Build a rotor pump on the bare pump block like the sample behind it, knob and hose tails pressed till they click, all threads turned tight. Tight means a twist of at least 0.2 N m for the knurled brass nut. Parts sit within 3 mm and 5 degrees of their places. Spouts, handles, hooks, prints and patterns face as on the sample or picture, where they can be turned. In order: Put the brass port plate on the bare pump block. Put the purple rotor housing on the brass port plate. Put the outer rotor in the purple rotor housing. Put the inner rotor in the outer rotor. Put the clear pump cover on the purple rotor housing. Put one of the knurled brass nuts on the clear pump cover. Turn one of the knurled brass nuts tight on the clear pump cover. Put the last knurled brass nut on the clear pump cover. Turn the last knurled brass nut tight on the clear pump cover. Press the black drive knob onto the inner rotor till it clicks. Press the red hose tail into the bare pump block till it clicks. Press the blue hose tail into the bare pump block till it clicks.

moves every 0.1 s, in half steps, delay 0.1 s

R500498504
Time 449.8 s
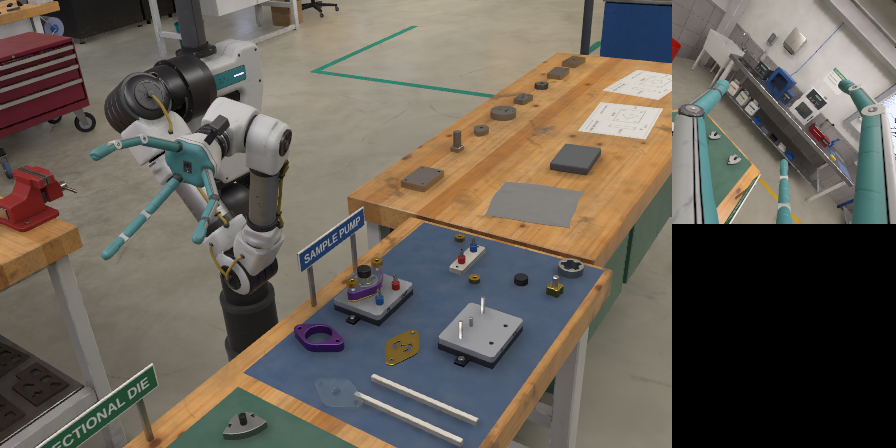C529 R426607455468507406407477530175t500404700i583548700m417548700e441686550

R500496504t500506500i495497500m505497500
Rt500512500i490494500m510494500
Rt500512500i490494500m510494500
Rt500511500i491495500m509495500
Rt500511500i490495500m510495500
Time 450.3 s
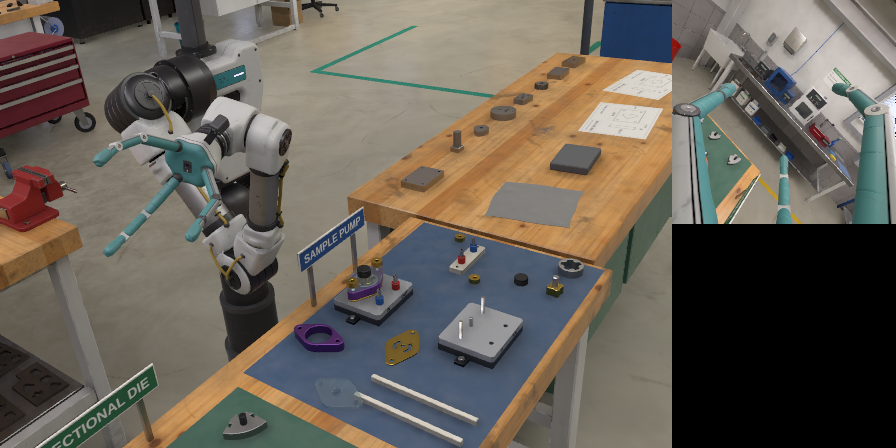C529 R426607455468507406407477530154t500417700i572542700m428542700e442686550

Rt500511500i491495500m509495500
Rt500511500i491495500m509495500
Rt500511500i491494500m509494500
Rt500511500i491494500m509494500
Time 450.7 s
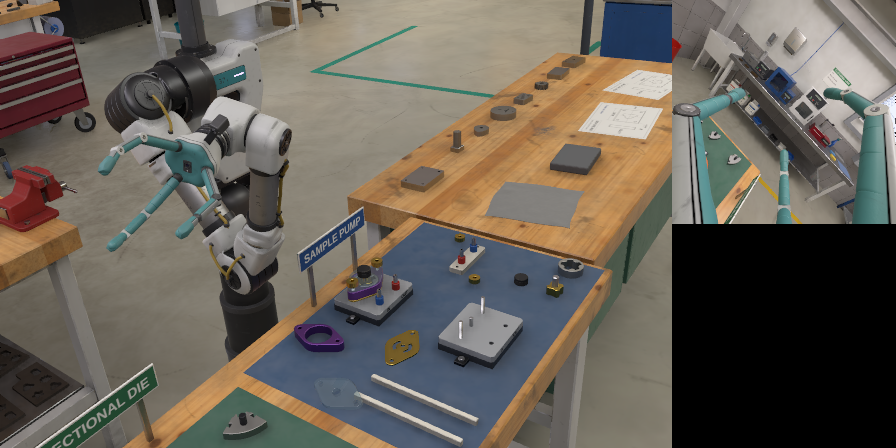C529 R426607455468507406407477530130t500430700i562536700m438536700e442686550

Rt500511500i490494500m510494500
Rt500511500i490495500m510495500
Rt500511500i490495500m510495500
Rt500512500i490494500m510494500
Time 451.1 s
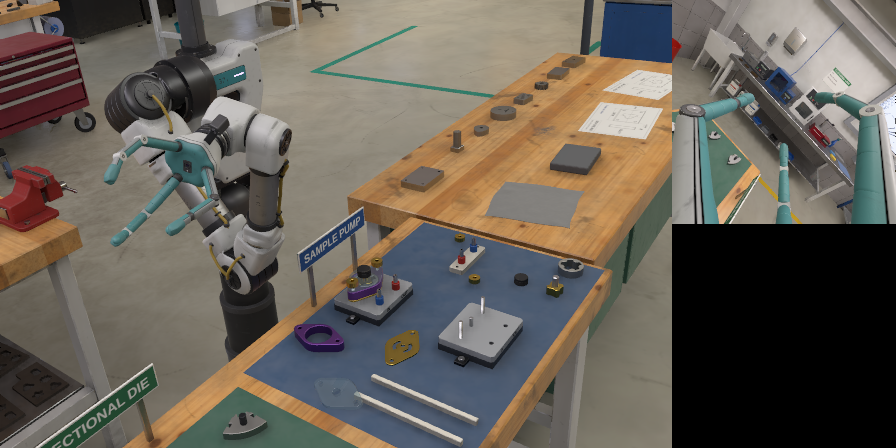C529 R426607455468507406407477530097t500446700i548528700m452528700e442686550

Rt500512500i490494500m510494500
Rt500512500i490494500m510494500
Rt500512500i489494500m511494500
Rt500512500i489494500m511494500
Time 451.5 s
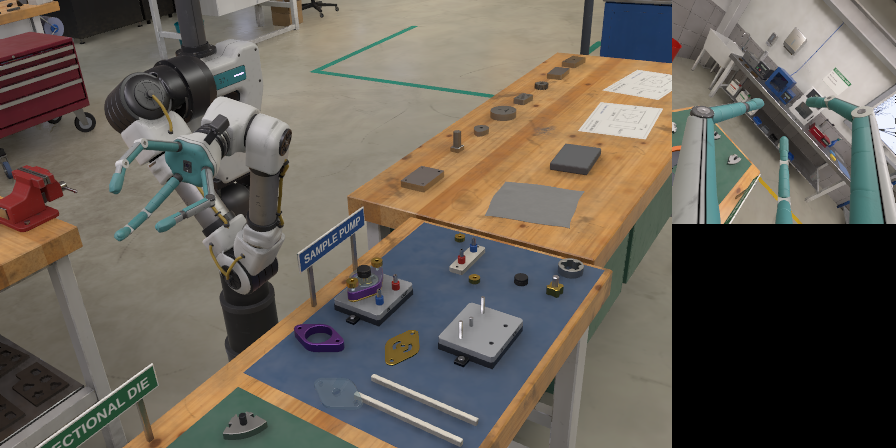C529 R426607455468507406407477530071t500460700i537521700m463521700e442686550

Rt500513500i489494500m511494500
Rt500513500i489494500m511494500
Rt500513500i489493500m511493500
Rt500506500i490494500m510494500
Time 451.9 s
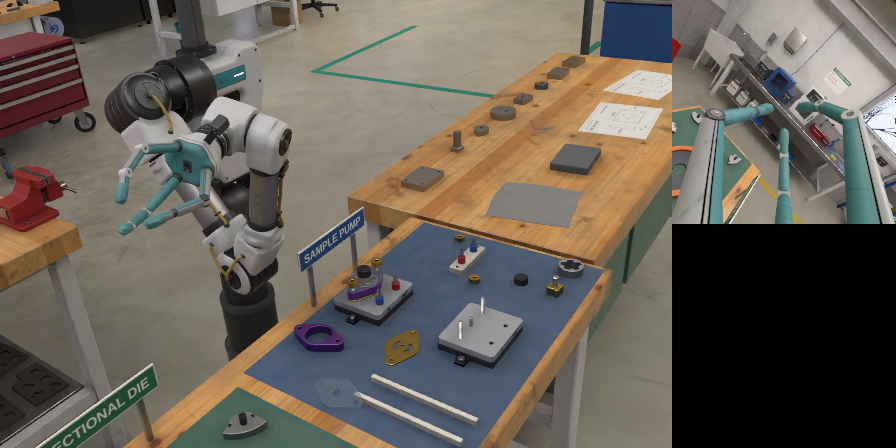C529 R426607455468507406407477530035t500479700i521513700m479513700e442686550

Rt500504500i495497500m505497500
Rt500503499i497499499m503499499
Rt500501500i498499500m502499500
hold
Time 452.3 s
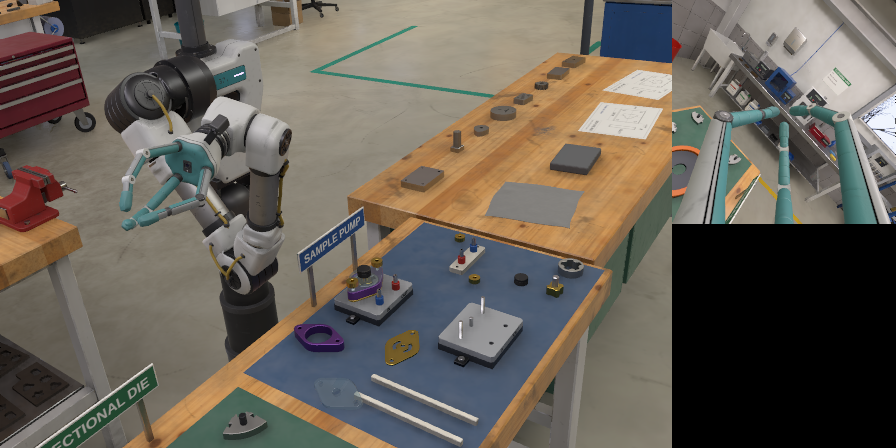C529 R426607455468507406407477530018t500485700i513508700m487508700e442686550

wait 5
R500494506
hold
hold
R500496506
hold
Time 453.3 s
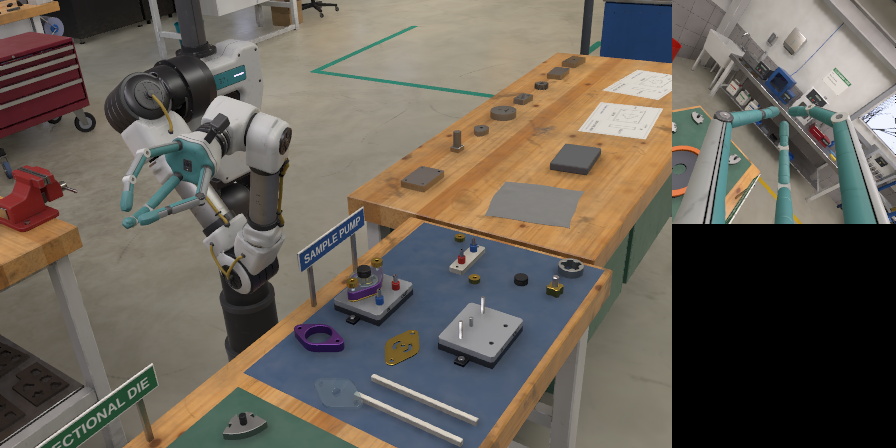C529 R426606456468507406407477530017t500485700i513508700m487508700e442686550

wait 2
R500496504
R500492504498500501500
R500488504496500501500e490502489
R501482502492500503500e483504483
R501476502491500503500e476504477
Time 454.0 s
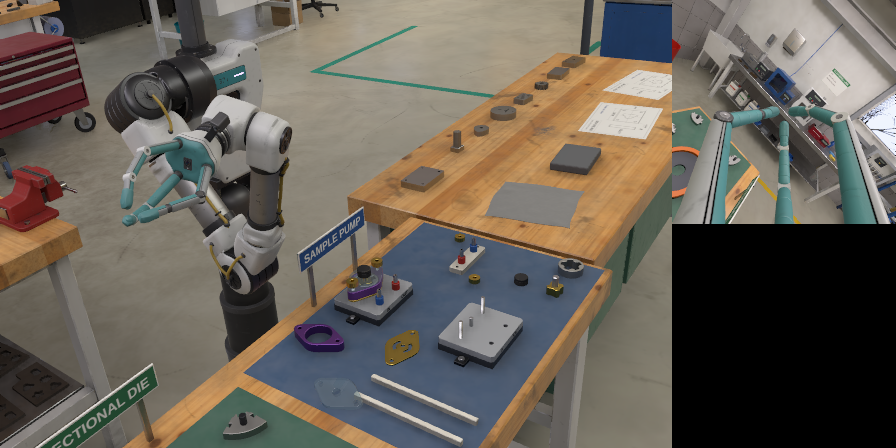C529 R427605456468506406408477530017t500485700i513508700m487508700e441686549

R503470503489500506500e473504474
R506464504488500507500e469504469
R508460504484498508500e465504464
R508456505482498509500e459504460
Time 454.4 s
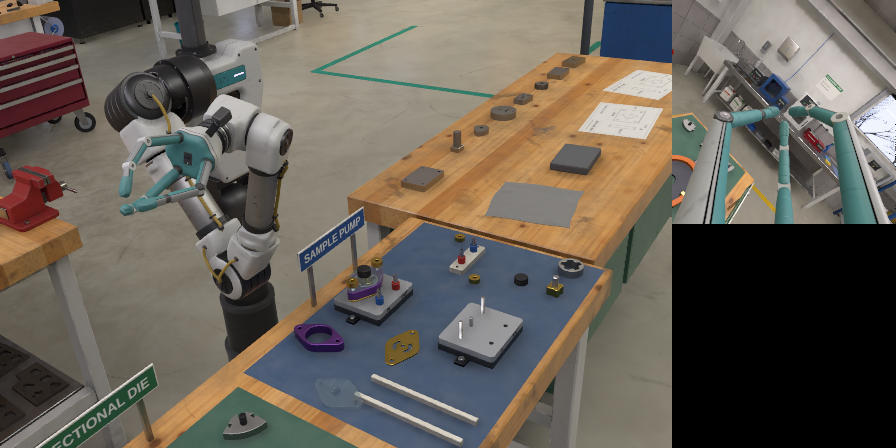C529 R427600456468498405408476532017t500485700i513508700m487508700e437686545

R510452505480498509500e454502455
R514448508479498512500e450500450
R516446509477498513500e445498448
R521444511476496515500e437496444
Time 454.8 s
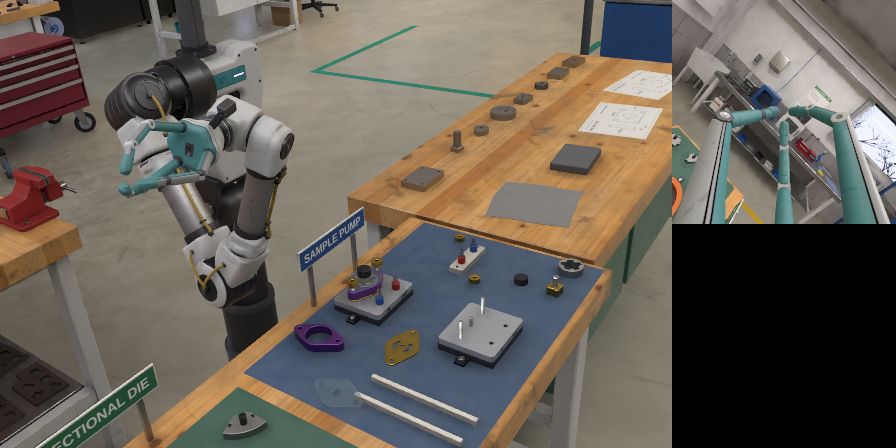C529 R429591456469486406410474534017t500485700i513508700m487508700e430687538

R524442513476496515500e433492439
R527444516475494518500e426488438
R532444516473494520500e420486438
R537446518472494523500e413482436
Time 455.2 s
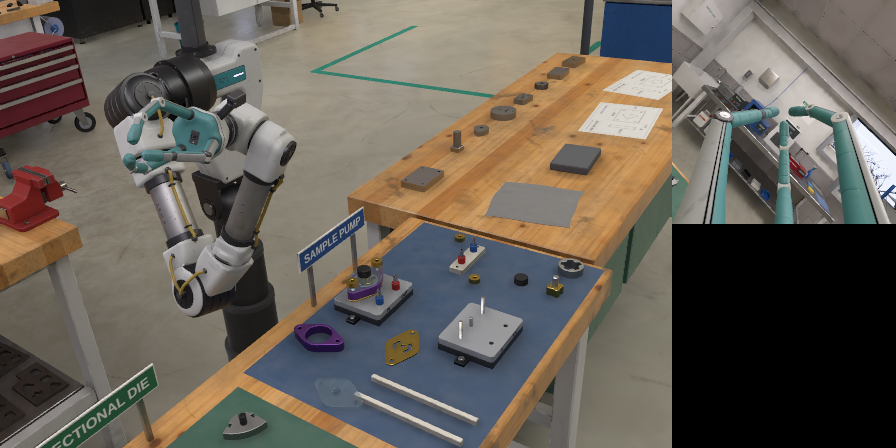C529 R434582458473471408411470535017t500485700i513508700m487508700e419685528

R539450520470494524500e408476436
R544454522471492526500e404470435
R549460523472492527500e399464435
R551466524472490529500e393458435
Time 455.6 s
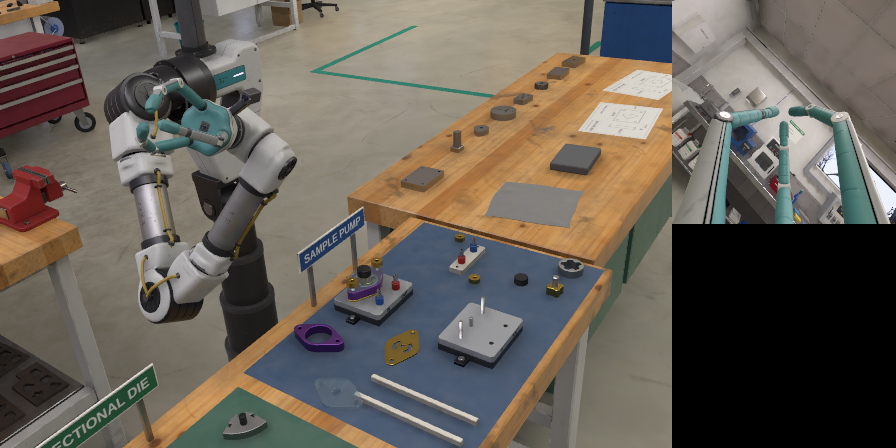C529 R440574460480456413414465537017t500485700i513508700m487508700e409682521

R555476522471490532500e390450438
R557484522472490534500e384442440
R556494520475490537500e383434443
R556504518476490539500e383424447
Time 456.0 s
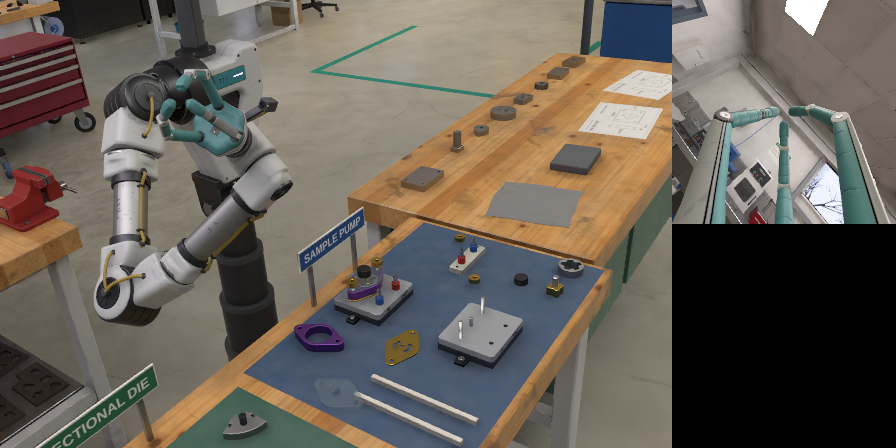C529 R451570464495439421420455539017t500485700i513508700m487508700e389672508

R554514514477490541500e380416453
R553524510479492542500e379406455
R546536504480492544500e380398463
R540546498482492545500e381390471
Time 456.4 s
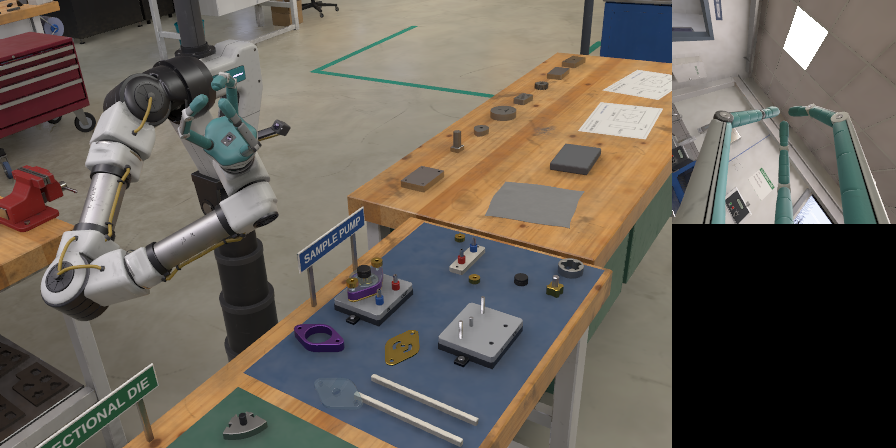C529 R460572466513431429430443542017t500485700i513508700m487508700e372659501

R531556493486494548500e384382479
R530570483490496555500e390374485
R546608464502506574500e411386490
R569648451513514593500e444414493
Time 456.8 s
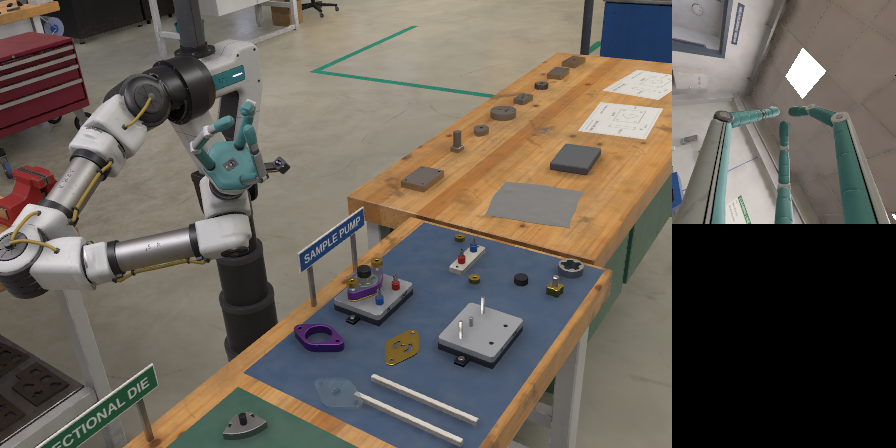C529 R468584463535434433448427545017t500485700i513508700m487508700e355641498

R588684450521518609500e474444493
R596706467516514620500e491464493
R593718491501502625500e493460492
R573694518478484613500e475444496
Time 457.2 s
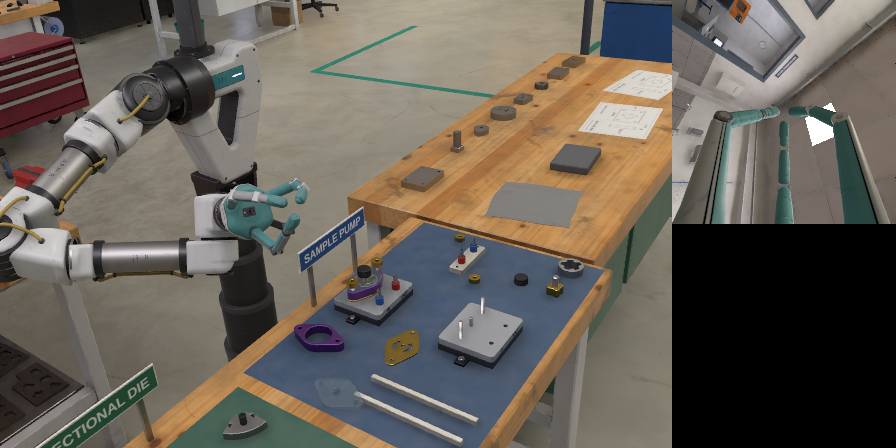C529 R482612456556465425497409540017t500485700i513507700m487508700e353636497

R543648535458468588500e456422501
R511616543451456569500e442414511
R483616540452454560500e436414517
R463638537458454565500e436422524
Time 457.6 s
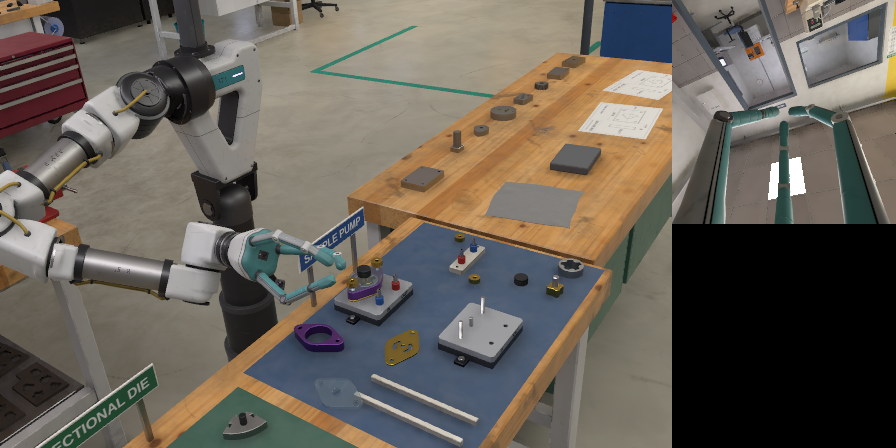C529 R491638461579484441530426561017t500485700i513507700m487507700e349627497

R466642536464454571500e448434521
R494620541469454571500
R519588546474456567500
R533564550475460565500
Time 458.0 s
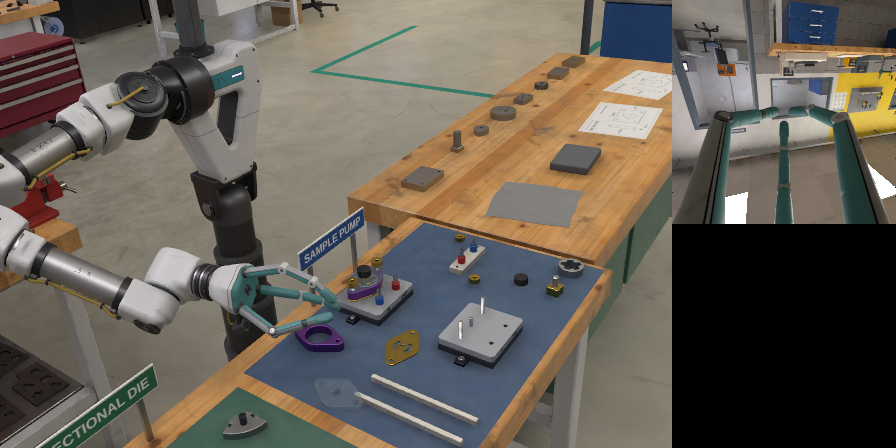C529 R489662470594509467533456583017t500485700i513507700m487507700e341616500

R532550546475464560500
R522544541475466558500
R510540533475468558500
R498536524473470559500
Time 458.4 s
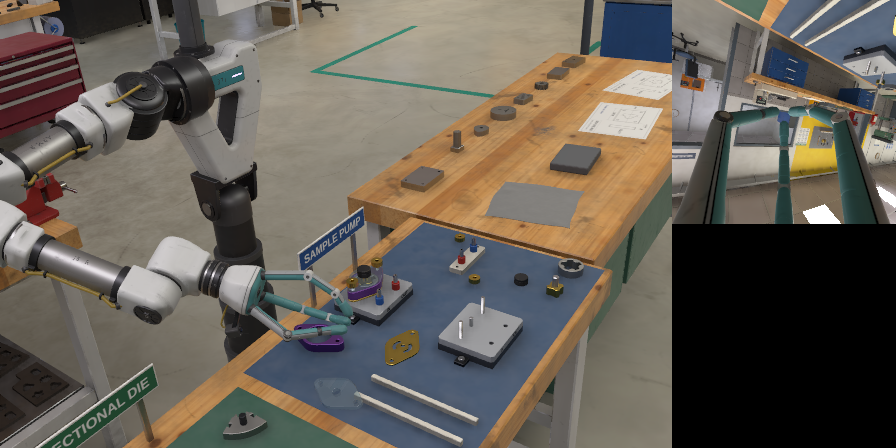C529 R492671475593532481528475593017t500485700i513507700m487507700e342616499

R489532517472474557500
R477528508474478557500
R467526497473480555500
R457520488475482554500
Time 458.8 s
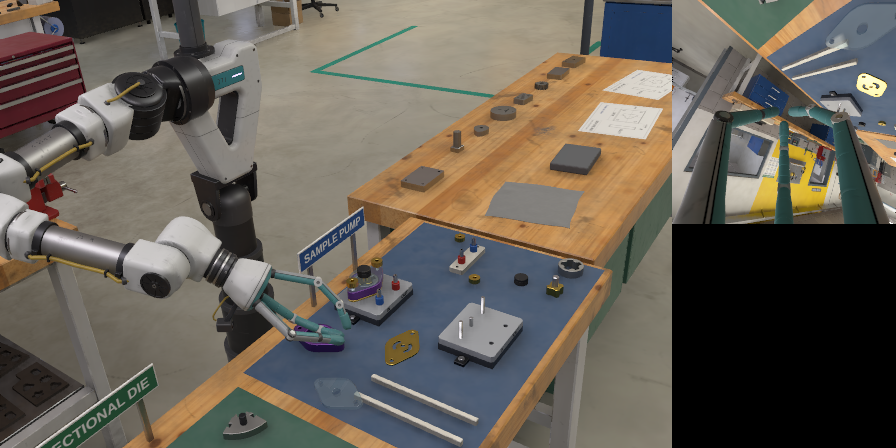C529 R489679477579559486518499598017t500485700i513507700m487507700e345615497

R452514479476486551500
R446506475477488549500
R443500472479490548500
R440494471481492546500
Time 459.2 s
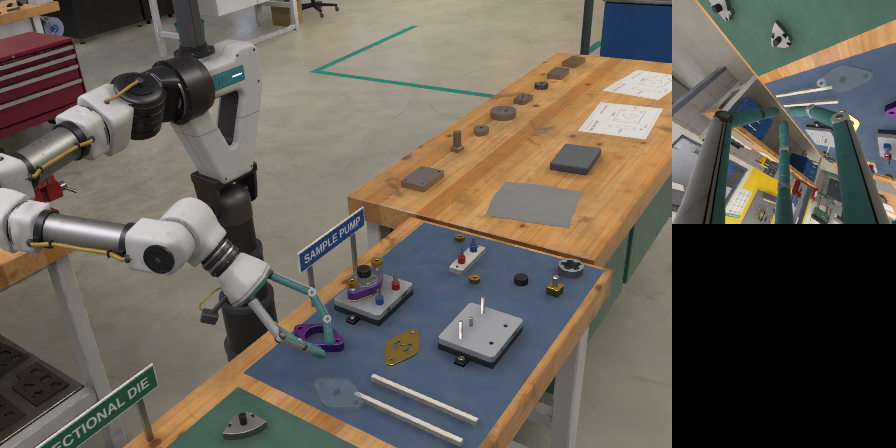C529 R479682473562577483508515599017t500485700i513507700m487507700e347614496

R441490468482496543500
R441486468483498540500
R442482470484498538500
R443478472485500535500
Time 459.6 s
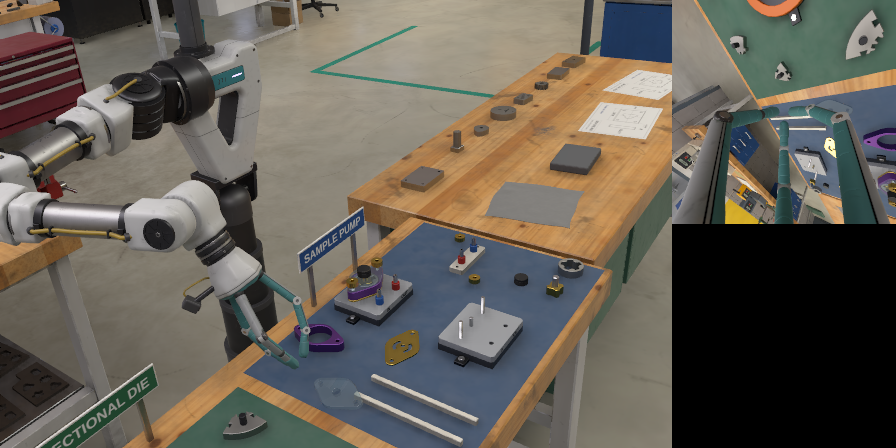C529 R469681467544587477501525597017t500485700i513507700m487507700e349614495

R446478475486500533500
R449476478490500529500
R452476479491502527500
R457476482491502522500
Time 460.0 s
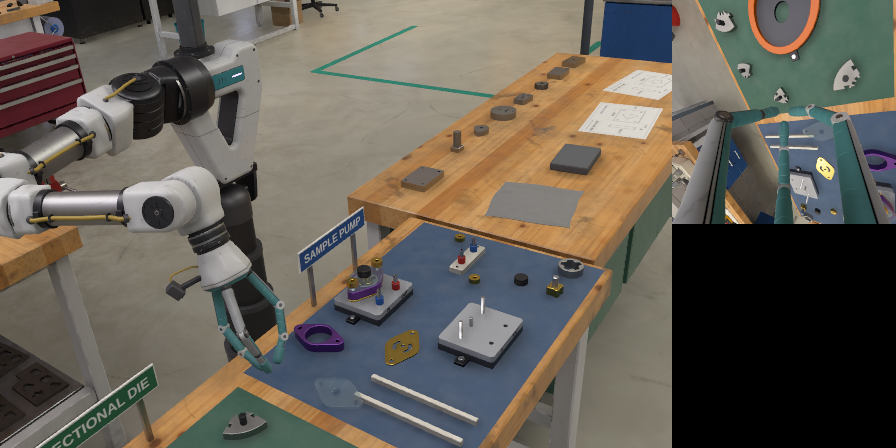C529 R459678462529591471497531595017t500485700i513507700m487507700e350613494

R461478487492502520500
R466480489494502517500
R473482491495502515500
R479484495496502512500
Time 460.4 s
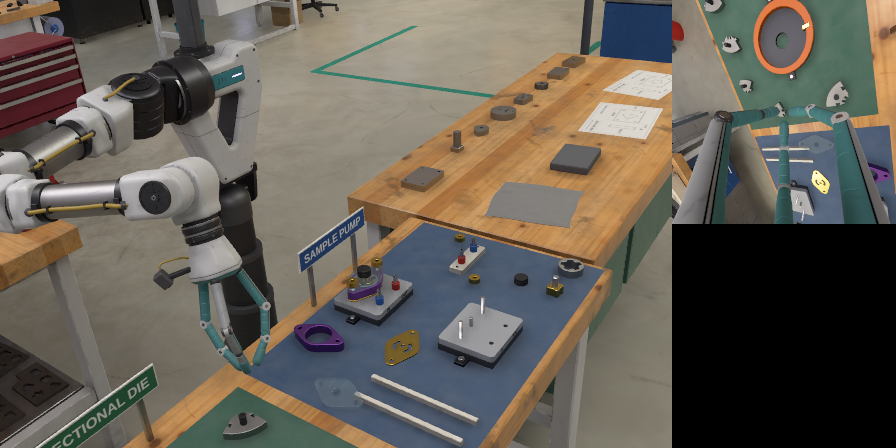C529 R454676460521592468495534594017t500485700i513507700m487507700e350612494

R484488497497502510500
R489490500
hold
hold
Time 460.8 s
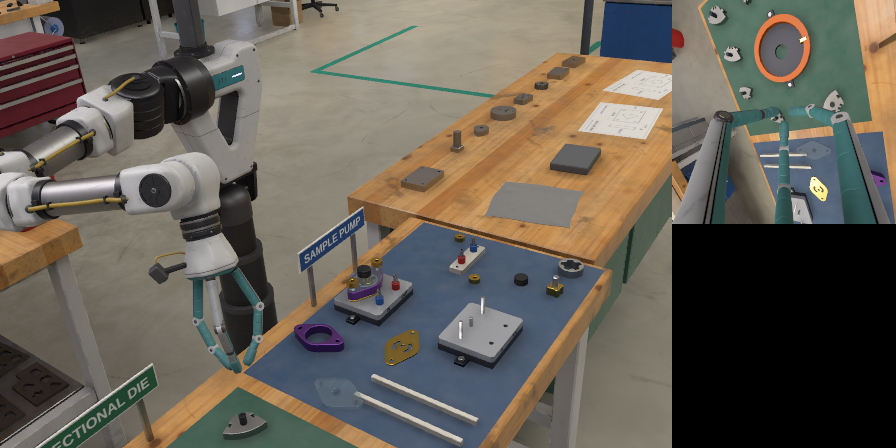C529 R451674458516593466494535593017t500485700i513507700m487507700e351612494

hold
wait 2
B498500505
B495499514
B490498525
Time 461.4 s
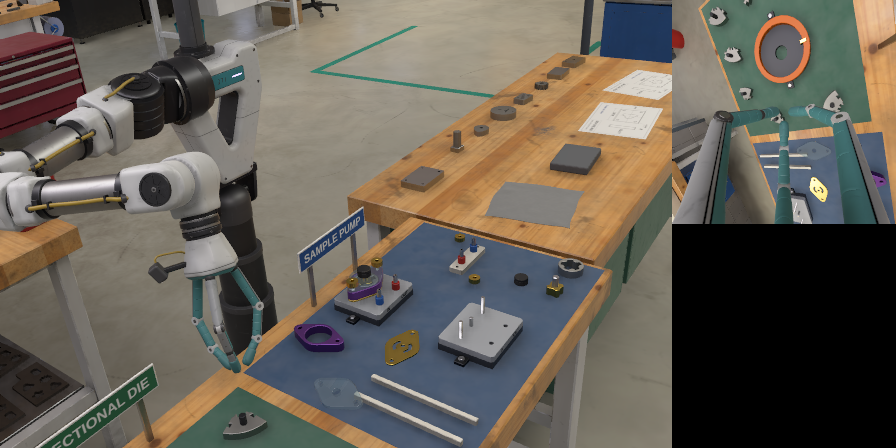C529 R452674459516593466493535593017t500485700i513507700m487507700e353612493

B486497536
B483496546
B480494554
B477493562
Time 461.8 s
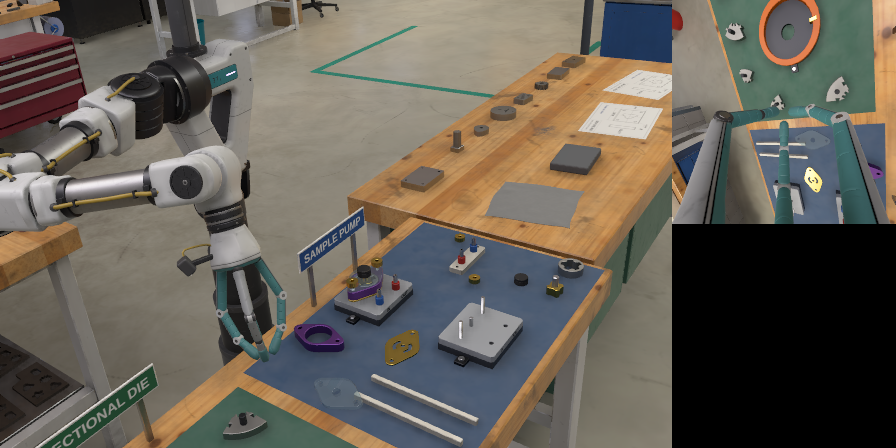C529 R463674465520593468484535592017t500485700i513507700m487507700e360612489

B475493568
B473493573
B472493576
B471492578
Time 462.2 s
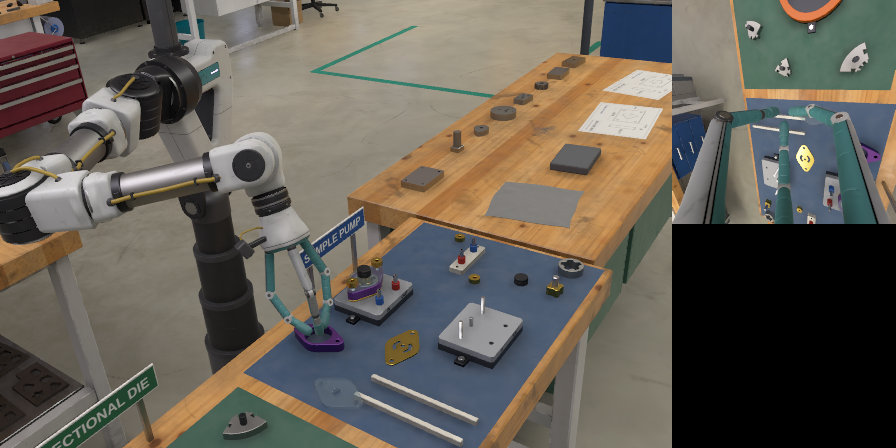C529 R483674481525593473465535587017t500485700i513507700m487507700e378612484

B471492579
B471492577
B473492574
B475493570
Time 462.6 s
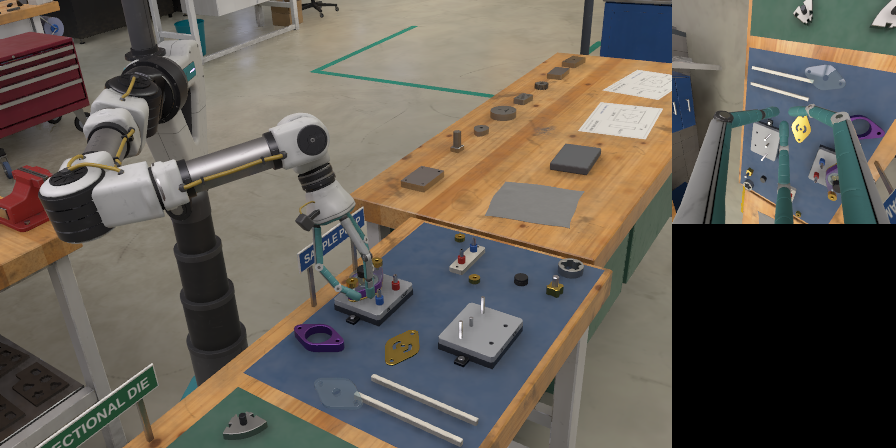C529 R503674505531593480446535576017t500485700i513507700m487507700e400612482

B477494564
B479495556
B482495548
B485496539
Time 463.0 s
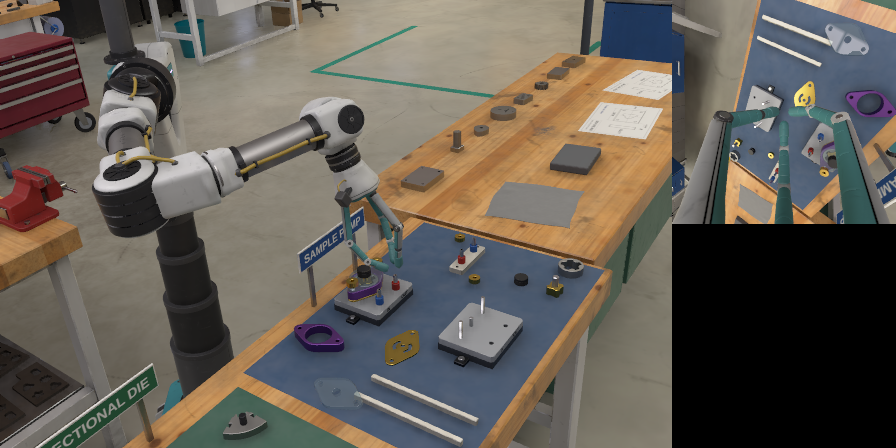C529 R515674529535593487431535563017t500485700i513507700m487507700e421612486

B489498529
B494499518
hold
hold
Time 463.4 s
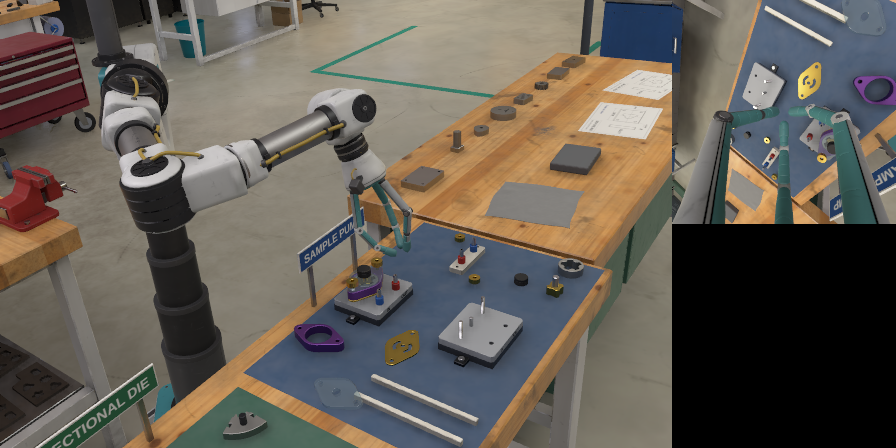C529 R518674538536593489426535558017t500485700i513507700m487507700e426612487

hold
hold
hold
hold
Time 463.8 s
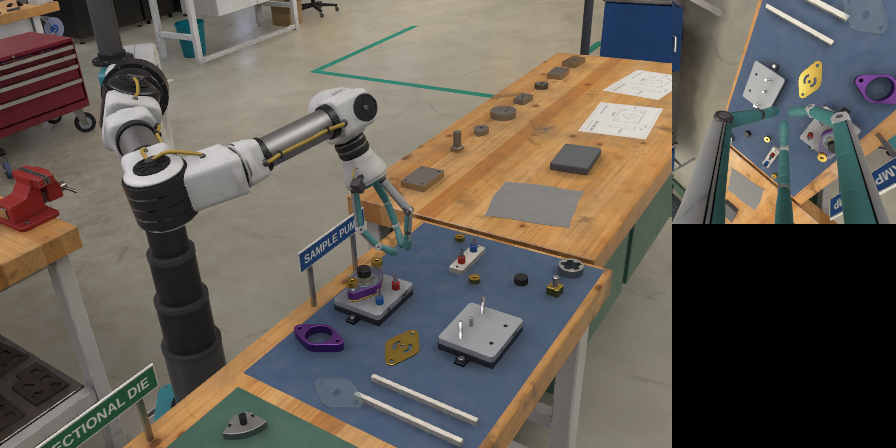C529 R519674538536593489426535558017t500485700i513507700m487507700e426612487

R501512502503500508500
R503530501506500517500
R506556500512498526500
R510578498514498533500
R511602500516498539500
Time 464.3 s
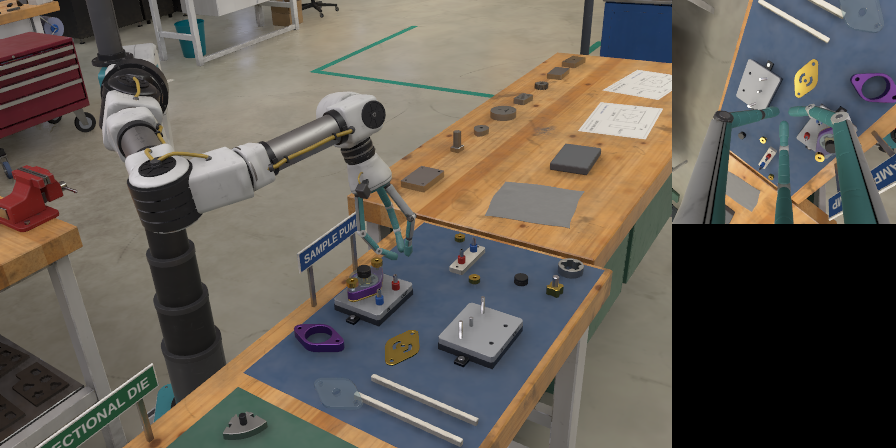C529 R519680538527596493423526558017t500485700i513507700m487507700e430615489

R513618500517498541500
R513626500517498541500
R513626500519498540500
R511612500519498540500
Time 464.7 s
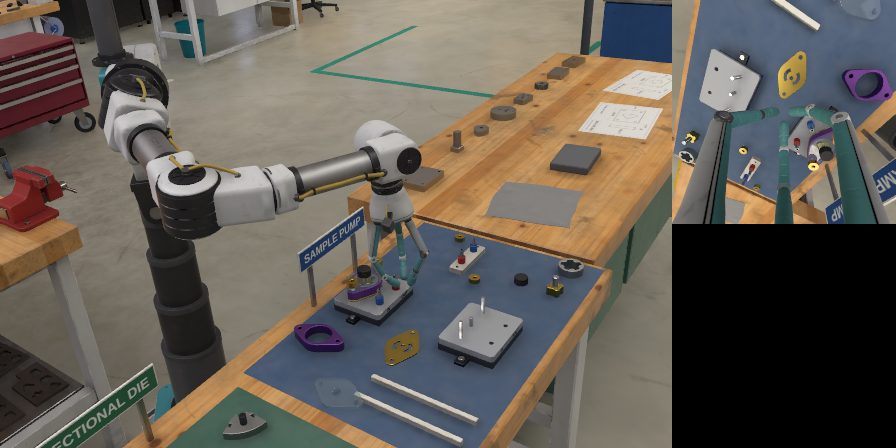C529 R520696538508600502419505559017t500485700i513507700m487507700e437620493

R509596501518498538500
R507572502514498531500
R503550501511498524500
R501528502
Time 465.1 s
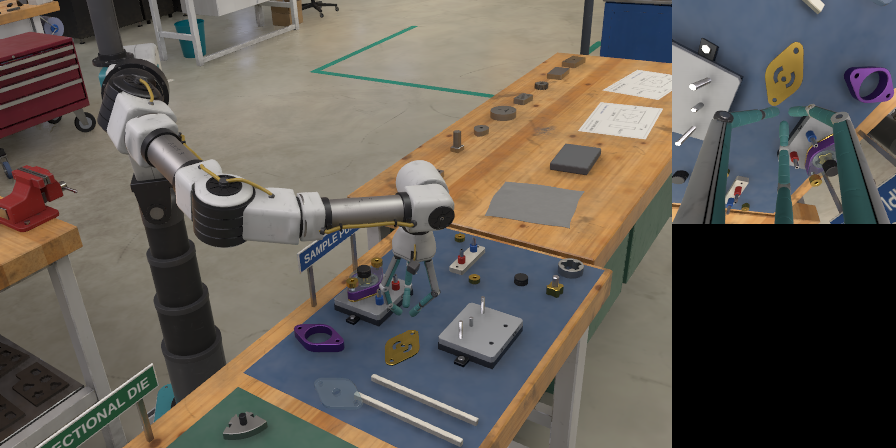C529 R520713539486598512420482557017t500485700i513507700m487507700e447629501

hold
R496502501501500502500
hold
hold
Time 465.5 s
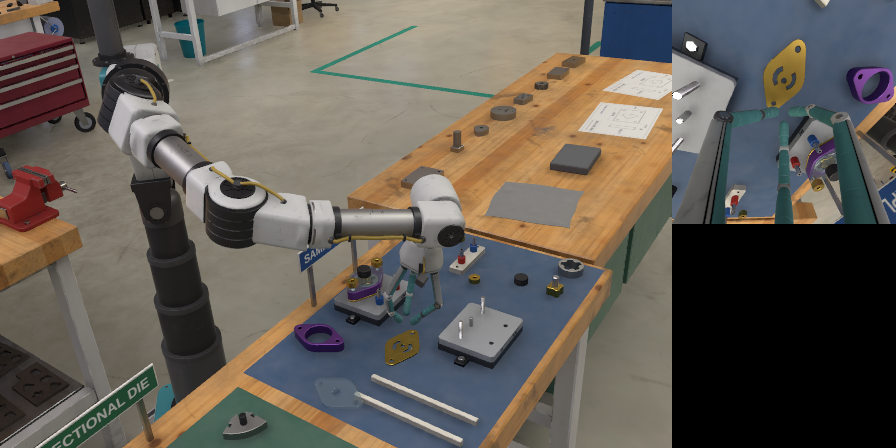C529 R520717539480597514421475556017t500485700i513507700m487507700e450631504

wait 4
R498504505
R496514506
R496524506
R497528503
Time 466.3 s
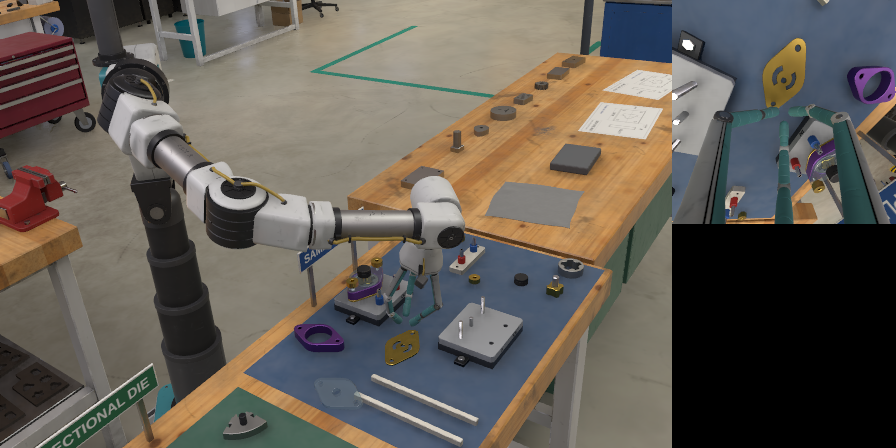C529 R520719539480597514421475556017t500485700i513507700m487507700e450632505

R499528503
R499524503
R497520503
R497514503
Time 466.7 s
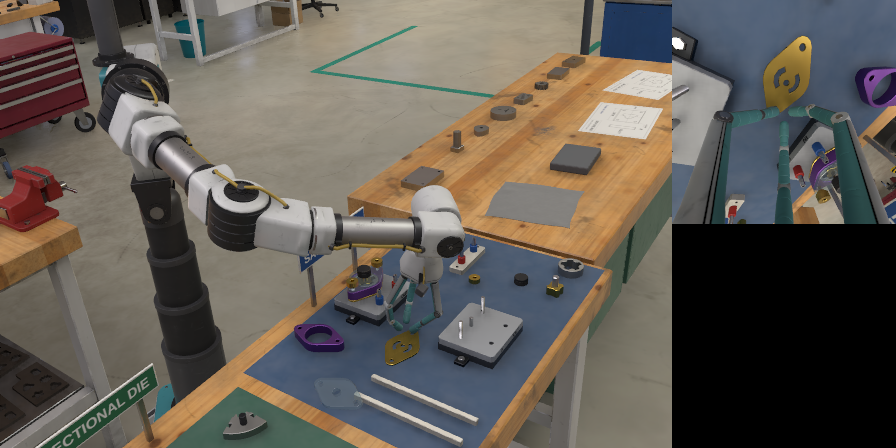C529 R520723539480597514421475556016t500486699i513507700m487507700e450634506

hold
R495510504
hold
Rt500497502
Rt500496502
Rt500495502
R496508506
R502506512t500494502
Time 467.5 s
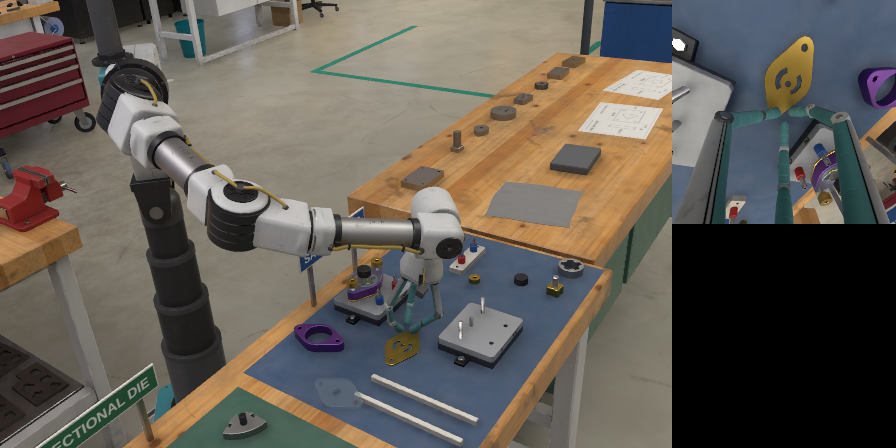C529 R521723539481597514421476557015t500488699i513507700m487507700e450634506

R510504522
R523504539501498502500t500493503
R536504551
R543504559t500492503
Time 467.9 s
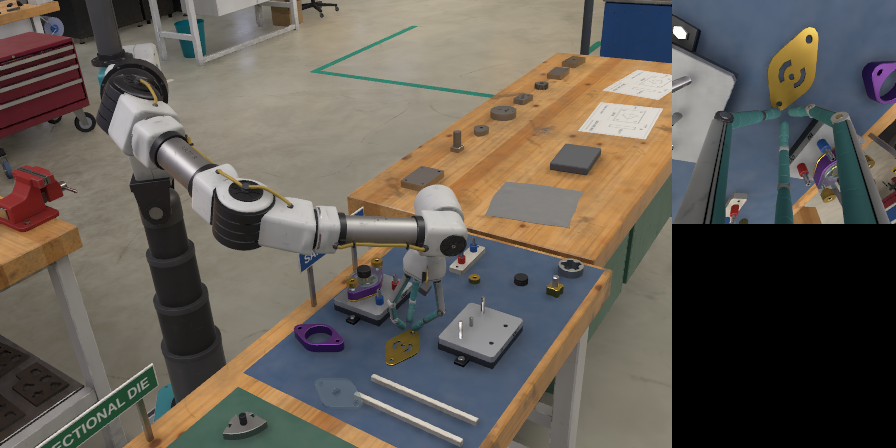C529 R524724543480597514421475556017t500485700i513507700m487507700e454635510

R549500563t500497501
R548500566
R548500567
R548500567
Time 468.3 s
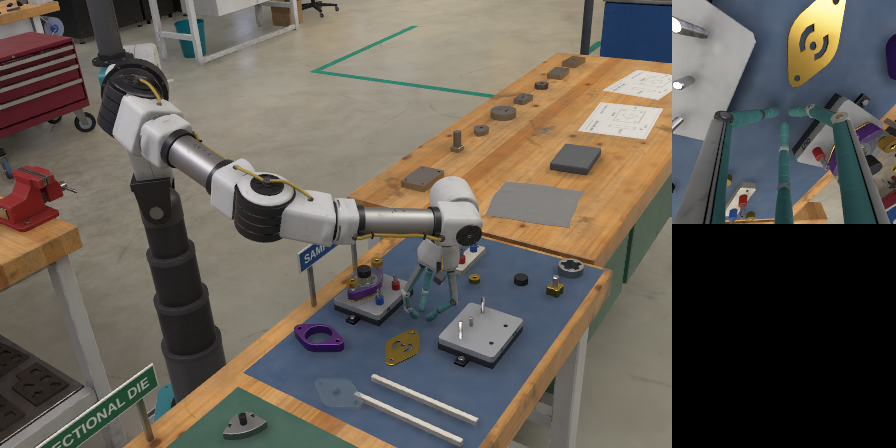C529 R532724553480597515421475556017t500485700i513507700m487507700e462636519

R546500566t500497501
R545500569t500497500
R541500570
R534500575
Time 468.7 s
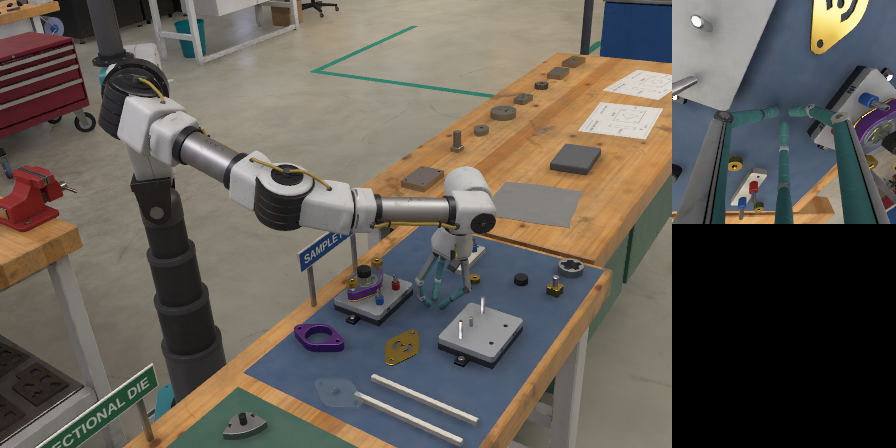C529 R538724562479597514421475556017t500485700i513507700m487507700e467637527

R525498578
R513498581
R503500582
R494500583
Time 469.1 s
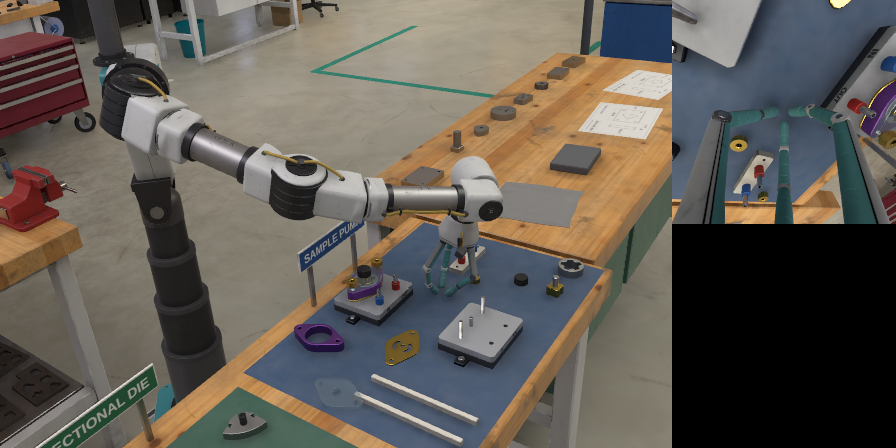C529 R543724575480597514421475556018t500484699i513507700m487507700e473637538

R485500582t500499501
R477500583
R472500581
R470500579
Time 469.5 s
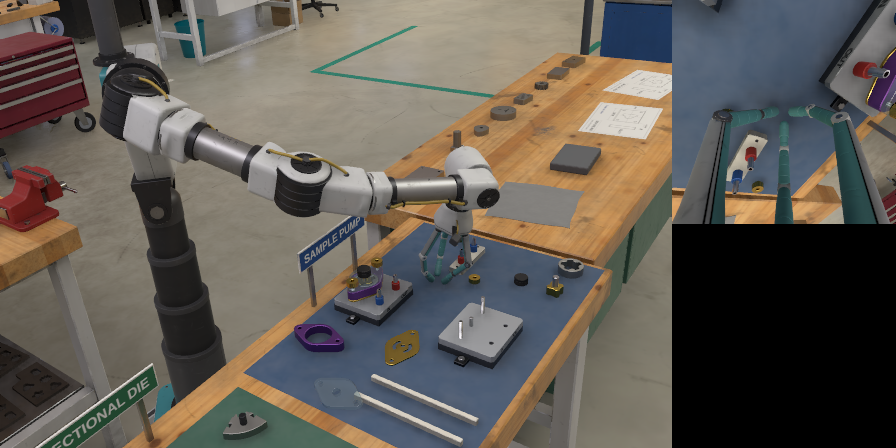C529 R540724587480597514421475556018t500484700i513507700m487507700e474638541

R467500578
R465500579t500500501
R465500579t500501500
R465500579
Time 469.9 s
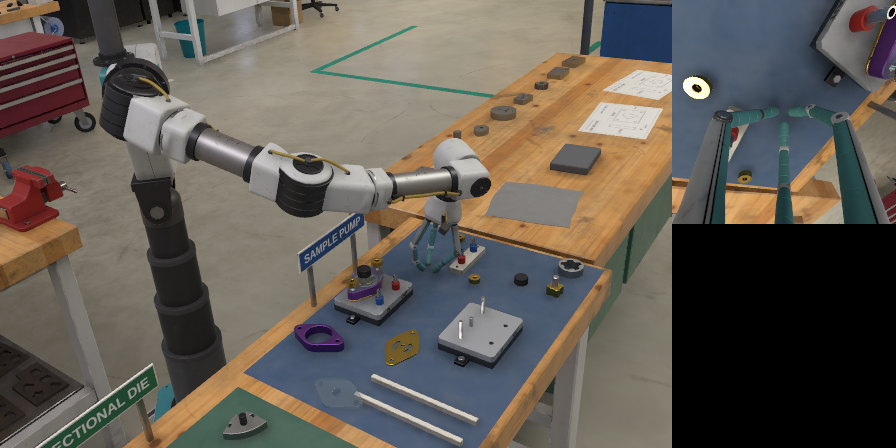C529 R537723598480597514421476556017t500484700i513507700m487507700e474639543

R467500578
R467500578t500499500
R466498576
R466498574
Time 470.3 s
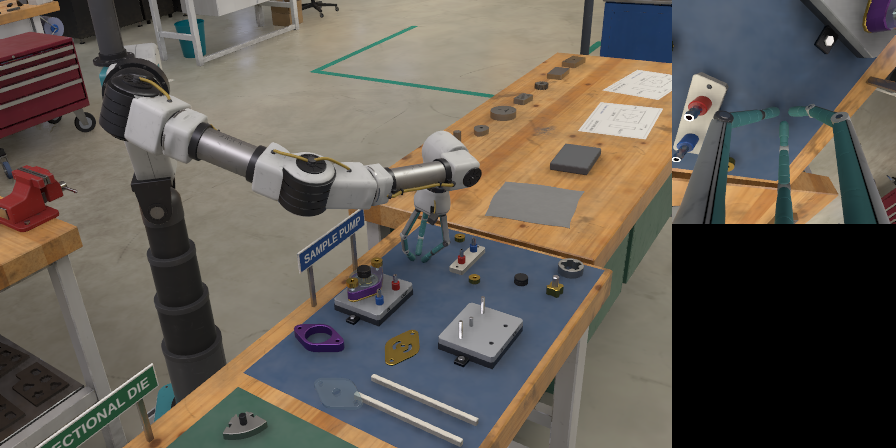C529 R531724611480597514421475556017t500485699i513507700m487507700e475641547

R462498576
R459498573
R456498572
R450498567
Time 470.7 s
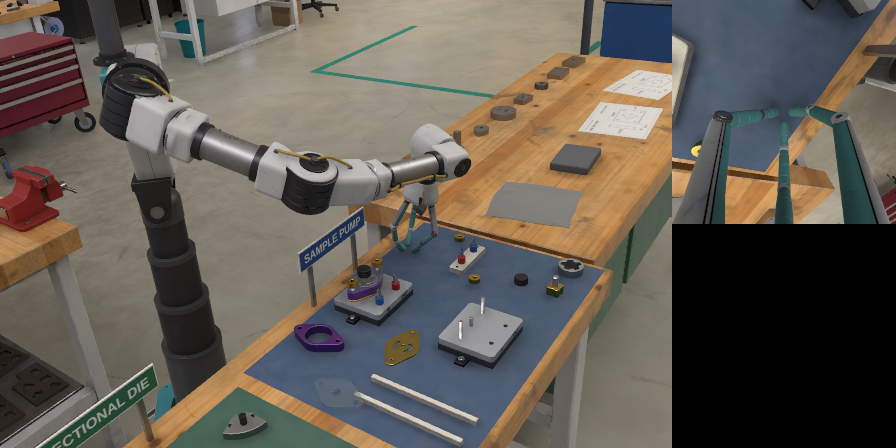C529 R525724623480597514421475556017t500485699i513507700m487507700e476643551

R447500564
R443500559
R440498558
R439498554
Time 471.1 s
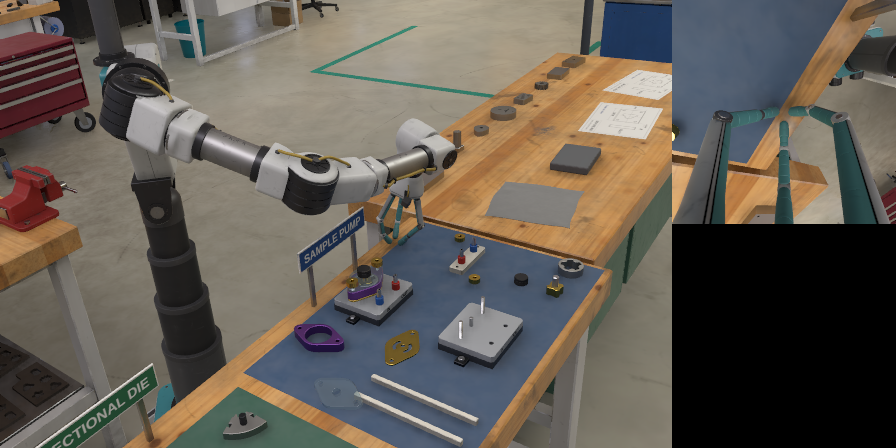C529 R517724632480597514421475556017t500485699i513507700m487507700e476644553

R440498550
R447496541e500504504
R456496531e501500502
R472496521
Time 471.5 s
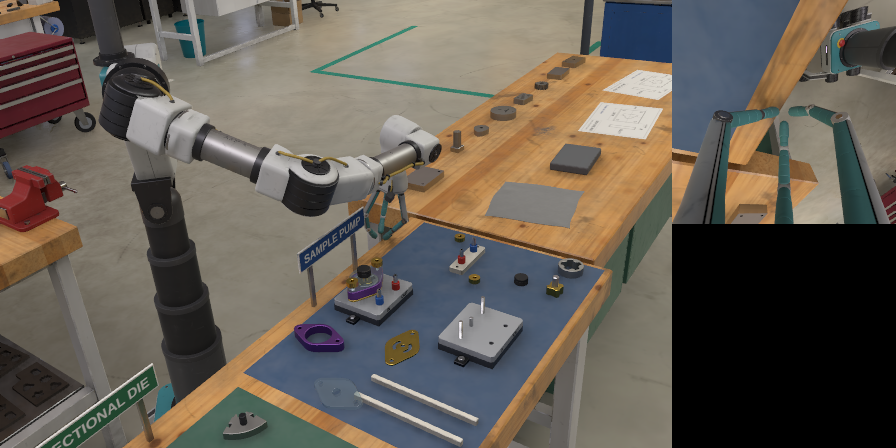C529 R509724639480597514421475556017t500485700i513507700m487507700e476645554

hold
Rt500501500
hold
hold
hold
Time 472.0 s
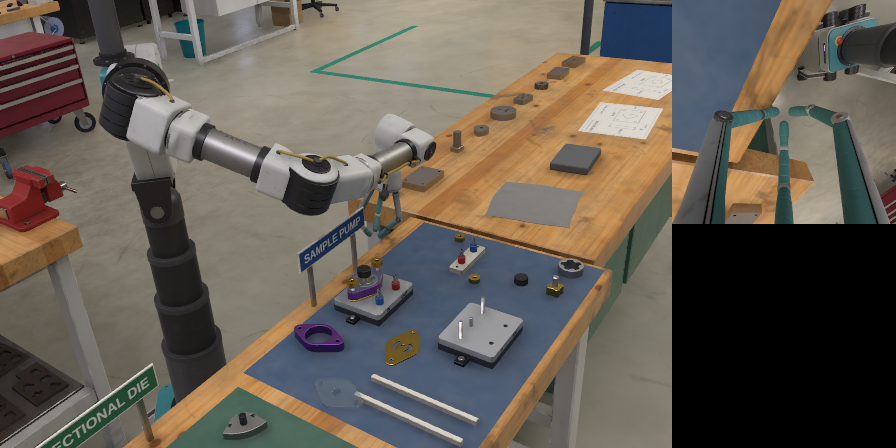C529 R507723641480597514421475556016t500486700i513507700m487507700e476645554

hold
hold
R498500501
hold
hold
R498498501
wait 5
R497488499500508489500
R494474496502516478500
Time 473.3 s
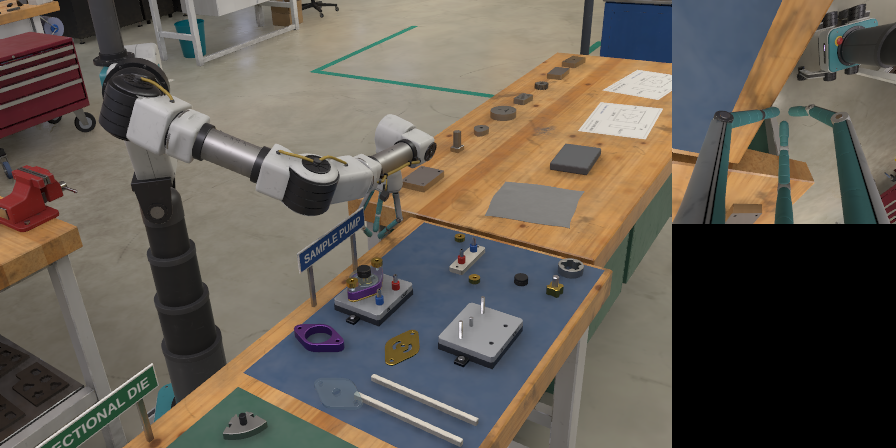C529 R507724640480597514421475556016t500486700i513507700m487507700e476645554

R491454488504524464500
R489434481508532457500
R489410470510536452500
R492392460512538451500
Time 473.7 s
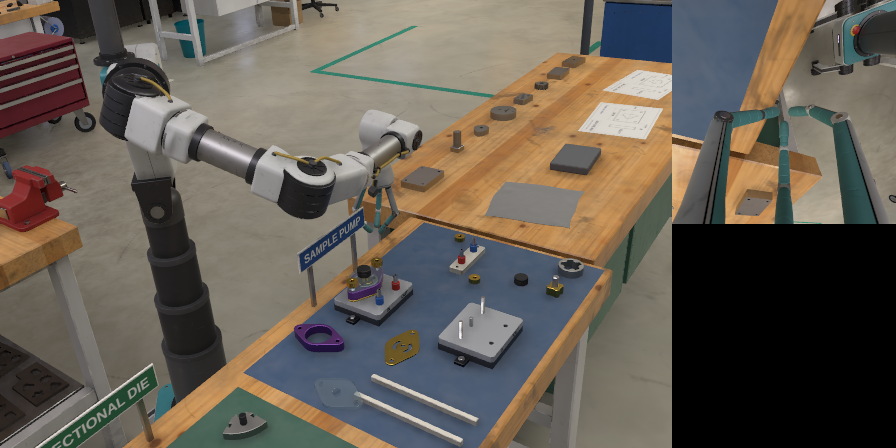C529 R508718639497598517425486564016t500486700i513507700m487507700e474642545

R495378451512538453500
R496374444512536457500
R499378432510536462500
R502386418508536465500
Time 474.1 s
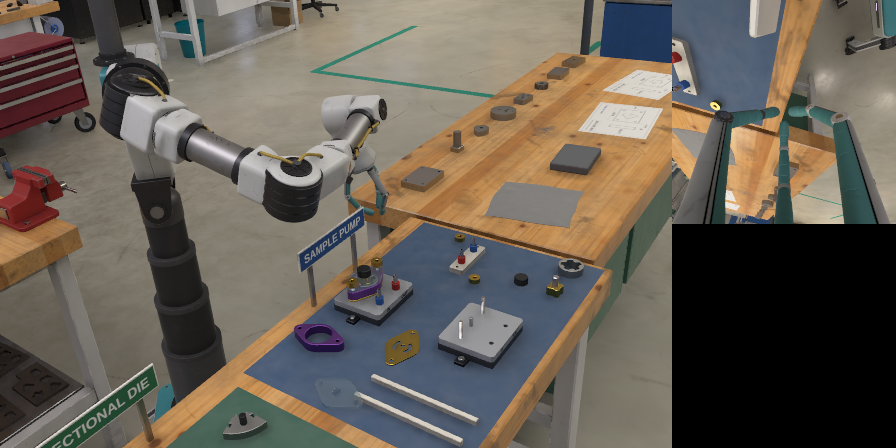C529 R509701632527594521438500578016t500486700i513507700m487507700e470635530

R506408402505536468500
R511430385503536473500
R515456373501536480500e430464409
R519476365500536487500e424466411
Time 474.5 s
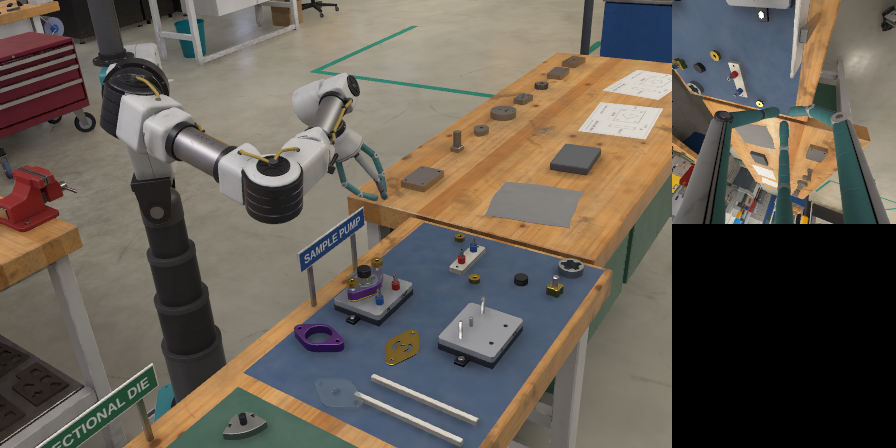C529 R512684614549586516457507590016t500486700i513507700m487507700e460627513

R520488363500534494500e420466416
R520494363499534498500
R521496360500534500500
R522498362501534502500
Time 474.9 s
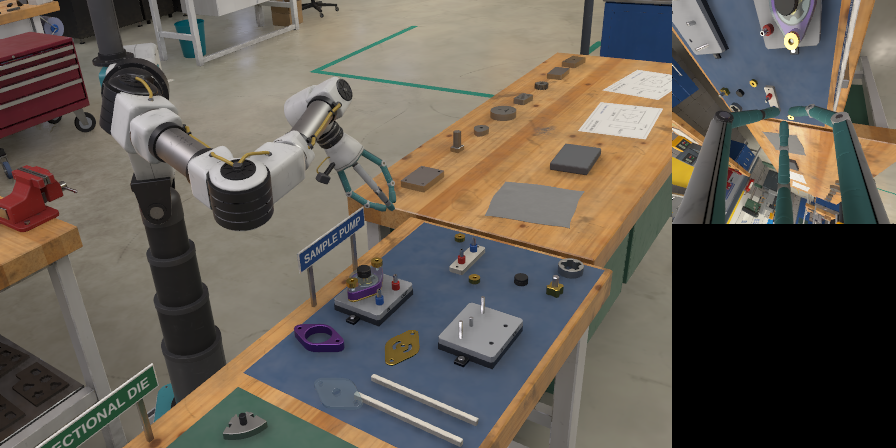C529 R516682594554584508473508596016t500486700i513507700m487507700e451623504

R523502359503534509500
R523508361506532515500
R525526365510532522500
R525546371514530527500
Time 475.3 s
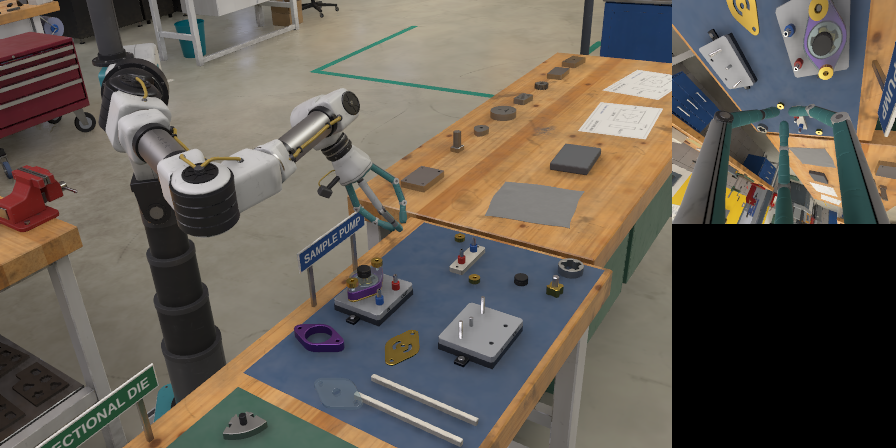C529 R520683568550587499493505600016t500486700i513507700m487507700e436619493

R522574387519530529500
R522594403524530532500
R517608419528530535500
R517612432530528536500e504522505
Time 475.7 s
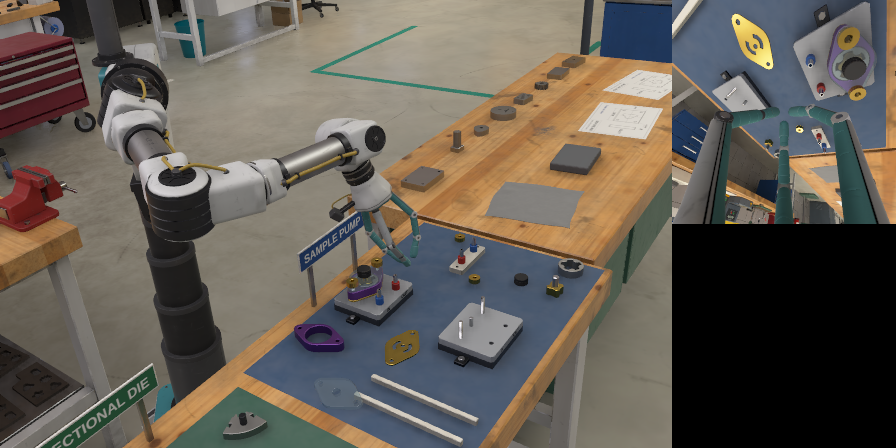C529 R523695551535594502509494599016t500486700i513507700m487507700e431620490

R513604444533528537500
R512588453535528536500
R508566465531524531500
R506546475524518523500
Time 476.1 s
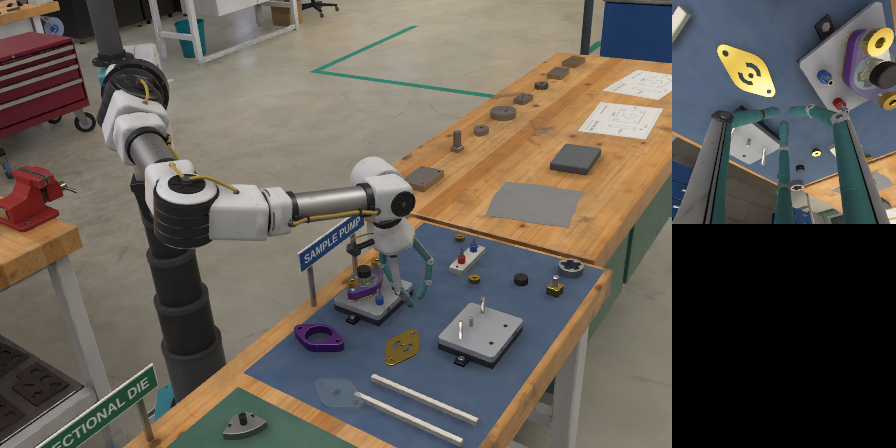C529 R524710543518597514525482595016t500486700i513507700m487507700e433623492

R503526486514510514500
hold
R498502501
hold
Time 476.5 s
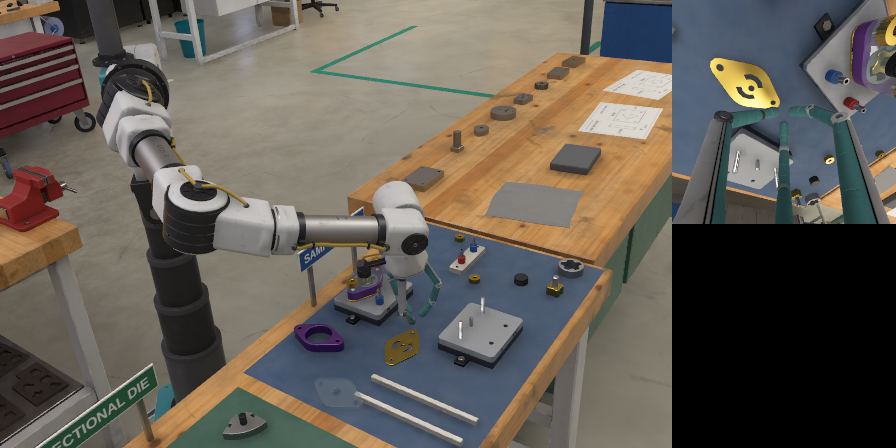C529 R524717540509597523534475591016t500486700i513507700m487507700e436626494

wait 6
R497496503
hold
hold
R497504503
R497512503
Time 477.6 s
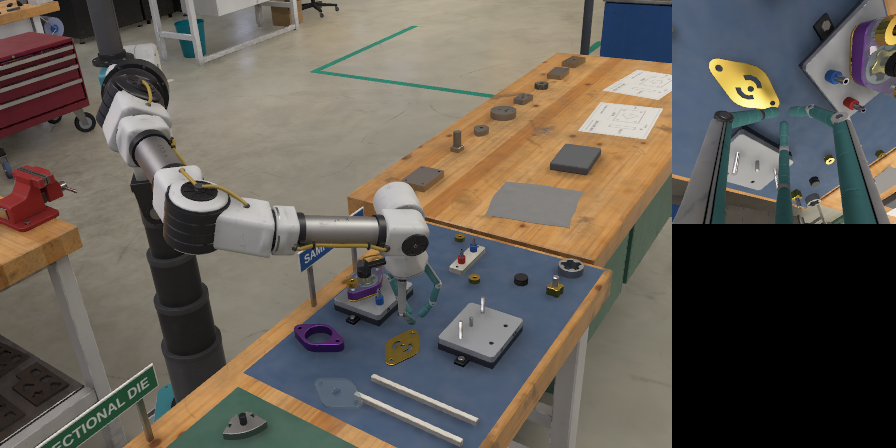C529 R524717540509597523534475591016t500486700i513507700m487507700e436627494

R497522503
R497526503
R497526503
R497520503
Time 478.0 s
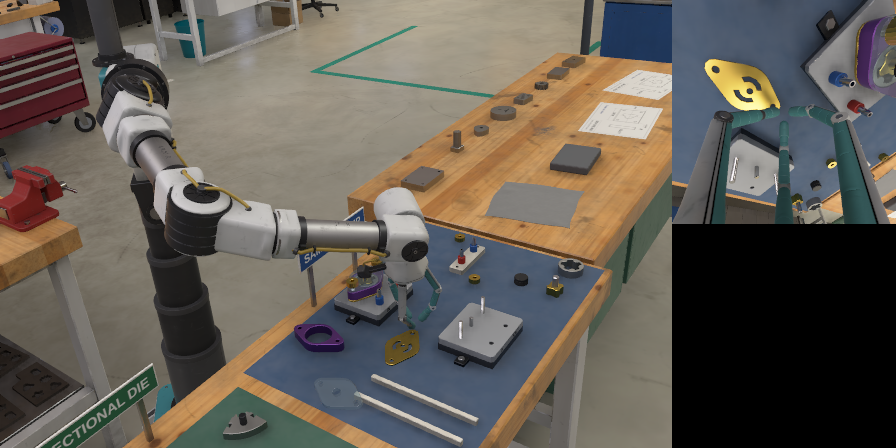C529 R524720541509597523534475591016t500486700i513507700m487507700e436628494

R497514503
R499510503
R499506503
R499506503t500499500
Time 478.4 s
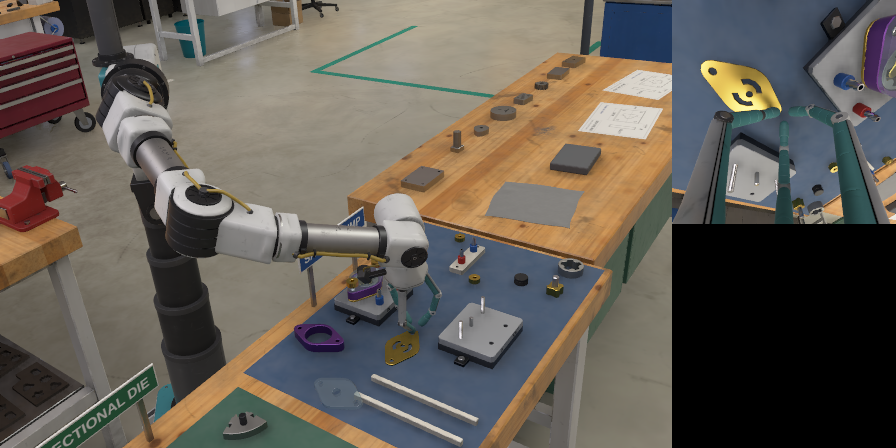C529 R524723541509597523534476591016t500487699i513507700m487507700e436629495

hold
Rt500497501
hold
Rt500496502
hold
Rt500495502
hold
R496506501t500495502
R496506500
R495506498
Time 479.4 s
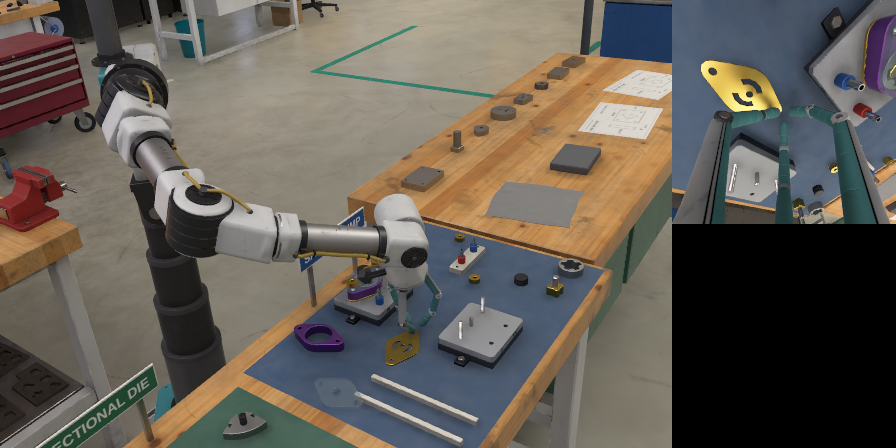C529 R524723540509597523534476591016t500487699i513507700m487507700e437629495

R495506498t500494503
Rt500493503
Rt500492503
R496506500t500491503
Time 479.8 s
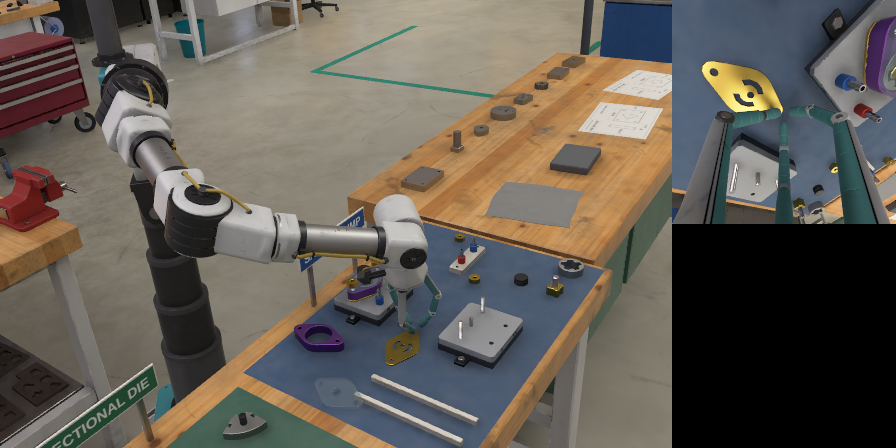C529 R524723540509597523534475591015t500488699i513507700m487507700e436629495

Rt500490503
hold
Rt500489503
hold
R496502500
R496498500t500488503
R496496500
Rt500493501
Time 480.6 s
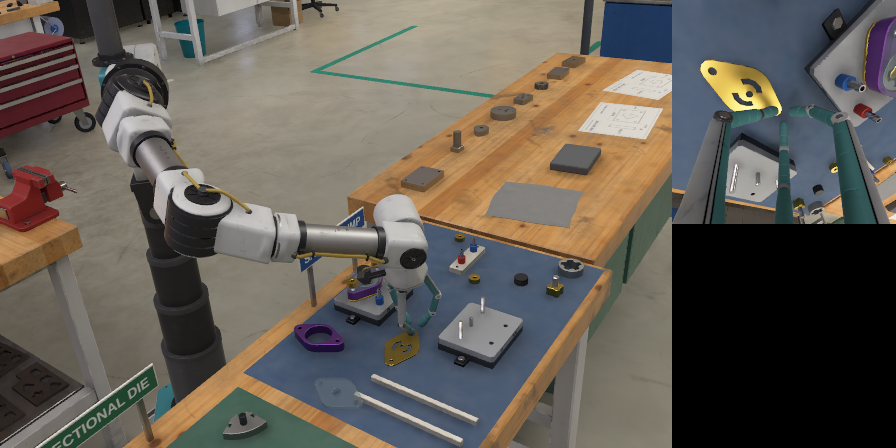C529 R524723540509597523534475591019t500482701i513507700m487507700e436629495

R496498500t500496501
R496502501t500498500
R496504501t500500499
R496506501
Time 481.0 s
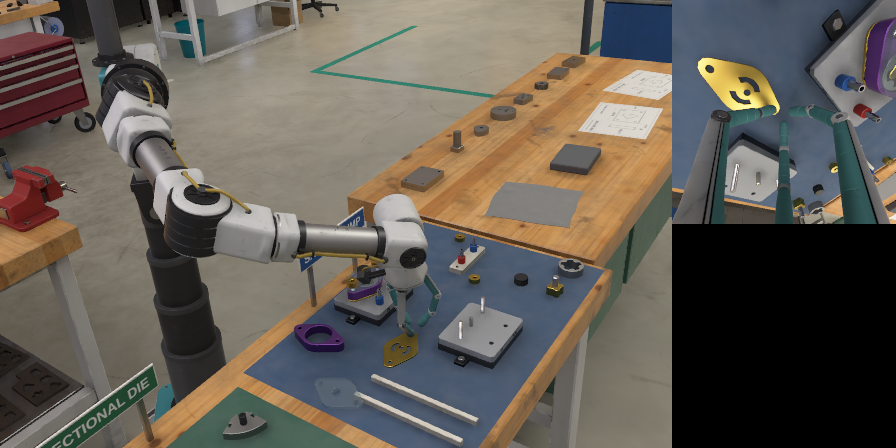C529 R524723540509597523534475591020t500480701i513507700m487507700e436629494

Rt500501500
Rt500501501
Rt500501501
hold
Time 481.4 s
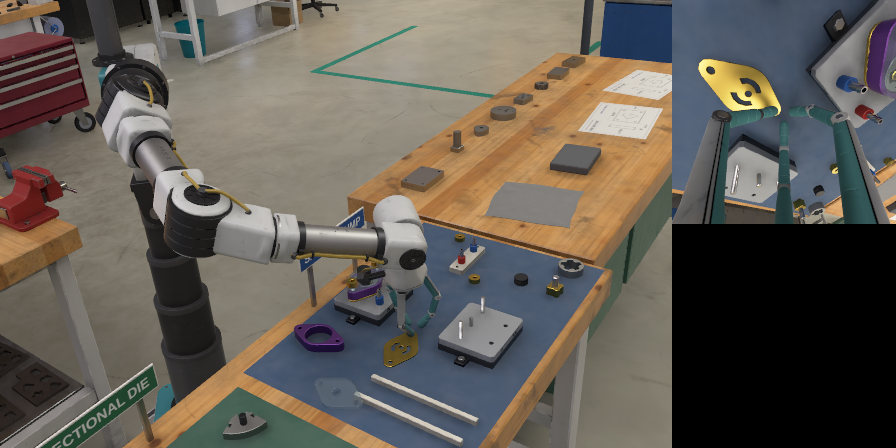C529 R524723540509597523534476591018t500484700i513507700m487507700e436629494

Rt500499500
Rt500499500
R498500505t500499500
R505500513
R513502523
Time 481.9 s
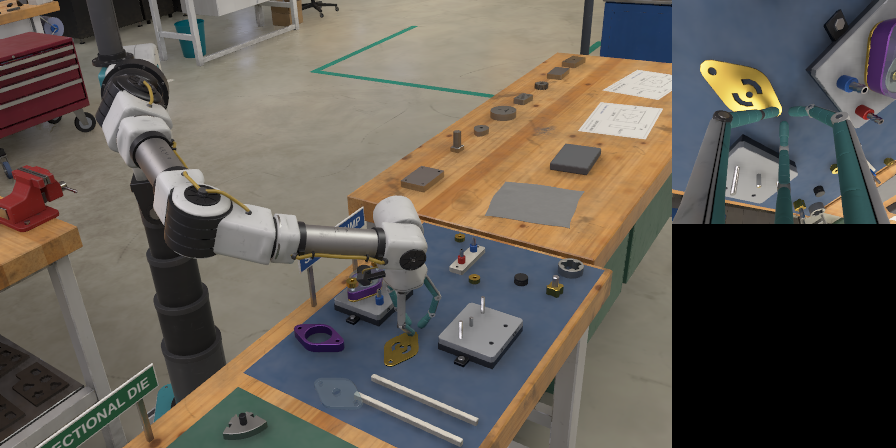C529 R524724540509597523534476591017t500485699i513507700m487507700e436629495

R525502538502492499500t500500501
R533502550502486499500
R529502543500486500500
R517502530500490500500t500501500
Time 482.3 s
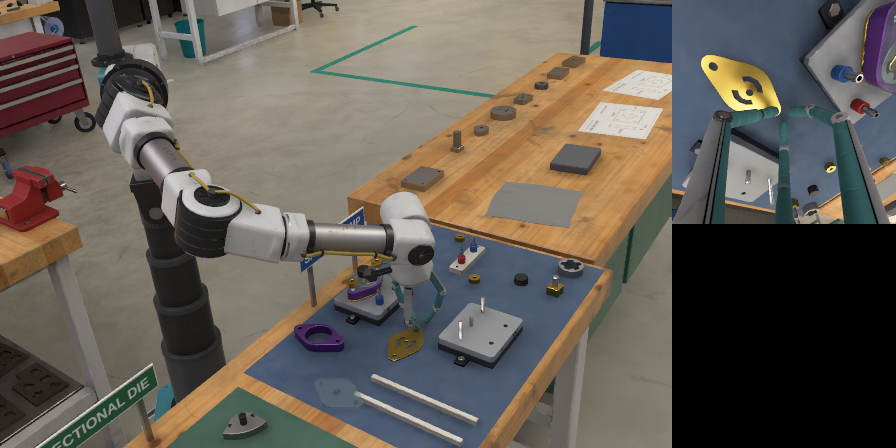C529 R528724545507597524530475592017t500485700i513507700m487507700e441631498

hold
hold
hold
hold
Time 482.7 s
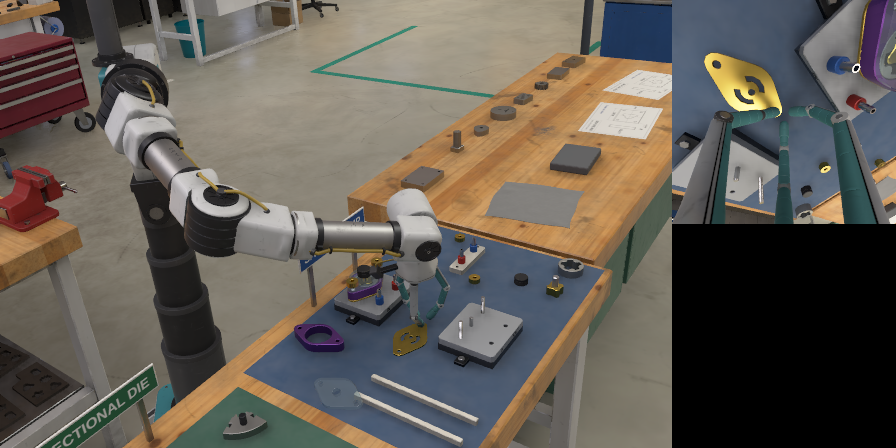C529 R529724547507597523528476593016t500486699i513507700m487507700e443632499

hold
hold
R512500521500482500500
R528500541500466500500
R541500559500452500500t500498501
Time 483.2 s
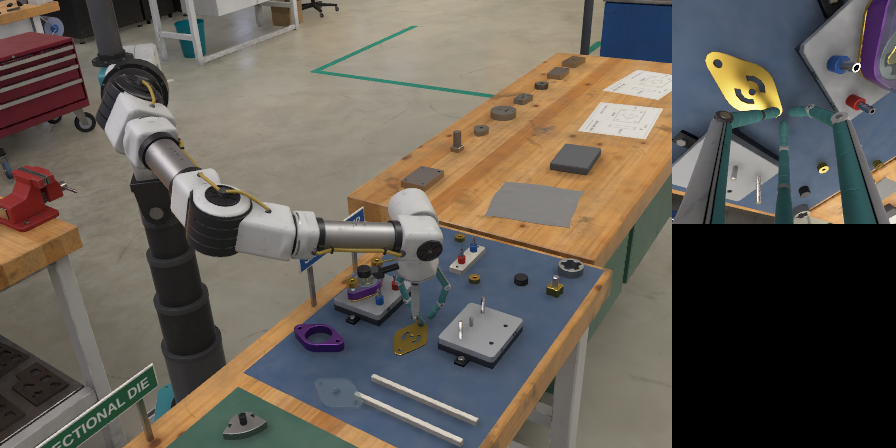C529 R530724549505597524521476595017t500485700i513507700m487507700e445633502

R546500568502446499500t500499500
R547500570502444499500
R545500571502442499500
R541500570499442498500
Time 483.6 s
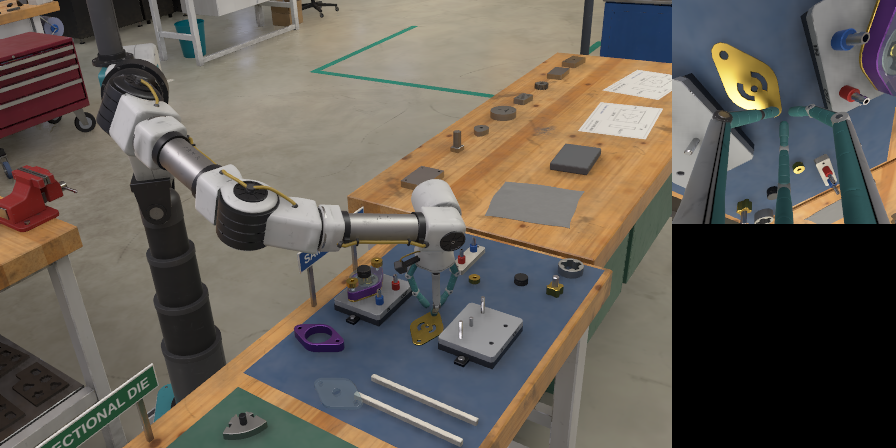C529 R537724559498597525493475597017t500485699i513507700m487507700e456636512

R538500573499442498500
R532500576499444498500
R525500578500444500500t500499501
R513500581500442500500
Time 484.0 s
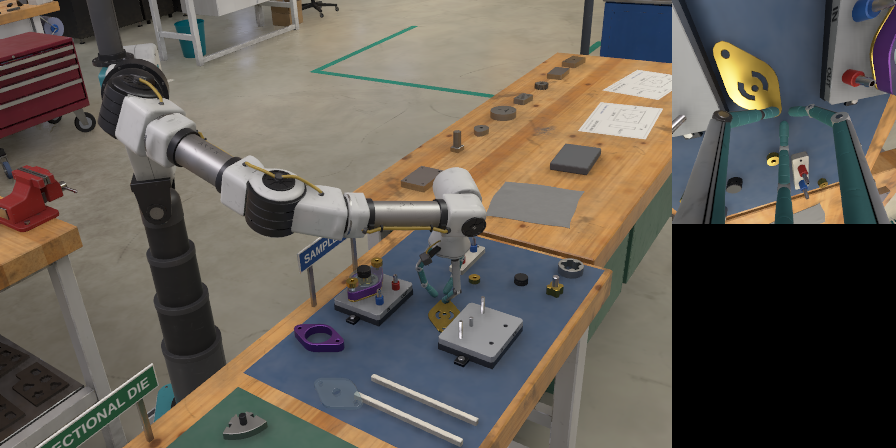C529 R543724570491597523464475590017t500485699i513507700m487507700e466637525

R503500582500442500500
R492500582502442499500
R483500581500442500500
R474500580500444500500
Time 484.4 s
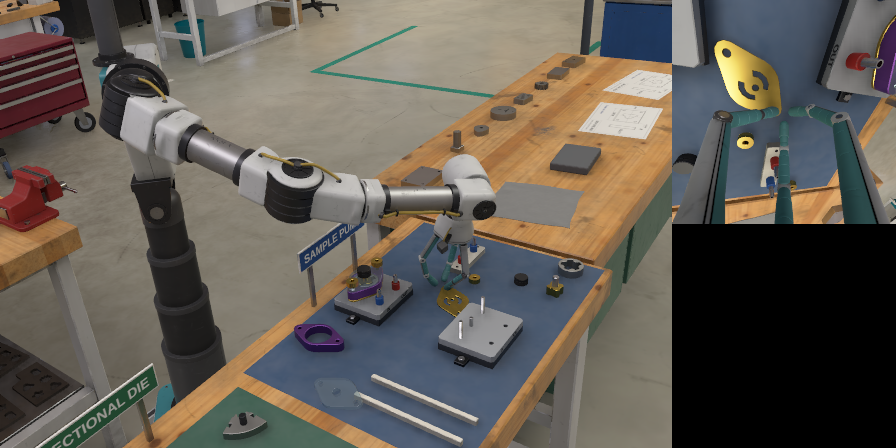C529 R543724580485597520441475577017t500485700i513507700m487507700e471637533

R470500579500446500500
R468500580500460500500
R467500578t500500501
R465502579
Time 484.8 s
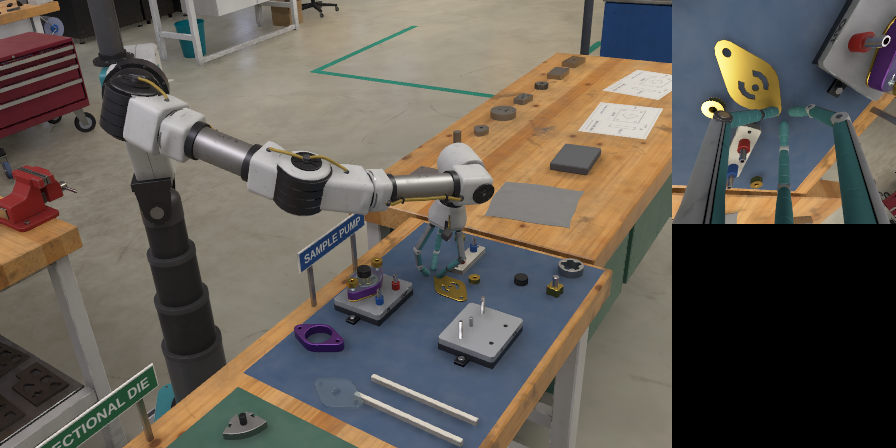C529 R539724592481597515423476559017t500485700i513507700m487507700e474637540

R464502577
R465502579
R465502579t500499500
R466502581
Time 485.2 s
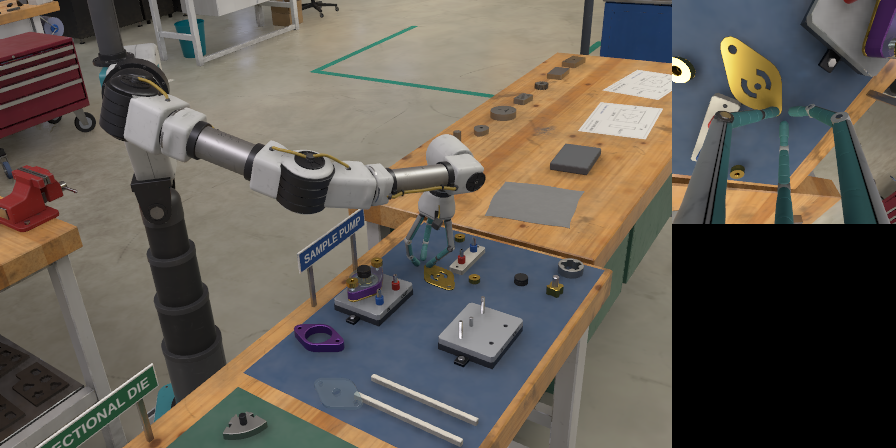C529 R534724603481597514421476557017t500485700i513507700m487507700e475638543

R466502581
R463502580
R460502577t500501500
R457502575
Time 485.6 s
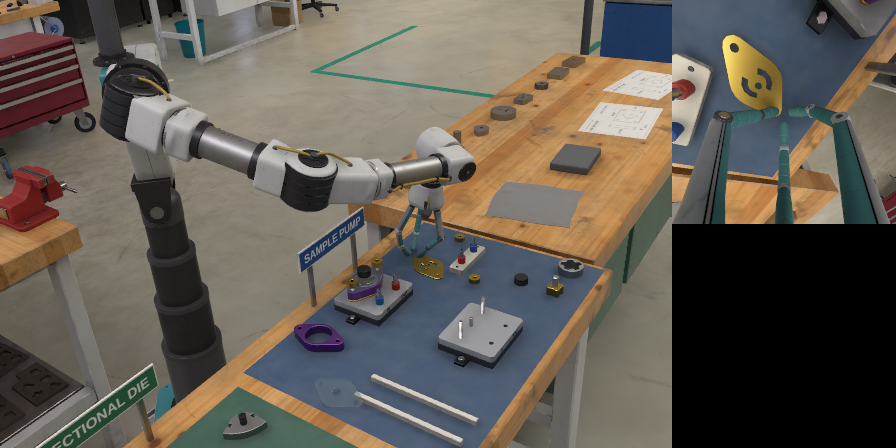C529 R529724617481597514421476557017t500485700i513507700m487507700e476640548

R454500572
R449500570
R446500567
R442500562
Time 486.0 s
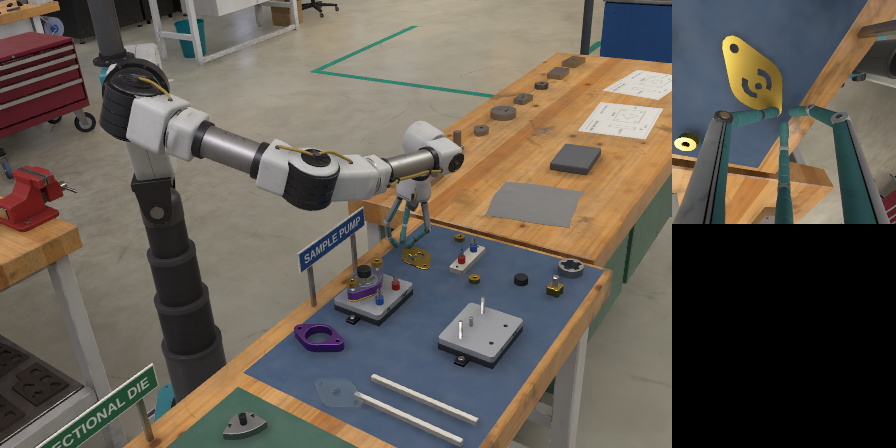C529 R522724628481597514421476557017t500485700i513507700m487507700e477641552

R439500559
R435500554
R436500551
R443498542
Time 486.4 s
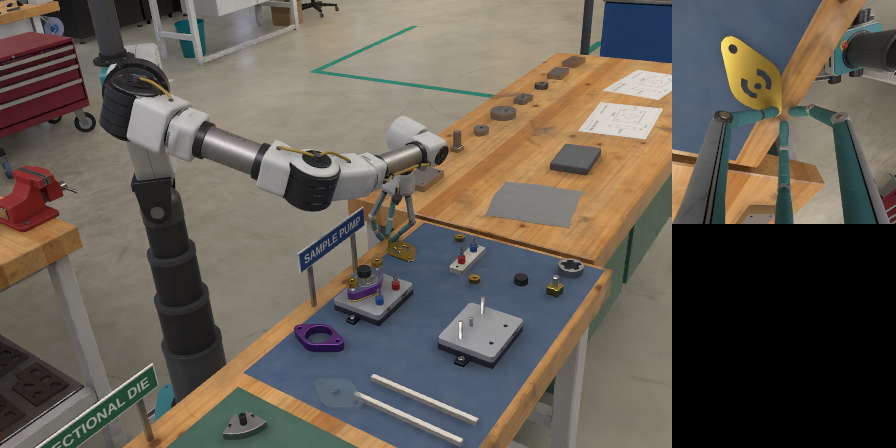C529 R513724636481597514421476557017t500485700i513507700m487507700e477642553

R455498534
R470498522
Rt500501499
hold
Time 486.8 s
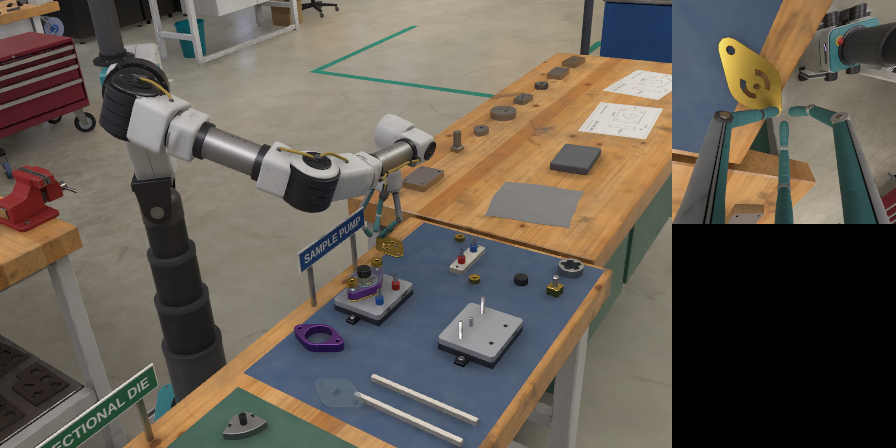C529 R507724640480597514421476557017t500485700i513507700m487507700e476643554

hold
hold
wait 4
R497494503t500497500i503502500m497502500
R495488504499500496500t500496500
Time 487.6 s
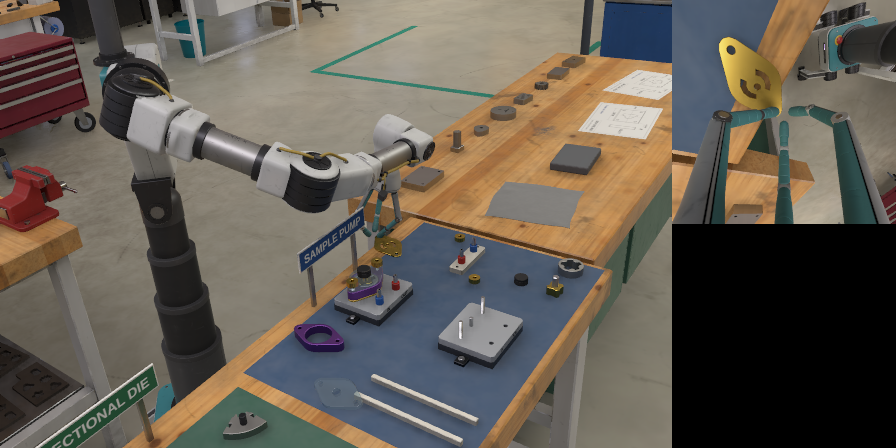C529 R507724640480597514422476557017t500485699i513508700m487508700e476644554

R490486508490500484500t500496500
R484488510478500470500
R481496513466500453500
R480504514457500441500t500501501
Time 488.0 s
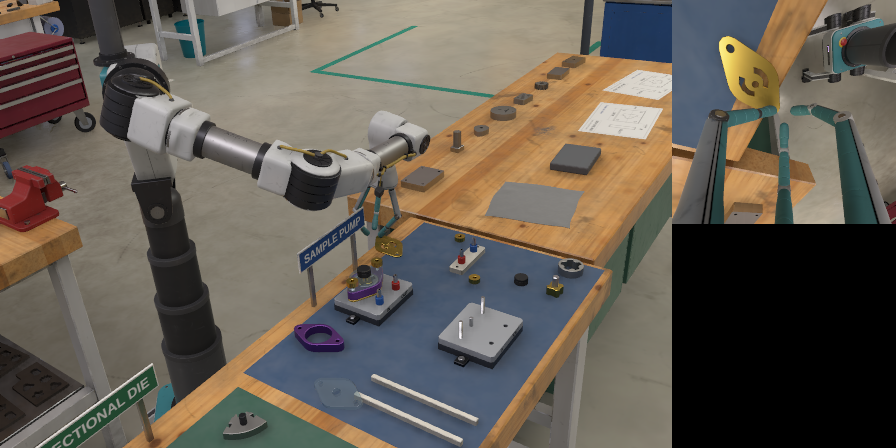C529 R506722641489599508420487558024t500481699i516509700m485509700e478640555

R481510513449500431500
R483514513447500426500t500501500
R488516513447500426500
R490518512450500427500e507484647
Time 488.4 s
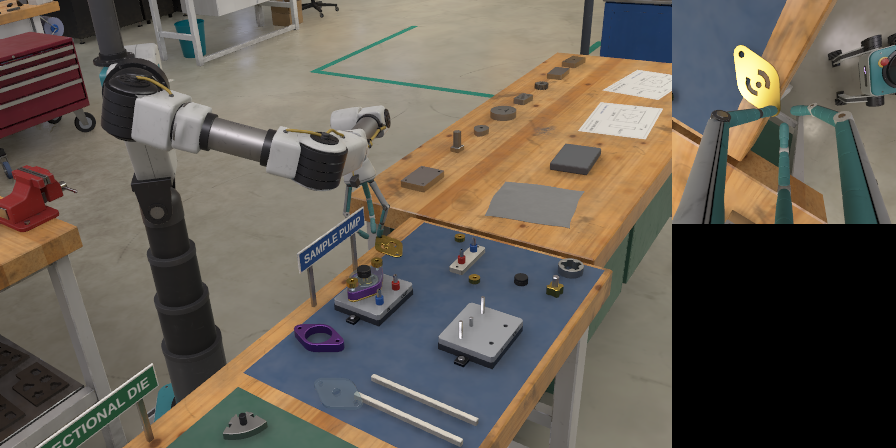C529 R506725641525595481423531556024t500482700i516509700m484509700e482636571

R493518509450500429500e499478658
R496518506454498434500e488476669
R499516503459498441500e478484653
R503514501467498452500e471492630
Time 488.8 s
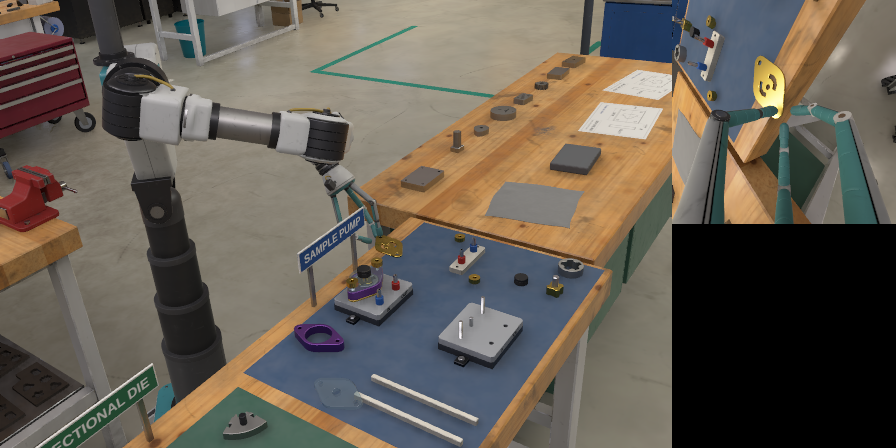C529 R507727640557571458442570542024t500482699i516509700m484509700e481633596

R502506499477500468500
R502502499
hold
hold
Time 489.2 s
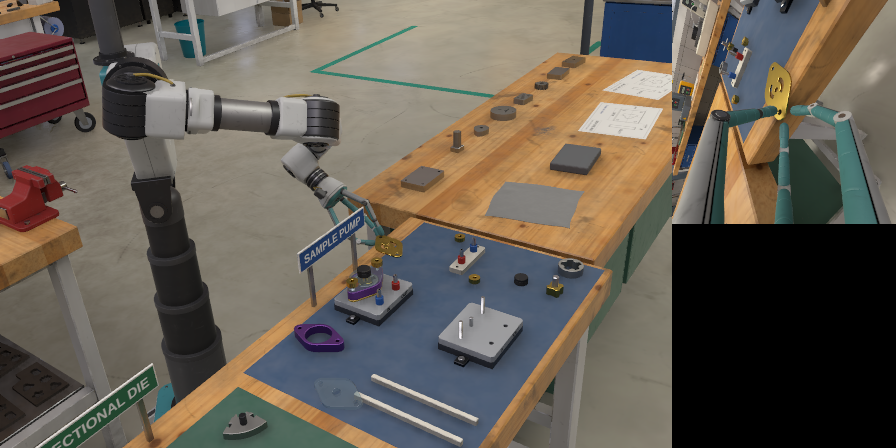C529 R508727640568554451456584532024t500482699i516509700m484509700e478633607

hold
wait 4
R500496500t500505500i495497500m505497500
R502496499
Rt500505500i495497500m505497500
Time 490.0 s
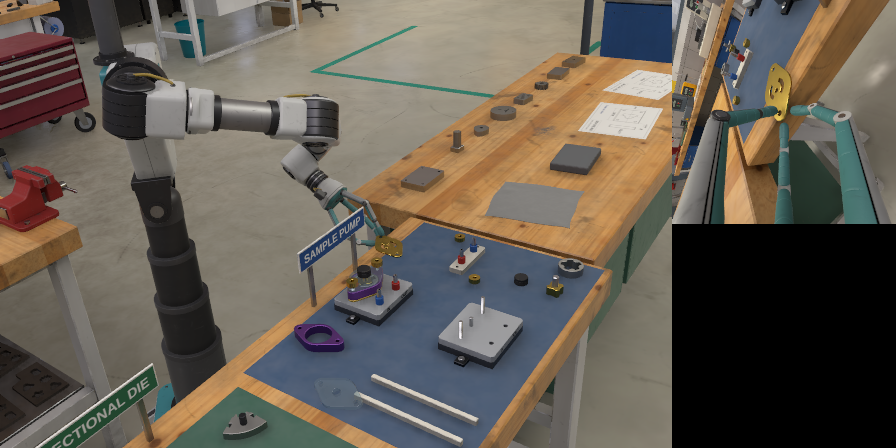C529 R508727639568554451456584532018t500485699i513508700m487508700e478633607

R500496500t500505500i495497500m505497500
Rt500505500i495497500m505497500
R498494501t500505500i495496499m501499499
Rt500501500i494496499
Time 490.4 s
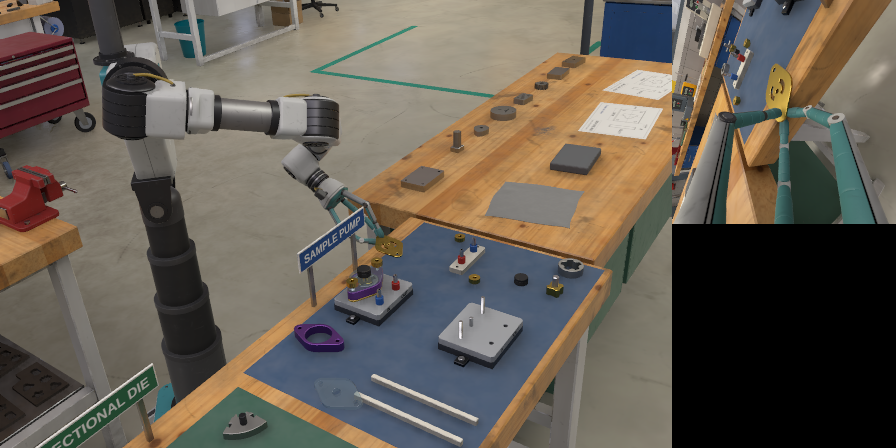C529 R509727639568554451456584532007t500490700i508505700m492505700e478633606

Rt500505498i493495497m507495497
Rt500515493i481488490m521487491
Rt500524489i471482483m531481484
Rt500527488i468480481m532480481
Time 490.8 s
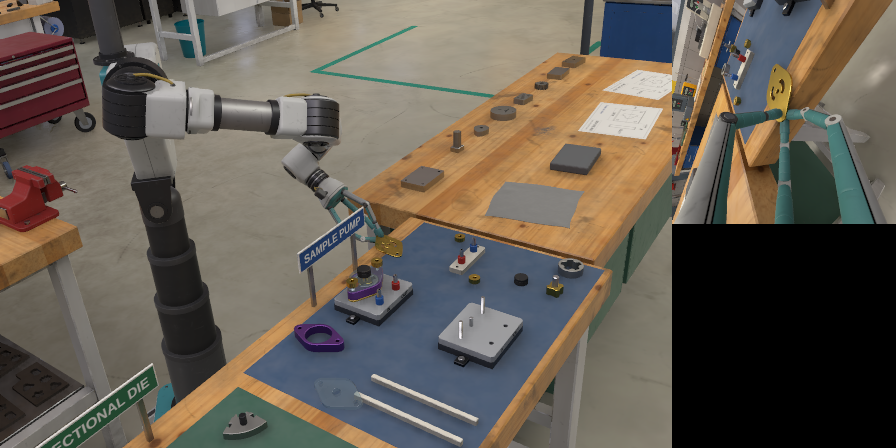C529 R509726639568554451456584532000t500492699i503504699m496505699e478633606

Rt500525489i471481483m529481483
Rt500520492i478485487m522484487
Rt500514495i484489492m516488492
Rt500509498i491492496m508492496
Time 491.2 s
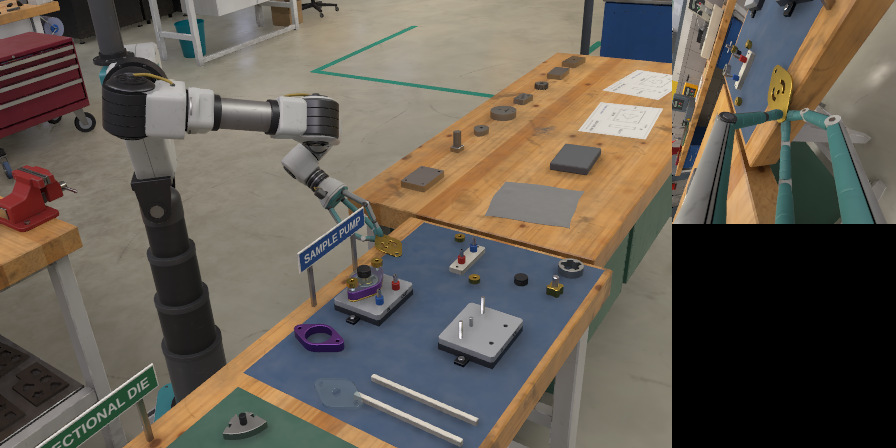C529 R509726639568554450457584531000t500492698i503504699m498505698e478633607

R498494501t500509498
R499486498t500510497i489492494m510491495
R500476496t500511496i488491493m512490494
R500466496t500512495i486490492m513489493
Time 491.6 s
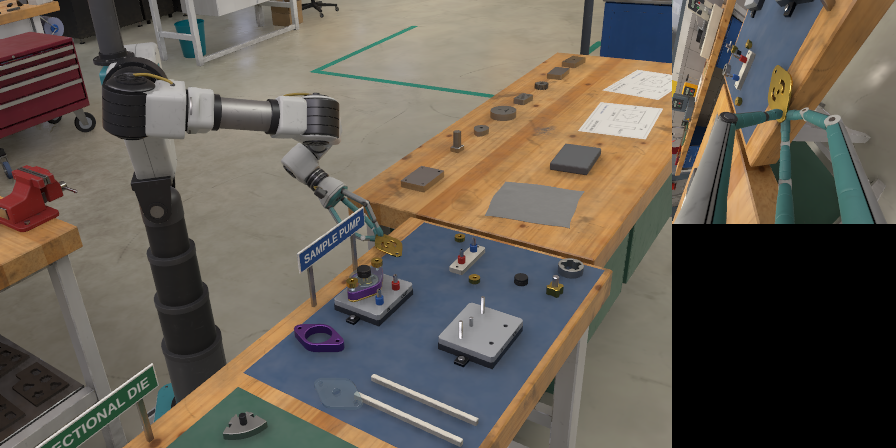C529 R509725639568554451456584531000t500492699i503503699m497504699e478632606

R502454493t500513495i485490492m514489492
R505444490t500514495i484489492m516489492
R506438483t500515495i482489491m517488491
R509432478t500516494i482488490m518488491e518436479
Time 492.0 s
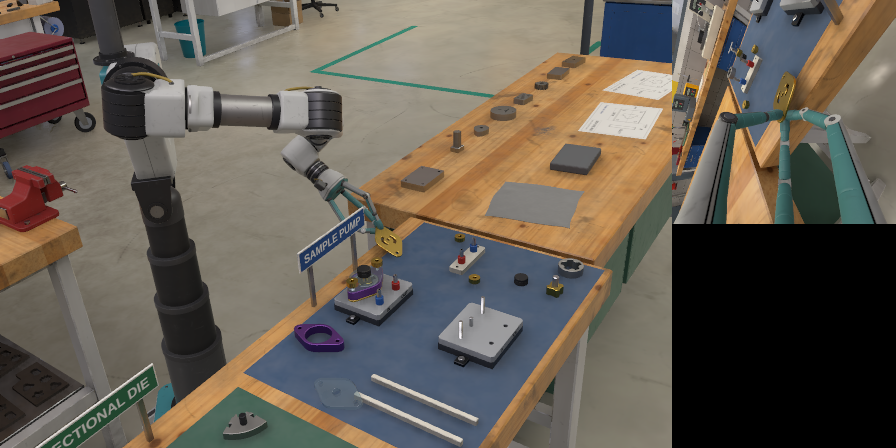C529 R509719637568554451456584532000t500493698i503503698m497503698e480628604

R506422476500502500500i480487490m519487490e515420488
R504410477499506498500t500517493i479487489m520487489e515416482
R500396472499508498500i478485488m522487488e512402481
R499382462500512500500t500519492i481484489m525487487
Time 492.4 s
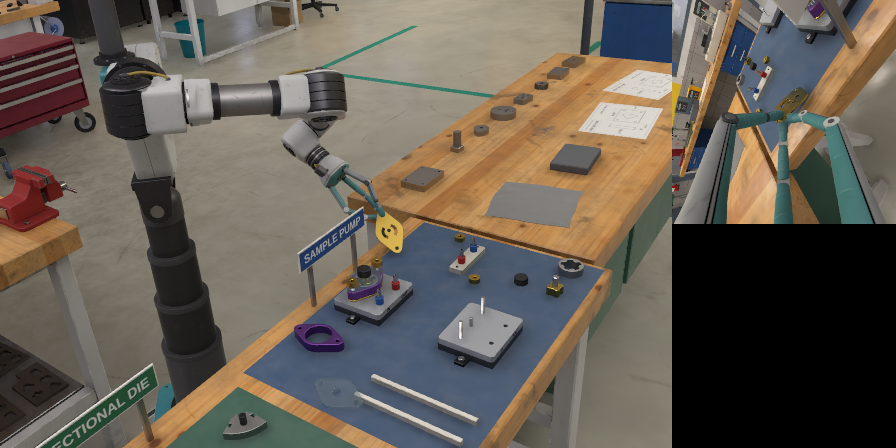C529 R511705633567554450457584533000t500494698i497504697m495501698e483613600

R501374446498512501500i481484488m526486486e503372469
R502374431498514501500t500521491i480483487m528486485e499366456
R501390410497514499500t500522490i479482486m529485484e497380435
R500410391497514499500i477482485m530484483
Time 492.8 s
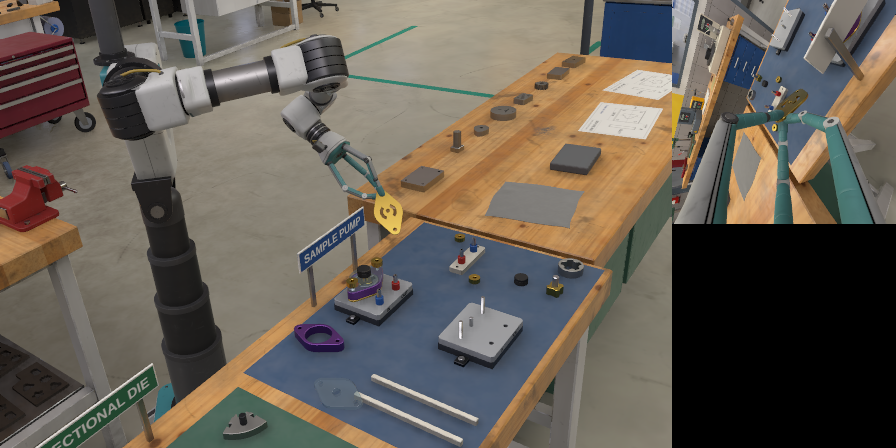C529 R511686623564554446459584536000t500494698i497504697m495501698e484593593

R502440373498514501500t500523489i476481484m531484482
R505464362500514500500m532484482
R505482357500514500500
R504490356499512498500e487476379
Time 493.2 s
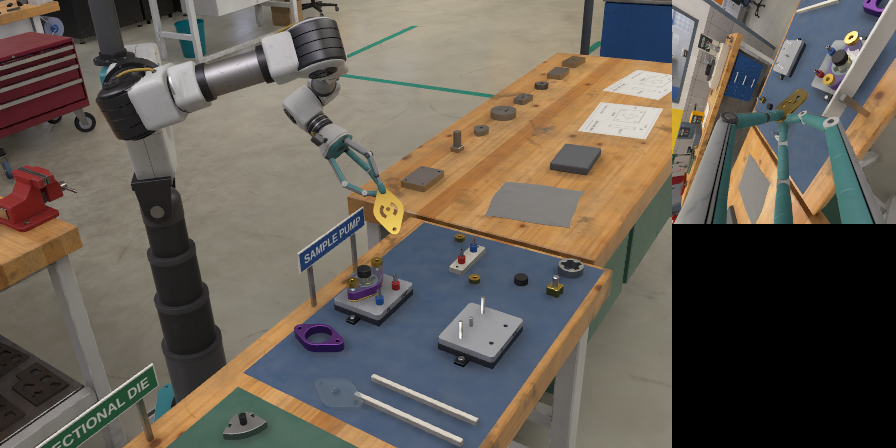C529 R512679604560555442461584538000t500494698i497504697m495501698e484586579

R502494356497512499500e482478381
R504494356497512499500e476484377
R502496356498514501500e470496366
R504496356498514501500e461498361
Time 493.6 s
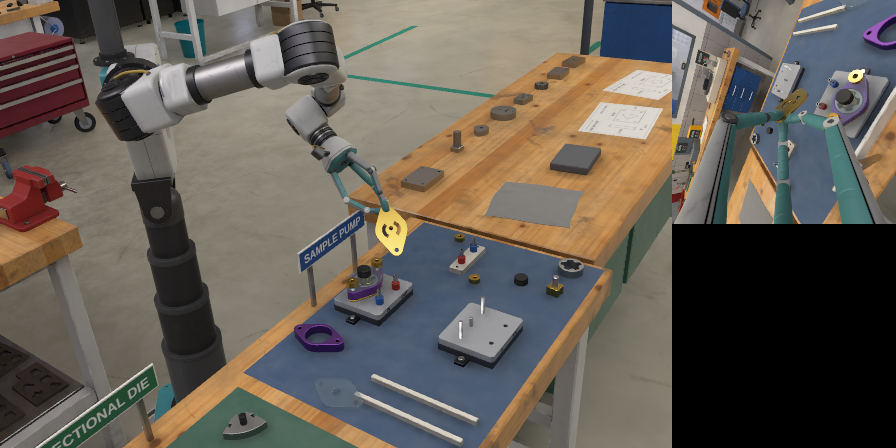C529 R513678578556554438464584541000t500495698i497504697m495501698e480582554

R502498354498514501500e453496366
R504498354497512499500e445494369
R504496356499512498500
R502496356500512500500e424514362
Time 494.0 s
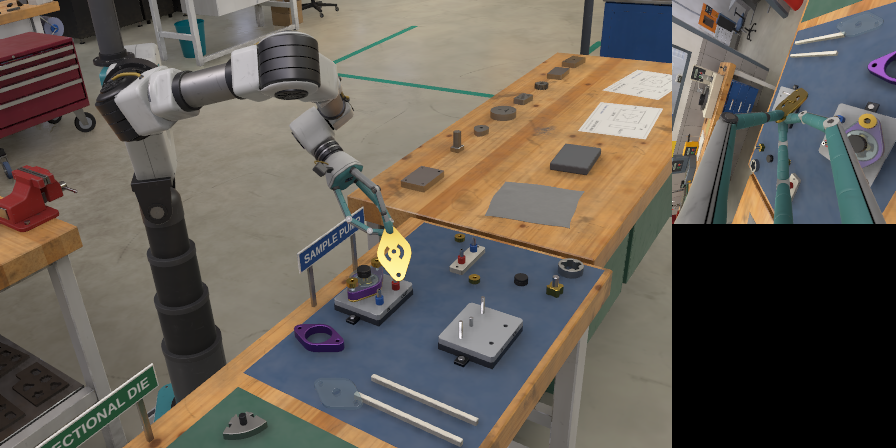C529 R514678554552554434467584543000t500495698i497504697m495501698e472582533

R502496356500512500500e415526361
R502498356500512500500e403544359
R504502356497512499500e397558365
R502510356497512499500e392572376
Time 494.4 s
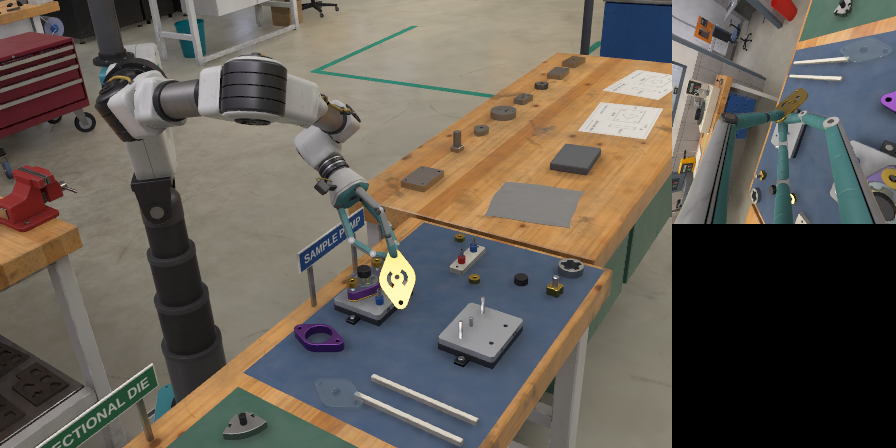C529 R515678533547555431469584545000t500495698i497504697m495501698e462584517

R503528363497512499500e399578394
R504548371497514499500e415578419
R503572388497514499500e445566450
R503590409497512499500e471562472
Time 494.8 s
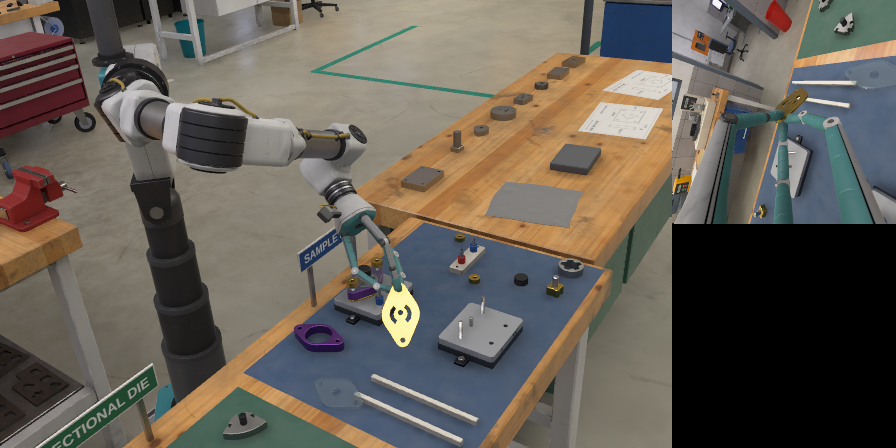C529 R515685509542555427473584547000t500495698i497504697m495501698e444599498

R503592433499512498500e492552490
R499584451499512498500
R499566468
R499546479500506500500
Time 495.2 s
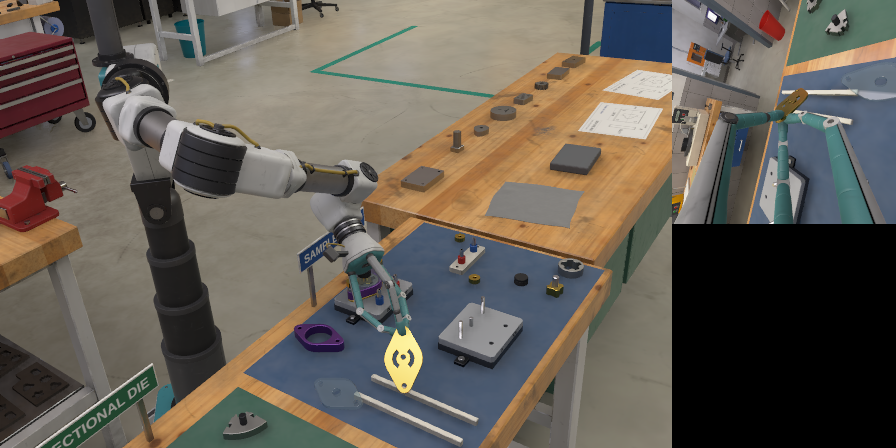C529 R516700499537554424476584549000t500495698i497504697m495501698e445606497

R498526490500504500500
hold
hold
hold
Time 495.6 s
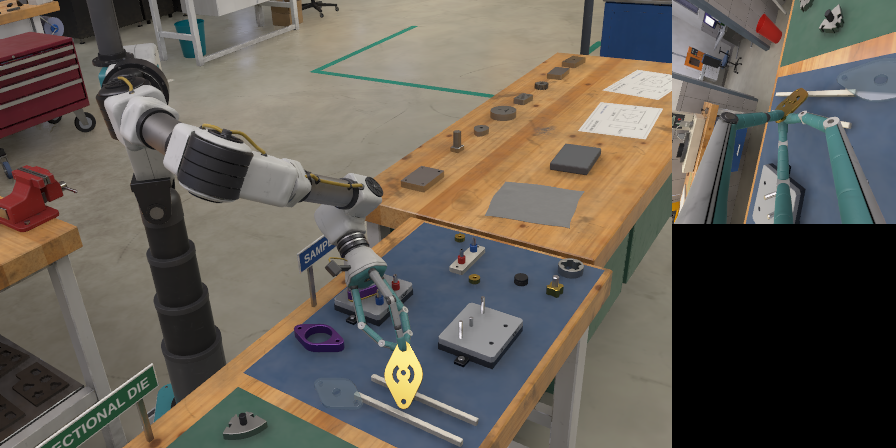C529 R516703497536554424477584549000t500495698i497504697m495501698e446607498

hold
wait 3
R497510503498504501500t500519492i481484488m527486486
R498524507498506501500t500516494i485486491m523489489
R500536513t500514494i488487492m520490490
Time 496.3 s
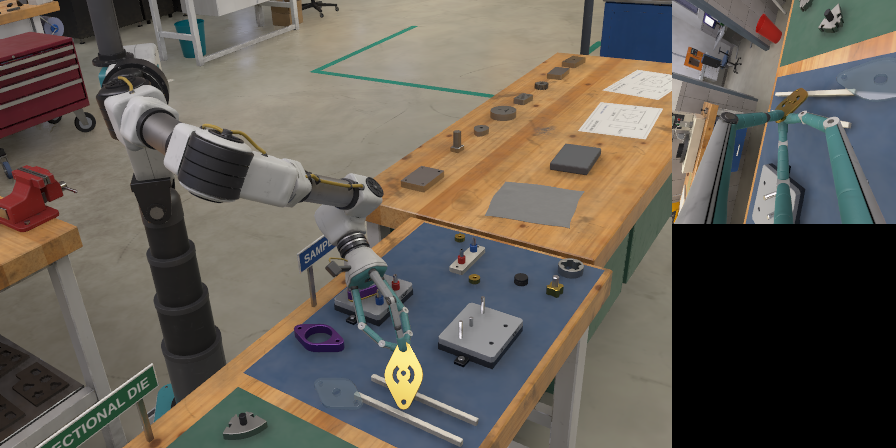C529 R515704497535554423477584549000t500494698i497504697m495501698e448608499

R501540519t500512495i490489493m518491491
R499544522t500511496i491489494m516492493
R498546524t500510496i492490495m515493493
R499548526t500509497i492490495m514493494
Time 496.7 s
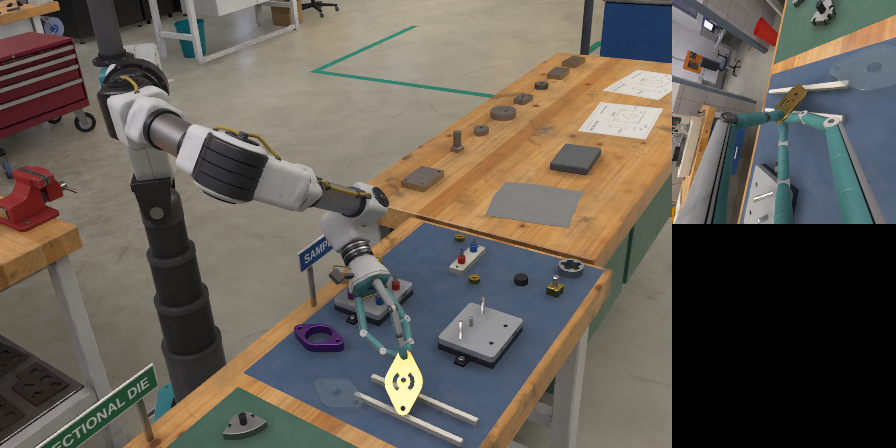C529 R516711500533554422478584549000t500494698i498504697m496501698e453611504

R500550523i493490496m513493494
R499546520504500499500t500505498i497492497m508496496e524522525
R499540513506500500500i497492498e515520518
R497532510510500503500t500506498
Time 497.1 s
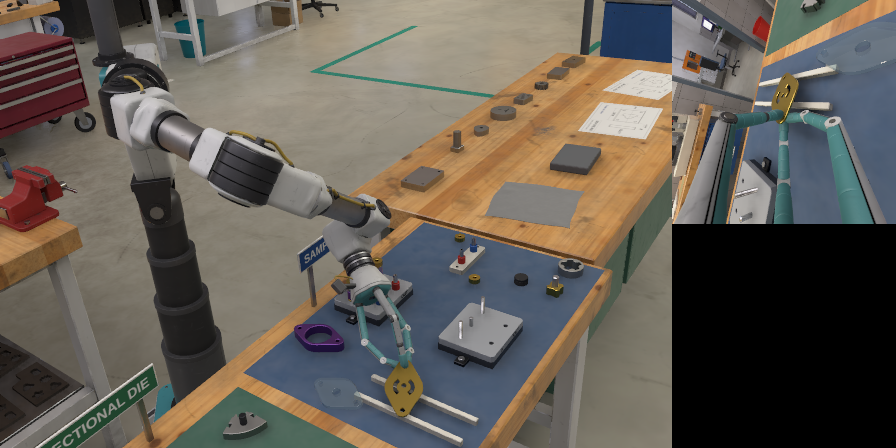C529 R516719503533554423478584549000t500493698i501506698m495502699e457615508

R498522507510500503500i494492497
R498512505508500504500
R499506503t500506499i495494497m507494496
Rt500506499
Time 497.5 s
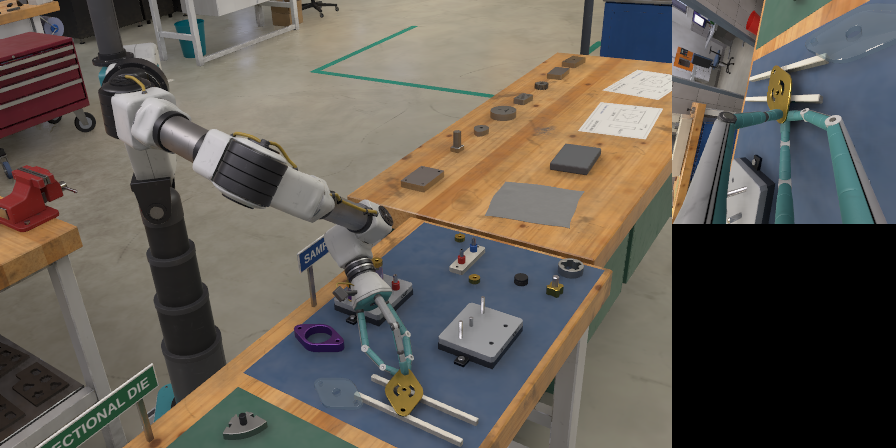C529 R516723504532557425477582553001t500492698i503505699m496505699e457616508

hold
hold
R497496499505500502500m507493496
R497496499513500506500t500502499i499496498m503496497
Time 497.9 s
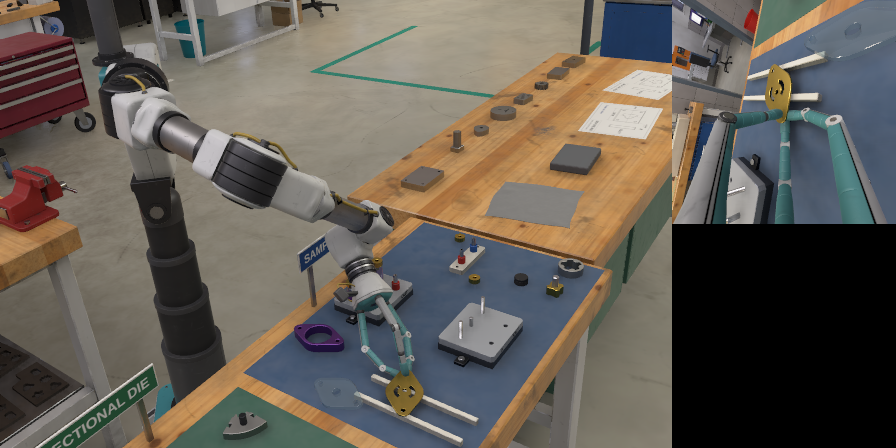C529 R516724504532558425477582553002t500491699i504505699m495505700e457616508

R497492499528500511500t500493500i508501499m494501499
R497490499543500518500t500488501i514505500m488505500
R497484499558500524500t500488501i514506501m487506501
R499480498566500529500t500493501i510505501m489506501
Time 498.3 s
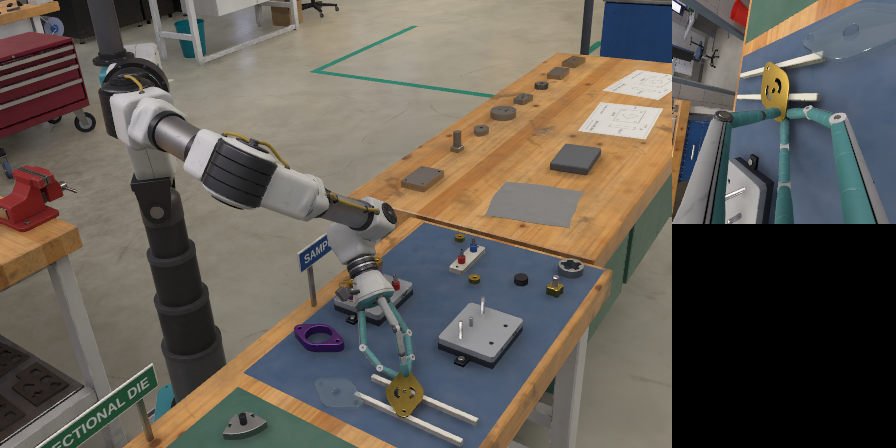C529 R516724504529568432473574562014t500485699i511507698m490507699e452614503

R501476497571500529500t500498500i506505501m492505501
R503470497570500528500i504504501m494505501
R505466496561500522500i500501501m496504501
R505464496551500517500i498499500m502500500
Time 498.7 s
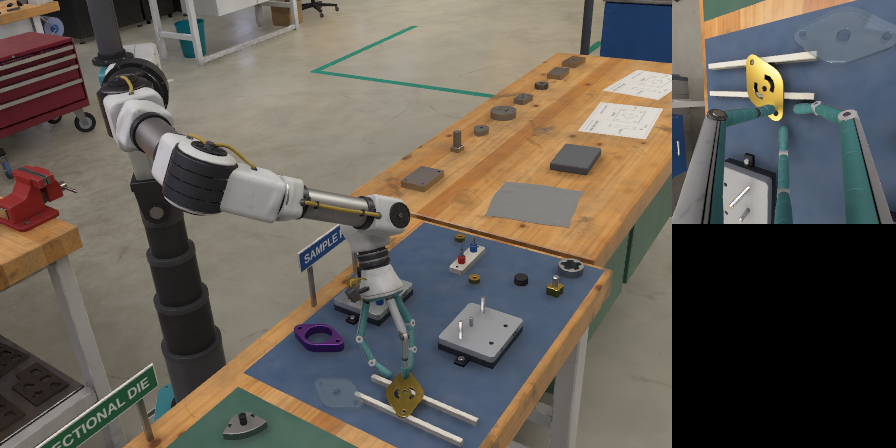C529 R515723505515591461464542583035t500478699i521512700m478512700e439610493

R504472499534500511500m504498500
hold
Ri499499500
hold
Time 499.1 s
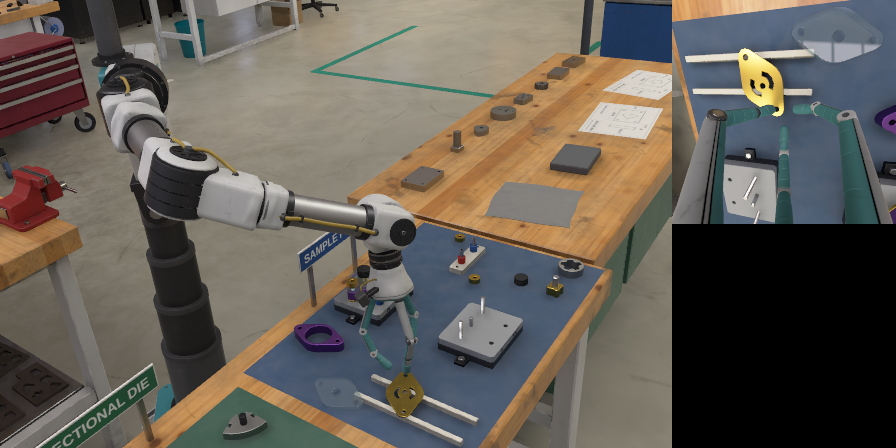C529 R515719506507598483462519590031t500478699i519511700m481511700e433610491

hold
hold
R494492500497498492500t500497500i503502500m498501500
R492486496496498482500t500492500i508504500m493504500
R490480491492496471500t500487500i512507500m488507500
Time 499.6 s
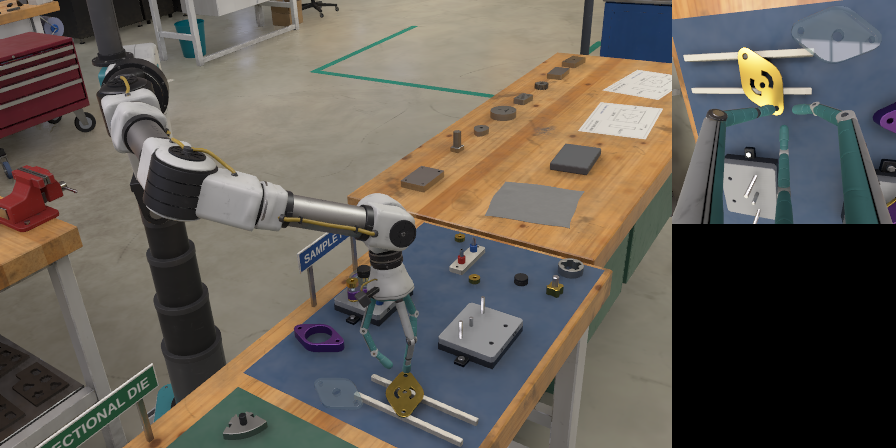C529 R515719506508598483461519590032t500477699i519511700m481511700e433610490

R488478485489496466500t500484500i514508500m485508500
R488478479489496464500t500483500i515509500m485509500
R490478474488498466500t500486500i512507500m488507500
R490480467490498472500t500492500
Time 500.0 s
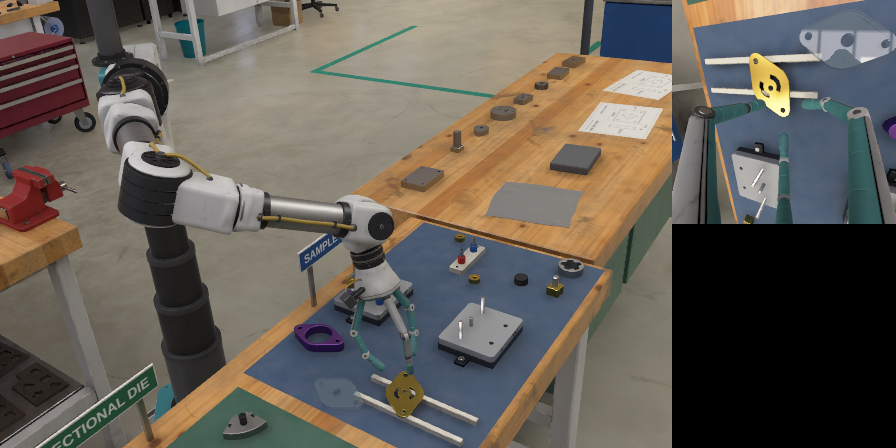C529 R515716503527594478464531588075t500456699i538522700m463522700e420610485

R491484465490498478500
R492488462493498486500
R494492466
R495494470499498498500
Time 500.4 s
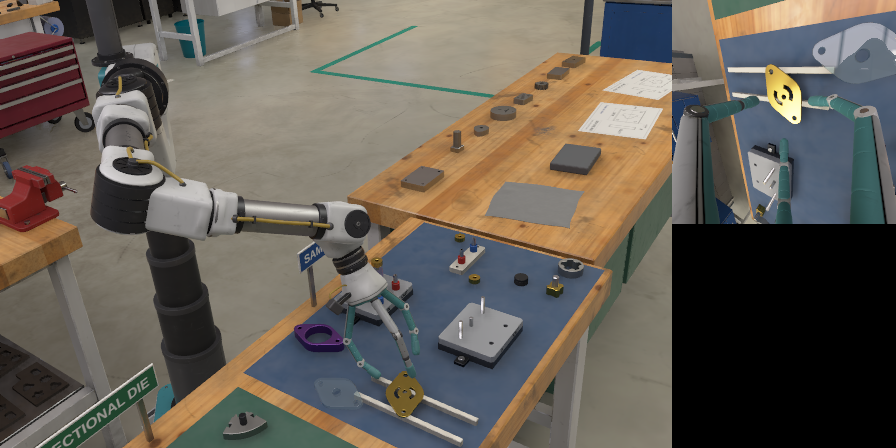C529 R515713497537589474467539586085t500451699i542524700m458524700e414610483

R497494474
R498494482503498503500
R499494485
hold
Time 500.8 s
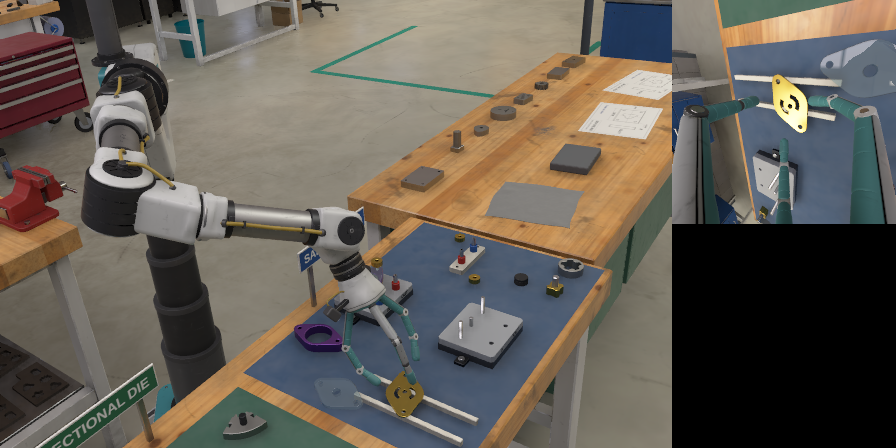C529 R515713492537589474467539586085t500451699i542524700m458524700e411610482

hold
hold
hold
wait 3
R504504499510500516500
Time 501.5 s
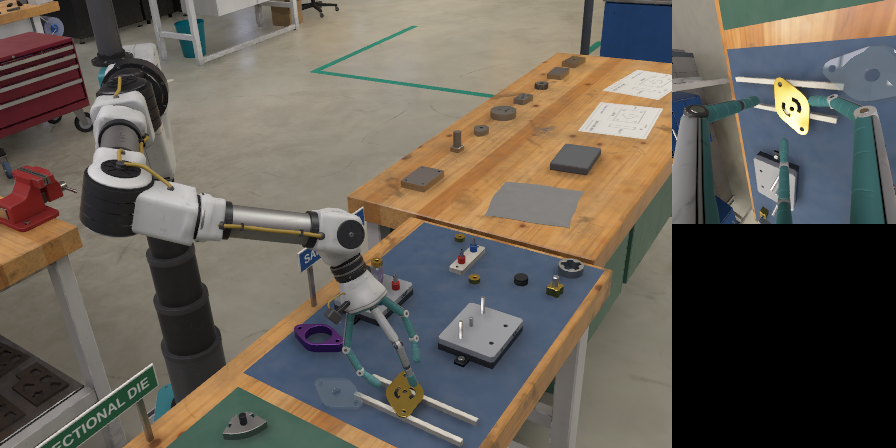C529 R515713491537590475466538586085t500451699i542524700m458524700e411610482

R509512495519502529500
R517522489527502539500
R521532488530502542500
R519536489531500544500e606506540
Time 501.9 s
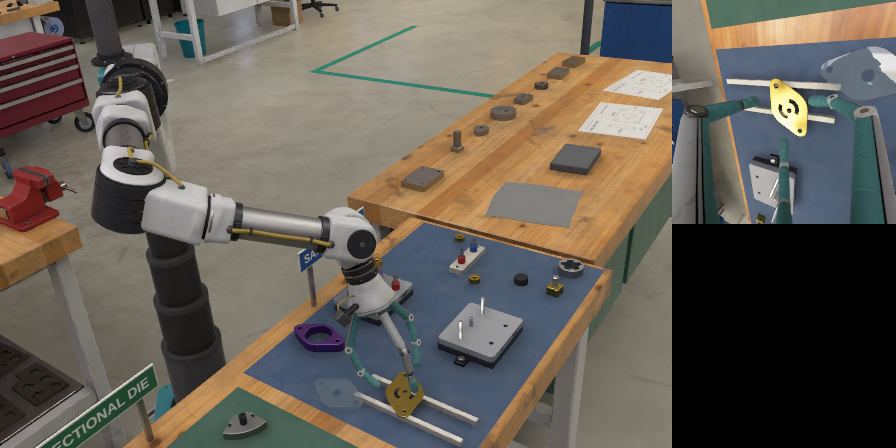C529 R515715491525595482463527589085t500451699i542524700m458524700e417610484

R514536493530500542500e609512547
R512528498524500530500
R505518502
R499510503
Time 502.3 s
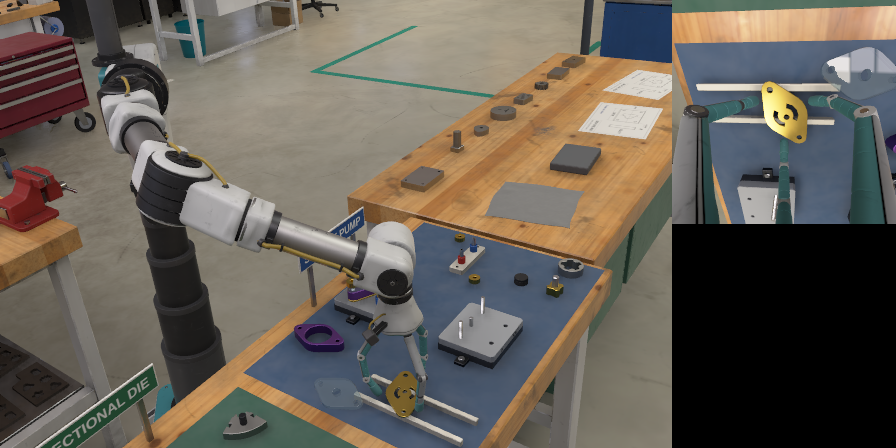C529 R517722490502600498460503591085t500451699i542524700m458524700e432611490

hold
hold
hold
hold
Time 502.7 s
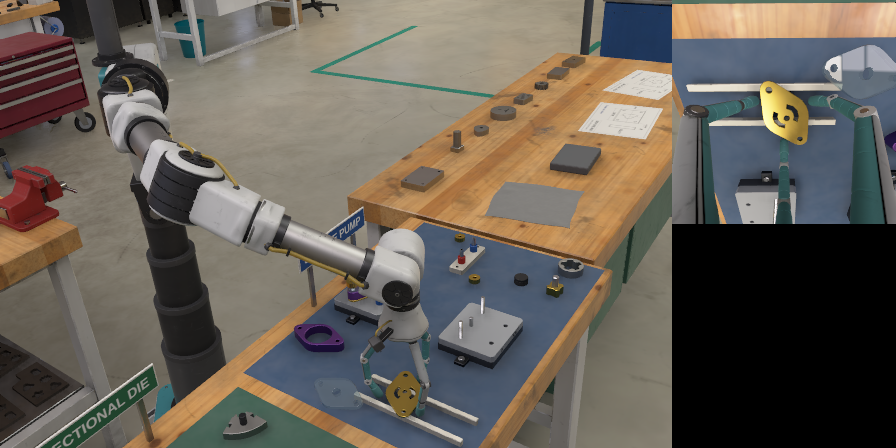C529 R517724490500600501460499592085t500451699i542524700m458524700e435612491

hold
R497496503t500505500i496498500m504497500
hold
Rt500505500i496498500m504498500
Rt500504500i496498500m504498500
Rt500504500i496498500m504498500
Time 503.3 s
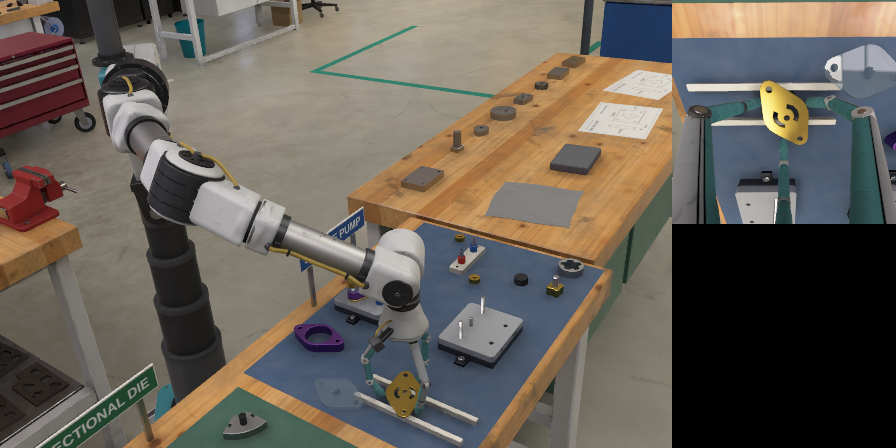C529 R517724490500600501460499592074t500457700i538522700m463521700e435612491

Rt500505500i496498500m504498500
Ri496497500m504498500
Rt500505500
Rm504498499
Rt500505499i497498499
Rm504498499
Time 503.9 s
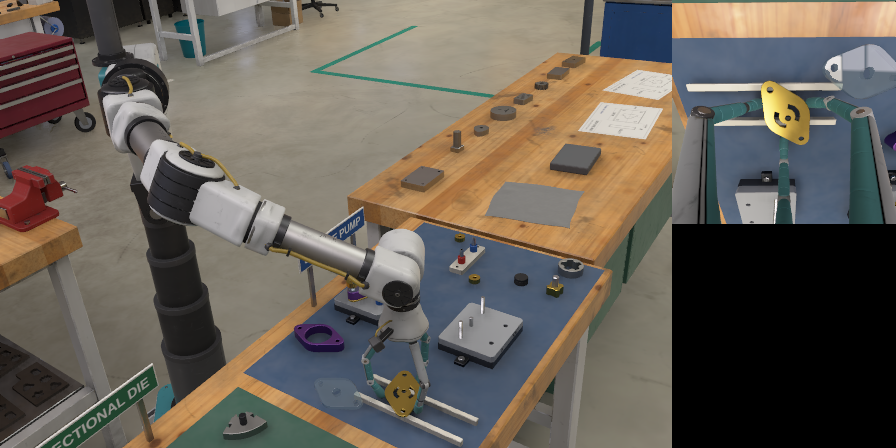C529 R517724490500600501460499592071t500459700i538522700m464520700e435612491

Rt500505499m504498499
hold
hold
hold
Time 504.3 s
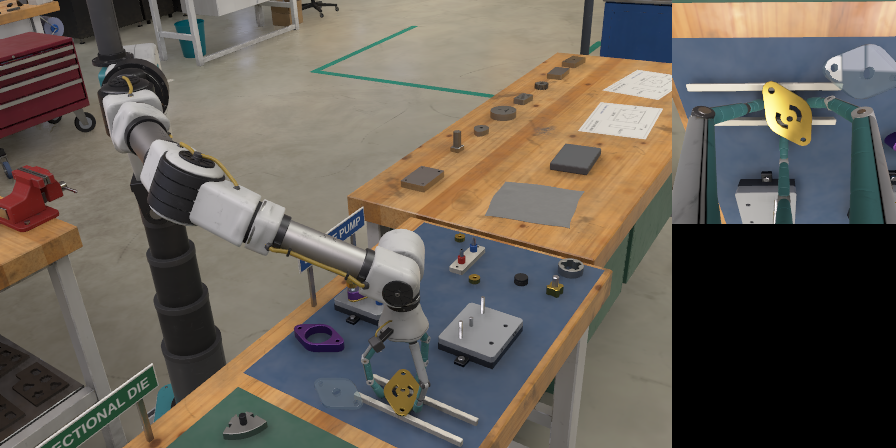C529 R517724490500600501460499592069t500462699i538523700m466520699e435612491

hold
R497494503
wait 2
R497484503500478500500
R498474505500454500500
R501454508500424500500
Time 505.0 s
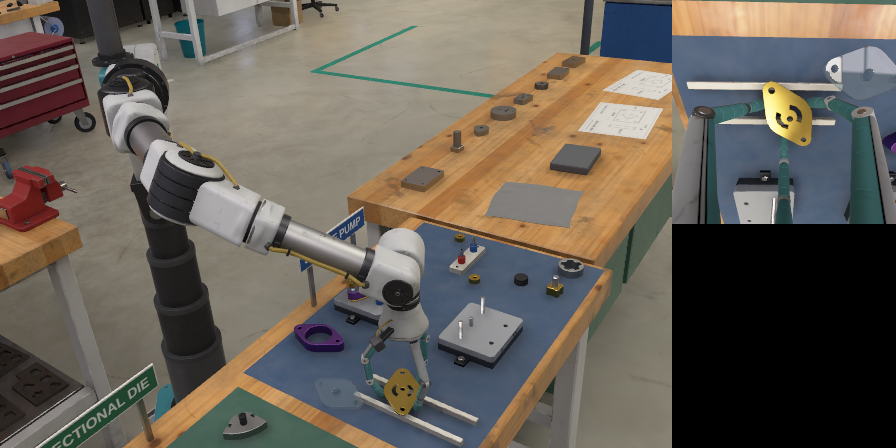C529 R517723490500600501455499589069t500462699i538523700m466520699e435612491

R506438515500404500500
R516420526500390500500
R527408539498384501500
R544412561498382501500e537478518
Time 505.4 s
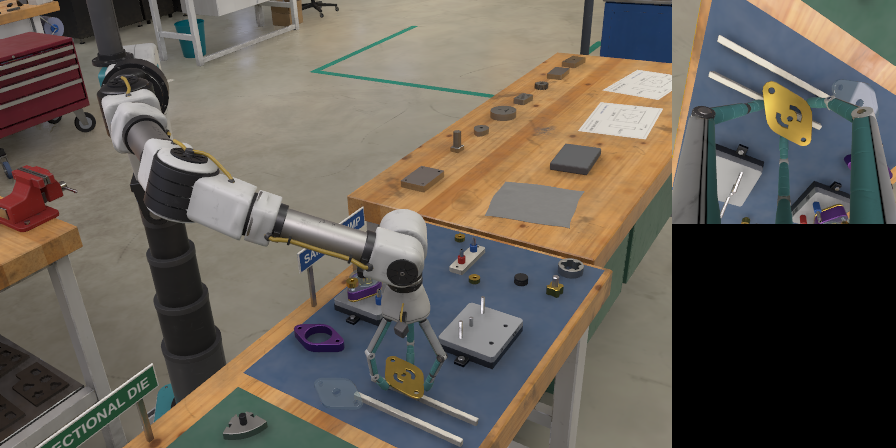C529 R519712493500600501413500549069t500462699i538523700m466520699e434610491

R559426580500380500500e561482533
R572448597500380500500e577486546
R579468605500380500500e587494557
R582484608500380500500e593500568
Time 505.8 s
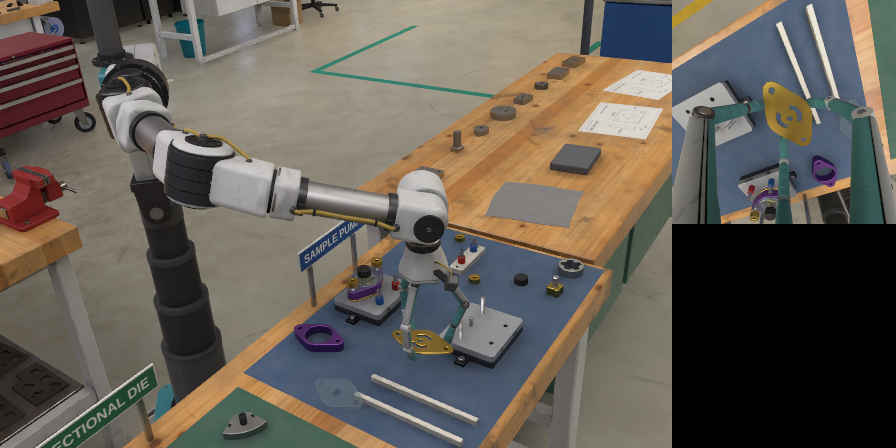C529 R530703507500600500401500486069t500462699i538523700m466520699e444607497

R582492608500380500500
R580496607499380498500
R573500601499380498500
R564504587499380498500
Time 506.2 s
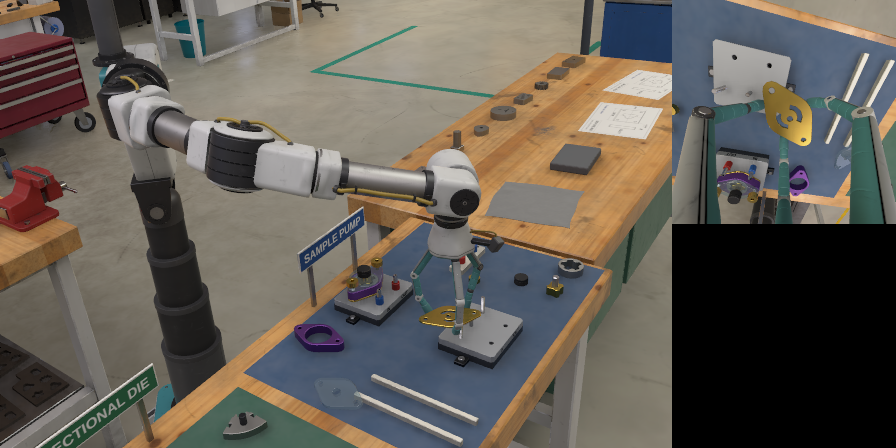C529 R544703523499600500430500428069t500462699i538523700m466520699e458607508

R552510572500384500500
R537514555502402499500
R524514536501426497500
R511510519501454497500
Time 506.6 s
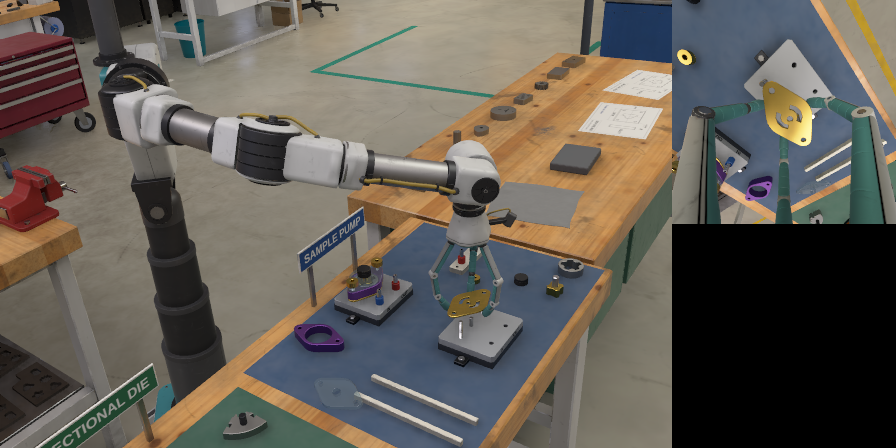C529 R551705532499600500479500402069t500462699i538523700m466520699e465610517

hold
hold
hold
hold
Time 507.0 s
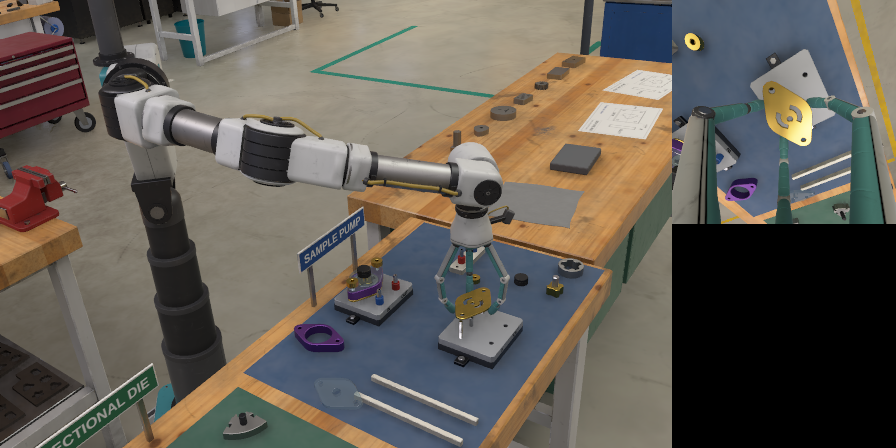C529 R552706533500600500489500401069t500462699i538523700m466520699e466611517

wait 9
R495504504501502502500
R494510507503504503500
R495514508
R496512506
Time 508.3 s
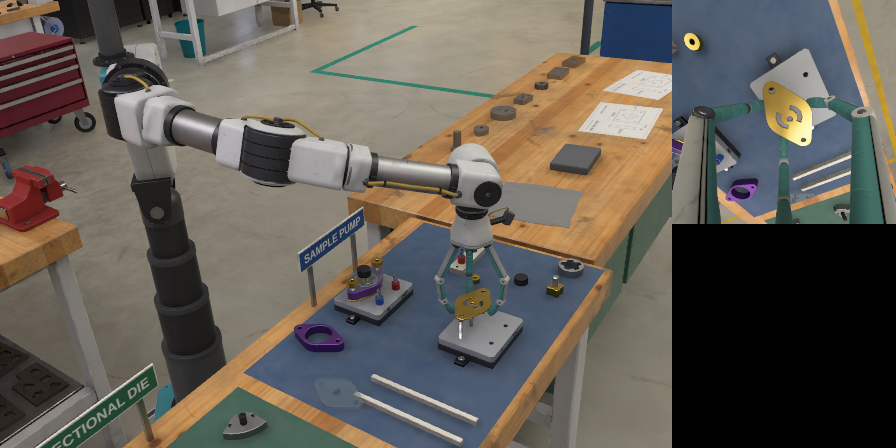C529 R552707534499600501489501401069t500462699i538523700m466520699e466612518

R495510504
R495506504
R497508503
R497508503
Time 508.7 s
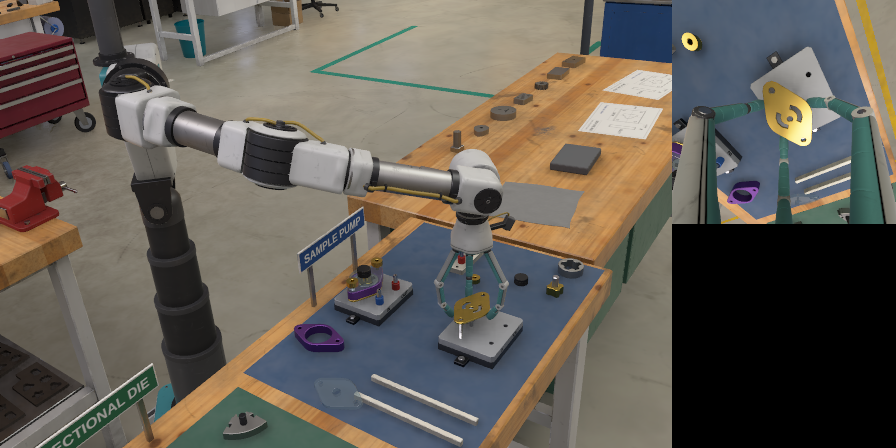C529 R552710534499600502488502401069t500462699i538523700m466520699e466613518

R496506501
R496502501
hold
hold
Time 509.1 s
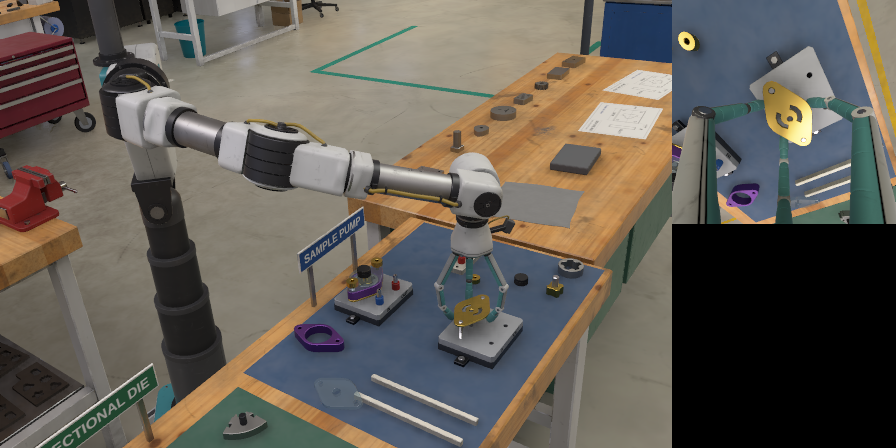C529 R552711534499600502488502401069t500462699i538523700m466520699e467614519

hold
R496502501
R496508501
R496516501
R497518503
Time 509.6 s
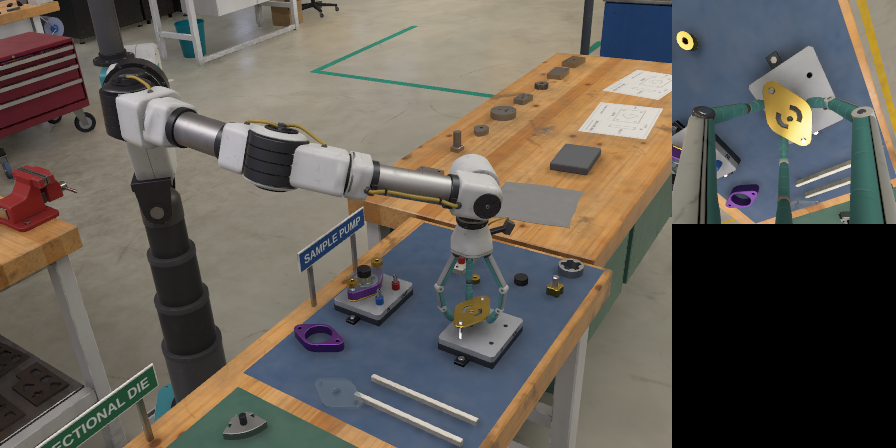C529 R552712534499600502488502401069t500462699i538523700m466520699e467615519

R497518503
R497514503
R496508501
hold
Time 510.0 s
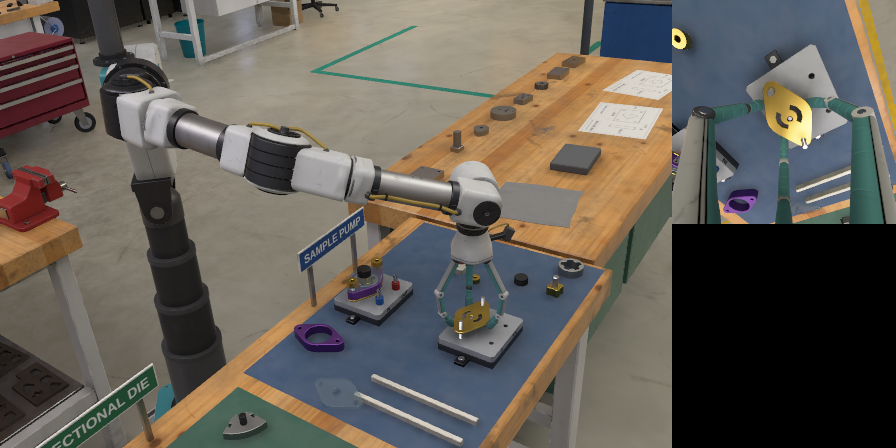C529 R552716534499600502488502401069t500462699i538523700m466520699e467617520

hold
hold
hold
Rt500500501i498499500m501500500
Rt500501500i500500501m500500501
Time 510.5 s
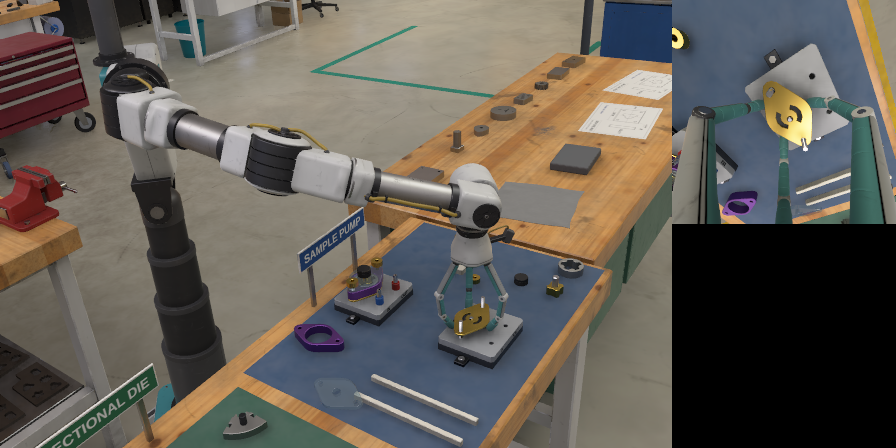C529 R552716534499600502488502401069t500462699i538523700m466520699e467617520

Rt500499500i501501500m499501500
Rt500499500i501501500m499501500
Rt500498499i502501499m498501499
Rt500497500i502501500m497501500
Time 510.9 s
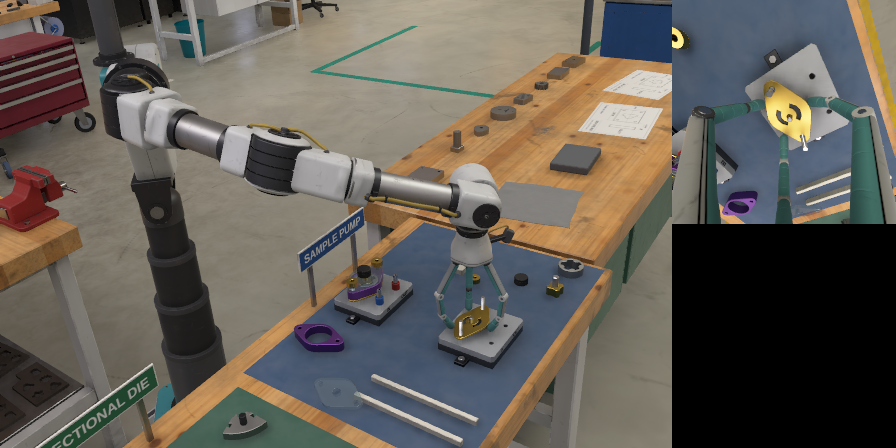C529 R552716534499600502488502401072t500461700i541524700m465520700e467617520

Rt500490500i507503500m492504500
Rt500490500i506503500m492505500
Ri502501499
Rt500497500
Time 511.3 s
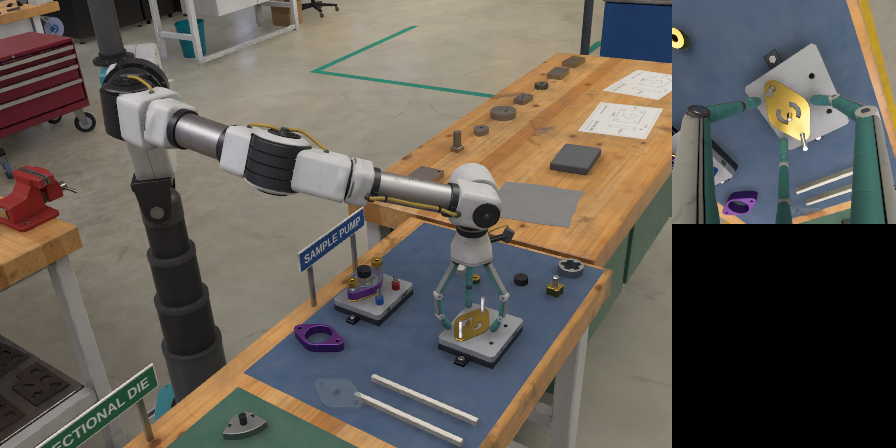C529 R552716534499600502488502401090t500450699i546527700m457525699e467617520

Ri498499500
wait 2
Rt500499500i501500500
hold
R497490503
R497480503
R494460502498502494500
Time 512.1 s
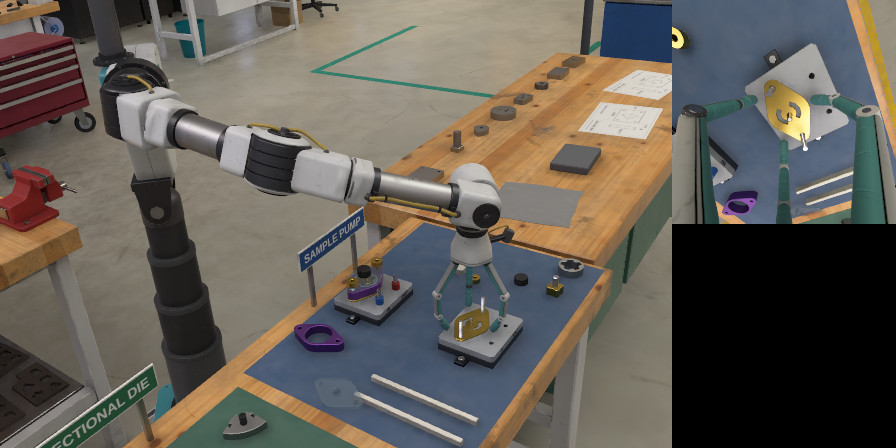C529 R552716534499600502488502401091t500448699i545526700m455526699e467617520

R488438502495506487500e473460461
R467432502494510477500e444444429
R433444503491512469500e413446404
R400462505489514464500
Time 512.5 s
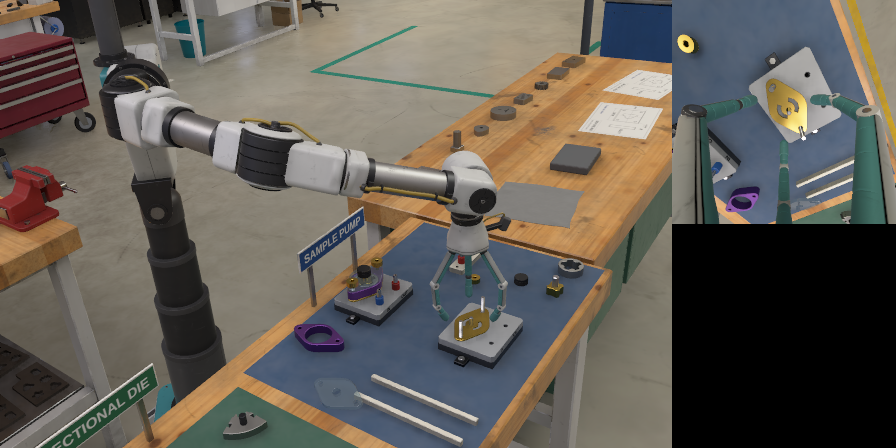C529 R550708534507600499484500401091t500448699i545526700m455526699e459608510

R369478508490516461500
R351488512492518462500
R341494514494518466500
R339496515496518472500
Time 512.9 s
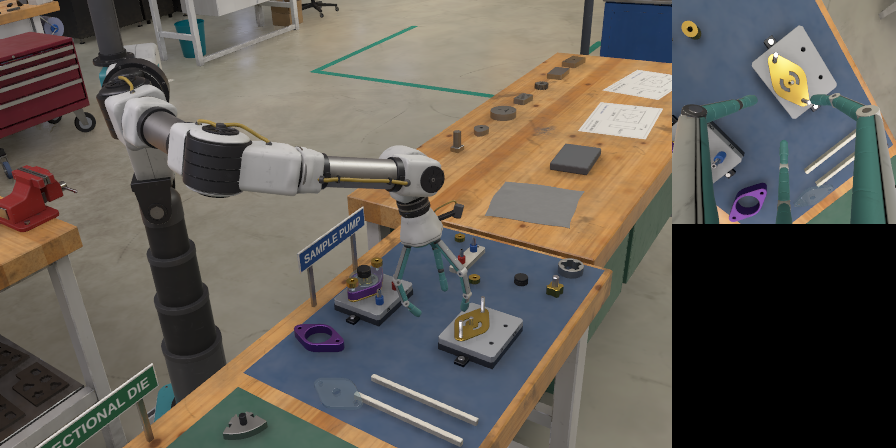C529 R532704533527596491475498403091t500448699i545526700m455526699e438606493

R341496514499518479500
R342496511499520485500
R343498509502520495500
R345500506503520503500
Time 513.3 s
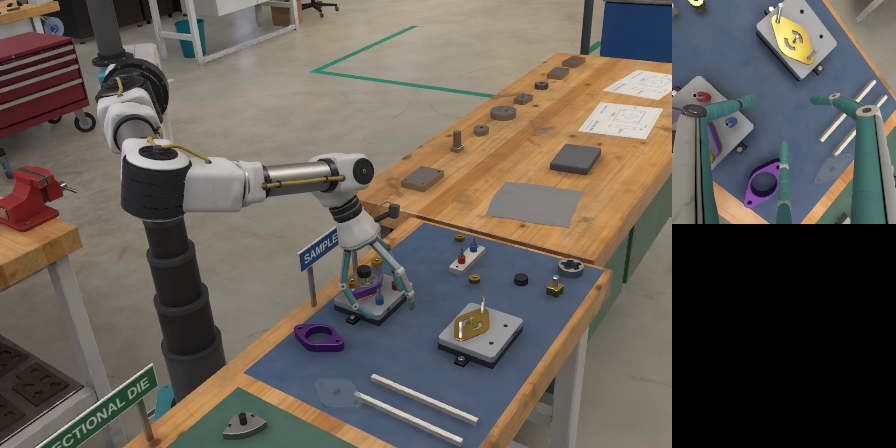C529 R508704535537592487465500406091t500448699i545526700m455526699e419609484

R353506505507518514500
R363514504511518524500
R384528502512518527500e435514490
R409538502513518525500e456512495
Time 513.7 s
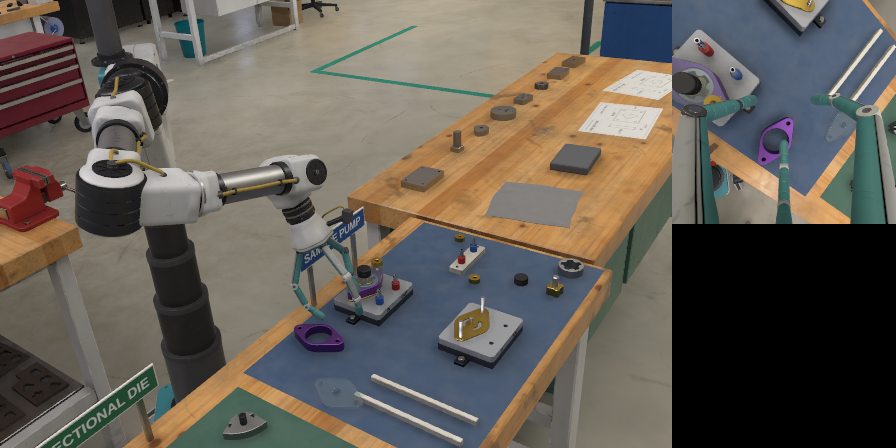C529 R487705535531594487457501410091t500448699i545526700m455526699e407610482

R437538502511516517500e471508496
R458532503506512511500e482506498
R477520502
R489510504
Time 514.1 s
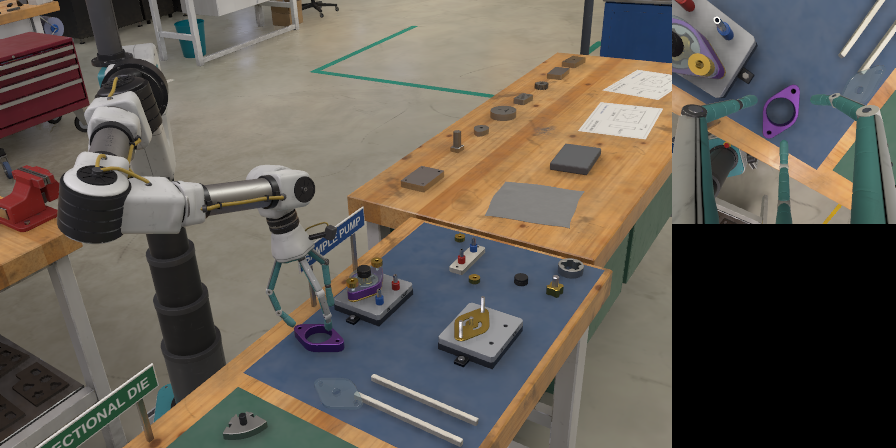C529 R474712535519598490448502414091t500448699i545526700m455526699e402612481

hold
hold
hold
hold
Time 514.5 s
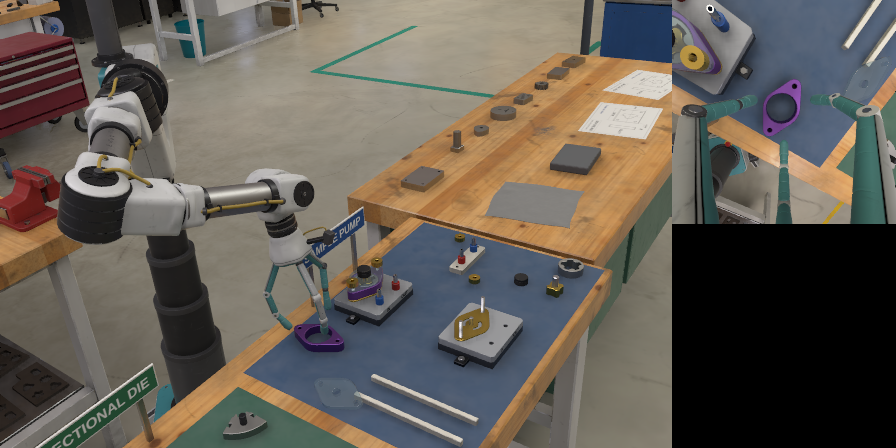C529 R473713535519598490448501415091t500448699i545526700m455526699e403612481

R498498501
R501498502
R501500502
hold
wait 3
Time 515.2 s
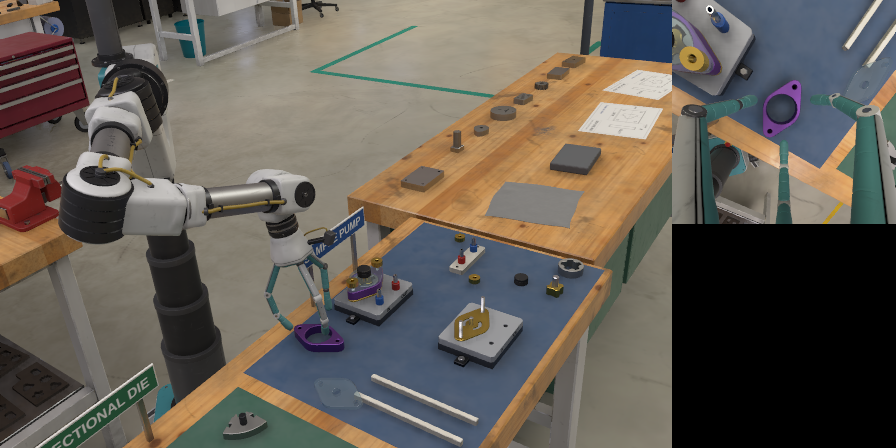C529 R473713535519598490448501415091t500448699i545526700m455526699e403612481

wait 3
R504508499506500511500
R509522497512500521500
R513538495515500529500
R511548496516500531500
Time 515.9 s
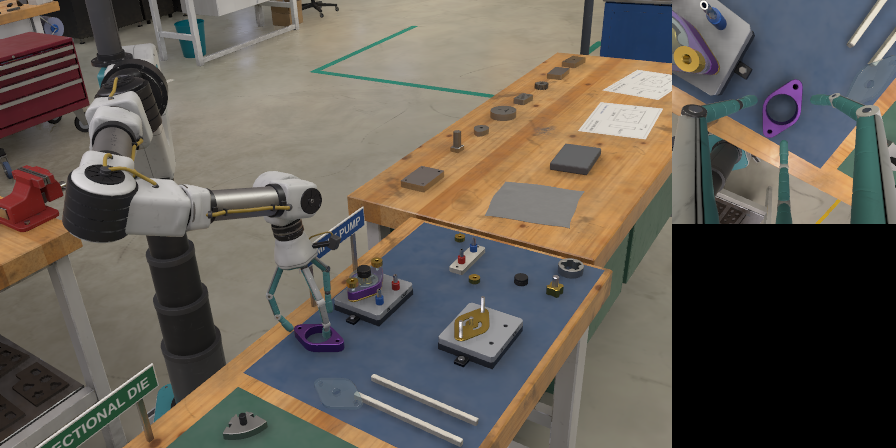C529 R474716535510599495448501415091t500448699i545526700m455526699e407612482

R508544499513500523500
R502536499
hold
hold
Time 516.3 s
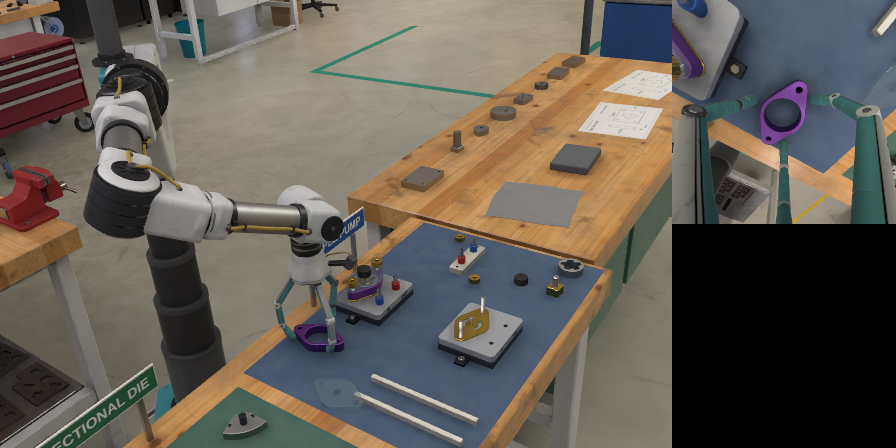C529 R474723535500600500448500415091t500448699i545526700m455526699e413611483

hold
R499500503
hold
hold
Rt500503500i497499500m503499500
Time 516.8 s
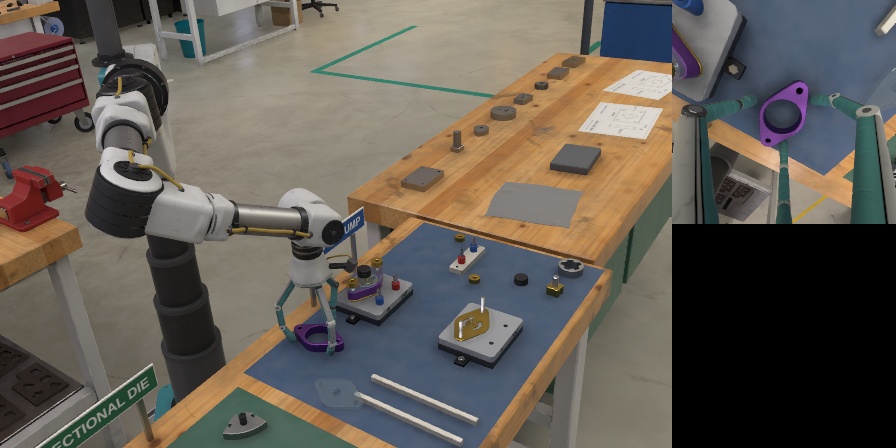C529 R474724535500600500448500415091t500448699i545526700m455526699e413612483

Rt500505500i495498500m504497500
Rt500505500m504497500
Rt500505500i496497500m504497500
Rt500505500i496497500m504498500
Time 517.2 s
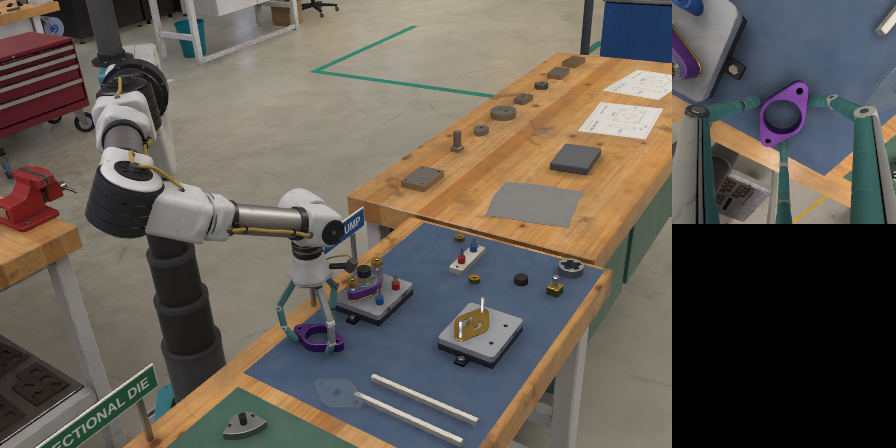C529 R474724535500600500448500415081t500453699i541524700m460523699e414612483

Rt500505500i496497500m504498500
Rt500505500i496498500m500501500
Rt500502500m503498500
Rt500509499i488493498m512493498
Rt500515497i481488496m521487496
R497496503499502498500t500518496i479487495m522486495
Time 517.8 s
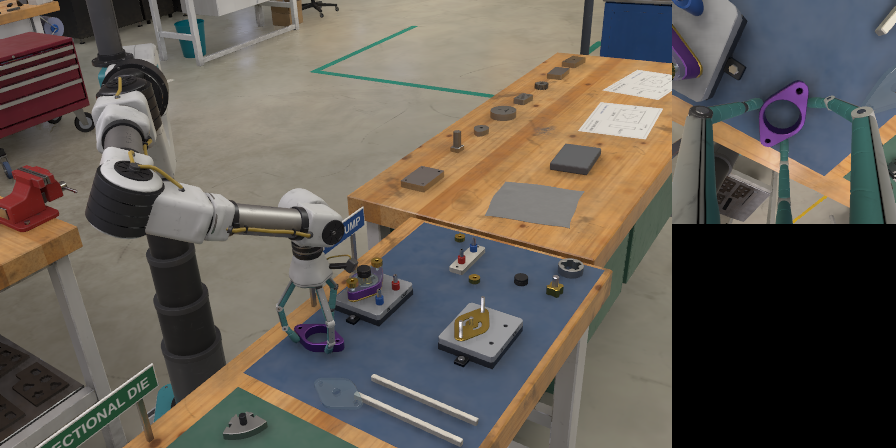C529 R474724535500600500448500415072t500457699i536522699m464522699e413612483

R497486503497514491500t500518497i482487496m519486496
R497472503492526479500m517486496
R500450504488542468500t500517497i483486496m517485496
R509432507489554457500
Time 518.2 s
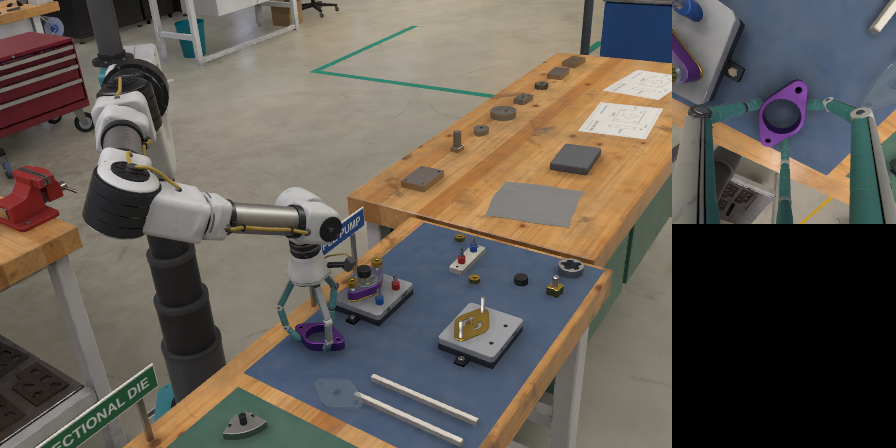C529 R475722535506600498441502419070t500458699i534522699m465522699e409612482

R530414506492560454500
R555404505498562454500i484486496m516484496
R586416502506562457500
R612438503511562462500
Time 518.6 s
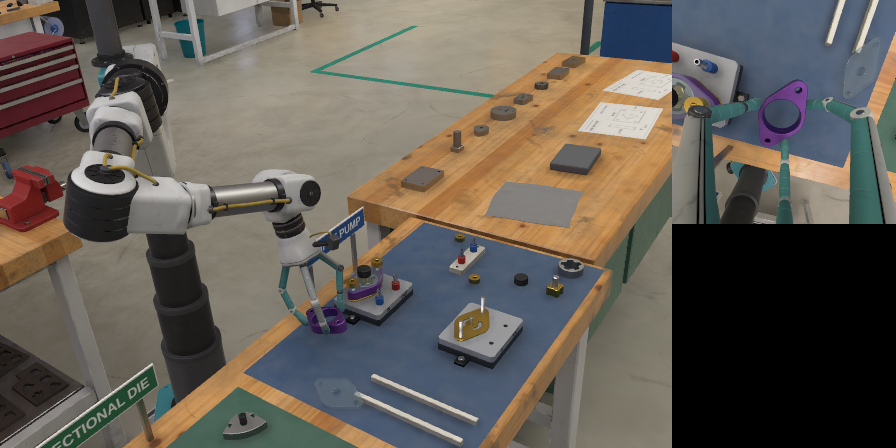C529 R482709535527595488420516442070t500457699i534521699m465521699e405611481

R630462501518562468500i485485496
R641478501523562475500
R645490500526560484500
R649492500529560492500i486485496m516484496
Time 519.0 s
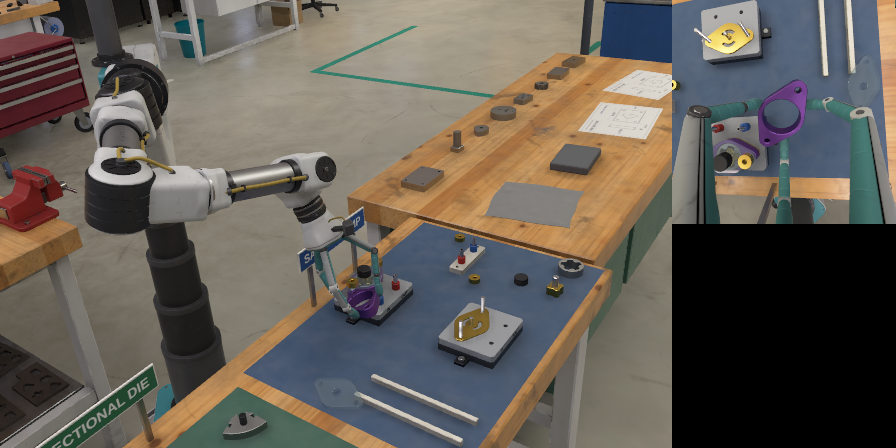C529 R503703534539591486410534473070t500457699i534521699m465521699e418609484

R651494500530560502500
R653494499531562510500
R652494497533562520500
R649492499531564527500
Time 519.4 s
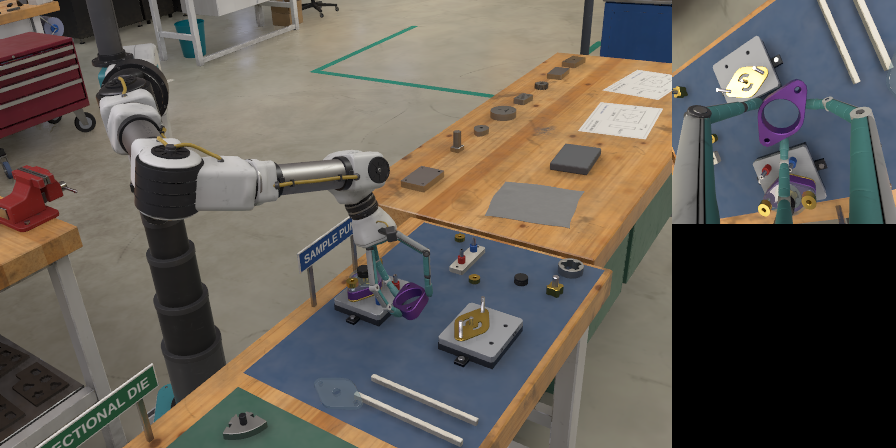C529 R524703534534593488406535505070t500457699i534520699m465521699e432608490

R633494498528564535500i487485497m515484496
R615492500525564538500e642488620
R585496500519554535500
R564490500512542526500m514484497
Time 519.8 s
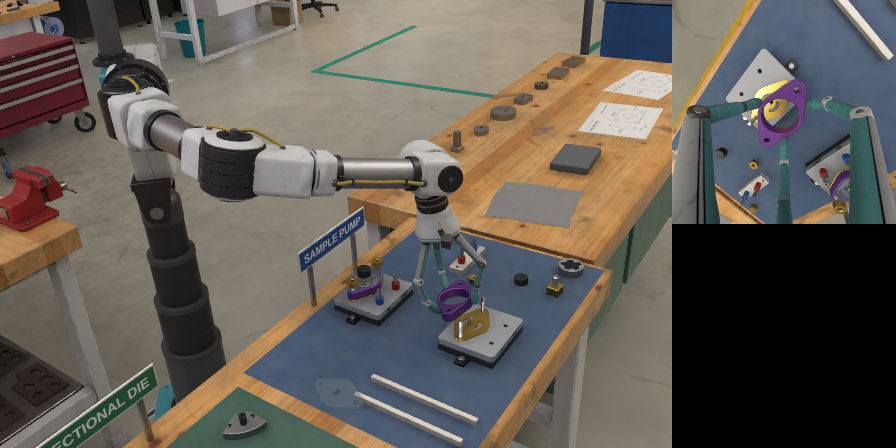C529 R544704533512599496410513542070t500456699i535520699m465521699e454609505

R536492500506526515500
R515494501
hold
Ri488486497m513484496
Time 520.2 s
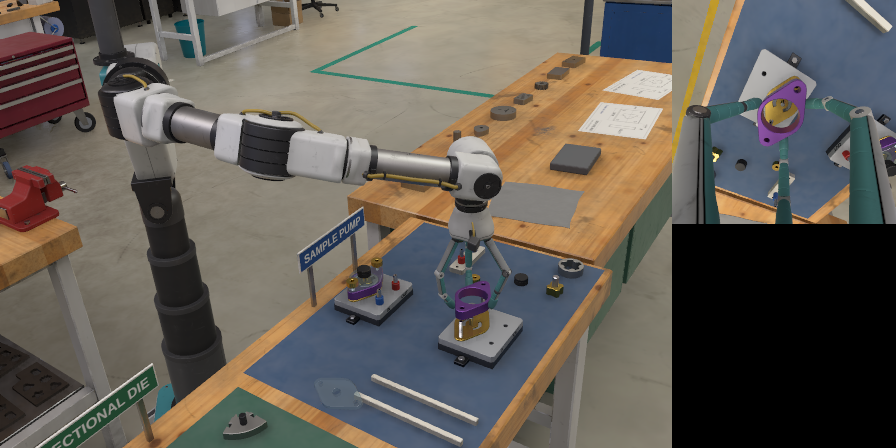C529 R552703534500600500419500559070t500456699i535519699m465520699e466609518

hold
hold
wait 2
R494494502
Ri489486497m512483496
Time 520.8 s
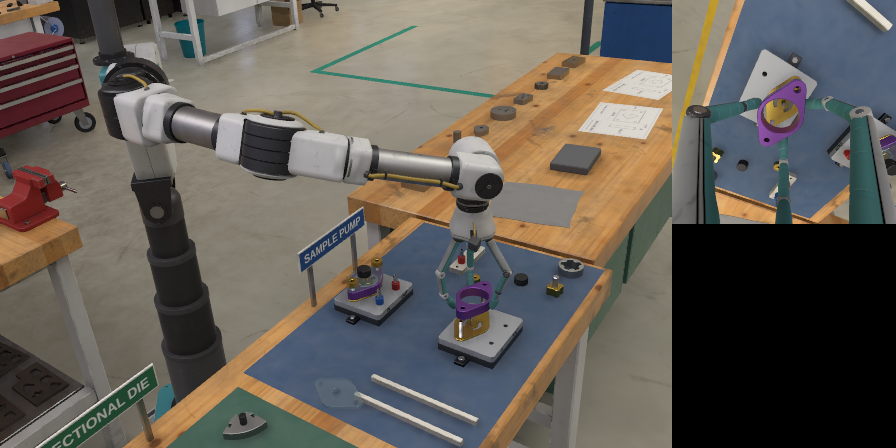C529 R552703534500600500419500559070t500456699i535519699m465520699e466609518

hold
hold
R496494501
hold
Ri490485497
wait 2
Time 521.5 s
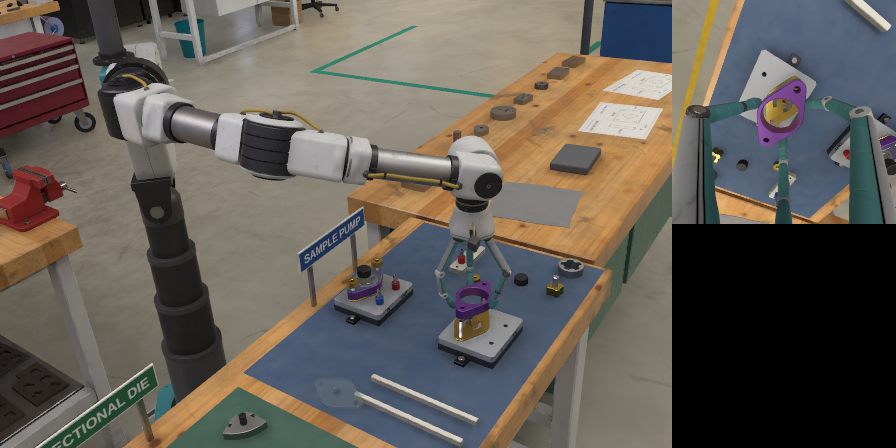C529 R552703533500600500419500559070t500455699i535519699m465519699e466609517

R494502502
R490506502502502499500
R490510502
R492510501
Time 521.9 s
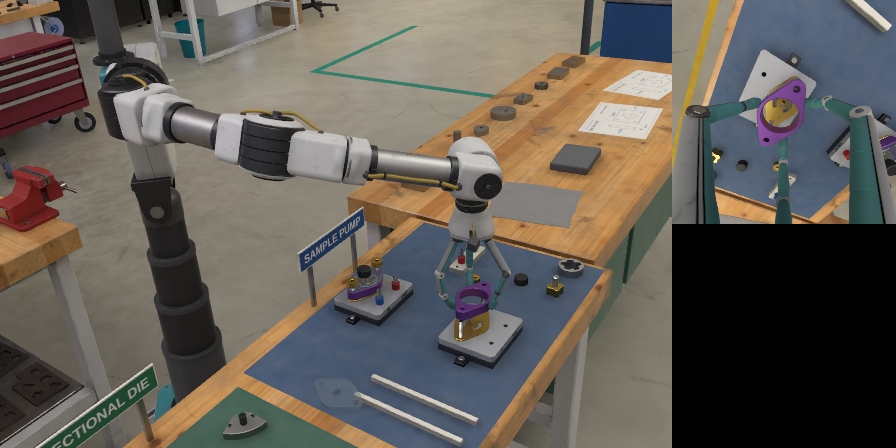C529 R552704533500600500419500559070t500455699i535518699m465519699e466609517

R496508501
R497506503
R497506503
R497506503
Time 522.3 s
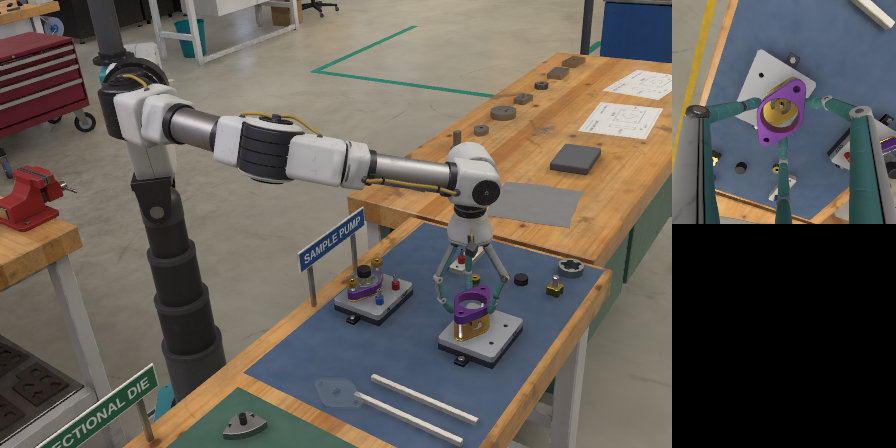C529 R551706533500600501420500559070t500455699i535518699m465519699e465610517

hold
hold
hold
hold
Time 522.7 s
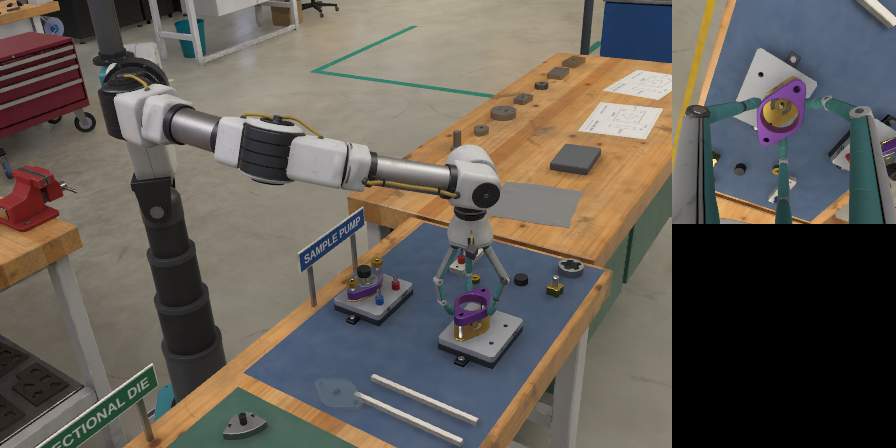C529 R551707534500600501420500559070t500455699i535518699m465519699e466610517

hold
R496504501
R496516501
R496526501
R496532501
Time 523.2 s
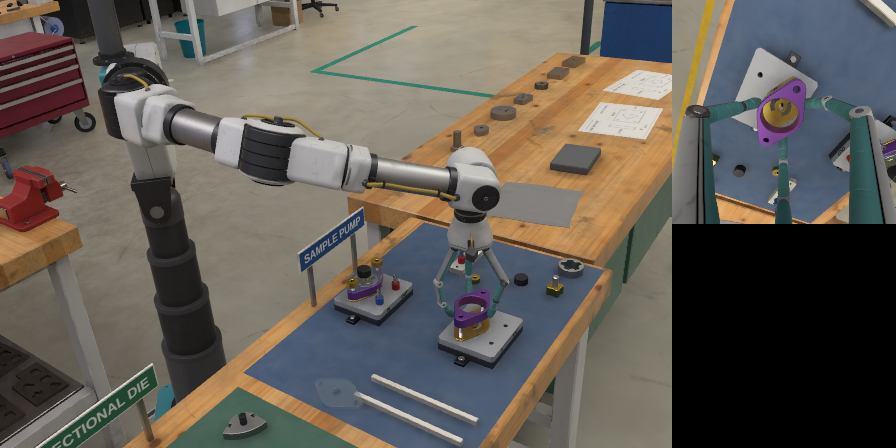C529 R551709534500600501420500559070t500455699i535518699m465519699e466611517

R496532501
R496526501
R496516501
hold
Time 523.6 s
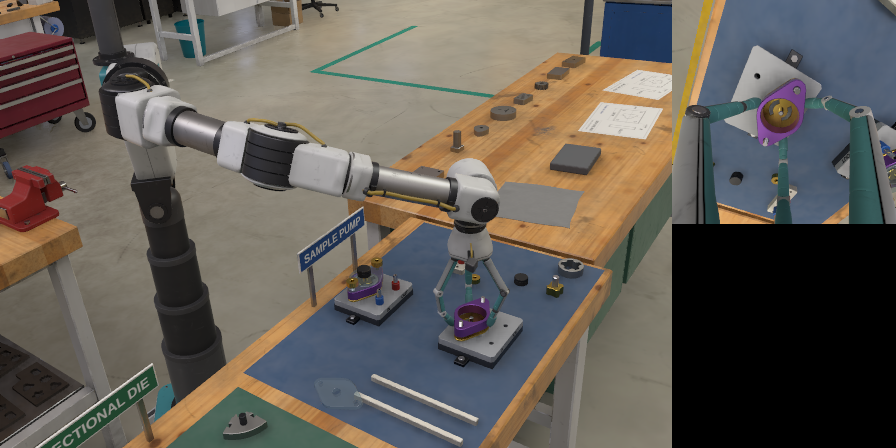C529 R551715533500600501420500559070t500455699i535518699m464519699e466614518

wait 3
R496496501t500515498i493490498m509489497
Rt500505500i498496500m503496500
Rt500499500i501500500m499500500
Rt500499500i501500500m499500500
Rt500499500i502501500m498501500
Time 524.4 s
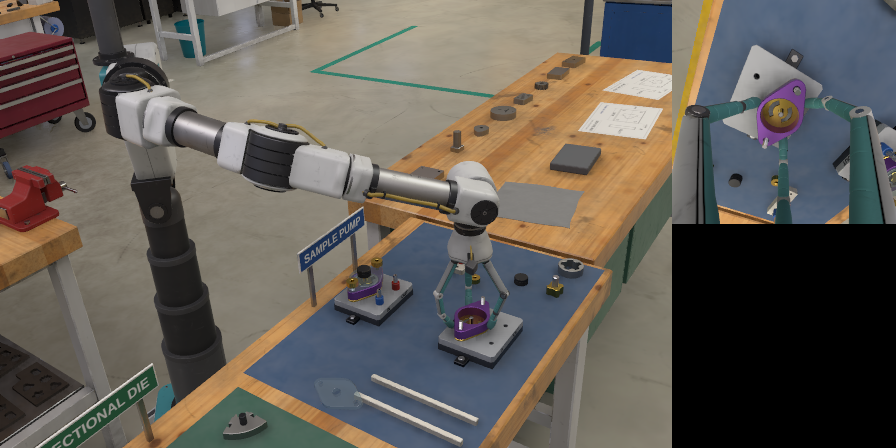C529 R551715533500600501420500559075t500453699i536520699m462520699e466614518

Rt500498500i502501500m498501500
Rt500495500i506504500m494503500
Rt500495500i507504500m494504500
Rt500498500i505504500
Rt500501500
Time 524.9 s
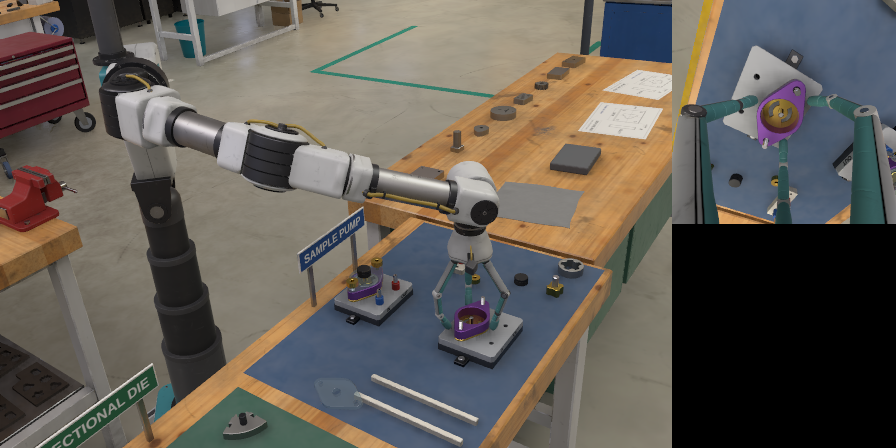C529 R551715533500600501420500559088t500448699i543524699m456524699e466614518

Rm500501500
R497488503
R497476503499500498500
R494456502497500491500
R492436503494500479500
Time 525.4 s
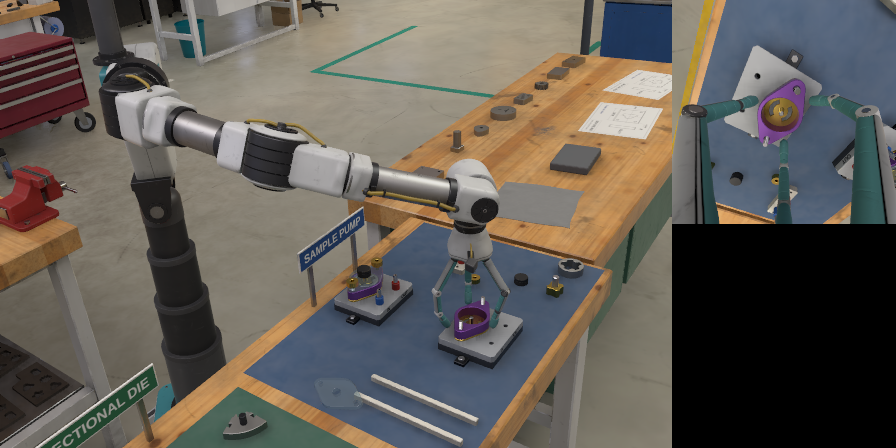C529 R551713534501600500420501559088t500449699i543525699m456525699e466613517

R488412502491500465500
R484394504488500455500
R483382506487500447500
R484380508486500445500
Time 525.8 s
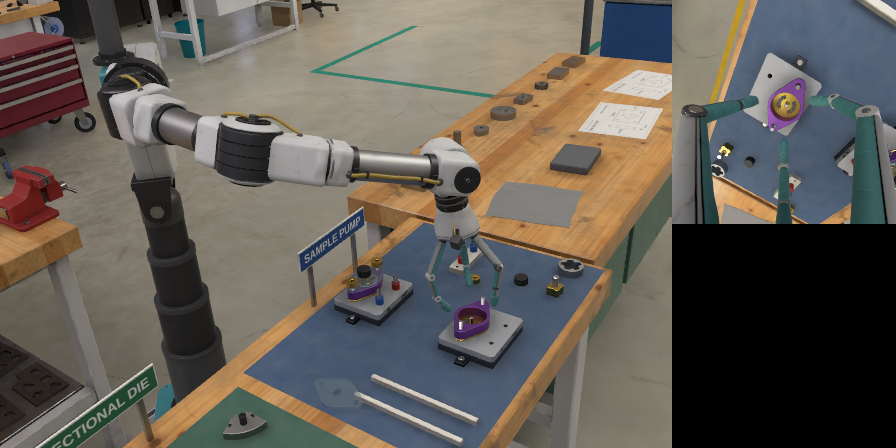C529 R551698533523597494422522559088t500449699i543525699m456525699e454604505

R486392507486500445500
R488408507487500447500
R489430506488500455500
R492450507491500465500
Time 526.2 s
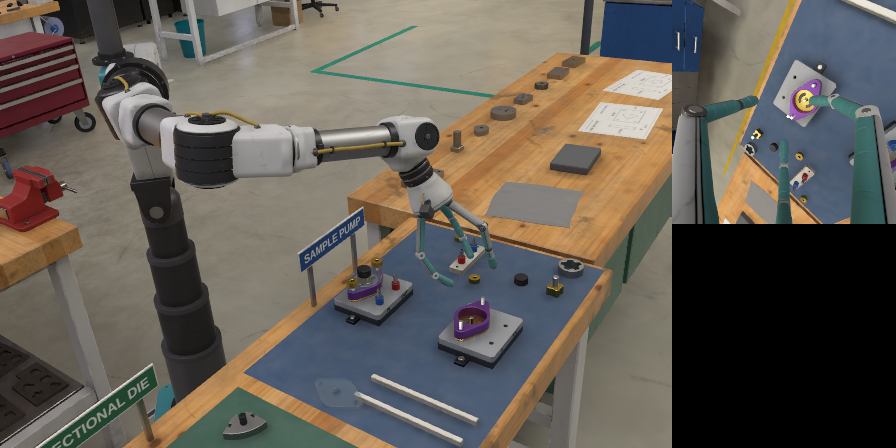C529 R551683533547587488431545557088t500449699i543525699m456525699e444601497

R496468506494500479500
hold
hold
hold
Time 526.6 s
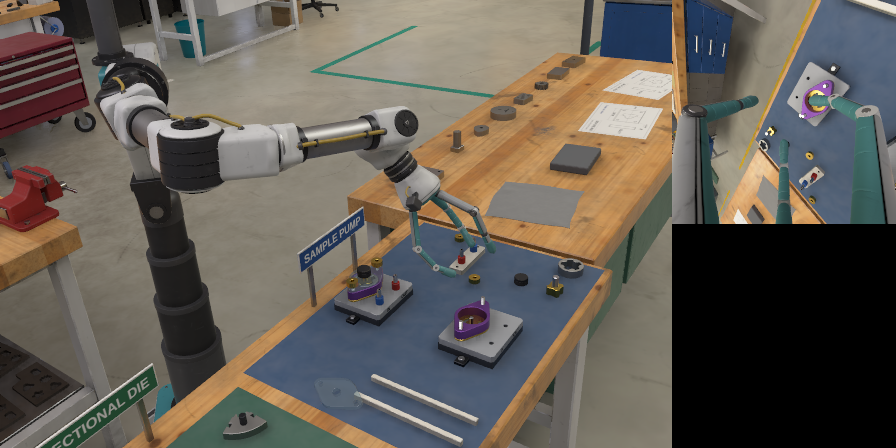C529 R552678533557581485437555555088t500449699i543525699m456525699e439601494

hold
B501499501
B505495506
B513486515
B522476525
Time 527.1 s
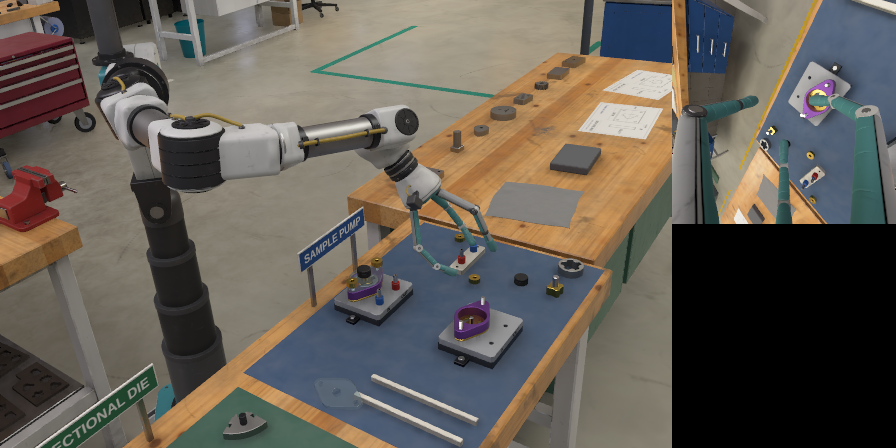C529 R554677535558580486436555554088t500449699i543525699m456525699e445601493

B530467534
B537461541
B541457546
B543456548
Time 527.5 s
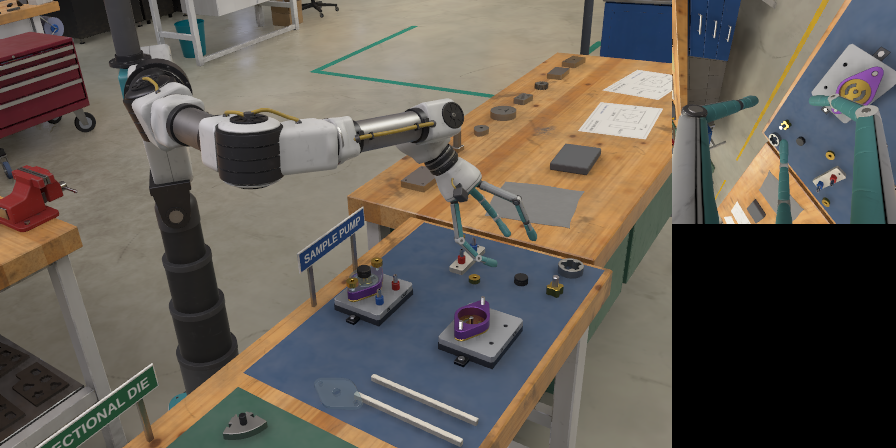C529 R576678541559581491432555548088t500449699i543525699m456525699e467601489

B542457547
R493492509 B539461544
B534466538
B527473530
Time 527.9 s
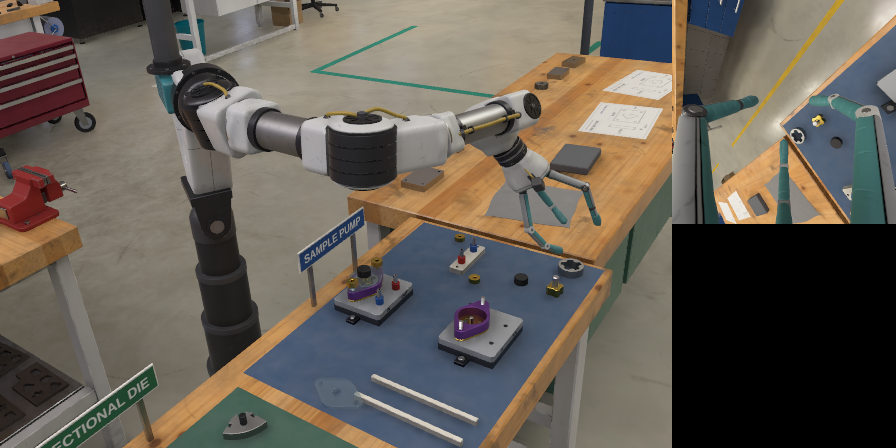C529 R611679555559581501425554537088t500449699i543525699m456525699e515600489

B518482521
B509491511
hold
hold
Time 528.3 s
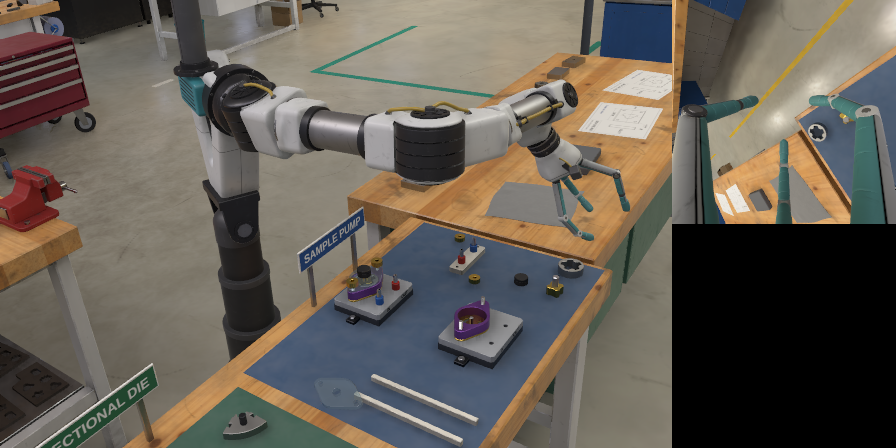C529 R622679562559581503423555533088t500449699i543525699m456525699e526600491

hold
hold
hold
hold
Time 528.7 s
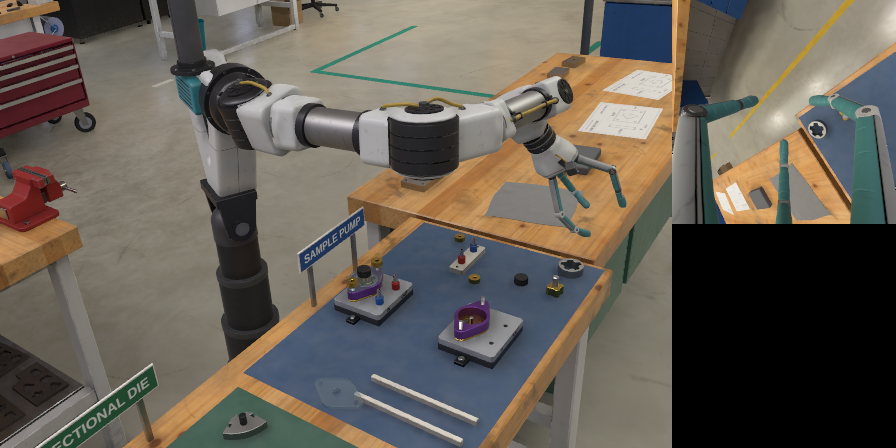C529 R620678564559581503423555533088t500449699i543525699m456525699e526600491

hold
hold
hold
hold
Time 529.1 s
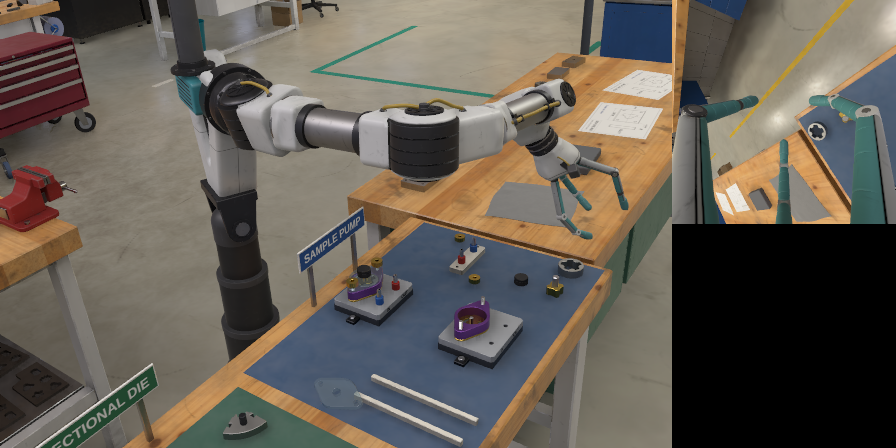C529 R621678562559581503423555533088t500449699i543525699m456525699e526601490

R493510511t500504500i496498500m503498500
R491524521502498499500t500505500m504498500
R487546535t500505500i496498500m504498500
R483562547504498500500t500505500i496498500m504498500
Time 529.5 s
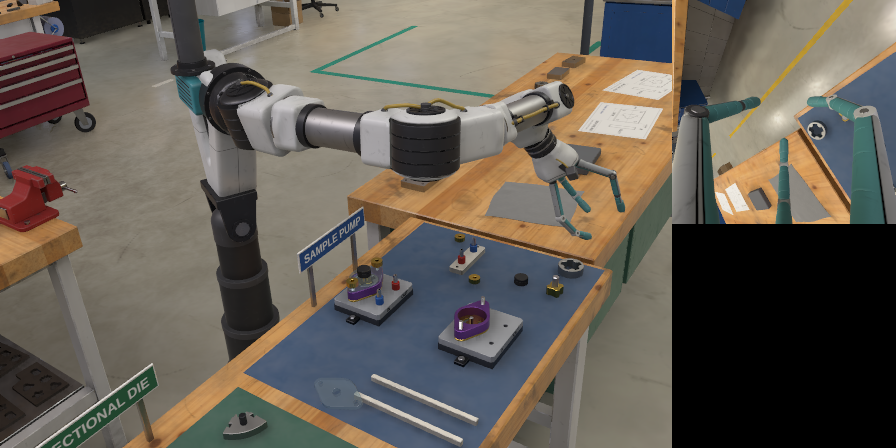C529 R620680564559581504423555533080t500454699i540523699m459523699e526601491

R478580557504498500500t500500501i499500500m501500500
R476592567507496502500t500513498i483490497m517490497
R475598571507496502500t500502500i498499500m502499500e537526548
R475598571506496504500t500513498i485491498m515491498e539524554
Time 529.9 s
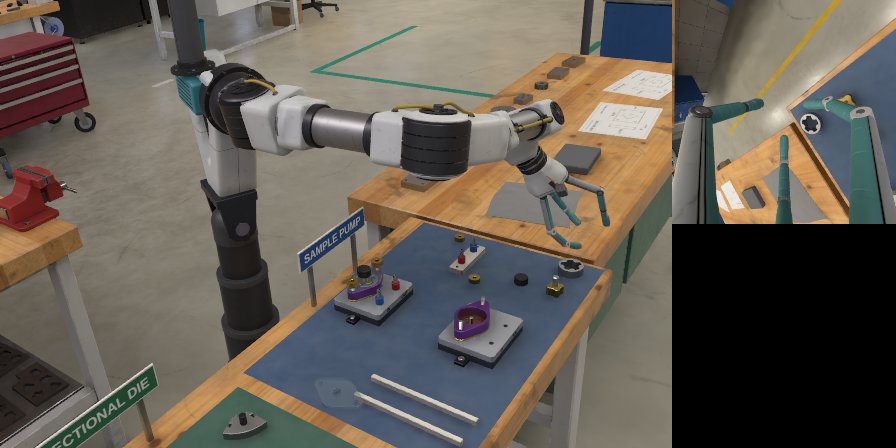C529 R618693573558581507422553533059t500463698i530517698m470518698e531604496

R479586565503496514500t500495502i507504502m493504502
R484572555500496523500t500496501
R490552542499498526500m491505501
R492536531499498522500t500498500
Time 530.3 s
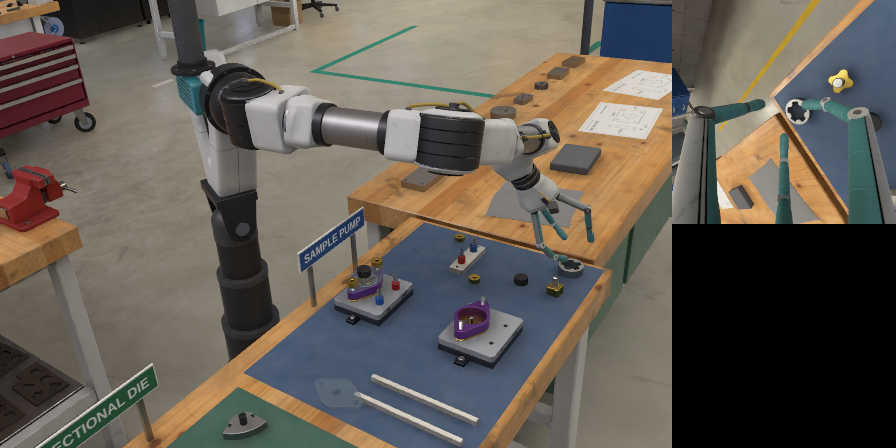C529 R615709584550586509417545532069t500459700i535520700m465521700e538607508

hold
R495506510500498506500
hold
R496498501
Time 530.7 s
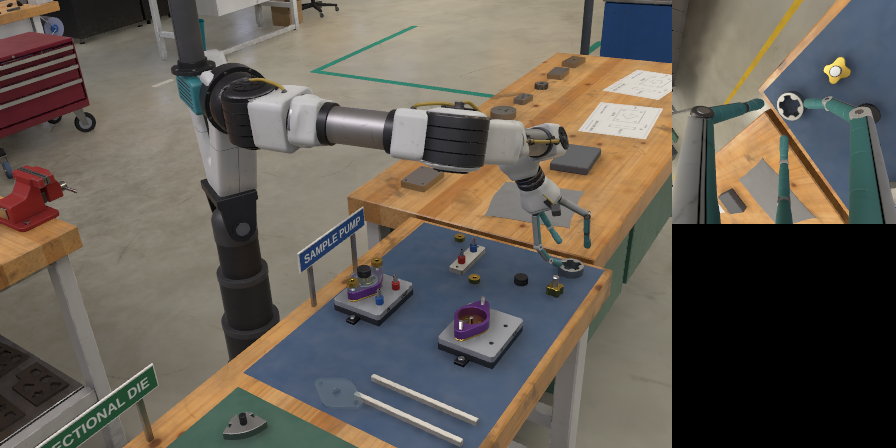C529 R614711586545589509414540531070t500459700i535521700m464521699e540608510

hold
hold
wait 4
R505502502496502518500
R516510503492502535500
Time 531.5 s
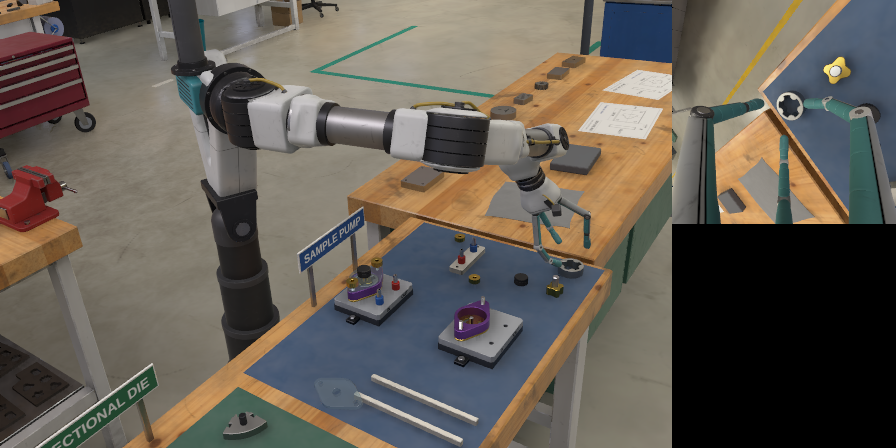C529 R614712586545589509414540531070t500459700i535521700m464521699e540608510

R525520506488500549500
R528530507488500554500
R524536506488500555500
R515536507492500552500
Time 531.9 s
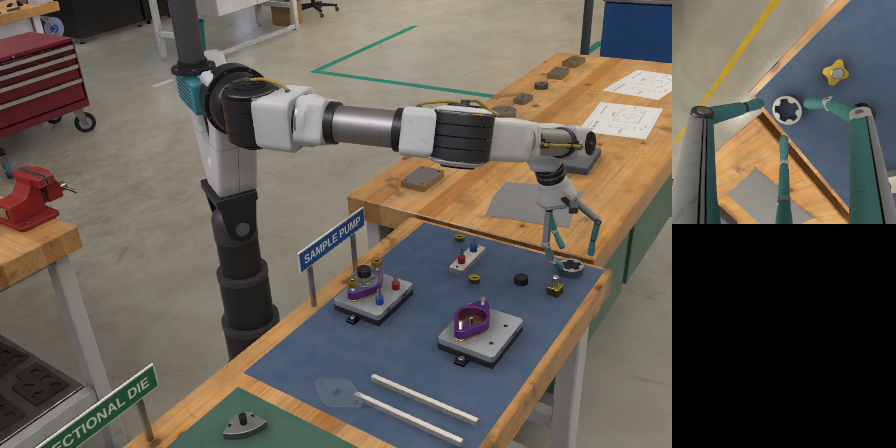C529 R617716586520598503406519530070t500459700i535521700m464521699e545613525

R505532507495500538500
R500522506
R496512501
hold
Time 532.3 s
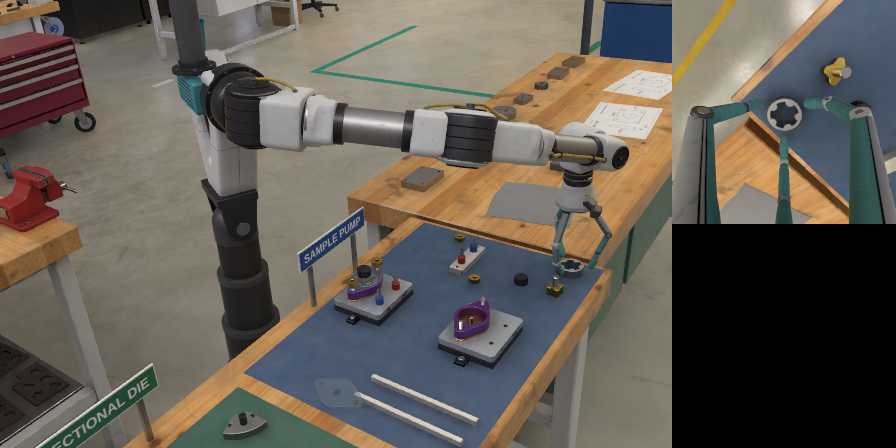C529 R617722587501600500405501530070t500459700i535521700m464521699e548619536

hold
hold
hold
hold
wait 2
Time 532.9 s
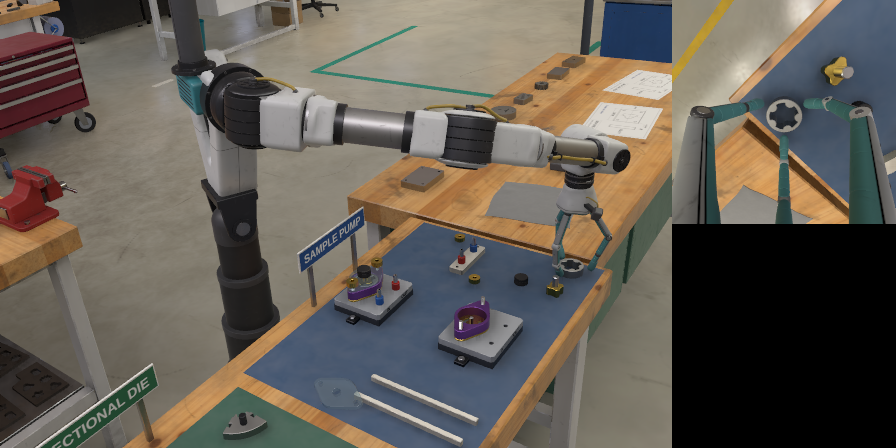C529 R617722586500600500405500530070t500459700i535521700m464521699e548620537

R497496499
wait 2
Rt500505500i496497500m504498500
hold
Rt500505500i495497500m504498500
Rt500505500i495498500m504497500
Rt500505500i495498500m504497500
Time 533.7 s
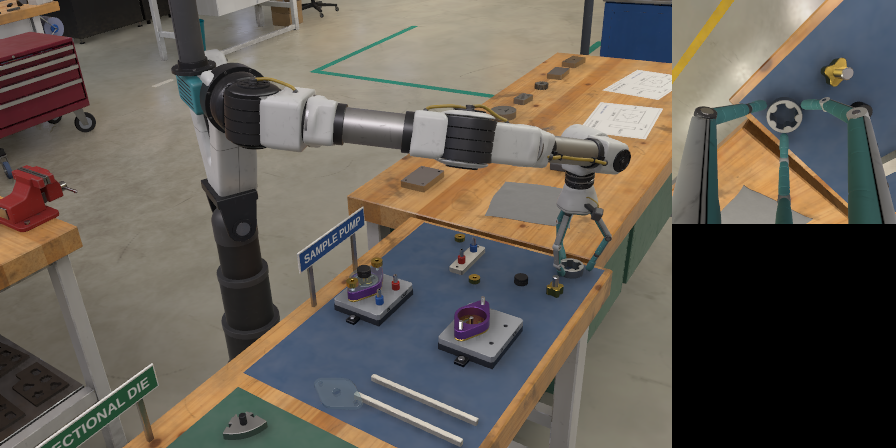C529 R617722586500600500405500530060t500464700i531518700m468519699e548620537

Rt500505500i495497500m504497500
Rt500505500i499499500m504498500
Rt500505499i493496498m506497499
Rt500510497i486492496m513493497
Rt500514496i480489494m518489495
R494492500500498496500
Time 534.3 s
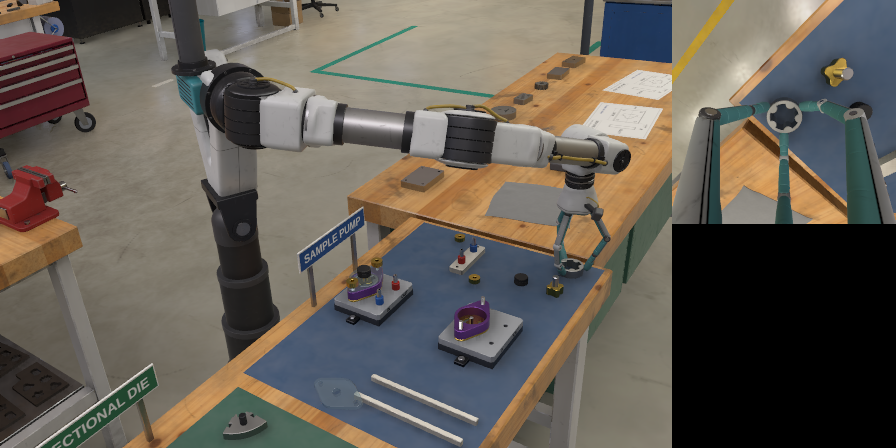C529 R617722586500600500405500530051t500470699i528516699m471516699e548620537

R491482499503498484500i482489495
R485464495505496473500m518490495
R477442489506496459500
R465420481509494454500
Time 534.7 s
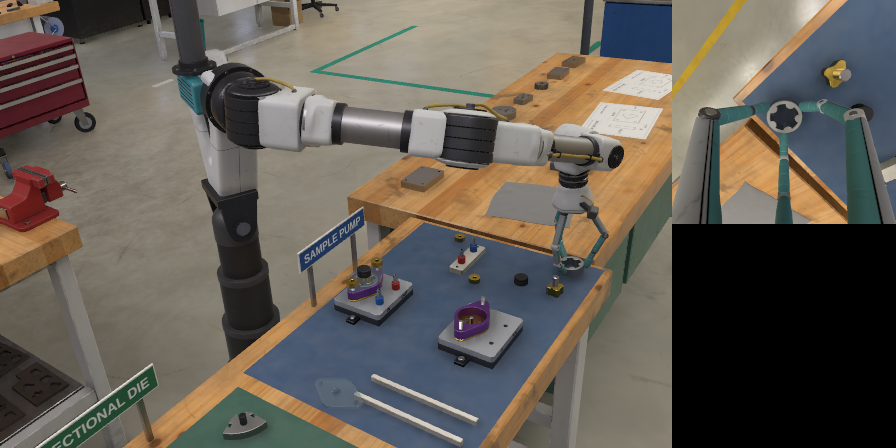C529 R617719585512599501405511528051t500470699i527516699m472516699e546615527

R452400475508494452500
R434398460508494457500e438440367
R414408446504494460500e427456365
R397432429501494468500e417474368
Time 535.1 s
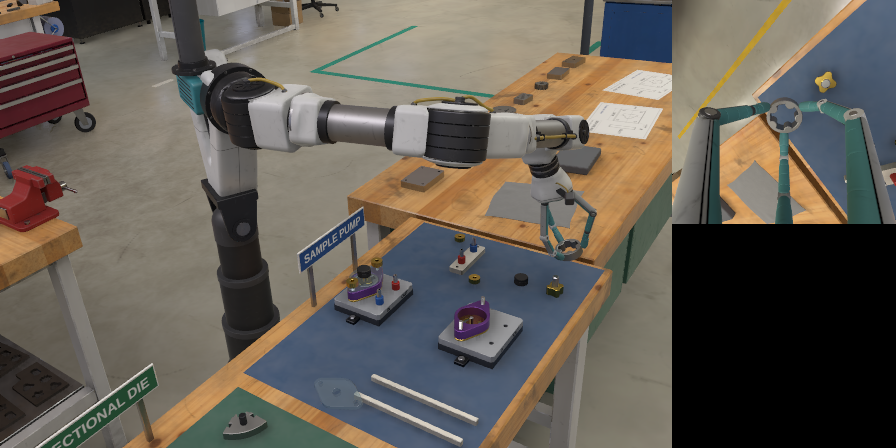C529 R612705581534594505409532527051t500470699i527516699m472517699e540607511

R387456420497496474500e411496375
R383476413494496483500e410506388
R382488411490496491500
R382492411489496500500
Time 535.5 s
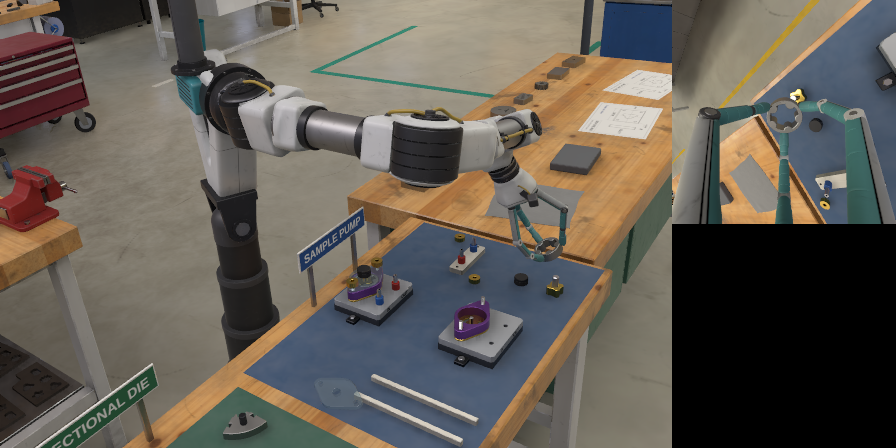C529 R593698566547588504414545523051t500470699i527516699m472517699e523604487

R384494411488498509500
R386494410487498517500
R388496409486496526500
R392496410489496534500
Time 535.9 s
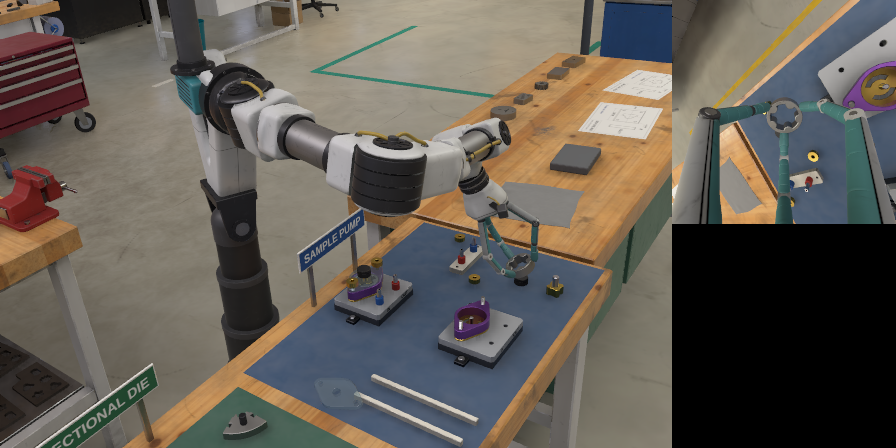C529 R575698551541591499411541519051t500470699i527517699m472517699e508608474

R397500412492496541500
R407504421496496546500
R424512432500494551500e449518476
R443518449503494548500
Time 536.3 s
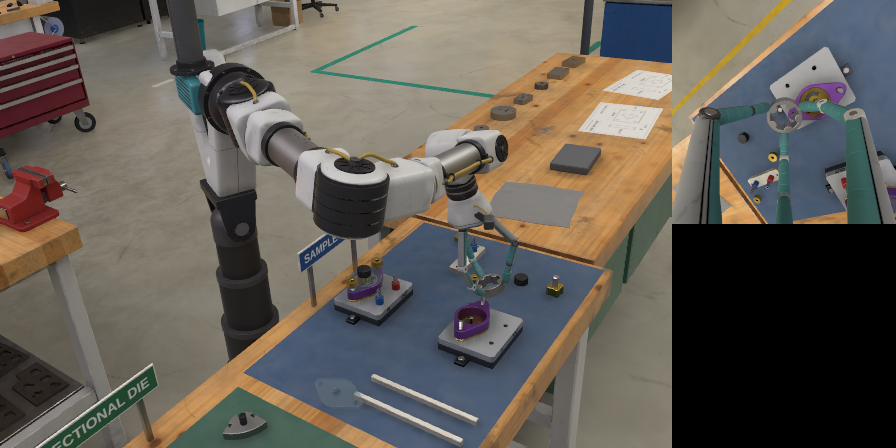C529 R561699539523597497404523516051t500470699i527516699m472517699e498610468

R463522464504496541500
R477518479504498528500
hold
hold
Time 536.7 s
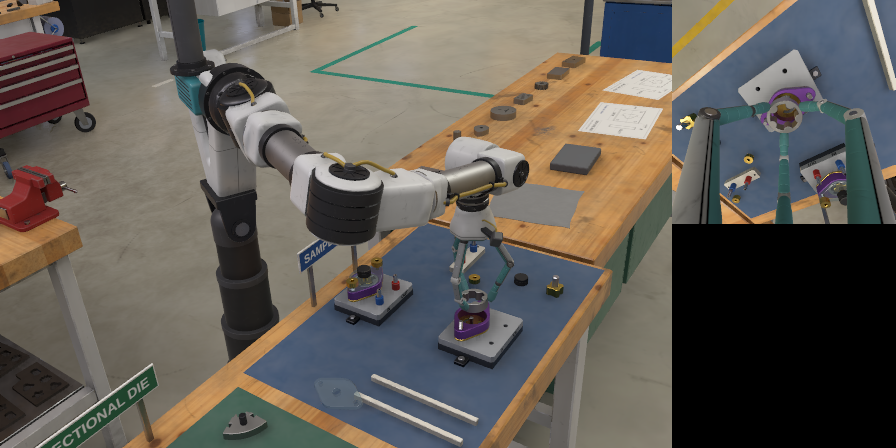C529 R553703533501600500401501514051t500470699i527516699m472517699e496611467

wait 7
R497496503i481490495m519490495
hold
hold
R498504501
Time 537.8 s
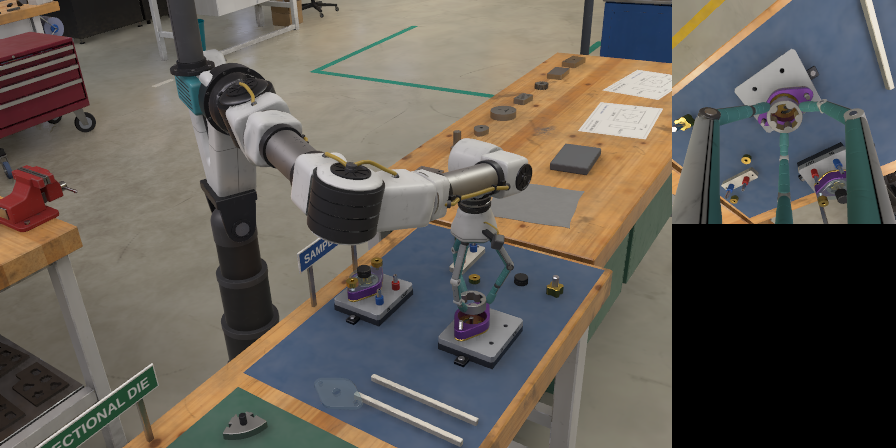C529 R553703533500600500401500514051t500470699i527517699m472517699e496611467

R498510501501500502500
R498518501
R498518501
R498516501
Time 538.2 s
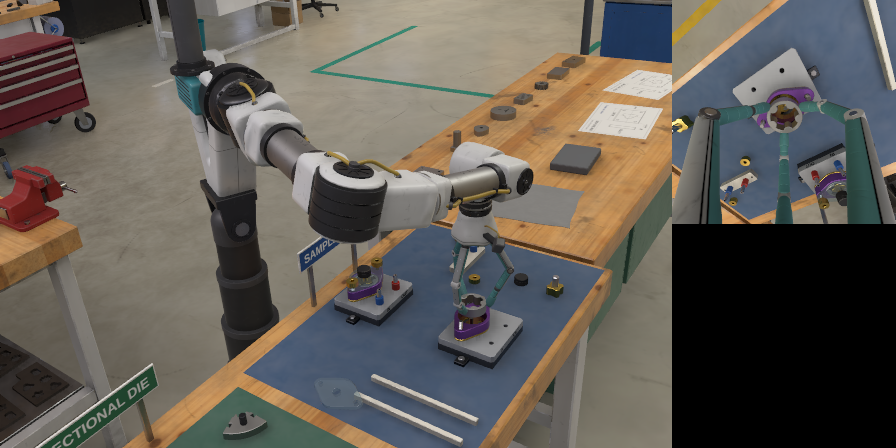C529 R553706533499600500401499514051t500470699i527517699m472517699e497611468

R498512501
R496510501
R496508501
R496512501
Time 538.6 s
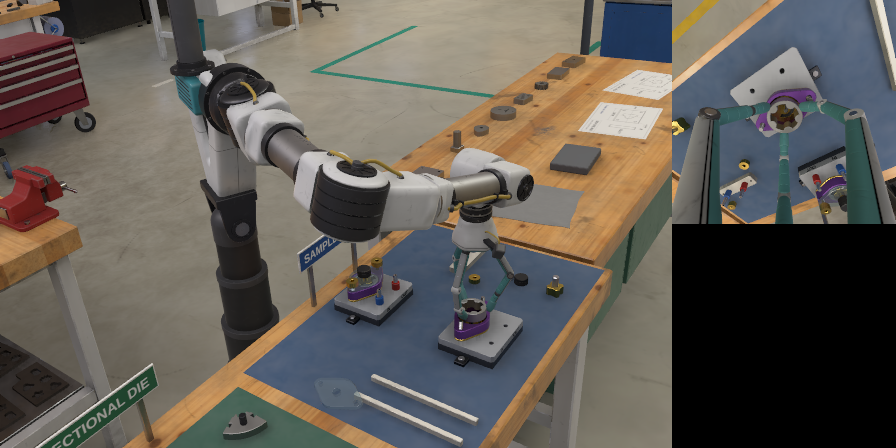C529 R553709533499600500401499514051t500470699i527517699m472517699e498611468

R496514501
hold
hold
R496500501
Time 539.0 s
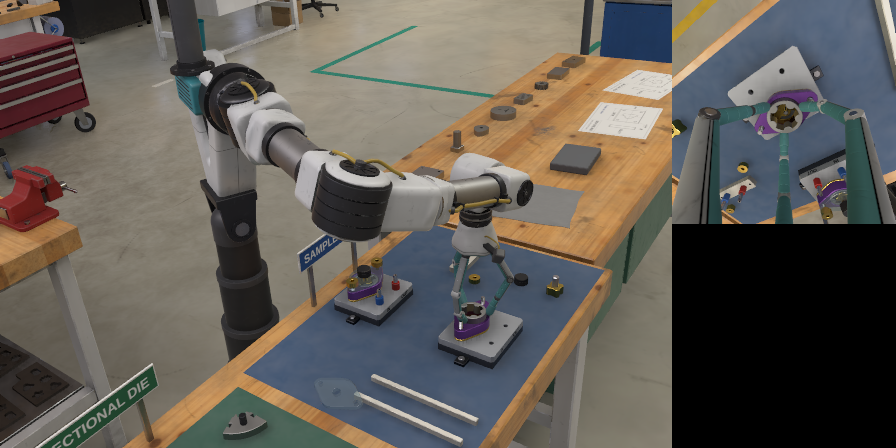C529 R553711533499600500401499514051t500470699i527517699m472517699e498611468

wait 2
Rt500506499i491495498m510495498
Rt500501500i500500501m501500500
Rt500499500i501501500m499501500
Rt500499500i502501500m499501500
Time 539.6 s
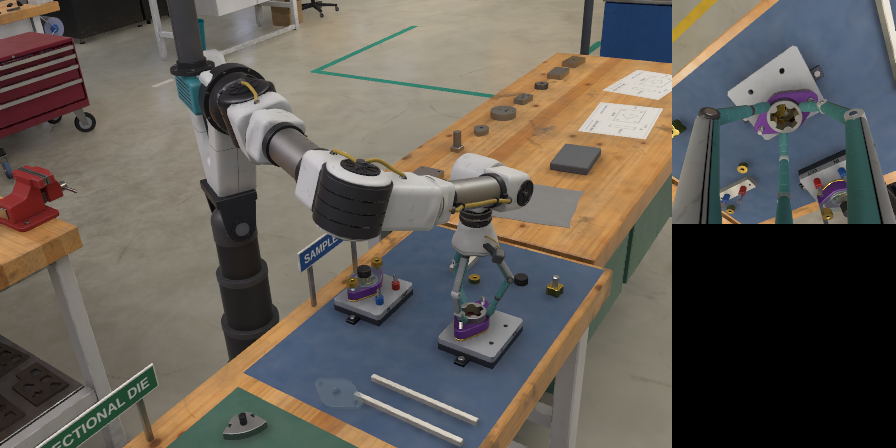C529 R553711533499600500401499514052t500469699i527517700m471517700e499611469

Rt500498500i503501500m499501500
Rt500498500i504502500m498501500
Rt500496499i506504500m497502499
Rt500497500i507504501m498501500
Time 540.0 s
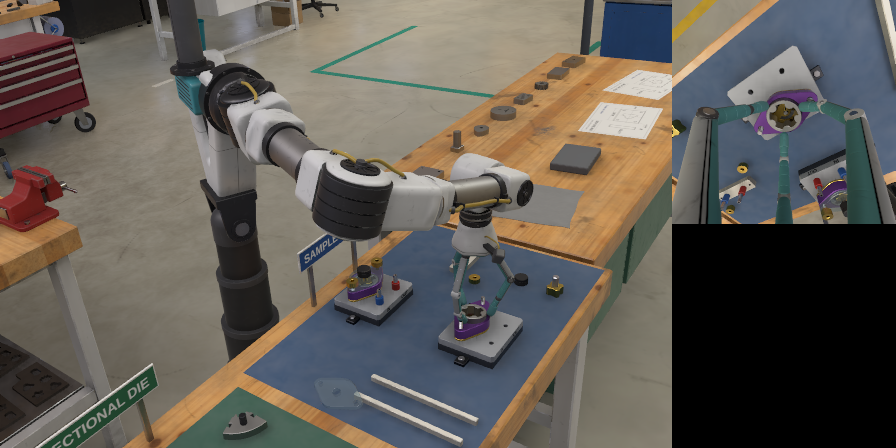C529 R553711533499600500401499514056t500466699i527517699m469518700e499611469

Rt500499500i508505501
Ri509505501
R498494501i509505501
R498484501i510505501
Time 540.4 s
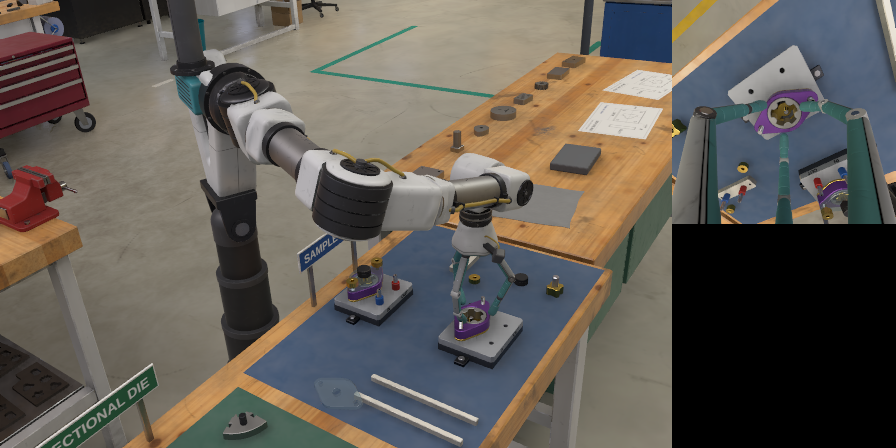C529 R553711533499600500401499514060t500464699i529518699m467519700e499611469

R507472508500500494500i510505501
R520460518501500485500i510505501
R538460535500500477500
R562468552500500466500t500499500i498499500
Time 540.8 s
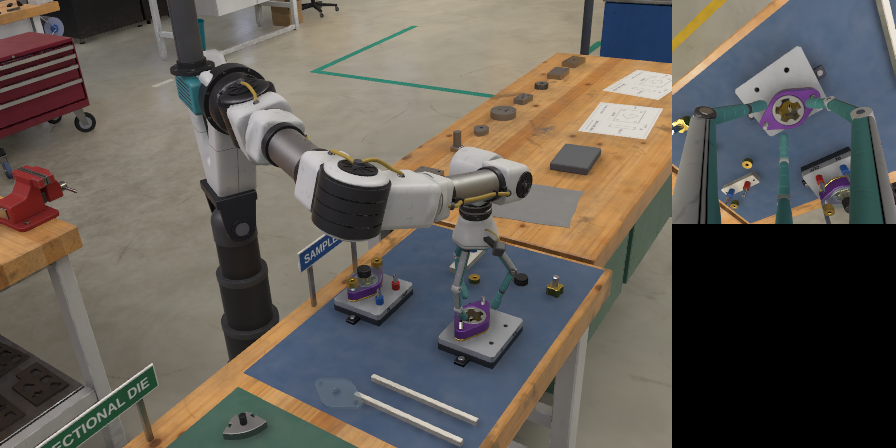C529 R556706535505600500401505514067t500464699i539523700m467519700e498611468

R581482568501498461500i495496500
R595494578502498459500i494496500
R601504584503498463500
R606508587505498466500t500499501e583484559
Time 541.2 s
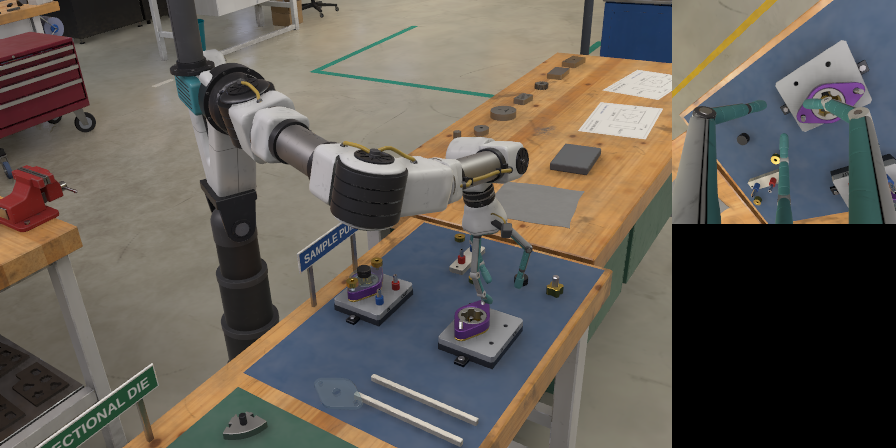C529 R570704544523597500403522514063t500463699i534520700m467519700e505609472

R606510585504498471500e584484567
R603510582504498475500t500499500e582482572
R593508574503498480500
R581508564503498484500
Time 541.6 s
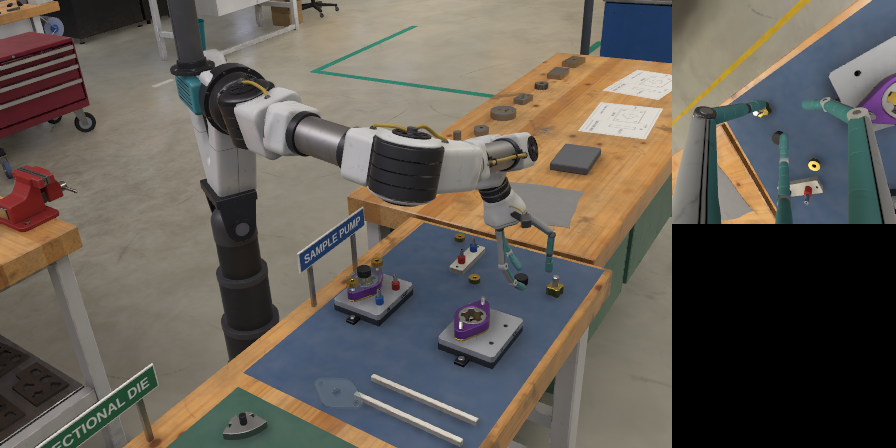C529 R590706559538592502408537513064t500462699i533519700m467519700e521605485

R564506551504500488500
R546504538
R531500525502500495500
hold
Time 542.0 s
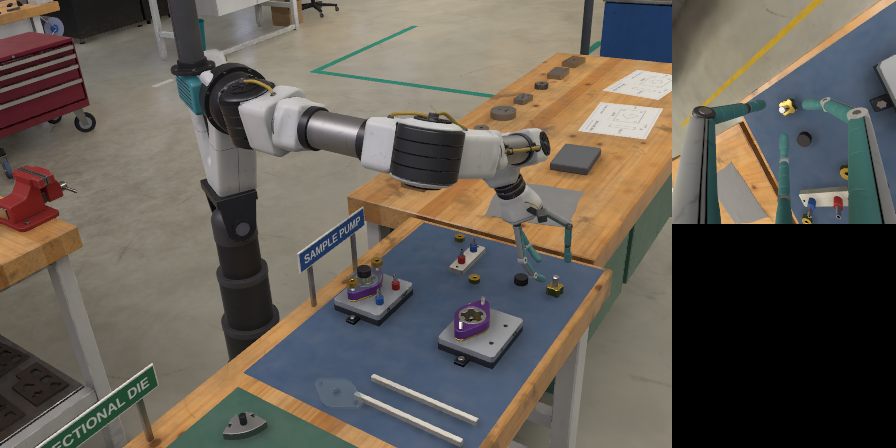C529 R599707566542590504410542514064t500462699i533519700m467519700e528605492

R505498507
hold
hold
hold
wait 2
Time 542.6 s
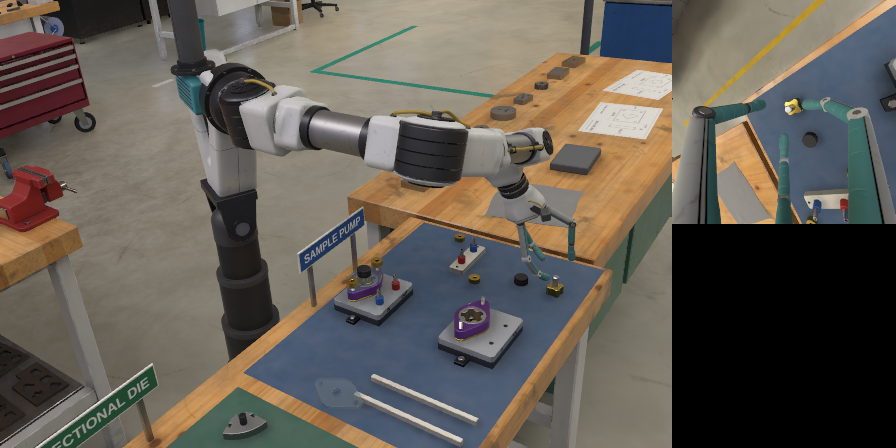C529 R600708567543590504410542514064t500462699i533519700m467519700e529605493

hold
R504502500497500516500t500505500i495496499m505497500
R513510500495500532500t500511500i490494499m510494500
R522520502495500544500t500512500i489493500m511494500
R525530504495498551500t500512500i490494500m511494500
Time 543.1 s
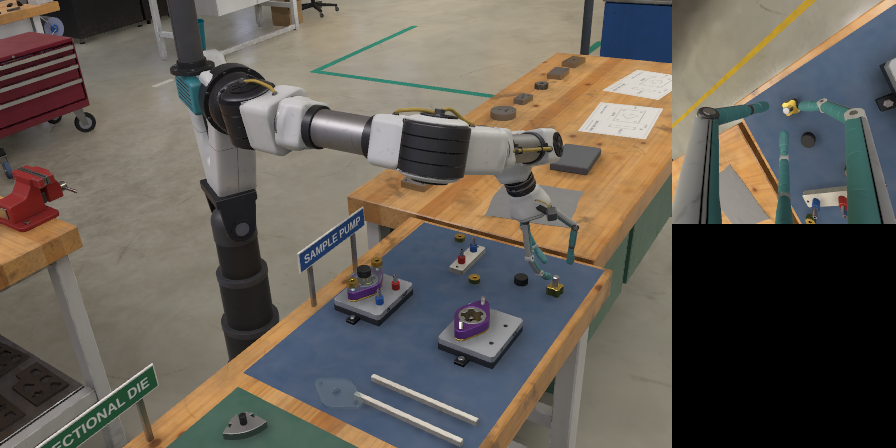C529 R601709566534594502407534513048t500470699i526515699m474515700e530605495

R521536505496498553500t500506499i492496498m508495498
R515536505497498550500t500522493i473484489m528484489
R507530506499500537500t500501500i498499500m502499500
R501520504t500515496i483490494m517490494
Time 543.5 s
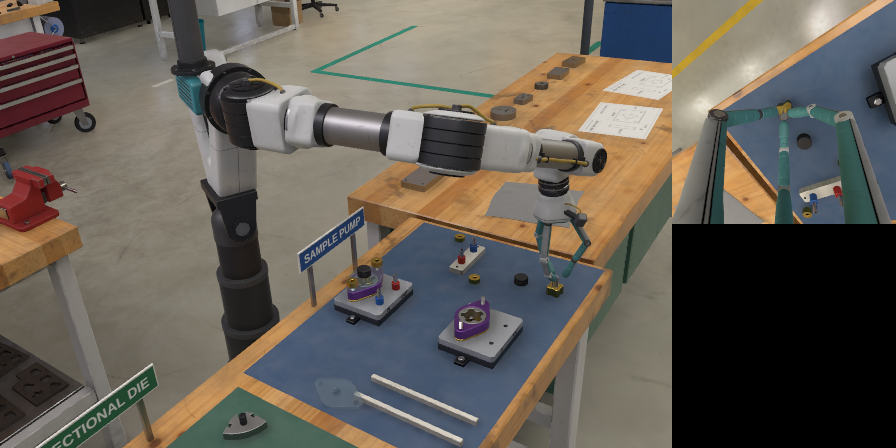C529 R603715566506600500401506512005t500489695i507503694m493504694e538608507

R498516501t500489504i511508506m486508506
Ri512507505m487507504
Rt500491503i514507504m485507504
R496498501t500498501i504502501m496502501
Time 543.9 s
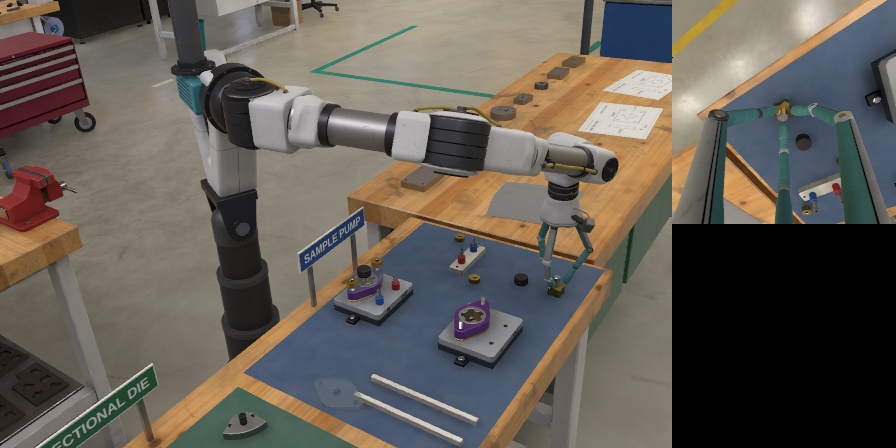C529 R603718566500600500401500512029t500479699i518511700m482511700e540611512

Rt500501500i498499499m502499500
Rm503498499
Rm502499499
hold
Rt500506500i495497500m504498500
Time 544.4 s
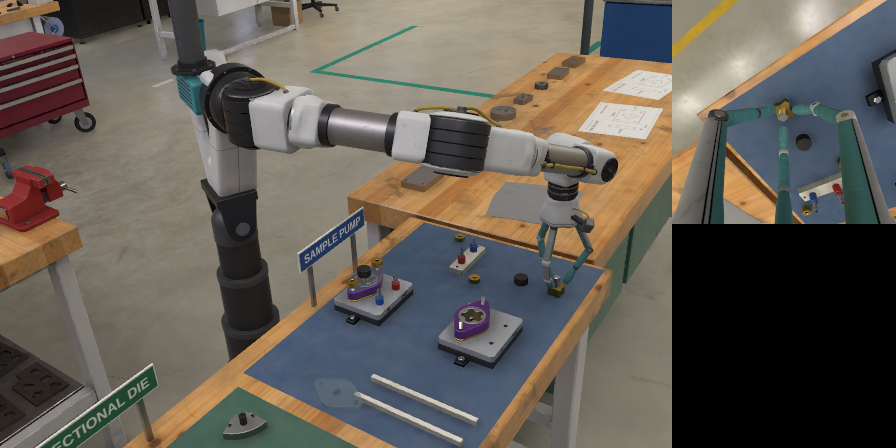C529 R603718567500600500401500512029t500479700i518511700m482510699e540611512

hold
Rt500506500i495497500m504498500
Rt500506500i495497500m504498500
Rt500506500i495497500m504498500
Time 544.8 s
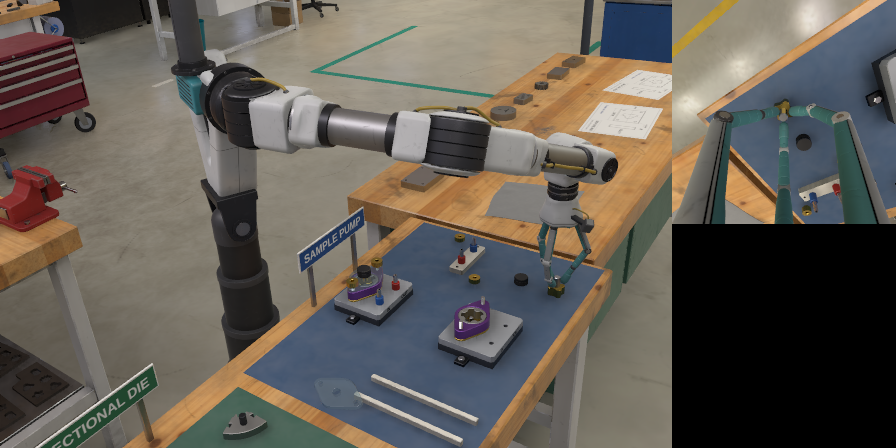C529 R603718567501600500401501512018t500486700i513508700m486508699e540611512

Rt500500499i495497500m504498500
Ri499499499m504497500
Rm504497500
Rt500506499i493496497m505497498
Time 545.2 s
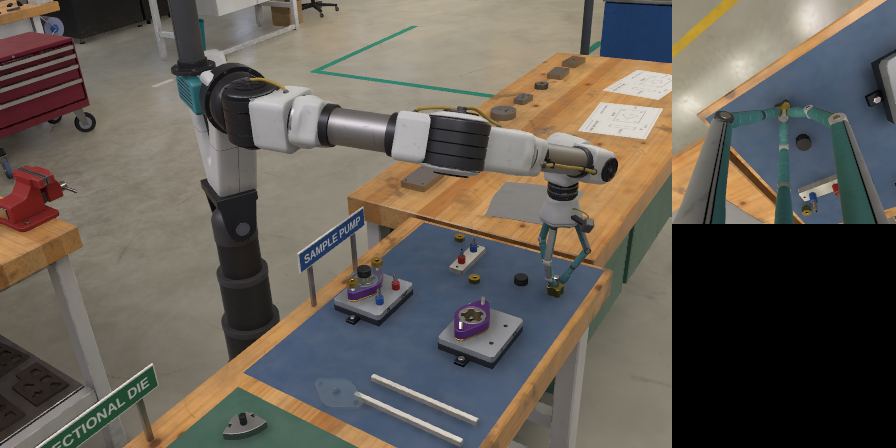C529 R603718567501600500401500512012t500486699i511506700m490505700e540611512

Rt500512496i485491494m512493494
Rt500516495i479488492m517490492
Ri481488492m517490492
R494490500500496496500m517491492
R491480499501488485500
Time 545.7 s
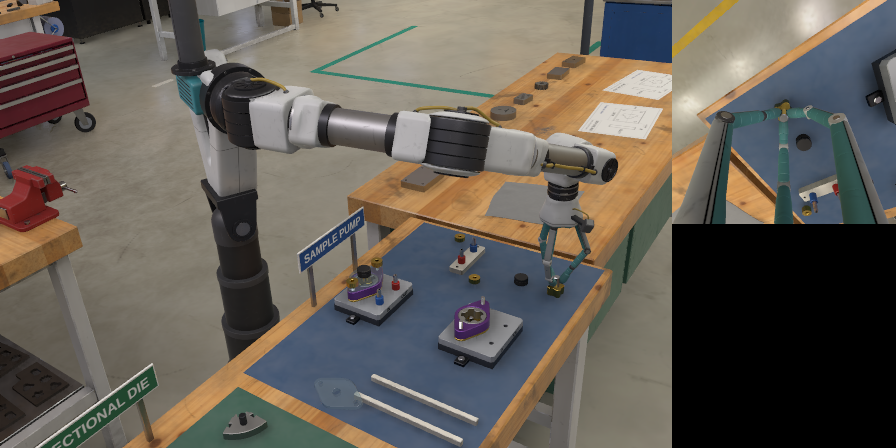C529 R603718567501600500401500512008t500489699i509506699m491504699e540611512

R485462495501480474500e475470450
R478442491499470462500e459460430
R465420485497466458500t500515495i480487491m518490492e444460412
R450402480496462459500t500517493i477486489m521489490
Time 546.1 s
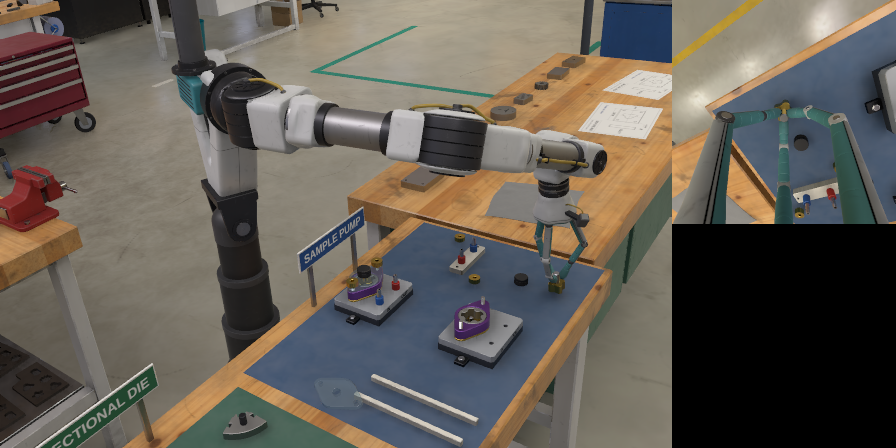C529 R602714566512599501401512503008t500489699i509506699m491505699e537607505

R432398465491462463500t500519493i475484488m523487489
R411410450487462471500t500520492i474483487m524487488
R395432436484462478500
R384456428481462490500
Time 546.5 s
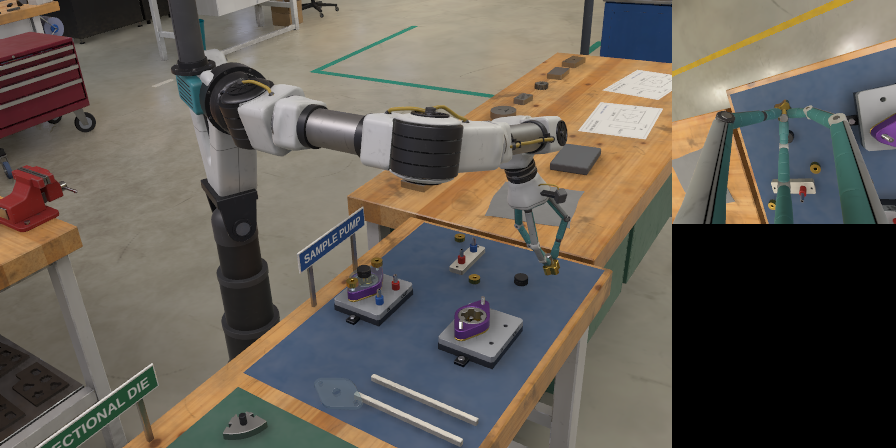C529 R593698559534594501408533479008t500489698i509506699m492505699e520603484

R378476423481462501500
R377486422481464511500
R382494422482462520500
R384500423483462530500
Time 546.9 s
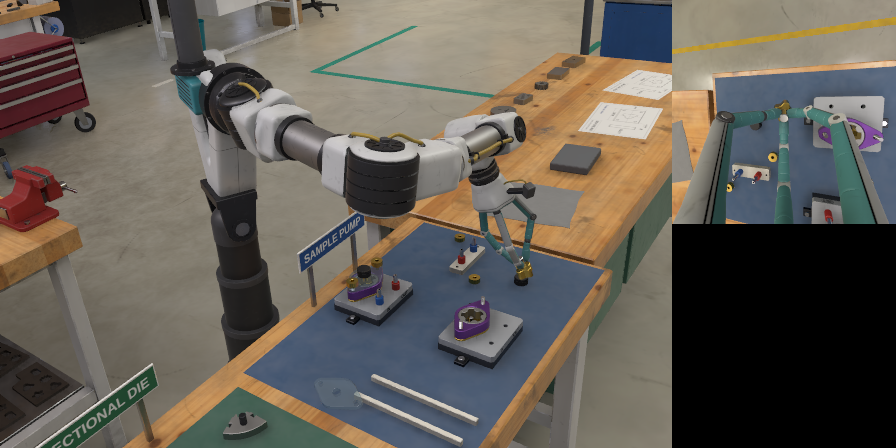C529 R574694547534594499415531458008t500489698i509506699m492505699e503609471

R397506429489462538500e422530461
R413514438493460545500e446524475
R436520453497464544500e469518486
R457524469501470538500
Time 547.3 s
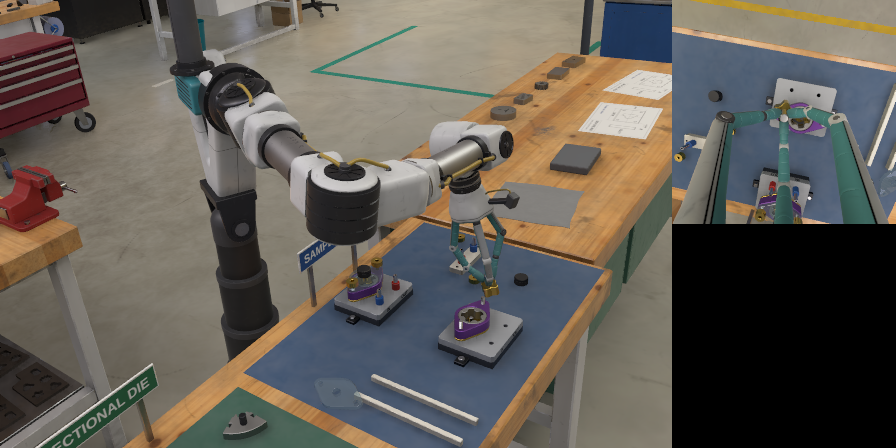C529 R558696535515599498422511439008t500489698i509506699m492505699e494612466

R474518482501480527500
R486510490
hold
hold
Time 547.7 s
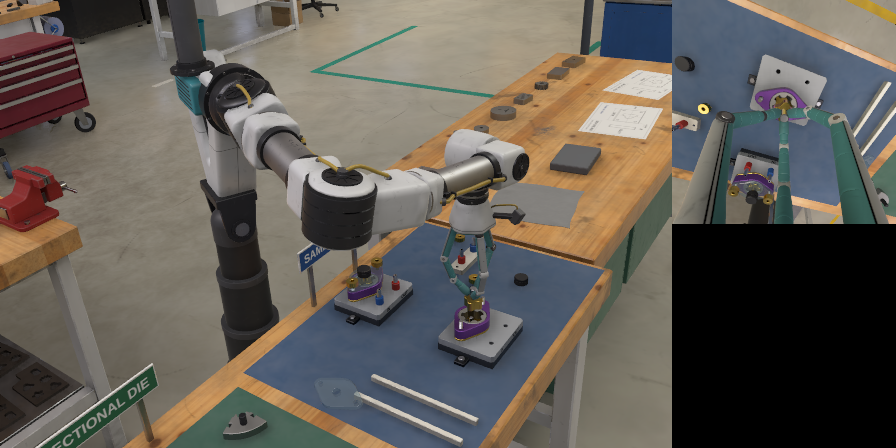C529 R553699532501600500428501431008t500489698i509506699m492505699e494613466

R496498501
hold
Ri473482486m524488489
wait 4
R494502502500508500500
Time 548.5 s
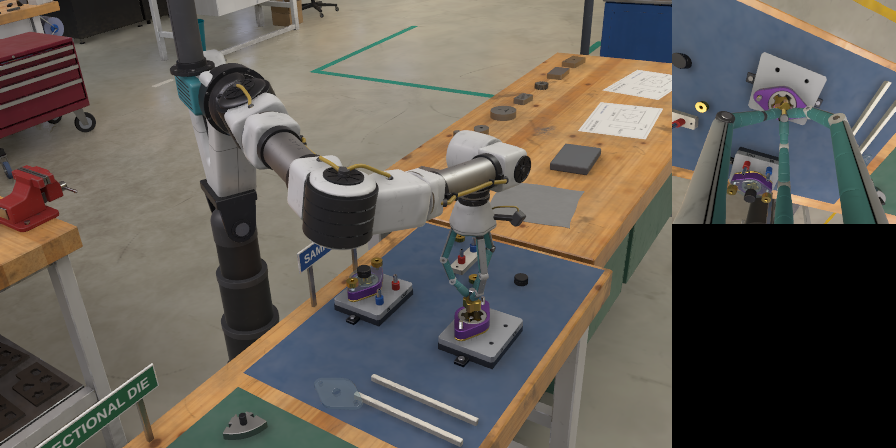C529 R552699532500600500428500430008t500489698i509506699m492505699e494613466

R494510502497514499500
R494516502497514499500
R497520503
R497518503
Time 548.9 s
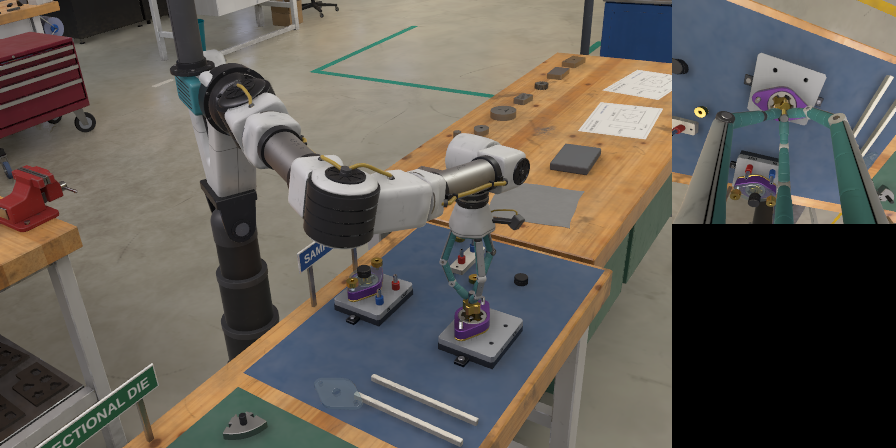C529 R552702532500600499424500435008t500489698i509506699m492505699e495612467

R496514501
R496508501
R496506501
R496506501
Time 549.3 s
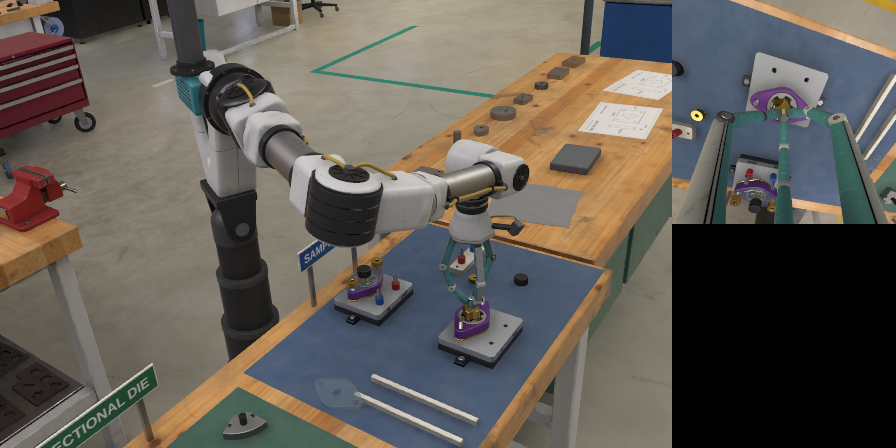C529 R552704532500600499424500436008t500489698i509506699m492505699e496612467

R498506501
R498504501
hold
hold
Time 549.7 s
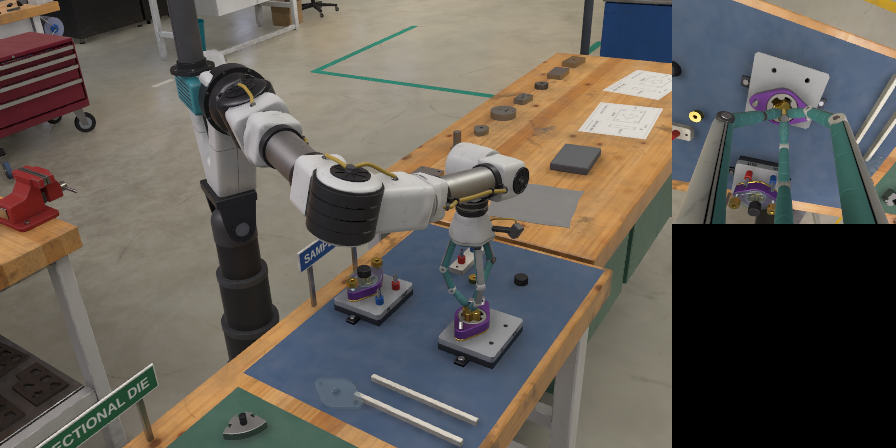C529 R552706532500600499424499435008t500489698i509506699m492505699e496612467

hold
R496506501
R496514501
R496518501
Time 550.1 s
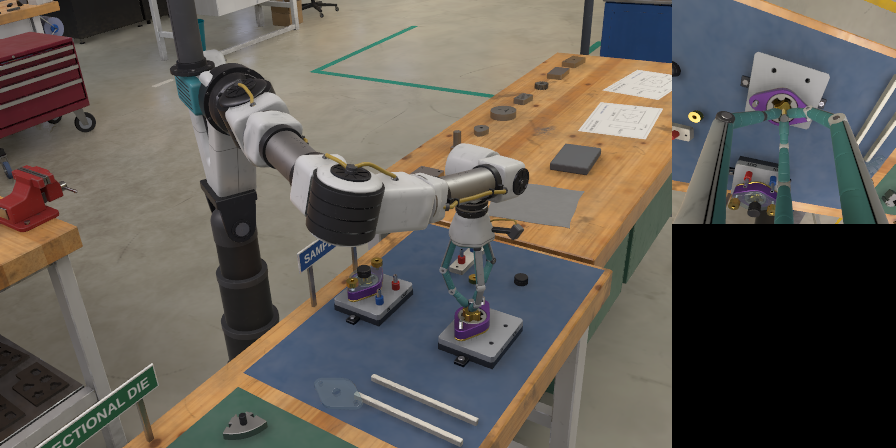C529 R552707532500600499424500436008t500489698i509506699m492505699e496612467

R496518501
R496512501
hold
hold
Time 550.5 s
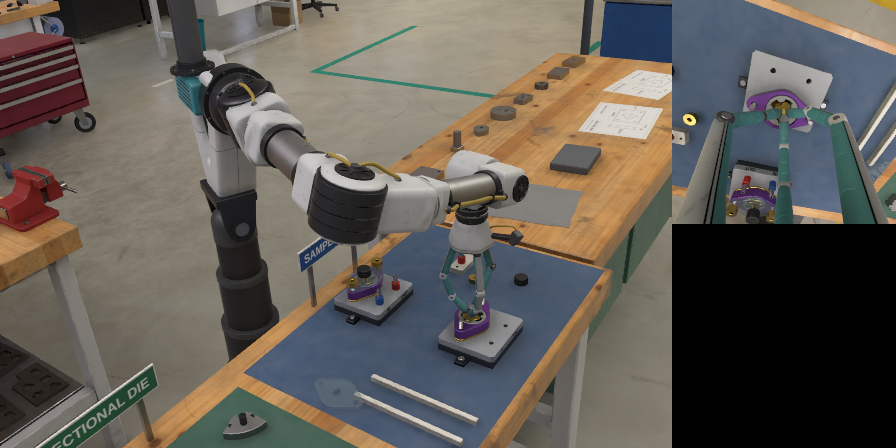C529 R552709532500600499424500435008t500489698i509506699m492505699e497612468

hold
Rt499515495i479486490m518491493
Rt500505498i493495497m506497498
Rt500499500i501500500m499500500
Rt500499500i501501500m499501500
Rt500499500i501501500m499501500
Rt500498500i501501500m498501500
Rt500494500i506503500m494503500
Rt500488500i510505500m490506500
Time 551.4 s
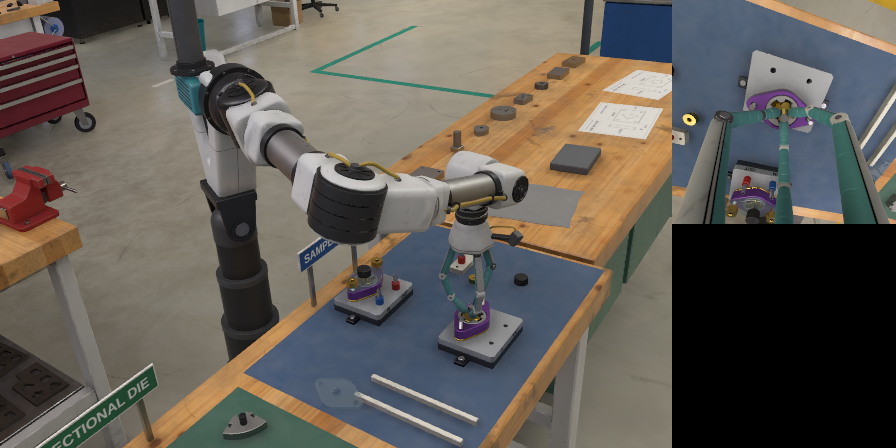C529 R552710532500600499424500435015t500486699i511508700m489507699e497612468

Rt500484501i514507500m486508500
Rt500482501i515508500m485509500
Rt500483500i516508499m484509500
Rt500483500i515508500m484509500
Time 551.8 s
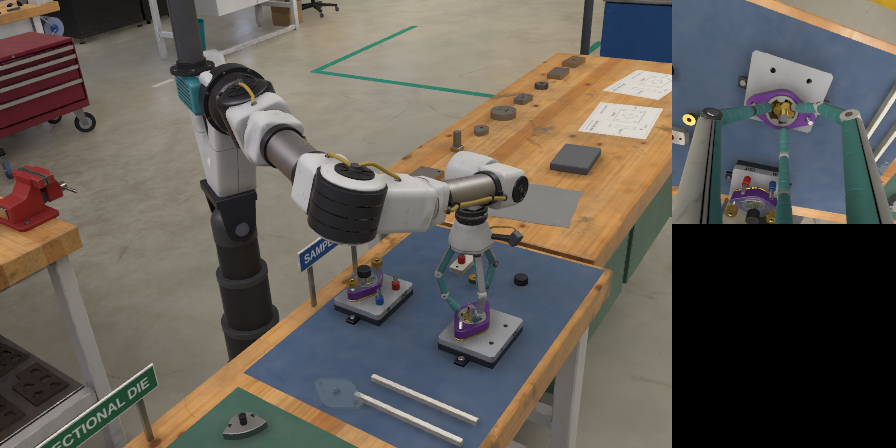C529 R552710532500600499424500435048t500468700i526515700m475515699e497612468

Rt500488500i512507500m488507500
Rt500494500i507504500
hold
hold
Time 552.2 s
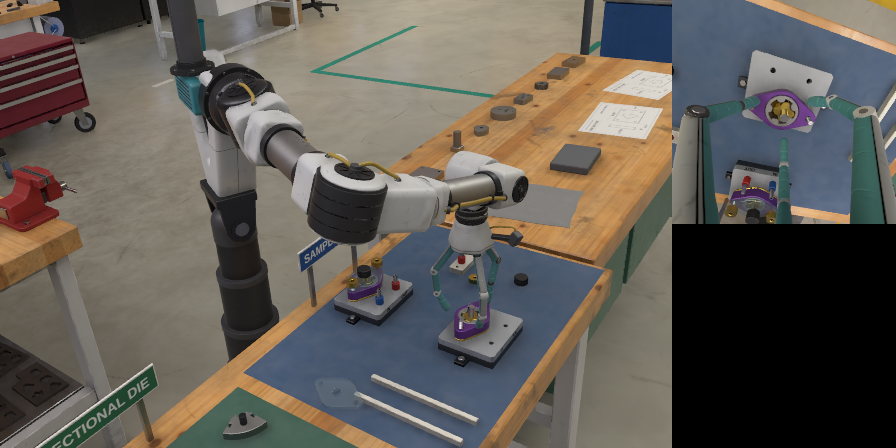C529 R552710532500600499424500435085t500451699i542524699m458524699e497612468

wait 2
R498494501
R498492501
R498488501
R496486501
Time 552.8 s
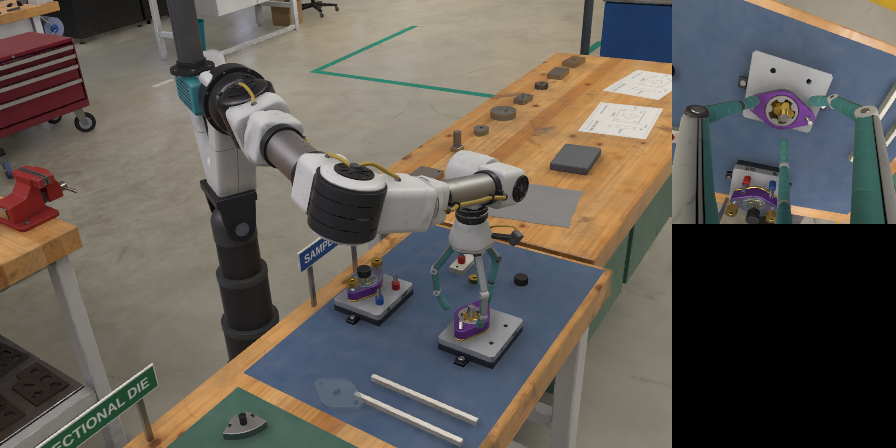C529 R552709532500600499424500435085t500451699i542524699m458524699e497612468

R497482503
R497480503
R496478501
R496476501499500492500
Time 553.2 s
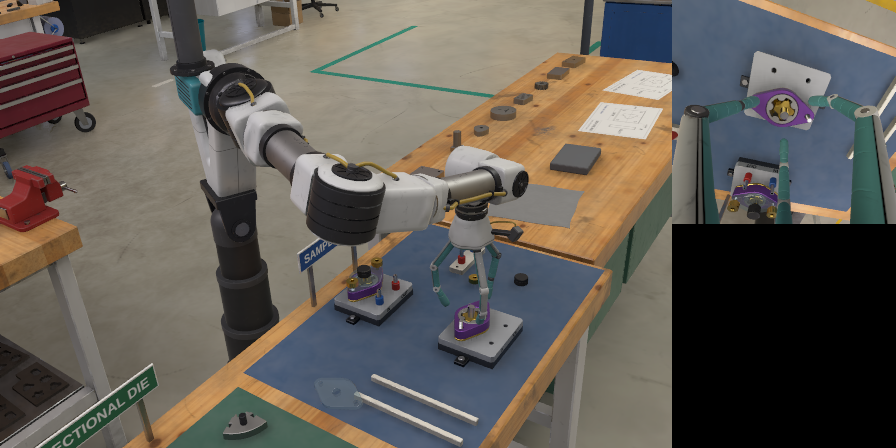C529 R552706532500600499424500435085t500451699i542524699m458524699e496612467

R494472502498500482500
R490470502496500472500
R488470502493500464500
R488470502493500464500
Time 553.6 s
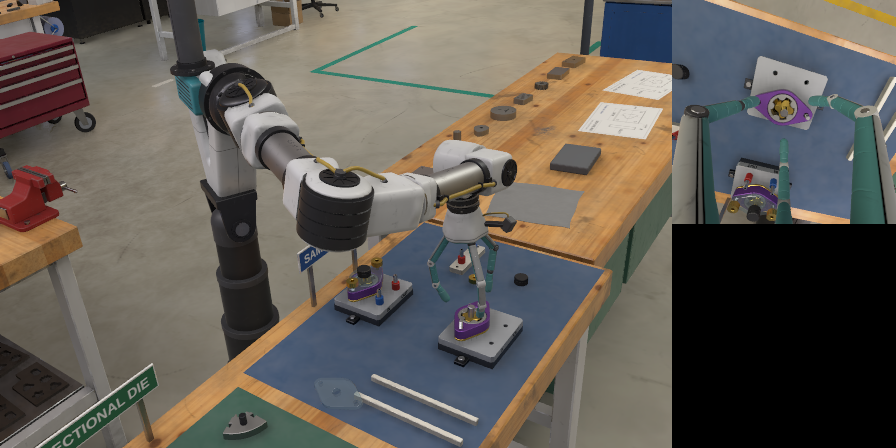C529 R552703532510599498424506435085t500451699i542524699m458524699e492613466

R491470503494500466500e446524481
R492472503497500474500e455520487
R494474502497500480500
R494478502
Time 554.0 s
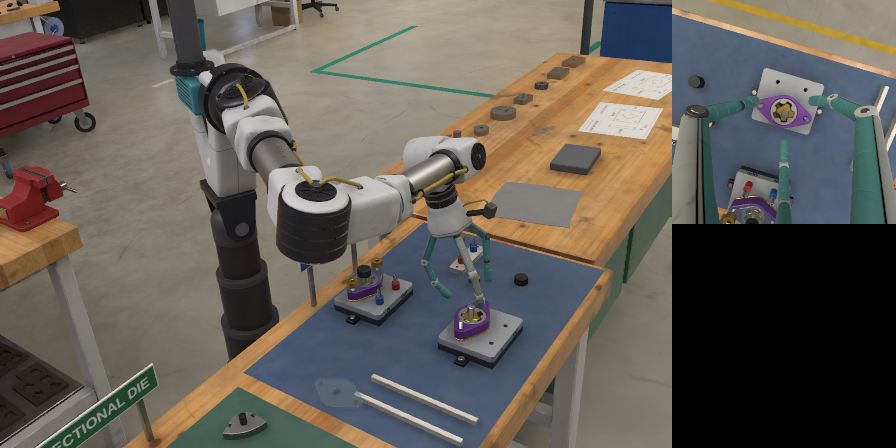C529 R552698532528596495426518435085t500451699i542524699m458524699e484616463

R496480501
R499482503
R499486503
R499488503
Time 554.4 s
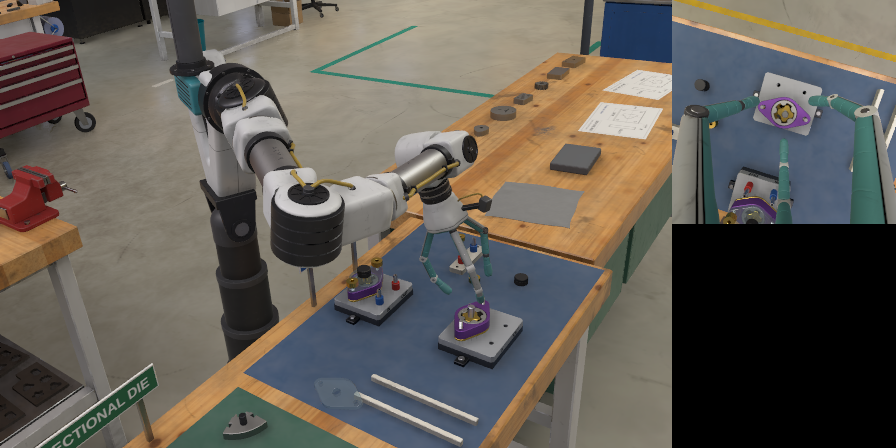C529 R552695532531595494427520435085t500451699i542524699m458524699e483616462

R497490503
hold
hold
R498496501
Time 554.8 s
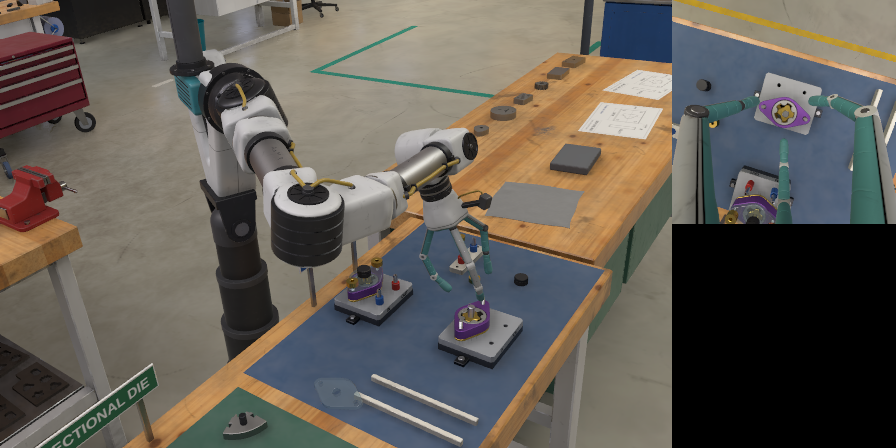C529 R552694532531595494427520435085t500451699i542524699m458524699e483616462

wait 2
B499500495
B495501482
B491504465
B487506450
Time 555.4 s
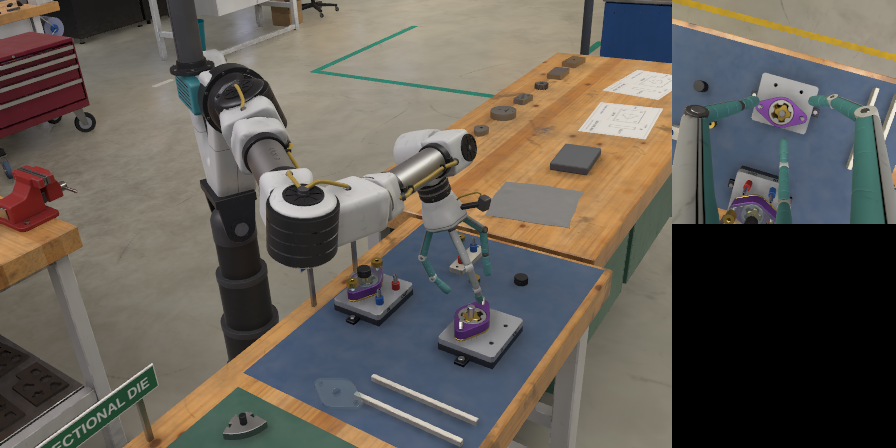C529 R549695527530595493424519438085t500451699i542524699m458524699e473616459

B485507441
B484507439
B485506444
B488505454
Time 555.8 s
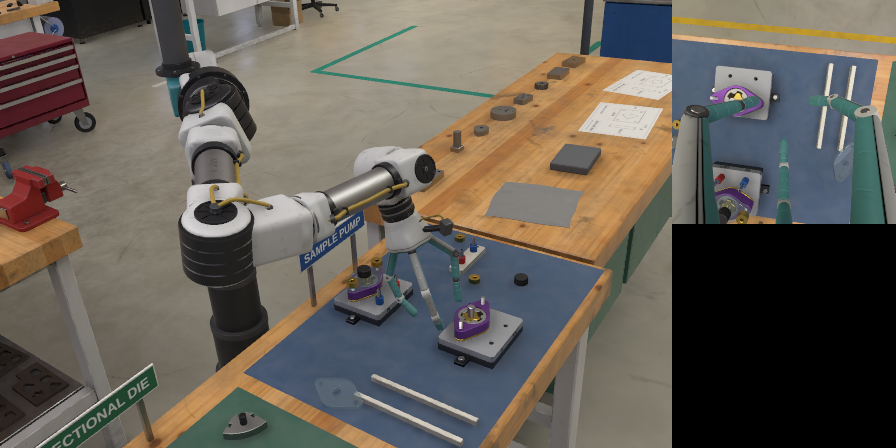C529 R527694507529595488415520452085t500451699i542524699m458524699e441616453

B492503470
B497501488
hold
hold
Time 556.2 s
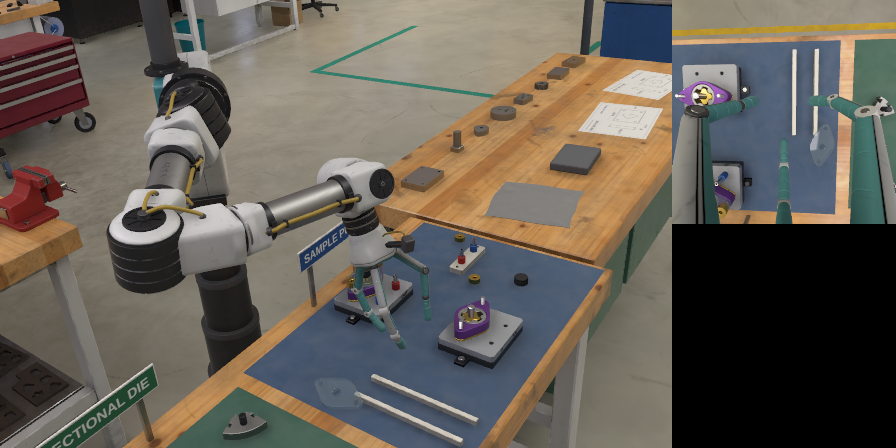C529 R517694500528595486411520458085t500451699i542524699m458524699e431616452

hold
hold
hold
hold
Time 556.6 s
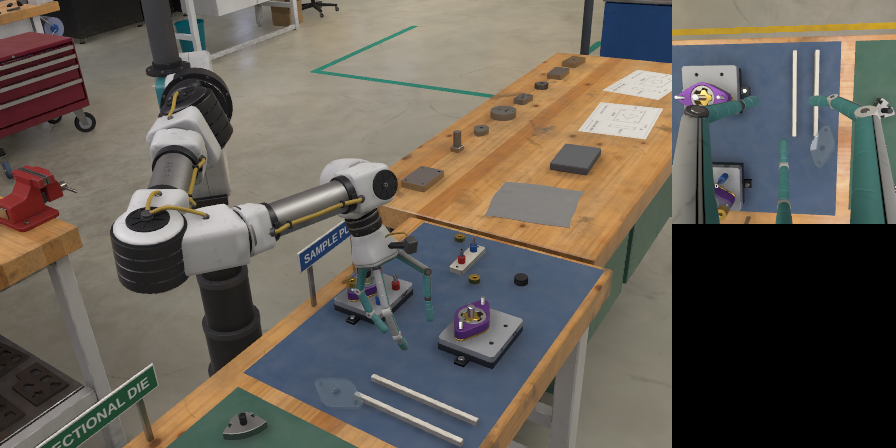C529 R518694499528595486411520458085t500451699i542524699m458524699e431616452

R487504500500496504500
R473512497500490511500
R454522491500484517500
R438532489501480521500
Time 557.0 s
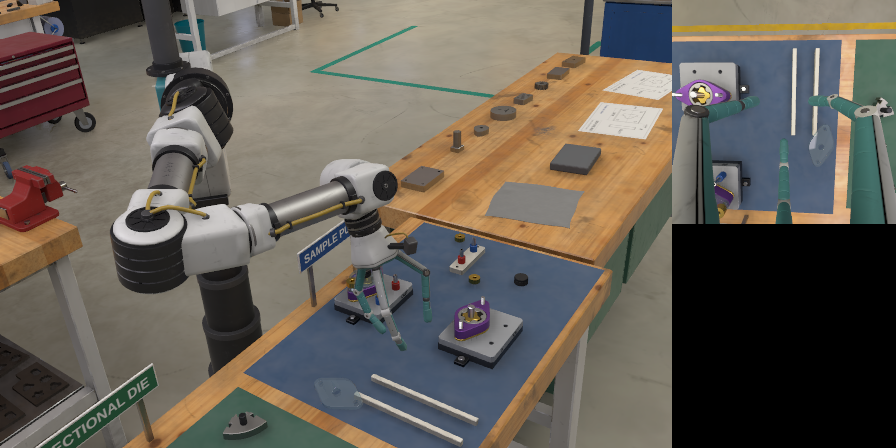C529 R516696499525596486412517456085t500451699i542524699m458524699e430616452

R420542485505476526500e437512504
R408550483508474529500e429510505
R401552481510474528500e422514509
R403552480512474526500e421508510
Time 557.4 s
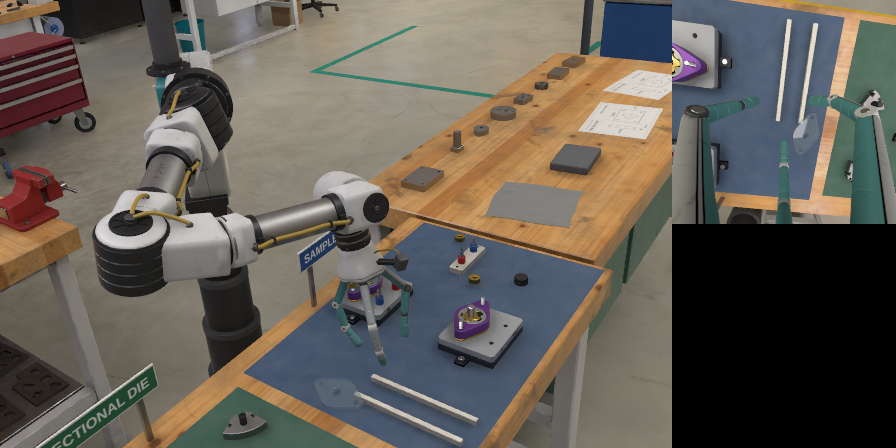C529 R503703497513599491417506445085t500451699i542524699m458524699e420618453

R415546482510472522500e429504509
R429538486511474517500e441498509
R445528490507478512500e456500508
R460520496505484507500
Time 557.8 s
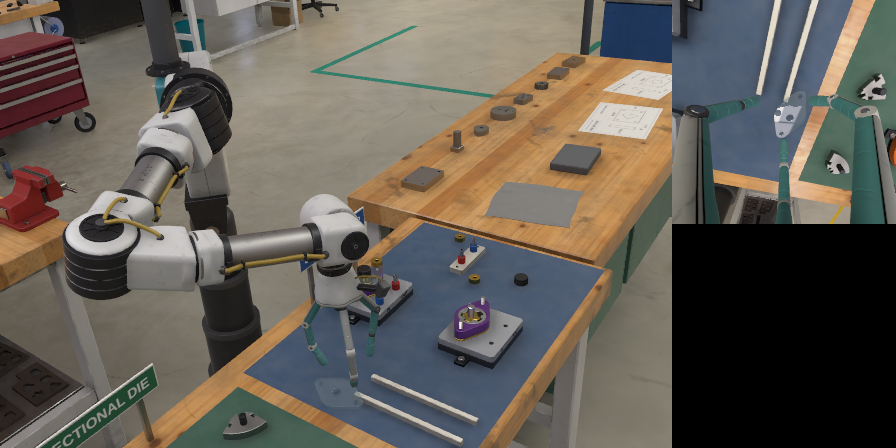C529 R489710494502600498425501433085t500451699i542524699m458524699e411618454

R476512498501490504500
hold
hold
hold
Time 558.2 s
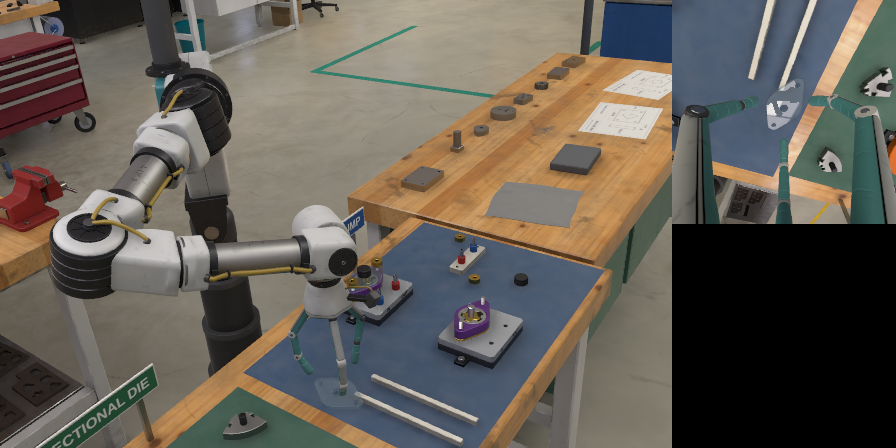C529 R485713494500600500429500429085t500451699i542524699m458524699e408618454

hold
hold
hold
hold
R501498504
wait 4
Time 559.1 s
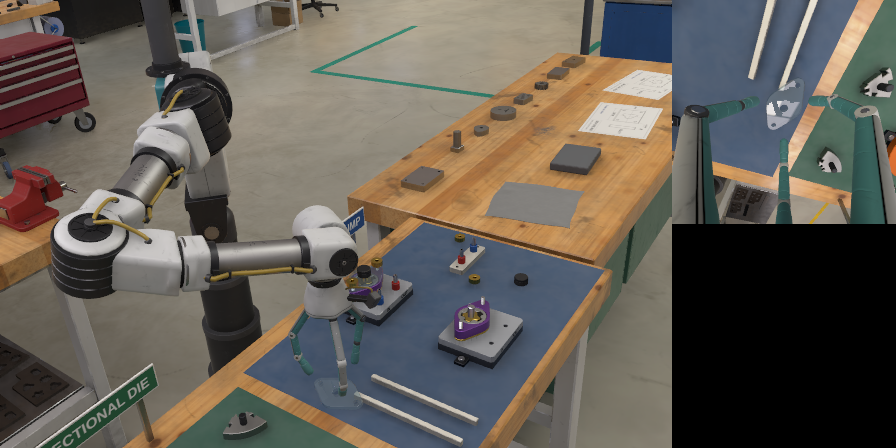C529 R485713494500600499429500429085t500451699i542524699m458524699e409618454

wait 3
R495506504502530495500t500499500m499501500
R490514508504560488500e450520514
R484526510506586483500e430534524
R481536513510596481500e419542530
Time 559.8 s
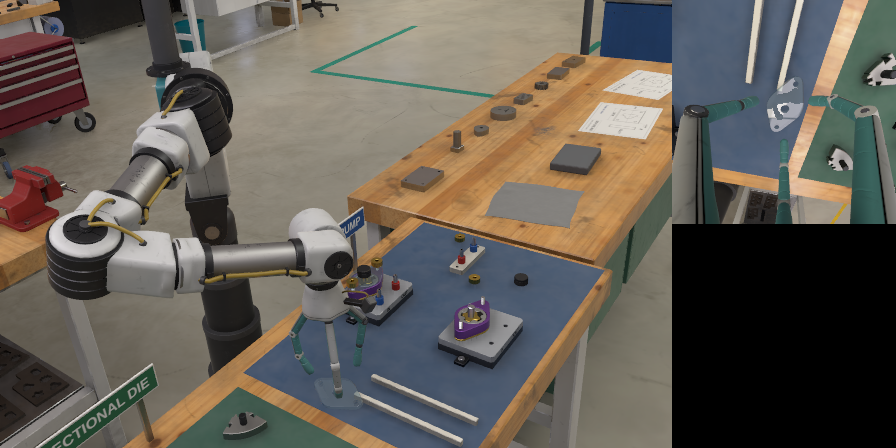C529 R484715494505600501414504449086t500450699i542524699m457525699e403620456

R488542513512598481500e423548533
R495544510515594482500e432552536
R500536506512570487500
R501526504
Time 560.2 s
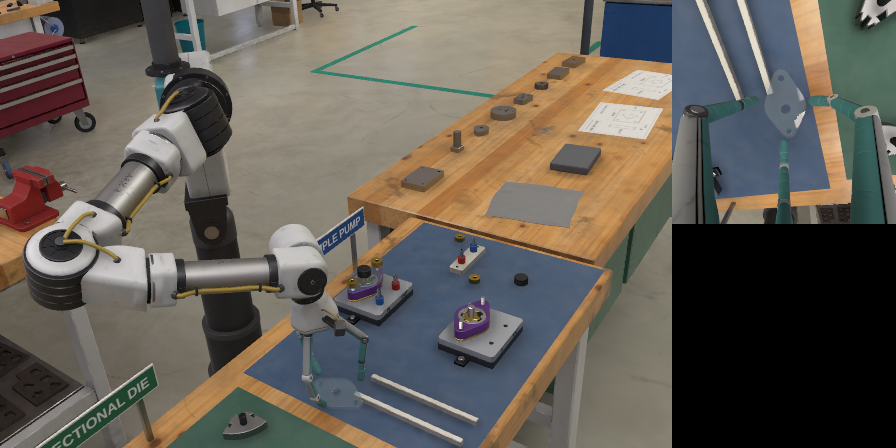C529 R484721496514599502401514492086t500450699i542524699m457525699e395626460

R501514504
hold
R501502502
hold
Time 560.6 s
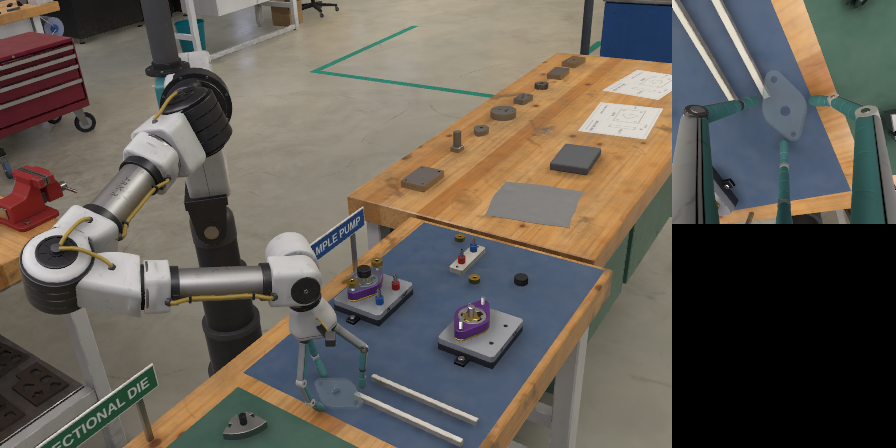C529 R484723496517599503401517504086t500450699i543524699m457525699e392629462

Ri500501500
Ri501501501
Rt500503500i497499501m502498500
Rt500505500i495498501m504497500
Rt500505500m504497500
Rt500505500m504498500
Rt500505500i495498500m504498500
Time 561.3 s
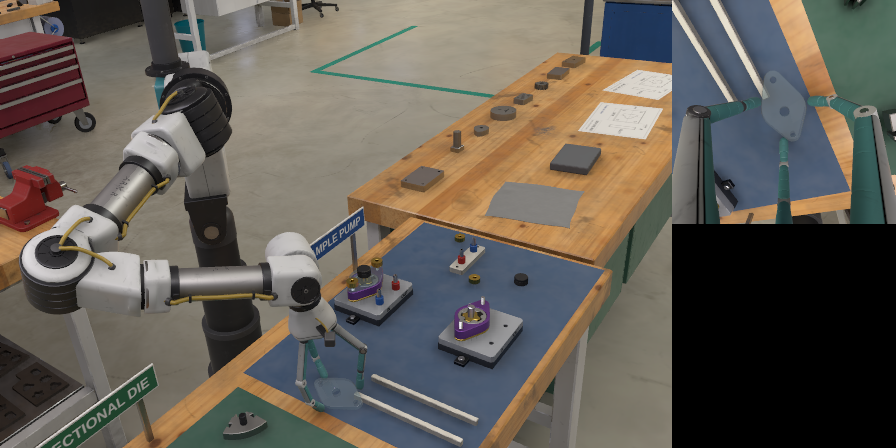C529 R484723496516599502401516505078t500455699i541523699m461522699e392629461

Rt500505500m504498500
Rt500499500i499500500m504498500
Rt500501500m501500500
Rt500506499i493496499m506497499
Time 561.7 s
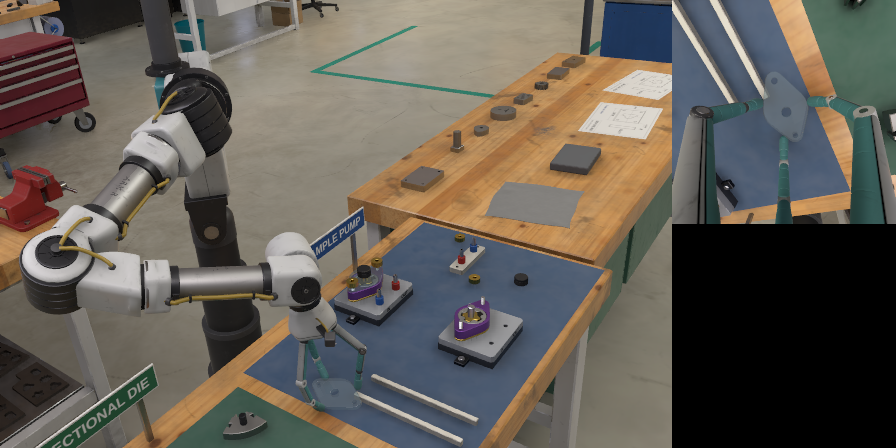C529 R484723496516599502401516505075t500457700i541523699m464521700e392629461

R501500504t500510498i487493499m511494498
hold
Rt500507499
R501498504500498500500m507498499
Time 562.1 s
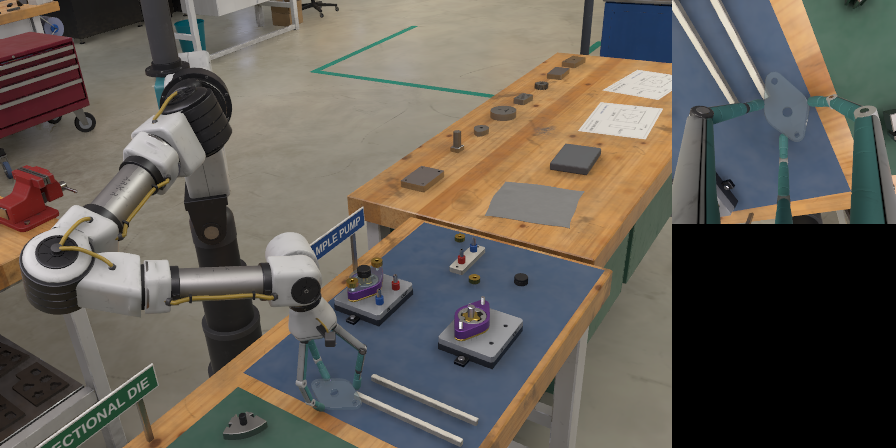C529 R484723496517599502401516505070t500461699i541523699m467518699e392629461

R501490504500486500500
R504476505499474503500
R511454507500456504500e520472486
R519432512498444505500t500508499i488491498m510497498e534468481
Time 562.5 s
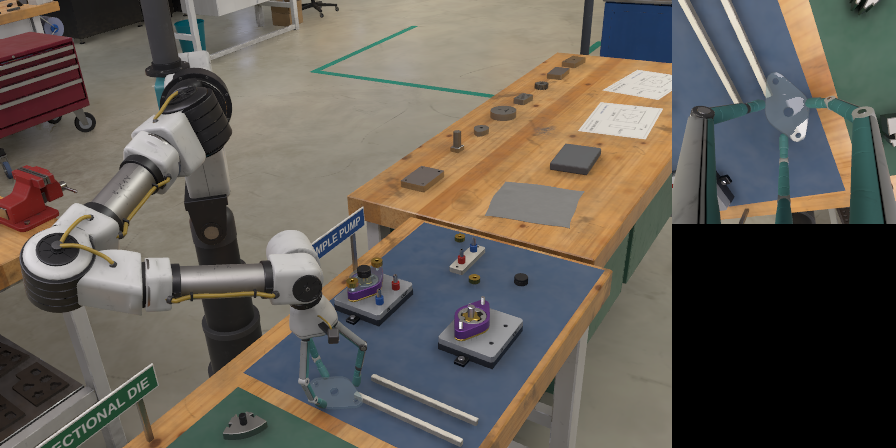C529 R484721496516599503401516496064t500463699i536521699m469518699e393628461

R537410518496436506500t500508500i492495499m509494499e555472475
R553398527496432506500t500508499i493497499m507494499e583468470
R559412534496440506500t500500501i500501502m498499502e595472469
R546444528t500501502i499500502m500500503e571482478
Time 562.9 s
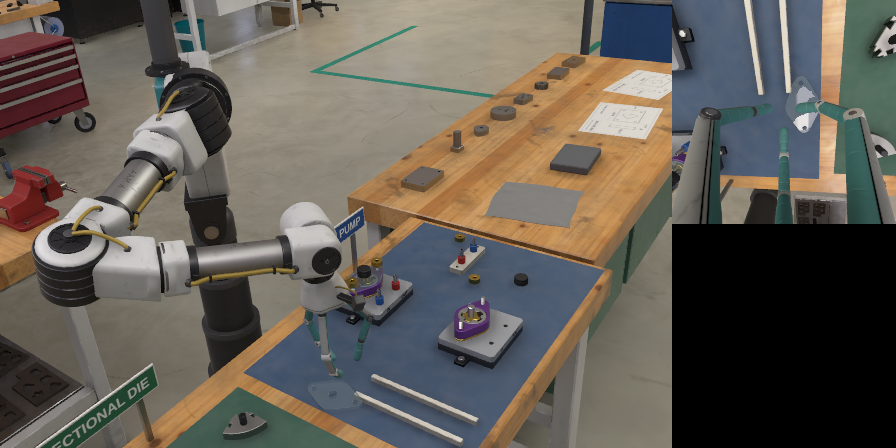C529 R490708499511599506408513463038t500474698i523513697m480512697e401623457

Rt500501502i499499502m501500502
Rt500504501i497498501
Rt500505500i496497500m505497500
Rt500506500i495497500
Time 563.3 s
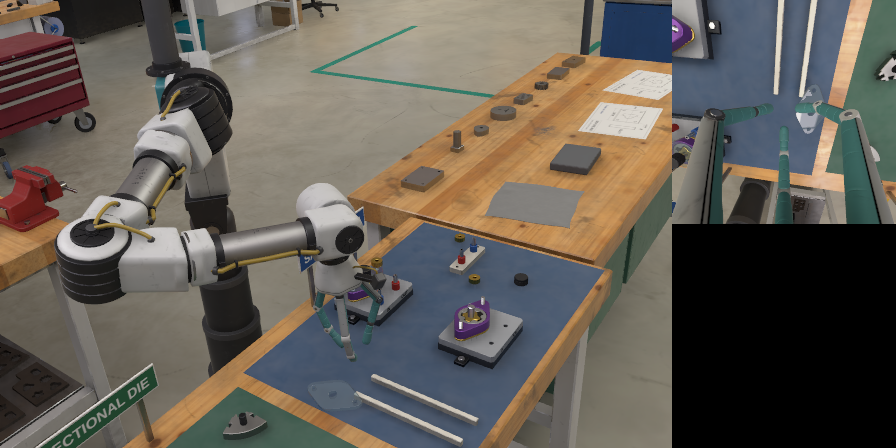C529 R494703501509599506413511452035t500476700i522512700m481511700e410620454

Rt500506500i495497500m504497500
Rt500505500i495497500m505497500
Rt500506500i495497500
Rt500506500i495497500m505498500
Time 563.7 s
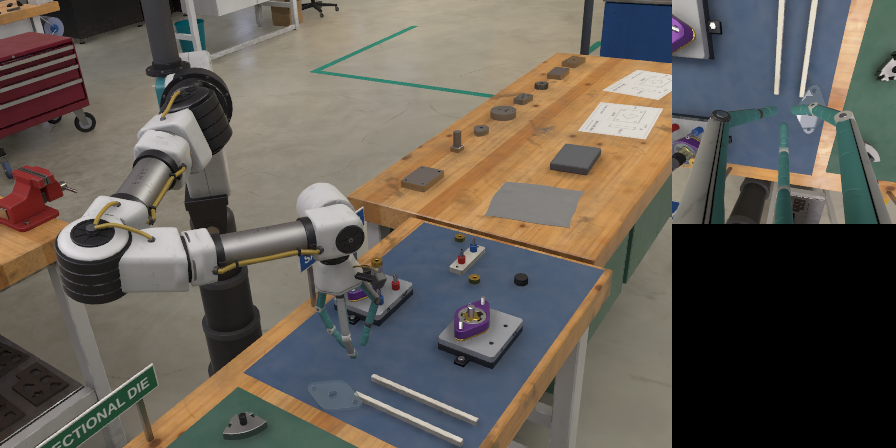C529 R494703501509599506413511452022t500483700i516509700m486508700e410620454

Rt500506500i495497500m505497500
Rt500506500i495497500m505497500
Rt500506500i495497500m505497500
Rt500506500i495497500m505497500
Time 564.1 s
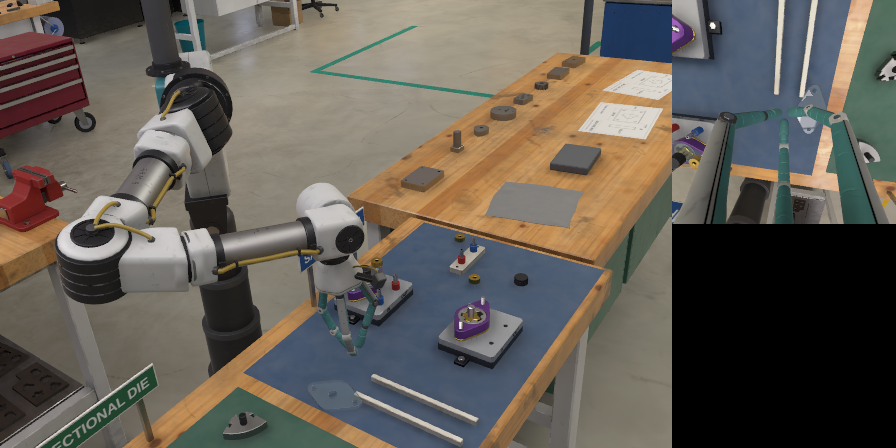C529 R494703501509599506413511452007t500491700i510505700m492505700e410620454

Rt500506500i495497500m505497500
R496500500500496500500t500493500i504502500m495503500
R492504496500490500500t500487499i509506499m490506499
R486512490499484498500t500482499i514508499m485508499
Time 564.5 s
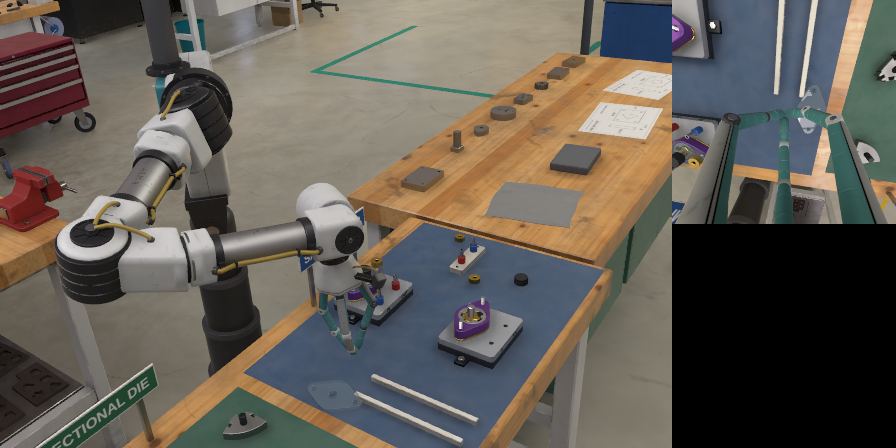C529 R494704501509599507414511451011t500487700i510506700m490506700e410620454

R479518484499476498500t500483500i515509500m484509500
R473524480497470497500t500483500i516509500m484509500
R469528475497466497500t500484500i515509500m485509500e449502512
R467530474499464496500t500483500i515509500m485509500e448500515
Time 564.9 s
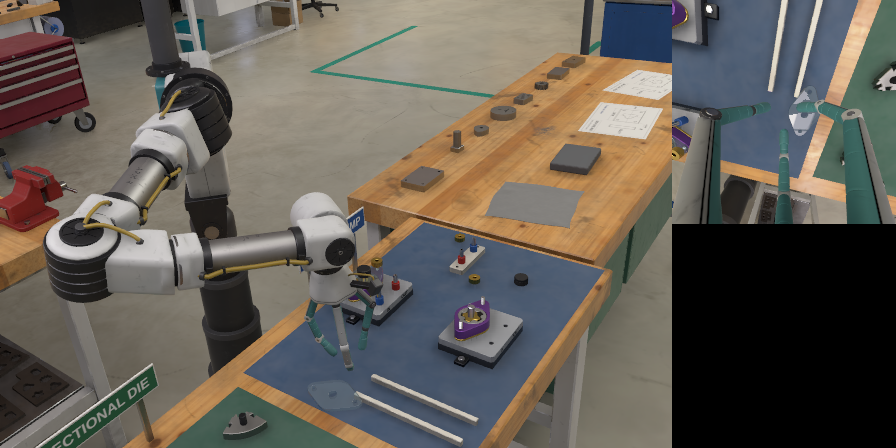C529 R491707498509599507421512440052t500467700i528516699m472516700e406620455

R466532472499464496500t500487500i512507500m488507500e449502517
R469530473499464496500t500492500e454498515
R473526478499464496500e462500514
R479520482499468496500
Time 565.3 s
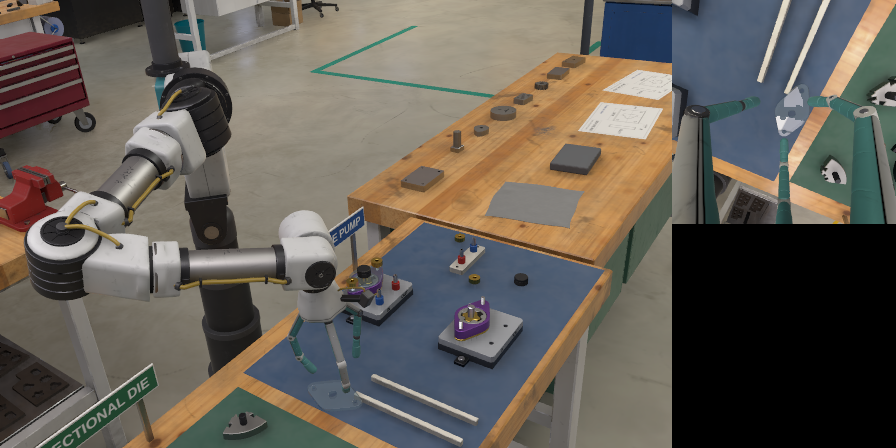C529 R485712493510599508436513424084t500452699i541524699m458524699e397620458

R483514487499474498500
R488508492499482498500
hold
hold
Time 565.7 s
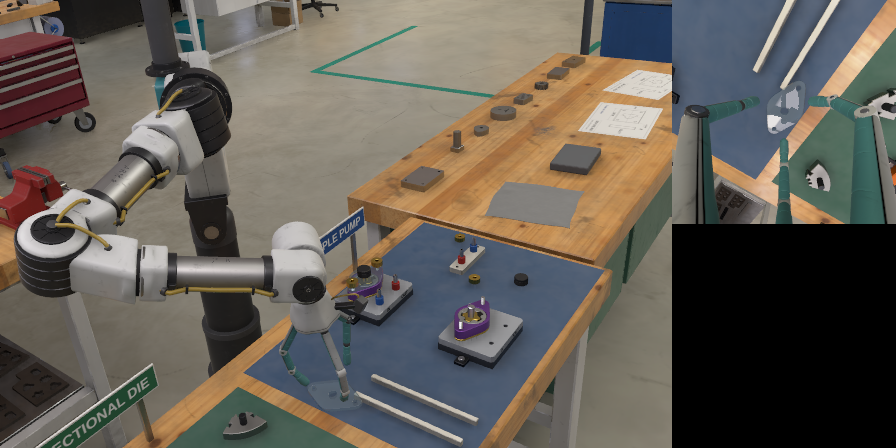C529 R483714492510599509446513417084t500451699i542524699m458524699e394619459

hold
hold
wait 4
R499510503
R498522501
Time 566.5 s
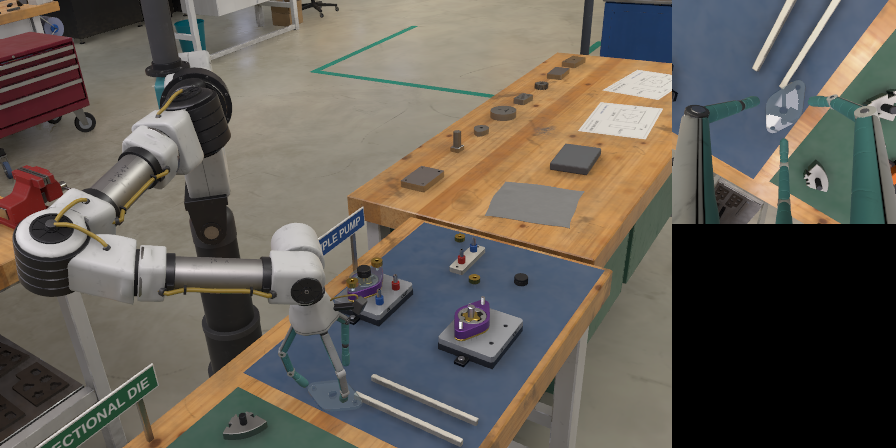C529 R483715491510599509446513417084t500451699i542524699m458524699e394619459

R501536502
R501542504e518508496
R502538506e518508496
R502530506e514510497
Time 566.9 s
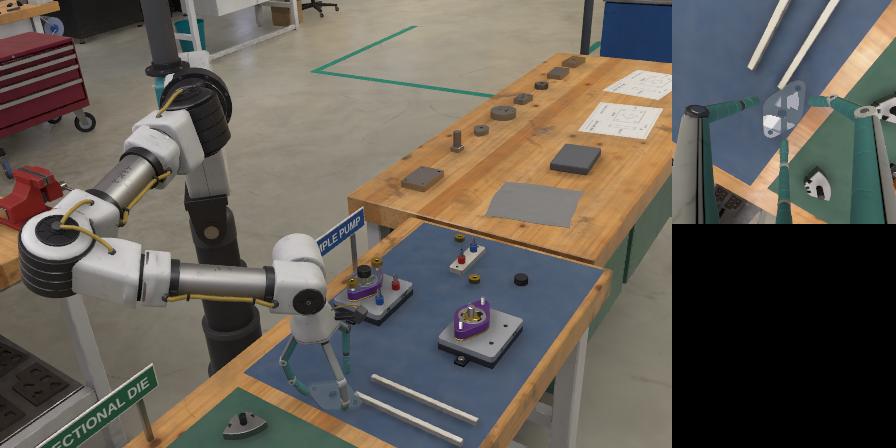C529 R483720491510599509446513417084t500451699i542524699m458524699e395619458

R502518506e510508498
R505508509
R507502514498500501500
R511500517
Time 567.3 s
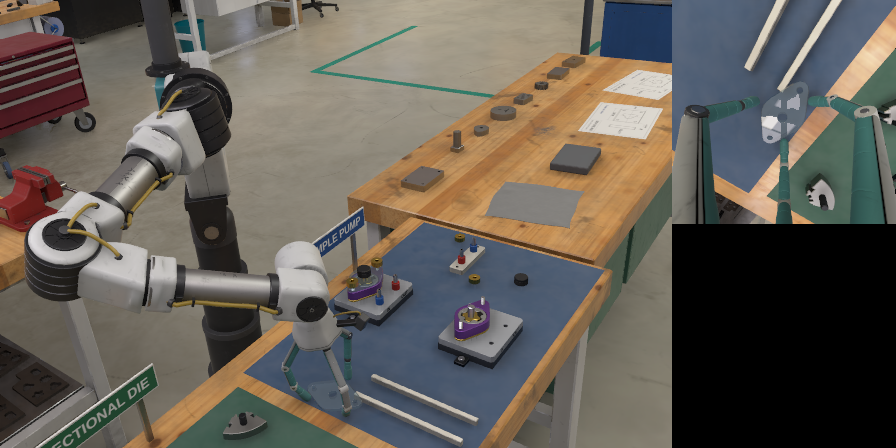C529 R484723492510599509446513417085t500451699i542524699m458525699e398621458

R512500521494500500500
R512498521489500500500
R511498524482500498500m500498500
R511498524480500497500
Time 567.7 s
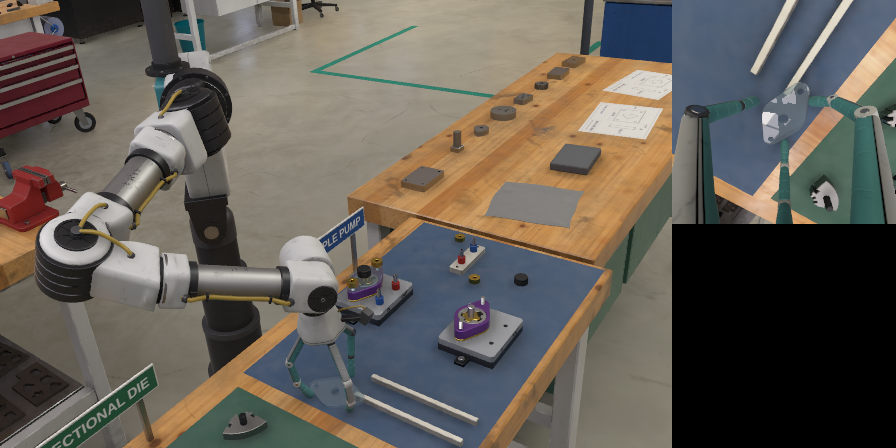C529 R485723494509599506446510416085t500451699i542524699m458526699e402620456

R509498520478502498500
R509498518480502497500
Rm500498501e535490491
hold
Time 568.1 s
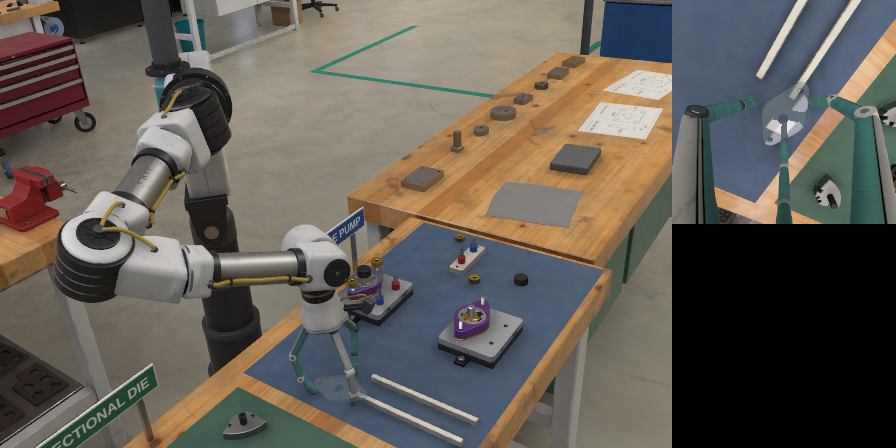C529 R487723496510599494446501416085t500451699i542524699m457525699e409620454

hold
hold
hold
Rm500497500
hold
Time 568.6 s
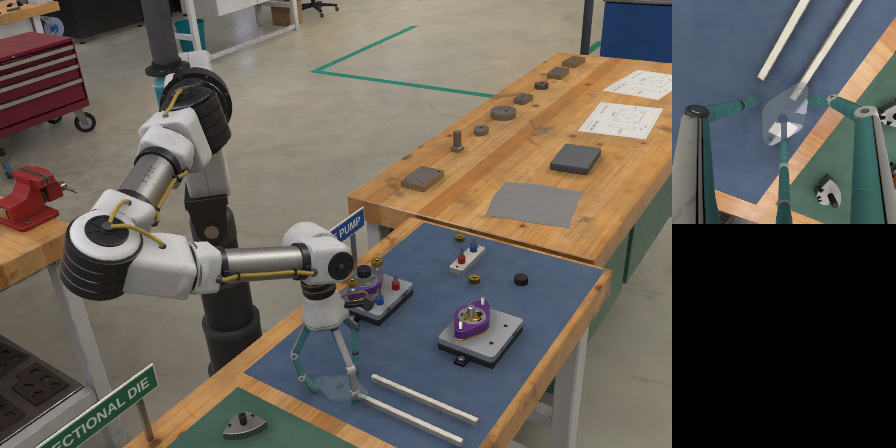C529 R487723497510599492445499416085t500451699i542524699m457525700e413618454

R499500503m501497500
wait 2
R498500501498500501500t500505500i496497500m505497500
R498500501496502501500m505498500
R498502501t500505500i496497500m505498500
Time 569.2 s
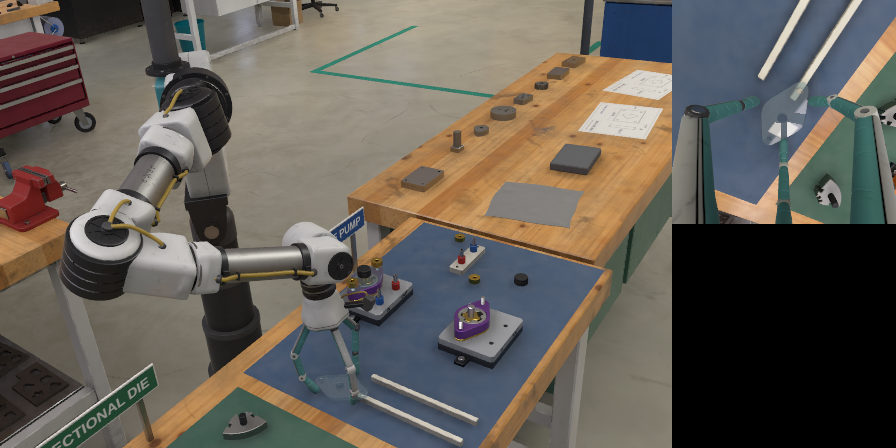C529 R487723497510599492445499416080t500454700i540523699m459523699e413618454

R496502501t500505500i496498500m505498500
Rt500501500i496498500
Rt500501500i498499500m502499500
Rt500506499i493496499m506497499
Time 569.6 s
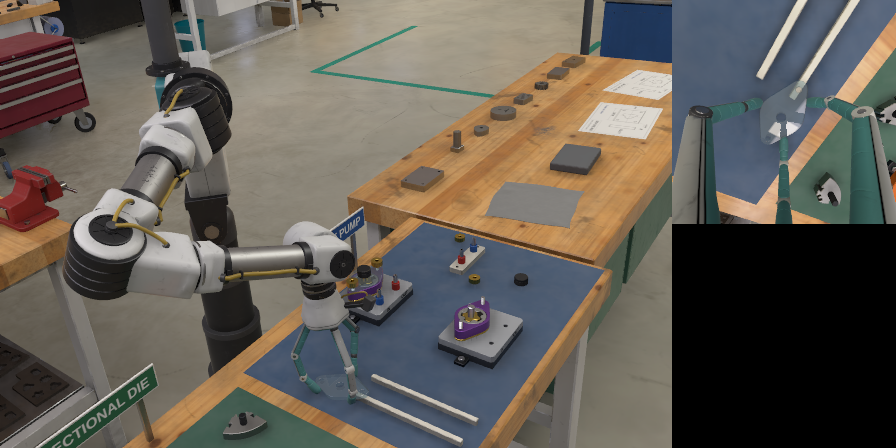C529 R486723497510599491445498417075t500457700i538522700m462522699e414618453

Rt500510498i489493498m510495498
Rm510494499
Rt500509499
hold
Rt500508499
R500498500500498500500i491492498
R500488500500488500500
R503474501502476499500
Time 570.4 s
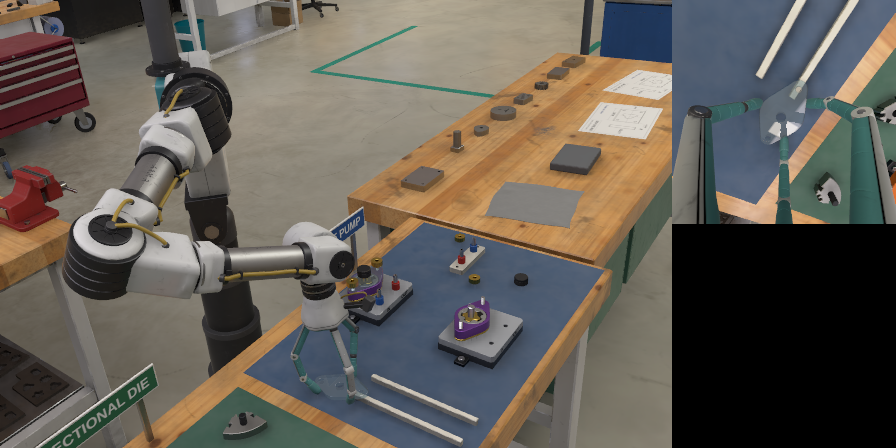C529 R486724496509599491445497416072t500457699i536521699m464521699e413618453

R509452507503462501500
R517430511503450503500e484490504
R533410520501442504500e506490500
R551398528501440504500e530492495
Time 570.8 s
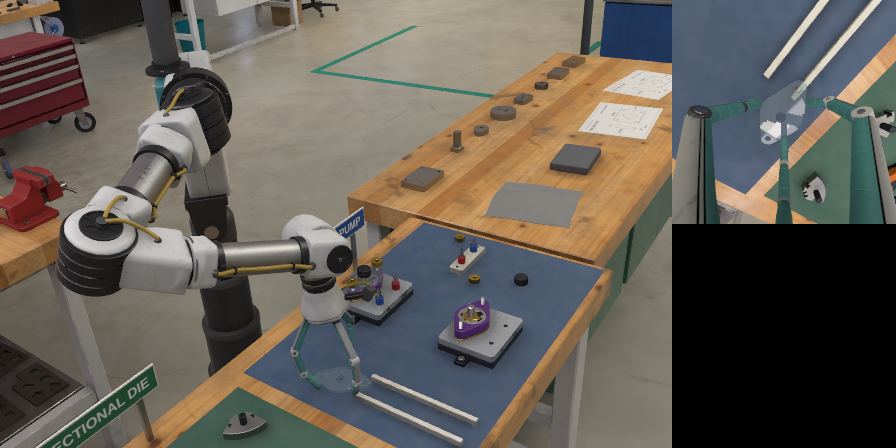C529 R488716497510599494464498407072t500457699i536521699m464521699e411616454

R577404542501438504500i492492499m508493499e579488490
R599420555502438506500e624482489
R618446565502438506500e658478495
R629468572500438506500
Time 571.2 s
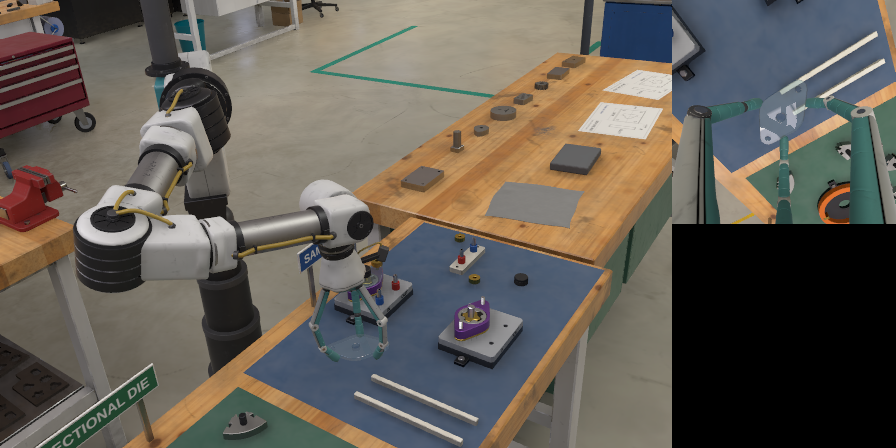C529 R500702504509600498497499400072t500457699i537521699m464521699e428614452

R634484574500440506500
R634492574500440504500
R635496576500440504500m507492499
R633498577500438504500
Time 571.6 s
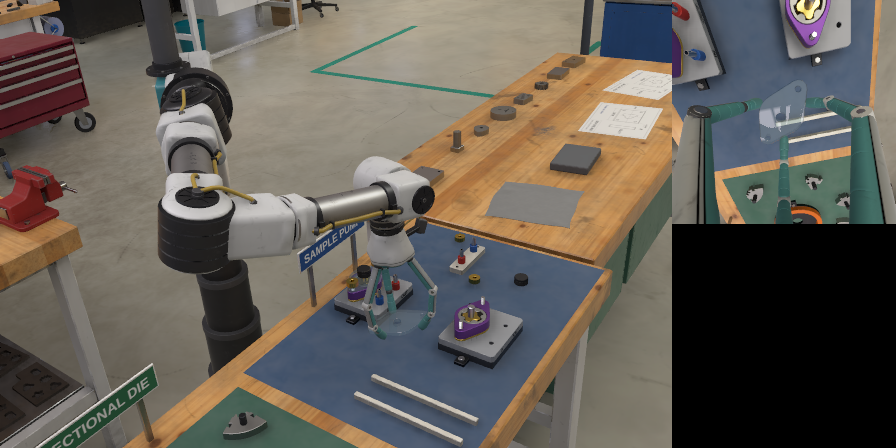C529 R521700515505600501530499405072t500457699i537521699m464521699e458608456

R630498576500438504500e648478565
R624500571499438503500e635482572
R609504564499438503500e615486569
R590510554498440501500e594490564
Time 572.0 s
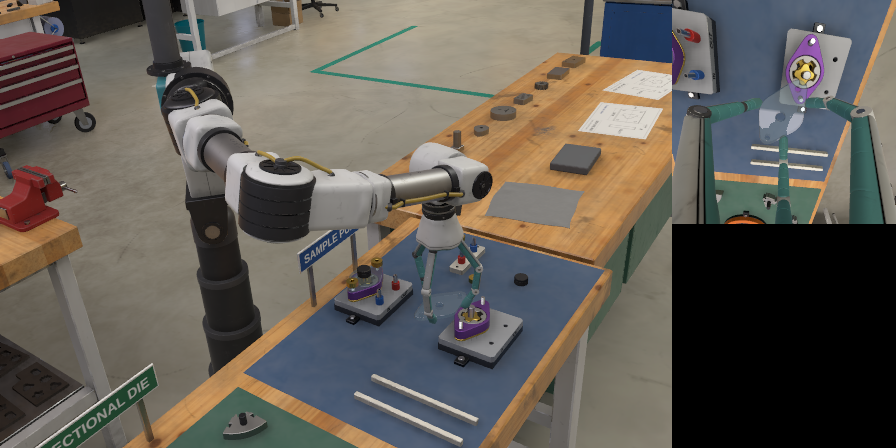C529 R539700525502600501557500418072t500456699i537521699m463520699e476606464

R566514540498450501500e570498551
R544516526498462501500
R523512515
hold
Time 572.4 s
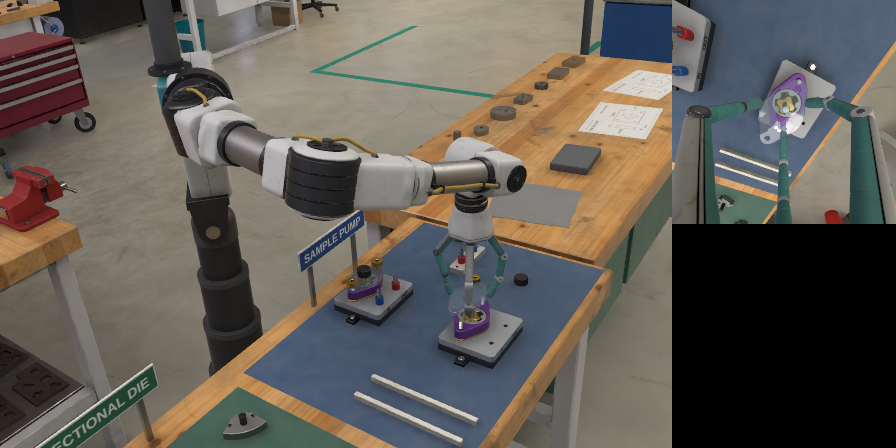C529 R553703532500600500579501439072t500456699i537521699m463520699e491605474

hold
R499498503499498498500
hold
hold
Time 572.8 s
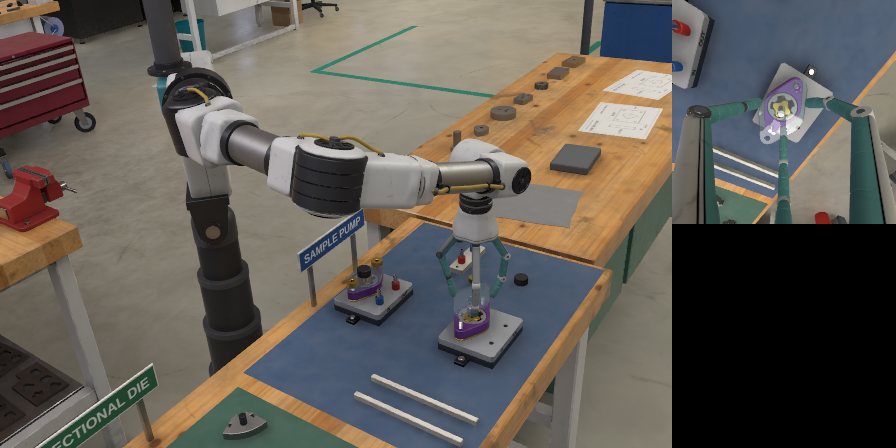C529 R554704532500600500581500441072t500456699i537521699m463520699e491605474

hold
Ri493492499
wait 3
R496496501
R494496502
hold
hold
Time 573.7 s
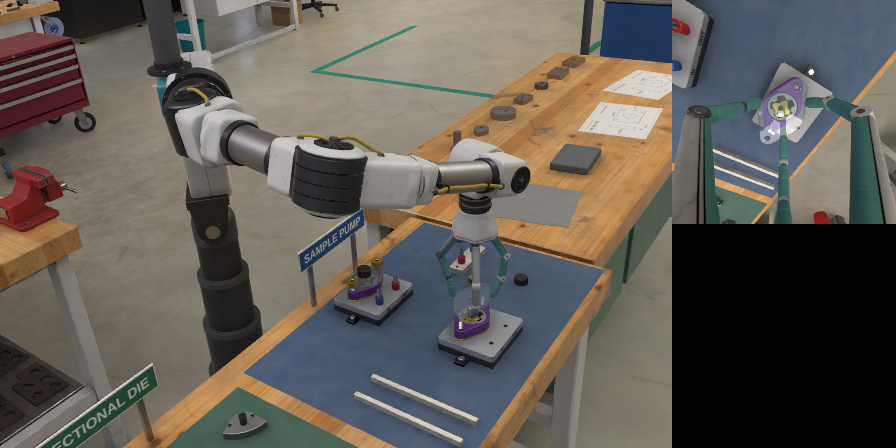C529 R553704532500600500581500441072t500456699i537520699m463520699e491605474

R496496501m506493499
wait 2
R498500501
R500504500498498501500
R500508500
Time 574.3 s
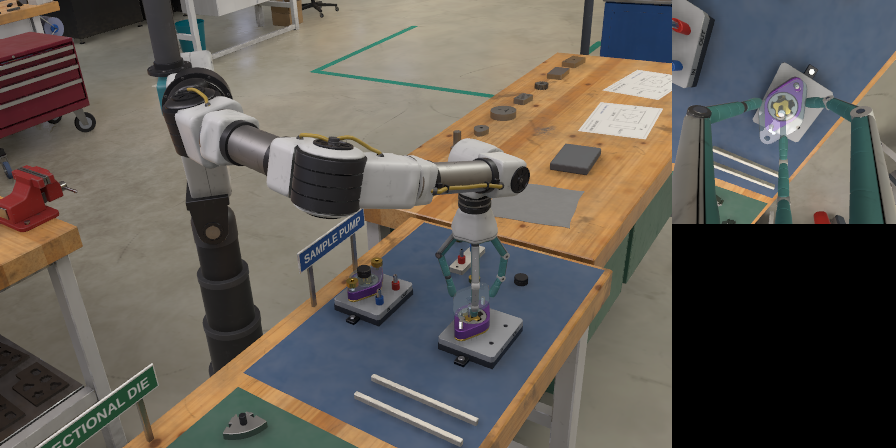C529 R553704532500600500581500441072t500456699i537520699m463520699e491605474

R500510500
R498508501
R498508501
R496514501
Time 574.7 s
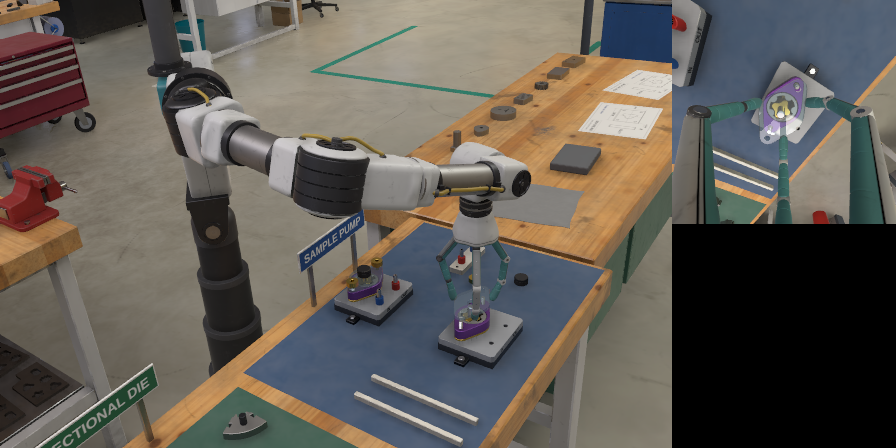C529 R554706532500600499581500442072t500456699i537520699m463520699e492605475

R496520501
R498516501
hold
hold
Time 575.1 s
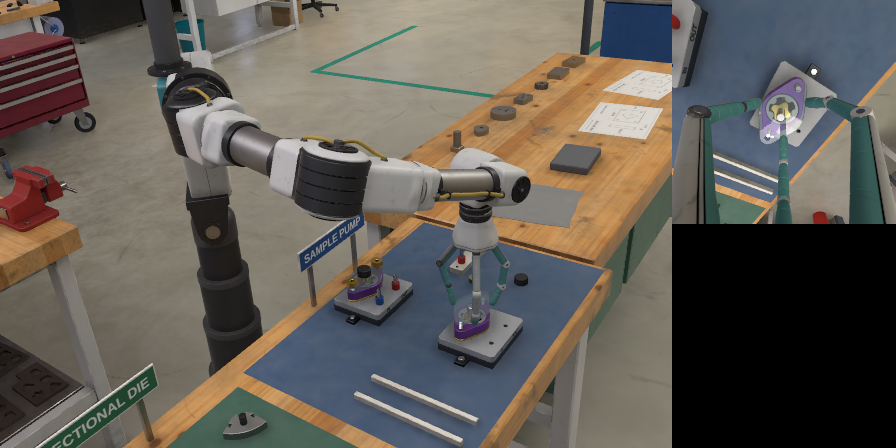C529 R554709532500600499581500442072t500456699i537520699m463520699e492606475

hold
R496498501
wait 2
R497504503
R497510503
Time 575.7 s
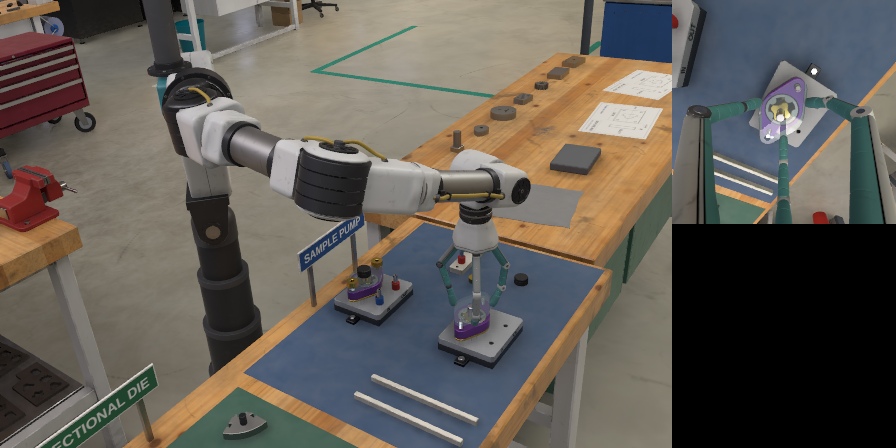C529 R554709532500600499581500442072t500456699i537520699m463520699e492606475

R497514503
R496514501
hold
R496504501
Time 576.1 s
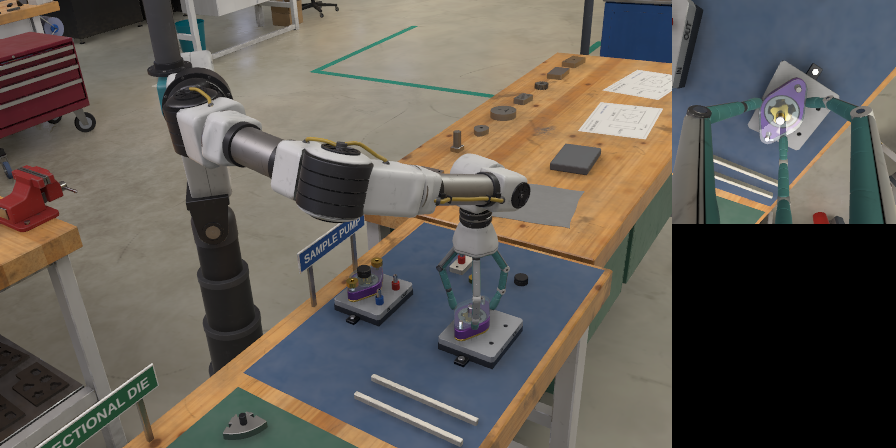C529 R554711532500600499581500442072t500456699i537520699m463520699e493607476

hold
hold
hold
Rt500507500i494494499m505495499
Rt500502500i498498500m502498500
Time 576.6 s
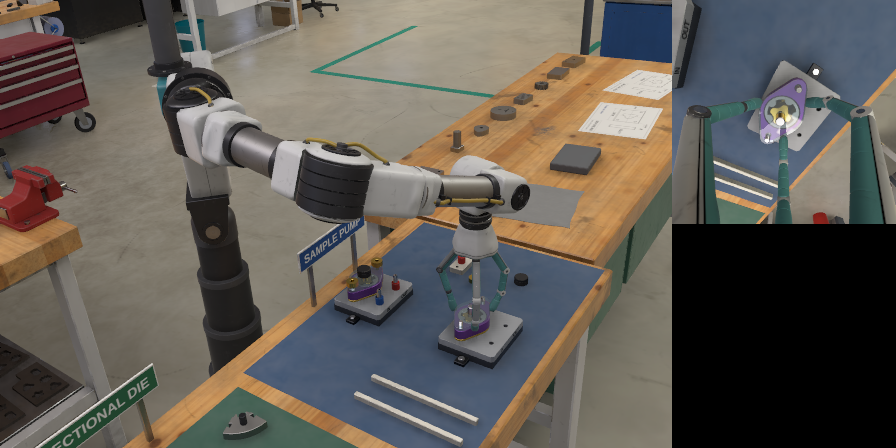C529 R554712532500600499581500442073t500456699i537520699m463520699e493608476

Rt500499500i501500500m499500500
Ri501501500m499501500
Rt500498500i502501500m498501500
Rt500498500i502501500m497501500
Rt500495500i505503500m494503500
Rt500496500m495503500
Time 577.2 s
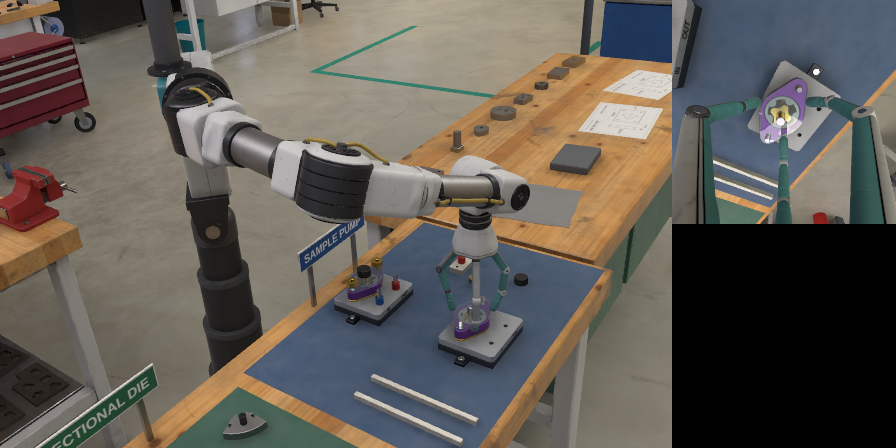C529 R553712532500600499581500442079t500453699i540522700m460522699e493608476

Rm497503500
hold
R499494503
R499486503
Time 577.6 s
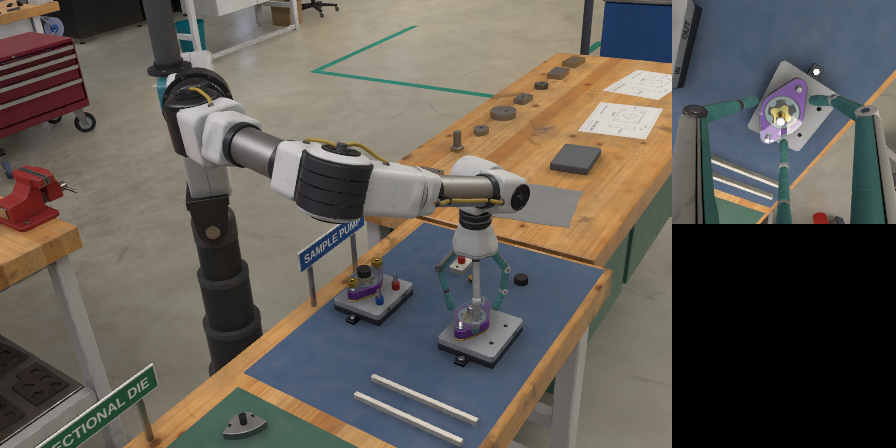C529 R553712532500600499581500442087t500450699i543525700m457525699e493608476

R499474503499500498500
R497454503501494491500
R495438510500486483500
R496442542500476472500
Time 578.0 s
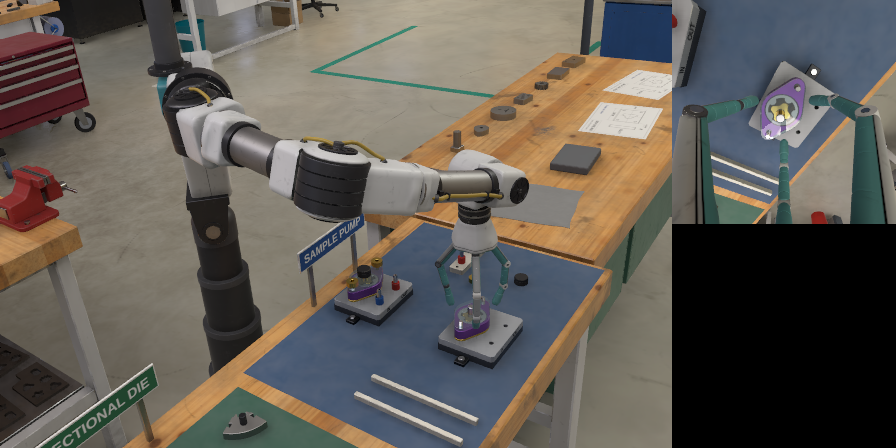C529 R554708532502600499582498443087t500450699i543525700m457525699e492607475

R497458580500468464500
R502478614501464461500e519488516
R503488635501464461500e541490536
R506496643500464466500e555494550
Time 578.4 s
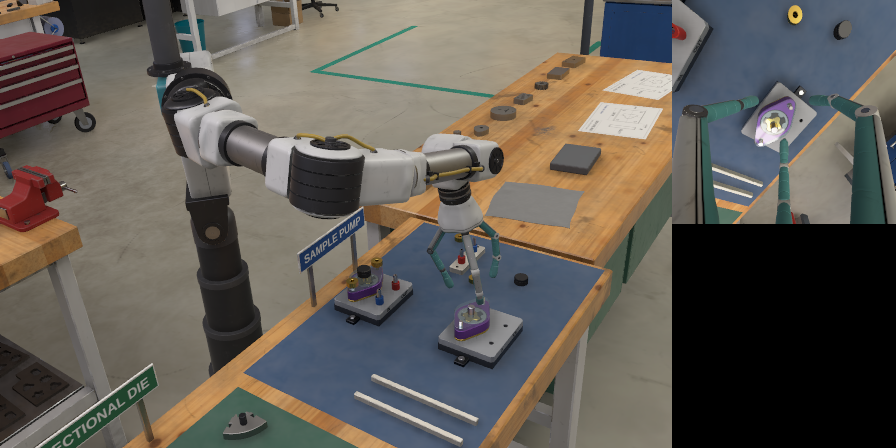C529 R555702544520598501589482457087t500450699i543525700m457525699e490604474

R505504645500462470500e563498562
R506520638499462475500e567504571
R507534628499462479500e562512571
R505546605496464484500
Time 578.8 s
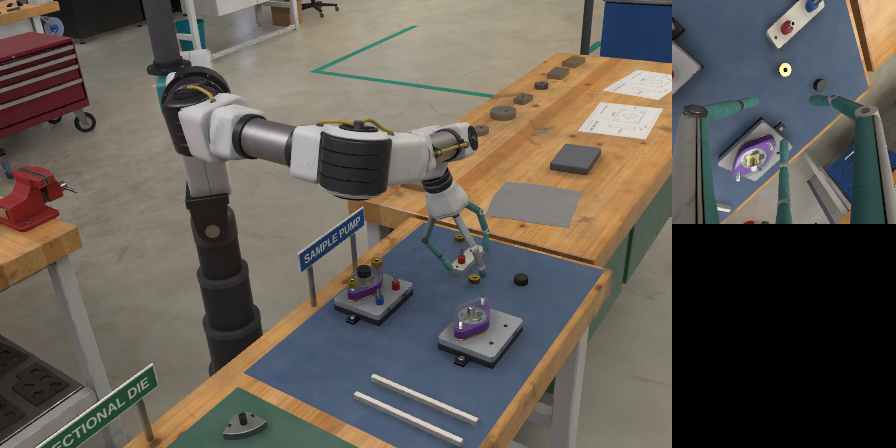C529 R558703567535593506591467476087t500450699i544525700m457525699e501603483

R503550582493466488500
R501548555493472492500
R500538536493478494500
R498524518
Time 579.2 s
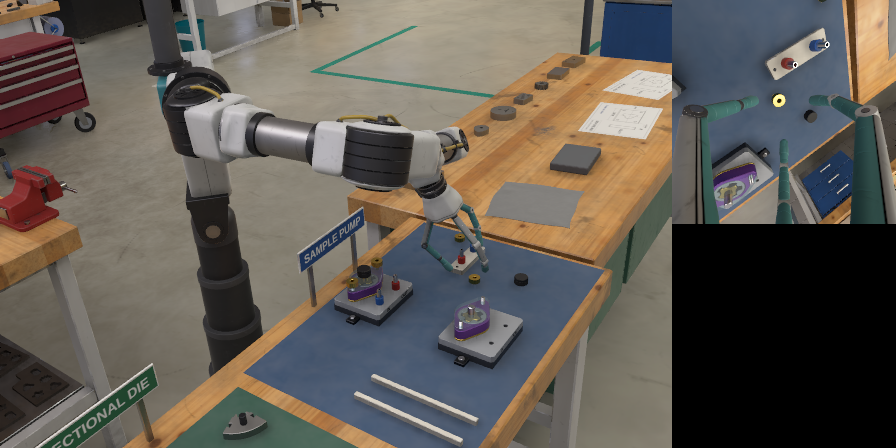C529 R559711580540591510592461495087t500450699i544525700m457525699e510607495

hold
hold
hold
hold
hold
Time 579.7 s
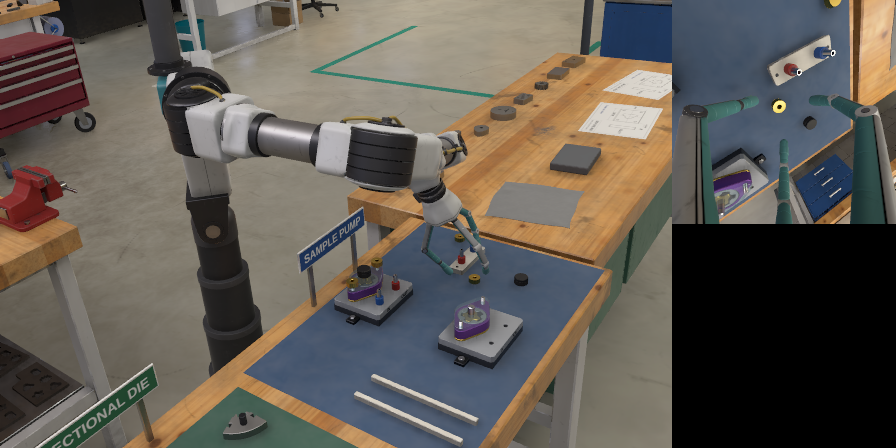C529 R559713581540591510592460498087t500450699i544525700m457525699e510607496

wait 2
R506504504497498514500t500506500i495498500m505497500
R513512506491498529500t500511500i490495500m510494500
R522522509488500543500t500512500i489494500m510494500
R523532511488500547500t500512500i490494500m510494500
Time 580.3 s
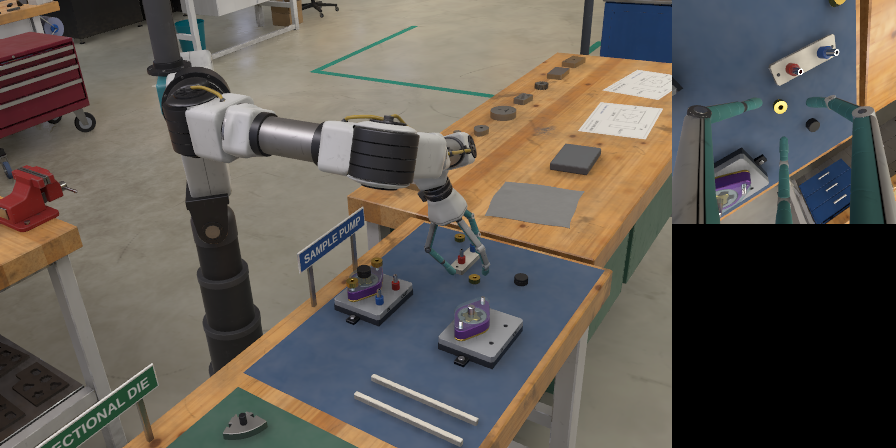C529 R560715581529595507596471500068t500460699i535520700m465520700e513608500

R521536509488500549500t500512500i490494500m510494500
R514536510489500547500t500501500i499499500m501499500
R507530508493500534500t500513497i482490495m517490495
R502522506t500502500i498499500m502499500
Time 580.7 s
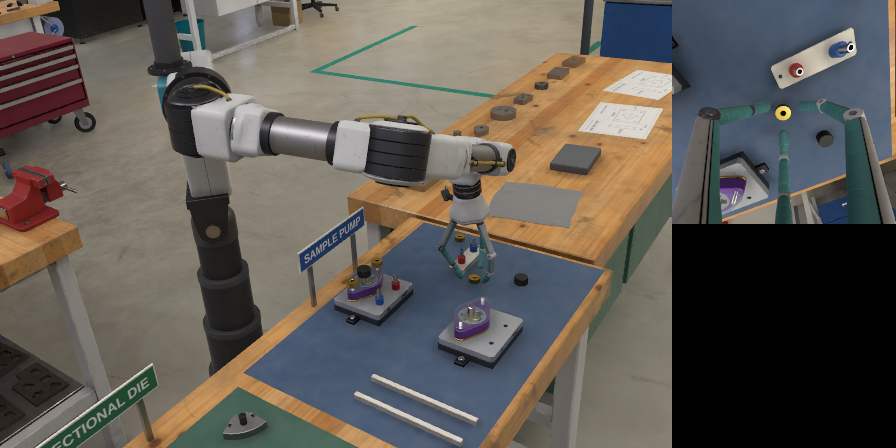C529 R562722582504600501600496500047t500470699i525515699m474514699e518613510

R497514503t500503501i497499501m503499501
Rt500509498i488493497m512493497
Rt500528490i465480485m535480485
R498498501t500498501i504502501m497502501
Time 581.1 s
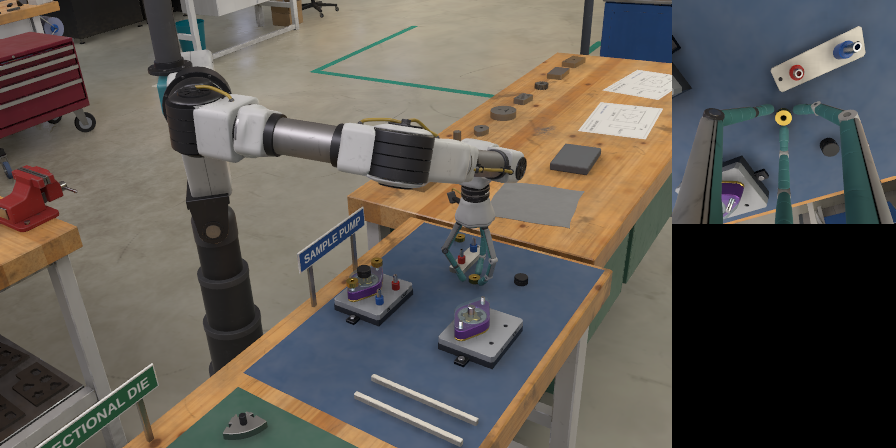C529 R562723582500600501600500500023t500480697i514508697m485508697e518615512

Rt500491503i511507503m489507503
Rt500490504i513507504m487508504
Rt500500501i500500501m500500501
Rt500505500i496498500m504498500
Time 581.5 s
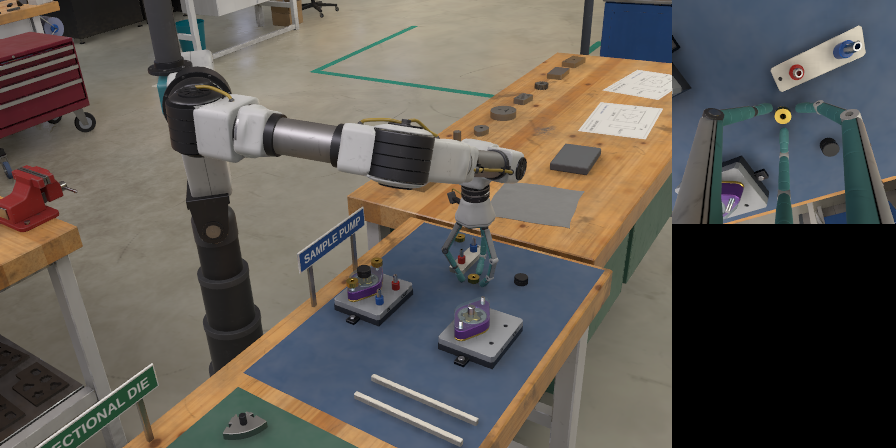C529 R562724582500600501600500500042t500473700i524514700m476514700e518615512

Rt500507499i495497499
Rt500506500i495497500m505497500
Rt500505500
Rt500505500i496498500m504497500
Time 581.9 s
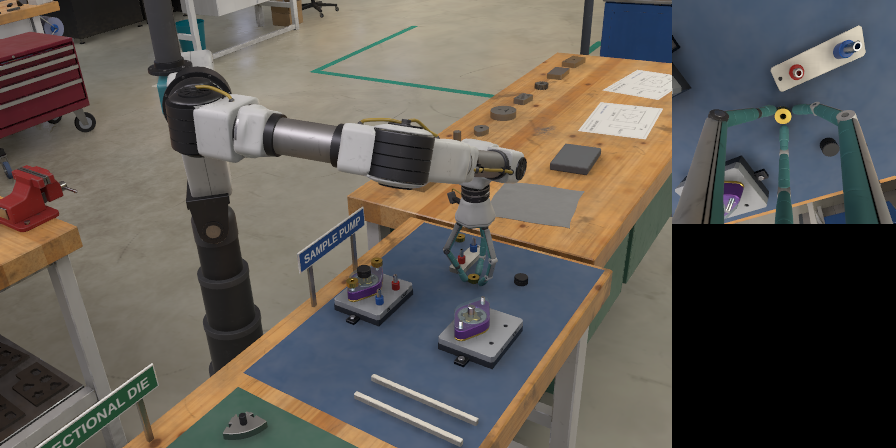C529 R562723582500600501600500500026t500481700i517510700m483510700e518615512

Rt500506500i495497500m504497500
Rt500501500m505497500
Rt500504498i496497498m505497498
Rt500511495i487492494m514492494
Rt500519493i478488490m521488490
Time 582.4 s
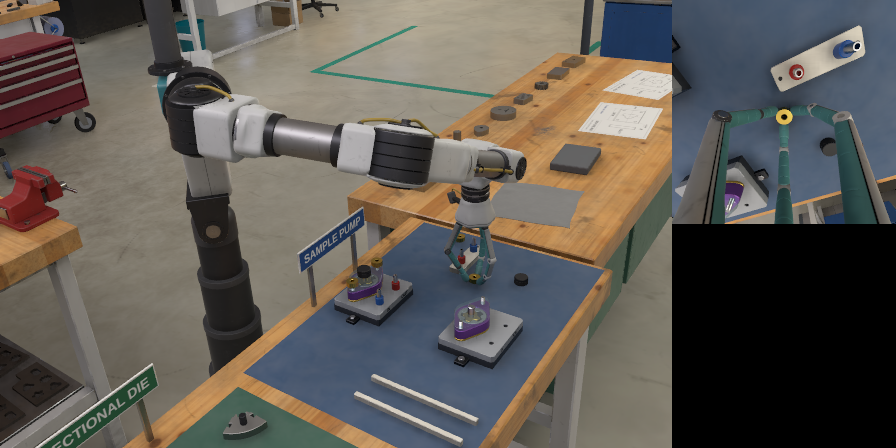C529 R562723582501600501600499500021t500483699i515509700m485508700e518615512

Rt500520493i475486489m524486489
R496496501
R494486500501498491500t500518494
R493474498504498482500
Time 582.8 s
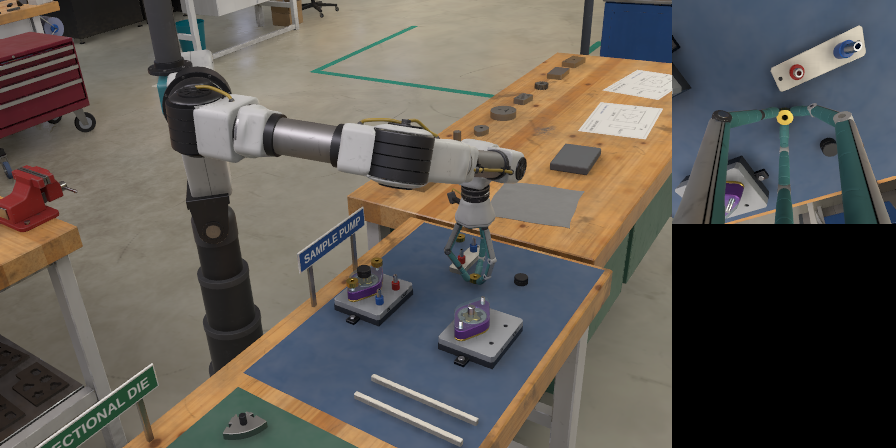C529 R562723582501600501600499501019t500485699i514509699m486508699e518614511

R492454490507496472500
R489436481507496468500
R489418464505496468500
R488406445503496473500
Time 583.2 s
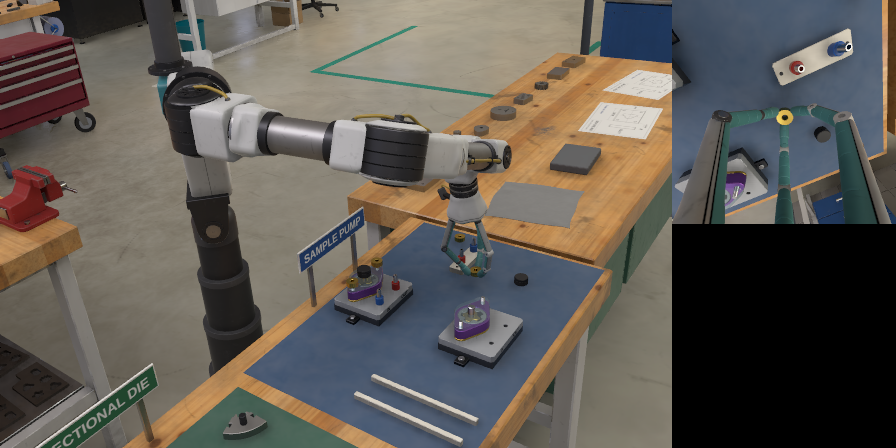C529 R562715579517598504598483502019t500485699i514509699m486508699e514608502

R490414416498496484500e441454409
R490432393495496493500e435462409
R493458377494498507500
R496478374491498516500
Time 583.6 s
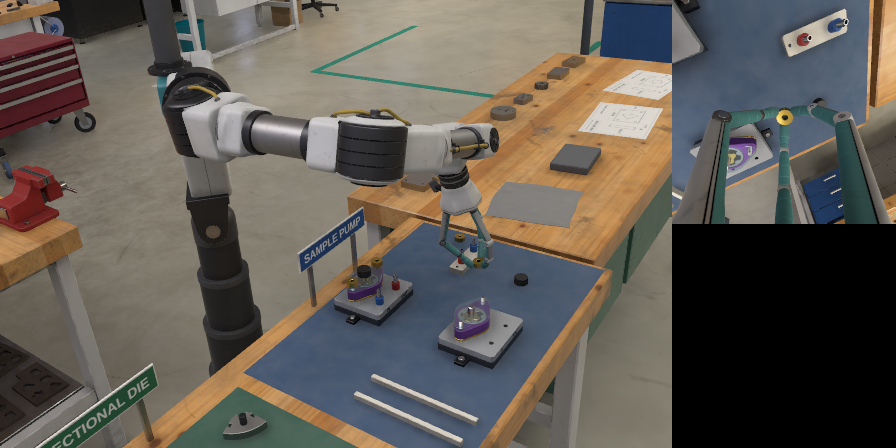C529 R561703564523597503597476505019t500485699i514509699m486508699e504602488

R498490386493496528500
R501496404495496534500
R501500427497496533500
R501502451497498527500
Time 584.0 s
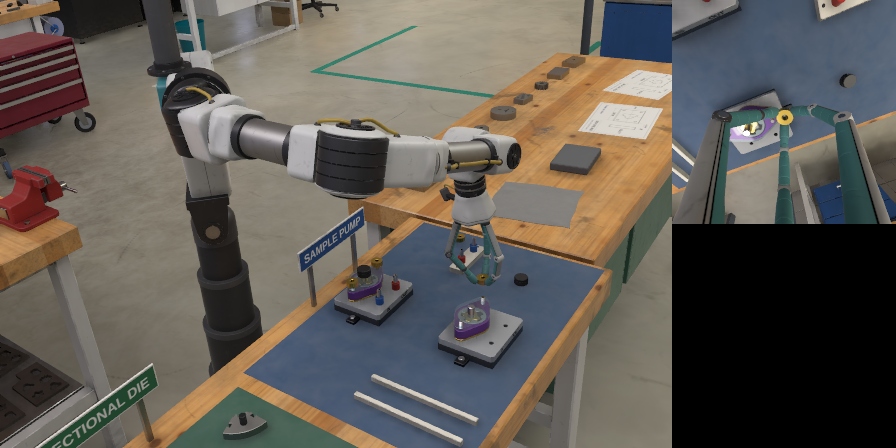C529 R560703546508600501599492507019t500485699i514509699m486508699e499603482

R498500471
R498498488
hold
hold
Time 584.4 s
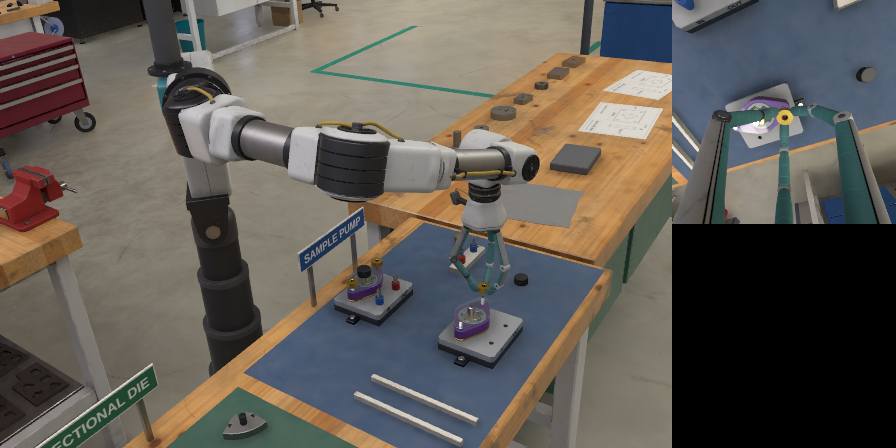C529 R560703543501600500600499507019t500485699i514509699m486508699e499603482

hold
hold
R496498501500500500500
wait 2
R496502500
R496506500501500502500
R496510500
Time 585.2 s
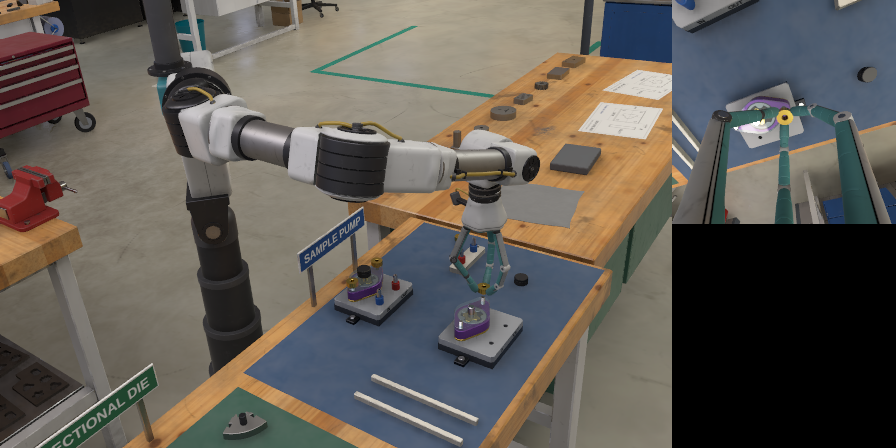C529 R560704542500600500600500507019t500485699i514509699m486508699e499603482

R497510499
R498510501
R496508501
R497508503
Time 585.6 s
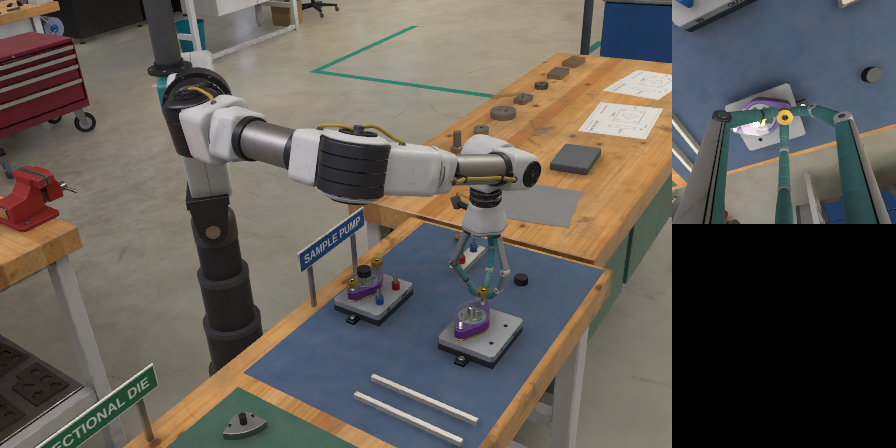C529 R559706542499600501600500507019t500485699i514509699m486508699e500604482

R497506503
hold
hold
R496502501500542500500
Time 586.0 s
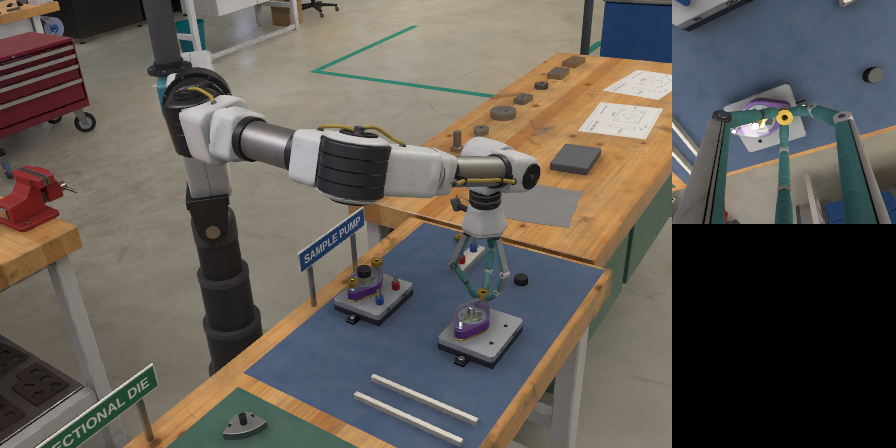C529 R559707542500600501600500507019t500485699i514509699m486508699e500605483

R498502501500586500500e497496499
R496500501500620500500
R497500503500636500500
R499500503500642500500
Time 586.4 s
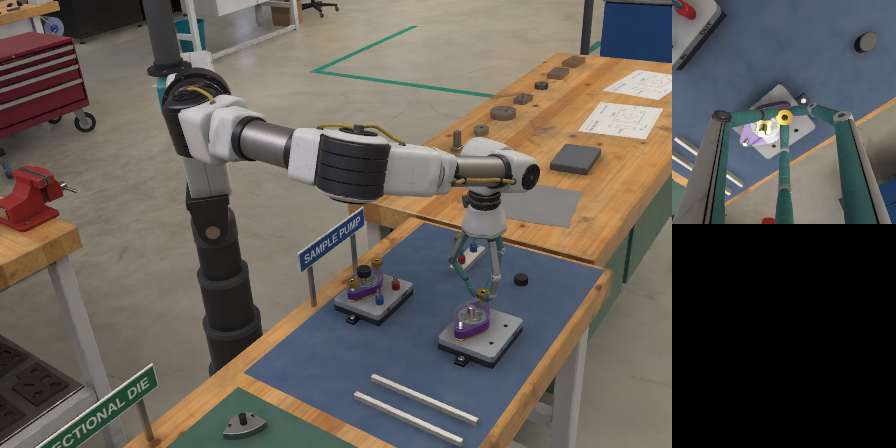C529 R559707542500600501590500456019t500485699i515508699m487509699e500604483

R498500501500644500500
R498500501500644500500e501496502
R498500501498644501500t500517494m522485489
R498500501498644501500
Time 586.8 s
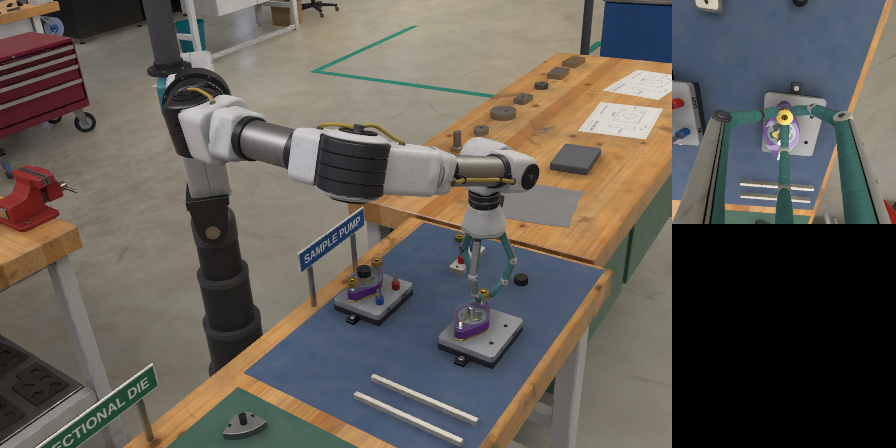C529 R559707542500600501534500406019t500485699i515508699m487509699e500604483

R498500501500644500500
R497500499500644500500
R496500500500644500500e500500500
R496500500500644500500
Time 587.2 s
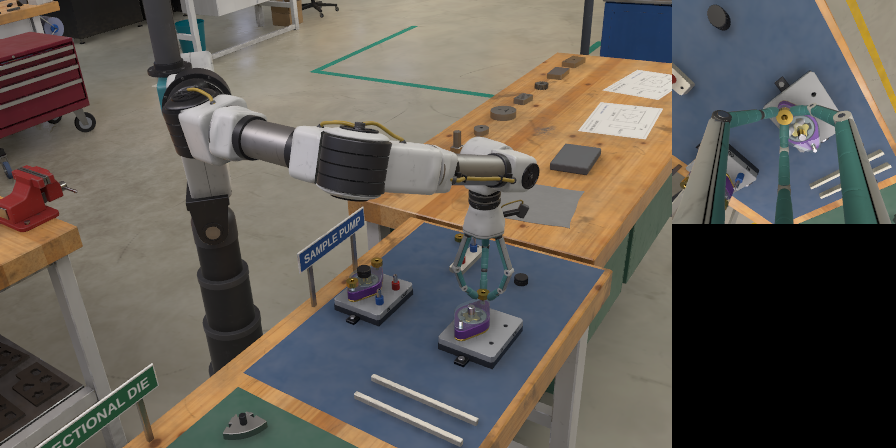C529 R560707542500600500458500409019t500485699i515508699m487508698e500603483

R496500501498644501500
R496500501498644501500e504496505
R496500501500644500500
R496500500500642500500i474488489m521485490
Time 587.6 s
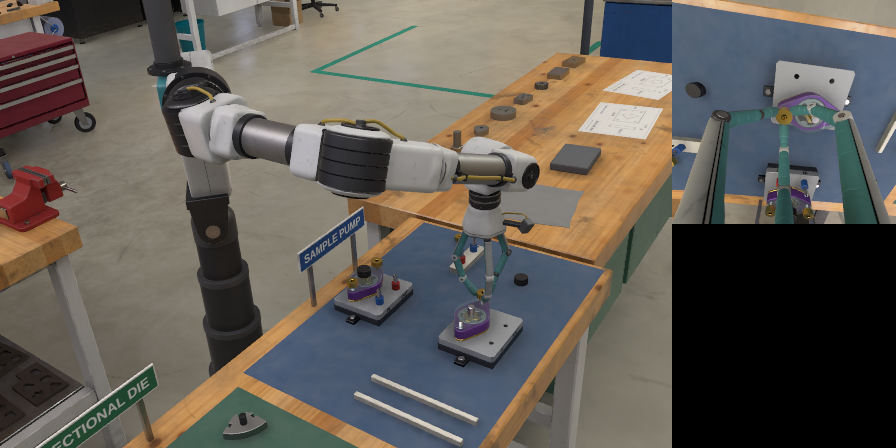C529 R560707542500600500406500465019t500484699i515507699m487508698e501602484

R496500500500642500500
R496500500500642500500e500500500
R496500501500644500500i476488490m523487490
R496500501500644500500
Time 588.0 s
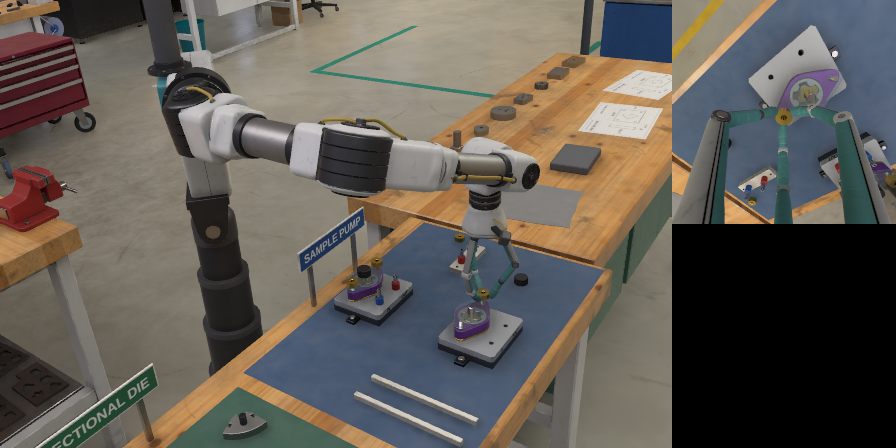C529 R560707542500600500409500541019t500484699i513509698m485507698e501602484

R496500501500644500500e504496505
R496500501500642500500
R496500501500642500500i477486490
R496500501500642500500
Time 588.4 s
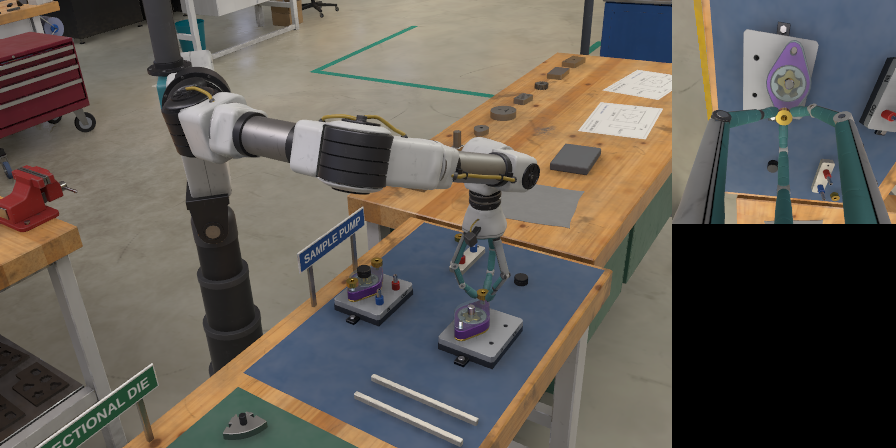C529 R560707542500600500455500589019t500484699i513509698m486507698e501601484

R496500501501644502500e500500500
R496500501501644502500
R496500501500636500500
R496500501500600500500
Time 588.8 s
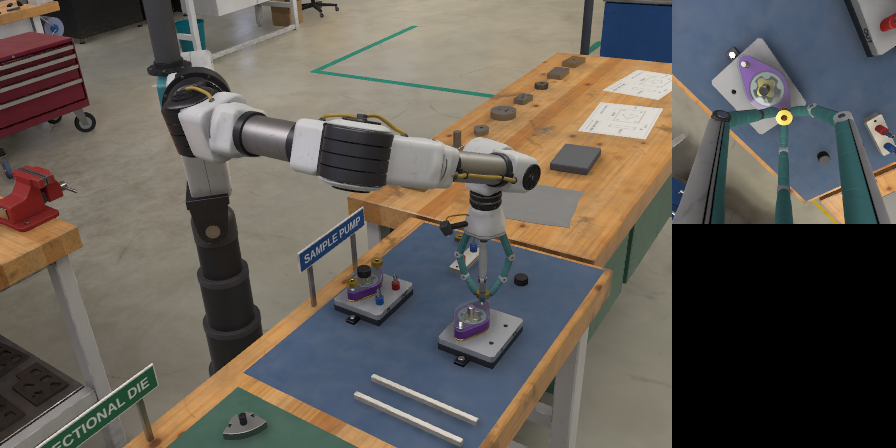C529 R560707542500600500539500592019t500485699i514508698m486508698e501601484

R496500501500558500500
hold
hold
hold
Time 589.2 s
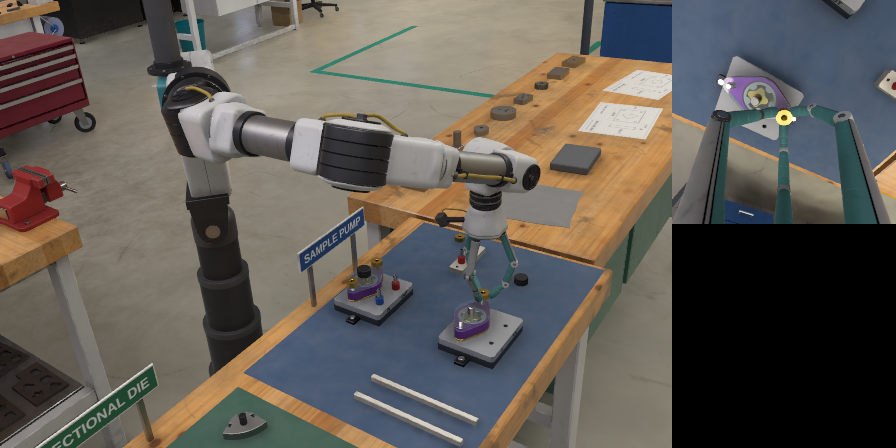C529 R560707542500600500560500580019t500485699i514508698m486508698e501601484

hold
R496500501500498500500t500514496i482489493m518490493
R496500501500492500500t500505499i494496498m506496498
R496500501500472500500t500499500i501500500m499500500
R497500503500448500500t500499500i501501500m499500500e500502500
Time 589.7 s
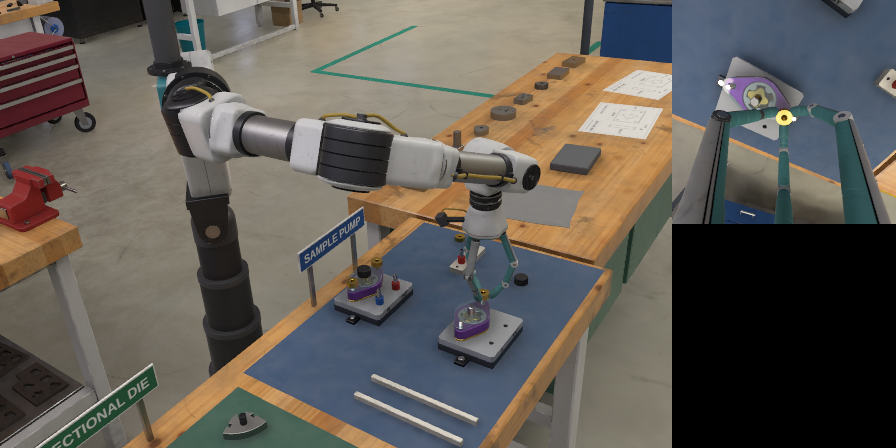C529 R560707542500600500560500580020t500484699i514508699m486508699e501601484

R497500503500414500500t500498500i501500500m499501500
R497498503500386500500t500498500i502500500m499501500
R497496503500368500500t500496500i503501500m498502500e500502500
R497496503500360500500t500497500
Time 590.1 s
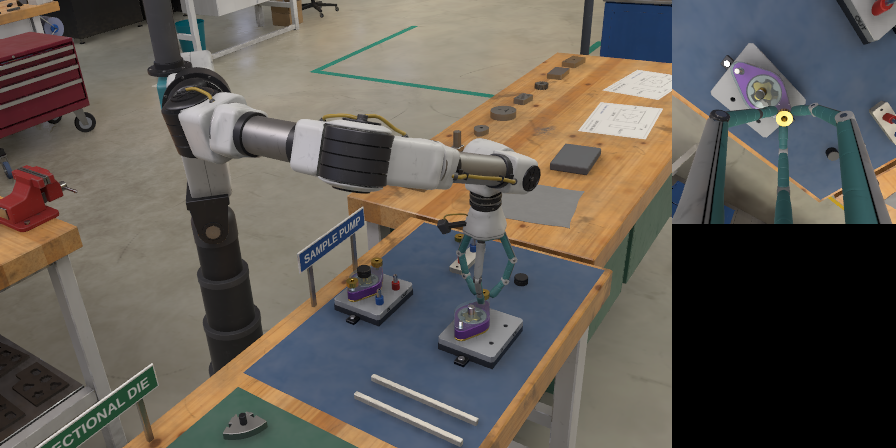C529 R559708542499600500517500598026t500481699i517509699m483509699e501601484

R499496503500356500500
R499496503500356500500t500498500i501501500m499501500
R498496501500354500500i501501500
R496496501499354498500e496504495
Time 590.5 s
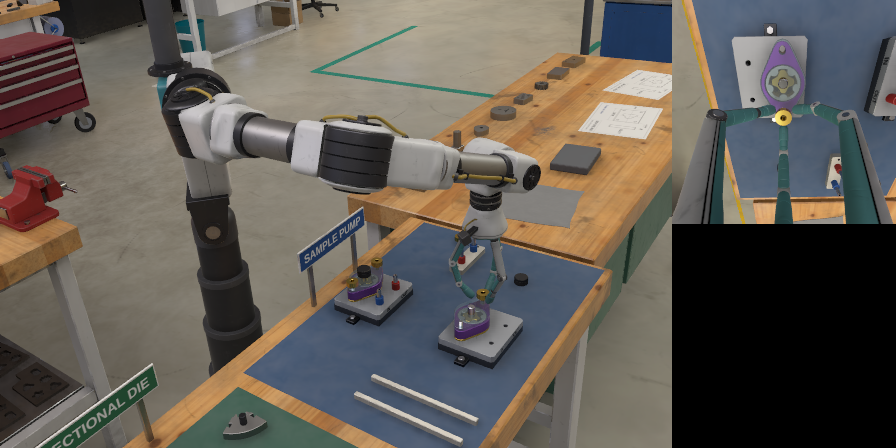C529 R560708542499600500443500582031t500478699i519511699m481510699e501602484

R496496501499354498500m499501500
R497498503500354500500
R497498503500354500500
R498498501500354500500
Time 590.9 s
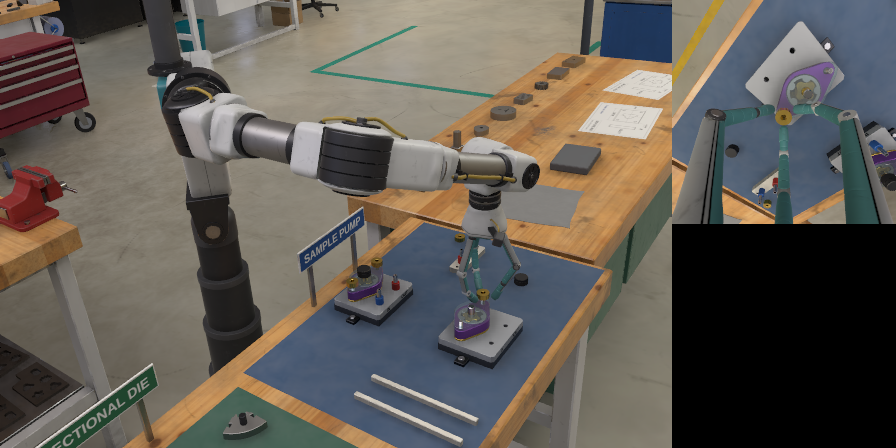C529 R559707542500600499404500527033t500477699i520511699m480511699e501602484

R498496501500354500500e497502497
R498496501500354500500
R497496503500354500500
R499496503500354500500
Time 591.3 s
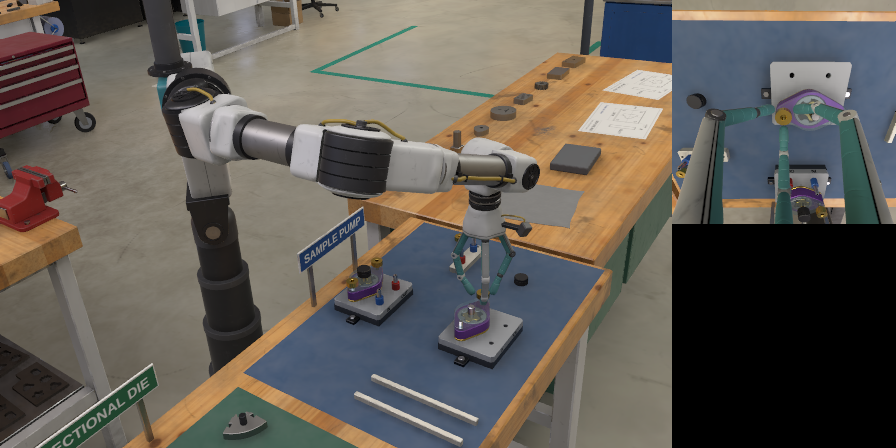C529 R560708542500600500419500442033t500477699i520512699m480512699e501603484

R496498501500354500500e496504495
R496498501500354500500
R498496501500354500500
R498498501500356500500
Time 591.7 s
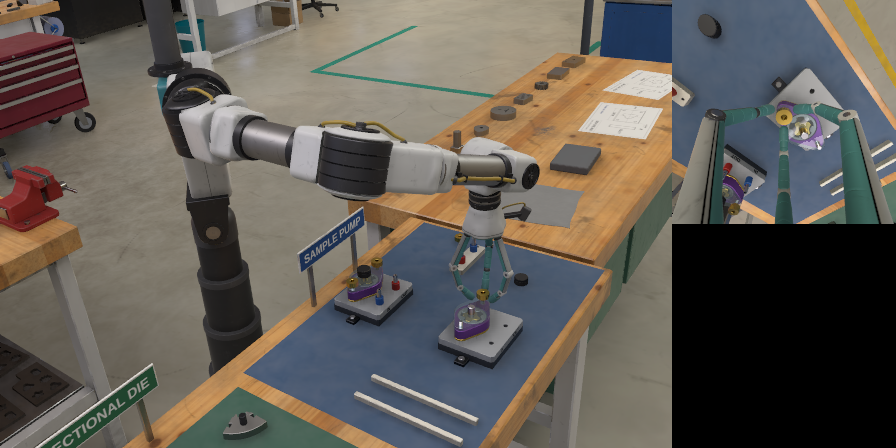C529 R560707542500600500485500401033t500477699i520512699m480512699e500604483

R498498501500356500500e497504497
R496498501500354500500
R497496503500354500500
R497496503500354500500
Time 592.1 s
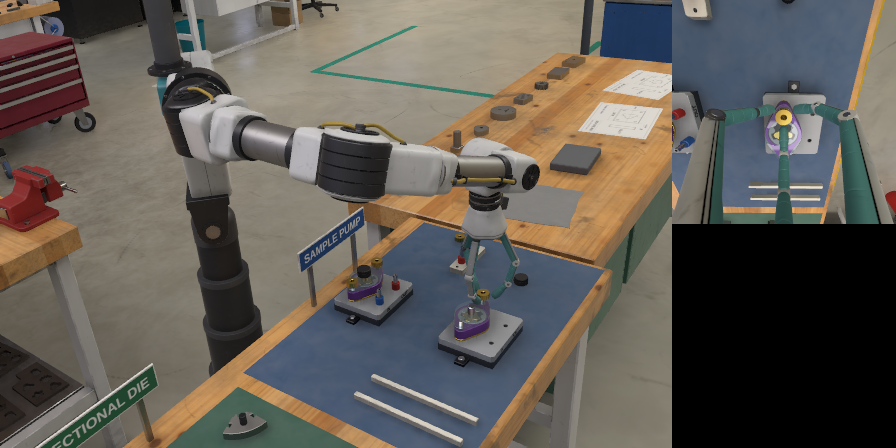C529 R560707542500600500560500420033t500477699i520512699m480512699e500604483

R499496503500354500500e500506500
R499496503500354500500
R499496503500354500500
R497498503500362500500
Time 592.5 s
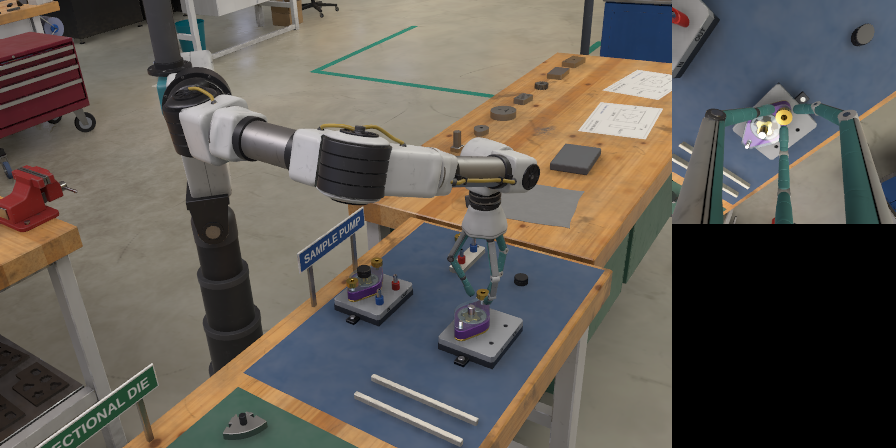C529 R560707542500600500597500476033t500477699i520512699m480512699e500605483

R496498501500398500500
R496498501500440500500
hold
Re503496503
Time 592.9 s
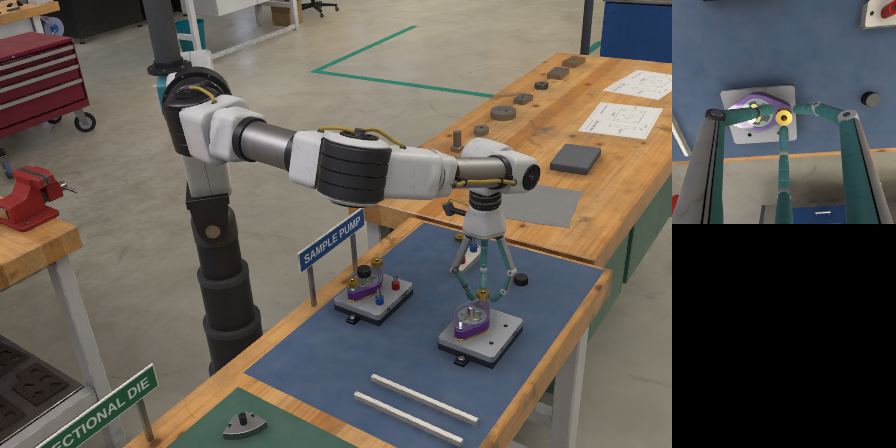C529 R560707542500600501592500538033t500477699i520512699m480512699e500606483

hold
hold
hold
Rt500501500i499499500m501499500
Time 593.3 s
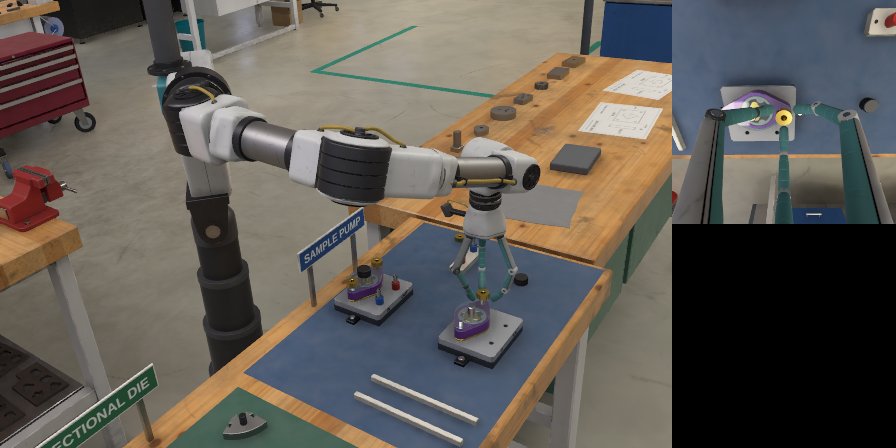C529 R560707542500600500592500540033t500477699i520511699m480511699e500605483

R498498501500502500500t500504500i497498500m503498500
hold
R498498501500506500500t500504501i497498501m503498501
R497496503500514500500t500504501i497498501m503498501
R497496503500530500500t500504500i496498500m504498500
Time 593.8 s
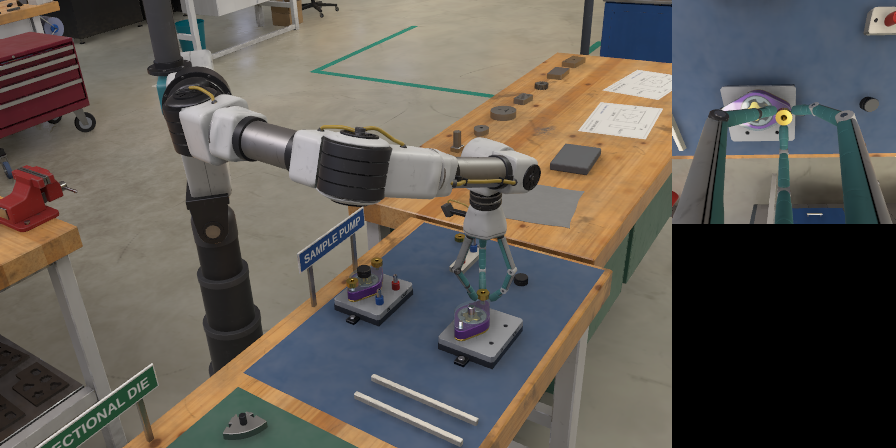C529 R560707542500600501592500539025t500482700i516509700m483509700e500605483

R497496503500564500500t500501500i495497500m505498500
R499498503500600500500t500505498i494497498m506497498
R498498501500628500500t500513495i485492494m515490494
R496498501500642500500t500521492i476488489m523485489
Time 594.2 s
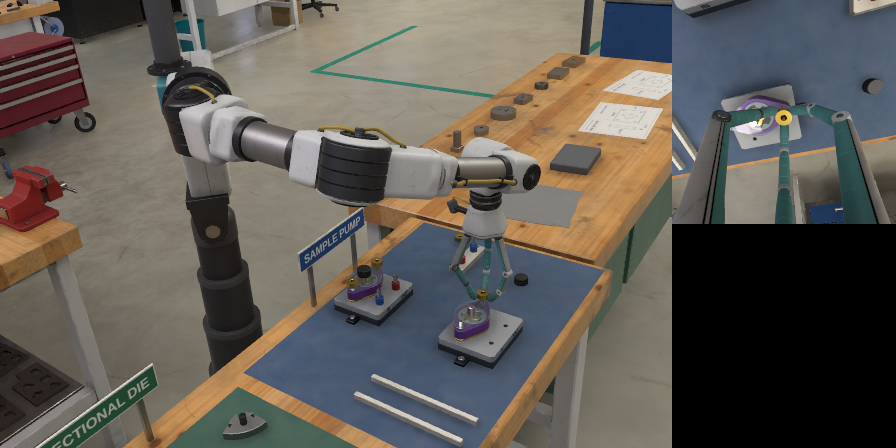C529 R560707542500600501600500503021t500483700i515507700m485509700e500606483

R496496501500646500500t500522492i473486488m526483488
R496496501500648500500m525483488
R498496501500650500500
R496496501498650501500m525482488
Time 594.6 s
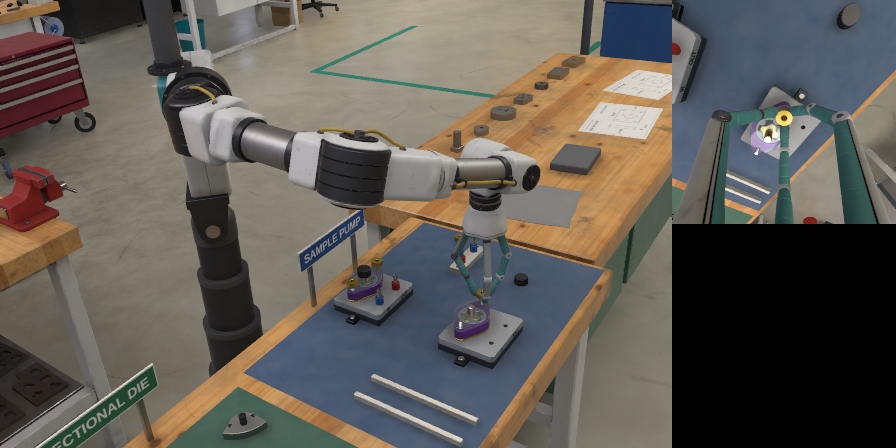C529 R560708542500600501572501431019t500485699i514507700m486509699e499606482

R496496501498650501500
R496496501498650501500
R496496501500650500500
R496496501499650498500
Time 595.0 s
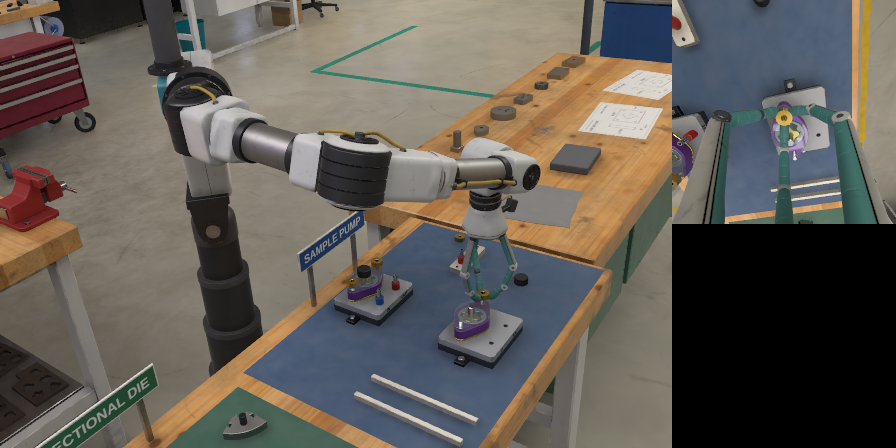C529 R560708542500600500509500400019t500485699i514507700m486509699e500607482

R496496501499650498500
R497496503500648500500i473487488m524482488
R497496503500648500500
R497496503500650500500
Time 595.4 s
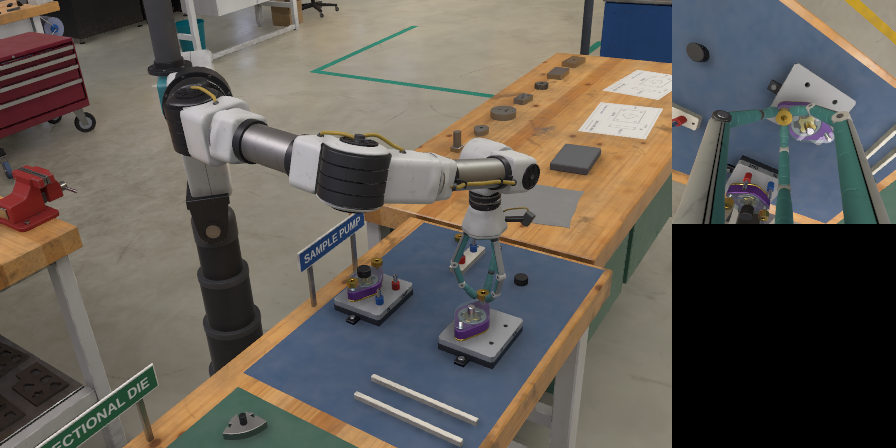C529 R560708542500600500434500425019t500485699i514507699m486508699e499608482

R497496503500650500500
R497496503500650500500
R497496503500650500500
R497496503500650500500
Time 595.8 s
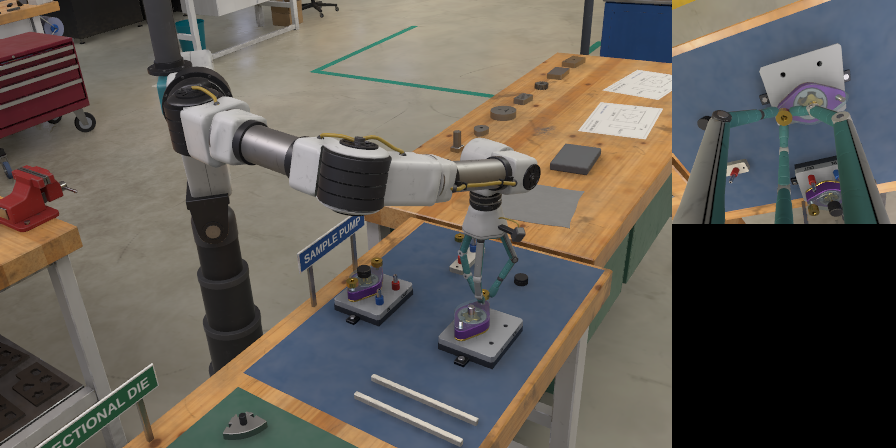C529 R560708542500600500400500506019t500485699i514508699m486508699e499609482

R497496503500650500500
R497496503500648500500
R497496503500648500500
R497496503500650500500
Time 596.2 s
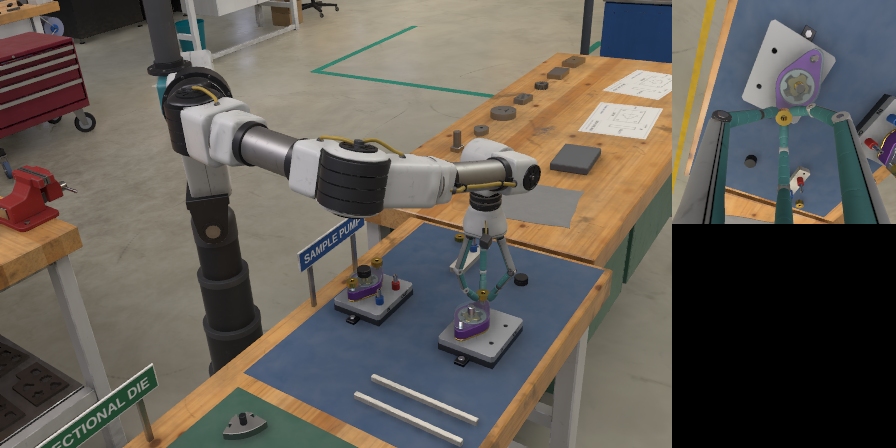C529 R560708542500600500436500577019t500484699i513508699m486508699e499610482

R499496503500650500500
R499496503500650500500
R499496503500650500500
R499496503500642500500
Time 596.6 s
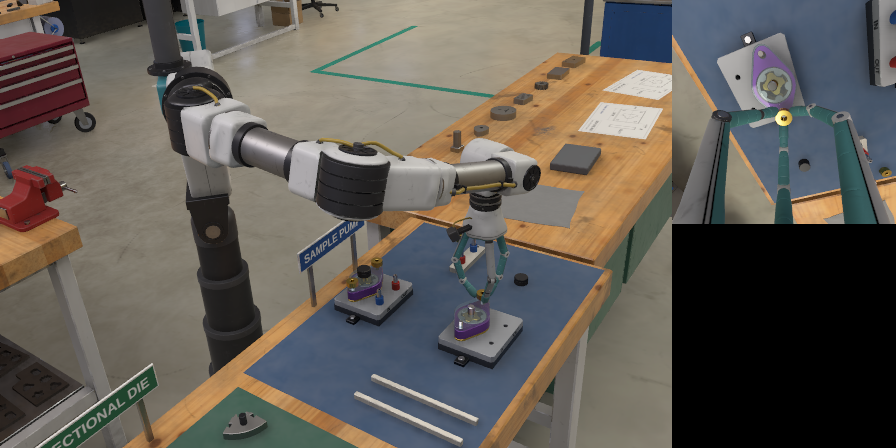C529 R560708542500600500511500599019t500484699i513508699m485508699e499611482

R499496503500604500500
R499496503500560500500
hold
hold
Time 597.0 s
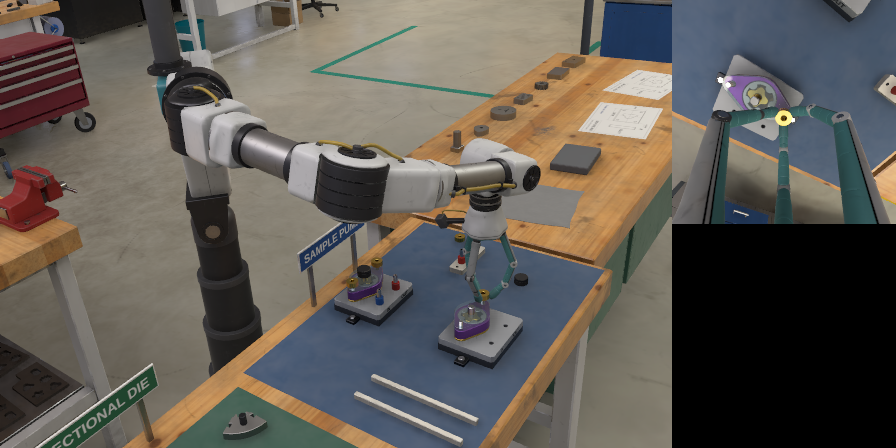C529 R560708542500600501561500579019t500484699i513508699m485508699e499611482

hold
hold
Rt500515495i480490492m519487491
R499496503500492500500t500505499i493496498m507495498
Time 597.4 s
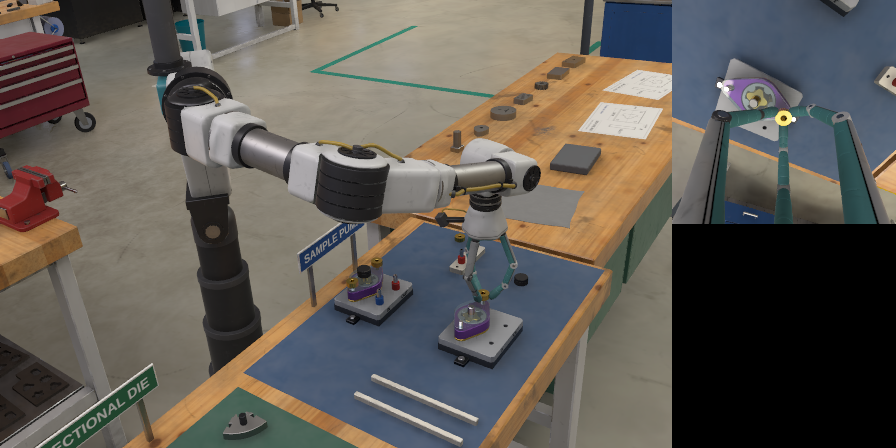C529 R560708542499600501563500578019t500484699i513508699m485507699e499611482

R499496503500474500500t500499500i501500500m499500500
R498496501500450500500t500499500i501501500m499501500
R498496501499416498500t500499500i502501500m499502500
R498496501499388498500t500499500i502501500m499502500
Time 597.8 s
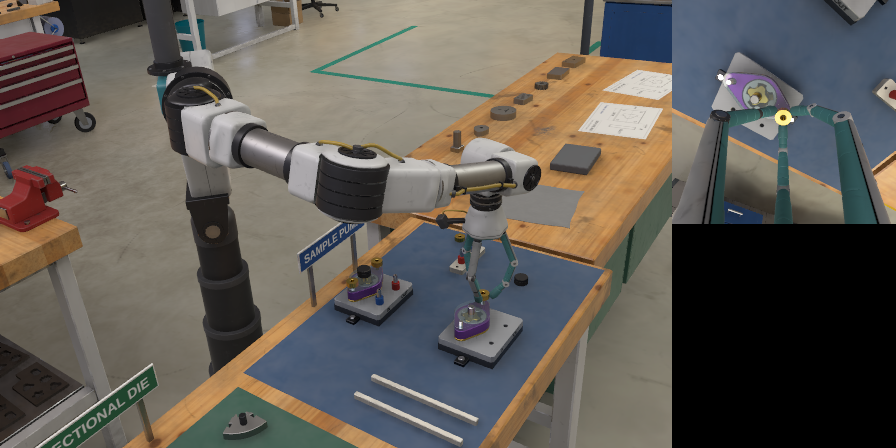C529 R560708542499600501544500590024t500481700i515509700m483508700e499611482

R496498501499368498500t500496500i505503500m496503500
R496498501498360501500t500495500i505502500e500498500
R496498501498356501500t500497500
R497498503498354501500i501500500
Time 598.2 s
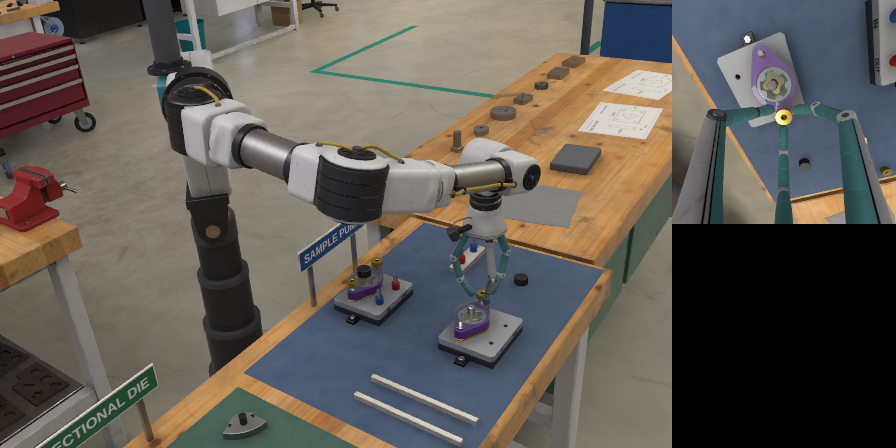C529 R560708542500600500472500596034t500476700i520512700m480511700e499611482

R499496503500354500500
R498498501500354500500
R498496501500354500500e500498500
R496498501500354500500
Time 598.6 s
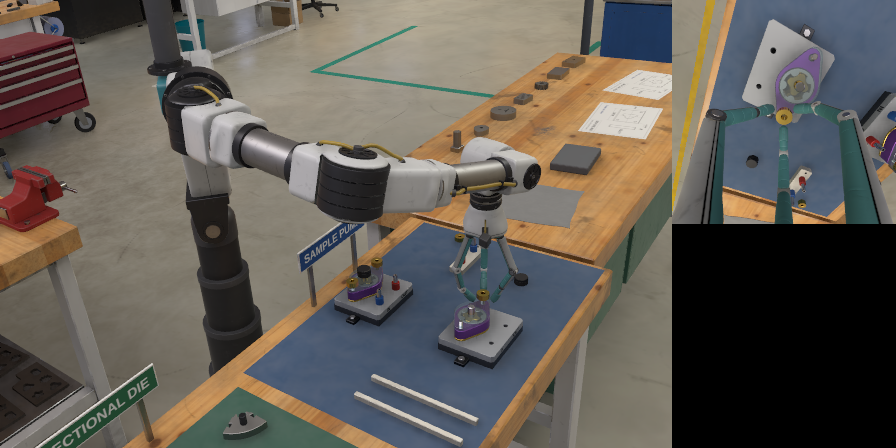C529 R560708542500600500412500548034t500477700i520512700m479511700e499612482

R497496503500354500500
R497498503500354500500
R496498501500354500500
R496498501500354500500e496496495
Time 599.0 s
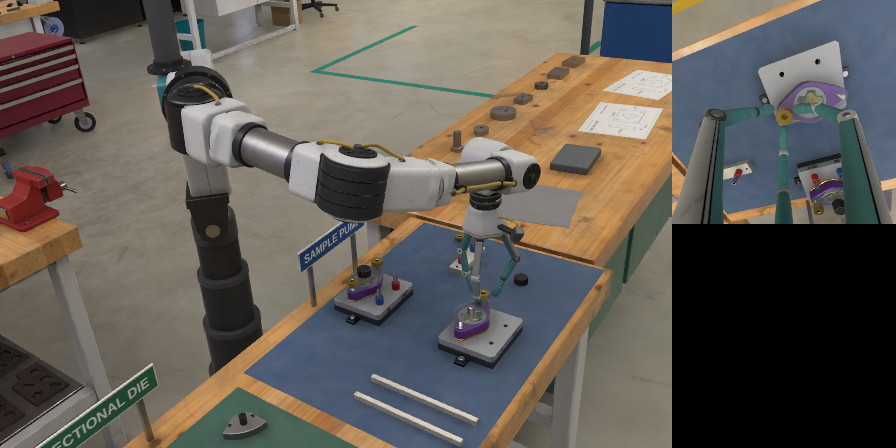C529 R560708542500600499404500471034t500477700i520512700m479511700e499612482

R496496501500354500500
R498496501500354500500
R498496501500354500500
R498498501500354500500
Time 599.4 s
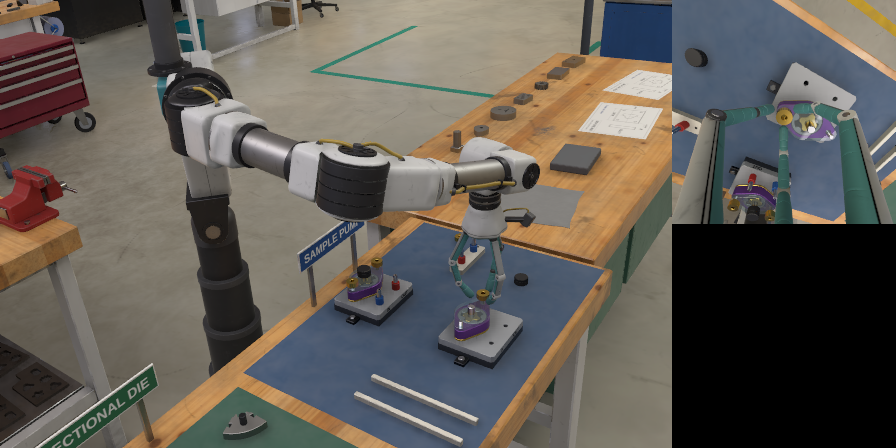C529 R560707542500600500454500411034t500477700i520512700m479511700e499611482

R496498501500354500500
R496498501500354500500e500498500
R496498501500354500500
R499496503500354500500
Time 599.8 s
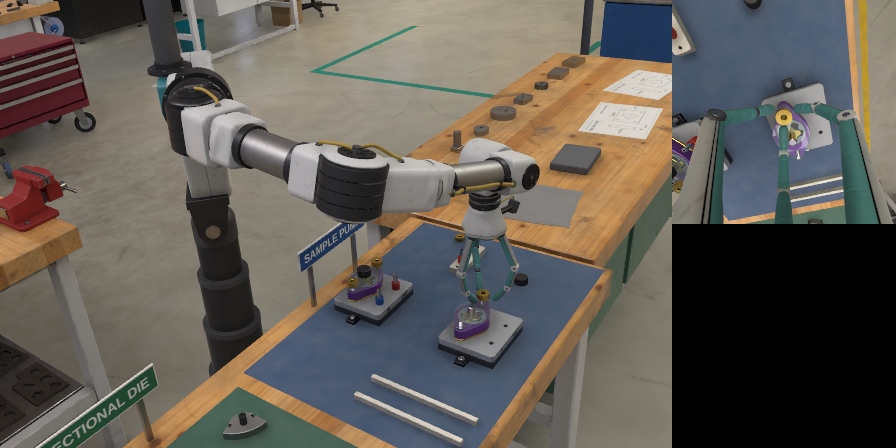C529 R560708542500600500531500405034t500477700i520512700m479511700e499611481

R499498503500354500500
R499498503500354500500
R496498501500354500500
R496496501500354500500e500500500
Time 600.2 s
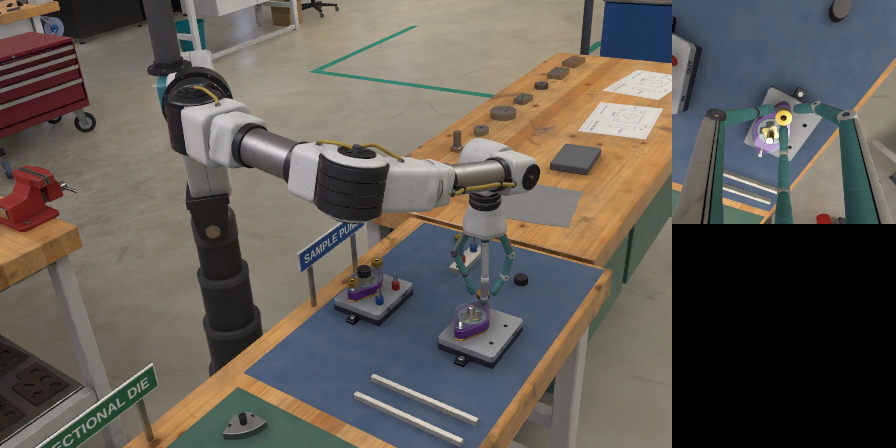C529 R560708542500600500585500447034t500477700i520512700m479511700e499611482

R496496501500354500500
R499496503500362500500
R499498503500398500500
hold
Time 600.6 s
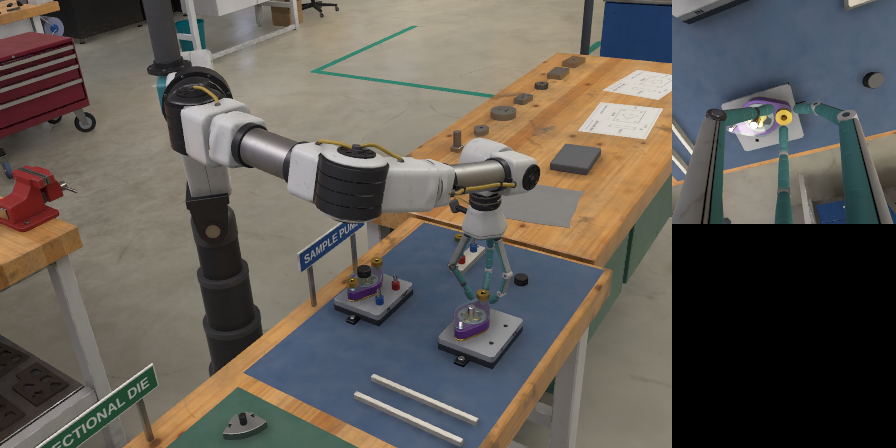C529 R560708542500600501596500527034t500477700i520512700m479511700e499611481

hold
hold
hold
hold
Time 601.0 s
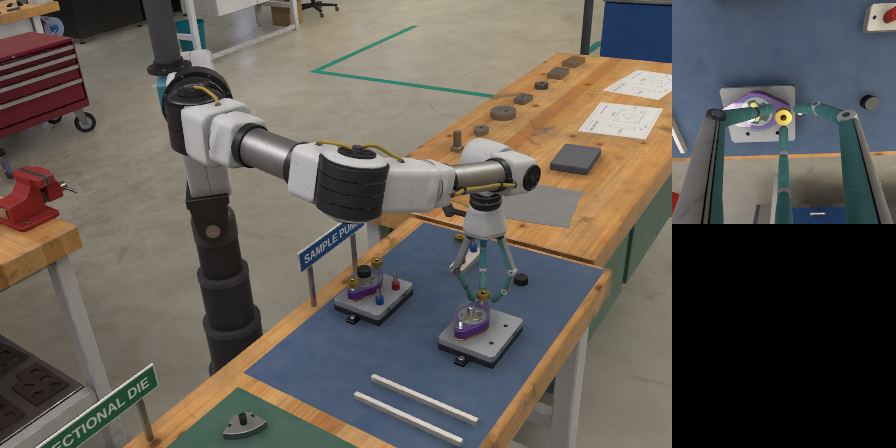C529 R560708542500600501593500538034t500477700i520512700m479511700e499611482

Rt500503500i497498500m503499500
Rt500505500i495497500m505498500
R496496501500502500500t500505500i495497500m505498500
R496496501500504500500t500505500i495497500m505497500
R496496501500514500500t500505500i495497500m505497500
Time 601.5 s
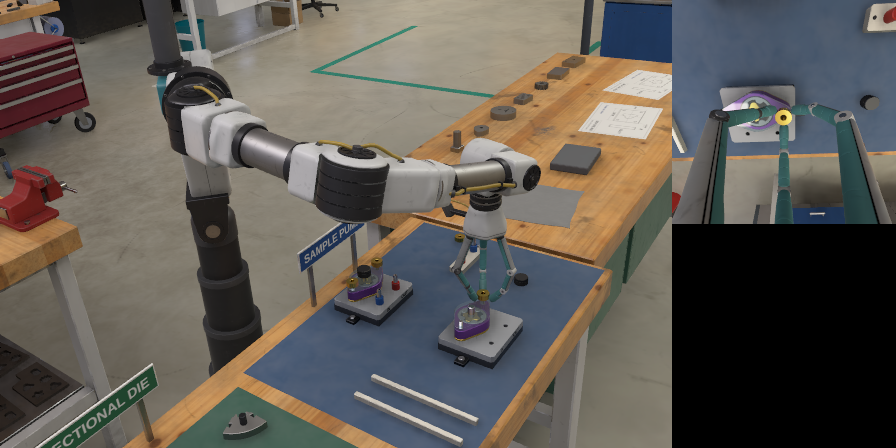C529 R560708542500600501593500537025t500481700i516509700m484509700e499611482

R498498501500528500500t500501499i498499499m502499499
R498498501500564500500t500508496i489494495m511493495
R498498501500602500500t500516494i479489491m520487491e500500500
R497496503500628500500t500521492i472486487m525484488
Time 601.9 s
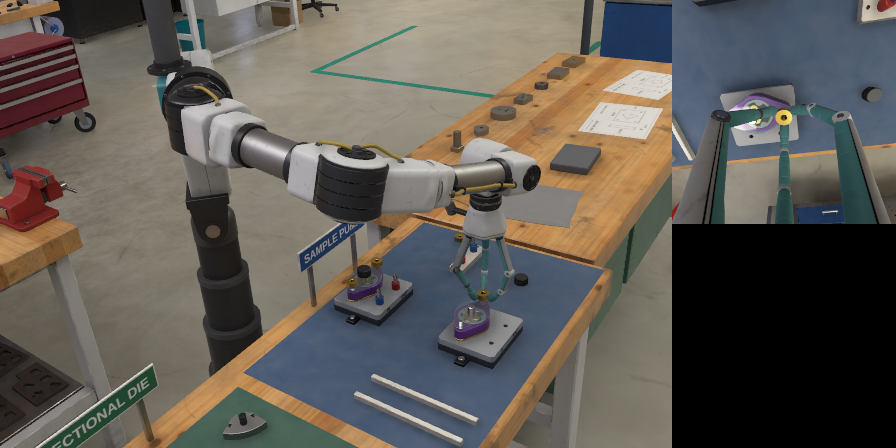C529 R560708542500600501598500517021t500483699i515507699m486509699e499612481

R497496503500642500500i473486488
R497496503500646500500t500520493m524484489
R497496503500648500500e500500500
R497496503500648500500
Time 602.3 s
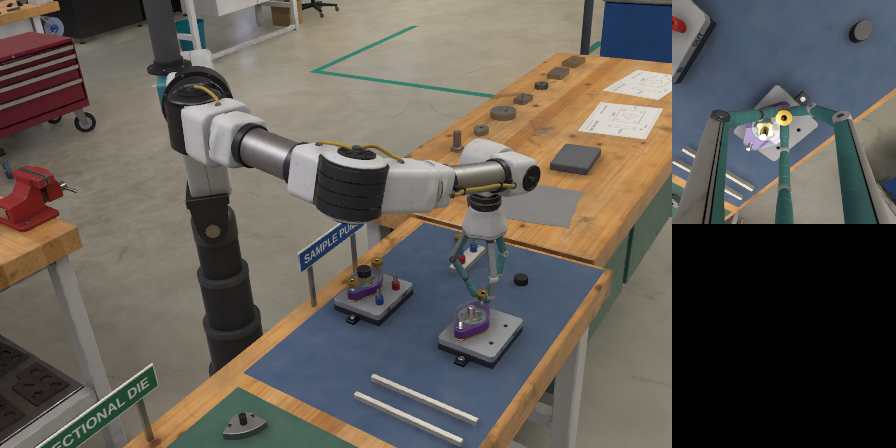C529 R560708542500600501583500445019t500484698i514507699m487509699e498612481

R497496503500648500500
R498496501500648500500
R498496501500648500500e500500500
R497496503500650500500
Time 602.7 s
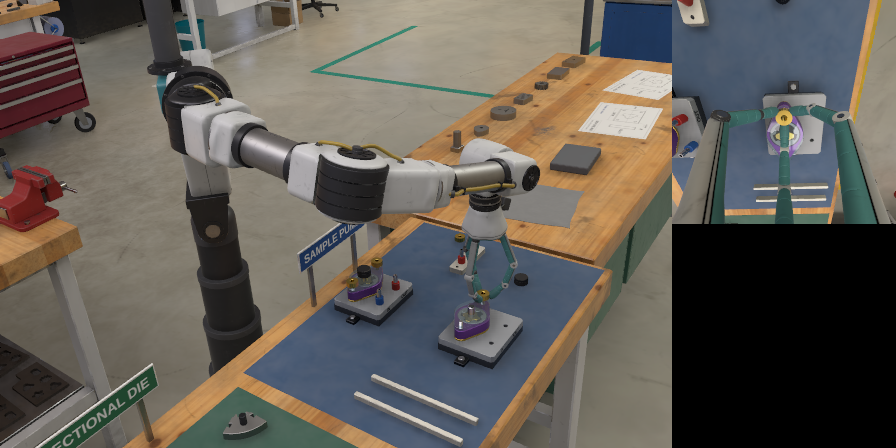C529 R560708542500600501518500402019t500484698i514507699m486509699e499612481

R497496503500650500500
R497496503500650500500
R497496503500648500500e503498503
R497496503498648501500
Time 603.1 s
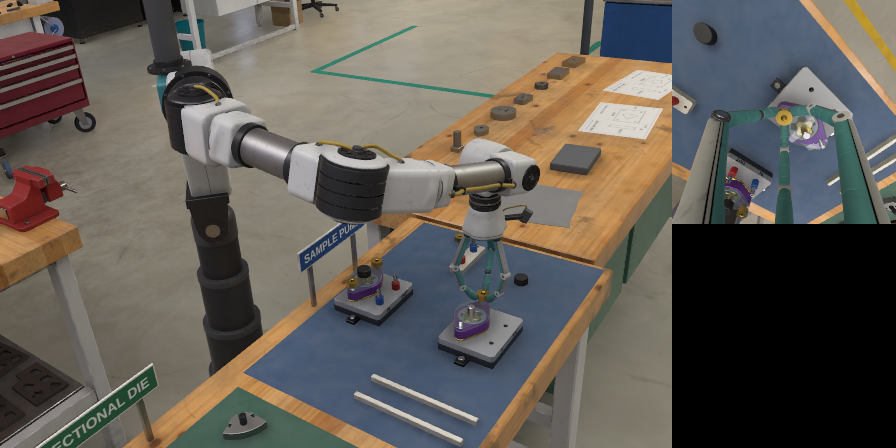C529 R560708542500600500441500419019t500484698i514508699m487509699e499612481

R497496503498648501500
R497496503500648500500t500519494i472487488m524483489
R496496501500650500500
R496496501499650498500
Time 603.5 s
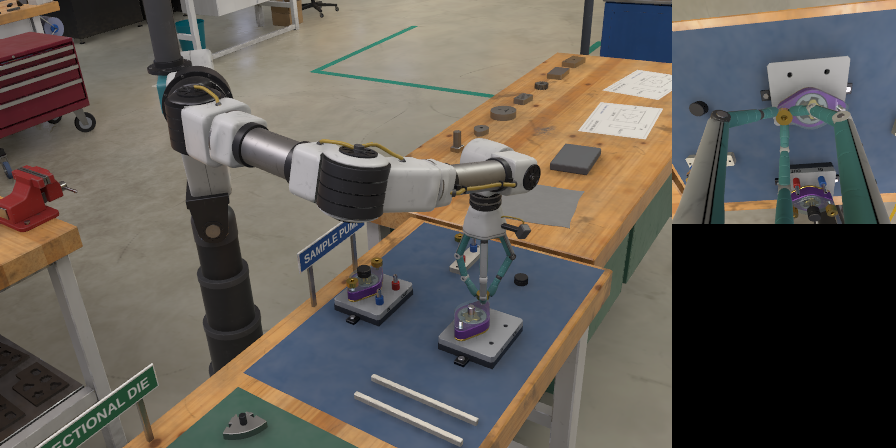C529 R560708542500600500401500486019t500484698i514508699m487509699e499612482

R497496503500650500500e500500500
R499496503500648500500
R499496503500648500500
R499496503500648500500
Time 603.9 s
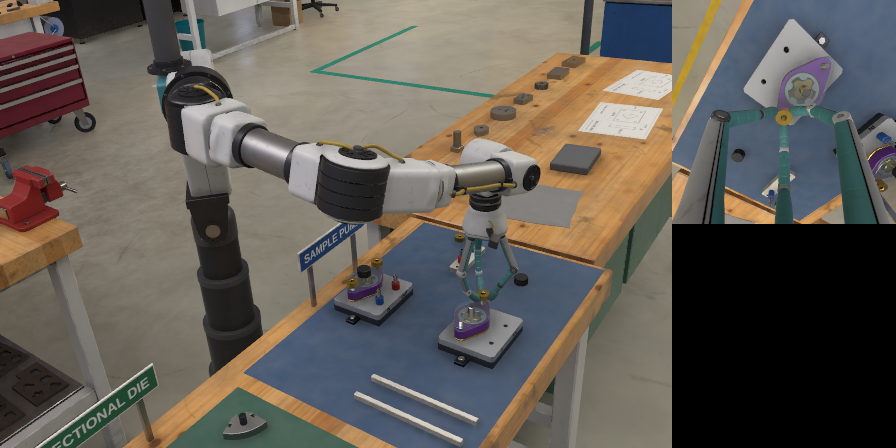C529 R560708542500600500416500554019t500484699i514508699m486508699e499611482

R499496503500648500500e500502500
R499496503500650500500
R499496503500650500500
R499496503500650500500
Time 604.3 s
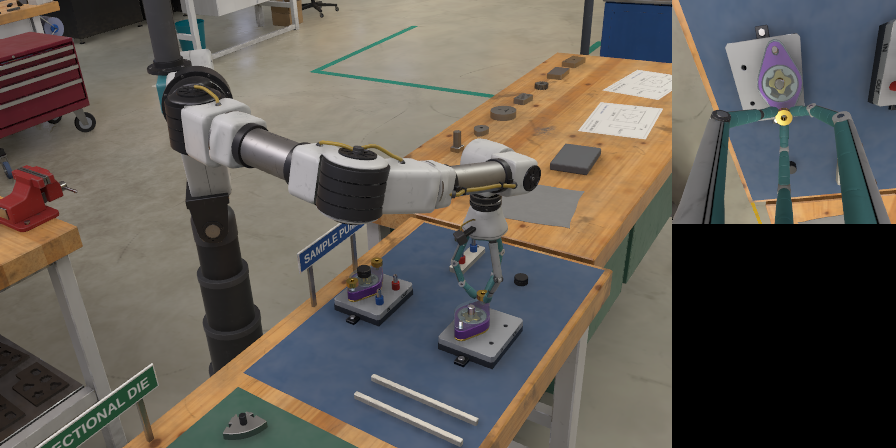C529 R560708542500600500491500600019t500484699i514508699m486508699e499612482

R499496503500642500500e500500500
R499496503500604500500
hold
R498496501500526500500
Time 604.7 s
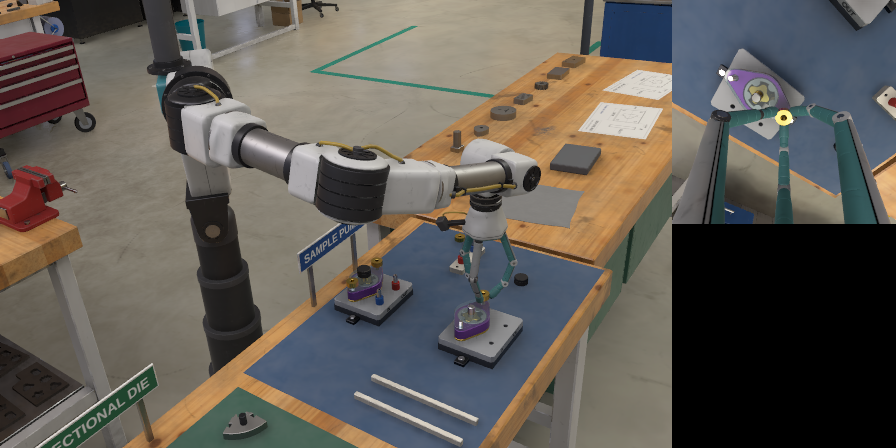C529 R560708542500600500553500585019t500484699i513508699m486508699e499612482

hold
hold
hold
R498496501500498500500t500515495i480489492m519488492
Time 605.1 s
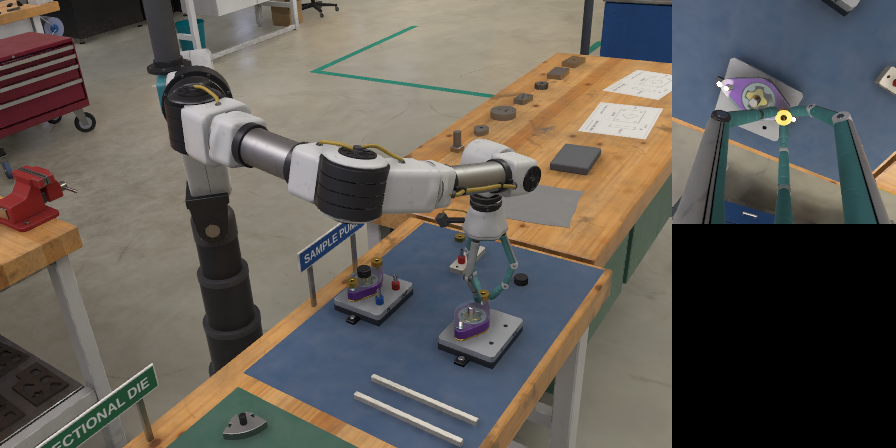C529 R560708542499600501563500578019t500484699i513508699m486508699e499611482

R498496501500492500500t500505499i493496498m507496498
R499496503500474500500t500499500i501500500m499500500
R497496503499450498500t500499500i501501500m499501500
R496496501499416498500t500498500i501501500m499501500
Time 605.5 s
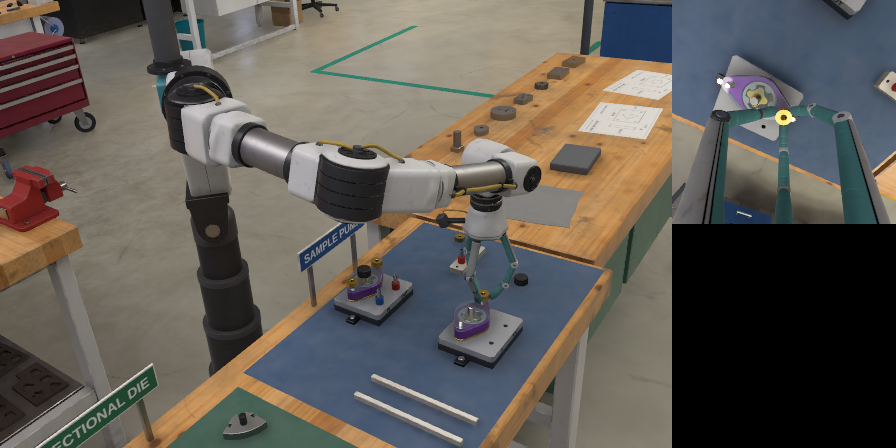C529 R560708542499600501553500585023t500482699i515509700m484508699e499612482

R496498501500388500500t500498500i501501500m498502500
R496498501498368501500t500496500i505502500m496503500
R496498501498360501500t500496500i505502500e503500503
R497498503500356500500t500498500
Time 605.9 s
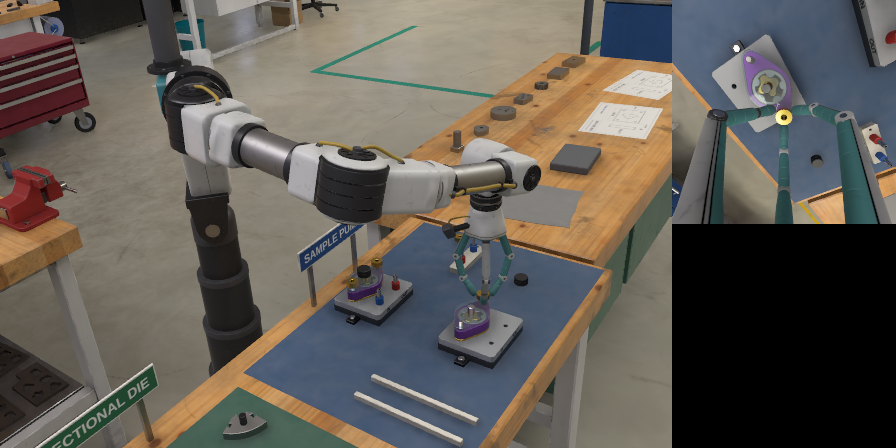C529 R560708542499600500491500600032t500477699i519511700m481511700e499612482

R497496503500356500500
R496496501500354500500
R498496501500354500500e500498500
R498498501500354500500
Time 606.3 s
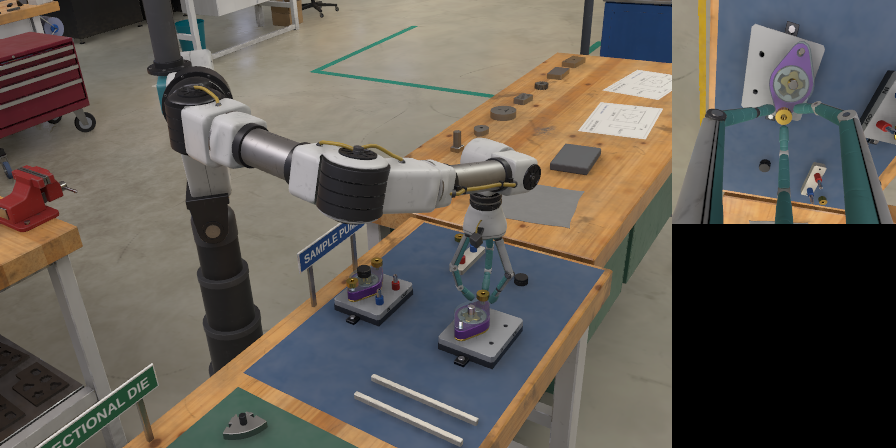C529 R560708542499600500430500571034t500477699i521512700m480512700e499612482

R499498503500354500500
R497498503500354500500
R496498501500354500500e496496495
R496496501500354500500
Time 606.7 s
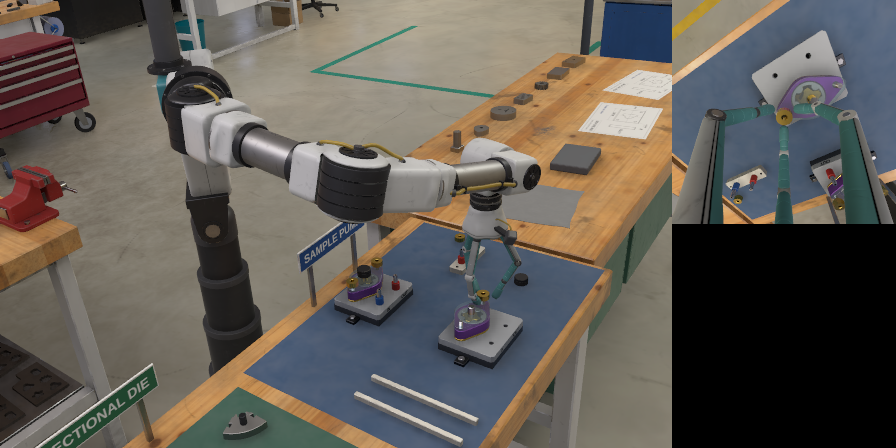C529 R560708542500600499401500490034t500477699i521512700m480512700e499612482

R496496501502354499500
R498496501500354500500
R498498501500354500500
R498498501500354500500
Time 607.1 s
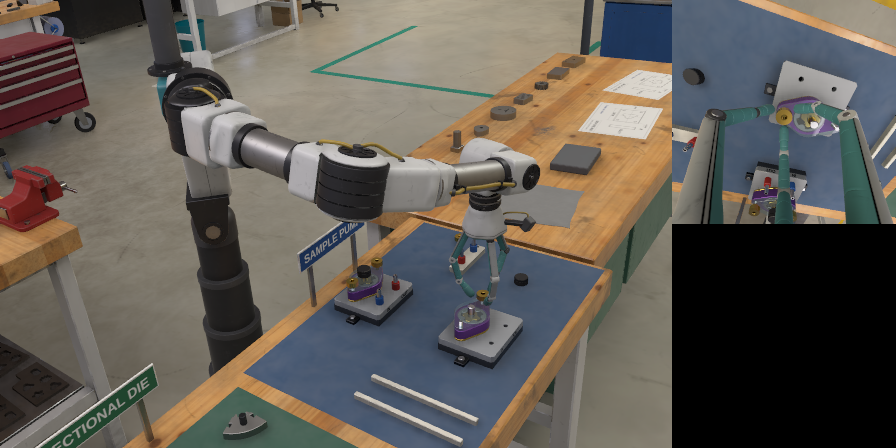C529 R560708542500600500438500422034t500477699i521512700m480512700e499611482

R496498501500354500500e497500497
R496496501500354500500
R496496501500354500500
R497498503500354500500
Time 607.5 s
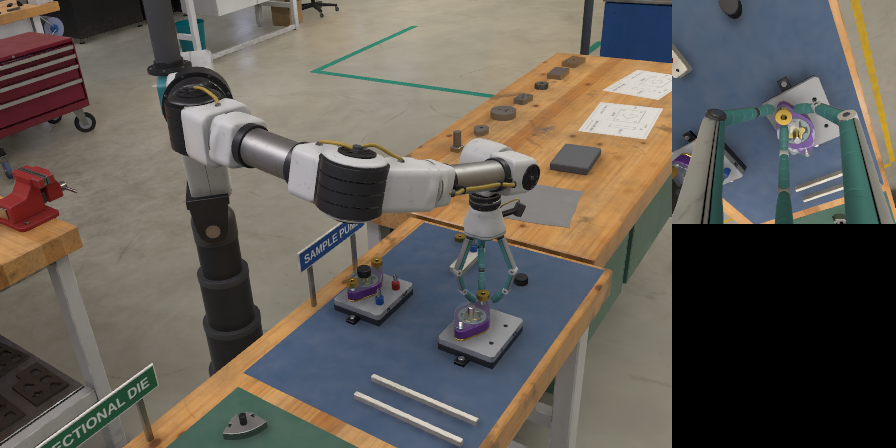C529 R560708542500600500502500400034t500477699i521512700m480512700e499611482

R499498503500354500500e500502500
R499498503500354500500
R499496503500354500500
R496496501500354500500
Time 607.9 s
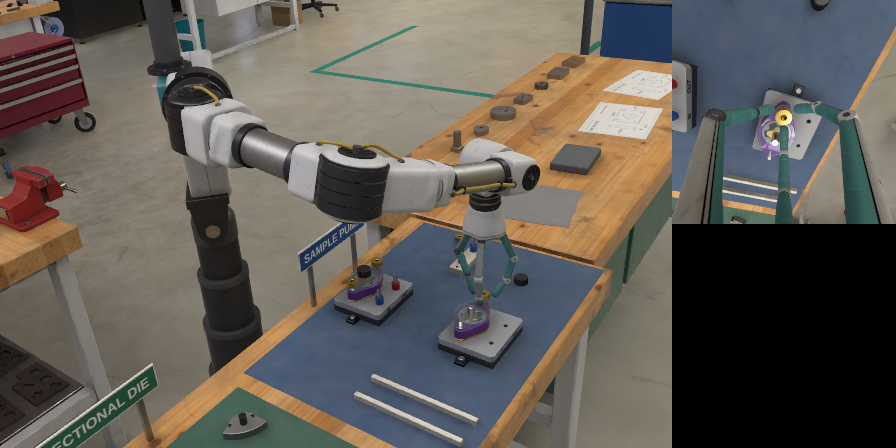C529 R560708542500600500573500432034t500477699i521512700m480512700e499611482

R496496501500356500500e500500500
R496498501500356500500
R498498501500362500500
R498498501500398500500
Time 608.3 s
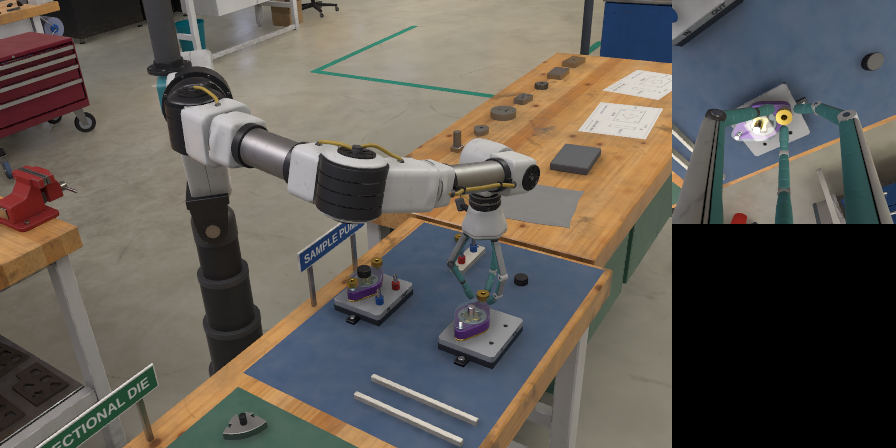C529 R560708542500600500599500513034t500477699i521512700m480512700e499611481

R498498501500440500500
hold
R497496503
hold
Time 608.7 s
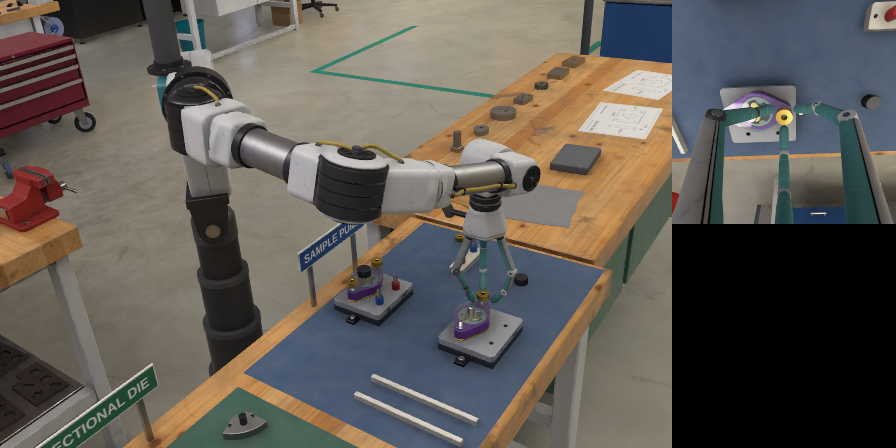C529 R560708542500600500593500537034t500477699i521512700m480512700e499612481

hold
Rt500502500i497498500m502498500
R498498501500502500500t500504500i495497500m504497500
Rt500504500i495497500m504497500
R498498501500504500500t500504500i495497500m505498500
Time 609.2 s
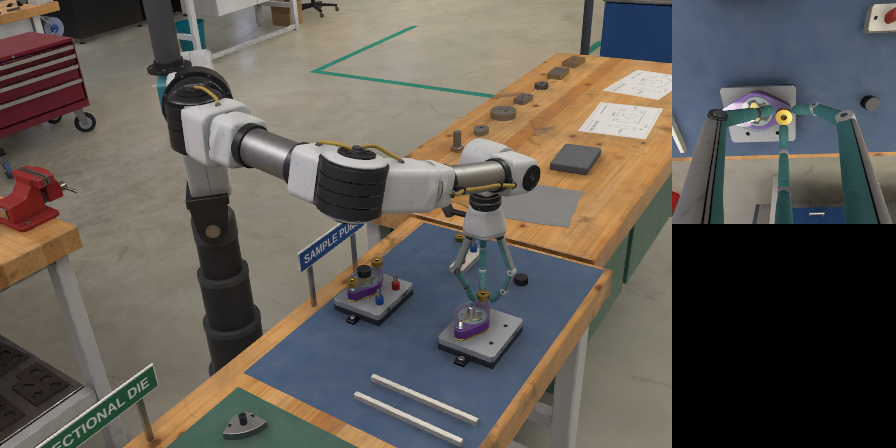C529 R560708542500600500593500538025t500481699i516509700m484509700e499612481

R496498501500514500500t500504500i495497500m505498500
R496498501500530500500t500504500i499500499m501500500
R496498501500564500500t500504498i493496497m506496497e500498500
R497498503500600500500t500511496i483490493m516490493
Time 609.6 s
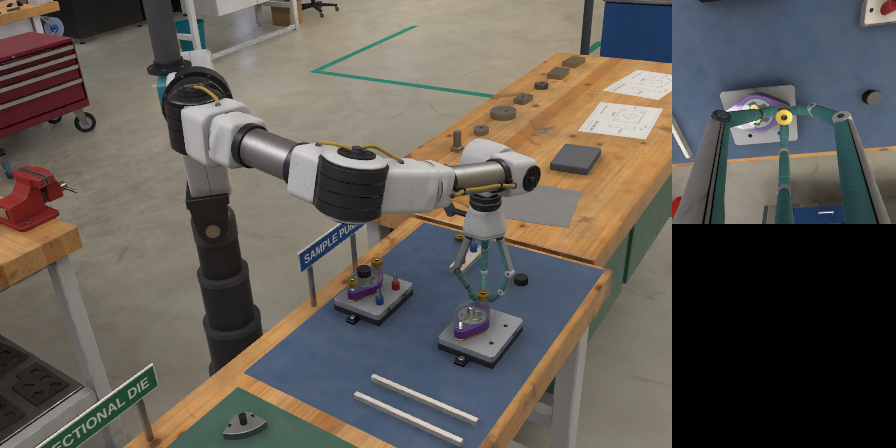C529 R560708542500600501597500524022t500483699i516509700m485509700e499612481

R499496503500628500500t500518493i473485489m525484489
R497496503500642500500t500519493i472486488m525484489
R496496501500646500500e500500500
R496496501500648500500
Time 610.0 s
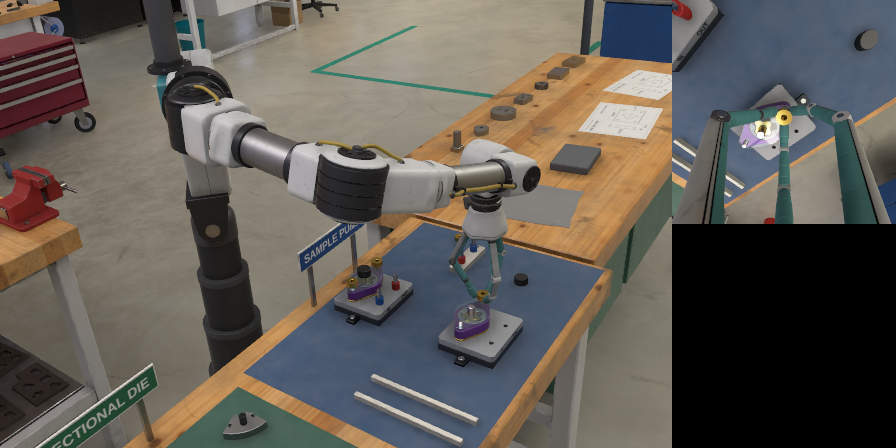C529 R560708542500600501589500454019t500484698i514508699m487508699e499612481

R497496503500648500500
R497496503500648500500
R496496501500648500500e500502500
R496496501500650500500
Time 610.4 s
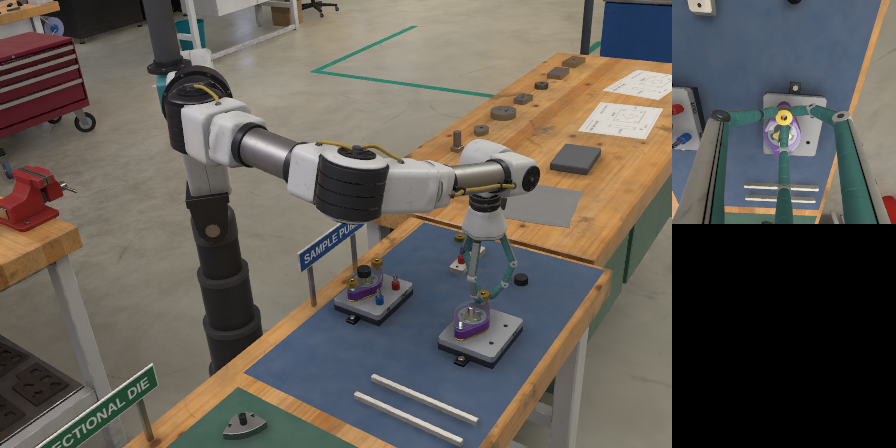C529 R560708542500600501538500407019t500484698i514508699m486508699e498611481

R499496503500650500500
R499496503500650500500
R498496501500648500500e503500503
R496496501498648501500
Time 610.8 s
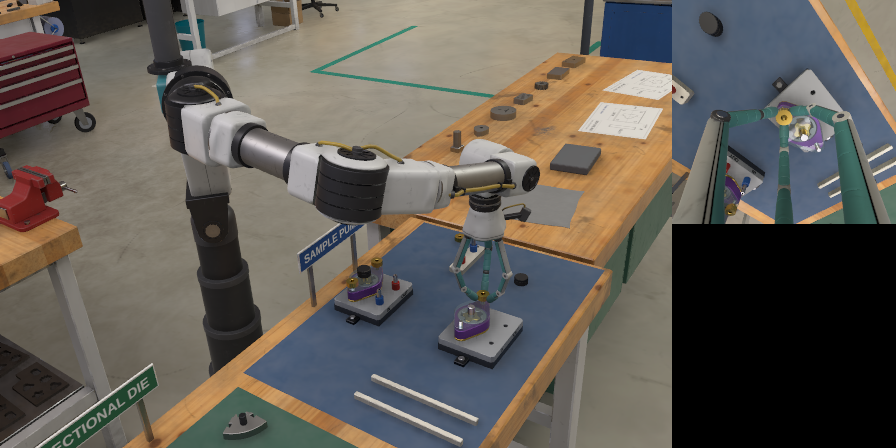C529 R560708542500600500450500414019t500484698i514508699m486508699e499612481

R496496501498648501500
R496496501500650500500
R496496501499650498500e500502500
R496496501500650500500
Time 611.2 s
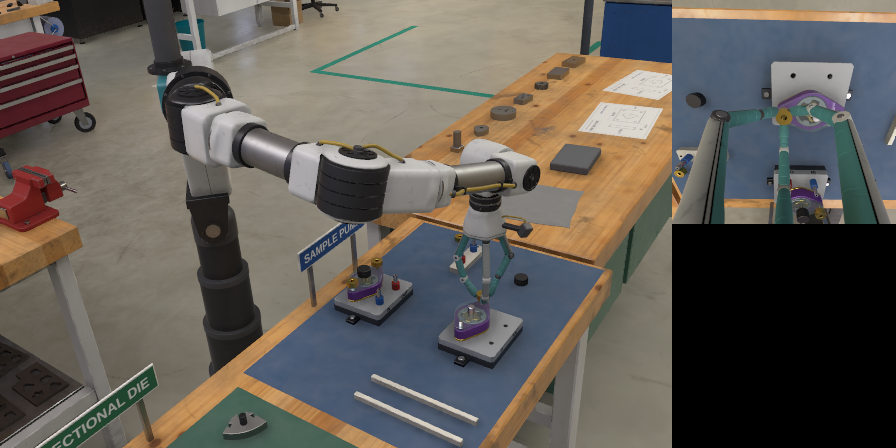C529 R560708542500600500403500477019t500484698i514508699m486508699e499612482

R496496501500648500500
R498496501500648500500e500500500
R498496501500648500500
R497496503500648500500
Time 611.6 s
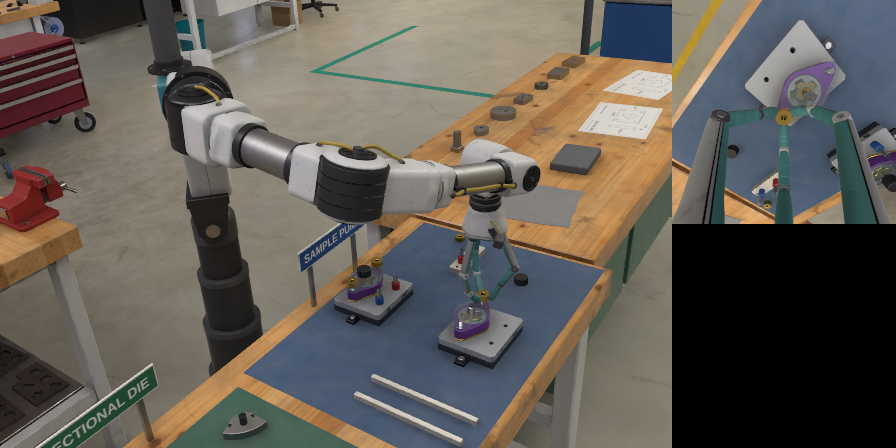C529 R560708542500600500416500554019t500484698i514508699m486508699e499612482

R497496503500650500500i473487488m525484488
R496496501500650500500e500502500
R496496501498650501500
R498496501498648501500
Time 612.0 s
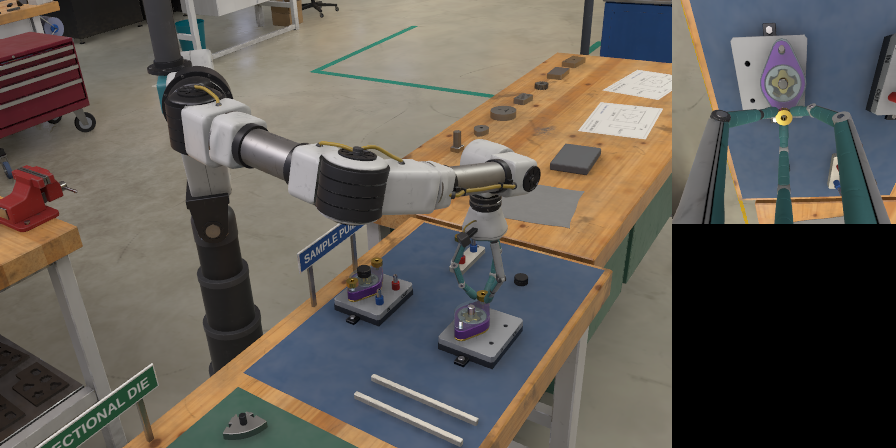C529 R560708542500600500472500596019t500484698i513508699m486508699e499612482

R499496503500648500500
R498496501500642500500e500500500
R498496501500604500500
R498496501500560500500
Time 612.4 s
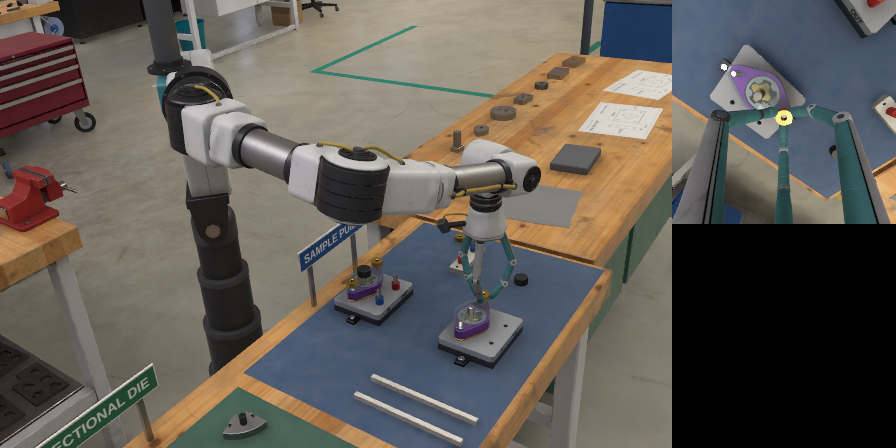C529 R560708542499600500553500585019t500484698i513509699m486508699e499612482

hold
hold
hold
hold
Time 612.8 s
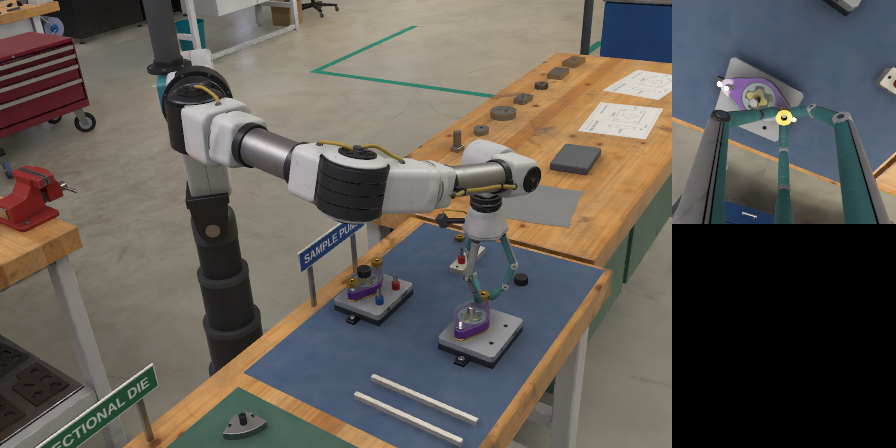C529 R560708542499600501562500578019t500484698i513509699m486507699e499612482

Rt500513496i480489492m520489492
R497496503500494500500t500505499i493496498m507496498
R497496503500474500500t500499500i501500500m499500500
R496496501500450500500t500499500i501501500m499501500
R498496501499418498500t500499500i501501500m499501500
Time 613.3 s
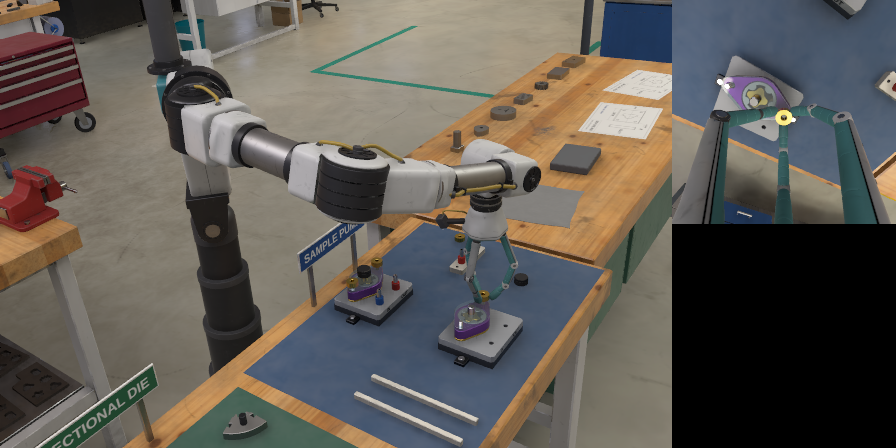C529 R560708542499600501553500585023t500482699i515510700m484508700e499612482

R498496501499390498500t500498500i502501500m499501500
R497498503500372500500t500496500i503501500m497502500
R497498503500362500500i503501499e503500503
R497498503500360500500t500499500i503501500
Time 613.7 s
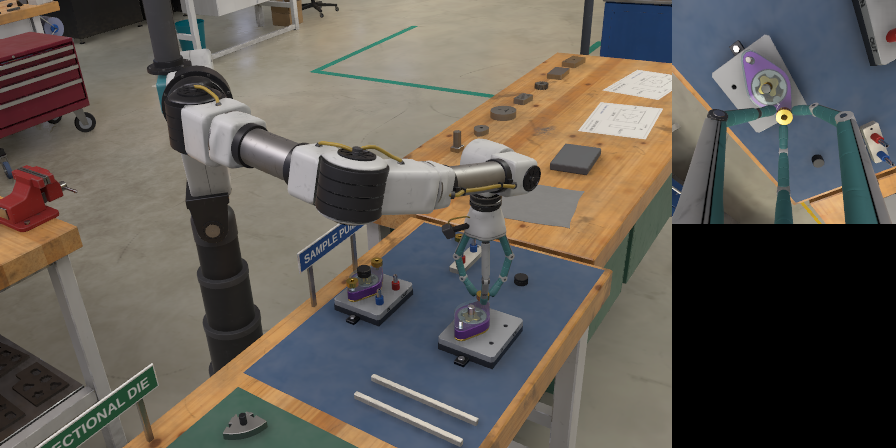C529 R560708542499600500493500600030t500478699i518511700m481510700e499612482

R496496501500358500500t500499500m499501500
R496496501500358500500m499501500
R498496501499358498500i501500500m499501500e500500500
R499498503499358498500t500499501
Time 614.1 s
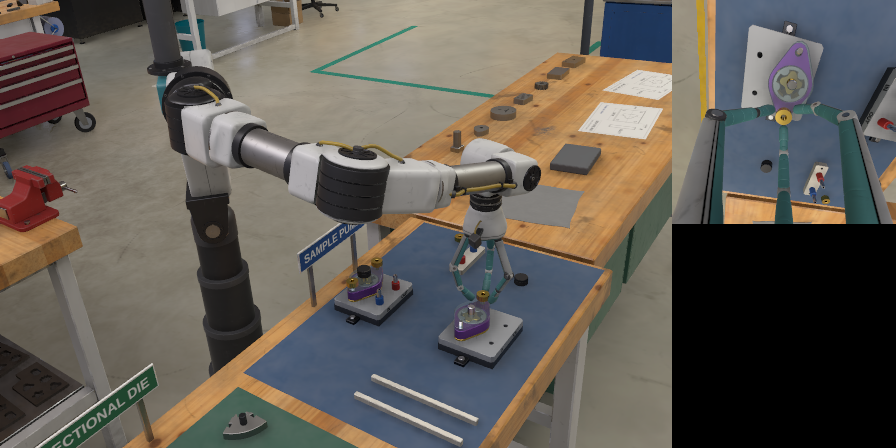C529 R560708542499600500432499573033t500478699i520512700m480511700e499612482

R497498503499358498500
R497498503500358500500
R496498501500358500500e500500500
R496498501500358500500
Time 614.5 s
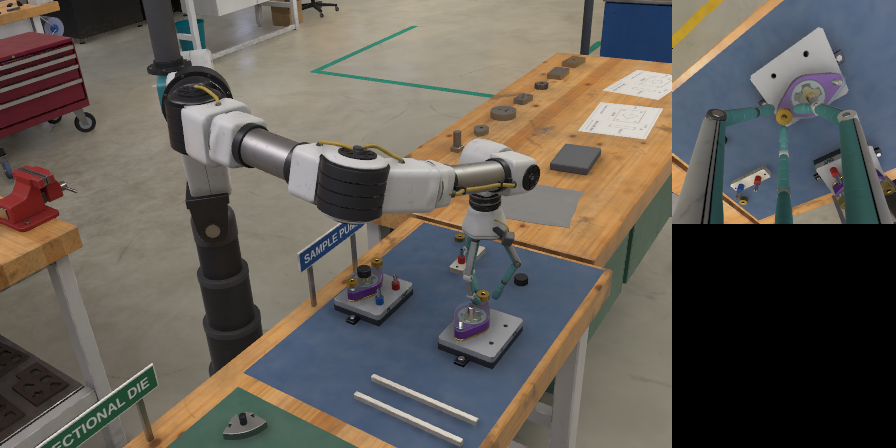C529 R560708542500600500400500495034t500477700i520512700m480511700e499612482

R496496501500356500500
R496496501500356500500
R498496501500358500500
R498498501500358500500e500500500
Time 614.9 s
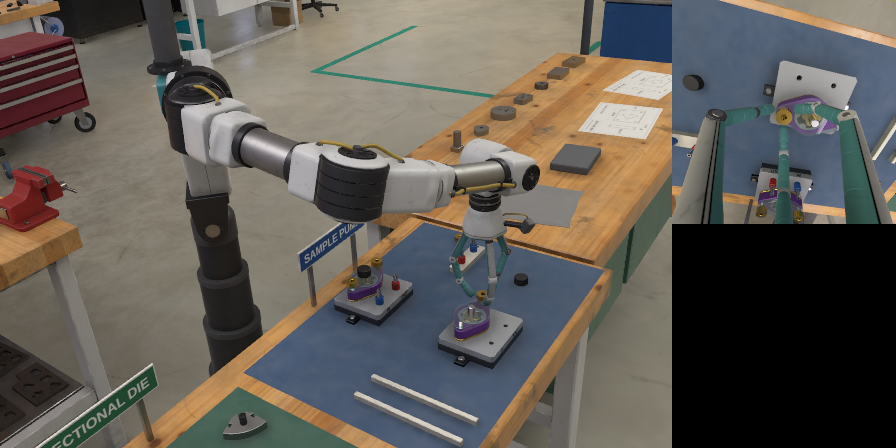C529 R560708542500600500432500426034t500477700i520512700m480511700e499612482

R498498501500358500500
R497498503500358500500
R497496503500358500500
R497496503500358500500e500500500
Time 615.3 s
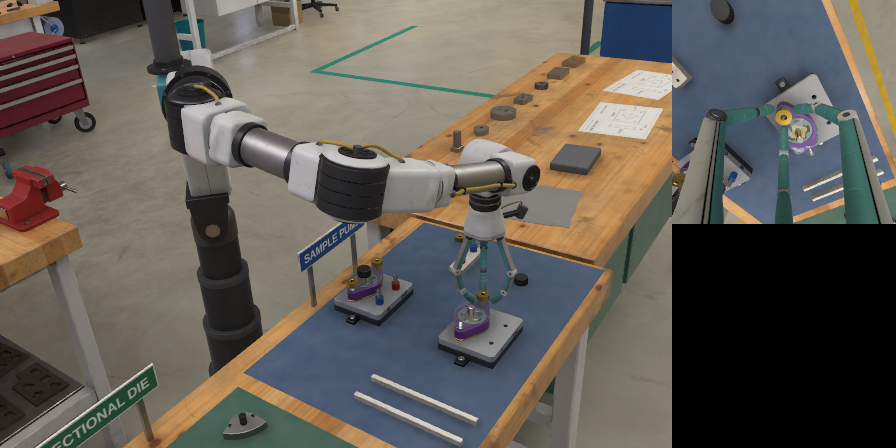C529 R560708542500600500503500400034t500477700i520512700m480511700e499612482

R498498501500358500500
R498498501500358500500
R498498501500358500500
R498496501500358500500e499498498
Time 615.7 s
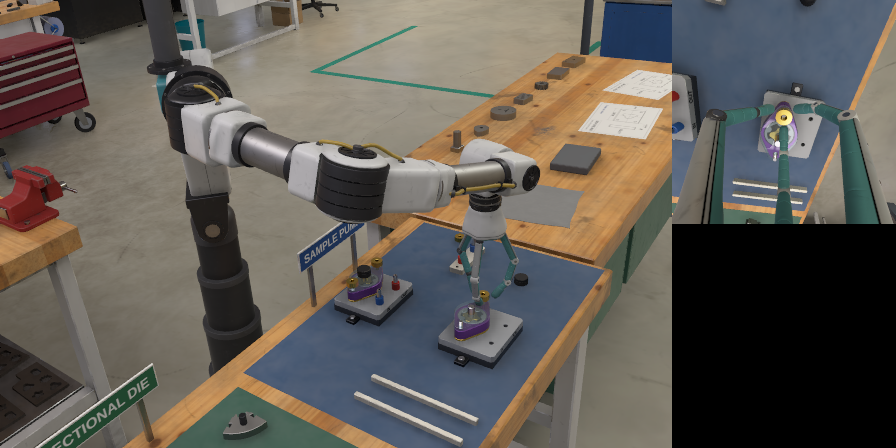C529 R560708542500600500572500431034t500477700i520512700m480511700e499612482

R496496501500364500500
R497496503500400500500
R499496503500442500500
hold
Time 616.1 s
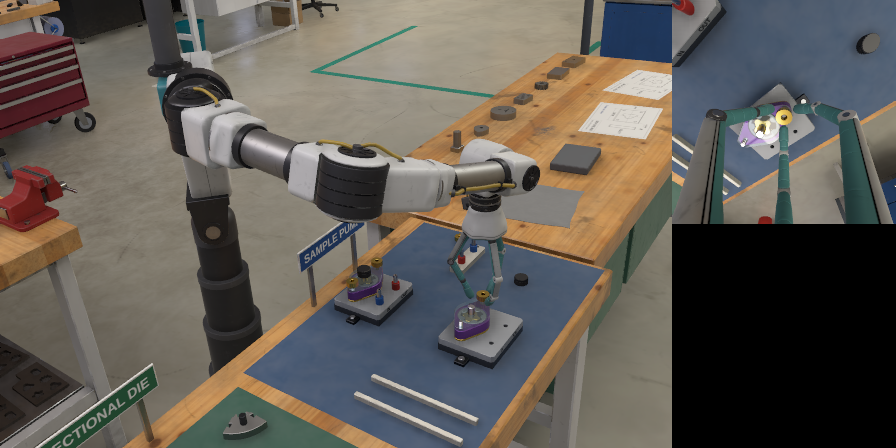C529 R560708542500600500598500480034t500477700i520512700m480511700e499611482

hold
R496498501
R496498501
Rt500504500i497498500m503499500
Rt500506500i495497500m505498500
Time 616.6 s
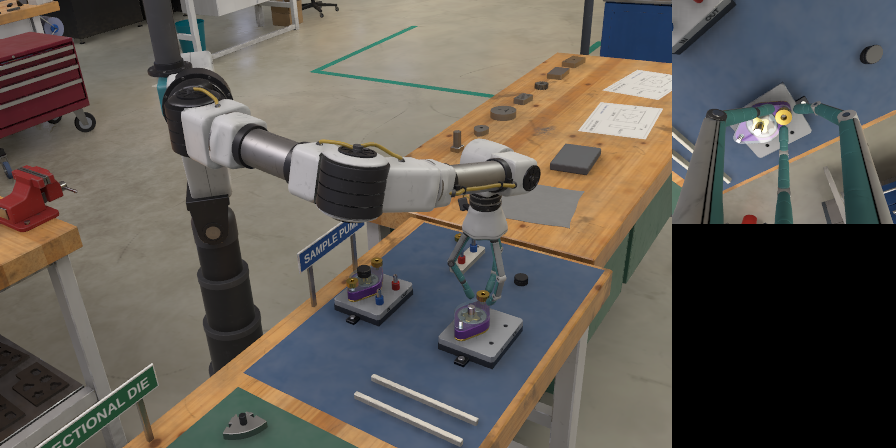C529 R560708542500600500599500487034t500477700i520512700m480511700e499611482

Rt500506500
R497498503500502500500t500506500i495497500m505497500
R496498501500504500500t500501500i495497500m504497500
R498498501500514500500t500502499i499499499m501499499
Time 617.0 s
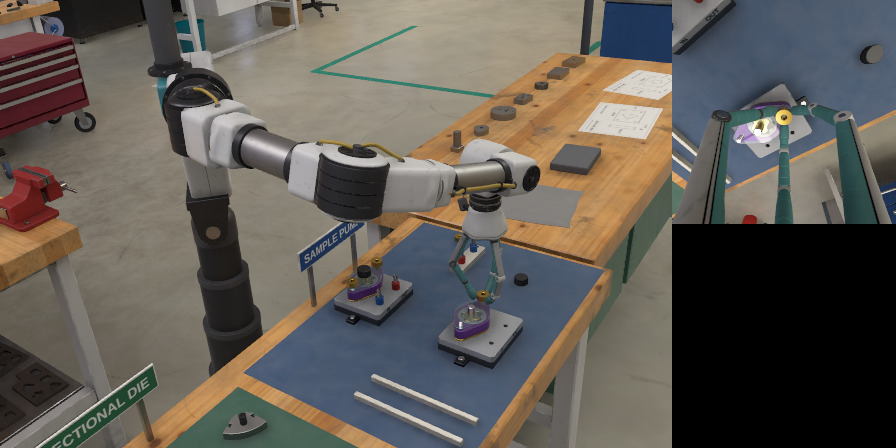C529 R560708542500600500599500486023t500483700i516509700m484509700e499611482

R498498501500528500500t500514495i485491494m515491494
R498498501500562500500t500526489i470483485m530483485
R499496503500596500500t500534485i459477478m539476479
R499496503500622500500i459478478m538476479e497498497
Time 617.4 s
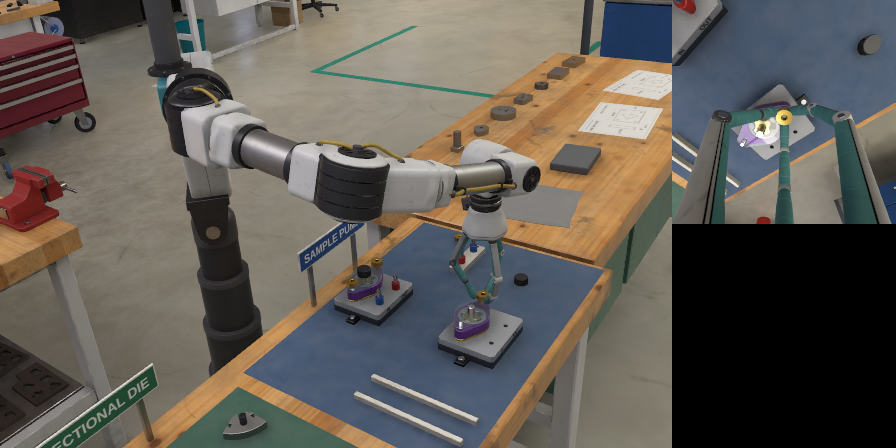C529 R560708542500600500596500473019t500485699i515508699m487509699e499611482

R499496503499634498500
R499496503499638498500
R499496503499638498500m537475479
R498496501500640500500
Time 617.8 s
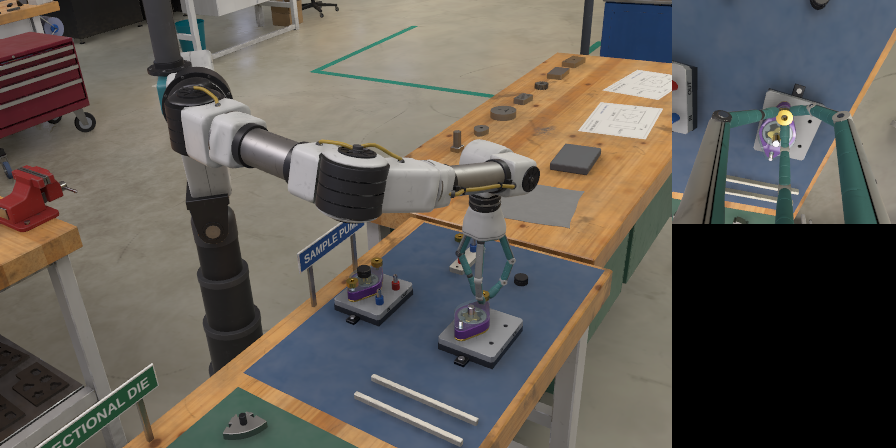C529 R559708542500600500549500413018t500485698i514508699m487509699e499611482

R498496501500640500500e500498500
R498496501500640500500
R498496501500640500500
R498496501500640500500
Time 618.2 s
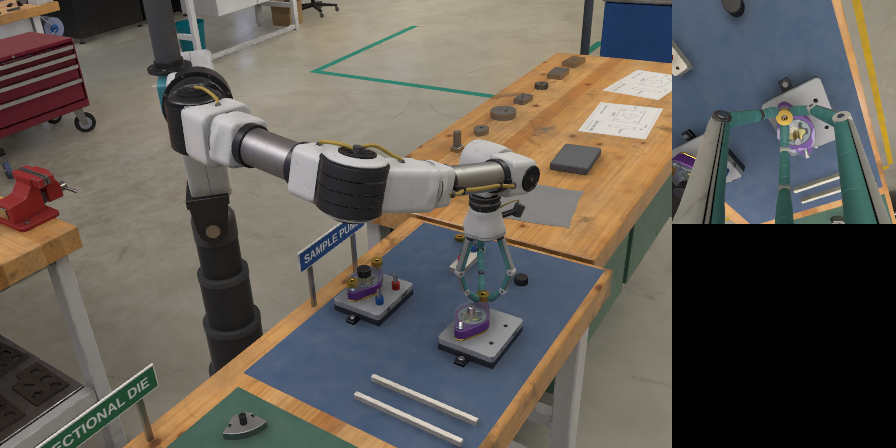C529 R560708542500600500485500401018t500485698i514508699m487509699e499611482

R498496501500640500500
R498496501500642500500
R496496501500642500500e500500500
R496496501500640500500
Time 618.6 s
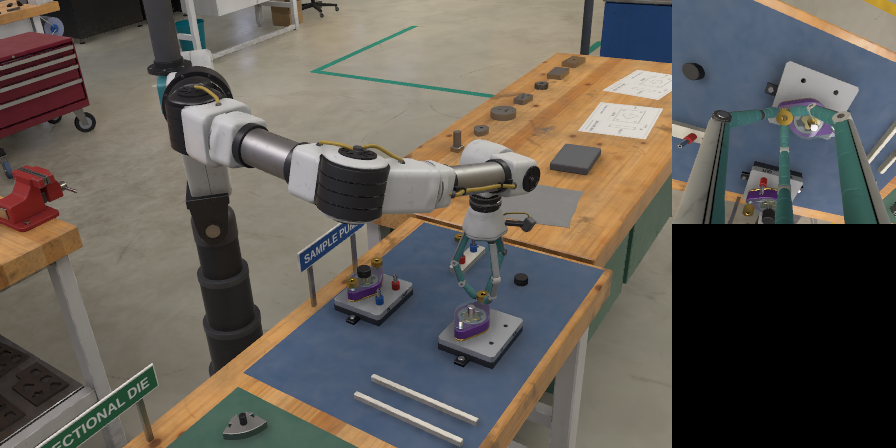C529 R560708542500600500421500439018t500486698i514508699m487509699e499612482

R496496501498640501500
R496496501498640501500t500531487i459479478
R496496501500636500500e500500500
R496496501500614500500
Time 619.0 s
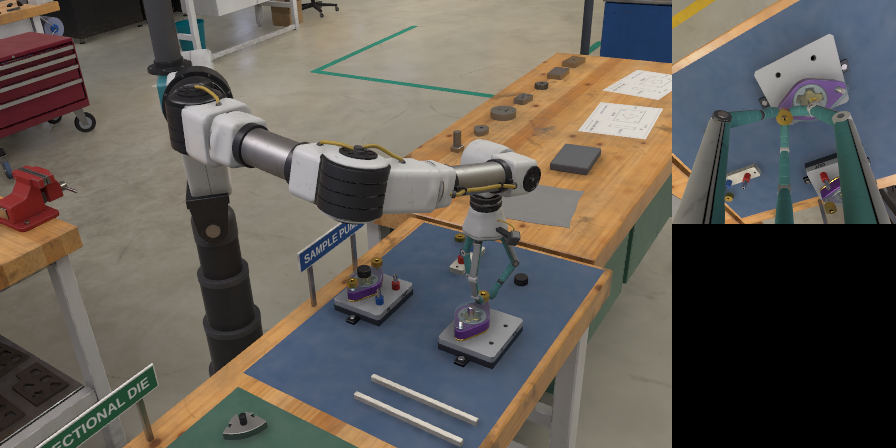C529 R560708542500600500401500511018t500485698i514508699m487509699e499612482

R496496501500588500500
R496496501500554500500
hold
Ri458480477m536473479
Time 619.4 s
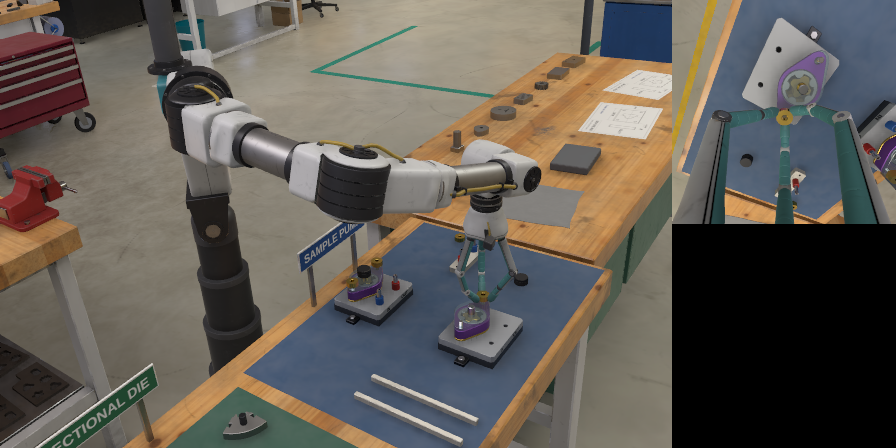C529 R560709542499600500420500560018t500485698i514507699m488509699e499612482

hold
hold
hold
Rt500537483i451477471m543469472
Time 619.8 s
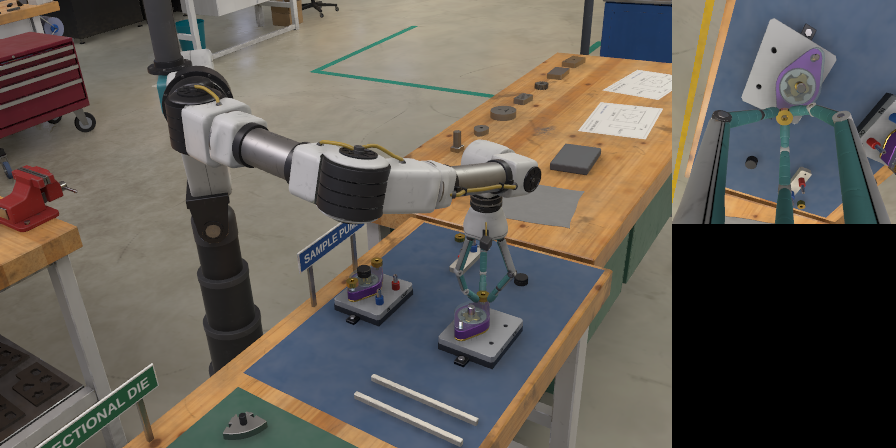C529 R560709542500600500423500563018t500485698i514507699m487509699e499612482

R497494503499502498500t500546476i441470459m554463460
R497494503499506498500t500548474i439470456m555462458
R497494503500512500500i439469456
R497494503500514500500
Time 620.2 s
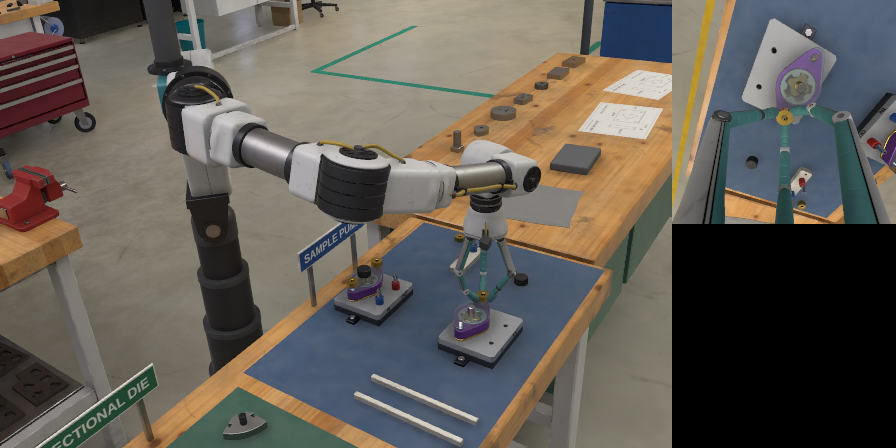C529 R560709542500600500423500564018t500486698i514508699m487509699e499612482

R497494503500516500500m555462457
R495494504500516500500
R495494504500516500500
R494494502500516500500
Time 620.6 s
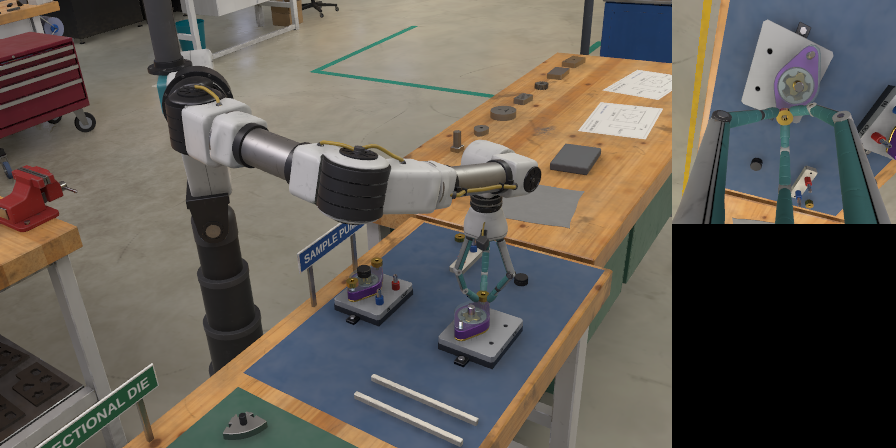C529 R560709542500600500428500570018t500486698i514507699m488509698e499612482

R496494501500516500500i438471456m554461458
hold
hold
hold
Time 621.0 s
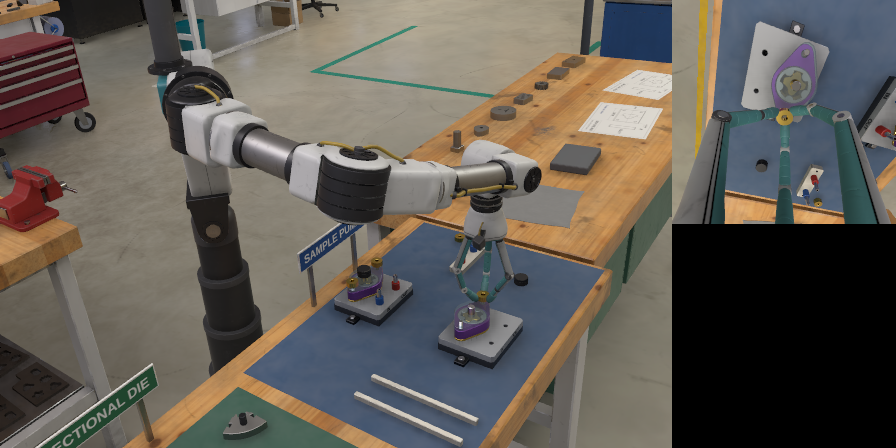C529 R560709542499600500434499575018t500486698i514507699m488509698e499612482

hold
R495494504499508498500
R495494504499514498500
R495494504500518500500
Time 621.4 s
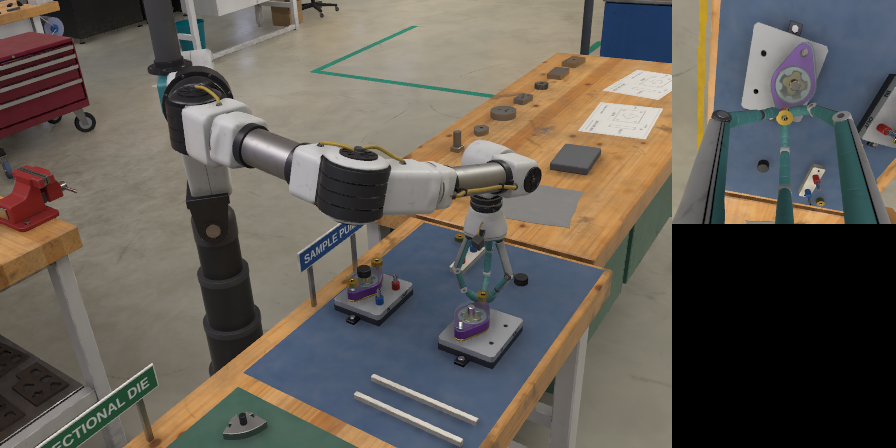C529 R560709542500600500436500577018t500486698i514507699m488509698e499612482

R497494503500518500500
R497494503500520500500
R497494503500520500500
R495494504500520500500t501547475i437472455m553460457
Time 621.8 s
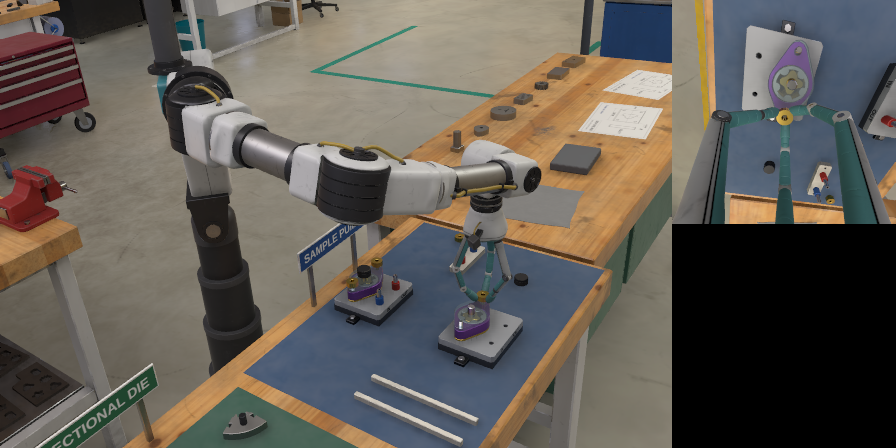C529 R560709542500600500444500583018t500486698i515507699m488510698e499612482

R495494504500518500500
R494494502500514500500t501547475i436473455m552458458
hold
hold
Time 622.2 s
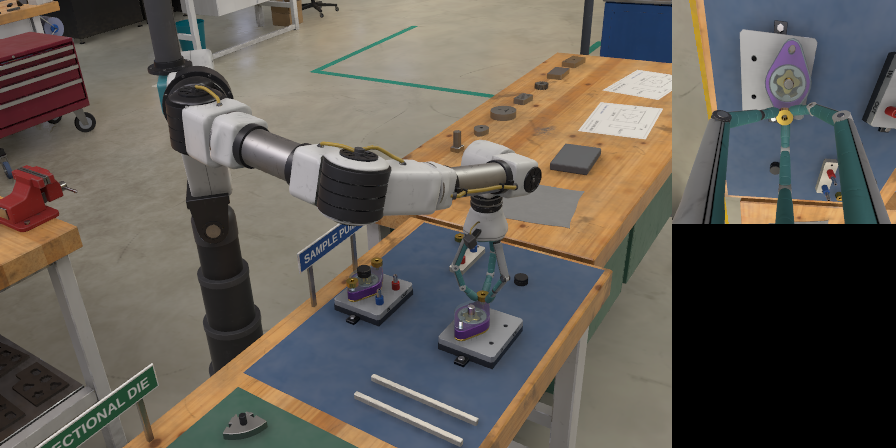C529 R560709542499600500450500587018t500486698i515507699m488509698e499612482

hold
hold
R497494503500506500500
R497494503498512501500t501547476i436474455m552458458
R495494504498514501500
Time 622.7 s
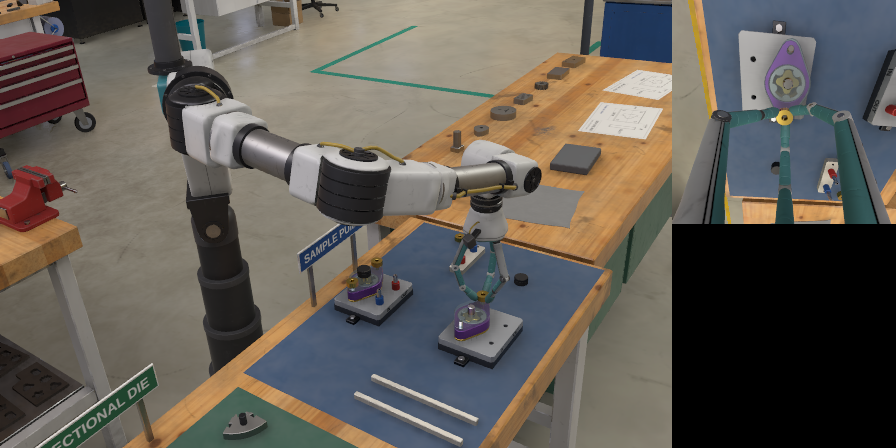C529 R560709542499600500452499588018t500486698i515507699m488509698e499612482

R495494504499516498500
R497494503499516498500
R496494501500518500500
R497494503500518500500
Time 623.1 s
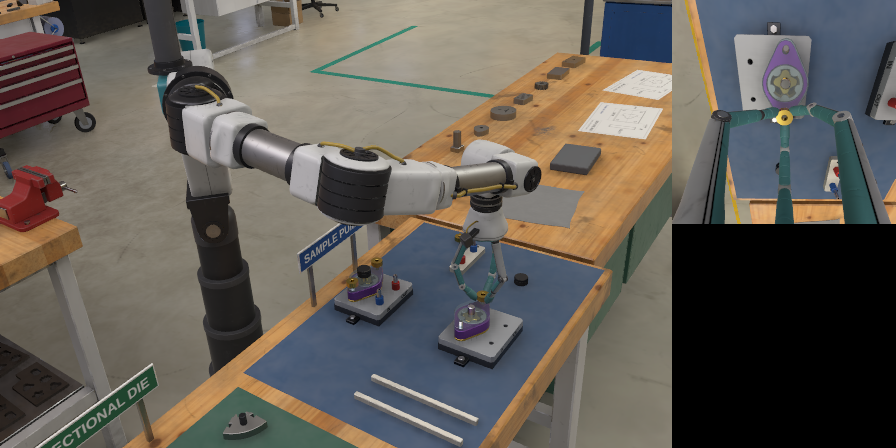C529 R560709542500600500459500591018t500486698i514507699m488509698e499612482

R497494503500518500500
hold
hold
Rt501547476i435475455m552457458
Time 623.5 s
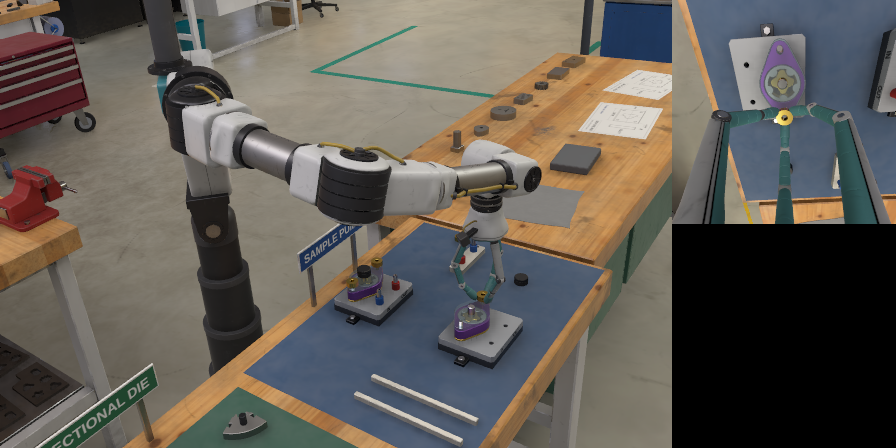C529 R560709542499600500466500594018t500486698i514507699m488509698e499612482

hold
hold
R497494503500506500500
R497494503500508500500
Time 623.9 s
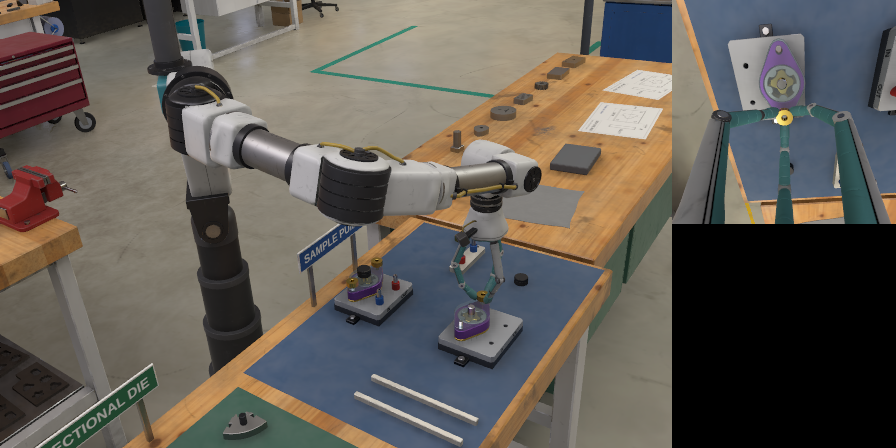C529 R560709542499600500467500594018t500486698i514508699m487509698e499612482

R497494503500512500500
R497494503499512498500
R497494503499512498500
R497494503500512500500e499492498
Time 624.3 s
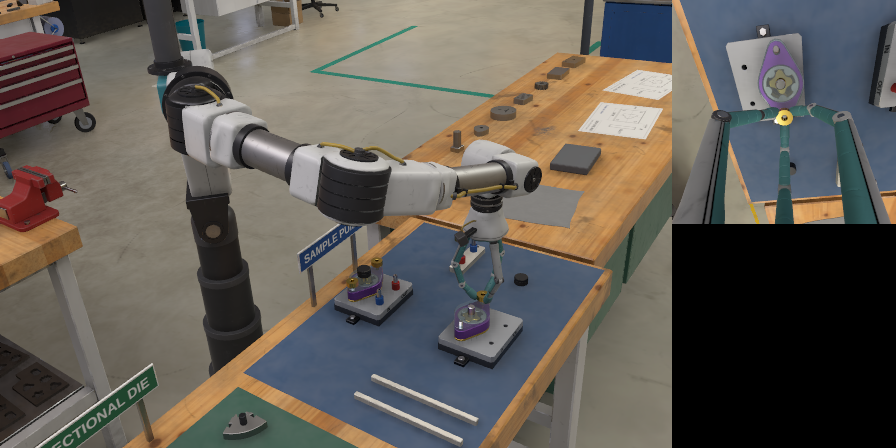C529 R560709542499600500472500596018t500486698i514507699m488509698e499612482

R497494503500514500500
R497494503500514500500
R497494503500514500500
R497494503500512500500t501547476i435475454m551456458
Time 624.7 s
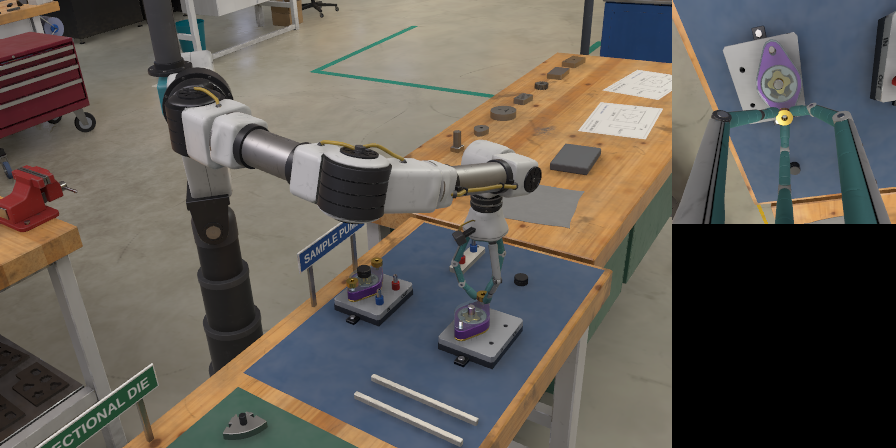C529 R560709542499600500477500597018t500486698i514507699m488509698e499611482

hold
hold
hold
hold
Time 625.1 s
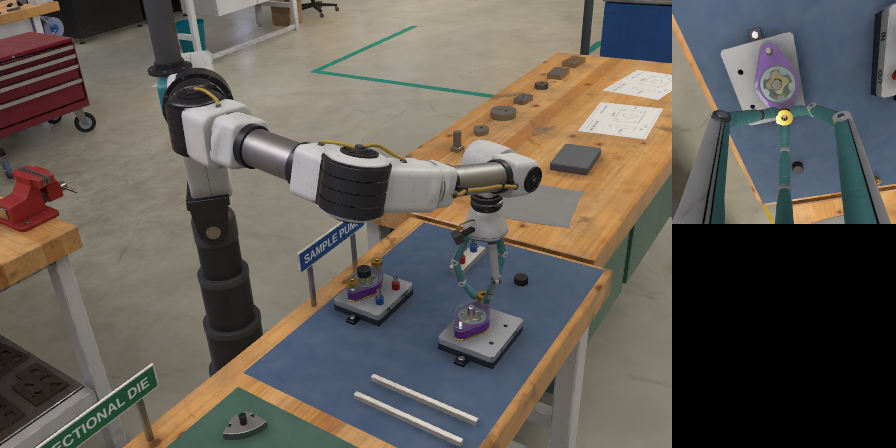C529 R560709542499600500481500598018t500486698i514507699m488509698e499611482

Rt501525491i464484483m530477484
Rt500499500i500500501m500500501
Ri500501500m499500500
Rt500499500i500502500m498500500
R496496501t500500499i500502499m498500499
Rt500499499i501502499m498501499
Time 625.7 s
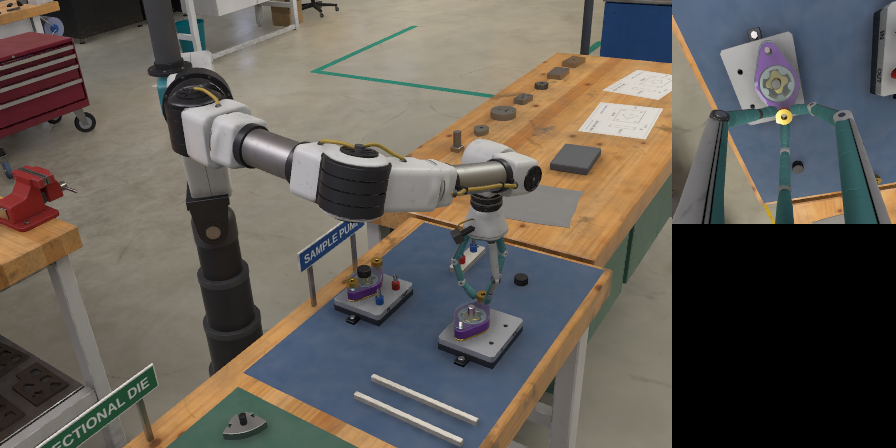C529 R560708542499600500482500598024t500482699i517508699m485510699e499611482

Rt500493500i506505500m493503500
Rt500491501i506504500
Rt500494501m495502501
hold
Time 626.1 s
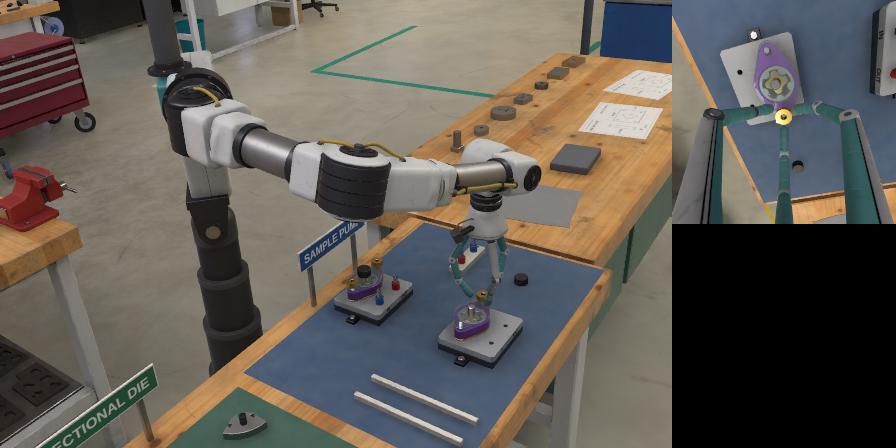C529 R560708542499600500482500598038t500474699i522513699m479513699e499611482

R496492501
R498482505m499500500
R496470518500492494500
R493458539501474485500
R489460568501452474500
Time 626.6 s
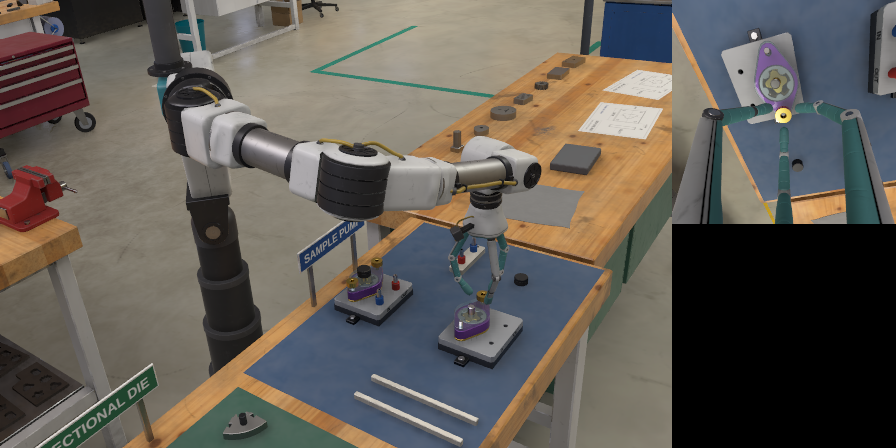C529 R560706543500600500481500598040t500474699i523513699m478513699e499611482

R487470597501432463500
R485486621499418456500
R485498638495410453500
R484506649492408454500e537502544
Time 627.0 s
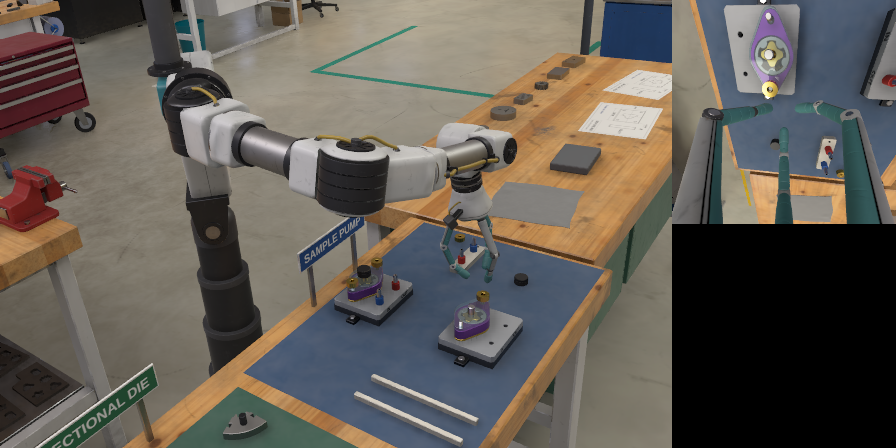C529 R560702558520598504447508584040t500474699i523513699m477513699e501609483

R484510653489408457500e547504557
R484512653485410461500e553500568
R485514650482410464500e554504578
R487514650480412469500e557500590
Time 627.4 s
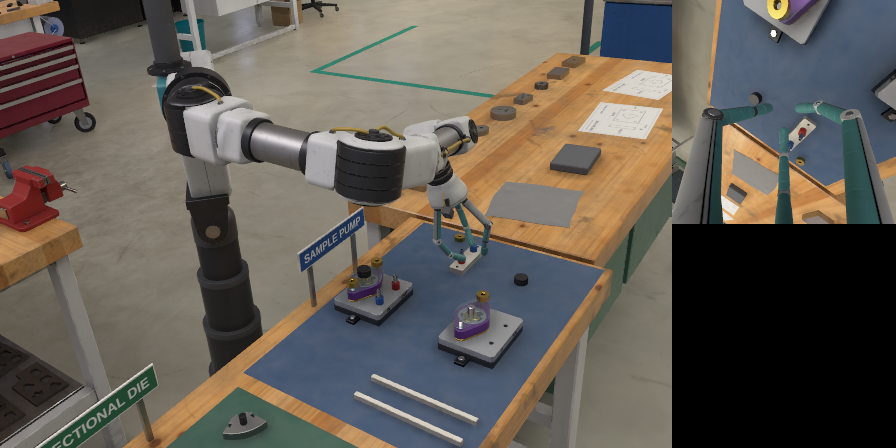C529 R559703582538592512417528548040t500474699i523513699m477513699e509609495

R490514651478412474500e556502599
R491516650475412477500e554496606
R492518646472412481500e549496616
R493522632468414484500e542494614
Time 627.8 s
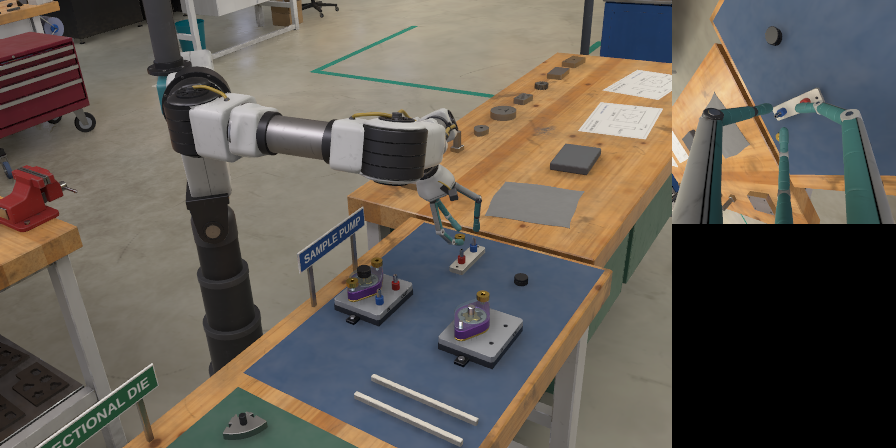C529 R558705604543588520410542506040t500474699i523513699m477513699e517609508

R495526613467414486500e532494605
R496530587468422488500e524494587
R498530558473438491500
R498524535481458494500
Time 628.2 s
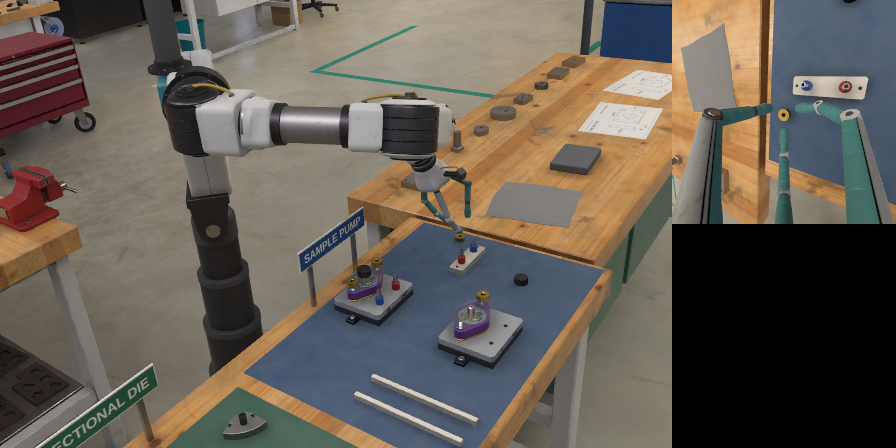C529 R558710624539589523424545454040t500474699i523513699m477513699e523608528

R498512518490476497500
hold
R497500503
hold
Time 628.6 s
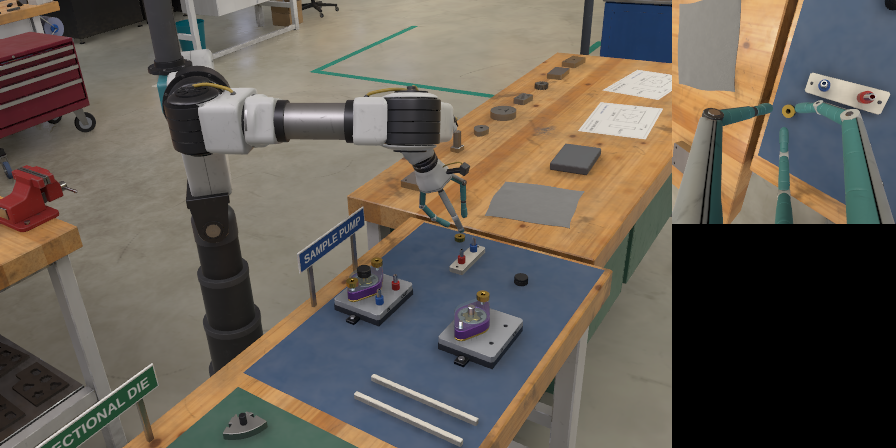C529 R558713627537590523432543441040t500474699i523513699m477513699e524608531

hold
hold
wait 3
R504504505484482510500
R512512508469464520500
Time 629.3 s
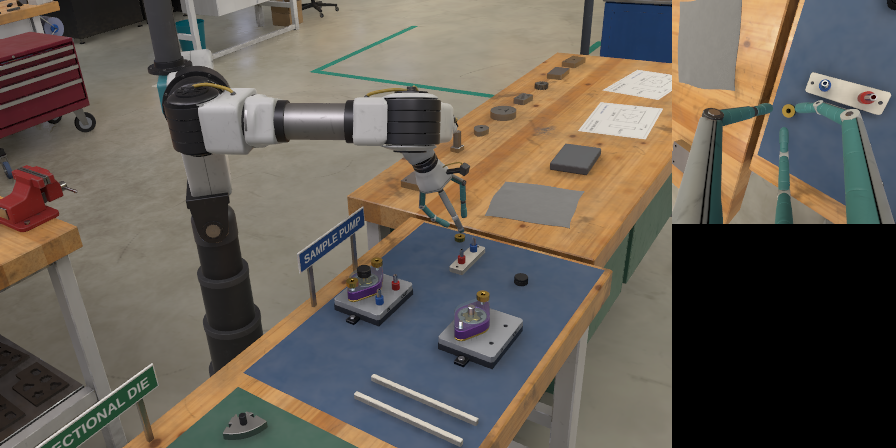C529 R558713627536591523433542439040t500474699i523513699m477513699e524608532

R520522514460450530500
R521530518457442535500
R519536516461438540500
R512536515468440540500
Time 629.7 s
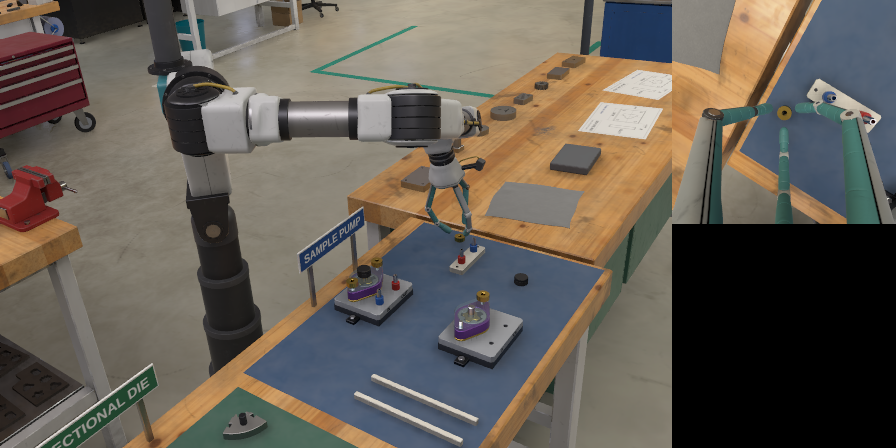C529 R560718628518598510446518418040t500474699i523513699m477513699e525610540

R504532511479454529500
R498524507
R496512501496488506500
hold
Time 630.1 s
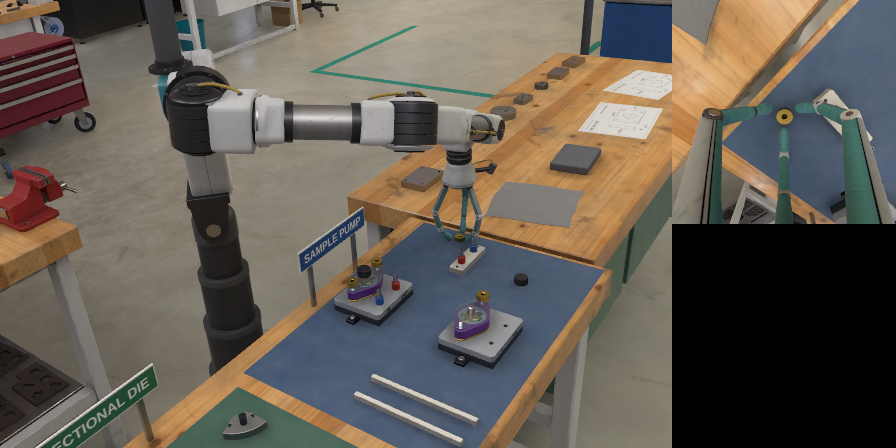C529 R560723629501600500465501406040t500474699i523513699m477513699e525617552

R498500501
hold
hold
R498498501
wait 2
R498498501
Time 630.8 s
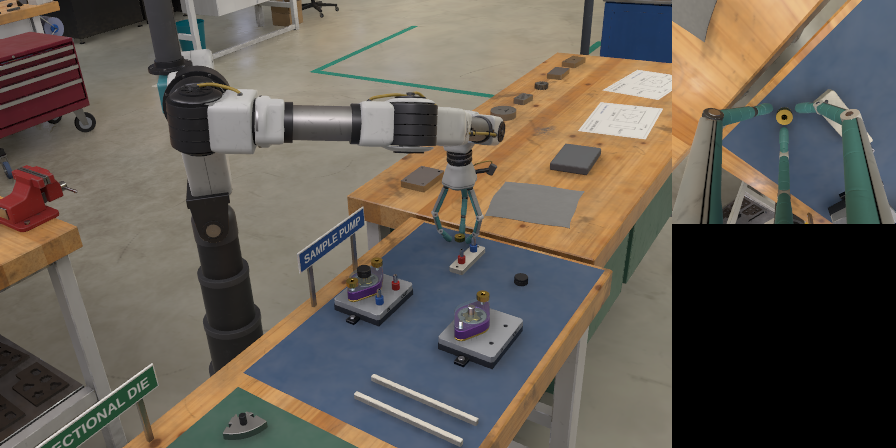C529 R560724629501600500466500406040t500474699i523513699m477513699e525618553

hold
R498498501
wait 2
R498498501t500504500i496498500m504498500
hold
Rt500504500
Rt500504500i497498500m504498500
Rt500504500i497498500m503498500
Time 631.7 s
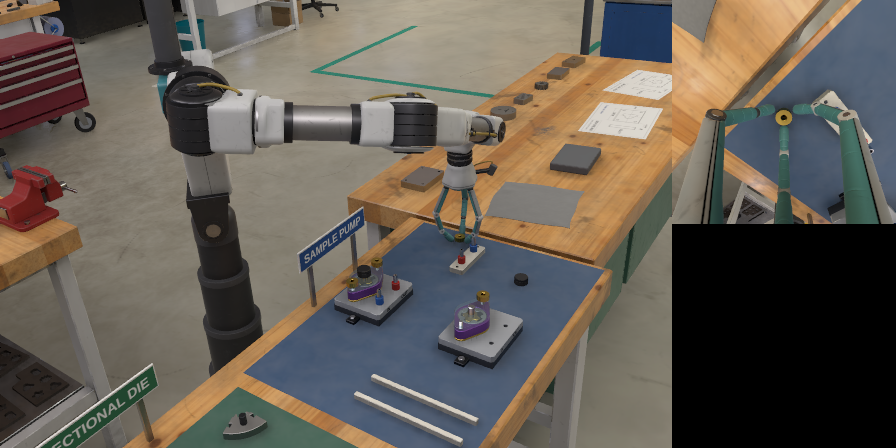C529 R560724628501600500466500406031t500478699i519511699m481511699e525618553

Rt500504500i497498500m503498500
Rt500504500i497498500m504498500
Rt500504500i497498500m504498500
Rt500499500i501500500m499500500
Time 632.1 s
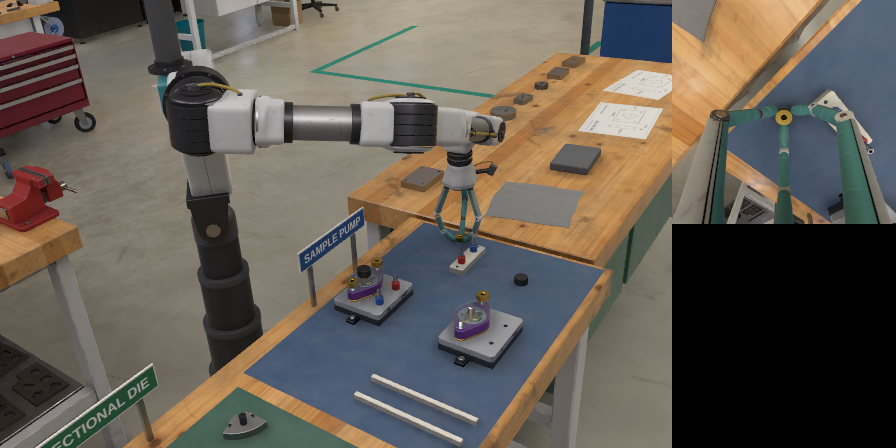C529 R560724628501600500466500406024t500482700i516509699m484510700e525618553

Rt500506498i492495497m508494497
Rt500514495i482490493m517489493
Rt500520493i476487490m524486490
R496492500502496495500t500516495i481490493m520488492
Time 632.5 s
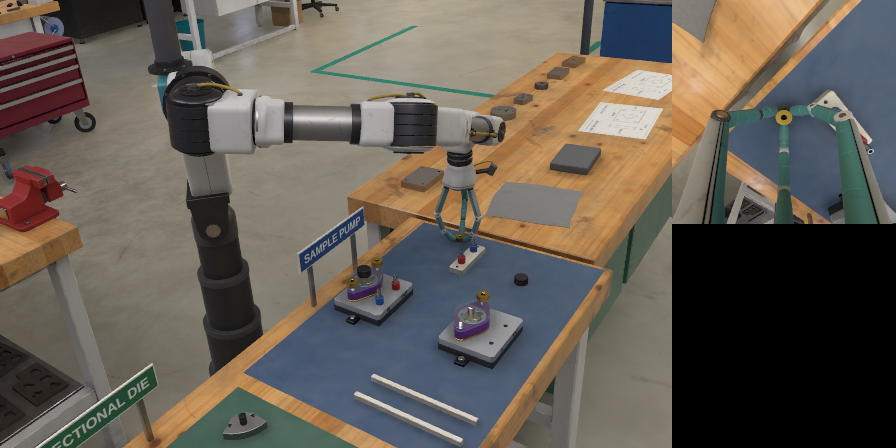C529 R560724628501600500466500406020t500484699i514508699m485509699e525618553

R495482498508488486500t500511496i484492494m517490493
R492466490514480474500t500510497
R489446483518470461500
R484426469519464454500
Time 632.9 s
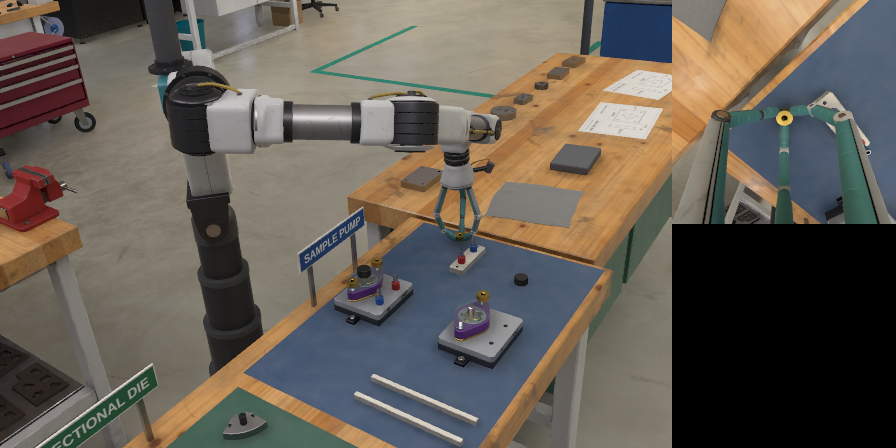C529 R560721628509599505473507404020t500485698i515508699m485509699e525613545

R480406456518460451500
R476402436512460451500
R473412410505462451500
R472434389495464453500
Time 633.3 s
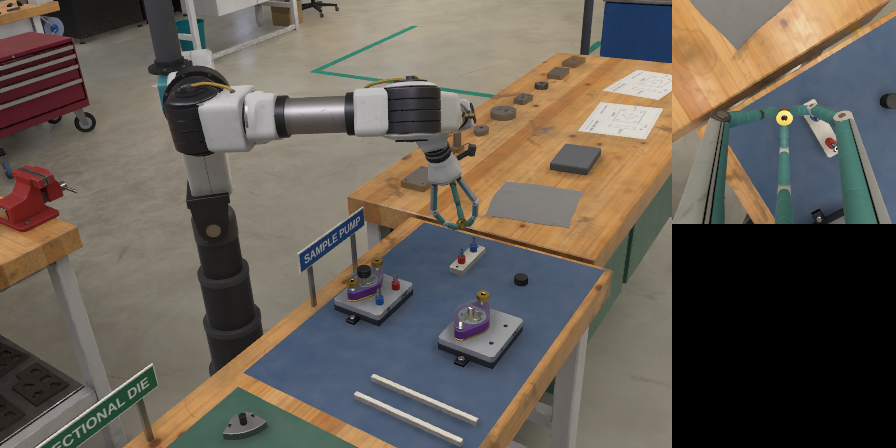C529 R560707621533593518498520402020t500485699i515508699m485509699e523599526

R471458374488466455500i483493494e456452380
R470476366481466465500e452462392
R473488363473468474500e449464397
R475494362468468482500e444480395
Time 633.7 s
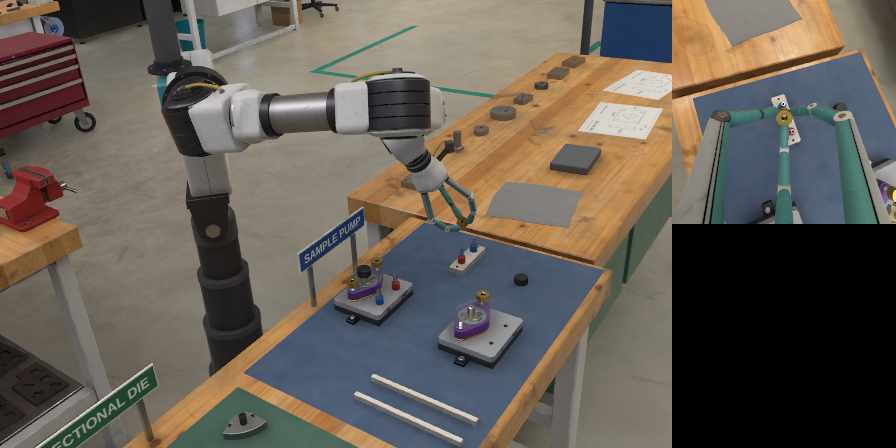C529 R557700601550584521520512403020t500485699i514509699m485509699e515592507

R477496362464470488500e439496392
R477498362460470491500e430516385
R477498362459472494500e421530384
R477498362460470500500e411532386
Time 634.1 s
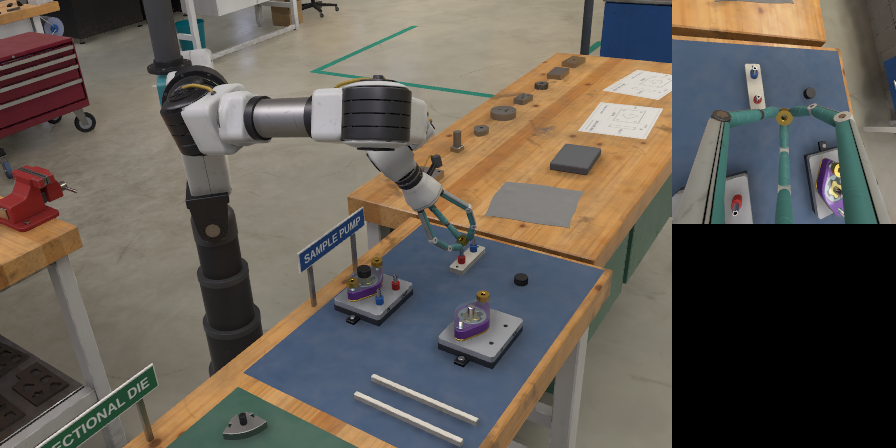C529 R554699578553583514537492407020t500485699i514509699m485509699e505593490

R480496360459470509500e403532388
R483494361460468519500t500513496i482490493m520489492e401530398
R485494361462466531500t500515495i480489492m522487491e404528412
R486496363468464540500t500517494i477487490m525486489
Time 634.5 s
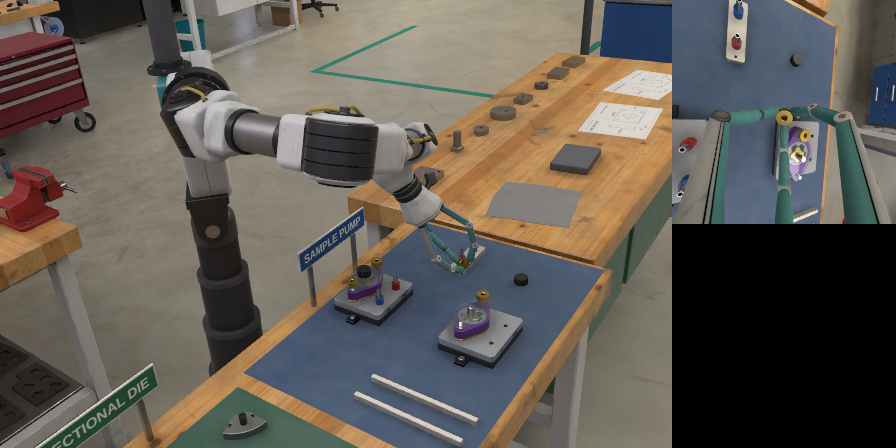C529 R551700558549587505550476417020t500485699i514509699m485509699e494597477

R487496366475462548500
R491500378483460551500t500516494m524486489
R495506395490460555500
R498512420496462553500
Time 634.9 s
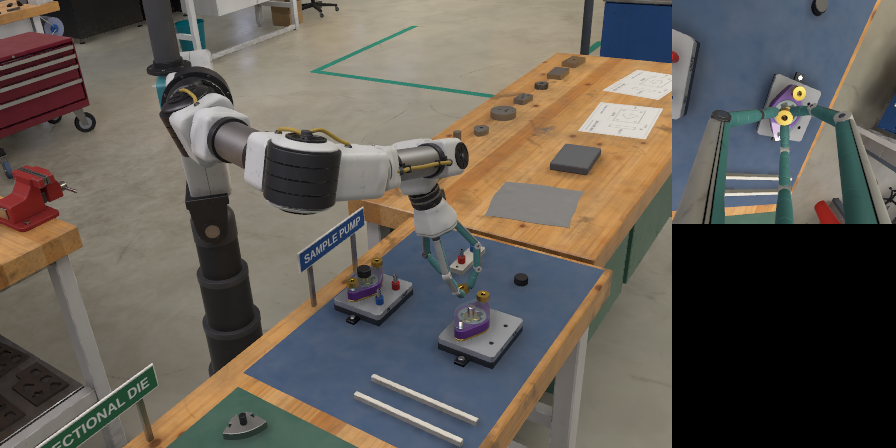C529 R547700533524597498573481435019t500485698i514508699m486509699e481600467

R499514445501468542500e508518504
R499512468502478529500
hold
hold
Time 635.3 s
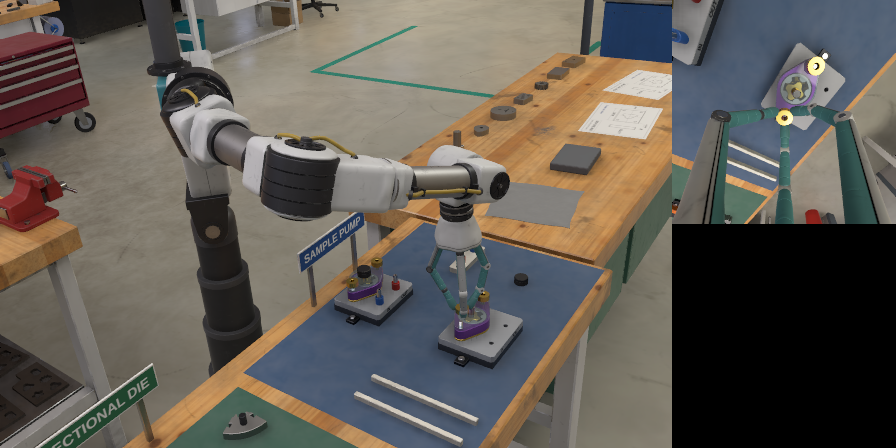C529 R546703524501600500585499447019t500485698i514508699m486510699e482602468

hold
hold
hold
Ri476488490m523484489
hold
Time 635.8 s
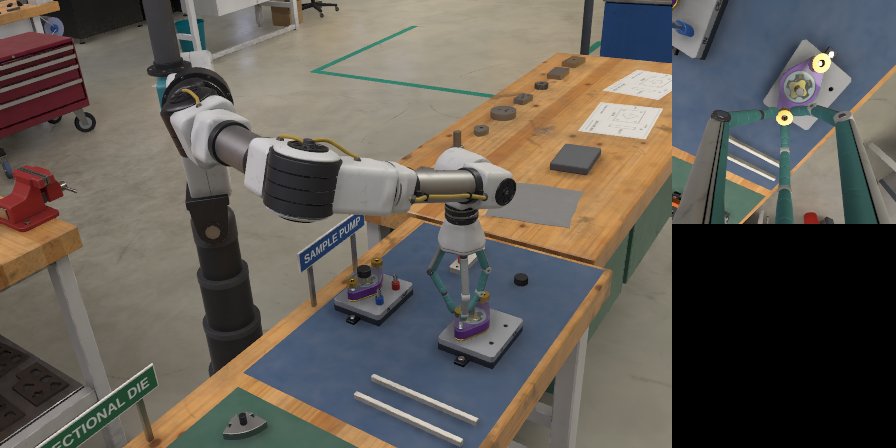C529 R546704523500600500586500449019t500485698i514508699m486509699e482602468

hold
hold
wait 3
R497502503
R497508503
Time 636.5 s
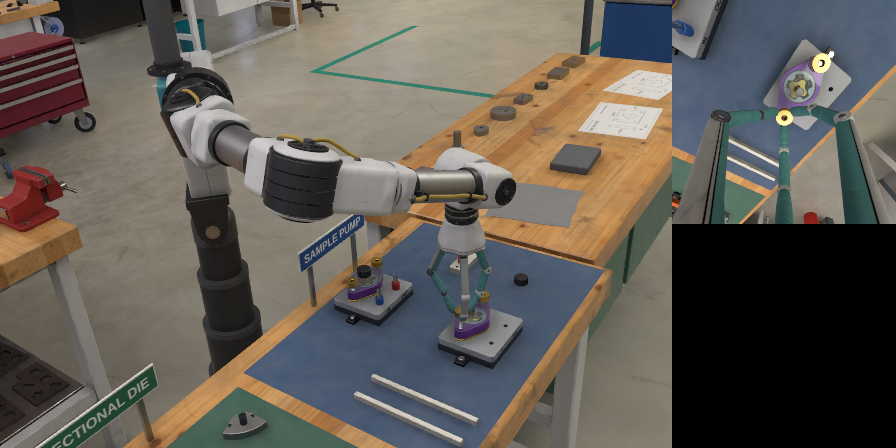C529 R546704523500600500586500449019t500485698i514509699m486509699e482602468

R497510503
R497510503
R497508503
R496508501
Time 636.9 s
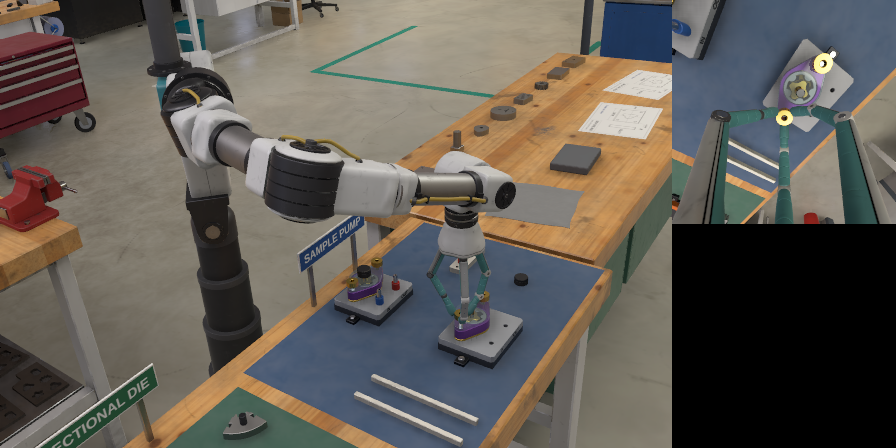C529 R546706524500600500586500449019t500485698i514509699m486509699e483603468

R496508501
R496508501t500515495m524486489
hold
hold
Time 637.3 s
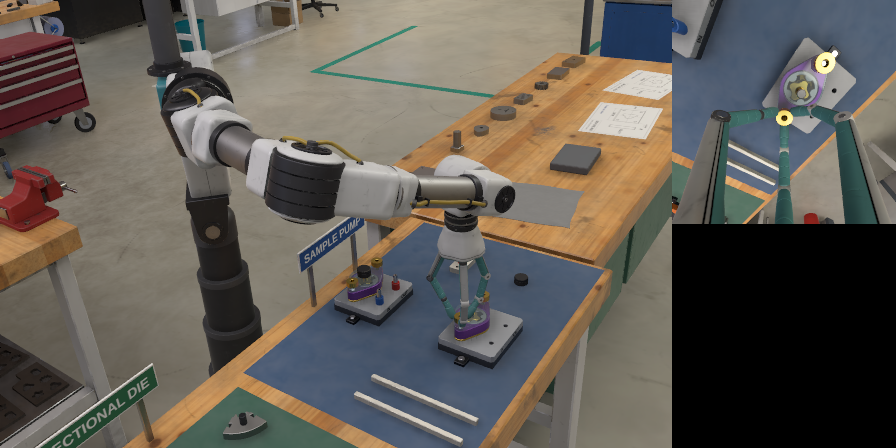C529 R546707523500600500586500448019t500485698i514509698m486509699e483603468

hold
R499500503500544500500
R497500503500590500500
R497500503500626500500
R497500503500642500500e497498499
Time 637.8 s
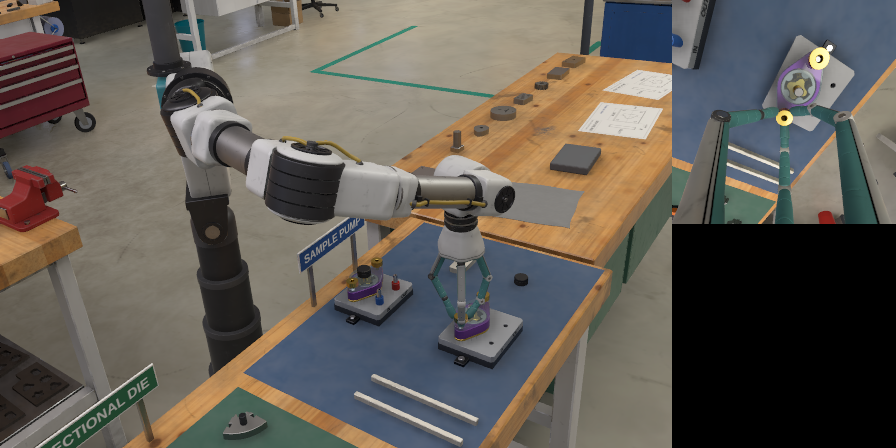C529 R546707523500600500569500428019t500485698i514508698m486509699e483603468

R497500503500648500500
R497500503500650500500
R497500503500650500500
R496500501500650500500m522484490
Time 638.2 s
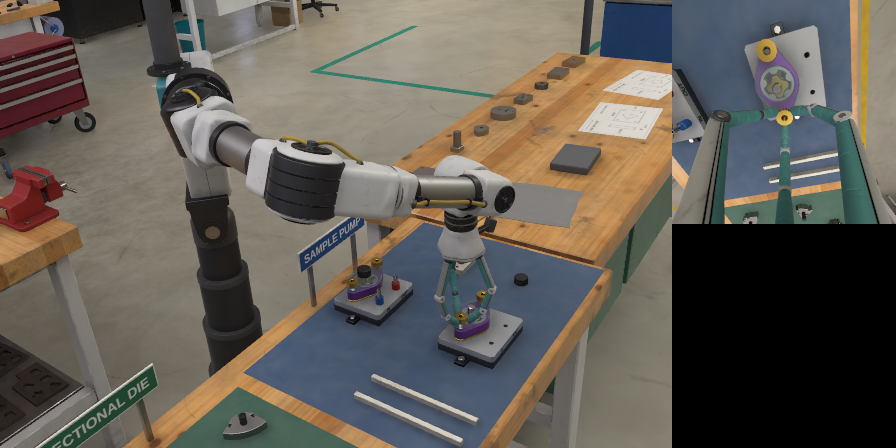C529 R546707523500600500497500400019t500485698i515508698m487510698e483603468

R496500501500650500500e500502500
R497500503500650500500
R497500503500652500500i475490490
R497500503500652500500e501498502
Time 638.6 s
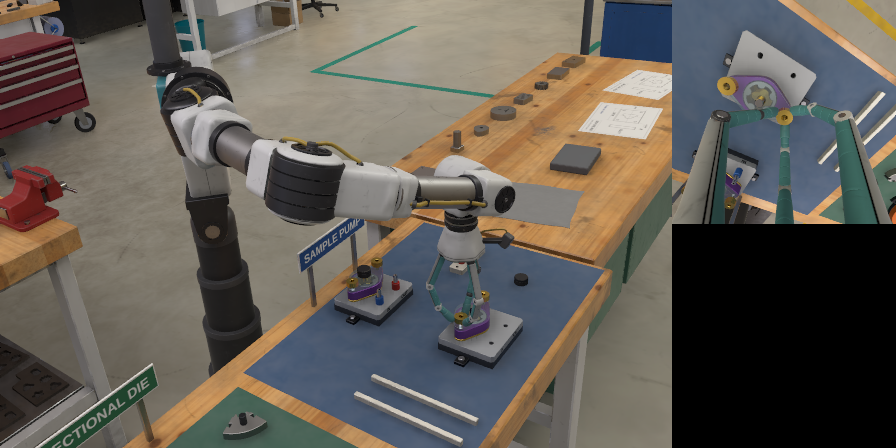C529 R546707523500600500426500433019t500485698i515508698m487510698e483603468

R497500503500650500500
R497500503500650500500
R495500504500650500500
R495500504500650500500m521483490e500502500
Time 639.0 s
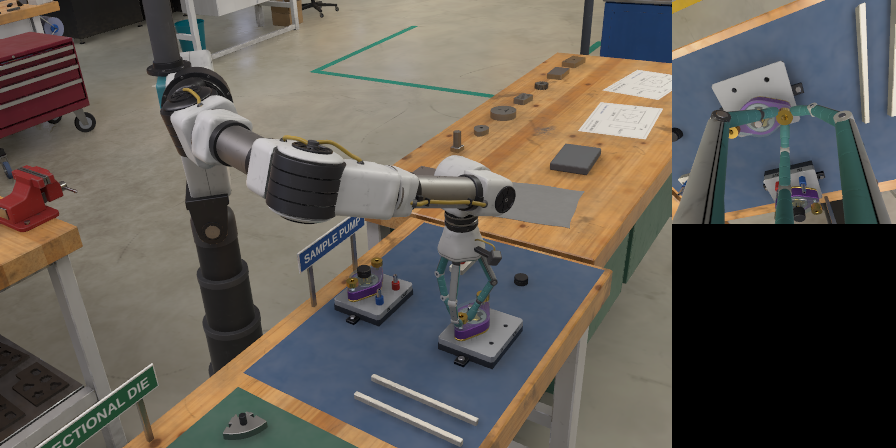C529 R546707523500600500400500509019t500485698i515508698m487509698e483603468

R495500504500650500500
R497500503500650500500
R497500503500650500500e497500499
R497500503500650500500
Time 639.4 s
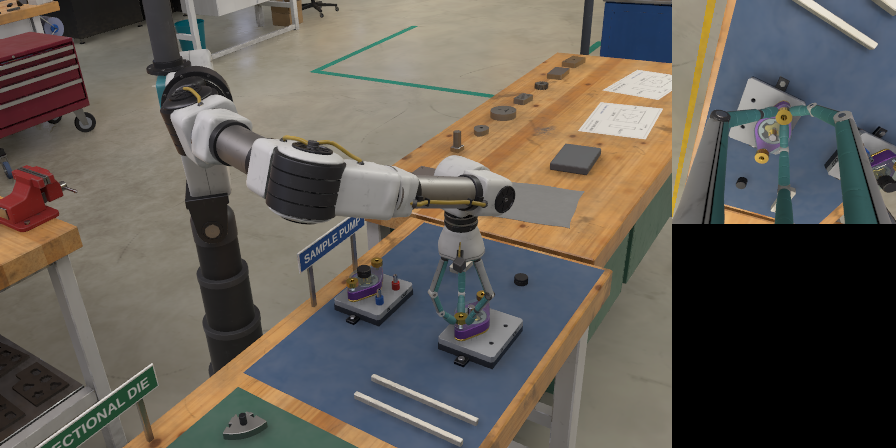C529 R546707523500600500438500578019t500484698i514508698m487508698e483603468

R497500503501650502500
R497500503501650502500e500502500
R497500503500650500500
R497500503500644500500
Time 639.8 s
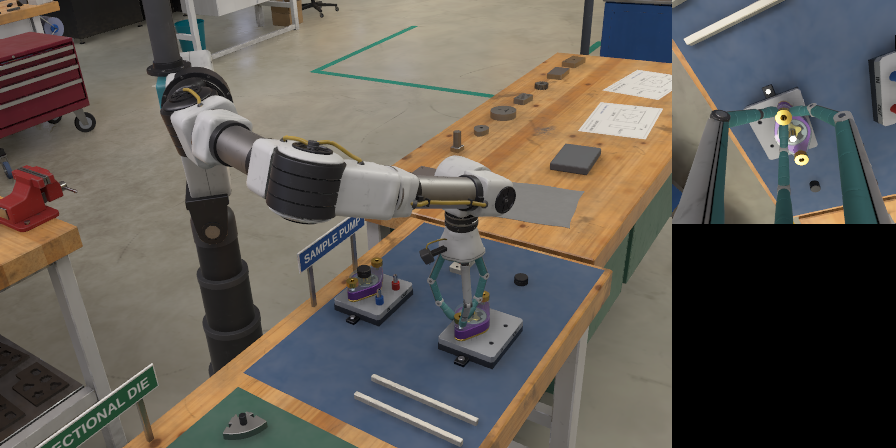C529 R546707523500600500514500599019t500484698i514508698m486508698e484603469

R497500503500606500500
hold
Rt500517495m523486490
R497500503500510500500
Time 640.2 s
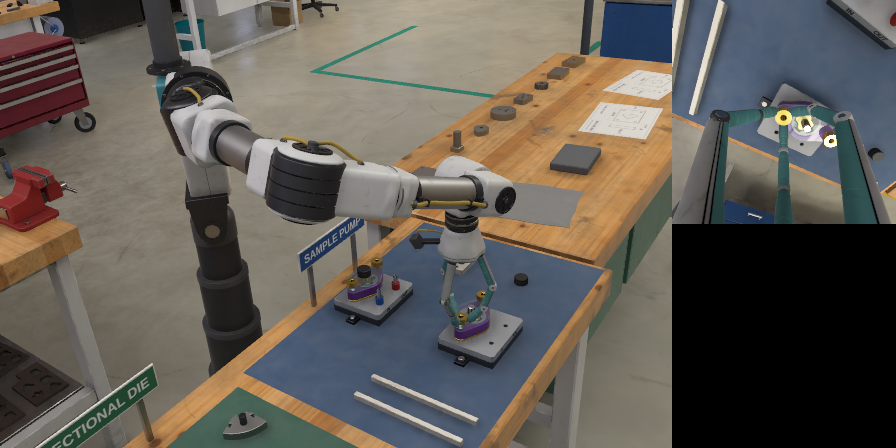C529 R546707523500600500562500578019t500484698i513508698m486507698e483603469

hold
hold
hold
R497500503500496500500t500513496i483492493m517490493
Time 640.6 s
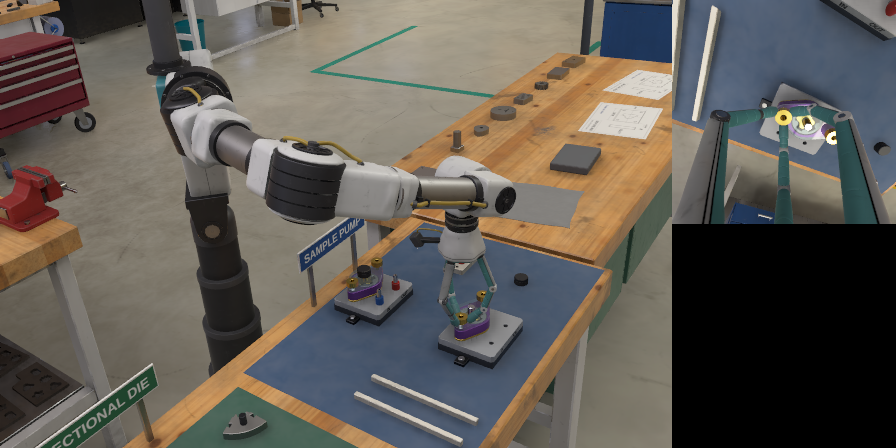C529 R546707523500600500566500575019t500483699i513508698m486508698e483603468

R497500503500490500500t500504499i494497498m506496498
R497500503500472500500t500499500i501500500m499500500e497496499
R497500503500450500500t500499500i501501500m499500500
R496498501500416500500t500499500i501501500m499501500
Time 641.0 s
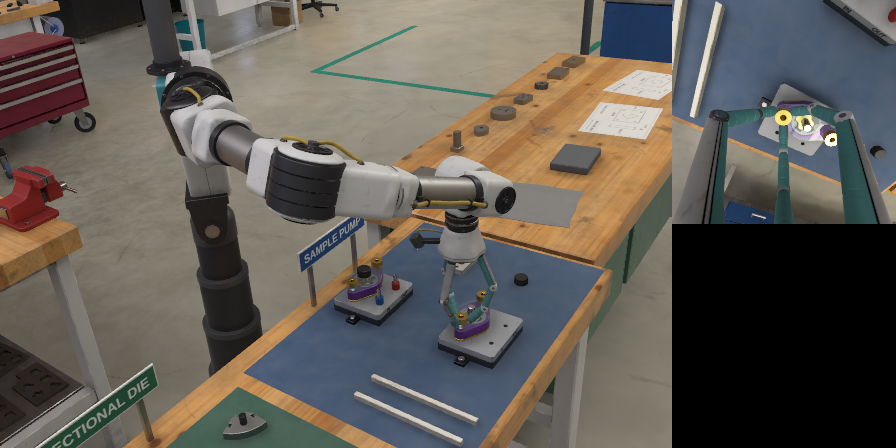C529 R546708523500600500556500583024t500481699i515509698m484508699e484603469

R497498503500388500500t500498500i502501500m499501500
R496496501500368500500t500497500i502501500m498502500e497498499
R496496501500360500500t500498500
R499496503500356500500t500498500i502501500m498502500
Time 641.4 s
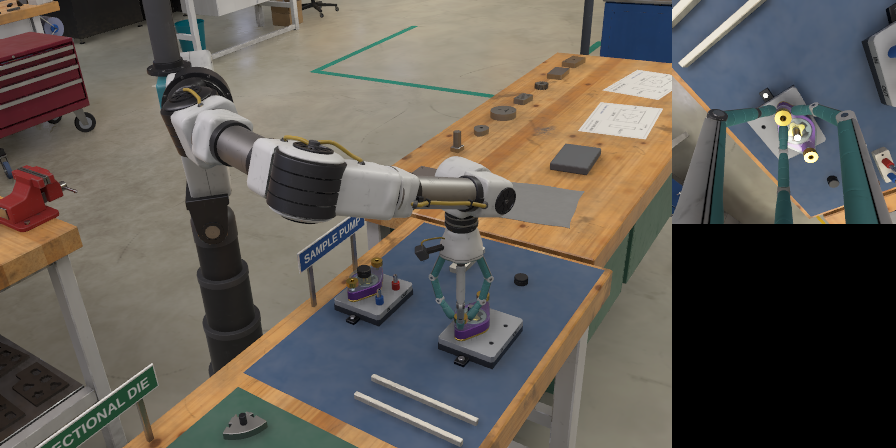C529 R546708523500600500495500600029t500478699i517510698m482510699e484603469

R497498503500354500500i503501500
R498498501500354500500i503501501
R496496501500354500500m499501501e497498499
R498496501500354500500i501501501
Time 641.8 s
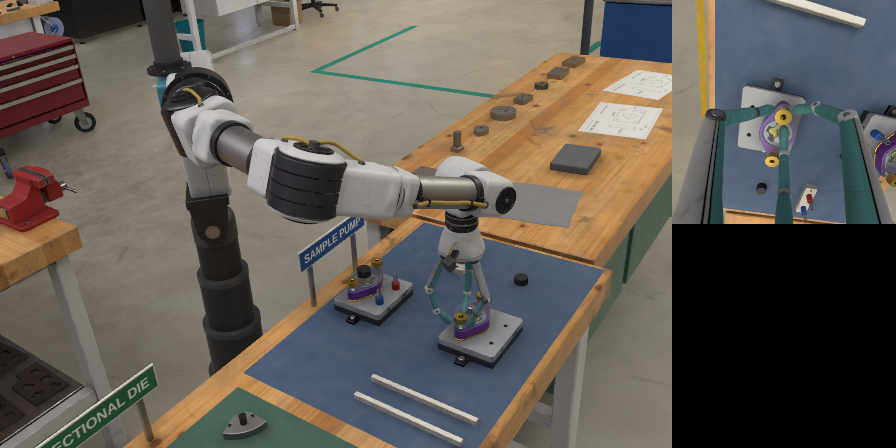C529 R546708523499600500425500566033t500477699i520511699m480511699e484603469

R499496503499354498500
R497498503500354500500t500499501
R496498501500354500500
R496496501500354500500e494502496
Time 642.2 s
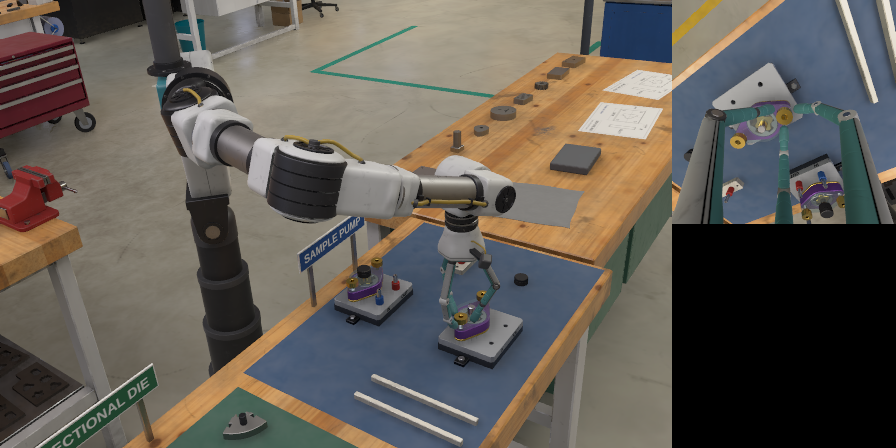C529 R546708524500600500400500503034t500477700i521512700m480512700e484603469

R498496501500354500500
R498496501500354500500
R498498501500354500500e497498499
R496498501500354500500
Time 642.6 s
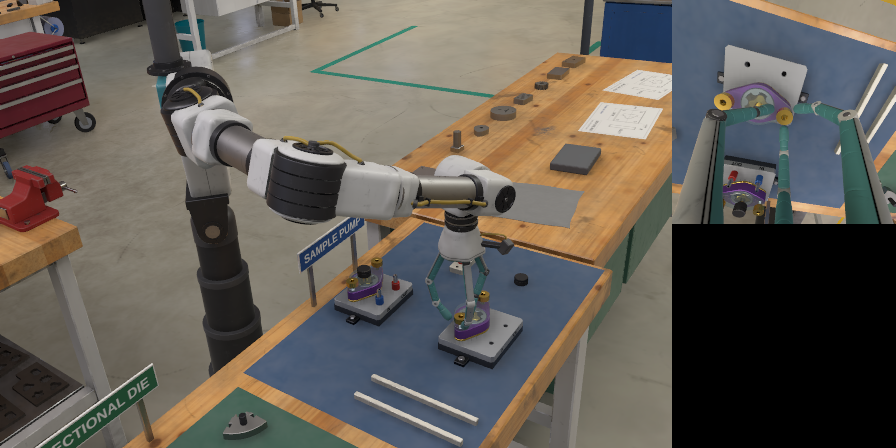C529 R546707523500600500435500424035t500476700i521512700m480512700e483603469

R497496503502354499500
R497496503502354499500
R498496501500354500500
R498498501500354500500e497500499
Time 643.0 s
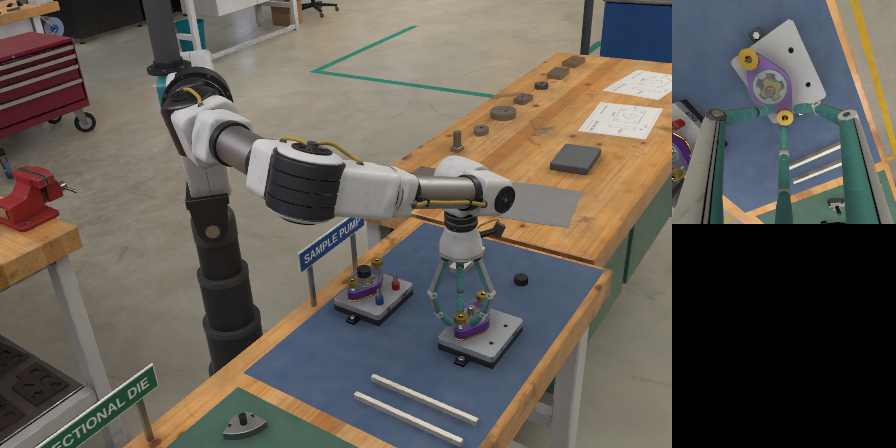C529 R546707524500600500499500400035t500476700i521512700m480512700e483603468

R498496501500354500500
R499496503500354500500
R497496503500354500500
R496498501500356500500e497500499
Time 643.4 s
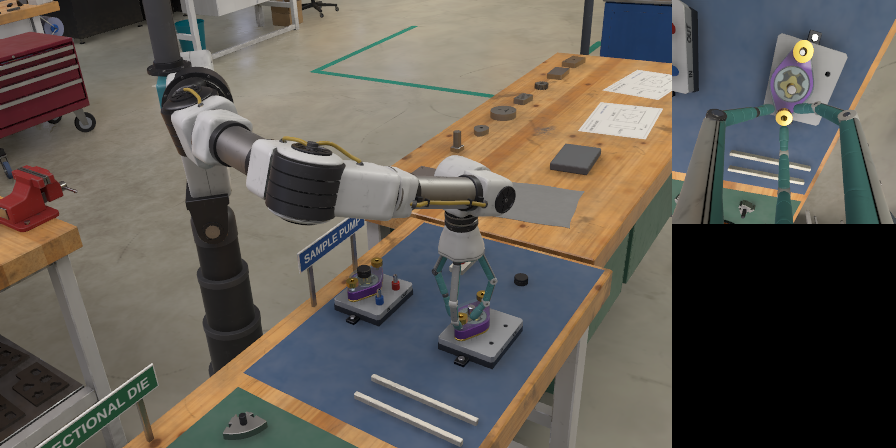C529 R546707523500600500577500436035t500476700i521512700m480512700e483604468

R498498501500356500500
R498496501500354500500
R499496503500360500500
R497496503500398500500
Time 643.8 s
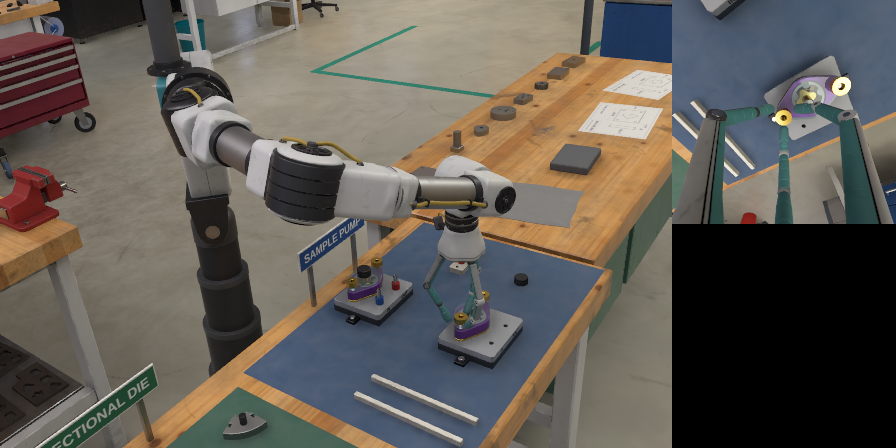C529 R546707523500600500600500500035t500476700i521512700m480512700e483603468

R497498503500442500500
R496498501500474500500
hold
hold
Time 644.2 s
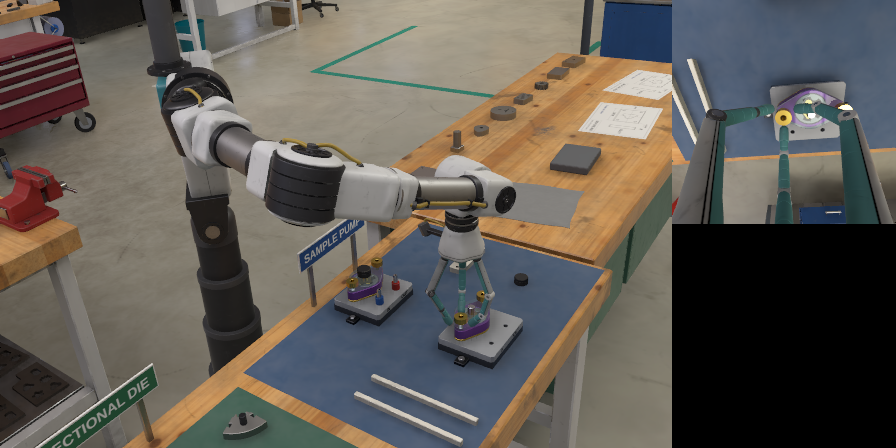C529 R546707523500600500594500534035t500476700i521512700m480512700e483604468

hold
hold
R499498503500502500500t500504500i497498500m503498500
Rt500506500i495497500m505497500
Rt500506500m505497500
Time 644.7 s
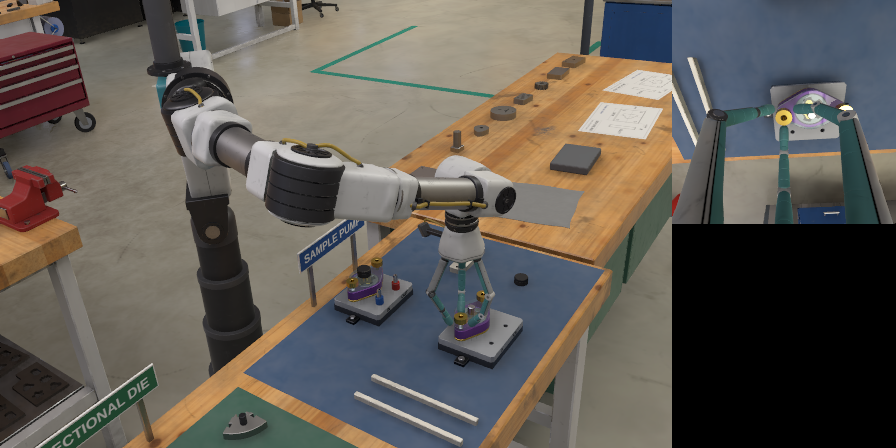C529 R546707523500600500594500534028t500480700i518510700m482510700e483604468

R497496503500504500500t500506500i495497500m505497500
R496496501500514500500t500501500i495497500m505497500
R497496503500530500500i495497500m501499499e497494499
R497498503500566500500t500510497i491495497m511494496
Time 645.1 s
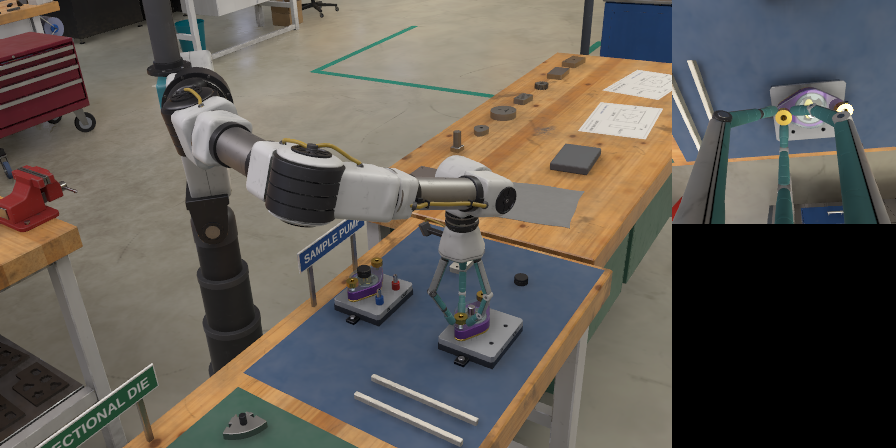C529 R546707523499600501596500528023t500482700i515508700m485509701e483604468

R496498501500602500500t500518494i482490492m520488492
R496498501500628500500i482491492m520487492
R498496501499640498500i482491492e497500499
R499496503499646498500i481491492m518485492
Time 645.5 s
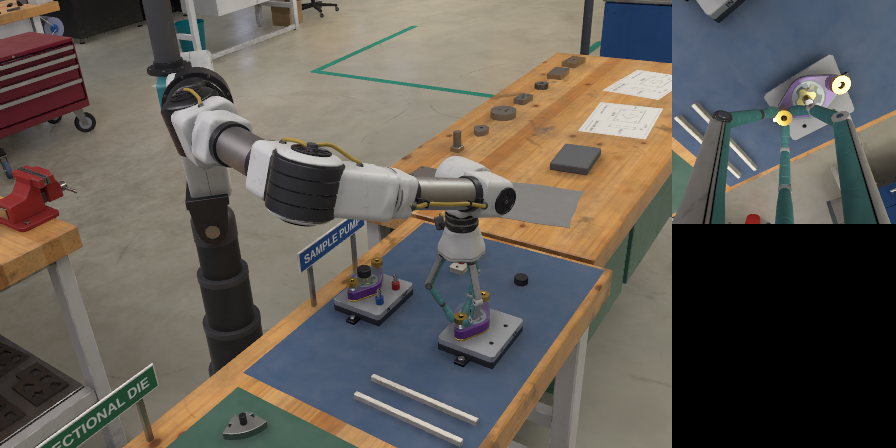C529 R546707523500600501595500469019t500484699i514507700m486510700e483604468

R499496503500648500500
R497496503500650500500
R496496501500650500500e497500499
R496496501500650500500
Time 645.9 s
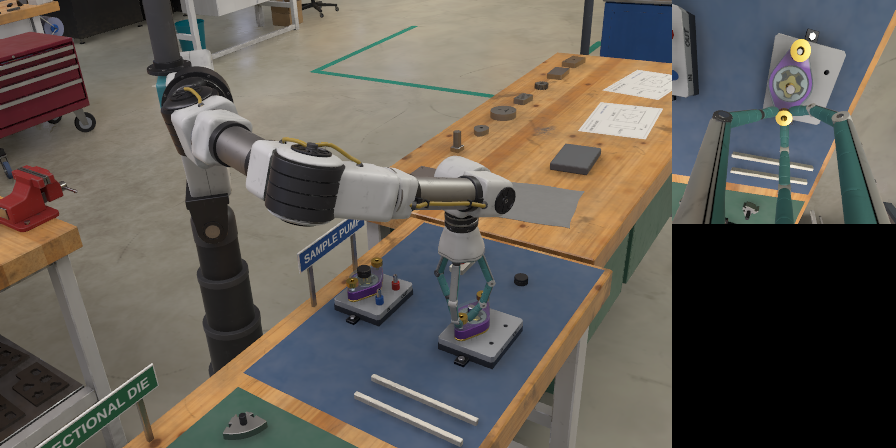C529 R546707523500600501552500414019t500484699i514507699m486509700e483604468

R497496503500650500500
R497496503500650500500i481492492m518485492e501496502
R497496503500650500500t500516494i479491491m519484491
R497496503500650500500t500518493i477490490m521483489
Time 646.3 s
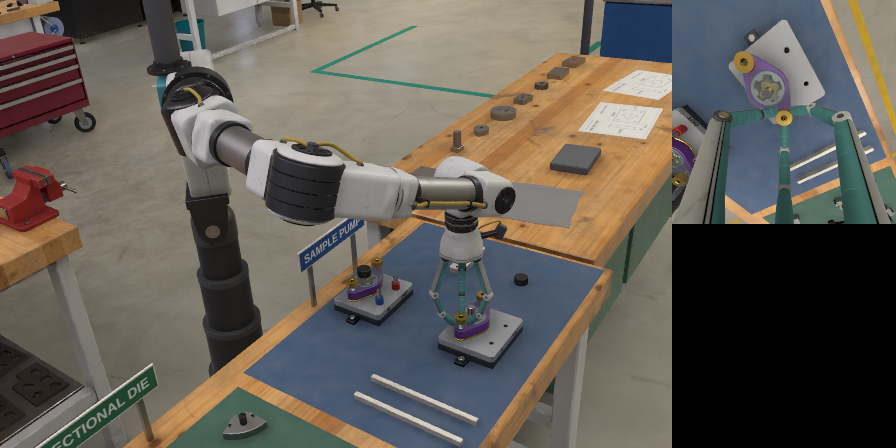C529 R546708523500600500473500404019t500485699i514508699m486509700e483603468

R497496503500650500500t500520493i474488489m524481488
R497496503500650500500t500520493i473487488m525480487
R497496503498650501500e500496500
R497496503498650501500
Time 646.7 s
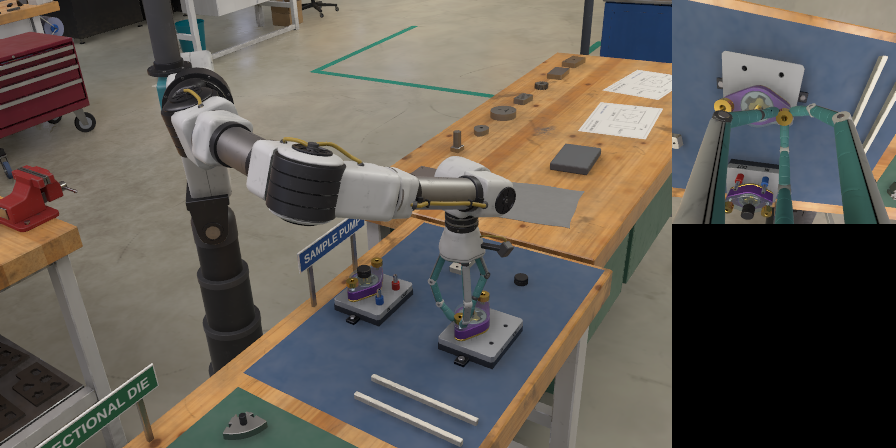C529 R546708523500600500412500453019t500485699i514508699m486509700e483603468

R497496503500650500500
R497496503500650500500
R497496503500650500500e500502500
R498496505500650500500
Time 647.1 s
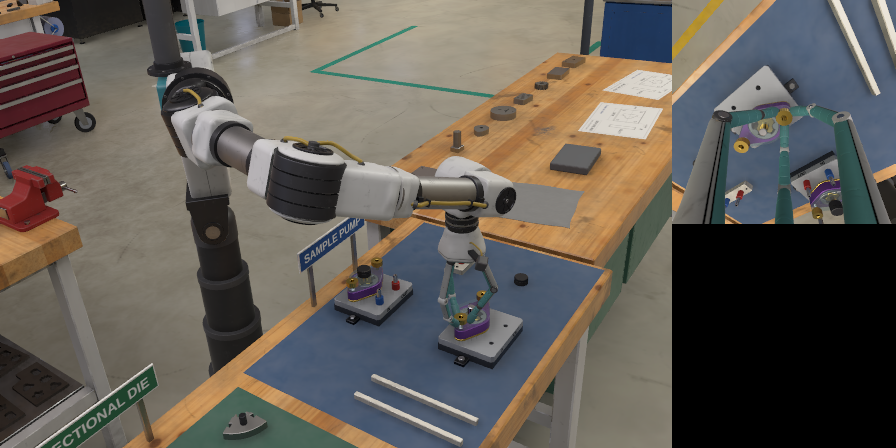C529 R546708523500600500409500542019t500485699i513508699m486509699e483603469

R498496505500650500500
R498496505500650500500e497498499
R498496505500648500500
R498496505500648500500
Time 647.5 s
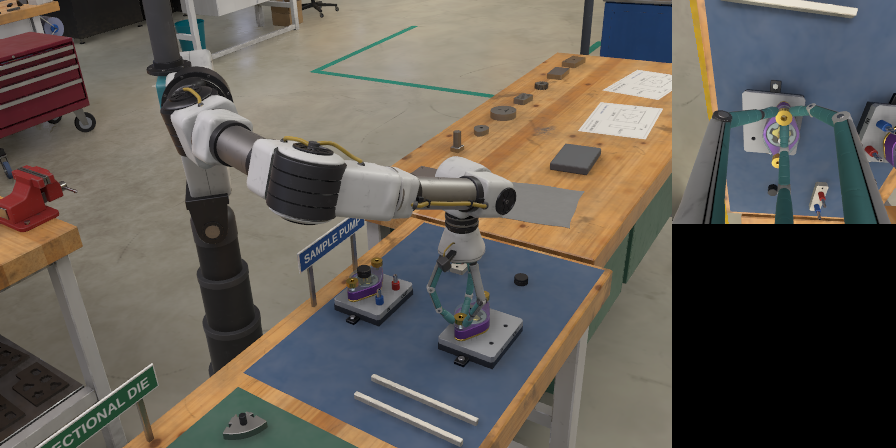C529 R546708523499600500468500595019t500485699i513508699m486509699e484603469

R500496504500650500500
R499496503500650500500e497500499
R499496503500642500500
R499496503500604500500
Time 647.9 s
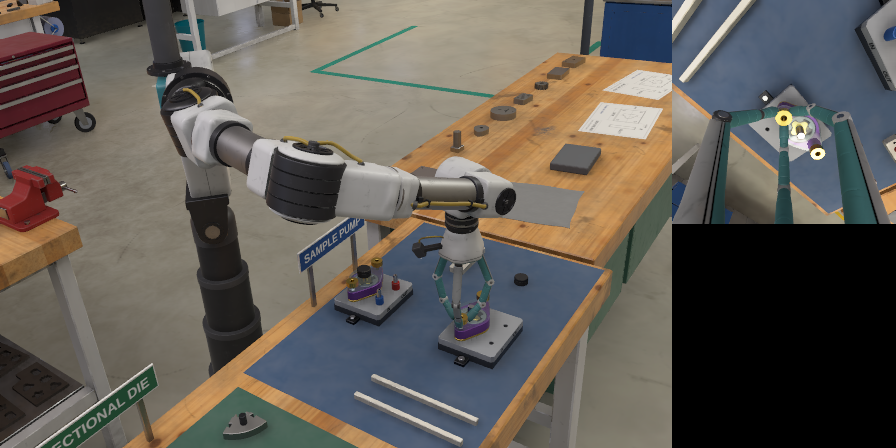C529 R546708523499600500546500589019t500484699i513508699m486508699e483603469

R499496503500562500500
hold
hold
hold
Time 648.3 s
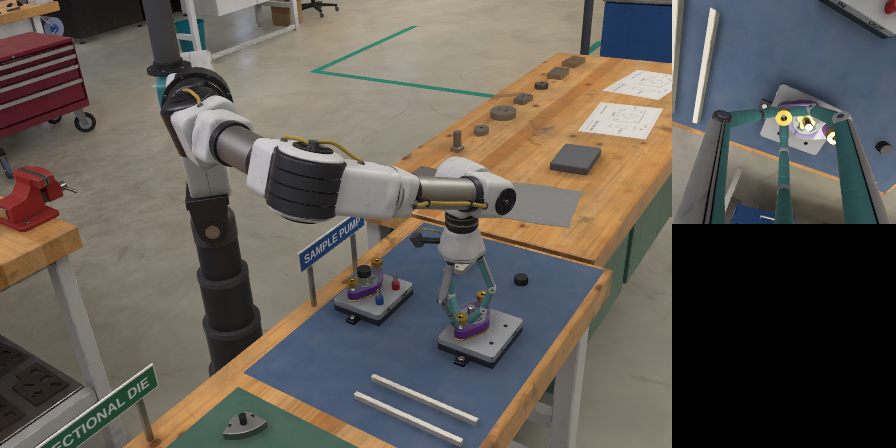C529 R546708523499600501568500573019t500484699i513508699m486508699e483603469

hold
R499496503500498500500t500516495i479491492m519486492
R499496503500492500500t500505499i493497498m507495498
R499496503500472500500t500499500i501500500m499500500
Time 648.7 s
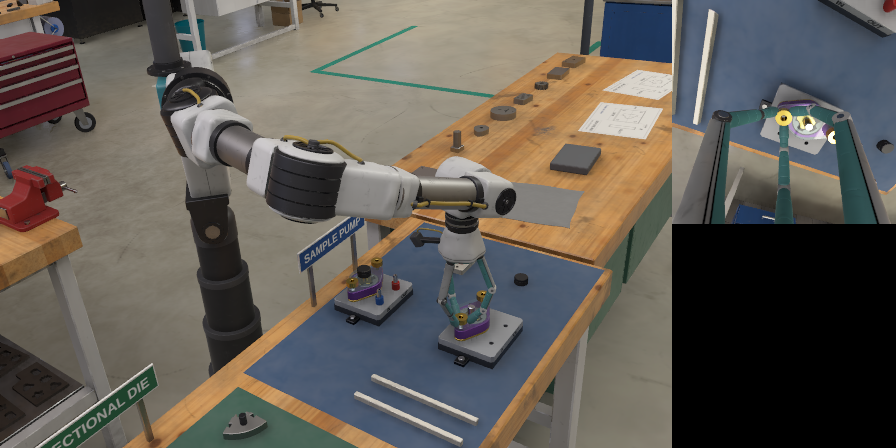C529 R546708523499600501567500574020t500484700i514508699m486508700e484603469

R499496503499450498500t500499500i501501500m499501500
R499496503499416498500t500499500i501501500m499501500
R496496501500388500500t500499499i502501499m499502499e497498499
R496496501500368500500t500496499i505502499m496503499
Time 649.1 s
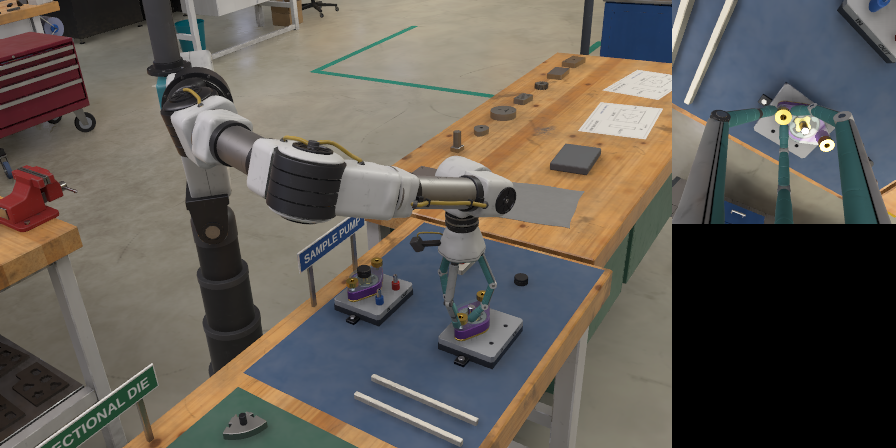C529 R546707523500600500543500590025t500481700i515509700m484509700e483603469

R496498501500360500500t500495500i505502500m496502500
R496498501500356500500t500497500
R496498501500354500500e500502500
R496498501500354500500
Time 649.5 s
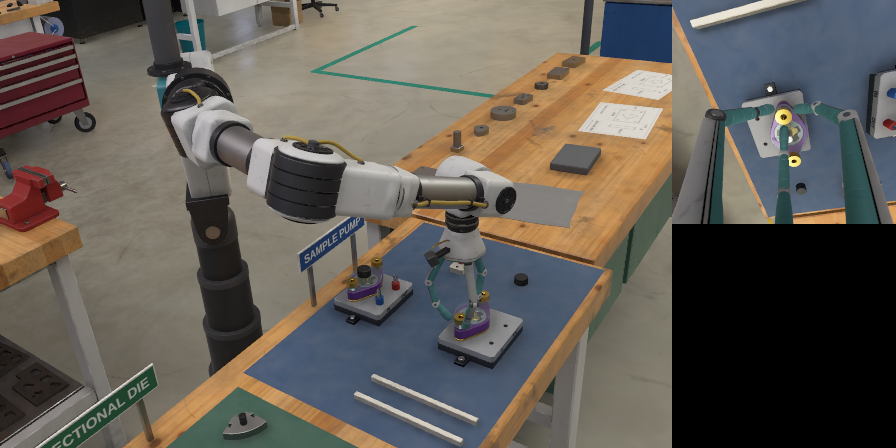C529 R546707523499600500460500592034t500477699i520511699m480512700e483603469

R499498503499354498500
R499498503499354498500
R496496501499354498500e497502499
R496496501500354500500
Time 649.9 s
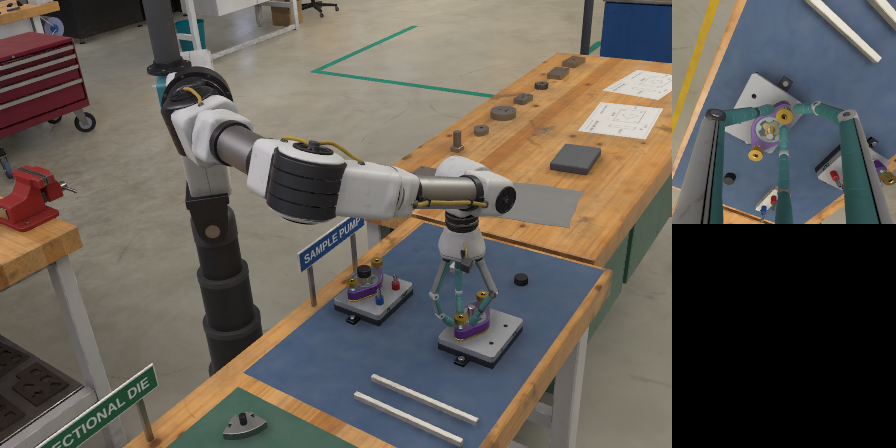C529 R546708523500600500407500536034t500477699i520511699m480512700e483603468

R496496501500354500500
R497498503500354500500e497500499
R498498501500354500500
R499498503500354500500
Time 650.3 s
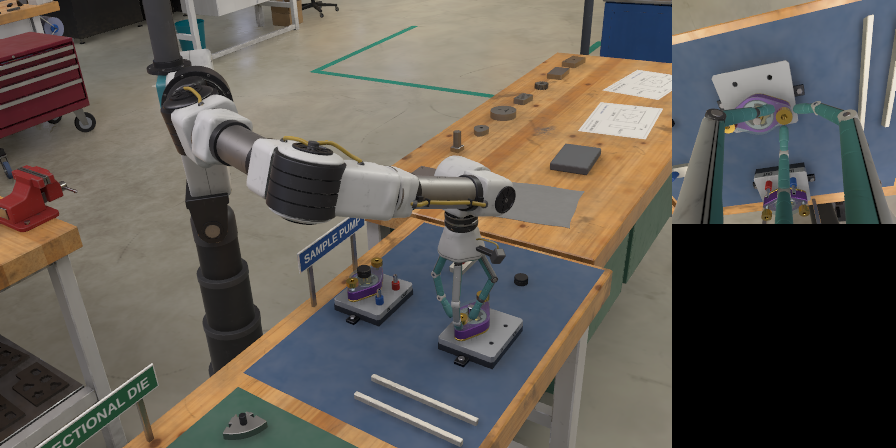C529 R546708523500600500405500467034t500477699i520511699m480512700e483603468

R498498501500354500500
R496498501500354500500e497502499
R496496501500354500500
R497496503500354500500
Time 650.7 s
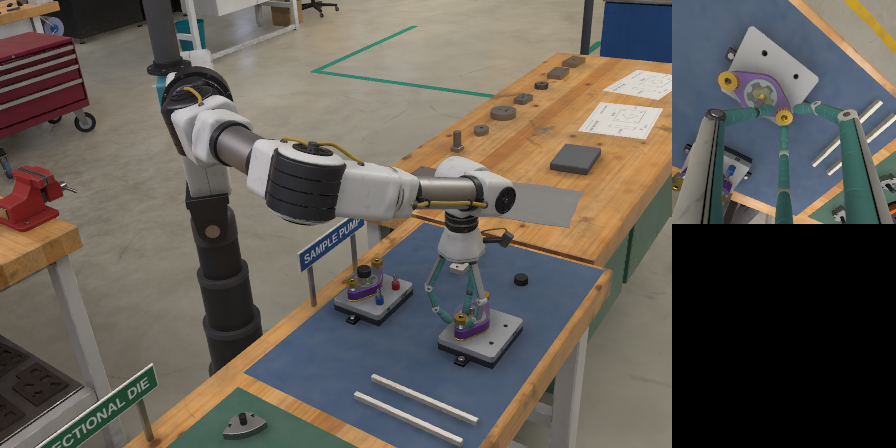C529 R546708523500600500457500410034t500477699i520511699m480512700e483603468

R497496503500354500500e497500499
R498498501500354500500
R498498501502354499500
R498498501502354499500
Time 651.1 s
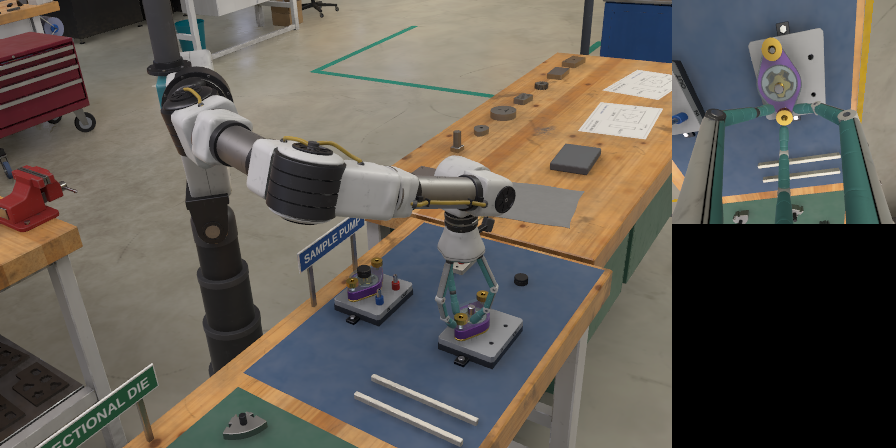C529 R546708523500600500544500410034t500477699i520511699m480512700e483603468

R498498501500356500500e497500499
R496496501500354500500
R497496503500354500500
R497496503500354500500
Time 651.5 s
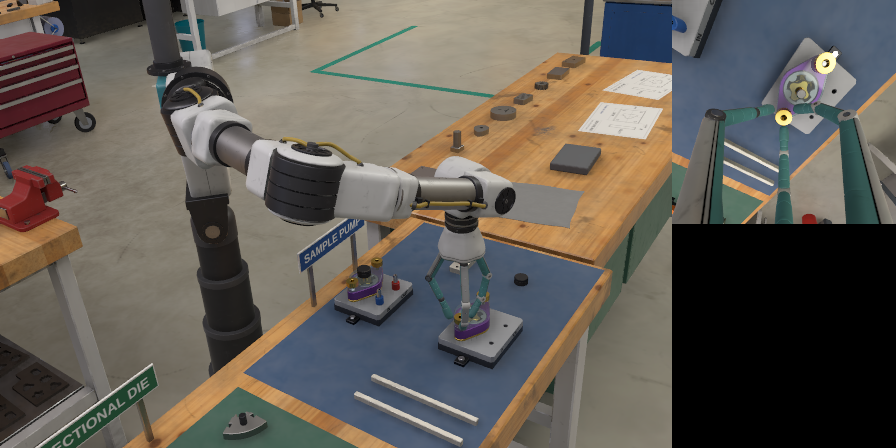C529 R546707523500600500595500468034t500477699i520511699m480512700e483604468

R498498501500362500500e497500499
R498498501500398500500
hold
hold
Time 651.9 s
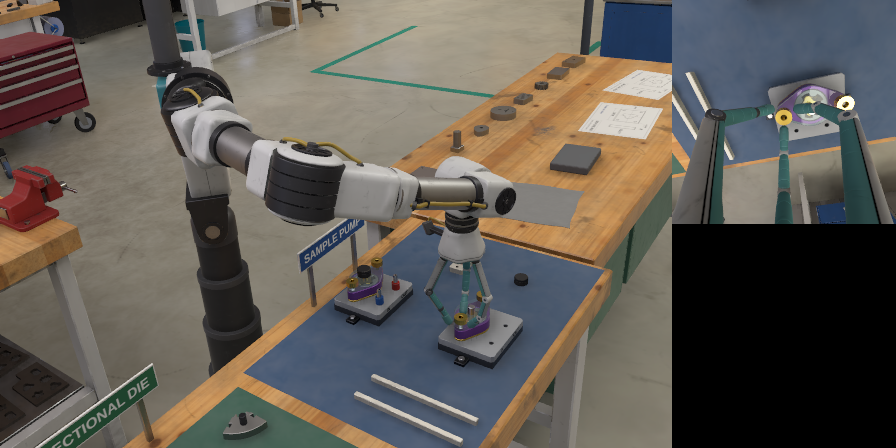C529 R546708523500600501597500525034t500477699i520511699m480512700e483604468

hold
hold
hold
Rt500502500i498499500m503498500
Rt500504500i496498500m505497500
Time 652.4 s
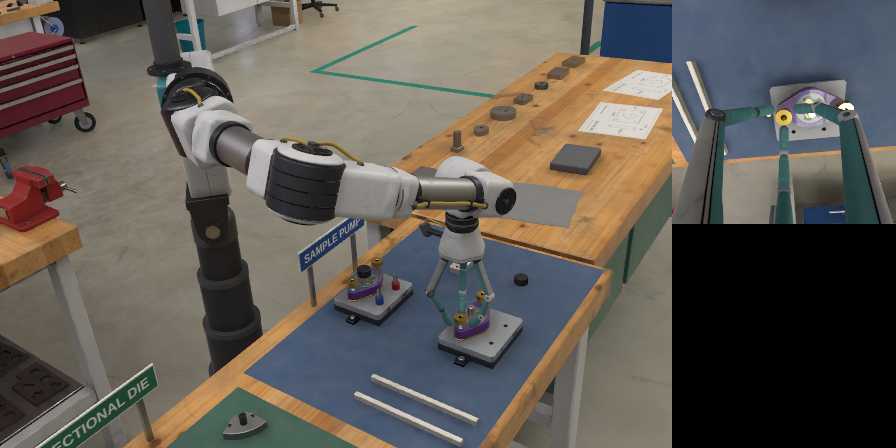C529 R546708523500600500595500531034t500477699i520511699m480512700e483603468

R497496503500502500500i496498500
R497496503500504500500t500504500i496498500m505497500
R497496503500514500500t500504500i496498500m505497500
R497498503500528500500t500504500i496498500m501500499
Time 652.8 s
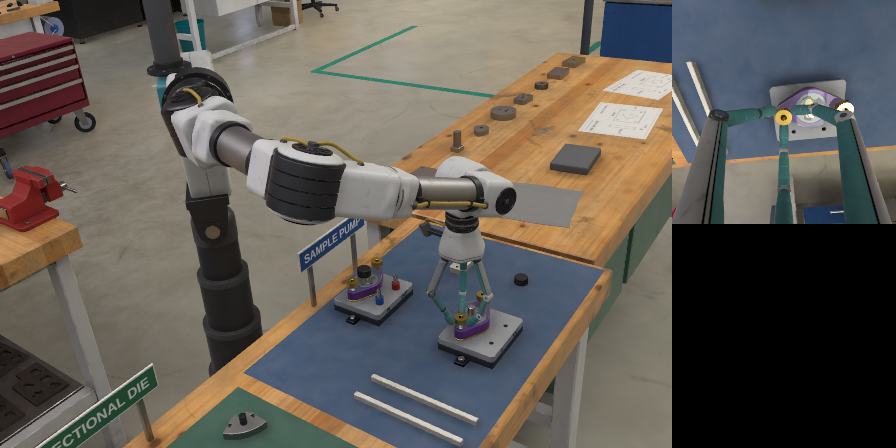C529 R546708523499600500595500530024t500481699i516509699m484509700e483603468

R496498501500564500500t500499500i496498500m500500499
R496498501499600498500t500507498i491495497m511493496
R498498501499628498500t500513496i484492494m520487493e497500499
R498498501500642500500t500515495i482492493m521486492
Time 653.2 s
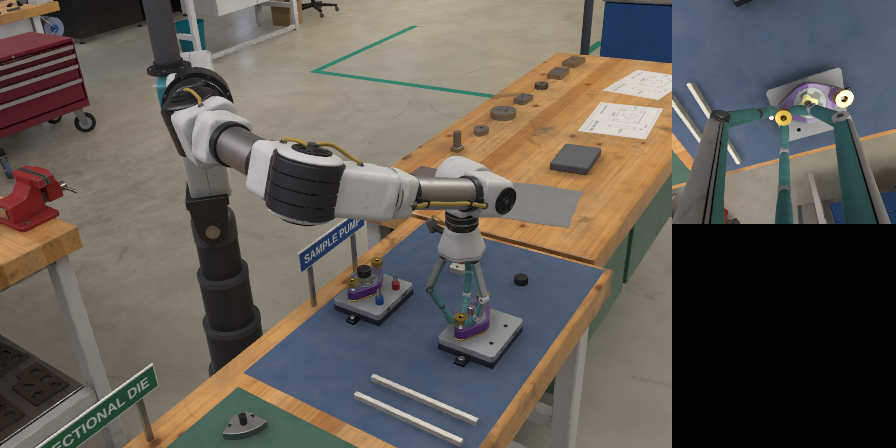C529 R546707524500600501600500503022t500482699i514507700m485510700e483604468

R496498501500646500500i481493493m519485492
R497498503500648500500
R496498501500648500500e497500499
R496498501500648500500m518484492
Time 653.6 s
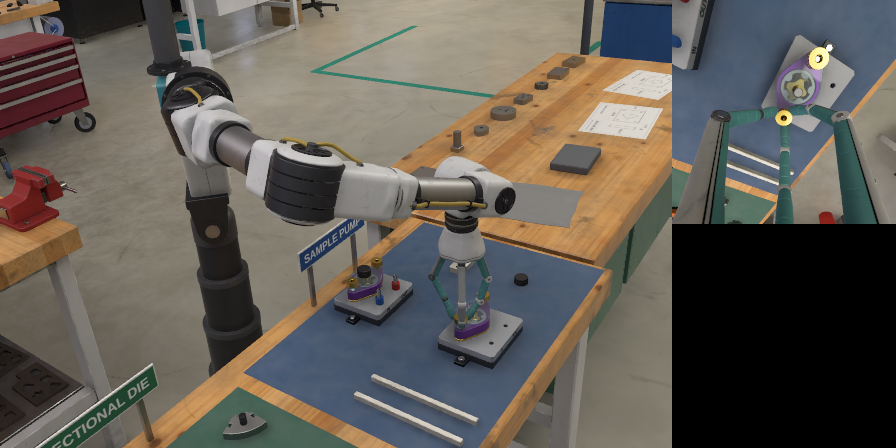C529 R546708523500600500566500425020t500484699i514507699m486510700e483604468

R497498503500648500500
R497498503500648500500e501498502
R497496503500650500500t500515495i478491491m521484491
R497496503500650500500t500517494i476490489m524482489
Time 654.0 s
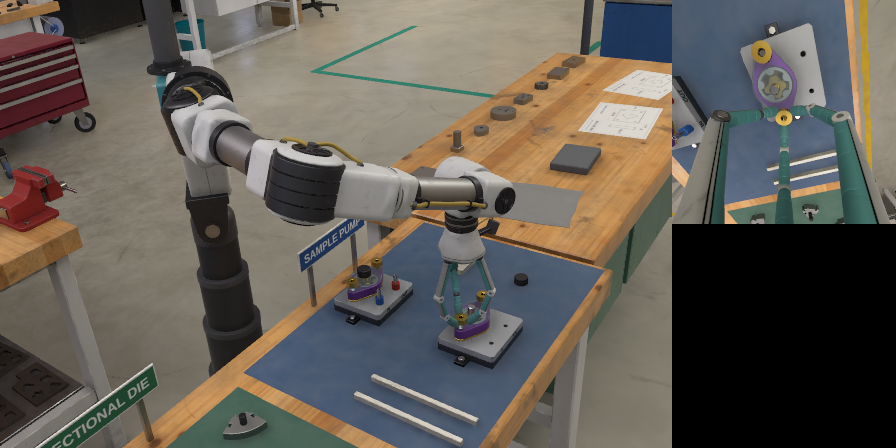C529 R546708523500600500491500400020t500484699i514507699m486509700e483603468

R497496503500650500500t500519493i473489488m526481488
R497496503500648500500e500502500
R497496503500648500500
R497496503500648500500m525481488
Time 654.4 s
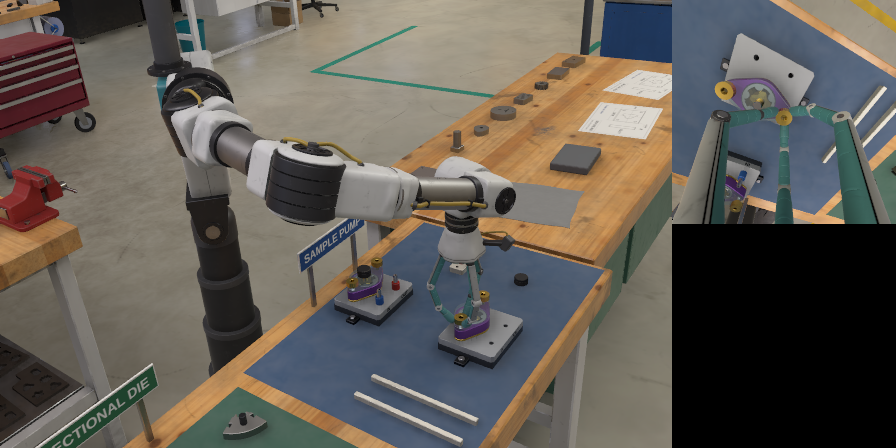C529 R546708523500600500422500438019t500484699i513508699m486508700e483603468

R497496503500648500500e501496502
R498496505500648500500
R498496505498648501500
R498496505498650501500
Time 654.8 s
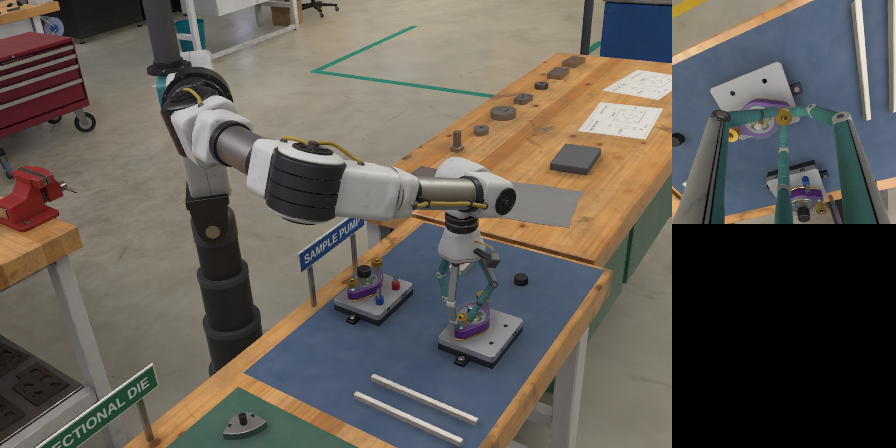C529 R546708523500600500401500513019t500484698i513508699m485508700e484603469

R498496505500650500500
R498496505499650498500e497498499
R500496504499648498500i474487488m527483488
R500496504500648500500
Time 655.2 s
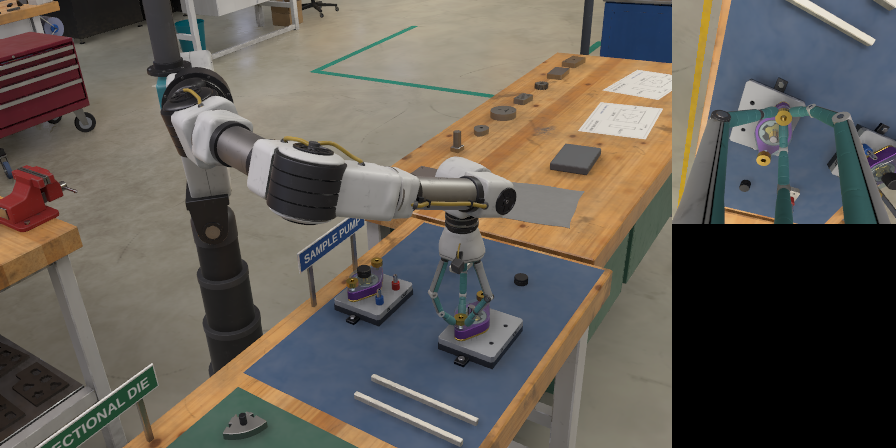C529 R546708523499600500434500575019t500484699i513508699m485508700e483603469

R500496504500648500500
R500496504500648500500
R499496503500648500500e497498499
R499496503500642500500
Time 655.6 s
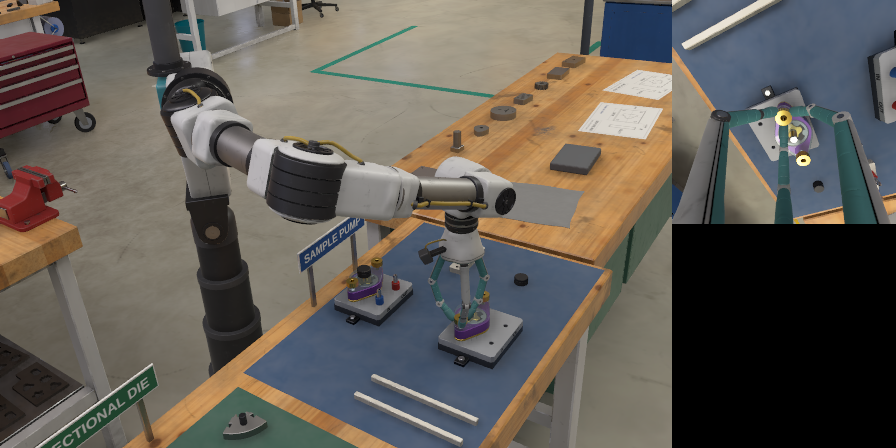C529 R546708523499600500518500598019t500484699i513508699m485508700e484603469

R499496503500604500500t500516495i478490491m523485491
R499496503500562500500t500514496i481492493m520487492
Rt500513496i482492493
Rm520487492
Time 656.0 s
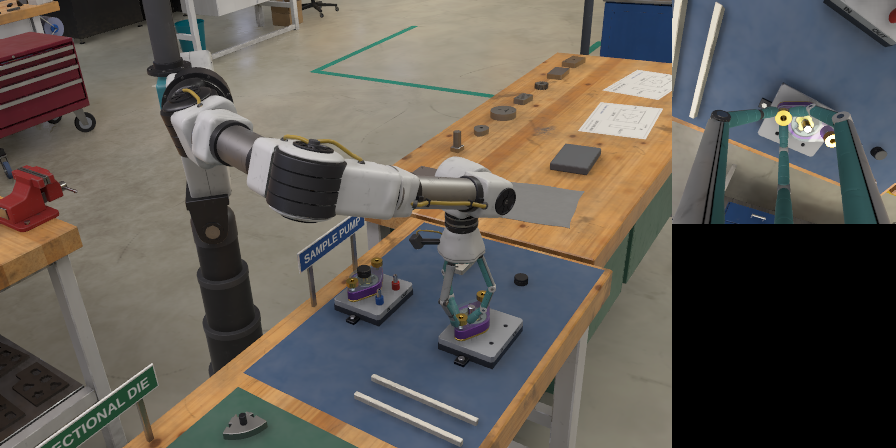C529 R546708523499600500566500575019t500484699i513508699m485508700e484603469

hold
hold
R499496503500498500500t500510497i486494495m515490494
R499496503500492500500t500503499i495498498m505497498
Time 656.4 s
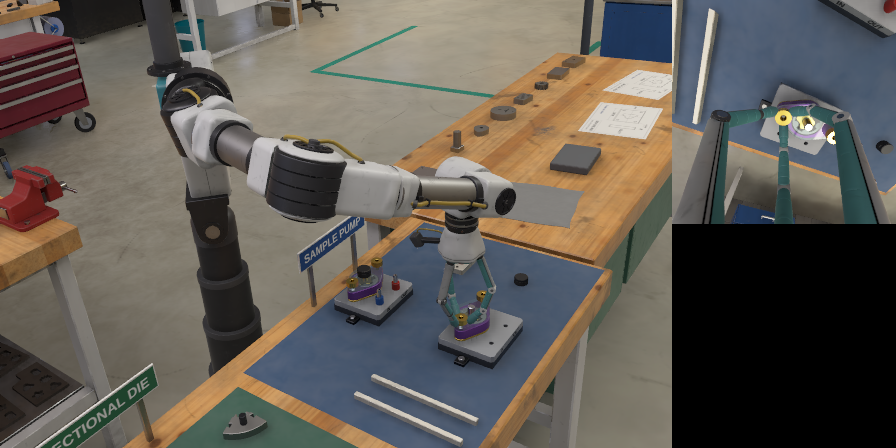C529 R546708523499600501568500574020t500483699i513508699m485508700e484603469

R498496501500474500500t500499500i501500500m499500500
R498498501500450500500t500499500i501501500m499501500
R498498501500416500500t500499500i501501500m499501500
R496498501500388500500t500498500i502501500m498502500e500502500
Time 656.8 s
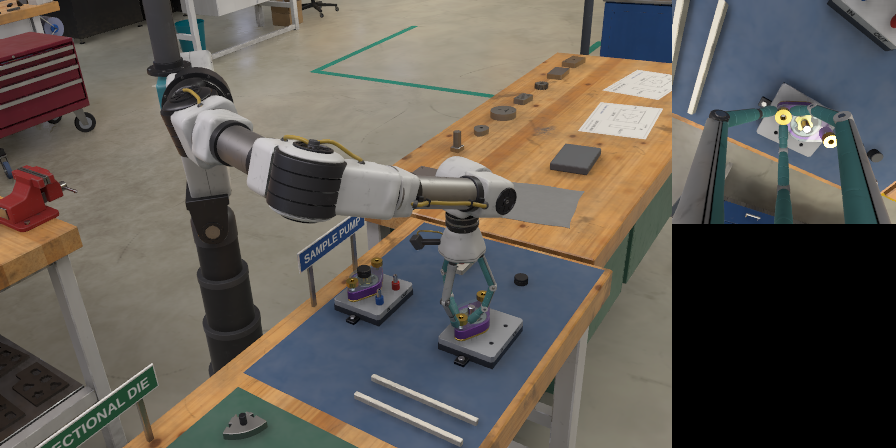C529 R546708523499600501555500584024t500481699i515509699m484508700e484603469

R496498501499368498500t500496500i505502500m495503500
R497496503499360498500t500495500i505502500m496503500
R497498503500356500500t500498500
R498498501500354500500i501501500e497500499
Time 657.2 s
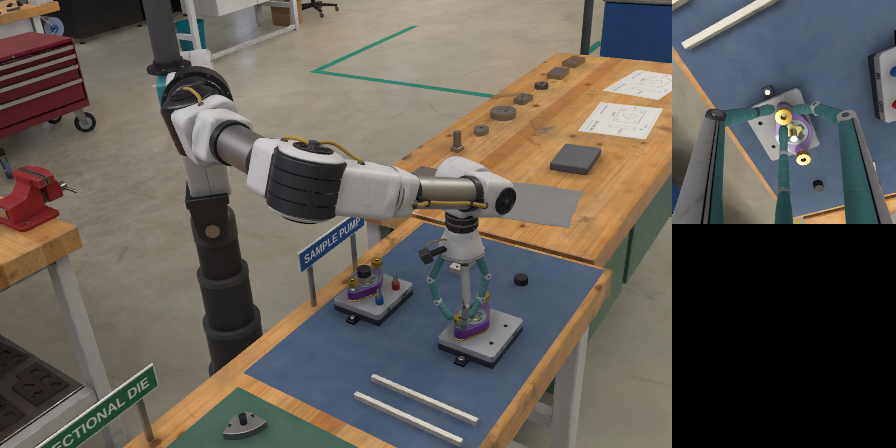C529 R546708524500600500478500598035t500476699i520511699m479512700e483603469

R498498501500354500500
R498496501500354500500m501500499
R497496503500354500500
R497496503499354498500e497500499
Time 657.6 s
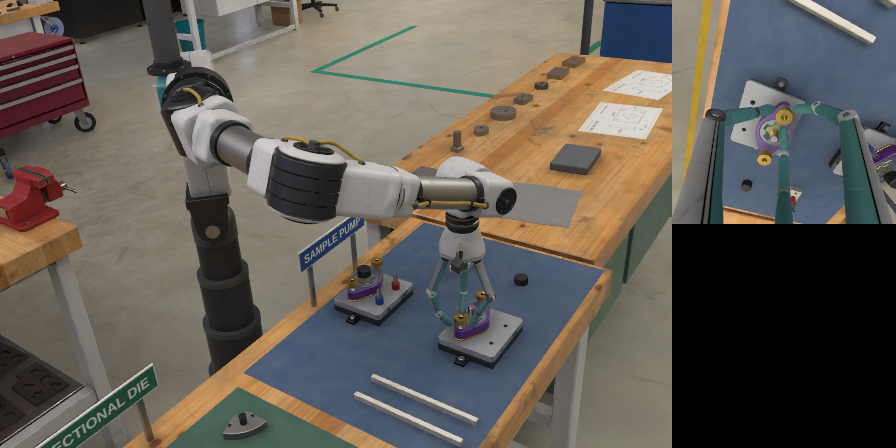C529 R546708523499600500415500553034t500477699i520512699m480512699e484603469

R496498501499354498500
R496498501500354500500
R496498501500354500500
R498498501500354500500e497500499
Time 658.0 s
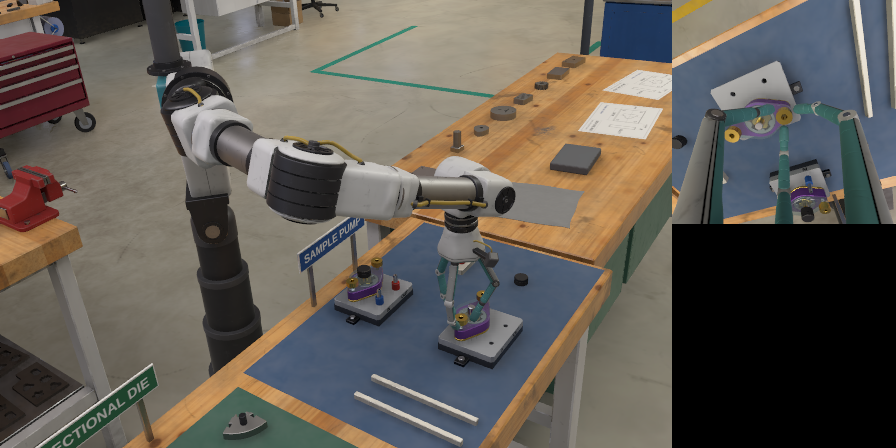C529 R546708523500600500403500476034t500477699i520512699m480512699e483603469

R498498501500354500500
R497496503500354500500
R497496503500354500500
R496496501500354500500e497502499
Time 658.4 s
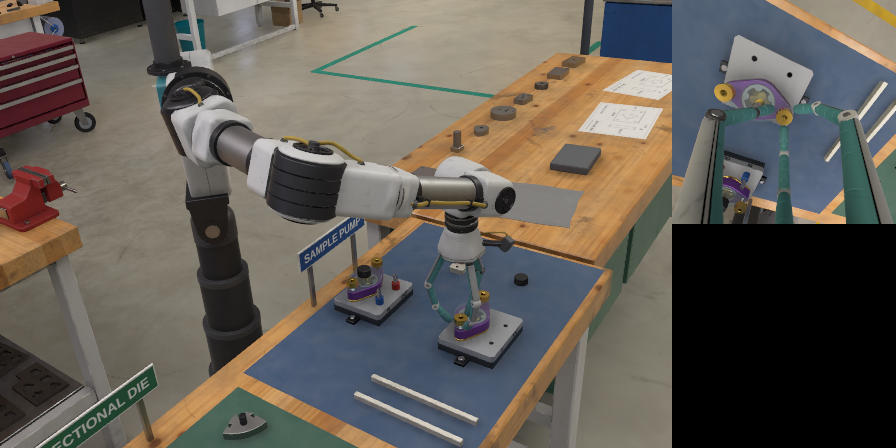C529 R546708523500600500449500414034t500477699i520512699m480512699e483603468

R496498501500354500500
R498498501500354500500
R498498501500354500500
R498496501500356500500e497502499
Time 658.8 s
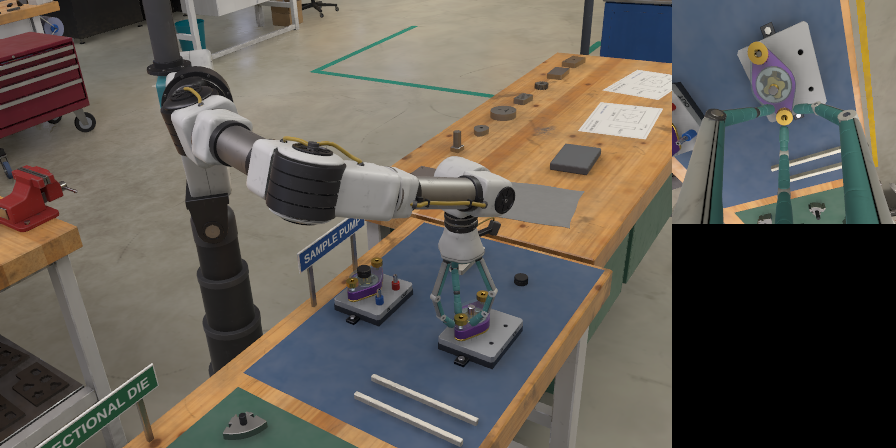C529 R546708523500600500516500401034t500477699i520512699m480512699e483603468

R496496501500356500500
R497496503500354500500
R497498503500354500500e497500499
R499498503500354500500
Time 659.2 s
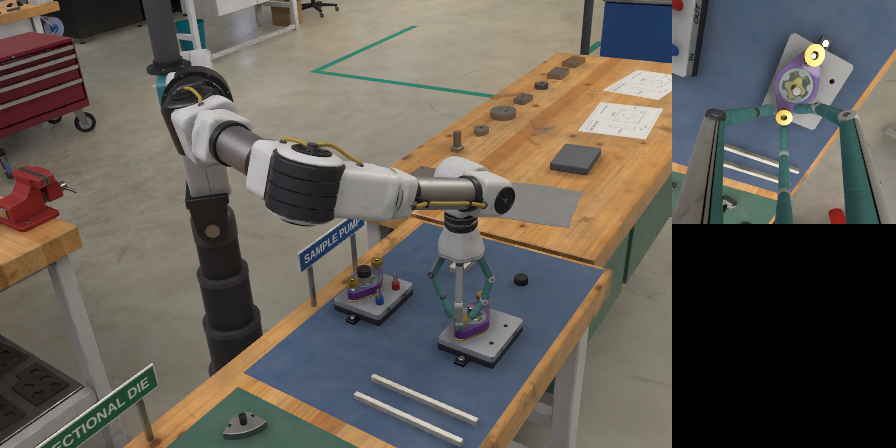C529 R546708523500600500587500450034t500477699i520512699m480512699e483604468

R499498503500354500500
R499496503500362500500
R496496501500398500500
hold
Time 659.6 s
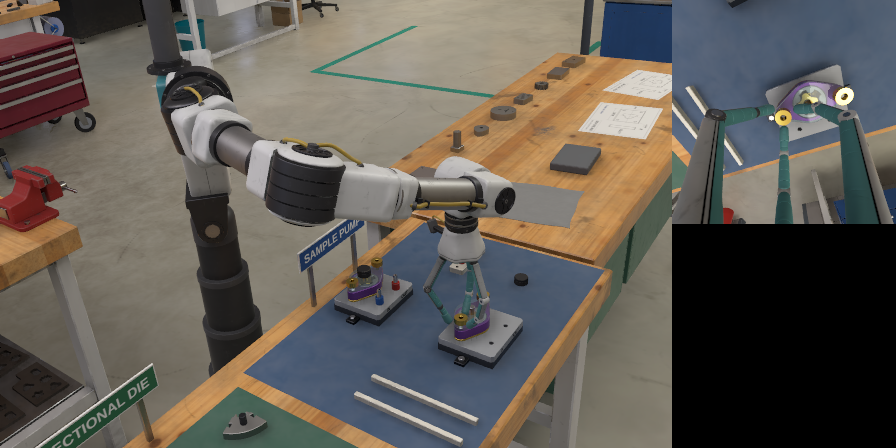C529 R546708523500600500598500521034t500477699i520512699m480512699e483604468

R496498501500474500500
hold
hold
hold
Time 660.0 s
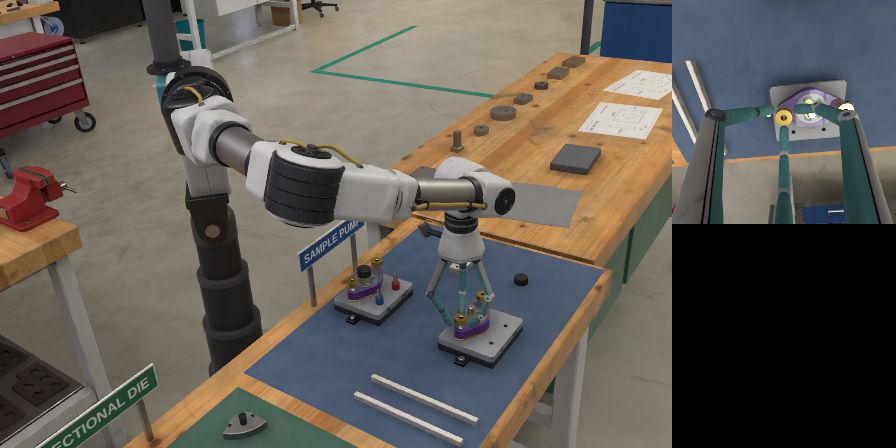C529 R546708523500600500595500532034t500477699i520512699m480512699e483604468

Rt500502500i498499500m501499500
R498496501500502500500t500504500i496497500m503498500
Rt500504500
R499496503500504500500t500504500i496498500m503498500e501494502
R497498503500514500500t500504500i496498500m503498500
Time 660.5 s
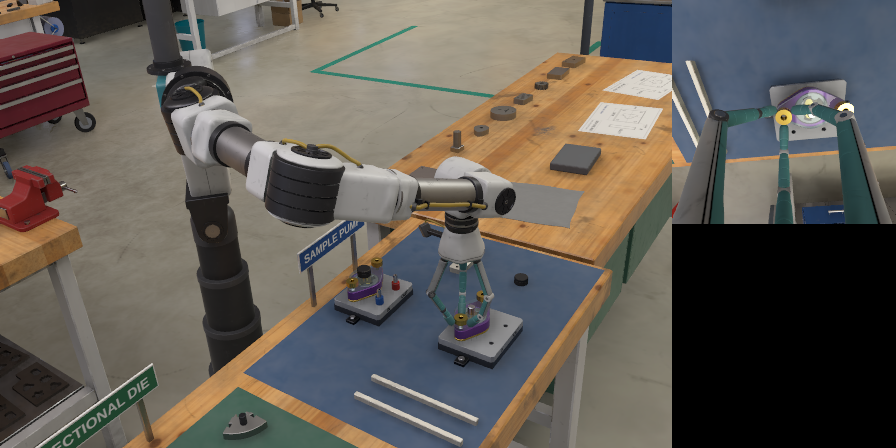C529 R546708523500600500595500531026t500481699i516509699m483510699e483604468

R497498503500528500500t500504500i496498500m503498500
R497498503500564500500t500499500i499500500m503498500
R496498501500600500500t500505498i494497497m505497498
R498498501500628500500t500513495i484491493m515491494
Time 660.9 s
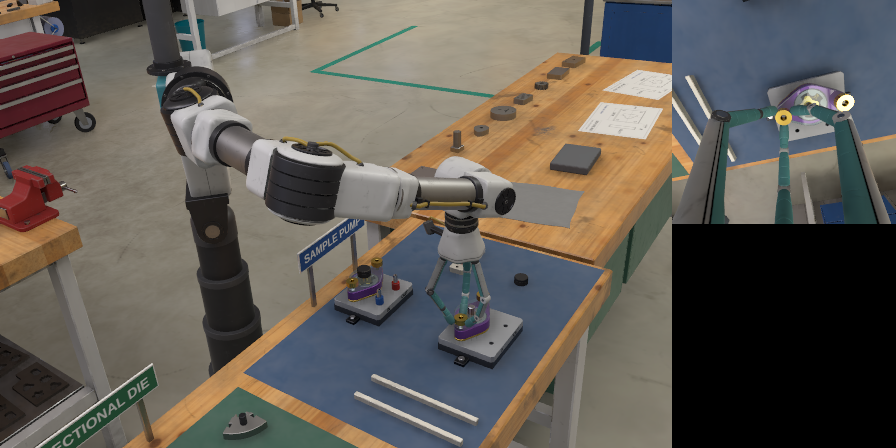C529 R546708523500600501599500511023t500481700i515508700m485510700e483603468

R496498501500642500500t500521492i475487489m523484489e498498501
R496496501500646500500t500517494i478489491m520485491
R496496501500648500500t500513496i482492493m515486493
R496496501500648500500t500515496i479491492m517484492
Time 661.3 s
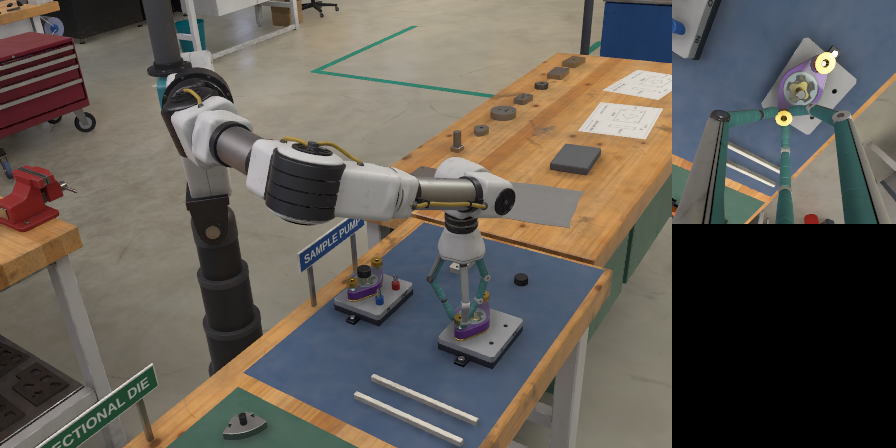C529 R546708523500600501574500432020t500484698i514506699m486511699e483603468

R496496501500650500500t500513496i481493493m515485493
R496496501500650500500t500515495i479492492m517483492e500500500
R496496501500648500500t500517494i476490490m520482490
R496496501500648500500t500519493i474489489m522480489
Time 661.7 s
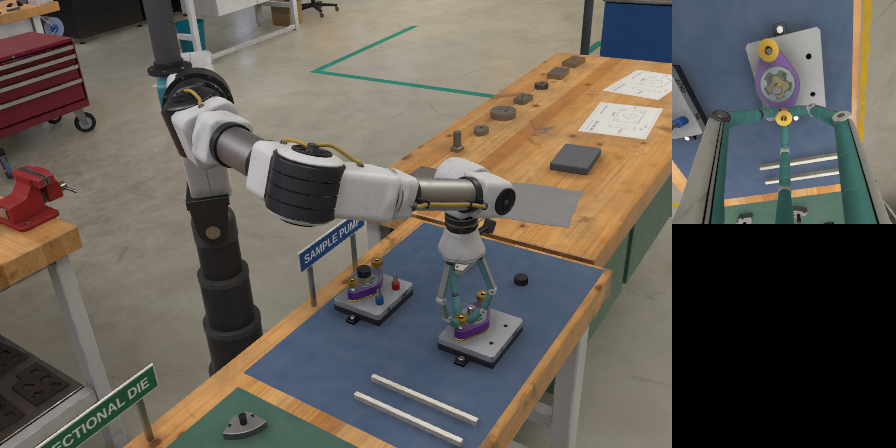C529 R546708523500600500502500400020t500484698i514507699m486510699e483603468

R495496504500648500500
R495496504500650500500e501498502
R495496504500650500500
R495496504500648500500
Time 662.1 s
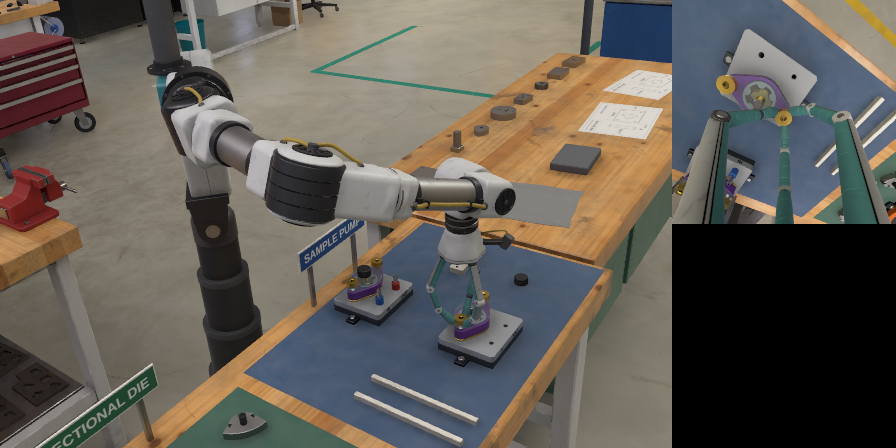C529 R546708523500600500429500430019t500484698i513507699m486510699e483603468

R496496506500648500500
R496496506500648500500i474490490m522479489e503500503
R498496505500648500500
R498496505500648500500
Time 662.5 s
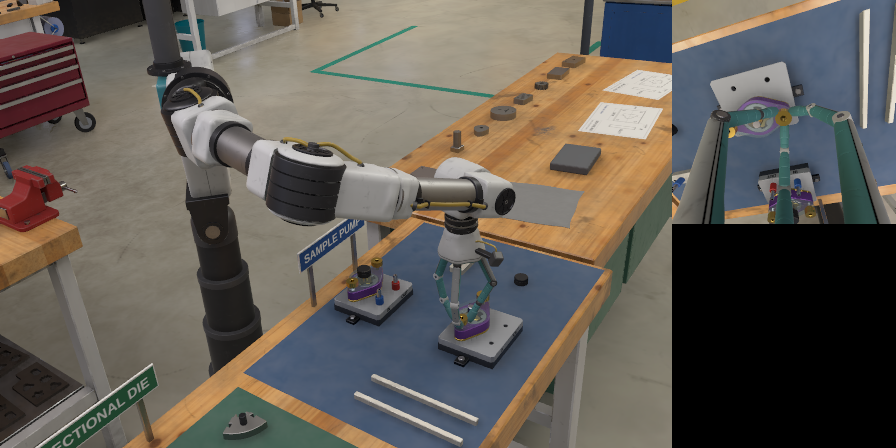C529 R546708523500600500400500503019t500484698i513507699m485509699e483603468

R498496507500648500500
R498496507500650500500e500500500
R500496506500650500500
R500496506500650500500
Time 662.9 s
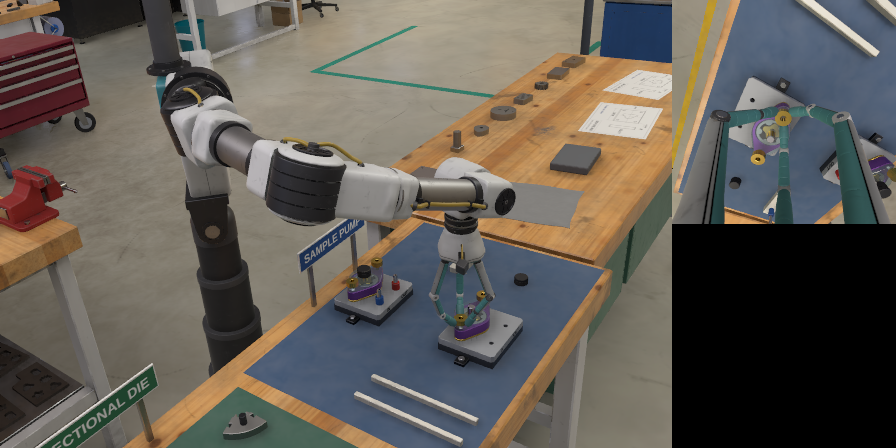C529 R546708523499600500433500574019t500484698i512507699m485509699e484603469

R500496504500648500500e501498502
R501496504499648498500
R501496504499648498500
R501496504499648498500
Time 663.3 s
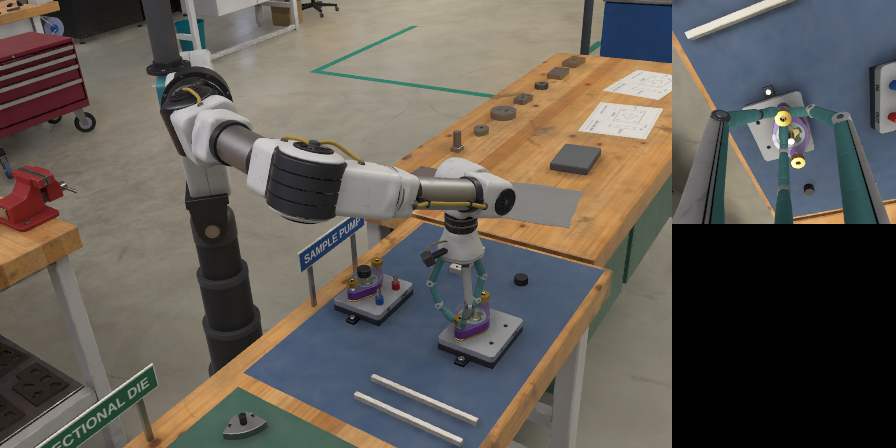C529 R545708523499600500508500600019t500484698i512507699m485508699e484603469

R501496502500642500500e497500499
R503496501500604500500
R503496501500562500500
hold
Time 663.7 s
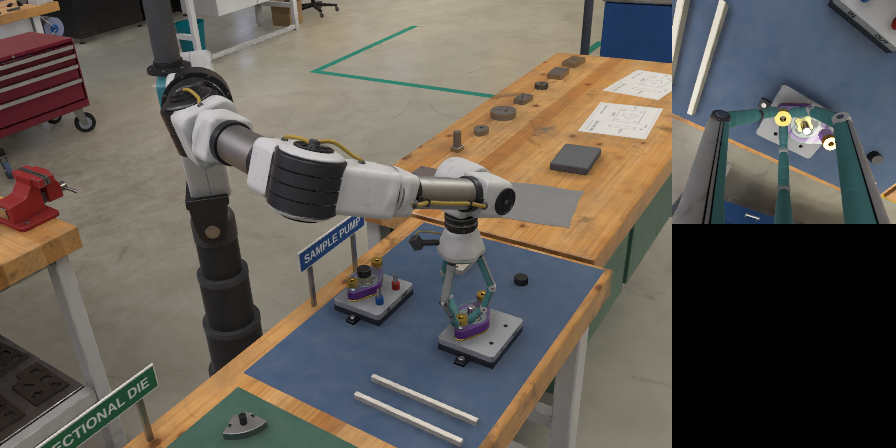C529 R545708524499600500564500577019t500484698i512508699m484508699e484603469

R500496500
hold
hold
R500496500499496498500t500514495i482492493m518485491
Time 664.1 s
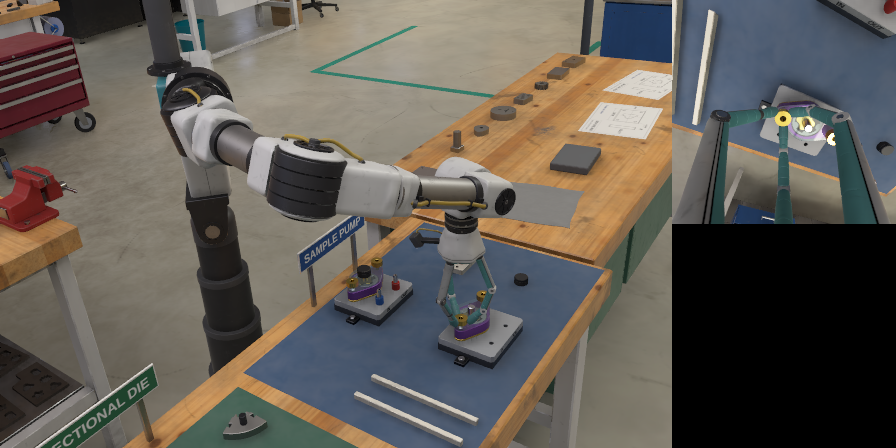C529 R545708524499600500568500573019t500484698i512508699m484508699e484603469

R500496500499490498500t500505499i494497498m506495498
R500496500500472500500t500499500i501500500m499500500
R502496499500450500500t500499500i501500500m499501500
R500496500500416500500t500499500i501500500m499501500
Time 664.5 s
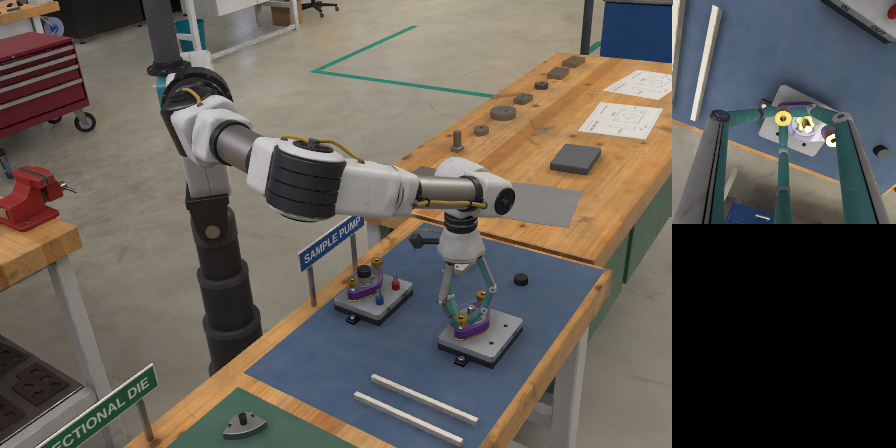C529 R546708523499600500562500579023t500482699i513509699m483509699e484603469

R498498501500388500500t500498500i501500500m498501500
R496498501500368500500t500497499i502501499m497502500e500502500
R497498503500360500500i502501499m498501500
R499496503500356500500t500499500
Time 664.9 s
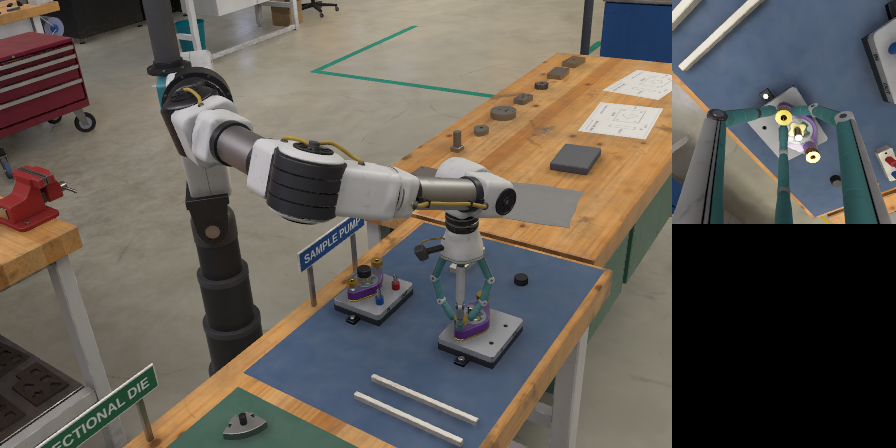C529 R546708523499600500507500600028t500479698i516510699m481510699e484603469

R499498503500354500500t500499501i503501501m500501500e497496499
R496498501500354500500t500499501i503501501
R496496501500354500500t500499501i503501501
R497496503500354500500
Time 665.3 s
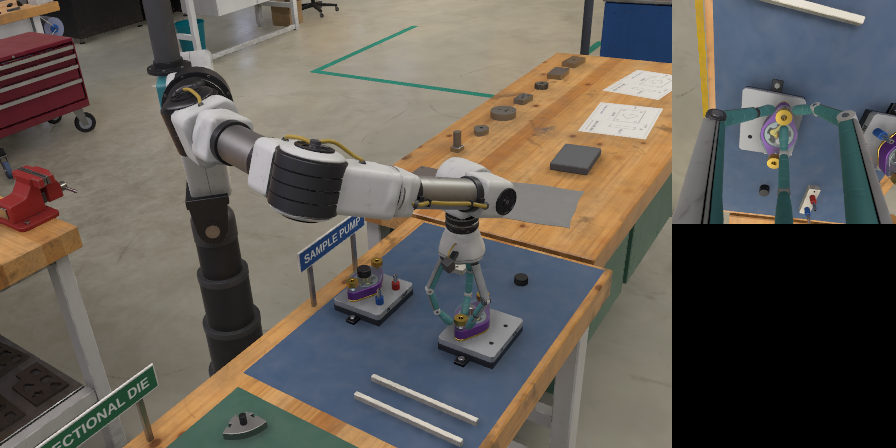C529 R546708523499600500427500569032t500478699i519512699m480511699e484603469

R496496501500354500500t500499500m499500500
R498498501500354500500e494500496
R498496501500354500500
R497498503500354500500
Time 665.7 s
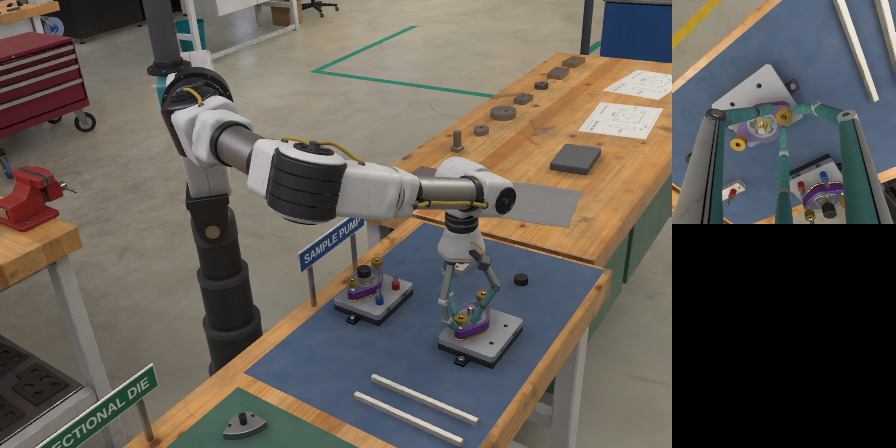C529 R546708523500600499400500496034t500477699i520512700m480511699e484603469

R497496503500354500500
R497498503500354500500e497500499
R498498501500354500500
R498498501502354499500
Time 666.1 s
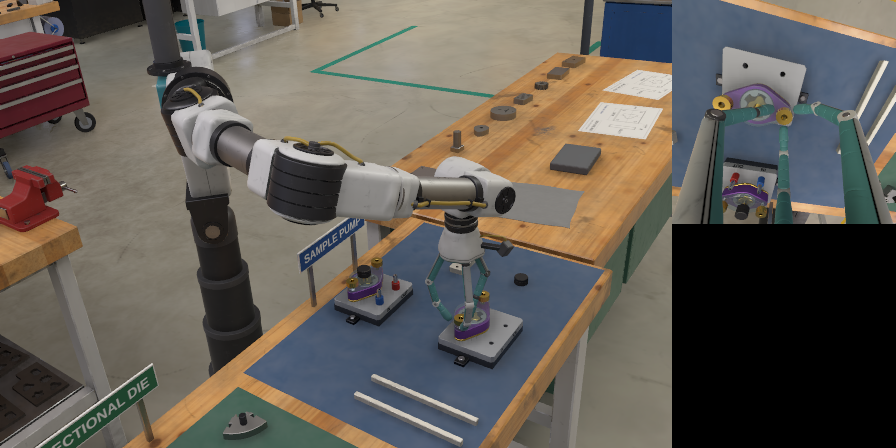C529 R546708523500600499433500426034t500477699i520512700m480511699e484603469

R498496501502354499500
R496496501500354500500e497500499
R496496501500354500500
R497498503500354500500
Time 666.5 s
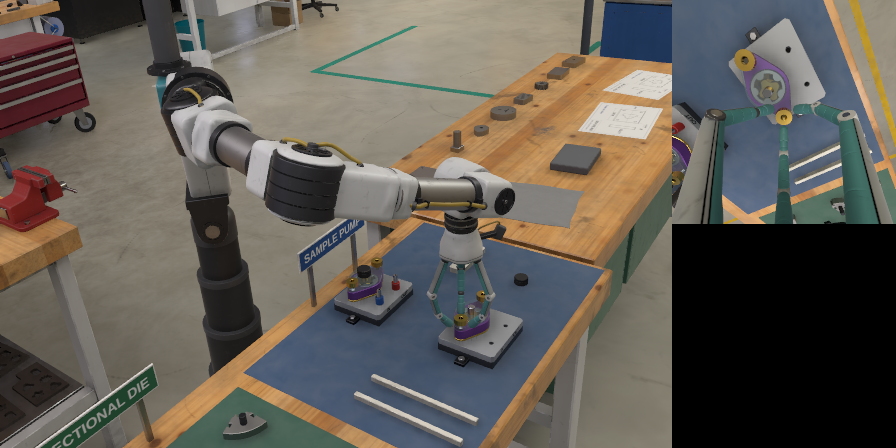C529 R546708523500600500506500400034t500477699i520512700m480511699e483603468

R499498503500354500500
R498498501500354500500e497502499
R498496501500354500500
R497496503500354500500
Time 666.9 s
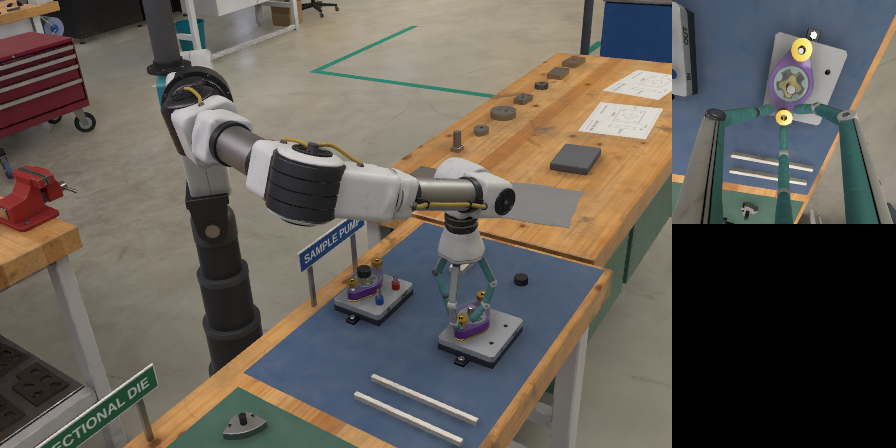C529 R546708523500600500575500434034t500477699i520512700m480511699e483604468

R497498503500354500500
R496498501500354500500e497500499
R498498501500362500500
R498496501500398500500
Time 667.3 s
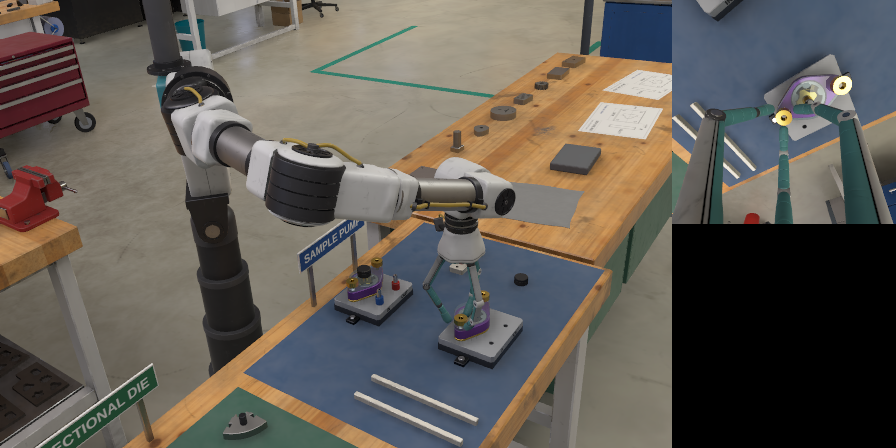C529 R546708523500600500600500507034t500477699i520512700m480511699e483604468

hold
hold
hold
hold
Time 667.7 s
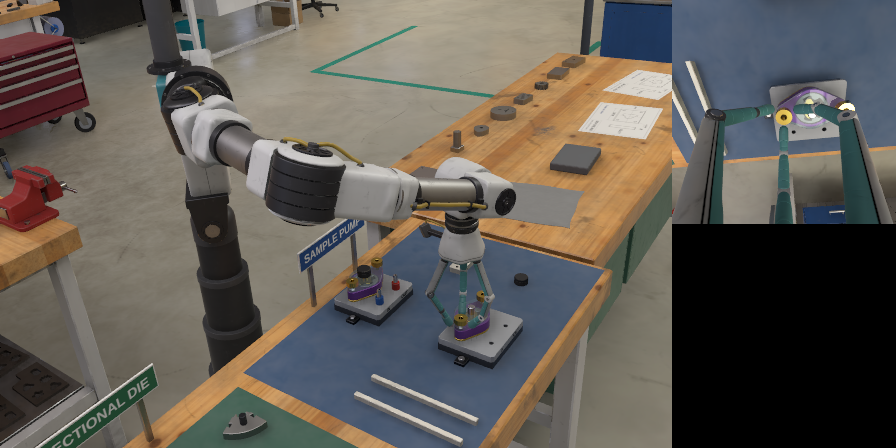C529 R546708523500600500595500531034t500477699i520512700m480511699e483604468

hold
Rt500502500i498498500m502499500
Rt500504500i496497500m504498500
R497498503500502500500t500504500i496497500m504498500
R497498503500504500500t500504500i496498500m504498500
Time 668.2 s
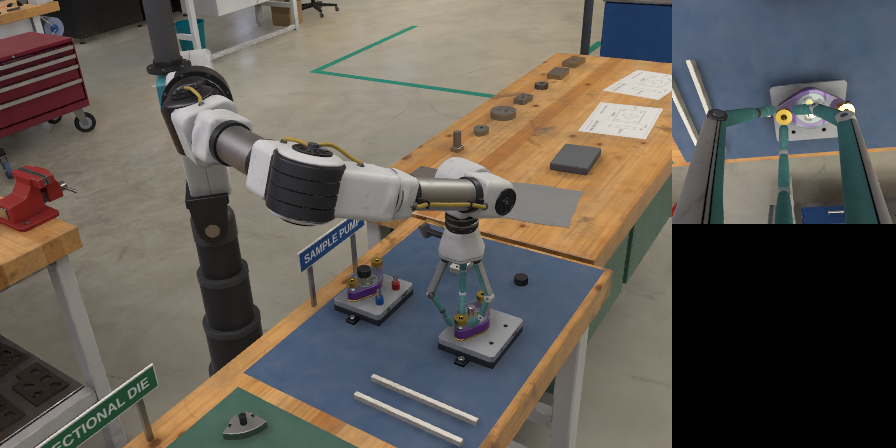C529 R546708523500600500595500532026t500480699i516509700m483510699e483604468

R497498503500514500500t500504500i496498500m504498500
R496498501500528500500t500504500i495497500m504498500
R498498501500564500500t500505498i492495497m508496497
R498498501500598500500t500517493i477487489m523486490e497500499
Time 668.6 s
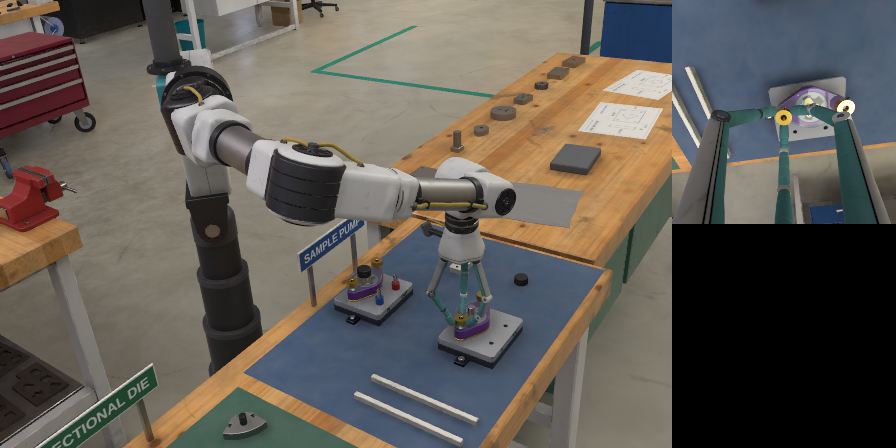C529 R546708523500600501597500523023t500482700i515508700m485510700e483604468

R498498501500624500500t500527488i464481481m534478482
R496496501500634500500t500521492i470487486m526481487
R496496501499640498500t500522492i468488486m527479486
R496496501500642500500t500524490i465486483m531475483e498498501
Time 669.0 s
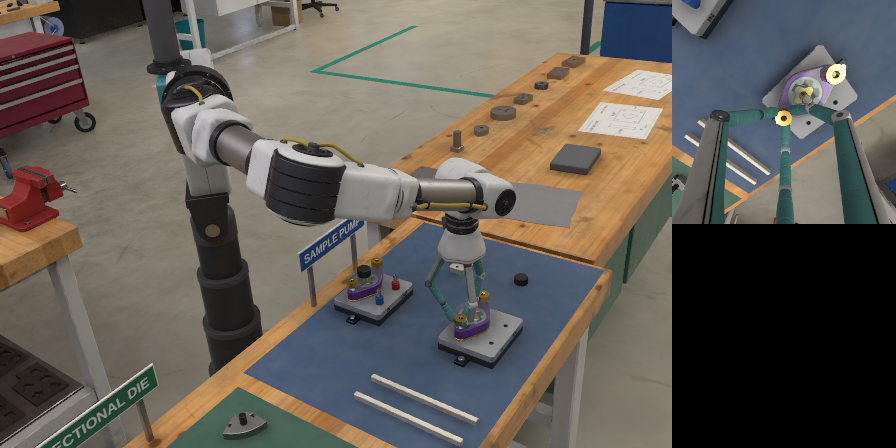C529 R546708523500600501587500451019t500484698i514505699m487511699e483604468

R496496501500642500500t500528489i461484480m534473480
R496496501500642500500t500529488i459483479m536472479
R496496501500642500500m536471478
R496496501500644500500i459484479e497500499
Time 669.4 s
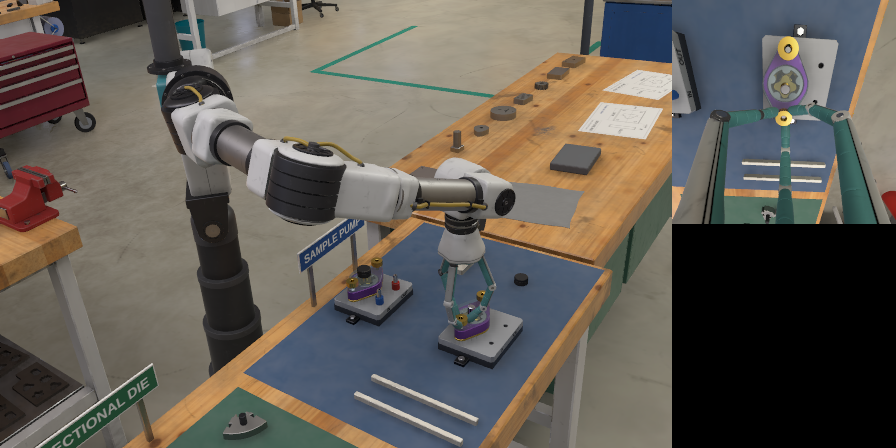C529 R546708523500600500528500404018t500485698i514505699m487511699e483604468

R496496501500644500500
R494496502500644500500i459485479m535470478
R494496502500642500500e501498502
R495496504500642500500
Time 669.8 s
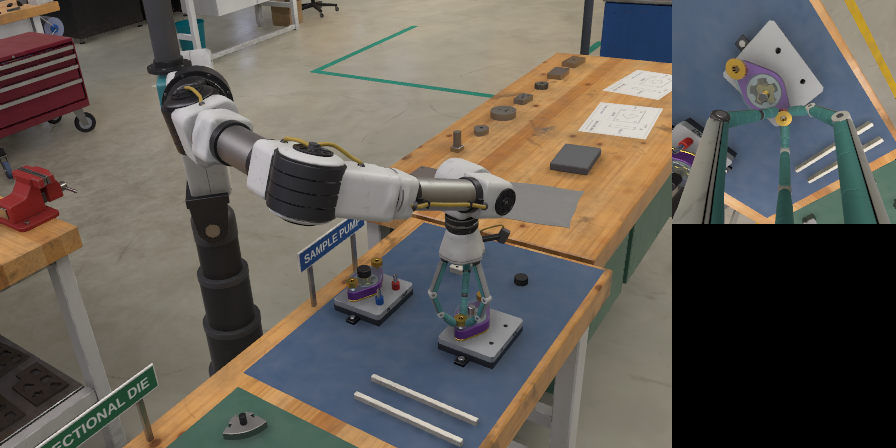C529 R546708523500600500453500412018t500485698i513506698m486509699e483604468

R495496504500642500500
R495496504500642500500
R496496506500642500500e500500500
R496496506500642500500
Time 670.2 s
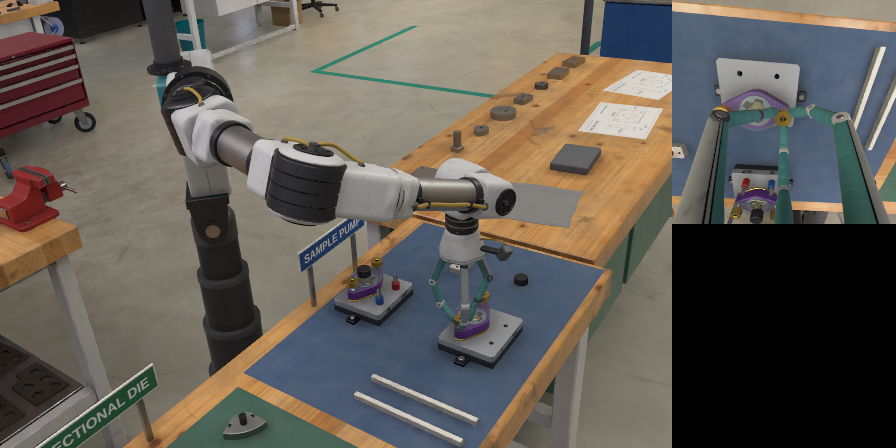C529 R546708523500600500405500470018t500485698i511508698m484508699e483603468

R496496508500644500500i463483480m538473478
R496496508500644500500e501498502
R497494510500644500500i464481481m540475478
R499494509499638498500
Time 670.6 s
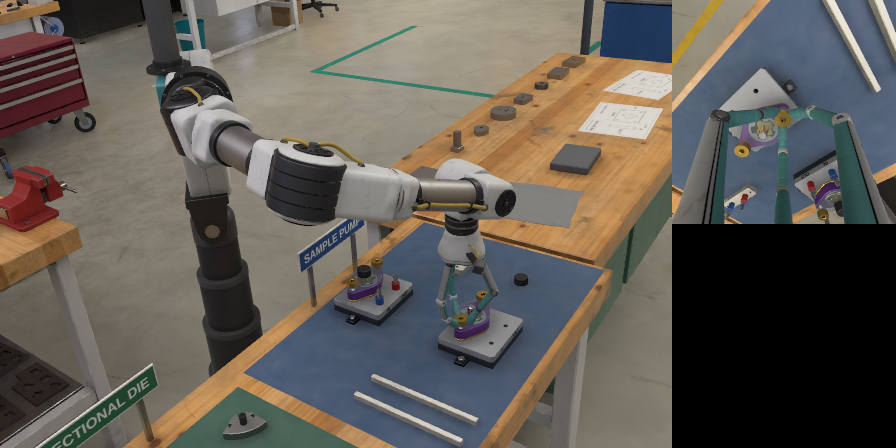C529 R546709522499600500411500546018t500485698i510508698m483507699e484603469

R501494508499616498500
R500496506499588498500
R500496506500554500500
Rt500528489i461484480m539471477
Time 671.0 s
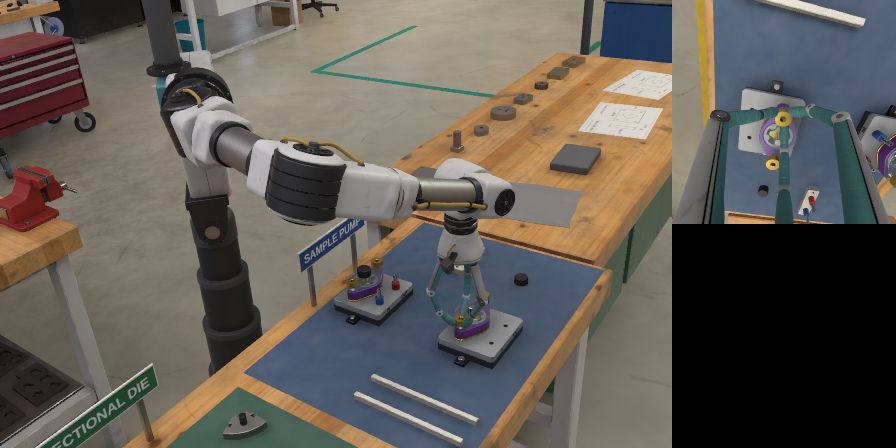C529 R545709523500600500447500585018t500485698i512506698m485510699e484603469

hold
Ri460486480m537470477
hold
hold
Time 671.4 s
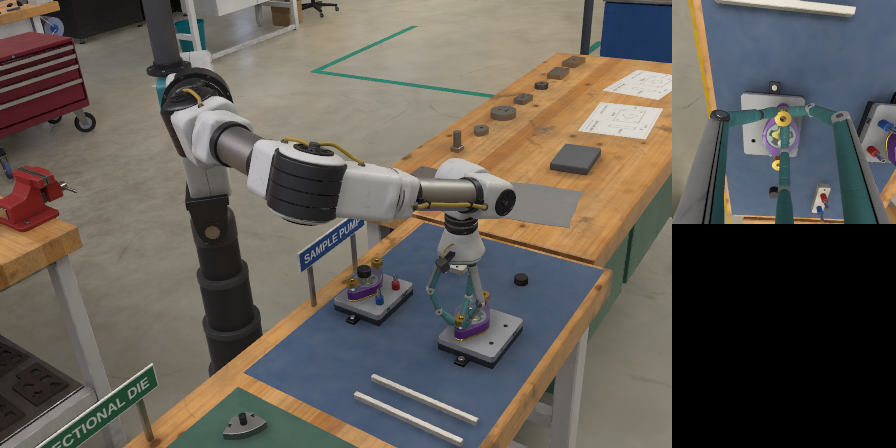C529 R545709523499600500452500588018t500485698i512506698m486510699e484603469

Rt500541479i446478466m551462462
R501494504499502498500t500545477i442476462m555460457
R501494504499506498500t500545476i442476461m556459456
R502494506499512498500m556458455
R502494506502516499500i442476461
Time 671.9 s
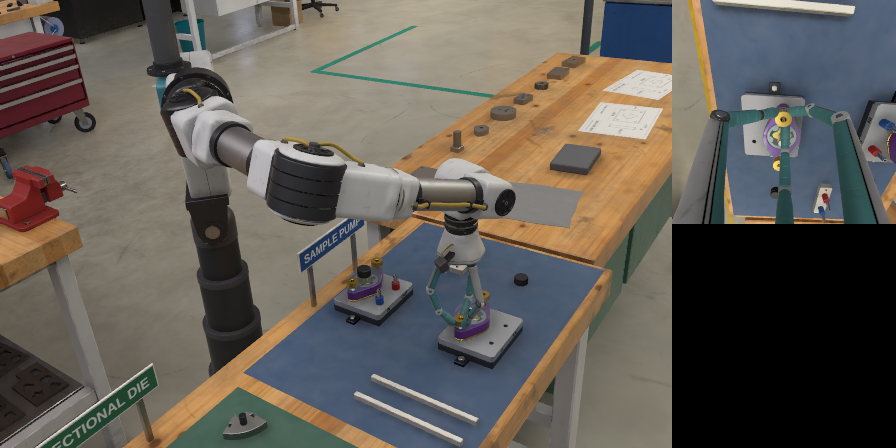C529 R545709523499600499454500589017t500486697i512506698m486511698e484604469

R502494506502518499500
R502494506500520500500m556457455
R502494506499520498500
R502494506499520498500t500544477i441477461m555457455
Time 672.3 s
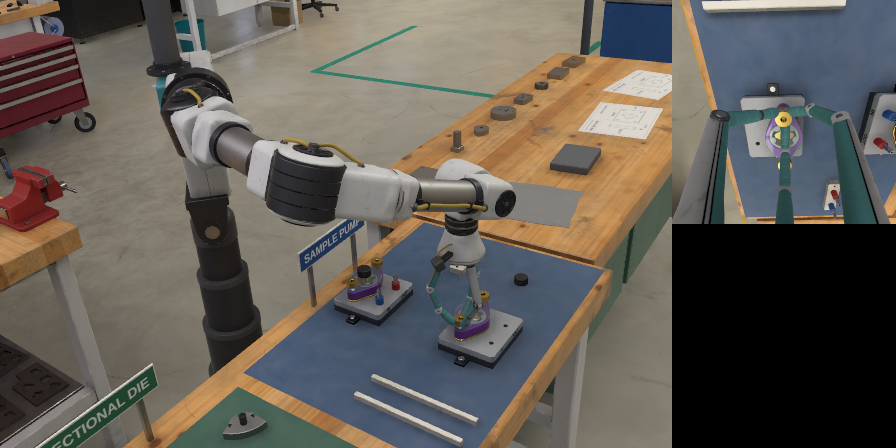C529 R545709523499600500464500593017t500486697i512506698m486511698e484604469

R502494506499520498500e500496500
R502494506499520498500
R502494506500520500500i441478461m554456456
R502494506500520500500
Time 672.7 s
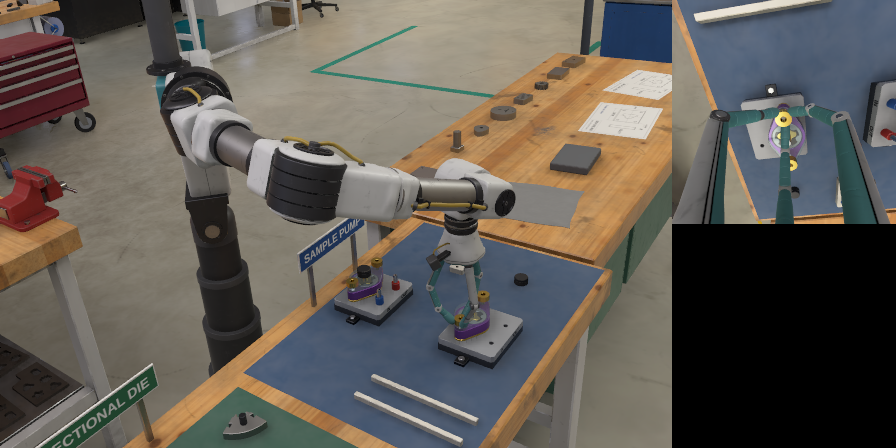C529 R545709523499600500474500597017t500486697i512506698m486510698e484603469

R502494506499518498500
R502494506499514498500
Ri441479462
hold
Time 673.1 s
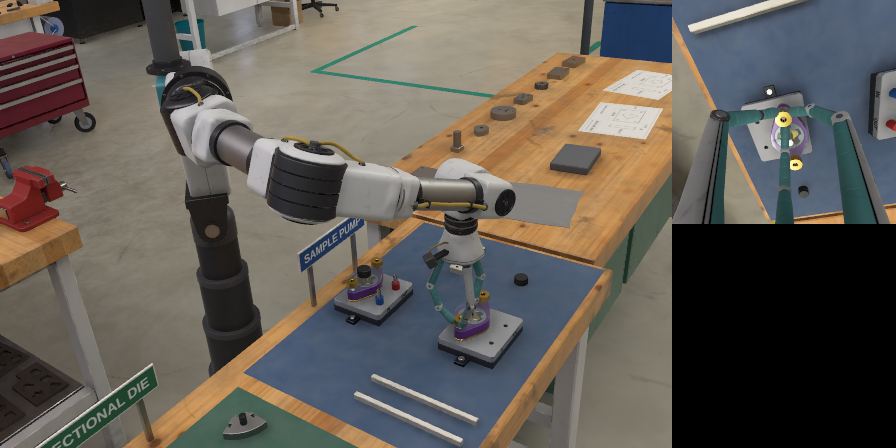C529 R545709523499600500482500598017t500486697i512506698m486510698e484603469

hold
hold
R501494504502504499500
R501494504502510499500t500544478i441480463m554455456
R501494504499514498500
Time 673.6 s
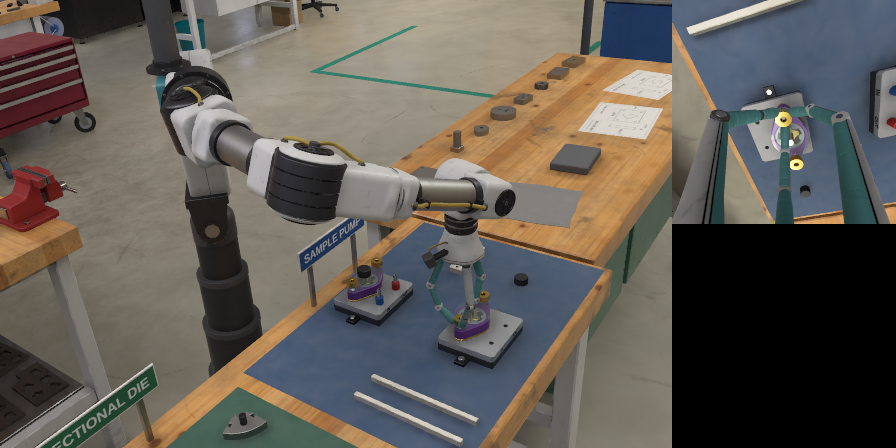C529 R545709523499600500484500599017t500486697i512506698m486510698e484603469

R502494506499516498500
R502494506499516498500
R502494506500516500500
R503494503500516500500i442481463m553454456
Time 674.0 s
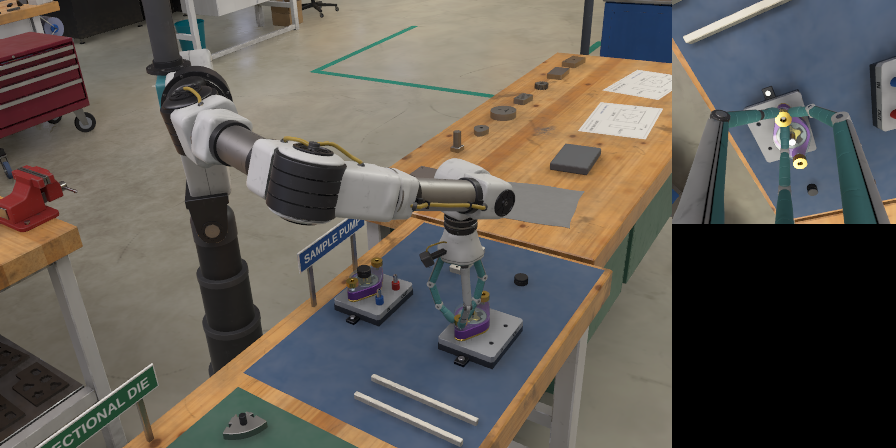C529 R545709523499600500493500600017t500486697i511507698m485510698e484603469

R503494503500516500500
hold
hold
R501494504499504498500
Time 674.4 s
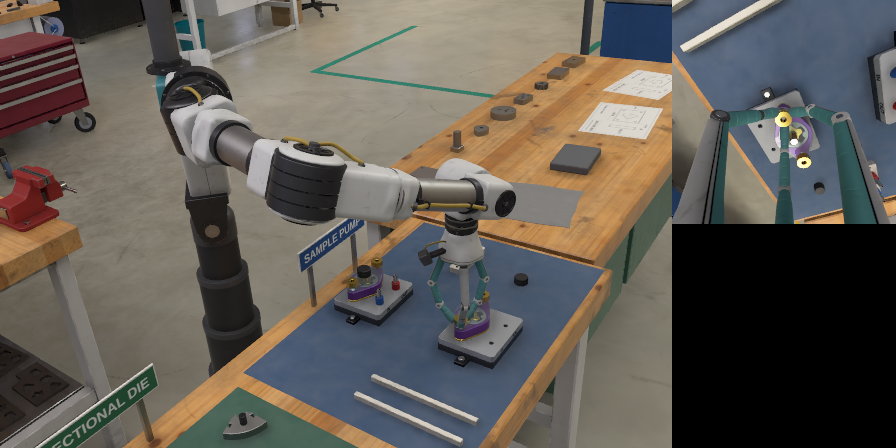C529 R545709523499600500499500600017t500486697i511507698m485510698e484603469

hold
Rt500543478i442482464m553454455
hold
hold
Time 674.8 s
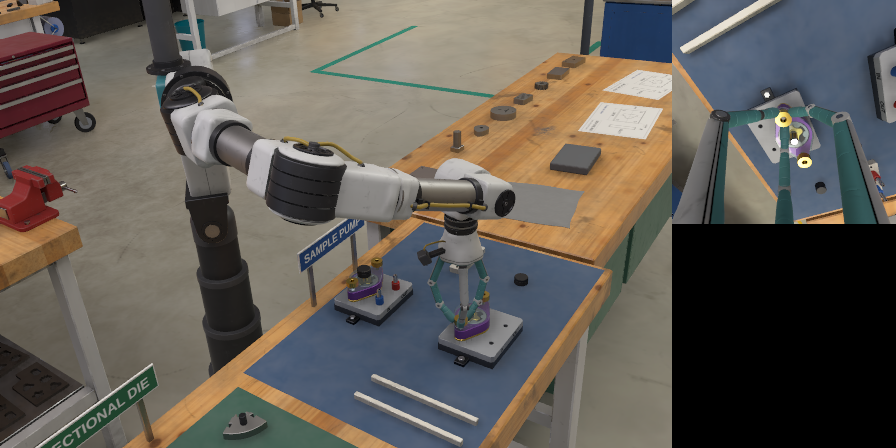C529 R545709523499600500500500600017t500486697i511507698m485510698e483603469

R503494503499504498500
R503494503499508498500
R503494503499512498500
R503494503500512500500
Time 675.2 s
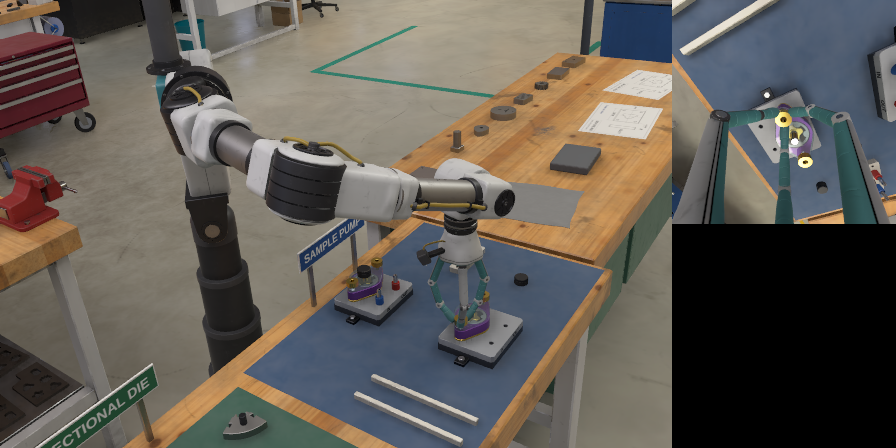C529 R545709523499600500502500600017t500486697i511507698m485510698e483603469

R503494503500514500500i442483464m553453454
R503494503500514500500
R503494503499514498500
R503494503499514498500i446478466m554453453
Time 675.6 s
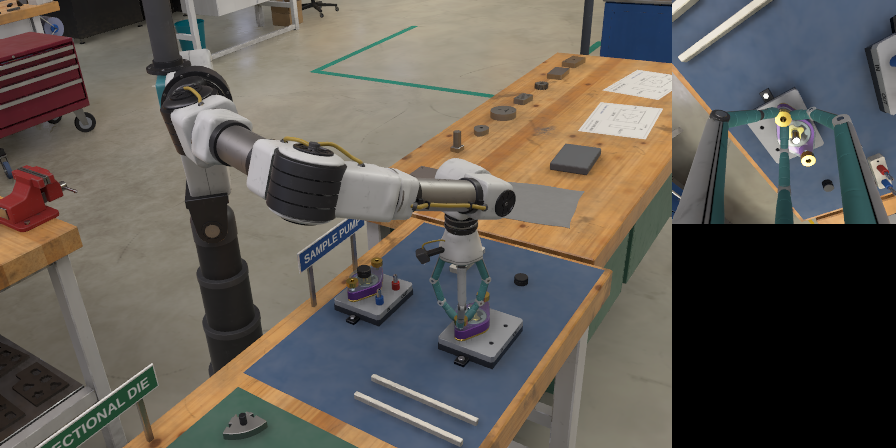C529 R546709522499600499510501599027t500491695i469503679m494481688e483604468

R499490515501512497500t500542478i492474489m549494473
R500486530503510497500t500535482i506485506m535509489
Rt500533483i505488505
R503482537t500532483i499488497m532509487
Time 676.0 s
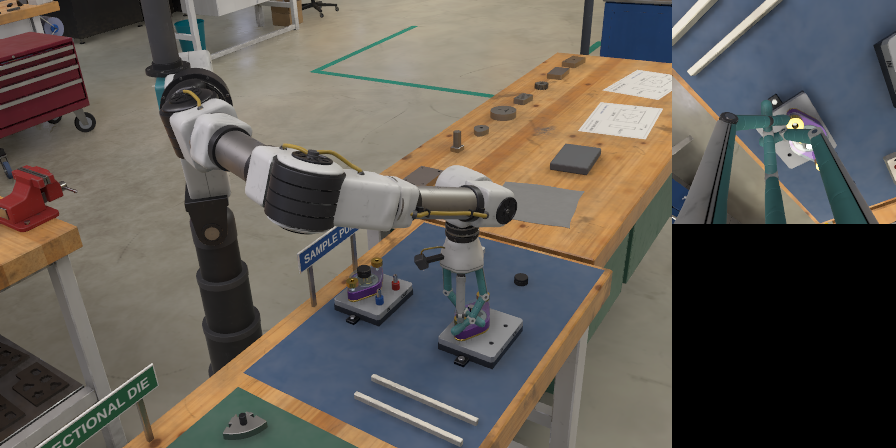C529 R545710518499600499517501599040t500504690i462488674m511467680e483604468

R497494510498500501500i496488493m532508485
Rt500533481m532508484
R499496513500498500500
R499492522t500532482i492487491m532506483
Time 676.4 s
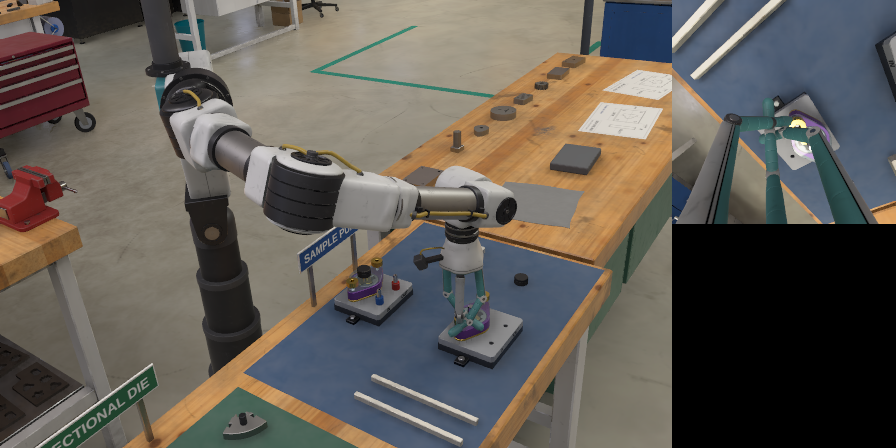C529 R545710517498600498518503598044t500509690i462487676m515468680e482604468

hold
Ri491490490m528499483
Rt500521489i500495498m521502490
Rt500496502i527511515m496515507
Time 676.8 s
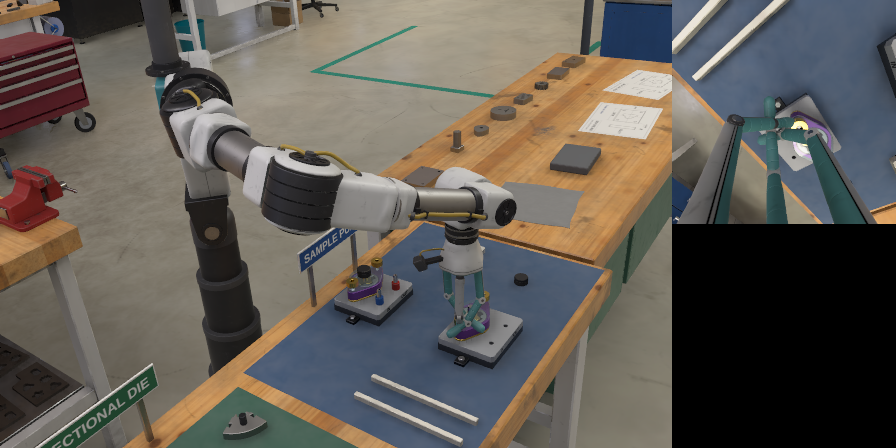C529 R544710517498600498519503598049t500512690i459486675m517468680e482604468

Rt500472509i549524523m468531517
Rt500466509i552526520m460536517
Rt500470507i540518512
Rt500485503i539517510
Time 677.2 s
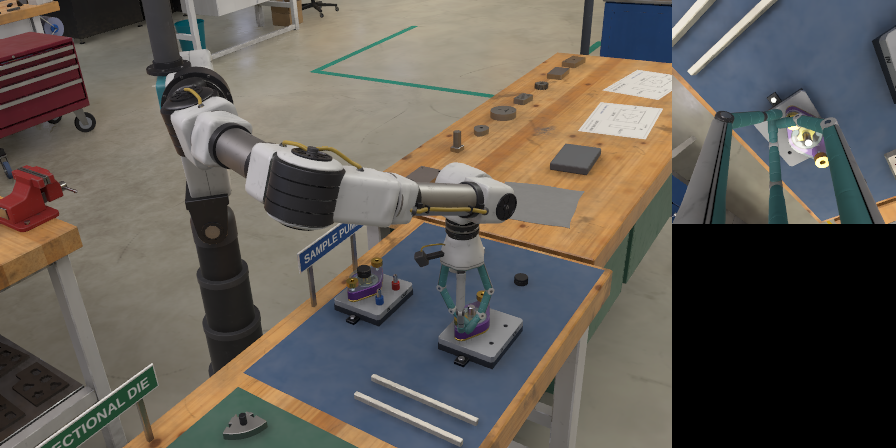C529 R546709519500600498518502598019t500482699i490497690m482494697e483604468

Rt500498500i542522511m500511501
Ri546525511
Ri537526507m502506500
Ri500502500m501503500
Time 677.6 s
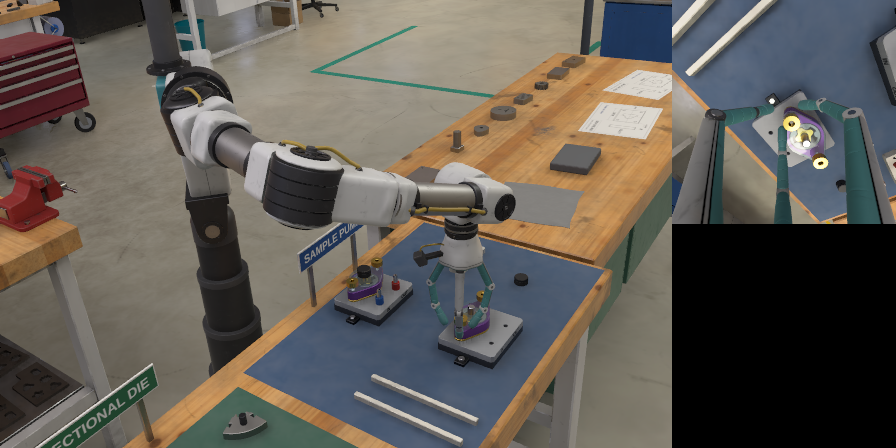C529 R545710520499600499518502598045t500476700i534518701m478509699e482604468

Ri485493499m501504500
Ri482491499m501505501
R496494501i490495499m501505501
R497492503i496498499m501505500
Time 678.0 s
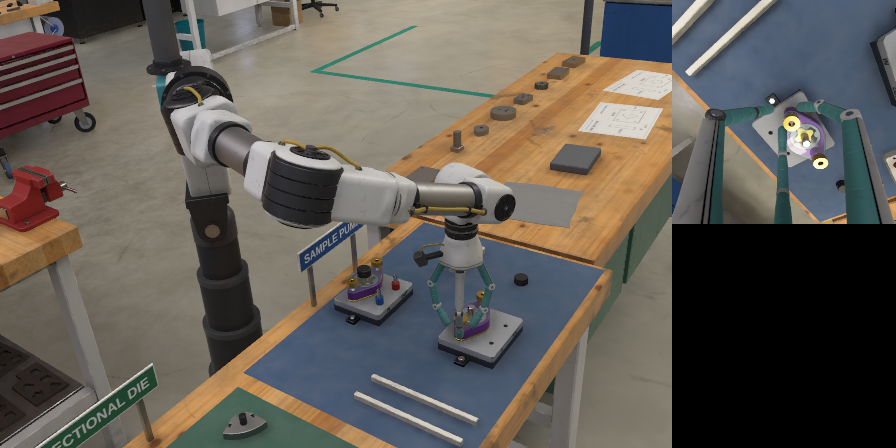C529 R545710520499600499518502598037t500476700i523513700m478510700e482604468

R497486503m502505500
R497482503m502505500
R497476503m503505500
R498474501m500499500
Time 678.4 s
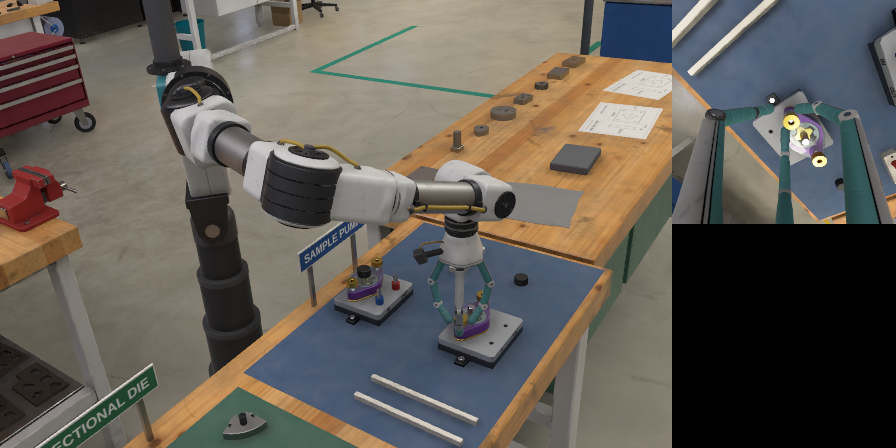C529 R545707520499600499517501598037t500476700i521512699m480515700e482604467

R498476501m499497500
R498480501
R497484503
R497488503
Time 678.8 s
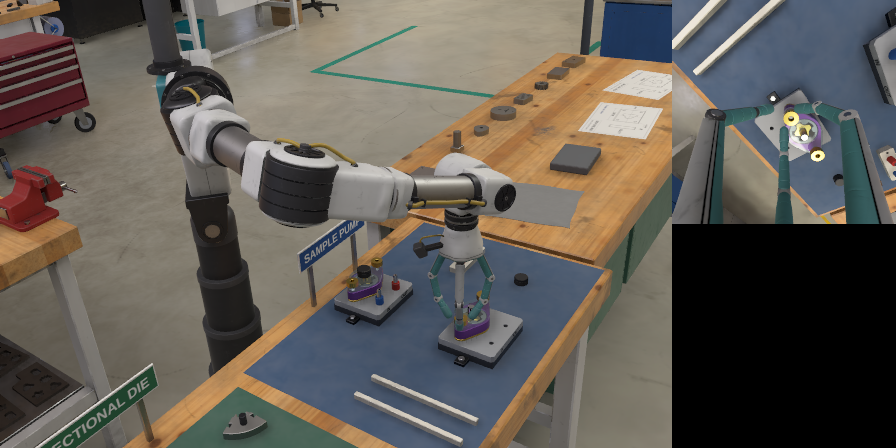C529 R545704520499600499517501598036t500476700i521512699m479513700e481603467

R497490503
hold
hold
R498496501
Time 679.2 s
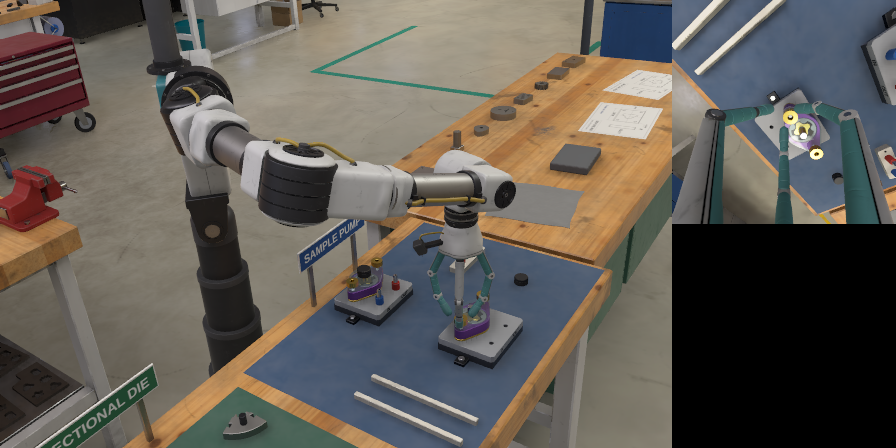C529 R545704520499600499517501598036t500476700i521512699m479512700e481603467

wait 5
R497498499
hold
hold
hold
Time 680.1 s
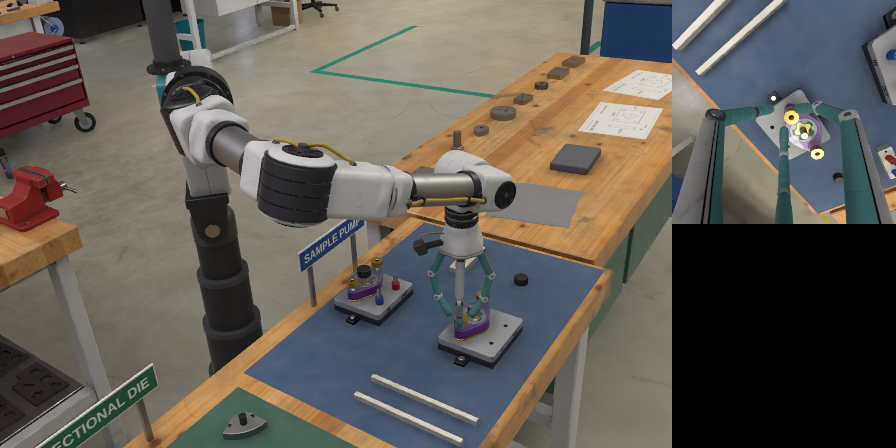C529 R545704519499600499517501598036t500476700i521512699m479512700e480603467

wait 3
R500494511500476500500
R501494521502452499500
R501506525502434499500
R500520523501430497500
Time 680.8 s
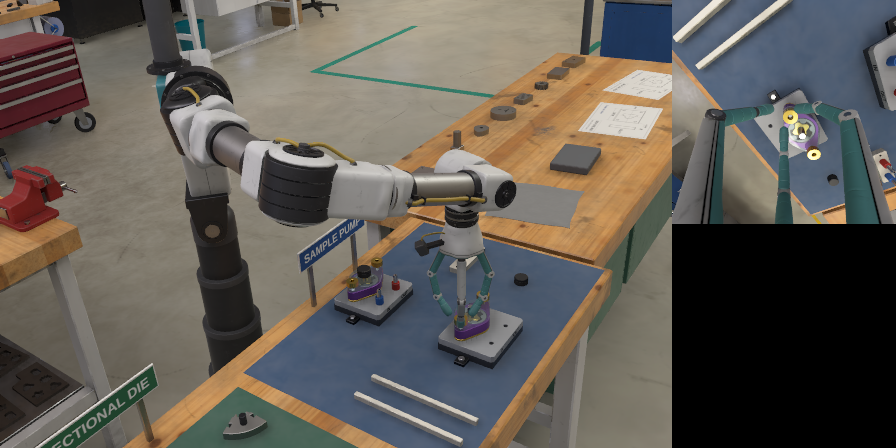C529 R545703521499600499503501600036t500476700i521512699m479512700e482603467

R499528515501448497500
R499524509
R498516505502486499500e503502503
hold
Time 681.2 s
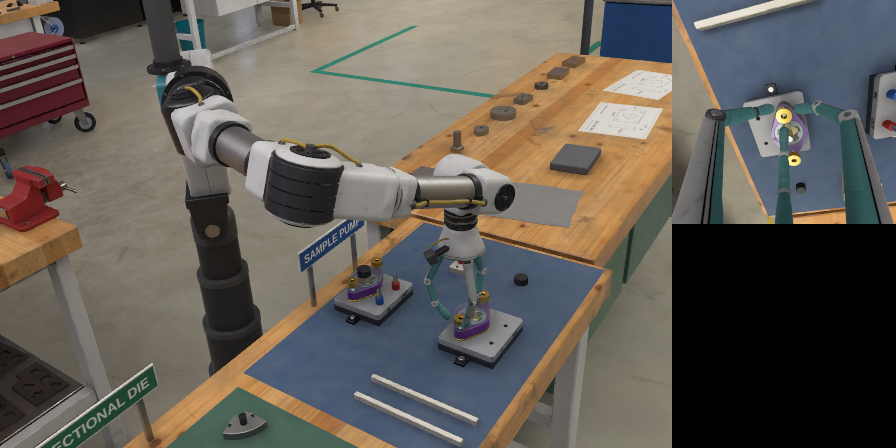C529 R546707523500600500477500597036t500476700i521512699m479512700e483604468

R496502501500498500500
hold
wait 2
R499496503t500503500i498499500m503498500
Rt500505500i496498500m505497500
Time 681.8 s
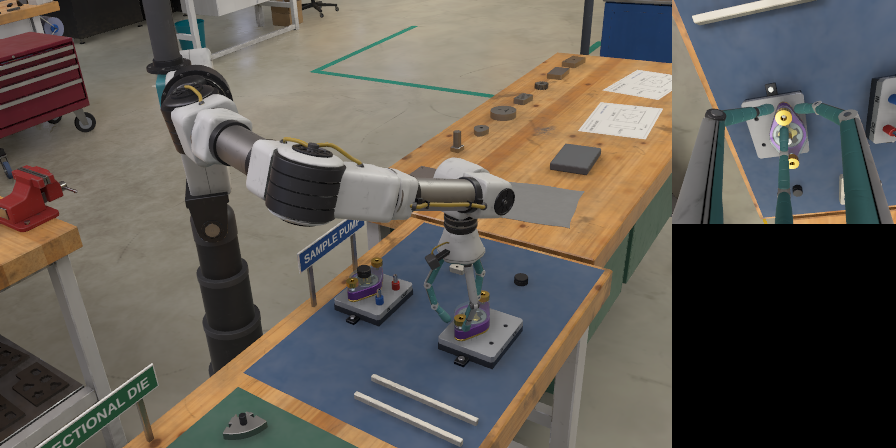C529 R546708523500600500475500597036t500476700i521512699m479512700e483604468

R499496503500502500500t500505500i496498500m505497500
Rt500505500i496498500m505497500
Rt500505500i496497500m505497500
R496498501500502500500t500506500i496497500m505497500
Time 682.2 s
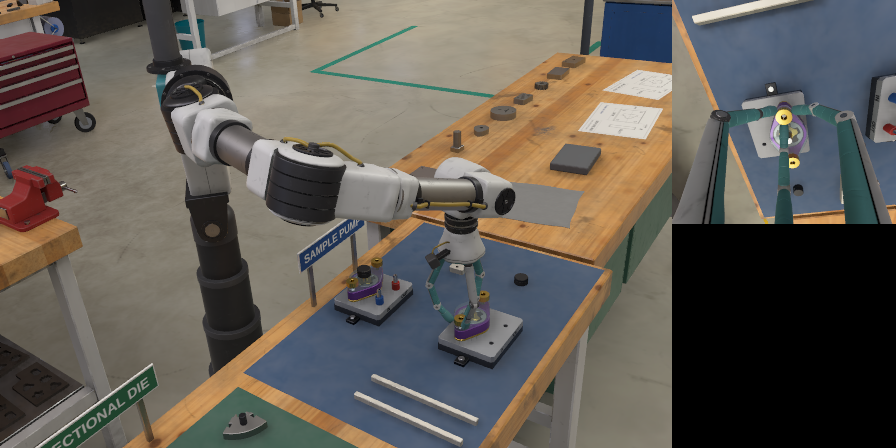C529 R546708523500600500475500597023t500482700i516509700m485509700e483604468

R496498501500506500500t500500499i500499500m501500499
R496498501500510500500t500520492i477487490m524486489
R497498503500512500500t500538482i455474474m546473472
R497496503500514500500t500551472i441467457m560465455
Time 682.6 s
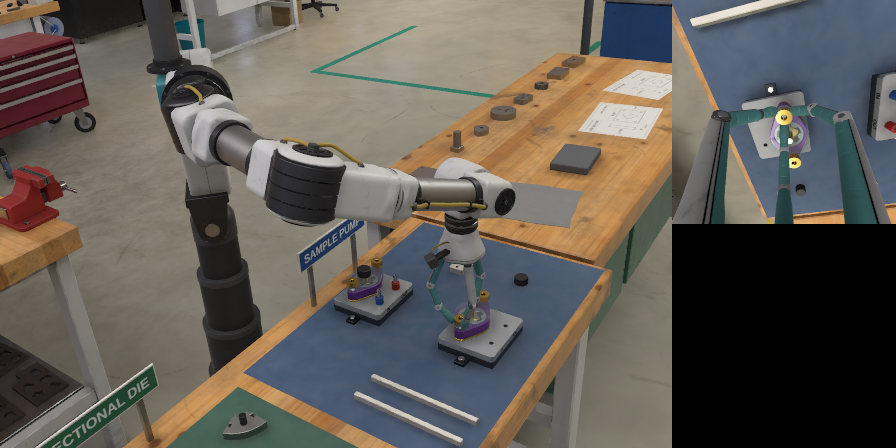C529 R546708523500600500479500598019t500484699i514508699m486508699e483604468

R497496503500514500500t500547475i445469461m556466459
R495496504500514500500i444469461
R495494504500516500500t500547475i441468458m557463457
R495494504499514498500
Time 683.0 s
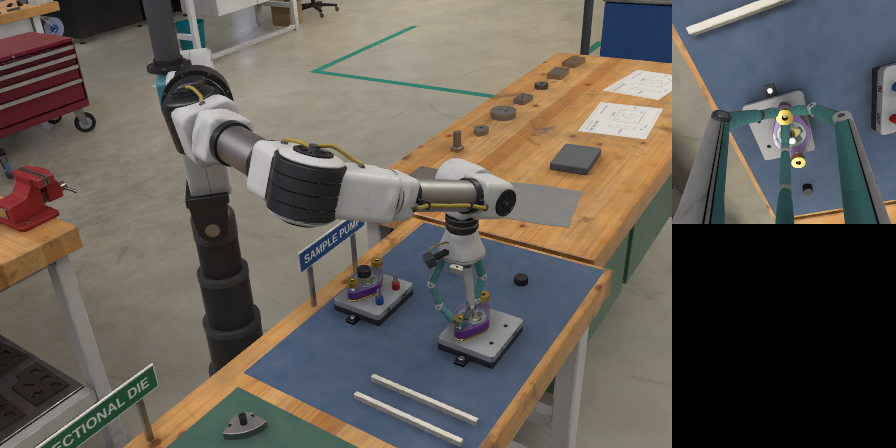C529 R546709523500600500487500599018t500486698i515507699m488510699e483604468

R495494504499510498500m556462457
hold
R495494504500504500500i439470457m555461457
hold
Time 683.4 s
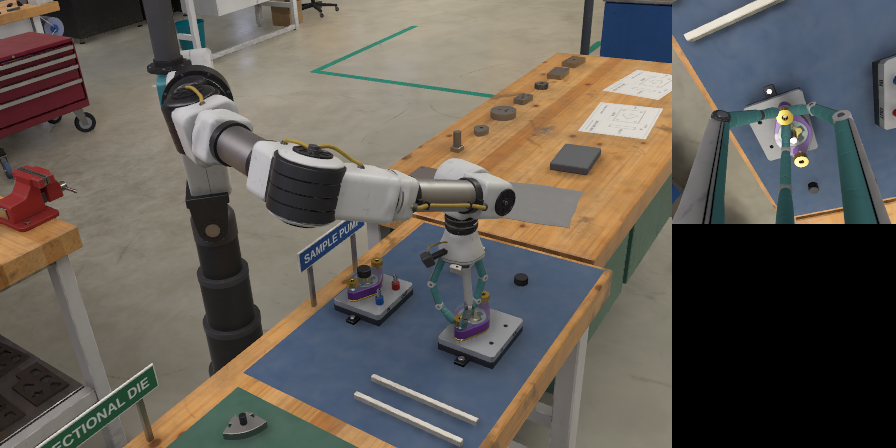C529 R546709523500600500492500600018t500486698i515506699m489510698e483604468

hold
Ri438472457m554460457
hold
R495494504500504500500
R495494504500510500500i438472457m554459457
R495494504500514500500
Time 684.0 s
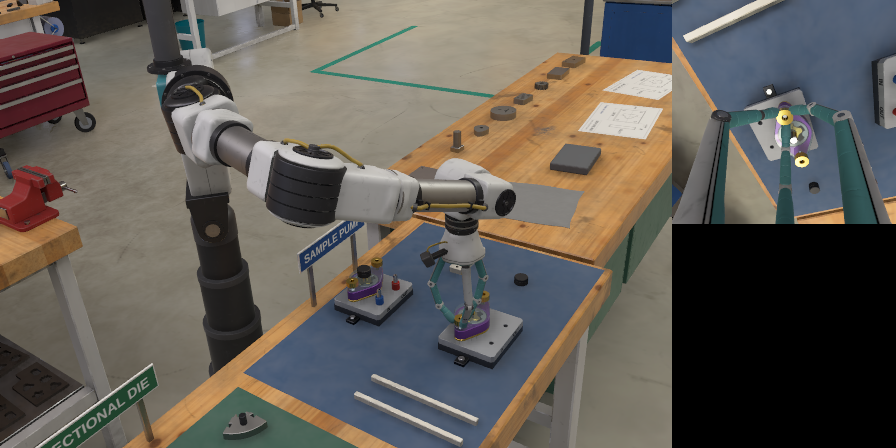C529 R546709523500600500493500600018t500486698i515507699m489510698e483604468

R495494504500516500500
R495494504500516500500i437473457m553458457
R495494504500518500500
R495494504500518500500i436475456m552456457
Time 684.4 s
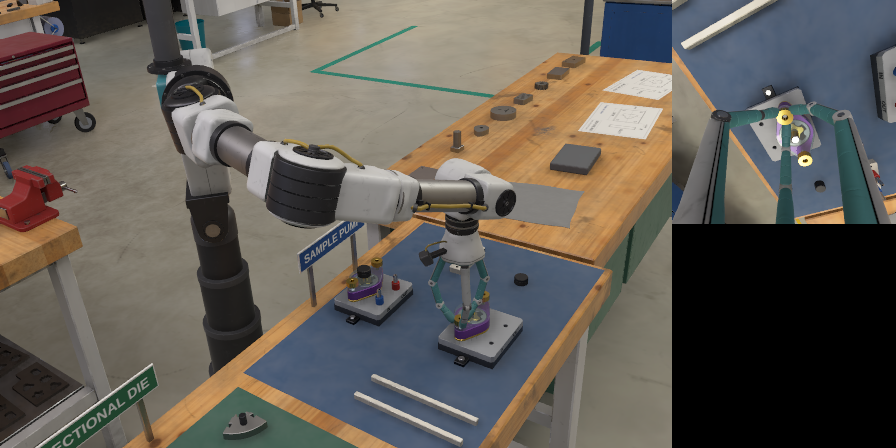C529 R546709523500600500499500600018t500486698i515506699m489511698e483604468

R493494505500518500500
hold
Ri435477456m551455457
hold
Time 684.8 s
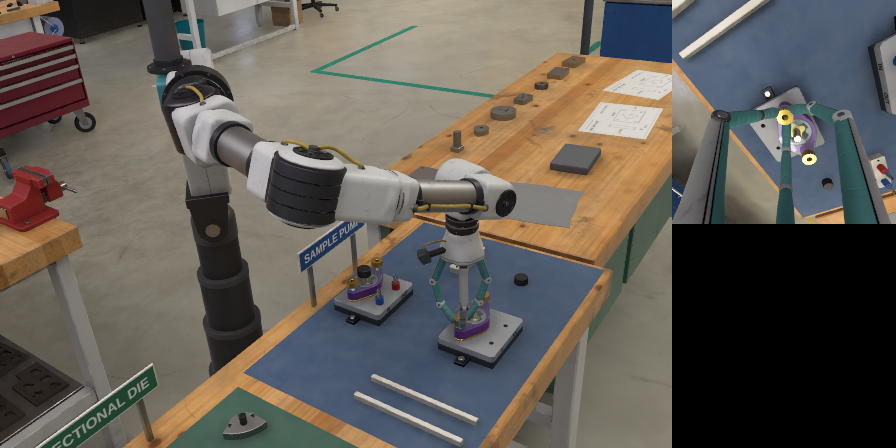C529 R546709523500600500508500600018t500486698i516505699m490511698e483604468

Rt501547475m551454457
hold
Rt501547475i435478456m551453457
hold
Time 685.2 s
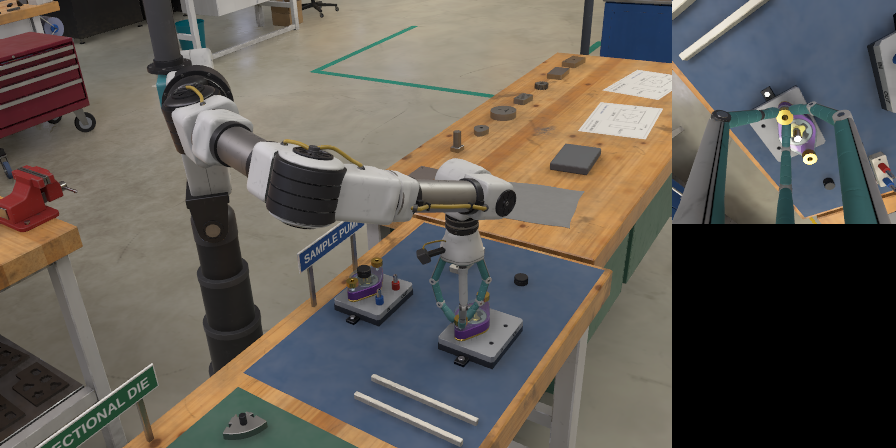C529 R546709523500600500508500600018t500486698i515506698m489510698e483604468

R495494504498508501500
R495494504498512501500
R495494504500516500500t501547475i435478456m551453456
R495494504499518498500
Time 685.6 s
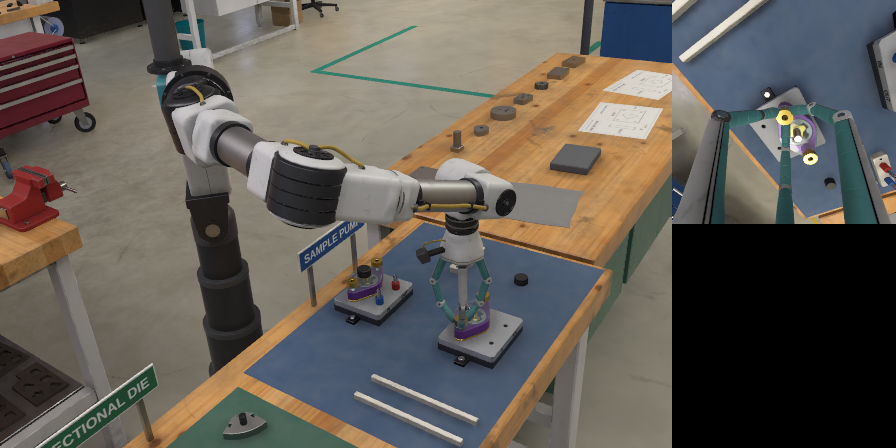C529 R546709523500600500510500599018t500486698i515506698m489510698e483604468

R495494504499518498500
R495494504500518500500t501547476i434479456m551452456
R495494504500518500500
R495494504500518500500
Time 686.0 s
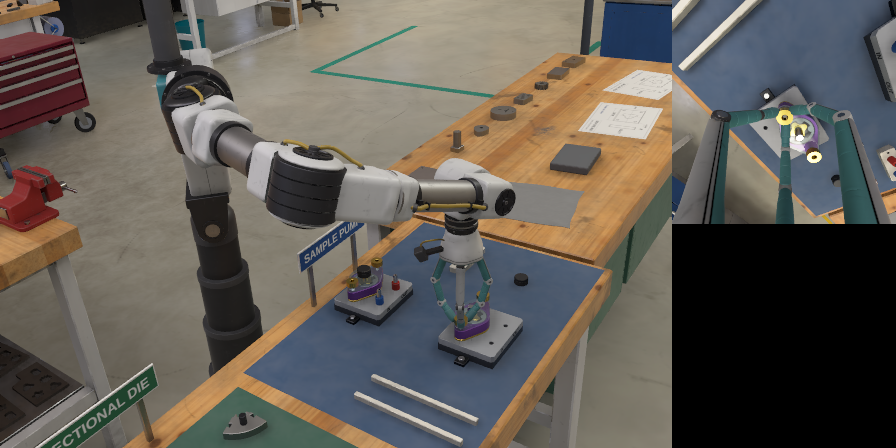C529 R546709523500600500519500598018t500486698i515507698m488510698e483604468

hold
R495494504500510500500t501547476i434480456m551451456
hold
hold
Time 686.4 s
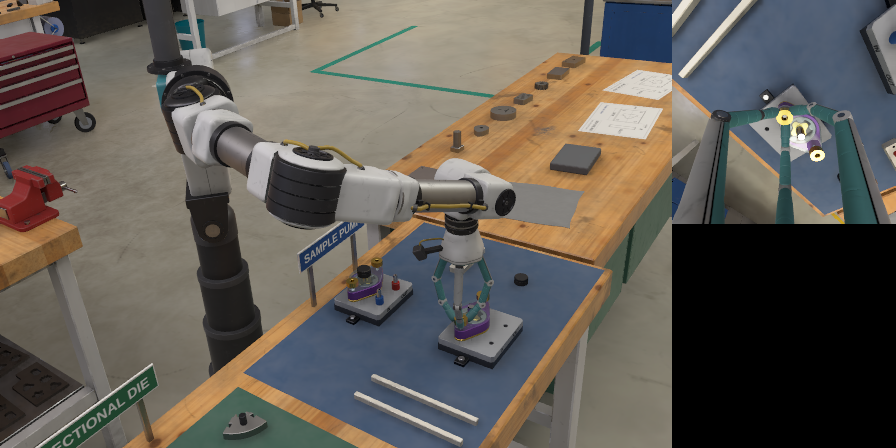C529 R546709523500600500525500597018t500486698i515507698m488510698e483604468

hold
Rt501536483i447479468m546463467
Rt500513495i480494493m515486493
Rt500499500i500501500m499500500
Rt500499500i500502500m498500500
Rt500499500i501502500m498500500
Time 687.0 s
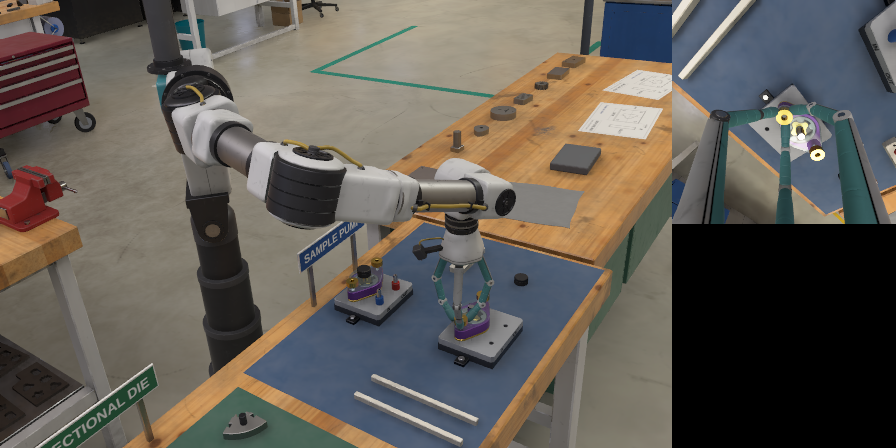C529 R546708523500600500526500597020t500484698i516507699m487510699e483604468

Rt500499500i501502500m499500500
Rt500495500i505503500m495502500
Rt500489500i508505500m490504500
Rt500491501m491503500
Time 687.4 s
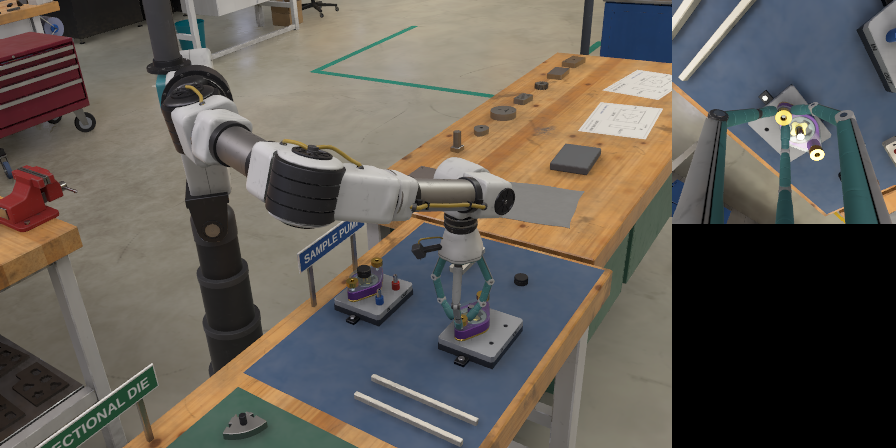C529 R546708523500600500527500596030t500479698i519510699m482512699e483604468

Rm495501500
R499496503
R499488503
R499476503499500498500i500501500
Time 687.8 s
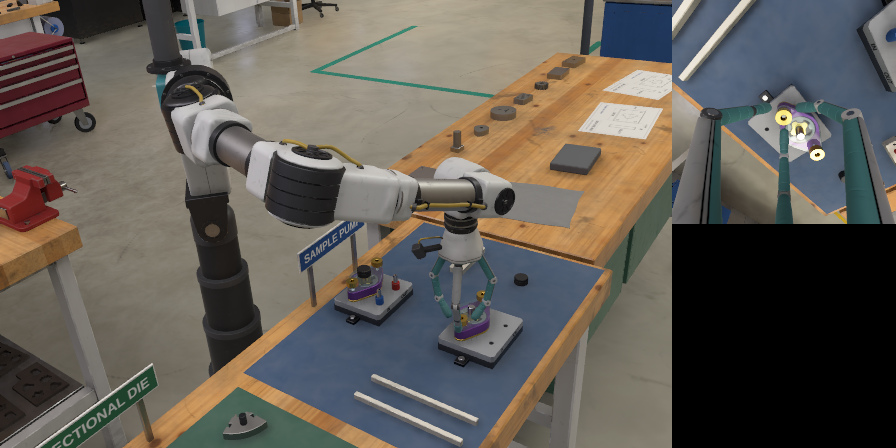C529 R546708523500600500527500596044t500471699i524513699m475514699e483604468

R496456501498500490500
R496442508499502479500e462484478
R510448533498502467500
R530464564500502460500
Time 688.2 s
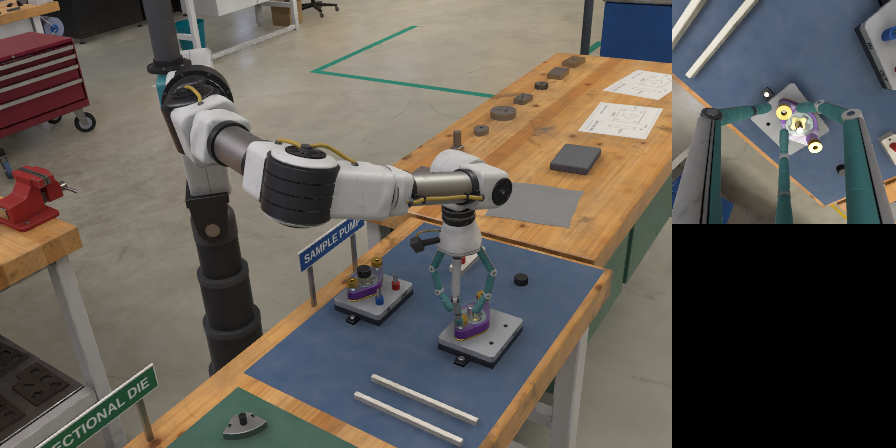C529 R546702524506600499527499596044t500471699i524514699m475514699e479602466

R548482591500502455500
R563490607503502456500
R568496616506502459500
R568498616508502463500
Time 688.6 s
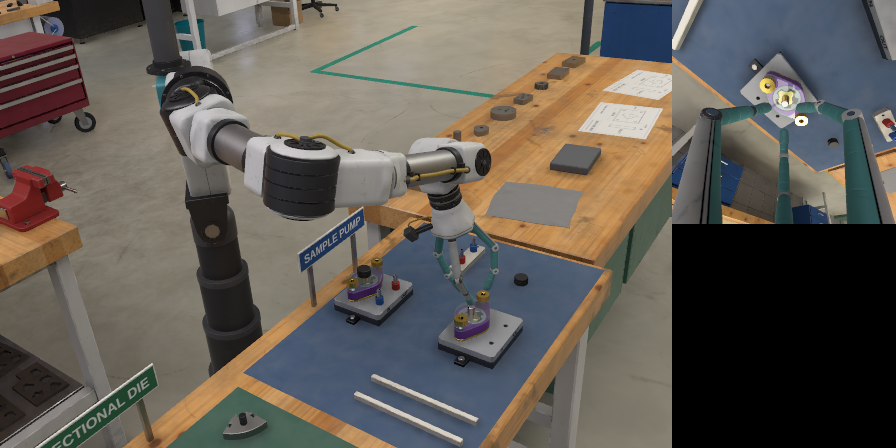C529 R556699537529596499527492596044t500471699i524514699m475514699e486601471

R566500610509502471500e559536544
R561498601509500478500
R559502596510500481500e534600534
R563508596510502486500e537608542
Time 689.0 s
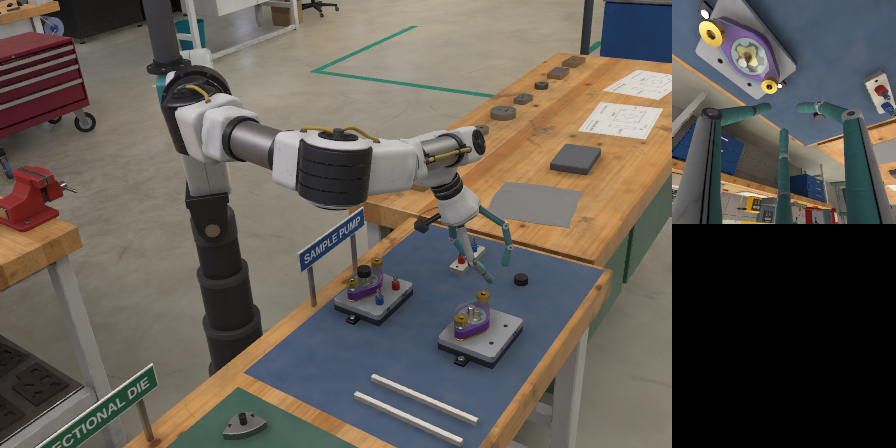C529 R566699552543590502526485595044t500471699i524514699m475514699e494604477

R565524600511502490500e542608557
R565540595511502494500e546586566
R558552587508502499500
R545558569506502504500
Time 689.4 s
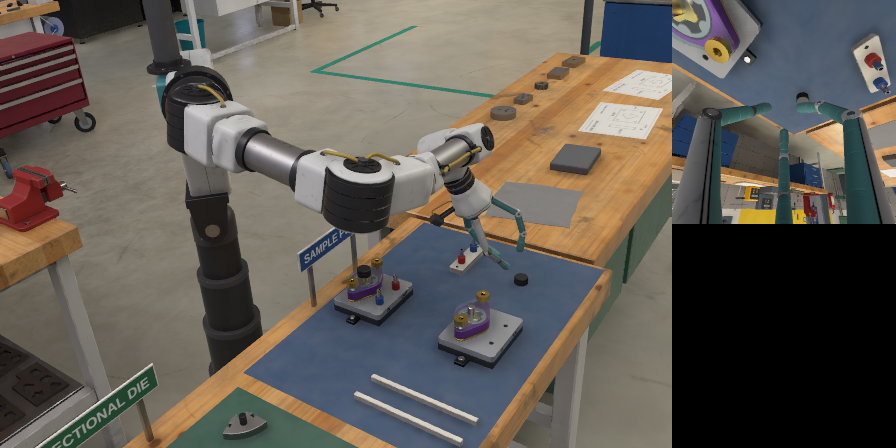C529 R577702567548588507526479594044t500471699i524514699m475514699e502619486

R532556552505502507500
R521548533
R512534521501500504500
hold
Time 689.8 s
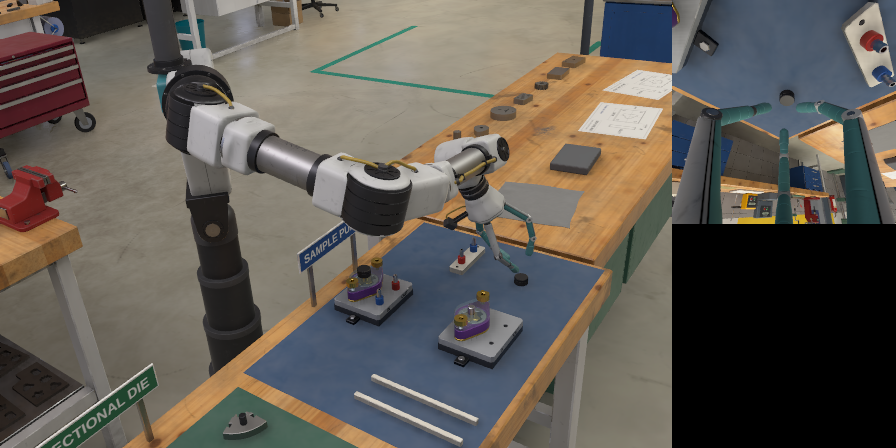C529 R584711577545589509528477593044t500471699i524514699m475514699e508625496

hold
hold
hold
hold
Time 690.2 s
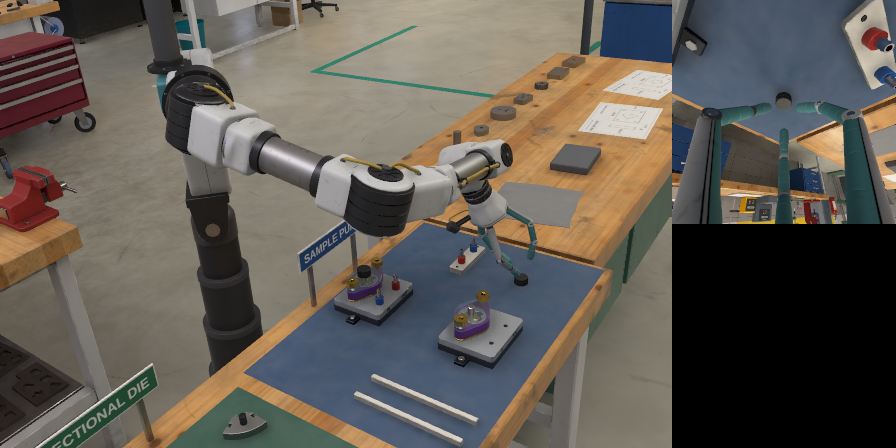C529 R585713578544589509528477593044t500471699i524514699m475514699e508627497

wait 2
R505504502495502517500
R514512503492502535500
R524522508490502548500
R527532509490500553500
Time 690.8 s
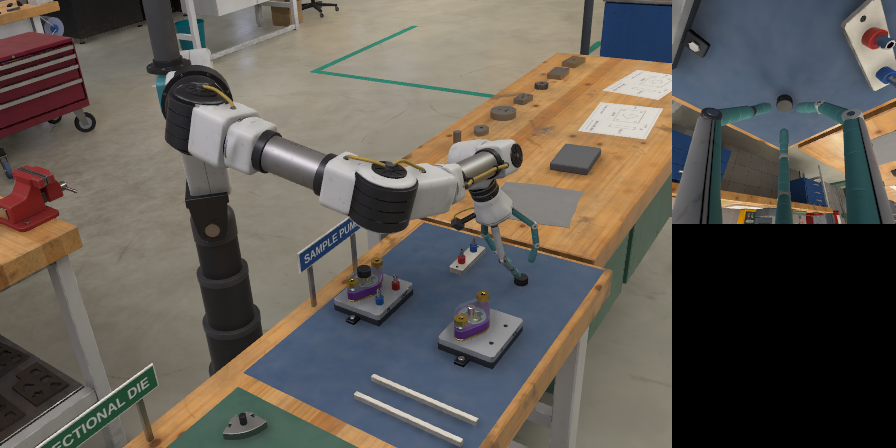C529 R585715578535594506531482594044t500471699i524514699m475514699e510627500

R522536509490500555500
R515538507490500553500
R507532506493500539500
R502524506
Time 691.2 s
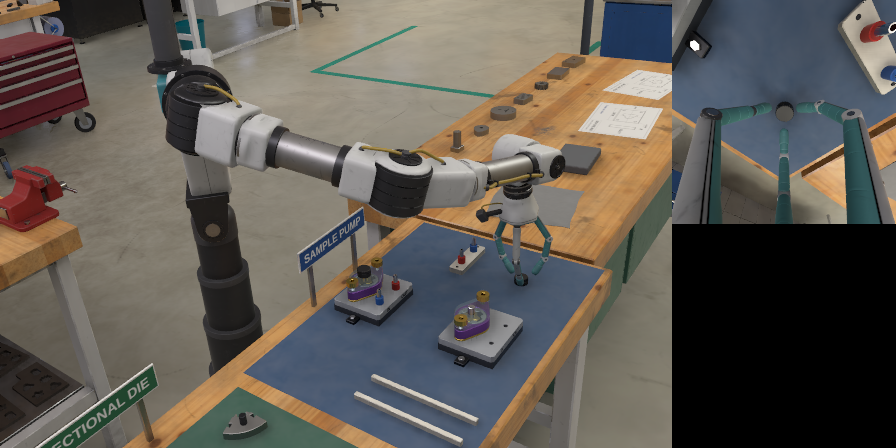C529 R588722579503600500534499594044t500471699i524514699m475514699e519630522

hold
hold
hold
hold
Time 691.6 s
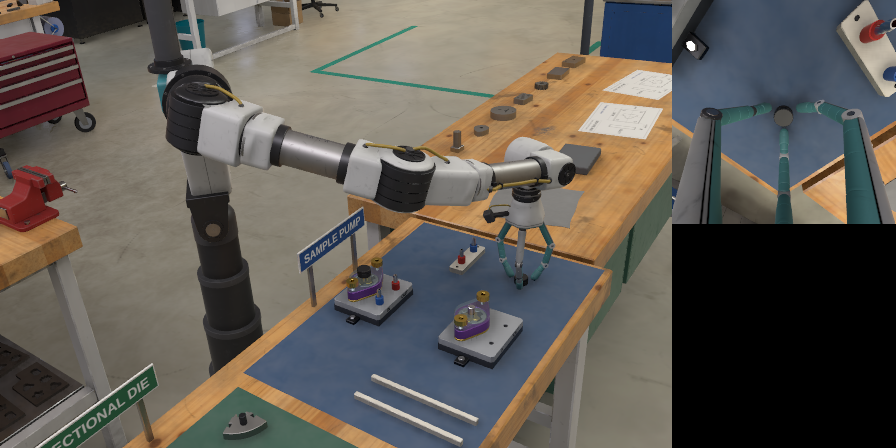C529 R587724579499600500534500594044t500471699i524514699m475514699e519631525

hold
R496498501
Rt500502500i499499500m502499500
Rt500505500i497498500m504498500
Rm504498500
Rt500504500i497498500m504498500
Rt500504500i497498500m504498500
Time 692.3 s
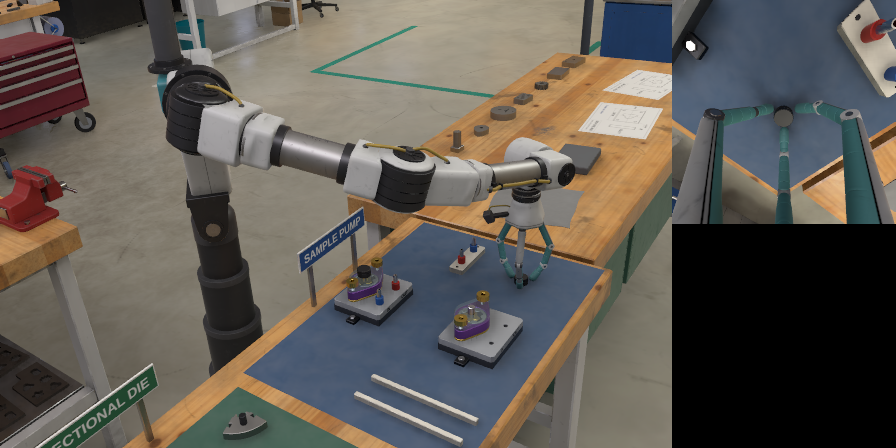C529 R587724579500600500534500594036t500476699i521512699m479512699e519631524

Rt500504500i497498500m504498500
Rt500504500i497498500m504498500
Rt500504500i497498500m504497500
Rt500499500i501501500m499500500
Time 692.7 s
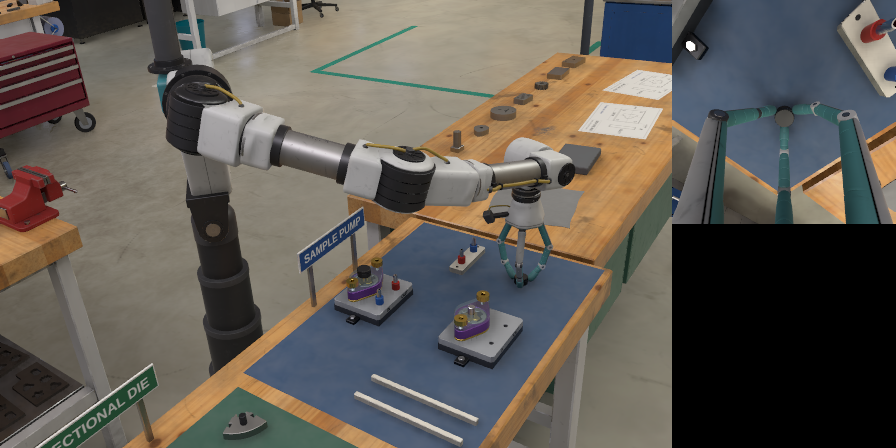C529 R587724579500600500534500594028t500480699i519511699m483511699e519631524

Rt500509497i488493496m512493496
Rt500520492i476486490m524486489
Rt500527489i467481485m534480484
R498496501499500498500
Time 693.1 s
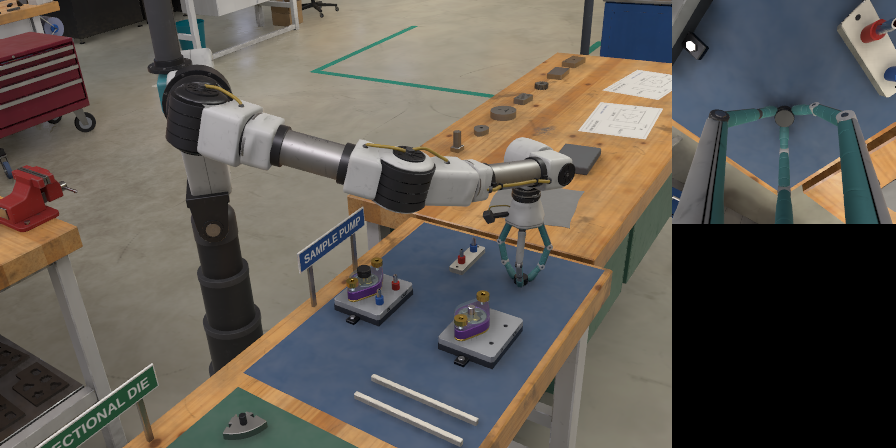C529 R587724579500600500534500594024t500482698i517510699m484510699e519631524

R496486500500498489500t500524491
R492474496503494480500i468480485
R484454491505490468500m533480484
R475434484507488461500
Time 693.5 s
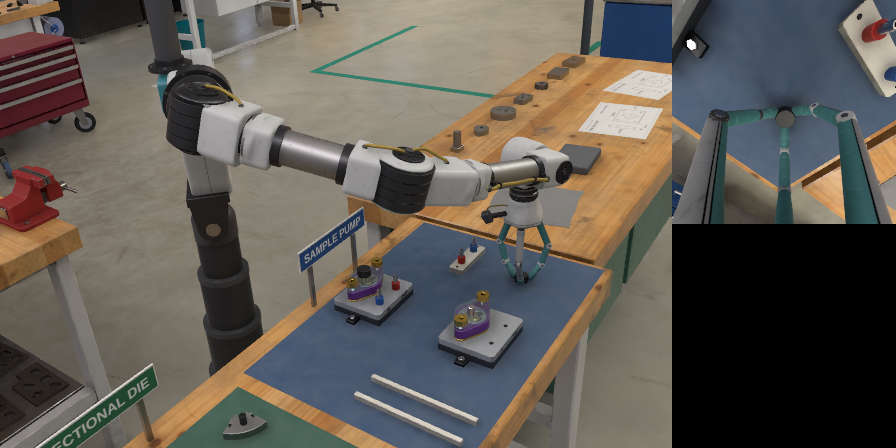C529 R588722578506600500532498595023t500484697i516510698m485510699e517630517

R468412476506486459500
R459398464503486461500e452446381
R446396447501486468500e444444382
R433406429497486474500
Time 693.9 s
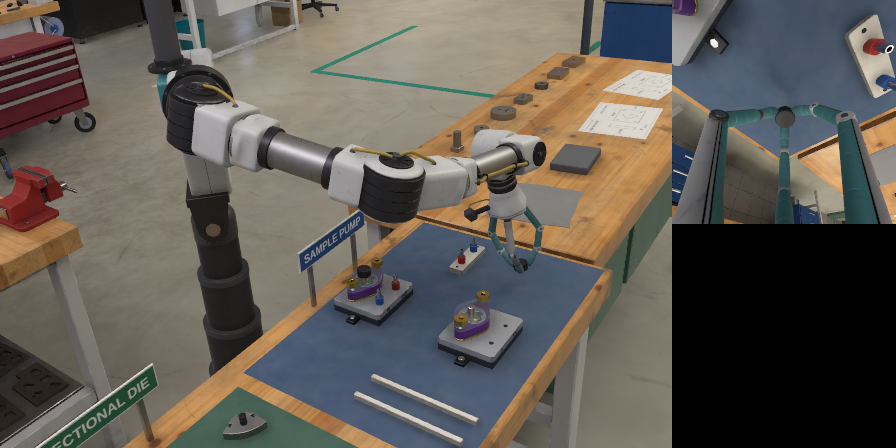C529 R585709574528596504524489597023t500484697i516510698m485510699e510622498

R423428411493486486500
R416450399489488493500
R414472393487488505500
R413486391487488516500
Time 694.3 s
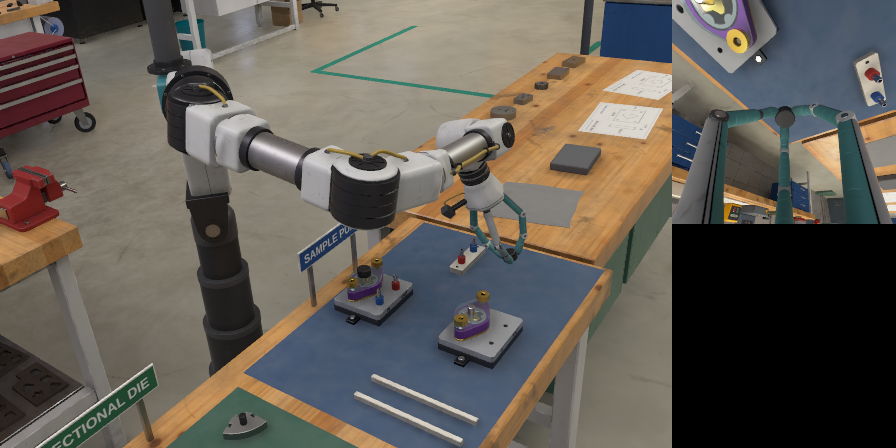C529 R574698560536593503516491598023t500484697i516510698m485510699e498616482

R418494392488486526500
R423500396489486534500
R434508407494486541500
R446514424496486546500
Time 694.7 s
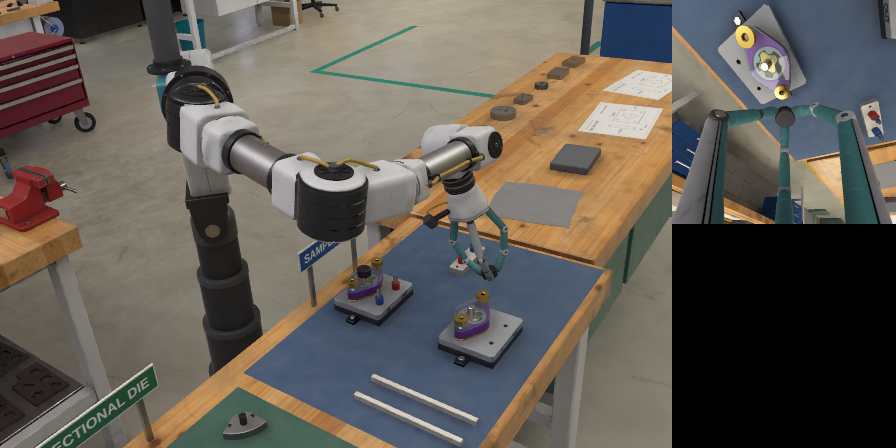C529 R560698542524597499509499600023t500484697i516510698m485510699e488614473

R463518445500488540500t500523492
R477518466501490532500e503502503
R487512481501494521500
hold
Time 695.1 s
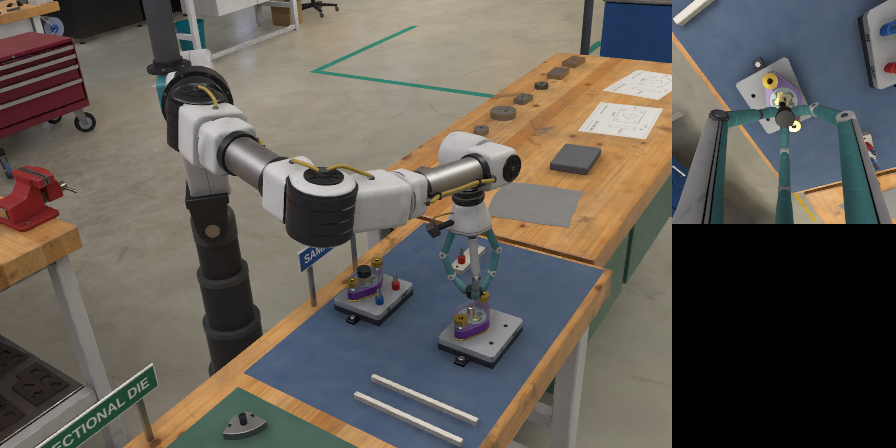C529 R553701533503600500503500600023t500484698i516510698m485510699e488615472

hold
hold
hold
R497498503499500498500
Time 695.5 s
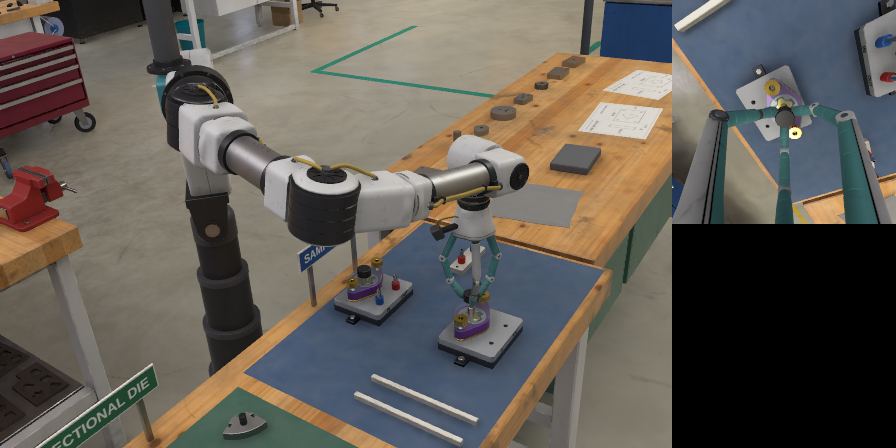C529 R552702532499600500502500600023t500484698i516510698m485510699e488614473

hold
hold
hold
R497506499502500499500e491512493
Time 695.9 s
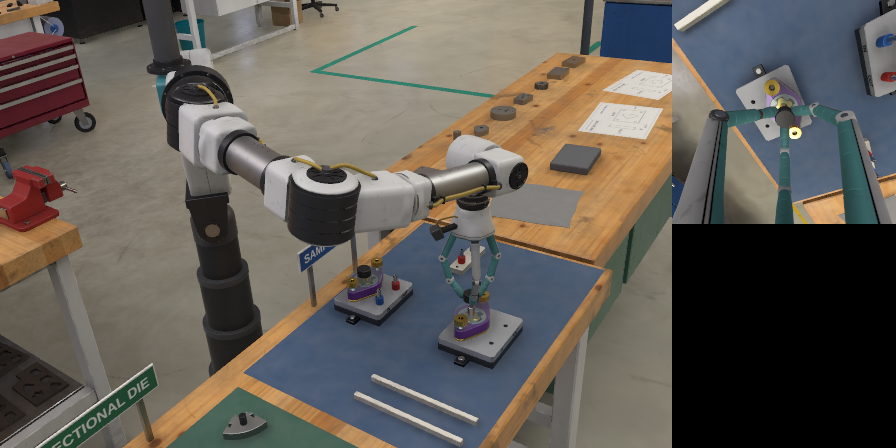C529 R552702532500600500502500600023t500483698i516510698m485510699e488614472

R499512496503500497500
R499516496
R497512497503500497500
R497510499
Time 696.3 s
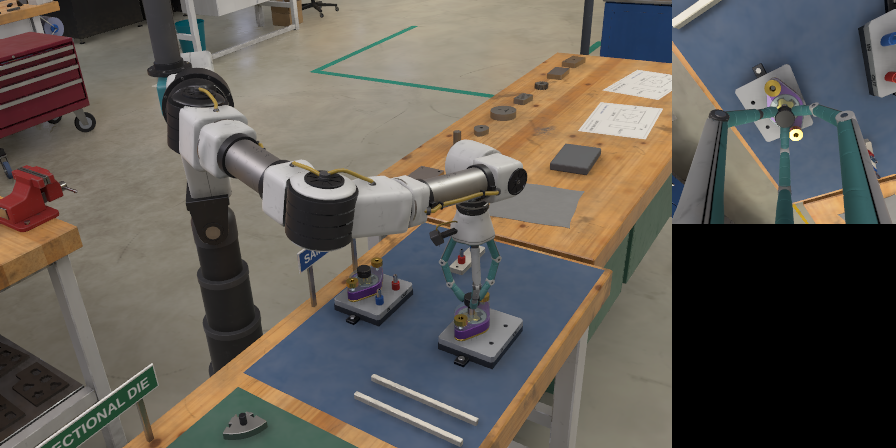C529 R553704532501600501502499600023t500483698i516510698m485510699e487616472

R498508501
R499510503
R497512503
hold
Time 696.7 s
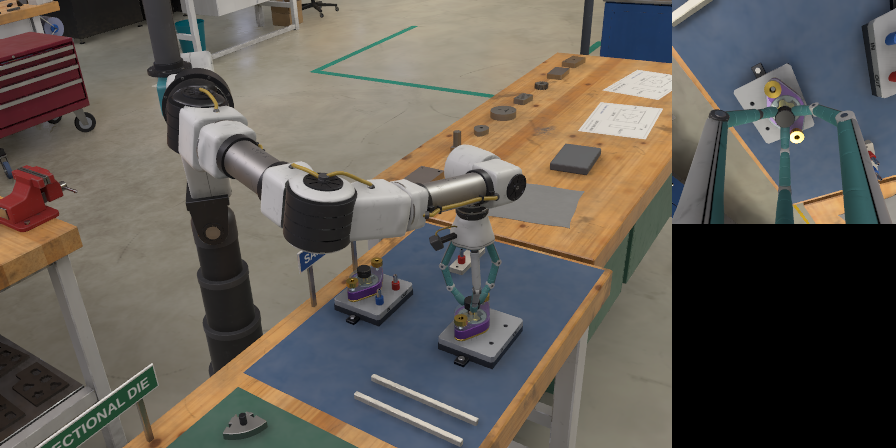C529 R553706532502600502502498600023t500483698i516510698m486510699e487617471

R496506501
Rt500523492m532478483
Rt500515496i476486490m523483489
Ri477487491m522484490
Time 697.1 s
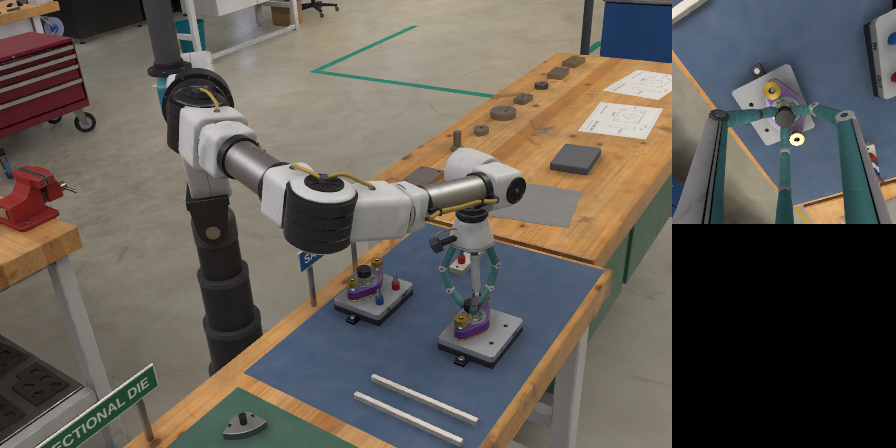C529 R553707532502600502502498600023t500483698i516509698m486510699e487617471

Ri478487491
R498498501
Rt500521493i474485488m528482487
Rt500532487i460477479m541475477
R498500501t500533486i459476477m542474475
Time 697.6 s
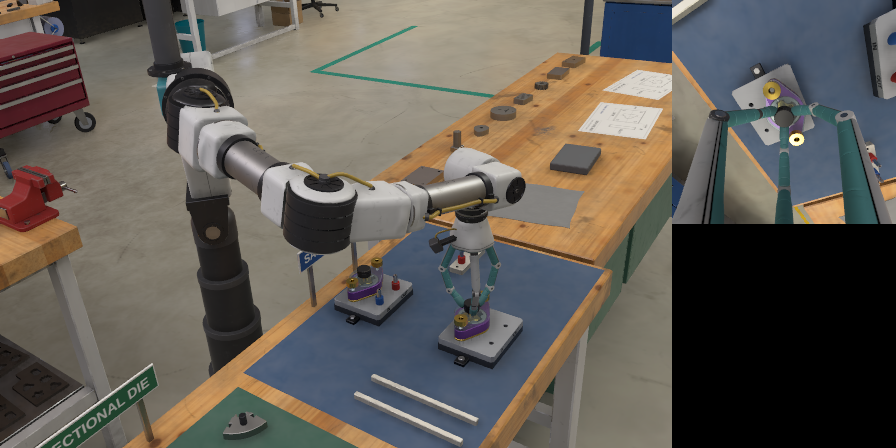C529 R552707532502600502502498600023t500482699i516509698m485509699e487617471

R498506501t500533486i458475477m543473475
R498512501m542473474
R499516503
R498522501t500535485i456473474m545471472
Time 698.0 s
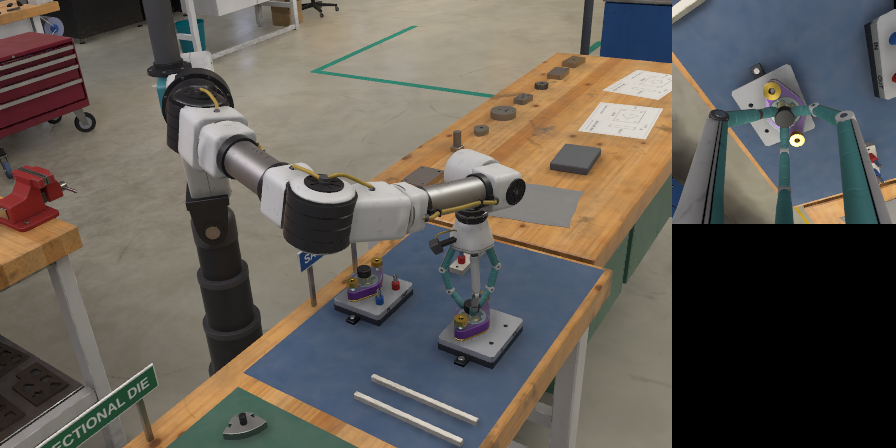C529 R553708532502600502502498600022t500483698i516510698m485510698e487617471

R498528501t500539482i450470469m550469467
R498532501t500544478i446468463m554466461
R498534501t500547475i443467461m556466460
hold
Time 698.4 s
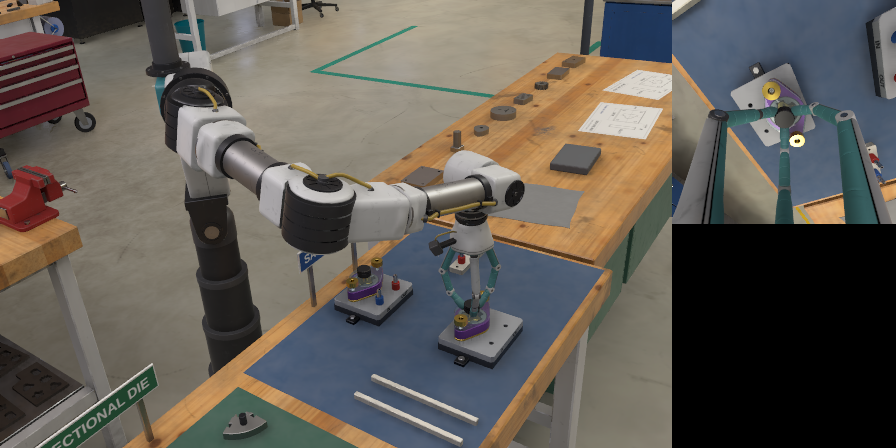C529 R553709532502600502502498600022t500483697i516509697m486509697e487618472

R497532499i443468462
hold
R497530499
hold
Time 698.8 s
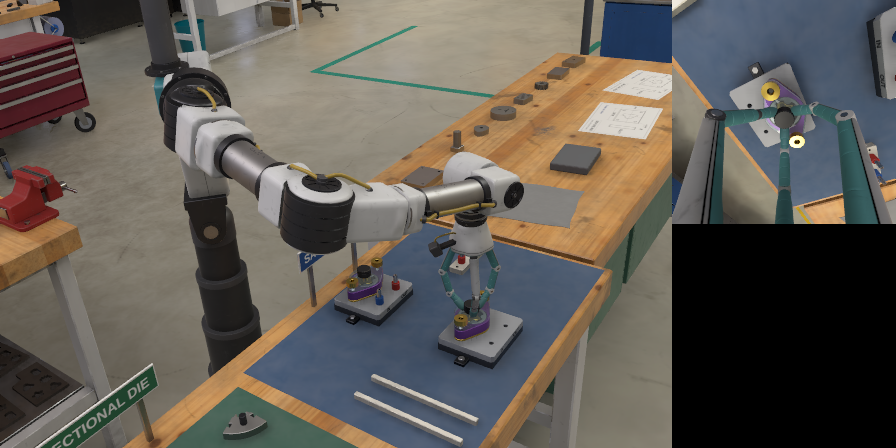C529 R553709532503600503502497600021t500483696i516508697m487509697e487618472

hold
R497520499
R497510499
R497502499
R497496499
R497492499
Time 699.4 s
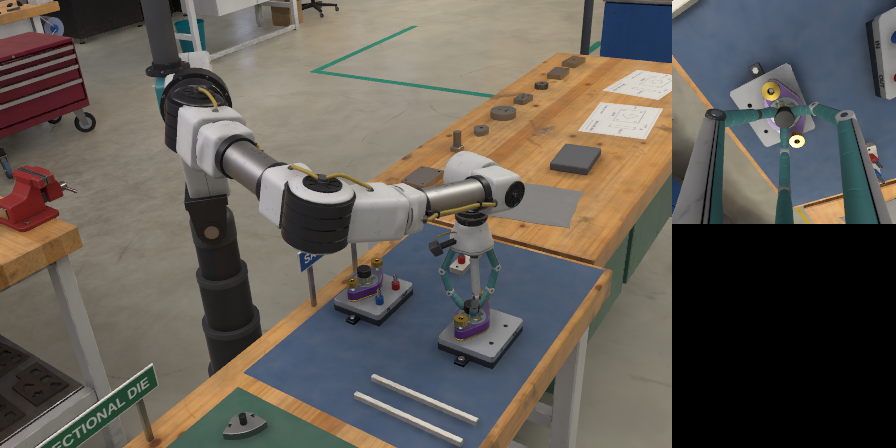C529 R553709532502600503502497600022t500483696i516509697m486509697e487618472

R497492499
R498492501
hold
R498492501
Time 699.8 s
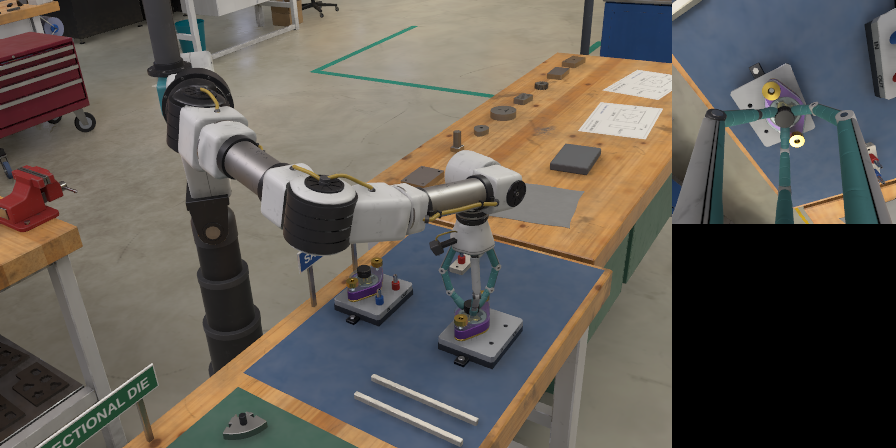C529 R553708532501600502502498600022t500483696i516508697m487510697e487618472

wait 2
Rt500525491i468482485m531481485
Rt500501500i500500501m500500501
Rt500499500m499500500
R498494501t500499500i501500500
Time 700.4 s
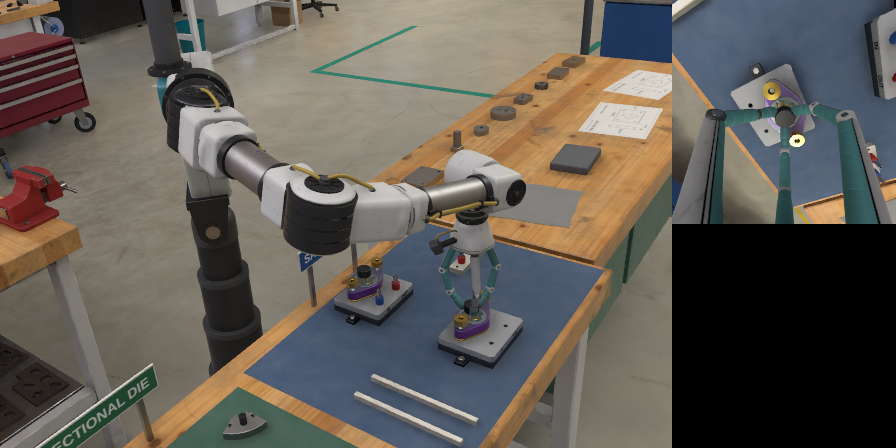C529 R553708532502600502502498600026t500482696i518510699m485511699e487618471

Rt500498499i501500499m499500499
hold
Rt500498500
Rt500499500
R496492501t500501500
R496482501t500502500
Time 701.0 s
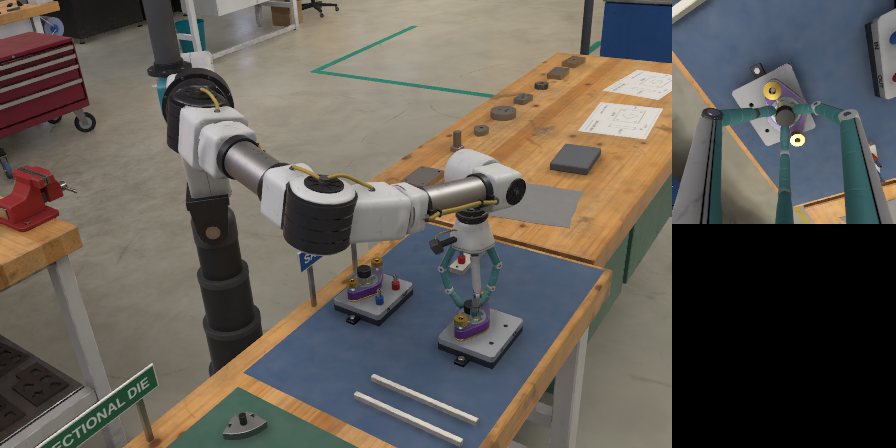C529 R553708532502600502502498600030t500479696i520511698m483511698e487618471

R495464504500500496500t500502500i500499499
R494442507500500487500
R492440531502500476500i499500499
R491454569502500465500t500497502i502502501m496502501
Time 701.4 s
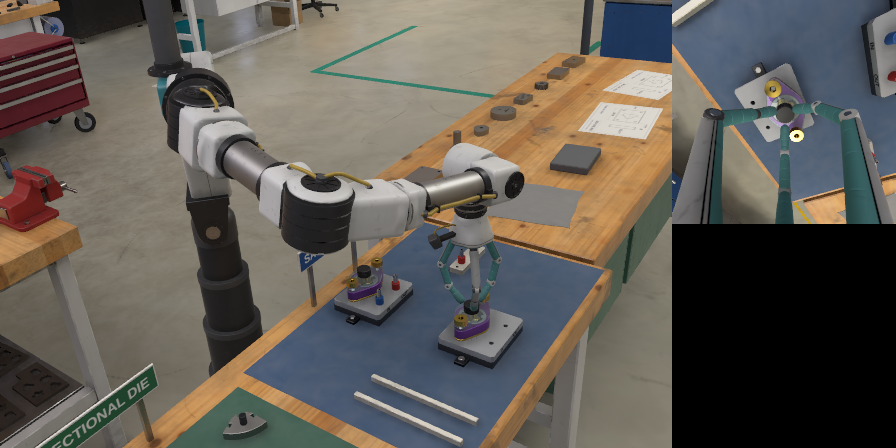C529 R553702532505600502502498600028t500481696i520510697m483511698e484615469

R491474608504500460500t500495503i503503502m494502501
R492488635506498459500t500494503i504503502e529502521
R492494646508498463500t500496502m497501501
R493496650509498467500t500497501
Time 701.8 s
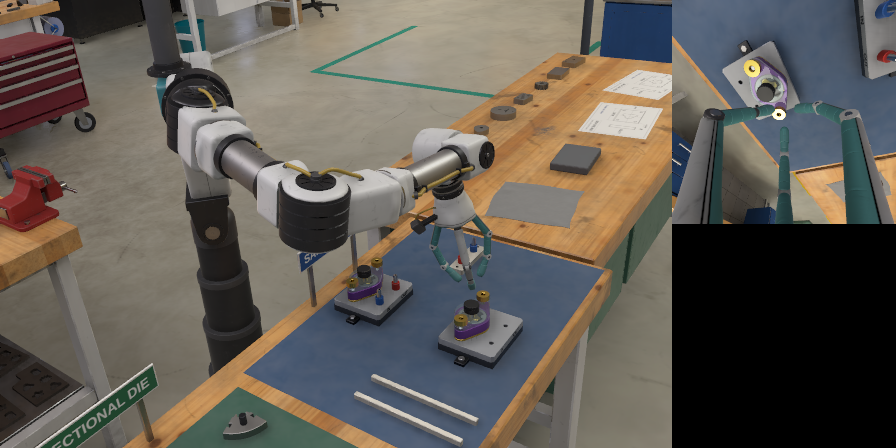C529 R553698548526596504501496600038t500475699i523513699m478513699e488616472

R494498651511498472500m499500500
R496500651513498478500
R497506648514498486500e568524575
R497514642512496493500e566524580
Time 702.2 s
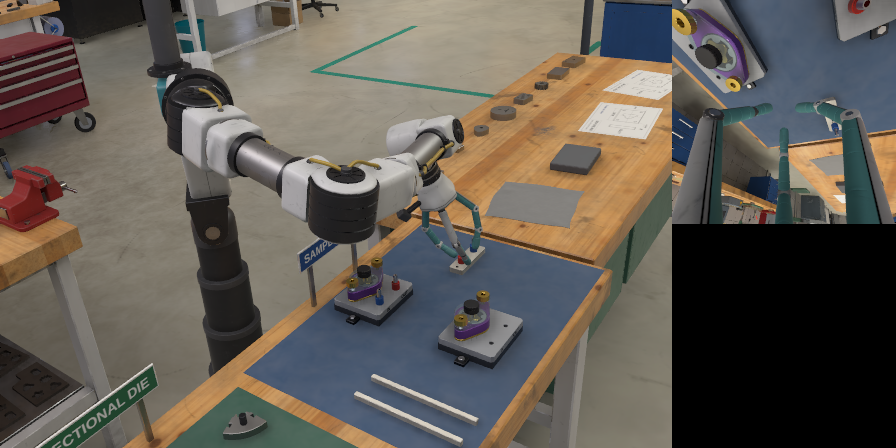C529 R554698572540591510499490599041t500473700i523513699m477513699e500619483

R500524628510496498500e559526580
R499534607e548530572
R499538579503498503500e534528558
R499536554
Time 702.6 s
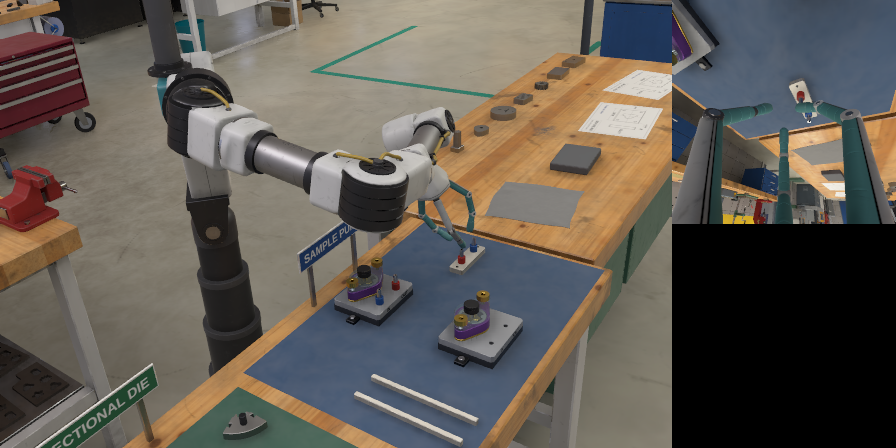C529 R554702592541590515497485599041t500473700i523513699m477513699e509624496

R498528530
R497516516501500502500
hold
hold
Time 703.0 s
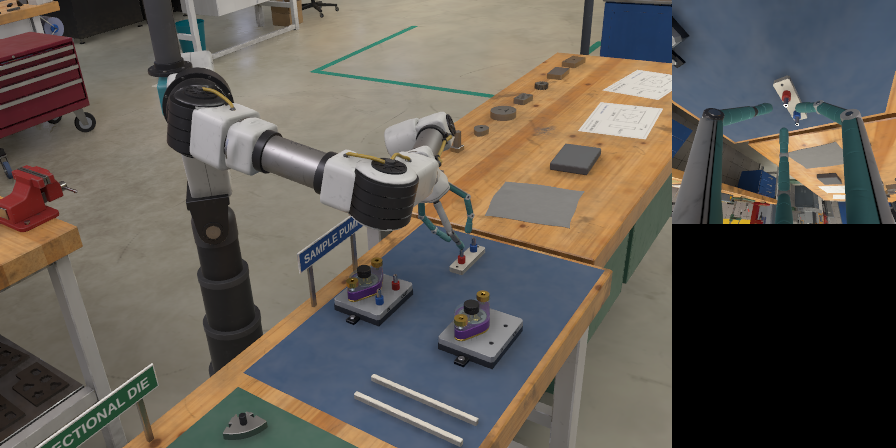C529 R555706597539591515497485599041t500473700i523513699m477513699e511626500

hold
hold
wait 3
R506504504493500515500t500505500i496498500m504498500
R514512508488498530500m508495500
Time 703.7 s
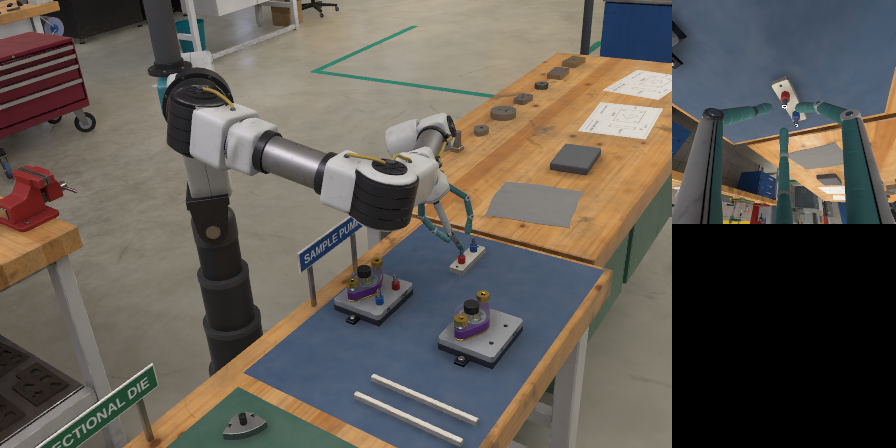C529 R554707597538592515497485599039t500474700i523513699m477513699e511626500

R521522511483498540500t500505500i496498500m504498500
R522532513481500546500t500505500i496498500m504498500
R519536512481500547500i496498500m502499500
R512536510482500545500t500505498i494497498m506496498
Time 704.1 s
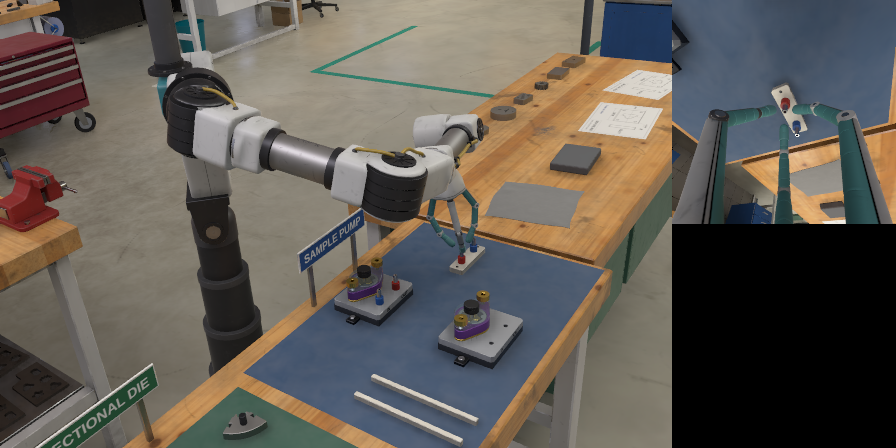C529 R557712598515599505499495600025t500482700i517510699m484510699e516627511

R507530508487500535500t500519493i477487491m523486491
R502522506t500505499i495497499m505497499
R499514503t500511497i486492495m513493495
Rt500491503i509505504m489507504
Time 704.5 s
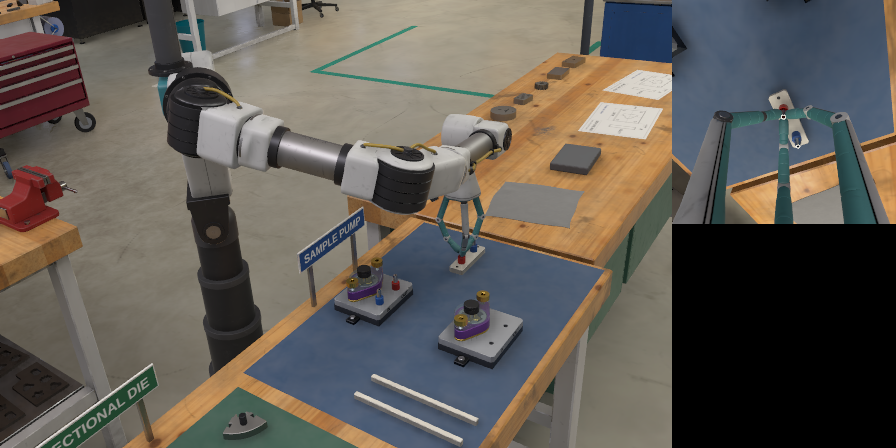C529 R557716598500600500500500600005t500490697i507505696m494504696e518629519

Rt500490503i511506504m488507504
Rt500489504i512507505m486508505
Rt500498501i503502501m497502501
Rt500502499i498499499m502499499
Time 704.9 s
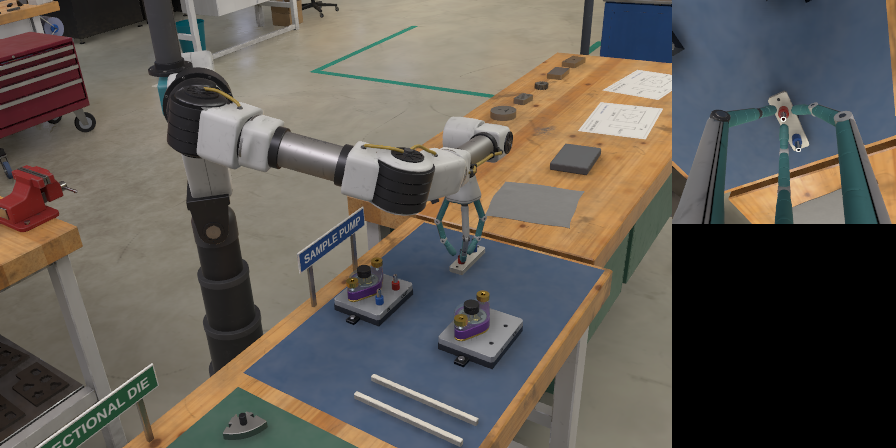C529 R557717598499600500500500600030t500479701i518511701m481511701e518630519

Rt500506499i495496499m505497499
R498496501t500506499i494496499m505497499
Rt500505500m504497500
Rt500505500i495497500m504497500
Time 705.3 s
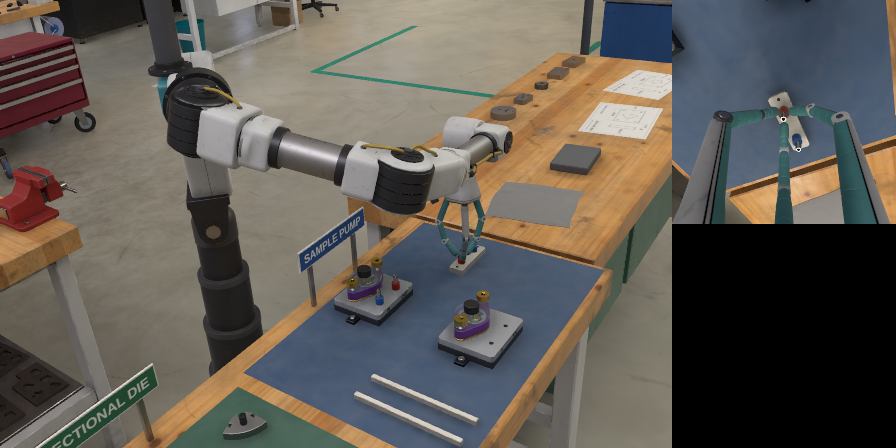C529 R557717598500600500500500600015t500487699i512506699m487508699e518630519

Rt500504500i496498500m504498500
Rt500505500i496498500m504498500
Rt500505500i495497500m504498500
Rt500499500i499499500m504498500
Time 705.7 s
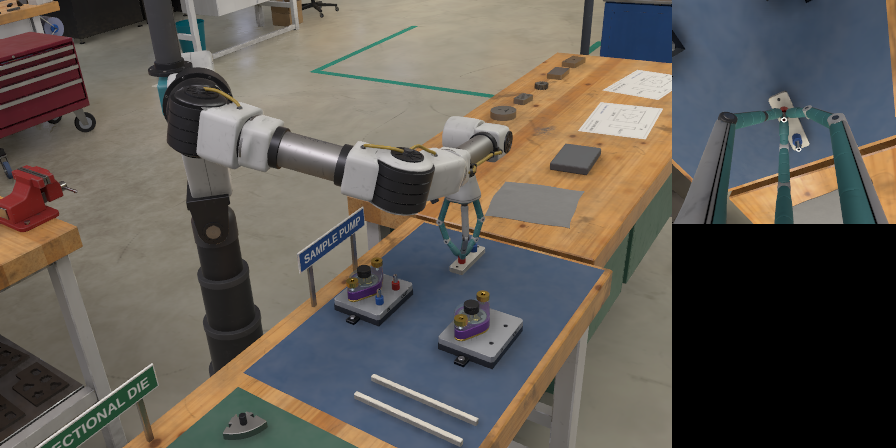C529 R557717598500600500500500600007t500491700i508505700m491505700e518630519

Rt500503499i496498498m503498499
Rt500508497i491495496m507496497
Rt500512496i486492494m512493495
Rt500512496i486491494m513492494
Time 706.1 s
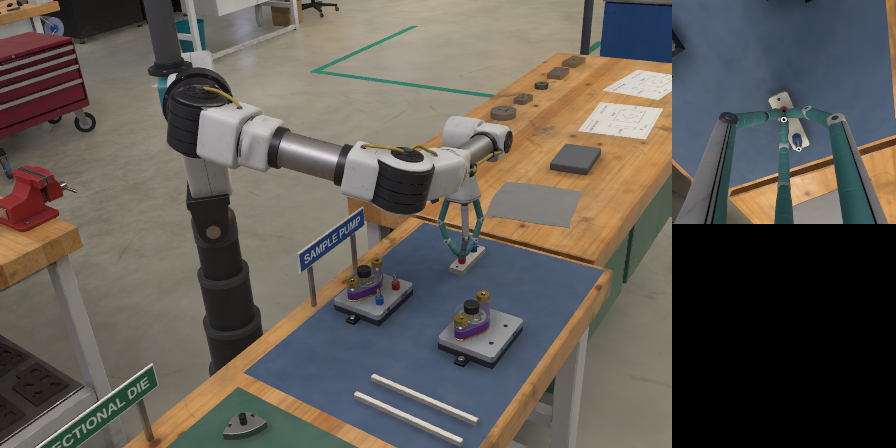C529 R557717598500600500500500600006t500491700i508505700m492505700e518630519

R496498501t500511496m514492494
R498488501
R497476499501498497500
R497454497503490490500
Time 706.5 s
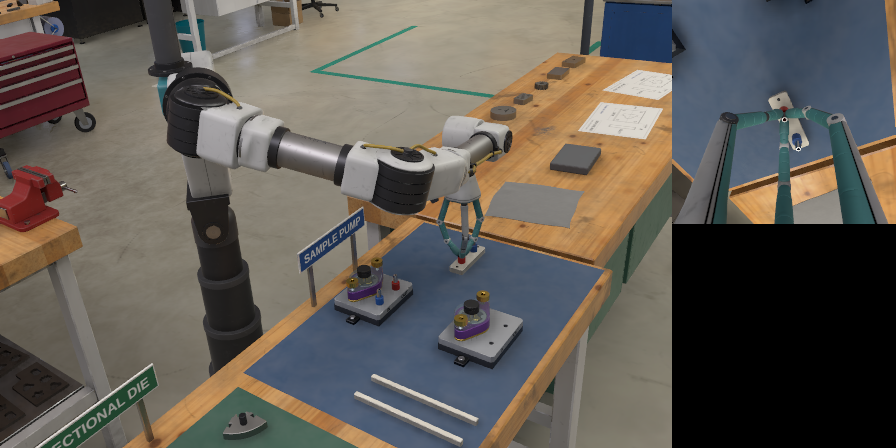C529 R557716598500600500499500600005t500492699i508505700m492505699e518629519

R496434489506480481500
R496416472507468468500
R497408450506460459500e465446398
R503418420501454457500e449446378
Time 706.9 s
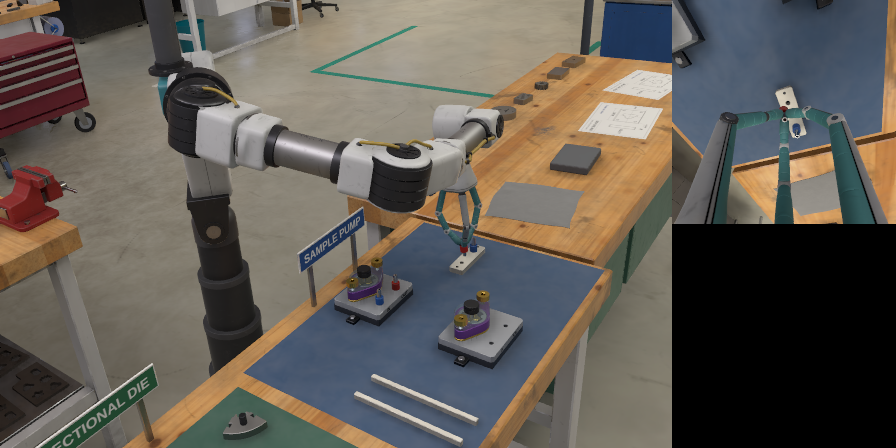C529 R558704594514599504485498599004t500492699i508505700m493505699e516623509

R509440392496452459500e433456369
R513464374489452466500e425466378
R519480365483452472500
R520490363476454481500
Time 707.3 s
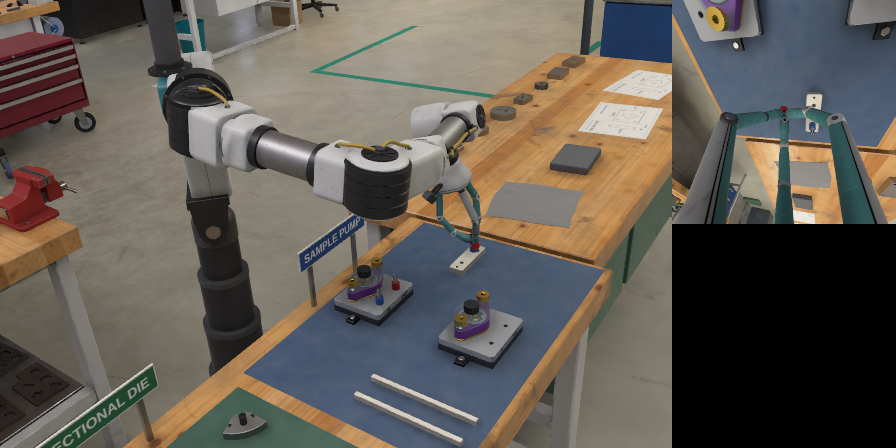C529 R561697576533594507460507591004t500492699i508505700m493505699e505617489

R522496362473454491500
R526498363471454502500
R528502362473454512500
R530512367474454522500
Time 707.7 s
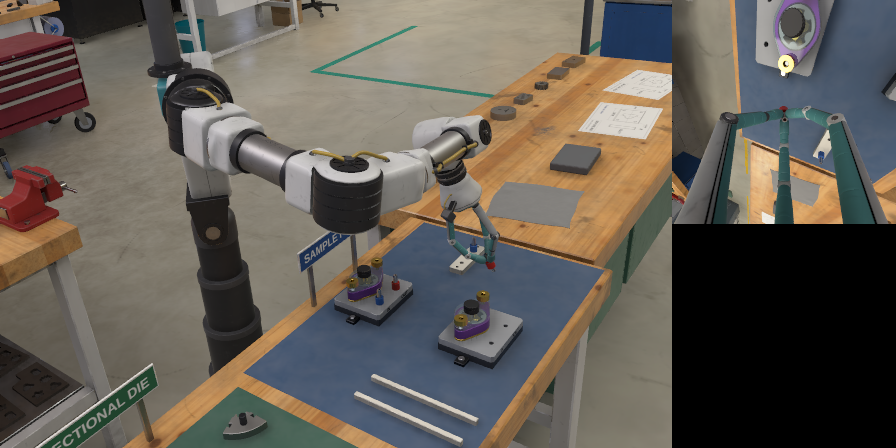C529 R565697556534594502441519579004t500492699i508505700m493505699e497615480

R529524376479452531500e480494482
R526536397485450540500
R522542421491450544500
R515542448495458538500
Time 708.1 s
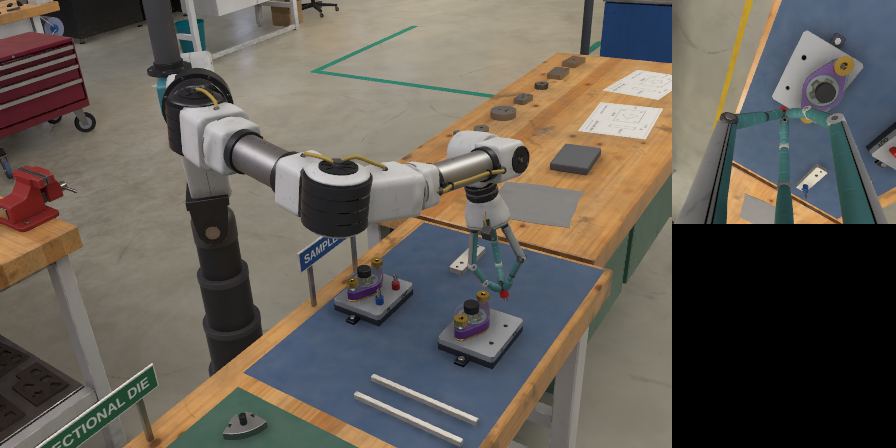C529 R569702535514599499418512556004t500492699i508505700m493505699e494614477

R510534469498468530500
R505520483500480517500
R500508494
Ri486490493m513492494
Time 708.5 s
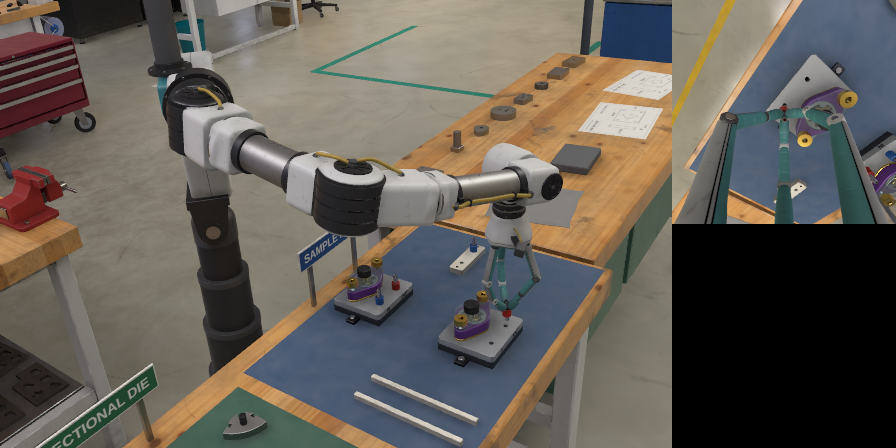C529 R569707531501600500410501544004t500492699i508505700m493505699e497616481

hold
R497498503500500500500
hold
hold
R498496501
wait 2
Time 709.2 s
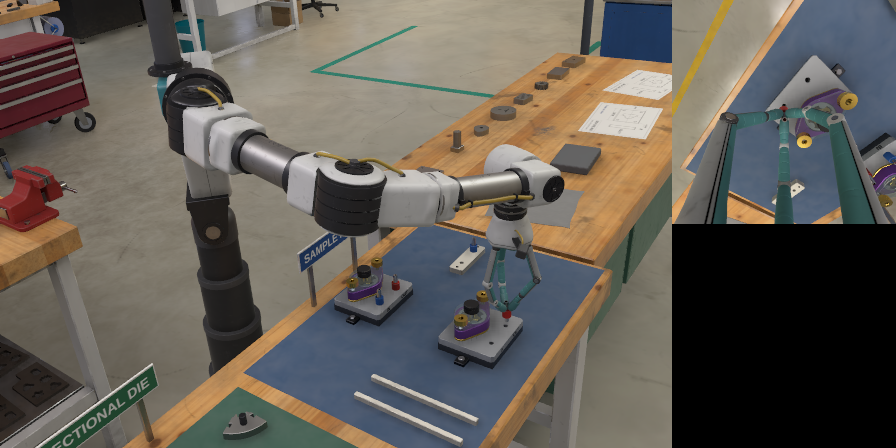C529 R569707531500600500410500543004t500492699i508505700m493505699e498616481

hold
R498502501500500506500
R500508500500500511500
R501512502500500511500
R501512502
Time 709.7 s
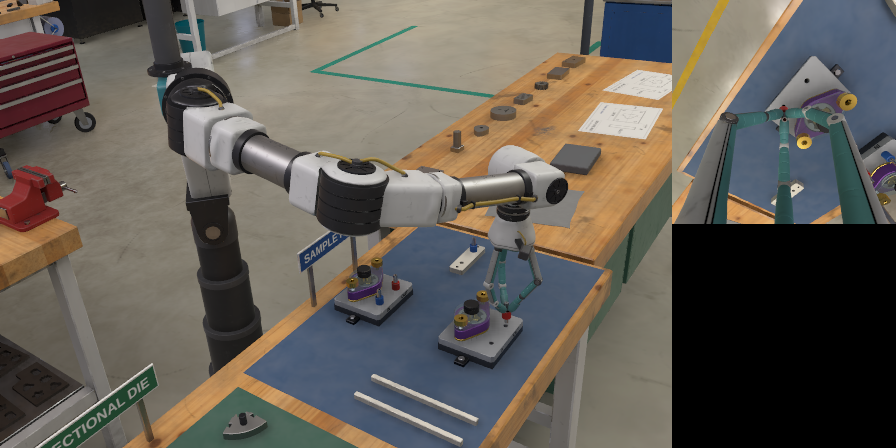C529 R569708531497600500410497543004t500492699i508505700m493505699e499617482

R496510501
R496508501
R496512501
R499514503
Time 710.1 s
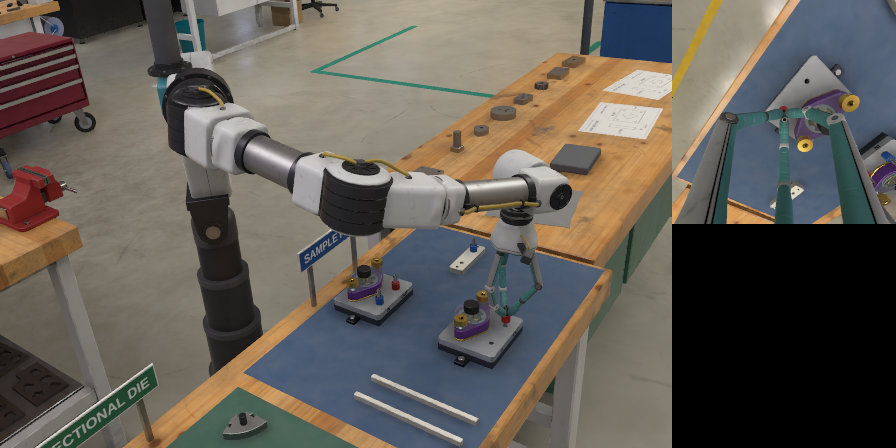C529 R569710531495600500410495543004t500492699i508505700m493505699e500618483

R498512501
hold
hold
hold
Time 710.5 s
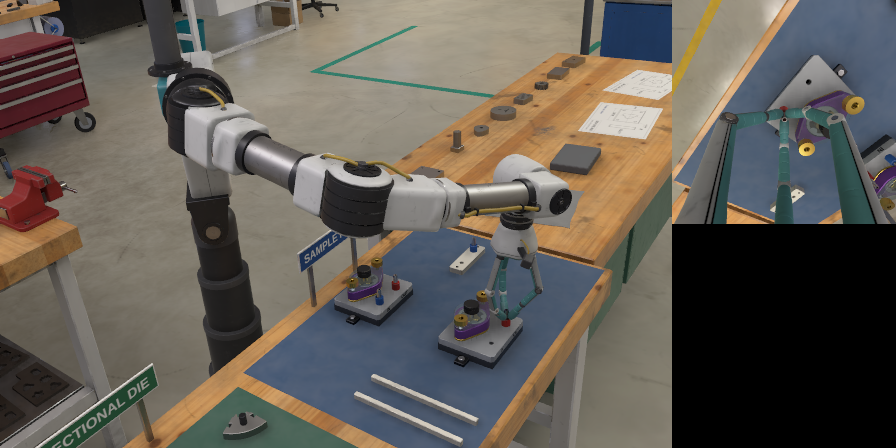C529 R569712531495600500410495543004t500492699i508505699m493505699e500619484

hold
R497498503t500518492i476485487m523486488
R497500503t500529486i463478478m536479478
R497504503t500532484i460476474m539476475
R498508501i459475474
R496514501i460475475
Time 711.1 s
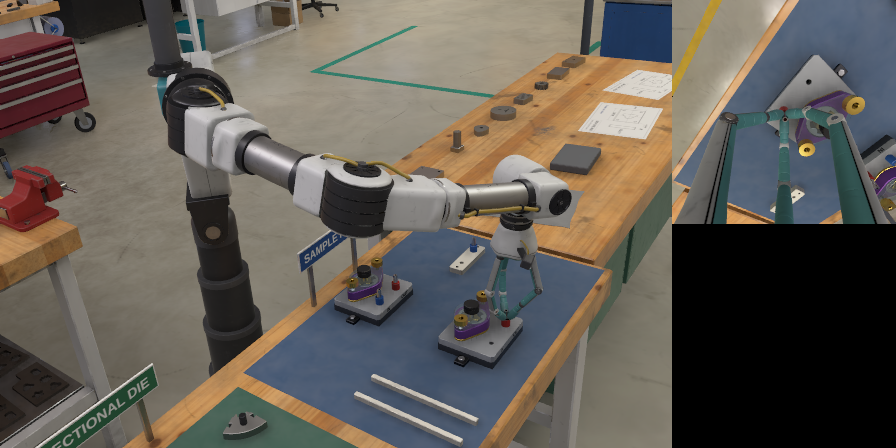C529 R569713531495600500410496543002t500494698i507505699m494504698e500619484

R496522501i461474475m539482477
R498526507i468471478m536489480
R498528511i466474477
R498530511
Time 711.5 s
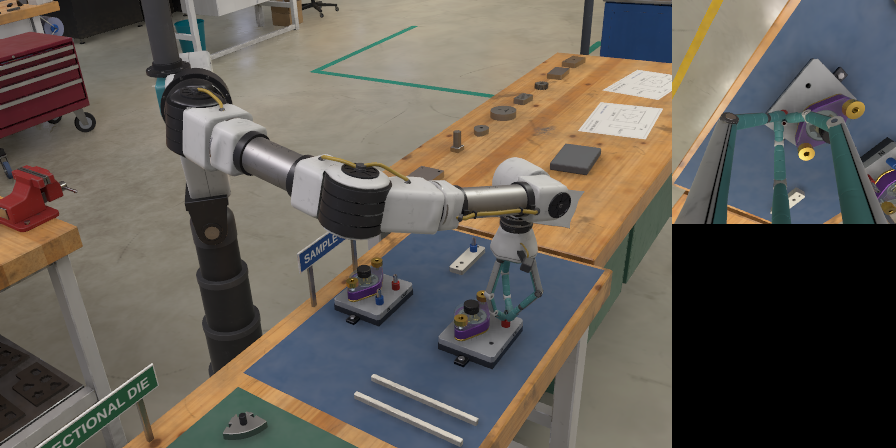C529 R569713529495600500410496544000t500496697i501507697m495493695e500619484

R498532511
hold
hold
R499522513
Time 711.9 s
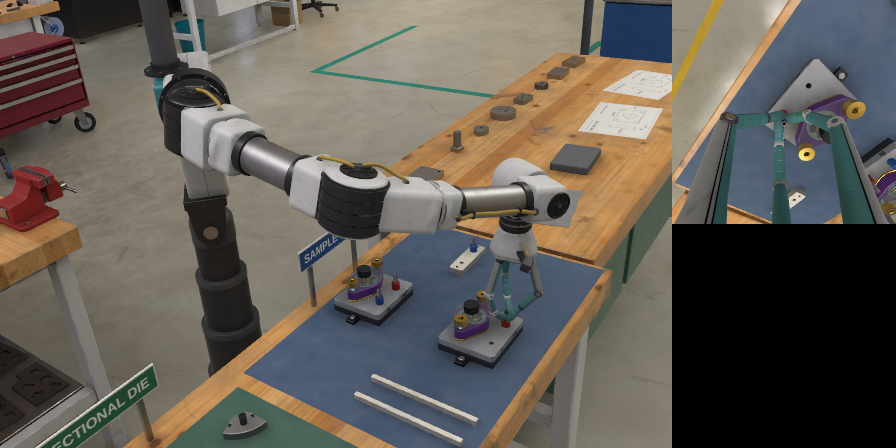C529 R569713529496600500410496544000t500497697i501507697m495494695e500619484

R499512513
R499504513
R499498513
R499494513
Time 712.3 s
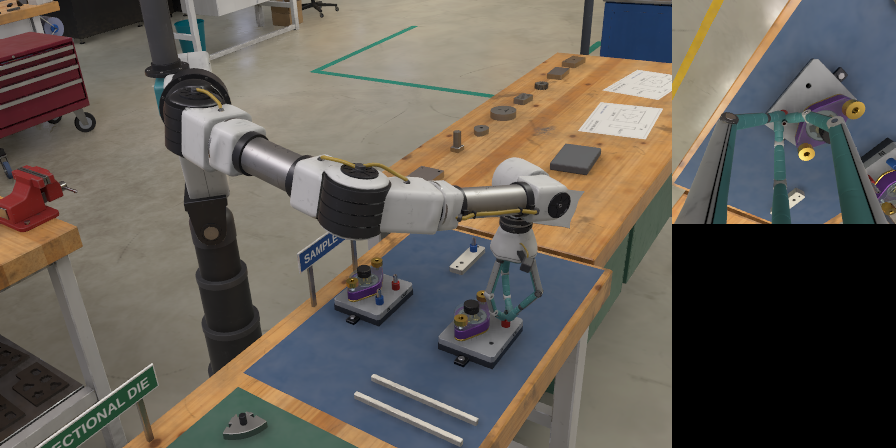C529 R569713529495600499410496543000t500496697i501507697m495493695e500619484

R499492513
hold
hold
R499492513
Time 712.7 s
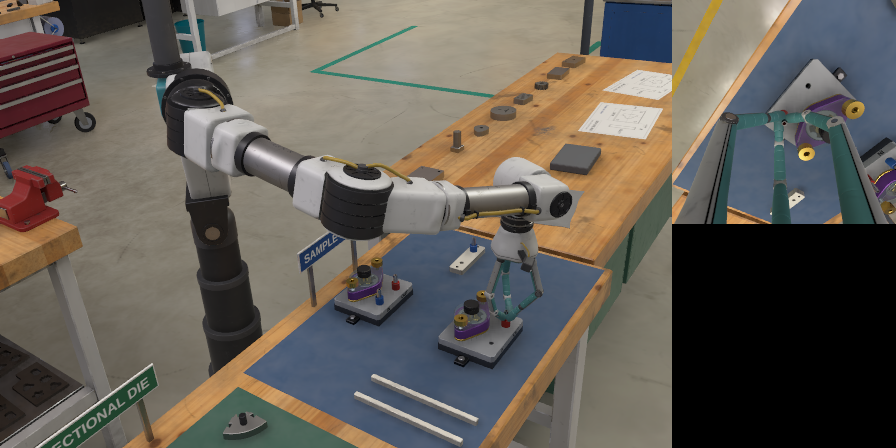C529 R569713529495600499410496543000t500496697i501507697m495493695e500619484

hold
hold
Rt500515494i482486491m519494492
Rt500501500i500500501m500500501
R499492513t500499500i501500500m499501500
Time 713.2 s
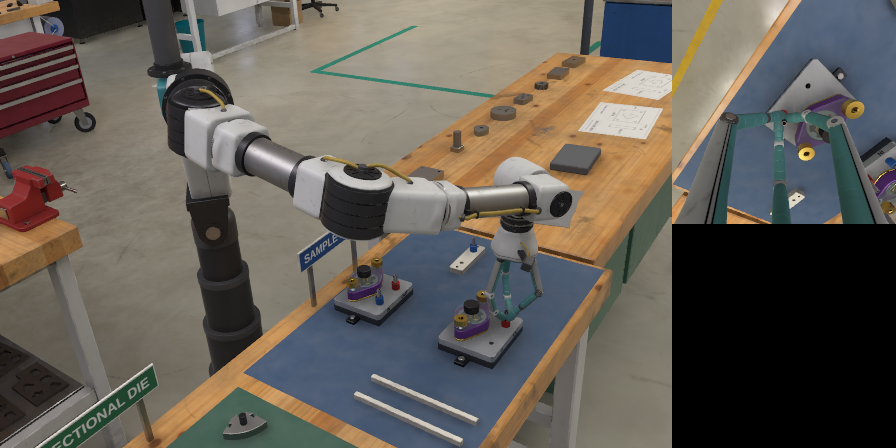C529 R569713529495600499410496543001t500496697i502508698m495493696e500619484

Rt500498500i501501499m498501500
Rt500499499m499502499
Rt500499500i500500499m500503500
Rt500492501i506501500m496508502
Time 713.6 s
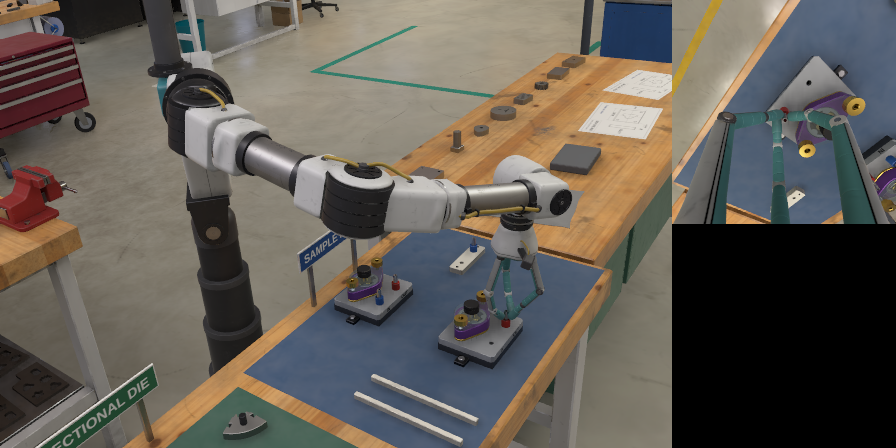C529 R570713530495600499410496543008t500493697i505510698m490493696e500619484

Rt500489502i510500501m495509503
Ri509500501m496511502
Rt500497501i505499501m498508502
R498492501m499506501
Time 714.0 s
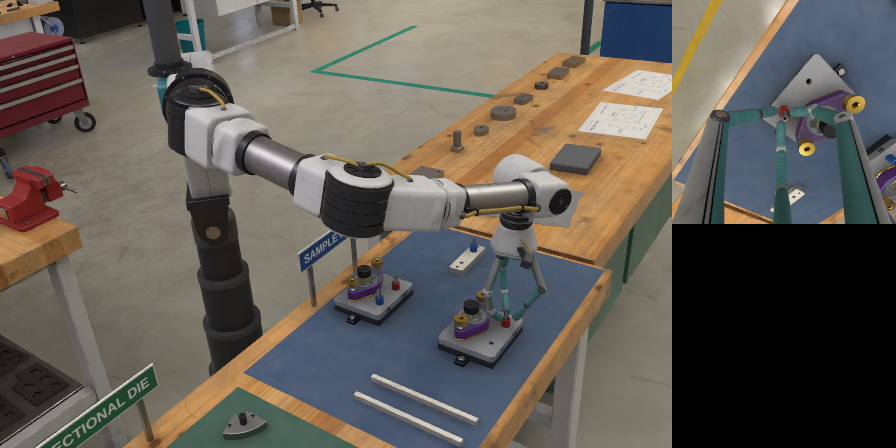C529 R569712531495600500410496543021t500482699i515509699m486506699e500619484

R498482501t500501500
R497462503502500495500
R493440505501502487500
R488432526503506473500
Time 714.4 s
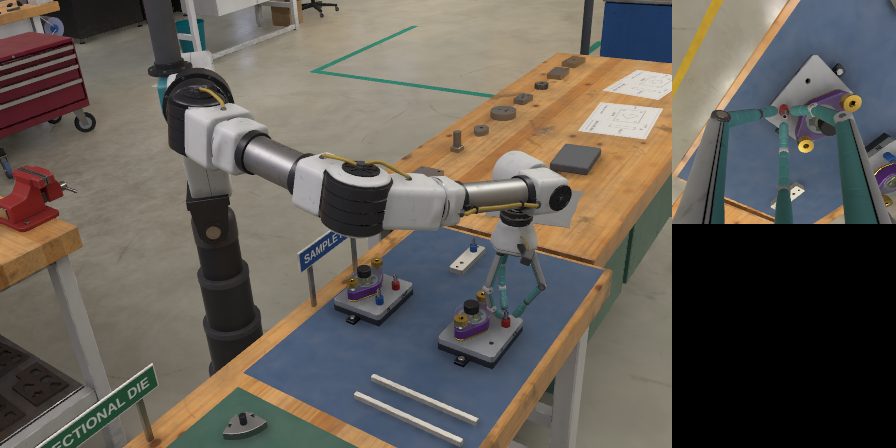C529 R570708531497600500410497543022t500483699i515509699m485508699e499617482

R483442564503508463500
R478462602506510457500e482484481
R478478632509510456500
R477490645513510459500
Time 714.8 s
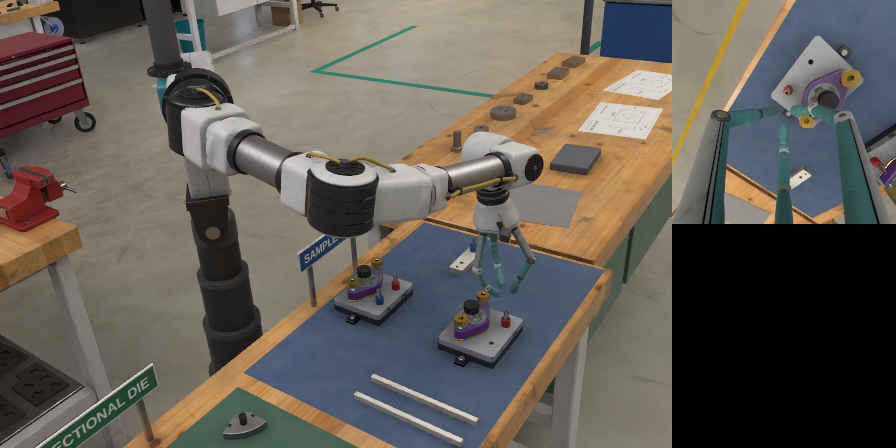C529 R569701541516599502413513547022t500483699i515509699m485508699e495615478

R474496650516510462500
R475498652518510468500
R477498651518510474500e544514550
R479498653518508480500
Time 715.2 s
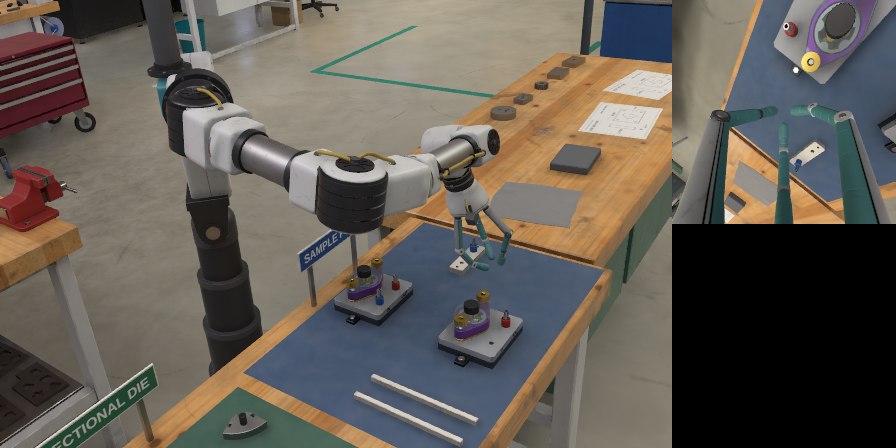C529 R567701567537592508421527554022t500483699i515509699m485508699e500616484

R481498650519508487500
R482500647519508493500
R482504643518508498500e551522579
R485510631516508503500
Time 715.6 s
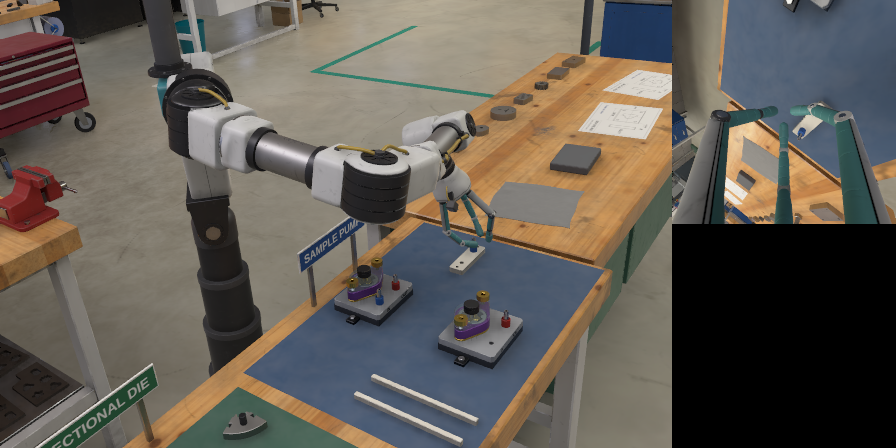C529 R565701591543589515425526561022t500483699i515509699m485508699e510619496

R486520614511508507500
R490526589507508508500
R493526562505506507500
R494522536
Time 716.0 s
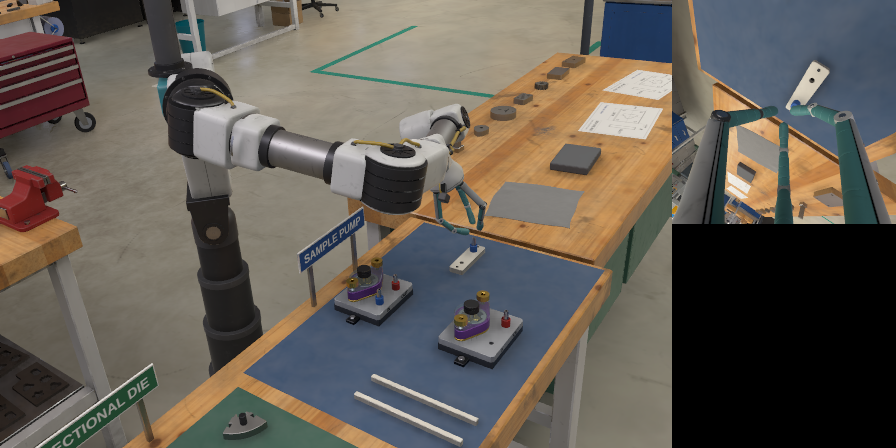C529 R563704607540590518427520565022t500483699i515509699m485508699e516623508

hold
hold
hold
R499498503
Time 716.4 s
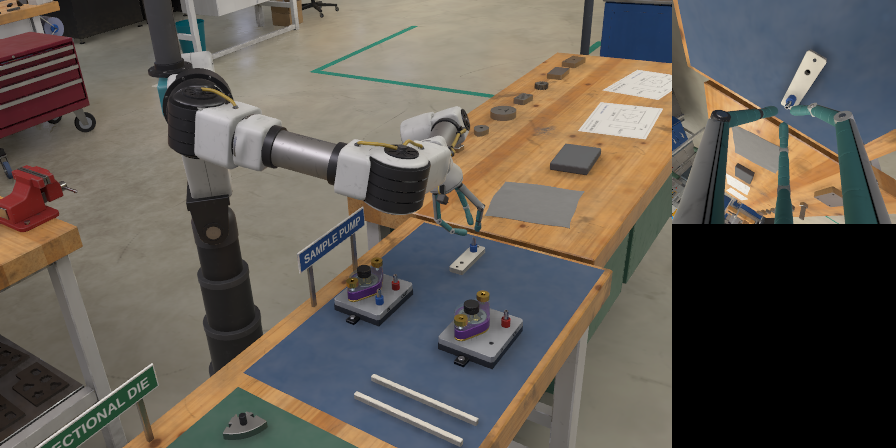C529 R563706609539590519427519565022t500483699i515509699m485508699e516625510

hold
hold
hold
R496498501500502500500
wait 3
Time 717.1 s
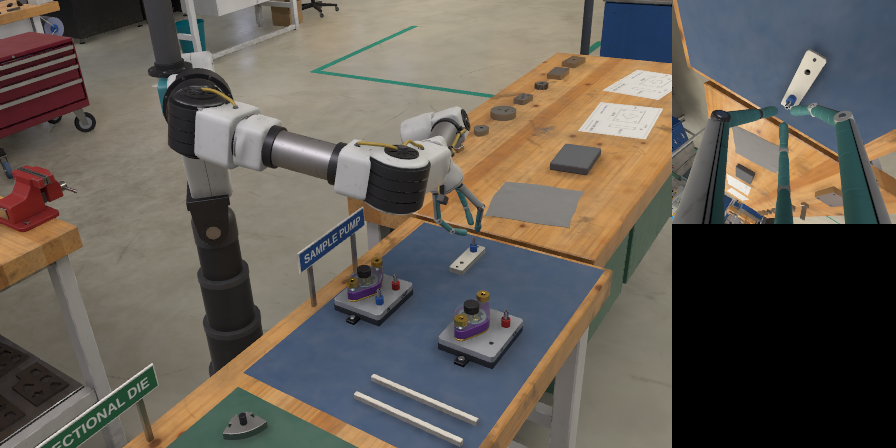C529 R563706609539590518427518566022t500483699i515509699m485508699e516625510

R506504504493500515500
R514512508485500529500
R522522513479500542500
R523532515477498547500
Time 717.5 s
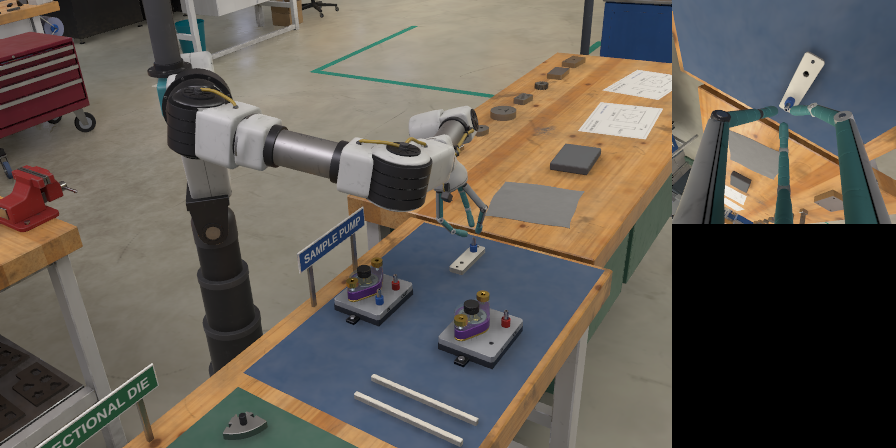C529 R564709609528595513425514565022t500483699i515509699m485508699e519625516

R518536515477498549500
R510538511479500546500
R505530509485500533500
R500522506
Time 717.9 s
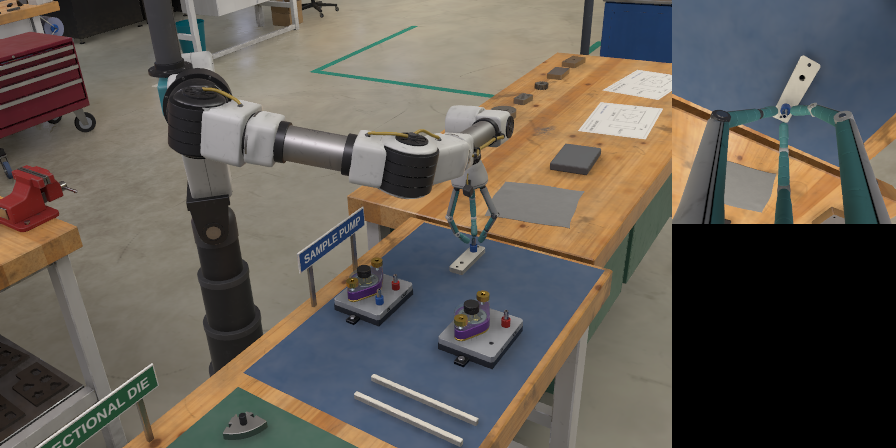C529 R566715610503600501423502564022t500483699i515509699m485508699e522627531

R497512503
R497506499
R497502499500500500500
R498500501
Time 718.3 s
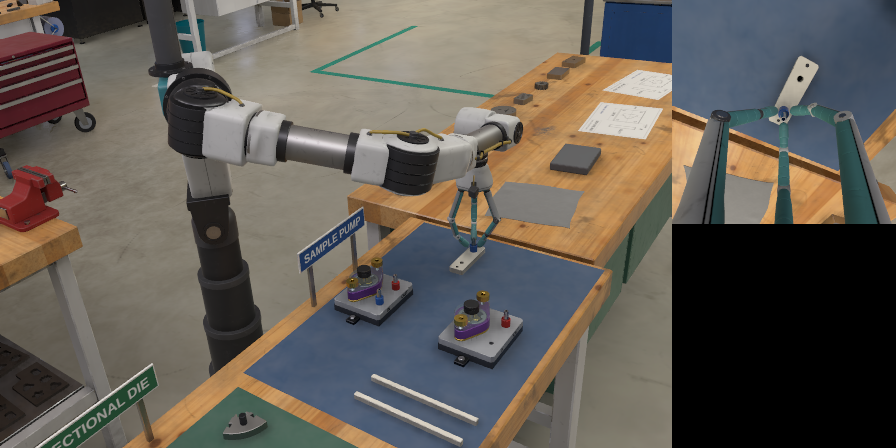C529 R565717610500600500423500564022t500483699i515509699m485508699e522628534

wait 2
Rt500502500i498499500m502499500
Rt500505500i496498500m504498500
Ri496498500m504498500
Rt500505500i496498500m504498500
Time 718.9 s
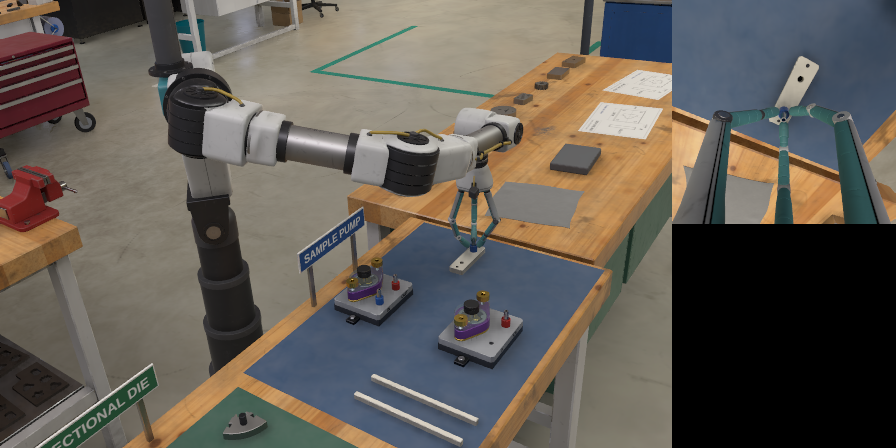C529 R565717610500600500423500564014t500487699i512507699m488507699e522629533

Rt500505500i496498500m504498500
Rt500505500i496498500m504498500
Rt500505500i496498500m504498500
Rt500500499i496497500m505497500
Rt500503498i496497498m504497498
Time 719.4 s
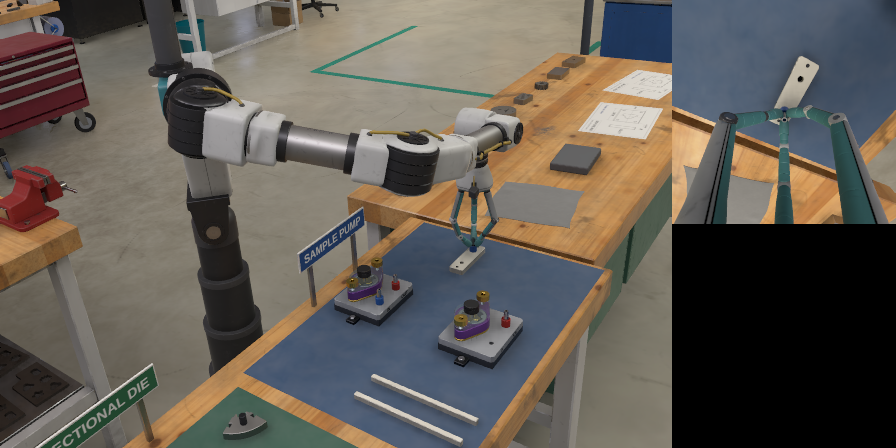C529 R565717610500600500423500564007t500491700i509506700m491505700e522629533

Rt500508497i491495496m509495496
Rt500512496i486493494m513493494
Rt500512496i486492494m514492494
R498496501
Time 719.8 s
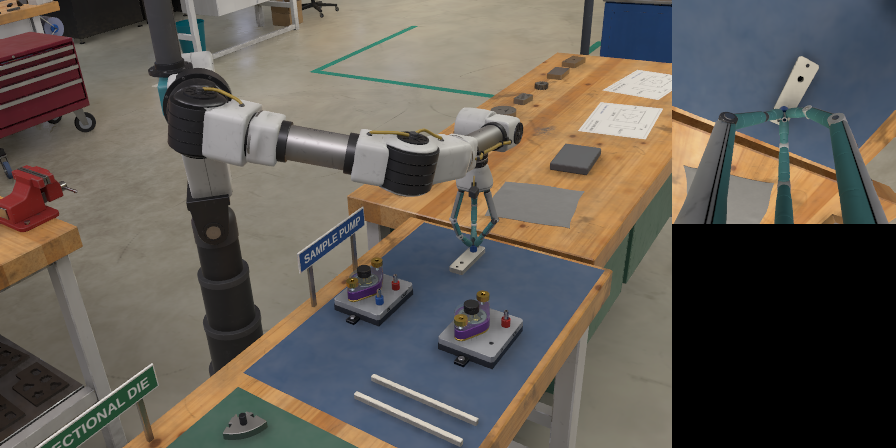C529 R565717610500600500423500564005t500492699i508505700m492505700e522628533

R498488501t500510497
R497474499501500497500
R496452495505502490500
R493430488509502479500
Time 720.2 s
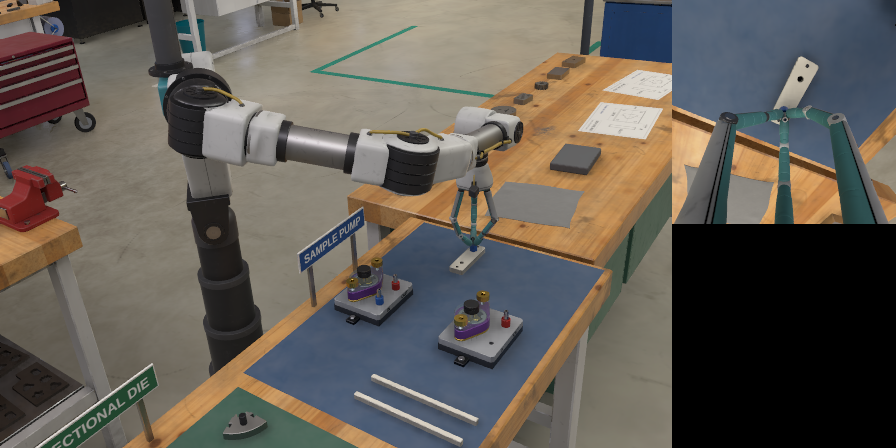C529 R565716610500600500423500564005t500493699i508505700m492505700e522628533

R489408470514504467500
R484396451517506460500
R481406420516508456500e455452355
R480426392514508457500e438460344
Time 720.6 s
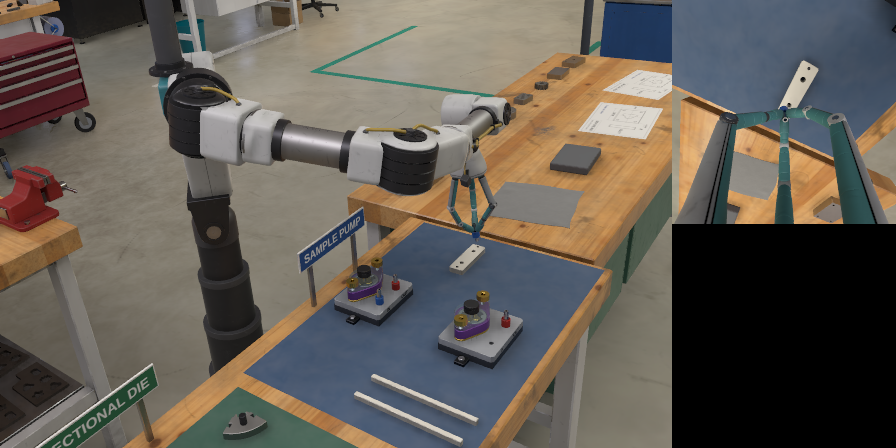C529 R566701605518598507425509566005t500493699i508505700m493505700e519620514

R480454371509508460500e426468344
R480476360504508464500
R481490356500508470500
R483494357495508476500
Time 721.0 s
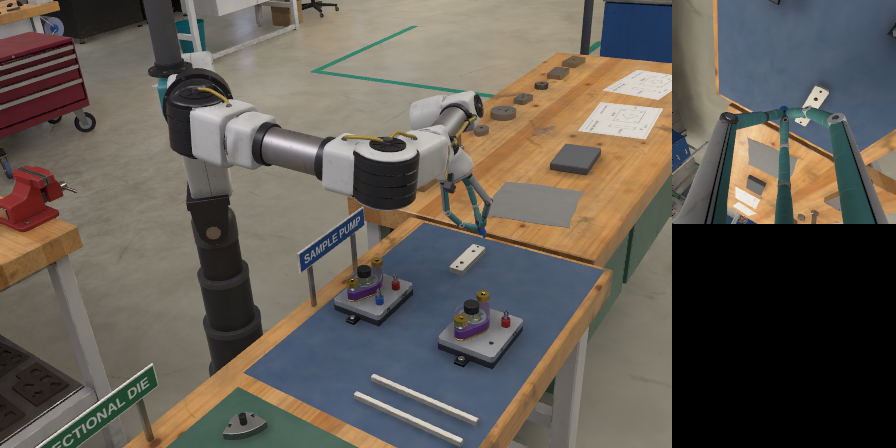C529 R564694585540591511432522570005t500493699i508505700m493505700e506616491

R485496356491508486500
R486498358487510494500e413486408
R490496357487510505500e419482423
R490498357487510511500e422478433
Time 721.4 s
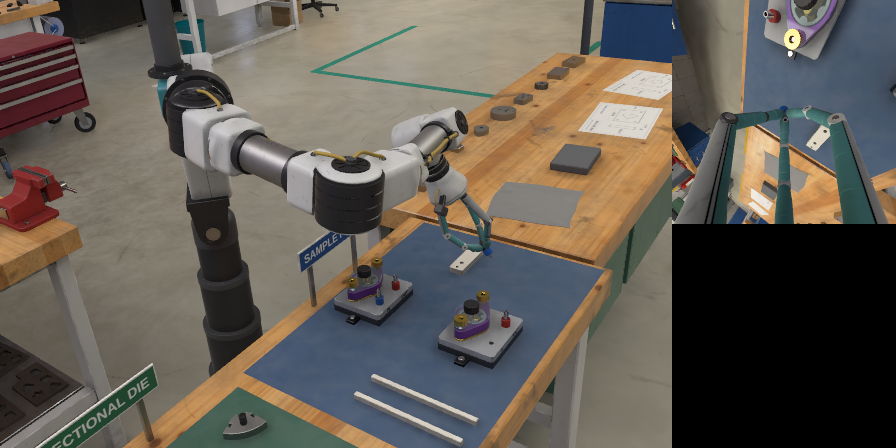C529 R563693564547588506437529572005t500493699i508505700m493505700e496615479

R494500355489510521500
R496504356490510529500
R496518363492510537500
R499536375497508544500
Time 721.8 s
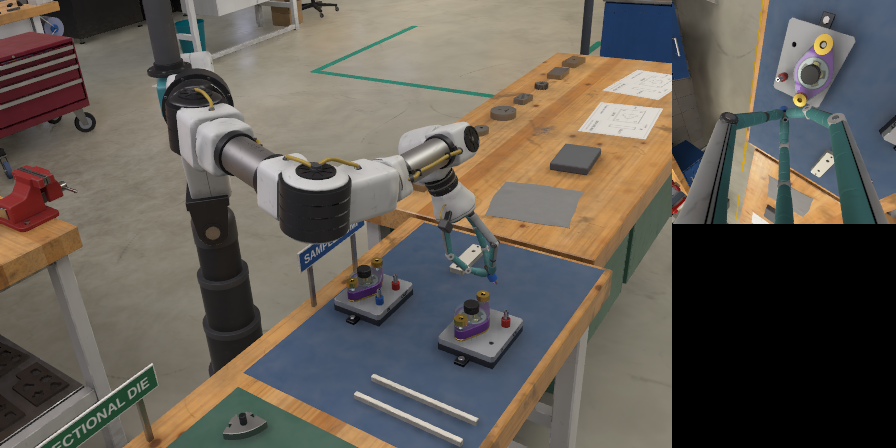C529 R562694537537593497438527574005t500493699i508505700m493505700e483612468

R501550397503508548500
R503556420505508549500
R504550447507506542500
R503540467505504532500
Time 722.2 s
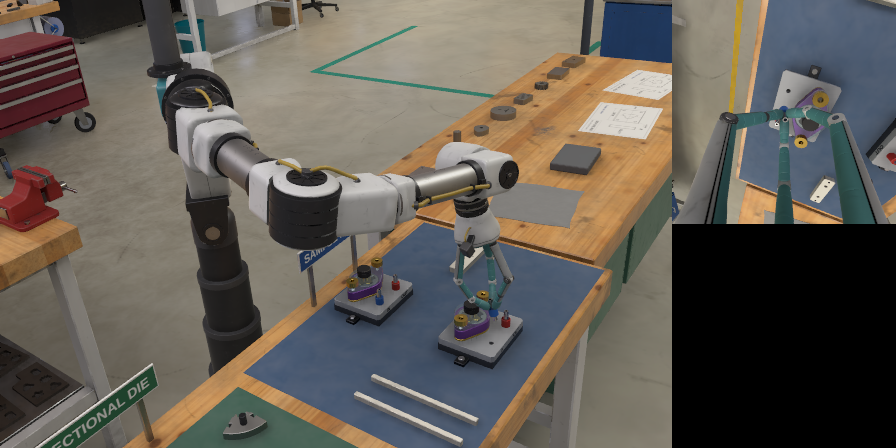C529 R560703521512599497436510576005t500493699i508505700m493505700e484614469

R501524485505502519500
Rt500509497i485492493m514491493
R497502499
hold
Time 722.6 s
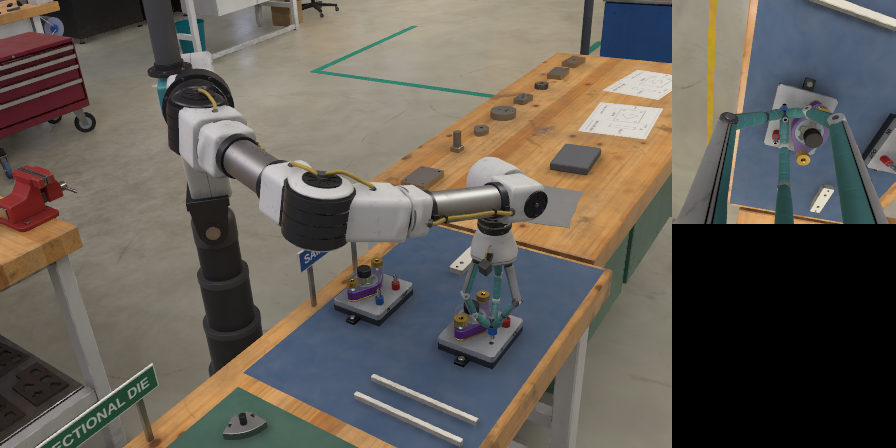C529 R560707518500600500437500577004t500493699i508505699m493505699e486616471

hold
hold
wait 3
R499502503503500503500
R501508502505500509500
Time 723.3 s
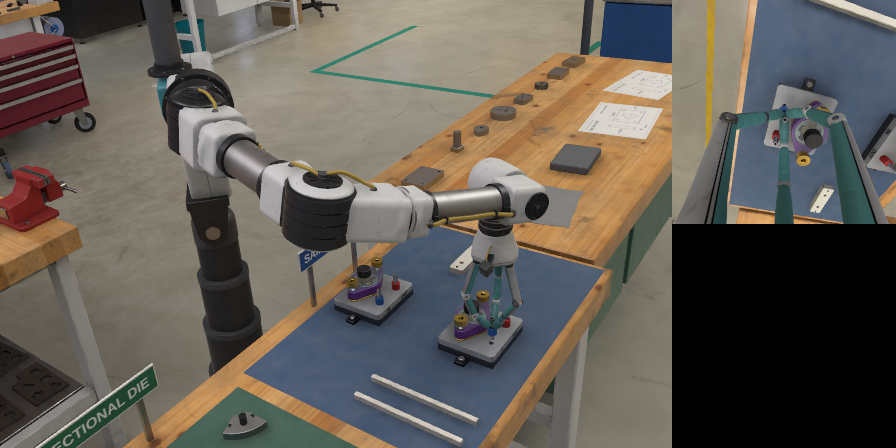C529 R560707518500600500437500577004t500492699i508505699m493505699e487616471

R500512500505500509500
R500512500
R498510501
R496508501
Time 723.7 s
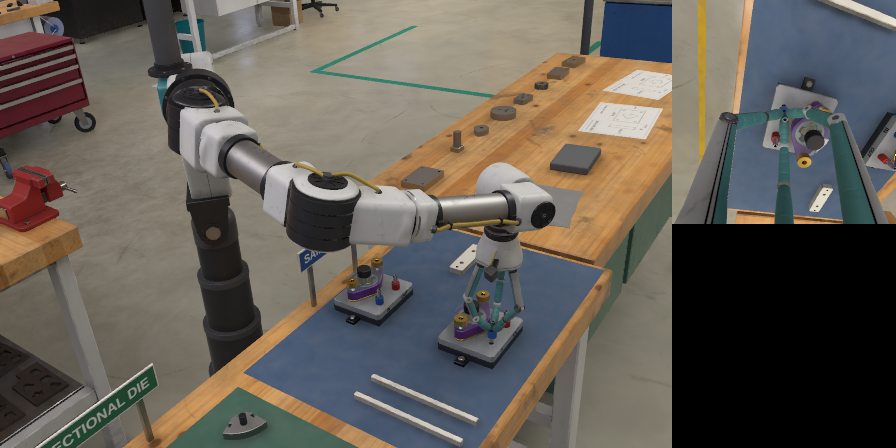C529 R560710518496600503437495577004t500492699i508505699m493505699e488617472

R496512501
R496516501
hold
hold
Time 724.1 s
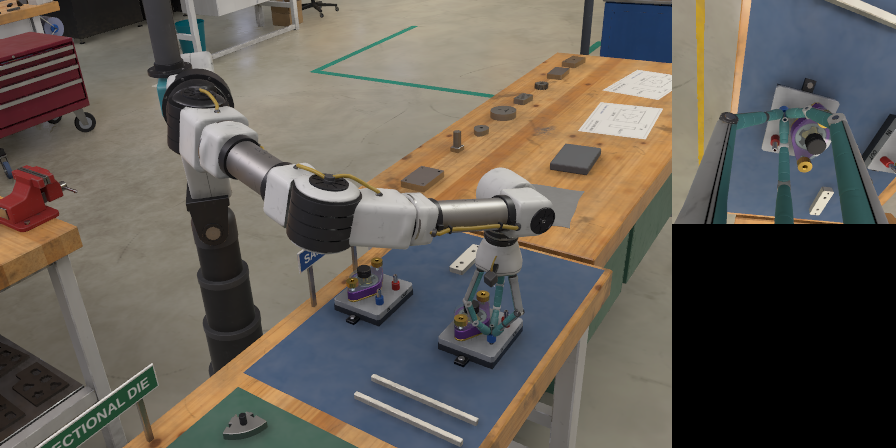C529 R560712518496600503437495577004t500492699i508505699m493504699e488617472

R499500503
hold
hold
Rt500512495i482489491m517489491
R497500503t500523490i469482483m529482484
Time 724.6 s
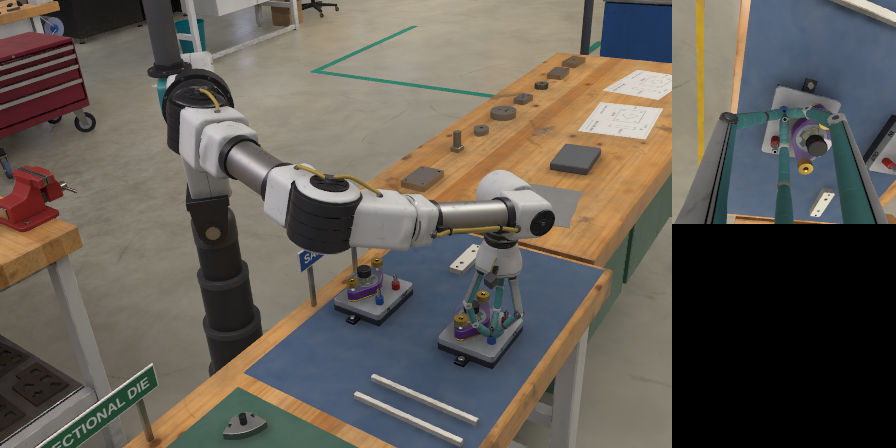C529 R560712518496600503437495577004t500492699i508505699m493504699e488618473

R497504503t500531485i460476475m539477476
R497510503i459476474m539478476
R499516503
R497524503i460476475m538480476
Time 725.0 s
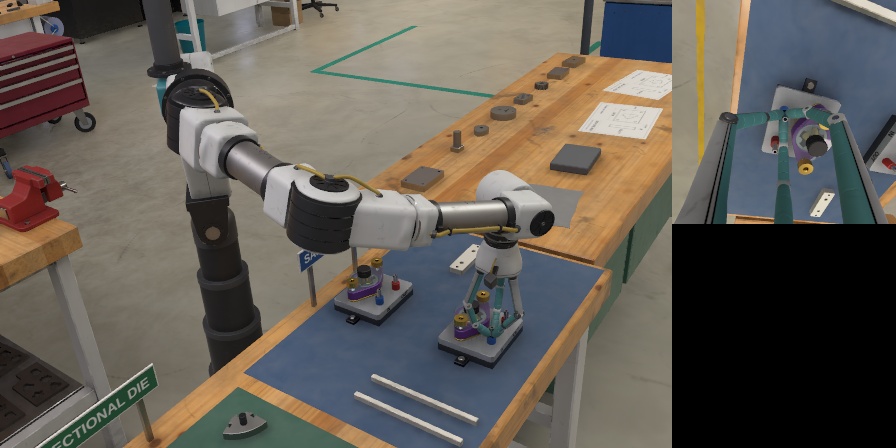C529 R560713518496600503437495577002t500494698i508505699m494502698e488618473

R497528503
R497532503t500531484i460477476m538479476
R497534503
hold
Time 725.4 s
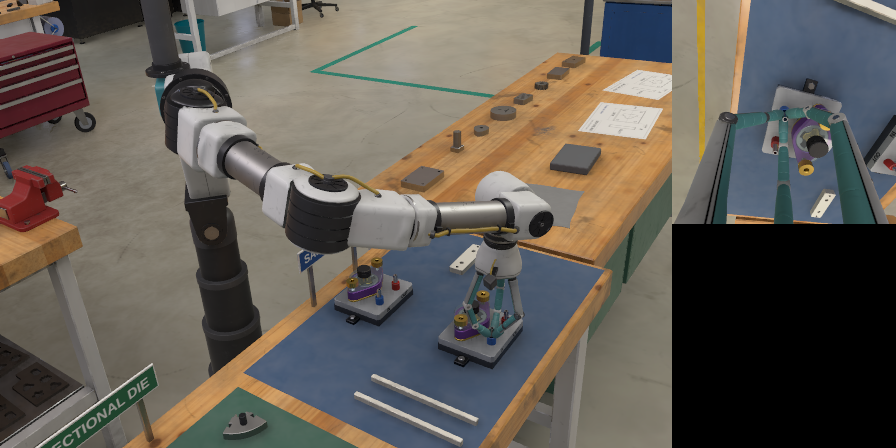C529 R560713518497600503437496578002t500494698i508504698m494502698e489618473

hold
hold
R498524501
R496514501
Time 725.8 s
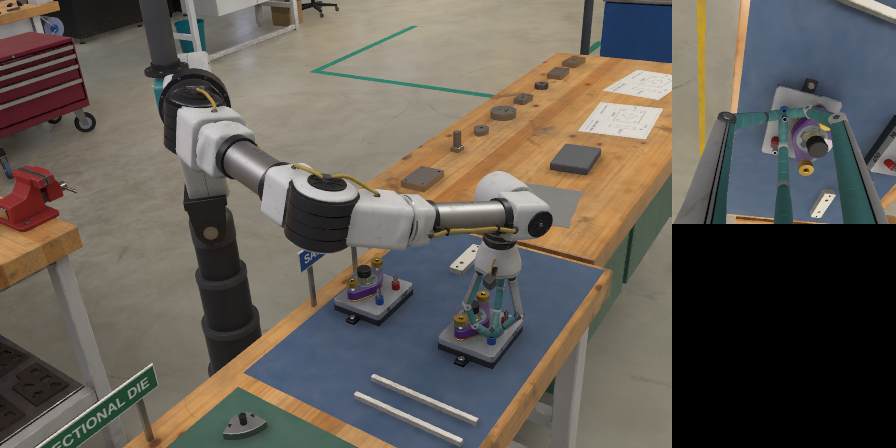C529 R560713518497600503437496578002t500493697i508504697m494502697e489619473

R497506503
R497498503
R497494503
R497492503
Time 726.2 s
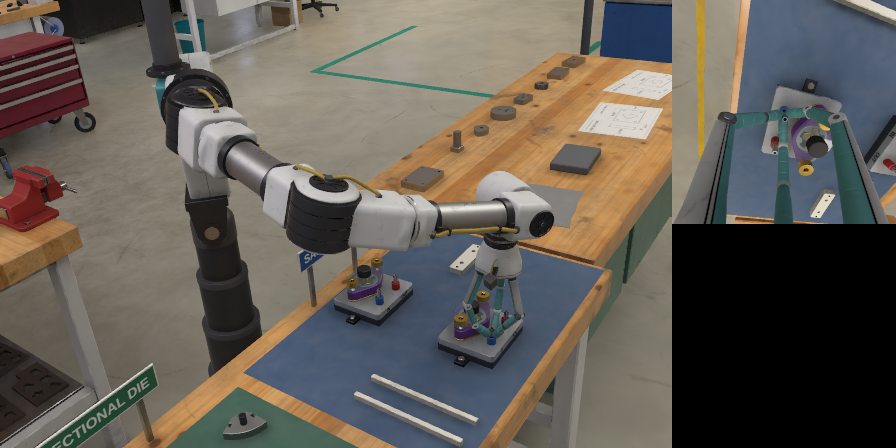C529 R560713518496600502437495577002t500493697i508504698m494502697e488618473

hold
R497492503
hold
hold
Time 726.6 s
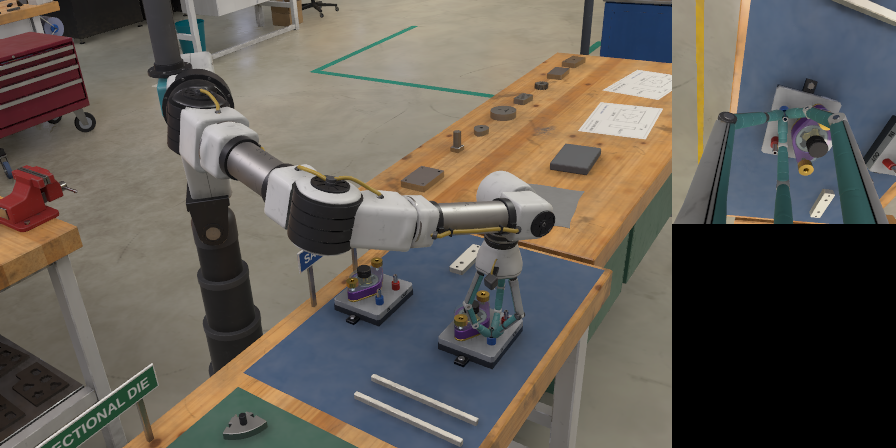C529 R560713518496600503437495577001t500494697i508504698m494501697e488618473

R497492503t500516494i479488491m520490491
Rt500499500i499500500m500500501
Ri501500500m499501500
Rt500499499i501501499m499501499
Rt500499499i501501499m499501499
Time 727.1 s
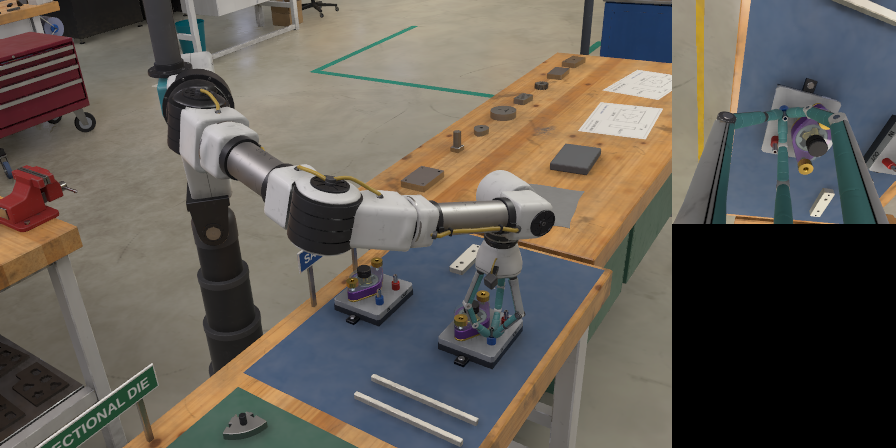C529 R560712518496600503437495577006t500491698i510506699m492502698e488618472

Rt500498500m498501500
Rt500490501i507504500m491506501
Rt500484502i512507501m486510502
Rt500480501i516509501m483512501
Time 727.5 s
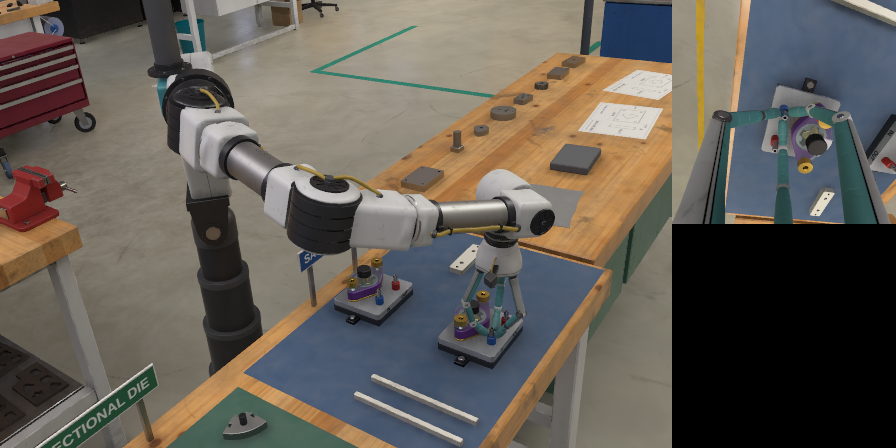C529 R560712518496600503437495577025t500481698i517510699m484508699e488618472

Rt500483501i514508501m485510501
Rm490506500
Ri505503500
hold
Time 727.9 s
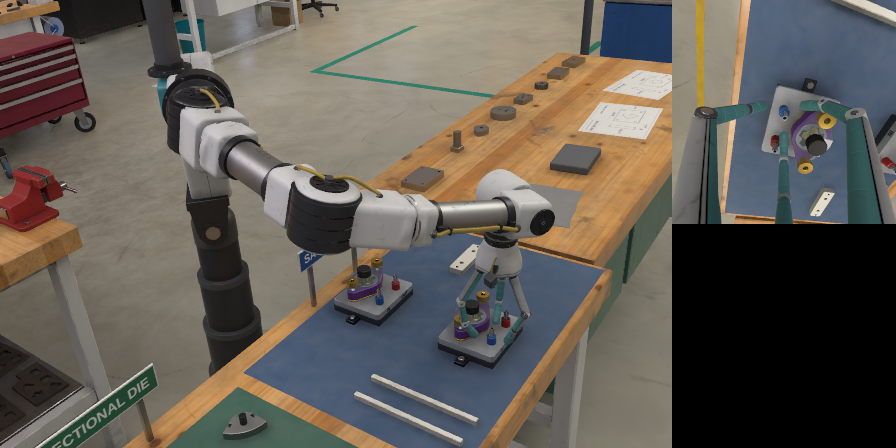C529 R560712518496600503437495577059t500464699i531518700m469518699e488618472

hold
R498494501
R496488501
R496480501e499488498
R495470504
R491458503499500496500
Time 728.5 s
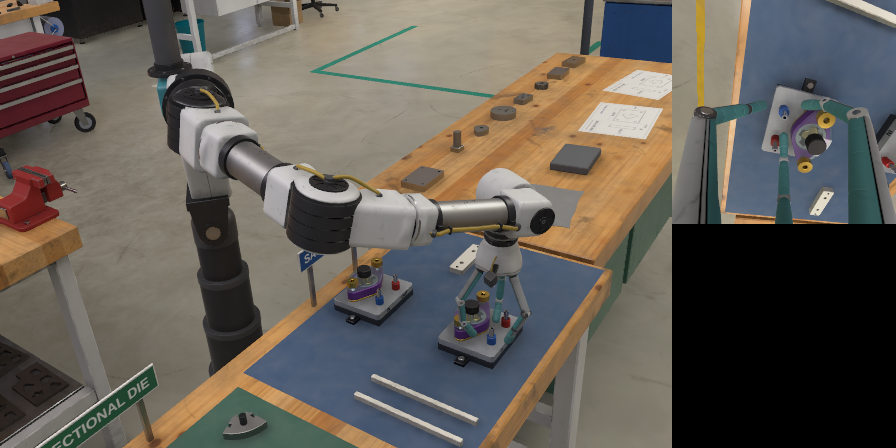C529 R560711518496600503437495577060t500464699i532518699m469518699e488617472

R483448506498500488500
R475436507494500479500
R463428509493500469500
R455422512490500461500
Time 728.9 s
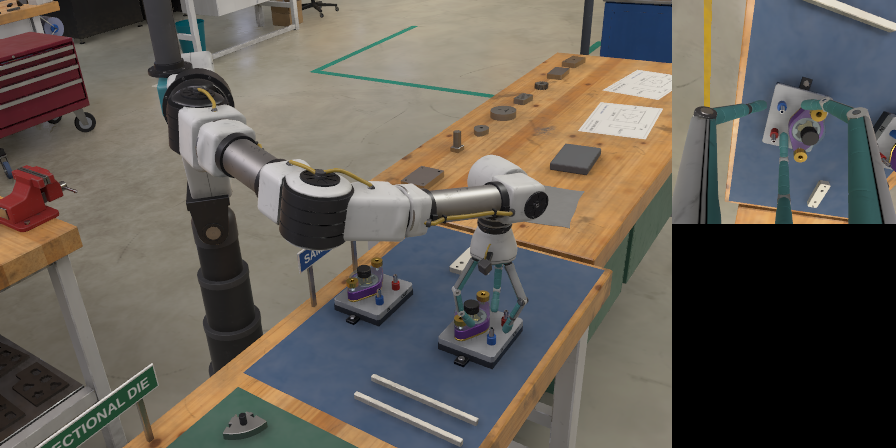C529 R558703518503600501437501577060t500464699i532518699m469518699e482613468

R447422513489500459500
R445426514489500457500
R445434514489502457500
R449446512490502457500
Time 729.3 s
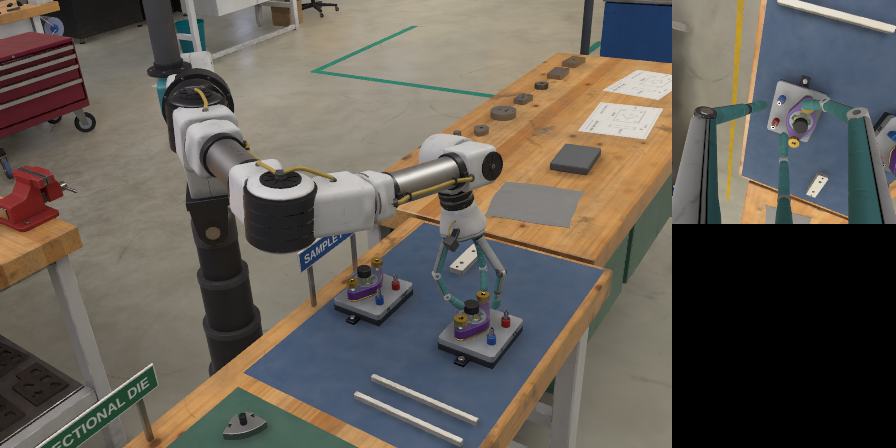C529 R553692519523597496438518577060t500464699i532518699m469518699e473610462

R455456512490500457500
R464464511490500461500
R472472510493500469500
R481482507494500479500
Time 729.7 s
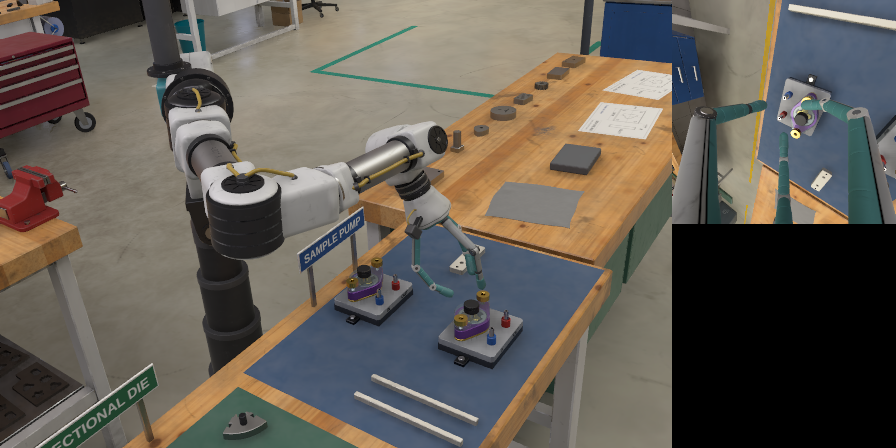C529 R548685521545589490445536576060t500464699i532518699m469518699e462609458

R489490504
hold
hold
hold
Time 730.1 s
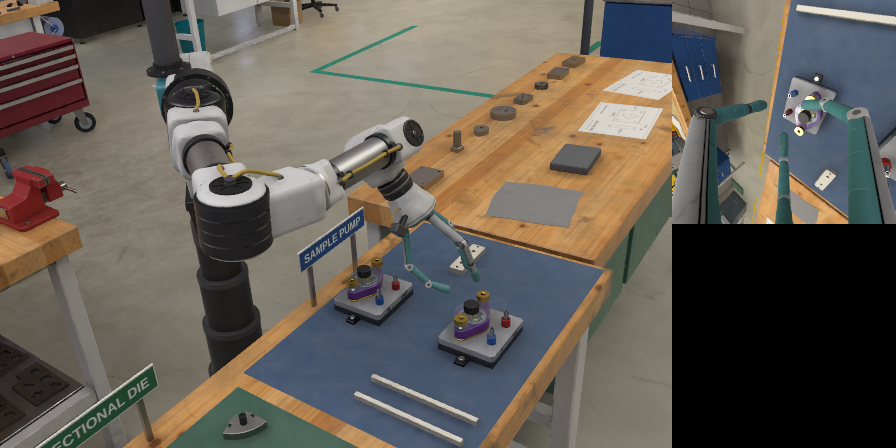C529 R546682521553584488449543575060t500464699i532518699m469518699e459609457

hold
hold
hold
hold
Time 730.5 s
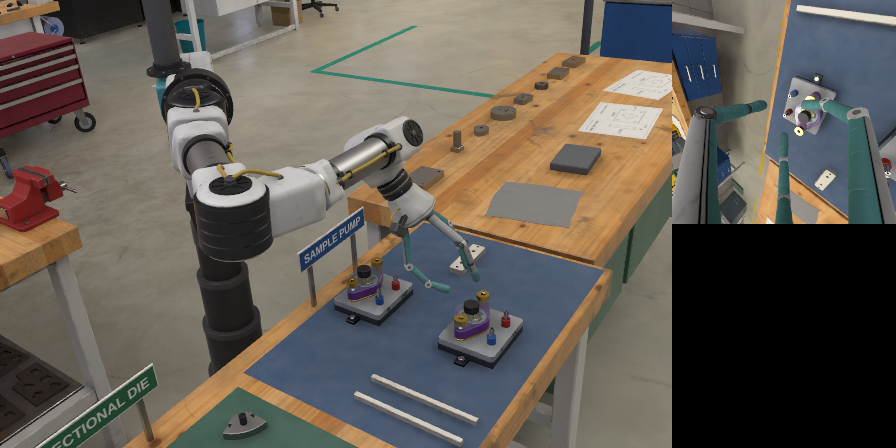C529 R546682521553584488449543575060t500464699i532518699m469518699e459609457

hold
hold
hold
hold
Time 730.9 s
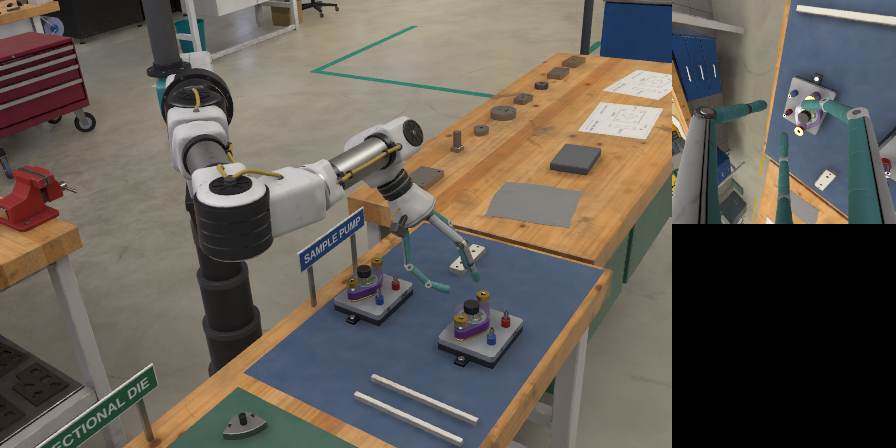C529 R546682521553584488449543575060t500464699i532518699m469518699e459609457

done
